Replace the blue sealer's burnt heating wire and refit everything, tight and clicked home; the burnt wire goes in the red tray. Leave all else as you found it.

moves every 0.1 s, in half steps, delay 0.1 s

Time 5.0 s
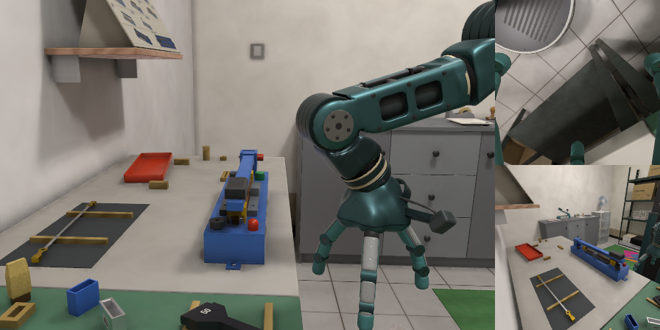C513 R540575383500600500402500478148t500416653i573542653m427542653e582491390

hold
R500500500496502501500t500506500i495497500m505497500
R500498502489506504500t500512500i490494500m510494500
R499496504478514509500t500511500i490494500m510494500
R499490508465524515500t500509500i491495500m509495500
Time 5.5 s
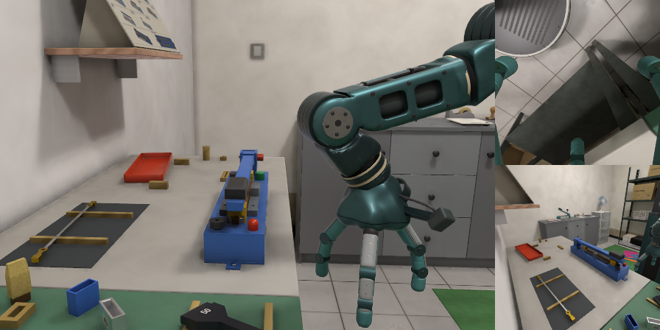C513 R540575383497600492402496483130t500427653i563537653m437537653e585491392

R496480512454534521500t500506500i491495500m509495500
R494468513445540528500t500505500i491495500m509495500
R492456513442544533500t500505500i491495500m509495500
R492446513444544536500t500507500i491495500m509495500
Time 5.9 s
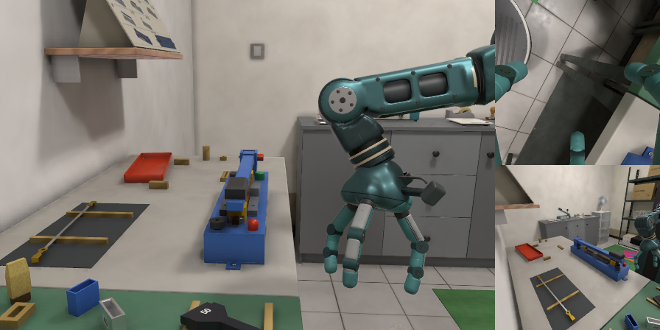C513 R538568385472588461404477516109t500434653i553531653m447530653e598493395

R490442513450542535500t500508500i490494500m510494500
R488444512459540532500t500508500i490494500m510494500
R490456511468532525500t500508500i490494500m510494500
R493470507479520517500t500508500i490494500m510494500
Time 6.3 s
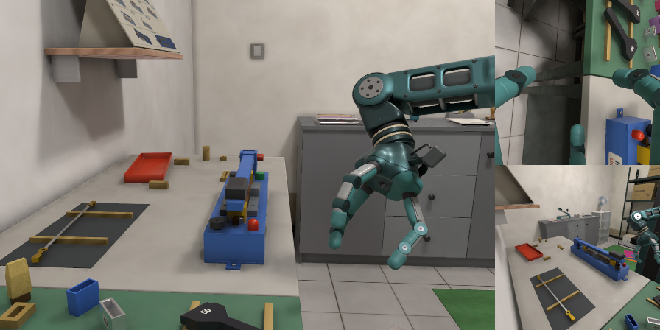C513 R535556387442564449420467550084t500444653i541524653m459524653e607493390

R495484503489510508500t500508500i489494500m511494500
R498494502t500510500i489494500m511494500
Rt500512500i489493500m511493500
Rt500512500i490494500m510494500
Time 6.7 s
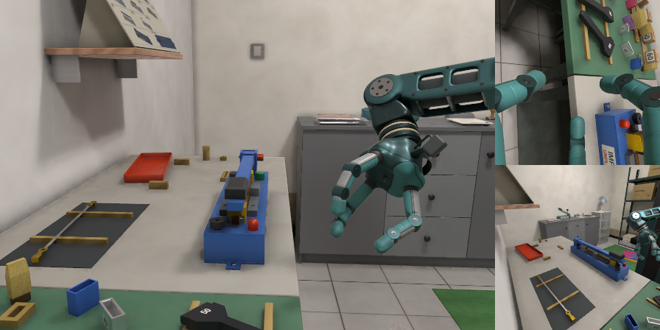C513 R535554387437559449423466555056t500457653i528516653m472516653e607493390

Rt500513499i495497499m506497499
Rt500513499i496498499m504498499
Rt500502499i496498499m504498499
Rt500509497i485491494m515491494
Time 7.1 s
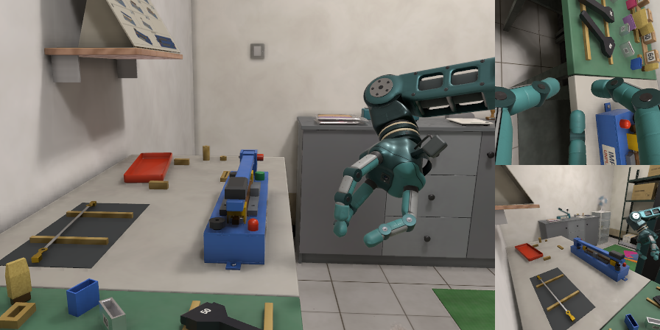C513 R535554387437559449423466555036t500471652i522512652m479512652e607493390

Rt500503500i499500500m501500500
hold
Rt500501502i507504503m493504503
Rt500507498i491495496m509495496 B500500496
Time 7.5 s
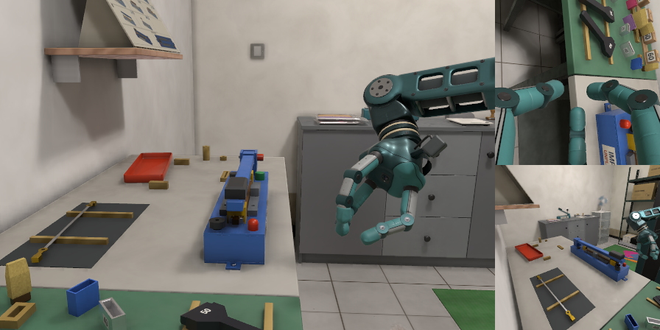C513 R535554387438559449423466555031t500474652i520511652m480511652e607493390

Rt500516493i478488488m521488488 B500500490
Rt500499501i503502501m497502501 B500500483
Rt500494503 B500500477
R500500502 B500500470
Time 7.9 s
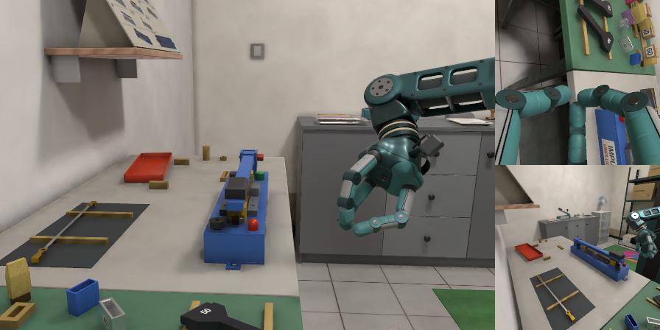C513 R534554391435559451426466558022t500478651i515509650m485509650e607493390

B500500463
B500500458
B500500452
B500500447
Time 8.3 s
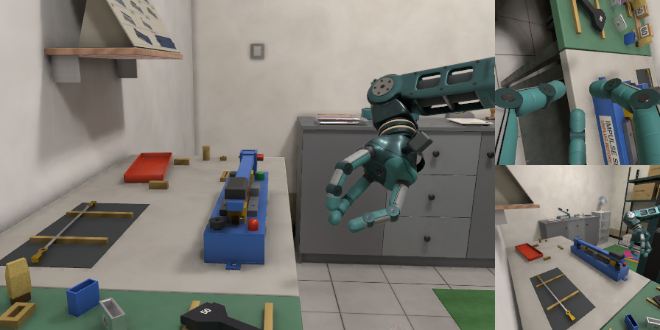C513 R534554401430559459433466566032t500476652i521512652m479512652e606493392

R500500500500502500500 B500500441
B500500436
B500500431
B500500427
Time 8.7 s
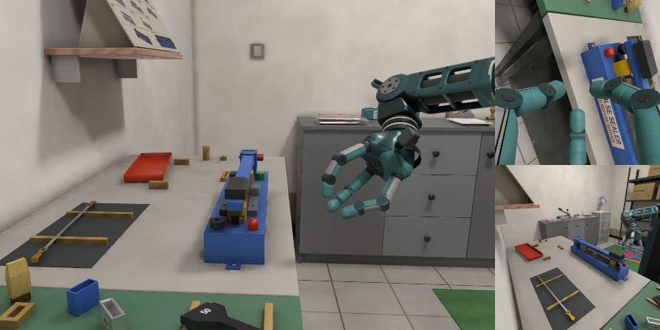C513 R537554419423559475449466579032t500476652i521512652m479512652e605493395

R502500502 B500500424
B500500420
B500500418
B500500415
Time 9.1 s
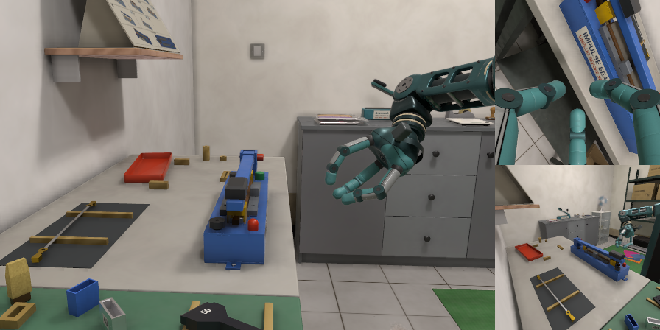C513 R543554436420559491466466588032t500476652i521512652m479512652e605493398

B500500413
B500500411
B500500410
B500500410
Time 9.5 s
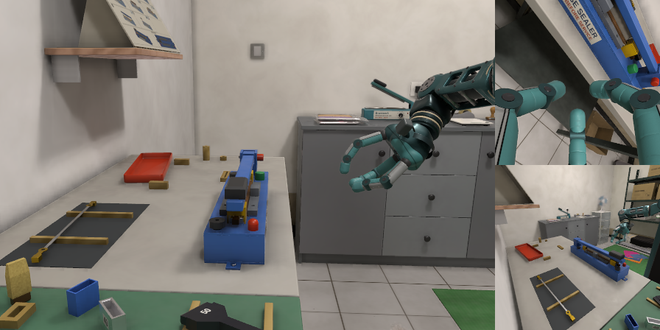C513 R555554455420559512489466593032t500476652i521512652m479512652e606493403

B500500411
B500500411
B500500412
B500500414
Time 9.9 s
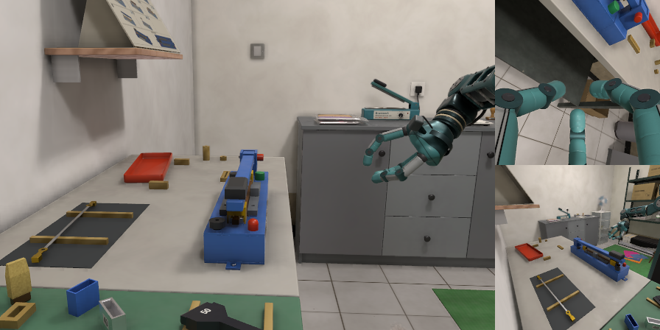C513 R574554471427559534516466593032t500476652i521512652m479512652e607493406

B500500416
B500500418
B500500422
B500500426
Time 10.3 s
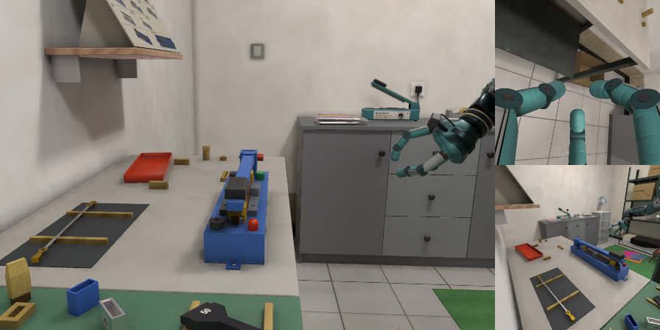C513 R590554479435559548535466588032t500476652i521512652m479512652e610493409

B500500430
R498500500 B500500434
B500500439
B500500444
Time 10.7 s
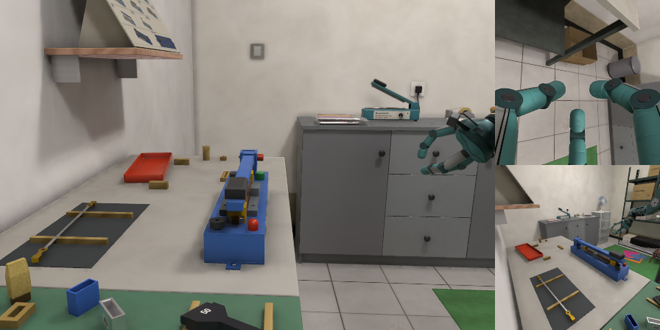C513 R606554484446559560551466579032t500476652i521512652m479512652e612493411

B500500449
B500500455
B500500461
B500500467
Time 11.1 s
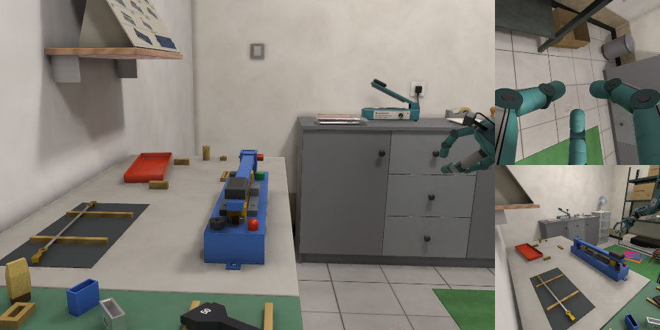C513 R618554485454559567561466572032t500476652i521512652m479512652e614493413

B500500473
R498500500 B500500480
B500500487
hold
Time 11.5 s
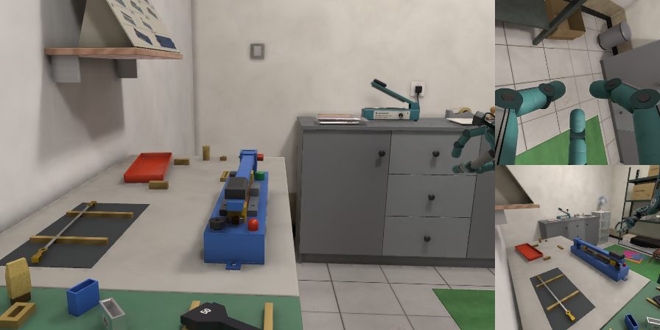C513 R623554485458559569565466568032t500476652i521512652m479512652e615493413

B503500498
B512500500
B523500500
R499502506500498500500 B534500501
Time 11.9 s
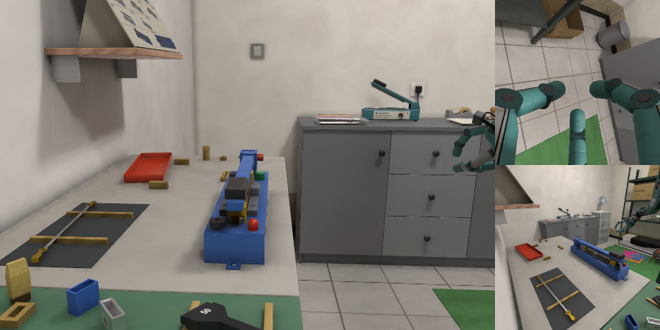C513 R623554489459558570566466567032t500476652i521512652m479512652e614493417

B544500501
B552500501
B559500500
B565500500
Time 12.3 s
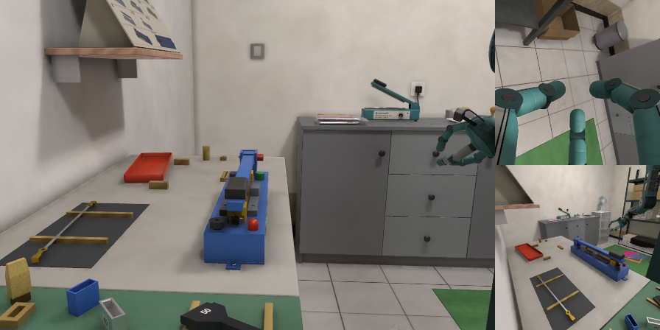C513 R621554510458559569565466568032t500476652i521512652m479512652e613493438

B569500500
B570500500
B570500500
B569500500
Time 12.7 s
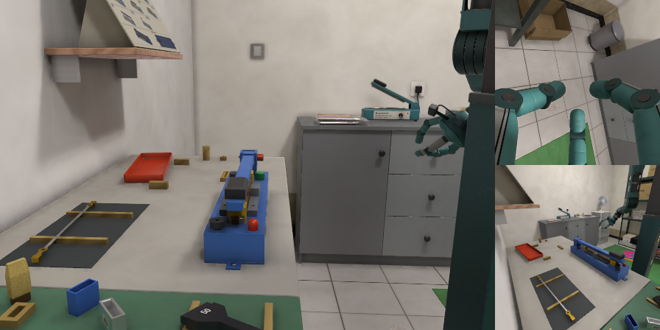C513 R619554539458559569565466568032t500476652i521512652m479512652e611493467

B566500500
B561500500
B553500500
B545500500
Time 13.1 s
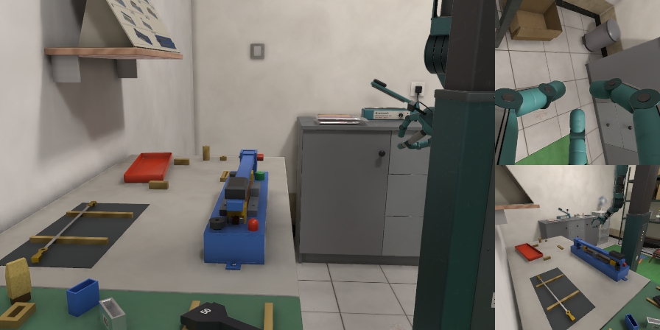C513 R617554565458559569565466568032t500476652i521512652m479512652e609493492

B536500500
B525500500
B514500500
B504500502
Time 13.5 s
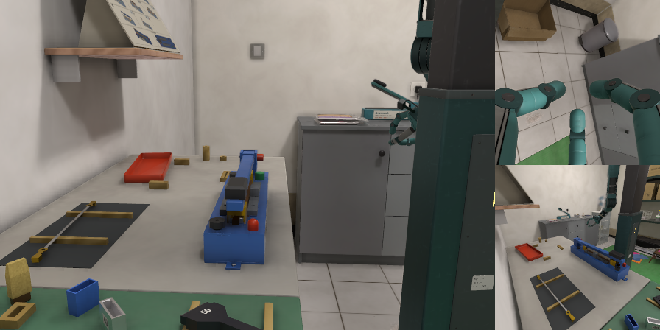C513 R616554577458559569565466568032t500476652i521512652m479512652e608493504

B500500506
B499500514
B500500522
B500500530
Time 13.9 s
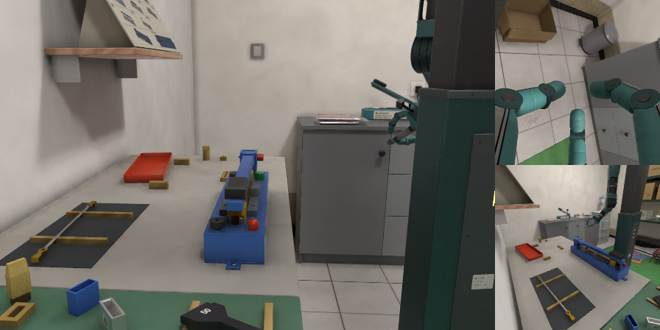C513 R613554576456558568563466570032t500476652i521512652m479512652e608493504

B501500537
B500500544
B500500551
R498498498 B500500557
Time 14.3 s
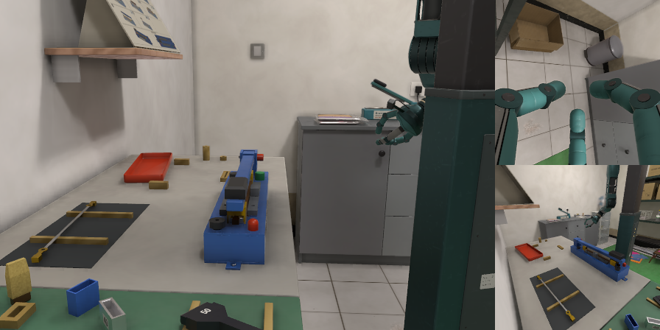C513 R603554575448559562554466577032t500476652i521512652m479512652e606493503

B500500562
B500500567
B500500572
B500500577
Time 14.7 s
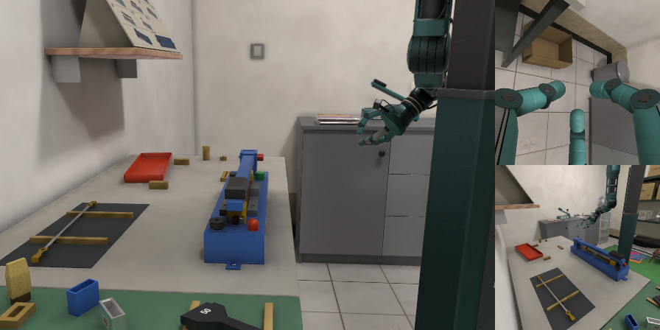C513 R586554572437559551538466586032t500476652i521512652m479512652e603493501

B500500580
B500500583
B500500586
B500500588
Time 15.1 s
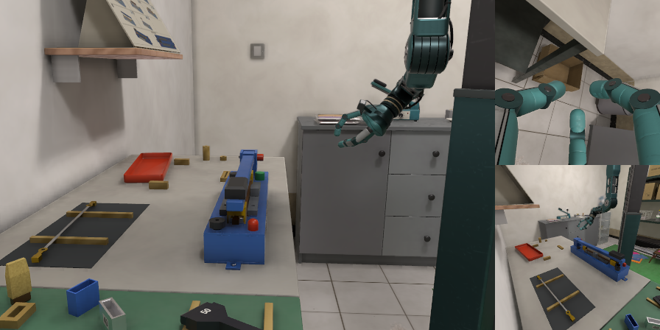C513 R565554561426559532513466593032t500476652i521512652m479512652e601493498

B500500588
B500500587
B500500587
R500500498 B500500587
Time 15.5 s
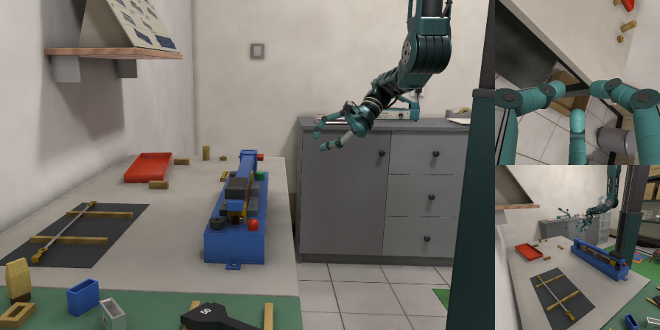C513 R551554548420559515493466594032t500476652i521512652m479512652e599493494

B500500585
B500500582
B500500578
B500500575
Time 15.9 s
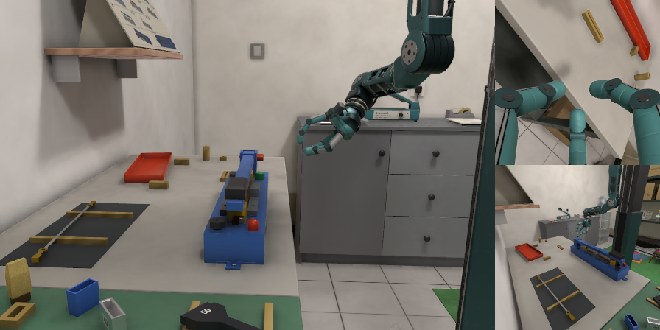C513 R538554531419559496471466589032t500476652i521512652m479512652e598493490

B500500570
B500500564
B500500559
B500500553
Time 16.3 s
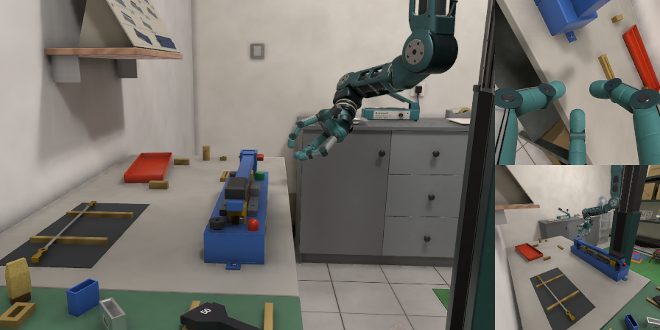C513 R532554516421559480454466582032t500476652i521512652m479512652e599493487

R500500502 B500500546
B500500539
B500500532
B500500525
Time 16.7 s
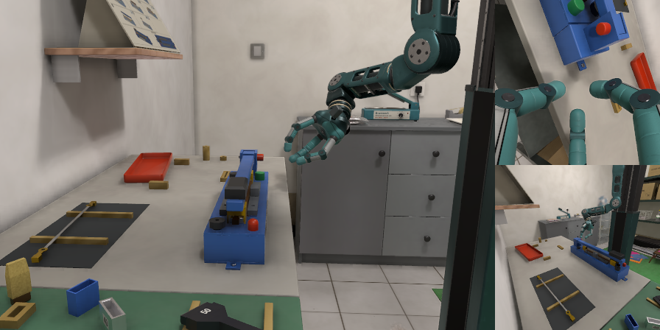C513 R529554506424559471445466576032t500476652i521512652m479512652e599493485

B500500516
R500500502 B500500509
hold
hold
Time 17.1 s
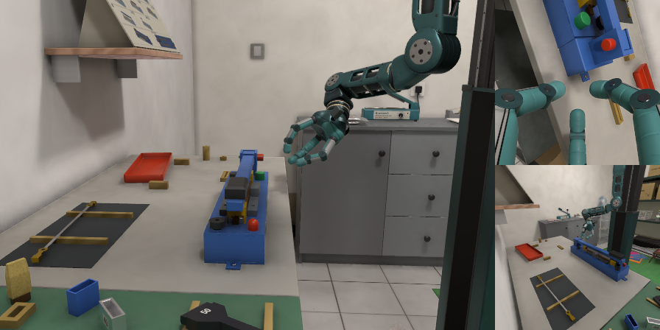C513 R528554503425559469442466574032t500476652i521512652m479512652e599493485

hold
hold
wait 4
R497500495497504506500
R494498489492508513500
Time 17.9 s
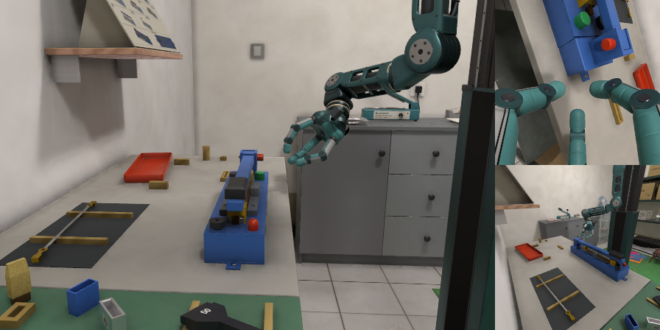C513 R528554504425558469442466574032t500476652i521512652m479512652e599493485

R489494478484518524500
R482492471479526533500
R479486466475534543500
R479482468472540546500
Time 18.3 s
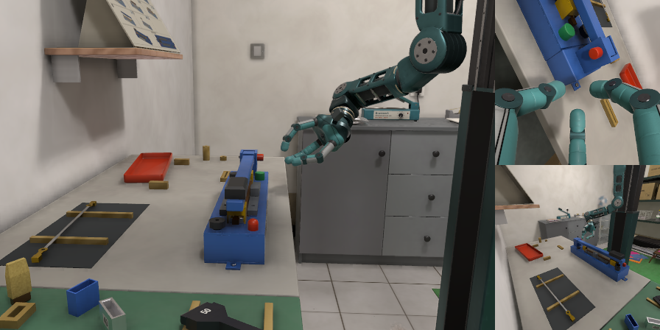C513 R525552499412539474460466585032t500476652i521512652m479512652e602492480

R482482473473542544500
R485482477476538539500
R487490482479532531500
R484498485484524524500
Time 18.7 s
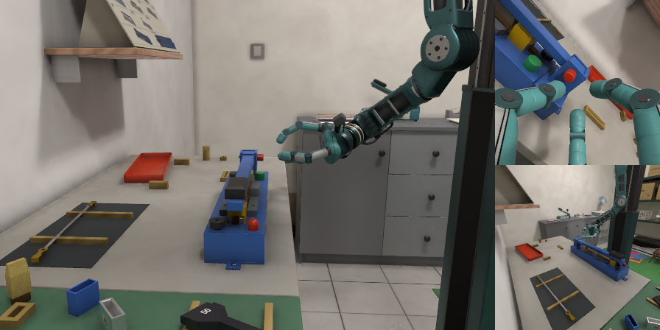C513 R521547494400508497495476597032t500476652i521512652m479512652e605491477

R476510488490514515500
R467516489495508507500
R465520488
R467518489500500498500
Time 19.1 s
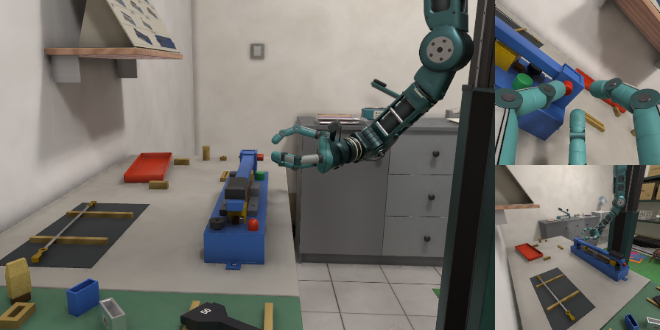C513 R515550492400499507507483598032t500476652i521512652m479512652e603492485

R473512494
R480506497500500498500
R488502498
R492500499
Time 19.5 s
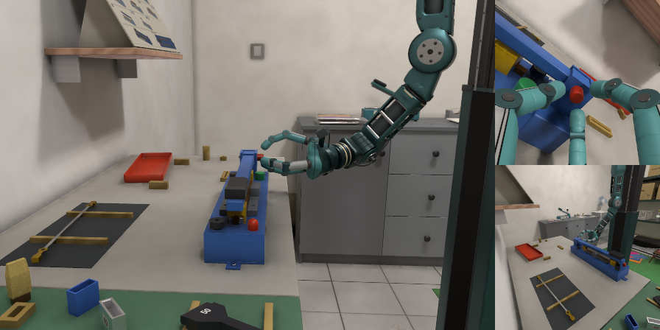C513 R510552491400500507507482598032t500476652i521512652m479512652e600493488

hold
hold
hold
R498500502t500505500i496498500m504498500
R496498501
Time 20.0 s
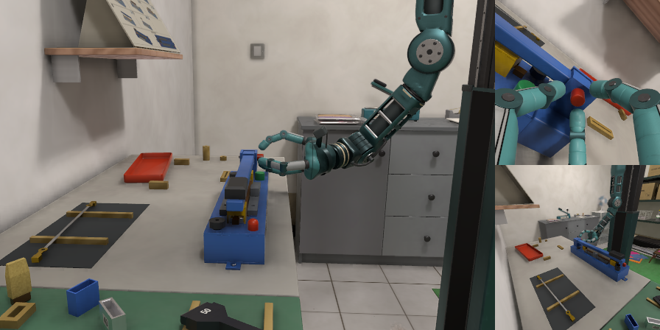C513 R510552491400500507507482598030t500477652i520512652m480512652e599493488

R496498501t500505500i496498500m504498500
Rt500505500i496498500m504498500
Rt500505500i496498500m504498500
Rt500505500i496498500m504498500
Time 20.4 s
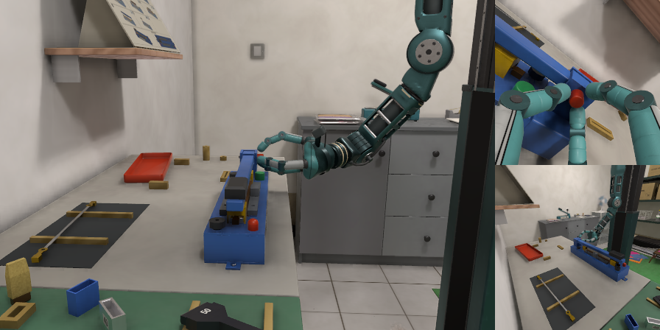C513 R509552491400500507507483598018t500484652i515509652m485509652e599493488

Rt500505500i496498500m504498500
Rt500500499i496498500m500500499
Rt500499500i496497500
R502500500t500504498i497498498m505497498
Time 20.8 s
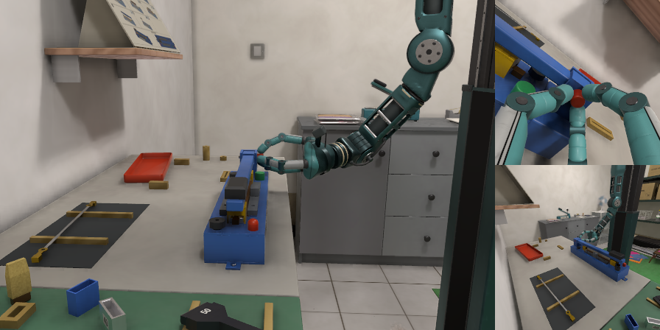C513 R509552491400500507507483598014t500485653i512507653m485509652e599493488

R504500501t500509497i494496496m510494496
R512500498t500511495i491495494m513492494
R521500497t500509496m511493495
R535500497
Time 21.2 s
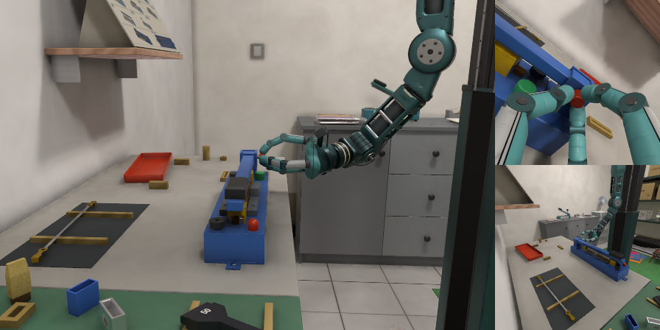C513 R512552491400500507507483598011t500487652i511507652m487508653e601493487

R542498501
R545496507508502501500
R542494517518502503500
R529488537540504504500
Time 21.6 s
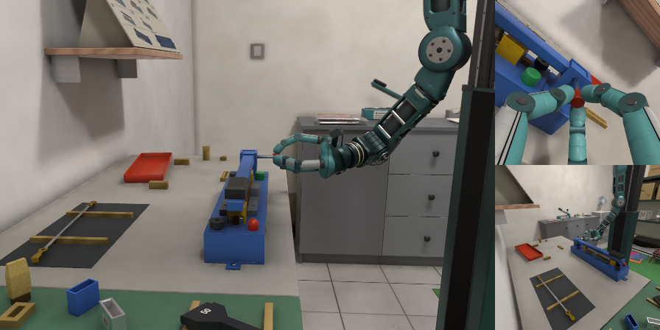C513 R520551492400499507507477597011t500487652i511507652m487508653e605492480

R513484557560506507500t500509496m511493494
R497482568572500507500
R486482573578494504500
R480482576581486503500
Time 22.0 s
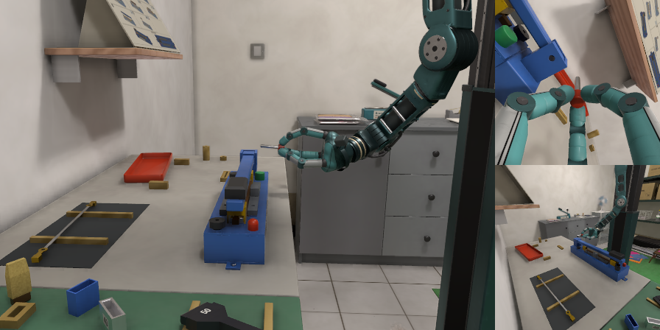C513 R521547505400491504509435575011t500487652i511507652m487508653e602492477

R477486571579480500500t500510495i490494494m512491492
R477486571580476496500t500511495i489493494m514491492
R479488570578474494500i488493493m514490492
R481488570578472492500m514490492
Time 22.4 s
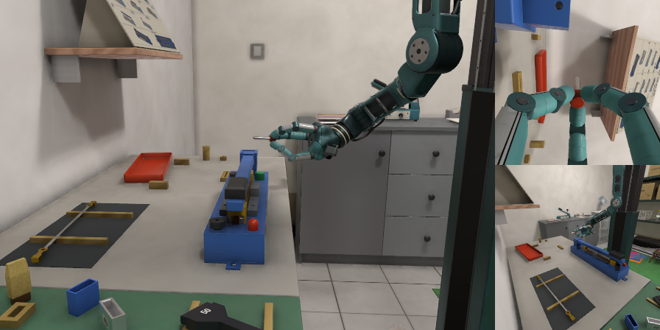C513 R517545519401496483499404528011t500487652i511506652m487508653e598493484

R483492570576470492500m514490492
R487494571575468488500m514490491
R489496571573468485500m514490491
R491496571574468483500m514490491
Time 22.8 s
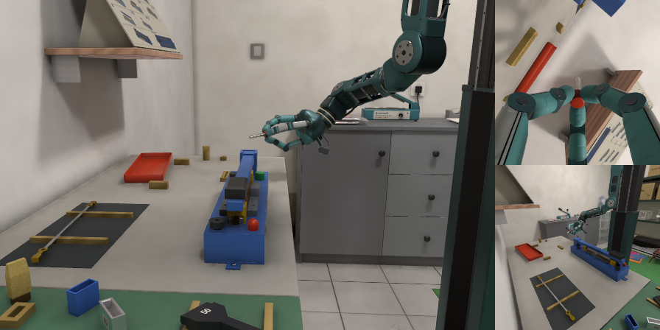C513 R514544533408519465490404473011t500487652i511506652m487508652e593493493

R491496571572466483500m514490492
R491494571570464479500m514490492
R489494571569462476500t500512494m514490492
R489496571567460474500m514490492
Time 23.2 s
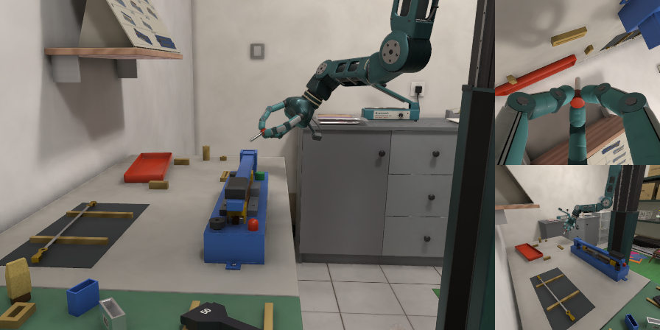C513 R513544548424552460492432427011t500487652i511506652m487508653e588492502

R488498573566458470500m514490491
R488496573564458466500m514490491
R488496573561458463500m514490491
R488498575555456460500m513490492
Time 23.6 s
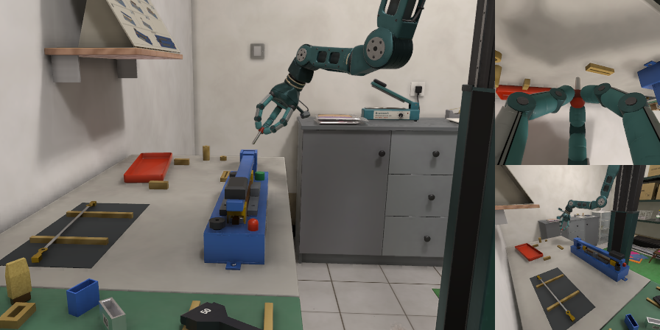C513 R512544564452583472507471404011t500487652i511506652m487508652e580489510

R488498575552456455500m513490492
R489498571546458453500m513490492
R488500565540460454500m513490492
R490500549528470464500m513490492
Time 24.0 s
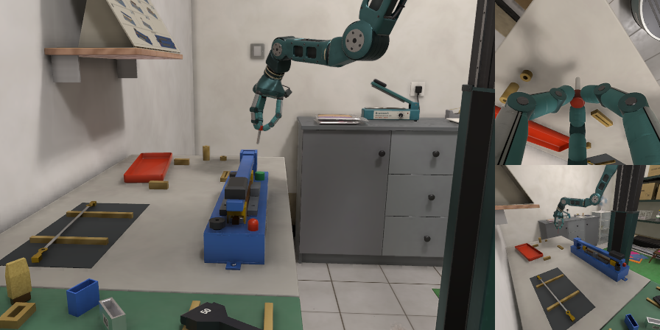C513 R511545579488599492532497405011t500487652i511506652m487508652e568484519

R493500531518482477500m513489492
R498500514508492489500t499510495i490494494m511491493
Rt500508496i493495496m509492494
Rm509492494
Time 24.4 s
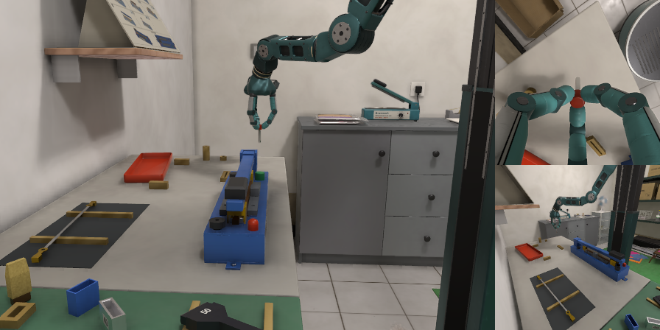C513 R510545584500600500541500409011t500487652i511507652m487508652e564481522

R502500498500500500500m510491494
Rm510491494
R502500500m510491494 B501500501
Rm510491494 B508500501
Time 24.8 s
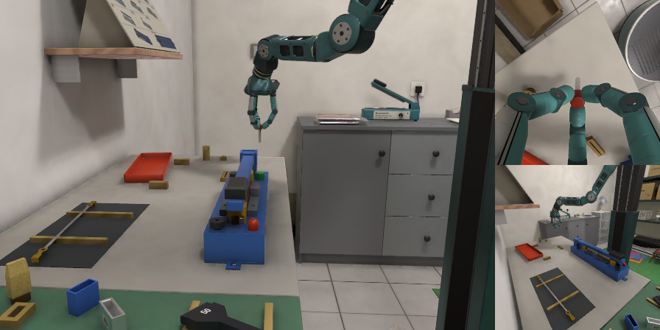C513 R510545584500600500541500409011t500487652i511507652m487508652e564481521

Rm510491494 B522500500
Rm510491494 B538500500
Rm510491494 B550500500
Rm510491494 B557500500
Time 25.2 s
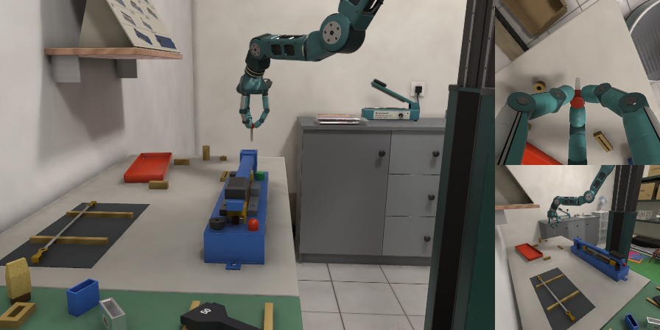C513 R494544585499600500541500409011t500487652i511507652m487508652e550481522

Rm510491494 B561500500
Rm510491494 B558500500
Rt499509496m510491494 B551500500
Ri493496496m510491494 B539500500
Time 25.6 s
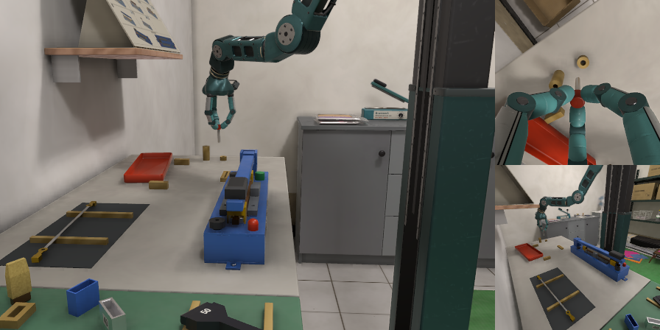C513 R470545587500600500541500409011t500487652i511507652m487508652e527481524

Rm510491494 B525500500
Rt499509496m510491494
Rt499509496m510491494
Rt499509496m510491494
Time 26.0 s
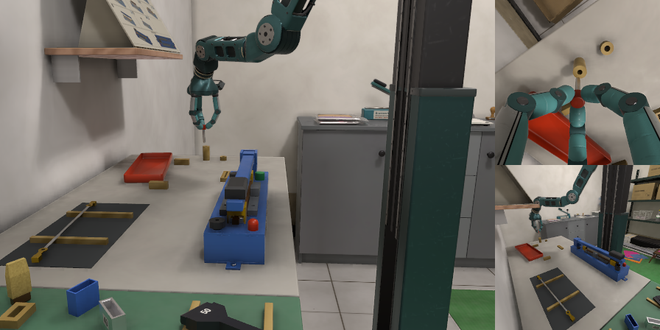C513 R466545587500600500541500409011t500487653i512507652m487508652e520481524

Rt499509496m510491494
Rm510491494
Rm510491494
Rm510491494
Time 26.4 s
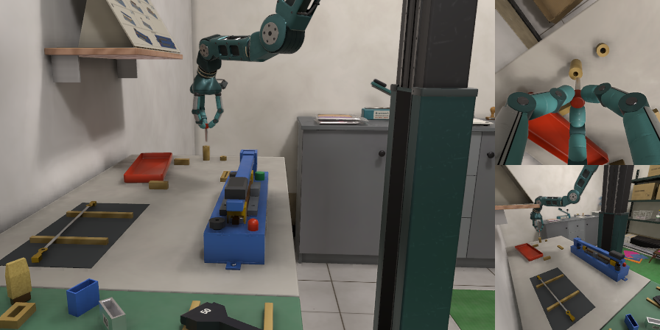C513 R467545587500600500541500409011t500487653i512507652m487508652e520481524

Rm510491494
Rm510491494
R502498500m510491494
R500500500m510491494
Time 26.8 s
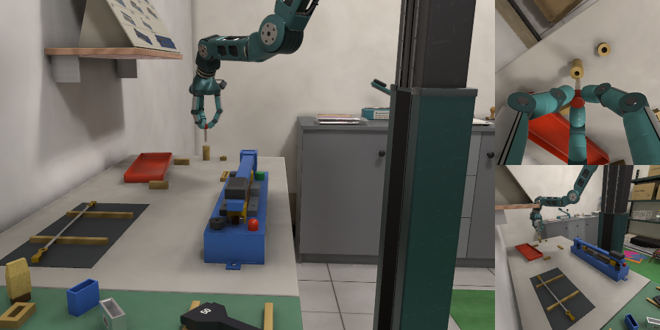C513 R467545587500600500541500409011t500487653i512507652m487508652e520481524

Rm510491494
Rm510491494
Rm510491494
Rm510491494
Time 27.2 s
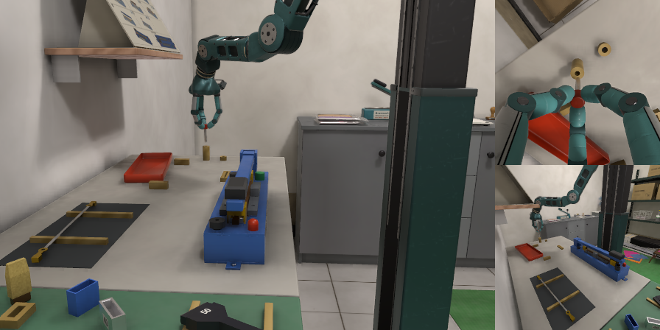C513 R467545587500600500541500409011t500487653i512507652m487508652e520481524

Rm510491494
Rt499509495m510491494
R500504500t499509495m510491494
R502508502500500502500m510491494
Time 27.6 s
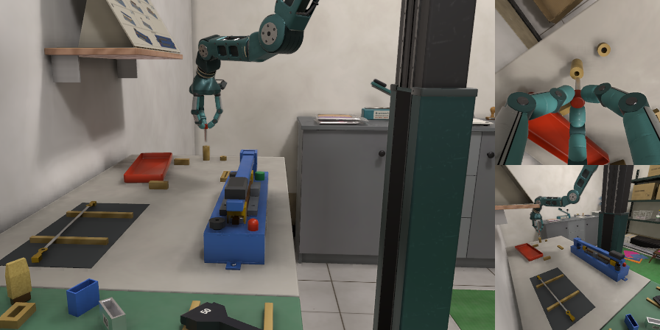C513 R467545587500600500541500409011t500487652i512507652m487508652e520481524

R503512505t499509496i493496497m510490494
R503512505500500502500t499509496m510490494
R502512502500500502500t499509496m510490494
R500512500t499509496m510490494
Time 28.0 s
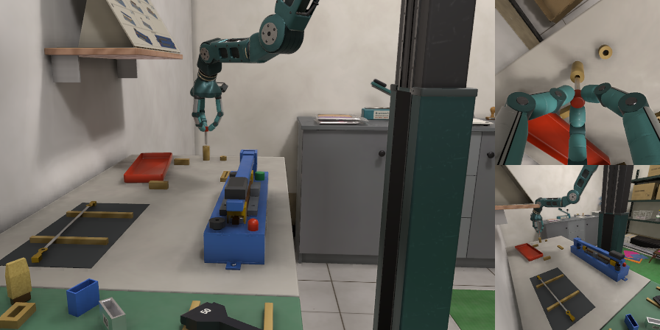C513 R467548588498600499541500409011t500487652i512507652m487508652e521481525

R500510500t499509496m510490494
R500508500t499509496m510490494
R500506500m510490494
Rm510490494
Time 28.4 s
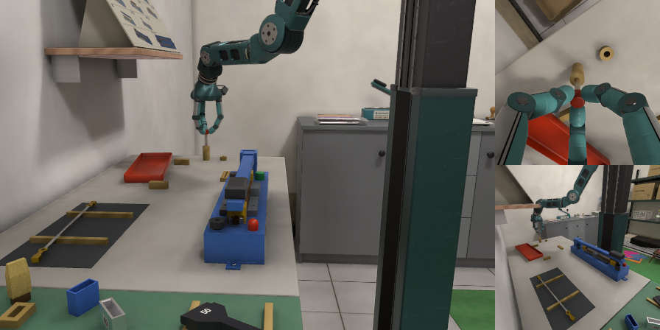C513 R467550588498600499541500409011t500487653i512507652m487508652e521481525

Rt499509495m510490494
R500500500t499509495m510490494
Rt499509496m510490494
Rt499509496m510490494
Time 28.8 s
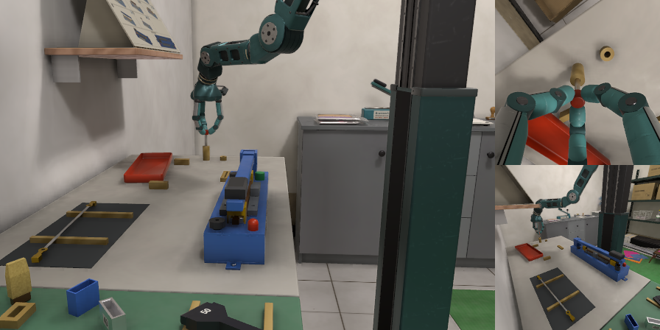C513 R467550588498600499541500409011t500487652i512507652m487508653e521481525

R500504500t499509496m510490494
R500510500t499509496m510490494
R500520500t499509496m510490494
R500530500t499509496m510490494
R498534500t499509496m510490494
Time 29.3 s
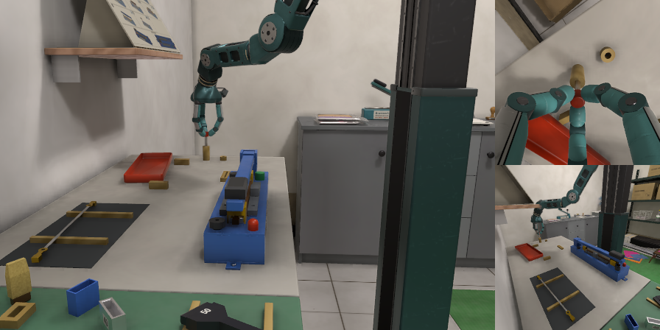C513 R467553588498600499541500409011t500487653i512507652m487508653e520480526

R498530500t499509495m510490494
R498522500t499509495m510490494
R500514500t499509496m510490494
R500506500t499509496m510490494
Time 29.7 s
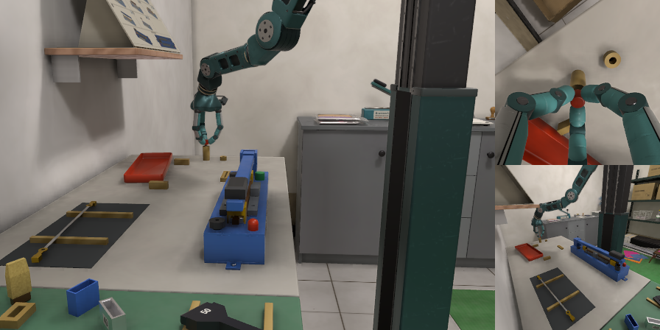C513 R467558588498600499541500409011t500487652i512507652m487508653e518479527

Rt499509496m510490494
Rt499509496m510490494
R500500500t499509496m510490494
Rt499509496i494496496m509491494
Rt500504498i497498498m504495497
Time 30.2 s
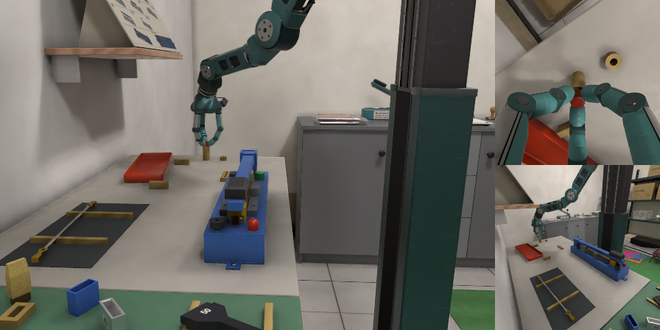C513 R467559588498600499541500409011t500487653i512507652m487508653e518479527

Rt500499500i500500501m500500501
Ri501500500m499500500
Rt500499500i501501500m499501500
Rt500498499i502501499m498501499
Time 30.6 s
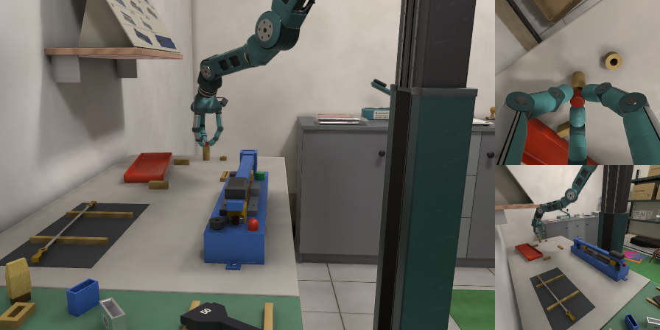C513 R467559588498600499541500409015t500485653i513507653m485509653e518479527

Rt500497500i503502500m497502500
Rt500491500i508504500m493504500
Rt500486500i512507500m489506500
Rt500484500i514508500m487508500
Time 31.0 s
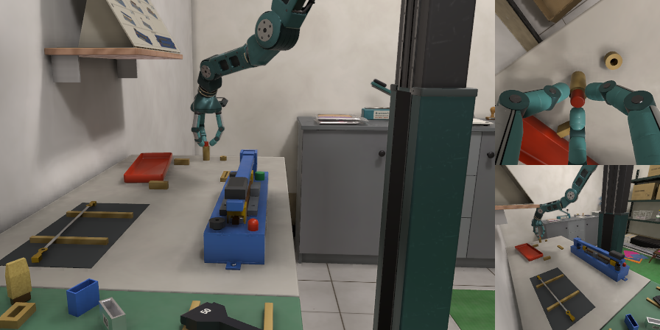C513 R467559588498600499541500409031t500476653i520512652m479512653e518479527

Rm491505500
hold
hold
hold
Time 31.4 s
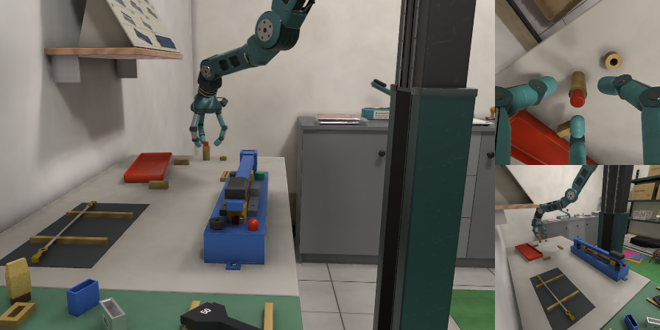C513 R467559588498600499541500409053t500465653i530517652m470517653e518479527

hold
R500498500
R500496500
R500490500
R500484500
R502474490500498500500
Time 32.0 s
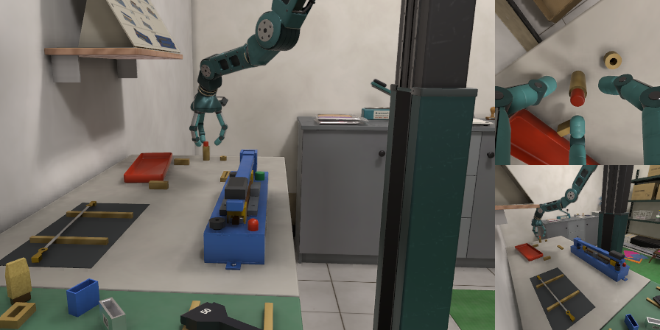C513 R467557588498600499541500409053t500465653i530517652m470517653e519479527

R506464477500494500500
R512462447500488500500
R520470414500482500500
R526480387500478500500
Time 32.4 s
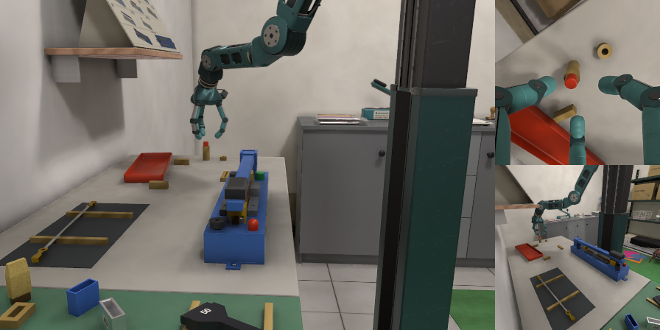C513 R468551581498600500546501411053t500465653i530517652m470517653e526486517

R528486377500474500500
R528488373500472498500
R528488373500472498500
R528488373498472500500
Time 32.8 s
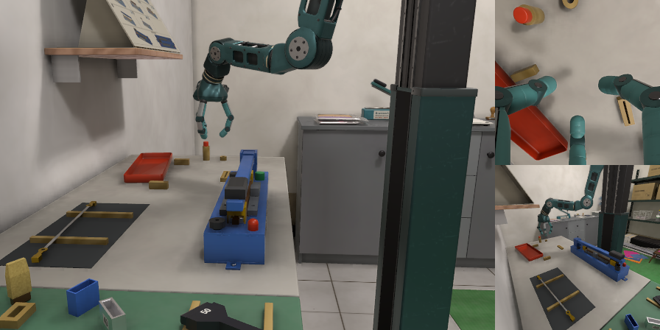C513 R474547555498600501561501421053t500465653i530517652m470517653e541492501

R530488373498472500500
R530488373498474500500
R528488373498474498500
R528488373498472498500
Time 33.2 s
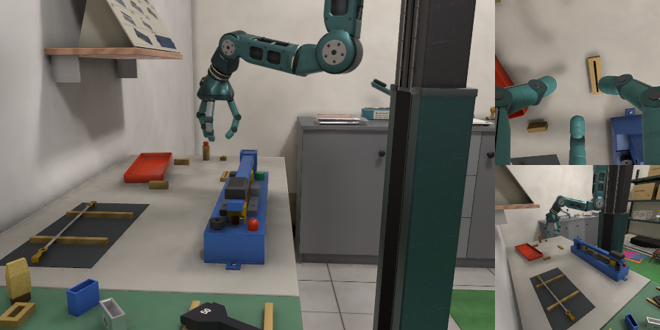C513 R480544529498600500575501434053t500465653i530517652m470517653e556493491

R528488375500472500500
R528488373498472500500
R526490373498474500500
R526492373498474500500
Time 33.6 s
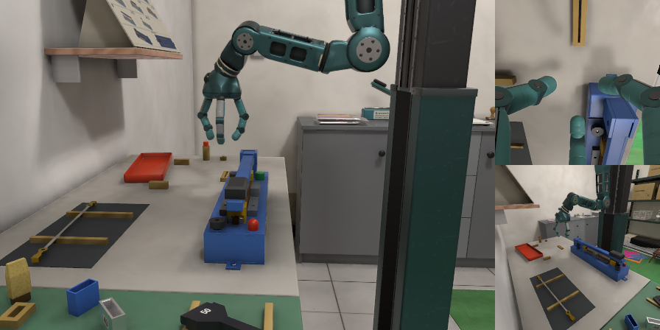C513 R486541503499600501587501451053t500465653i530517652m470517653e568491494

R528496373498472500500
R528500371498472498500
R527504371498472498500
R527506371498472498500
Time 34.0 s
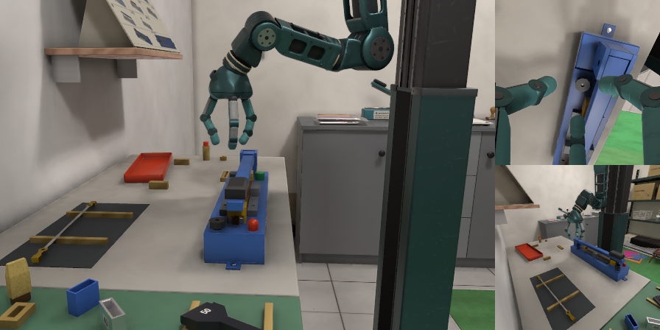C513 R491540477499600501595501468053t500465653i530517652m470517653e565491502

R527506371498474500500
R525508378498476500500
R523512390498478498500
R519514420498482498500
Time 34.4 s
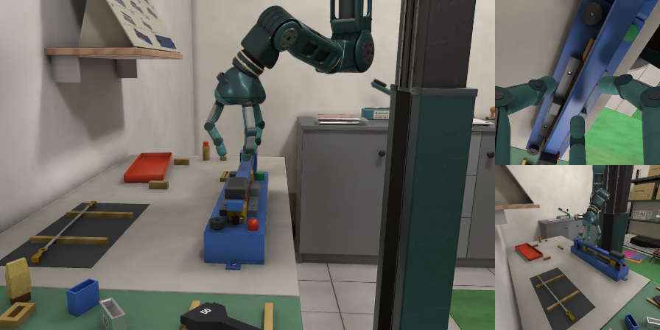C513 R497542452499600501599501486053t500465653i530517652m470517653e555493499

R509516453
R503512480498496500500
hold
hold
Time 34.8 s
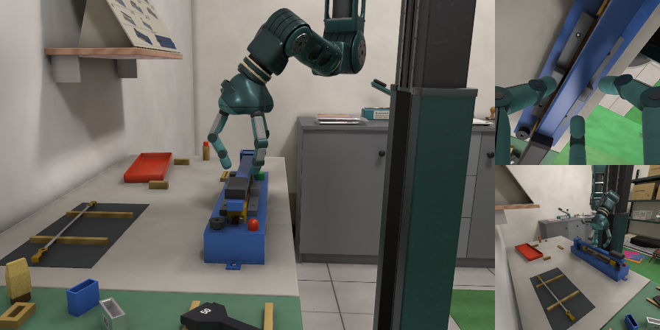C513 R498544443500600501600500493053t500465653i530517652m470517653e553493496

hold
R500506500
R500512500
R500522500498500498500
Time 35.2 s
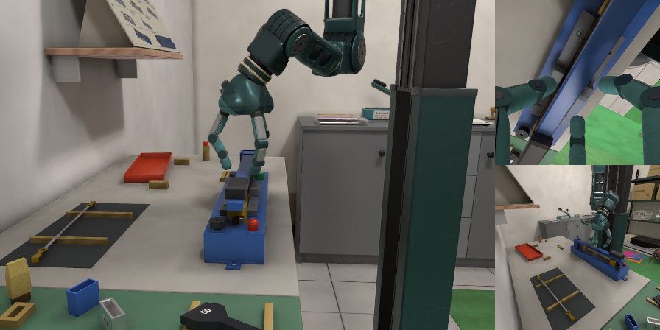C513 R498545443500600500600500493053t500465653i530517652m470517653e553493496

R500528500
R500524502
R500516500
R500508500
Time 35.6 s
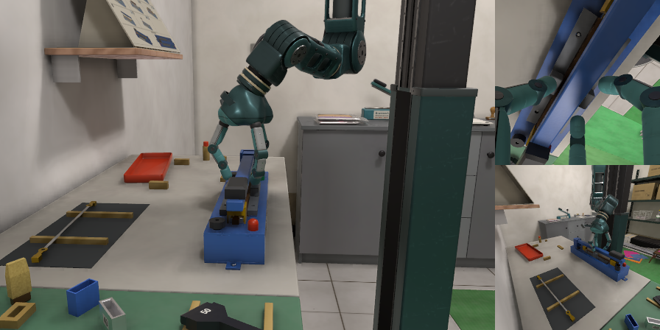C513 R498550444501600500600499493053t500465653i530517652m470517653e553493497

hold
hold
Rt500510500i493496501m508495500
Rt500511501
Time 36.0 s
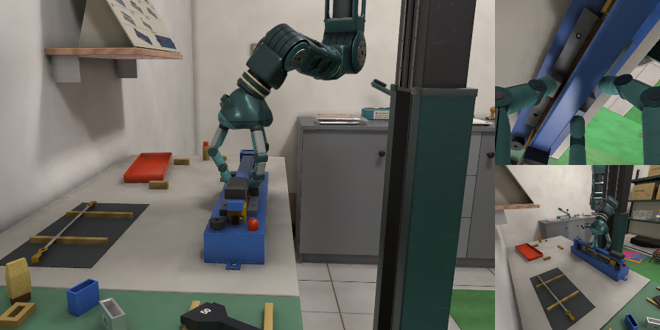C513 R498551443501600499600499493050t500468653i529517653m471517653e553493497

Rt500511500i492495500m508495500
Rt500508499
Rt500513497i494496498m507496498
R500500500t500516495i491495497m510494496
Rt500518494i488493496m512493495
Rt500520492i488493495m513493495
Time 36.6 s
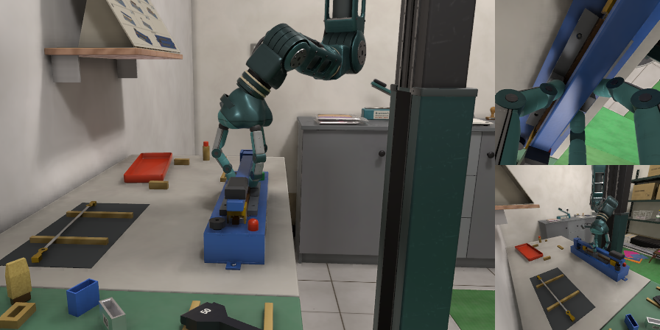C513 R498550443501600499600499493034t500477654i523513653m477513653e553493497

Rt500521490i487493495
Rt500522489
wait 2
R500496500
R500492500
R500484500
R500474500
R500470500
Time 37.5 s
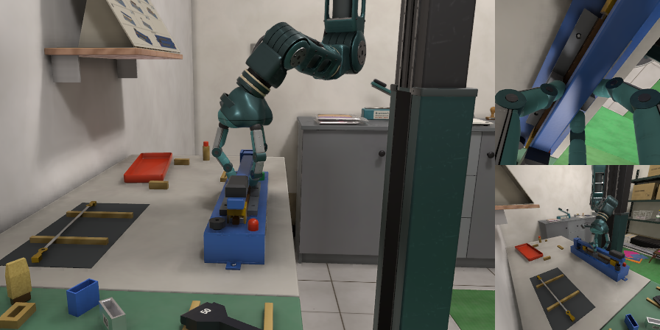C513 R498549443501600499600499493035t500477654i523513654m477513653e553493497

R500466500
R500472500
R500482500
R500490500
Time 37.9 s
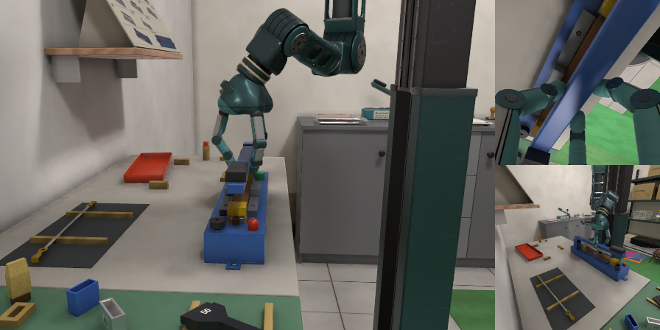C513 R498544443501600499600499493035t500477654i523513654m477513653e553493496

hold
hold
hold
R494494501
R482490499
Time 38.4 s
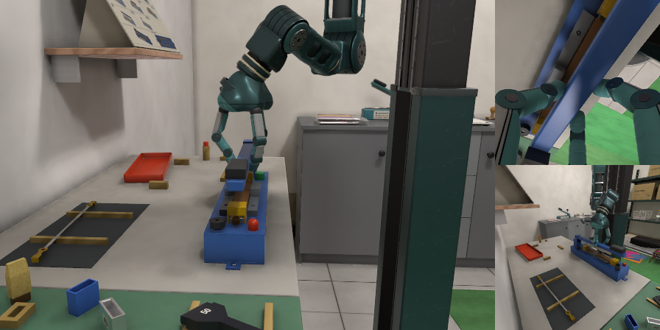C513 R498543443501600499600499493035t500477654i523513654m477513653e553493496

R456492499
R427502499
R405518499
R393532499502500502500
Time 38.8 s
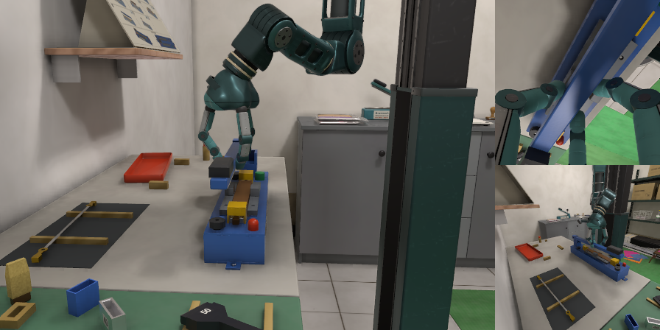C513 R487543443501600499600499493035t500477654i523513654m477513653e547493489

R389540499
R391542499
R393544499
R397544498
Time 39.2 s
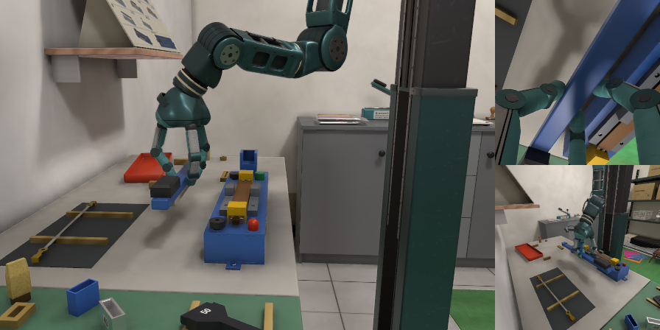C513 R465552443501600500600499493035t500477654i523513654m477513653e533490480

R417546497502500500500
R439546499
R468540499
R488528498
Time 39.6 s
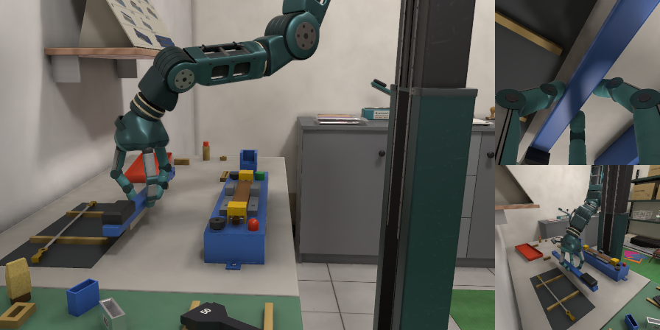C513 R449563443502600501600498493035t500477654i523513654m477513653e518484474

R502516500
R502506500
hold
hold
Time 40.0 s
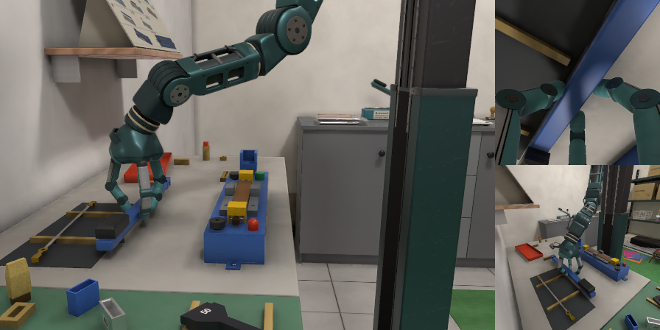C513 R448566443501600501600499493035t500477654i523513654m477513653e517483473

hold
R502498500t500490499i508504500m492504500
Rt500493497i507504499m493504499
Rt500493497
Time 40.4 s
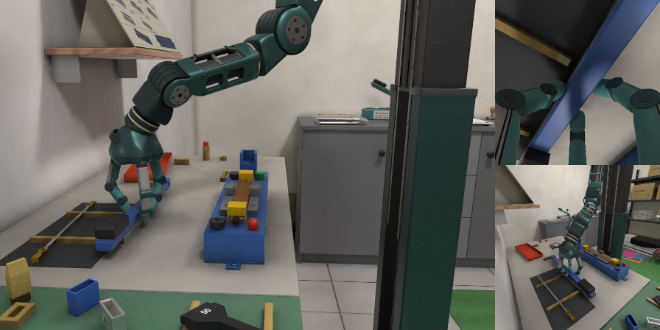C513 R448566443501600501600499493040t500473653i525514653m475514653e517483473

R502502500t500489500i506504500m494504500
Rt500493501i503501500m498501500
R500502500t500498501i501500500
Rt500502501
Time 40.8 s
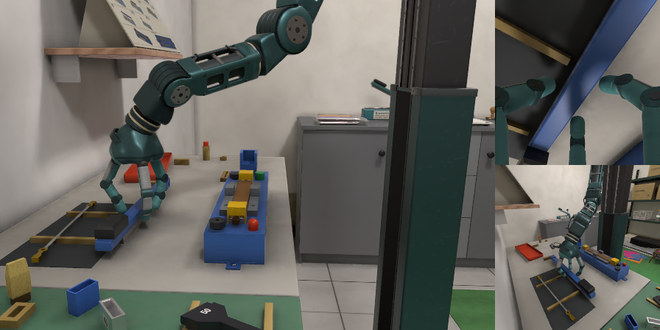C513 R448566443501600501600499493056t500463652i531518653m469518653e517483473

hold
hold
hold
hold
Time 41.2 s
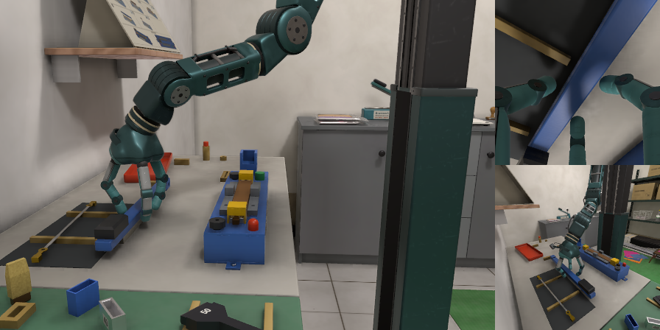C513 R448566443501600501600499493055t500465653i531518653m469518653e517483473

R500494500t500506500i494497500m505497500
R500486500t500512500i490494500m510494500
R500478500t500504499i497498499m503498499
R502474500t500507498i491495497m509495497
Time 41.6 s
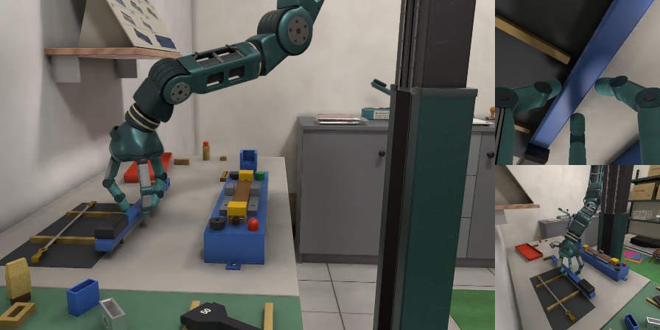C513 R448564443501600501600499493039t500473653i524514653m476514653e519484474

R514476500t500514494i483490492m517490492
R533480499t500522491i474485486m526485486
R567478498t500497502i504502503m496502503
R600472498498500502500t500492504i508504506m492505506
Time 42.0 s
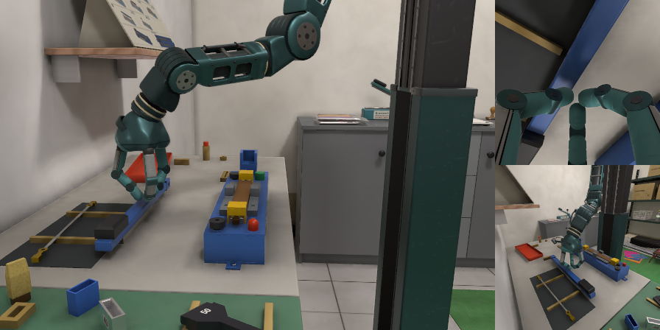C513 R455559443501600501600499493004t500488647i508504645m492505645e526488477

R622468497t500490505i512507507m488507507
R628464498t500497502
R626464498
R616470498
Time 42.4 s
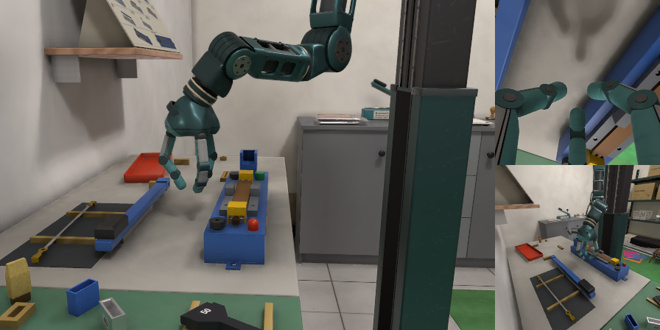C513 R483551442499600500600501493028t500477652i519511652m481511652e545493487

R587478498
R557486497
R529494498
R510498500
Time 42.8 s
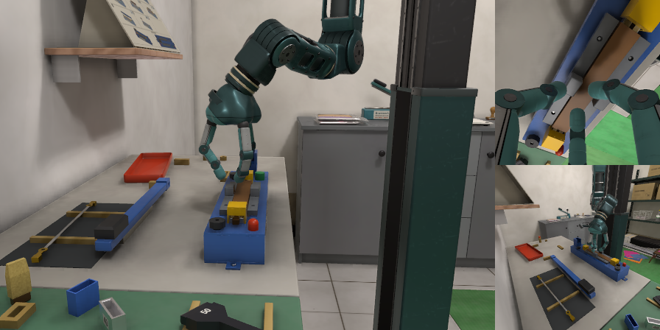C513 R494548442499600500600501493029t500477653i519511652m480511652e551493493

R500500500500500500500
hold
hold
Rt500489500i494497501m506497501
hold
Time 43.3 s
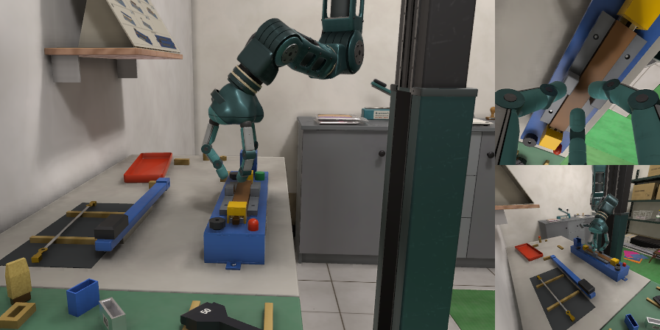C513 R494548442499600500600501493029t500477653i519511652m481511652e551493493

Rt500490500i494497501m506497501
Rt500496500i494497499m506497499
hold
hold
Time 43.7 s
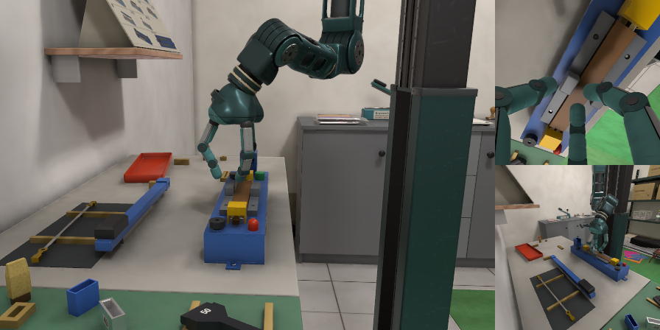C513 R494548442499600500600501493026t500465653i512507653m488507653e551493493

hold
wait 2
R500504500
R502508498
R502514498500500498500
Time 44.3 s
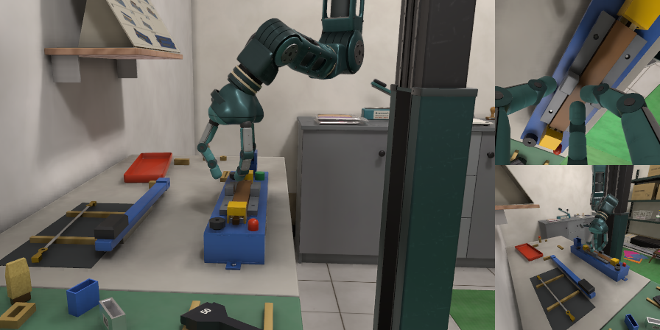C513 R494549442499600500600501493023t500465653i511506652m489506652e551493493

R500520500
R498522500
R498522500
R498514500
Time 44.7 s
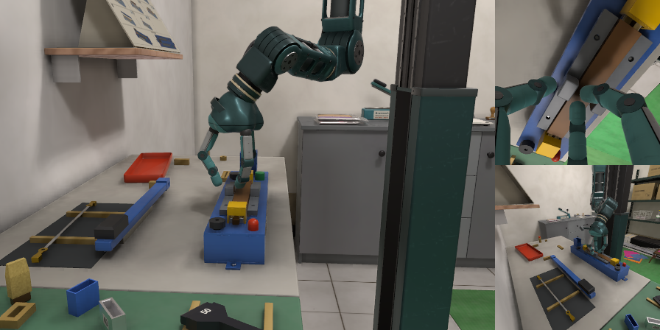C513 R494553441500600500600500493023t500465653i511506652m489506652e551493493

R498508502
hold
hold
hold
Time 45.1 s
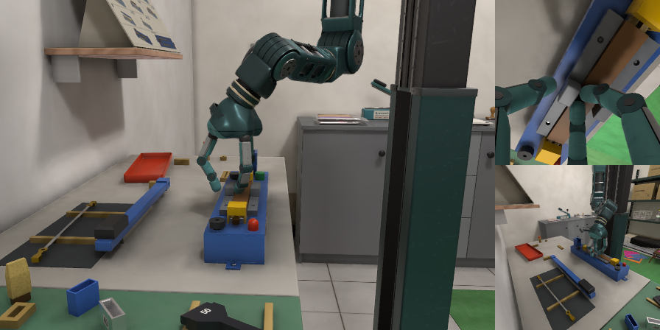C513 R494554442500600500600500493023t500465653i511506652m489506652e551493493

Rt500505500i496498500m504498500
hold
Rt500506500i496497500m504498500
Rt500505500i495497500m505497500
Rt500505500
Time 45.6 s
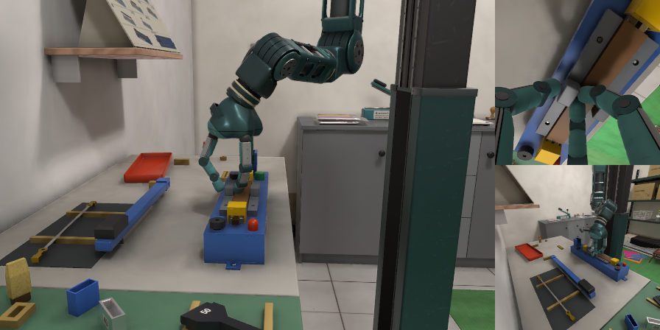C513 R494554442500600500600500493014t500472653i507504653m492504653e551493493

Rt500506500i499500499
Rt500507497i490494493m510494493
Rt500519491i475485480m525486480
Rt500530483i464479465m536479465
Rt500532481i462478461m537478461
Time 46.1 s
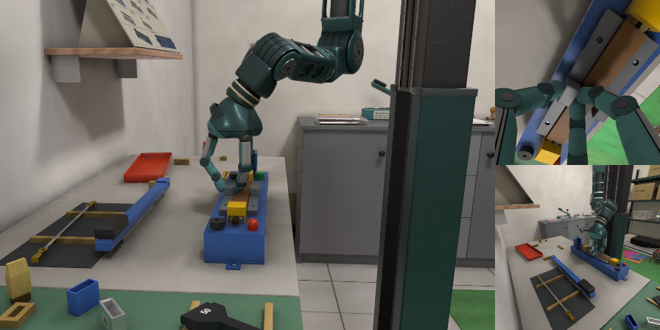C513 R493555442500600500600500493009t500475652i506503652m495503653e551493493

hold
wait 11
R500494500
R500492500
R500488500
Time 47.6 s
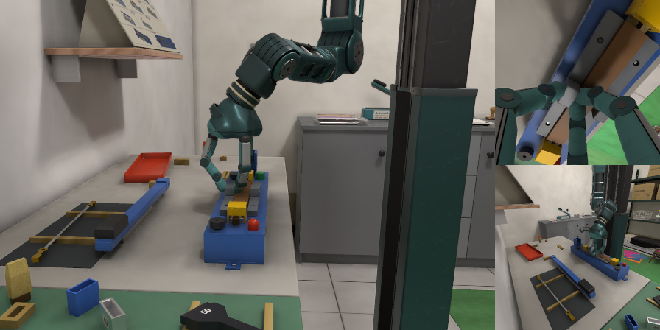C513 R493554441500600500600500493007t500476651i505503652m495503652e551493493

R502486500
R500482500
R500480500
R500484500
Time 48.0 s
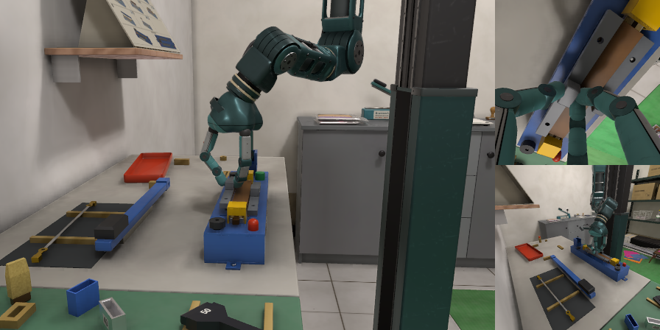C513 R494551442500600500600500493007t500476651i505503652m495503652e551493493

R500488500
hold
R500498500
hold
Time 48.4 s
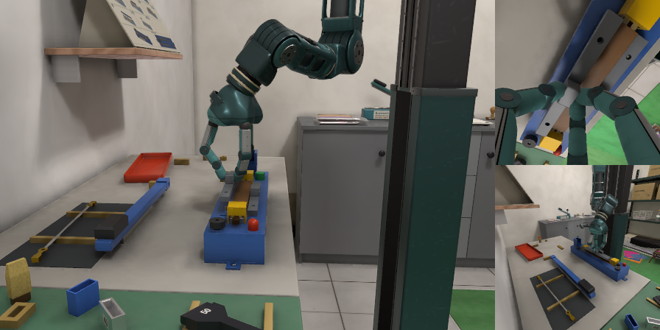C513 R494549441500600500600500493007t500476651i505503652m495503652e551493493

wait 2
R496496499
R488496502
R463514504500500498500
R438538506
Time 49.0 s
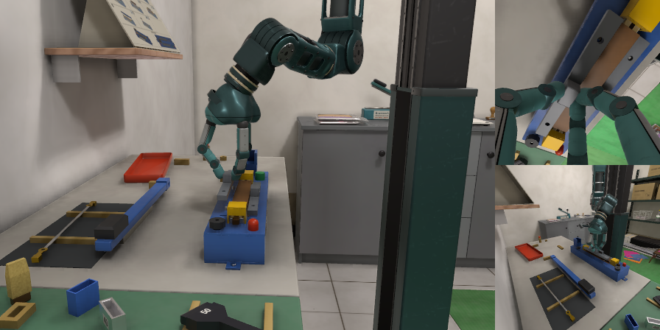C513 R489551442501600500600499493007t500476651i505503652m495503652e549493491

R426562507499500496500
R430574507
R453568505
R477552502
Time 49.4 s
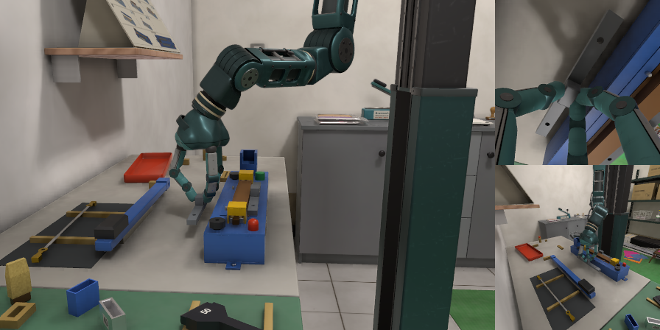C513 R477563443503600500600497493007t500476651i505503652m495503652e542492485

R494532501
R500516500
hold
hold
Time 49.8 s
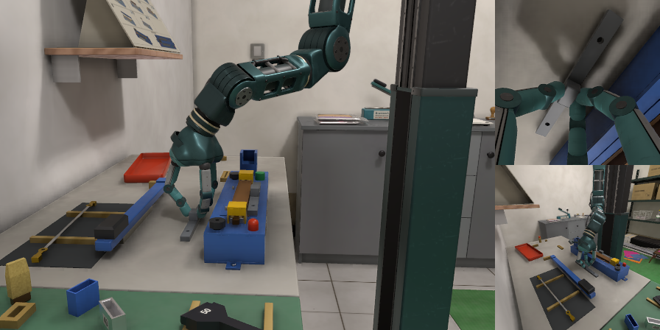C513 R476567443503600500600497493007t500476651i505503652m495503652e540492484

hold
Rt500493499i494497495m505497495
Rt500483499i505503501m495503501
Rt500484498i505503500m495503500
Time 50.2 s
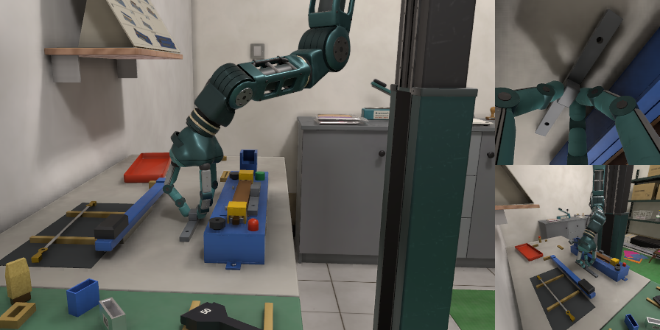C513 R476568443503600500600497493014t500469650i506504652m493504652e540492484

Rt500485499
Rt500499501
Rt500505502
Rt500507502
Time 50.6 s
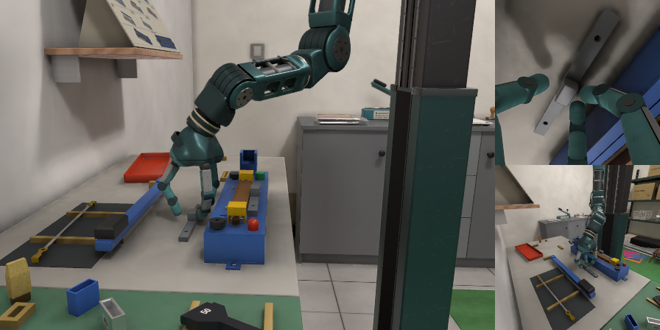C513 R476567443503600500600497493026t500460651i510506652m490506652e540492484

hold
Rt500502501
hold
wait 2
R502496500
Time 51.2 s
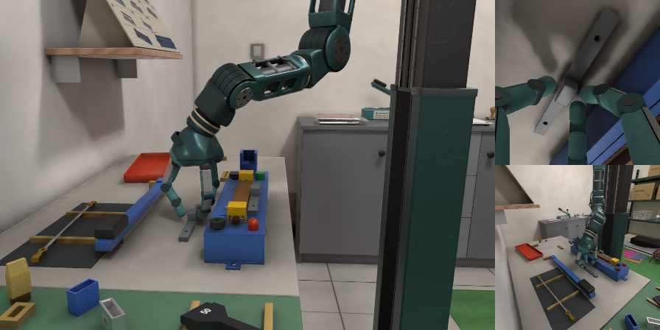C513 R476568443503600500600497493023t500465652i510506652m490506652e540492484

R504488501
R512468498
R527450498
R556436495
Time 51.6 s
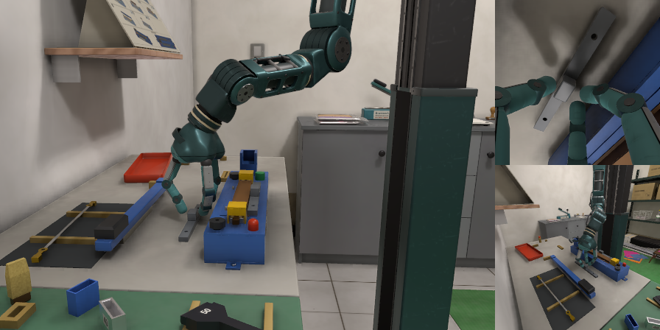C513 R478563443502600500600498493023t500465652i510506652m490506652e543492486

R584434493500500502500
R603442492502500502500
R606458493502500502500
R586476491
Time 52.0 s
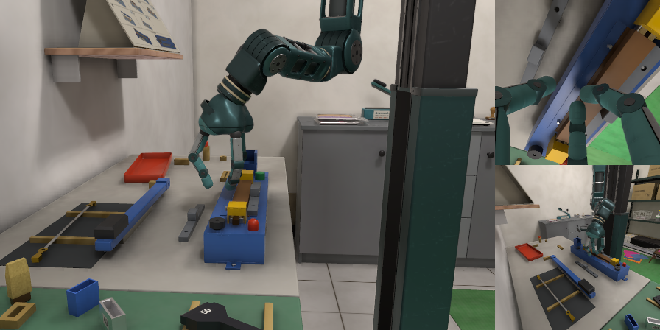C513 R495550442500600500600500493023t500465652i510506652m490506652e552493495

R556490495
R527498496
R508500499
R500500500500500500500
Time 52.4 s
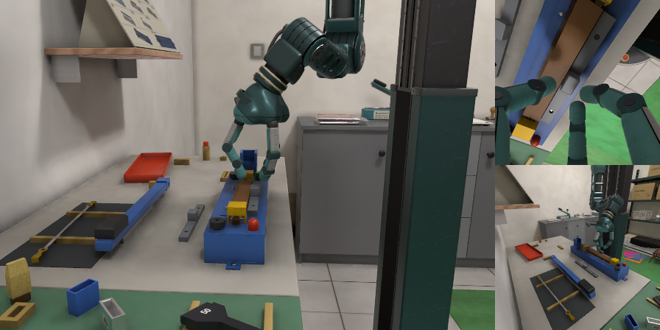C513 R506548441500600500600500493023t500465652i510506652m490506652e553493498

R500500500
hold
hold
R500504500
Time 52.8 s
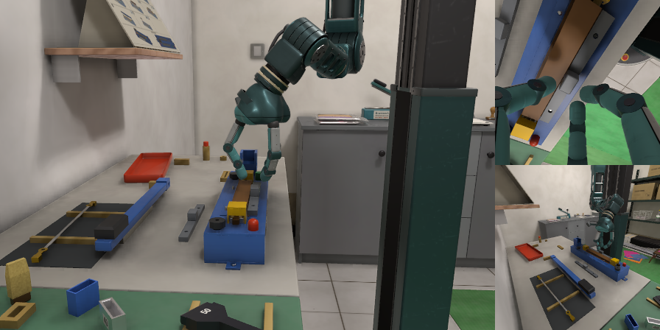C513 R506548441500600500600500493023t500465652i510506652m490506652e553493498

R500508500
R500514500
R500520500
R500524500
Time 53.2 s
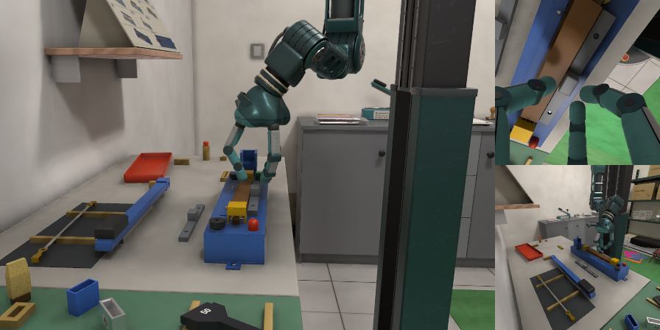C513 R506550441500600500600500493023t500465652i510506652m490506652e554493498

R498522500
R498514500
R498508500
hold
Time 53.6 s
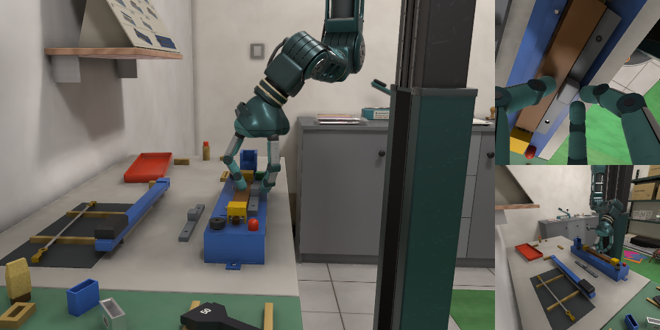C513 R506554440500600500600500493023t500465652i510506652m490506652e553493498

hold
hold
Rt500505500i496498500m504498500
hold
Rt500505500i496498500m504498500
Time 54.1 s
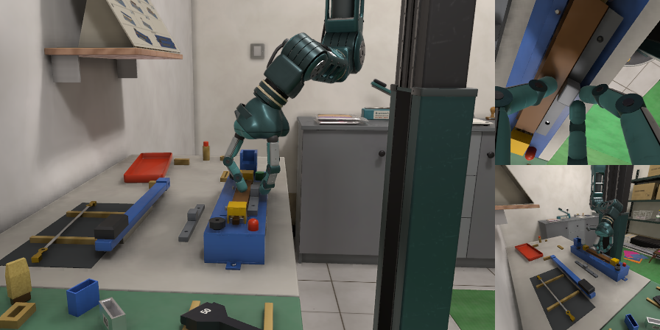C513 R506554440500600500600500493017t500469652i508505652m492505653e553493498

Rt500505500i496498500m504497500
Rt500505500i496498500
Rt500505500
Rt500506498i491495495m509495495
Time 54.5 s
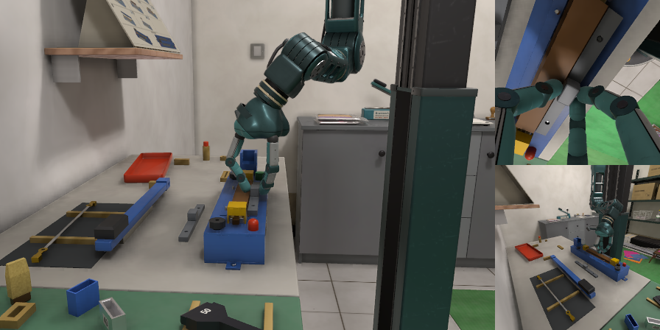C513 R505554440500600500600500493011t500474653i507504654m493504654e553493498

Rt500518491i476486481m524486481
Rt500529483i465480465m536479465
R500500500t500532481i462478460m538478460
Rt500531482
hold
Rt500530483i463479462
R500496500
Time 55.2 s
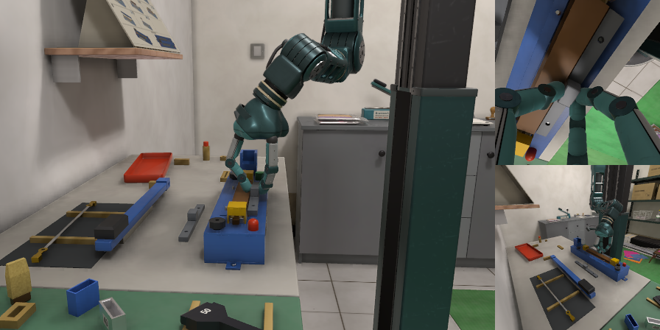C513 R505555441500600500600500493007t500476651i505503652m495503652e553493498

R500492500
R500486500
R502482500
R502482502
R500482500
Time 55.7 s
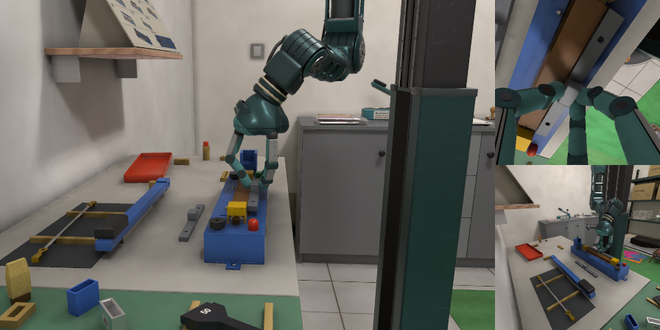C513 R505552440500600500600500493007t500476651i505503652m495503652e553493498

R500486500
R498490500
R500494500
hold
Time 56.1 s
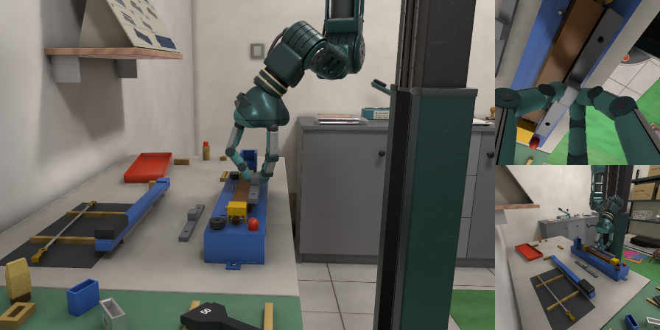C513 R505549441500600500600500493007t500476651i505503652m495503652e553493498

hold
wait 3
R500502500
hold
hold
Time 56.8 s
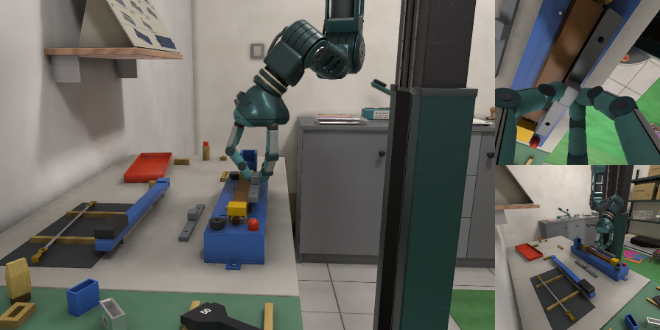C513 R505549440500600500600500493007t500476651i505503652m495503652e553493498

hold
R496492501
R488486502
R463484502
R437490504500500498500
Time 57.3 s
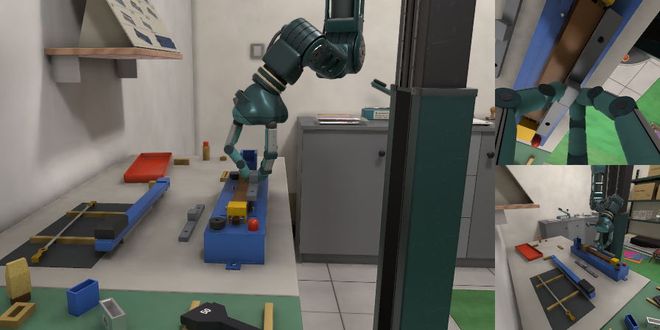C513 R504548441500600500600500493007t500476651i505503652m495503652e553493496

R410508506
R394528507500500498500
R389548509
R391558509
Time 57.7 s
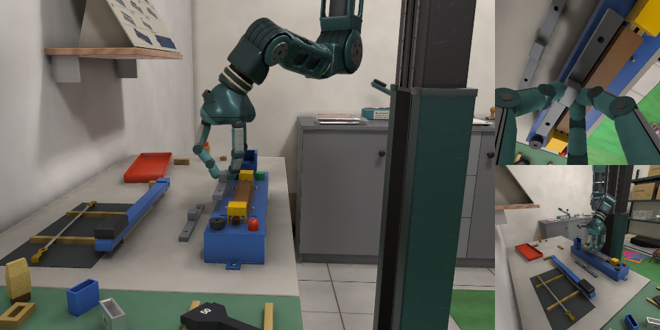C513 R485551442502600500600498493007t500476651i505503652m495503652e545493487

R410560508498500500500
R430558507
R459550504
R482540501
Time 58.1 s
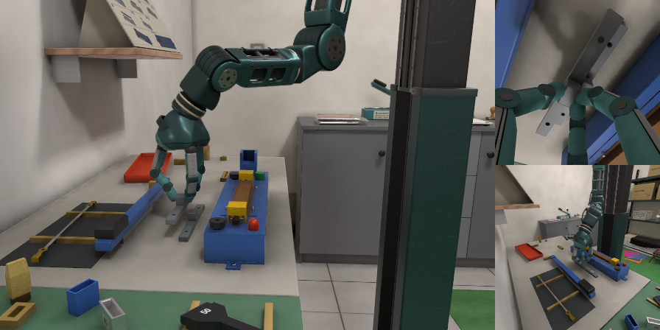C513 R467563444503600499600497493007t500476651i505503652m495503652e534490481

R496524499
R500512500
R500504500
hold
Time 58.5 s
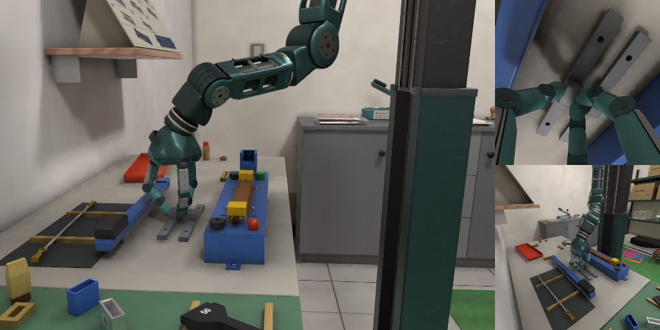C513 R466567444502600499600497493007t500476651i505503652m495503652e533490480

hold
Rt500492500i495497495m506497495
Rt500482499i505503500m495503500
Rt500482499i505503500m495503500
Rt500488500
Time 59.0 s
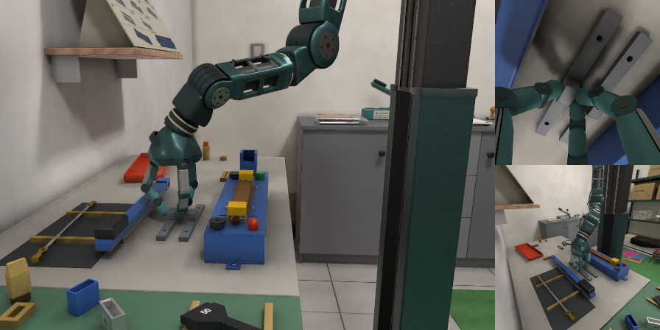C513 R466568444502600499600498493019t500464651i508504652m492504652e533490480

Rt500501502
Rt500506502
Rt500507501
hold
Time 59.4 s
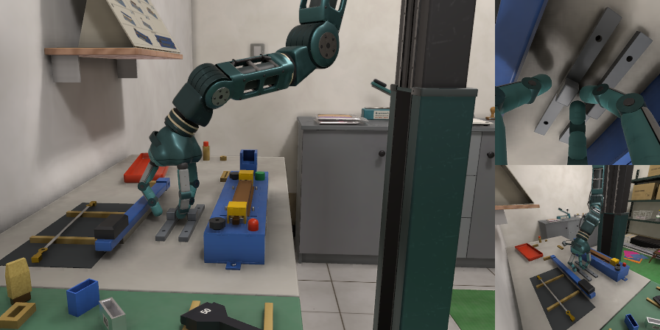C513 R466568444502600499600498493024t500463652i510506652m490506652e533490480

hold
hold
R502496500
R504490501
R508476503
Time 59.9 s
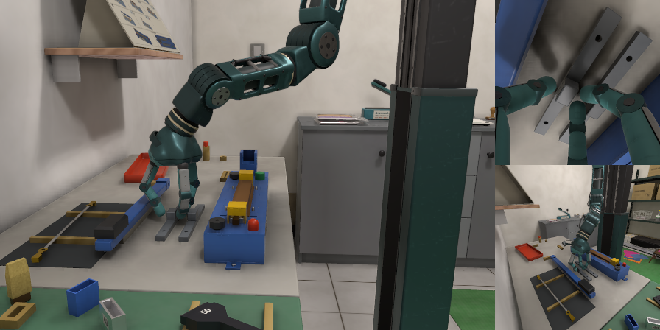C513 R466567444502600499600498493023t500465652i510506652m490506652e534490481

R515462508
R535452522
R559448540
R578448555502500502500
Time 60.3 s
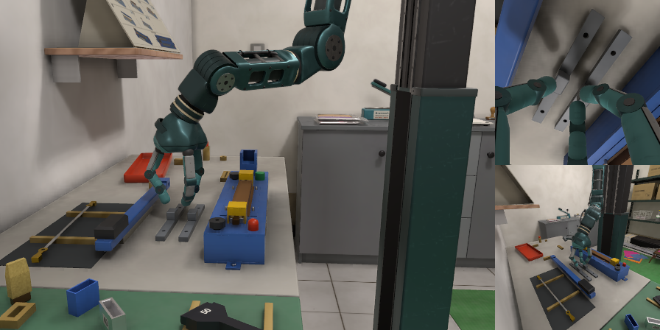C513 R471559447502600499600498493023t500465652i510506652m490506652e542492487

R591450563
R599458566
R597466566
R586484558
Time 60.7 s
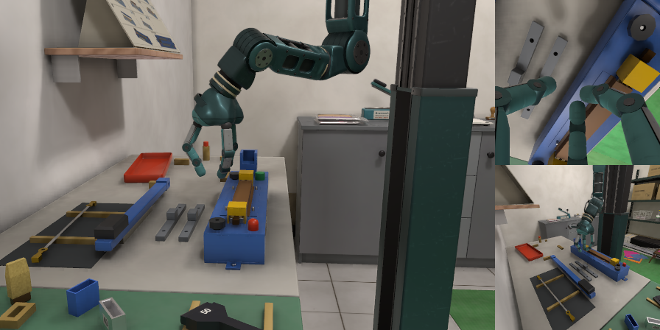C513 R490549460501600500600499493023t500465652i510506652m490506652e561492501

R571500548502500500500
R546510532
R522512516
R508510503
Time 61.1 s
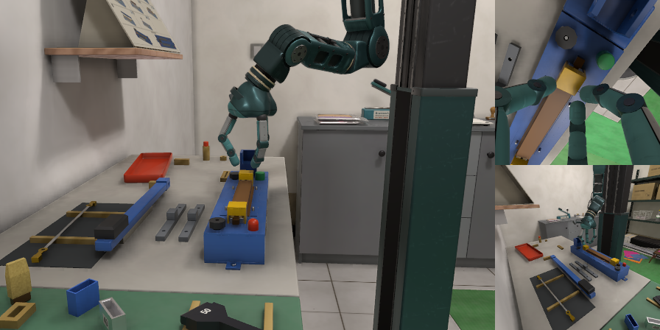C513 R503549468500600500600500493023t500465652i510506652m490506652e570489510

R502506500
hold
hold
Rt500489500
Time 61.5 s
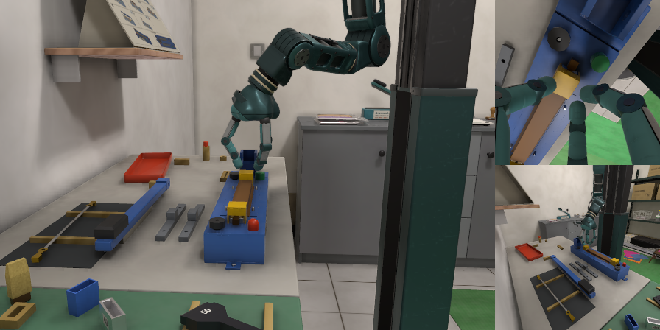C513 R503550469500600501600500493023t500465652i510506652m490506652e571489510

Rt500487500
hold
hold
hold
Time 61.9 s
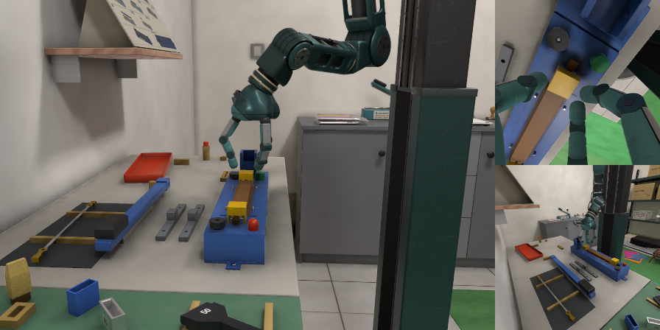C513 R504550469500600501600500493031t500452652i510506652m490506652e571489510

hold
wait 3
R500502500
R500506500
R500514500498500500500
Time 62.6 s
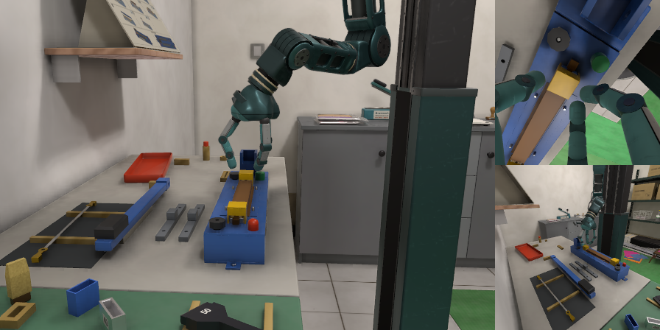C513 R504550469500600501600500493031t500452652i510506652m490506652e571489510

R500522500
R500524502
R498520502
R496514499500500502500
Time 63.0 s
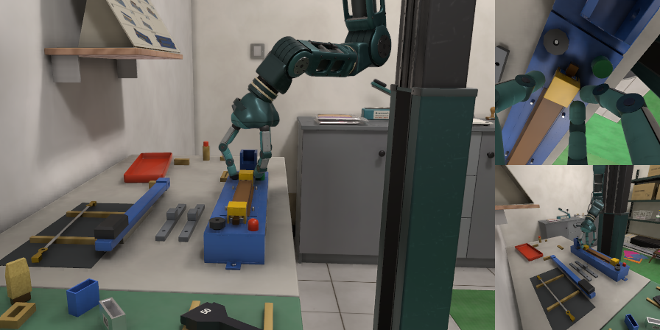C513 R503555469501600500600499493031t500452652i510506652m490506652e571489510

R496508499
hold
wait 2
Rt500504500i496498500m504498500
hold
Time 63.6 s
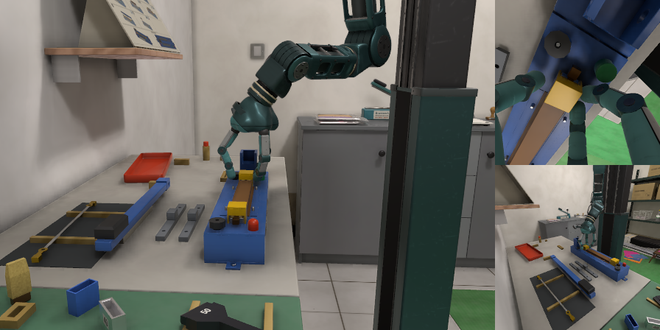C513 R503556469500600500600500493031t500452652i510506652m490506652e571489510

Rt500505500i498499500m505497500
Rt500504500i501500499m505497499
Rt500504500
Rt500504500
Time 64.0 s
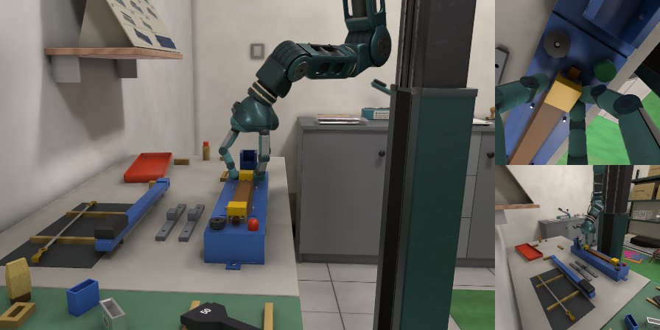C513 R503556469500600499600500493024t500458652i509505652m492504654e571489510

Rt500504500
Rt500504500
Rt500506499i492496496m511494494
Rt500519494i478487484m525485481
Rt500531487i467481470m536479465
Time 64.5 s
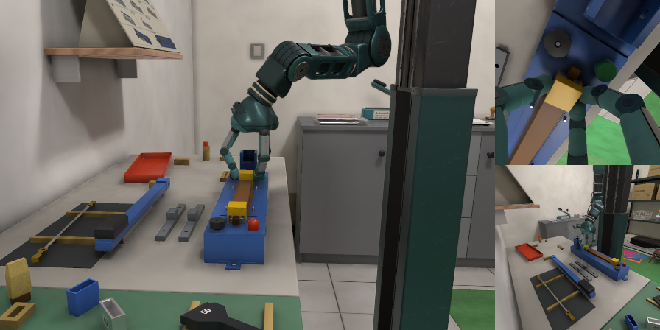C513 R503556469500600499600500493018t500462652i507504651m494503653e571489510

Rt500534485i466481467m538478461
Rt500534485i467481467m538478461
Ri467481468
R500496500
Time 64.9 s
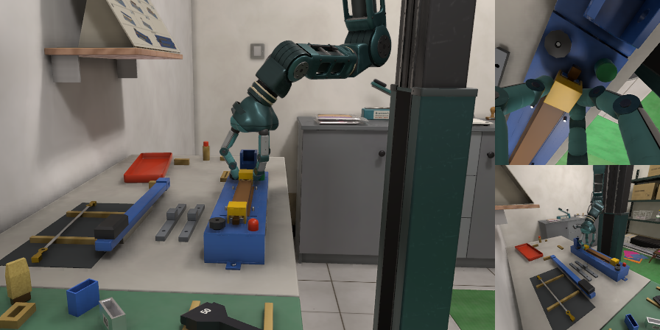C513 R503556469500600499600500493016t500463652i505503650m495503652e571489510

R500492500m537478462
R500488500
R500484500
R500482500
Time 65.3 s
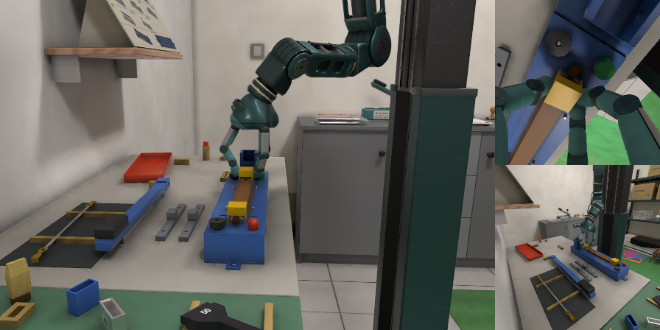C513 R503553469500600500600500493016t500463652i505503650m495503652e571489510

R502480500
R500480500
R500484500
R500490500
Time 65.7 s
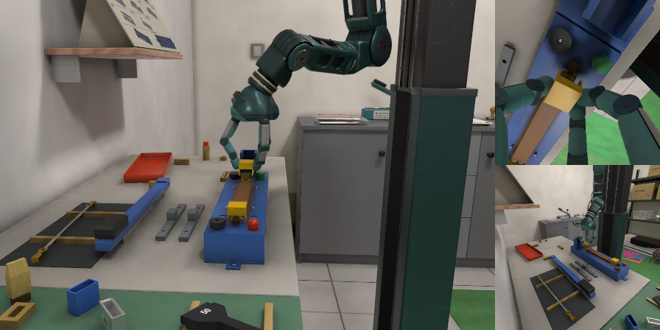C513 R503550469500600500600500493016t500463652i505503650m495503652e571489510

hold
R500498500
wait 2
R491496503500502500500
R479494507500506500500
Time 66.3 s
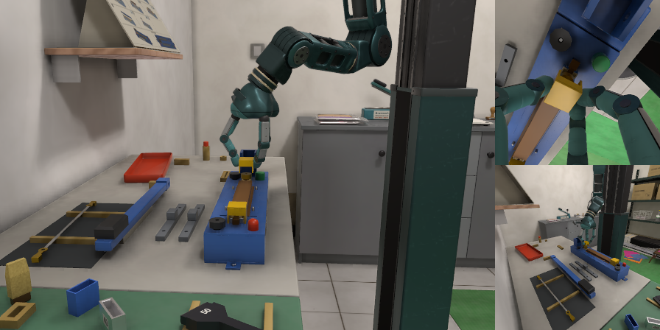C513 R503549469500600500600500493016t500463652i505503650m495503652e571489510

R454498521500512500500
R432504536500518500500
R418516558500522502500
R417526576500524502500
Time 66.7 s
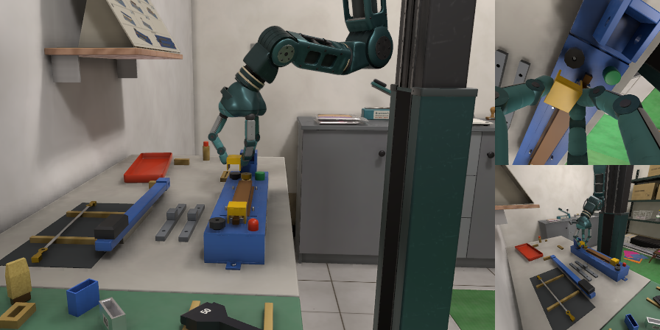C513 R492549474500600499599500483016t500463652i505503650m495503652e568491501

R423534589500526502500
R428534594499526504500
R430536596499526504500
R432538595500524502500
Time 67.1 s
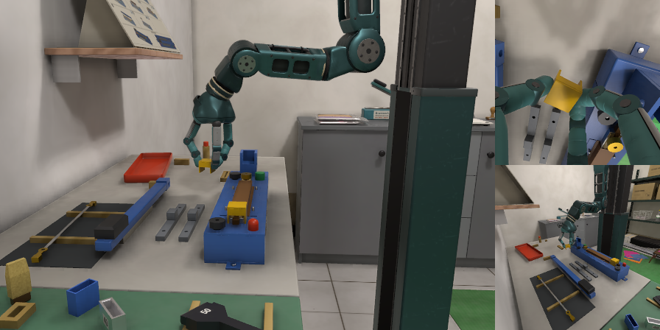C513 R477556492498600498594501465016t500463652i505503650m495503652e558493494

R441540580500520502500
R456542562502516502500
R474540536502510502500
R490534515
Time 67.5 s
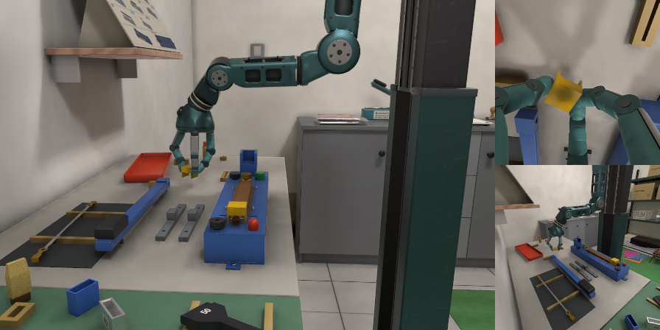C513 R466564508498600498588501453016t500463652i505503650m495503652e546493494

R500522502
R500512500
R500504500
hold
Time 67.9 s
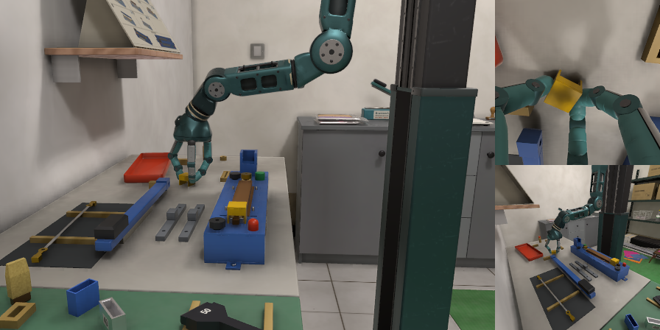C513 R465569509497600498588502452016t500463652i505503650m495503652e545493494

Rt500534485m536478463
hold
Rt500513496i483490488m522486482
Rt500481499i505503503m493504500
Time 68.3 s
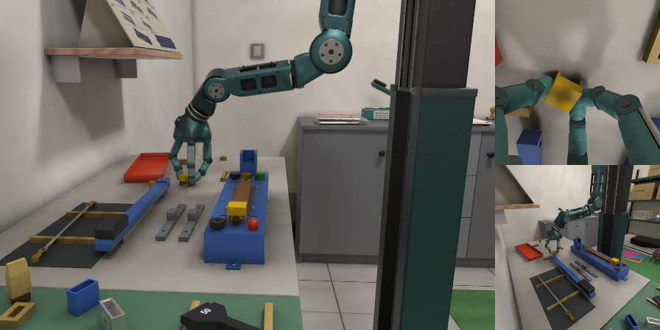C513 R465569509497600498588502452016t500463652i505503650m495503652e545493494

Rt500476499m491505500
Rt500474498m495503500
Rt500495500m499501501
Rt500509501
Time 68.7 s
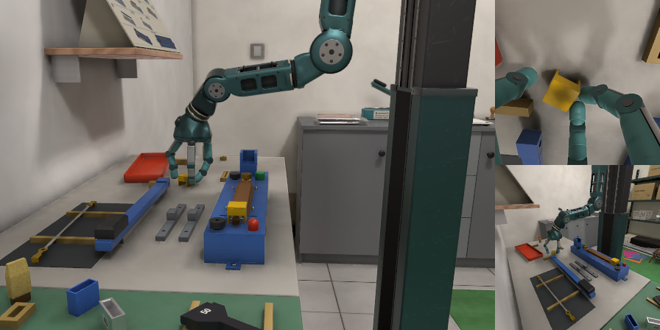C513 R465568509497600498588502452041t500438650i510506652m489507652e545493494

Rt500513502
hold
Rt500504501
hold
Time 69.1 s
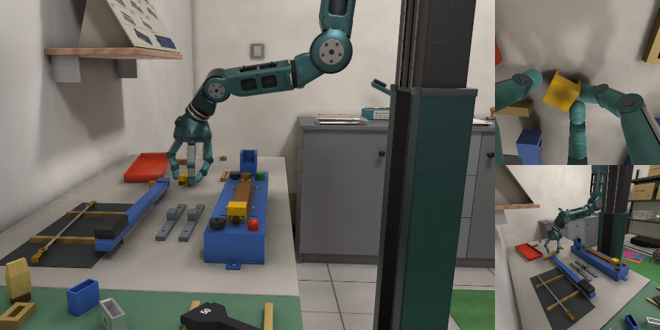C513 R465568509497600498588502452032t500451652i510506653m490506653e545493494

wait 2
R502496498
R502490498
R505478495
R506464487
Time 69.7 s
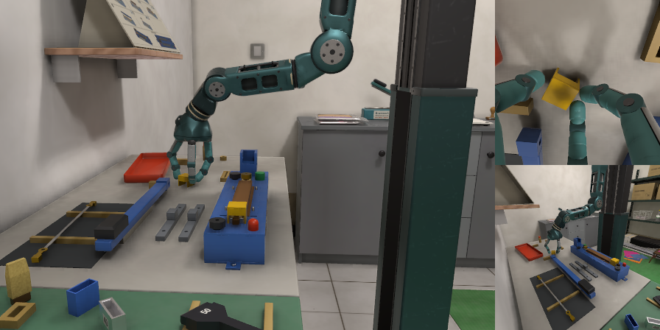C513 R466567509497600498588502452031t500452653i510506653m490506653e547493494

R514460462500496500500
R525466433500492498500
R535474406500488498500
R540480391500486498500
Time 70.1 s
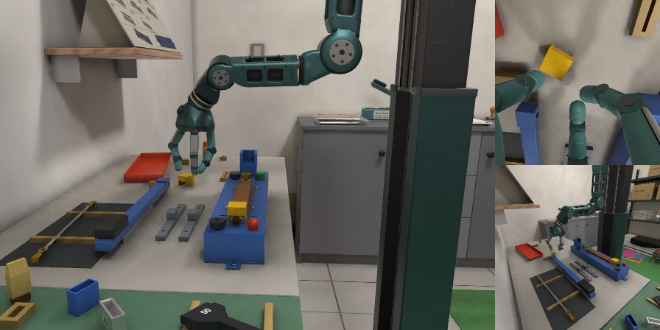C513 R469560499497600498590502455031t500452653i510506653m490506653e553493493

R541482383500484498500
R541484381500484498500
R543484381500484498500
R543482381500484498500
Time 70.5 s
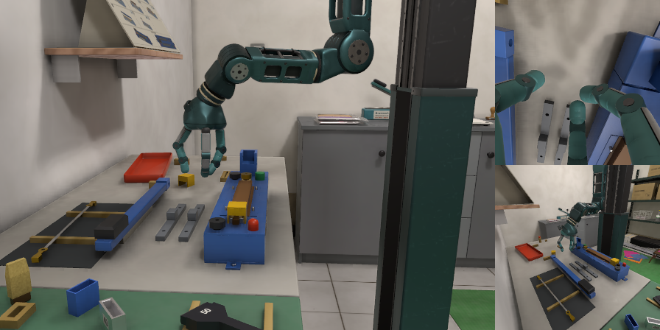C513 R478556475498600500594502466031t500452653i510506653m490506653e555493495

R541482381498486498500
R541482381498486498500
R541484381498484498500
R543484381500484498500
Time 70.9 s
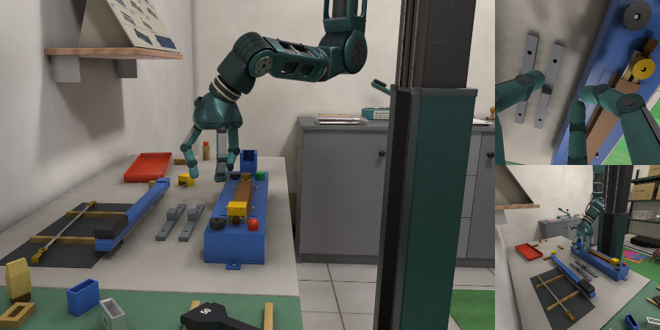C513 R486552451498600500597502476031t500452653i510506653m490506653e550493492

R543484381500484498500
R541484381498486498500
R538490389499486496500
R536496402501488496500
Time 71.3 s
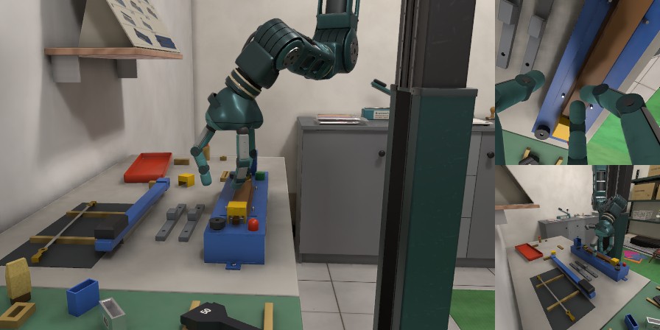C513 R495549426499600500599501486031t500452653i510506653m490506653e544492480

R525504431500490498500
R514506460
R504506485
hold
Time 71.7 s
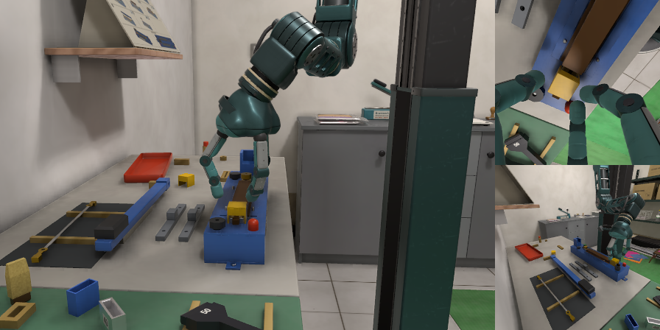C513 R500550413500600501600500492031t500452653i510506653m490506653e542490472

R500500502
hold
hold
R500502500
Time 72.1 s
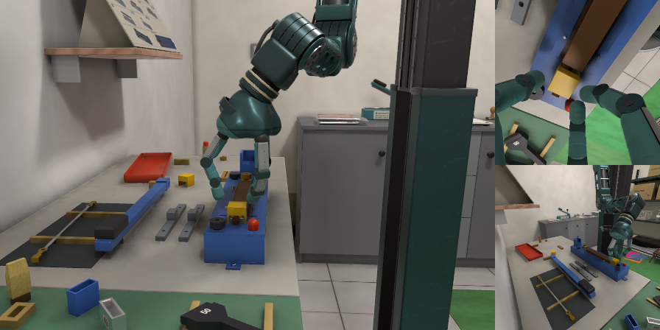C513 R500550413500600500600500492031t500452653i510506653m490506653e542490472

R500508500500498500500
R500516502
R500522502498498500500
R500522502
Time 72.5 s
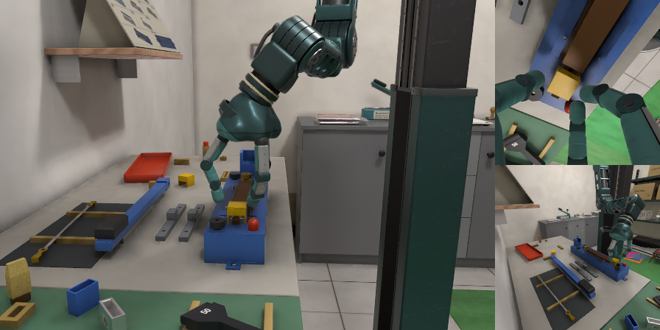C513 R500552413500600500600500493031t500452653i510506653m490506653e542490473

R498522500
R498516500
R498508500
hold
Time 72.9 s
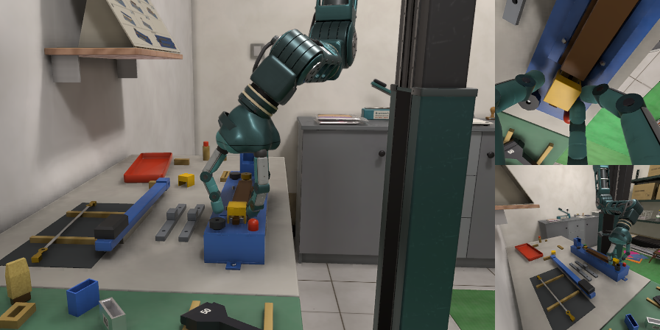C513 R499556413500600500600500494031t500452653i510506653m490506653e542490473

hold
hold
Rt500505500i495497500m505497500
hold
Rt500505500i495497500m505497500
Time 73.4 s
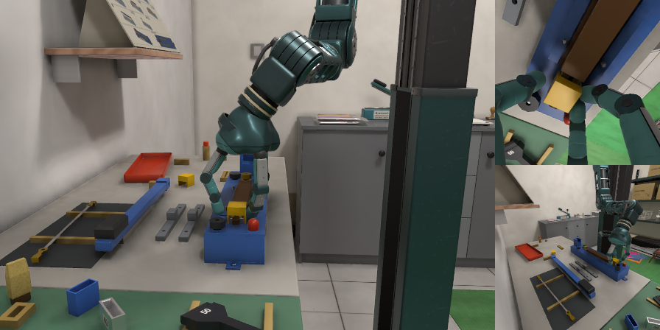C513 R499556413500600500600500494026t500455653i508505653m492505653e542490473

Rt500505500i496498499m501499499
Rt500505500i496498499
Rt500506500
Rt500501500m502499499
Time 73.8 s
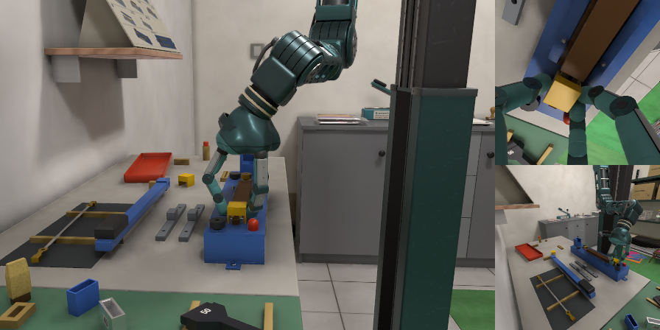C513 R499556413500600500600500494021t500461653i507504654m492505653e542490473

Rt500513496i482490488m518490489
Rt500526490i469482473m531482474
Rt500536484i461478459m538478461
Rt500534485
Rt500534485
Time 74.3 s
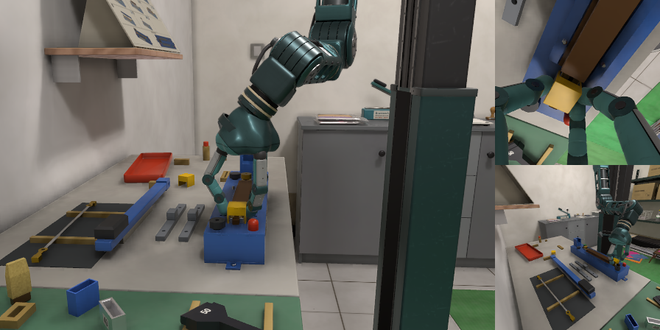C513 R499556413500600500600500493016t500463652i505503653m495503652e542490473

R500498500i462478460
hold
hold
R500496500
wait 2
R500494500
R500492500
R500488500
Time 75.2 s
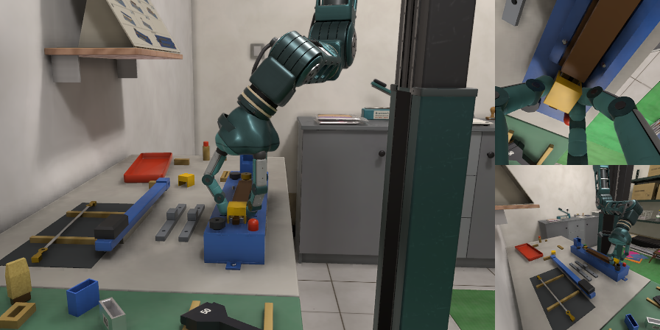C513 R499555413500600499600500493016t500463652i505503653m495503652e542490473

R502488502
R502486502
R500484500
R500482500
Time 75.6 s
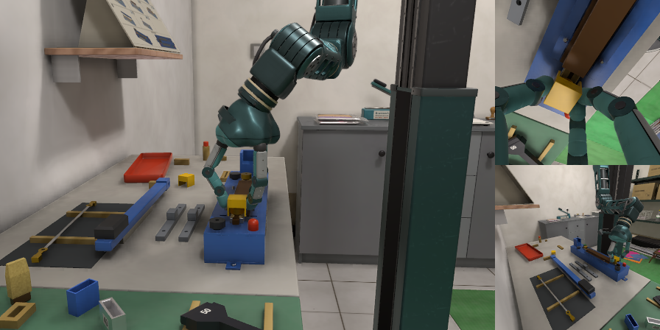C513 R499552413500600499600500494016t500463652i505503653m495503652e542490473

R500480500
R500484500
R500490500
R500494500
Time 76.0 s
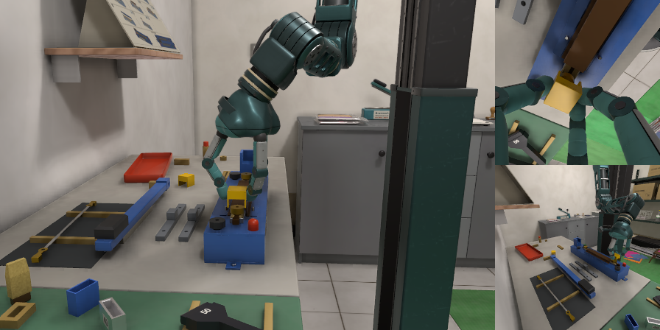C513 R499549413500600499600500494016t500463652i505503653m495503652e542490473

hold
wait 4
R500502502
hold
hold
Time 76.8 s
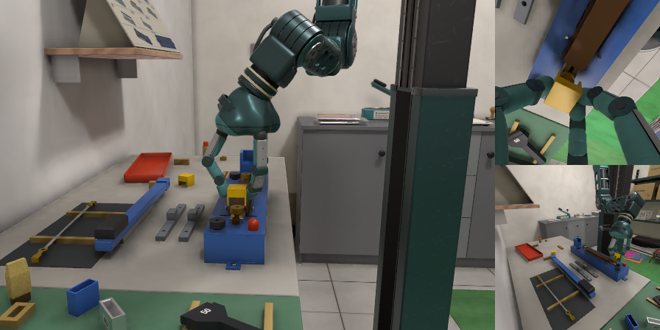C513 R499549413500600500600500494016t500463652i505503653m495503652e542490473

R500500500
hold
R498500500
R490496498
R478496497
R452502494
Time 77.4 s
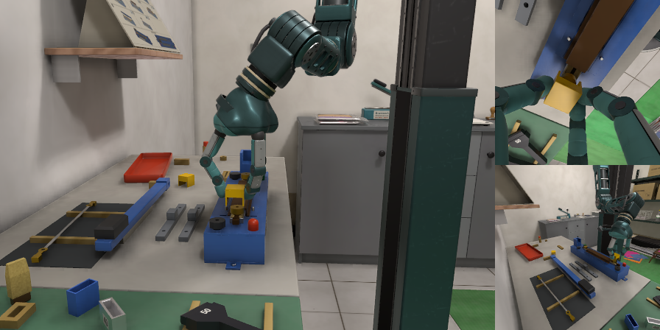C513 R497549413500600500600500494016t500463652i505503653m495503652e542490472

R426514492
R410536490502500502500
R410556490
R426568492
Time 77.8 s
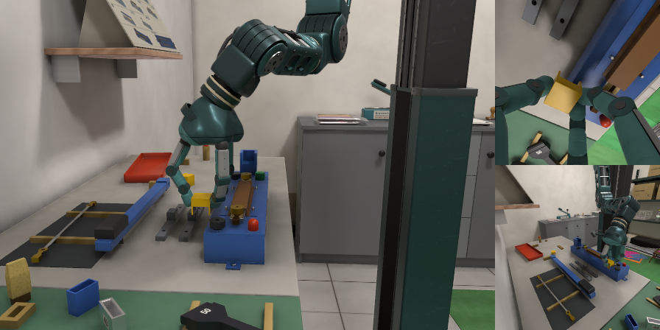C513 R480556412500600501600500494016t500463652i505503653m495503652e533486465

R446568496
R472556498
R490540498
R498522500
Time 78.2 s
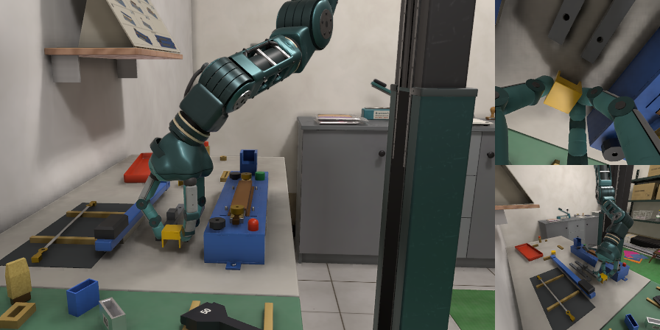C513 R473567411500600501600500494016t500463652i505503653m495503652e525481458

R500510500
hold
hold
R500500500
hold
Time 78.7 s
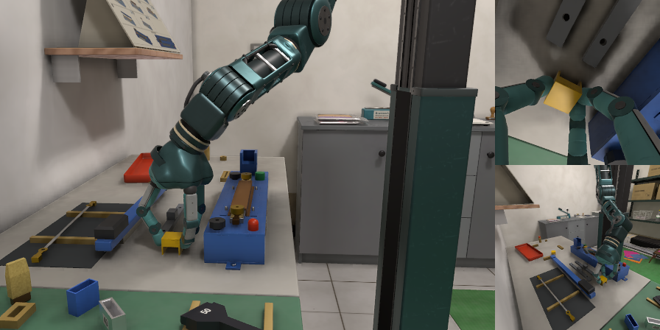C513 R473569411499600500600501494016t500463652i505503653m495503652e525480457

Rt500512496i475486478m523487480
Rt500484500i509505500m491505500
Rt500478499
Rt500476498i509505500m491505500
Rt500497500i509505500m489506501
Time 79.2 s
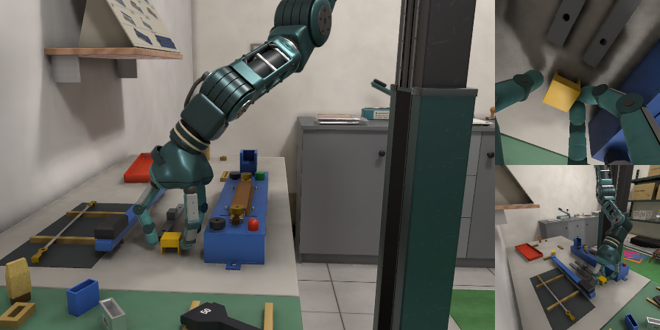C513 R473569411499600500600501494041t500442651i512507652m488507651e525480457

Rt500509501i510506500m488507501
Rt500512502i512507501m488507502
Rt500507501i510506501m492505501
Rt500504500
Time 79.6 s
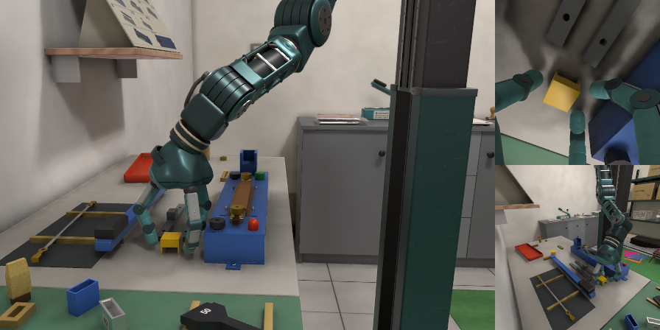C513 R473569411499600500600501494054t500452652i524514653m475515653e525480457

hold
Rt500501500
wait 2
R500496500
R502490500
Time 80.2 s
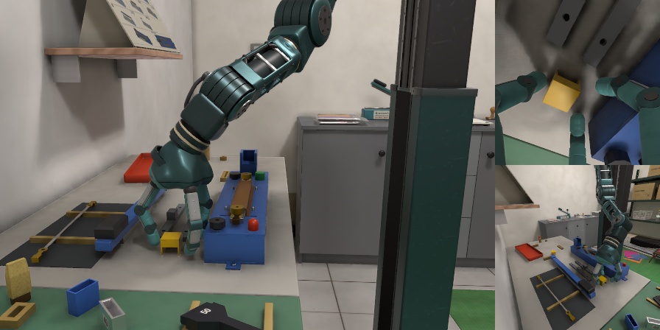C513 R473568411499600500600501494056t500454652i527516653m473516653e525481457

R504478501
R506462503
R512444512
R522432528
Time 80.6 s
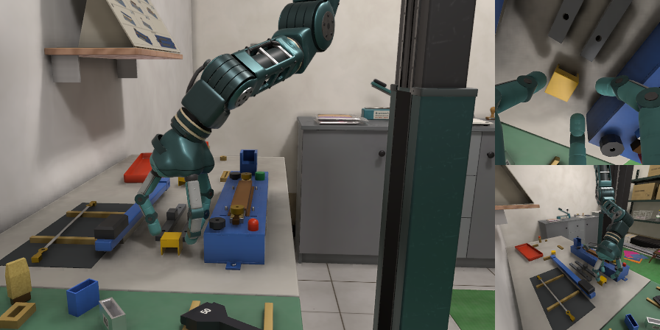C513 R475559412499600500600501494056t500454652i527516653m473516653e529484462

R541436549
R556446568
R570466584500502498500
R575482591
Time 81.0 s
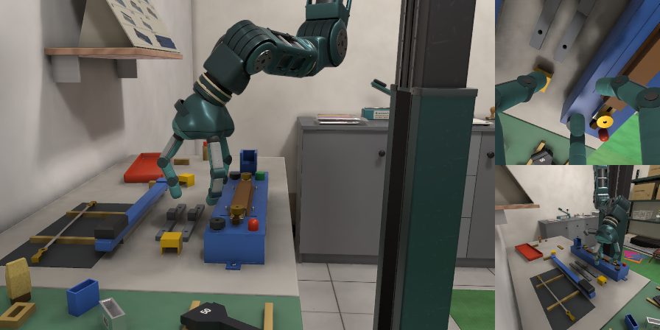C513 R487549427499600500600501493056t500454652i527516653m473516653e540491477

R571500586
R561508574
R542512553
R524512530
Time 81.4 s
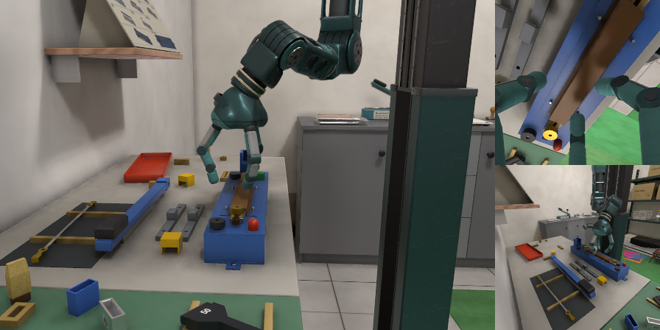C513 R497550440499600500600500493056t500454652i527516653m473516653e551493493

R510508512
hold
hold
hold
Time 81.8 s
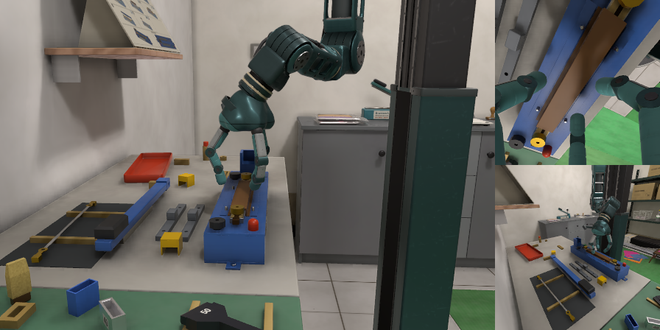C513 R499551441500600500600500493056t500454652i527516653m473516653e552493495

R500506500t500505500i501501500m498501500
R500512500t500511500
R498522500t500512500
R498528500t500501500i497498499m503498499
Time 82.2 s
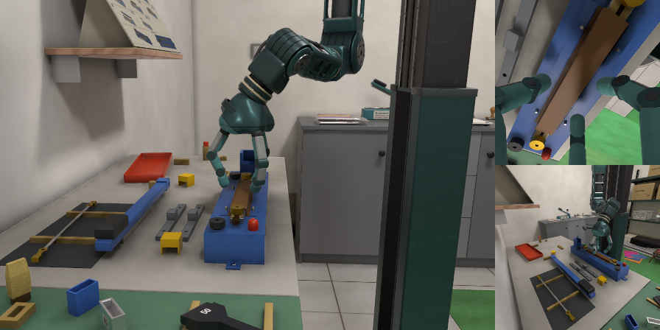C513 R499554441500600500600500493051t500464652i528516653m471516653e552493495

R500524500t500503498i491495496m510494496
R500516500t500501500i500500499m501500500
Rt500507499i496498499m504498499
R500502500t500510498i492496497m508496497
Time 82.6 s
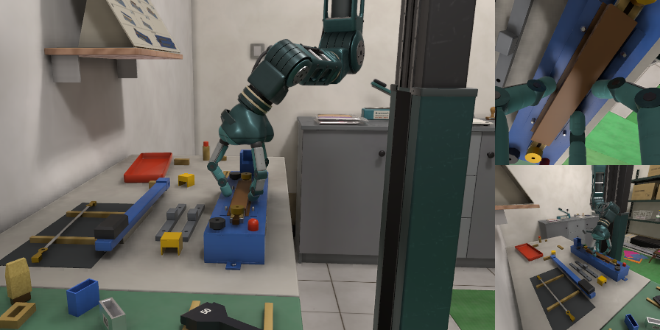C513 R499557441500600500600500493043t500466652i524514651m476514651e552493495

Rt500501501i504503502m495503501
Ri507504502
Rt500505502i496498501m504498501
Ri496498501m504498501
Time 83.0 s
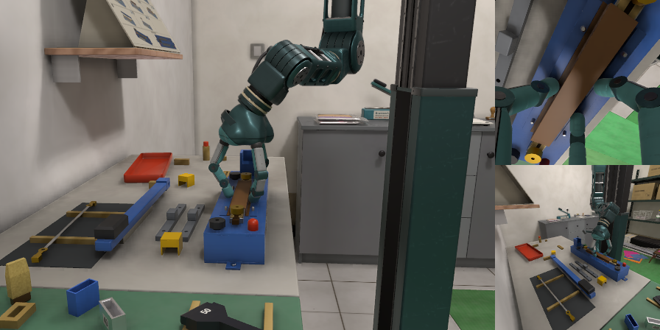C513 R499557441500600500600500493043t500469653i525515652m474515652e552493495

Rt500505500i495497501m505497501
Rt500506498i496498500m505497500
Rt500508497i494496499
Rt500510496i493496498m507496498
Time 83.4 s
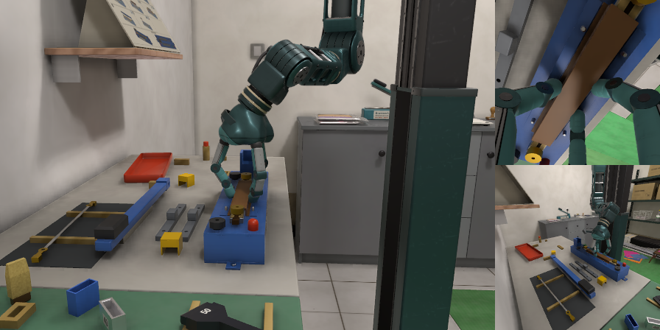C513 R499557441500600500600500493036t500472653i522513653m478513654e552493495

Rt500512495i492495497m508495497
Rt500513494i491495496m509495496
Rt500514494
hold
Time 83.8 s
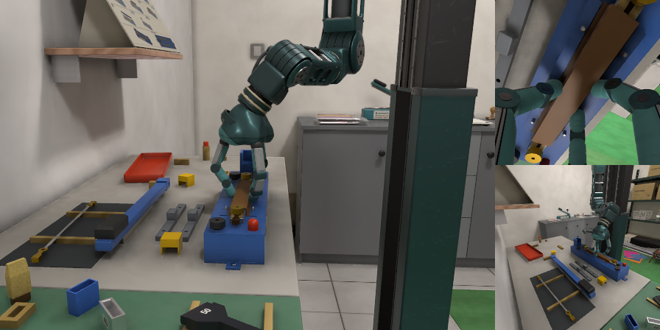C513 R499557441500600500600500493035t500473652i521512653m478513653e552493495

hold
R500496500
R500492500
R500486500
R500482500
R500484500
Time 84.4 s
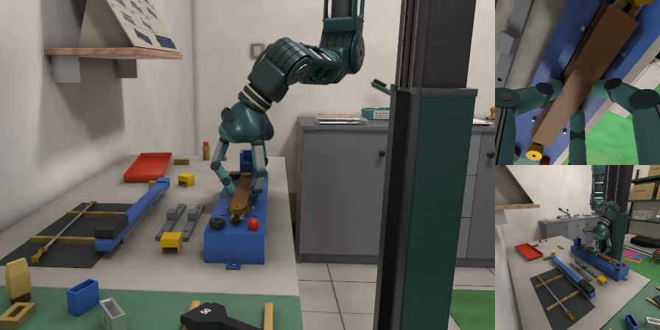C513 R499555441500600500600500493035t500473652i521512653m478513653e552493495

R500488500
R500494500
hold
hold
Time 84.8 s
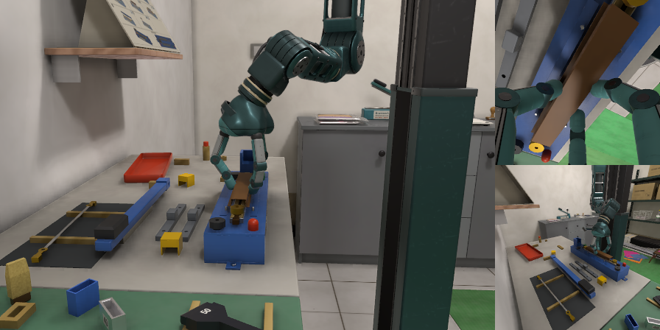C513 R499553441500600500600500493035t500473652i521512653m478513653e552493495

R500490502
R497478508
R487464528
R476456551500504498500
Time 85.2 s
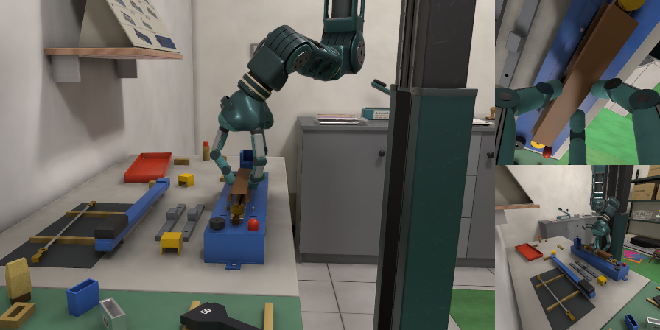C513 R498549443500600500600500493035t500473652i521512653m478513653e553493496

R464456577500506498500
R457464594500506498500
R454484602500506500500
R454508600500508500500
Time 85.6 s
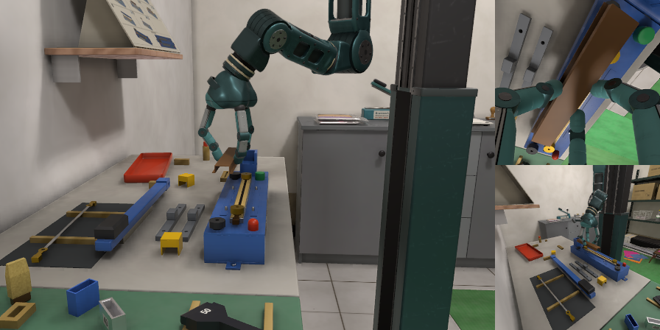C513 R489542461501600499599499488035t500473652i521512653m478513653e558493499

R457538594502508500500
R459560591502506500500
R460574587502506500500
R461576583500506500500
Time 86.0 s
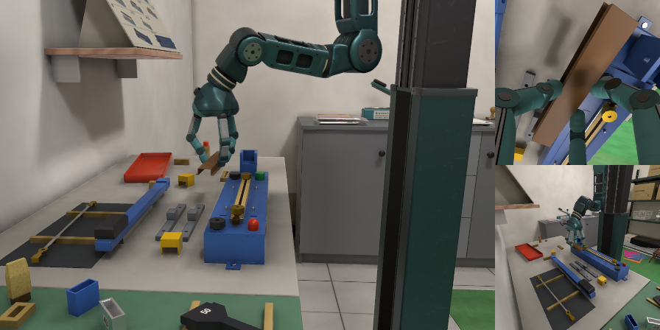C513 R481553481502600500599498483034t500473652i521512653m478512653e560492496

R470574564
R479566543502502502500
R490554523502502502500
R497540508
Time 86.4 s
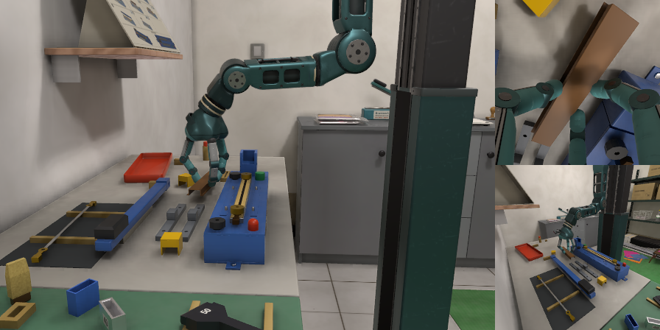C513 R476566491502600499598498481034t500473652i521512653m478512653e556493494

R500524500
R500512498
hold
hold
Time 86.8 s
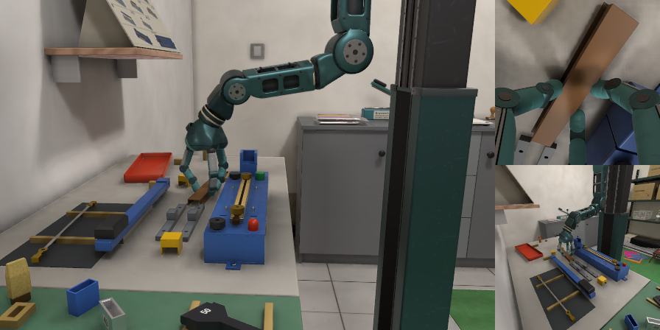C513 R476570491502600500598498481034t500473652i521512653m478512653e556493494

R500500500
hold
Rt500501500i499500500m501499500
Rm501500500
Rt500500499i501500500m499500500
Rt500500499
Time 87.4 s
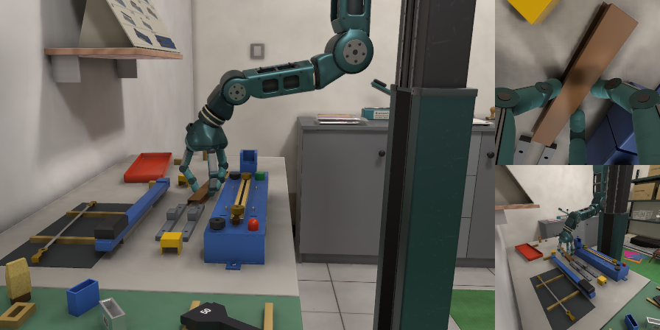C513 R476570491502600500598498481037t500471653i522513653m478513653e556493494

Rt500499500i502501500m498501500
Rt500499500i502501500m498501500
Rt500495500i507504500m493504500
Rt500494499i507504499m494504499
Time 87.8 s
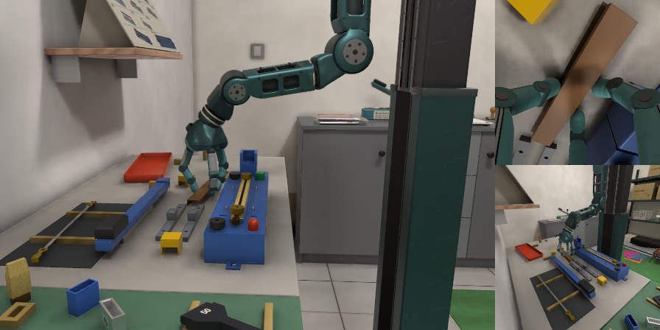C513 R476570491502600500598498481041t500469653i524514653m476514653e556493494

Rt500496499i505503499
Rt500500499
R500498500t500501500
R500490500
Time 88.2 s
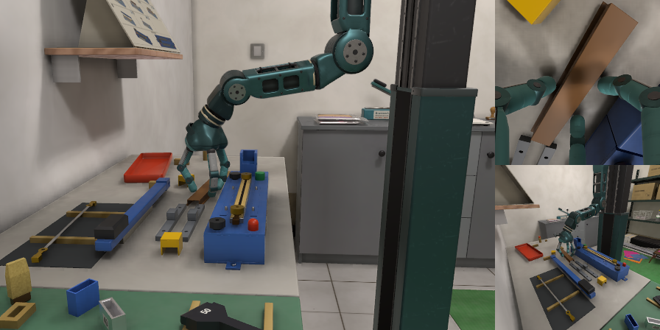C513 R476570491502600500598498481052t500465652i530517652m470517652e556493494

R499480496
R497458483
R494442473
R492446472
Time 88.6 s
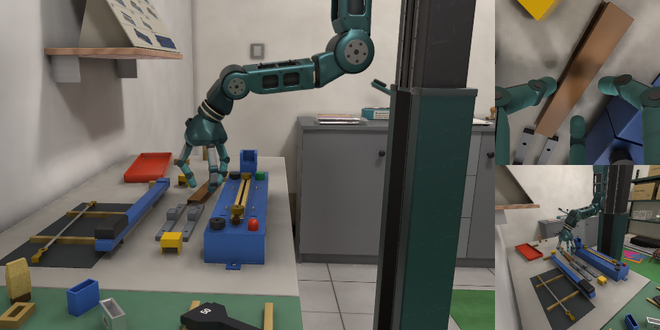C513 R476563489501600500598498481052t500466652i530517652m470517652e556493494

R494460477
R496478485
hold
hold
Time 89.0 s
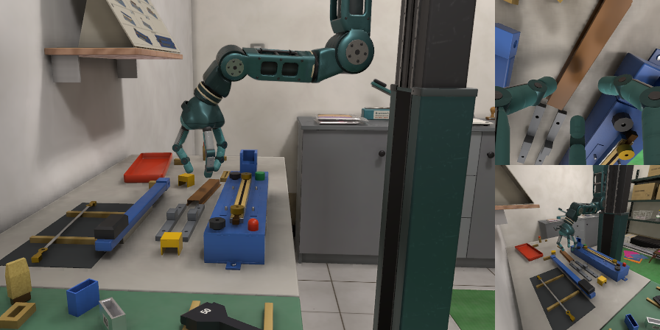C513 R475556485502600500598498481052t500466652i530517652m470517652e556493494

hold
Rt500498501i502501501m498501501
Rt500486504i512507503m488507503
Rt500468504i528516503m472516503
Rt500459500i537521500m463521500
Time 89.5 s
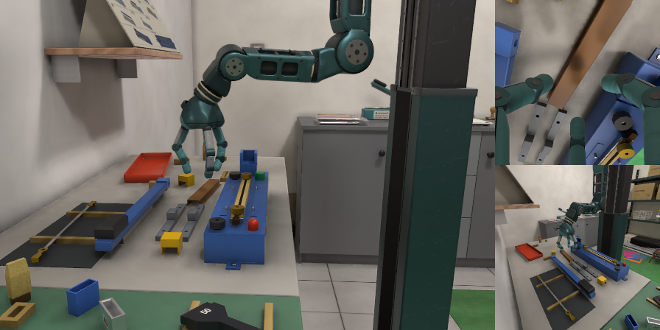C513 R475556485502600500598498481082t500450656i542524656m458524656e556493494

Rt500467497i531518497m469518497
Rt500482496
Rt500492497
Rt500497499
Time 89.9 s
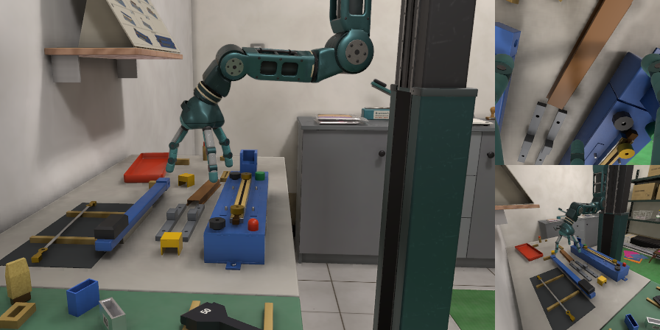C513 R475556485502600500598498481148t500417653i572542653m428542653e556493494

hold
hold
R501492496500502500500t500511500i495497499m505497499
R501480492500504500500t500513500i490494500m510494500
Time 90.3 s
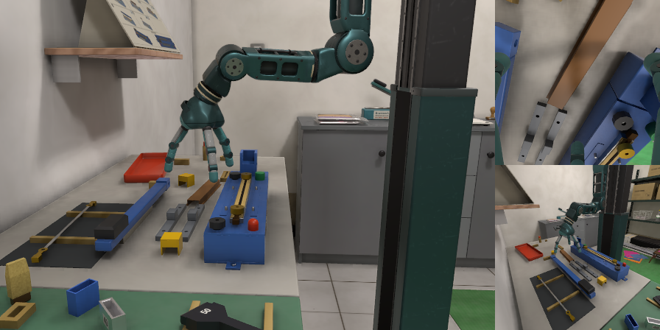C513 R475556484502600500598498480148t500418653i571541653m429541653e556493494

R505460481500510500500t500511499i491495499m509495499
R509446469500516500500t500507500i491495500m509495500
R513442455500522500500t500505500i490494500m509495500
R514448448500526500500t500504500i490494500m510494500
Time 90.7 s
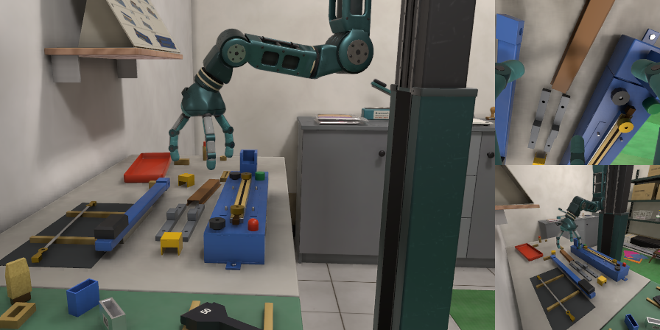C513 R477546478501600500595499470119t500432653i558534653m441534653e555493495

R516468438500530498500t500505500i490494500m510494500
R519488428500534498500t500507500i490494500m510494500
R522502423500538498500t500508500i490494500m510494500
R523508421500540500500t500508500i490494500m510494500
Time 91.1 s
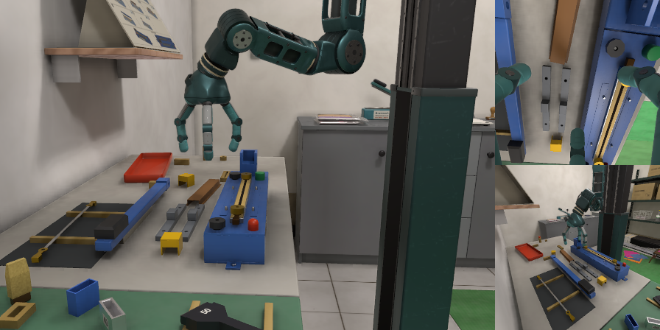C513 R481542464501600500586499448095t500439653i546526653m454527653e549493492

R523510421500540500500t500508500i490494496m510494496
R523510421500540500500t500508500i490494491m510494491
R522510423500540500500t500508500i490494487m510494487
R522510423500540500500t500511497i490494488m510494488
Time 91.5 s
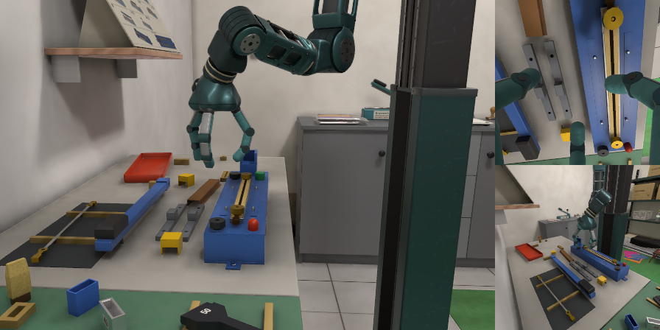C513 R485544448500600500567500426067t500450653i532519644m468519644e542492483

R521510420500536498500t500512492i490494492m510494492
R521510420498530498500t500512489i492496497m508495497
R523510421498522500500t500512487i497498499m503499499
R524510423500514500500t500511492i498499500m502499500
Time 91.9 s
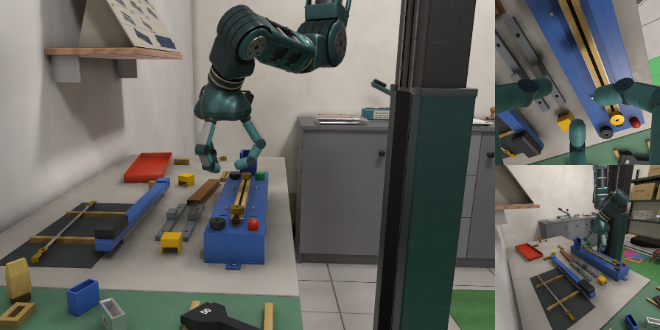C513 R490547432500600500549500413041t500466641i522513637m477513637e535488471

R522512423500514500500t500508496
R522514426498518500500t500506499
R518522438498530500500t500498502i493496496m507496496
R511530457498540500500t500493502i499500500m501500500
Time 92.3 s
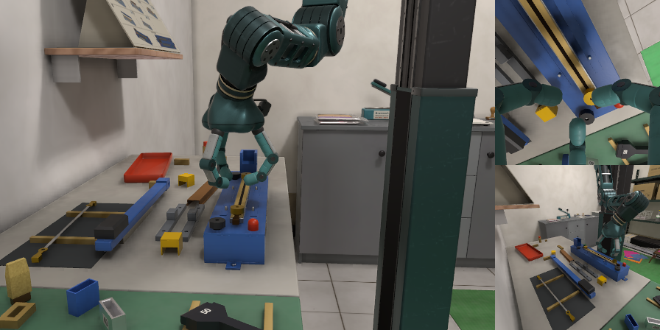C513 R494550417500600500536500407032t500474637i520512636m479512636e532483457

R505530479500540500500t500500499
R501524494500532500500t500505498
R500512500500520500500
R500504502
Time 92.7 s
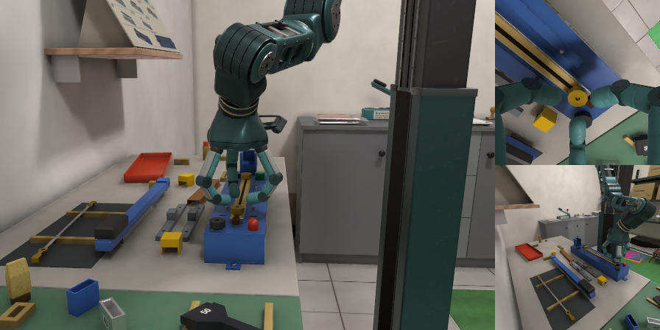C513 R495555414500600500514500401032t500475637i521512636m479512636e528478451

hold
hold
R500506500498504500500
R500510500498514500500
R500514498500544498500
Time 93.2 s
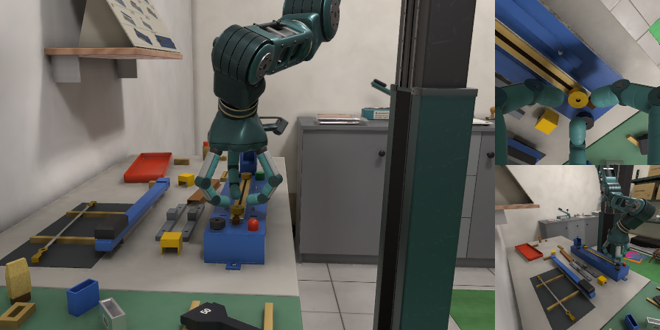C513 R495556414500600499511499401032t500475637i521512636m479512637e527478451

R500514498500574498500
R500512500500580500500
R500508502500572500500
R500504500500586500500
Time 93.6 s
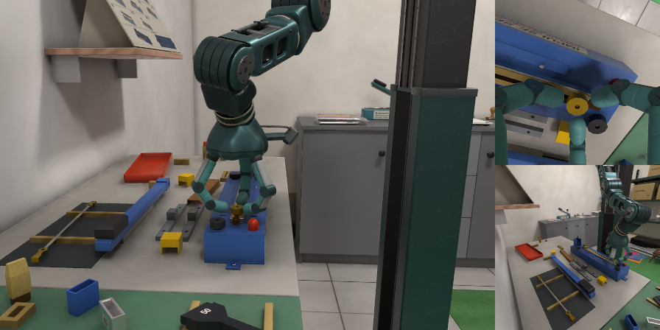C513 R495559413500600500464500407032t500475637i521512636m479512637e521473448

R500500500500608500500
R500500502500620500500
R498500502498624500500
R500500502498624500500
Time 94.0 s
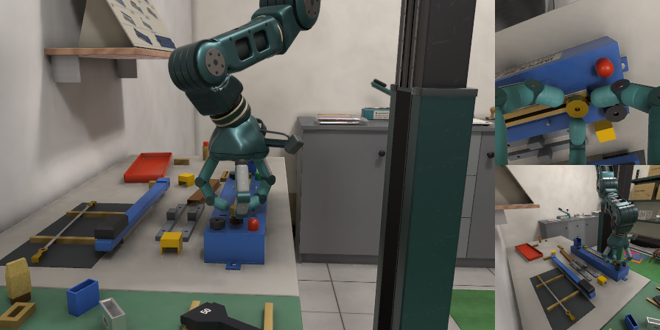C513 R495559413499600500410499457032t500475637i521512636m479512637e518476455

R500500502498624500500
R502500502500624498500
R502500502500624498500
R502500502500624500500
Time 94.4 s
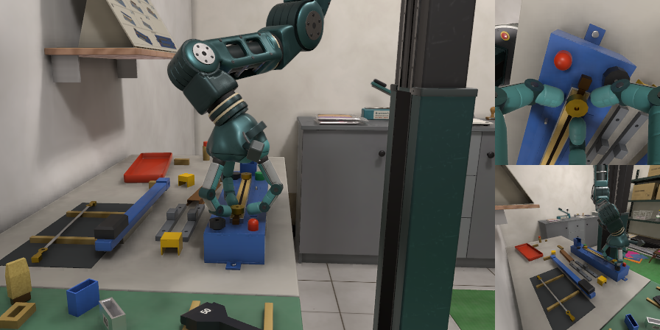C513 R495559413499600500410499544032t500475637i521512636m479512637e525485468

R502500500500624500500
R502500500500624500500
R502502500500620502500
R502502500500612502500
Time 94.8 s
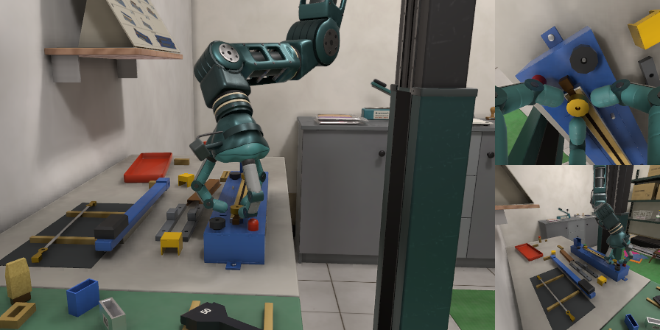C513 R495559414500600502487499599032t500476637i521512636m479512637e537490478

R500500500498602502500
R500500498498580502500
R500500498498542502500
hold
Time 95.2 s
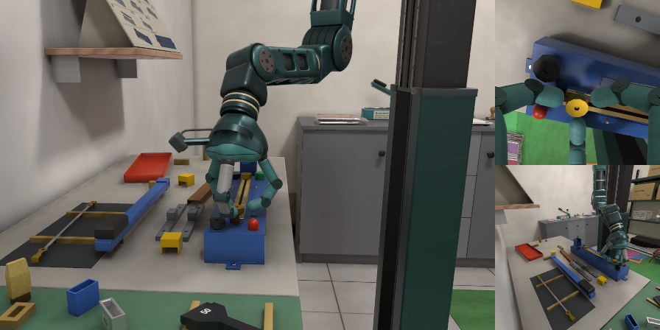C513 R495559413500600500540500592032t500476637i521512636m479512637e542492481

hold
R500500500502496500500t500502500i498499500m502499500
R502500500502494500500t500505500i496498500m504497500
R502500500500494500500t500505500i496498500
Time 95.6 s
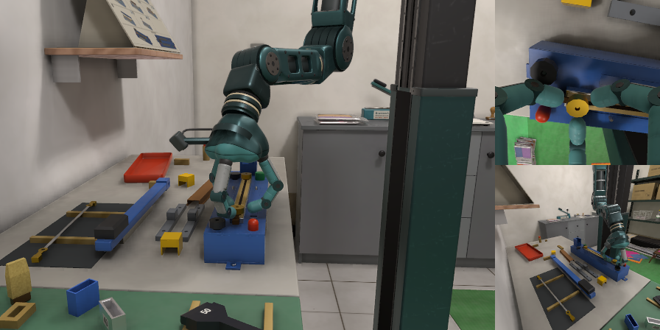C513 R495559413499600501541500591030t500477637i520512636m480512637e542492481

R500500500500492500500t500504500i496497500m504497500
R500500502500488498500t500504500i496497500m504497500
R500500500500480498500i499500500m504497500
R500500500500462500500t500499500m505497500
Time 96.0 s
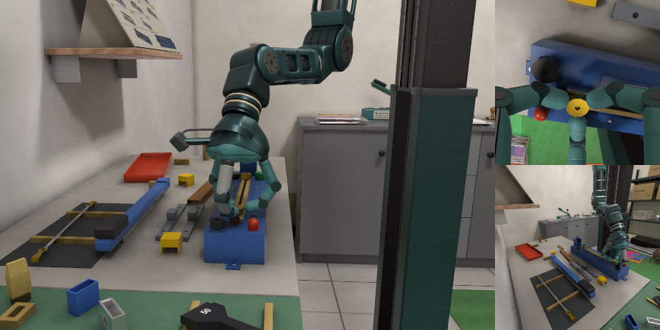C513 R495559414500600501534499594020t500482637i516509637m485509637e541492481

R500500500500440500500t500503498i495497497m504498497
R500500502500412500500t500509494i486492491m511494491
R498500500500392500500t500514490i481489485m517490485
R498500498500382500500t500516488i479488482m519489483
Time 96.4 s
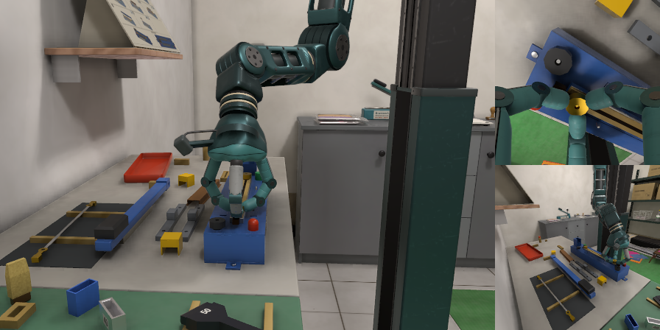C513 R495559414499600501485499599017t500482636i515509636m487508636e536490477

R500500498500378500500
R500500498500378500500
R500500498500378500500
R500500498500378500500
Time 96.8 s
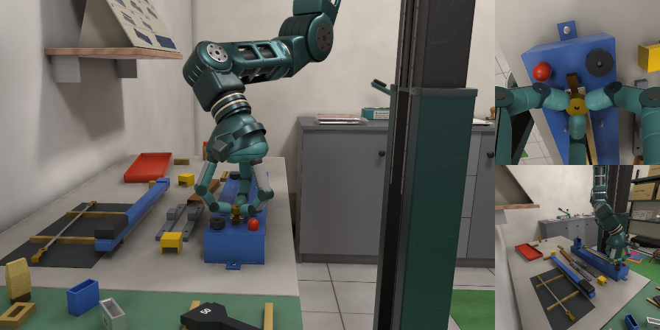C513 R495559414499600500415499553017t500482636i515509636m487508636e525484467

R502500498500378500500
R502500498502378500500
R502500498502378500500
R504498499502378500500
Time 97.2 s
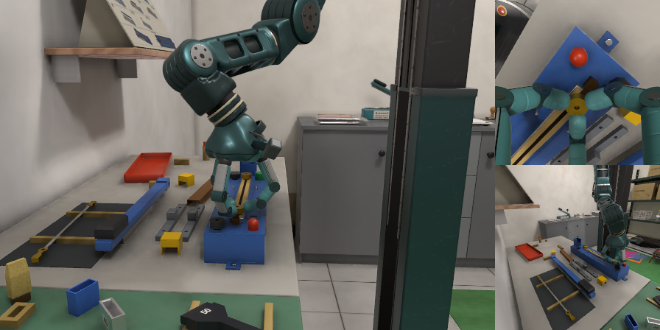C513 R494559414499600499405499470017t500482636i515509636m487508636e518476454

R504498499502378500500
R504500501502378502500
R504500501500378502500
R504500501500376502500
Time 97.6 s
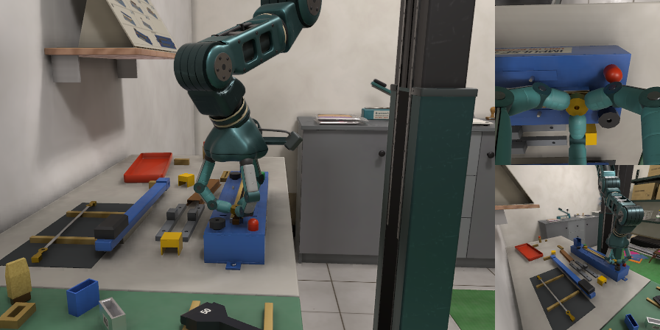C513 R494559413501600499461499408017t500482636i515509636m487508636e522474448

R504500503502376502500
R504500503502376502500
R504500503500376502500
R504500503500376502500
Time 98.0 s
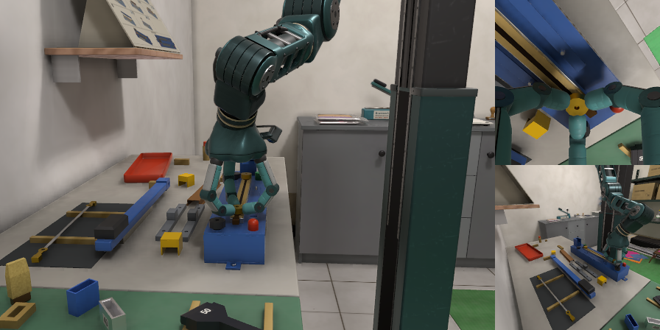C513 R495559413502600500545499411017t500482636i515509636m487508636e532481455

R504500503499376504500
R501500504499378504500
R501500504498376502500
R501500504498376502500
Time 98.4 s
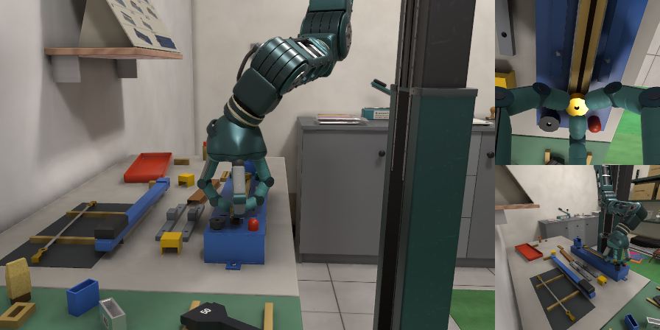C513 R495559413502600501597498477017t500482636i515509636m487508636e539489469

R499500504497380504500
R500500502497388504500i480487482
R500500502498400502500i480487482
R498498502498422502500i480487482
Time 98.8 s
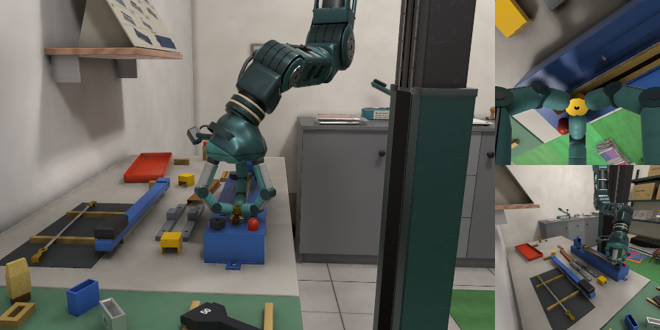C513 R495559413501600502583498555017t500482636i515509636m487508636e542491479

R498498500497458504500i480487482
Ri480487482
R498498500498498502500t500514490i481487483m518489484
Rt500511493i485490488m513492489
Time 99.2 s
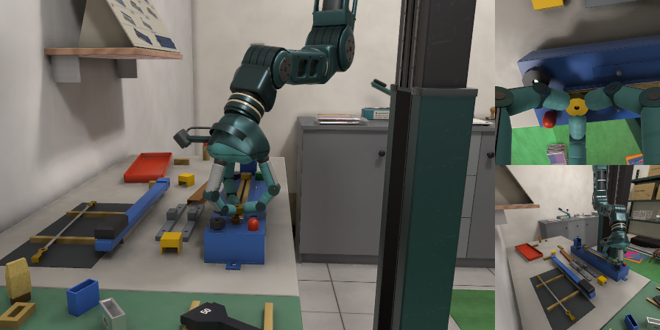C513 R495559414500600501566499576017t500482636i515509636m487508636e543492481

Ri486490488
Rt500512492i485489487m514491488
Rt500510493i487490489m513492490
R498500500500504500500t500504498i494496497m505497497
R498500500500508500500t500499500i500500501m499500500
R498500500500512500500i501501500
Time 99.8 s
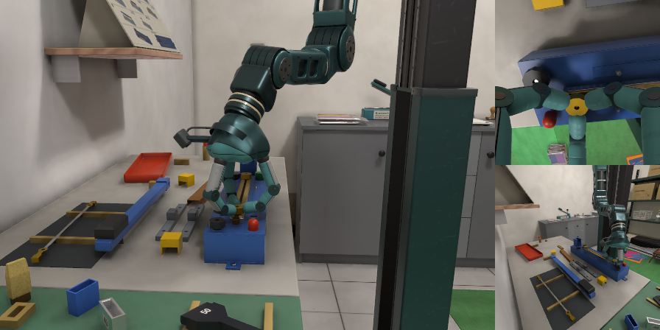C513 R495559414500600501567499574017t500482637i515509637m486508636e543492481

R500500500500518500500t500498500i502501500m499501500
R500500500500536500500t500498499i502501499m498501499
R500500500500558500500t500496499i504502499m497502499
R500500500500582500500i503502500m497502500
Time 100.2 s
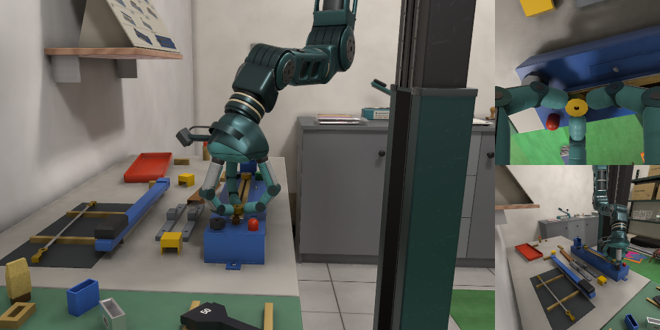C513 R495559414500600501584499555024t500479636i518510636m483510636e543491479

R500500498500600500500t500498500m498501500
R500500498500612500500m498501500
R500500498500620500500t500500501
R500500498500622500500
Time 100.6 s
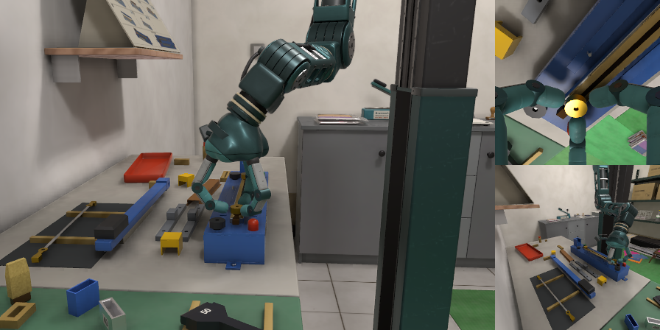C513 R495559414501600500600499492029t500477636i520511637m481511636e540489469

R498500498500624500500t500501500
R500500500500624498500
R500500500502624498500
R500498500502622498500
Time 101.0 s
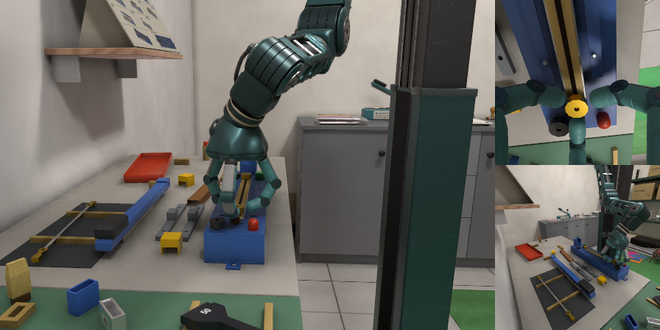C513 R495559413500600499557499418029t500477636i520511637m481511636e532481455

R498498500500622500500
R498500502500624500500
R498500502500624498500
R498498502500624498500
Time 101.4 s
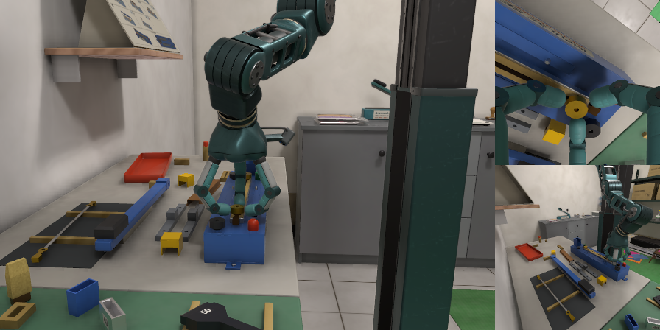C513 R495559413500600499473499404029t500477636i520511637m480511636e521473448

R498498502500624500500
R500500502500622500500
R502500502500622500500
R500500500498622500500
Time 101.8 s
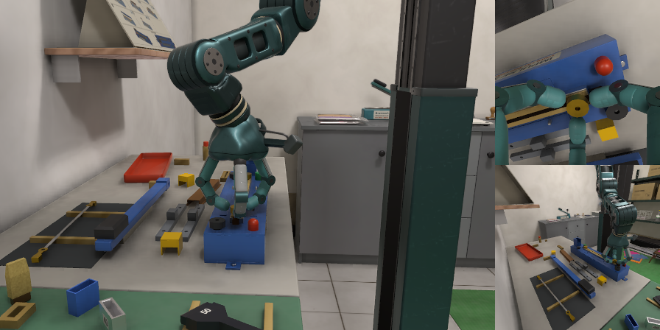C513 R495559413499600500408499460029t500477636i520511637m480511636e518477455

R500500500498622500500
R502500502498624498500
R502500502500624500500
R502500502500622500500
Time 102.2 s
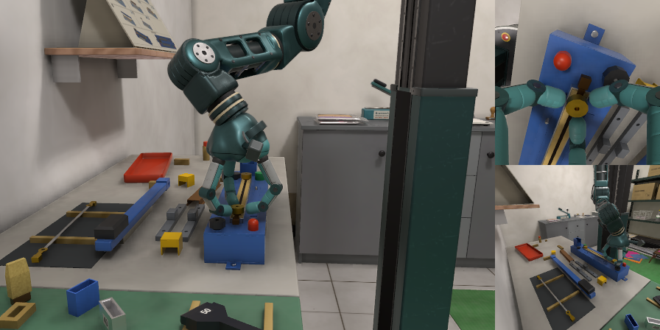C513 R495559413499600500411499545029t500477636i520511637m480511636e526485468

R502500500500622500500
R502502500498620500500
R502502500500618502500
R500500500500612502500
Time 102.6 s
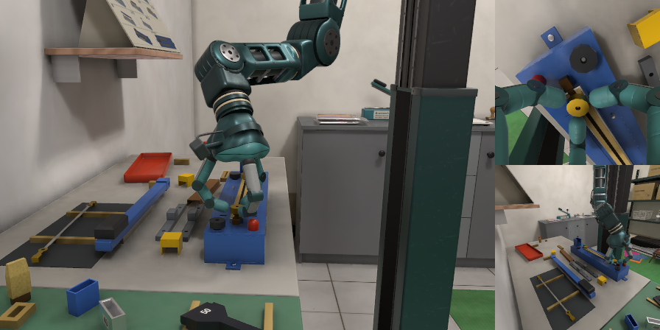C513 R495559414500600501477499597029t500477636i520511637m480511636e537490478

R500500500500600502500
R500500500498588502500
R502500498498558500500
R503500496498524500500
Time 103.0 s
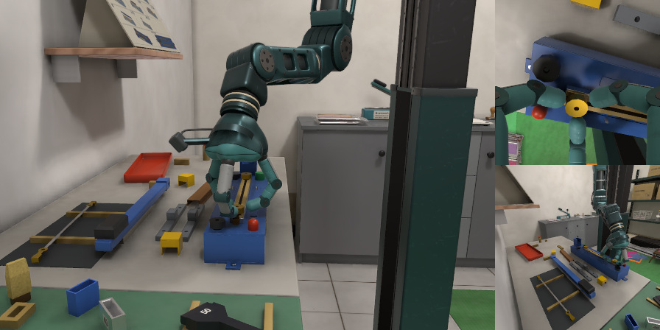C513 R495559414500600500544500590029t500477636i520511637m480511636e542492481

R500500498
hold
R500500502t500502500i498499500m502499500
R500500502502496500500t500505500i496497500m504498500
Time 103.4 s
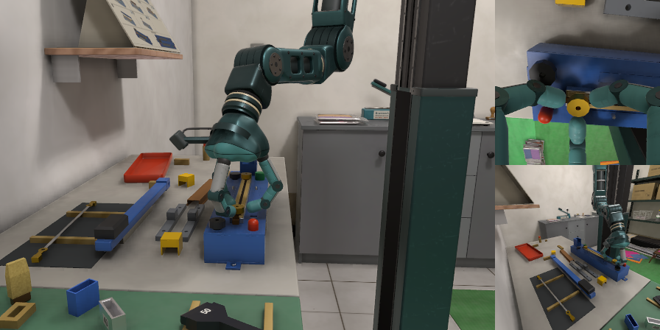C513 R495559413500600500548500588028t500478636i519511637m481511636e542492481

R502500502502492500500
R500500500500488500500t500504500i495497500m504498500
R500500500500482500500t500498500i495497500m504498500
R502500500500464500500i500500499m502499500
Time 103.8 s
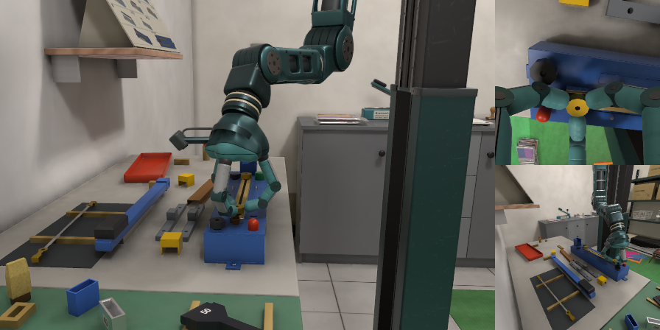C513 R495559413500600501540500591020t500481637i515509637m485509637e542492481

R502502500500442500500t500503498i496498497m503498498
R500502500500418500500t500507496i492495493m507496494
R498500500500400500500t500509495i488493492m510494493
R498500500500388500500m509495493
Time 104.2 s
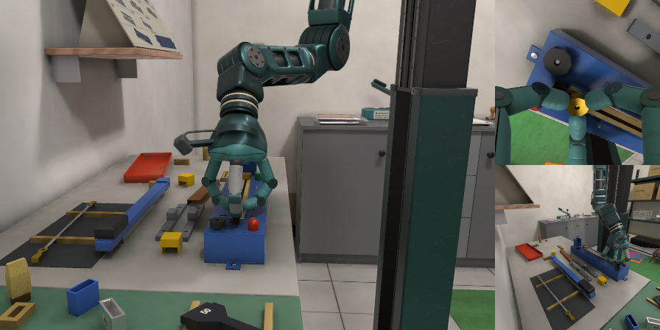C513 R495559414499600501488499599017t500482636i515509636m486508635e537491479

R498498500500380500500m509495494
R498498498500378500500
R498498498500378498500
R500498498500376500500
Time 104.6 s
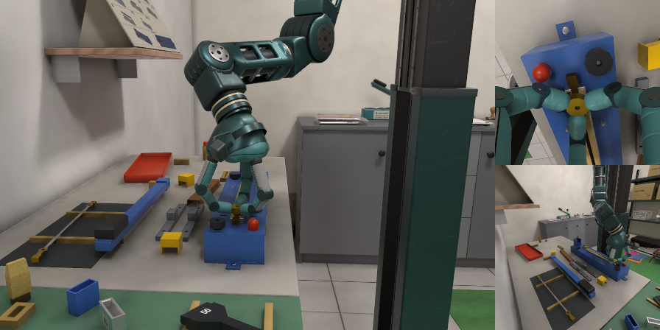C513 R495559414499600500417499556017t500482636i515509636m486508635e526486469

R500498498500376500500
R500498498502376500500
R502498498502376500500
R502498498502376500500
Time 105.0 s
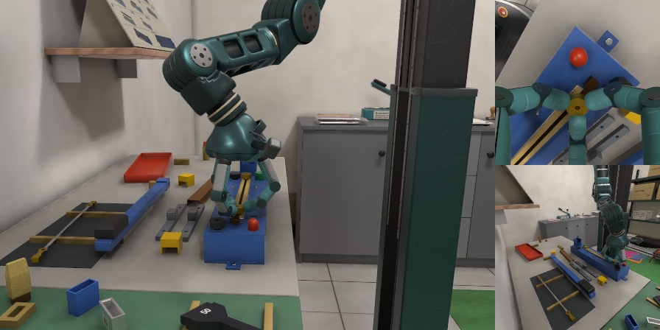C513 R495559414500600499404499471017t500482636i515509636m486508635e518477456

R502498498500376500500
R504500499500376502500
R504500501500376502500
R504500501502374502500
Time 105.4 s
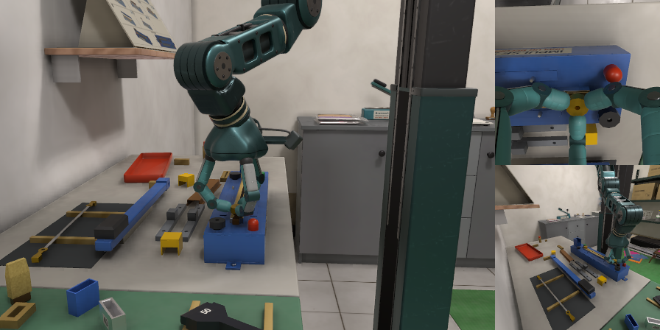C513 R495559413501600498461499408017t500482636i515508636m486508636e521473448

R504500501502374502500
R504500501499374504500
R504500501499374504500
R504500503499376504500
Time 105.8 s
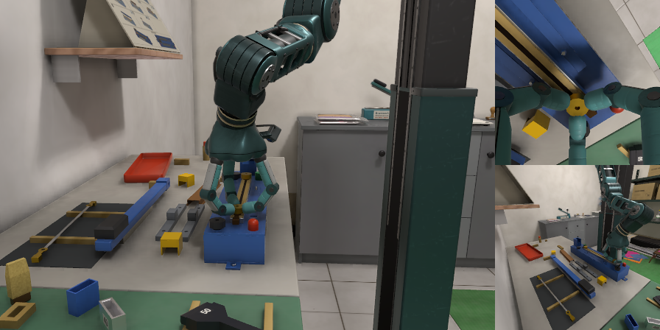C513 R495559413502600499546499411017t500482636i515508636m486508636e531481454

R504500503500376502500
R502500502500374502500i488494492
R502500502498374502500
R502500502497376504500i488495492m510496494
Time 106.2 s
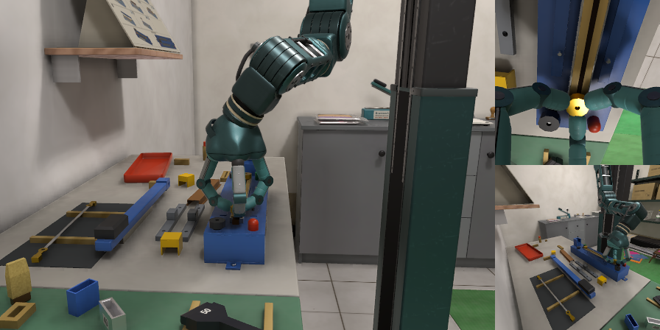C513 R495559413502600501599498490017t500482636i515508636m486508636e539488468

R502500502497380504500i488495492m510496494
R502500502498386502500i488495492m510496494
R500500502498398502500i488495492m510496494
R500500502496408501500i488495492m510496494
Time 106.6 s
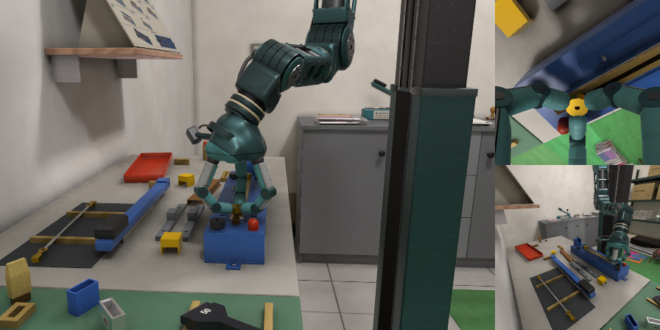C513 R495559413501600502583498556017t500482636i515508636m486508636e542491478

R500500500495440503500i488495492m510496494
R498498500i488495492m510496494
Ri488495492m510496494
R498500500500500500500t500505497i491497494m507498496
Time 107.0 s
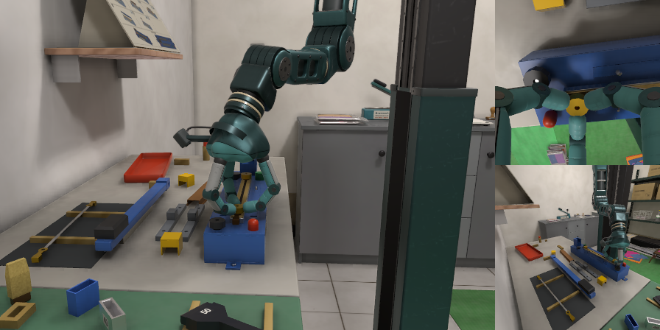C513 R495559413500600501566500576017t500482636i515508636m486508636e543492481

Ri491497494m507498496
Ri491497494m507498496
Rt500504498i493498496m505498497
R498500500500504500500t500501499i497499498m502499499
R500500500500508500500t500499500i501500500m499500500
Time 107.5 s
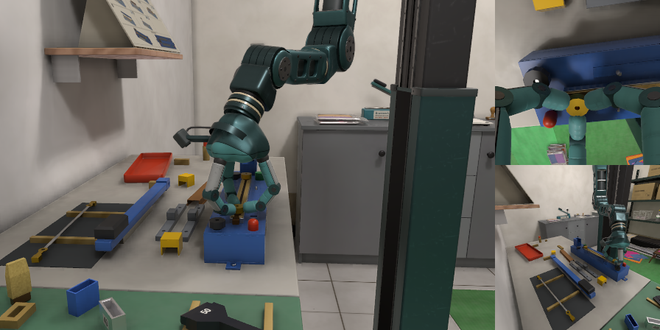C513 R495559413500600501566499575018t500482636i515509636m486508636e543492481

R500500500500512500500
R500500500500518500500t500498500i501501500m499501500
R500500500500536500500t500497500i502501500m498501500
R500500500500558500500t500496500i503502500m497502500
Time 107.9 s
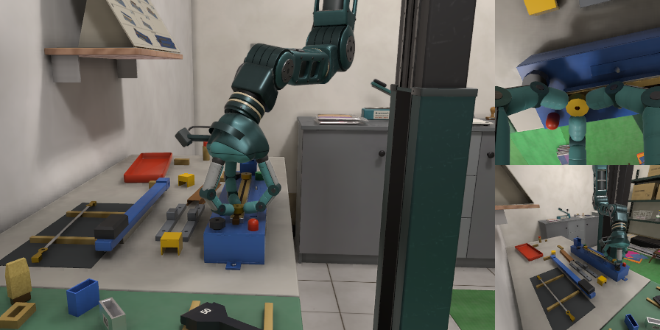C513 R495559414500600501577499564022t500479636i517510637m484509636e543492480

R500500500500582500500
R500500500500600500500t500499500m497501500
R500500498500612500500
R500500498500620500500
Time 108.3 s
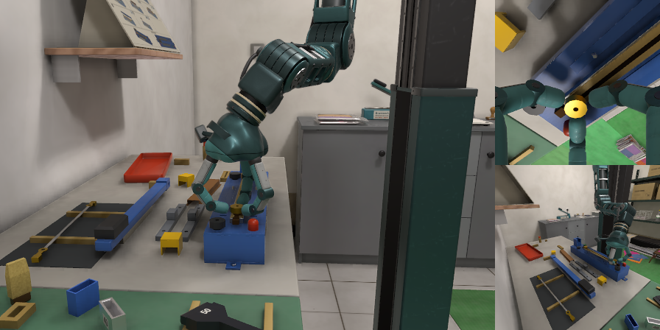C513 R495559414501600500600499503028t500477636i519511637m481511636e541490472

R498500498500624500500
R498498498500624500500
R500498498500622500500
R500500500502622498500
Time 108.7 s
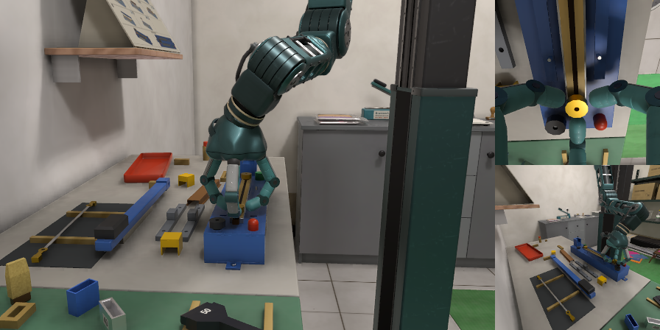C513 R495559413500600499566499425029t500477636i519511637m481511636e534484458

R500500500502624498500
R498498500500624498500
R498498502500624500500
R498500502500624500500
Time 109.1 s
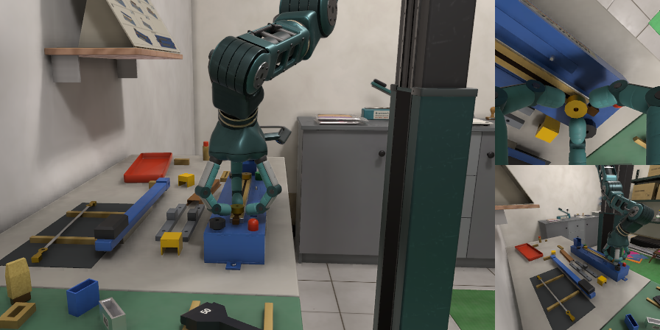C513 R495559413500600499483499401029t500477636i519511637m481511636e524475448

R500500502500622500500
R500498502500622498500
R500500502500624498500
R498500500498622500500
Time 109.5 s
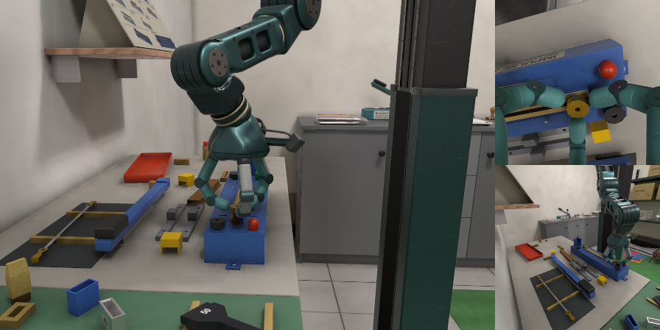C513 R495559413499600500413500450029t500477636i519511637m481511636e518475452

R500500502498622500500
R502500502498622500500
R502500502500624500500
R502500500500622500500
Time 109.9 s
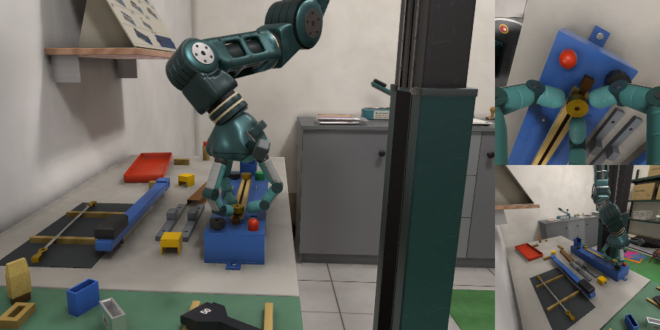C513 R495559413499600500406499535029t500477636i519511637m481511636e523483465

R502500500500622500500
R500500502498622500500
R500500502498622500500
R502502500500618500500
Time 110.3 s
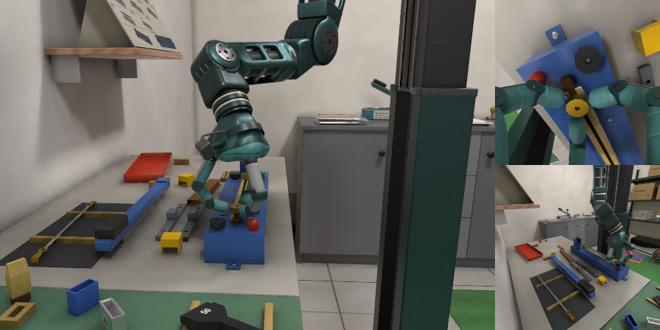C513 R495558414500600501467499594029t500477636i519511637m481511636e534490476

R502502500500610500500
R502500500500600502500
R500500498500590502500
R501500496500560502500
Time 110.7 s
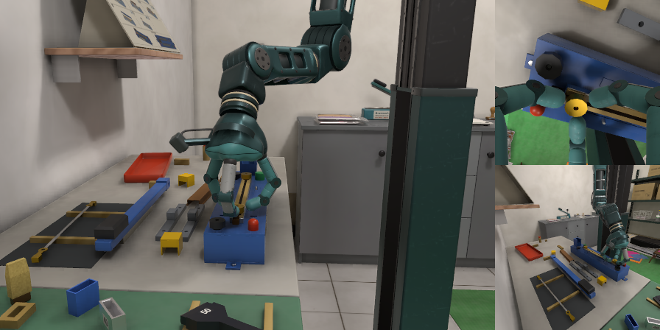C513 R495559414500600501538499592029t500477636i519511637m481511636e542492481

hold
R500500500500504500500
hold
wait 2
R502500500500496500500t500506501i495497500m504498501
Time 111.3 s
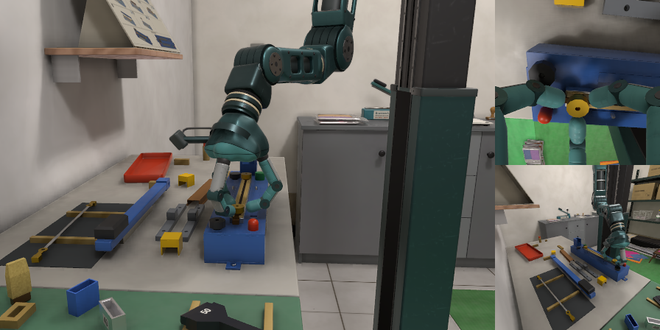C513 R495558413500600501548500588029t500477636i519511637m481511636e542492481

R502500500500492500500
R500500502500486500500t500505500m504498500
R500500500500480500500i500500499m505497499
R500500500500462500500t500499499m505497499
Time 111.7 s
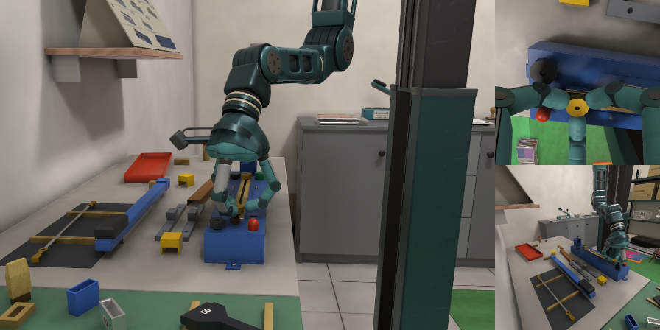C513 R495559413500600501537500593020t500482637i516509637m485509637e542492481

R500500500500440500500t500501498i496498498m503498498
R500500500500416500500t500505496i491495495m505497495
R498500500500398500500t500508495i488493493m509495493
R498500500500386500500t500508495i488493492m509495493
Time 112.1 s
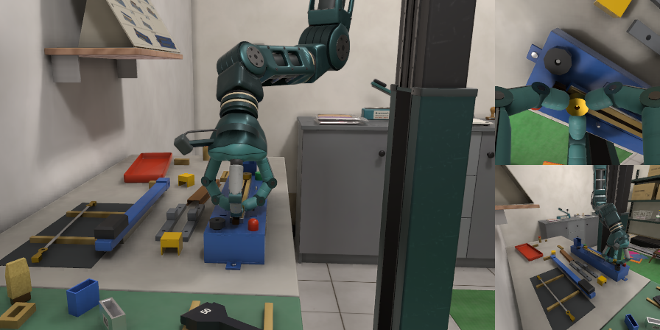C513 R495559414499600501486499599017t500482636i515509636m486508636e537491478

R500498498500380500500
R500498498500378500500
R500498498500376498500
R500498498500376498500
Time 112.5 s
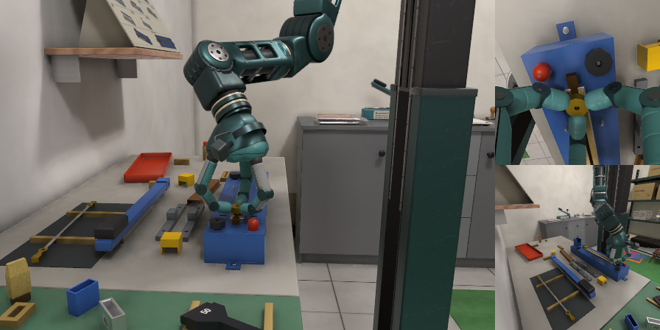C513 R495559414499600500410499544017t500482636i515509636m486508636e526485468

R502498498500376500500
R502498498502376500500
R502498498502376500500
R502498500502376500500
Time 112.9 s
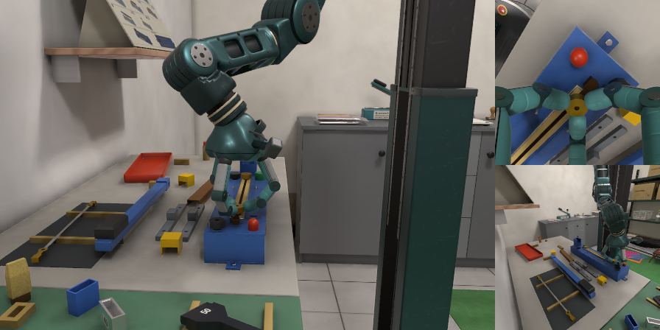C513 R494559413500600499405499469017t500482636i515509636m486508636e518477455

R504498501502376500500
R504498501502376502500
R504498501502376502500
R504498501502376502500
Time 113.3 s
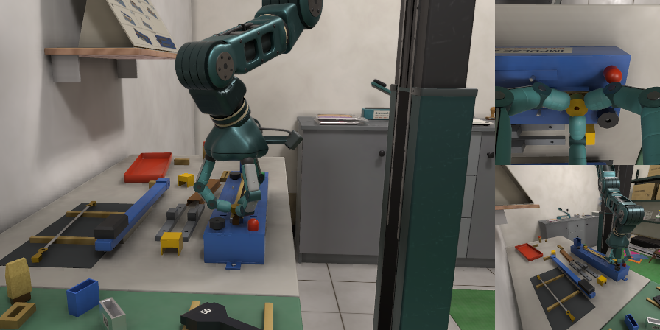C513 R495559413501600499463499407017t500483636i515508636m486508636e521474448

R504498503500374502500
R502500502500374502500
R502500502499376504500t500507496i490492492m510494492
R502500502499376504500i490492492m510494493
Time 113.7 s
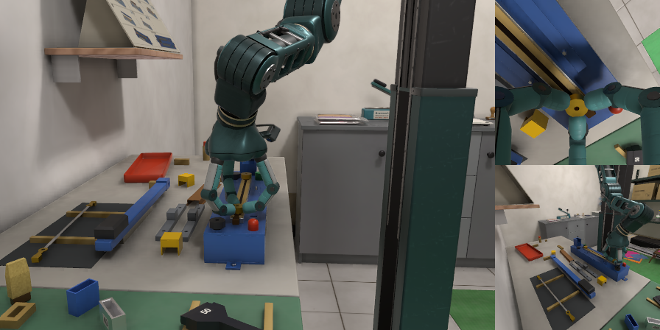C513 R495559413502600499548498412017t500482636i514508636m486508636e531481454

R502500502499376504500i490492492
R500500502499374504500i490492492
R500500502499374504500i490492492
R500498502497376504500i490492492
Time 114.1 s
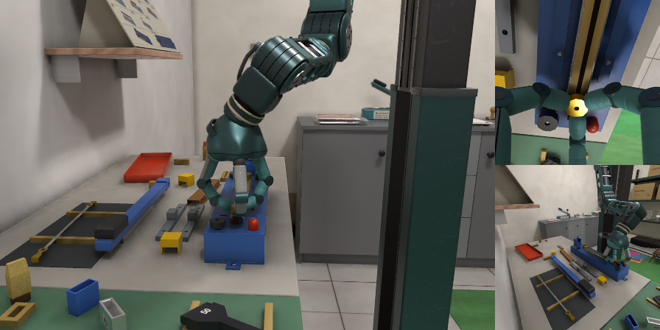C513 R495559413502600501598498482017t500482636i514508636m486508636e539488468

R500498502498380502500i490492492
R500498500498388502500i490492492
R500500500495398503500i490492492m510494493
R498498500495412503500i490492492
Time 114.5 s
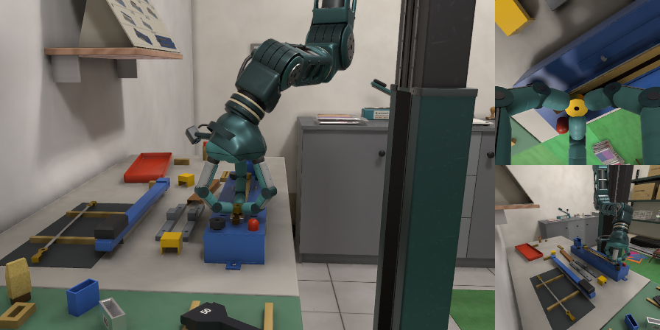C513 R495559414501600502582498557017t500482636i514508636m486508636e542491479

R498496500496444501500i490492492m510494493
R498494500498478502500i490492492m510493493
Rt500506497i491493493m508494494
Rt500504498i493494494m506495495
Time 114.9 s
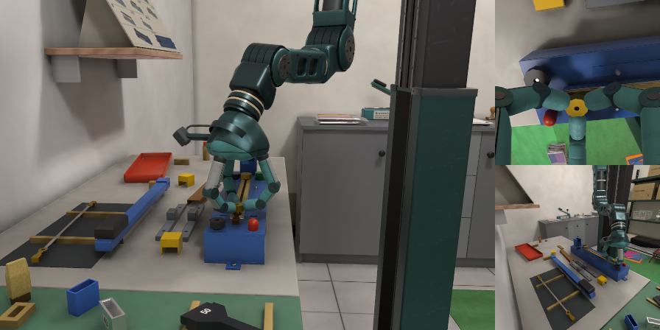C513 R495558414500600501565500576017t500482636i514508636m486508636e543492481

Ri493493494m506495495
R500498500i493493494m506495495
Rt500505498i493493494m506495495
R500494500i493493494m506495495
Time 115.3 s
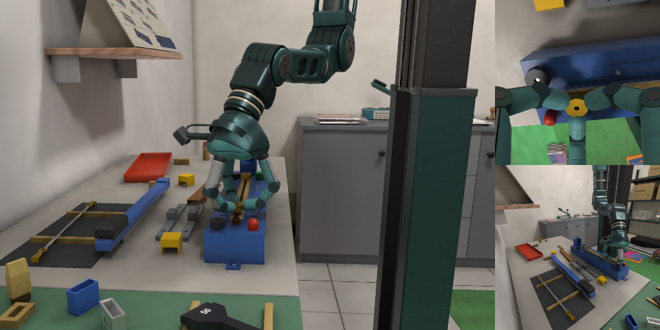C513 R495558414500600501566500576017t500482636i515508636m486508636e543492481

R500488500i493493494m506495495
R500478500i493493494m506495495
R500474500i493493494m506495495
R500476500i493493494m506495495
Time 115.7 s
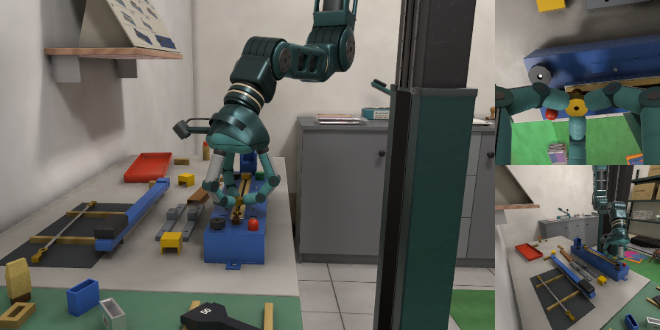C513 R495554413500600500566500575017t500482636i515508636m486508636e543492481

R500482500i493493494m506495495
Ri493493494m506495495
Rt500505497i493493494m506495495
Ri493493494m506495495
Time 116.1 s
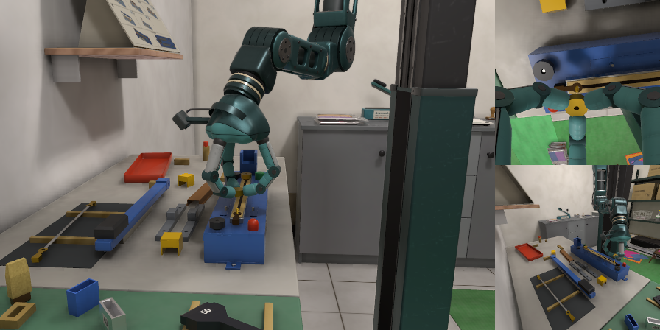C513 R495551414500600501566500576017t500482636i515508636m486508636e543492481

Ri493493494m506495495
R500500502i493493494m506495495
R498500516500506500500i493493494m506495495
R492502535500516500500i493493494m506495495
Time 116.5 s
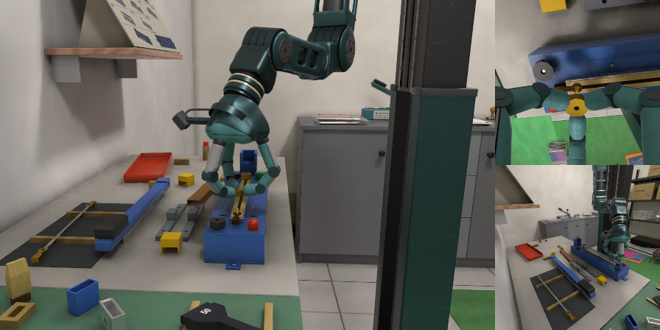C513 R495551414500600500567500575017t500482636i515508636m486508636e544492482

R483508566500530498500i493493494m506495495
R475510591500544498500i493493494m505495495
R472512611500552500500i493493494m505495495
R472512615502554500500t500506497i493492494m506495495
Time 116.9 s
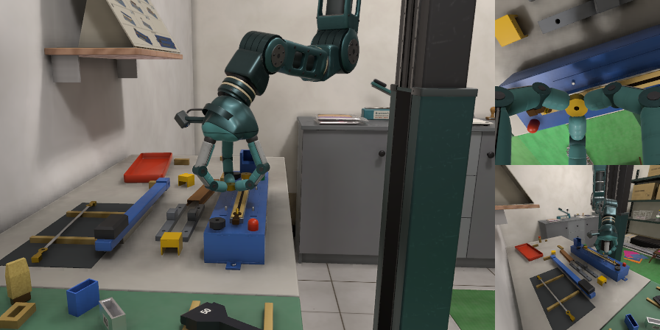C513 R490553432501600500585499553017t500482636i514508636m486508636e549493490

R471512619502556500500i492492493m507494495
R469512619502558500500t500507496i491491492m508493494
R469512619502556500500i490490491m509493493
R469512619502556500500i490490491m509493493
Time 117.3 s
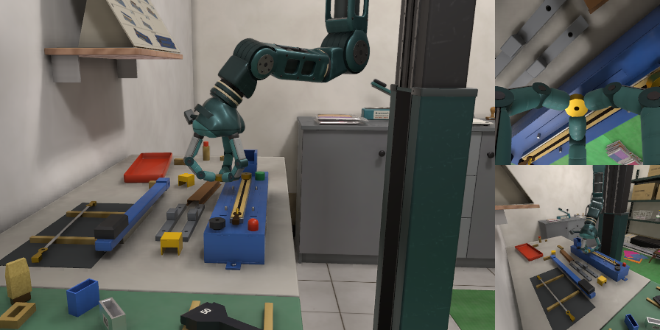C513 R485556456502600500599498515017t500482636i514508636m486508636e555493496

R469514619504556501500i490490491m509493493
R467514620504556501500i490490491m509493493
R469516621504556501500i490490491m509493493
R469516619502558500500i490490492m509493494
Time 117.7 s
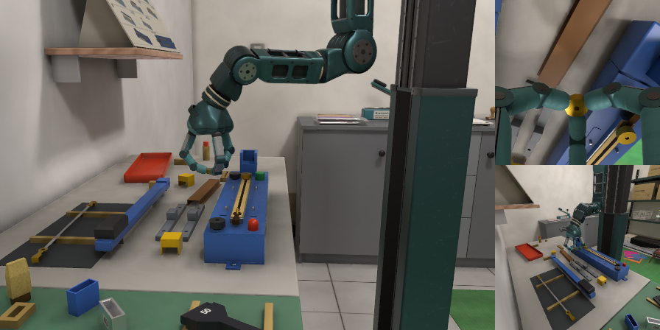C513 R479559481502600500597498475017t500482636i514508636m486508636e557493495

R467516618504556501500i490490492m509493494
R467518618504556501500t500508496i490490491m508493493
R467518618504556499500i490490491m508493493
R467518620504556499500i490490491m508493493
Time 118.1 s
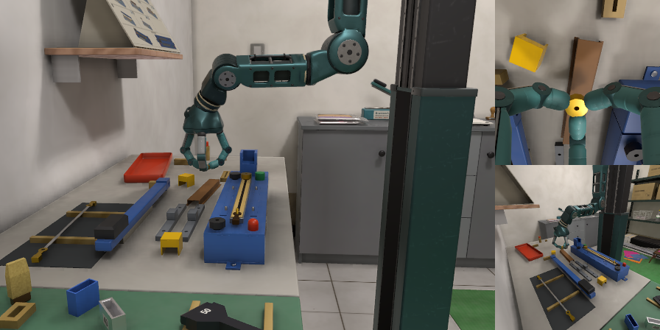C513 R472563509503600500576498435017t500482636i514508636m486508636e550493493

R467518620504556501500i490490491m508493493
R470522615504554501500i490490491m508493493
R475528593504544501500i490490491m508493493
R481534570502532500500i490490491m508493493
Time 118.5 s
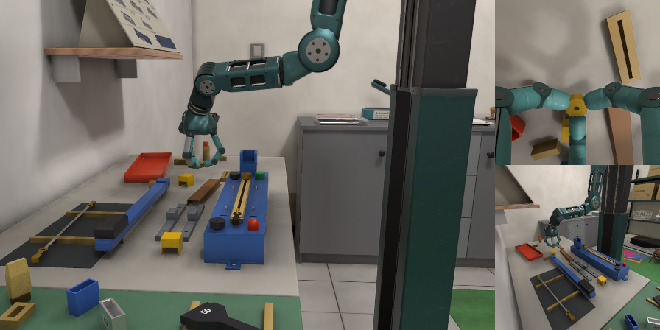C513 R467567528503600500551499414017t500482636i514508636m486508636e536492497

R488534539502518500500i490490491m508493493
R494530515i490490491m508493493
R500522502i490490491m508493493
R500512500i490490491m508493493
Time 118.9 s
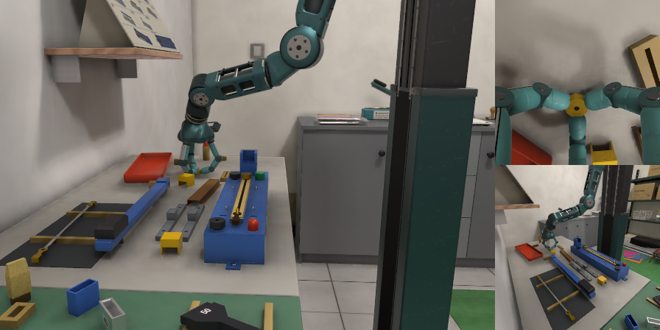C513 R466574533503600500544499410017t500483636i515508636m486508636e530490500

Ri490490491m508493493
Ri490490491m508493493
Ri490490491m508493493
Ri490490491m508493493
Rt500506496i492493493m506494495
Rt500502499i497497498m502498499
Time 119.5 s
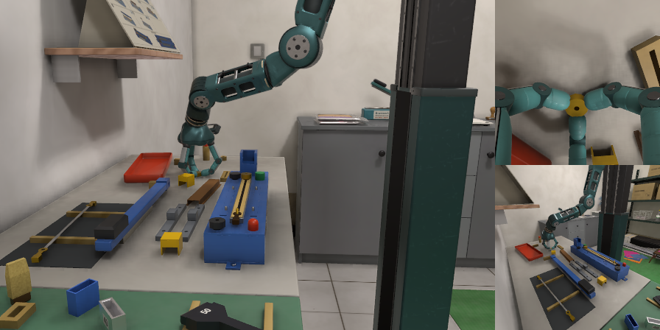C513 R466574533502600501544500410017t500482636i515508636m486508636e530490500

R500498500t500499500i501500500m499500500
Rt500499500m499501500
Rt500498500i502501500m498501500
Rt500498500m498501500
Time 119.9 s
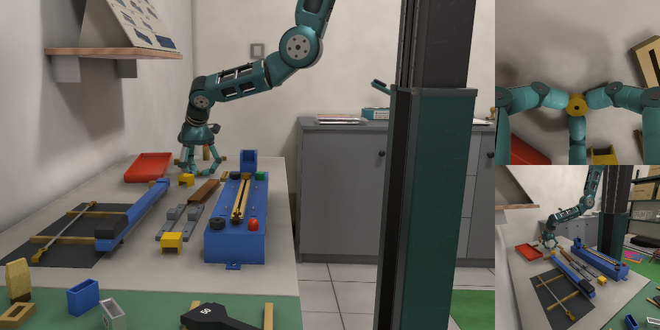C513 R466574533502600501544500410021t500480637i516509637m484509636e530490500

Rt500494500i505503500m495503500
Rt500495500m495503500
Rt500497500
hold
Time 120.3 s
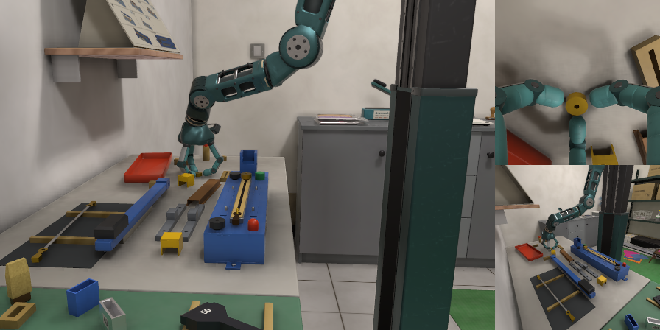C513 R466574533502600501544500410032t500475637i521512637m479512636e530490500

hold
R500498500
R500496500
R500490498
R499482492500502500500
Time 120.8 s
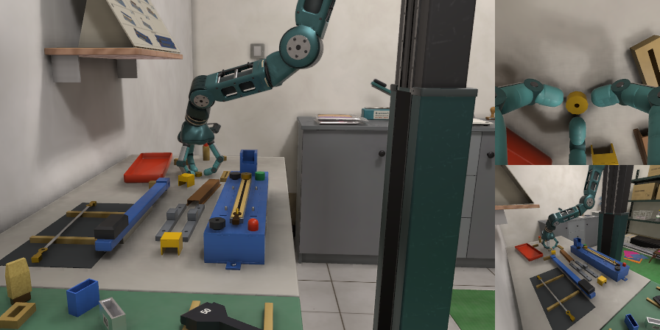C513 R466573533502600501544500410033t500475637i521512637m479512636e531490500

R494470471
R490462446500504500500
R485462415500508500500
R483468390500510500500
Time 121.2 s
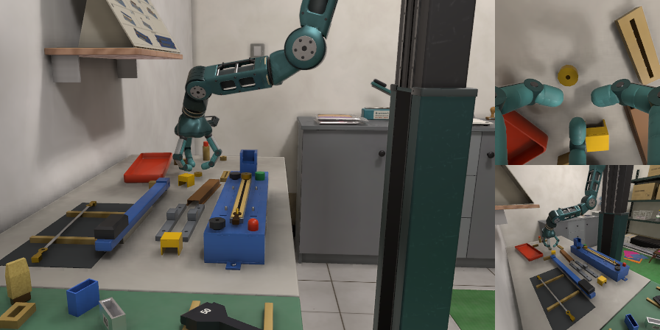C513 R464566523502600501541500409033t500475637i521512637m479512636e533491496

R479470377498510502500
R477470375498510502500
R477470375498510502500
R479472377498510500500
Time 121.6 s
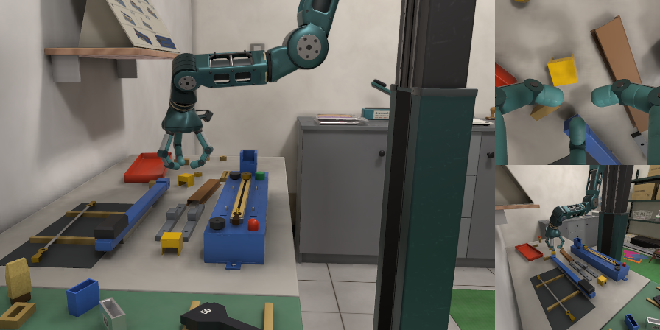C513 R459560497501600501535501406033t500475637i521512637m479512636e529490490

R480474381498510500500
R481474390498508502500
R485480415498506502500
R490486446498504500500
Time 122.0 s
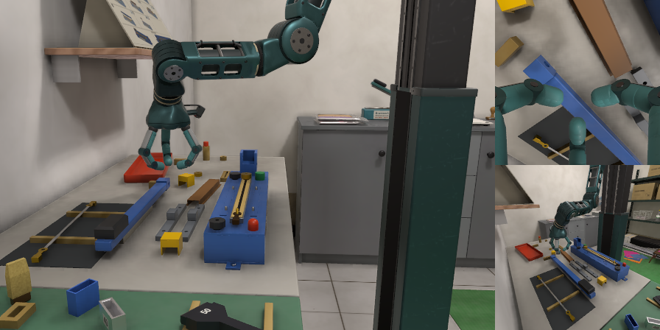C513 R456555475499600500529501404033t500475637i521512637m479512636e522487482

R494494475
hold
R500500500
hold
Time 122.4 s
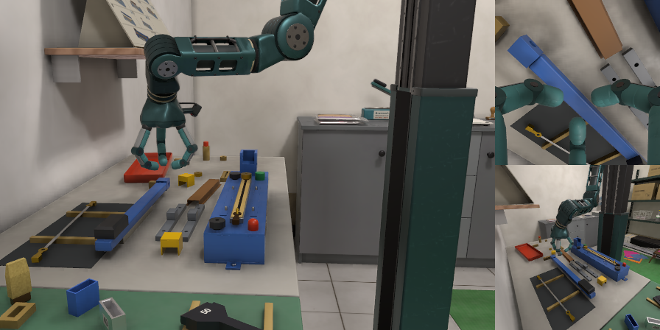C513 R455554472500600500528500404033t500475637i521512637m479512636e520486480

B499500500
B492500500
B479500500
B463500500
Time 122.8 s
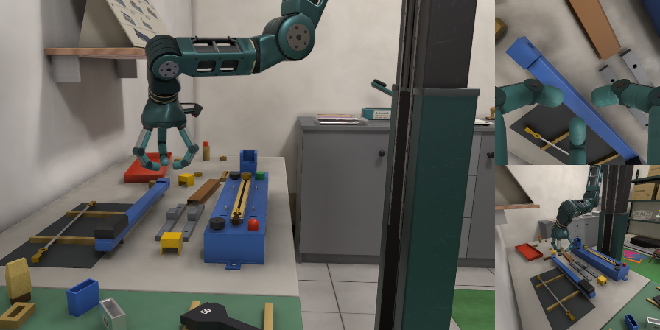C513 R457555472500600500528500404033t500475637i521512637m479512636e524486480

B450500500
B442500500
B439500500
B441500500
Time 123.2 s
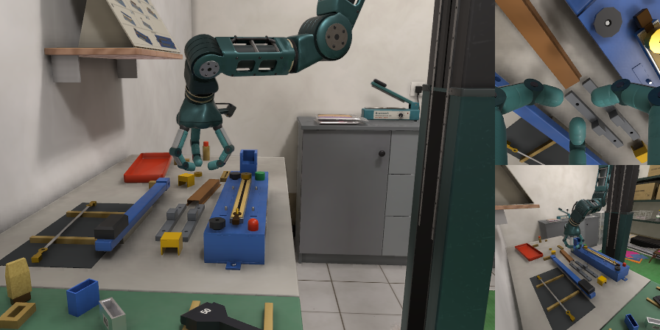C513 R481554470500600500528500404033t500475637i521512637m479512636e546486479

B448500500
B460500500
B474500500
hold
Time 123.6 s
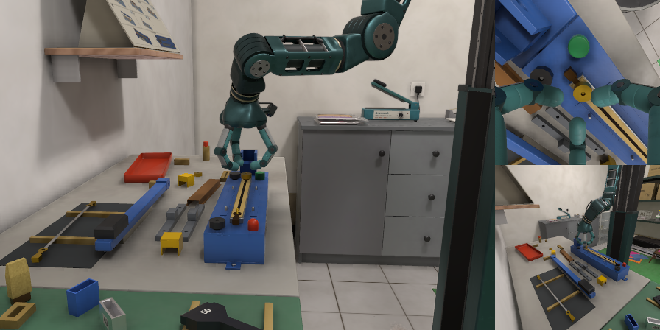C513 R499554469499600500528500404033t500475637i521512637m479512636e564486477

hold
hold
hold
hold
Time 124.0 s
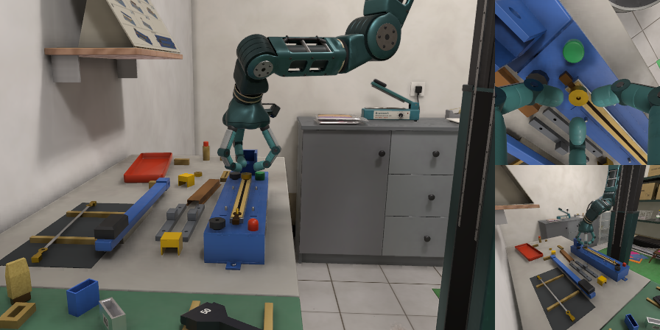C513 R498555469500600500528500404033t500475637i521512637m479512636e564486477

hold
hold
hold
hold
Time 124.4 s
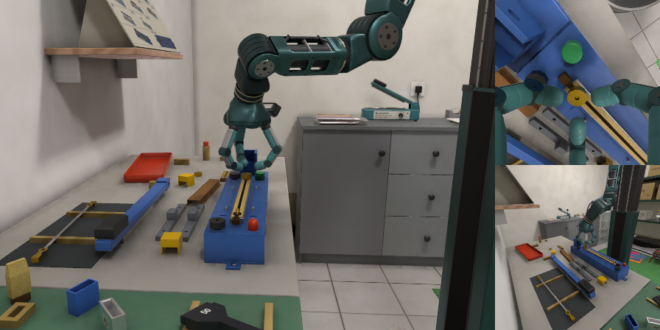C513 R499554469500600500528500404033t500475637i521512637m479512636e564486477

hold
hold
R502500500500520500500
R502504500500542500500
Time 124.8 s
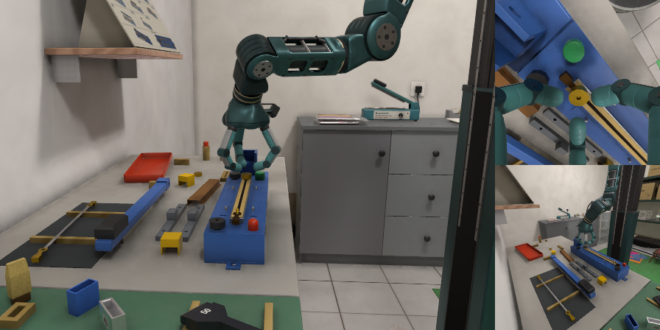C513 R499554469500600500524500403033t500475637i521512637m479512636e563486477

R500508500500572500500
R498510500500592500500
R498510500500604500500
R500510500500606498500
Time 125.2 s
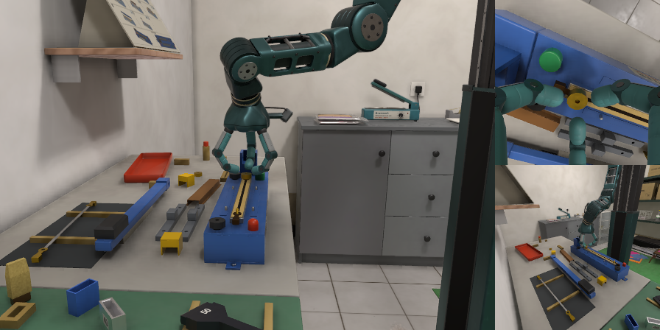C513 R499556469499600500465499407033t500475637i521512637m479512636e552480475

R502510500500608498500
R500510502500604500500
R500508502500584500500
R500504502500566500500
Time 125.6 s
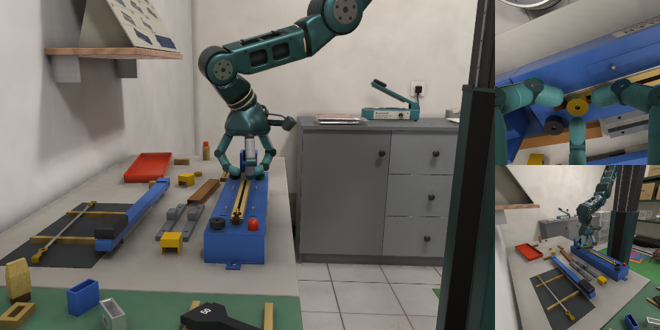C513 R499558469500600500412500452033t500475637i521512637m479512636e541473476

R500502502500580500500
R500502502500606500500
R498500502498620500500
R500500500498622500500
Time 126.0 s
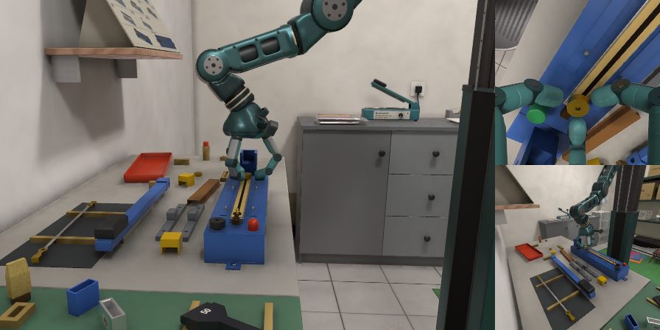C513 R499559469500600501402500520033t500475637i521512637m479512636e541473482

R502500500500624500500
R502500500500624500500
R502500500498624500500
R502500500498624500500
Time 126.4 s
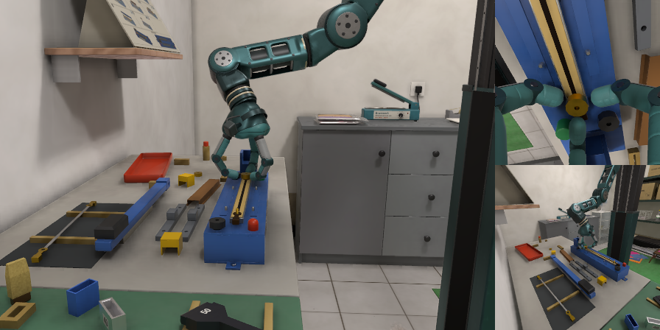C513 R499559469500600501453500588033t500475637i521512637m479512636e553482488

R502500500500624500500
R502500500500622500500
R502500500500624502500
R502502500500622502500
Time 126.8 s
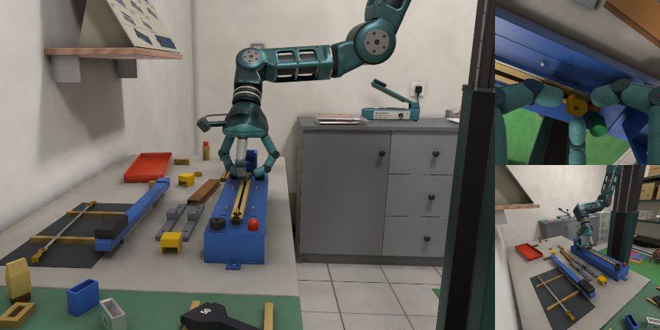C513 R499559469501600500539500592033t500475637i521512637m479512636e570489489

R502500498500612502500
R500500498502602500500
R498500498500580500500
R498500498500542502500
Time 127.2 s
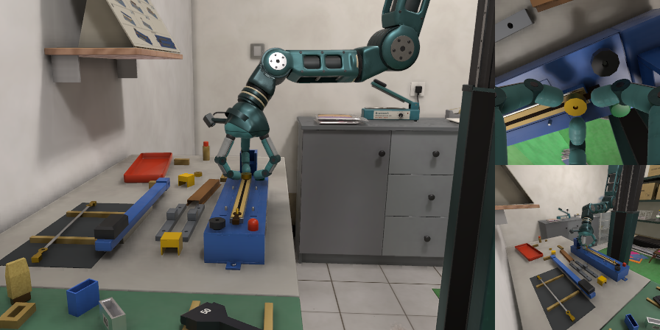C513 R499559469500600500590500543033t500475637i521512637m479512636e579491488

hold
hold
R500500500
Rt500506500i495497500m504498500
R500500500500496500500
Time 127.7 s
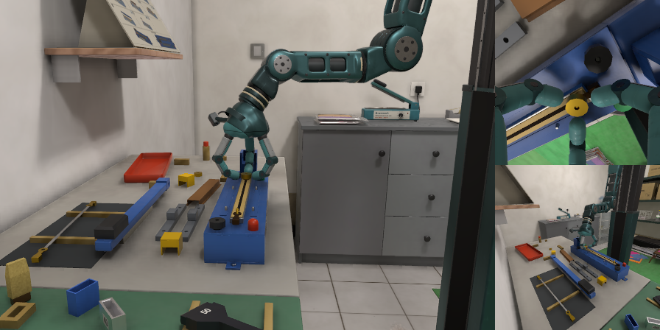C513 R499559469500600500592500539032t500475637i521512637m479512636e580492487

R500500500500494500500t500505500i495497500m504498500
R500500500500492500500t500504500i495497500m504498500
R500500500500490500500i495497500m504498500
R500500500500486498500t500498500i500500499m504498500
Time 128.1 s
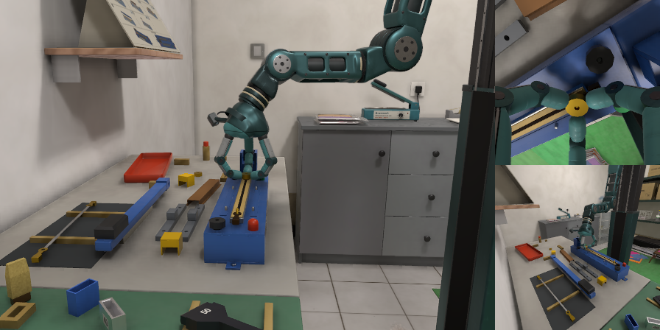C513 R499559469500600500590500543020t500482637i516509638m484509637e579492488

R500500500500474498500t500502498i496498497m503498498
R500502500500454500500t500509494i487493490m510494492
R500502500500430500500t500513492i483490487m514492488
R500500500500404500500t500511493
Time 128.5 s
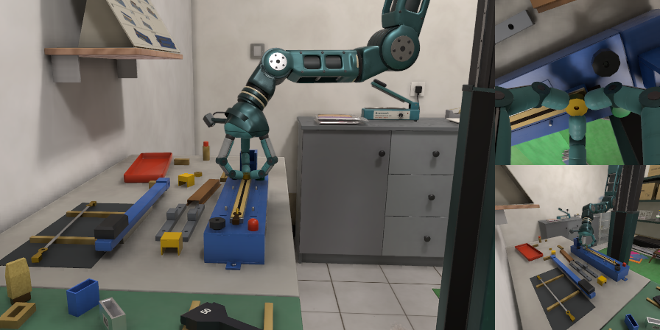C513 R499559469500600500577500564017t500482636i514508636m486508636e576491488

R500498500500386500500t500512491i482490486m516491487
R500498500500378500500t500514490i481489484m517490485
R500498500500378500500t500515489i479487482m519489483
R502498500500378500500
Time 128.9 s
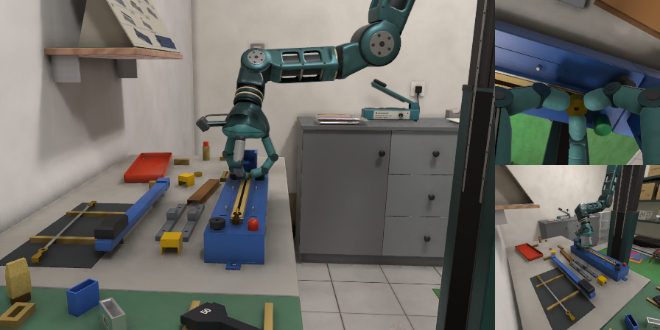C513 R499559469500600501507499600017t500482636i514508636m486508636e563487489

R502498500500378500500
R502498500500380498500
R502498500500380498500
R502498500500380498500
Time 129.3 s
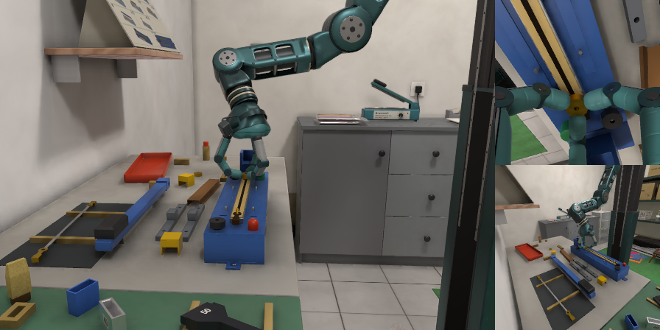C513 R499559469500600500429499570017t500483636i514508636m486508636e547478486

R502498500500378500500
R504498501500378500500
R504498501500378500500
R504498501500380500500
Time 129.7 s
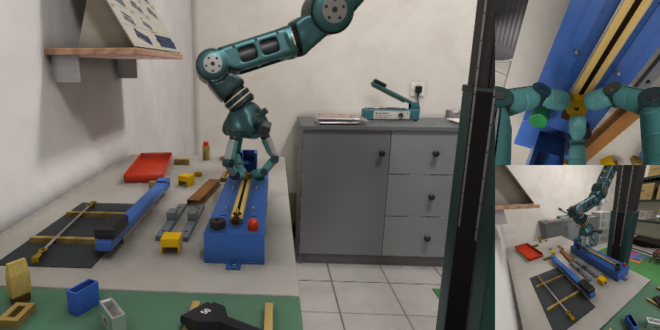C513 R499559469499600500400499491017t500483636i514508637m486508636e540472478

R504498501500380500500
R502498500502380500500
R502500502502380500500
R502500502500378502500
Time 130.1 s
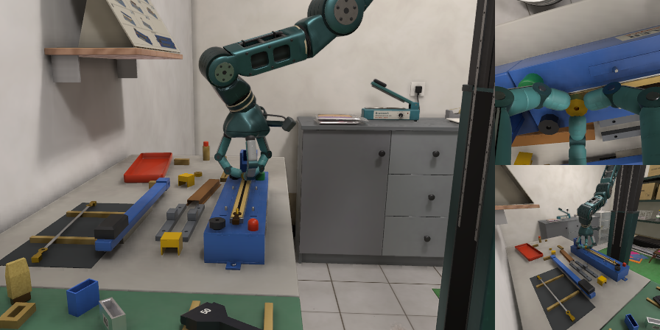C513 R499559468500600500442500418017t500483636i514508637m486508636e548477474

R502500502500378502500
R502500502500378502500
R502500502500378502500
R502500502498378502500
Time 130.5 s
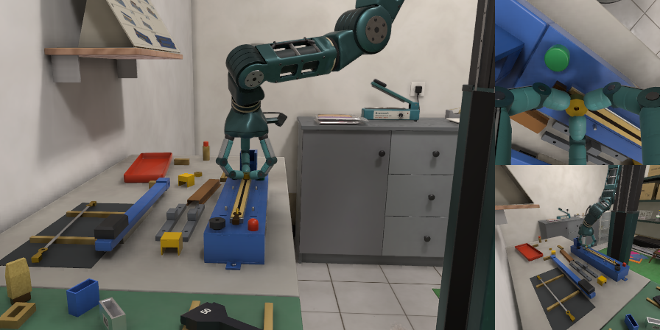C513 R499559468501600500525500403017t500483636i514508637m486508636e564486477

R502500502498378502500
R502500502498380502500
R502500502497384504500
R500498502497394504500
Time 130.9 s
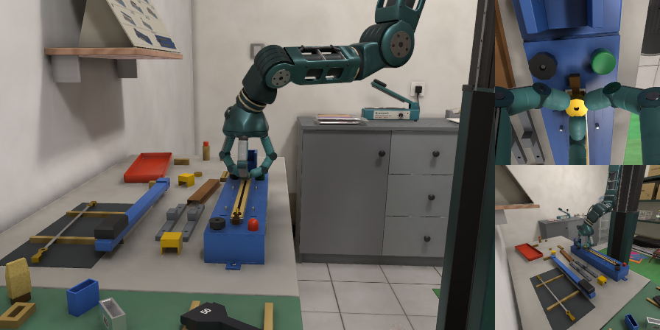C513 R499559469502600501590499456017t500483636i514508637m486508636e576491484

R500498502498404502500
R500498500497436504500i480487482m519488483
R500498500497472504500i480487482m519488483
Ri480487482m519488483
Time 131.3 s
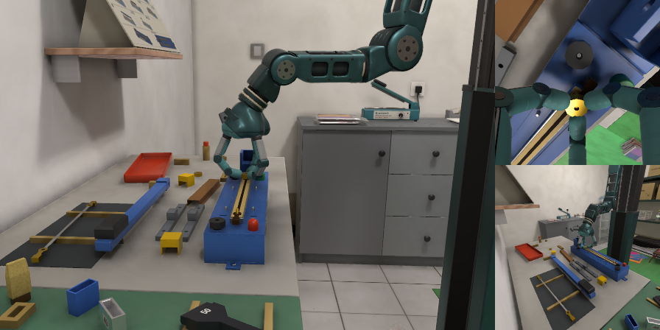C513 R499559469500600501599500511017t500483636i514508637m486508636e580492486

Ri480487482m519488483
Rt500513491i482488485m517490486
R500498500498504502500t500506497i492495495m508495495
R500498500498508500500t500499500i499500500m500500501
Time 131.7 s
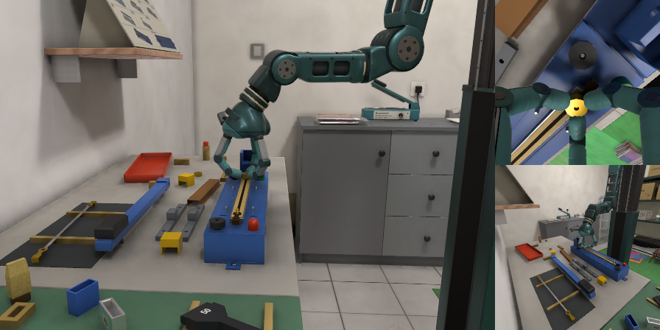C513 R499559469500600500599500511017t500482636i514508637m486508636e580492486

R500500500498512500500i501500500m499501500
R500500500500518500500t500498500i502501500m498501500
R500500500500534500500t500498499i502501499m498501499
R498500500500554500500t500496500i503502500m497502500
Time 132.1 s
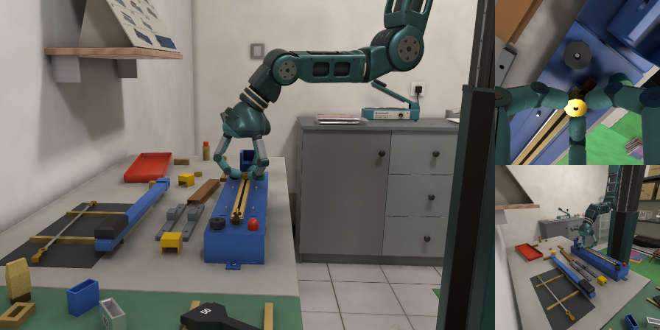C513 R499559469501600500600499491023t500479636i516509637m483510636e579491486

R500500498500580500500t500497500
R500500498500600500500t500499500i502501500m498501500
R498498498500612500500i502501500
R496500499500620500500
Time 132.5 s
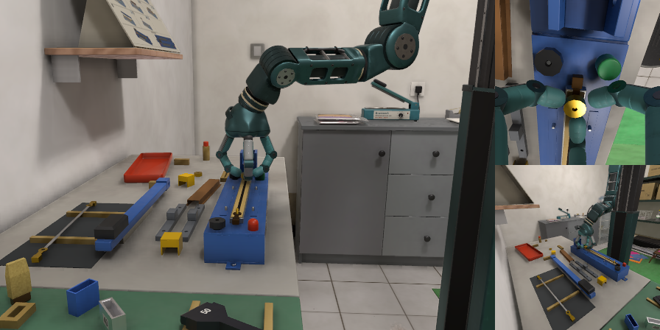C513 R499559469501600499577499436027t500477636i519511637m481511636e573490482

R496500499500622500500
R498500500502622500500
R500498498500624498500
R500498500500624498500
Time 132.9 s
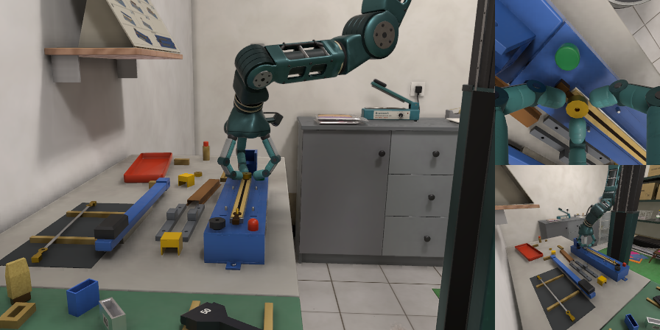C513 R499559469499600500499500400028t500478636i520511637m481511636e558483475

R498498502500624498500
R500500502500622498500
R500500502500622500500
R500498502500622500500
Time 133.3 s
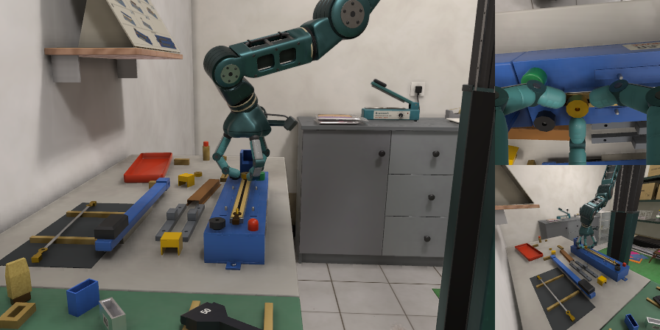C513 R499559469500600500423500437028t500478636i520511637m481511636e543474475

R500498502500624500500
R500500502498622500500
R500500500498624500500
R500500500498624500500
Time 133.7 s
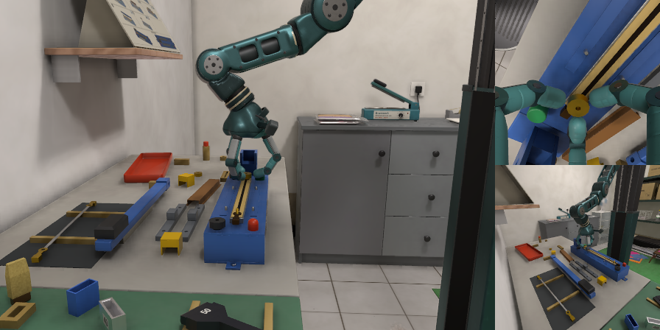C513 R499559469499600500402499520028t500478636i520511637m481511636e541473482

R502500500500622500500
R502500500500622500500
R502500500498622500500
R502500500498624500500
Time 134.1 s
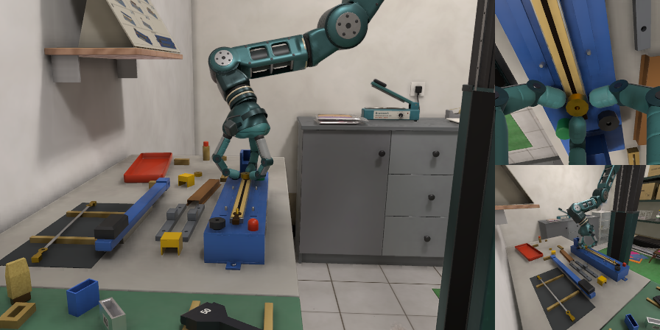C513 R499559469500600501453500588028t500478636i520511637m481511636e554482488

R502500500500622500500
R502500500500622500500
R502500500500622502500
R502502500500620502500
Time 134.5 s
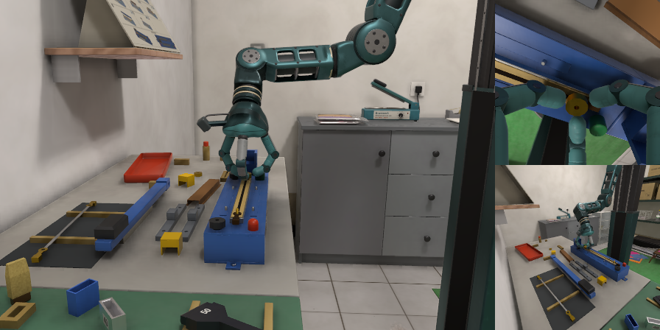C513 R499558469501600500538500593028t500478636i520511637m481511636e570489489

R500502498500612500500
R500500498500600500500
R500500498502592502500
R498500500502562502500
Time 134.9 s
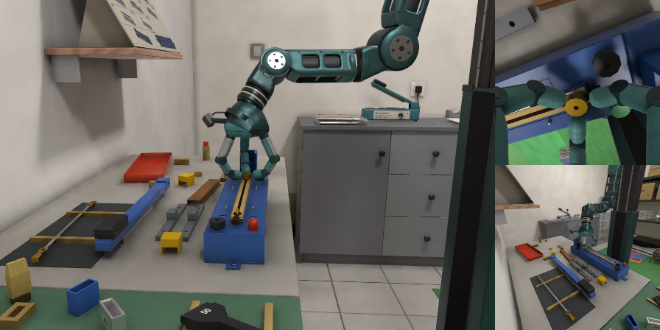C513 R499559469500600500590500543028t500478636i520511637m481511636e579492488

R498500498500526502500
hold
hold
R502500500500496498500t500502500i498499499m501499500
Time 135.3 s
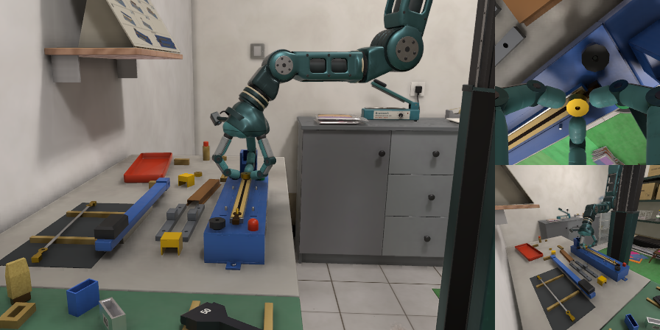C513 R499559469499600500595501532028t500478636i520511637m481511636e580492487

R502500500500492498500t500505500i495497499m504498500
R500500502500486500500i495497500
R500500500500480500500t500501500i496498500m504498500
R500500500500462500500t500498500i496498500m504498500
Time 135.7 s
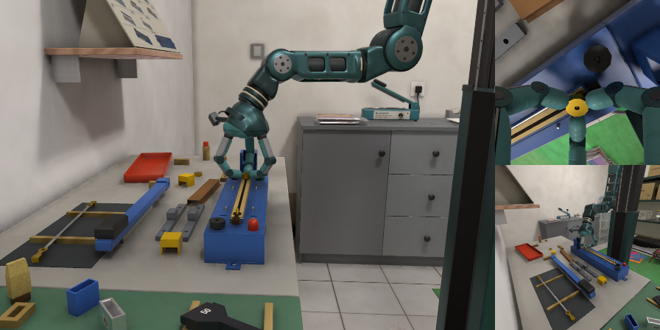C513 R499558469500600500591500541020t500481636i515509637m484509636e579492487

R502500500500440500500t500501499i498499498m502499499
R500500502500416500500t500505498i494496496m505497496
R500502500500398500500t500508496i490494493m509495493
R498500500500386500500t500508495i489494492m510494493
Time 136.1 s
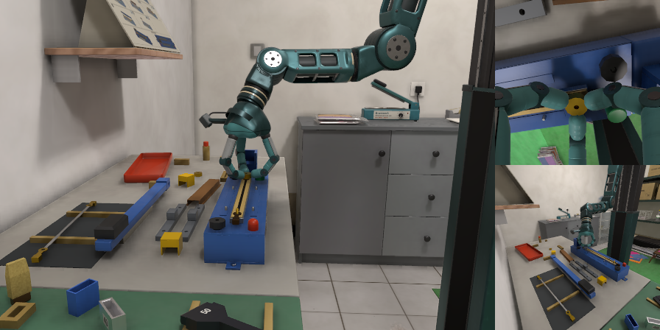C513 R499559469500600500556499583018t500482636i514508636m486508635e574490489

R500500500500382500500m509495494
R500500500500378500500
R500500500500376500500
R500498500500376498500
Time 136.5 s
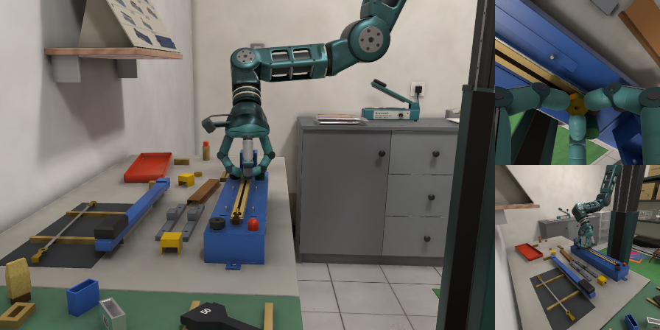C513 R499559469499600501474499596017t500482635i514508636m486508635e559485489

R500498500500376498500
R500498500500378498500
R500498498500378500500
R502498498500376500500
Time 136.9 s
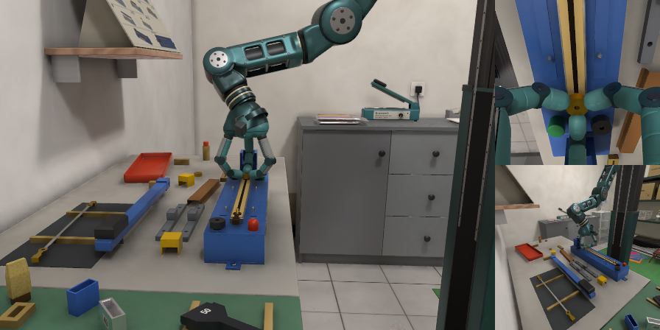C513 R499559469500600501409499541017t500482635i514508636m486508635e543476484

R502498498500376500500
R502498498500376498500
R502500498500378500500
R502500500500378500500
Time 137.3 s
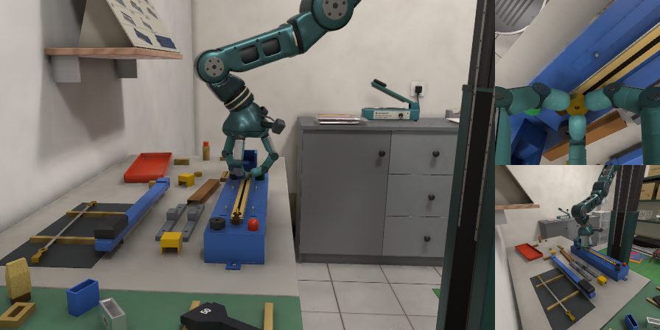C513 R499559469500600500410500456017t500482635i514508636m486508635e540472476

R504500501500376502500
R504500501500376502500
R504500501500376502500
R504500501500376502500
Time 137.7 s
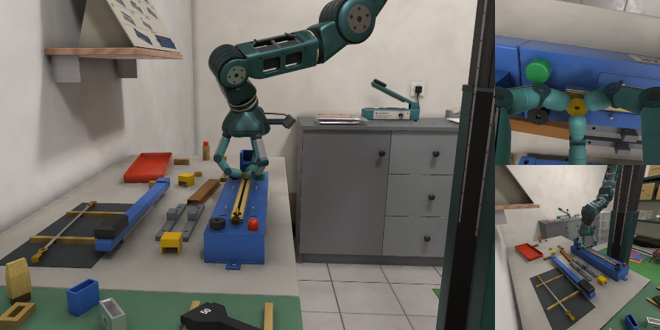C513 R499558469500600499477499403017t500482635i514508636m486508636e553481474

R504500501500376502500
R502500500500376502500
R502500502500376502500
R502500502500378502500i489495493m510496494
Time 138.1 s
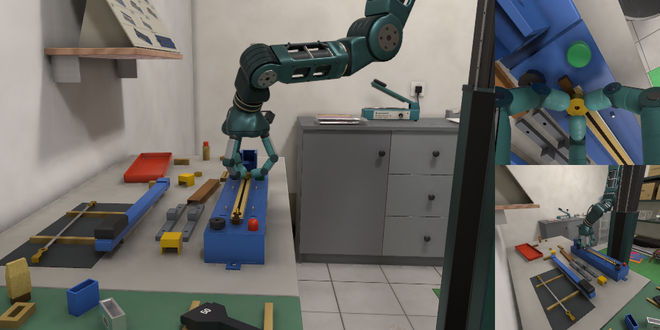C513 R499558469502600500560499420017t500482635i514508636m486508636e568488479

R502500502497380504500i489495493m510496494
R502500502497388504500i489495493m510496494
R502500502497400504500i489495493m510496494
R500500502498414502500i489495493m510496494
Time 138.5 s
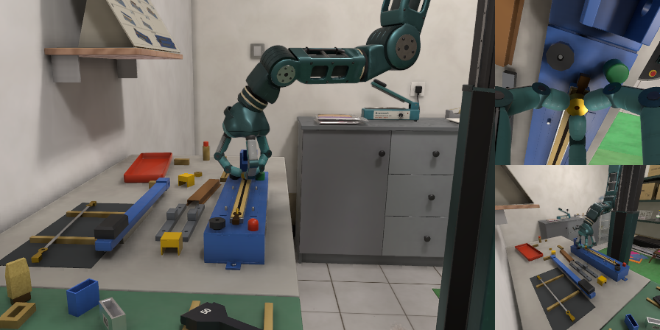C513 R499558469501600501599499487017t500482635i514508636m486508636e578491485

R500500502498444502500i489495493m510496494
R500500502497478504500i489495493m510496494
Ri489495493m510496494
Ri489495493m510496494
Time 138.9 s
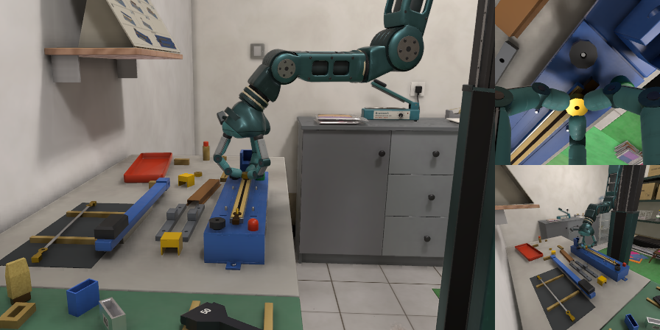C513 R499558469500600501599500512017t500482635i514508636m486508636e580492486

Rt500505497i491496495m508497496
R500500502498506500500t500502499i497499498m503499498
R500500502498510500500t500499500i501500500m499500500
R500500500498514502500t500499500i501501500
R500500500498522502500t500498500i502501500m499501500
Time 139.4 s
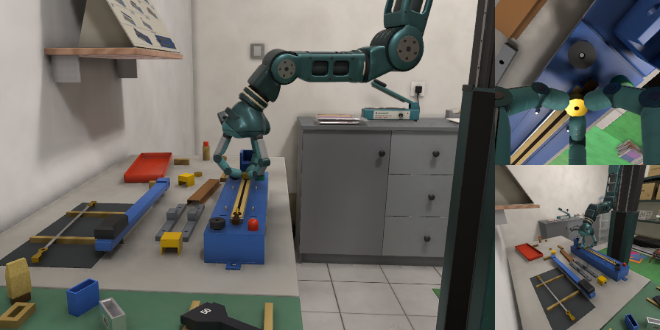C513 R499558469501600501600499508020t500481636i515509636m485509636e579492486

R500500500498540502500t500498500i502501500m498501500
R500500500498560500500t500497500i503502500m497502500
R500500498500582500500i502501500
R498498498500602500500t500499500i502501500
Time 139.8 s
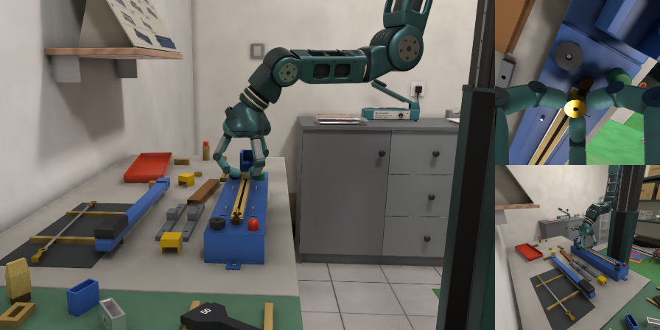C513 R499559469501600500597499475025t500478636i518510636m482510636e577491484

R496498497500614500500
R496498499500620500500i501501500
R498500500500622500500
R498500500502624500500
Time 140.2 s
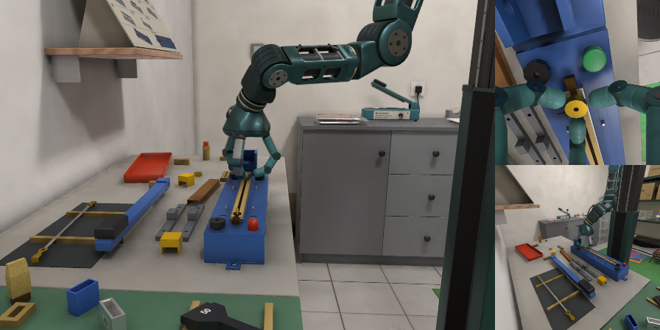C513 R499558469500600499548499412028t500477636i519511636m481511636e565487478

R500500498500624498500
R500498500500624498500t500500501
R500498502500622498500
R498498502500622500500
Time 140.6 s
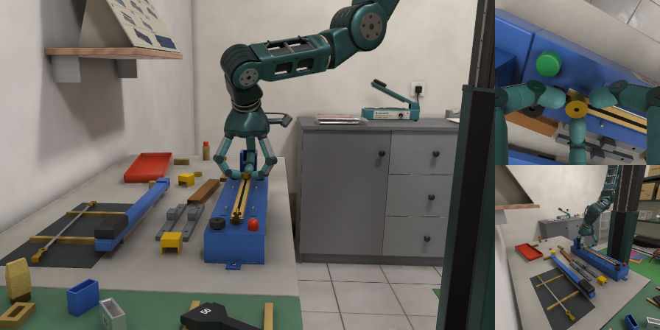C513 R499559469500600500463500407028t500477636i519511636m481511636e549478474

R498498502500624500500
R500500502500624500500
R500500502500622500500
R502500502498622500500
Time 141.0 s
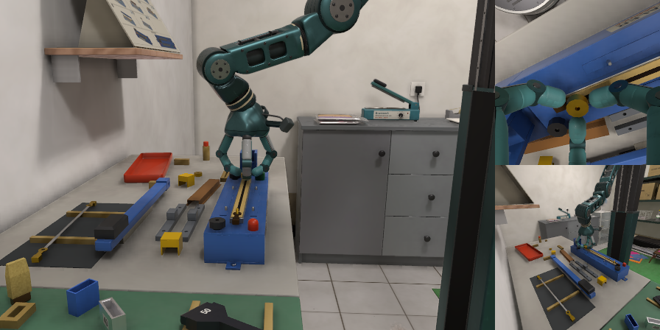C513 R499559469499600501405500470028t500477637i519511636m481511636e540472478

R500498500498622500500
R500500500498624500500
R500500500498622500500
R502500502498622500500
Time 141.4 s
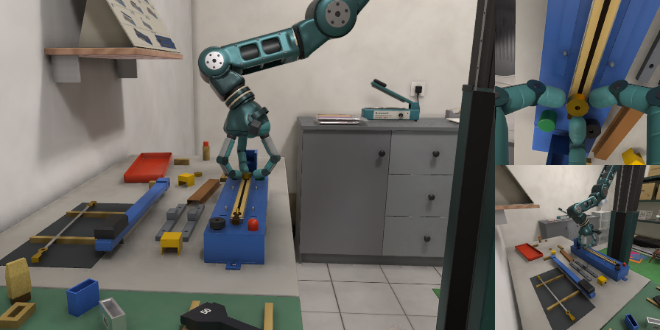C513 R499558469500600501416499554028t500477637i519511636m481511636e547478486

R502500500500622500500
R502500500500624500500
R502502500500624500500
R502502500500622500500
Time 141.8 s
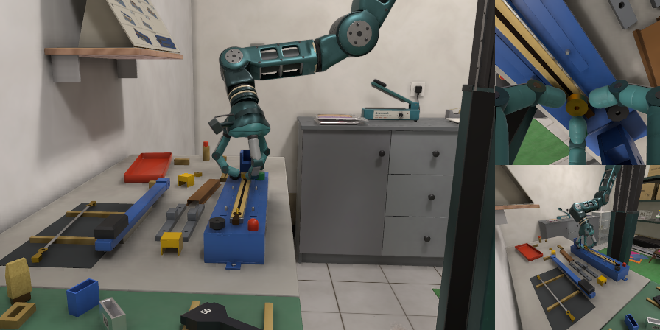C513 R499558469500600501488499599028t500477637i519511636m481511636e563487489

R502500500500622502500
R502500498500618502500
R502500498500610502500
R500500498500600500500
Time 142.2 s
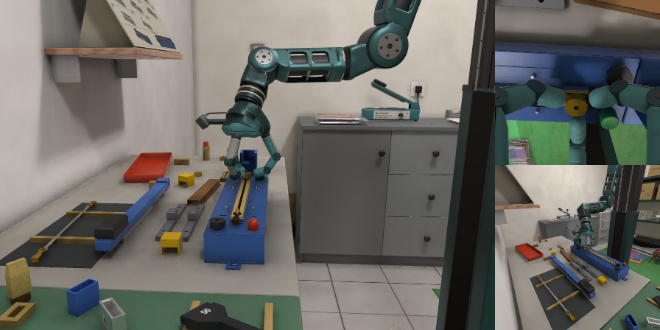C513 R499558469501600500568500574028t500477637i519511636m481511636e577491488

R500500500500586500500
R498500498500554502500
R498500498500522502500
hold
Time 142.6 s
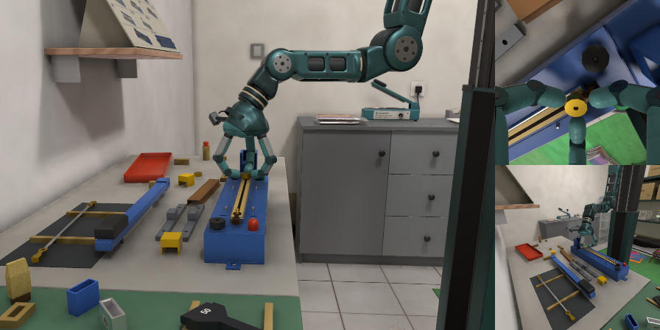C513 R499558469500600500595500532028t500477637i519511636m481511636e580492487

hold
R502502500500496500500t500503500i498499500m502499500
R502502500500492500500t500505500i496498500m504498500
R502500500500486498500t500505500
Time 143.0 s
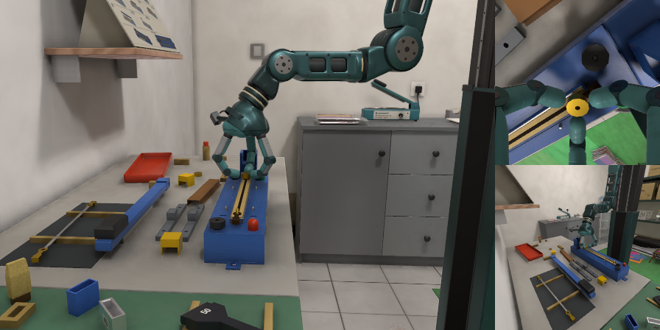C513 R499558469500600500594501533026t500479637i518511636m482510636e580492487

R500500500500480498500t500504500i496498500m504498500
R500500500500462500500t500499499i496498500m504498500
R502500500500440500500t500501499i498499499m501499499
R500500502500416500500t500504497i494497496m505497496
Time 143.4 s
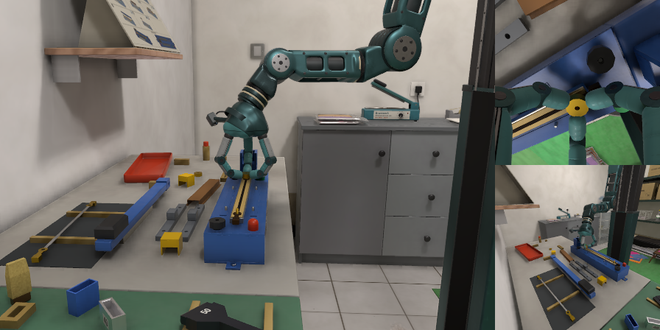C513 R499558469500600500585500552019t500481637i515509637m485508637e578491488

R500500500500398500500t500508495i491495493m508495493
R500500500500386500500t500509494i490494492m509494493
R500500500500380500500t500508495
R500498500500376500500
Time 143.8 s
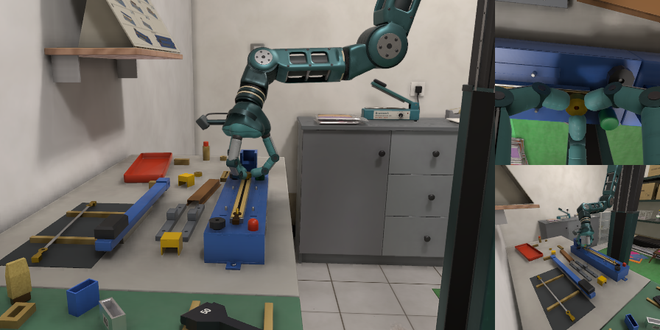C513 R499559469500600501528499596018t500482636i515509636m486508635e567488489

R500498500498376500500
R500498500498376500500i490494493
R500498498500376500500
R500498498500378500500
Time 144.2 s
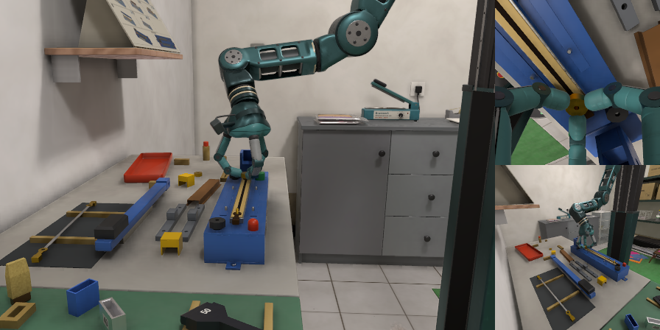C513 R499559469499600500443500582017t500482636i515509636m486508635e550480487

R502498498500378498500
R502498498500378500500
R502498498500376500500
R504498499500376500500
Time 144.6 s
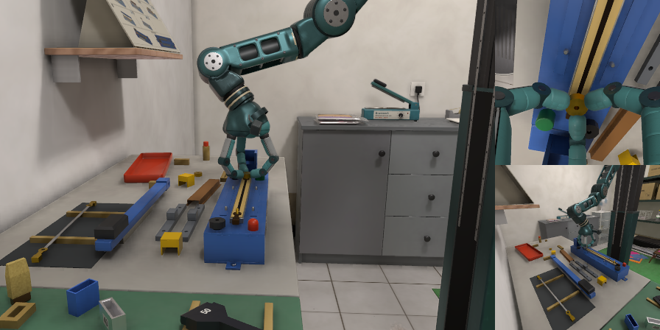C513 R498558469499600500400499510017t500482636i515508636m486508635e540472480

R504498501502376500500
R504500501502378500500
R504500501502376500500
R504500501500376502500
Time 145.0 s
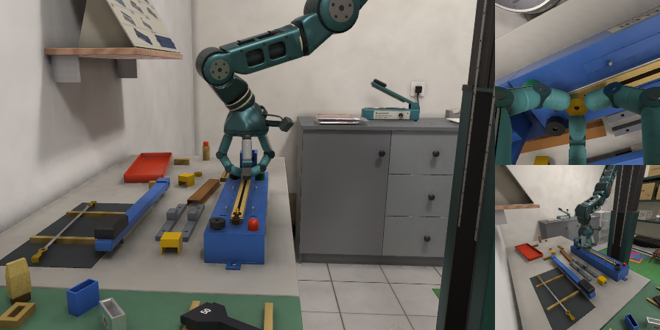C513 R499558469500600500429500430017t500482636i515508636m486508635e545475474

R504500501500376502500
R502500502500376502500
R502500502500376502500
R502500502500376502500
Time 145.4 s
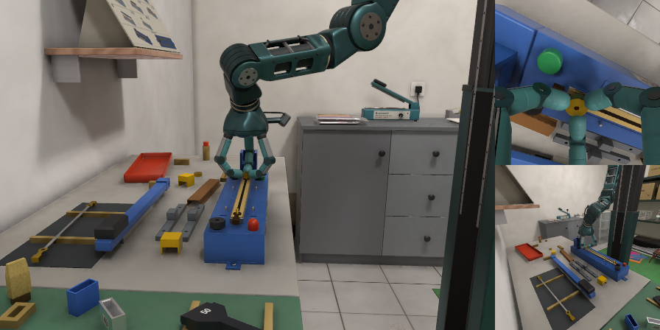C513 R499558469501600499509499400017t500483636i515508636m486508635e561485476

R502500502500376502500
R502500502499378504500
R502500502497380504500
R500500502497388504500
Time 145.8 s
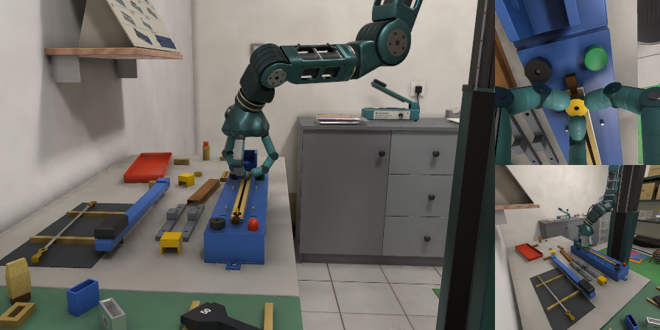C513 R499558469502600500582499443017t500482636i514508636m486508635e575490483

R500500502497400504500t500507496i491493493m509493494
R500498500497412504500i491493493m509493494
R498496500497444504500i491493493m509493494
R498494500i491493492m509493493
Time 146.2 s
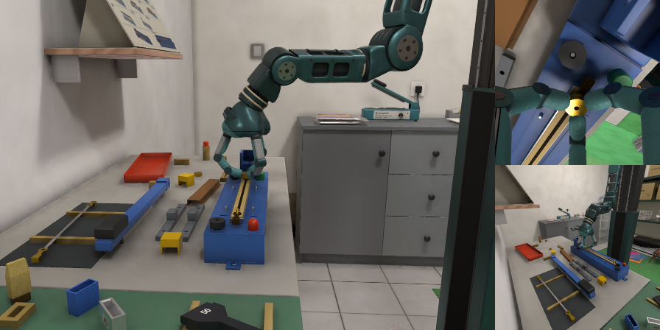C513 R499558469501600501600499507017t500482636i515508636m486508636e579492486

Ri491493492m509493493
R500496500i491493492m509493493
Ri491493493m509493493
R500498500500500500500i491493493m509493493
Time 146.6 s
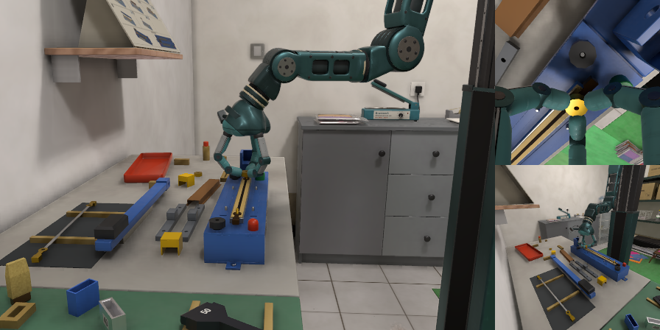C513 R499558469500600500599500511017t500482636i515508636m486508636e580492487

Ri491493493m509493493
Ri491493493m509493493
R500494500i491493493m509493493
R500488500i491493493m509493493
R500478500i491493493m509493493
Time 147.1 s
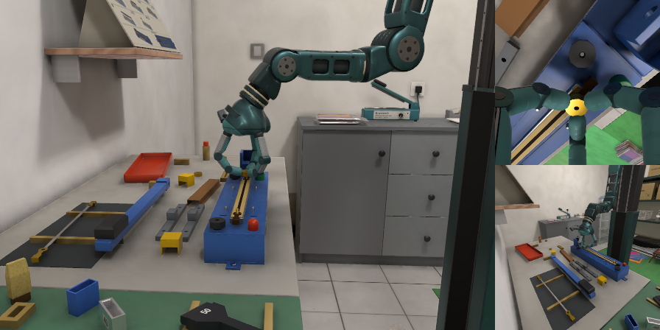C513 R499556469500600500599500511017t500482636i515508636m486508636e580492487

R500472500i491493493m509493493
R500476500i491493493m509493493
R500484500i491493493m509493493
R500492500i491493493m509493493
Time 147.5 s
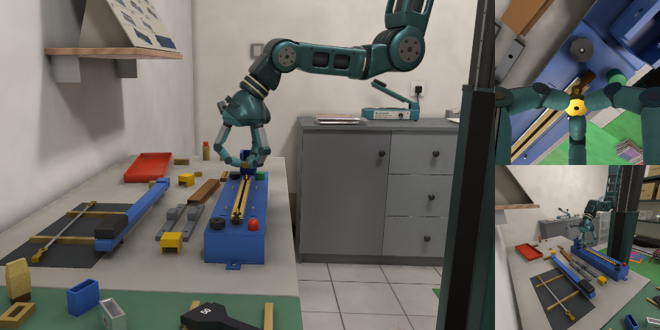C513 R499552469500600500599500511017t500482636i515508636m486508636e581492487

Ri491493493m509493493
Ri491493493m509492493
Ri491493493m509492493
R500498502i491493493m509492493
R502494514500506500500i491493493m509492493
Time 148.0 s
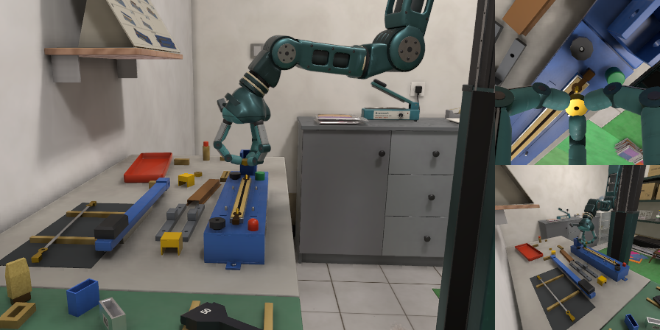C513 R499551469500600500599500511017t500482636i515508636m486508636e580492487

R505488533500514500500i491492493m509492493
R510482564500526500500i491492493m509492493
R514478593500536500500i491492492m509492492
R514484614498542500500i491492492m509492492
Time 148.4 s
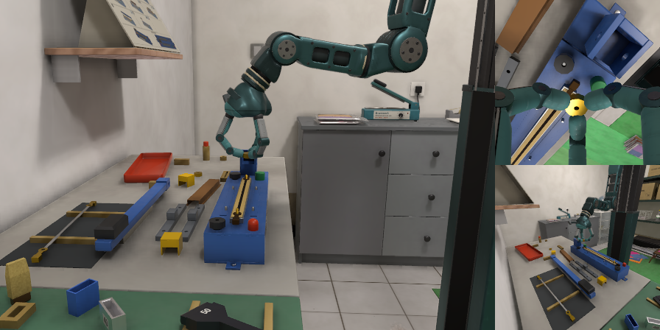C513 R501548481500600500600500495017t500482636i515508636m486508636e584492489

R515494622498546498500i491492492m509492492
R515512620500546498500i491492493m509492493
R515530612502544498500i491492493m509492493
R513558599502538498500i491492493m509492493
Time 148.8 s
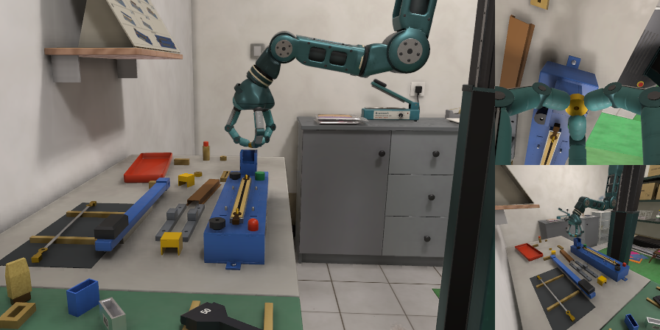C513 R504550505501600498593499463017t500482636i515508636m486508636e586493491

R509580584500532500500i491492492m509492492
R508590564500524500500i491492492m509492492
R507588548502518500500i491492493m509492493
R504570527502512500500i491492493m509492493
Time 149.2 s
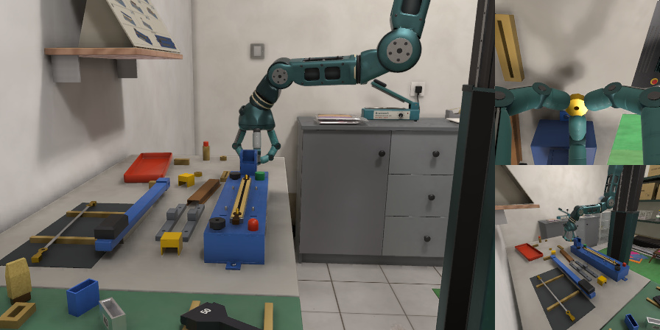C513 R506567520501600497584498446017t500482636i515508636m486508635e582492494

R500550512i491492493m509492493
R499528504i491492492m509492492
R500512500502500500500i491492492m509492492
Ri491492492m509492492
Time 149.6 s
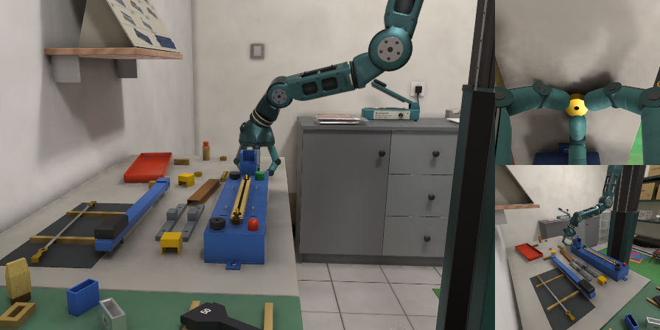C513 R506574521501600498583498444017t500482636i515508636m486508635e579491495

Ri491492493m509492493
R500500500i491492493m508492493
Ri491492492m508492492
Rt500505498i493494495m507494495
Rt500502499i498498498m502498498
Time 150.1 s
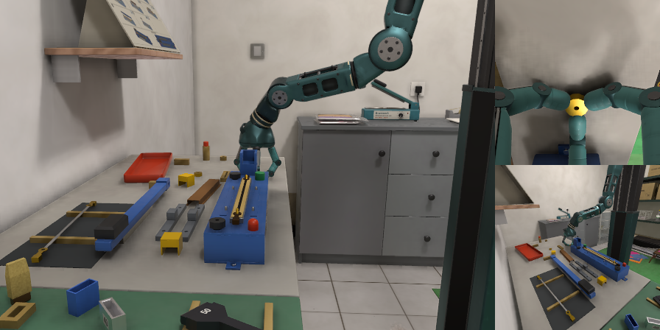C513 R506574521501600498583498444017t500482636i515508636m486508635e579491495

Rt500499500i501500500m499500500
Rm499501500
Rt500498499i502501500m498501500
Rt500498500i502501500m498501500
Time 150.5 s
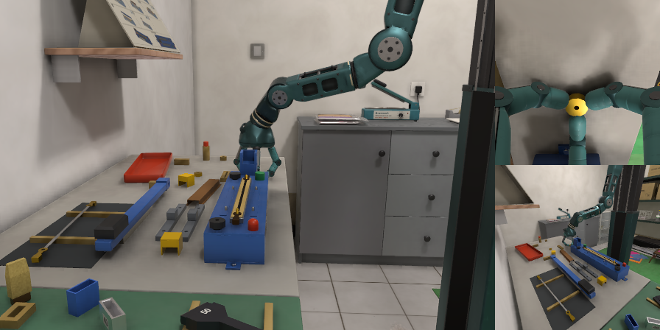C513 R506574521501600498583498444021t500481637i516509636m485509636e579491495

Rt500494500i505503500m495503500
Rt500496500
hold
Rm498501501
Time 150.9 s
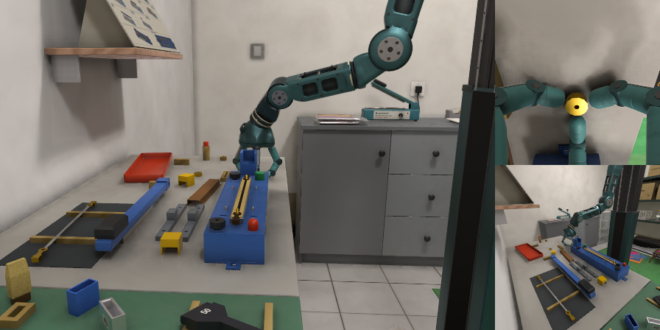C513 R506574521501600498583498444031t500476636i520512636m480511636e579491495

hold
R500498500
R500494500
R500482500
R500474500
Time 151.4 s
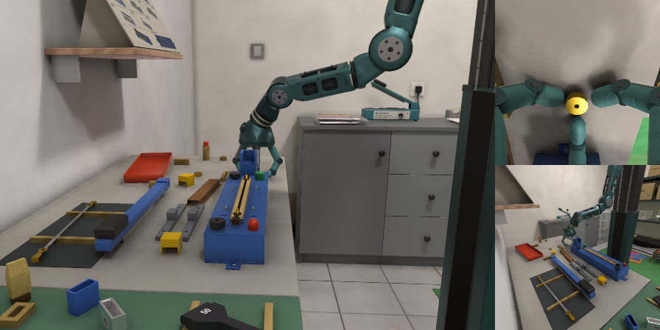C513 R506573521501600498583498444032t500476636i521512636m479512637e580492495

R500480500
hold
hold
hold
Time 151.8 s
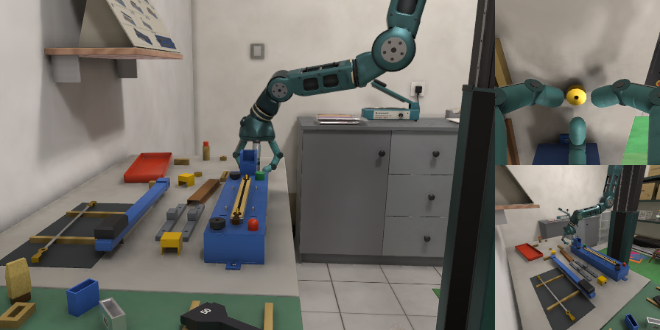C513 R506570521501600498583498444032t500476636i521512636m479512637e581492494

hold
R500488498t500503500i498499500m503499500
R499472492500498500500t500505500i496498500m504497500
R498446477500496500500t500505500
R498422461500492500500t500504500i496498500m505497500
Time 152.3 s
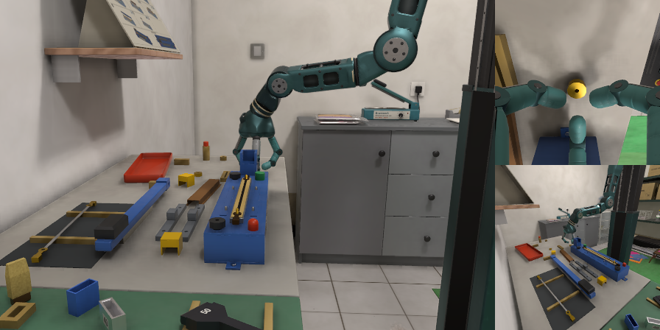C513 R506564519501600498584499445024t500480636i518510636m482510637e583492494

R495408443500490500500t500503500i496498500
R493412426500486500500t500500499i498499498m503498498
R491438405500482500500t500506496i490494494m510494493
R487464389500480500500t500499500i499499500m501499499
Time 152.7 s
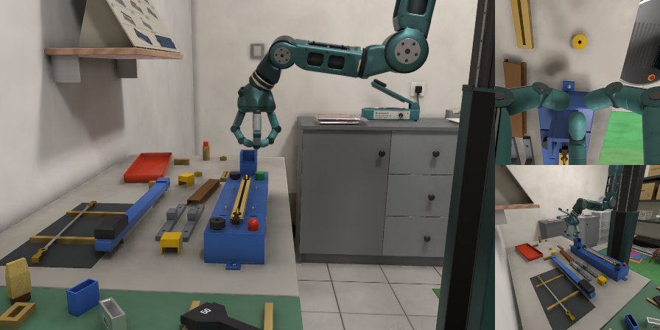C513 R505547505500600499588500453014t500483635i513508634m488507634e586493491

R487488378500478500500t500504498i494497497m506497497
R487500376498476500500t500499503i503502504m495503504
R487514375498476500500i503502503
R487522375500478500500
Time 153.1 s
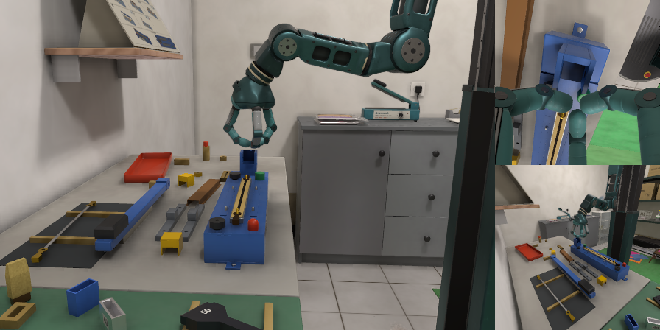C513 R502547479500600500595500469013t500484636i512507636m488507635e583492488

R487528375500478500500m498501501
R487530376498476500500
R488530381498478500500
R489528393500480502500
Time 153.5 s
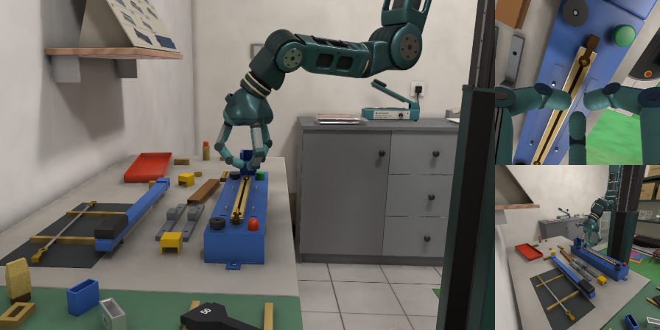C513 R499553454501600500599500484016t500484637i514508637m486508636e575490480

R493520418500484502500
R496514449498490500500
R498506477498496500500
R499502494
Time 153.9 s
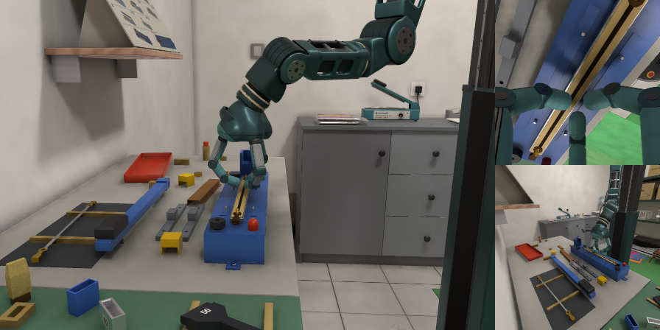C513 R498556441500600500600500492016t500484637i514508637m486508636e570488475

hold
hold
hold
R500502500
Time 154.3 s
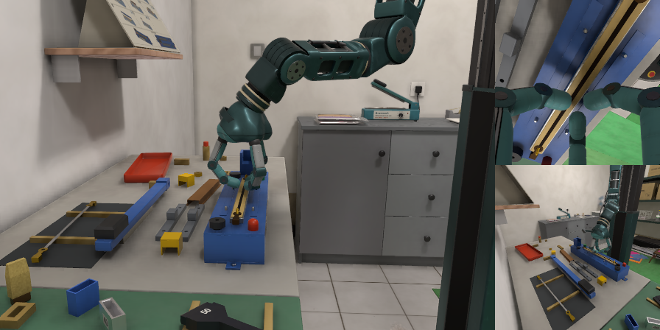C513 R498556441500600500600500492016t500484637i514508637m486508636e570488475

R500506500
R500510500
R500512500
R500514500
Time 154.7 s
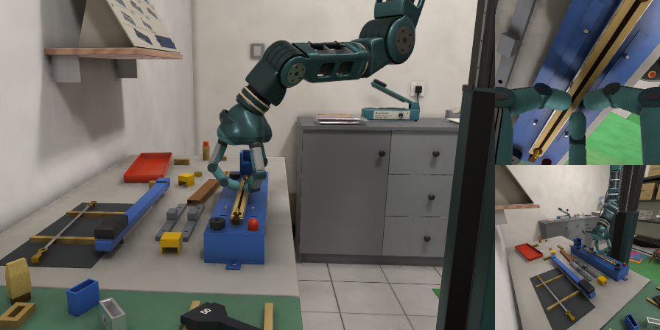C513 R498558441500600500600500492016t500484637i514508637m486508636e570488474

R500514500
hold
R500506502
hold
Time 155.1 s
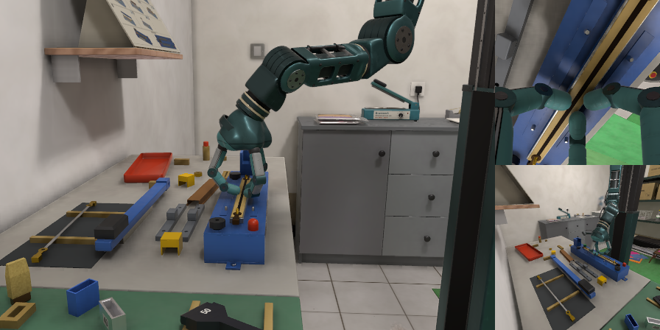C513 R498560441500600500600500492016t500484636i514508636m486508636e570488474

Rt500499500
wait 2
Rt500504500i496498500m504498500
hold
R500502500t500504500i496498500m504498500
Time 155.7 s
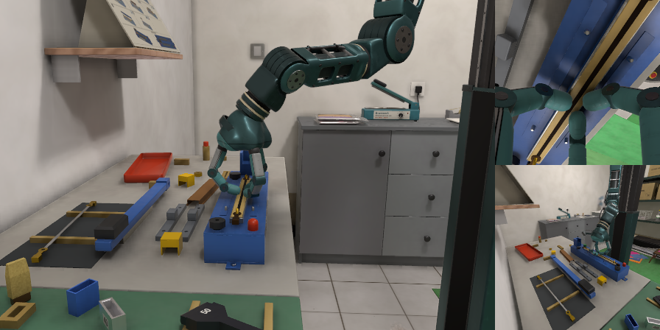C513 R498560441500600500600500492009t500487636i511506636m489506636e570488474

Rt500504500i496498500m504498500
Rt500504501i496498501m504498501
Rt500499500i501500500m504498500
Rm505497499
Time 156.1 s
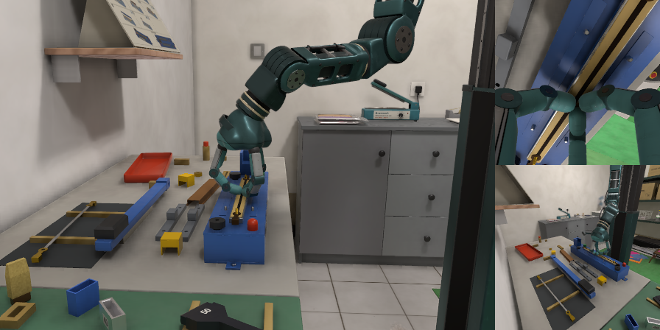C513 R498560441500600500600500492005t500488637i509505637m491505637e570488474

Rt500502499i498499499m502499499
Rt500504499i497498499m501499499
hold
hold
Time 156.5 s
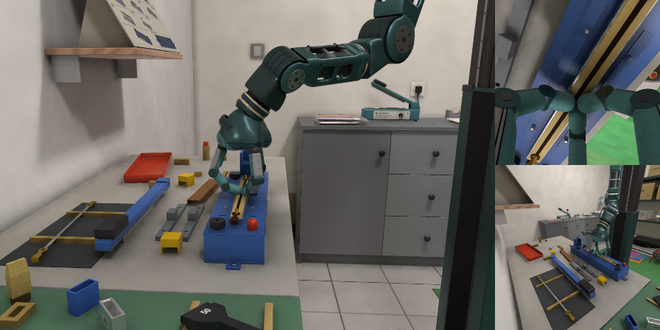C513 R498560441500600500600500492004t500488637i508505636m492504637e570488474

hold
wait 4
R502502500
hold
R502498502
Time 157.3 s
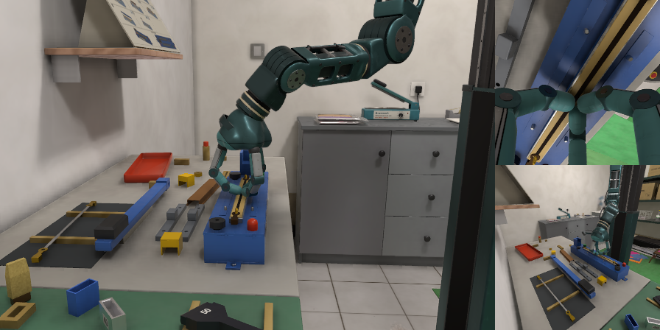C513 R498560441500600500600500492004t500488637i508505636m492505637e570488474

R502496502
R500496502
R500496500m502499498
hold
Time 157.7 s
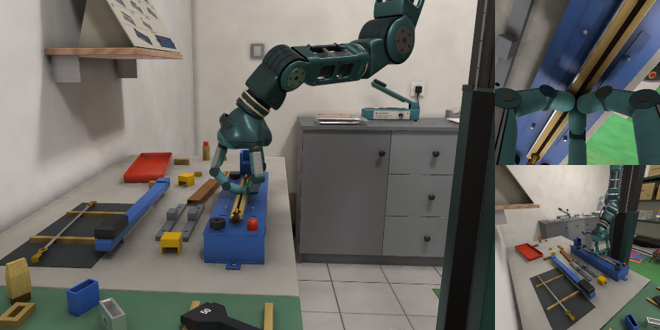C513 R498559441500600500600500492003t500488638i508504636m492504637e570488475

hold
hold
hold
R500498500498500500500
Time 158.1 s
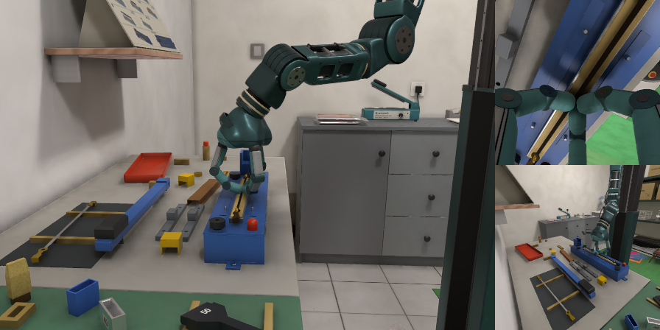C513 R498559441500600500600500492003t500488638i507504636m492504636e570488475

R500494500
R500492500
R500488500
R500484500500498500500
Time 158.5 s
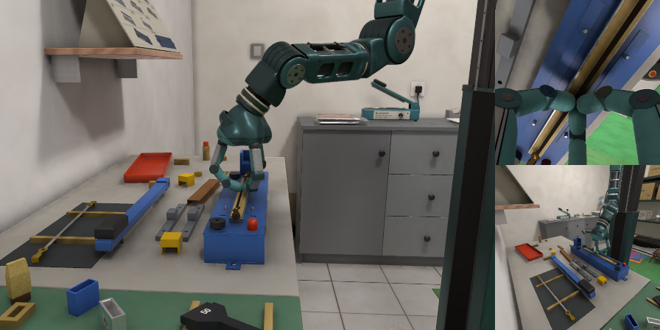C513 R498557441500600499600500492003t500488638i507504636m492504636e570488475

R500478500
R500476500
R498478500
R500486500
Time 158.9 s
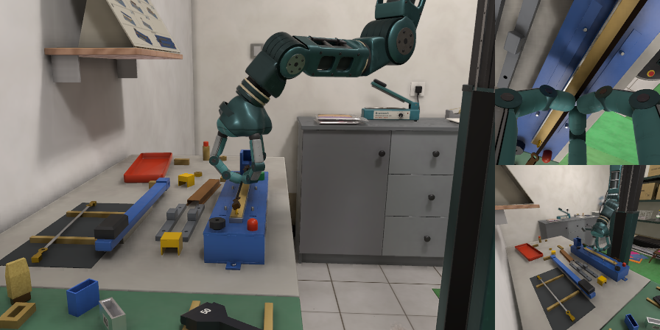C513 R498553441500600499600500493003t500488638i507504636m492504636e571488475

hold
R500498500
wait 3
B501500500
B506500500
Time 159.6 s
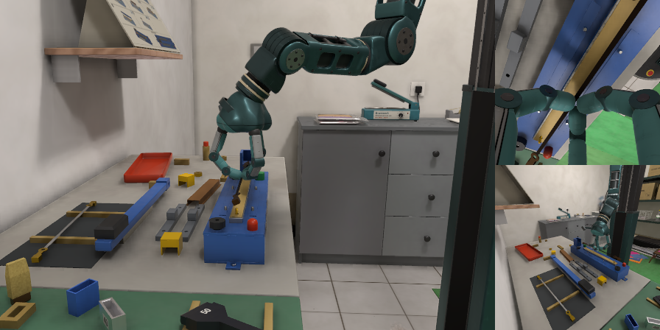C513 R498552441500600499600500493003t500488638i507504636m492504636e571488475

B516500500
B529500500
B540500500
B550500500
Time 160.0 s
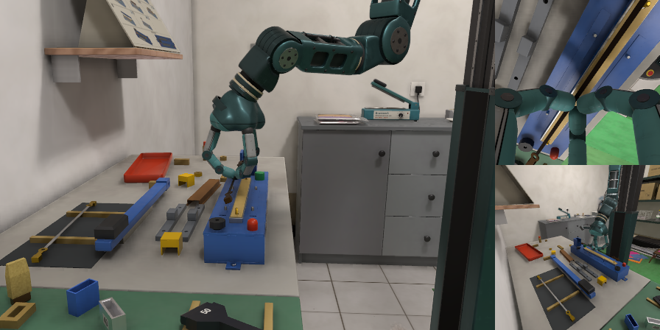C513 R491551442499600499600501493003t500488638i507504636m492504636e561488476

B558500499
B564500499
B568500499
B568500500
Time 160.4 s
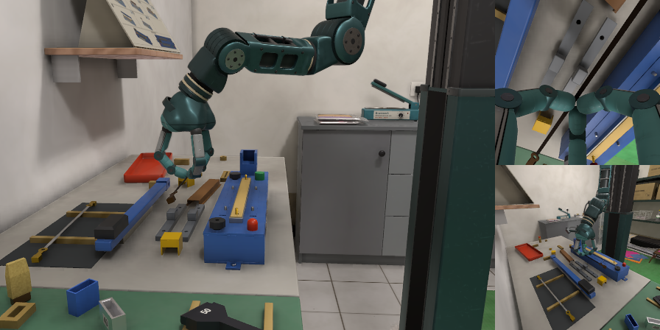C513 R465552444500600499600500493003t500488638i507504636m492504636e535488478

B568500500
B565500500
B560500500
B552500500
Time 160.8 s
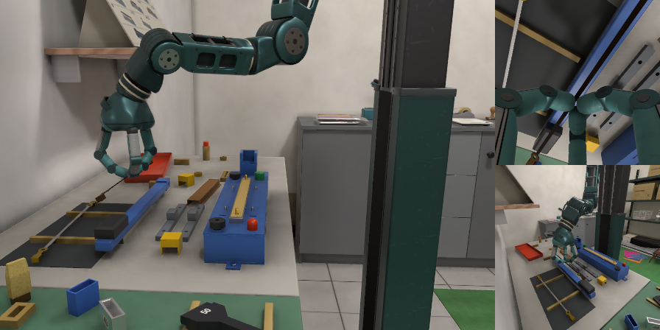C513 R437552446500600499600500493003t500488638i507504636m492504636e508488480

B544500500
B534500500
B522500500
B509500500
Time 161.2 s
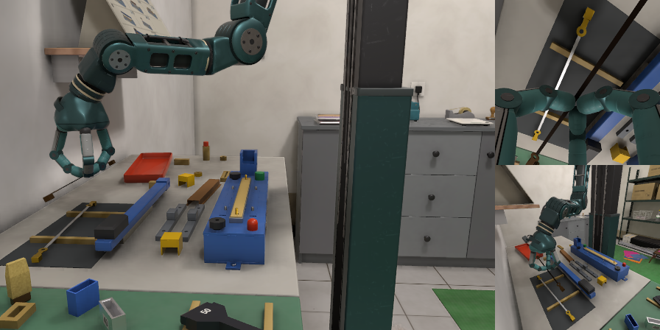C513 R420552447500600499600500493003t500488638i507504636m492504636e493488481

hold
R506496499500500502500
hold
hold
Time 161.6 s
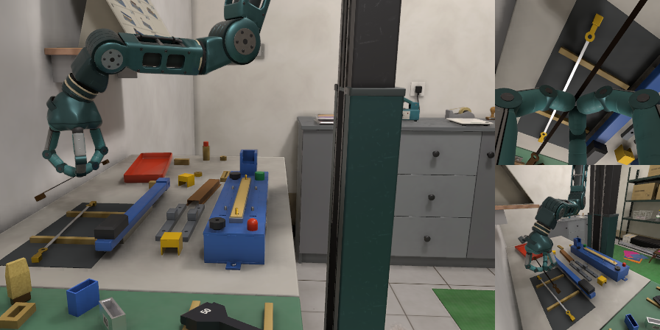C513 R420552447500600499600500493003t500488638i507504636m492504636e493488481

R496502501
hold
hold
hold
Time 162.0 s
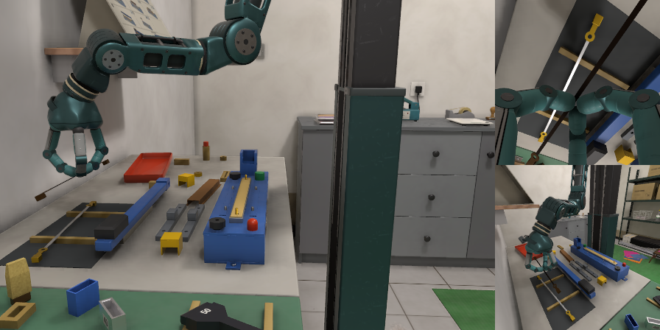C513 R419552447500600499600500493003t500488638i507504636m492504636e493488481

R507500521500500512500
R509504546500502526500
R518508580500500540500
R520506602503498547500
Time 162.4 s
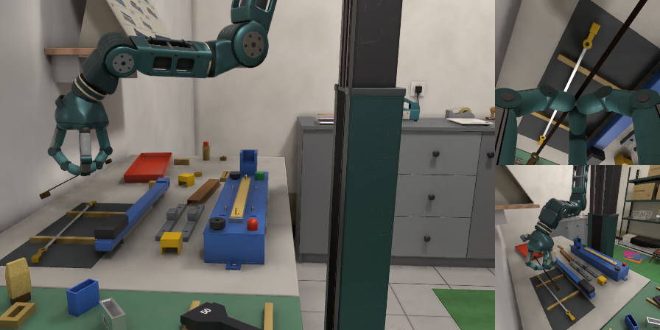C513 R420552453488599499599512492003t500488638i507504636m492504636e504492488

R526508616507496546500
R524508615508496542500
R522508615509498534500
R519508612510498528500
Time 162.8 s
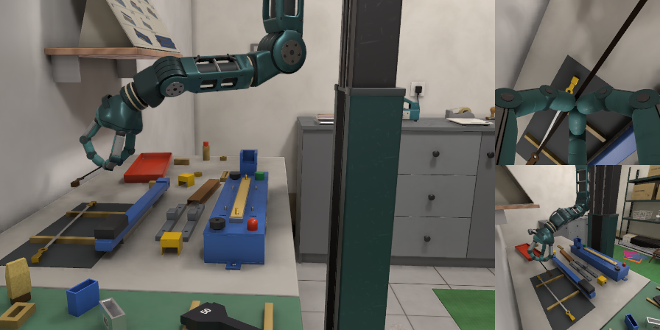C513 R424554477458591502591542496003t500488638i507504636m492504636e526492499

R519508612509500522500
R520510606508502515500
R514504575505504509500
R508500542
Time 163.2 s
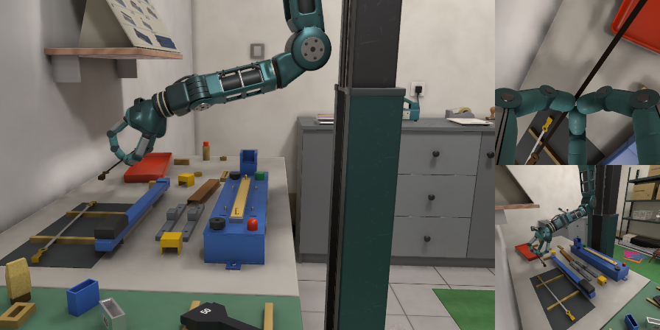C513 R428555499446584507584554498003t500488638i507504636m492504636e535491496

R500496524502502502500
R499498522502502502500
R501500522
R504504523
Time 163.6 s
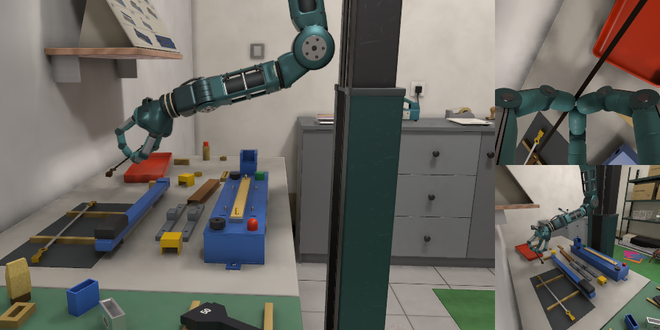C513 R429555504445583509583556497003t500488638i507504636m492504636e536491494

R507502521
R505500521502502498500
R502498523
R501500522500502500500
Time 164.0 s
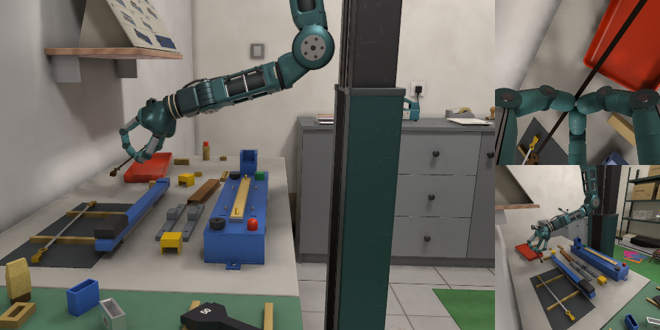C513 R430556509445583510583556497003t500488638i507504636m492504636e536491493

R503502543
R508506576500502498500
R508514604501502494500
R503522612500498488500
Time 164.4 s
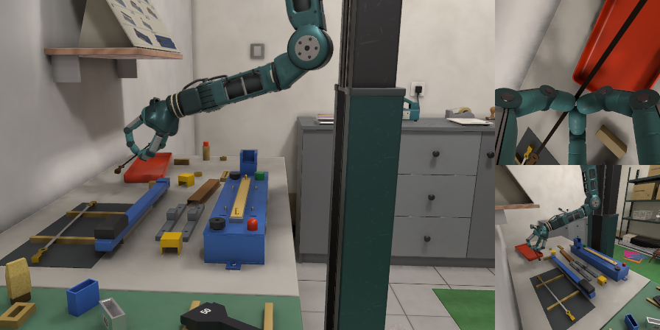C513 R431557521445583511583555496003t500488638i507504636m492504636e530492489

R496524615497494481500
R496526617494488475500
R498524603490486474500
R500518577490486476500
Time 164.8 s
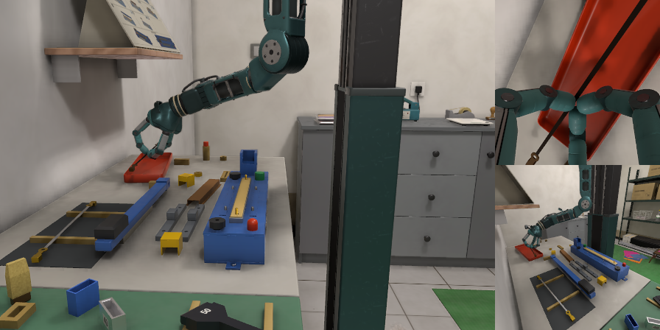C513 R431562544457590505590543500003t500488638i507504636m492504636e513493500

R501510547493490483500
R499502520
hold
hold
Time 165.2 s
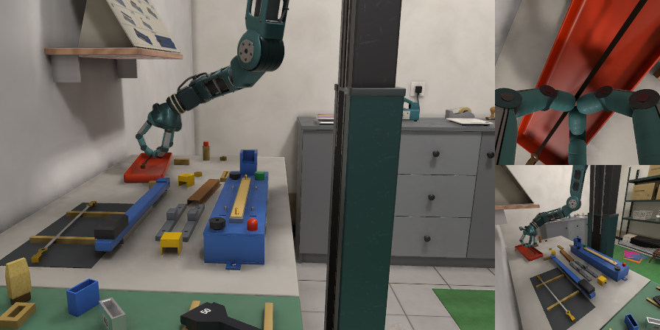C513 R431564553466594498594534503003t500488638i507504636m492504636e507492507

hold
R500504502
R497508504500502500500
R495514503
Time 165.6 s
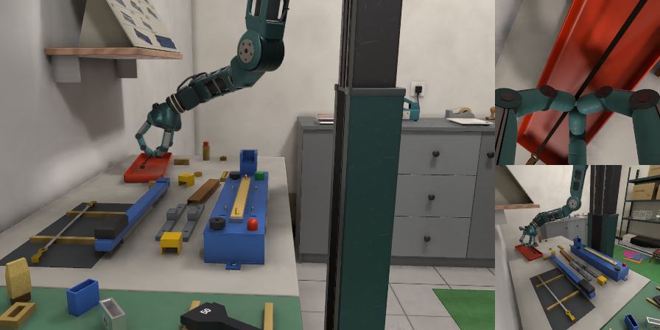C513 R431565553466594499594534503003t500488638i507504636m492504636e507492507

R496522501500502500500
R498528502
R498528502500502500500
R500524502
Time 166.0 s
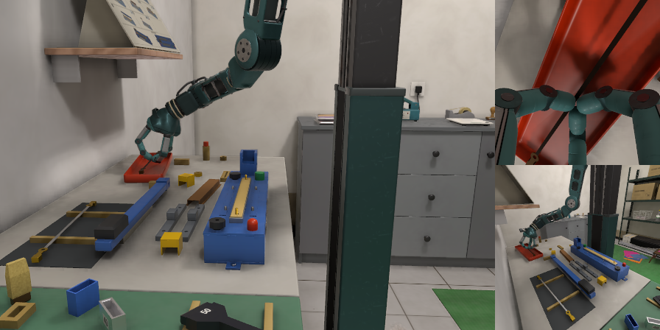C513 R431570553466594499594534502003t500488638i507504636m492504636e505491510

R500516500
R500508500
hold
hold
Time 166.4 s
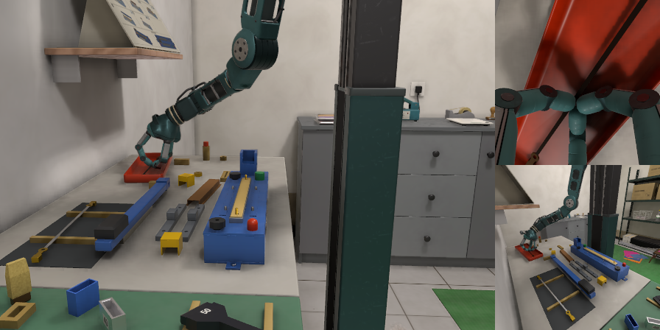C513 R430572553466594499594534501003t500488638i507504636m492504636e504491511

hold
R500498500t500502497m501500499
Rt500500498i502501500m498501500
R500496500t500497498i506503500m495503500
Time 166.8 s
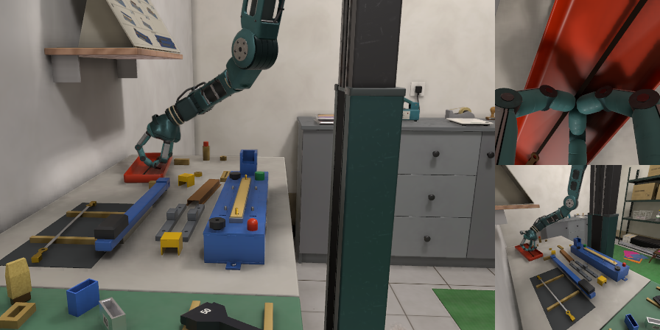C513 R430572553466594499594534501003t500488638i507504636m492504636e504491511

R500494498t500496499i506504501m494504501
R500488498i505503501
R500482498
R501470496
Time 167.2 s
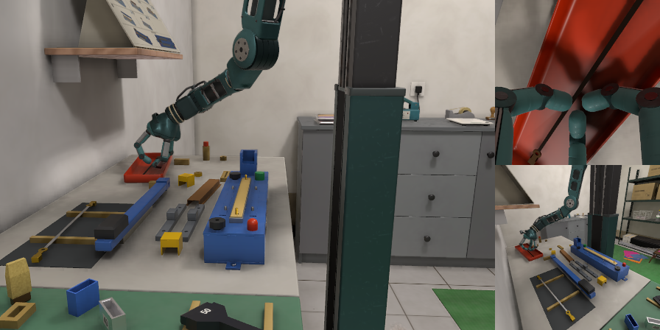C513 R430570553466594499594534501015t500484636i514508636m486508637e505491509

R499464492
R499474492
hold
hold
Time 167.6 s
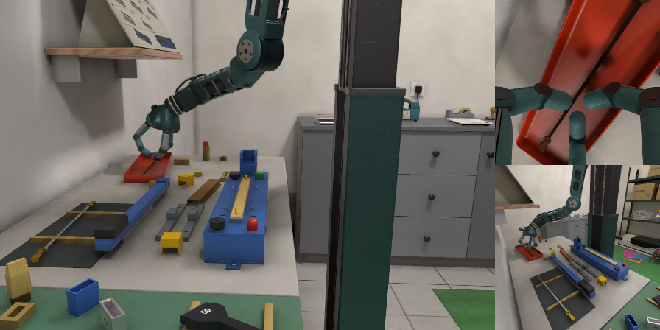C513 R430565552466594499594534501016t500484636i514508637m486508637e507492507

hold
R501496482503502505500
R502492460504504511500
R503488428505506519500
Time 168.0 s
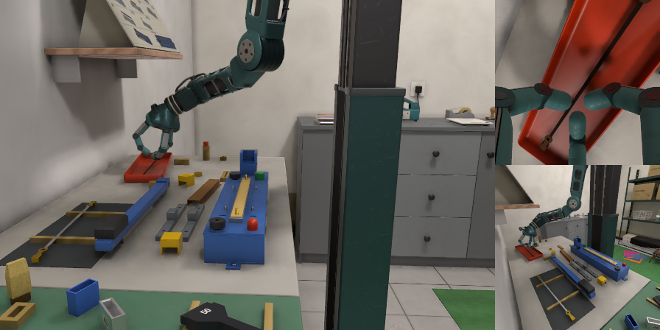C513 R430564550464593501593536501016t500484636i514508637m486508637e510493503

R503482405504508523500
R505478393502508523500
R504478395501504518500
R500484397498500514500
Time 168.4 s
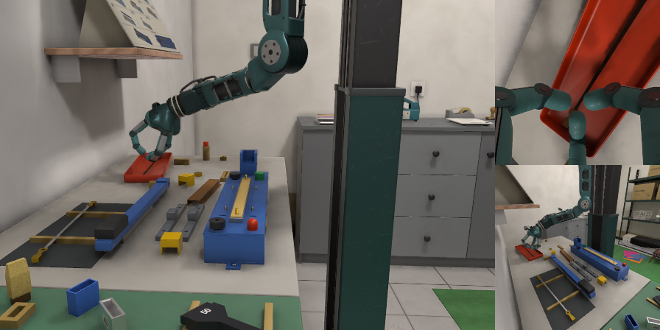C513 R431560531451587505587549497016t500484636i514508637m486508637e525492490

R492492397496496512500
R488498397495492507500
R484500396495490503500
R482500396494488499500
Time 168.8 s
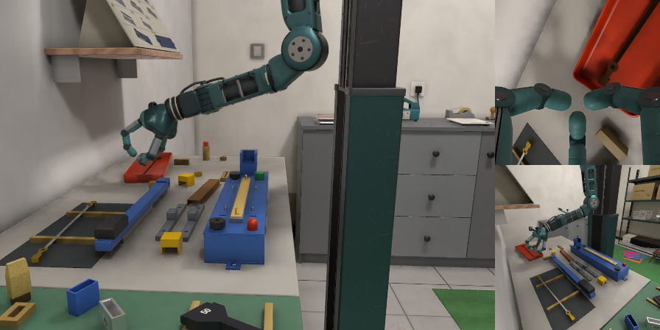C513 R429559509445584502584555499016t500484636i514508637m486508637e533491492

R480500396494488499500
R480500396494490497500
R482504396493492493500
R480502396494494489500
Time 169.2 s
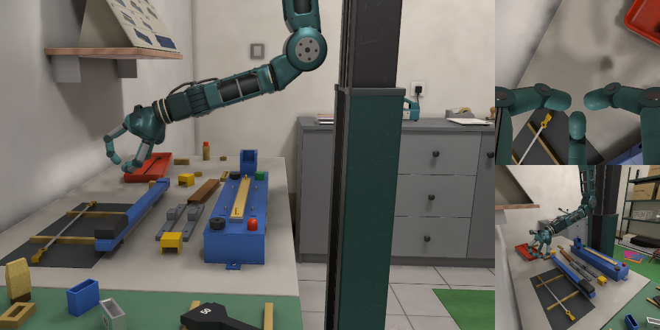C513 R425559487447584495584553503016t500484636i514508637m486508637e529492498

R480504396494494485500
R482506394495496483500
R484512394495498479500
R488518395498500473500
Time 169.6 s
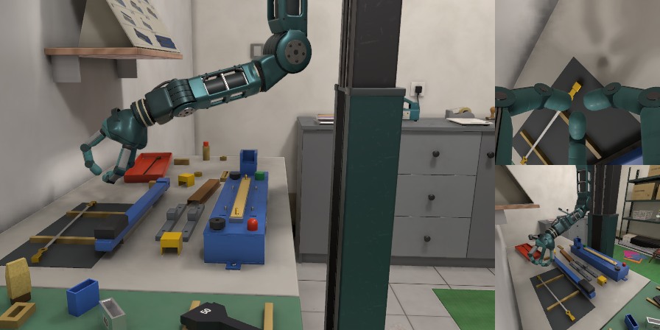C513 R421560466456589491590544504016t500484636i514508637m486508637e516493496

R488522395501500468500
R488522395504502460500
R488522399507504457500
R491518418511504457500
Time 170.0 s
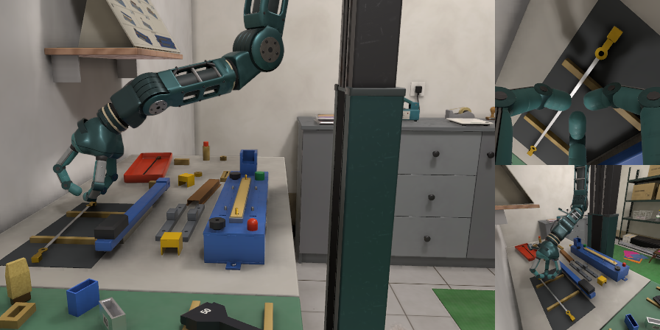C513 R419565444479598493598521503016t500484636i514508637m486508637e496489482

R493512442514502464500
R496504471509500479500
R499500492503500492500
R503500505
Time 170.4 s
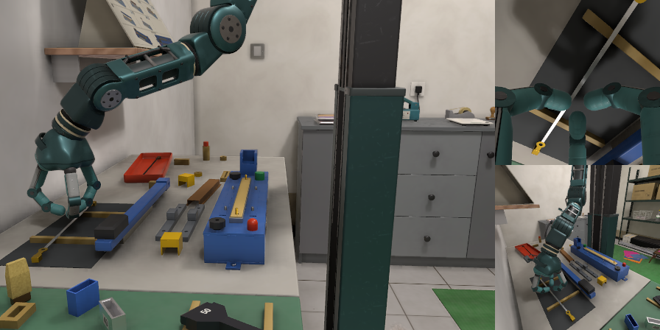C513 R418567433500600500600500503016t500484636i514508637m486508637e484482471

hold
hold
R498504500
R498510500
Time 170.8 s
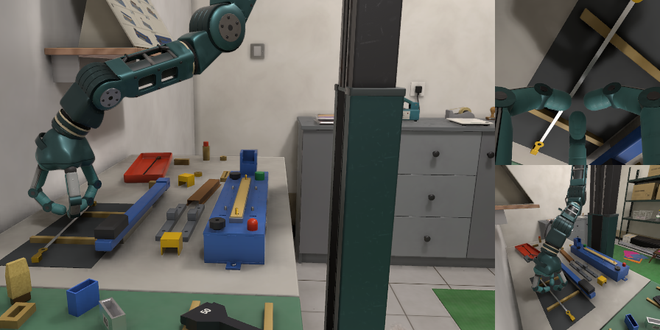C513 R419567434500600500600500502016t500484636i514508637m486508637e484482471

R500516500
R502520500
R500520500498500500500
R500518500
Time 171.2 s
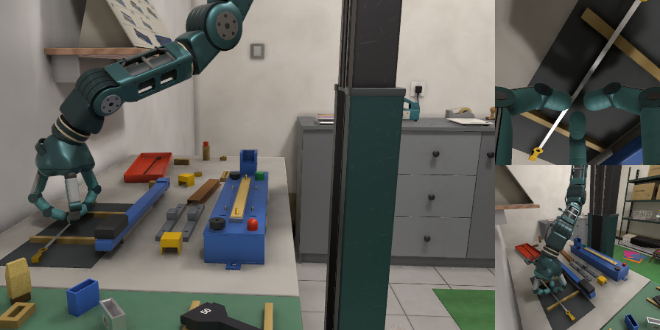C513 R419571434500600500600500502016t500484636i514508637m486508637e482481469

R500514500
R500508500
R500502500
R500500500
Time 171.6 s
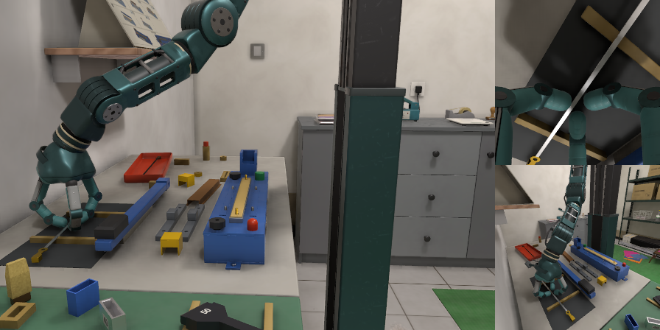C513 R418573434500600500600500502016t500484636i514508637m486508637e480480469

hold
hold
Rt500503501i497499500m503498500
Rt500505501i496497500m505497500
Rt500505500
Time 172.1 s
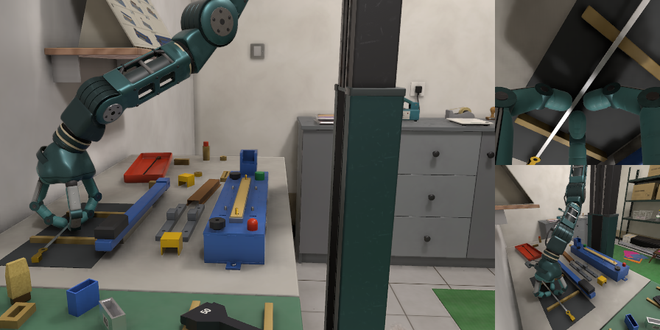C513 R418573434500600499600500502011t500486637i512507637m488507637e480480468

Rt500505500i495497500m505497500
Rt500500499m505497499
Ri495497499m506497499
Ri495497499
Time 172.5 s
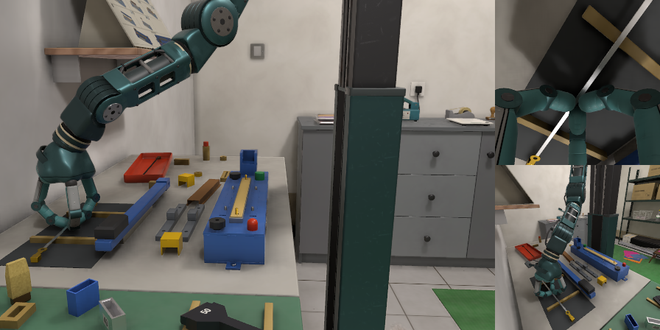C513 R418573434500600499600500502004t500487637i508505637m493504637e480480469

Rt500503498i498499498m502499498
Rt500505497i496498496m504498495
hold
hold
Rm504498497
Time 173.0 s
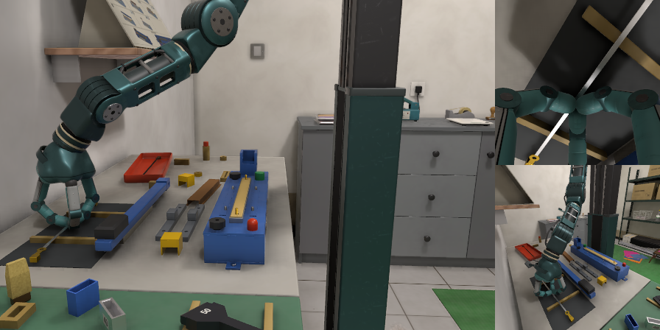C513 R418573434500600499600500502000t500490635i507504635m494504636e480480469

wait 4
R500498500
R500494500
R500486500
R500478502
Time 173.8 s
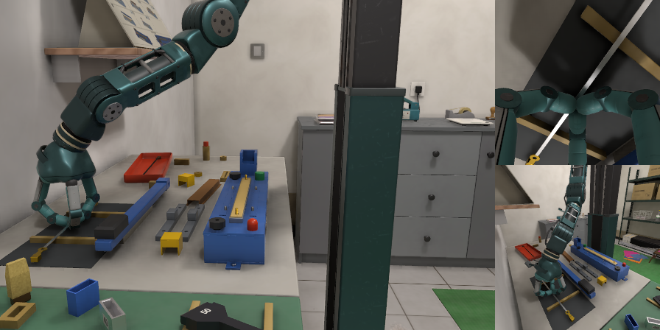C513 R418572434500600499600500502000t500490635i507504635m494504636e482481469

R500470510500502500500
R501464520500504500500
R505458533500506500500
R506454541500508500500
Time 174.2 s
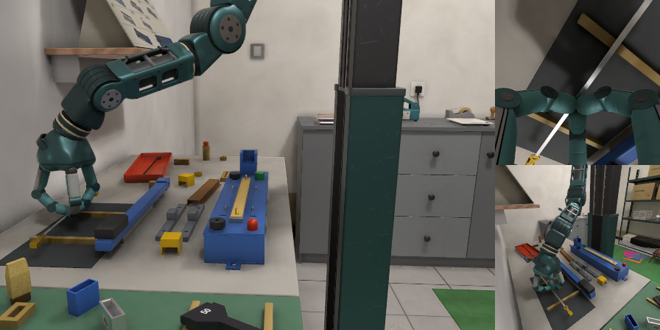C513 R419566437500600499600500501000t500490635i507504635m494504636e487485475

R507454546500510500500
R505458543500510500500
R505468533
R503480521500504500500
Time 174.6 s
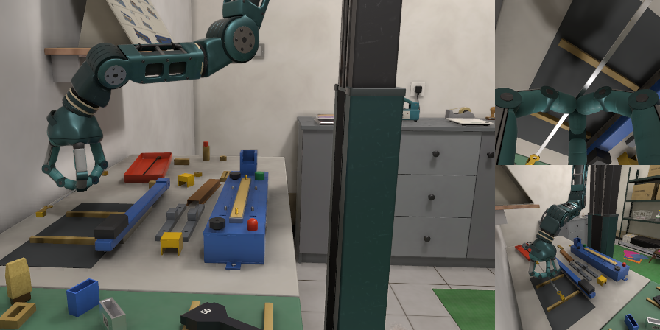C513 R420556446499600499600500494000t500490635i507504635m494504636e493488481

R500490510
hold
hold
hold
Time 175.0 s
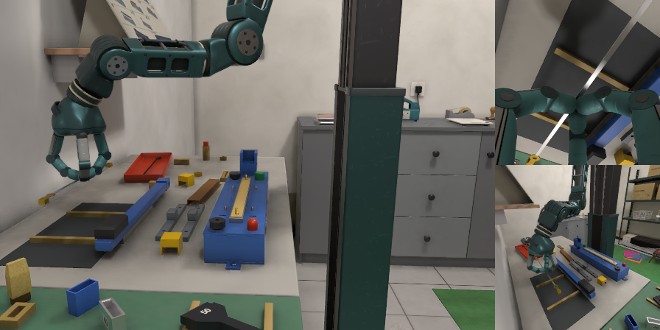C513 R420555447500600499600500493000t500490635i507504635m494504636e494489482

B497500500
B489500500
B478500500
B466500500
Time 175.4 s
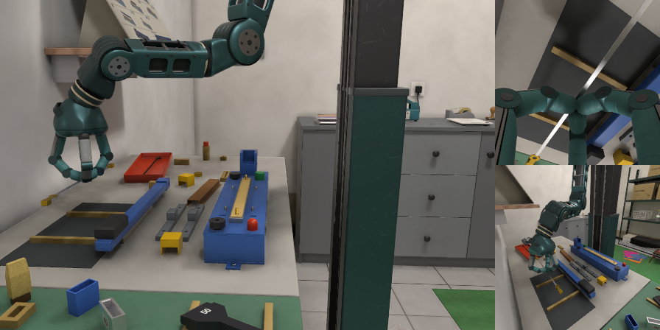C513 R423555447500600499600500493000t500490635i507504635m494504636e498489481

B455500500
B446500500
B439500500
B434500500
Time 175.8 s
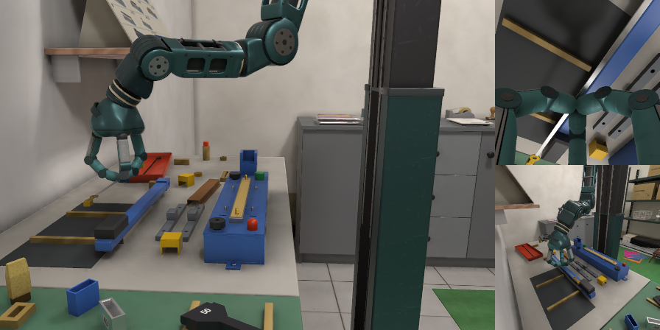C513 R449555445500600499600500493000t500490635i507504635m494504636e519489480

B431500500
B431500500
B433500500
B437500500
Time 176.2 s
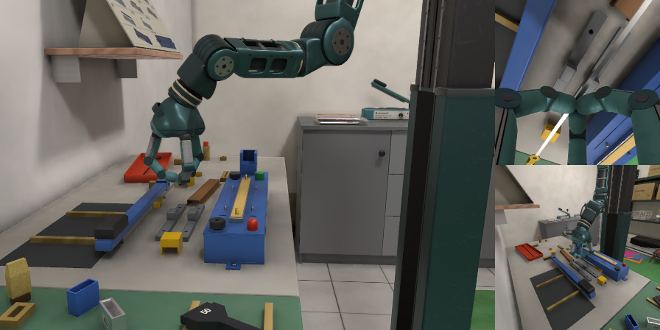C513 R474554443499600499600500493000t500490635i507504635m494504636e547489478

B443500500
B452500500
B461500500
B473500500
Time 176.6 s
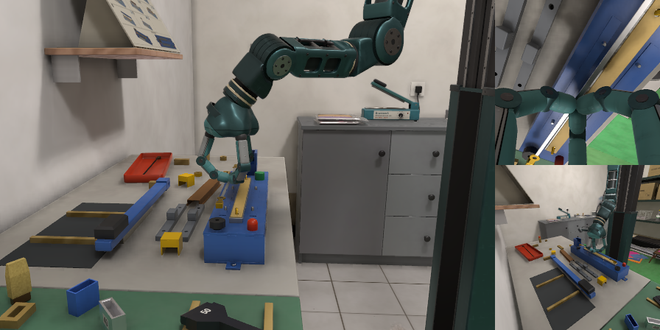C513 R495554442499600499600501493000t500490635i507504635m494504636e568489476

B484500500
hold
hold
hold
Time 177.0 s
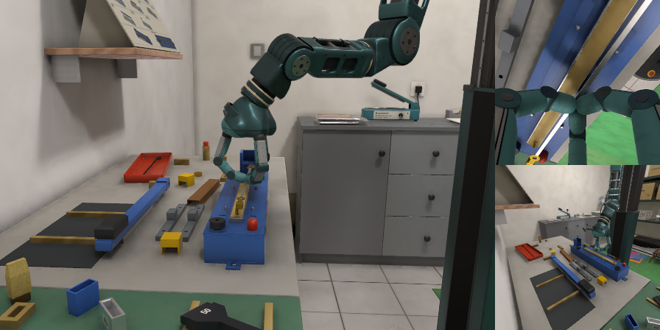C513 R499554442499600499600501493000t500490635i507504635m494504636e572489476

hold
hold
hold
R500504498
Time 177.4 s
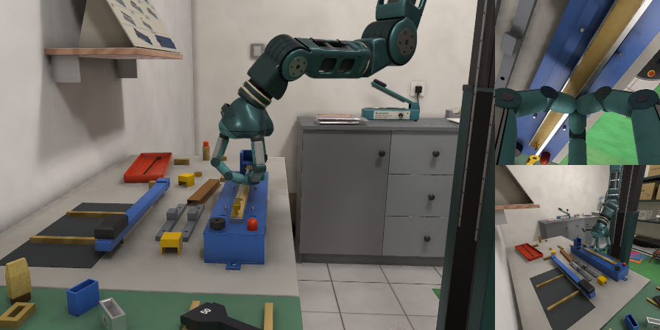C513 R499554442500600499600500493000t500490635i507504635m494504636e572489476

R496510497500498500500
R494512497
R494512497
hold
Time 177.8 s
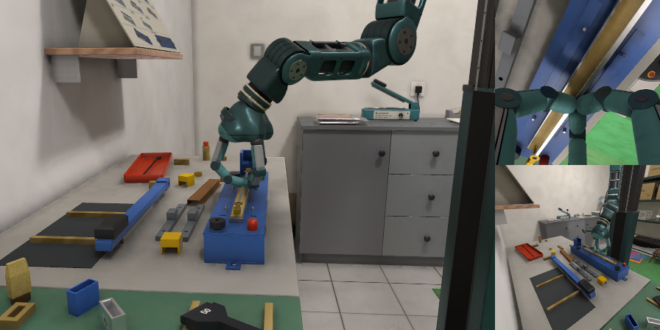C513 R498557441500600499600500494000t500490635i507504635m494504636e571488475

R500502498
hold
hold
R496500499498498500500
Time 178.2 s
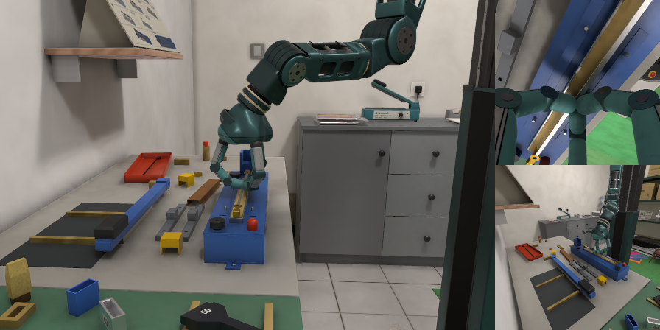C513 R498557441500600499600500494000t500490635i507504635m494504636e571488475

hold
R496500499
hold
R500500500
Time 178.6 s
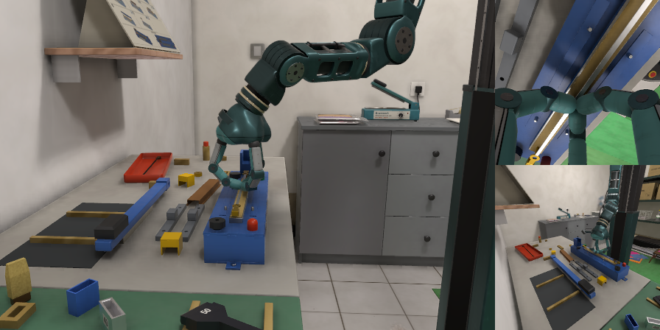C513 R497557441500600498600500495000t500490635i507504635m494504636e570488475

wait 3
R502502500
R502504500
R502508502
R502510502
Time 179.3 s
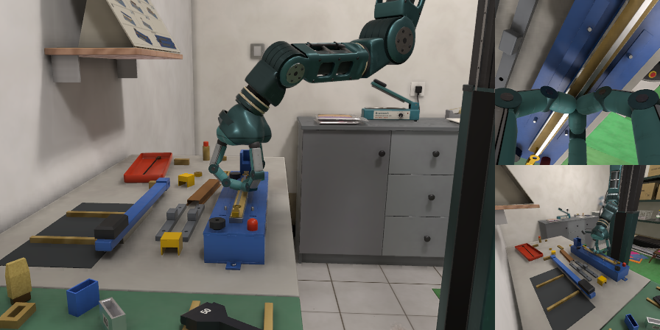C513 R498558441500600498600500495000t500490635i507504635m494504636e570488475

R500512502
R500510500
R500506500
hold
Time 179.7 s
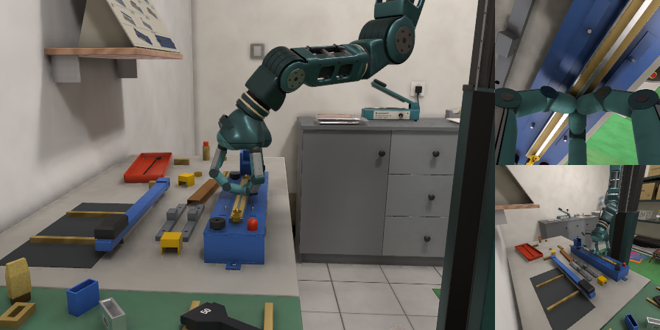C513 R498560441500600498600500494000t500490635i507504635m494504636e570488475

hold
Rt500501499i499499498m502499498
Rt500495501i505503500m495503500
Rt500488503i512507501m488507501
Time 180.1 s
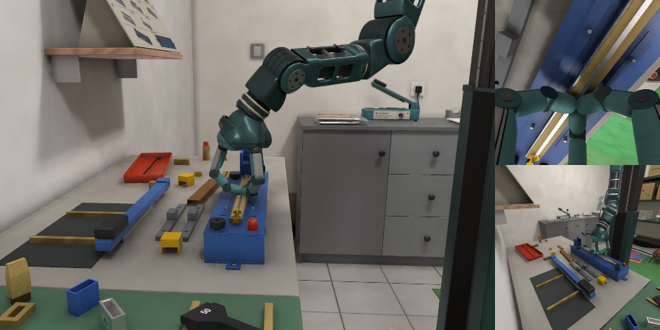C513 R498560441500600498600500495002t500489635i507504635m493504635e570488475

Rt500487502i514508502m486508502
Rt500488502i511507501m489507501
Rt500491501
Rt500498500i504502501m496502500
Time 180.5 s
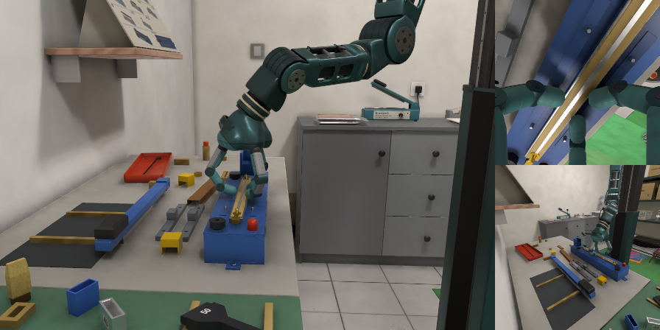C513 R498560441500600498600500495033t500473637i520512635m479512636e570488475

Rt500501499m499501500
Ri503502502
hold
R500500500
R500498500i502501502
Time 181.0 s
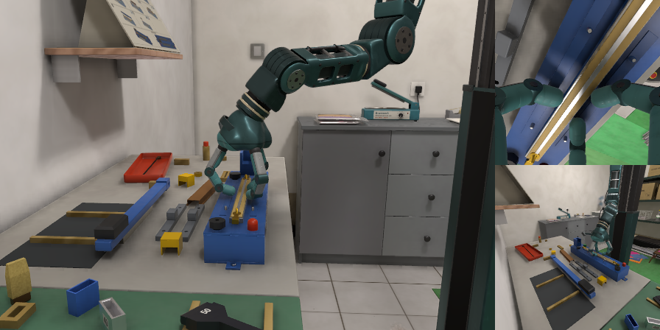C513 R498560441500600498600500495034t500475636i522513636m478513636e570488475

R500492500i500500501
R500488502i499499500
R501480516500504500500
R504468539500508500500
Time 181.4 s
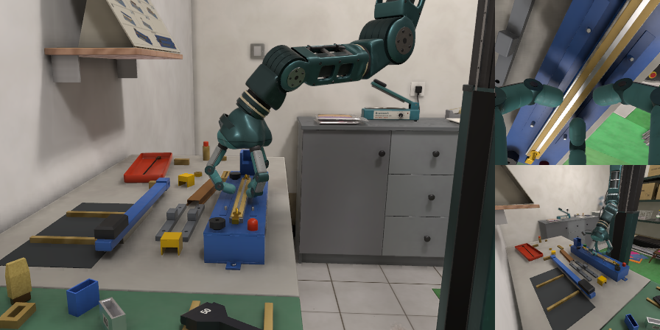C513 R498558441500600498600500494034t500475636i522513637m478513636e571488476

R507464570502514500500
R509468597502518500500
R511472613500522500500
R512472617500522498500
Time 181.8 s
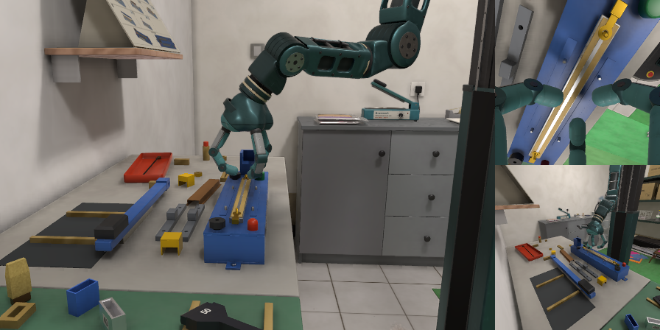C513 R499552457499600499599501484034t500475636i522513637m478513636e578491483

R512472617502522498500
R510474617502522498500
R512482619502524500500
R512488619502524500500
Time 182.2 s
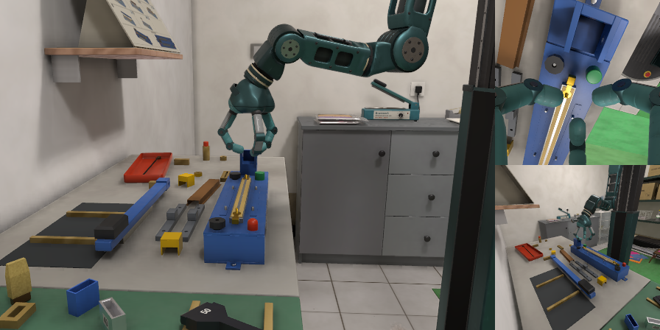C513 R502546481500600499595500468034t500475636i522513637m478513636e584492489

R512502619502522498500
R510514615502522498500
R510536605502520500500
R509560586504516501500
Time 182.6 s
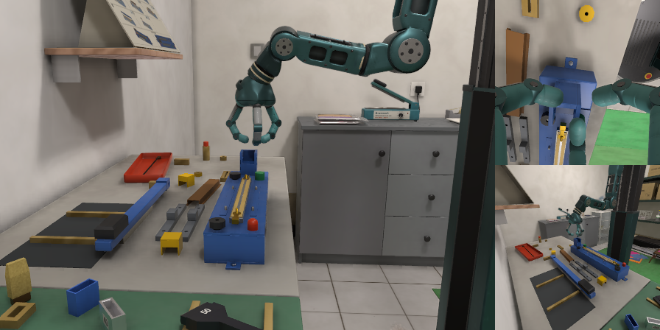C513 R505547506500600499588499453034t500475636i522513637m478513636e586492491

R507580568504514501500
R504588553502510500500
R502578537502508500500
R501552520
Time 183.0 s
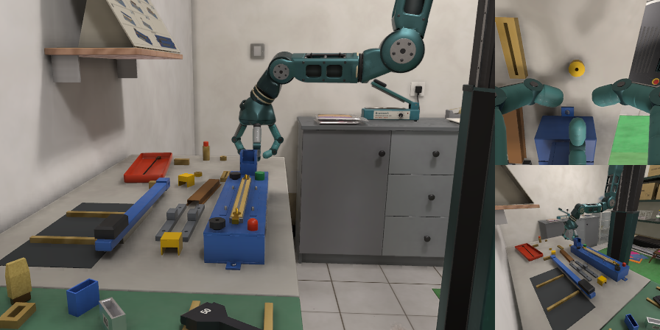C513 R506563520500600500584499445034t500475636i522513637m478513636e583492494

R501528508
hold
hold
hold
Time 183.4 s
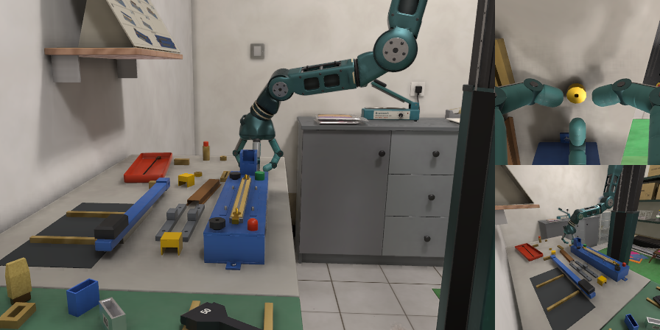C513 R506569521500600501583500444034t500475636i522513637m478513636e582492494

R500500500
hold
R498504502
R498510502
R500516502498500500500
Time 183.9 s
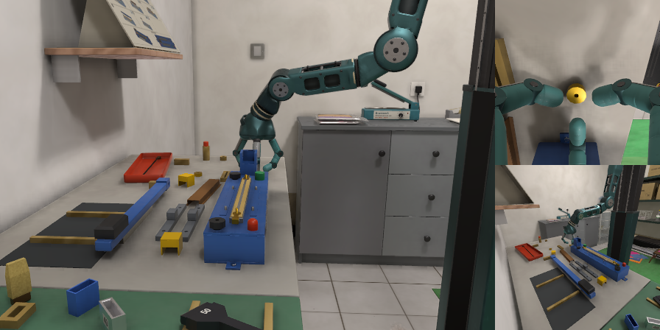C513 R506569522500600501583500444034t500475636i522513637m478513636e581492494

R500518502
R500520502
R500516500
R500512500
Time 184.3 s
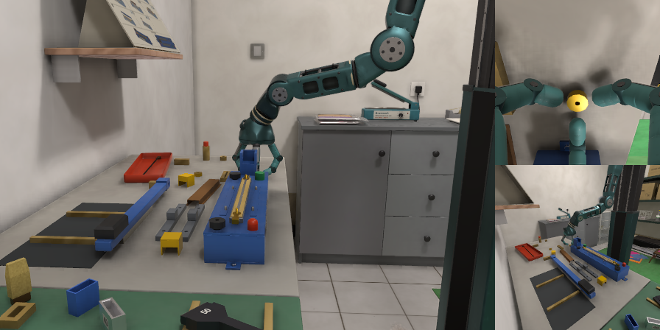C513 R506573522500600500583500444034t500475636i522513637m478513636e579491495

hold
R500502500
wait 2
Rt500505500i495497499m504498500
hold
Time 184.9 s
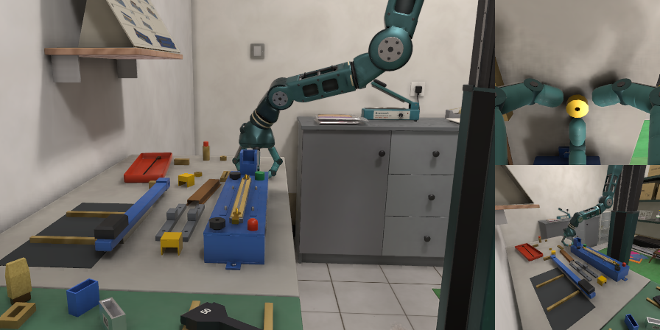C513 R506574522500600500583500444032t500476636i521512637m479512636e579491495

Ri495497500m504498500
Rt500503500i496498500m504498500
Rt500503500i496498500m504498500
Rt500503500i496497500m504498500
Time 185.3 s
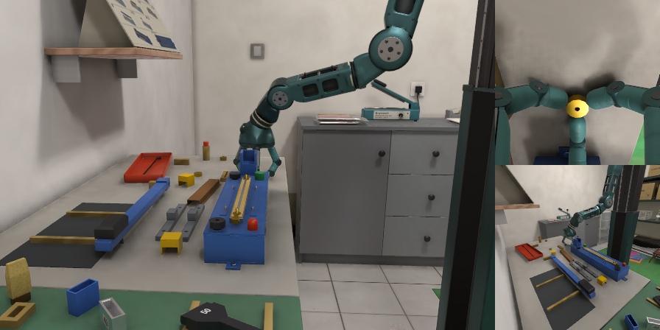C513 R506574522500600500583500444022t500481636i516509637m483510636e579491495

Rt500501500i499500500m500500499
Rt500501498i497498497m503498497
Rt500504497i493496495m507496495
Rt500506496i490495493m510494494
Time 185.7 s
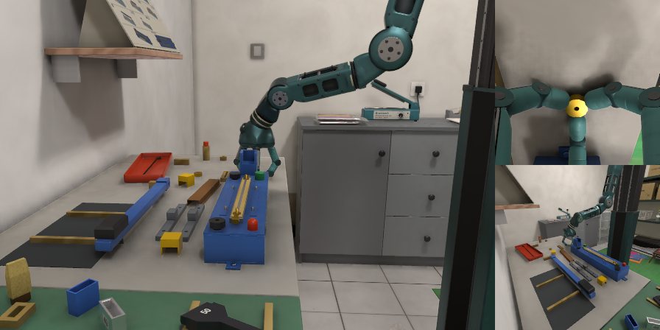C513 R506574522500600500583500444019t500482636i515508636m484509636e579491495

Rm509495495
hold
hold
R500490500
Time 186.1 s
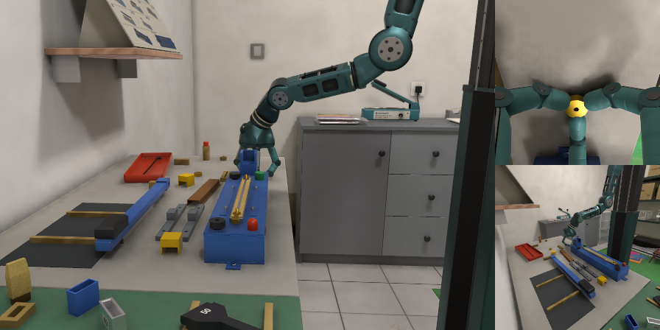C513 R506574522500600500583500444018t500483635i514508636m485509636e579491495

R500476498
R498450488500496500500
R496426473500490500500
R493406454500482500500
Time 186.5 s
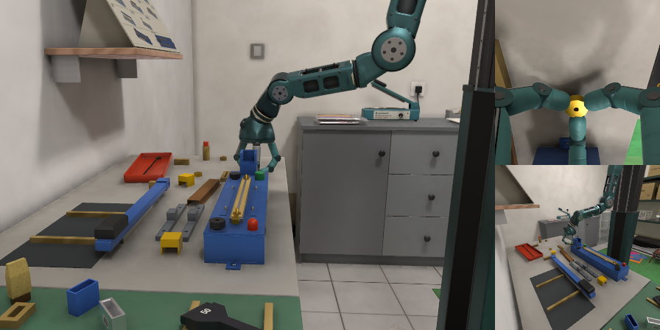C513 R506567520500600500584500446017t500483635i514508636m485509636e583492493

R492402434500474500500
R487416413500466500500
R486440395498460500500
R483468380498454498500
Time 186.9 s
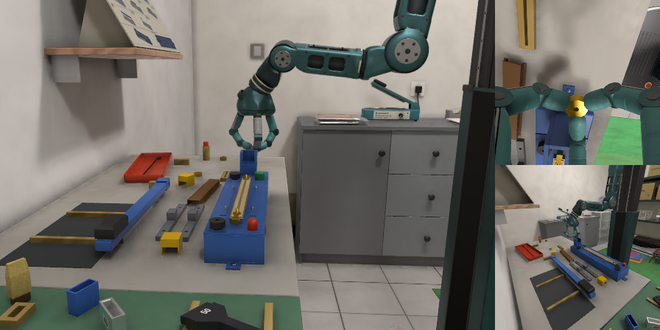C513 R504549505499600501593501463017t500483635i514508636m485509636e586493491

R482492372498452498500
R482510372500452500500
R484518382498454500500
R488520409498464500500
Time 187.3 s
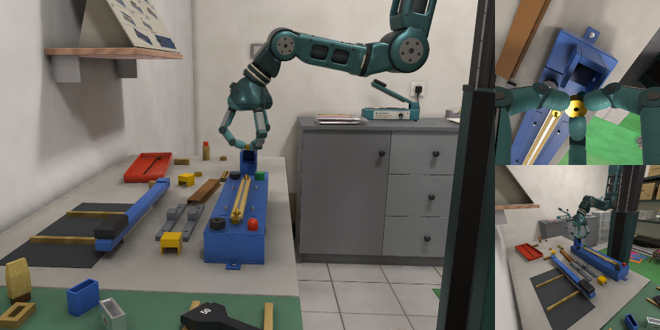C513 R500548480500600501600500496017t500483635i514508636m485509636e582492488

R491516442498478502500
R496512473498490502500
hold
hold
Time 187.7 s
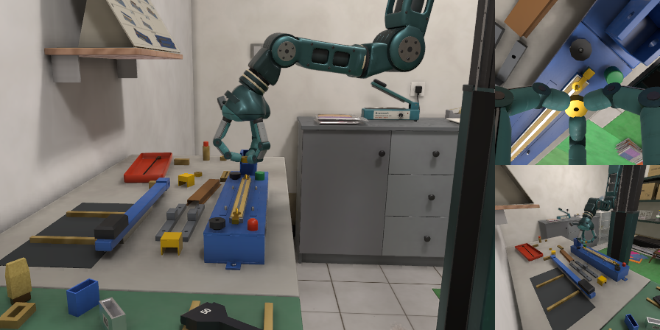C513 R499551469500600500599500511017t500483635i514508636m485509636e580492487

hold
R500504500
R500510500
R500518502
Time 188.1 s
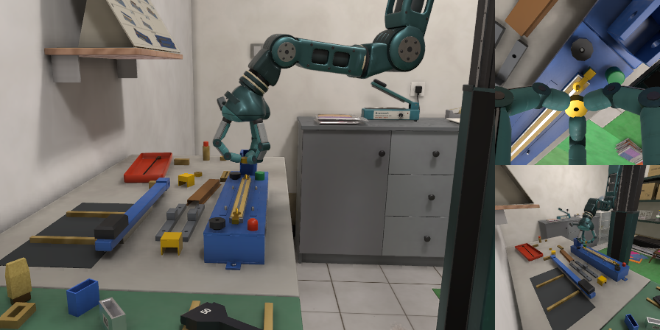C513 R499551469500600500599500511017t500483635i514508636m485509636e580492487

R500524502
R500524502
R500520502
R500516500
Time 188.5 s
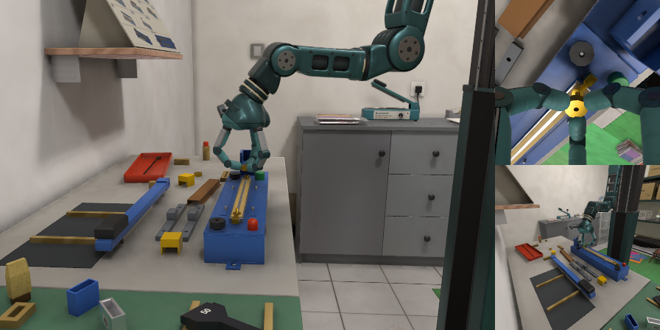C513 R499556469500600500599500511017t500483635i514508636m485509636e580492487

R500514500
R500510500
R502512500
R502512500500500498500
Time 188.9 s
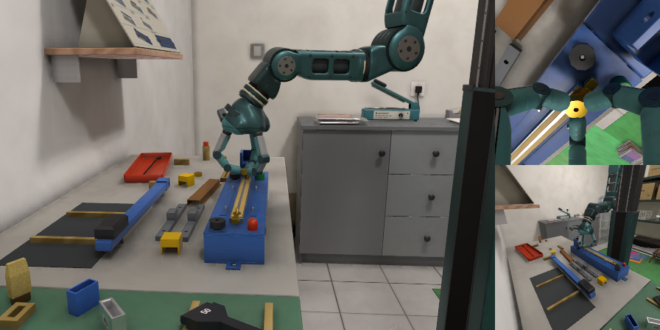C513 R498557469499600500599501511018t500483635i514508635m485509635e580492487

hold
hold
R502506500
R502500500
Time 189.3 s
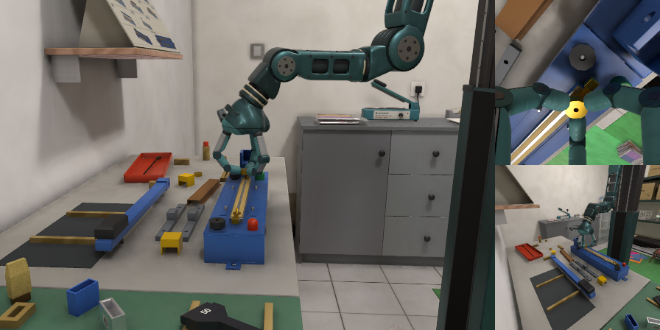C513 R498557469499600499599501511018t500483635i514508635m485509635e580492487

R502490500
R502480500
R500472500
R500470500
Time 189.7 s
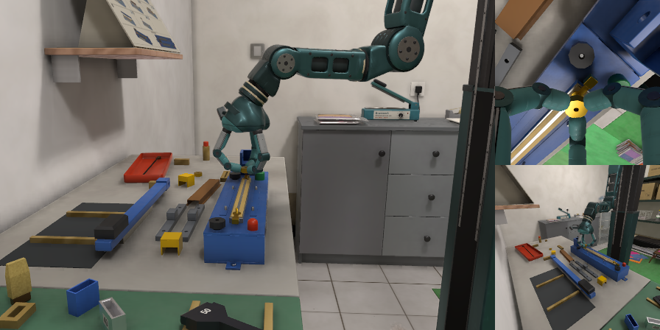C513 R499555469500600500599500511017t500483635i514508635m485509636e580492487

R500476500
R500486500
Ri492495495m508494494
R500498500
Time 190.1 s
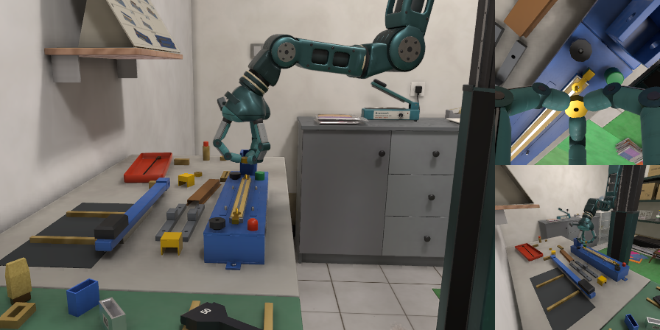C513 R499550469500600500599500511017t500483635i514508635m485509636e580492487

hold
hold
R500504500
R500510500
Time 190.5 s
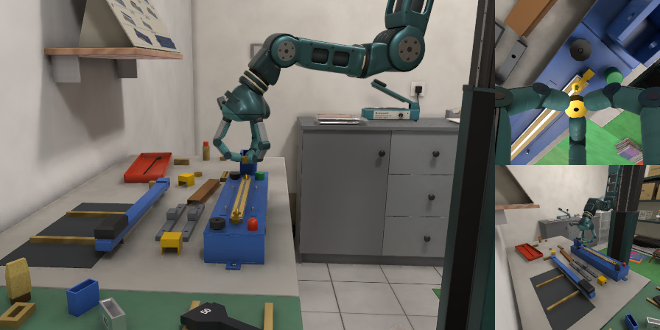C513 R499550469500600500599500511017t500483635i514508636m485509636e580492487

R500520500
R500526500
R500526500
R500520500i492495495m508494494
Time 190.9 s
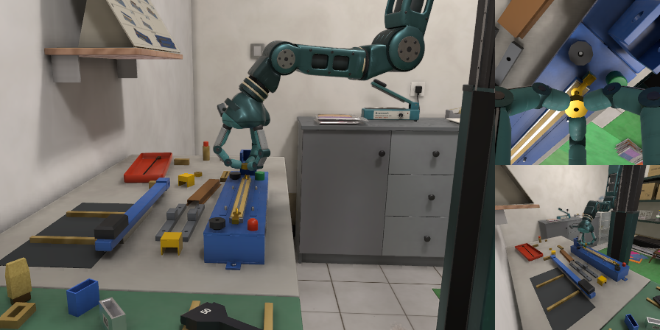C513 R499555469500600500599500511017t500483635i514508636m485509636e580492487

R500516500i492495495m508494494
R500514500t500505498i492495495m508494494
R500510500i492495495m508494494
R500508500i492495495m508494494
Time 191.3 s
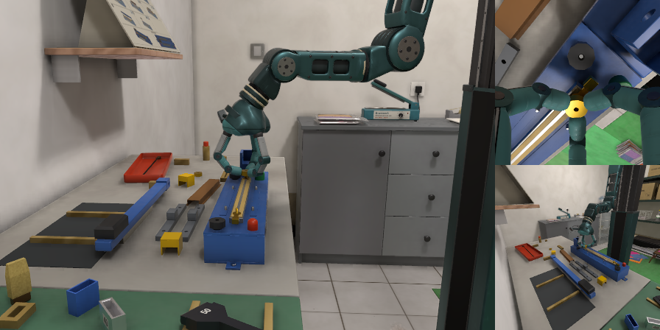C513 R499558469500600500599500511018t500482635i514508636m485509636e580492487

Ri492495495m508494494
Rt500505497m508494493
Ri493495495m508494494
Ri493495495m508494494
R500500502500504500500i493495495m508493494
R498500500500526500500i493495495m508493494
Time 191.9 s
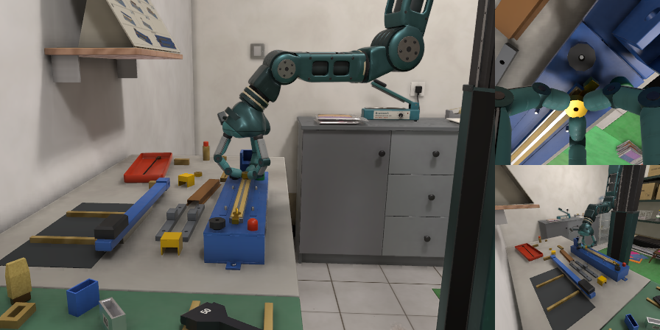C513 R499559469500600500599500511018t500482636i514508636m485509636e580492487

R500500500500554500500i493495495m508493494
R498500500500580500500i493495495m508493494
R498500500500598498500i493495494m508493493
R498500500500608500500i493495494m508493493
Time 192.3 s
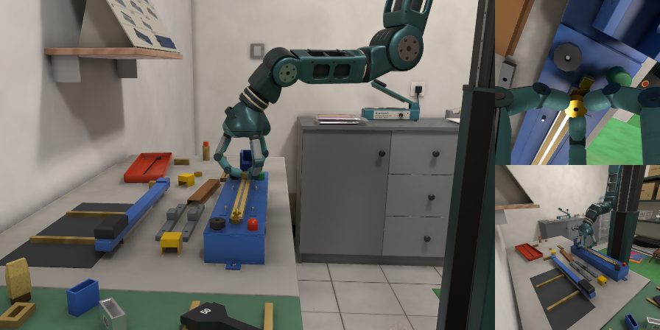C513 R499559469500600500595500468018t500482636i514508636m485509636e576491484

R498500500502614500500i493495494m508493493
R498500502502616500500i493494495m508493494
R498498502500618500500i493494495m508493494
R498498502500616500500i492494495m508493494
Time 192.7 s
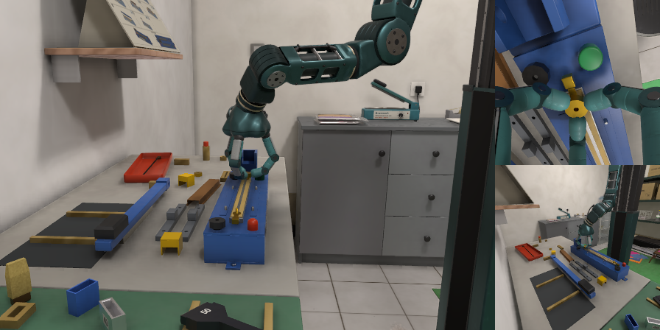C513 R499559469500600500543500410018t500483635i514508636m485509636e564486477

R498500502500618498500i492494495m508493494
R497500504498616498500i492494495m508493494
R499500504498616498500i492494495m508493494
R499500504498618498500i492494495m508493494
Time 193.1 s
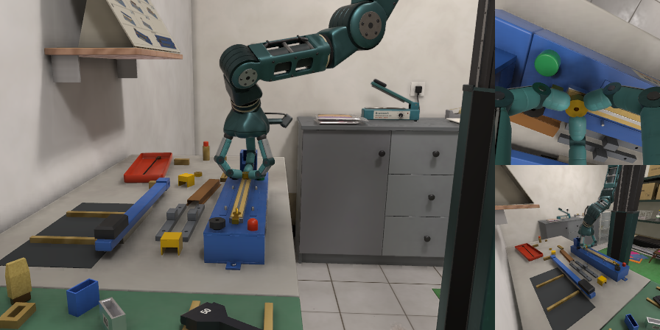C513 R499559469499600500462500407018t500483635i514508636m485509636e549478474

R499500504498618498500i492494494m508493493
R499500504498618500500i492494494m508493493
R499498504498618500500i492494494m508493494
R501498504498618500500i492494494m508494494
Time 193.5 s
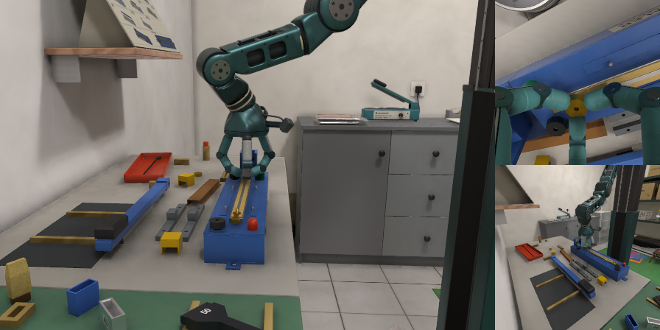C513 R498559469499600501406499466018t500483635i514508636m485508636e540471478

R502500502498618500500i492494494m508494494
R502500502498618500500i492494494m507494494
R502500502496618499500i492494494m507494494
R502500502496618501500i492494494m507494494
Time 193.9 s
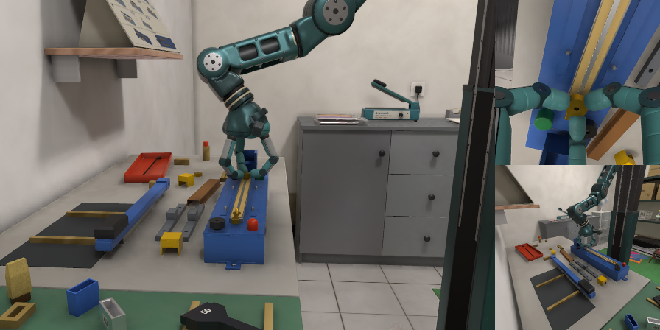C513 R498559469500600502411499546017t500483635i514508636m485508636e545477485

R502500502498618502500i492494494m507494494
R502500502498618502500i492494494m507494494
R502500502498618502500i492494494m507494494
R502498500498620502500i492494494m507494494
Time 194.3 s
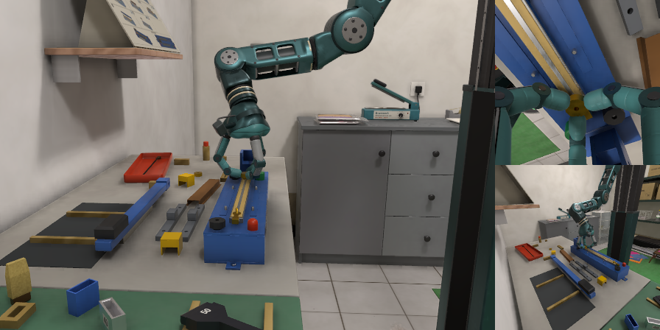C513 R499559469501600502474499597017t500482636i514508636m485508636e560485489

R500498500497618504500i492494494m507494494
R500500500497618504500i492494494m507494494
R500500500499618504500i492494494m507494494
R500498500500610502500i493494494m507493494
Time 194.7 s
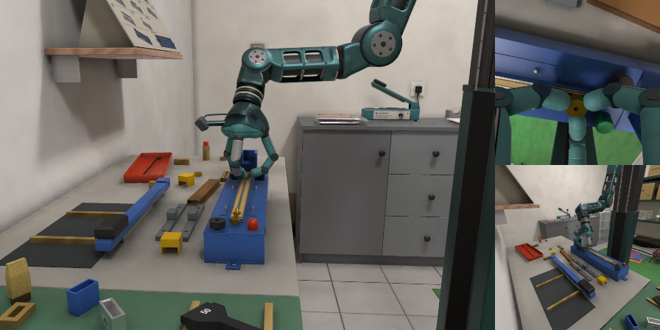C513 R499559469501600501555498584017t500482636i514508636m485508635e574490488

R500498500500602502500i493494494m507493494
R500498500499582504500i493494494m507493494
R498498500499546504500i493494494m507493494
Ri493494494m507493494
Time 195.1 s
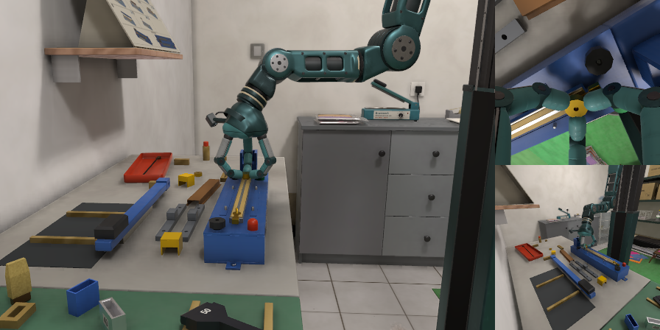C513 R499559469501600501594499534017t500482636i514508636m485509635e579492487

Ri493494494m507493494
Ri493494494m507493494
R498498500500498502500t500503498i496496497m505496497
R498498500500496502500t500501500i499499500m501499500
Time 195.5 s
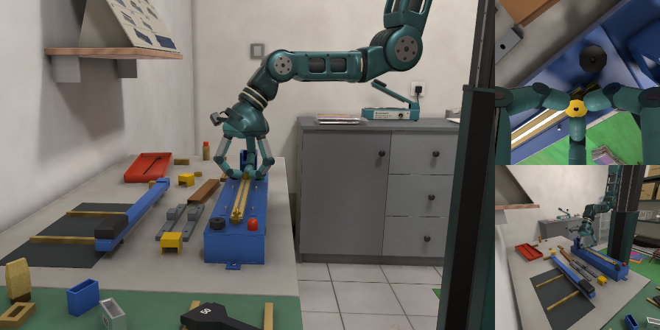C513 R499559469500600500595500532018t500482636i514508636m485509636e580492487

R498498500500490500500t500499500i501500500m499500500
R498500500500484500500t500498500i501501500m499501500
R500500500500474500500t500498499i502501499m498501499
R500500500500456500500t500497499i502501499m498501499
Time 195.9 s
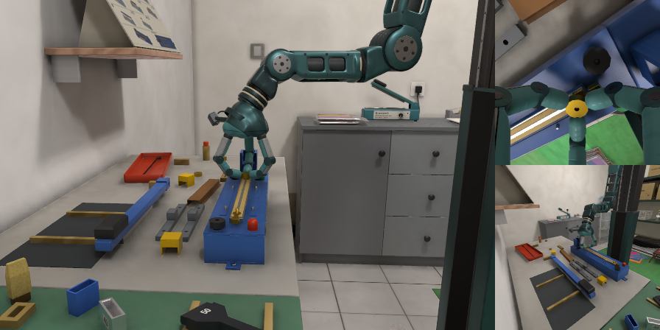C513 R499558469500600500591500542022t500480636i516509636m483510636e579491487

R500500500500434498500t500498500i502501499
R500502502500410498500i502501500
R500500502500394500500t500499501i502501501m499501501
R500500500498384500500
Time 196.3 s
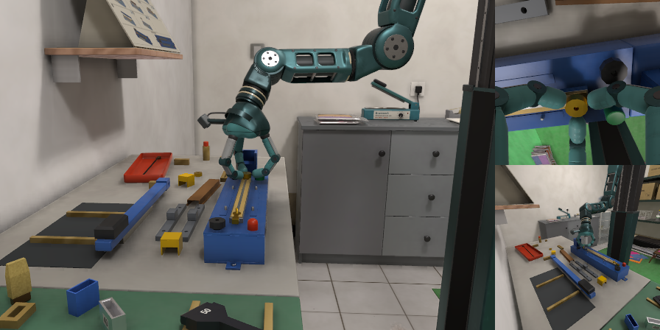C513 R499559469500600501551499586026t500478636i518510636m482511636e573490489

R498500500498380500500
R498500500500378500500
R498500500500376500500
R500498500500376500500
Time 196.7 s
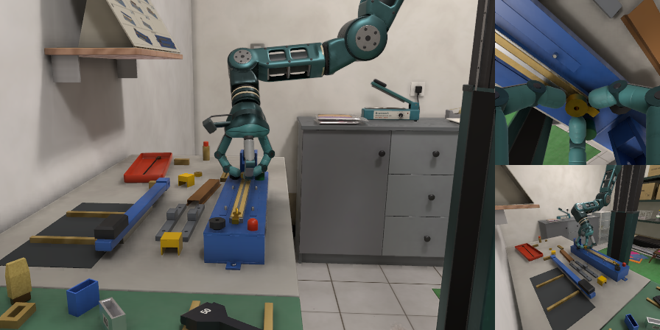C513 R499559469499600501468499595027t500478636i519511636m481511636e557484489

R500498500500376498500
R500500500500378498500
R498500500500378498500
R500498498500378500500
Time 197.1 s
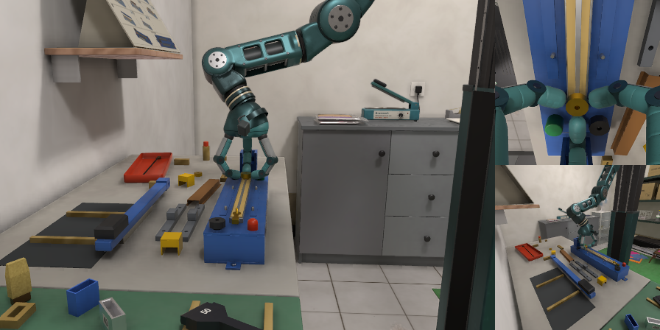C513 R499559469500600500406500535027t500478636i519511636m481511636e542474483

R500498498500376500500
R502500498500376500500
R500498498502378500500
R502500498502378500500
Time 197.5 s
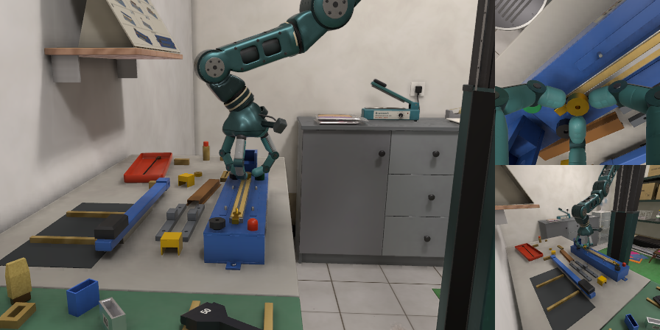C513 R499558469500600500419500441027t500478636i519511636m481511636e541472476

R500500500500376500500
R500502500500376500500
R500500500500378502500
R502500500502378502500
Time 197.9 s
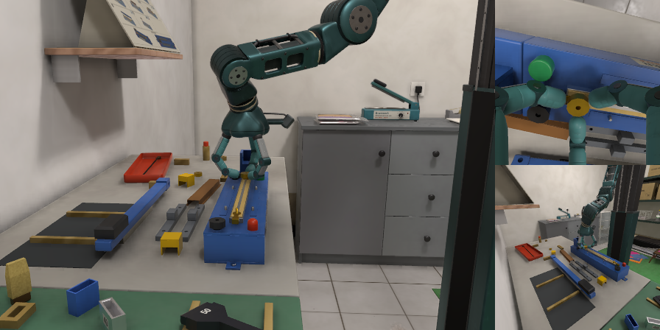C513 R498559469500600499494499400027t500478636i519511636m481511636e554481475

R504500501502378500500
R502500500500376500500
R502500500500378500500
R502502502500380502500
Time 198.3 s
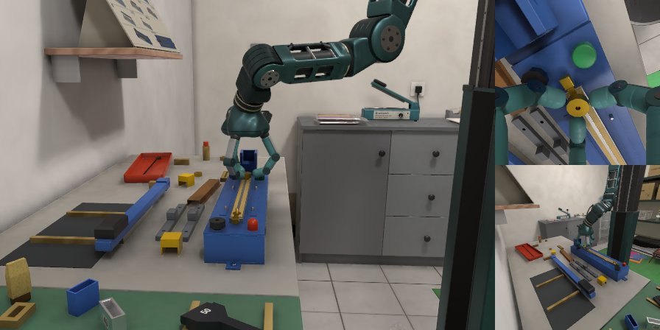C513 R499558469501600500565499424027t500478636i519511636m481511636e570489480

R502502502500384502500
R500500502500394502500
R500500500500402502500
R498500502500420502500
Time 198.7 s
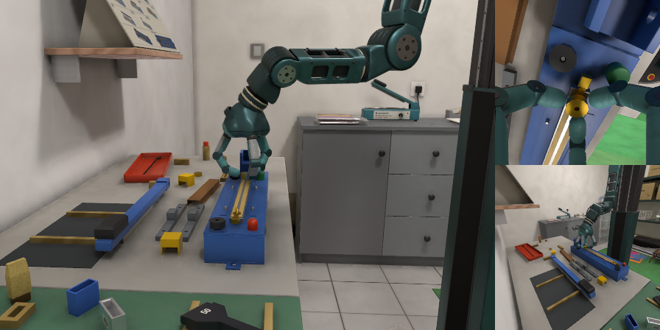C513 R499559469500600500600500492027t500478636i519511636m481511636e579491486

R498500502500456502500
hold
hold
hold
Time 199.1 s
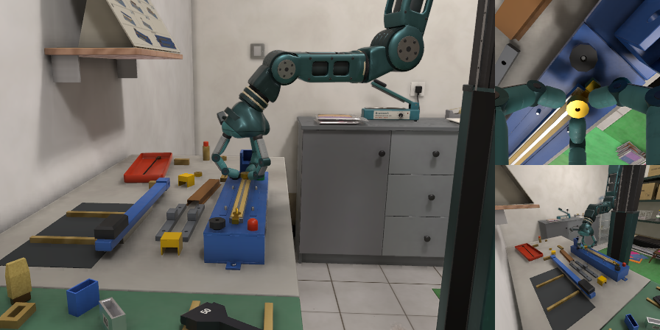C513 R498559469499600500599501511027t500478636i519511636m481511636e580492486

R500500500500504498500t500505500i496498500m504498500
R502500500500508498500
R500500500500514500500t500505500i496498500m504498500
R500500500500520500500t500501500i496497500m499500500
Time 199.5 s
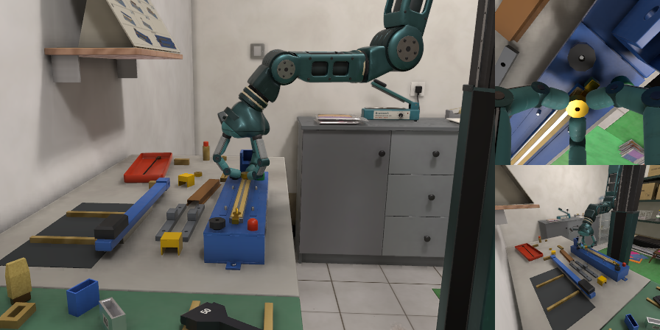C513 R499559469500600500600500506020t500482636i516509637m484509637e580492486

R500500500500538500500t500499500i498499500
R502500500500560500500t500502498i496497497m506497497
R502502500500584500500t500506496i492496494m510494494
R500502500500602498500t500508495i490494492m512493492
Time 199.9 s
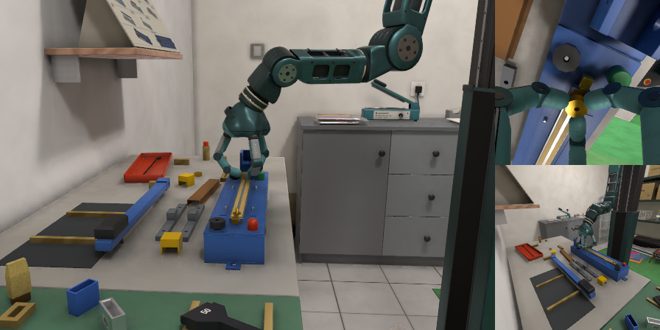C513 R499559469500600500594500466018t500482636i514508636m484509636e577491484

R498500500500614500500t500509495i490494492m512493492
R498498500500620500500i489494492m512493492
R498498500500624500500
R498500500500624500500t500508495
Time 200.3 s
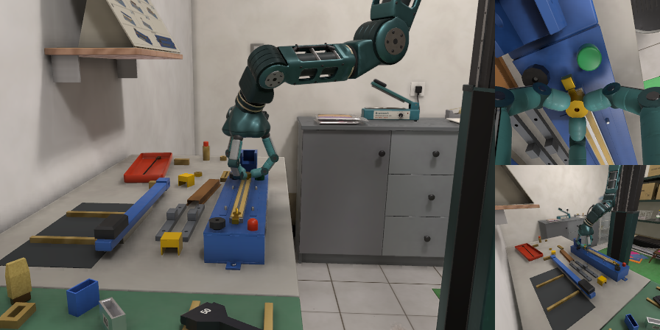C513 R499559469500600499538499407017t500483636i514508636m485509636e565487478

R498500500500622500500
R498498502500622500500
R498498502498624498500
R498498502498624498500
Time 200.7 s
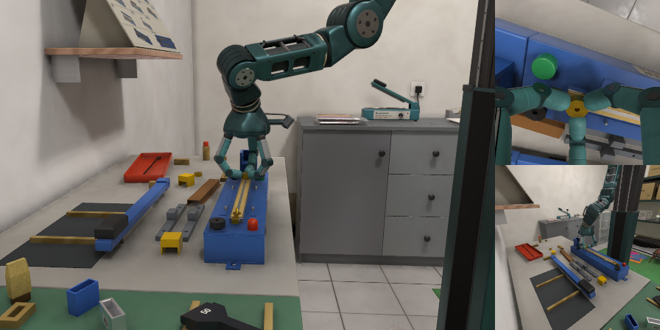C513 R499559469499600500453500412017t500483636i514508636m485509636e549478474

R498498502498624498500
R500498502498624500500
R500498502498624500500
R500500502498624500500
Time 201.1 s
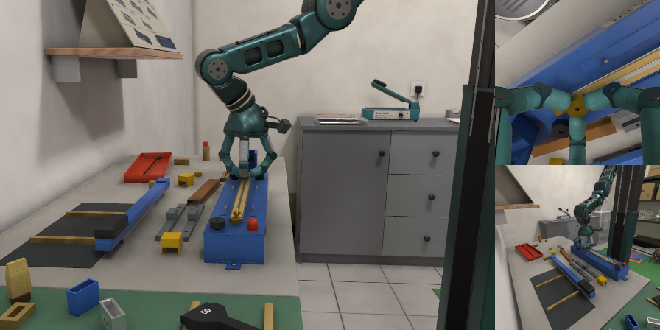C513 R499559469499600501402500480017t500483636i514508636m485509636e539471478

R500500502498626500500
R499500504498626502500
R499500504498626502500i489492491m511493491
R500500502498624502500
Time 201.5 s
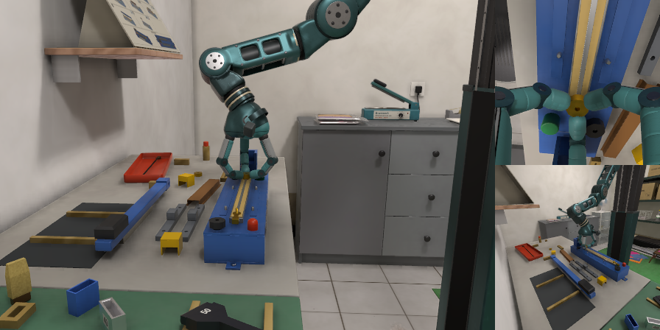C513 R499559469500600502422499562017t500483636i514508636m485509636e546478485

R500500502498626502500
R500500502498626502500i489492491m511493492
R500500502497626504500i489492491m511493492
R500500502497624504500i489492491m511493492
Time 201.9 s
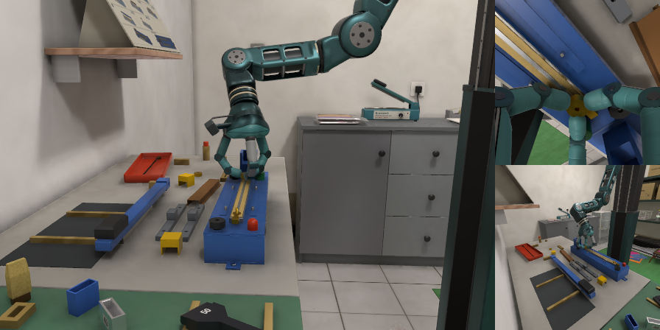C513 R499559469501600502499498600017t500483636i514508636m485509636e562486489

R500500502497624504500i489492491m511493492
R502500502500620502500i489492491m511493492
R500500502500612502500i489492491m511492492
R500500502499602504500i489492491m511492492
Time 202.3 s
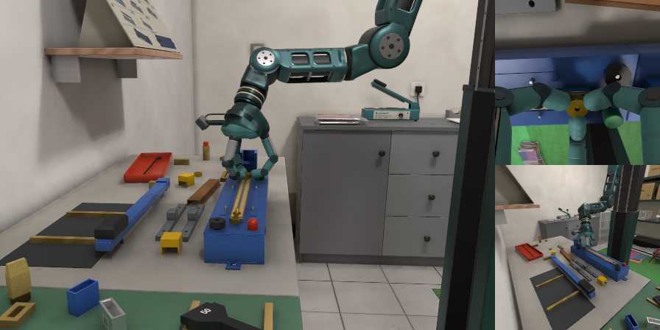C513 R499559469502600501574498568017t500483635i514508636m485509636e575491488

R500498502499588504500i489491491m511492492
R500498502499556504500i489491491m511492492
Ri489491491m511492492
Rt500507496i491492493m509493493
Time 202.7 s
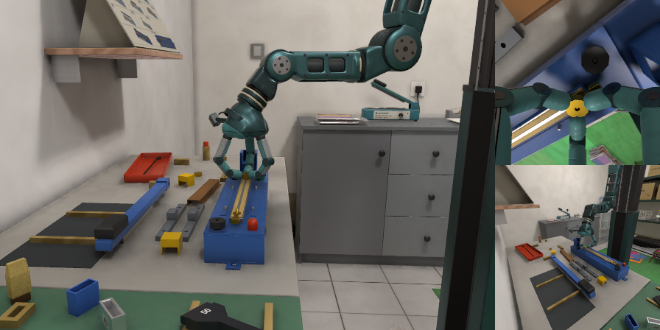C513 R499559469501600500595499532017t500483636i514508636m485509636e579491487

R500498502500500502500t500508495i490492491m510493492
Rt500506496i492493493m509494494
R500498502500496502500t500502499i497498498m503498498
R500498502500492500500t500499500i501500500m499500500
R500500500500486500500t500499500i501501500
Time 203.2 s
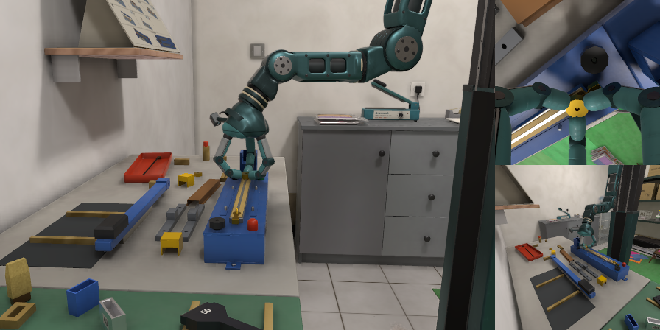C513 R499559469500600500594500534019t500482636i514508636m484509636e579492487

R500500500500480500500t500498500i502501500m499501500
R500500500500462500500t500498500i502501500m498501500
R500500500500440500500t500497500i503502500m497502500
R500500500500416500500
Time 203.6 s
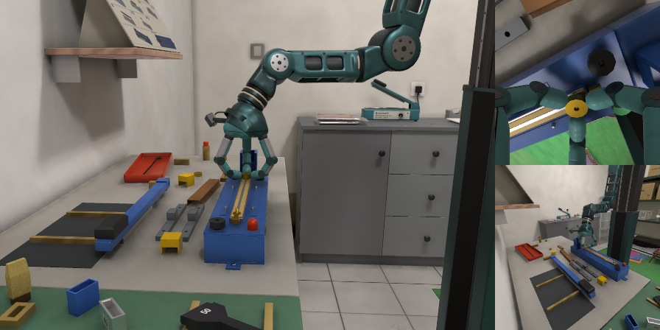C513 R499559469501600501582499558024t500479636i517510636m482510637e578491488

R498500502500398500500i502501500
R498498502498386500500i502501500
R498498500498380500500
R496500499500378500500
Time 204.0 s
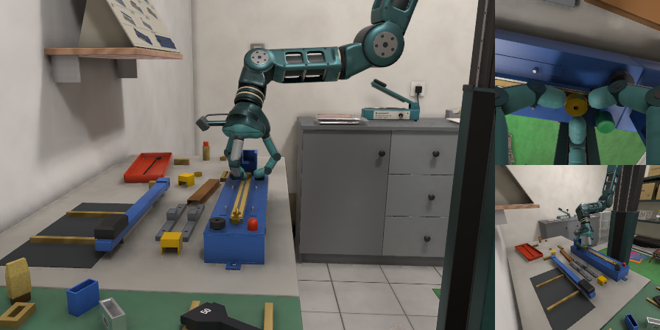C513 R499559469500600500518500598028t500478636i519511636m480511637e567488489

R498500500500376500500
R498498500500376500500
R500498500500376500500
R500500500500376498500
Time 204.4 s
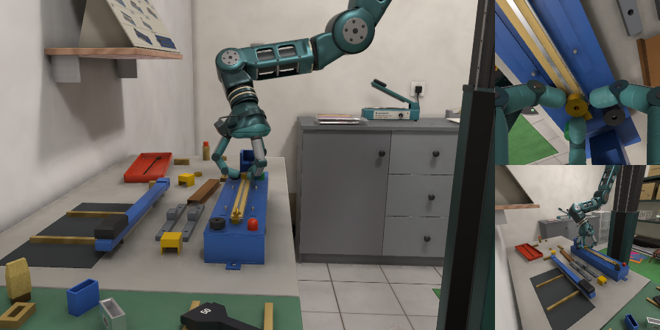C513 R499559469499600500435499576029t500478636i520511636m480511637e550480487

R500500500500378498500
R498498498500378500500
R500498498500378500500
R500498498500376500500
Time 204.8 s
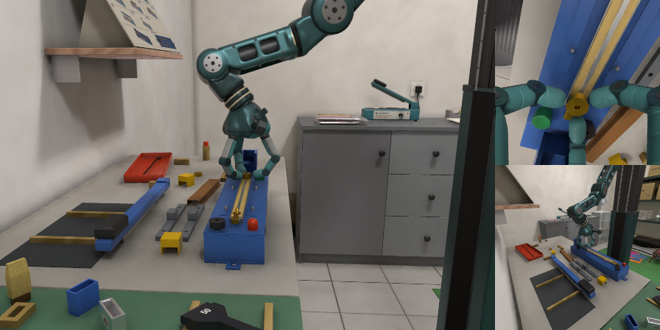C513 R498559469499600500400499498029t500478636i520511636m480511637e539472480

R500500498502378500500
R502500498502378500500
R502500498502378500500
R500500500500378500500
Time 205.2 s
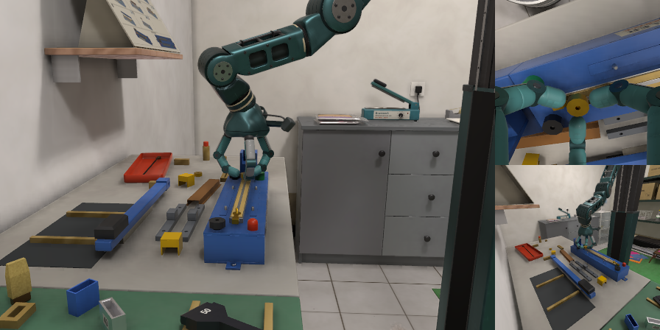C513 R498559469500600500437499422029t500478636i520511636m480511637e546475474

R502502500500376500500
R502500500500376500500
R502500500502376502500
R502500500500378502500
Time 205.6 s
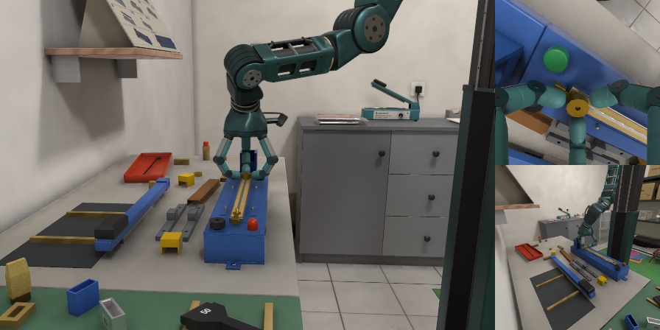C513 R498559469500600499521499402029t500478636i520511636m480511637e561485476

R502502500500378500500
R502500502500378500500
R502500502500382502500
R500500502500390502500
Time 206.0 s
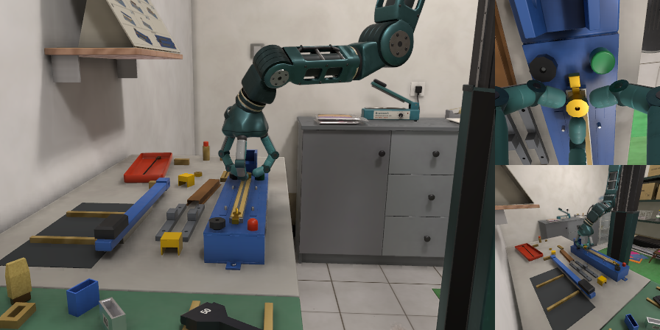C513 R499559469501600500588499453029t500478636i520511636m480511637e575490483

R500500500500402502500
R498500500500414502500
R498500502500446502500
R500500502500478500500
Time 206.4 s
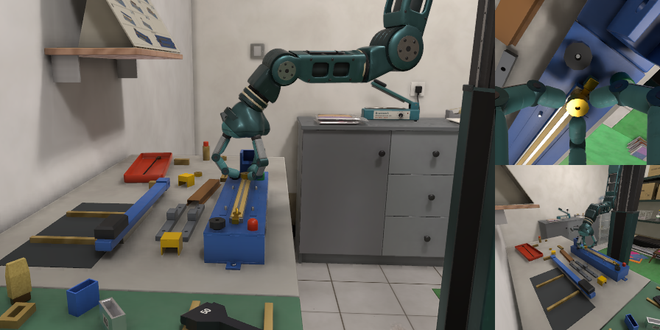C513 R498559469500600500600500509029t500478636i520511636m480511637e579491486

hold
hold
R500500500500504500500t500503500i498499500m503498500
R500500500500508500500t500505500i496498500m505497500
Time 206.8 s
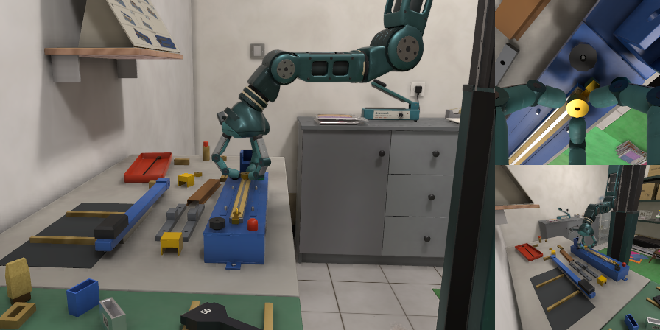C513 R499559469500600500599500510028t500478636i519511636m481511637e580492486

R500502500500514500500
R500500500500520500500t500504500i496498500m505497500
R500500500500538500500t500499500i496498500m500500499
R500500500500560500500t500500499i498499499m503498498
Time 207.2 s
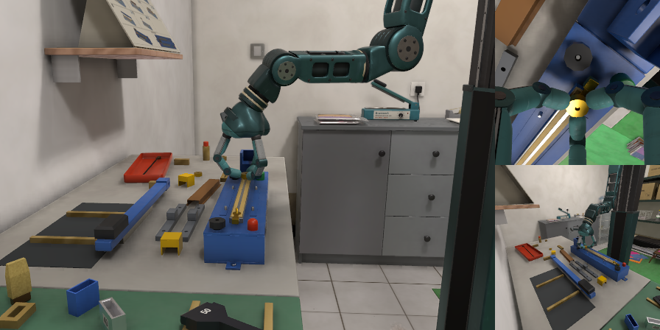C513 R499559469500600500599500488020t500482636i515509637m484509637e579491486

R502502500500584500500t500505496i492495494m509495493
R500502500500602500500t500510493i487493489m515491489
R498500500500614500500t500512492i485491488m517490487
R498500500500620500500t500511493i486492489
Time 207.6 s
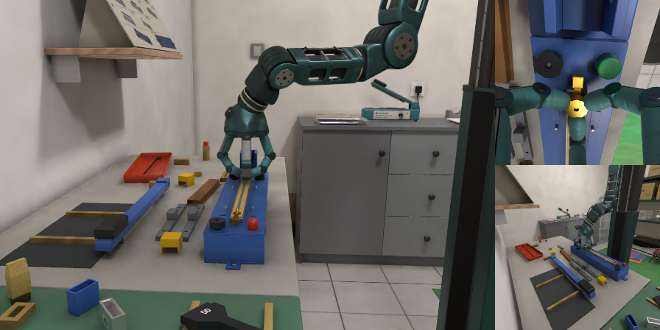C513 R499559469500600500573500432018t500483635i514508635m485509636e572489481

R498500500500622500500
R498500502500624500500
R498500502500624498500
R498498502498624498500
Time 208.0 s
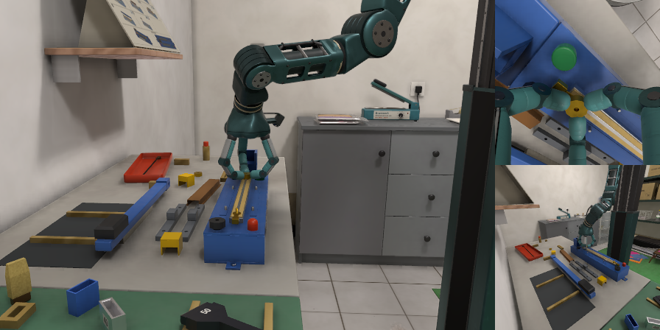C513 R499559469499600500495500400017t500483635i514508635m485509636e557483475

R498498502498624498500
R497498504498624498500
R499498504498624500500
R499498504498624500500
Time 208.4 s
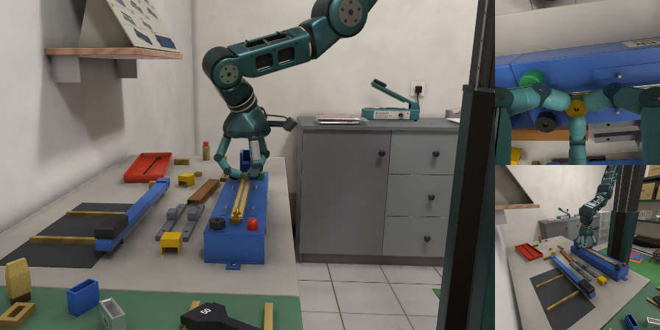C513 R499559469499600500420500440017t500483635i514508635m485509636e543473475

R499498504498624500500
R499498504498624500500
R499500504498624500500
R501500504496626499500
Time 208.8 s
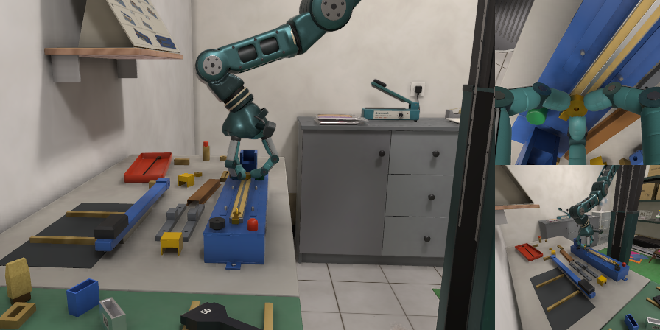C513 R498559469500600502403499523017t500483635i514508635m485508636e540473482

R501500504496626501500
R501500504498626502500m516489487
R502500502498626502500m516489487
R502500502498626502500m516489487
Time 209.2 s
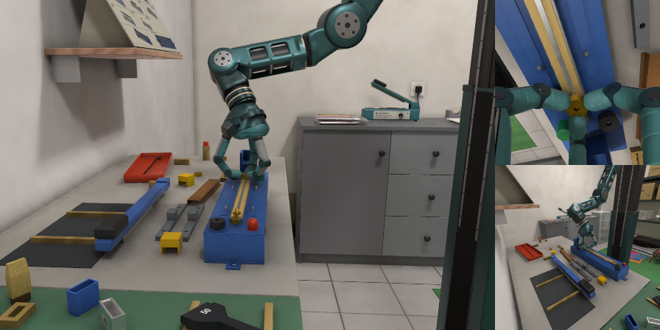C513 R498559469501600502456499590017t500483635i514508635m485508636e554482488

R502500502497624504500m516489487
R502500502497626504500m516489487
R502500502497624504500m516489487
R502500500500622502500m515489487
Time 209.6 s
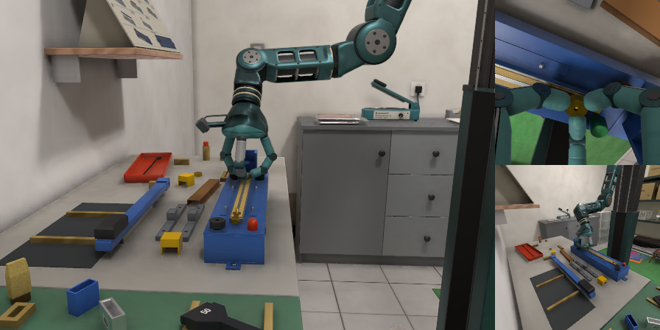C513 R499559469501600501541499591017t500483635i514508635m485508636e570489489

R500500500500612502500m515489487
R500500500499600504500i486491489m515489487
R500498500499588504500i486491489m515489487
R498498500499556504500i486491489m515489487
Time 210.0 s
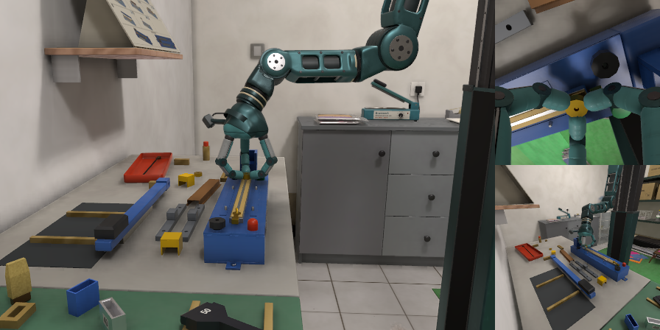C513 R499559469501600500591499541017t500483635i514508636m485508636e579491487

Ri486491489m515489487
R498498500500504502500t500510493i488492490m514489488
Rt500511493i486491489m515489487
Ri486491489m515488487
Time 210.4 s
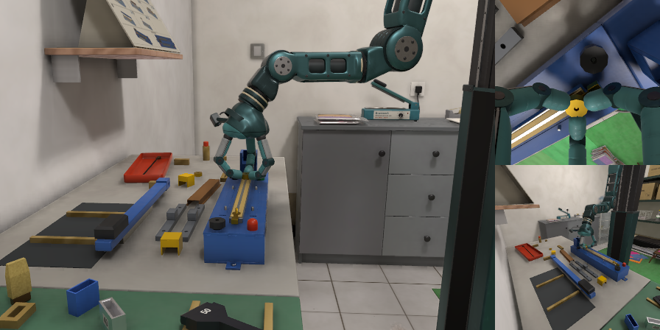C513 R499559469500600500595500532017t500483636i514508636m485508636e579492487

Ri486491489m515488487
Ri486491489m515488487
Ri486491489m515488487
Ri486491489m515488487
Ri486491489m515488487
Ri487491489m515488486
Ri487491489m515488486
Ri487491489m515488486
R498498502500500500500t500506496i493495495m508493494
R498498502500496500500t500500501i499500500m501500500
R500498500500490500500t500499500i501500500m499500500
R500498500500486500500t500498500i502501500m499501500
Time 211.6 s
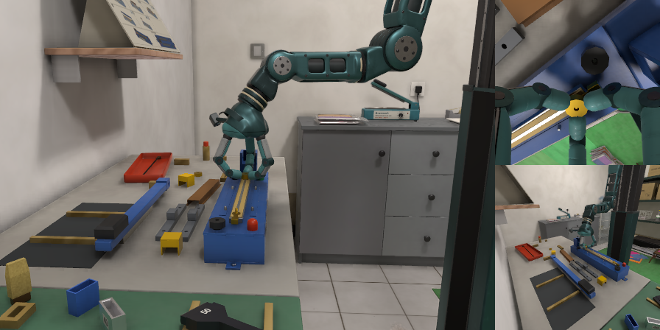C513 R498559469500600500594500534019t500482636i515509636m485509637e579491487

R500500500500472500500t500498499i502501499m498501499
R500500500500452500500t500497499i502501499m498501499
R502500500500428500500i502501500m498501500
R502500502500406500500t500498500i502501500m498501500
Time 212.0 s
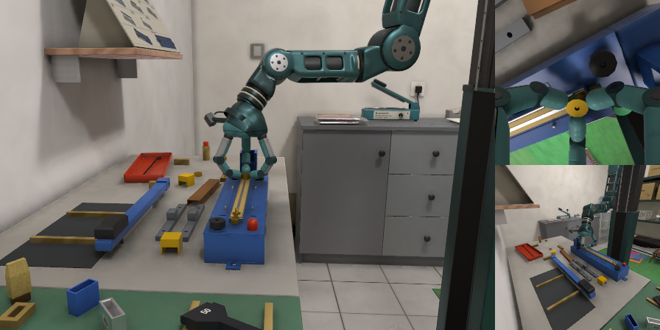C513 R499559469500600500582500557024t500479635i517510635m483510636e577491488

R498500502500392500500t500499501i502501501m498501500
R498500502500386500500
R498500500500386500500
R498500500500386500500
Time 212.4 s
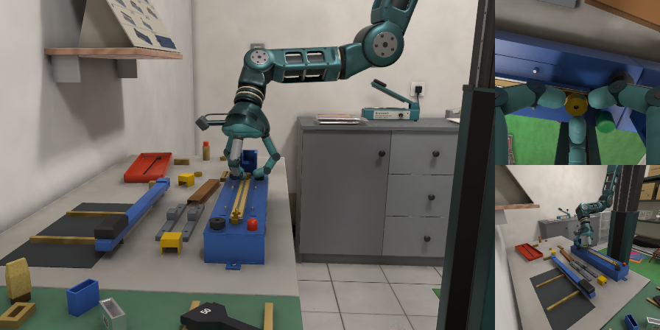C513 R499559469500600500519500598028t500477636i519511636m481511636e565488489

R498500500500386500500
R500498500500386500500
R500498500500386498500
R500500498500386498500
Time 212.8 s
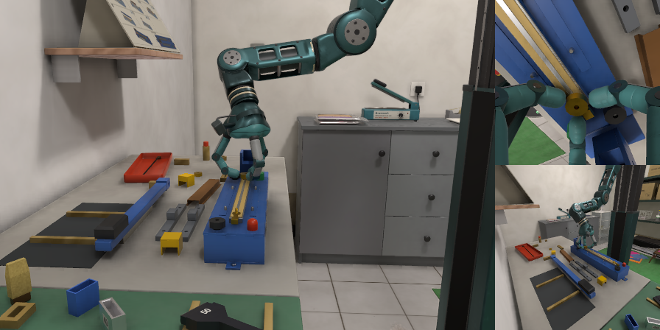C513 R499559469499600500442499581028t500477636i519511636m480511636e550480487

R500500498500388500500
R500500498500386500500
R500498500500386500500
R500498498500388500500
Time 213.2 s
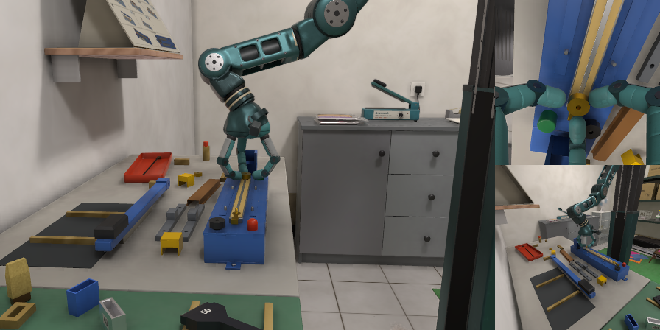C513 R499559469499600500401499513028t500477636i519511636m480511636e540472480

R500498498500412498500
R500500500502454498500
hold
R500500500
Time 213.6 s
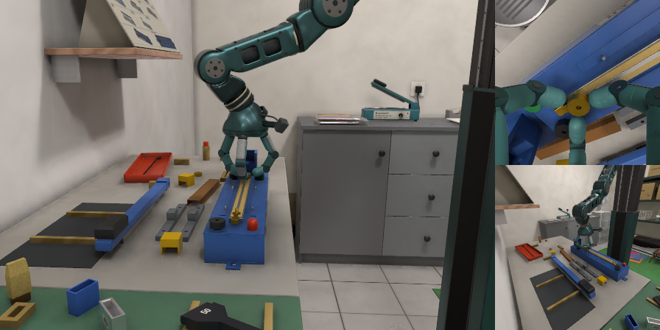C513 R499559469500600500407500464028t500477636i519511636m480511636e539471477

hold
hold
R500500500500504500500t500506500i496498500m504498500
R500500500500508500500
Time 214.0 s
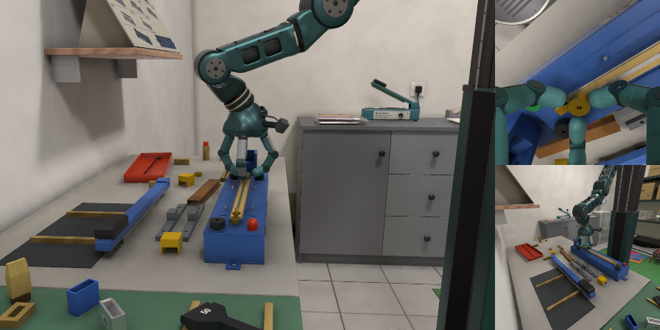C513 R499559469500600500407500464028t500478636i519511636m480511636e539471477

R500500500500512500500i496497500m504498500
R500500500500520500500t500504500i500500499m504497500
R500500502500540500500t500499500i499499499m501500500
R500500502500560502500t500504496i491495494m508496494
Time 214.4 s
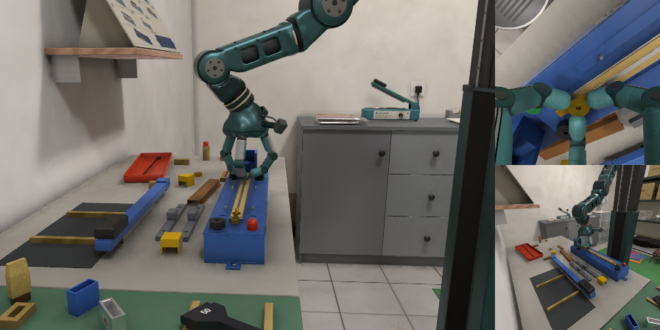C513 R499559469500600500403500475020t500484637i517510637m484509637e538470478

R500500500500586502500t500509493i485491490m513492489
R500500500498608500500t500511492i484491488m515492488
R500500500498618500500i484491488
R498500502500620500500t500513491i482489486m517490487
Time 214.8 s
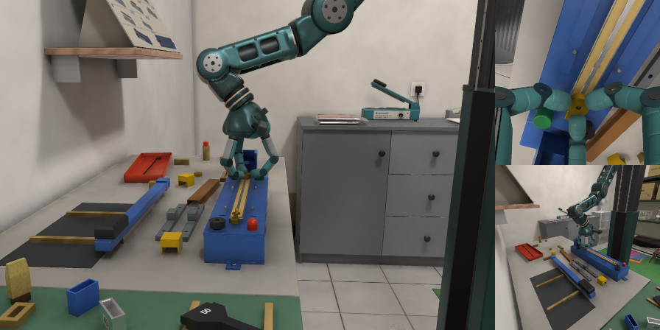C513 R499559469500600500408500539017t500484635i515509636m486508635e544476484

R498500502500622500500t500514490i480488484m518489485
R498500502500622500500t500515489i479488482m519489483
R498500502500622502500
R498500502500622502500
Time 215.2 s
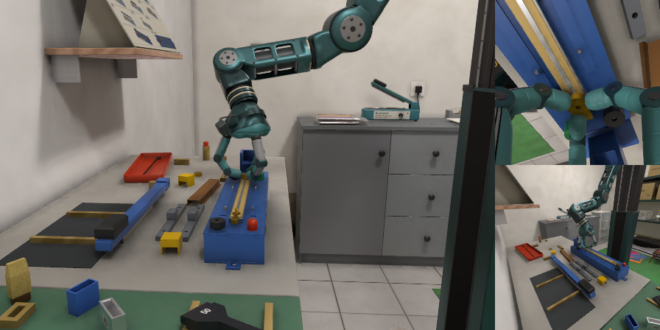C513 R499559469501600500469500595017t500484636i515509636m486508636e559485489

R499500504500622500500
R499500504500622500500
R501500504502618500500
R502502502502610502500
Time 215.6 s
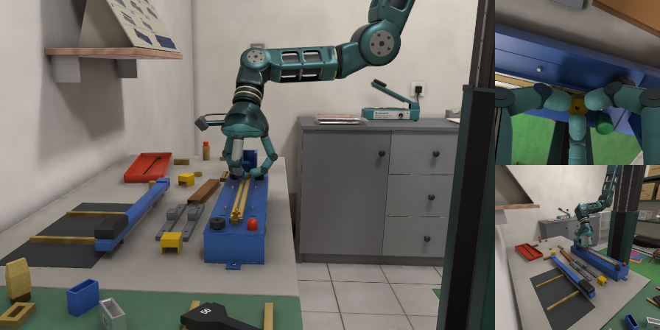C513 R499559469501600500551500586017t500483636i515509636m486508636e574490488

R500502502502578502500
R498502502500538502500
hold
hold
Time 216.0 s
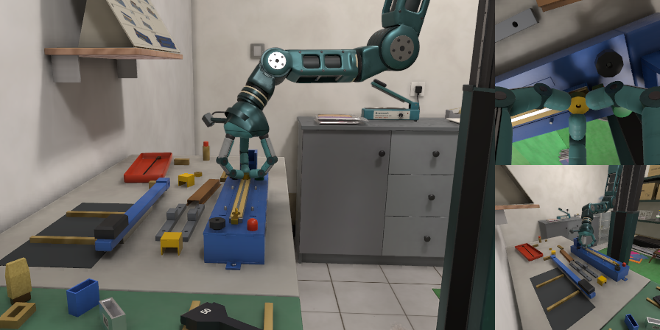C513 R499558468500600499583501556017t500484636i516509636m487508635e578491488

R499502506502514498500
R499502506502526498500
R499502506502536500500
R499502506502538500500
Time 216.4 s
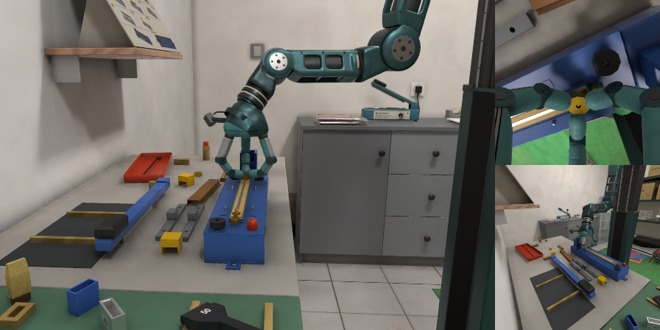C513 R499558468500600499590501543017t500484636i516509636m486508635e579491488

R499502504502528500500
Rt500515487i479486481m518489484
Ri479486481
Rt500515488i479486482
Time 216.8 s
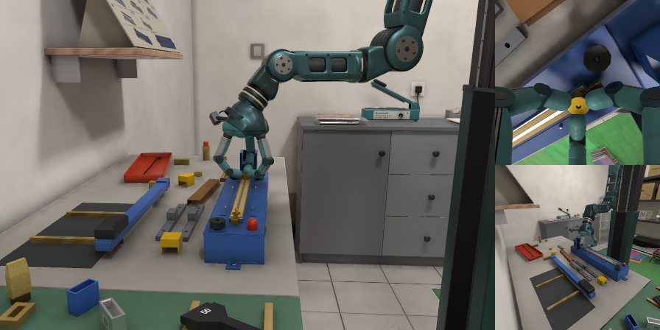C513 R498558469499600500595501532017t500484636i516509636m486508635e580492487

R501502504500502498500t500512491i484489487m515491489
R501502504500498498500t500504497i494496496m506497497
R501500504500494498500t500499500i501500500m499500500
R501500504500490500500t500498500
R501502504502482500500t500498500i502501500m498501500
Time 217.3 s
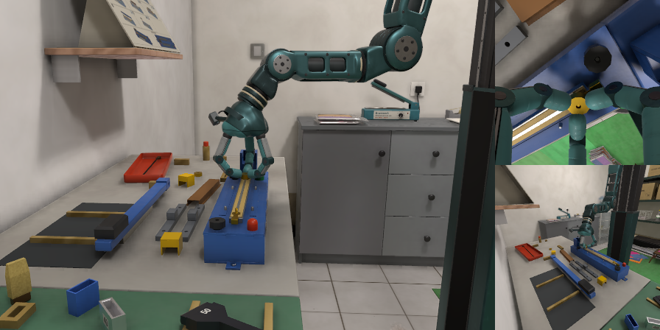C513 R498558469500600500593500536018t500483636i516509636m485508636e579491487

R502502502502462500500t500497500i503502500m498501500
R502502502500440498500t500494500i505503500m495503500
R500502502500416498500t500493500m494504500
R498500500500400500500m496502500
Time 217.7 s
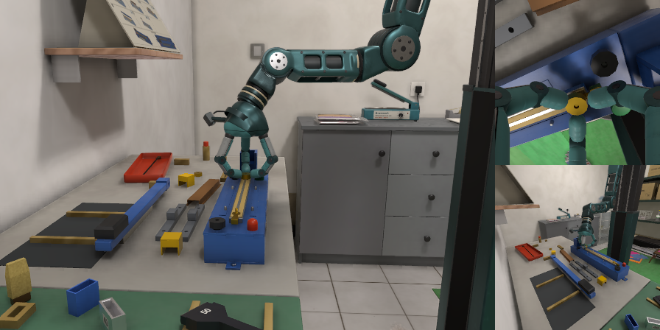C513 R499559469501600500577499563028t500478636i520511636m482511636e576491488

R498498500500390502500t500499501m498501501
R498500500498388500500
R498500502498390500500
R498498502500388500500
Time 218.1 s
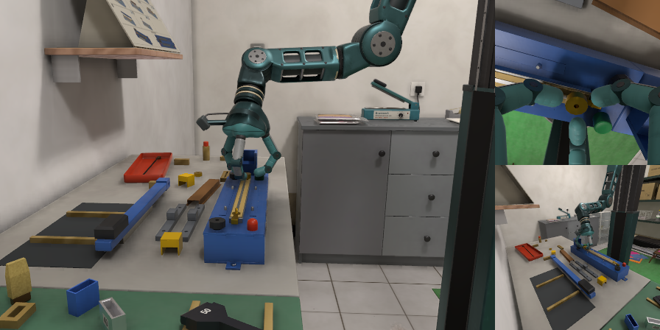C513 R499559469500600500511500599033t500475637i521512637m479512636e563487489

R498500500500388500500
R498500498500390498500
R500500500500390498500
R500498500500388500500
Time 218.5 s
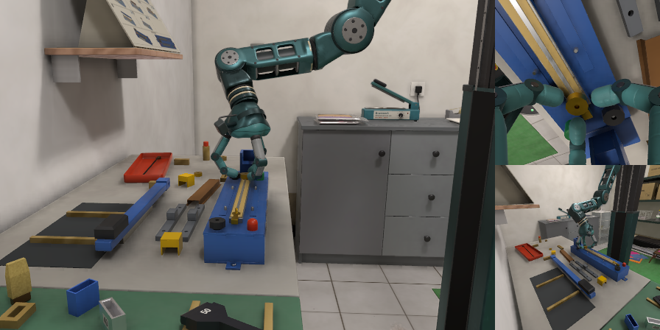C513 R499559469500600500437500577033t500475637i521512637m479512637e548479487

R500498498500388500500
R500498498500390500500
R500500498500390500500
R500500498500388500500
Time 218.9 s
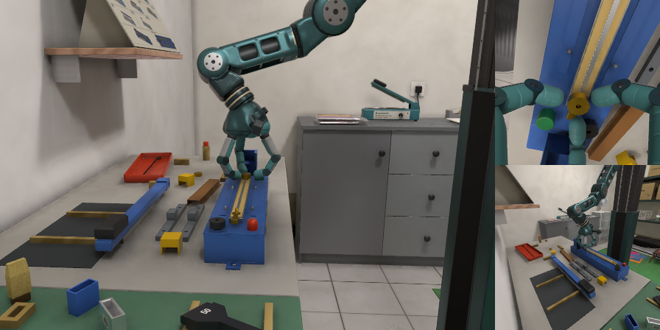C513 R499558469500600500400500509033t500475637i521512637m479512637e539472480

R500500498502390500500
R500500500502390500500
R500500500500390500500
R500498500500396500500
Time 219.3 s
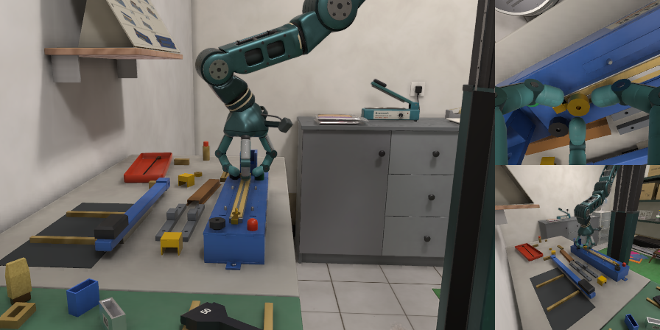C513 R498559469500600499431499428033t500475637i521512637m479512637e544474475

R504490503502432500500
R503480507502472500500
R503464519500486500500
R504454537500482500500
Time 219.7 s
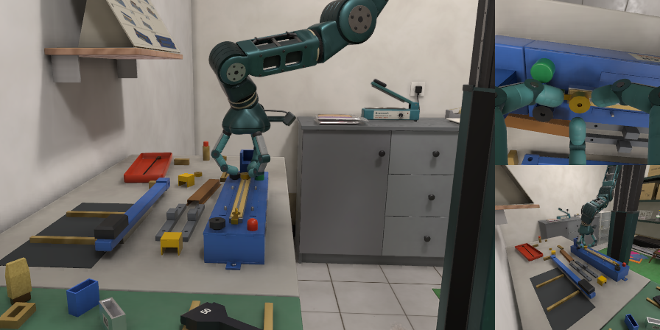C513 R499556470500600500457500410033t500475637i521512637m479512637e552480475

R512456565500472500500
R517466588500464500500
R519482608500456500500
R520496617500452500500
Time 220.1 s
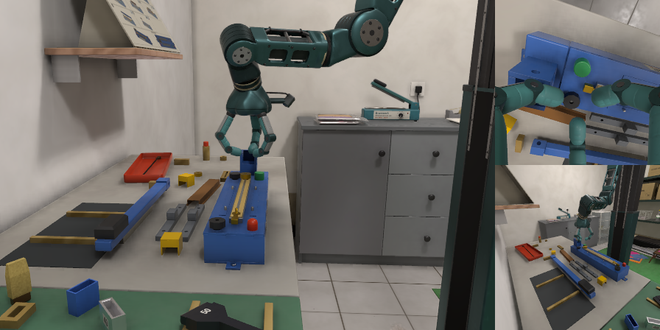C513 R501547484500600499477499403033t500475637i521512637m479512637e563486484

R520516619502450500500
R518532614502452500500
R518552606502454500500
R519566600500456502500
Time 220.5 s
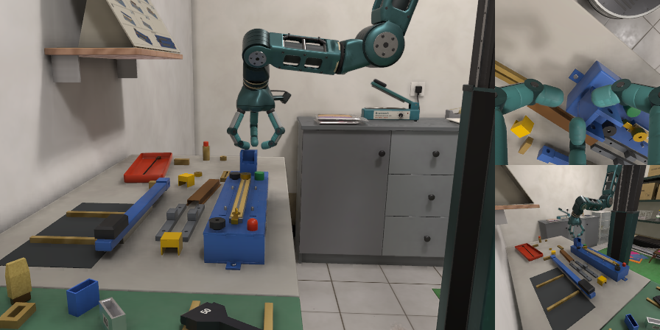C513 R505551509501600500512500401033t500475637i521512637m479512637e574490491

R518572592500460502500
R515570585502464502500
R510554564502472500500
R506536539500482500500
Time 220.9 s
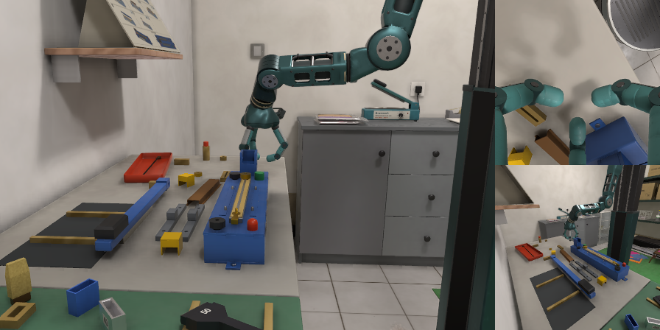C513 R509565527500600500539500408033t500475637i521512637m479512637e577491495

R501518516500492502500
hold
hold
hold
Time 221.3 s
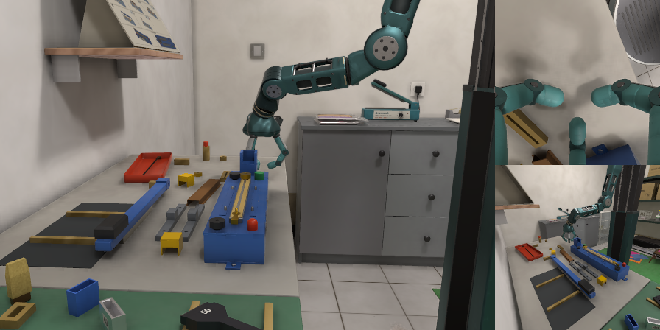C513 R509568531500600500544500410033t500475637i521512637m479512637e577491496

hold
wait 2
R500502500
hold
hold
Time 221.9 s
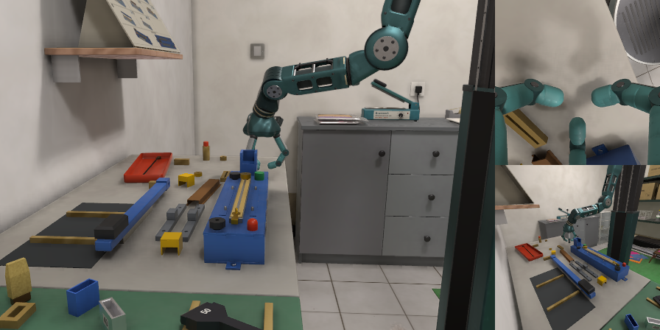C513 R509569531500600500544500410033t500475637i521512637m479512637e577491496

hold
B504500500
B514500500
R498500500 B529500500
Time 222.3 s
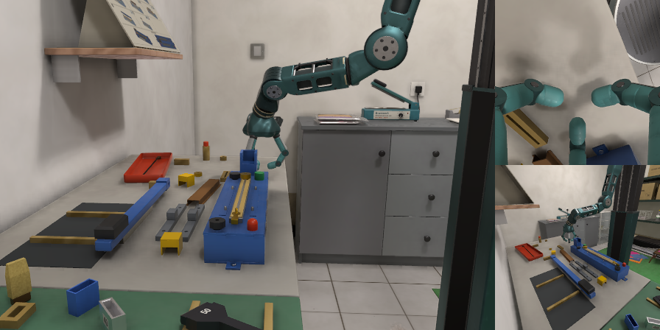C513 R508568531499600500544500410033t500475637i521512637m479512637e575491496

B544500500
B555500500
B560500500
B560500500
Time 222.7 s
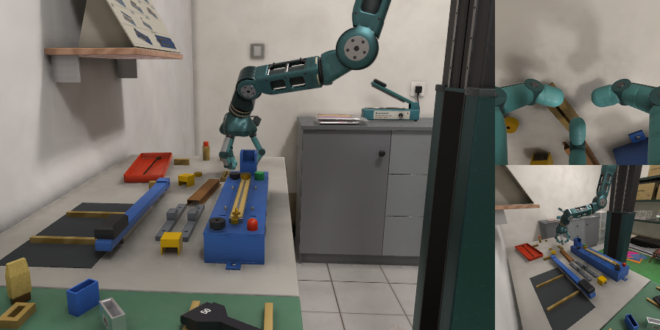C513 R486569532500600500544500410033t500475637i521512637m479512637e554491498

B555500500
B546500500
B534500500
B518500500
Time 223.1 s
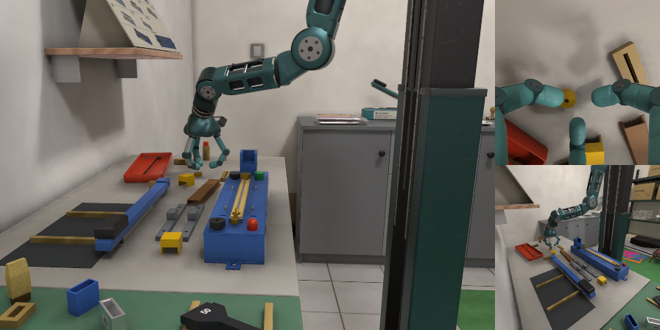C513 R466569534500600500544500410033t500475637i521512637m479512637e534491499

hold
hold
hold
hold
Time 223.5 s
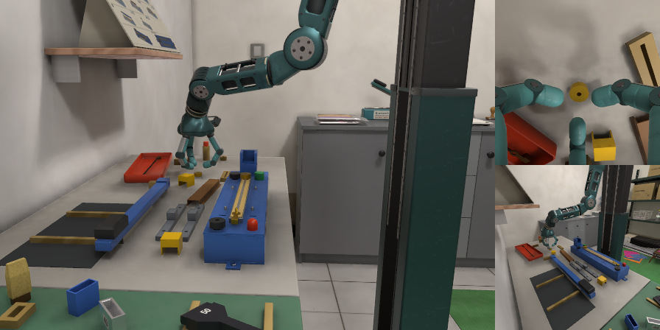C513 R466568534500600500544500410033t500475637i521512637m479512637e533491499

hold
hold
hold
hold
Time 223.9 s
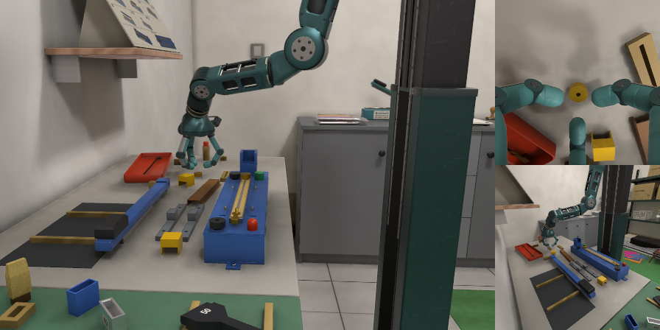C513 R465569534500600500544500410033t500475637i521512637m479512637e533491499

hold
hold
hold
R500504500
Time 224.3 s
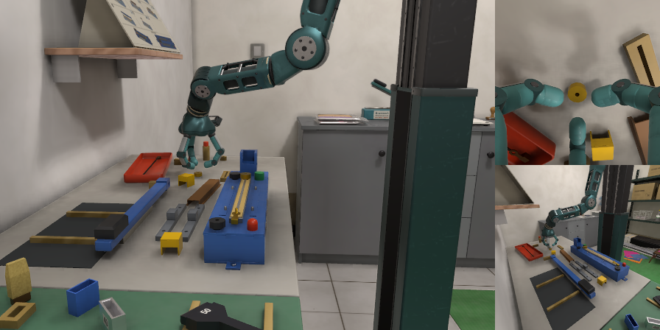C513 R466568534500600500544500410033t500475637i521512637m479512637e533491499

R500508500
R504514501
R504518501
R502520500
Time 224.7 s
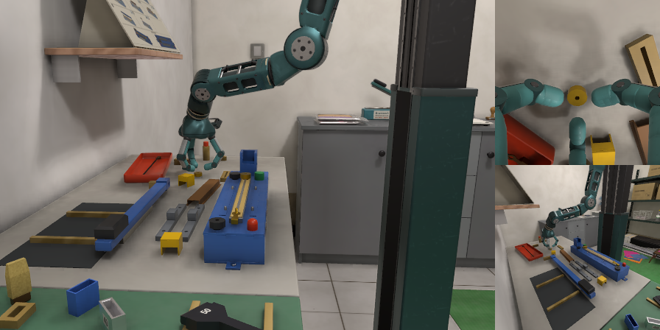C513 R466571534500600500544500410033t500475637i521512637m479512637e533491499

R500520502
R500516502
R500510500
hold
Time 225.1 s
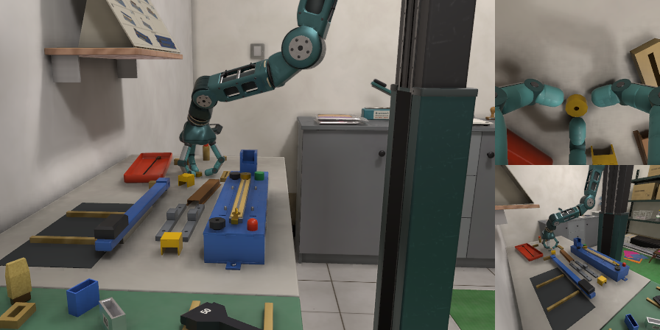C513 R466574534500600500544500410033t500475637i521512637m479512637e532491500

hold
hold
hold
hold
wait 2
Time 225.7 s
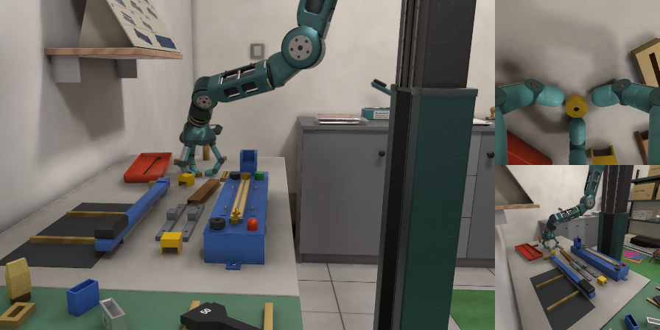C513 R466574534500600500544500410033t500475637i521512637m479512637e532490500

R502500500t500506500i496497500m504497500
hold
Rt500505500i496497500m505497500
Rt500504500i496497500m505497500
Ri496497500m505497500
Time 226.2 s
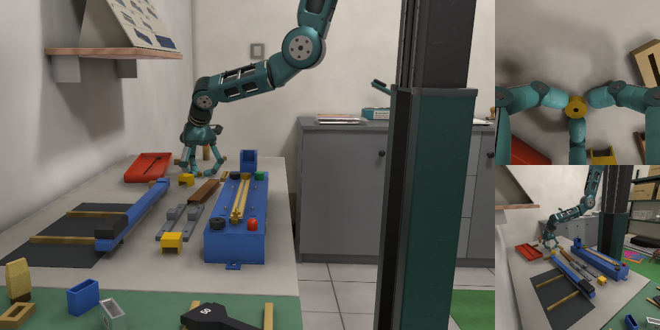C513 R466574534500600500544500410022t500481637i517510637m483510637e532491500

Rt500498500i496497500m500500499
Rt500501498i498499499m502499498
Rt500504497i496497497m506496496
Rt500506496i494497495m508495495
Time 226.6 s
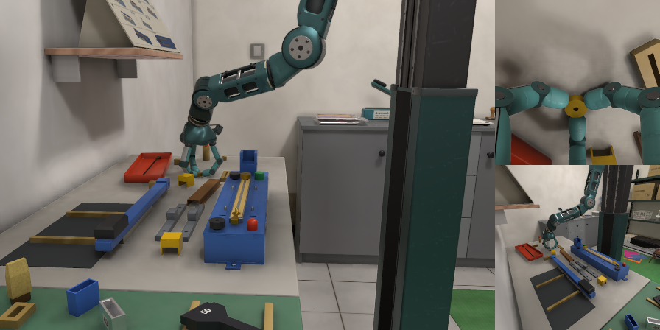C513 R466574534500600500544500410019t500481637i514508637m484509637e532491500

Rt500505497
hold
hold
R500490500
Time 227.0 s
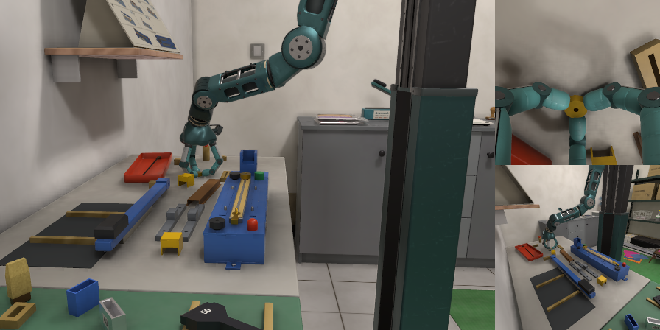C513 R466574534500600500544500410018t500482636i514508636m485509636e532491500

R500478498
R501464492500496500500
R505454479500490498500
R514454448500476498500
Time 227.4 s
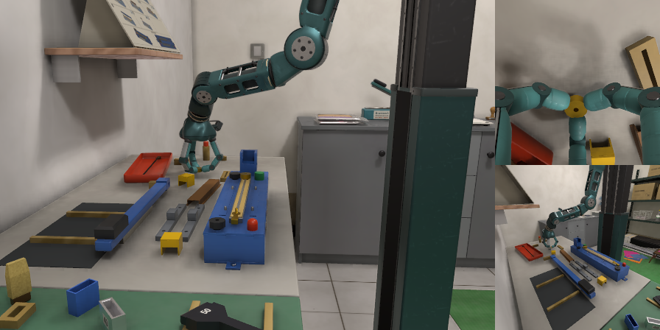C513 R466569533500600500545500411018t500482636i514508636m485509636e535491498

R521464416500460500500
R527472393500448500500i494496496m507495495
R529478379500444500500t500506497i493496495m508494494
R530480375498442500500i492495495m509493494
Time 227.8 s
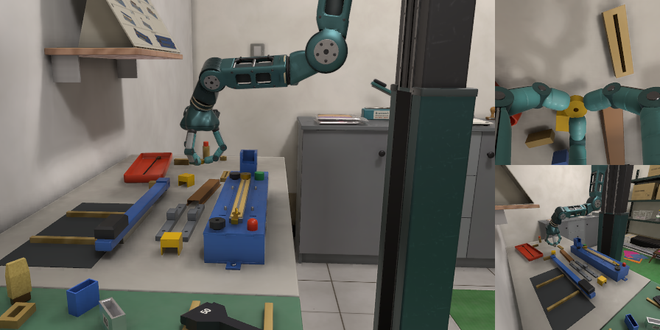C513 R471562515500600501569500428018t500482636i514508636m485509636e549493494

R530482375498440500500m509493494
R530482375498440500500m509493494
R532482375498442500500i492495494m509493493
R532484373498442500500m509493493
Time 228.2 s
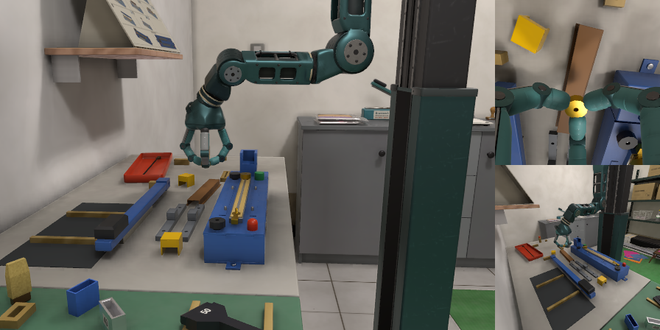C513 R477558489500600501593501463017t500482636i514508636m485509636e558493495

R530484371498440500500m509493493
R530488373498440498500m509493493
R528488371496440497500m509493493
R528490371496440497500m509493493
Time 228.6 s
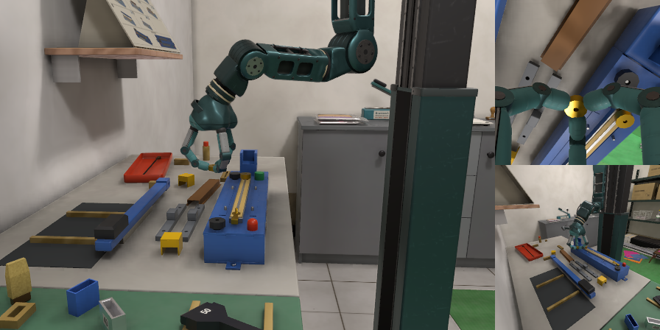C513 R483554463500600502600500504017t500482636i514508636m485509636e557493497

R530490371498440500500i492495494m509493493
R530492371498440500500i492495494m509493493
R530490371498440500500i492495494m509493493
R528490375498444498500i492495494m509493493
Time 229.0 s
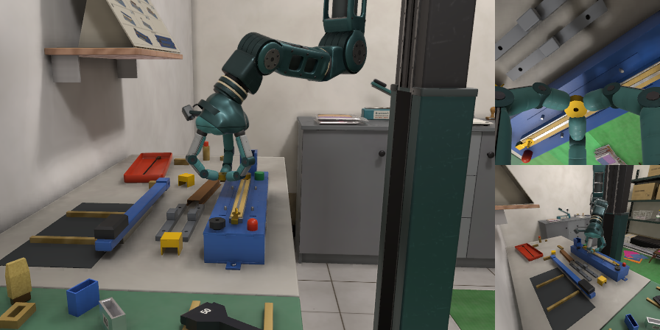C513 R489552437500600501589500546017t500482636i514508636m485509636e549493491

R527490383498448498500i492495494m509492493
R520494412498460498500i492494494m509492493
R513496443498472500500i492494494m509492493
R506498473i492494494m509492493
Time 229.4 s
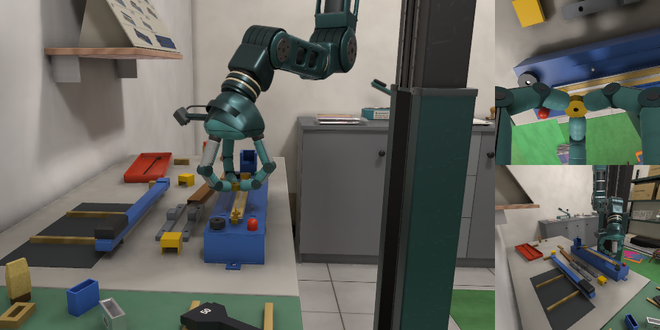C513 R494551416500600502569499572017t500482636i514508636m485509636e544492482

Rt500504498i495496496m506494495
R500500500498500500500i495496496m506494495
Ri496496496m506494495
Ri495496496m506494495
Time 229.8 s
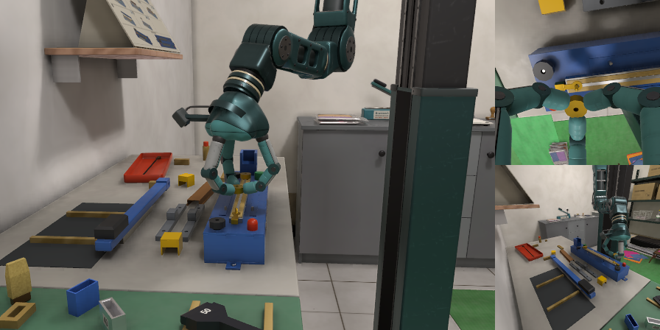C513 R495550414500600500566500575017t500482636i514508636m485509636e543492482

R498504500i495496496m506494495
R498510502i495496497m506494496
R498518502i496496497m506494496
R500524502498500500500i496496497m506494496
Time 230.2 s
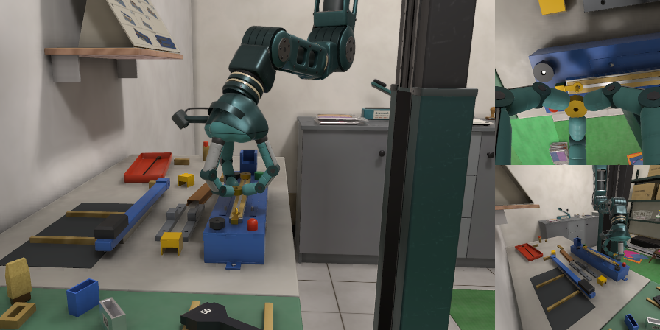C513 R494552414500600500566500575018t500482636i514508636m485509636e543492482

R500524502i496496496m506494495
R500522502i496496496m506494495
R498518500i496496497m506494495
R498514498i496496497m506494495
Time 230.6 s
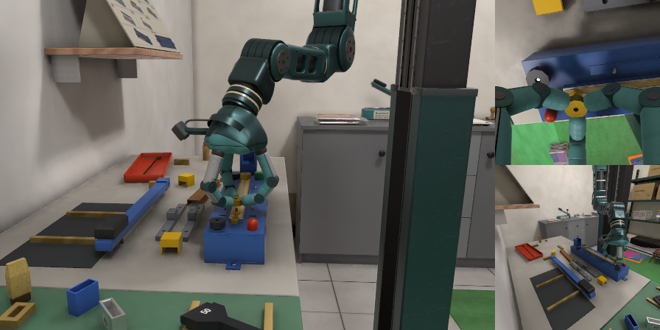C513 R494557414500600500566500575018t500482636i514508635m485509636e543492482

R500510500i495496496m506493495
R502510500t500506497i494495496m506493496
Ri494494496m506493496
R502508502t500507496i493494496m507493496
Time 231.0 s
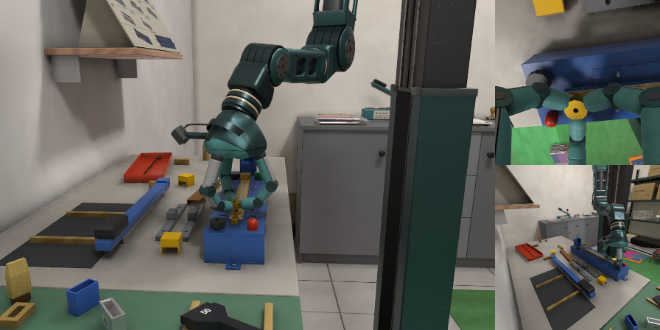C513 R494558414500600499566501575017t500482636i514508635m486508634e543492481

Ri493494496m506493496
Ri494494496m506493497
Ri494494496m506493497
R502504502i494494496m506493497
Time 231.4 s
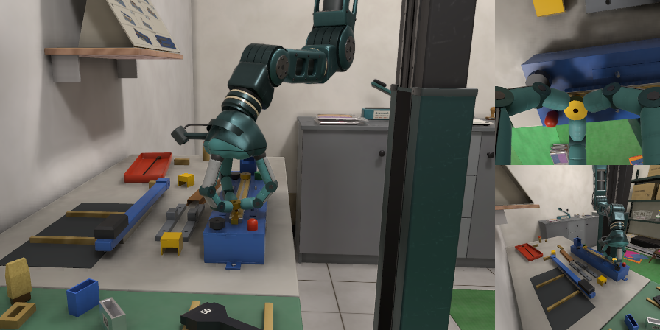C513 R494558414500600499566501575016t500482636i514508635m486508634e543492481

R502498502i494494496m506492497
R502488502i494494496m506492496
R502478502i494494495m507492495
R502470500t500505497i497496497m504494496
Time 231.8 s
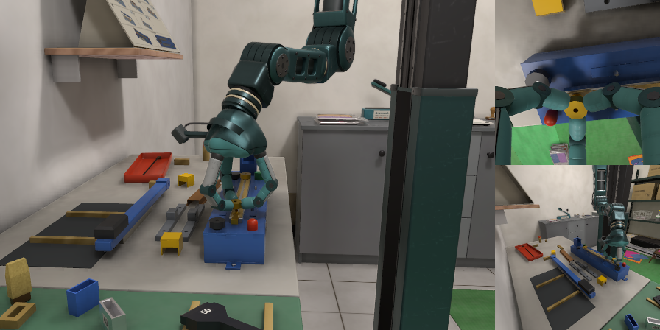C513 R494556414500600499566501575017t500482636i514508635m486508636e543492482

R502472500i497496497m504494496
R500478500i497496498m504494497
R500486500i497496497m504494497
Ri497496497m504494497
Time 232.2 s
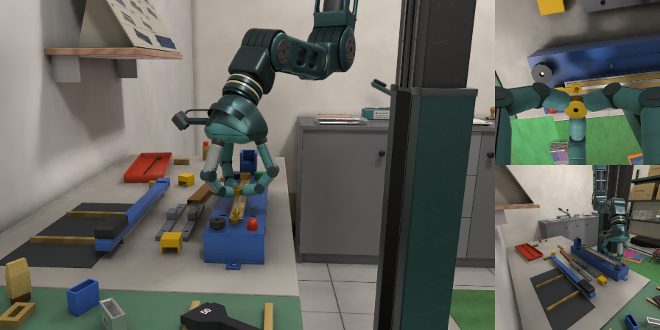C513 R494551414500600499566501575017t500482636i514508635m485508636e543492482

R500498500500500498500i497496497m504494496
Ri497496497m505494496
Ri497496497m505494496
R500500500i497495498m504494497
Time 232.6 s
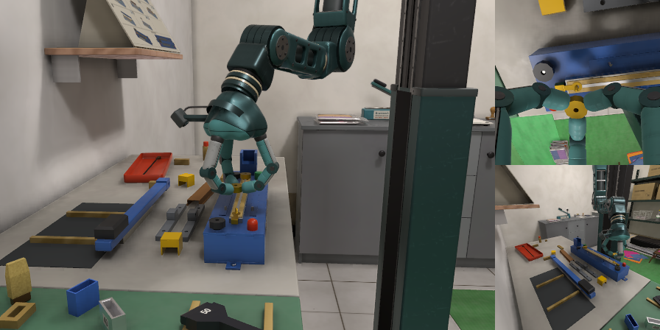C513 R494550414501600499566500575017t500482636i514508635m485508636e543492482

R500504500i497495498m504494497
R500510500i497495498m504494497
R500520500i497495497m505494496
R500526498502500502500i497495497m505494496
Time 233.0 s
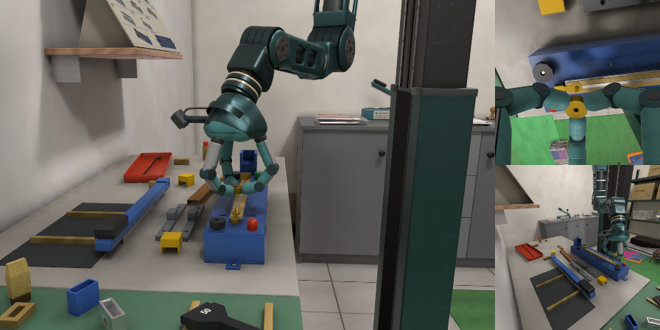C513 R494552414501600500566500575017t500482636i514508636m485508636e543492482

R498524498i497495497m505494496
R500520498i497495497m505494496
R500518500i497495497m505494496
R500514500i497495497m505494496
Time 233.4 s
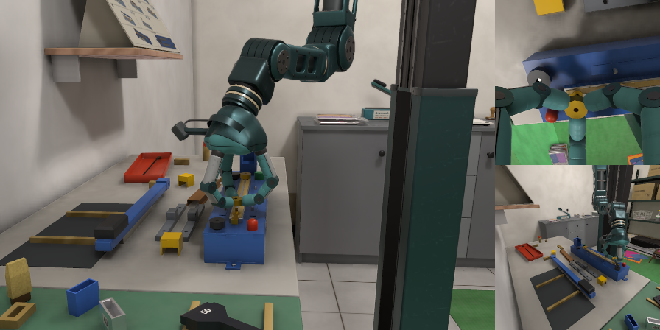C513 R494557414500600500566500575017t500482636i514508635m485508636e543492481

R498510502i497495497m505494496
R498506500i497495497m505494496
Ri497495497m505494496
R498500500t500506497i496494497m506493496
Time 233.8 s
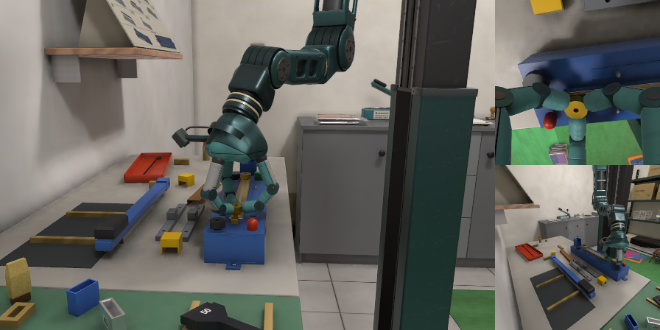C513 R494559414500600500566500575017t500483636i514508635m485509636e543492481

Ri495494496m507492495
Rt500507496i494493495m507492494
R498500500500504500500i494493495m508492494
R498498500500528500500i494493495m507492494
R498498500500554500500i494493495m507492494
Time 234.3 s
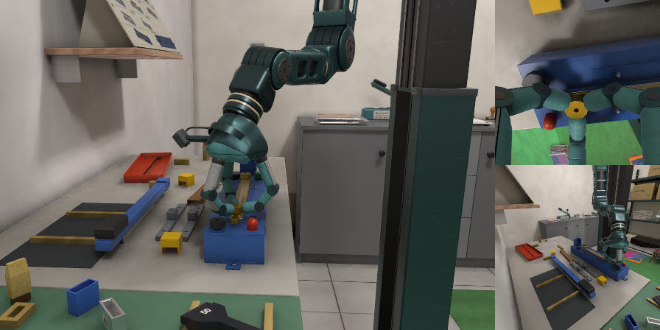C513 R494559414500600500572500570017t500483636i514508635m485509636e543492481

R498498498500580500500i494493495m507492494
R498498498500598500500i494493495m508491494
R498498498500608500500i494493495m507491494
R498498498500614500500i494493495m507491494
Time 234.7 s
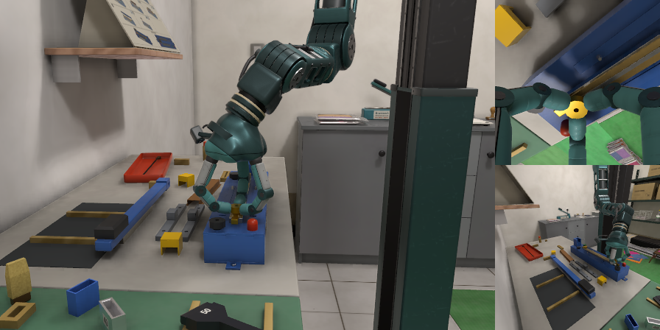C513 R495559414500600500599500512017t500483636i514508636m485509636e541490474

R496498497500616500500i494493495m507491494
R496498499502618500500i494493495m507491494
R496498499502618500500i494493495m507491494
R496498499500618498500i494493495m507491494
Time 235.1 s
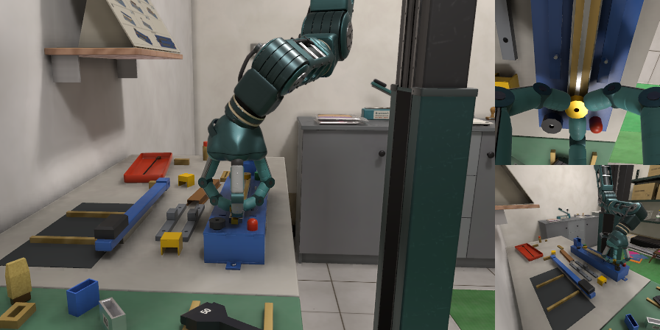C513 R495559414500600500576500435017t500483636i514508636m485508636e535485460

R496498499500618498500i494493495m507491494
R496498501500618498500i494493495m507491494
R496496501500618498500i494493495m507491494
R496496501500618498500i494493495m507492494
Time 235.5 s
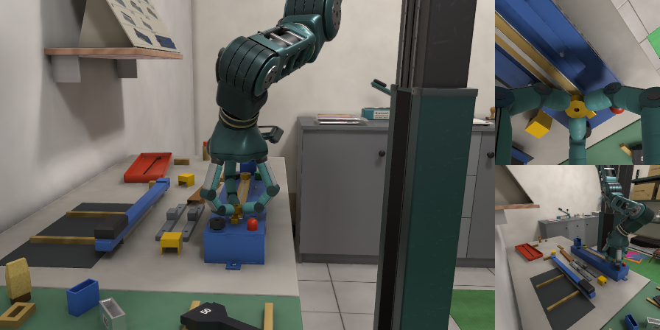C513 R495559413500600500503500400017t500483636i514508636m486508636e526476449

R498496502500618498500i494493494m507492493
R498496502500618498500i494493495m507492494
R497496504498618498500i494493495m507492494
R497496504498618498500i494493495m507492494
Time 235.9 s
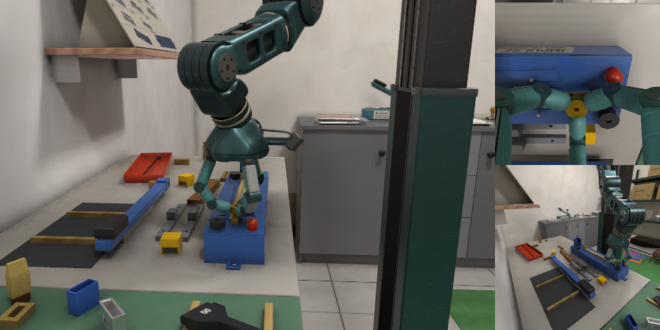C513 R494559413499600500428500430017t500483636i514508636m486508636e518473449

R497498504498618498500t500506497i494493495m507492494
R498498502498618498500i494493494m507492493
R500498502498618500500i494493494m507492493
R500498502498618500500t500507496i494493494m507492493
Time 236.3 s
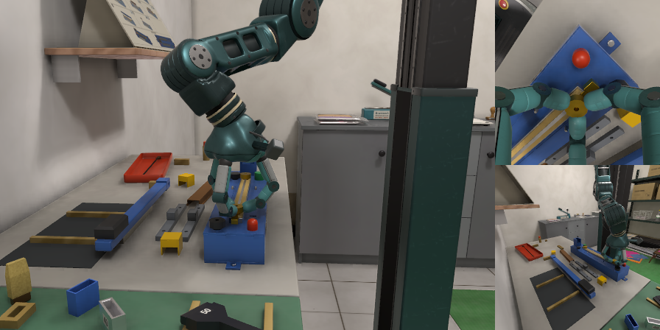C513 R494559414499600501400499506017t500483636i514508636m486508636e520480460

R500498502496618499500i494493495m507492493
R500498502496618499500t500506497i494493495m507492494
R500496502496618499500i494493495m507492494
R500498500498618500500i495493495m506492493
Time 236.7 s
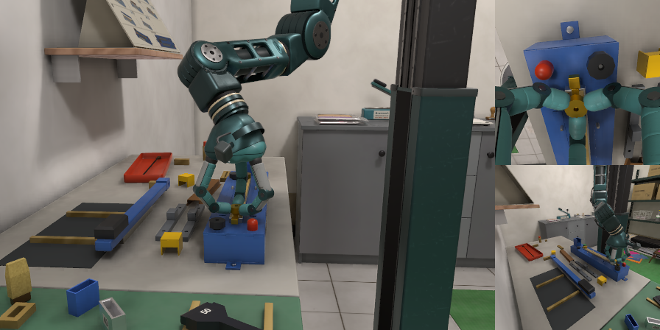C513 R494559414500600501438499578017t500482637i514508636m486508637e530488472

R500498500498616500500t500507496i495493495m506491493
R500498500498616502500i495493495m507491493
R500498500498610502500i495493495m507491493
R500498500498602502500i495493495m507491493
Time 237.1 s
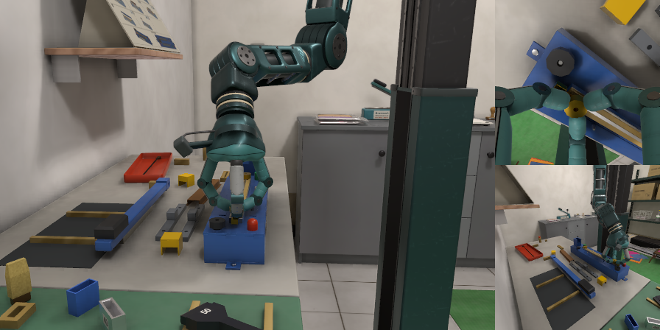C513 R494559414500600501514499599017t500482636i514508635m486508636e540491480

R500498500498582502500i495493495m507491493
R498496498498546500500i495493495m507491493
Ri495493495m507491493
Rt500507495i495493495m507491493
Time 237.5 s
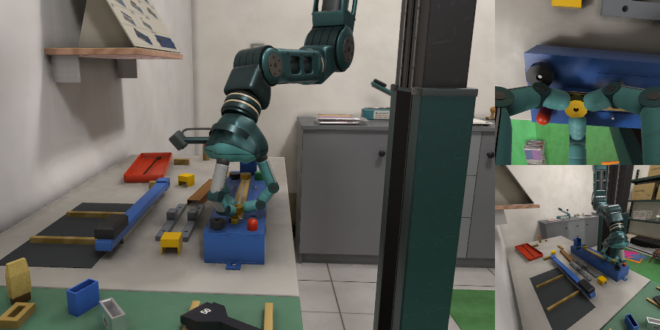C513 R494559414500600500550500587017t500483636i514508635m485508637e542492482

Ri495493495m507491493
R498498498500498500500t500504497i497496497m504494496
R498498498500494500500t500501500i499499500m501499500
R498496500500490500500t500499500i501500500m499500500
R498498500500484500500t500498500i501501500m499501500
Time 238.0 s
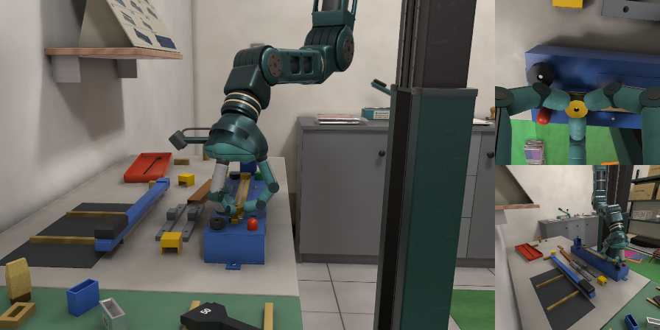C513 R494559414500600500547501588019t500482637i515509636m484509637e542492482

R500500500500474500500t500498499i502501499m499501499
R500500500502454500500t500497500i502501499m499501499
R500500500502432500500t500497500i503502499m497502499
R500500500500410498500i502501500m498501500
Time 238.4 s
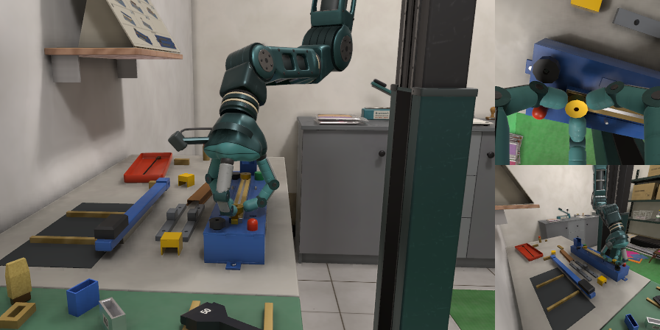C513 R494558414499600500517500598025t500479636i517510635m482510636e540491480

R500502502500396498500i502501501m498501500
R498500500500384500500
R498500500500378500500
R498498498500378500500
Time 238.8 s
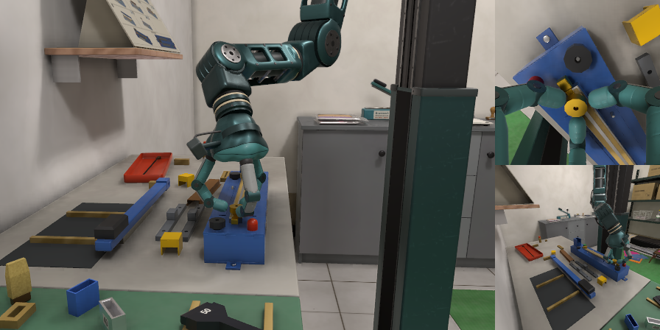C513 R494559414499600500442499581028t500478636i519511636m480511637e531488473

R500498498500376498500
R500500500500376498500
R500500500500376498500
R500500500500378500500
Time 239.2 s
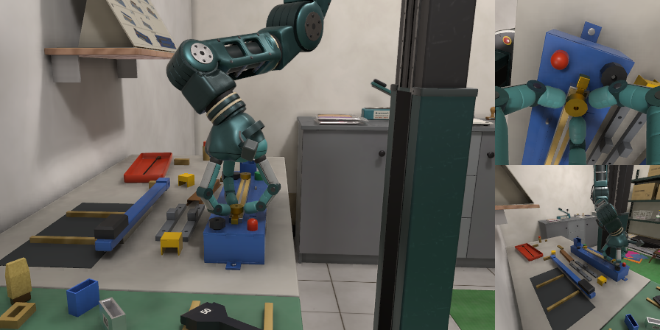C513 R494559414500600499400500507028t500478636i519511636m480511637e520480461

R500498498500378500500
R500498500502378500500
R502498498502376500500
R502500498500376500500
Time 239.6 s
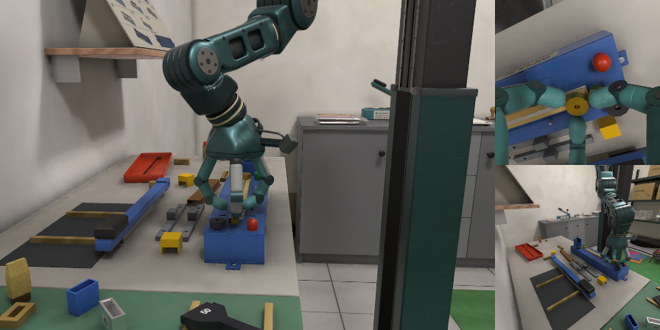C513 R494559414500600500431500427028t500478636i519511636m480511637e517472449

R502500500500376500500
R500500500500376502500
R502500500500376502500
R502500500500378500500
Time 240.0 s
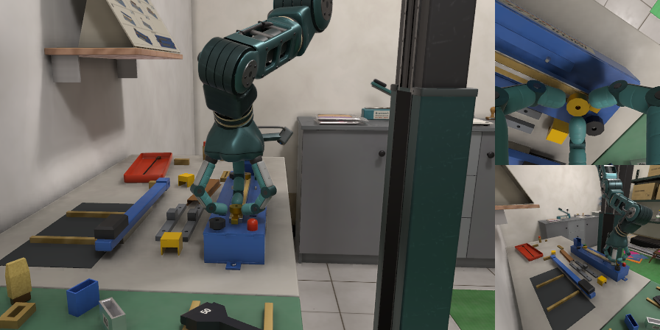C513 R494559413501600499513499401028t500478636i519511636m480511637e526477450

R502500502502378500500
R500500502500378502500
R500500502500376502500
R502500502500376502500
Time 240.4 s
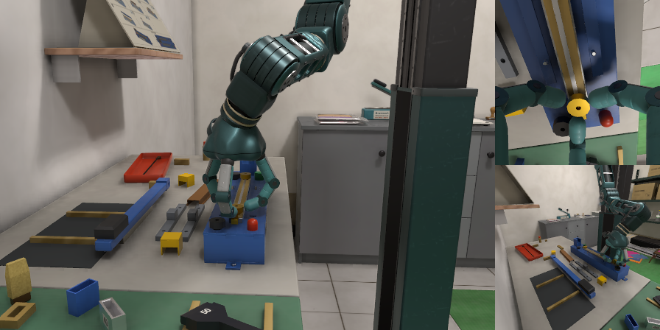C513 R494559413501600500585500447028t500478636i519511636m480511637e536486462

R502500502500378500500
R502500502500380500500
R500500502498384500500
R500502502498394500500
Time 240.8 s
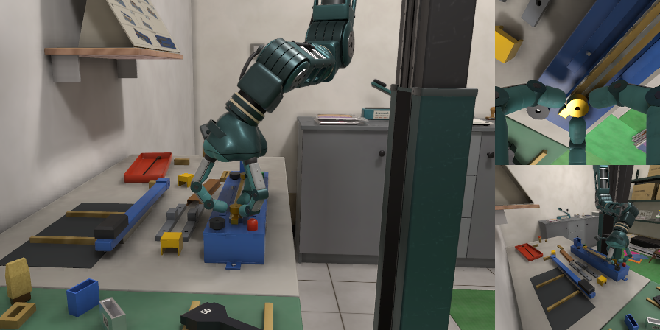C513 R495558414500600501596499529028t500478636i519511636m480511637e542491476

R498500500498404500500
R498500500498422502500
R498500500498456502500
hold
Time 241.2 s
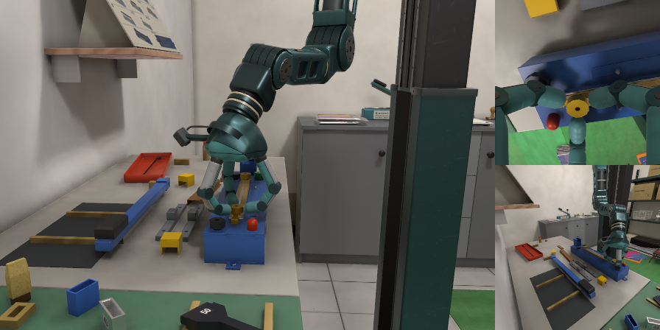C513 R494559414499600500567500574028t500478636i519511636m480511637e543492481

R500500500500498500500
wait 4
R500500502
hold
R502500502
hold
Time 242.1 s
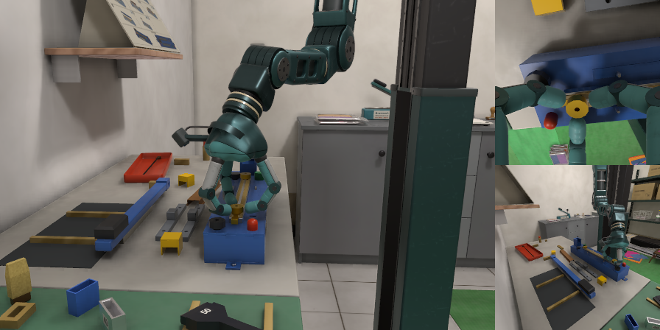C513 R494559414499600500567500575028t500478636i519511636m480511637e543492481

hold
R500500500500504500500t500502500i499499500m502499500
R500500500500508500500t500505500i496498500m504497500
R500500500500512500500t500505500
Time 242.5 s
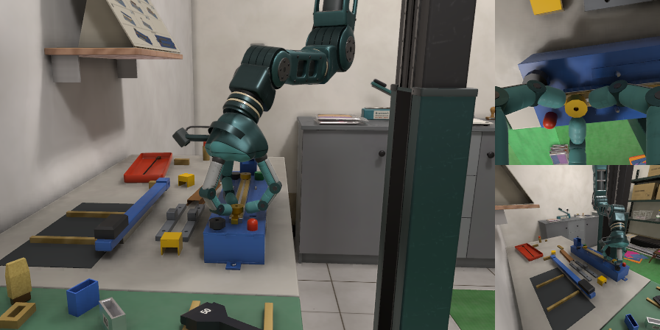C513 R494559414499600500568501573026t500479636i518511636m481511637e543492481

R500500500500520500500t500504500i496498500m504497500
R500500500500538500500t500498500i496498500m500500499
R500502500500560500500i496498500m500500499
R500502500502584498500t500502498i498499498m504498497
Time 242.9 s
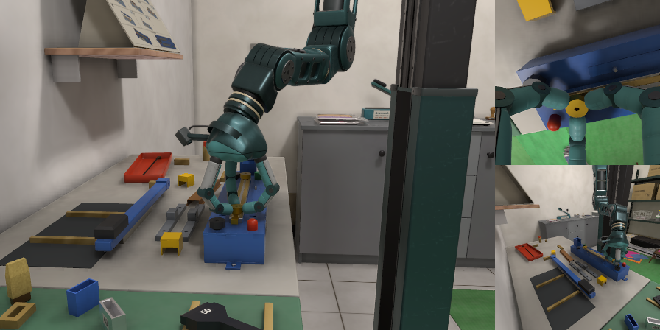C513 R494559414500600500582500558021t500480637i514508637m483510637e543491479

R500500498500602498500t500507496i494496495m509495495
R498500498500614500500t500511494i490494491m514492491
R498500498500620502500i489494492m514492491
R498498498502622500500
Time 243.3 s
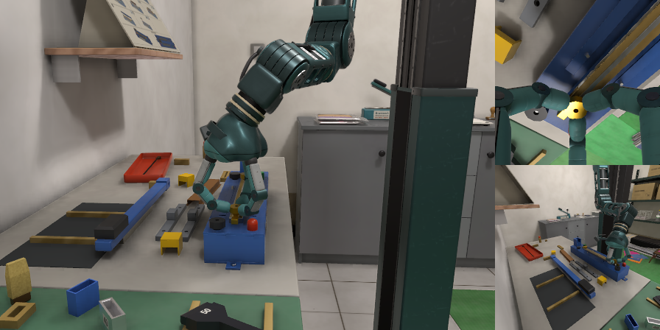C513 R495559414500600500599500488018t500482635i513508635m484509636e539489469

R496498497500624500500
R496498499500624500500
R496500499500624500500
R496500499500624498500
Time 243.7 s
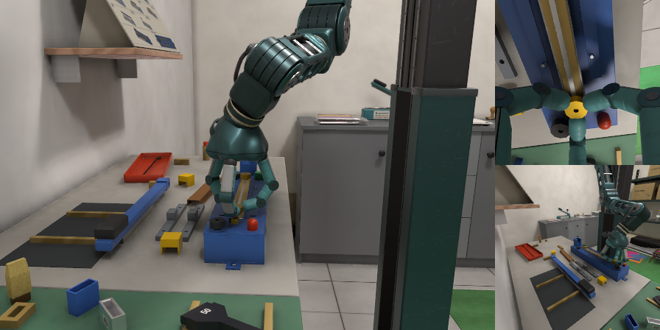C513 R495559414499600500554500416017t500483636i513508635m484509636e531481454

R496498501500624498500
R494498501500624498500
R495498503498626498500
R495500503498626498500
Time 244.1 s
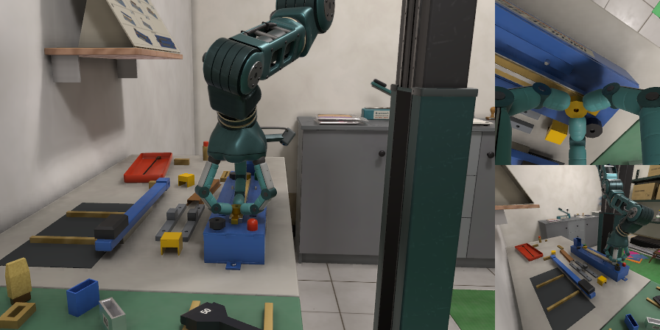C513 R495559413499600501470500405017t500483636i513508636m484509636e521473447

R495500503498624498500
R495500505498626498500
R497500506498624500500m514493490
R497500506498624500500m514494490
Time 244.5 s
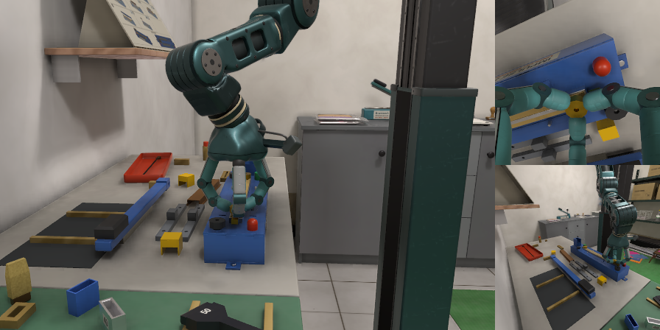C513 R494559413499600500407500462017t500483636i514508636m485509636e518476455

R497500506498624500500m514494490
R499500506496626497500m514494490
R499500506496626499500m514494490
R499500506498626500500m514494490
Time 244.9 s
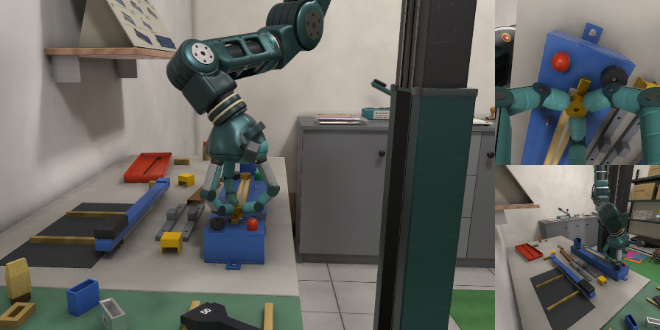C513 R494559413500600501412499547017t500483636i514508636m485509636e526485468

R499500504498626500500i488494492m514494490
R501500504496624501500i488494492m514494490
R501500504496620501500i488494492m514494490
R501500504498612502500i488494492m514494490
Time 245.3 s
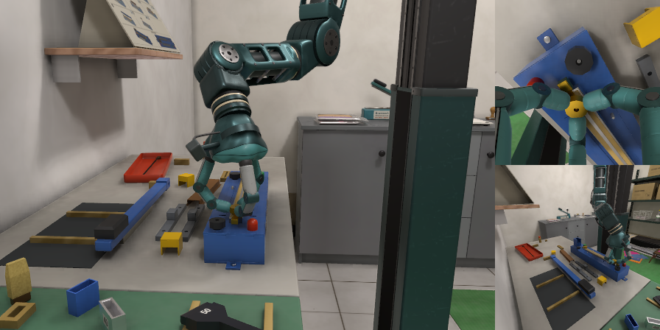C513 R494559414500600501480499598017t500482636i513508636m485509636e537490478

R502500502498602502500i488494492m515494490
R502500502498588502500i489494492m515494490
R500498500496556501500i488494492m515494490
Ri488495492m515494490
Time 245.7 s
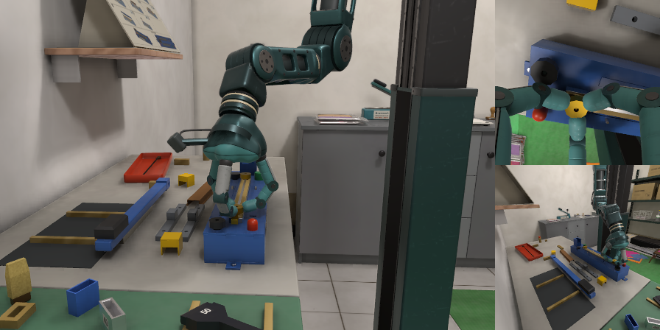C513 R494559414500600501546499589017t500482636i513508636m485509636e542492481

R500498500498504502500i489495492m515495490
Rt500505497i492497495m511497493
Ri492497495m511497493
Ri492497495m512497493
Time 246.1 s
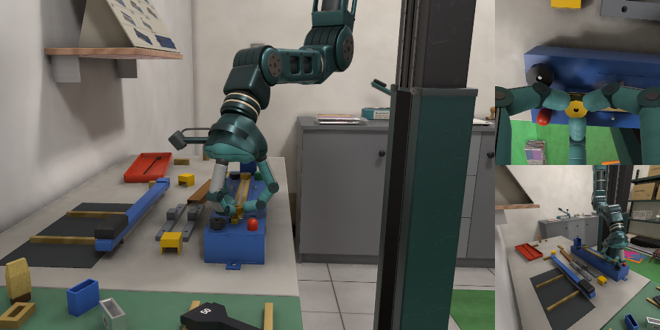C513 R494559414500600500549500587018t500482636i513508636m484509636e542492481

Ri492497495m512497493
Ri492497495m512497493
Ri492497495m512497493
R500498498i492497495m512497493
Ri492497495m512497493
Ri492497495m512497493
Ri492497495m512497493
R500498498500498500500t500503498i496498497m506498496
R500498498500494500500t500499500i499500500m501500500
R500498498500490500500i501500500m499500500
R500498500500484500500t500498500i501501500m499501500
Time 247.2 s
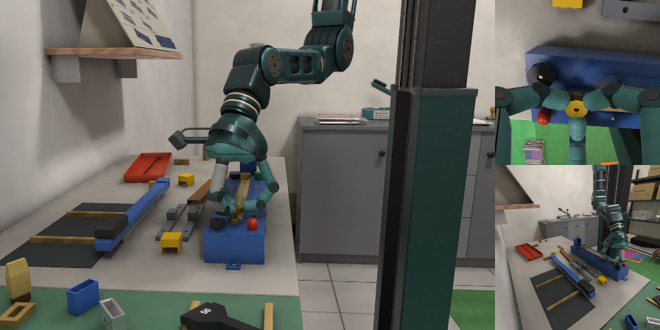C513 R494559414500600500547500588019t500481636i514508636m484509637e542492481

R500500500500472500500t500498500i502501500m498501500
R500500500500452500500t500497499i502501499m498501499
R500500500500428500500i503502499m497501499
R500500502500406500500t500499500i502501500
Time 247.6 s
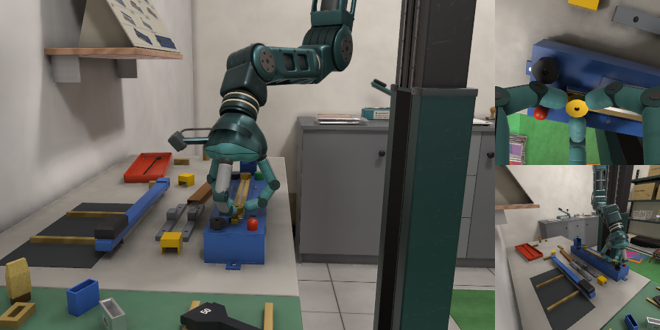C513 R494559414500600500522500597025t500478636i516509636m482511636e540491480

R500500502500392500500i502501500
R498500500500382500500i502501500
R498500498500378500500
R498500498500376500500
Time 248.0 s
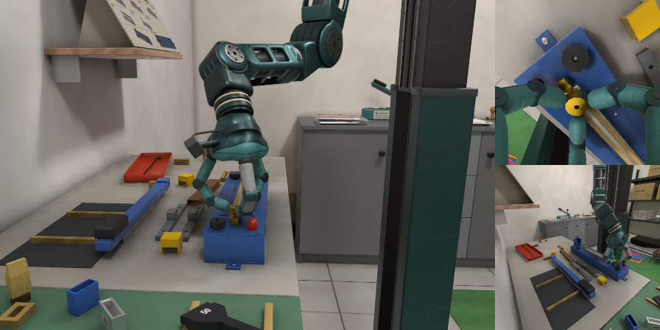C513 R494559414499600500447500585028t500478636i519511636m480512636e530488473

R498500500500376500500
R500498500500376498500
R500498500502378498500
R500498500502378500500
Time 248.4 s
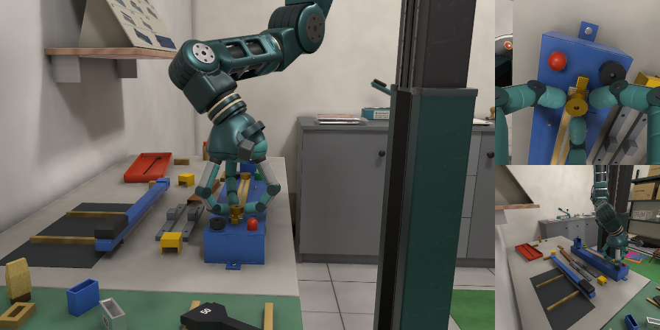C513 R494559414500600499401500513029t500478636i519511636m480512636e519480460

R500500498500376500500
R502500498500376500500
R502498498500378500500
R502498500502378500500
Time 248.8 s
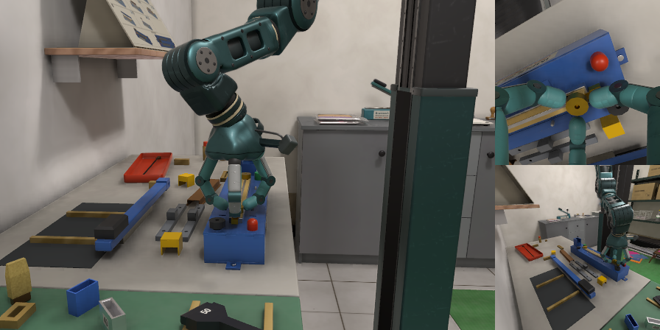C513 R494559414500600499427500432029t500478636i519511636m480512636e518472449

R500500500502376500500
R500500500500376500500
R502500500500378500500
R502500500500378502500
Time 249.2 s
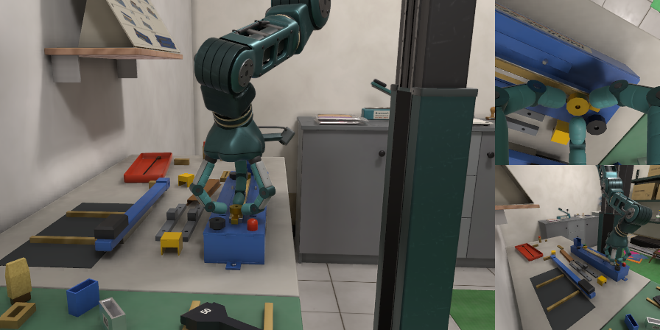C513 R494559414501600500506500400029t500478636i519511636m480512636e527477450

R502500500500378502500
R502500502500376500500
R500500502500376500500
R500502502500378502500
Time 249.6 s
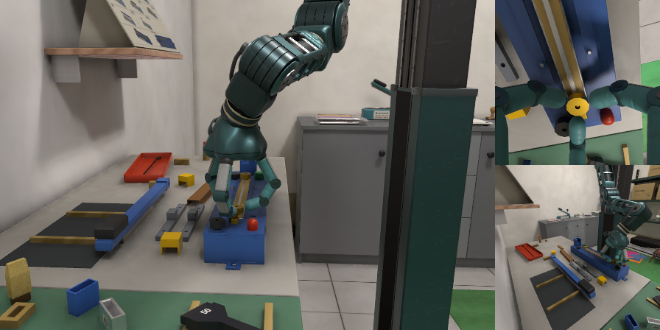C513 R494558413501600500581500441029t500478636i519511636m480512636e537486463

R502502502500378502500
R502500502498380500500
R500500502498386500500
R498500502498396500500
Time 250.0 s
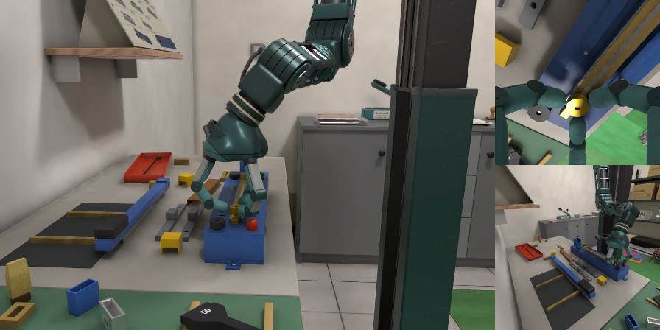C513 R495558414500600501597499523029t500478636i519511636m480512636e542491476

R500500500498404502500
R498500500498428502500
R498500500500464502500
hold
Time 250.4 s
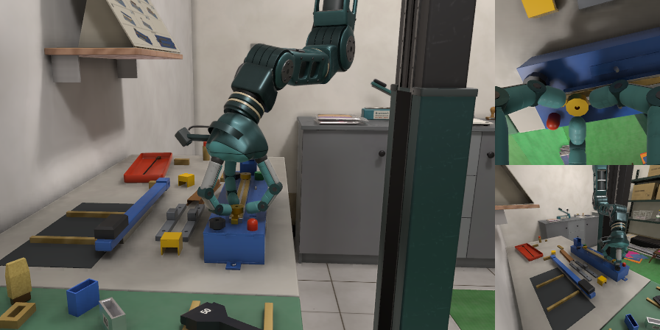C513 R494559414499600500568501573029t500478636i519511636m480512636e543492481

R500500500500498500500
hold
hold
R500500502
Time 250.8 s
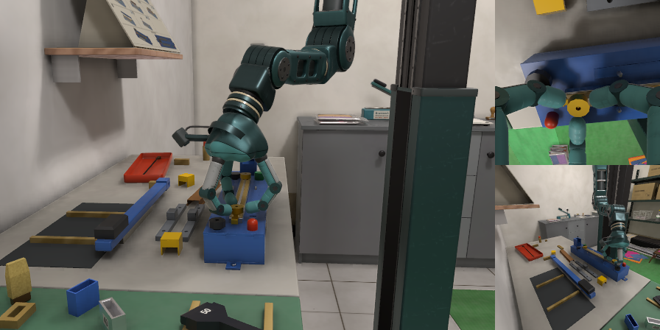C513 R494558414499600500566501575029t500478636i519511636m480512636e543492481

hold
hold
R500502502
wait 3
R500500500500504500500t500505500i496498500m504498500
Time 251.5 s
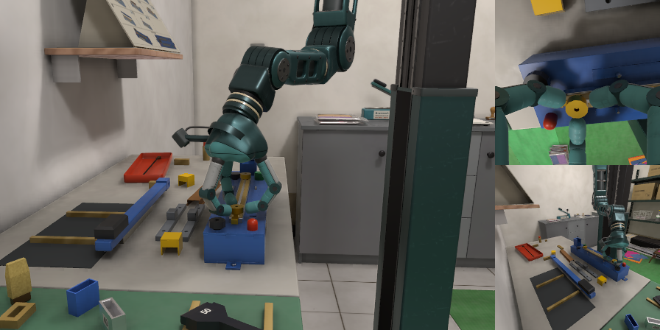C513 R494559414499600500566501575029t500478636i519511636m480512636e543492481

R500500500500508500500
R502500500500514498500t500504500m504498500
R502500500500520500500t500501500i496498500m504498500
R500500500500538500500t500498500m500500501
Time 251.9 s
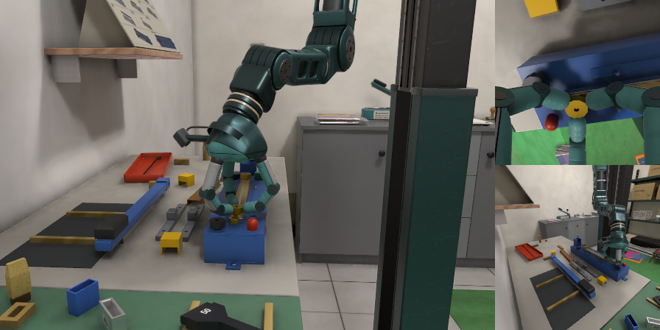C513 R494559414500600500573500568020t500482637i516509636m484509636e543492481

R500500500500560500500t500499500i500500501m501500500
R500500500500584500500t500505497i495497496m506496496
R500502498500602500500t500510494i489494491m513493491
R498500498500614500500t500513492i485491488m517490487
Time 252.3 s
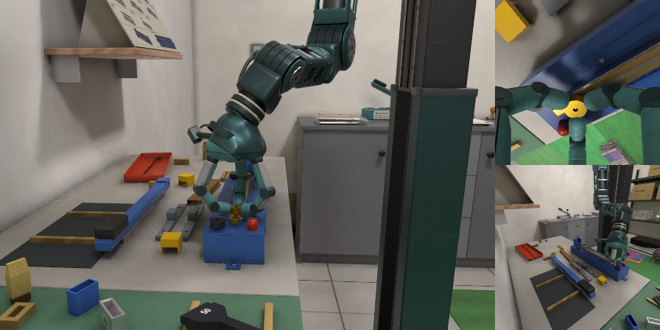C513 R495559414500600500598500519018t500483636i513508635m484509636e542491475

R498500500502620500500
R498500500502622500500
R496500499500624500500
R496500499500624498500
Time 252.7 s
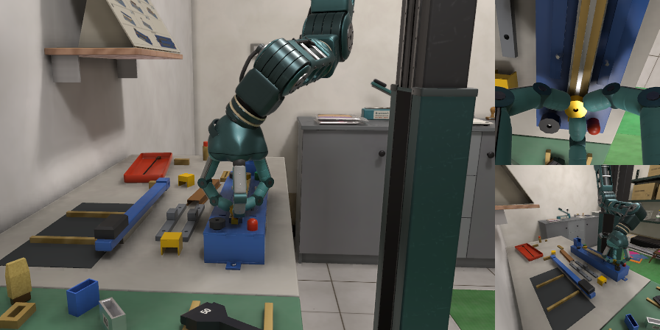C513 R495559414500600500579500438017t500483636i513508635m484509636e536485461

R496500501500624498500
R496500501500624498500
R495500503500624498500
R495498503500624498500
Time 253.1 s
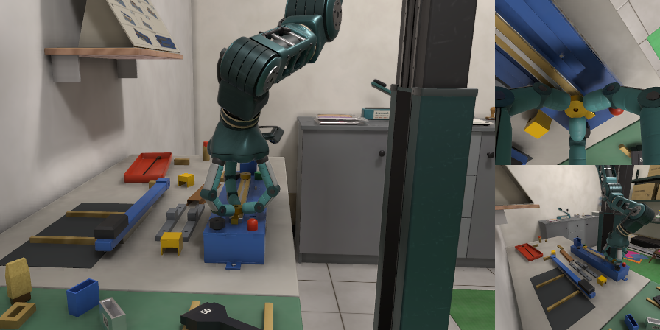C513 R495559413500600500503500400017t500483636i513508635m485509636e526476449

R495498503500626498500
R495500505498626498500
R495500505498626498500
R497500506498624498500
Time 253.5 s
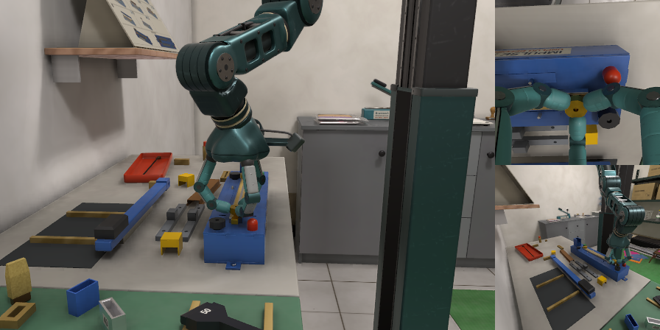C513 R495559413499600500425500434017t500483636i514508635m485509636e517473449

R497500506498626498500
R497500506498626500500
R499500506498624500500
R499500506496626499500
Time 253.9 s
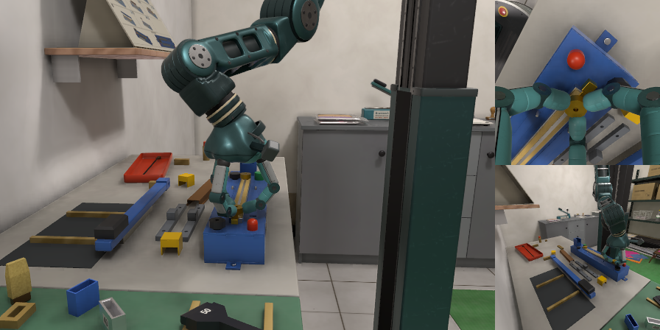C513 R494559413499600501401499516017t500483636i514508635m485509636e520481461

R499500506496626499500
R501500506496626499500i486493490
R501500504498624500500
R501500504498622500500
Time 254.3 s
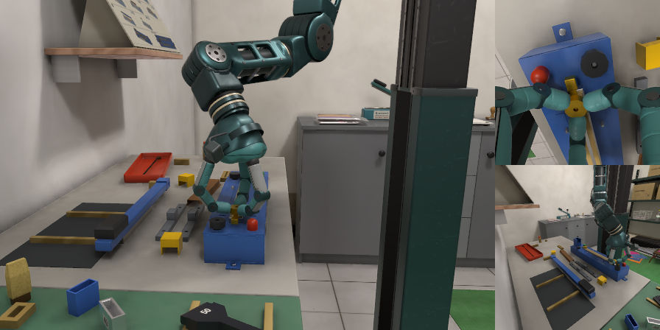C513 R494559414500600501450499586017t500483636i513508635m485509636e531488474

R501500504498622502500
R502500502498612502500
R502500502498600502500
R502500500496590501500
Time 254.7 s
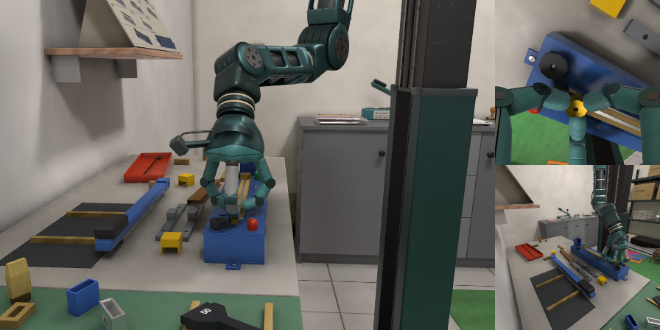C513 R494559414501600502526498597017t500483636i513508635m485509636e540491480

R500500500495558503500
hold
hold
hold
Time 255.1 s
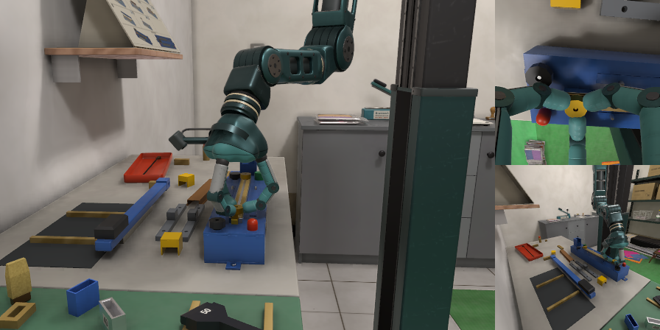C513 R494559414500600500549500587017t500483636i513508635m485509636e542492482

hold
hold
R498500498
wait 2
R498500498500498500500t500506496i493496496m509495494
R498498498500492500500t500500499i499500500m501500500
R500500498500486500500t500499500i501500500m499500500
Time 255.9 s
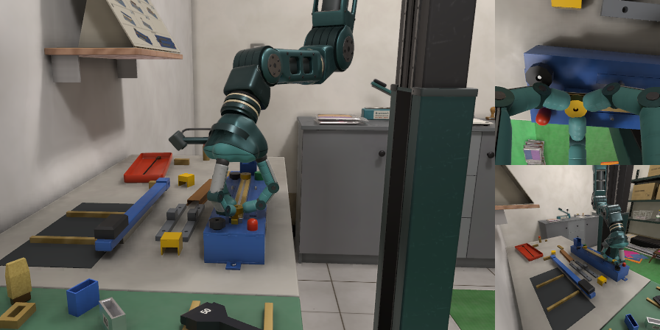C513 R494559414500600500547500588018t500482636i514508636m485509637e542492481

R500500498500480500500t500498500i501501500m499501500
R500500498500462500500t500498500i502501500m498501500
R500500498500442500500t500497500m497501500
R500500500500418500500t500497500i503502499m497502500
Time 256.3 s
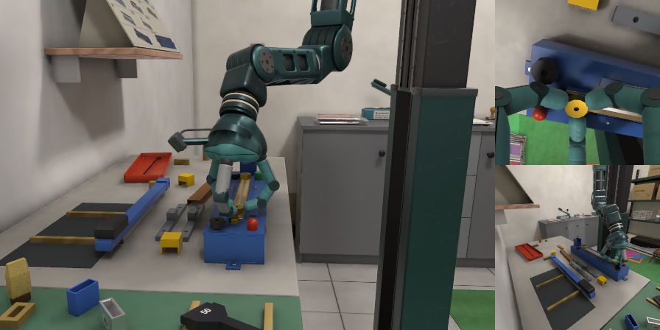C513 R494559414500600500522500598023t500479636i516509636m482510637e540491481

R498500502500402500500
R496500499500390500500i502501500
R498500500500386500500i502501501
R498500498500386500500
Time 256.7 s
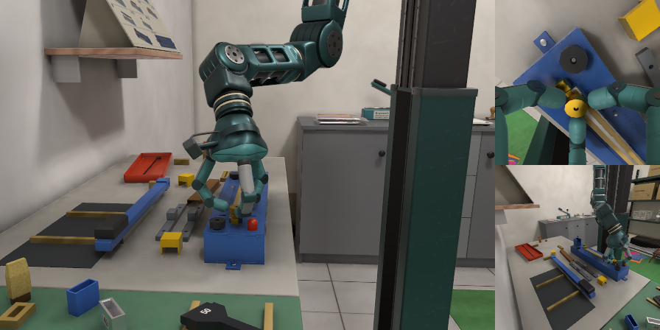C513 R494559414499600500450500587028t500477636i518511636m480511637e532489474

R498500500500388500500
R500498500500388500500
R500498500500386498500
R500500498500386498500
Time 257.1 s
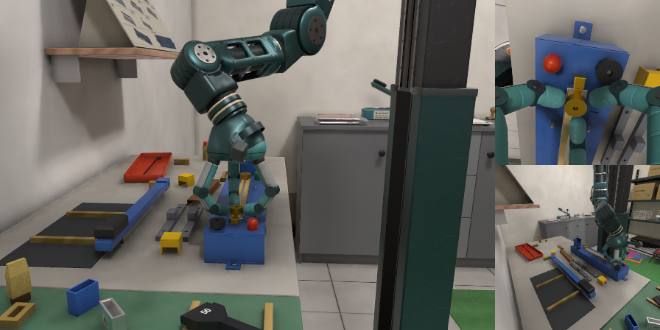C513 R494559414500600499403500524029t500477636i519511636m480511637e521482463

R500500498502386500500
R502500500502386500500
R502498500500386500500
R502498500500388500500
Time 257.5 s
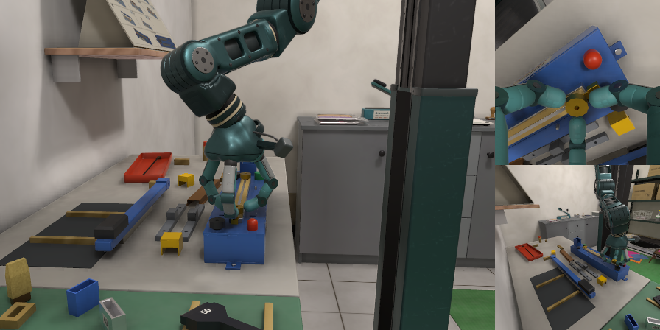C513 R494559414500600500416500445029t500477636i519511636m480511637e517473451

R500498498500392500500
R500500500502428500500
R500500500500470500500
hold
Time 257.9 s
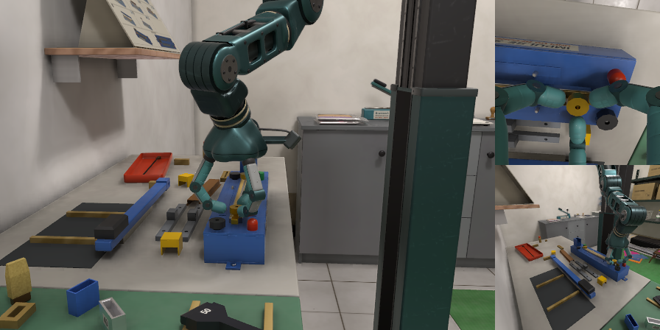C513 R494559414500600500455500411029t500477636i519511636m480511637e519472447

hold
R500498500500504500500t500503500i498499500m502499499
R500498498500508500500t500505500i496498500m505497499
R500500500500514500500t500505500m504497500
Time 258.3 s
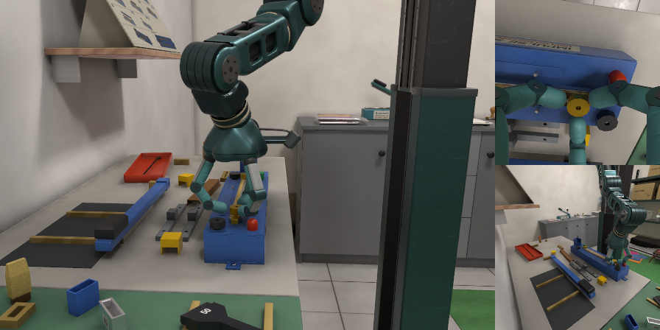C513 R494559414501600500453500412025t500480636i518510636m482510636e519472447

R498500500500522500500t500504500i496498500m504498500
R500500500500540500500t500499500i499500500m504498500
R500500500500560500500t500501499i496498498m503498498
R500502500500586500500t500508494i489493492m511494492
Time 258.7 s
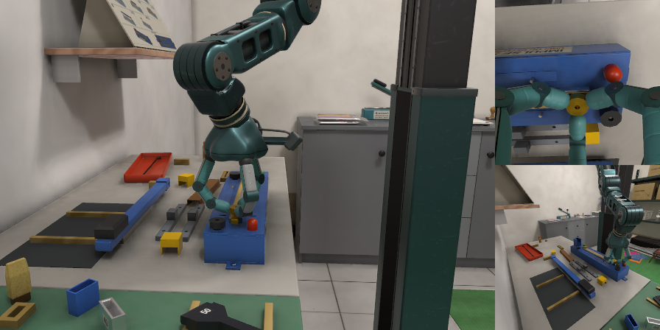C513 R494559414500600500431500428020t500481636i516509637m485509637e517472448

R500502500500606500500t500512492i484491488m515491488
R500500500500618500500i486492489
R498498500498622500500t500512492i485491488
R498498500498622500500t500513491i483490486m516490486
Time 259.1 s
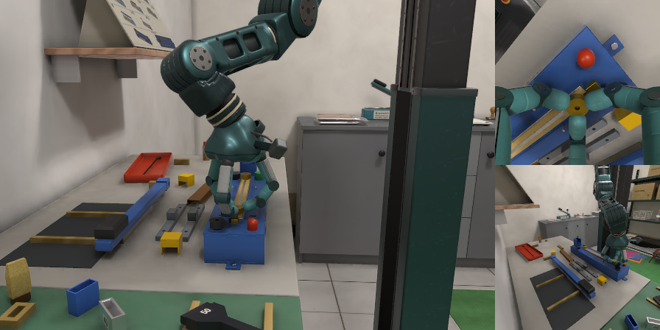C513 R494559414500600500400500499017t500482636i515509636m486508636e519479459

R498500500500620500500t500515489i481489484m518489484
R498500500500620500500t500516489i480488483m519489483
R498498500500622500500
R498500500500622500500
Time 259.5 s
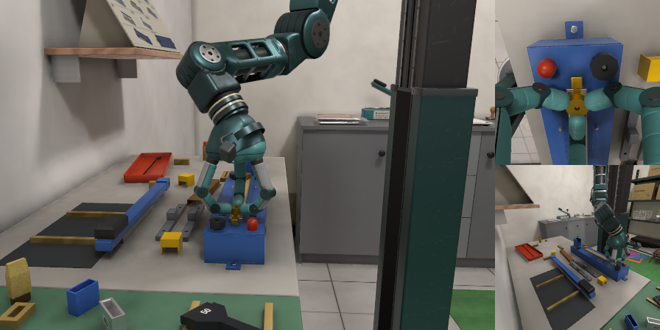C513 R494559414500600500434500575017t500483636i514508636m486508636e529487472

R500500500500622500500
R500500500500618502500
R500500500498610502500
R498500498498578502500
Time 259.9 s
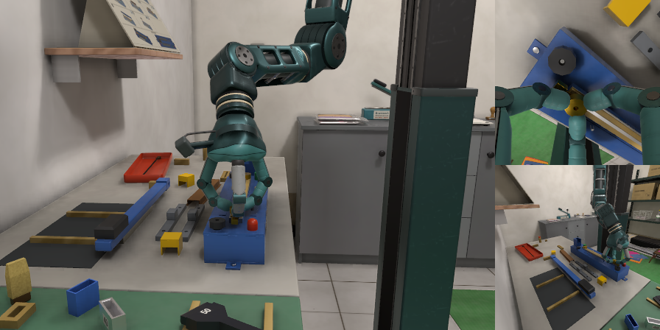C513 R495559414500600500509500600017t500482636i514508636m486508636e539491480

R496500497498538500500
R496500499500512500500
R498500500
Rt500515488i481488483m520487482
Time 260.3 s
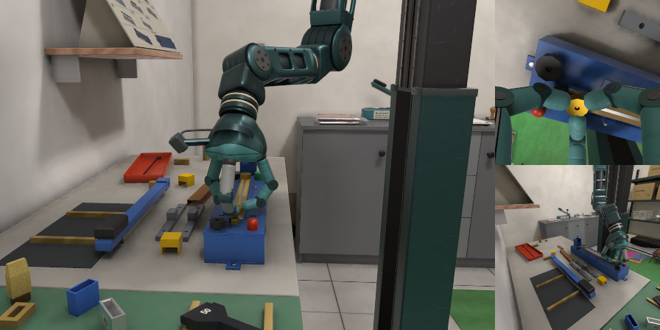C513 R494559414499600500524500597017t500483636i514508636m485508636e541491481

hold
R498500500500510500500
R498500500500522500500
R498500500500534500500i481488483m520487482
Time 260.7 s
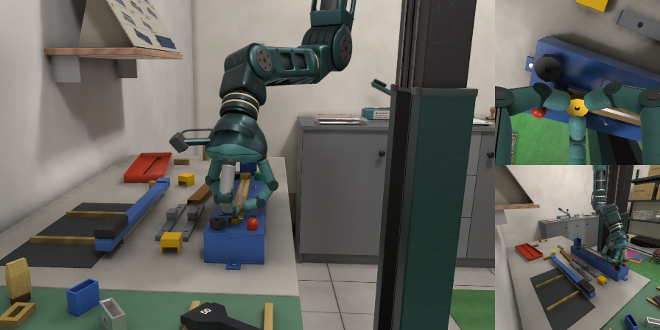C513 R494559414499600500530500595017t500483636i514508636m485508636e541492481

R498500500498542498500i481488483m520487482
R498500500498534498500i482488483m520487482
Ri482488483m520487481
Ri482488483m520487481
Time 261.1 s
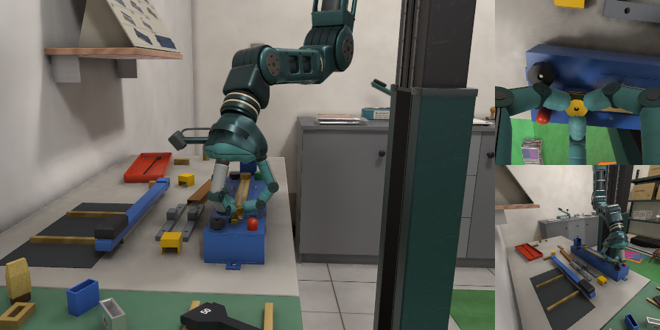C513 R494559414500600500548500588017t500483636i514508636m485509636e542492481

R498500498500504500500i482488483m520487481
Ri482488483m520487481
Rt500514489i483489485m518488483
R498500498500500500500t500507495i492495494m509494493
R498498498500496500500t500499500i499500500m501500500
R500498498500492500500i501500500m499500500
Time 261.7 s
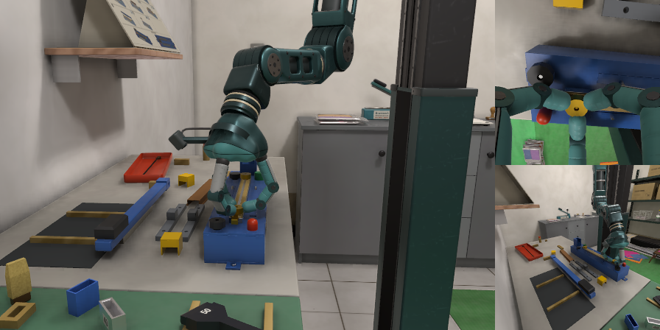C513 R494559414499600500547501588017t500483636i514508636m485509636e542492482

R500500498502486500500t500498500i502501500m499501500
R500502500502468500500t500497500i502501500m499501500
R500502500500448500500t500496500i503502500m497502500
R500500502500424498500t500495500i506503500m495503499
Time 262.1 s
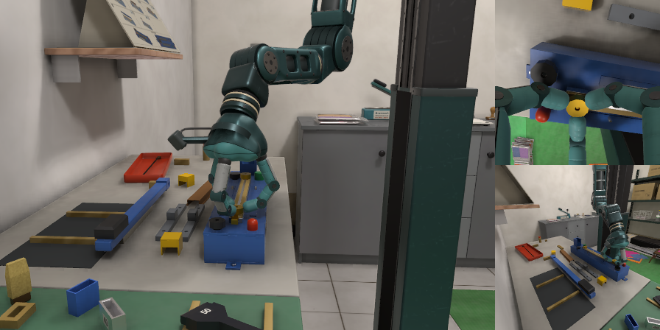C513 R494559414499600500531500595023t500480636i516509636m483510637e541491481

R500500502500404498500
R500500500500390500500m498501500
R500500500500388500500
R498500498500388500500
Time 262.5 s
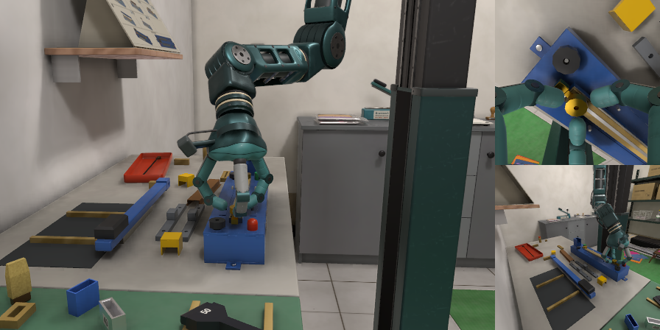C513 R494559414499600500464500593032t500476636i521512636m479512636e533489475

R498500500500388500500
R500500500500386500500
R500500500500386498500
R500498500500388498500
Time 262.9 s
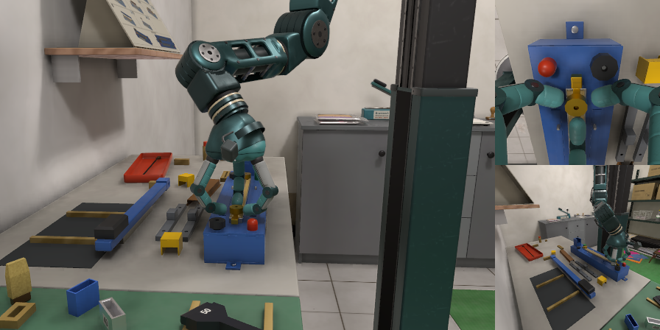C513 R494559414499600499408500538033t500476636i521512636m479512637e522482464

R500498500502390500500
R500500498502388500500
R500500498500388500500
R500498498500388500500
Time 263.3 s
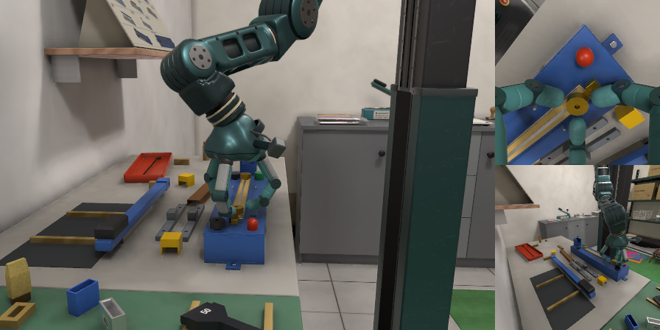C513 R494559414500600500408500460033t500476636i521512636m479512637e517474452

R502498500500388500500
R502498500500388500500
R502500500500388500500
R500500498502388500500
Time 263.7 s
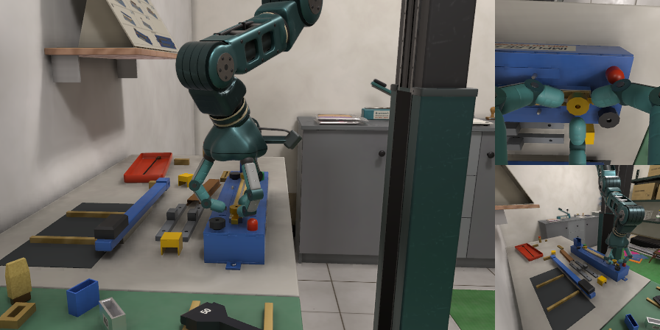C513 R494559414501600499465500406033t500476636i521512636m479512637e522473448

R502500500502390502500
R500494502500420502500
R501486506500460500500
R494480523500482500500
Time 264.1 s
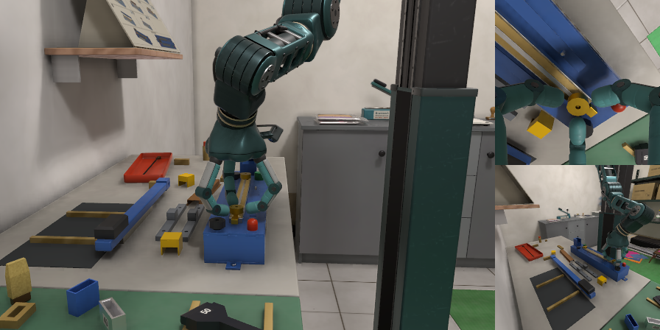C513 R494558414500600500529500404033t500476636i521512636m479512637e529479452

R488478551500480500500
R478486586500468500500
R474496613500456500500
R472504629500450500500
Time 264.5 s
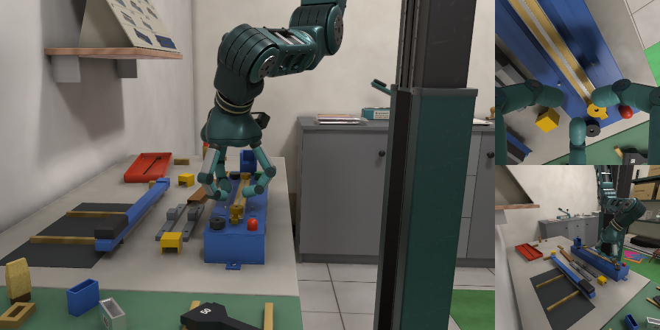C513 R491554426501600500546500411033t500476636i521512636m479512637e535488469

R469504633500448502500
R469504631500448502500
R470506629500446502500
R470508627500446502500
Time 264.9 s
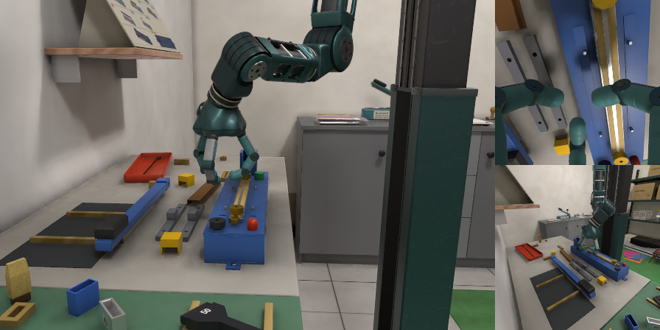C513 R485555454501600500576499434033t500476636i521512636m479512637e547493490

R468510627502448502500
R470522623502450502500
R472534615500454502500
R478538590500464502500
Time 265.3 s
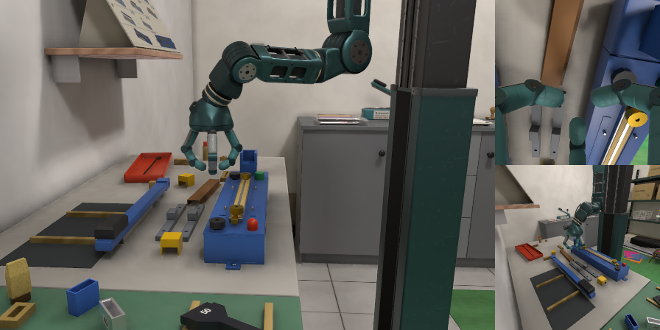C513 R479558480501600500594499466033t500476636i521512636m479512637e558493495

R482530560500476502500
R489518531502486502500
R494508511
hold
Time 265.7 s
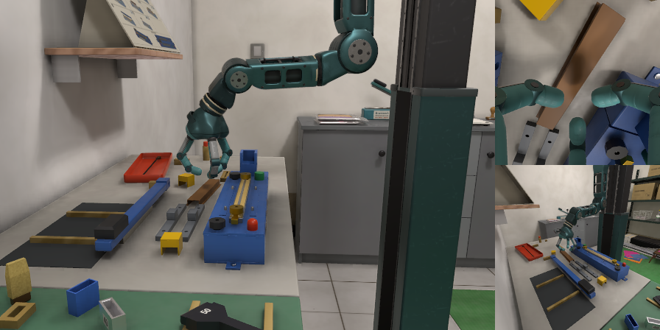C513 R476563491500600501598500481033t500476636i521512636m479512637e558493494

hold
hold
R500500500
Rt500500507i493496503m506496503
Ri497498504m503498504
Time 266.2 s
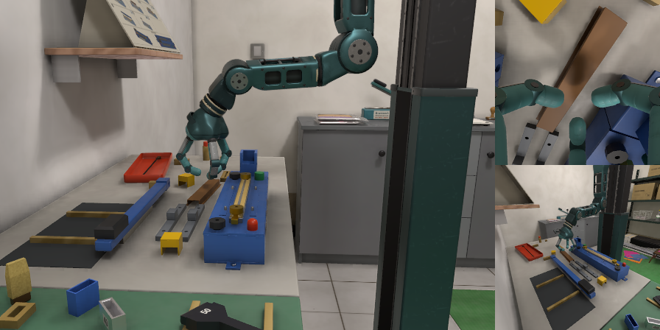C513 R476564491499600501598501481031t500476638i520512637m480512638e558493494

Ri499499505m501499505
Rt500500502i503502505m497502505
Rt500499502i504502506m496502506
Ri504503505m495503505
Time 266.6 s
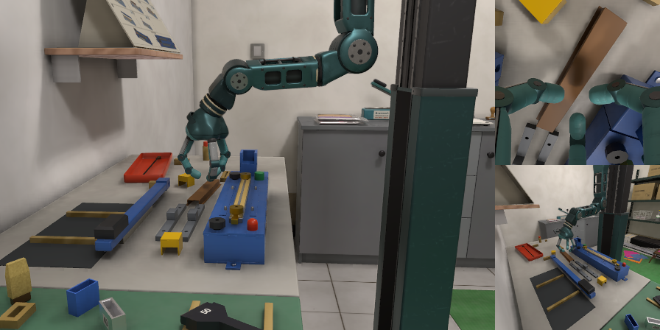C513 R476564491499600501598501481033t500475644i521512644m479512644e558493494

Ri505503505m495503505
Rt500500501i505503505m494503505
Rt500499501i506503504m495503504
Rt500495504i505503503m496502503
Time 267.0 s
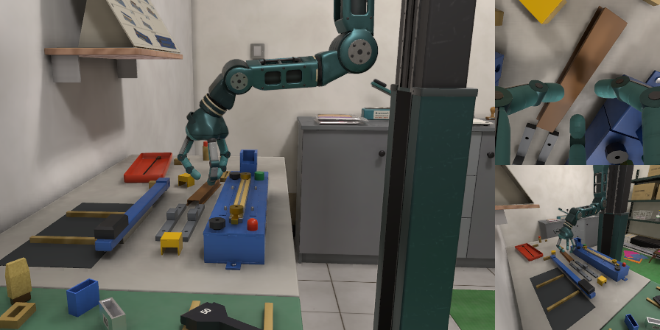C513 R476564491500600501598501481043t500475646i527516650m472516651e558493494

Rt500490507
Rt500492506
Ri500500501
R500502500
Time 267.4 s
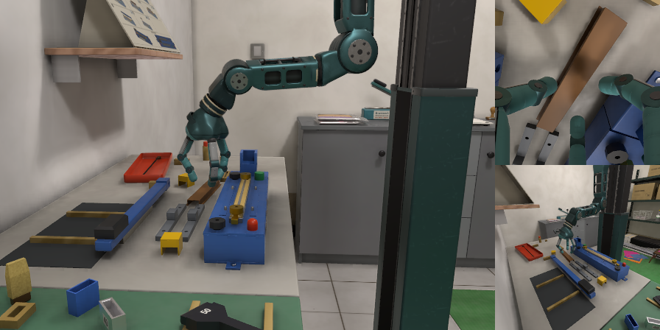C513 R476564491500600501598501481053t500465652i530518652m470517652e558493494

R500506500
R500514502498500498500
R500524502
R500528502
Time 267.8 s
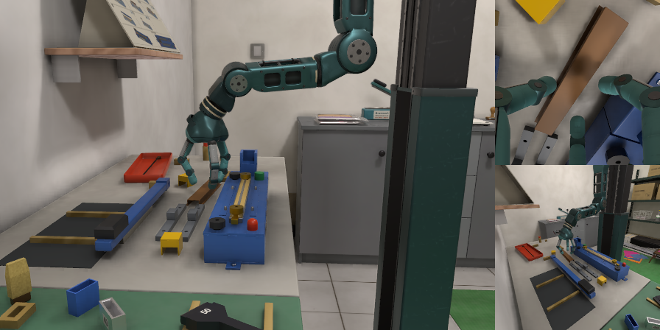C513 R476566491501600500598499481053t500465653i530517653m470517652e557493494

R500522500
R500514500
hold
hold
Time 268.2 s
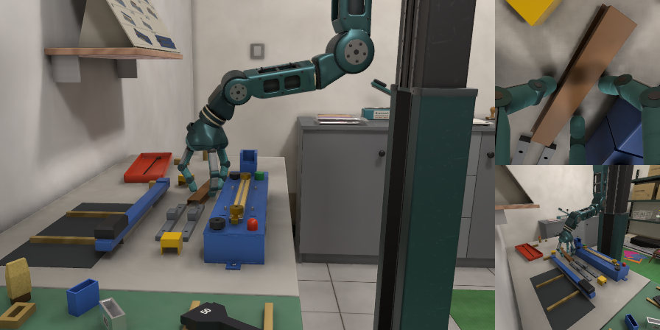C513 R476570491501600500598499481053t500465653i530517653m470517652e556493494

hold
Rt500509500i495497500m505497501
hold
Rt500507500i495497500m505497500
Ri494497500m506496499
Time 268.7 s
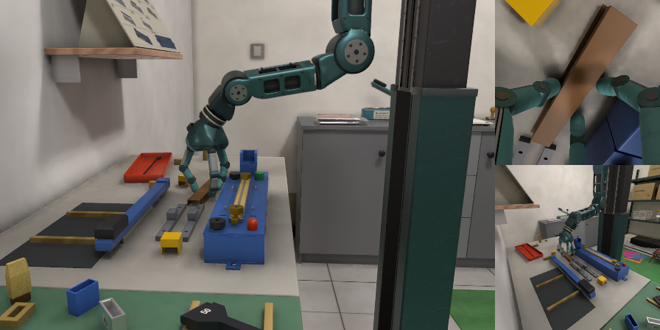C513 R476570491501600500598499481043t500472653i526515653m474515653e556493494

Rt500504499m507496499
Rt500506499i494497500
Rt500508498i494496499
Rt500509497i492496498
Rt500510496i491495496
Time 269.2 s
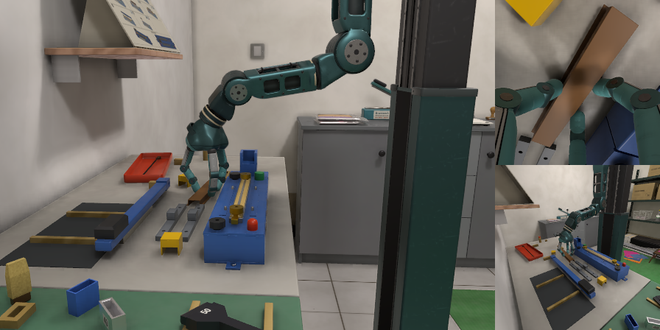C513 R476570491501600500598499481037t500473653i523513654m476514654e556493494

Rt500511495i491495496
hold
hold
R500490500
R500478498
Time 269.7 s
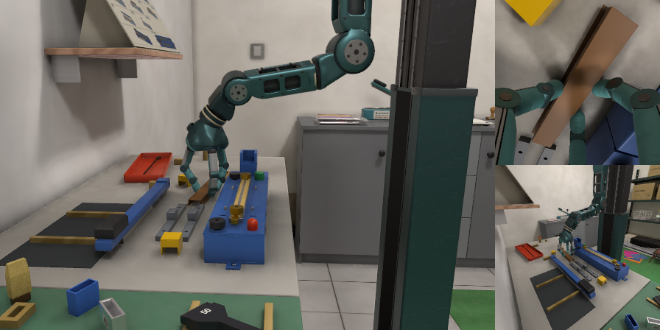C513 R476570491501600500598499481037t500474652i523513653m476514654e557493494

R504460490
R509446479
R519438456500498500500
R531438434500494500500
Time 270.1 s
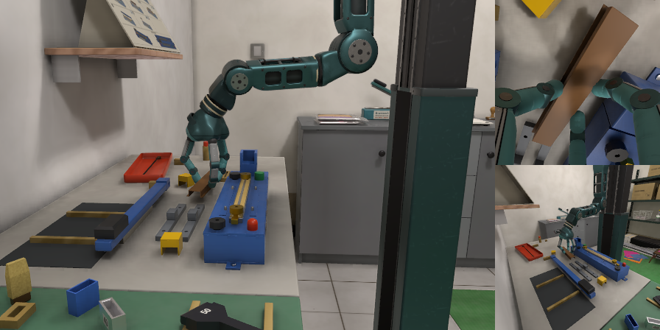C513 R478561488500600500598500481037t500474652i523513653m476514654e560493495

R538442415
R543452406498494498500
R544466400498492498500
R547478396498492498500
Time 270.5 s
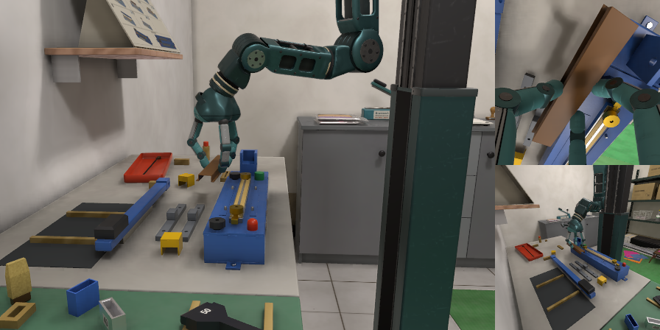C513 R486549471500600500599500486037t500474652i523513653m476514654e561492499

R547488394498494498500
R547496394498494498500
R541512407500494498500
R532526428500494498500
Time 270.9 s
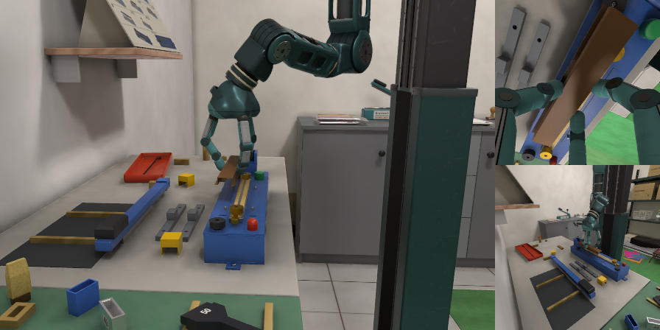C513 R495547449500600500600500491037t500474652i523513653m476514654e554493497

R519530458
R507524481498498500500
R503514496
hold
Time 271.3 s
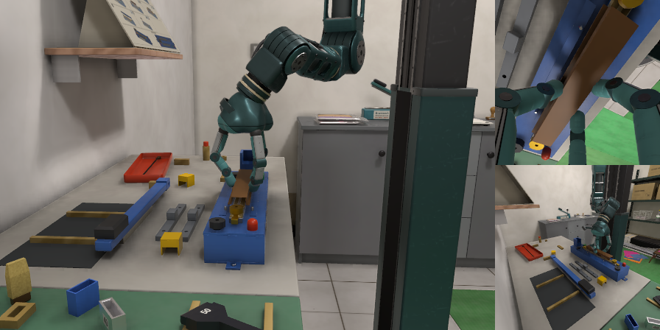C513 R499553441501600500600499493037t500474652i523513653m476514654e552493495

hold
hold
R498502500498500498500
R498504500
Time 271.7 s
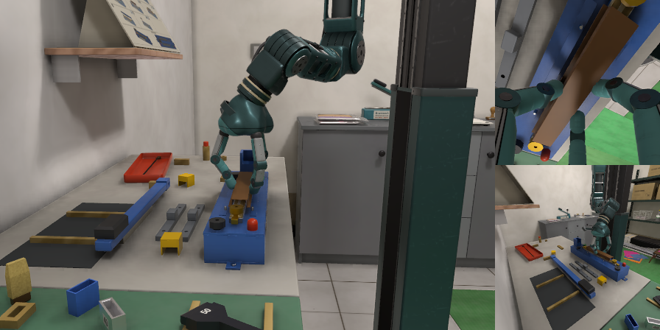C513 R499553441501600500600499493037t500474652i523513653m476514654e552493495

R496506501498502498500
R496510501497502495500
R498514502
R500516500
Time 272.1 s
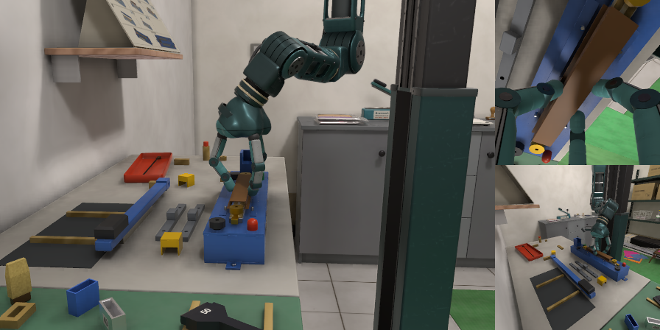C513 R498555441504600498600496492037t500474652i523513653m476514654e552493494

R500514500
R498510500
hold
R500500500
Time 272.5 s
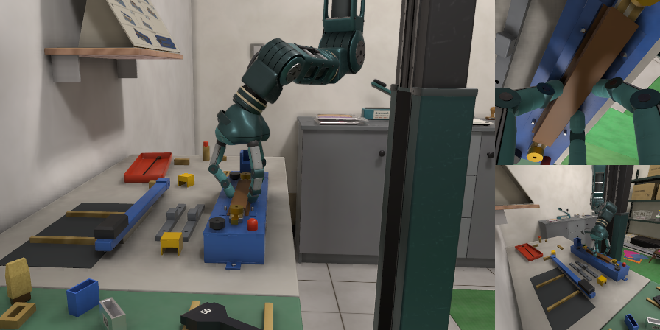C513 R498557441504600498600496492037t500474652i523513653m476514654e552493494

hold
hold
Rt500500501i498499499
Rt500492503i505503502m497502501
Rt500477505i522513504m480512504
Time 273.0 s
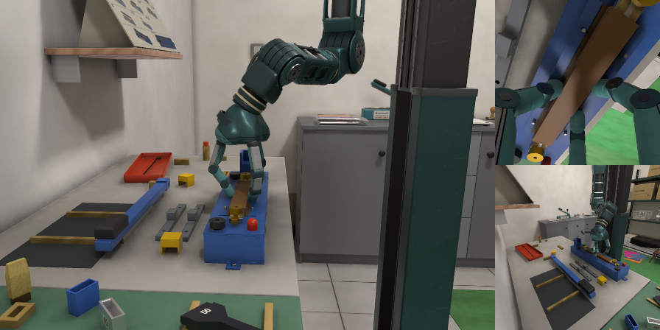C513 R498557441504600498600496492043t500470654i526515654m474515654e552493494

Rt500459503i539523502m461522502
Rt500449498i543525497m457525497
Rt500467495i534520495m470517494
Rt500482495
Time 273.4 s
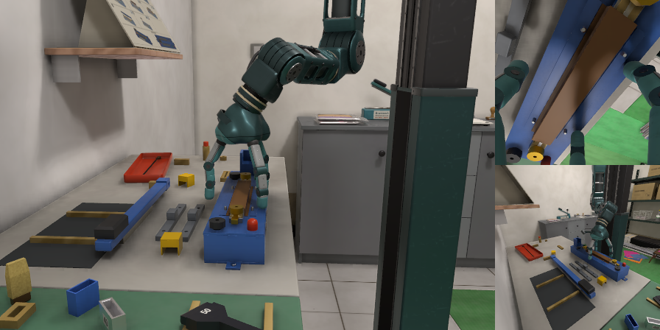C513 R498557441504600498600496492139t500421654i567539655m433539655e552493494

Rt500493498
hold
Rt500499500
Rt500504500i499499500m501499500
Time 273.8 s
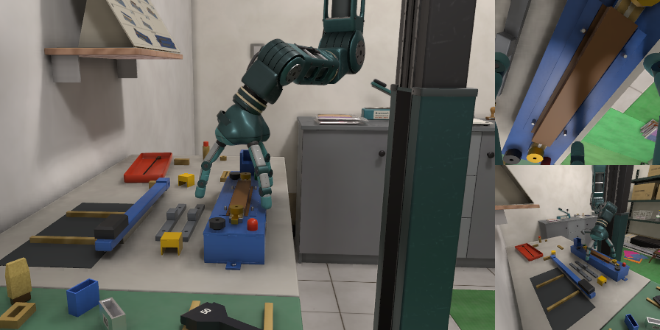C513 R498557441504600498600496492148t500414652i573542652m428542652e552493494

R498494500t500512500i494496500m506496500
R498486500t500513500i489494500m511494500
R492476489t500510500i490494500m510494500
R480468473t500507500i490494500m510494500
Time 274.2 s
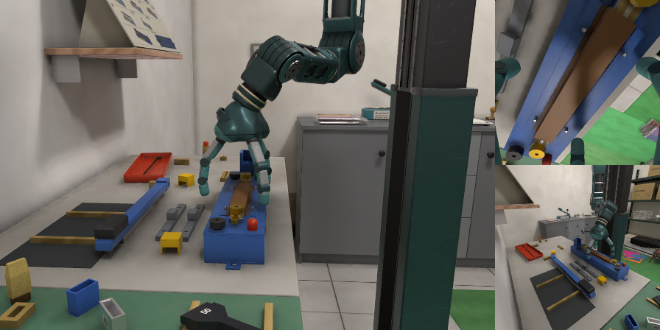C513 R497555441504600498600496492127t500428653i562536653m438536652e552493494

R460468447502498502500t500505500i490494500m510494500
R441480426t500505500i490494500m511494500
R431496410502498502500t500506500i490494500m510494500
R426510405501498504500t500507500i490494500m510494500
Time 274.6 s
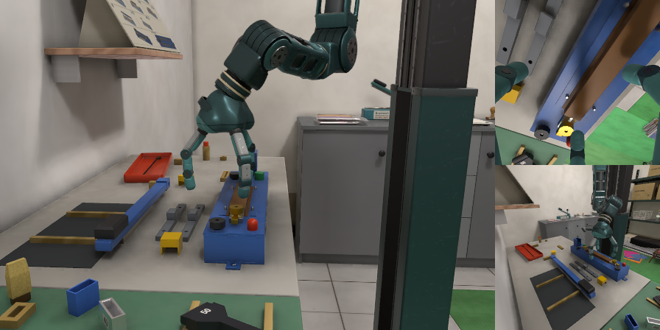C513 R486551427503600499600497493104t500435653i550529653m450529652e541491480

R433522414t500508500i490494500m510494500
R443528428501500504500t500509500i490494500m510494500
R463528452t500509500i490494500m510494500
R482522475t500509500i490494500m510494500
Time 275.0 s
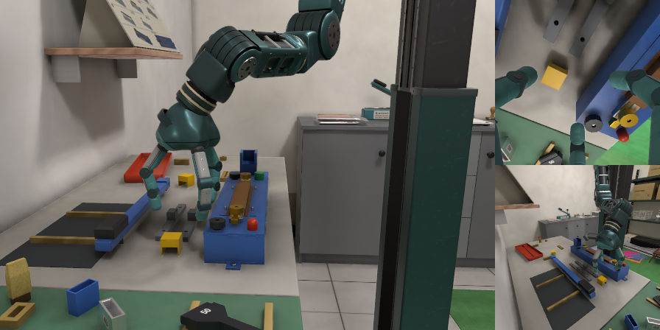C513 R474556412501600500600499494078t500446653i538522653m462522652e529484463

R495514491t500510500i489494500m510494500
R498504498t500512500i490494500m510494500
Rt500512500i495497500m504497500
Rt500513500i496498500m504498500
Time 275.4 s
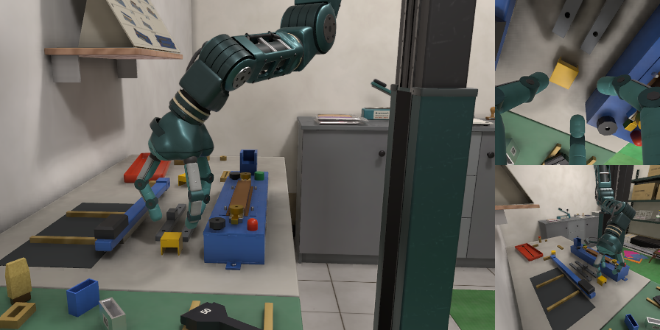C513 R474557411500600500600500494051t500460653i527516653m473516653e528483461

Rt500502499i497498499m503499499
Rt500490500i496498501m504498501
Rt500489500i496498501m504498501
Rt500490500i496498501m504498501
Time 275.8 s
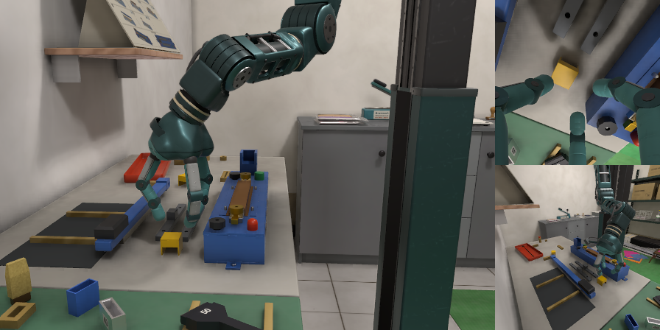C513 R473558411500600500600500494048t500457653i523514653m476514653e528483462

Ri496498501m504498501
Ri496498501m504498501
Ri496497501m504498501
Ri494497500m505497500
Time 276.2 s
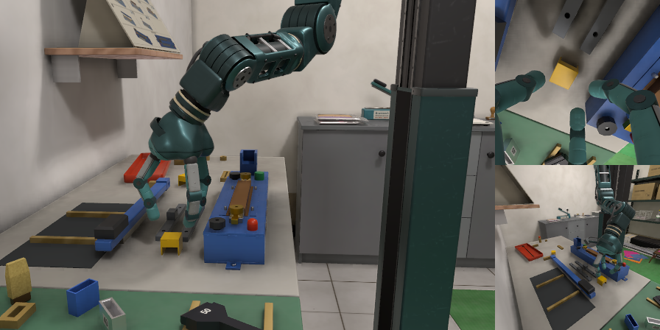C513 R474557411500600500600500494045t500452652i519511655m481511654e528484462

Ri493496499m506496499
Ri493496498m507496498
hold
hold
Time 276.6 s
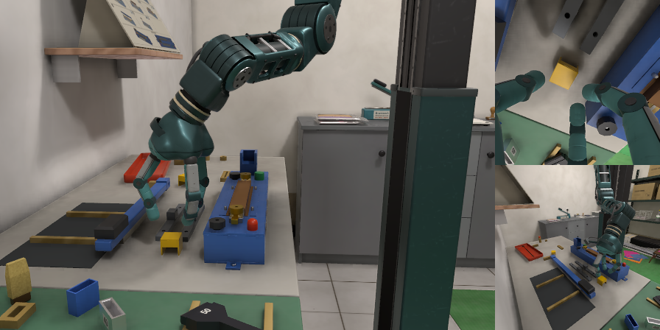C513 R474558411500600500600500494034t500452652i511507653m488507653e528484462

R500504500500498500500
R498510502
R498518502
R498524502500498500500
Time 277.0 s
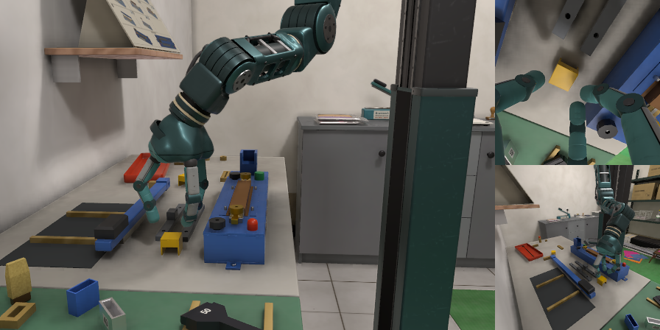C513 R473560411500600500600500494032t500452652i511506653m489506653e528483461

R498528502
R498530502
R498530500
R498528500500498502500
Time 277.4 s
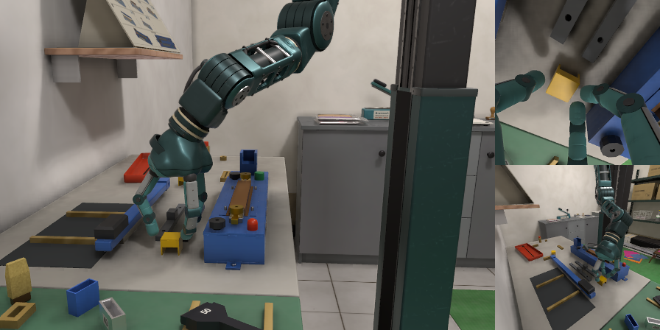C513 R473566411500600500600500495032t500452652i511506653m489506653e526482459

R498520500
R498510500500500500500
hold
hold
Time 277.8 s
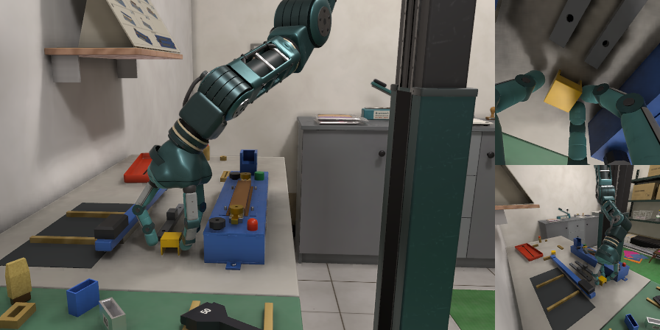C513 R472569411500600500600500496032t500452652i511506653m489506653e525481458

R500500502
hold
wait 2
Rt500505500i495497500m505497500
hold
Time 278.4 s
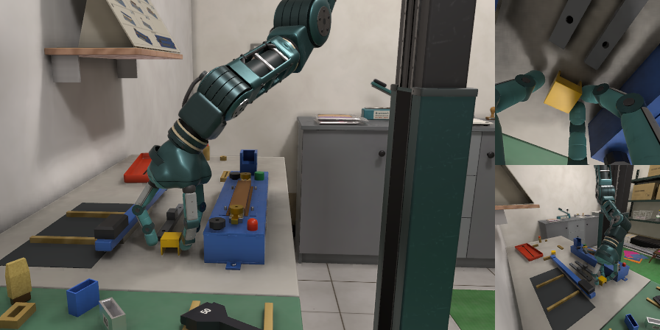C513 R472569411500600500600500496032t500452652i510506653m489506653e525481458

Rt500505500i495497500m505497500
Rt500505500i496498499m504497499
Rt500505500m504498499
Rt500505500
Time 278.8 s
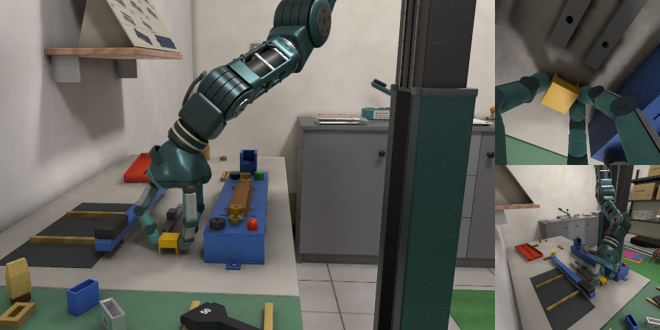C513 R472569411500600500600500496022t500459653i507504654m493504653e525481458

Rt500506498i490494494m509495494
Rt500519494i475486481m524486481
Rt500531487i464479465m535480465
Rt500533486i462478460m538478461
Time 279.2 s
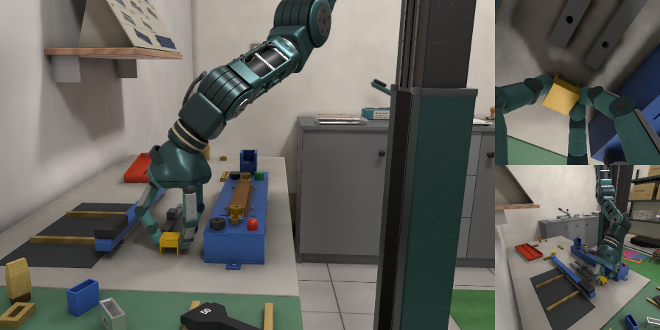C513 R472569411500600500600500496017t500463652i505503653m495503652e525481458

Rt500533486i462478460
hold
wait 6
R500490500
R504478501
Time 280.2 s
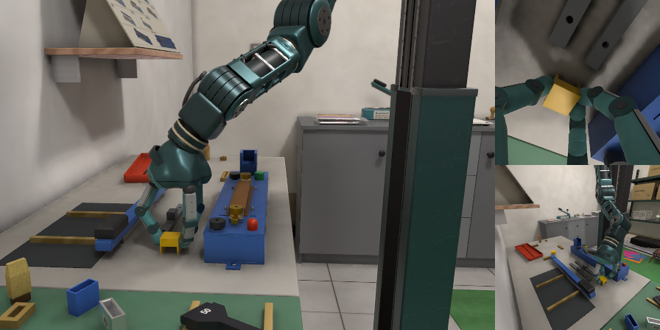C513 R472568411500600500600500496016t500463651i505503652m495503652e525481458

R518458501
R536440504
R560430507500502500500
R580430509
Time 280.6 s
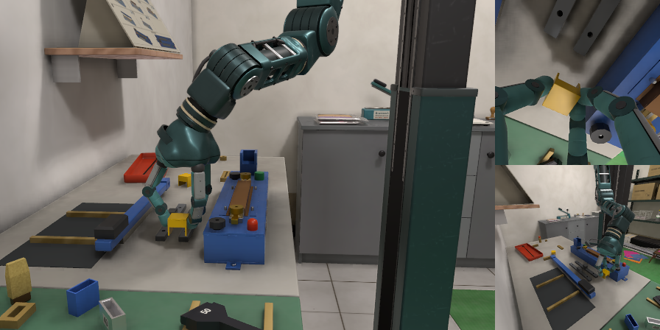C513 R479557412500600500600500495016t500463651i505503652m495503652e533486465

R590448510
R590470510502502498500
R568490507
R542500503
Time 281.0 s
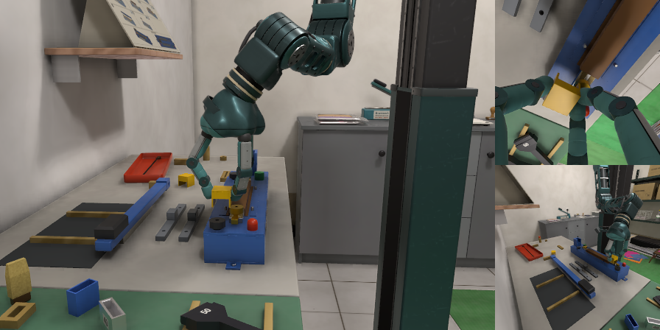C513 R496549414500600500600501494016t500463651i505503652m495503652e541490472

R518504501500502500500
hold
hold
R500500500500500498500
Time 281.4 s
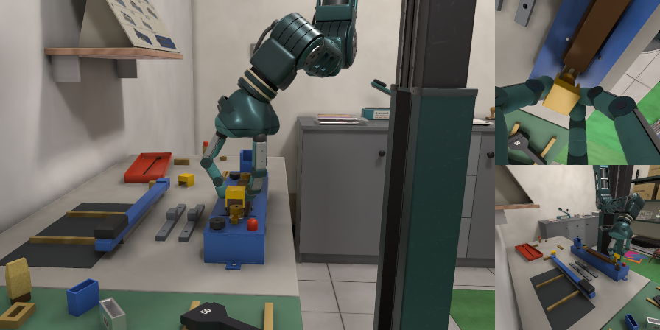C513 R499550414499600500600501493016t500463651i505503652m495503652e542490473

hold
hold
R500502502
R500504502502502500500
R500508502
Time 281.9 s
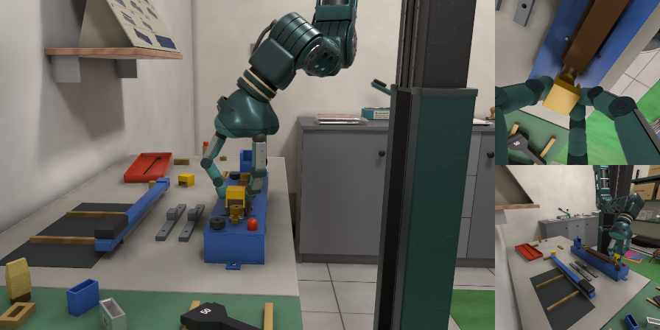C513 R499550414500600501600500493016t500463651i505503652m495503652e542490473

R500510502504502503500
R502516502
R502518500
R500520500
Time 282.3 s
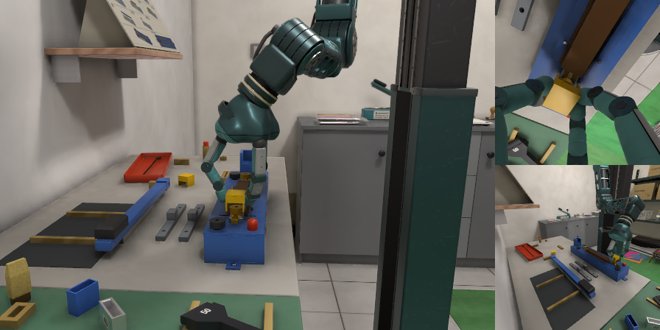C513 R499553414499600503600501492016t500463651i505503652m495503652e542490472

R498518500
R500516502
R500510500
hold
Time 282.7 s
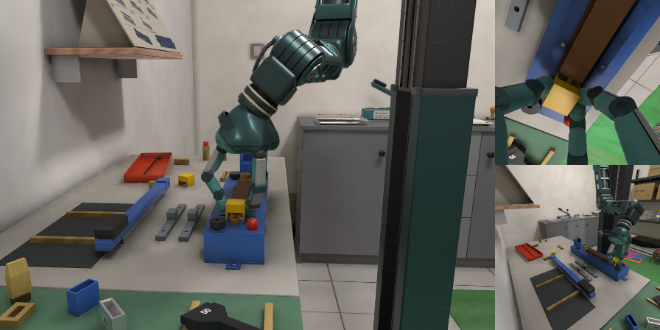C513 R499556414499600503600501492016t500463651i505503652m495503652e542490472

hold
hold
R500504500
R500506500
R500510500
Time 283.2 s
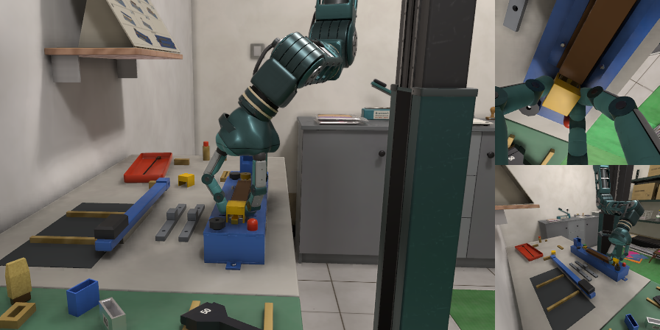C513 R499556414499600502600501492016t500463651i505503652m495503652e542490471

R500514500
R500520502i462478461
R500524502
R500524500
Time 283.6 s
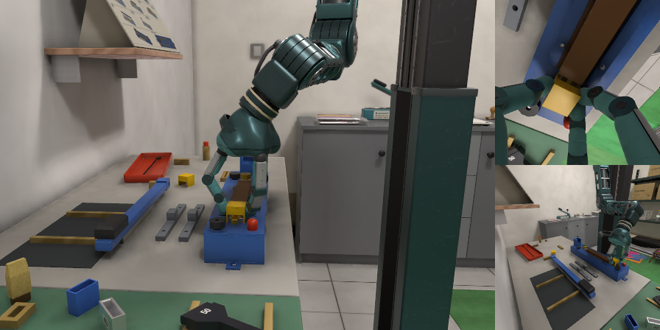C513 R499557414498600502600502492016t500463651i505503652m495503652e542489471

R498526500
hold
hold
R498522502
R498518502
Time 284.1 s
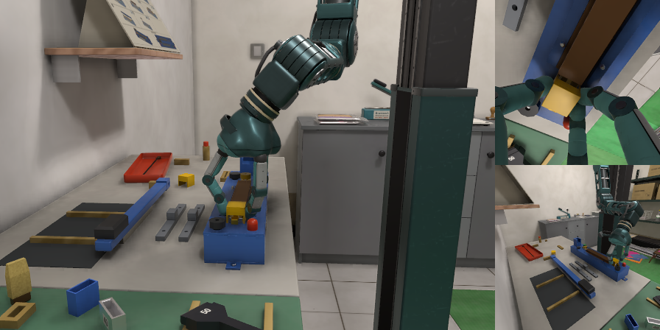C513 R499557414498600502600502492016t500463651i505503652m495503652e542490471

R498510502
R498502502
R498498502
R498496500
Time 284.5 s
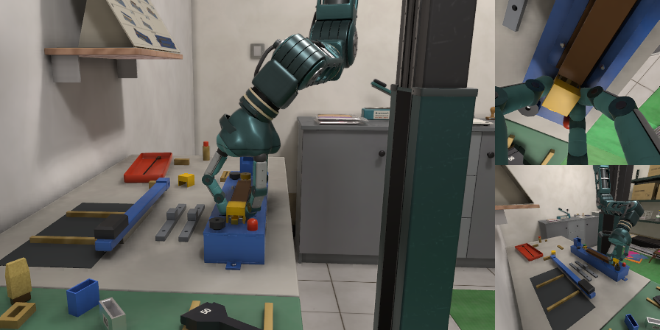C513 R499557414499600502600501492016t500463651i505503652m495503652e542490472

hold
hold
Rt500489500i493496494m506497495
Rt500476499i505503500m494503501
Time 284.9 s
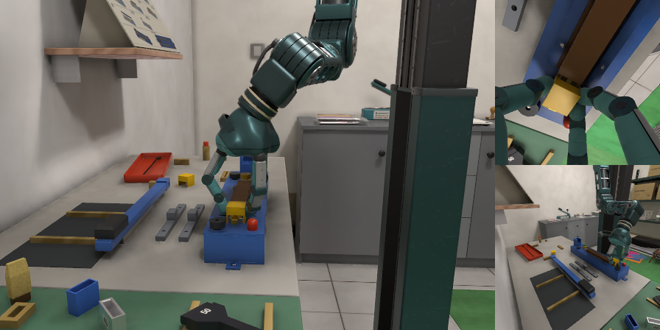C513 R499556414499600503600501492016t500463651i505503652m495503652e542490471

Rt500475498i505503500
Rt500487499
Rt500506501i504502501m496502501
R500500502t500512502i505503501m496502501
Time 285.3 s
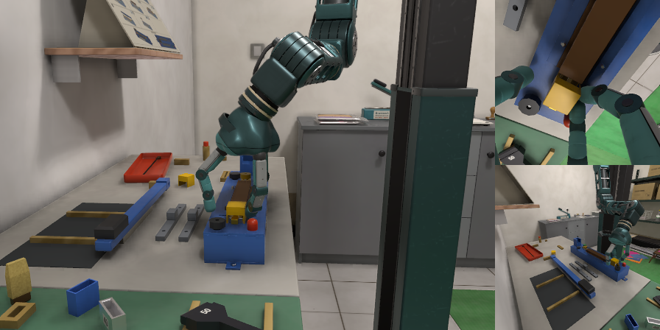C513 R499556414499600503600501492038t500440650i509505652m490506652e542490471

Rt500510501i505503501m496502500
Rm499501500
Ri499499500m501499500
Rt500501501i497498500m502499500
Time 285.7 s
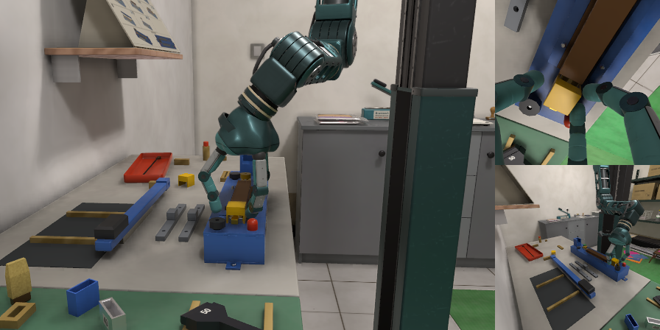C513 R499556414499600503600501492036t500452652i514508653m487507653e542490472

Rt500500501
hold
Ri499499499
R502496500m501499500
R502490500
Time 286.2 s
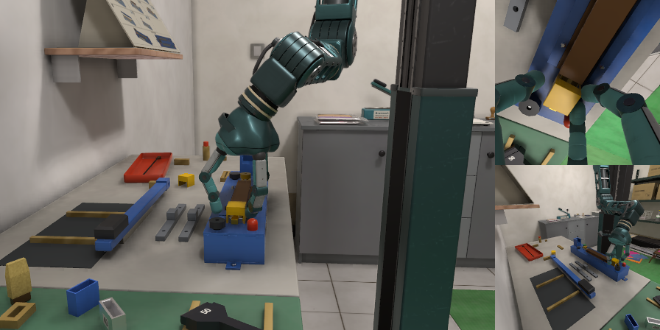C513 R499556414499600503600501492033t500452652i511506653m489507653e542490472

R502474502
R499462508500502500500
R491460531500504500500
R480470560500508500500
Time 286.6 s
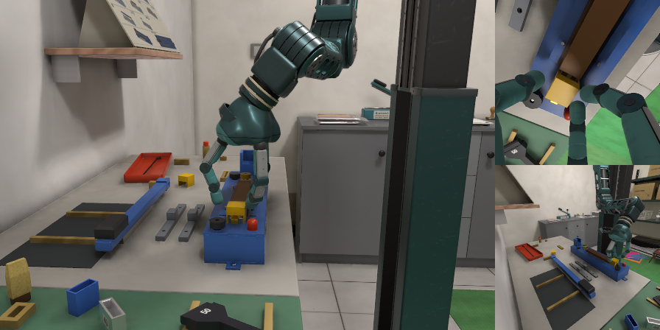C513 R499550415499600502600501491032t500452652i510506652m490506653e543490474

R467488592500512500500
R458506611500514500500
R455516620500514500500
R457518621500514500500
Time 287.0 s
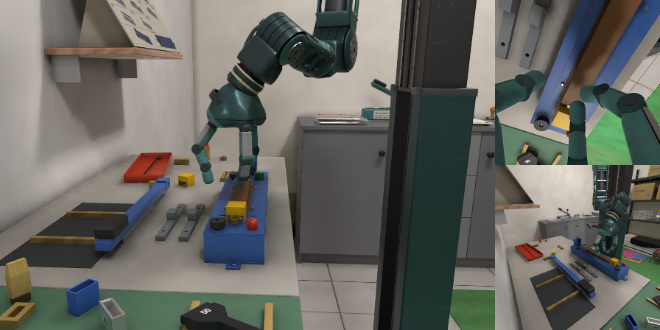C513 R492549435500600502598501483032t500452652i510506652m490506653e547493487

R457518621500516500500
R457520621500516500500
R457520621500514502500
R457518621500514502500
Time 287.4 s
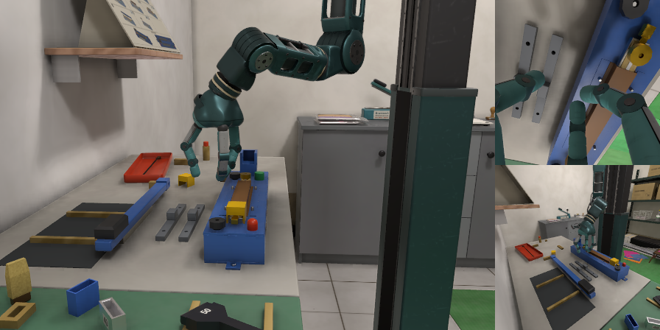C513 R483552460501600501596500472032t500452652i510506652m490506653e553493495

R455518620500516502500
R455518620500516502500
R455518620502514500500
R455518618502514500500
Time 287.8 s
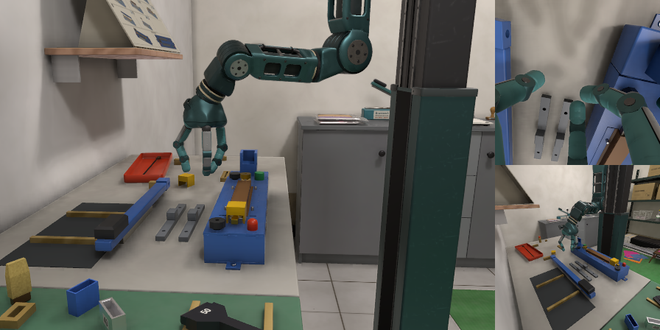C513 R474556485500600500592500462032t500452652i510506652m490506653e554493494

R459522609502514502500
R465524596500512502500
R476520563500508500500
R485514532502504500500
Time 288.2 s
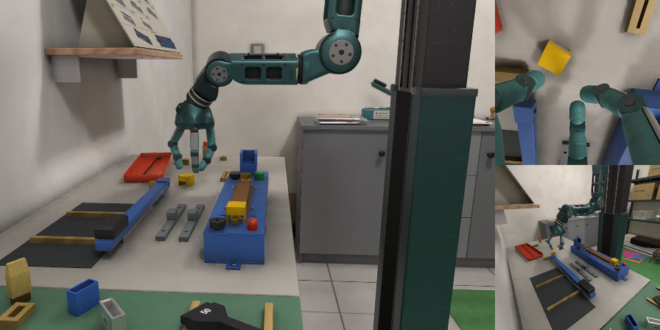C513 R467561506500600499589500454032t500452652i510506652m490506653e547493494

R494510511
hold
hold
hold
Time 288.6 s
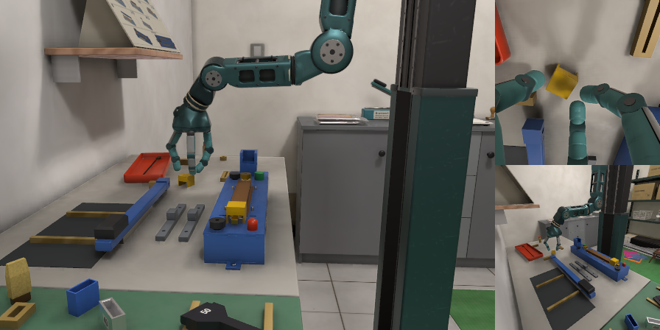C513 R466562509500600500588500453032t500452652i510506652m490506653e546493494

R498502498
R498506498
R498514500
R498522500
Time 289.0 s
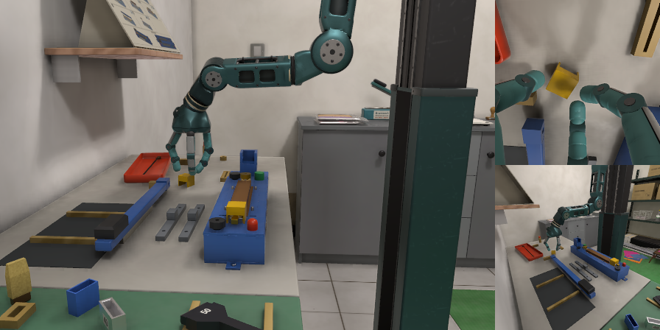C513 R466563509500600500588500453032t500452652i510506652m490506653e545493494

R498524500
R496522499
R496514501
R498508502
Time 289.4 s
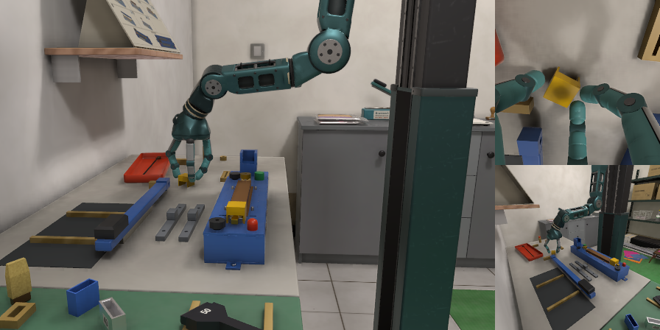C513 R465568509500600500588500453032t500452652i510506652m490506653e544493494

hold
R500500500
hold
hold
Rt500505500i496498500m505497500
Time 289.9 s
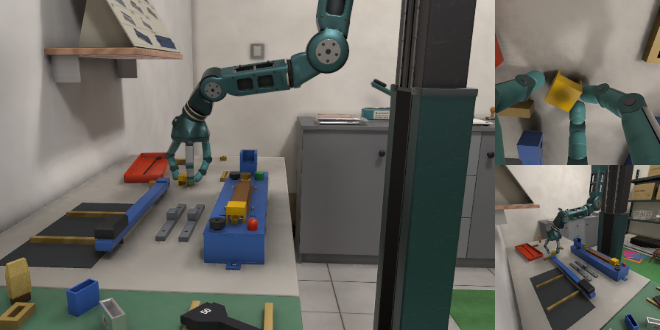C513 R465568509500600500588500453032t500452652i510506652m490506653e543493494

hold
Rt500505500i496498500m505497499
Rt500505500i496497500m504498499
Rt500505500
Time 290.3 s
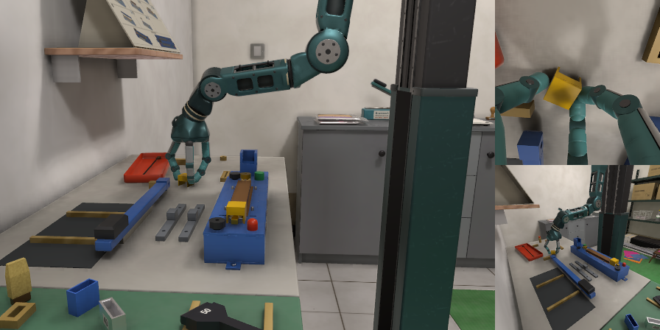C513 R465568509500600500588500453022t500458653i507504653m493504653e543493494

Rt500505500
Rt500506498i491495494m510494494
Rt500519494i476486481m525486481
Rt500531487i465480465m536479465
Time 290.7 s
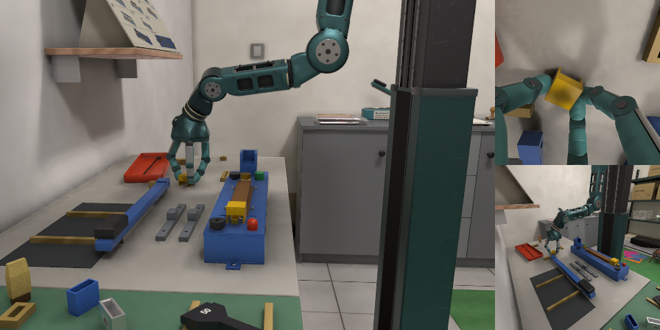C513 R465568509500600500588500453018t500462652i506503653m494503653e543493494

Rt500533486i463478461m538478460
Rt500533485i462478461m538478460
Rt500533486
Ri463479462
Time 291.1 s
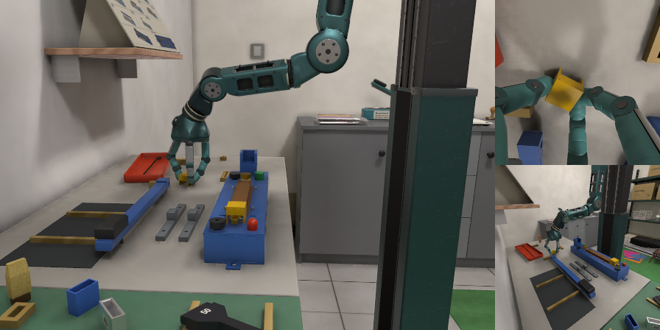C513 R465568509500600500588500453016t500463651i505503652m495503652e543493494

R500492500
R500482500
R503466496
R508454489500498500500
R520452473500492500500
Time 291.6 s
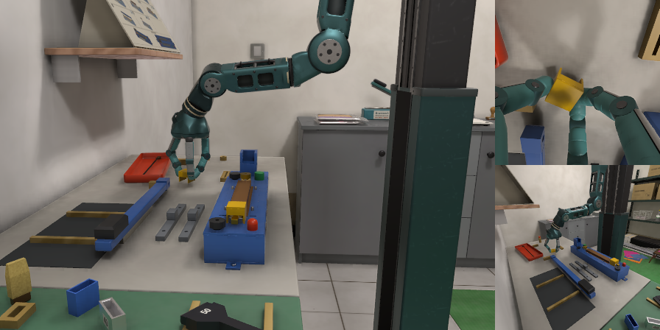C513 R465563508500600500588500453016t500463651i505503652m495503652e546493494

R536458453500488500500
R549462433500482500500
R559466420500478500500
R562470417500478498500
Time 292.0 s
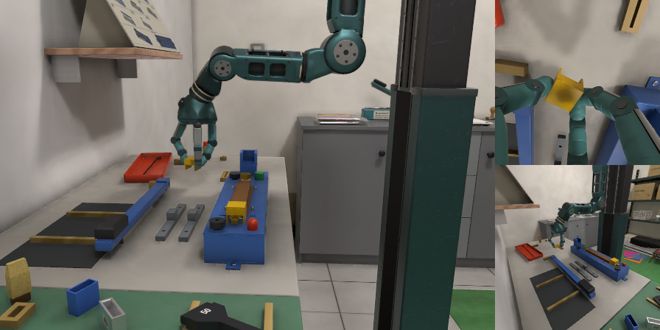C513 R473555498499600500592501462016t500463651i505503652m495503652e557493494

R562472417498478498500
R562472417498478500500
R565472419498478500500
R570474430498478498500
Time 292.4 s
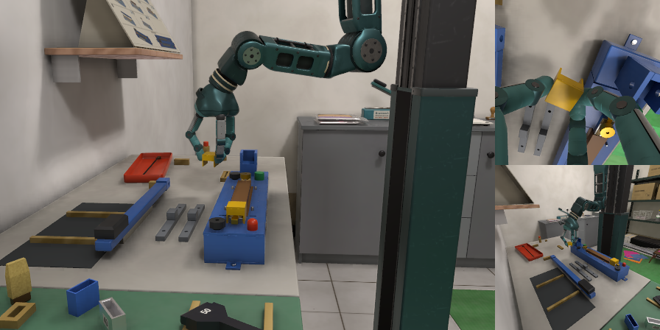C513 R486548480499600501597501477016t500463651i505503652m495503652e566492500

R576482441498478498500
R569498458498482500500
R554514476500486500500
R530520489
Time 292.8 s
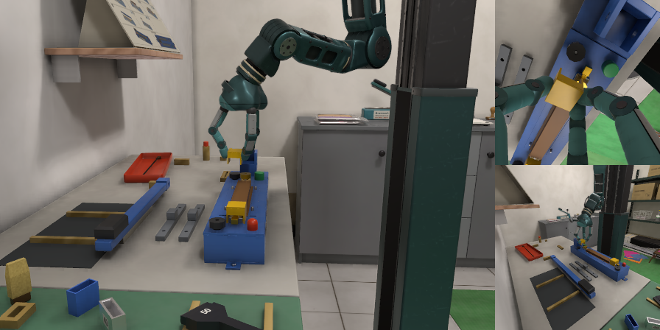C513 R500546469499600500600501491016t500463651i505503652m495503652e570489509

R511520494498496498500
R500512498
R500506500
hold
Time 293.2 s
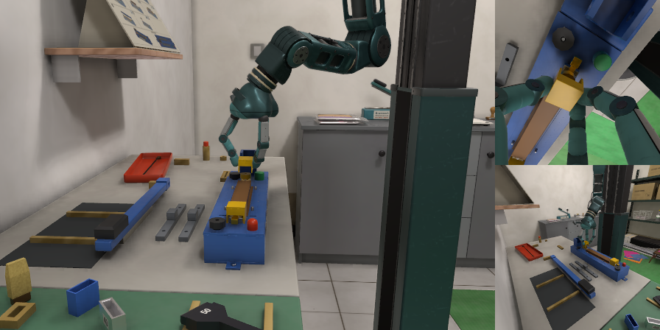C513 R503549468500600500600500494016t500463651i505503652m495503652e571489510

hold
R500500500498502500500
R500502500496502499500
R498508500494502497500
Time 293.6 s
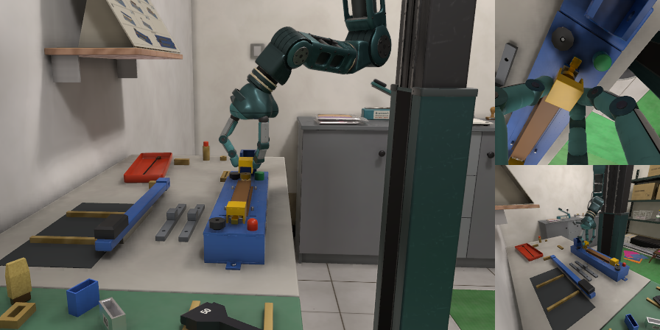C513 R503549468500600499600500493016t500463651i505503652m495503652e571489510

R498514500494504497500
R500518500
R500520500498500500500
R500520500
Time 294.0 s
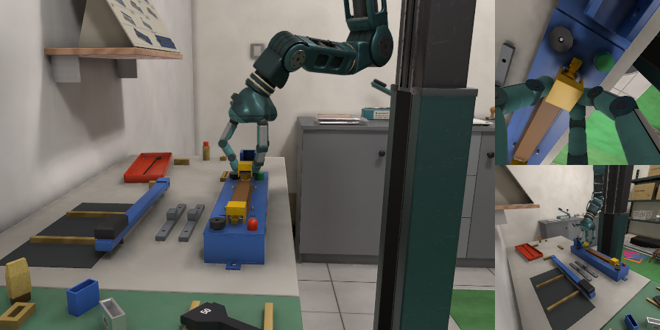C513 R503553468501600496600498492016t500463651i505503652m495503652e572489509

R500518500
R500512500
R500508500
R500504500
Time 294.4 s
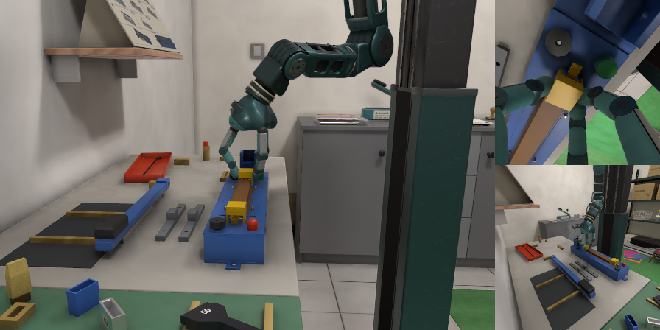C513 R503556468502600496600498492016t500463651i505503652m495503652e571489509

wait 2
R500502500
R500504500
R500510500
R500514500
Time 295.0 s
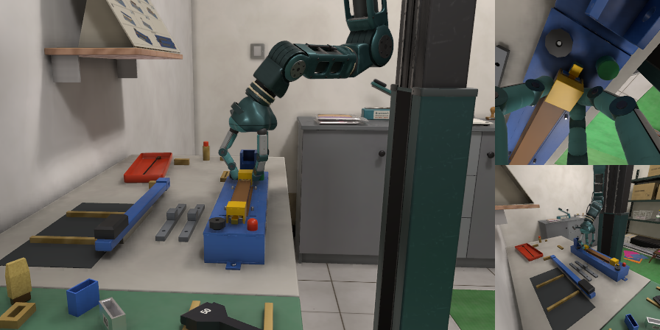C513 R503556468501600496600499492016t500463651i505503652m495503652e571489509

R500520500
R500524500m538478461
R500524502
R500524500
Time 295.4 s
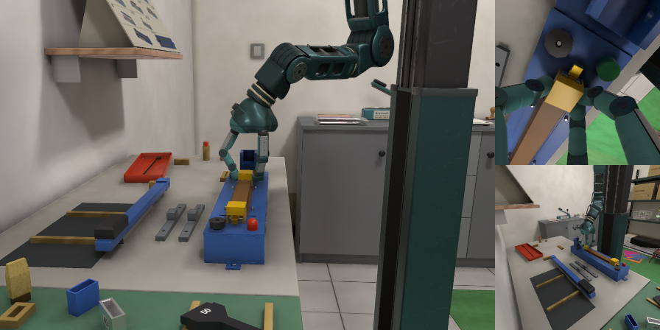C513 R503557468500600495600500492016t500463651i505503652m495503652e571489509

hold
hold
R500520500
R500516500
R500510500
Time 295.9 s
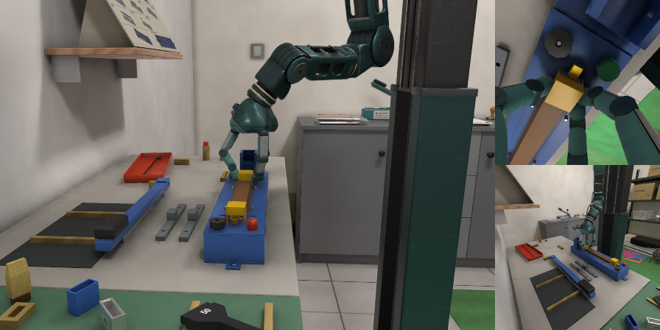C513 R503557468500600495600500492016t500463651i505503652m495503652e571489509

R500502500
R500498500
R500496500
hold
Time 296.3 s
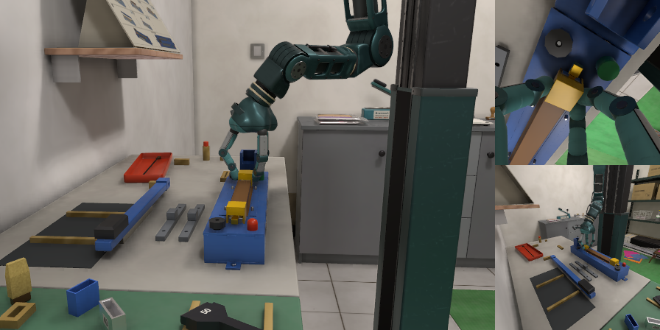C513 R503556468501600496600498492016t500463651i505503652m495503652e571489509

hold
Rt500512496i477487481m524486479
Rt500481499i506503501m494503500
Rt500476499
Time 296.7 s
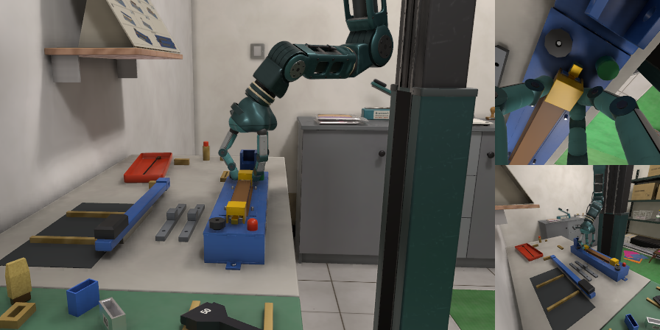C513 R503556468502600496600498492019t500460651i506503652m494503652e571489509

Rt500474498
Rt500496501
Rt500510501
Rt500513502
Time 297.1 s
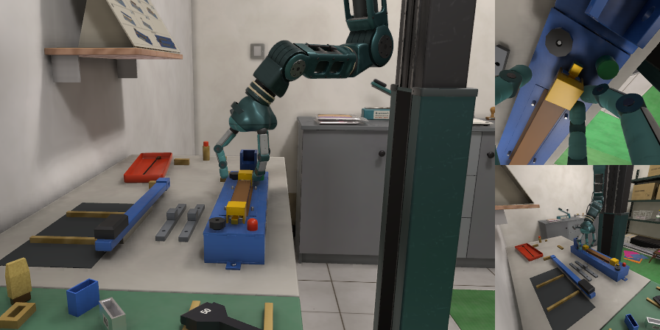C513 R503556468501600496600498492035t500447651i511506653m489506652e571489509

Rt500508501
hold
hold
hold
R500496500
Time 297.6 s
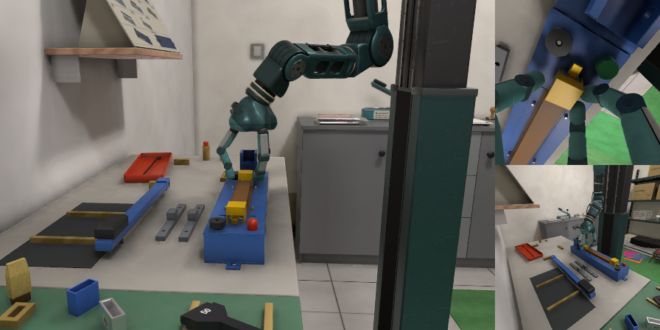C513 R503556468501600496600498492032t500452652i511506653m489506652e571489509

R502492500
R500480498
R495470495
R475468482
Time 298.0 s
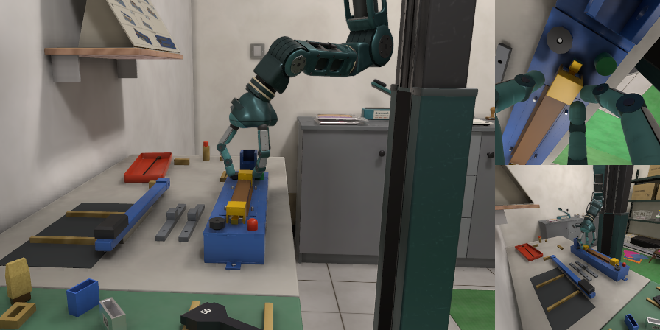C513 R502552468501600496600498492032t500452652i511506653m489506652e571489509

R452474468502500500500
R429492452
R416514442504500501500
R409532437504500501500
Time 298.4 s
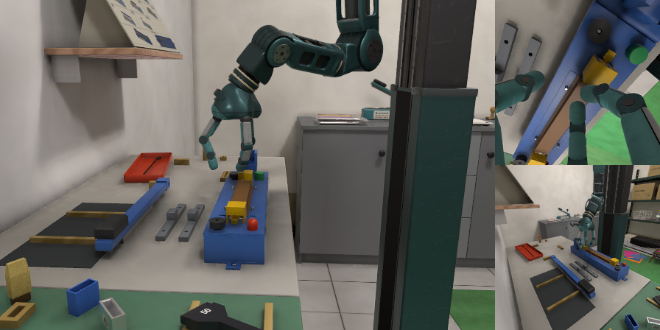C513 R489550459501600497600498492032t500452652i511506653m489506652e559493499

R411540437504500503500
R416540442
R425536448502500502500
R443526461502500502500
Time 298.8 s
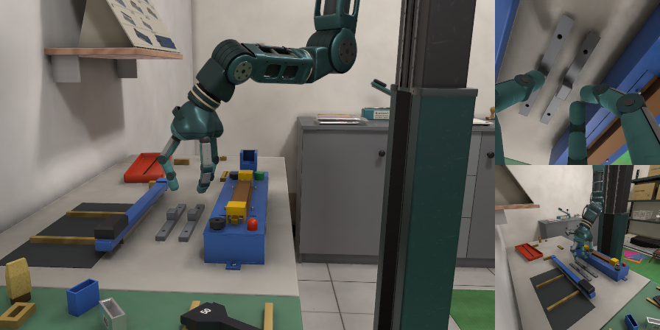C513 R472558447501600499600499492032t500452652i511506653m489506652e541492486

R465516476
R483508489
hold
hold
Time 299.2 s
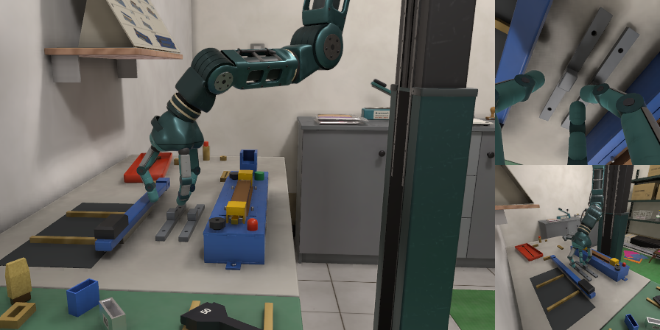C513 R467561444500600500600500492032t500452652i511506653m489506652e536491482

hold
hold
hold
Rt500513500
hold
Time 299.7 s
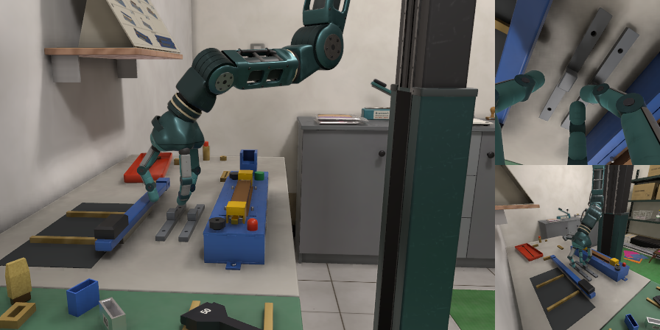C513 R467561444500600500600500492030t500455652i511506653m489506652e536491482

Rt500510500
hold
hold
hold
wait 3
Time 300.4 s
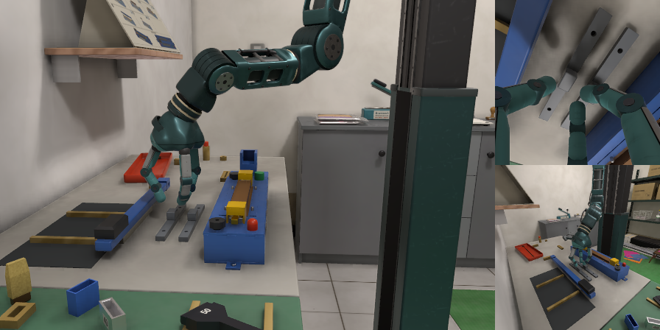C513 R467561444500600500600500492023t500465652i511506653m489506652e536491482

R500504500
R498508500
R496514501500498500500
R496520501
R498524502
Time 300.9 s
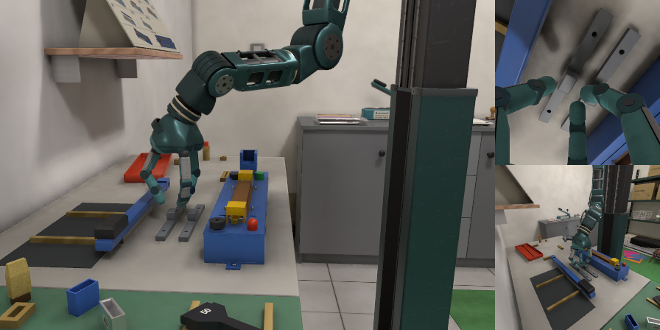C513 R466563444500600500600500493023t500465652i511506653m489506652e535491481

R496522499
R496516499
R496508499
hold
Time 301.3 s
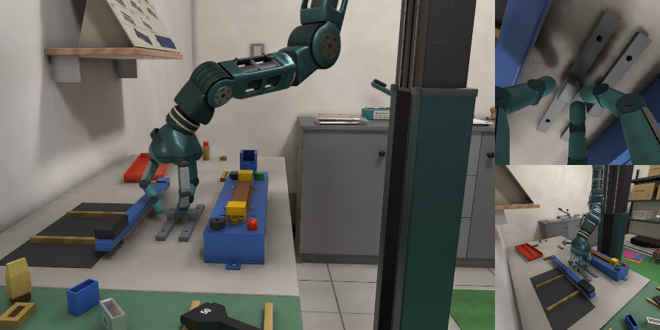C513 R466567444500600500600500493023t500465652i511506653m489506652e534490481

hold
hold
Rt500505500i495497500m504498500
hold
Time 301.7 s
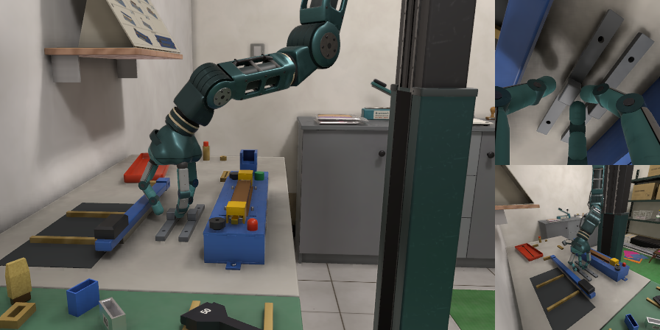C513 R466567444500600500600500493023t500465652i511506653m489506652e534490481

Rt500505500i495497499m504497500
Rt500505500i496498499m505497500
Rt500505500
Rt500505500
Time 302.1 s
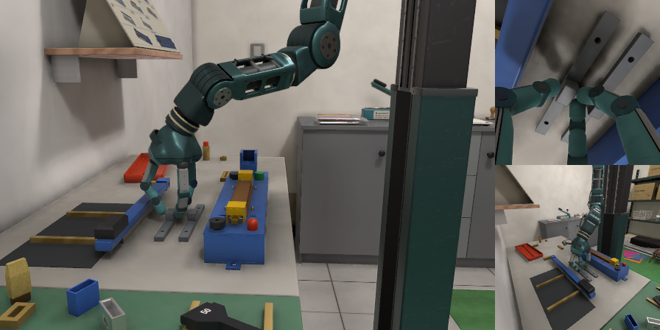C513 R466567444500600500600500493013t500472652i507504653m493504654e534490481

Rt500506498i490494494m510494494
Rt500518492i475486481m525486480
Rt500529484i464479465m536479464
Rt500531482i462478460m538478460
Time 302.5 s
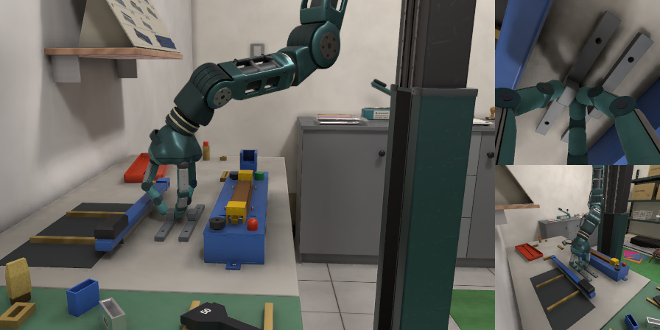C513 R466567444500600500600500493008t500475652i506503653m495503653e534490481

Rm538478460
Rt500530483i462478461
hold
R500492500
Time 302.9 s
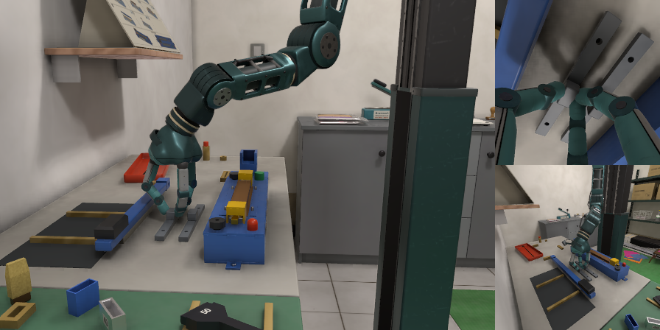C513 R466567444500600500600500493007t500476651i505503652m495503653e534490481

R502480500
R514462500
R531450497
R557442495
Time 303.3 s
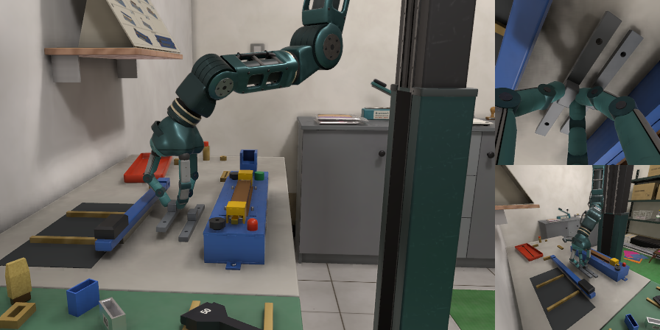C513 R468560444500600500600500493007t500476651i505503652m495503653e538491483

R580442494
R594444495
R600448494
R604460492500498498500
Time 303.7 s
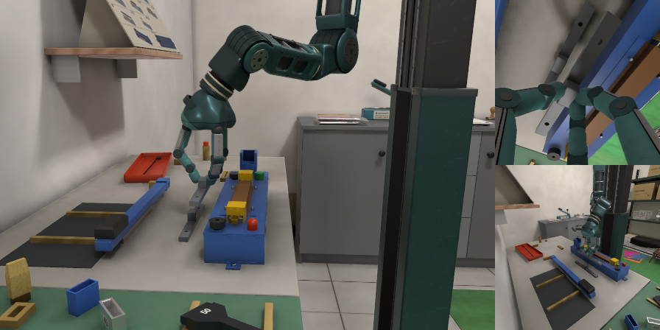C513 R487548442499600500600501493007t500476651i505503652m495503653e549493490

R598478493
R580502494
R557522495
R531528497
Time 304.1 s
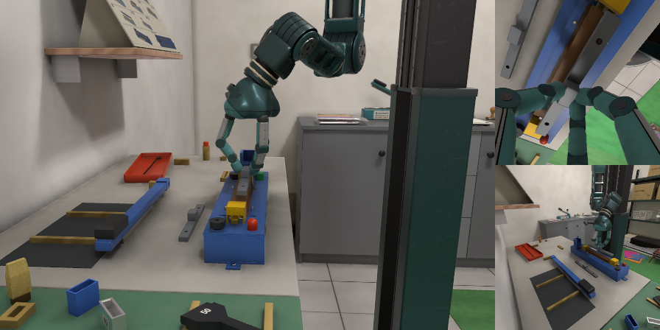C513 R503547441499600500600501494007t500476651i505503652m495503653e553493497

R512526498
hold
hold
R500500500
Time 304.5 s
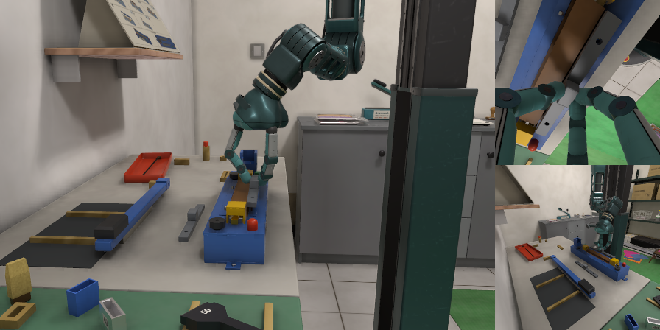C513 R505551441500600500600500494007t500476651i505503652m495503653e554493498

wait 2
R500502502500500498500
hold
R498506502499500496500
R498510502499500494500
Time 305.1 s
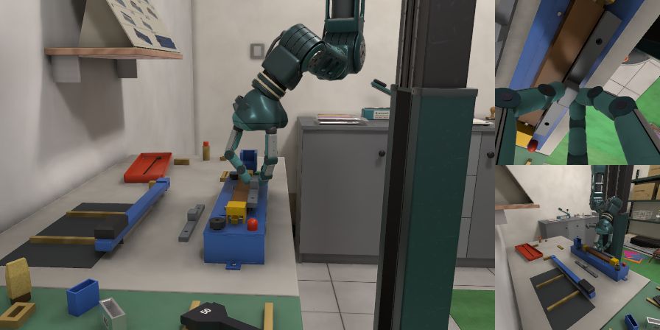C513 R505551441501600500600499494007t500476651i505503652m495503653e554493498

R500512502
R500512502501500496500
R500512502
R500508500
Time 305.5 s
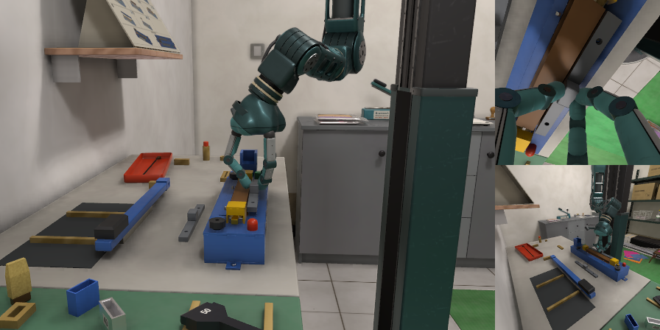C513 R505554441505600500600495494007t500476651i505503652m495503653e553493497

R500504500
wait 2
R500504500
R500506500
R500512500
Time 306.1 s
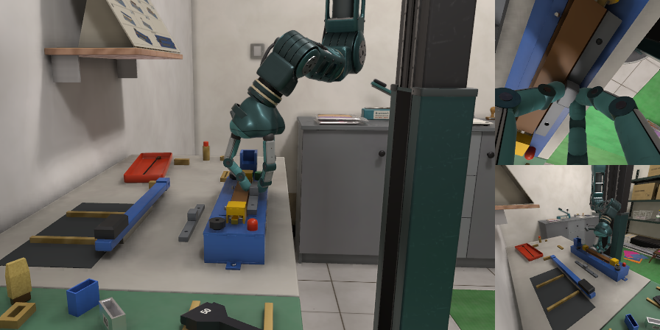C513 R505554441505600499600495493007t500476651i505503652m495503652e553493497

R500516500
R500522502
R500526502m538478461
R500526500
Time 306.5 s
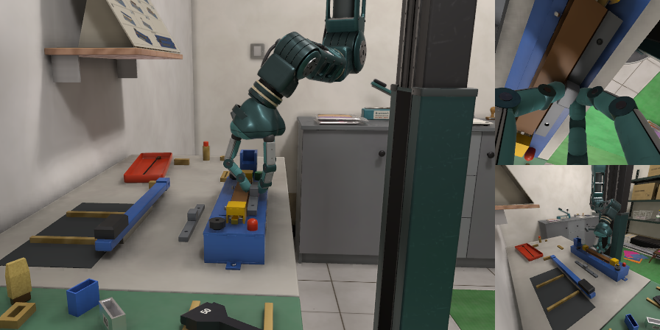C513 R505555441504600499600496494007t500477651i505503652m495503652e553493497

R500526500
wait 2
R500524500
R500518500
R500512500
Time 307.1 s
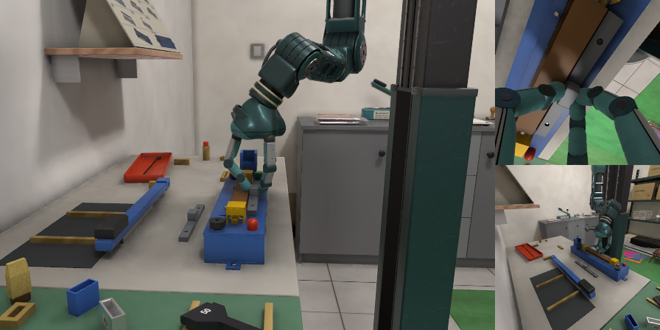C513 R505555441503600499600497493007t500477651i505503652m495503652e553493497

R500504500
R500500500
R500498500
hold
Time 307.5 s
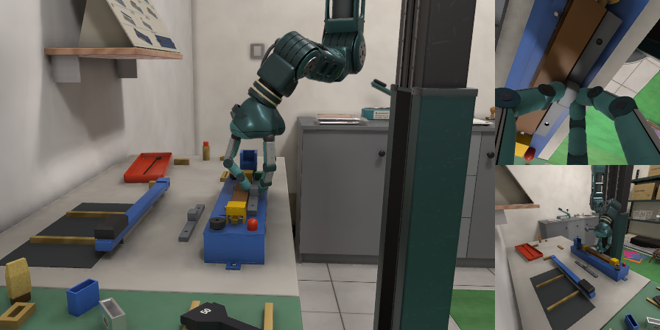C513 R505554441505600500600495493007t500476651i505503652m495503652e553493497

hold
Rt500511494i476486480m524486479
Rt500484500i506503500m494503500
Rt500482499
Rt500481499
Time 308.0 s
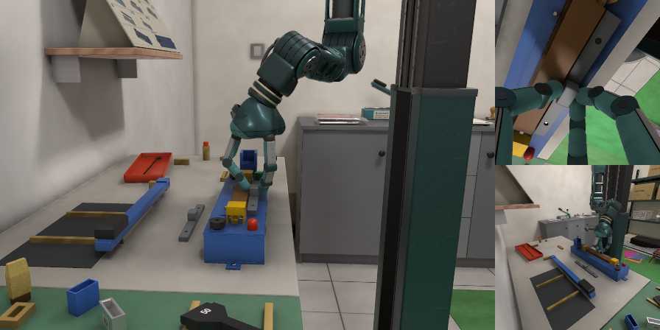C513 R505554441505600500600495494019t500465650i508505652m492505652e553493497

Rt500496501i503502501
Rt500506502
Rt500508502
Rt500505501
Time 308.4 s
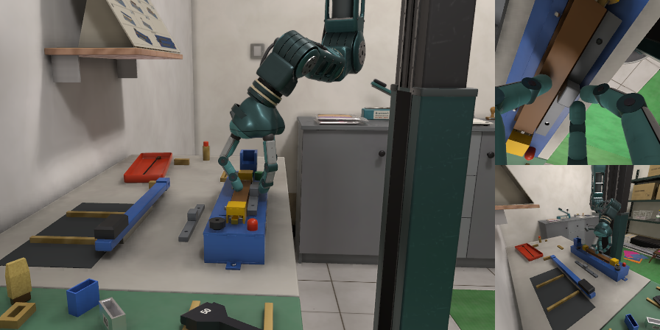C513 R505554441505600500600495493024t500463652i511506653m489506652e553493497

hold
hold
hold
R500494500
R500488502
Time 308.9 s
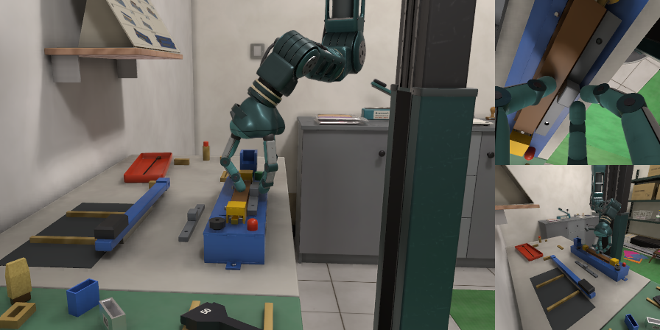C513 R505553441505600500600495494023t500465652i511506653m489506652e553493497

R492476501
R473468502500500502500
R439482502499500504500
R408508504501502504500
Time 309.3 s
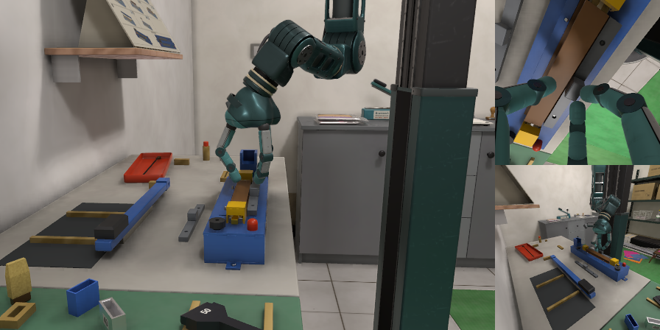C513 R499549442503600499600497493023t500465652i511506653m489506652e552493495

R394536504501502504500
R396554504501500506500
R424554504
R457540503
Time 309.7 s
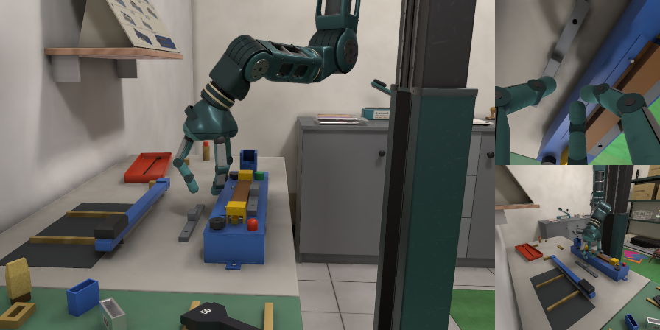C513 R479558443501600500600499493023t500465652i511506653m489506652e544492486

R484520501
R496506501
R500500500
hold
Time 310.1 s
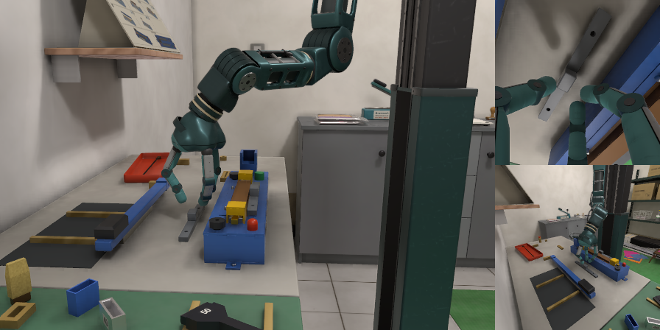C513 R477561443500600500600500493023t500465652i511506653m489506652e542492485

R500502500
R498504500
R498508500
R498514500500502502500
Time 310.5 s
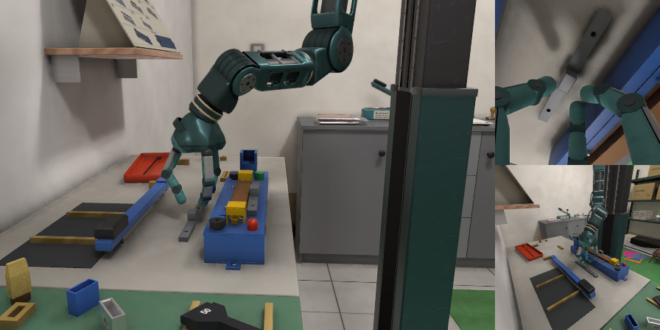C513 R477562443500600500600500493023t500465652i511506653m489506652e542492485

R496520501
R496524499
R496522499
R498516500
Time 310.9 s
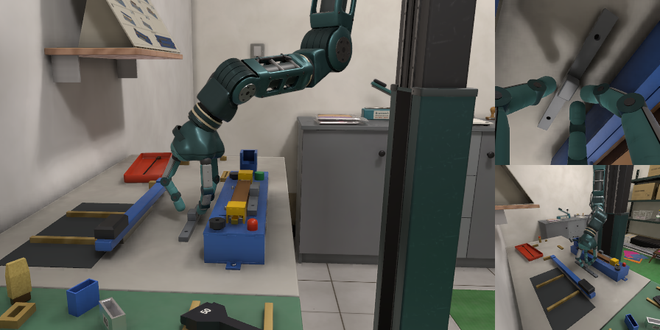C513 R476566443500600500600500492023t500465652i511506653m489506652e541492484

R498508502
hold
hold
hold
Rt500504500i495497500m504498500
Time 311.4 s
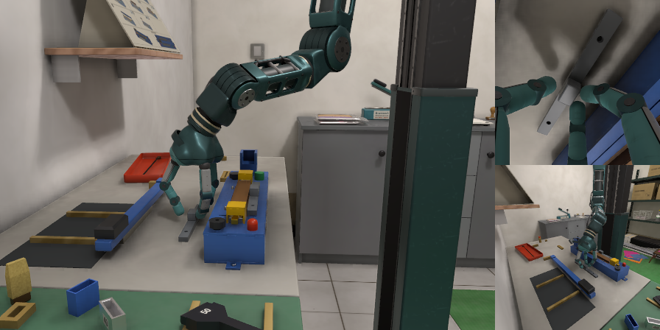C513 R476567443500600500600500492023t500465652i511506653m489506652e541492484

hold
Rt500504501i495497500m505497500
Rt500504501i496498500m505497500
Rt500505500
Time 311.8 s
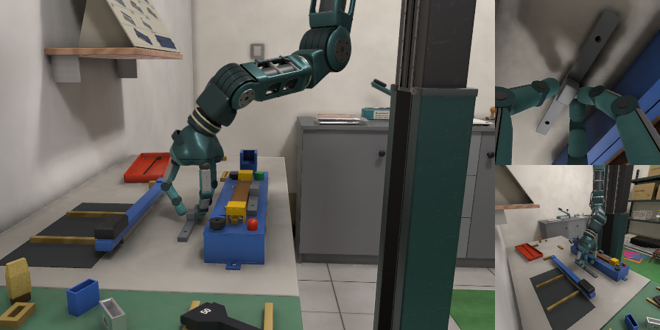C513 R476567443500600500600500492014t500470653i507504654m493504654e541492484

Rt500506500i497498499
Rt500504499
Rt500513495i482489488m518490488
Rt500525487i468482472m532482472
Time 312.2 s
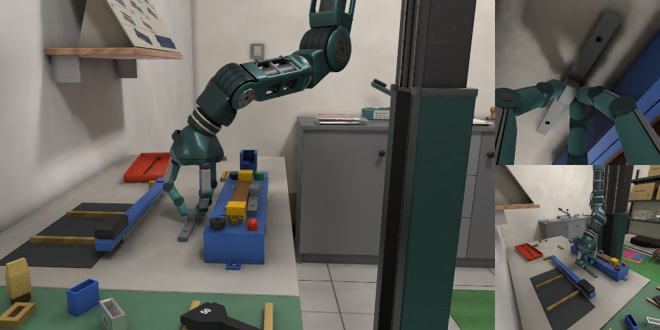C513 R476567443500600500600500492010t500474653i506504654m494504654e541492484

Rt500533481i460477458m540477458
hold
hold
R500492500
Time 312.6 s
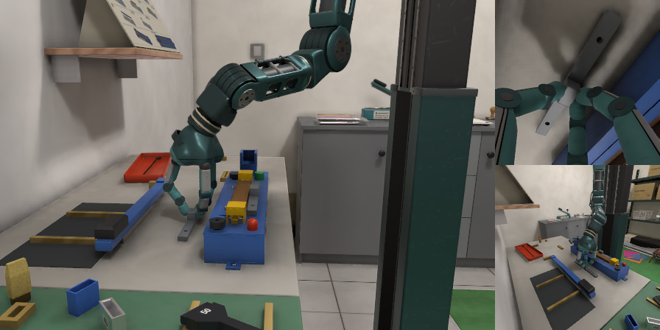C513 R476567443500600500600500492007t500476651i505503653m495503653e541492484

R502480498
R516460499
R535444497
R556434495
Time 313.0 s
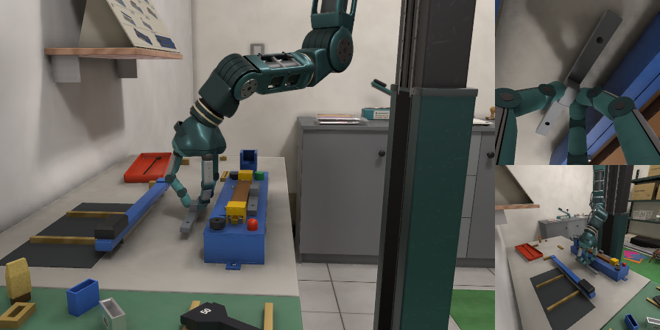C513 R479560443499600500600501492007t500476651i505503653m495503653e544492487

R570434495
R565452496
R551474496
R529496496
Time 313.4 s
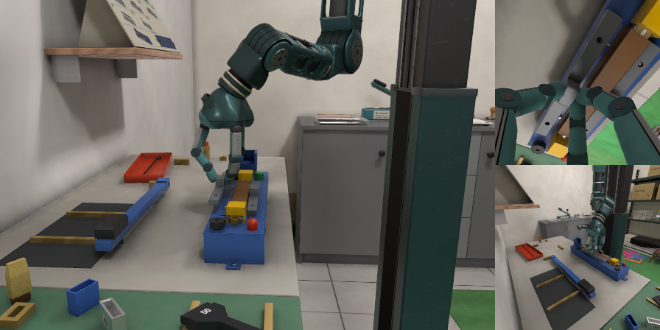C513 R492549442499600500600501492007t500476651i505503653m495503653e550493492

R512510498500500500500
hold
hold
hold
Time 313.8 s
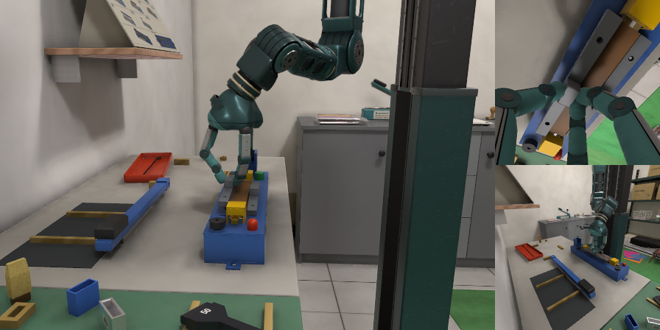C513 R493551442499600500600501492007t500476651i505503653m495503653e551493493

R498502500500500498500
R498504500499500496500
R498506500499500494500
R498508502499500492500
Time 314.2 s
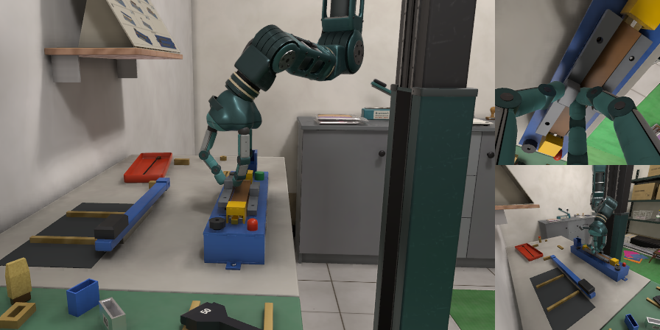C513 R493551442502600500600498492007t500476651i505503653m495503653e550493492

R498512502499500492500
R498514500
R500510500
R500506500
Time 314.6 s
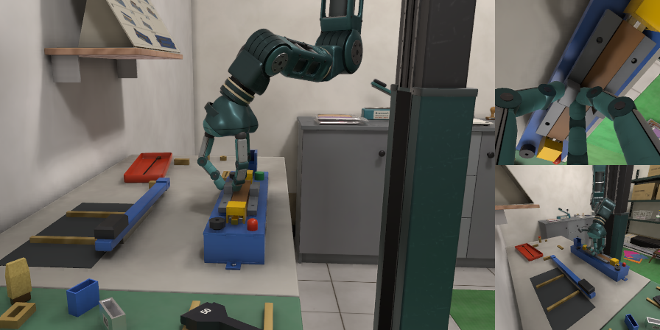C513 R493554442505600499600495492007t500476651i505503653m495503653e550493491

hold
R500502500
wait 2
R500504500
R500506500
R500510500
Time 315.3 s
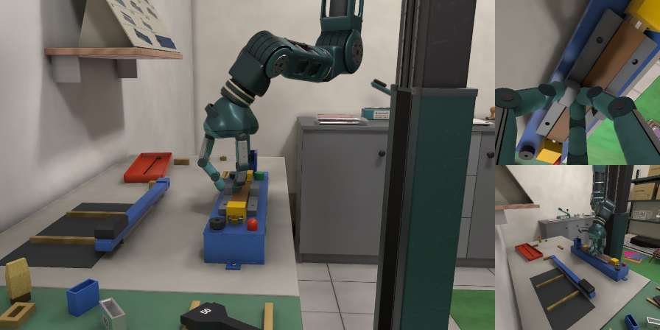C513 R493554442505600499600495492007t500476651i505503653m495503653e550493491

R500516500
R500520500
R500524500
R498526500i461478460
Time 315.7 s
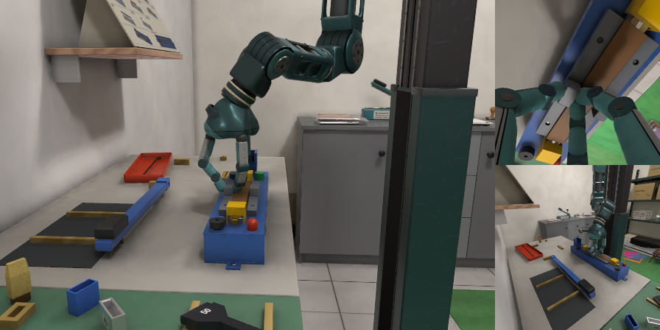C513 R493555442504600499600496492007t500476651i505503653m495503653e550493491

R498528500501500496500
Rm538478460
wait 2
R500524500
R500520500
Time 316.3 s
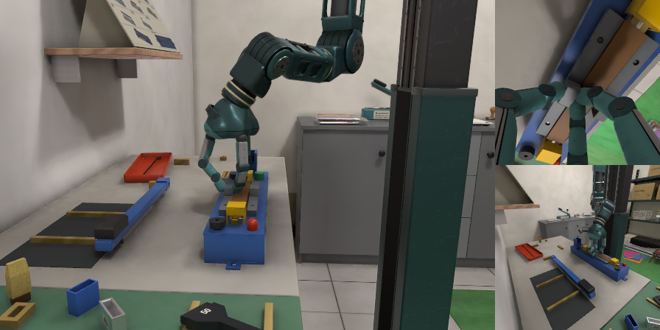C513 R493555442504600498600496492007t500477651i505503653m495503653e549493491

R498512500
R500504500
R500498500
R498496500
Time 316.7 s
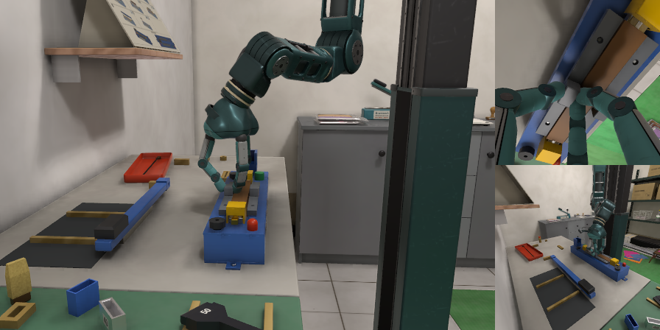C513 R493554442505600499600495492007t500476651i505503653m495503653e550493492

hold
hold
Rt500493499i491495492m509495492
Rt500483499i509505500m491505500
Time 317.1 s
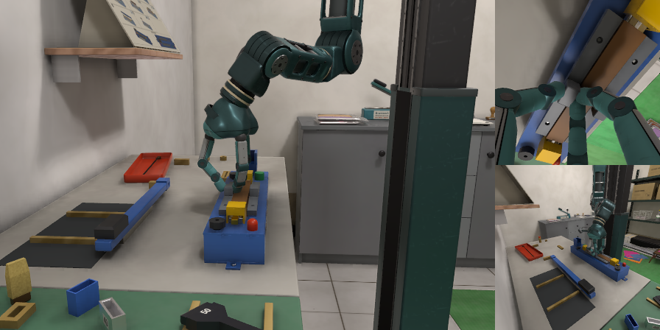C513 R493554442506600499600494492007t500476651i505503653m495503653e550493491

R498496500t500484498
Rt500486500i509505500m491505500
Rt500500501i510506499m491505499
Rt500505502i508504500m492505500
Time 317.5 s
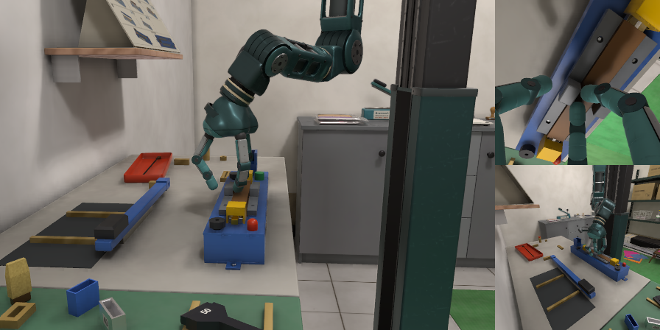C513 R493554442506600499600494492033t500458650i514508652m486508652e550493491

Rt500507502i504502501m495503501
Rm499501501
hold
hold
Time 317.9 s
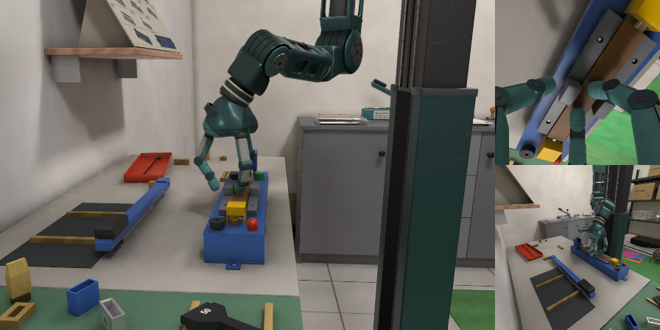C513 R493554442506600499600494492036t500465652i519511653m481511652e550493491

hold
R496492501t500503500i508505500m492505500
R490482500t500499500i511507500m489507500
R465476501500500502500t500499500
R437480502
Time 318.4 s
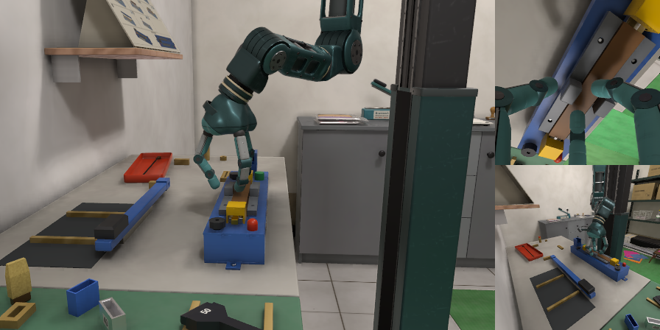C513 R490551442505600499600495492050t500465652i528516653m472516652e548493490

R409496502502500502500
R390516503501500504500
R382528502501500506500
R384532504
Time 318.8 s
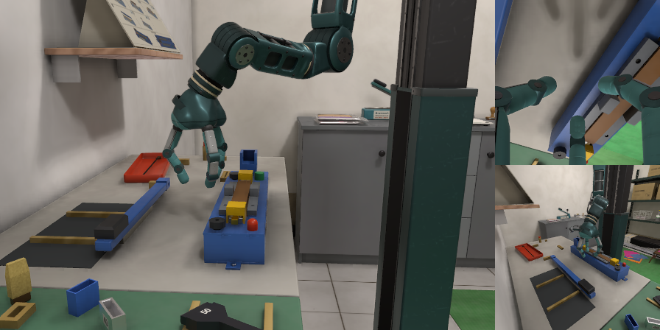C513 R472552442504600500600496492053t500465652i530517653m470517652e537491482

R394532504501500504500
R408530504501500506500
R435524502
R464518500
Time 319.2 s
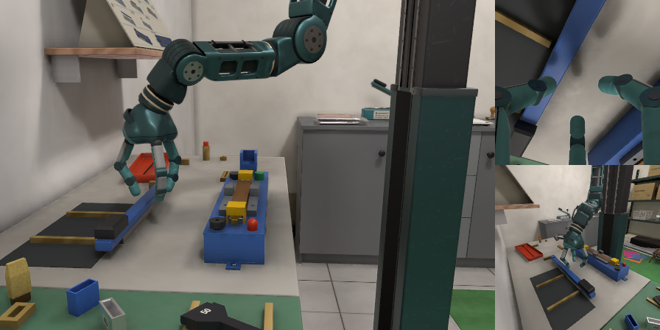C513 R451558443501600500600499492053t500465652i530517653m470517652e522486475

hold
R498502500
hold
hold
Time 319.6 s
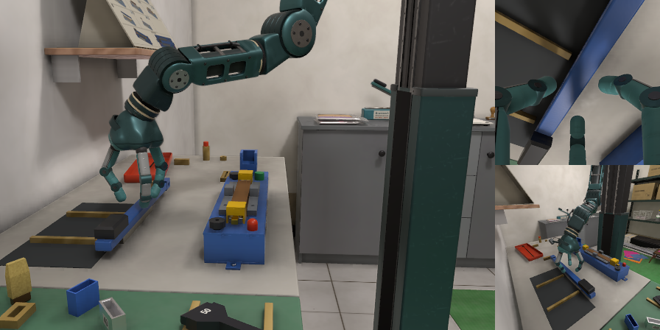C513 R448560443500600500600500492053t500465652i530517653m470517652e520485475

R498504500
R498508500
R498514500
R500522500
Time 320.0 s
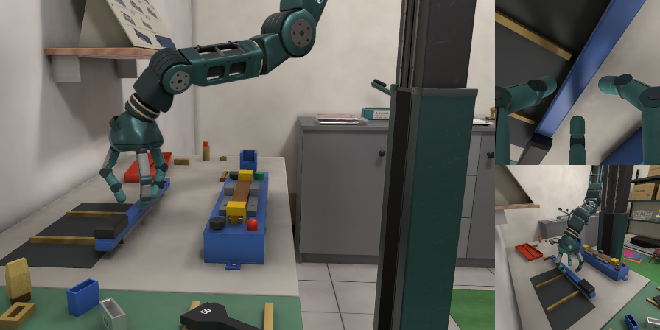C513 R448561443500600500600500492053t500465652i530517653m470517652e519485474

R500524500
R500522500
R498516500
R498508500
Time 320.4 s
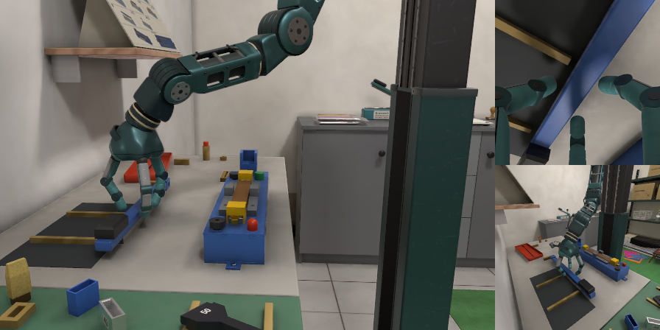C513 R448566443500600500600500492053t500465652i530517653m470517652e518483473

R500504500
hold
hold
hold
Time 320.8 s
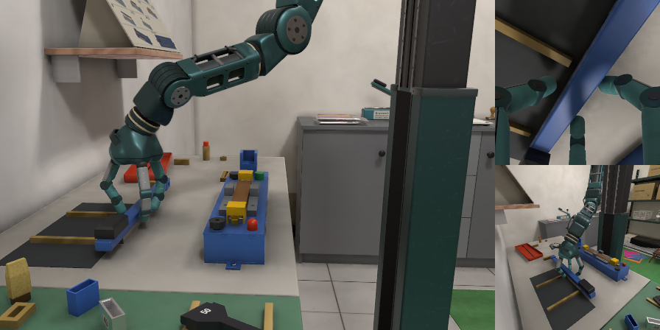C513 R448567443500600500600500492053t500465652i530517653m470517652e517483473

Rt500510501i492495500m507496500
hold
Rt500511500i492495500m507496500
Rt500508499i492495499m508496500
Rt500510498i491495498m507496500
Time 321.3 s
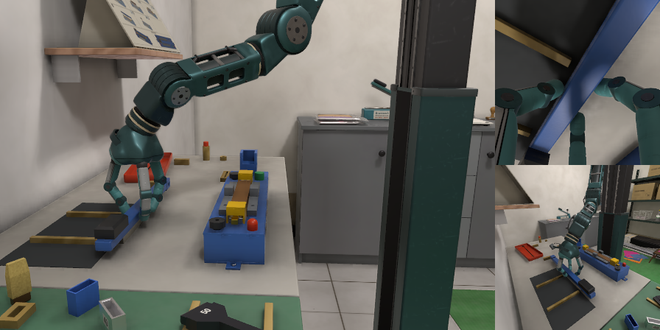C513 R448567443500600500600500492038t500475654i524514654m475514653e517483473

Rt500515497i489494497m508495499
Rt500516495i488493495m510494497
Rt500519493i487493495m513493495
Rt500521490
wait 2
R500494500
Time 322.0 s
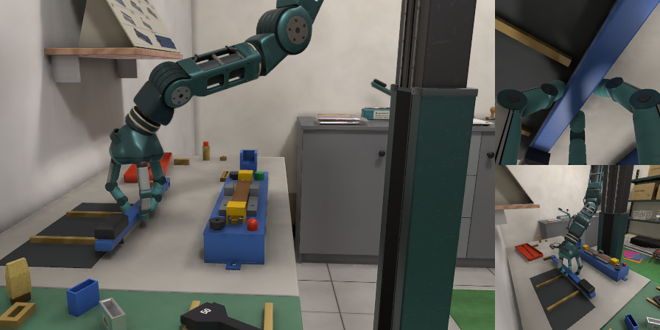C513 R448566443500600500600500492035t500477654i523513654m477514654e517483473

R502482500
R506464501
R514450498
R541442498
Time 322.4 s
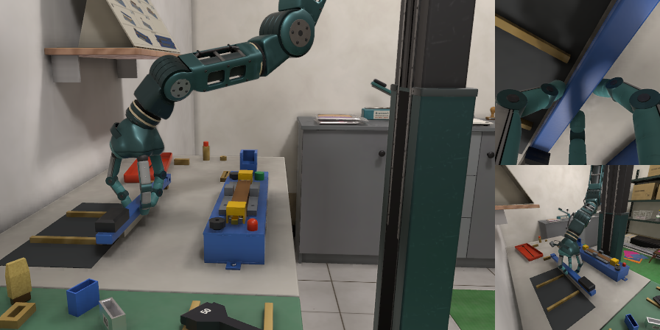C513 R449561443500600500600500492035t500477654i523513654m477514654e521485475

R567444498
R587448502
R595452501
R599454499
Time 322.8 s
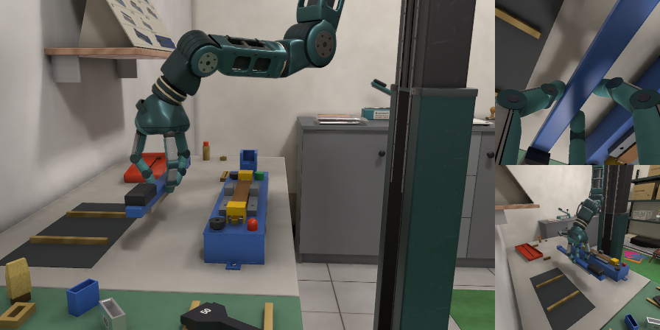C513 R465551443500600500600500493035t500477654i523513654m477514654e536491482

R600456498
R599458499
R599462499
R591476500
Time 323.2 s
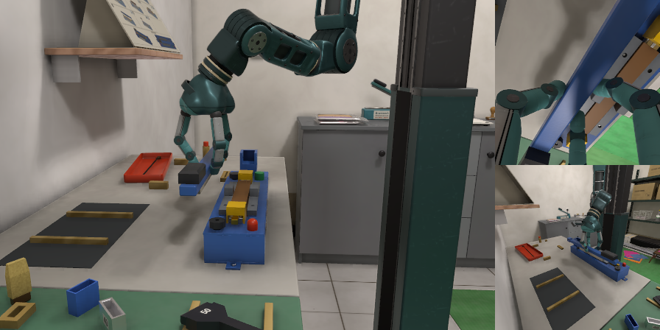C513 R486542443500600500600500492035t500477654i523513654m477514654e548493490

R577492498
R551502500
R526506500
R508504499
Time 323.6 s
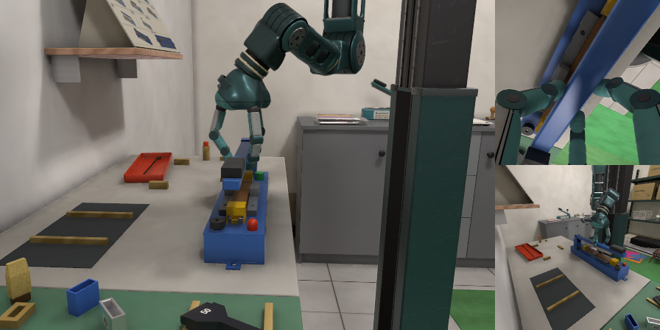C513 R498542443500600500600500492035t500477654i523513654m477514654e552493495

R502502498
hold
hold
hold
R500500500
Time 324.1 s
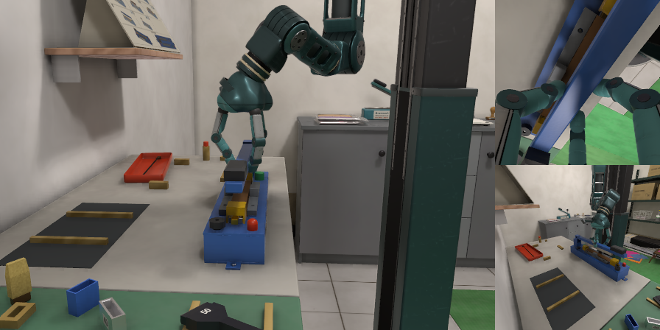C513 R498543442500600500600500492035t500477654i523513654m477514654e552493495

R500504500500498500500
R500508500
R502512502
R502516502
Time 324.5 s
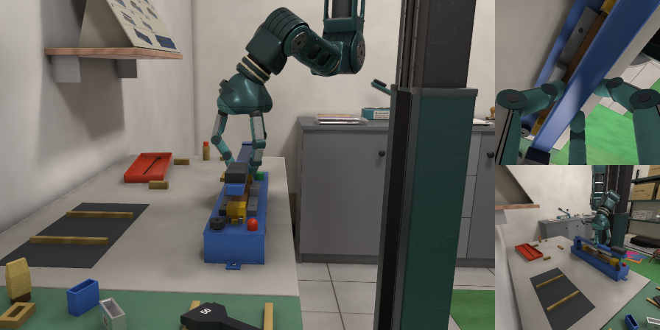C513 R498545442500600500600500493035t500477654i523513654m477514654e553493495

R502516502
R500516502
R500512502
R499508504
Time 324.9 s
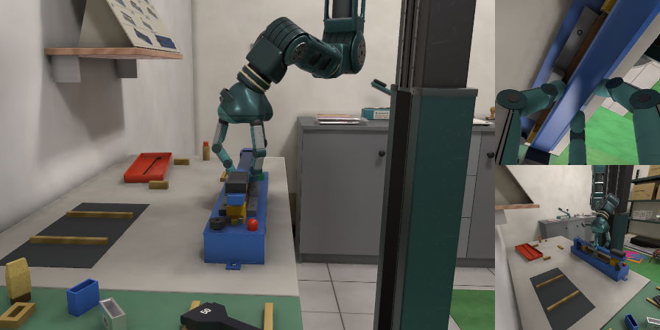C513 R498549443500600500600500493035t500477654i523513654m477514654e553493496

R501504504
hold
R500498500
hold
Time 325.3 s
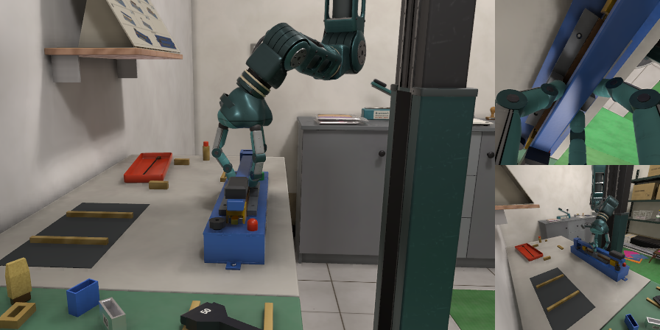C513 R498550443500600500600500493035t500477654i523513654m477514654e553493496

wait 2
Rt500491498i508505500m492505500
Rt500493498i507504500m493504500
Rt500493497i507504499m493504499
R502502502t500488500i506503500m495503500
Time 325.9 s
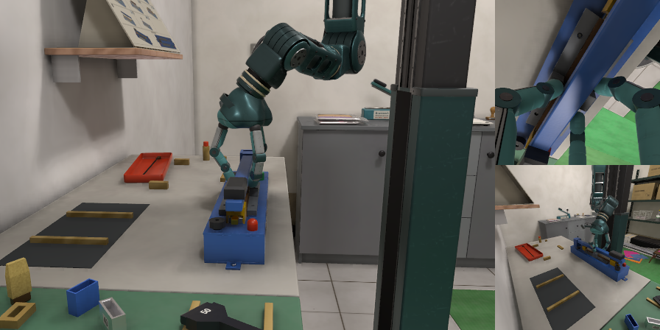C513 R498550443500600500600500493049t500470652i529517654m471517654e553493496

Rt500492501i502501500m499501500
Rt500497501i500500499m500500499
Rt500502500
hold
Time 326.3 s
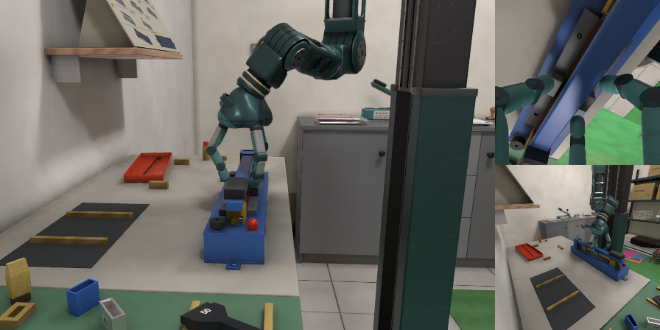C513 R498550443500600500600500493054t500464652i530518653m470518653e553493496

hold
R500492500t500505500i495497500m506497500
R500480502t500511500i491495500m509495500
R499466508500502500500t500503499i495497498m505497498
R496460524500504500500t500510497i487492495m513492495
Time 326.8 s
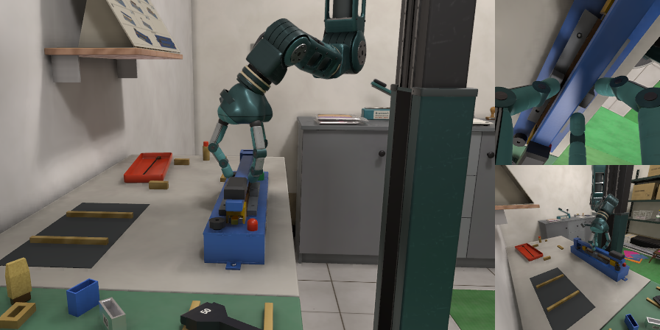C513 R498546444500600500600500493039t500472652i524514652m476514652e554493497

R488466553500512500500t500504500i497498500m503498500
R480476586502518500500t500506499i494497499m506496499
R475486609502524500500t500498502i503502503m497502503
R473494621500526500500t500501500i498499500m502499500
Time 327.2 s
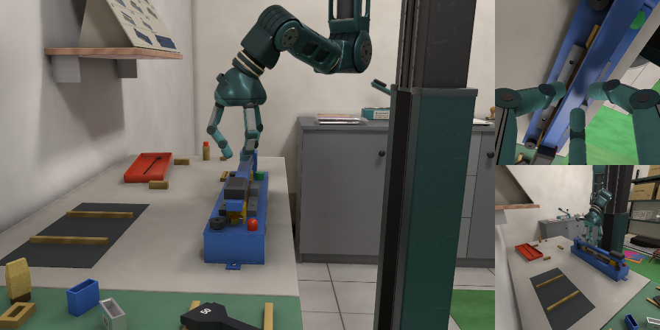C513 R495541460500600500598500481027t500477651i518511651m482510651e559492501

R472498625500526500500t500499501i503502501m497502501
R472498625502526500500i502501501
R472500623502528500500
R472502625502528500500
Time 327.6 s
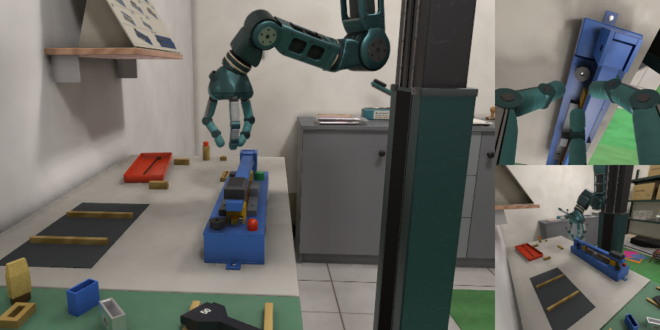C513 R489540486501600499593499463032t500476652i521512652m479512652e568491498

R470508625502526502500
R470510627502526502500
R470514627502528500500
R470514627502528500500
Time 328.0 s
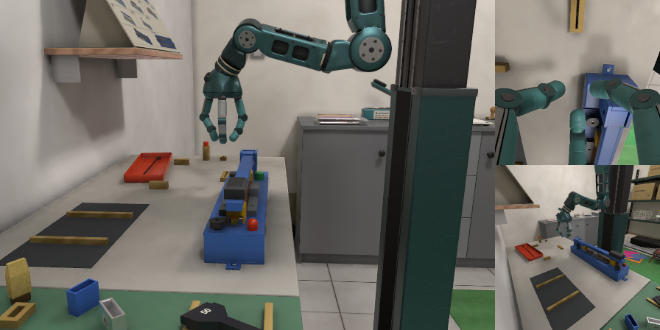C513 R484542511500600499584499445032t500476652i521512653m479512652e563492491

R470514627504526501500
R470514625504526501500
R470514625502528500500
R470514627502528500500
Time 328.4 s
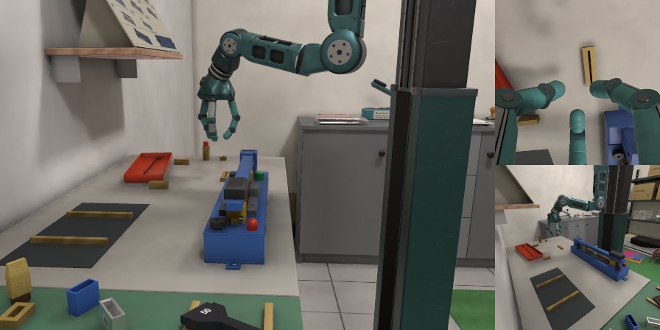C513 R478545537500600499572500430032t500476652i521512653m479512652e549493495

R470514627502526500500
R468514627502526500500
R468514625502528500500
R470514625502528500500
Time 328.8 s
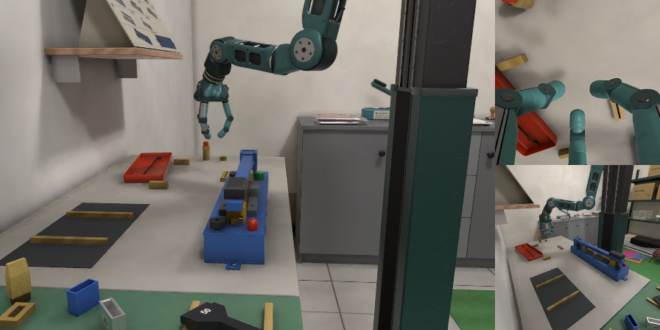C513 R473548563500600499557499418032t500476652i521512653m479512652e534490507

R471516619502526500500
R473518609502522500500
R479518580502516500500
R486514548502512500500
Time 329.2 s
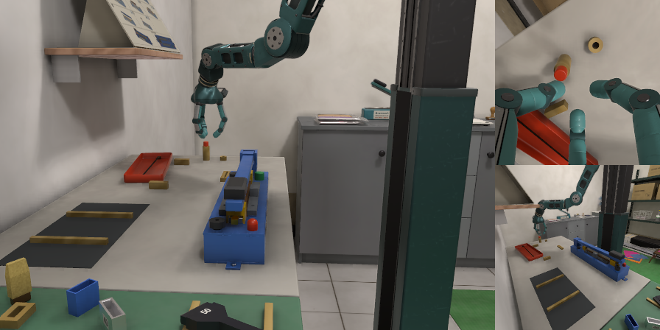C513 R468552585500600499543499410032t500476652i521512653m479512652e521482523

R493510521
hold
hold
hold
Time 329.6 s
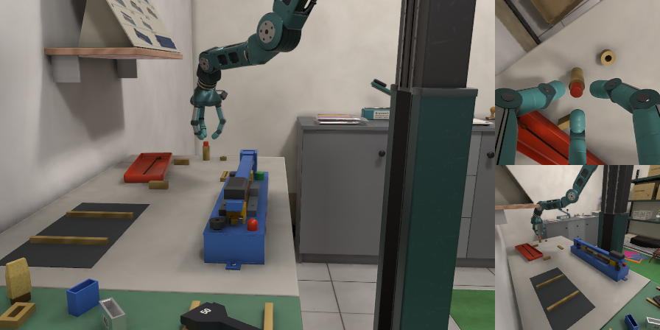C513 R467553588500600500540500409032t500476652i521512653m479512652e519480526

R498502500
R498506500
R498512500
R498518498
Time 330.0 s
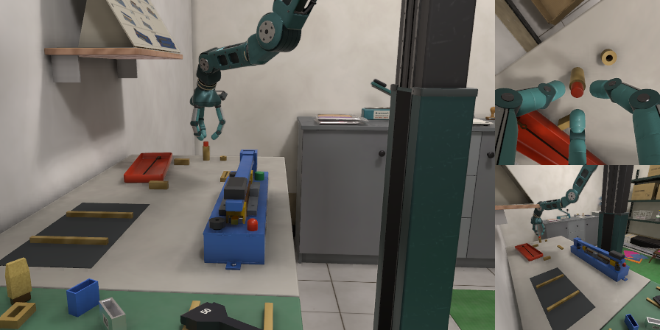C513 R467555588500600500541500409032t500476652i521512653m479512652e519480526

R498518498
R498518498
R500514500
R500508500
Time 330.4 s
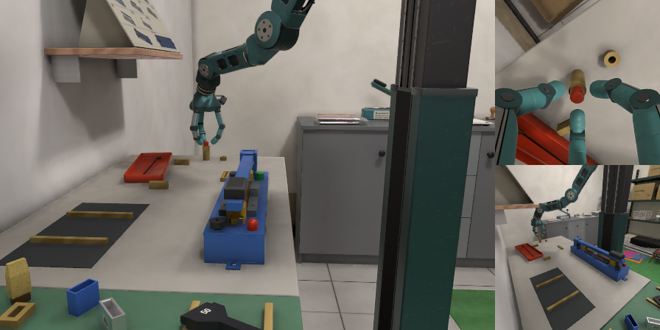C513 R467558587500600500541500409032t500476652i521512653m479512652e518479527

hold
hold
Rt500502500i497498500m502499500
Rt500505500i495497500m504498500
hold
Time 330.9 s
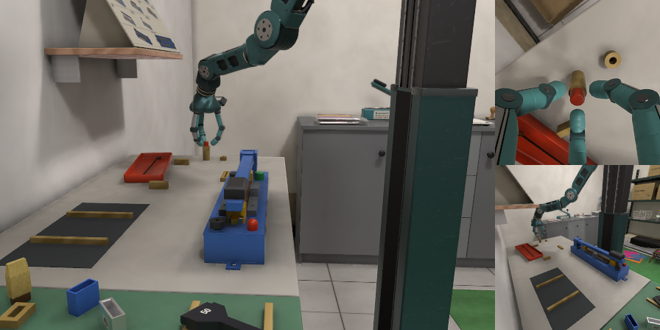C513 R467559587500600500541500409028t500478652i519511653m480511652e518479527

Rt500505500i495497500m504498500
Rt500505500i495497500m504498500
Rt500505500i495497500m504498500
Rt500505500i495497499m504498500
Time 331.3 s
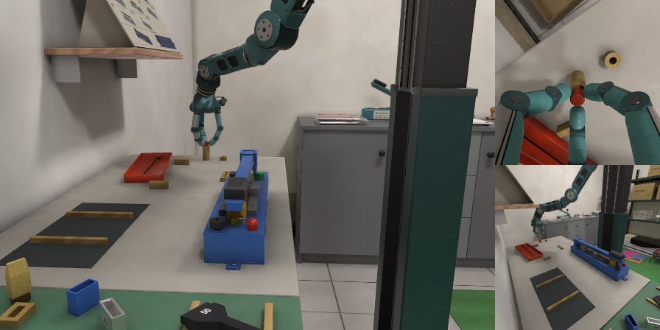C513 R467559587500600500541500409016t500484652i513508653m485509652e518479527

Rt500502500i499499499m504498500
Rt500499500m504498500
Rt500503499i495497498m503498499
Rt500508497i490494496m507496496
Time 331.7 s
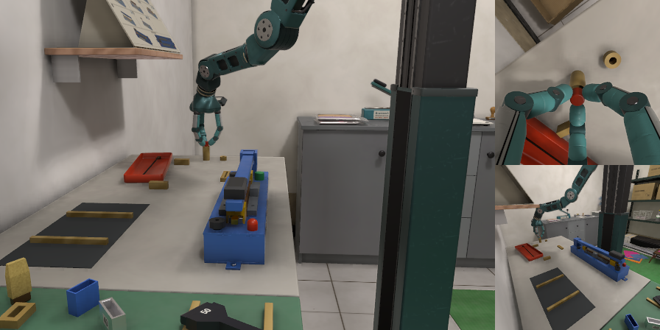C513 R467559587500600500541500409014t500484653i513507653m487507653e518479527

Rt500510496i488493494m508495495
Rm509495495
hold
R500500500
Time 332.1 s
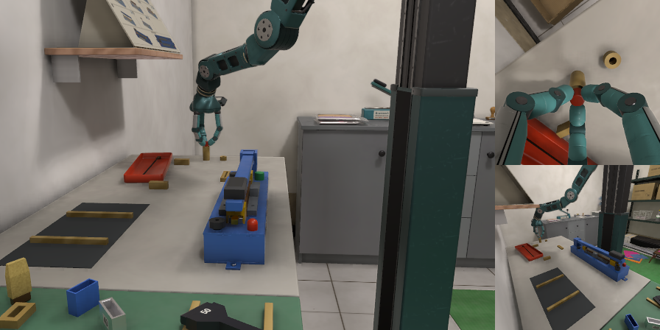C513 R467559587500600500541500409011t500486653i512507653m488507652e518479527

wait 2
R500496500
R500492500
R500482500
R500470500
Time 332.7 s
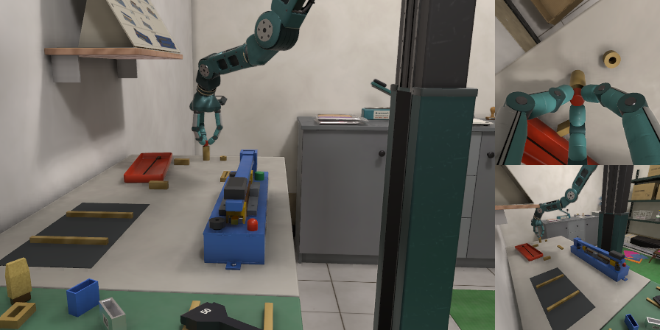C513 R467557588500600500541500409011t500486653i512507653m488507652e518479527

R500456500
R502448498
R507444493
R512448490
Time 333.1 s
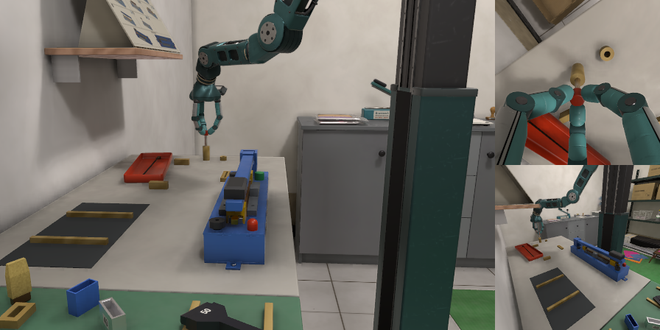C513 R467547587500600500541501409011t500486653i512507653m488507652e521481524

R514462488
R511476492i490493494
R507488495
Ri490493495
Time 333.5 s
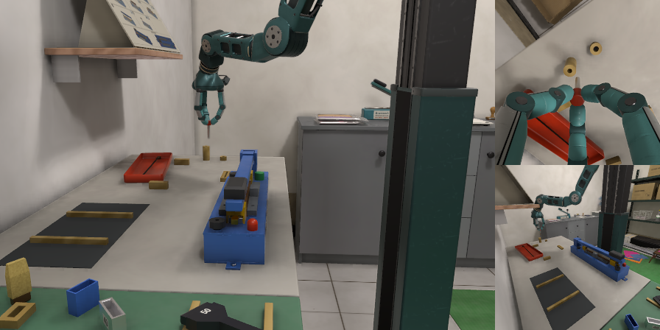C513 R470541585500600500541500409011t500486653i512507653m488507652e523483522

Ri490493495
hold
R500500500i490493494 B499500500
B491500500
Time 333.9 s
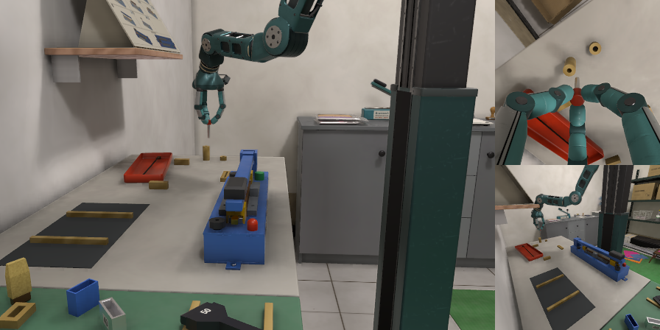C513 R470541585500600500541500409011t500486653i512507653m488507652e523483522

Ri490493494 B478500500
Ri491493494m509495495 B463500500
Ri491493494 B450500500
Ri491493495 B441500500
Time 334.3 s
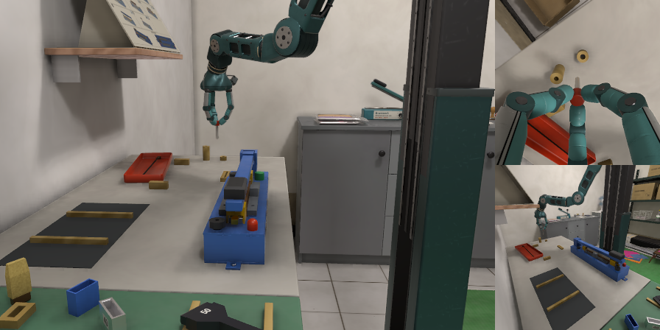C513 R482541584501600500541500409011t500486653i512507653m488507652e536483521

Ri491493495 B439500500
Ri491493495 B442500500
Ri490493495 B449500500
Ri491493495 B460500500
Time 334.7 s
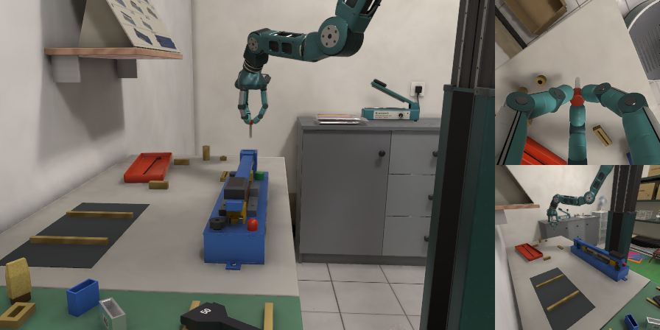C513 R508540582500600500541500409011t500486653i512507653m488507652e561483519

Ri491493495 B476500500
Ri491493494
Ri491493494
Ri491493495
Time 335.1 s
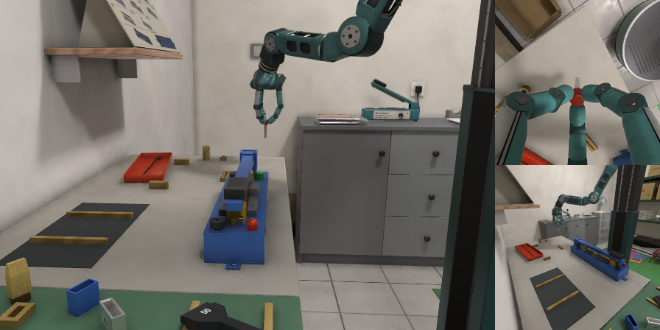C513 R513541582500600500541500409011t500486653i512507653m488507652e567483519

Ri491493495
Ri491493495
Ri491492495
Ri491492495
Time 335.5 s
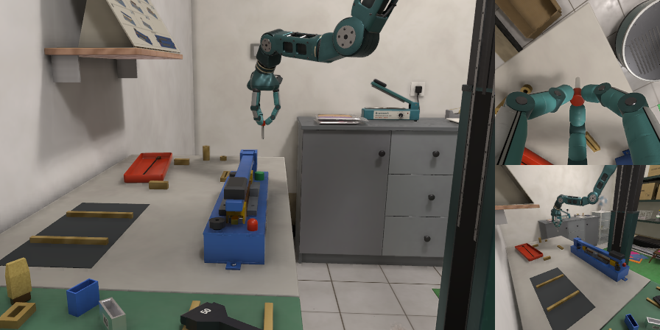C513 R513541582500600500541500409011t500486653i512507653m488507652e566483519

Ri491492495
Ri491492495
Ri491492495
Ri491492495
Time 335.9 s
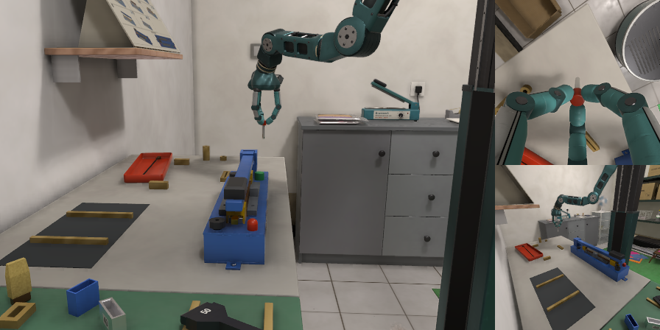C513 R513541582500600500541500409011t500486653i512507653m488507652e567483519

R503498492497504506500i491492495
R505500483492510513500i491492494
R506502464482520525500i491492494
R506504446469530540500i491492494
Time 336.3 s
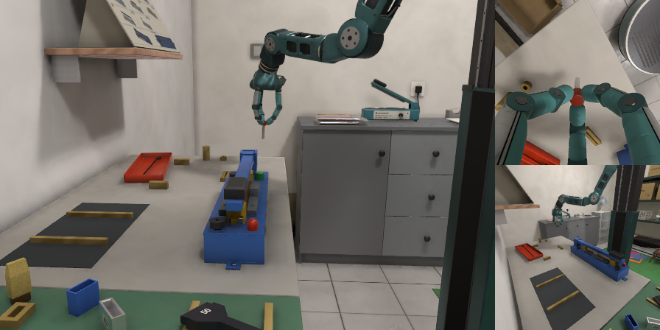C513 R513541578491599494534498406011t500486653i512507653m488507652e570485517

R508506434458538546500i491492495
R509508429450542547500i491492495
R508506426444544544500t500510495i490491493m510494493
R508508426441542539500t500509496i491492494m509494495
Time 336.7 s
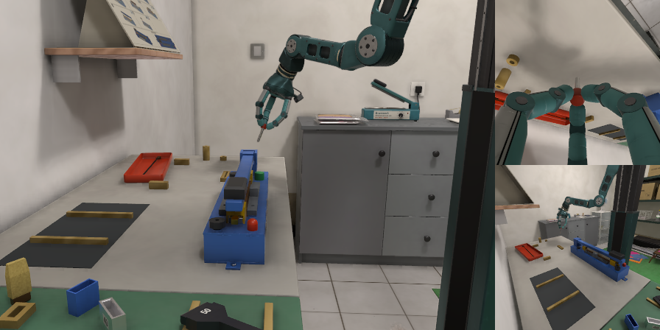C513 R514542563454584472510473404011t500486653i512507653m488507652e581490509

R506508426440540535500i491492494
R505510428436540530500t500508496i491492495m508495496
R505510428433540526500i491492495
R507508430431538524500i491492495
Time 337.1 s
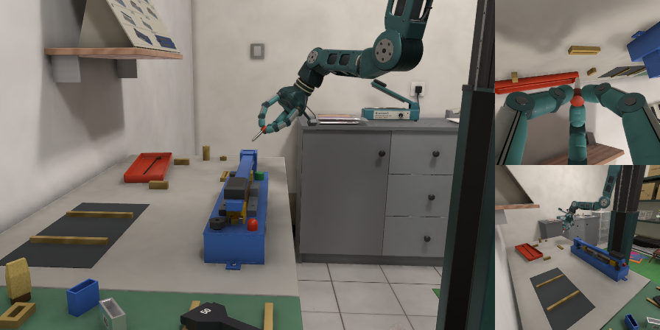C513 R514543548427554458495434425011t500486652i512507653m488507652e588492502

R507508430430538521500i491492494
R505508430428536519500i491492494
R505510430426534517500i491492494
R505510430427534515500i491492495
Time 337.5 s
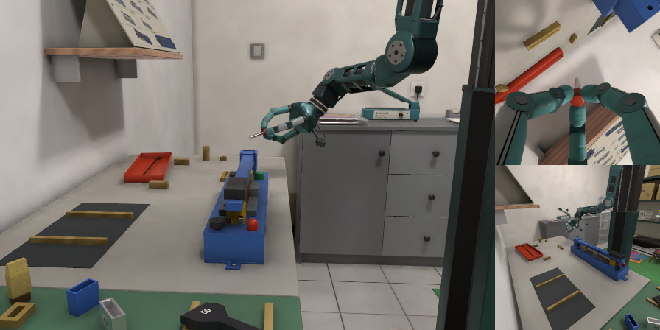C513 R514543533410520461492405470011t500486652i512507653m488507652e593493495

R507510430425532511500i491492495
R509508431426530509500i491492495
R515510433426530507500i491492494
R520512434424530506500i491492494
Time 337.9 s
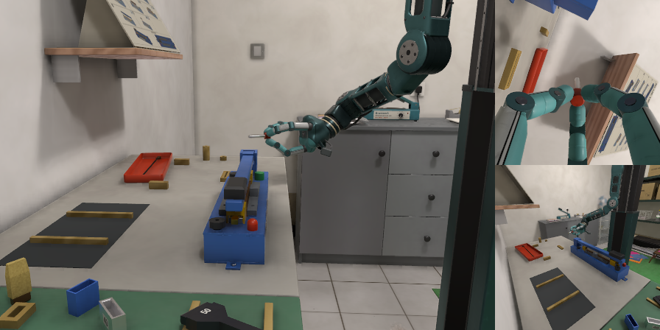C513 R516545518402495482499405530011t500486652i512507653m488507652e597493486

R525514433422528504500i491492494
R525514433423526502500i491492495
R523516431423522498500i491492495
R519516428421516498500i491492495
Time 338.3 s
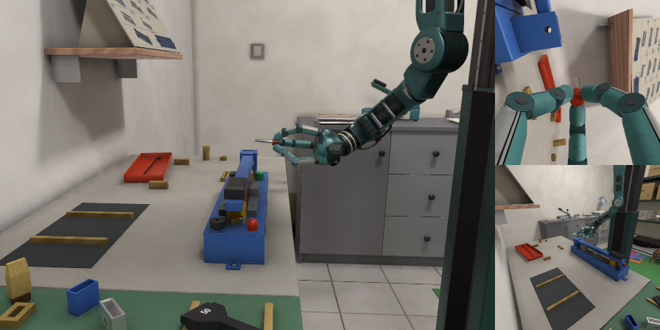C513 R521547506401490503509430571011t500486652i512507653m488507652e602492478

R511518429424506496500i491492494
R500520433426498492500t501509496i490491494m510494495
R494516448442492493500t501510495i489490493m511493494
R491510464460492496500t501511494i488489492m513492492
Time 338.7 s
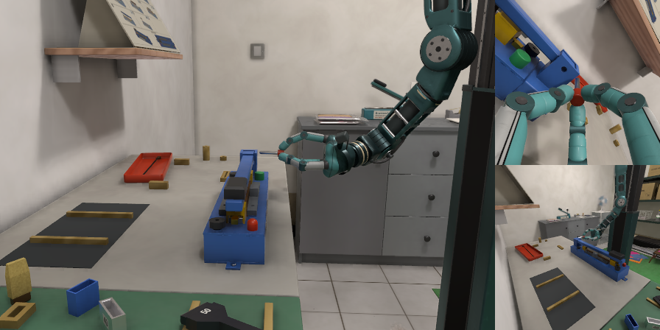C513 R522551493400498508508474596011t500486652i512507653m488507652e605492480

R493506483480494499500t501509496i490491494m509494495
R497502491t500508496i491492494m508495495
Ri491492494
Ri491492494
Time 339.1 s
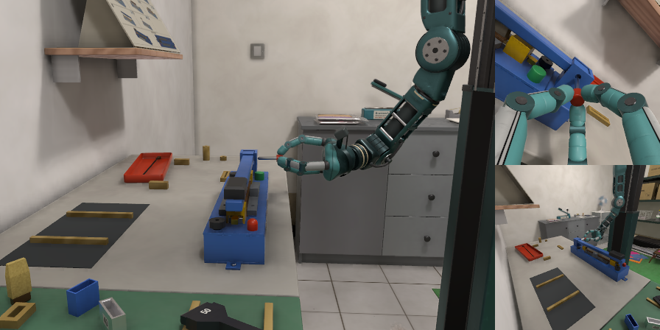C513 R521552490400499506506483598011t500486652i512507653m487507652e603492482

R500500500500500500500i491492495m508495496
Ri491492495
R498500502500500502500i491492495
R494498501501500504500i491492494
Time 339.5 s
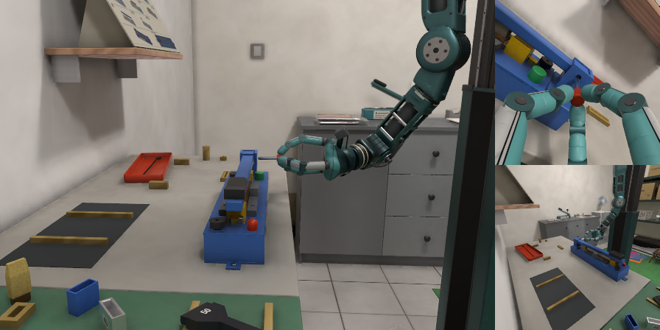C513 R521552490400499506506483598011t500486652i512507653m487507652e603492483

R490498500i491492494
R488500498500498502500i491492494
R488500500i491492495
R490500500i491492495
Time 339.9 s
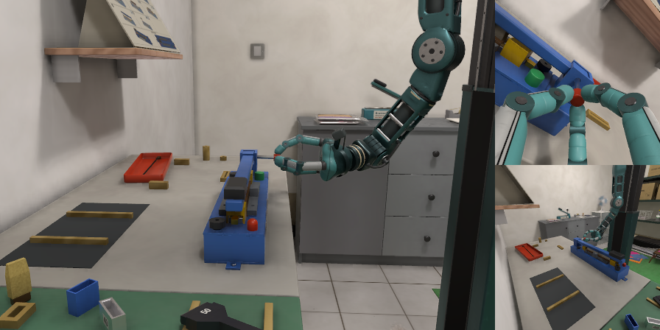C513 R518552490400497505505483598011t500486652i512507653m487507652e601493485

R494500501i491492495
R496500501i491492494
Ri491492494
Ri491492494
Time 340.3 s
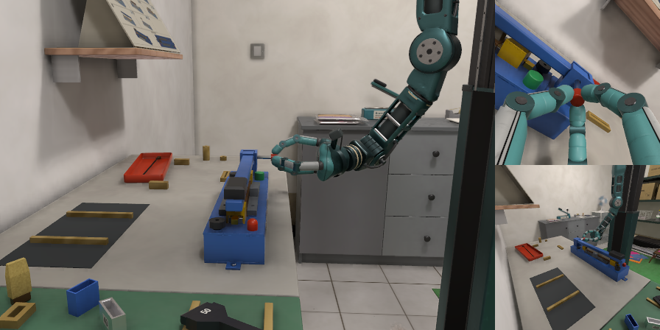C513 R517552490400497505505483598011t500486652i512507653m487507652e601493486

Ri491492495
Ri491492495
R498500500i491492495
R492500499i491492494
R484500501i491492494
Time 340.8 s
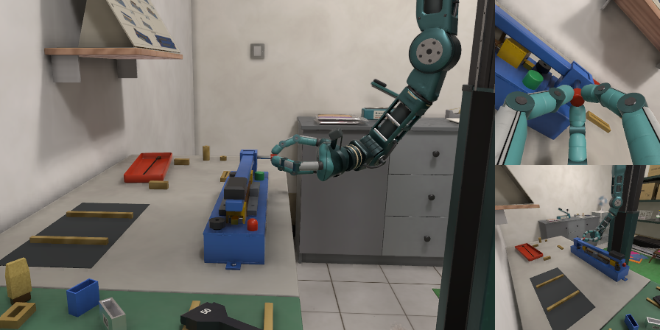C513 R517552490400497505505483598011t500486652i512507653m487507652e600493486

R477500502i491492494
R475500502i491492495
R476498500i491492495
R480500501i491492495
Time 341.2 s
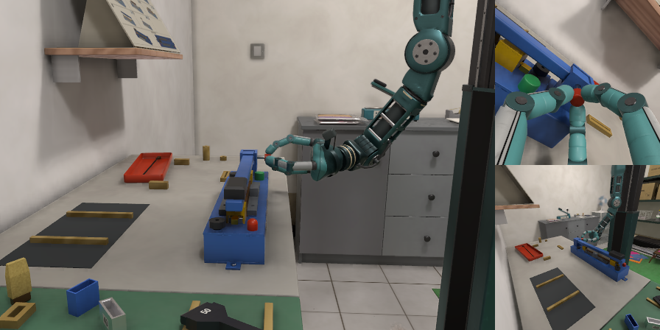C513 R513552491400497505505483598011t500486652i512507653m487507652e598493488

R484500501i491492494
R488500500i491492494
R492500501i491492494
Ri491492494
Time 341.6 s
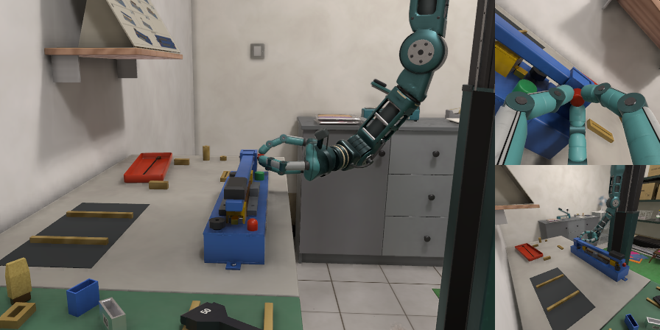C513 R509552491400497505505483598011t500486652i512507653m487507652e596493490

Rt501509496i490491494m509494495
Ri490491494
Rt501508496i491492495m508495496
Ri492492495
Rt500504499i496496498m504498499
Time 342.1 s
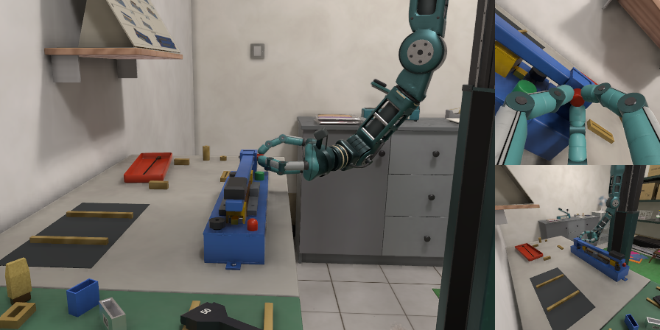C513 R509552491400497505505483598014t500485653i513507653m486508652e596493490

Rt500499500i500500499m499500500
Ri501501500
Rt500498500i501501500m499501500
Rt500498500i502501500m498501500
Rt500496500i503502500m496502500
Rt500491500i509505500m491505500
Rt500491500m491505500
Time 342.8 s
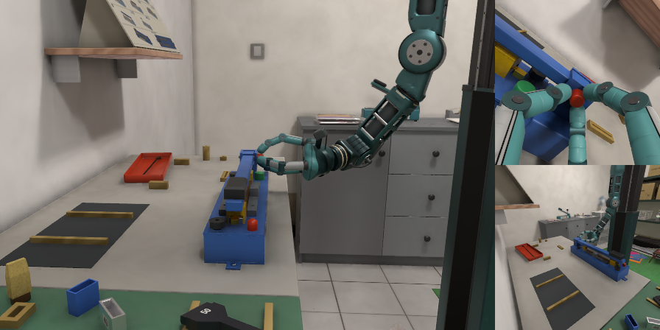C513 R509552491400497505505483598023t500480653i517510653m483510652e596493490

Rm492504501
Rm493504501
Rm492504502
Rm492505502
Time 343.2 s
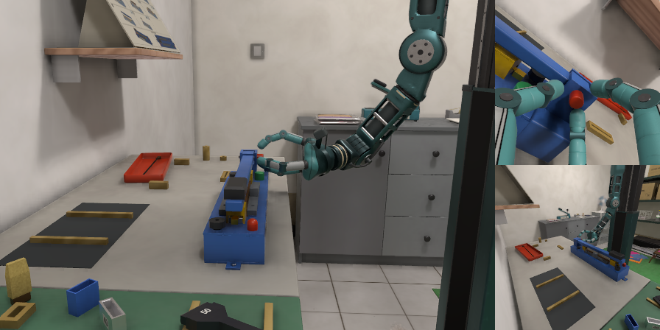C513 R509551491400497505505482598034t500474653i522513653m479512651e596493490

R504504501m491505502
R508504499m491505502
R514502500m491505502
R522502499m491505502
R532494503
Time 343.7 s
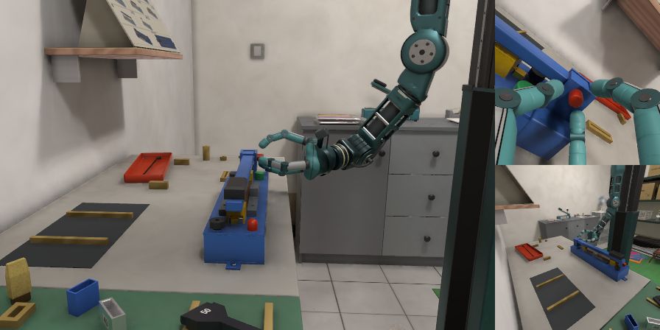C513 R511551491400497505505482598038t500474653i522513653m475514653e598493488

R540482506m498501500
R543468511m505497499
R540456516m507496499
R528456517
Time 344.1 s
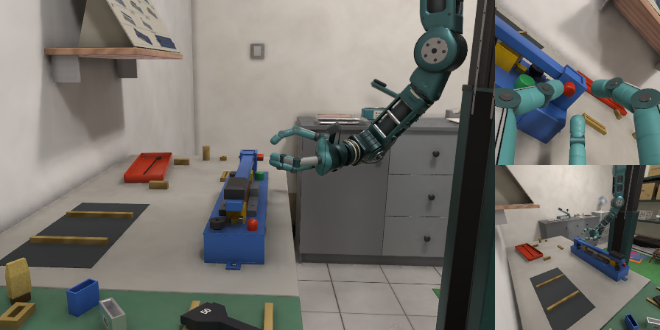C513 R519547493400497505505483598039t500474653i522513653m473516653e605492479

R516466513
R507480507
R503492505
hold
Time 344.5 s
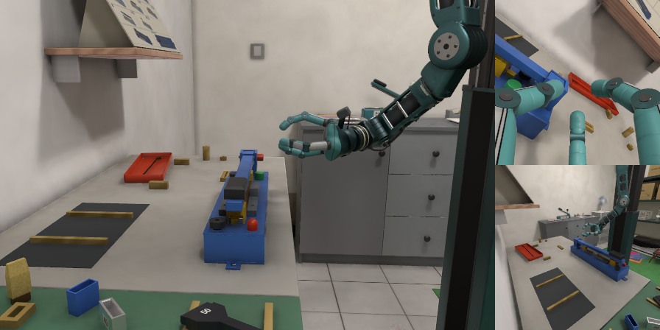C513 R522541495400497505505483598036t500474653i522513653m477513653e607491474

hold
hold
hold
hold
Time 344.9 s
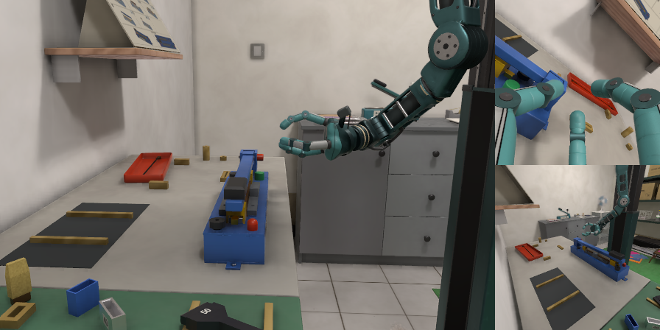C513 R522541495400497505505483598036t500474653i522513653m477513653e607491474

hold
hold
hold
hold
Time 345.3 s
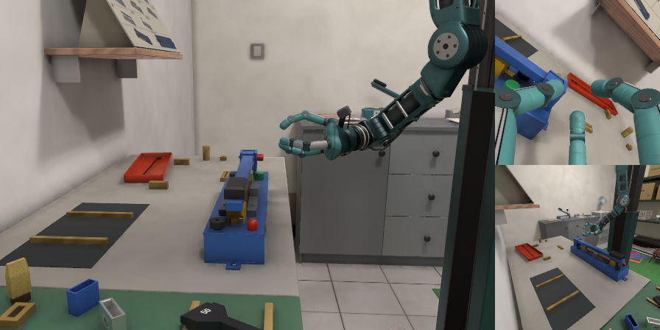C513 R522541495400497505505483598036t500474653i522513653m477513653e607491474

hold
hold
hold
hold
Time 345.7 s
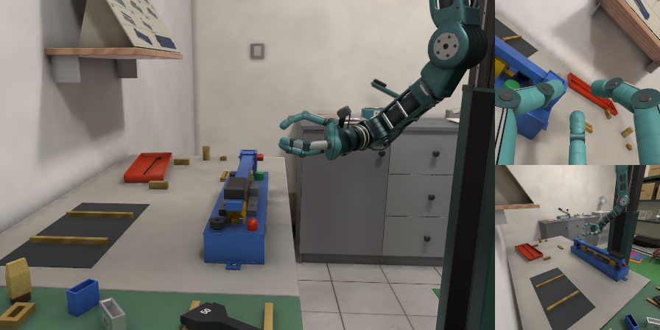C513 R522541495400497505505483598036t500474653i522513653m477513653e607491474

done
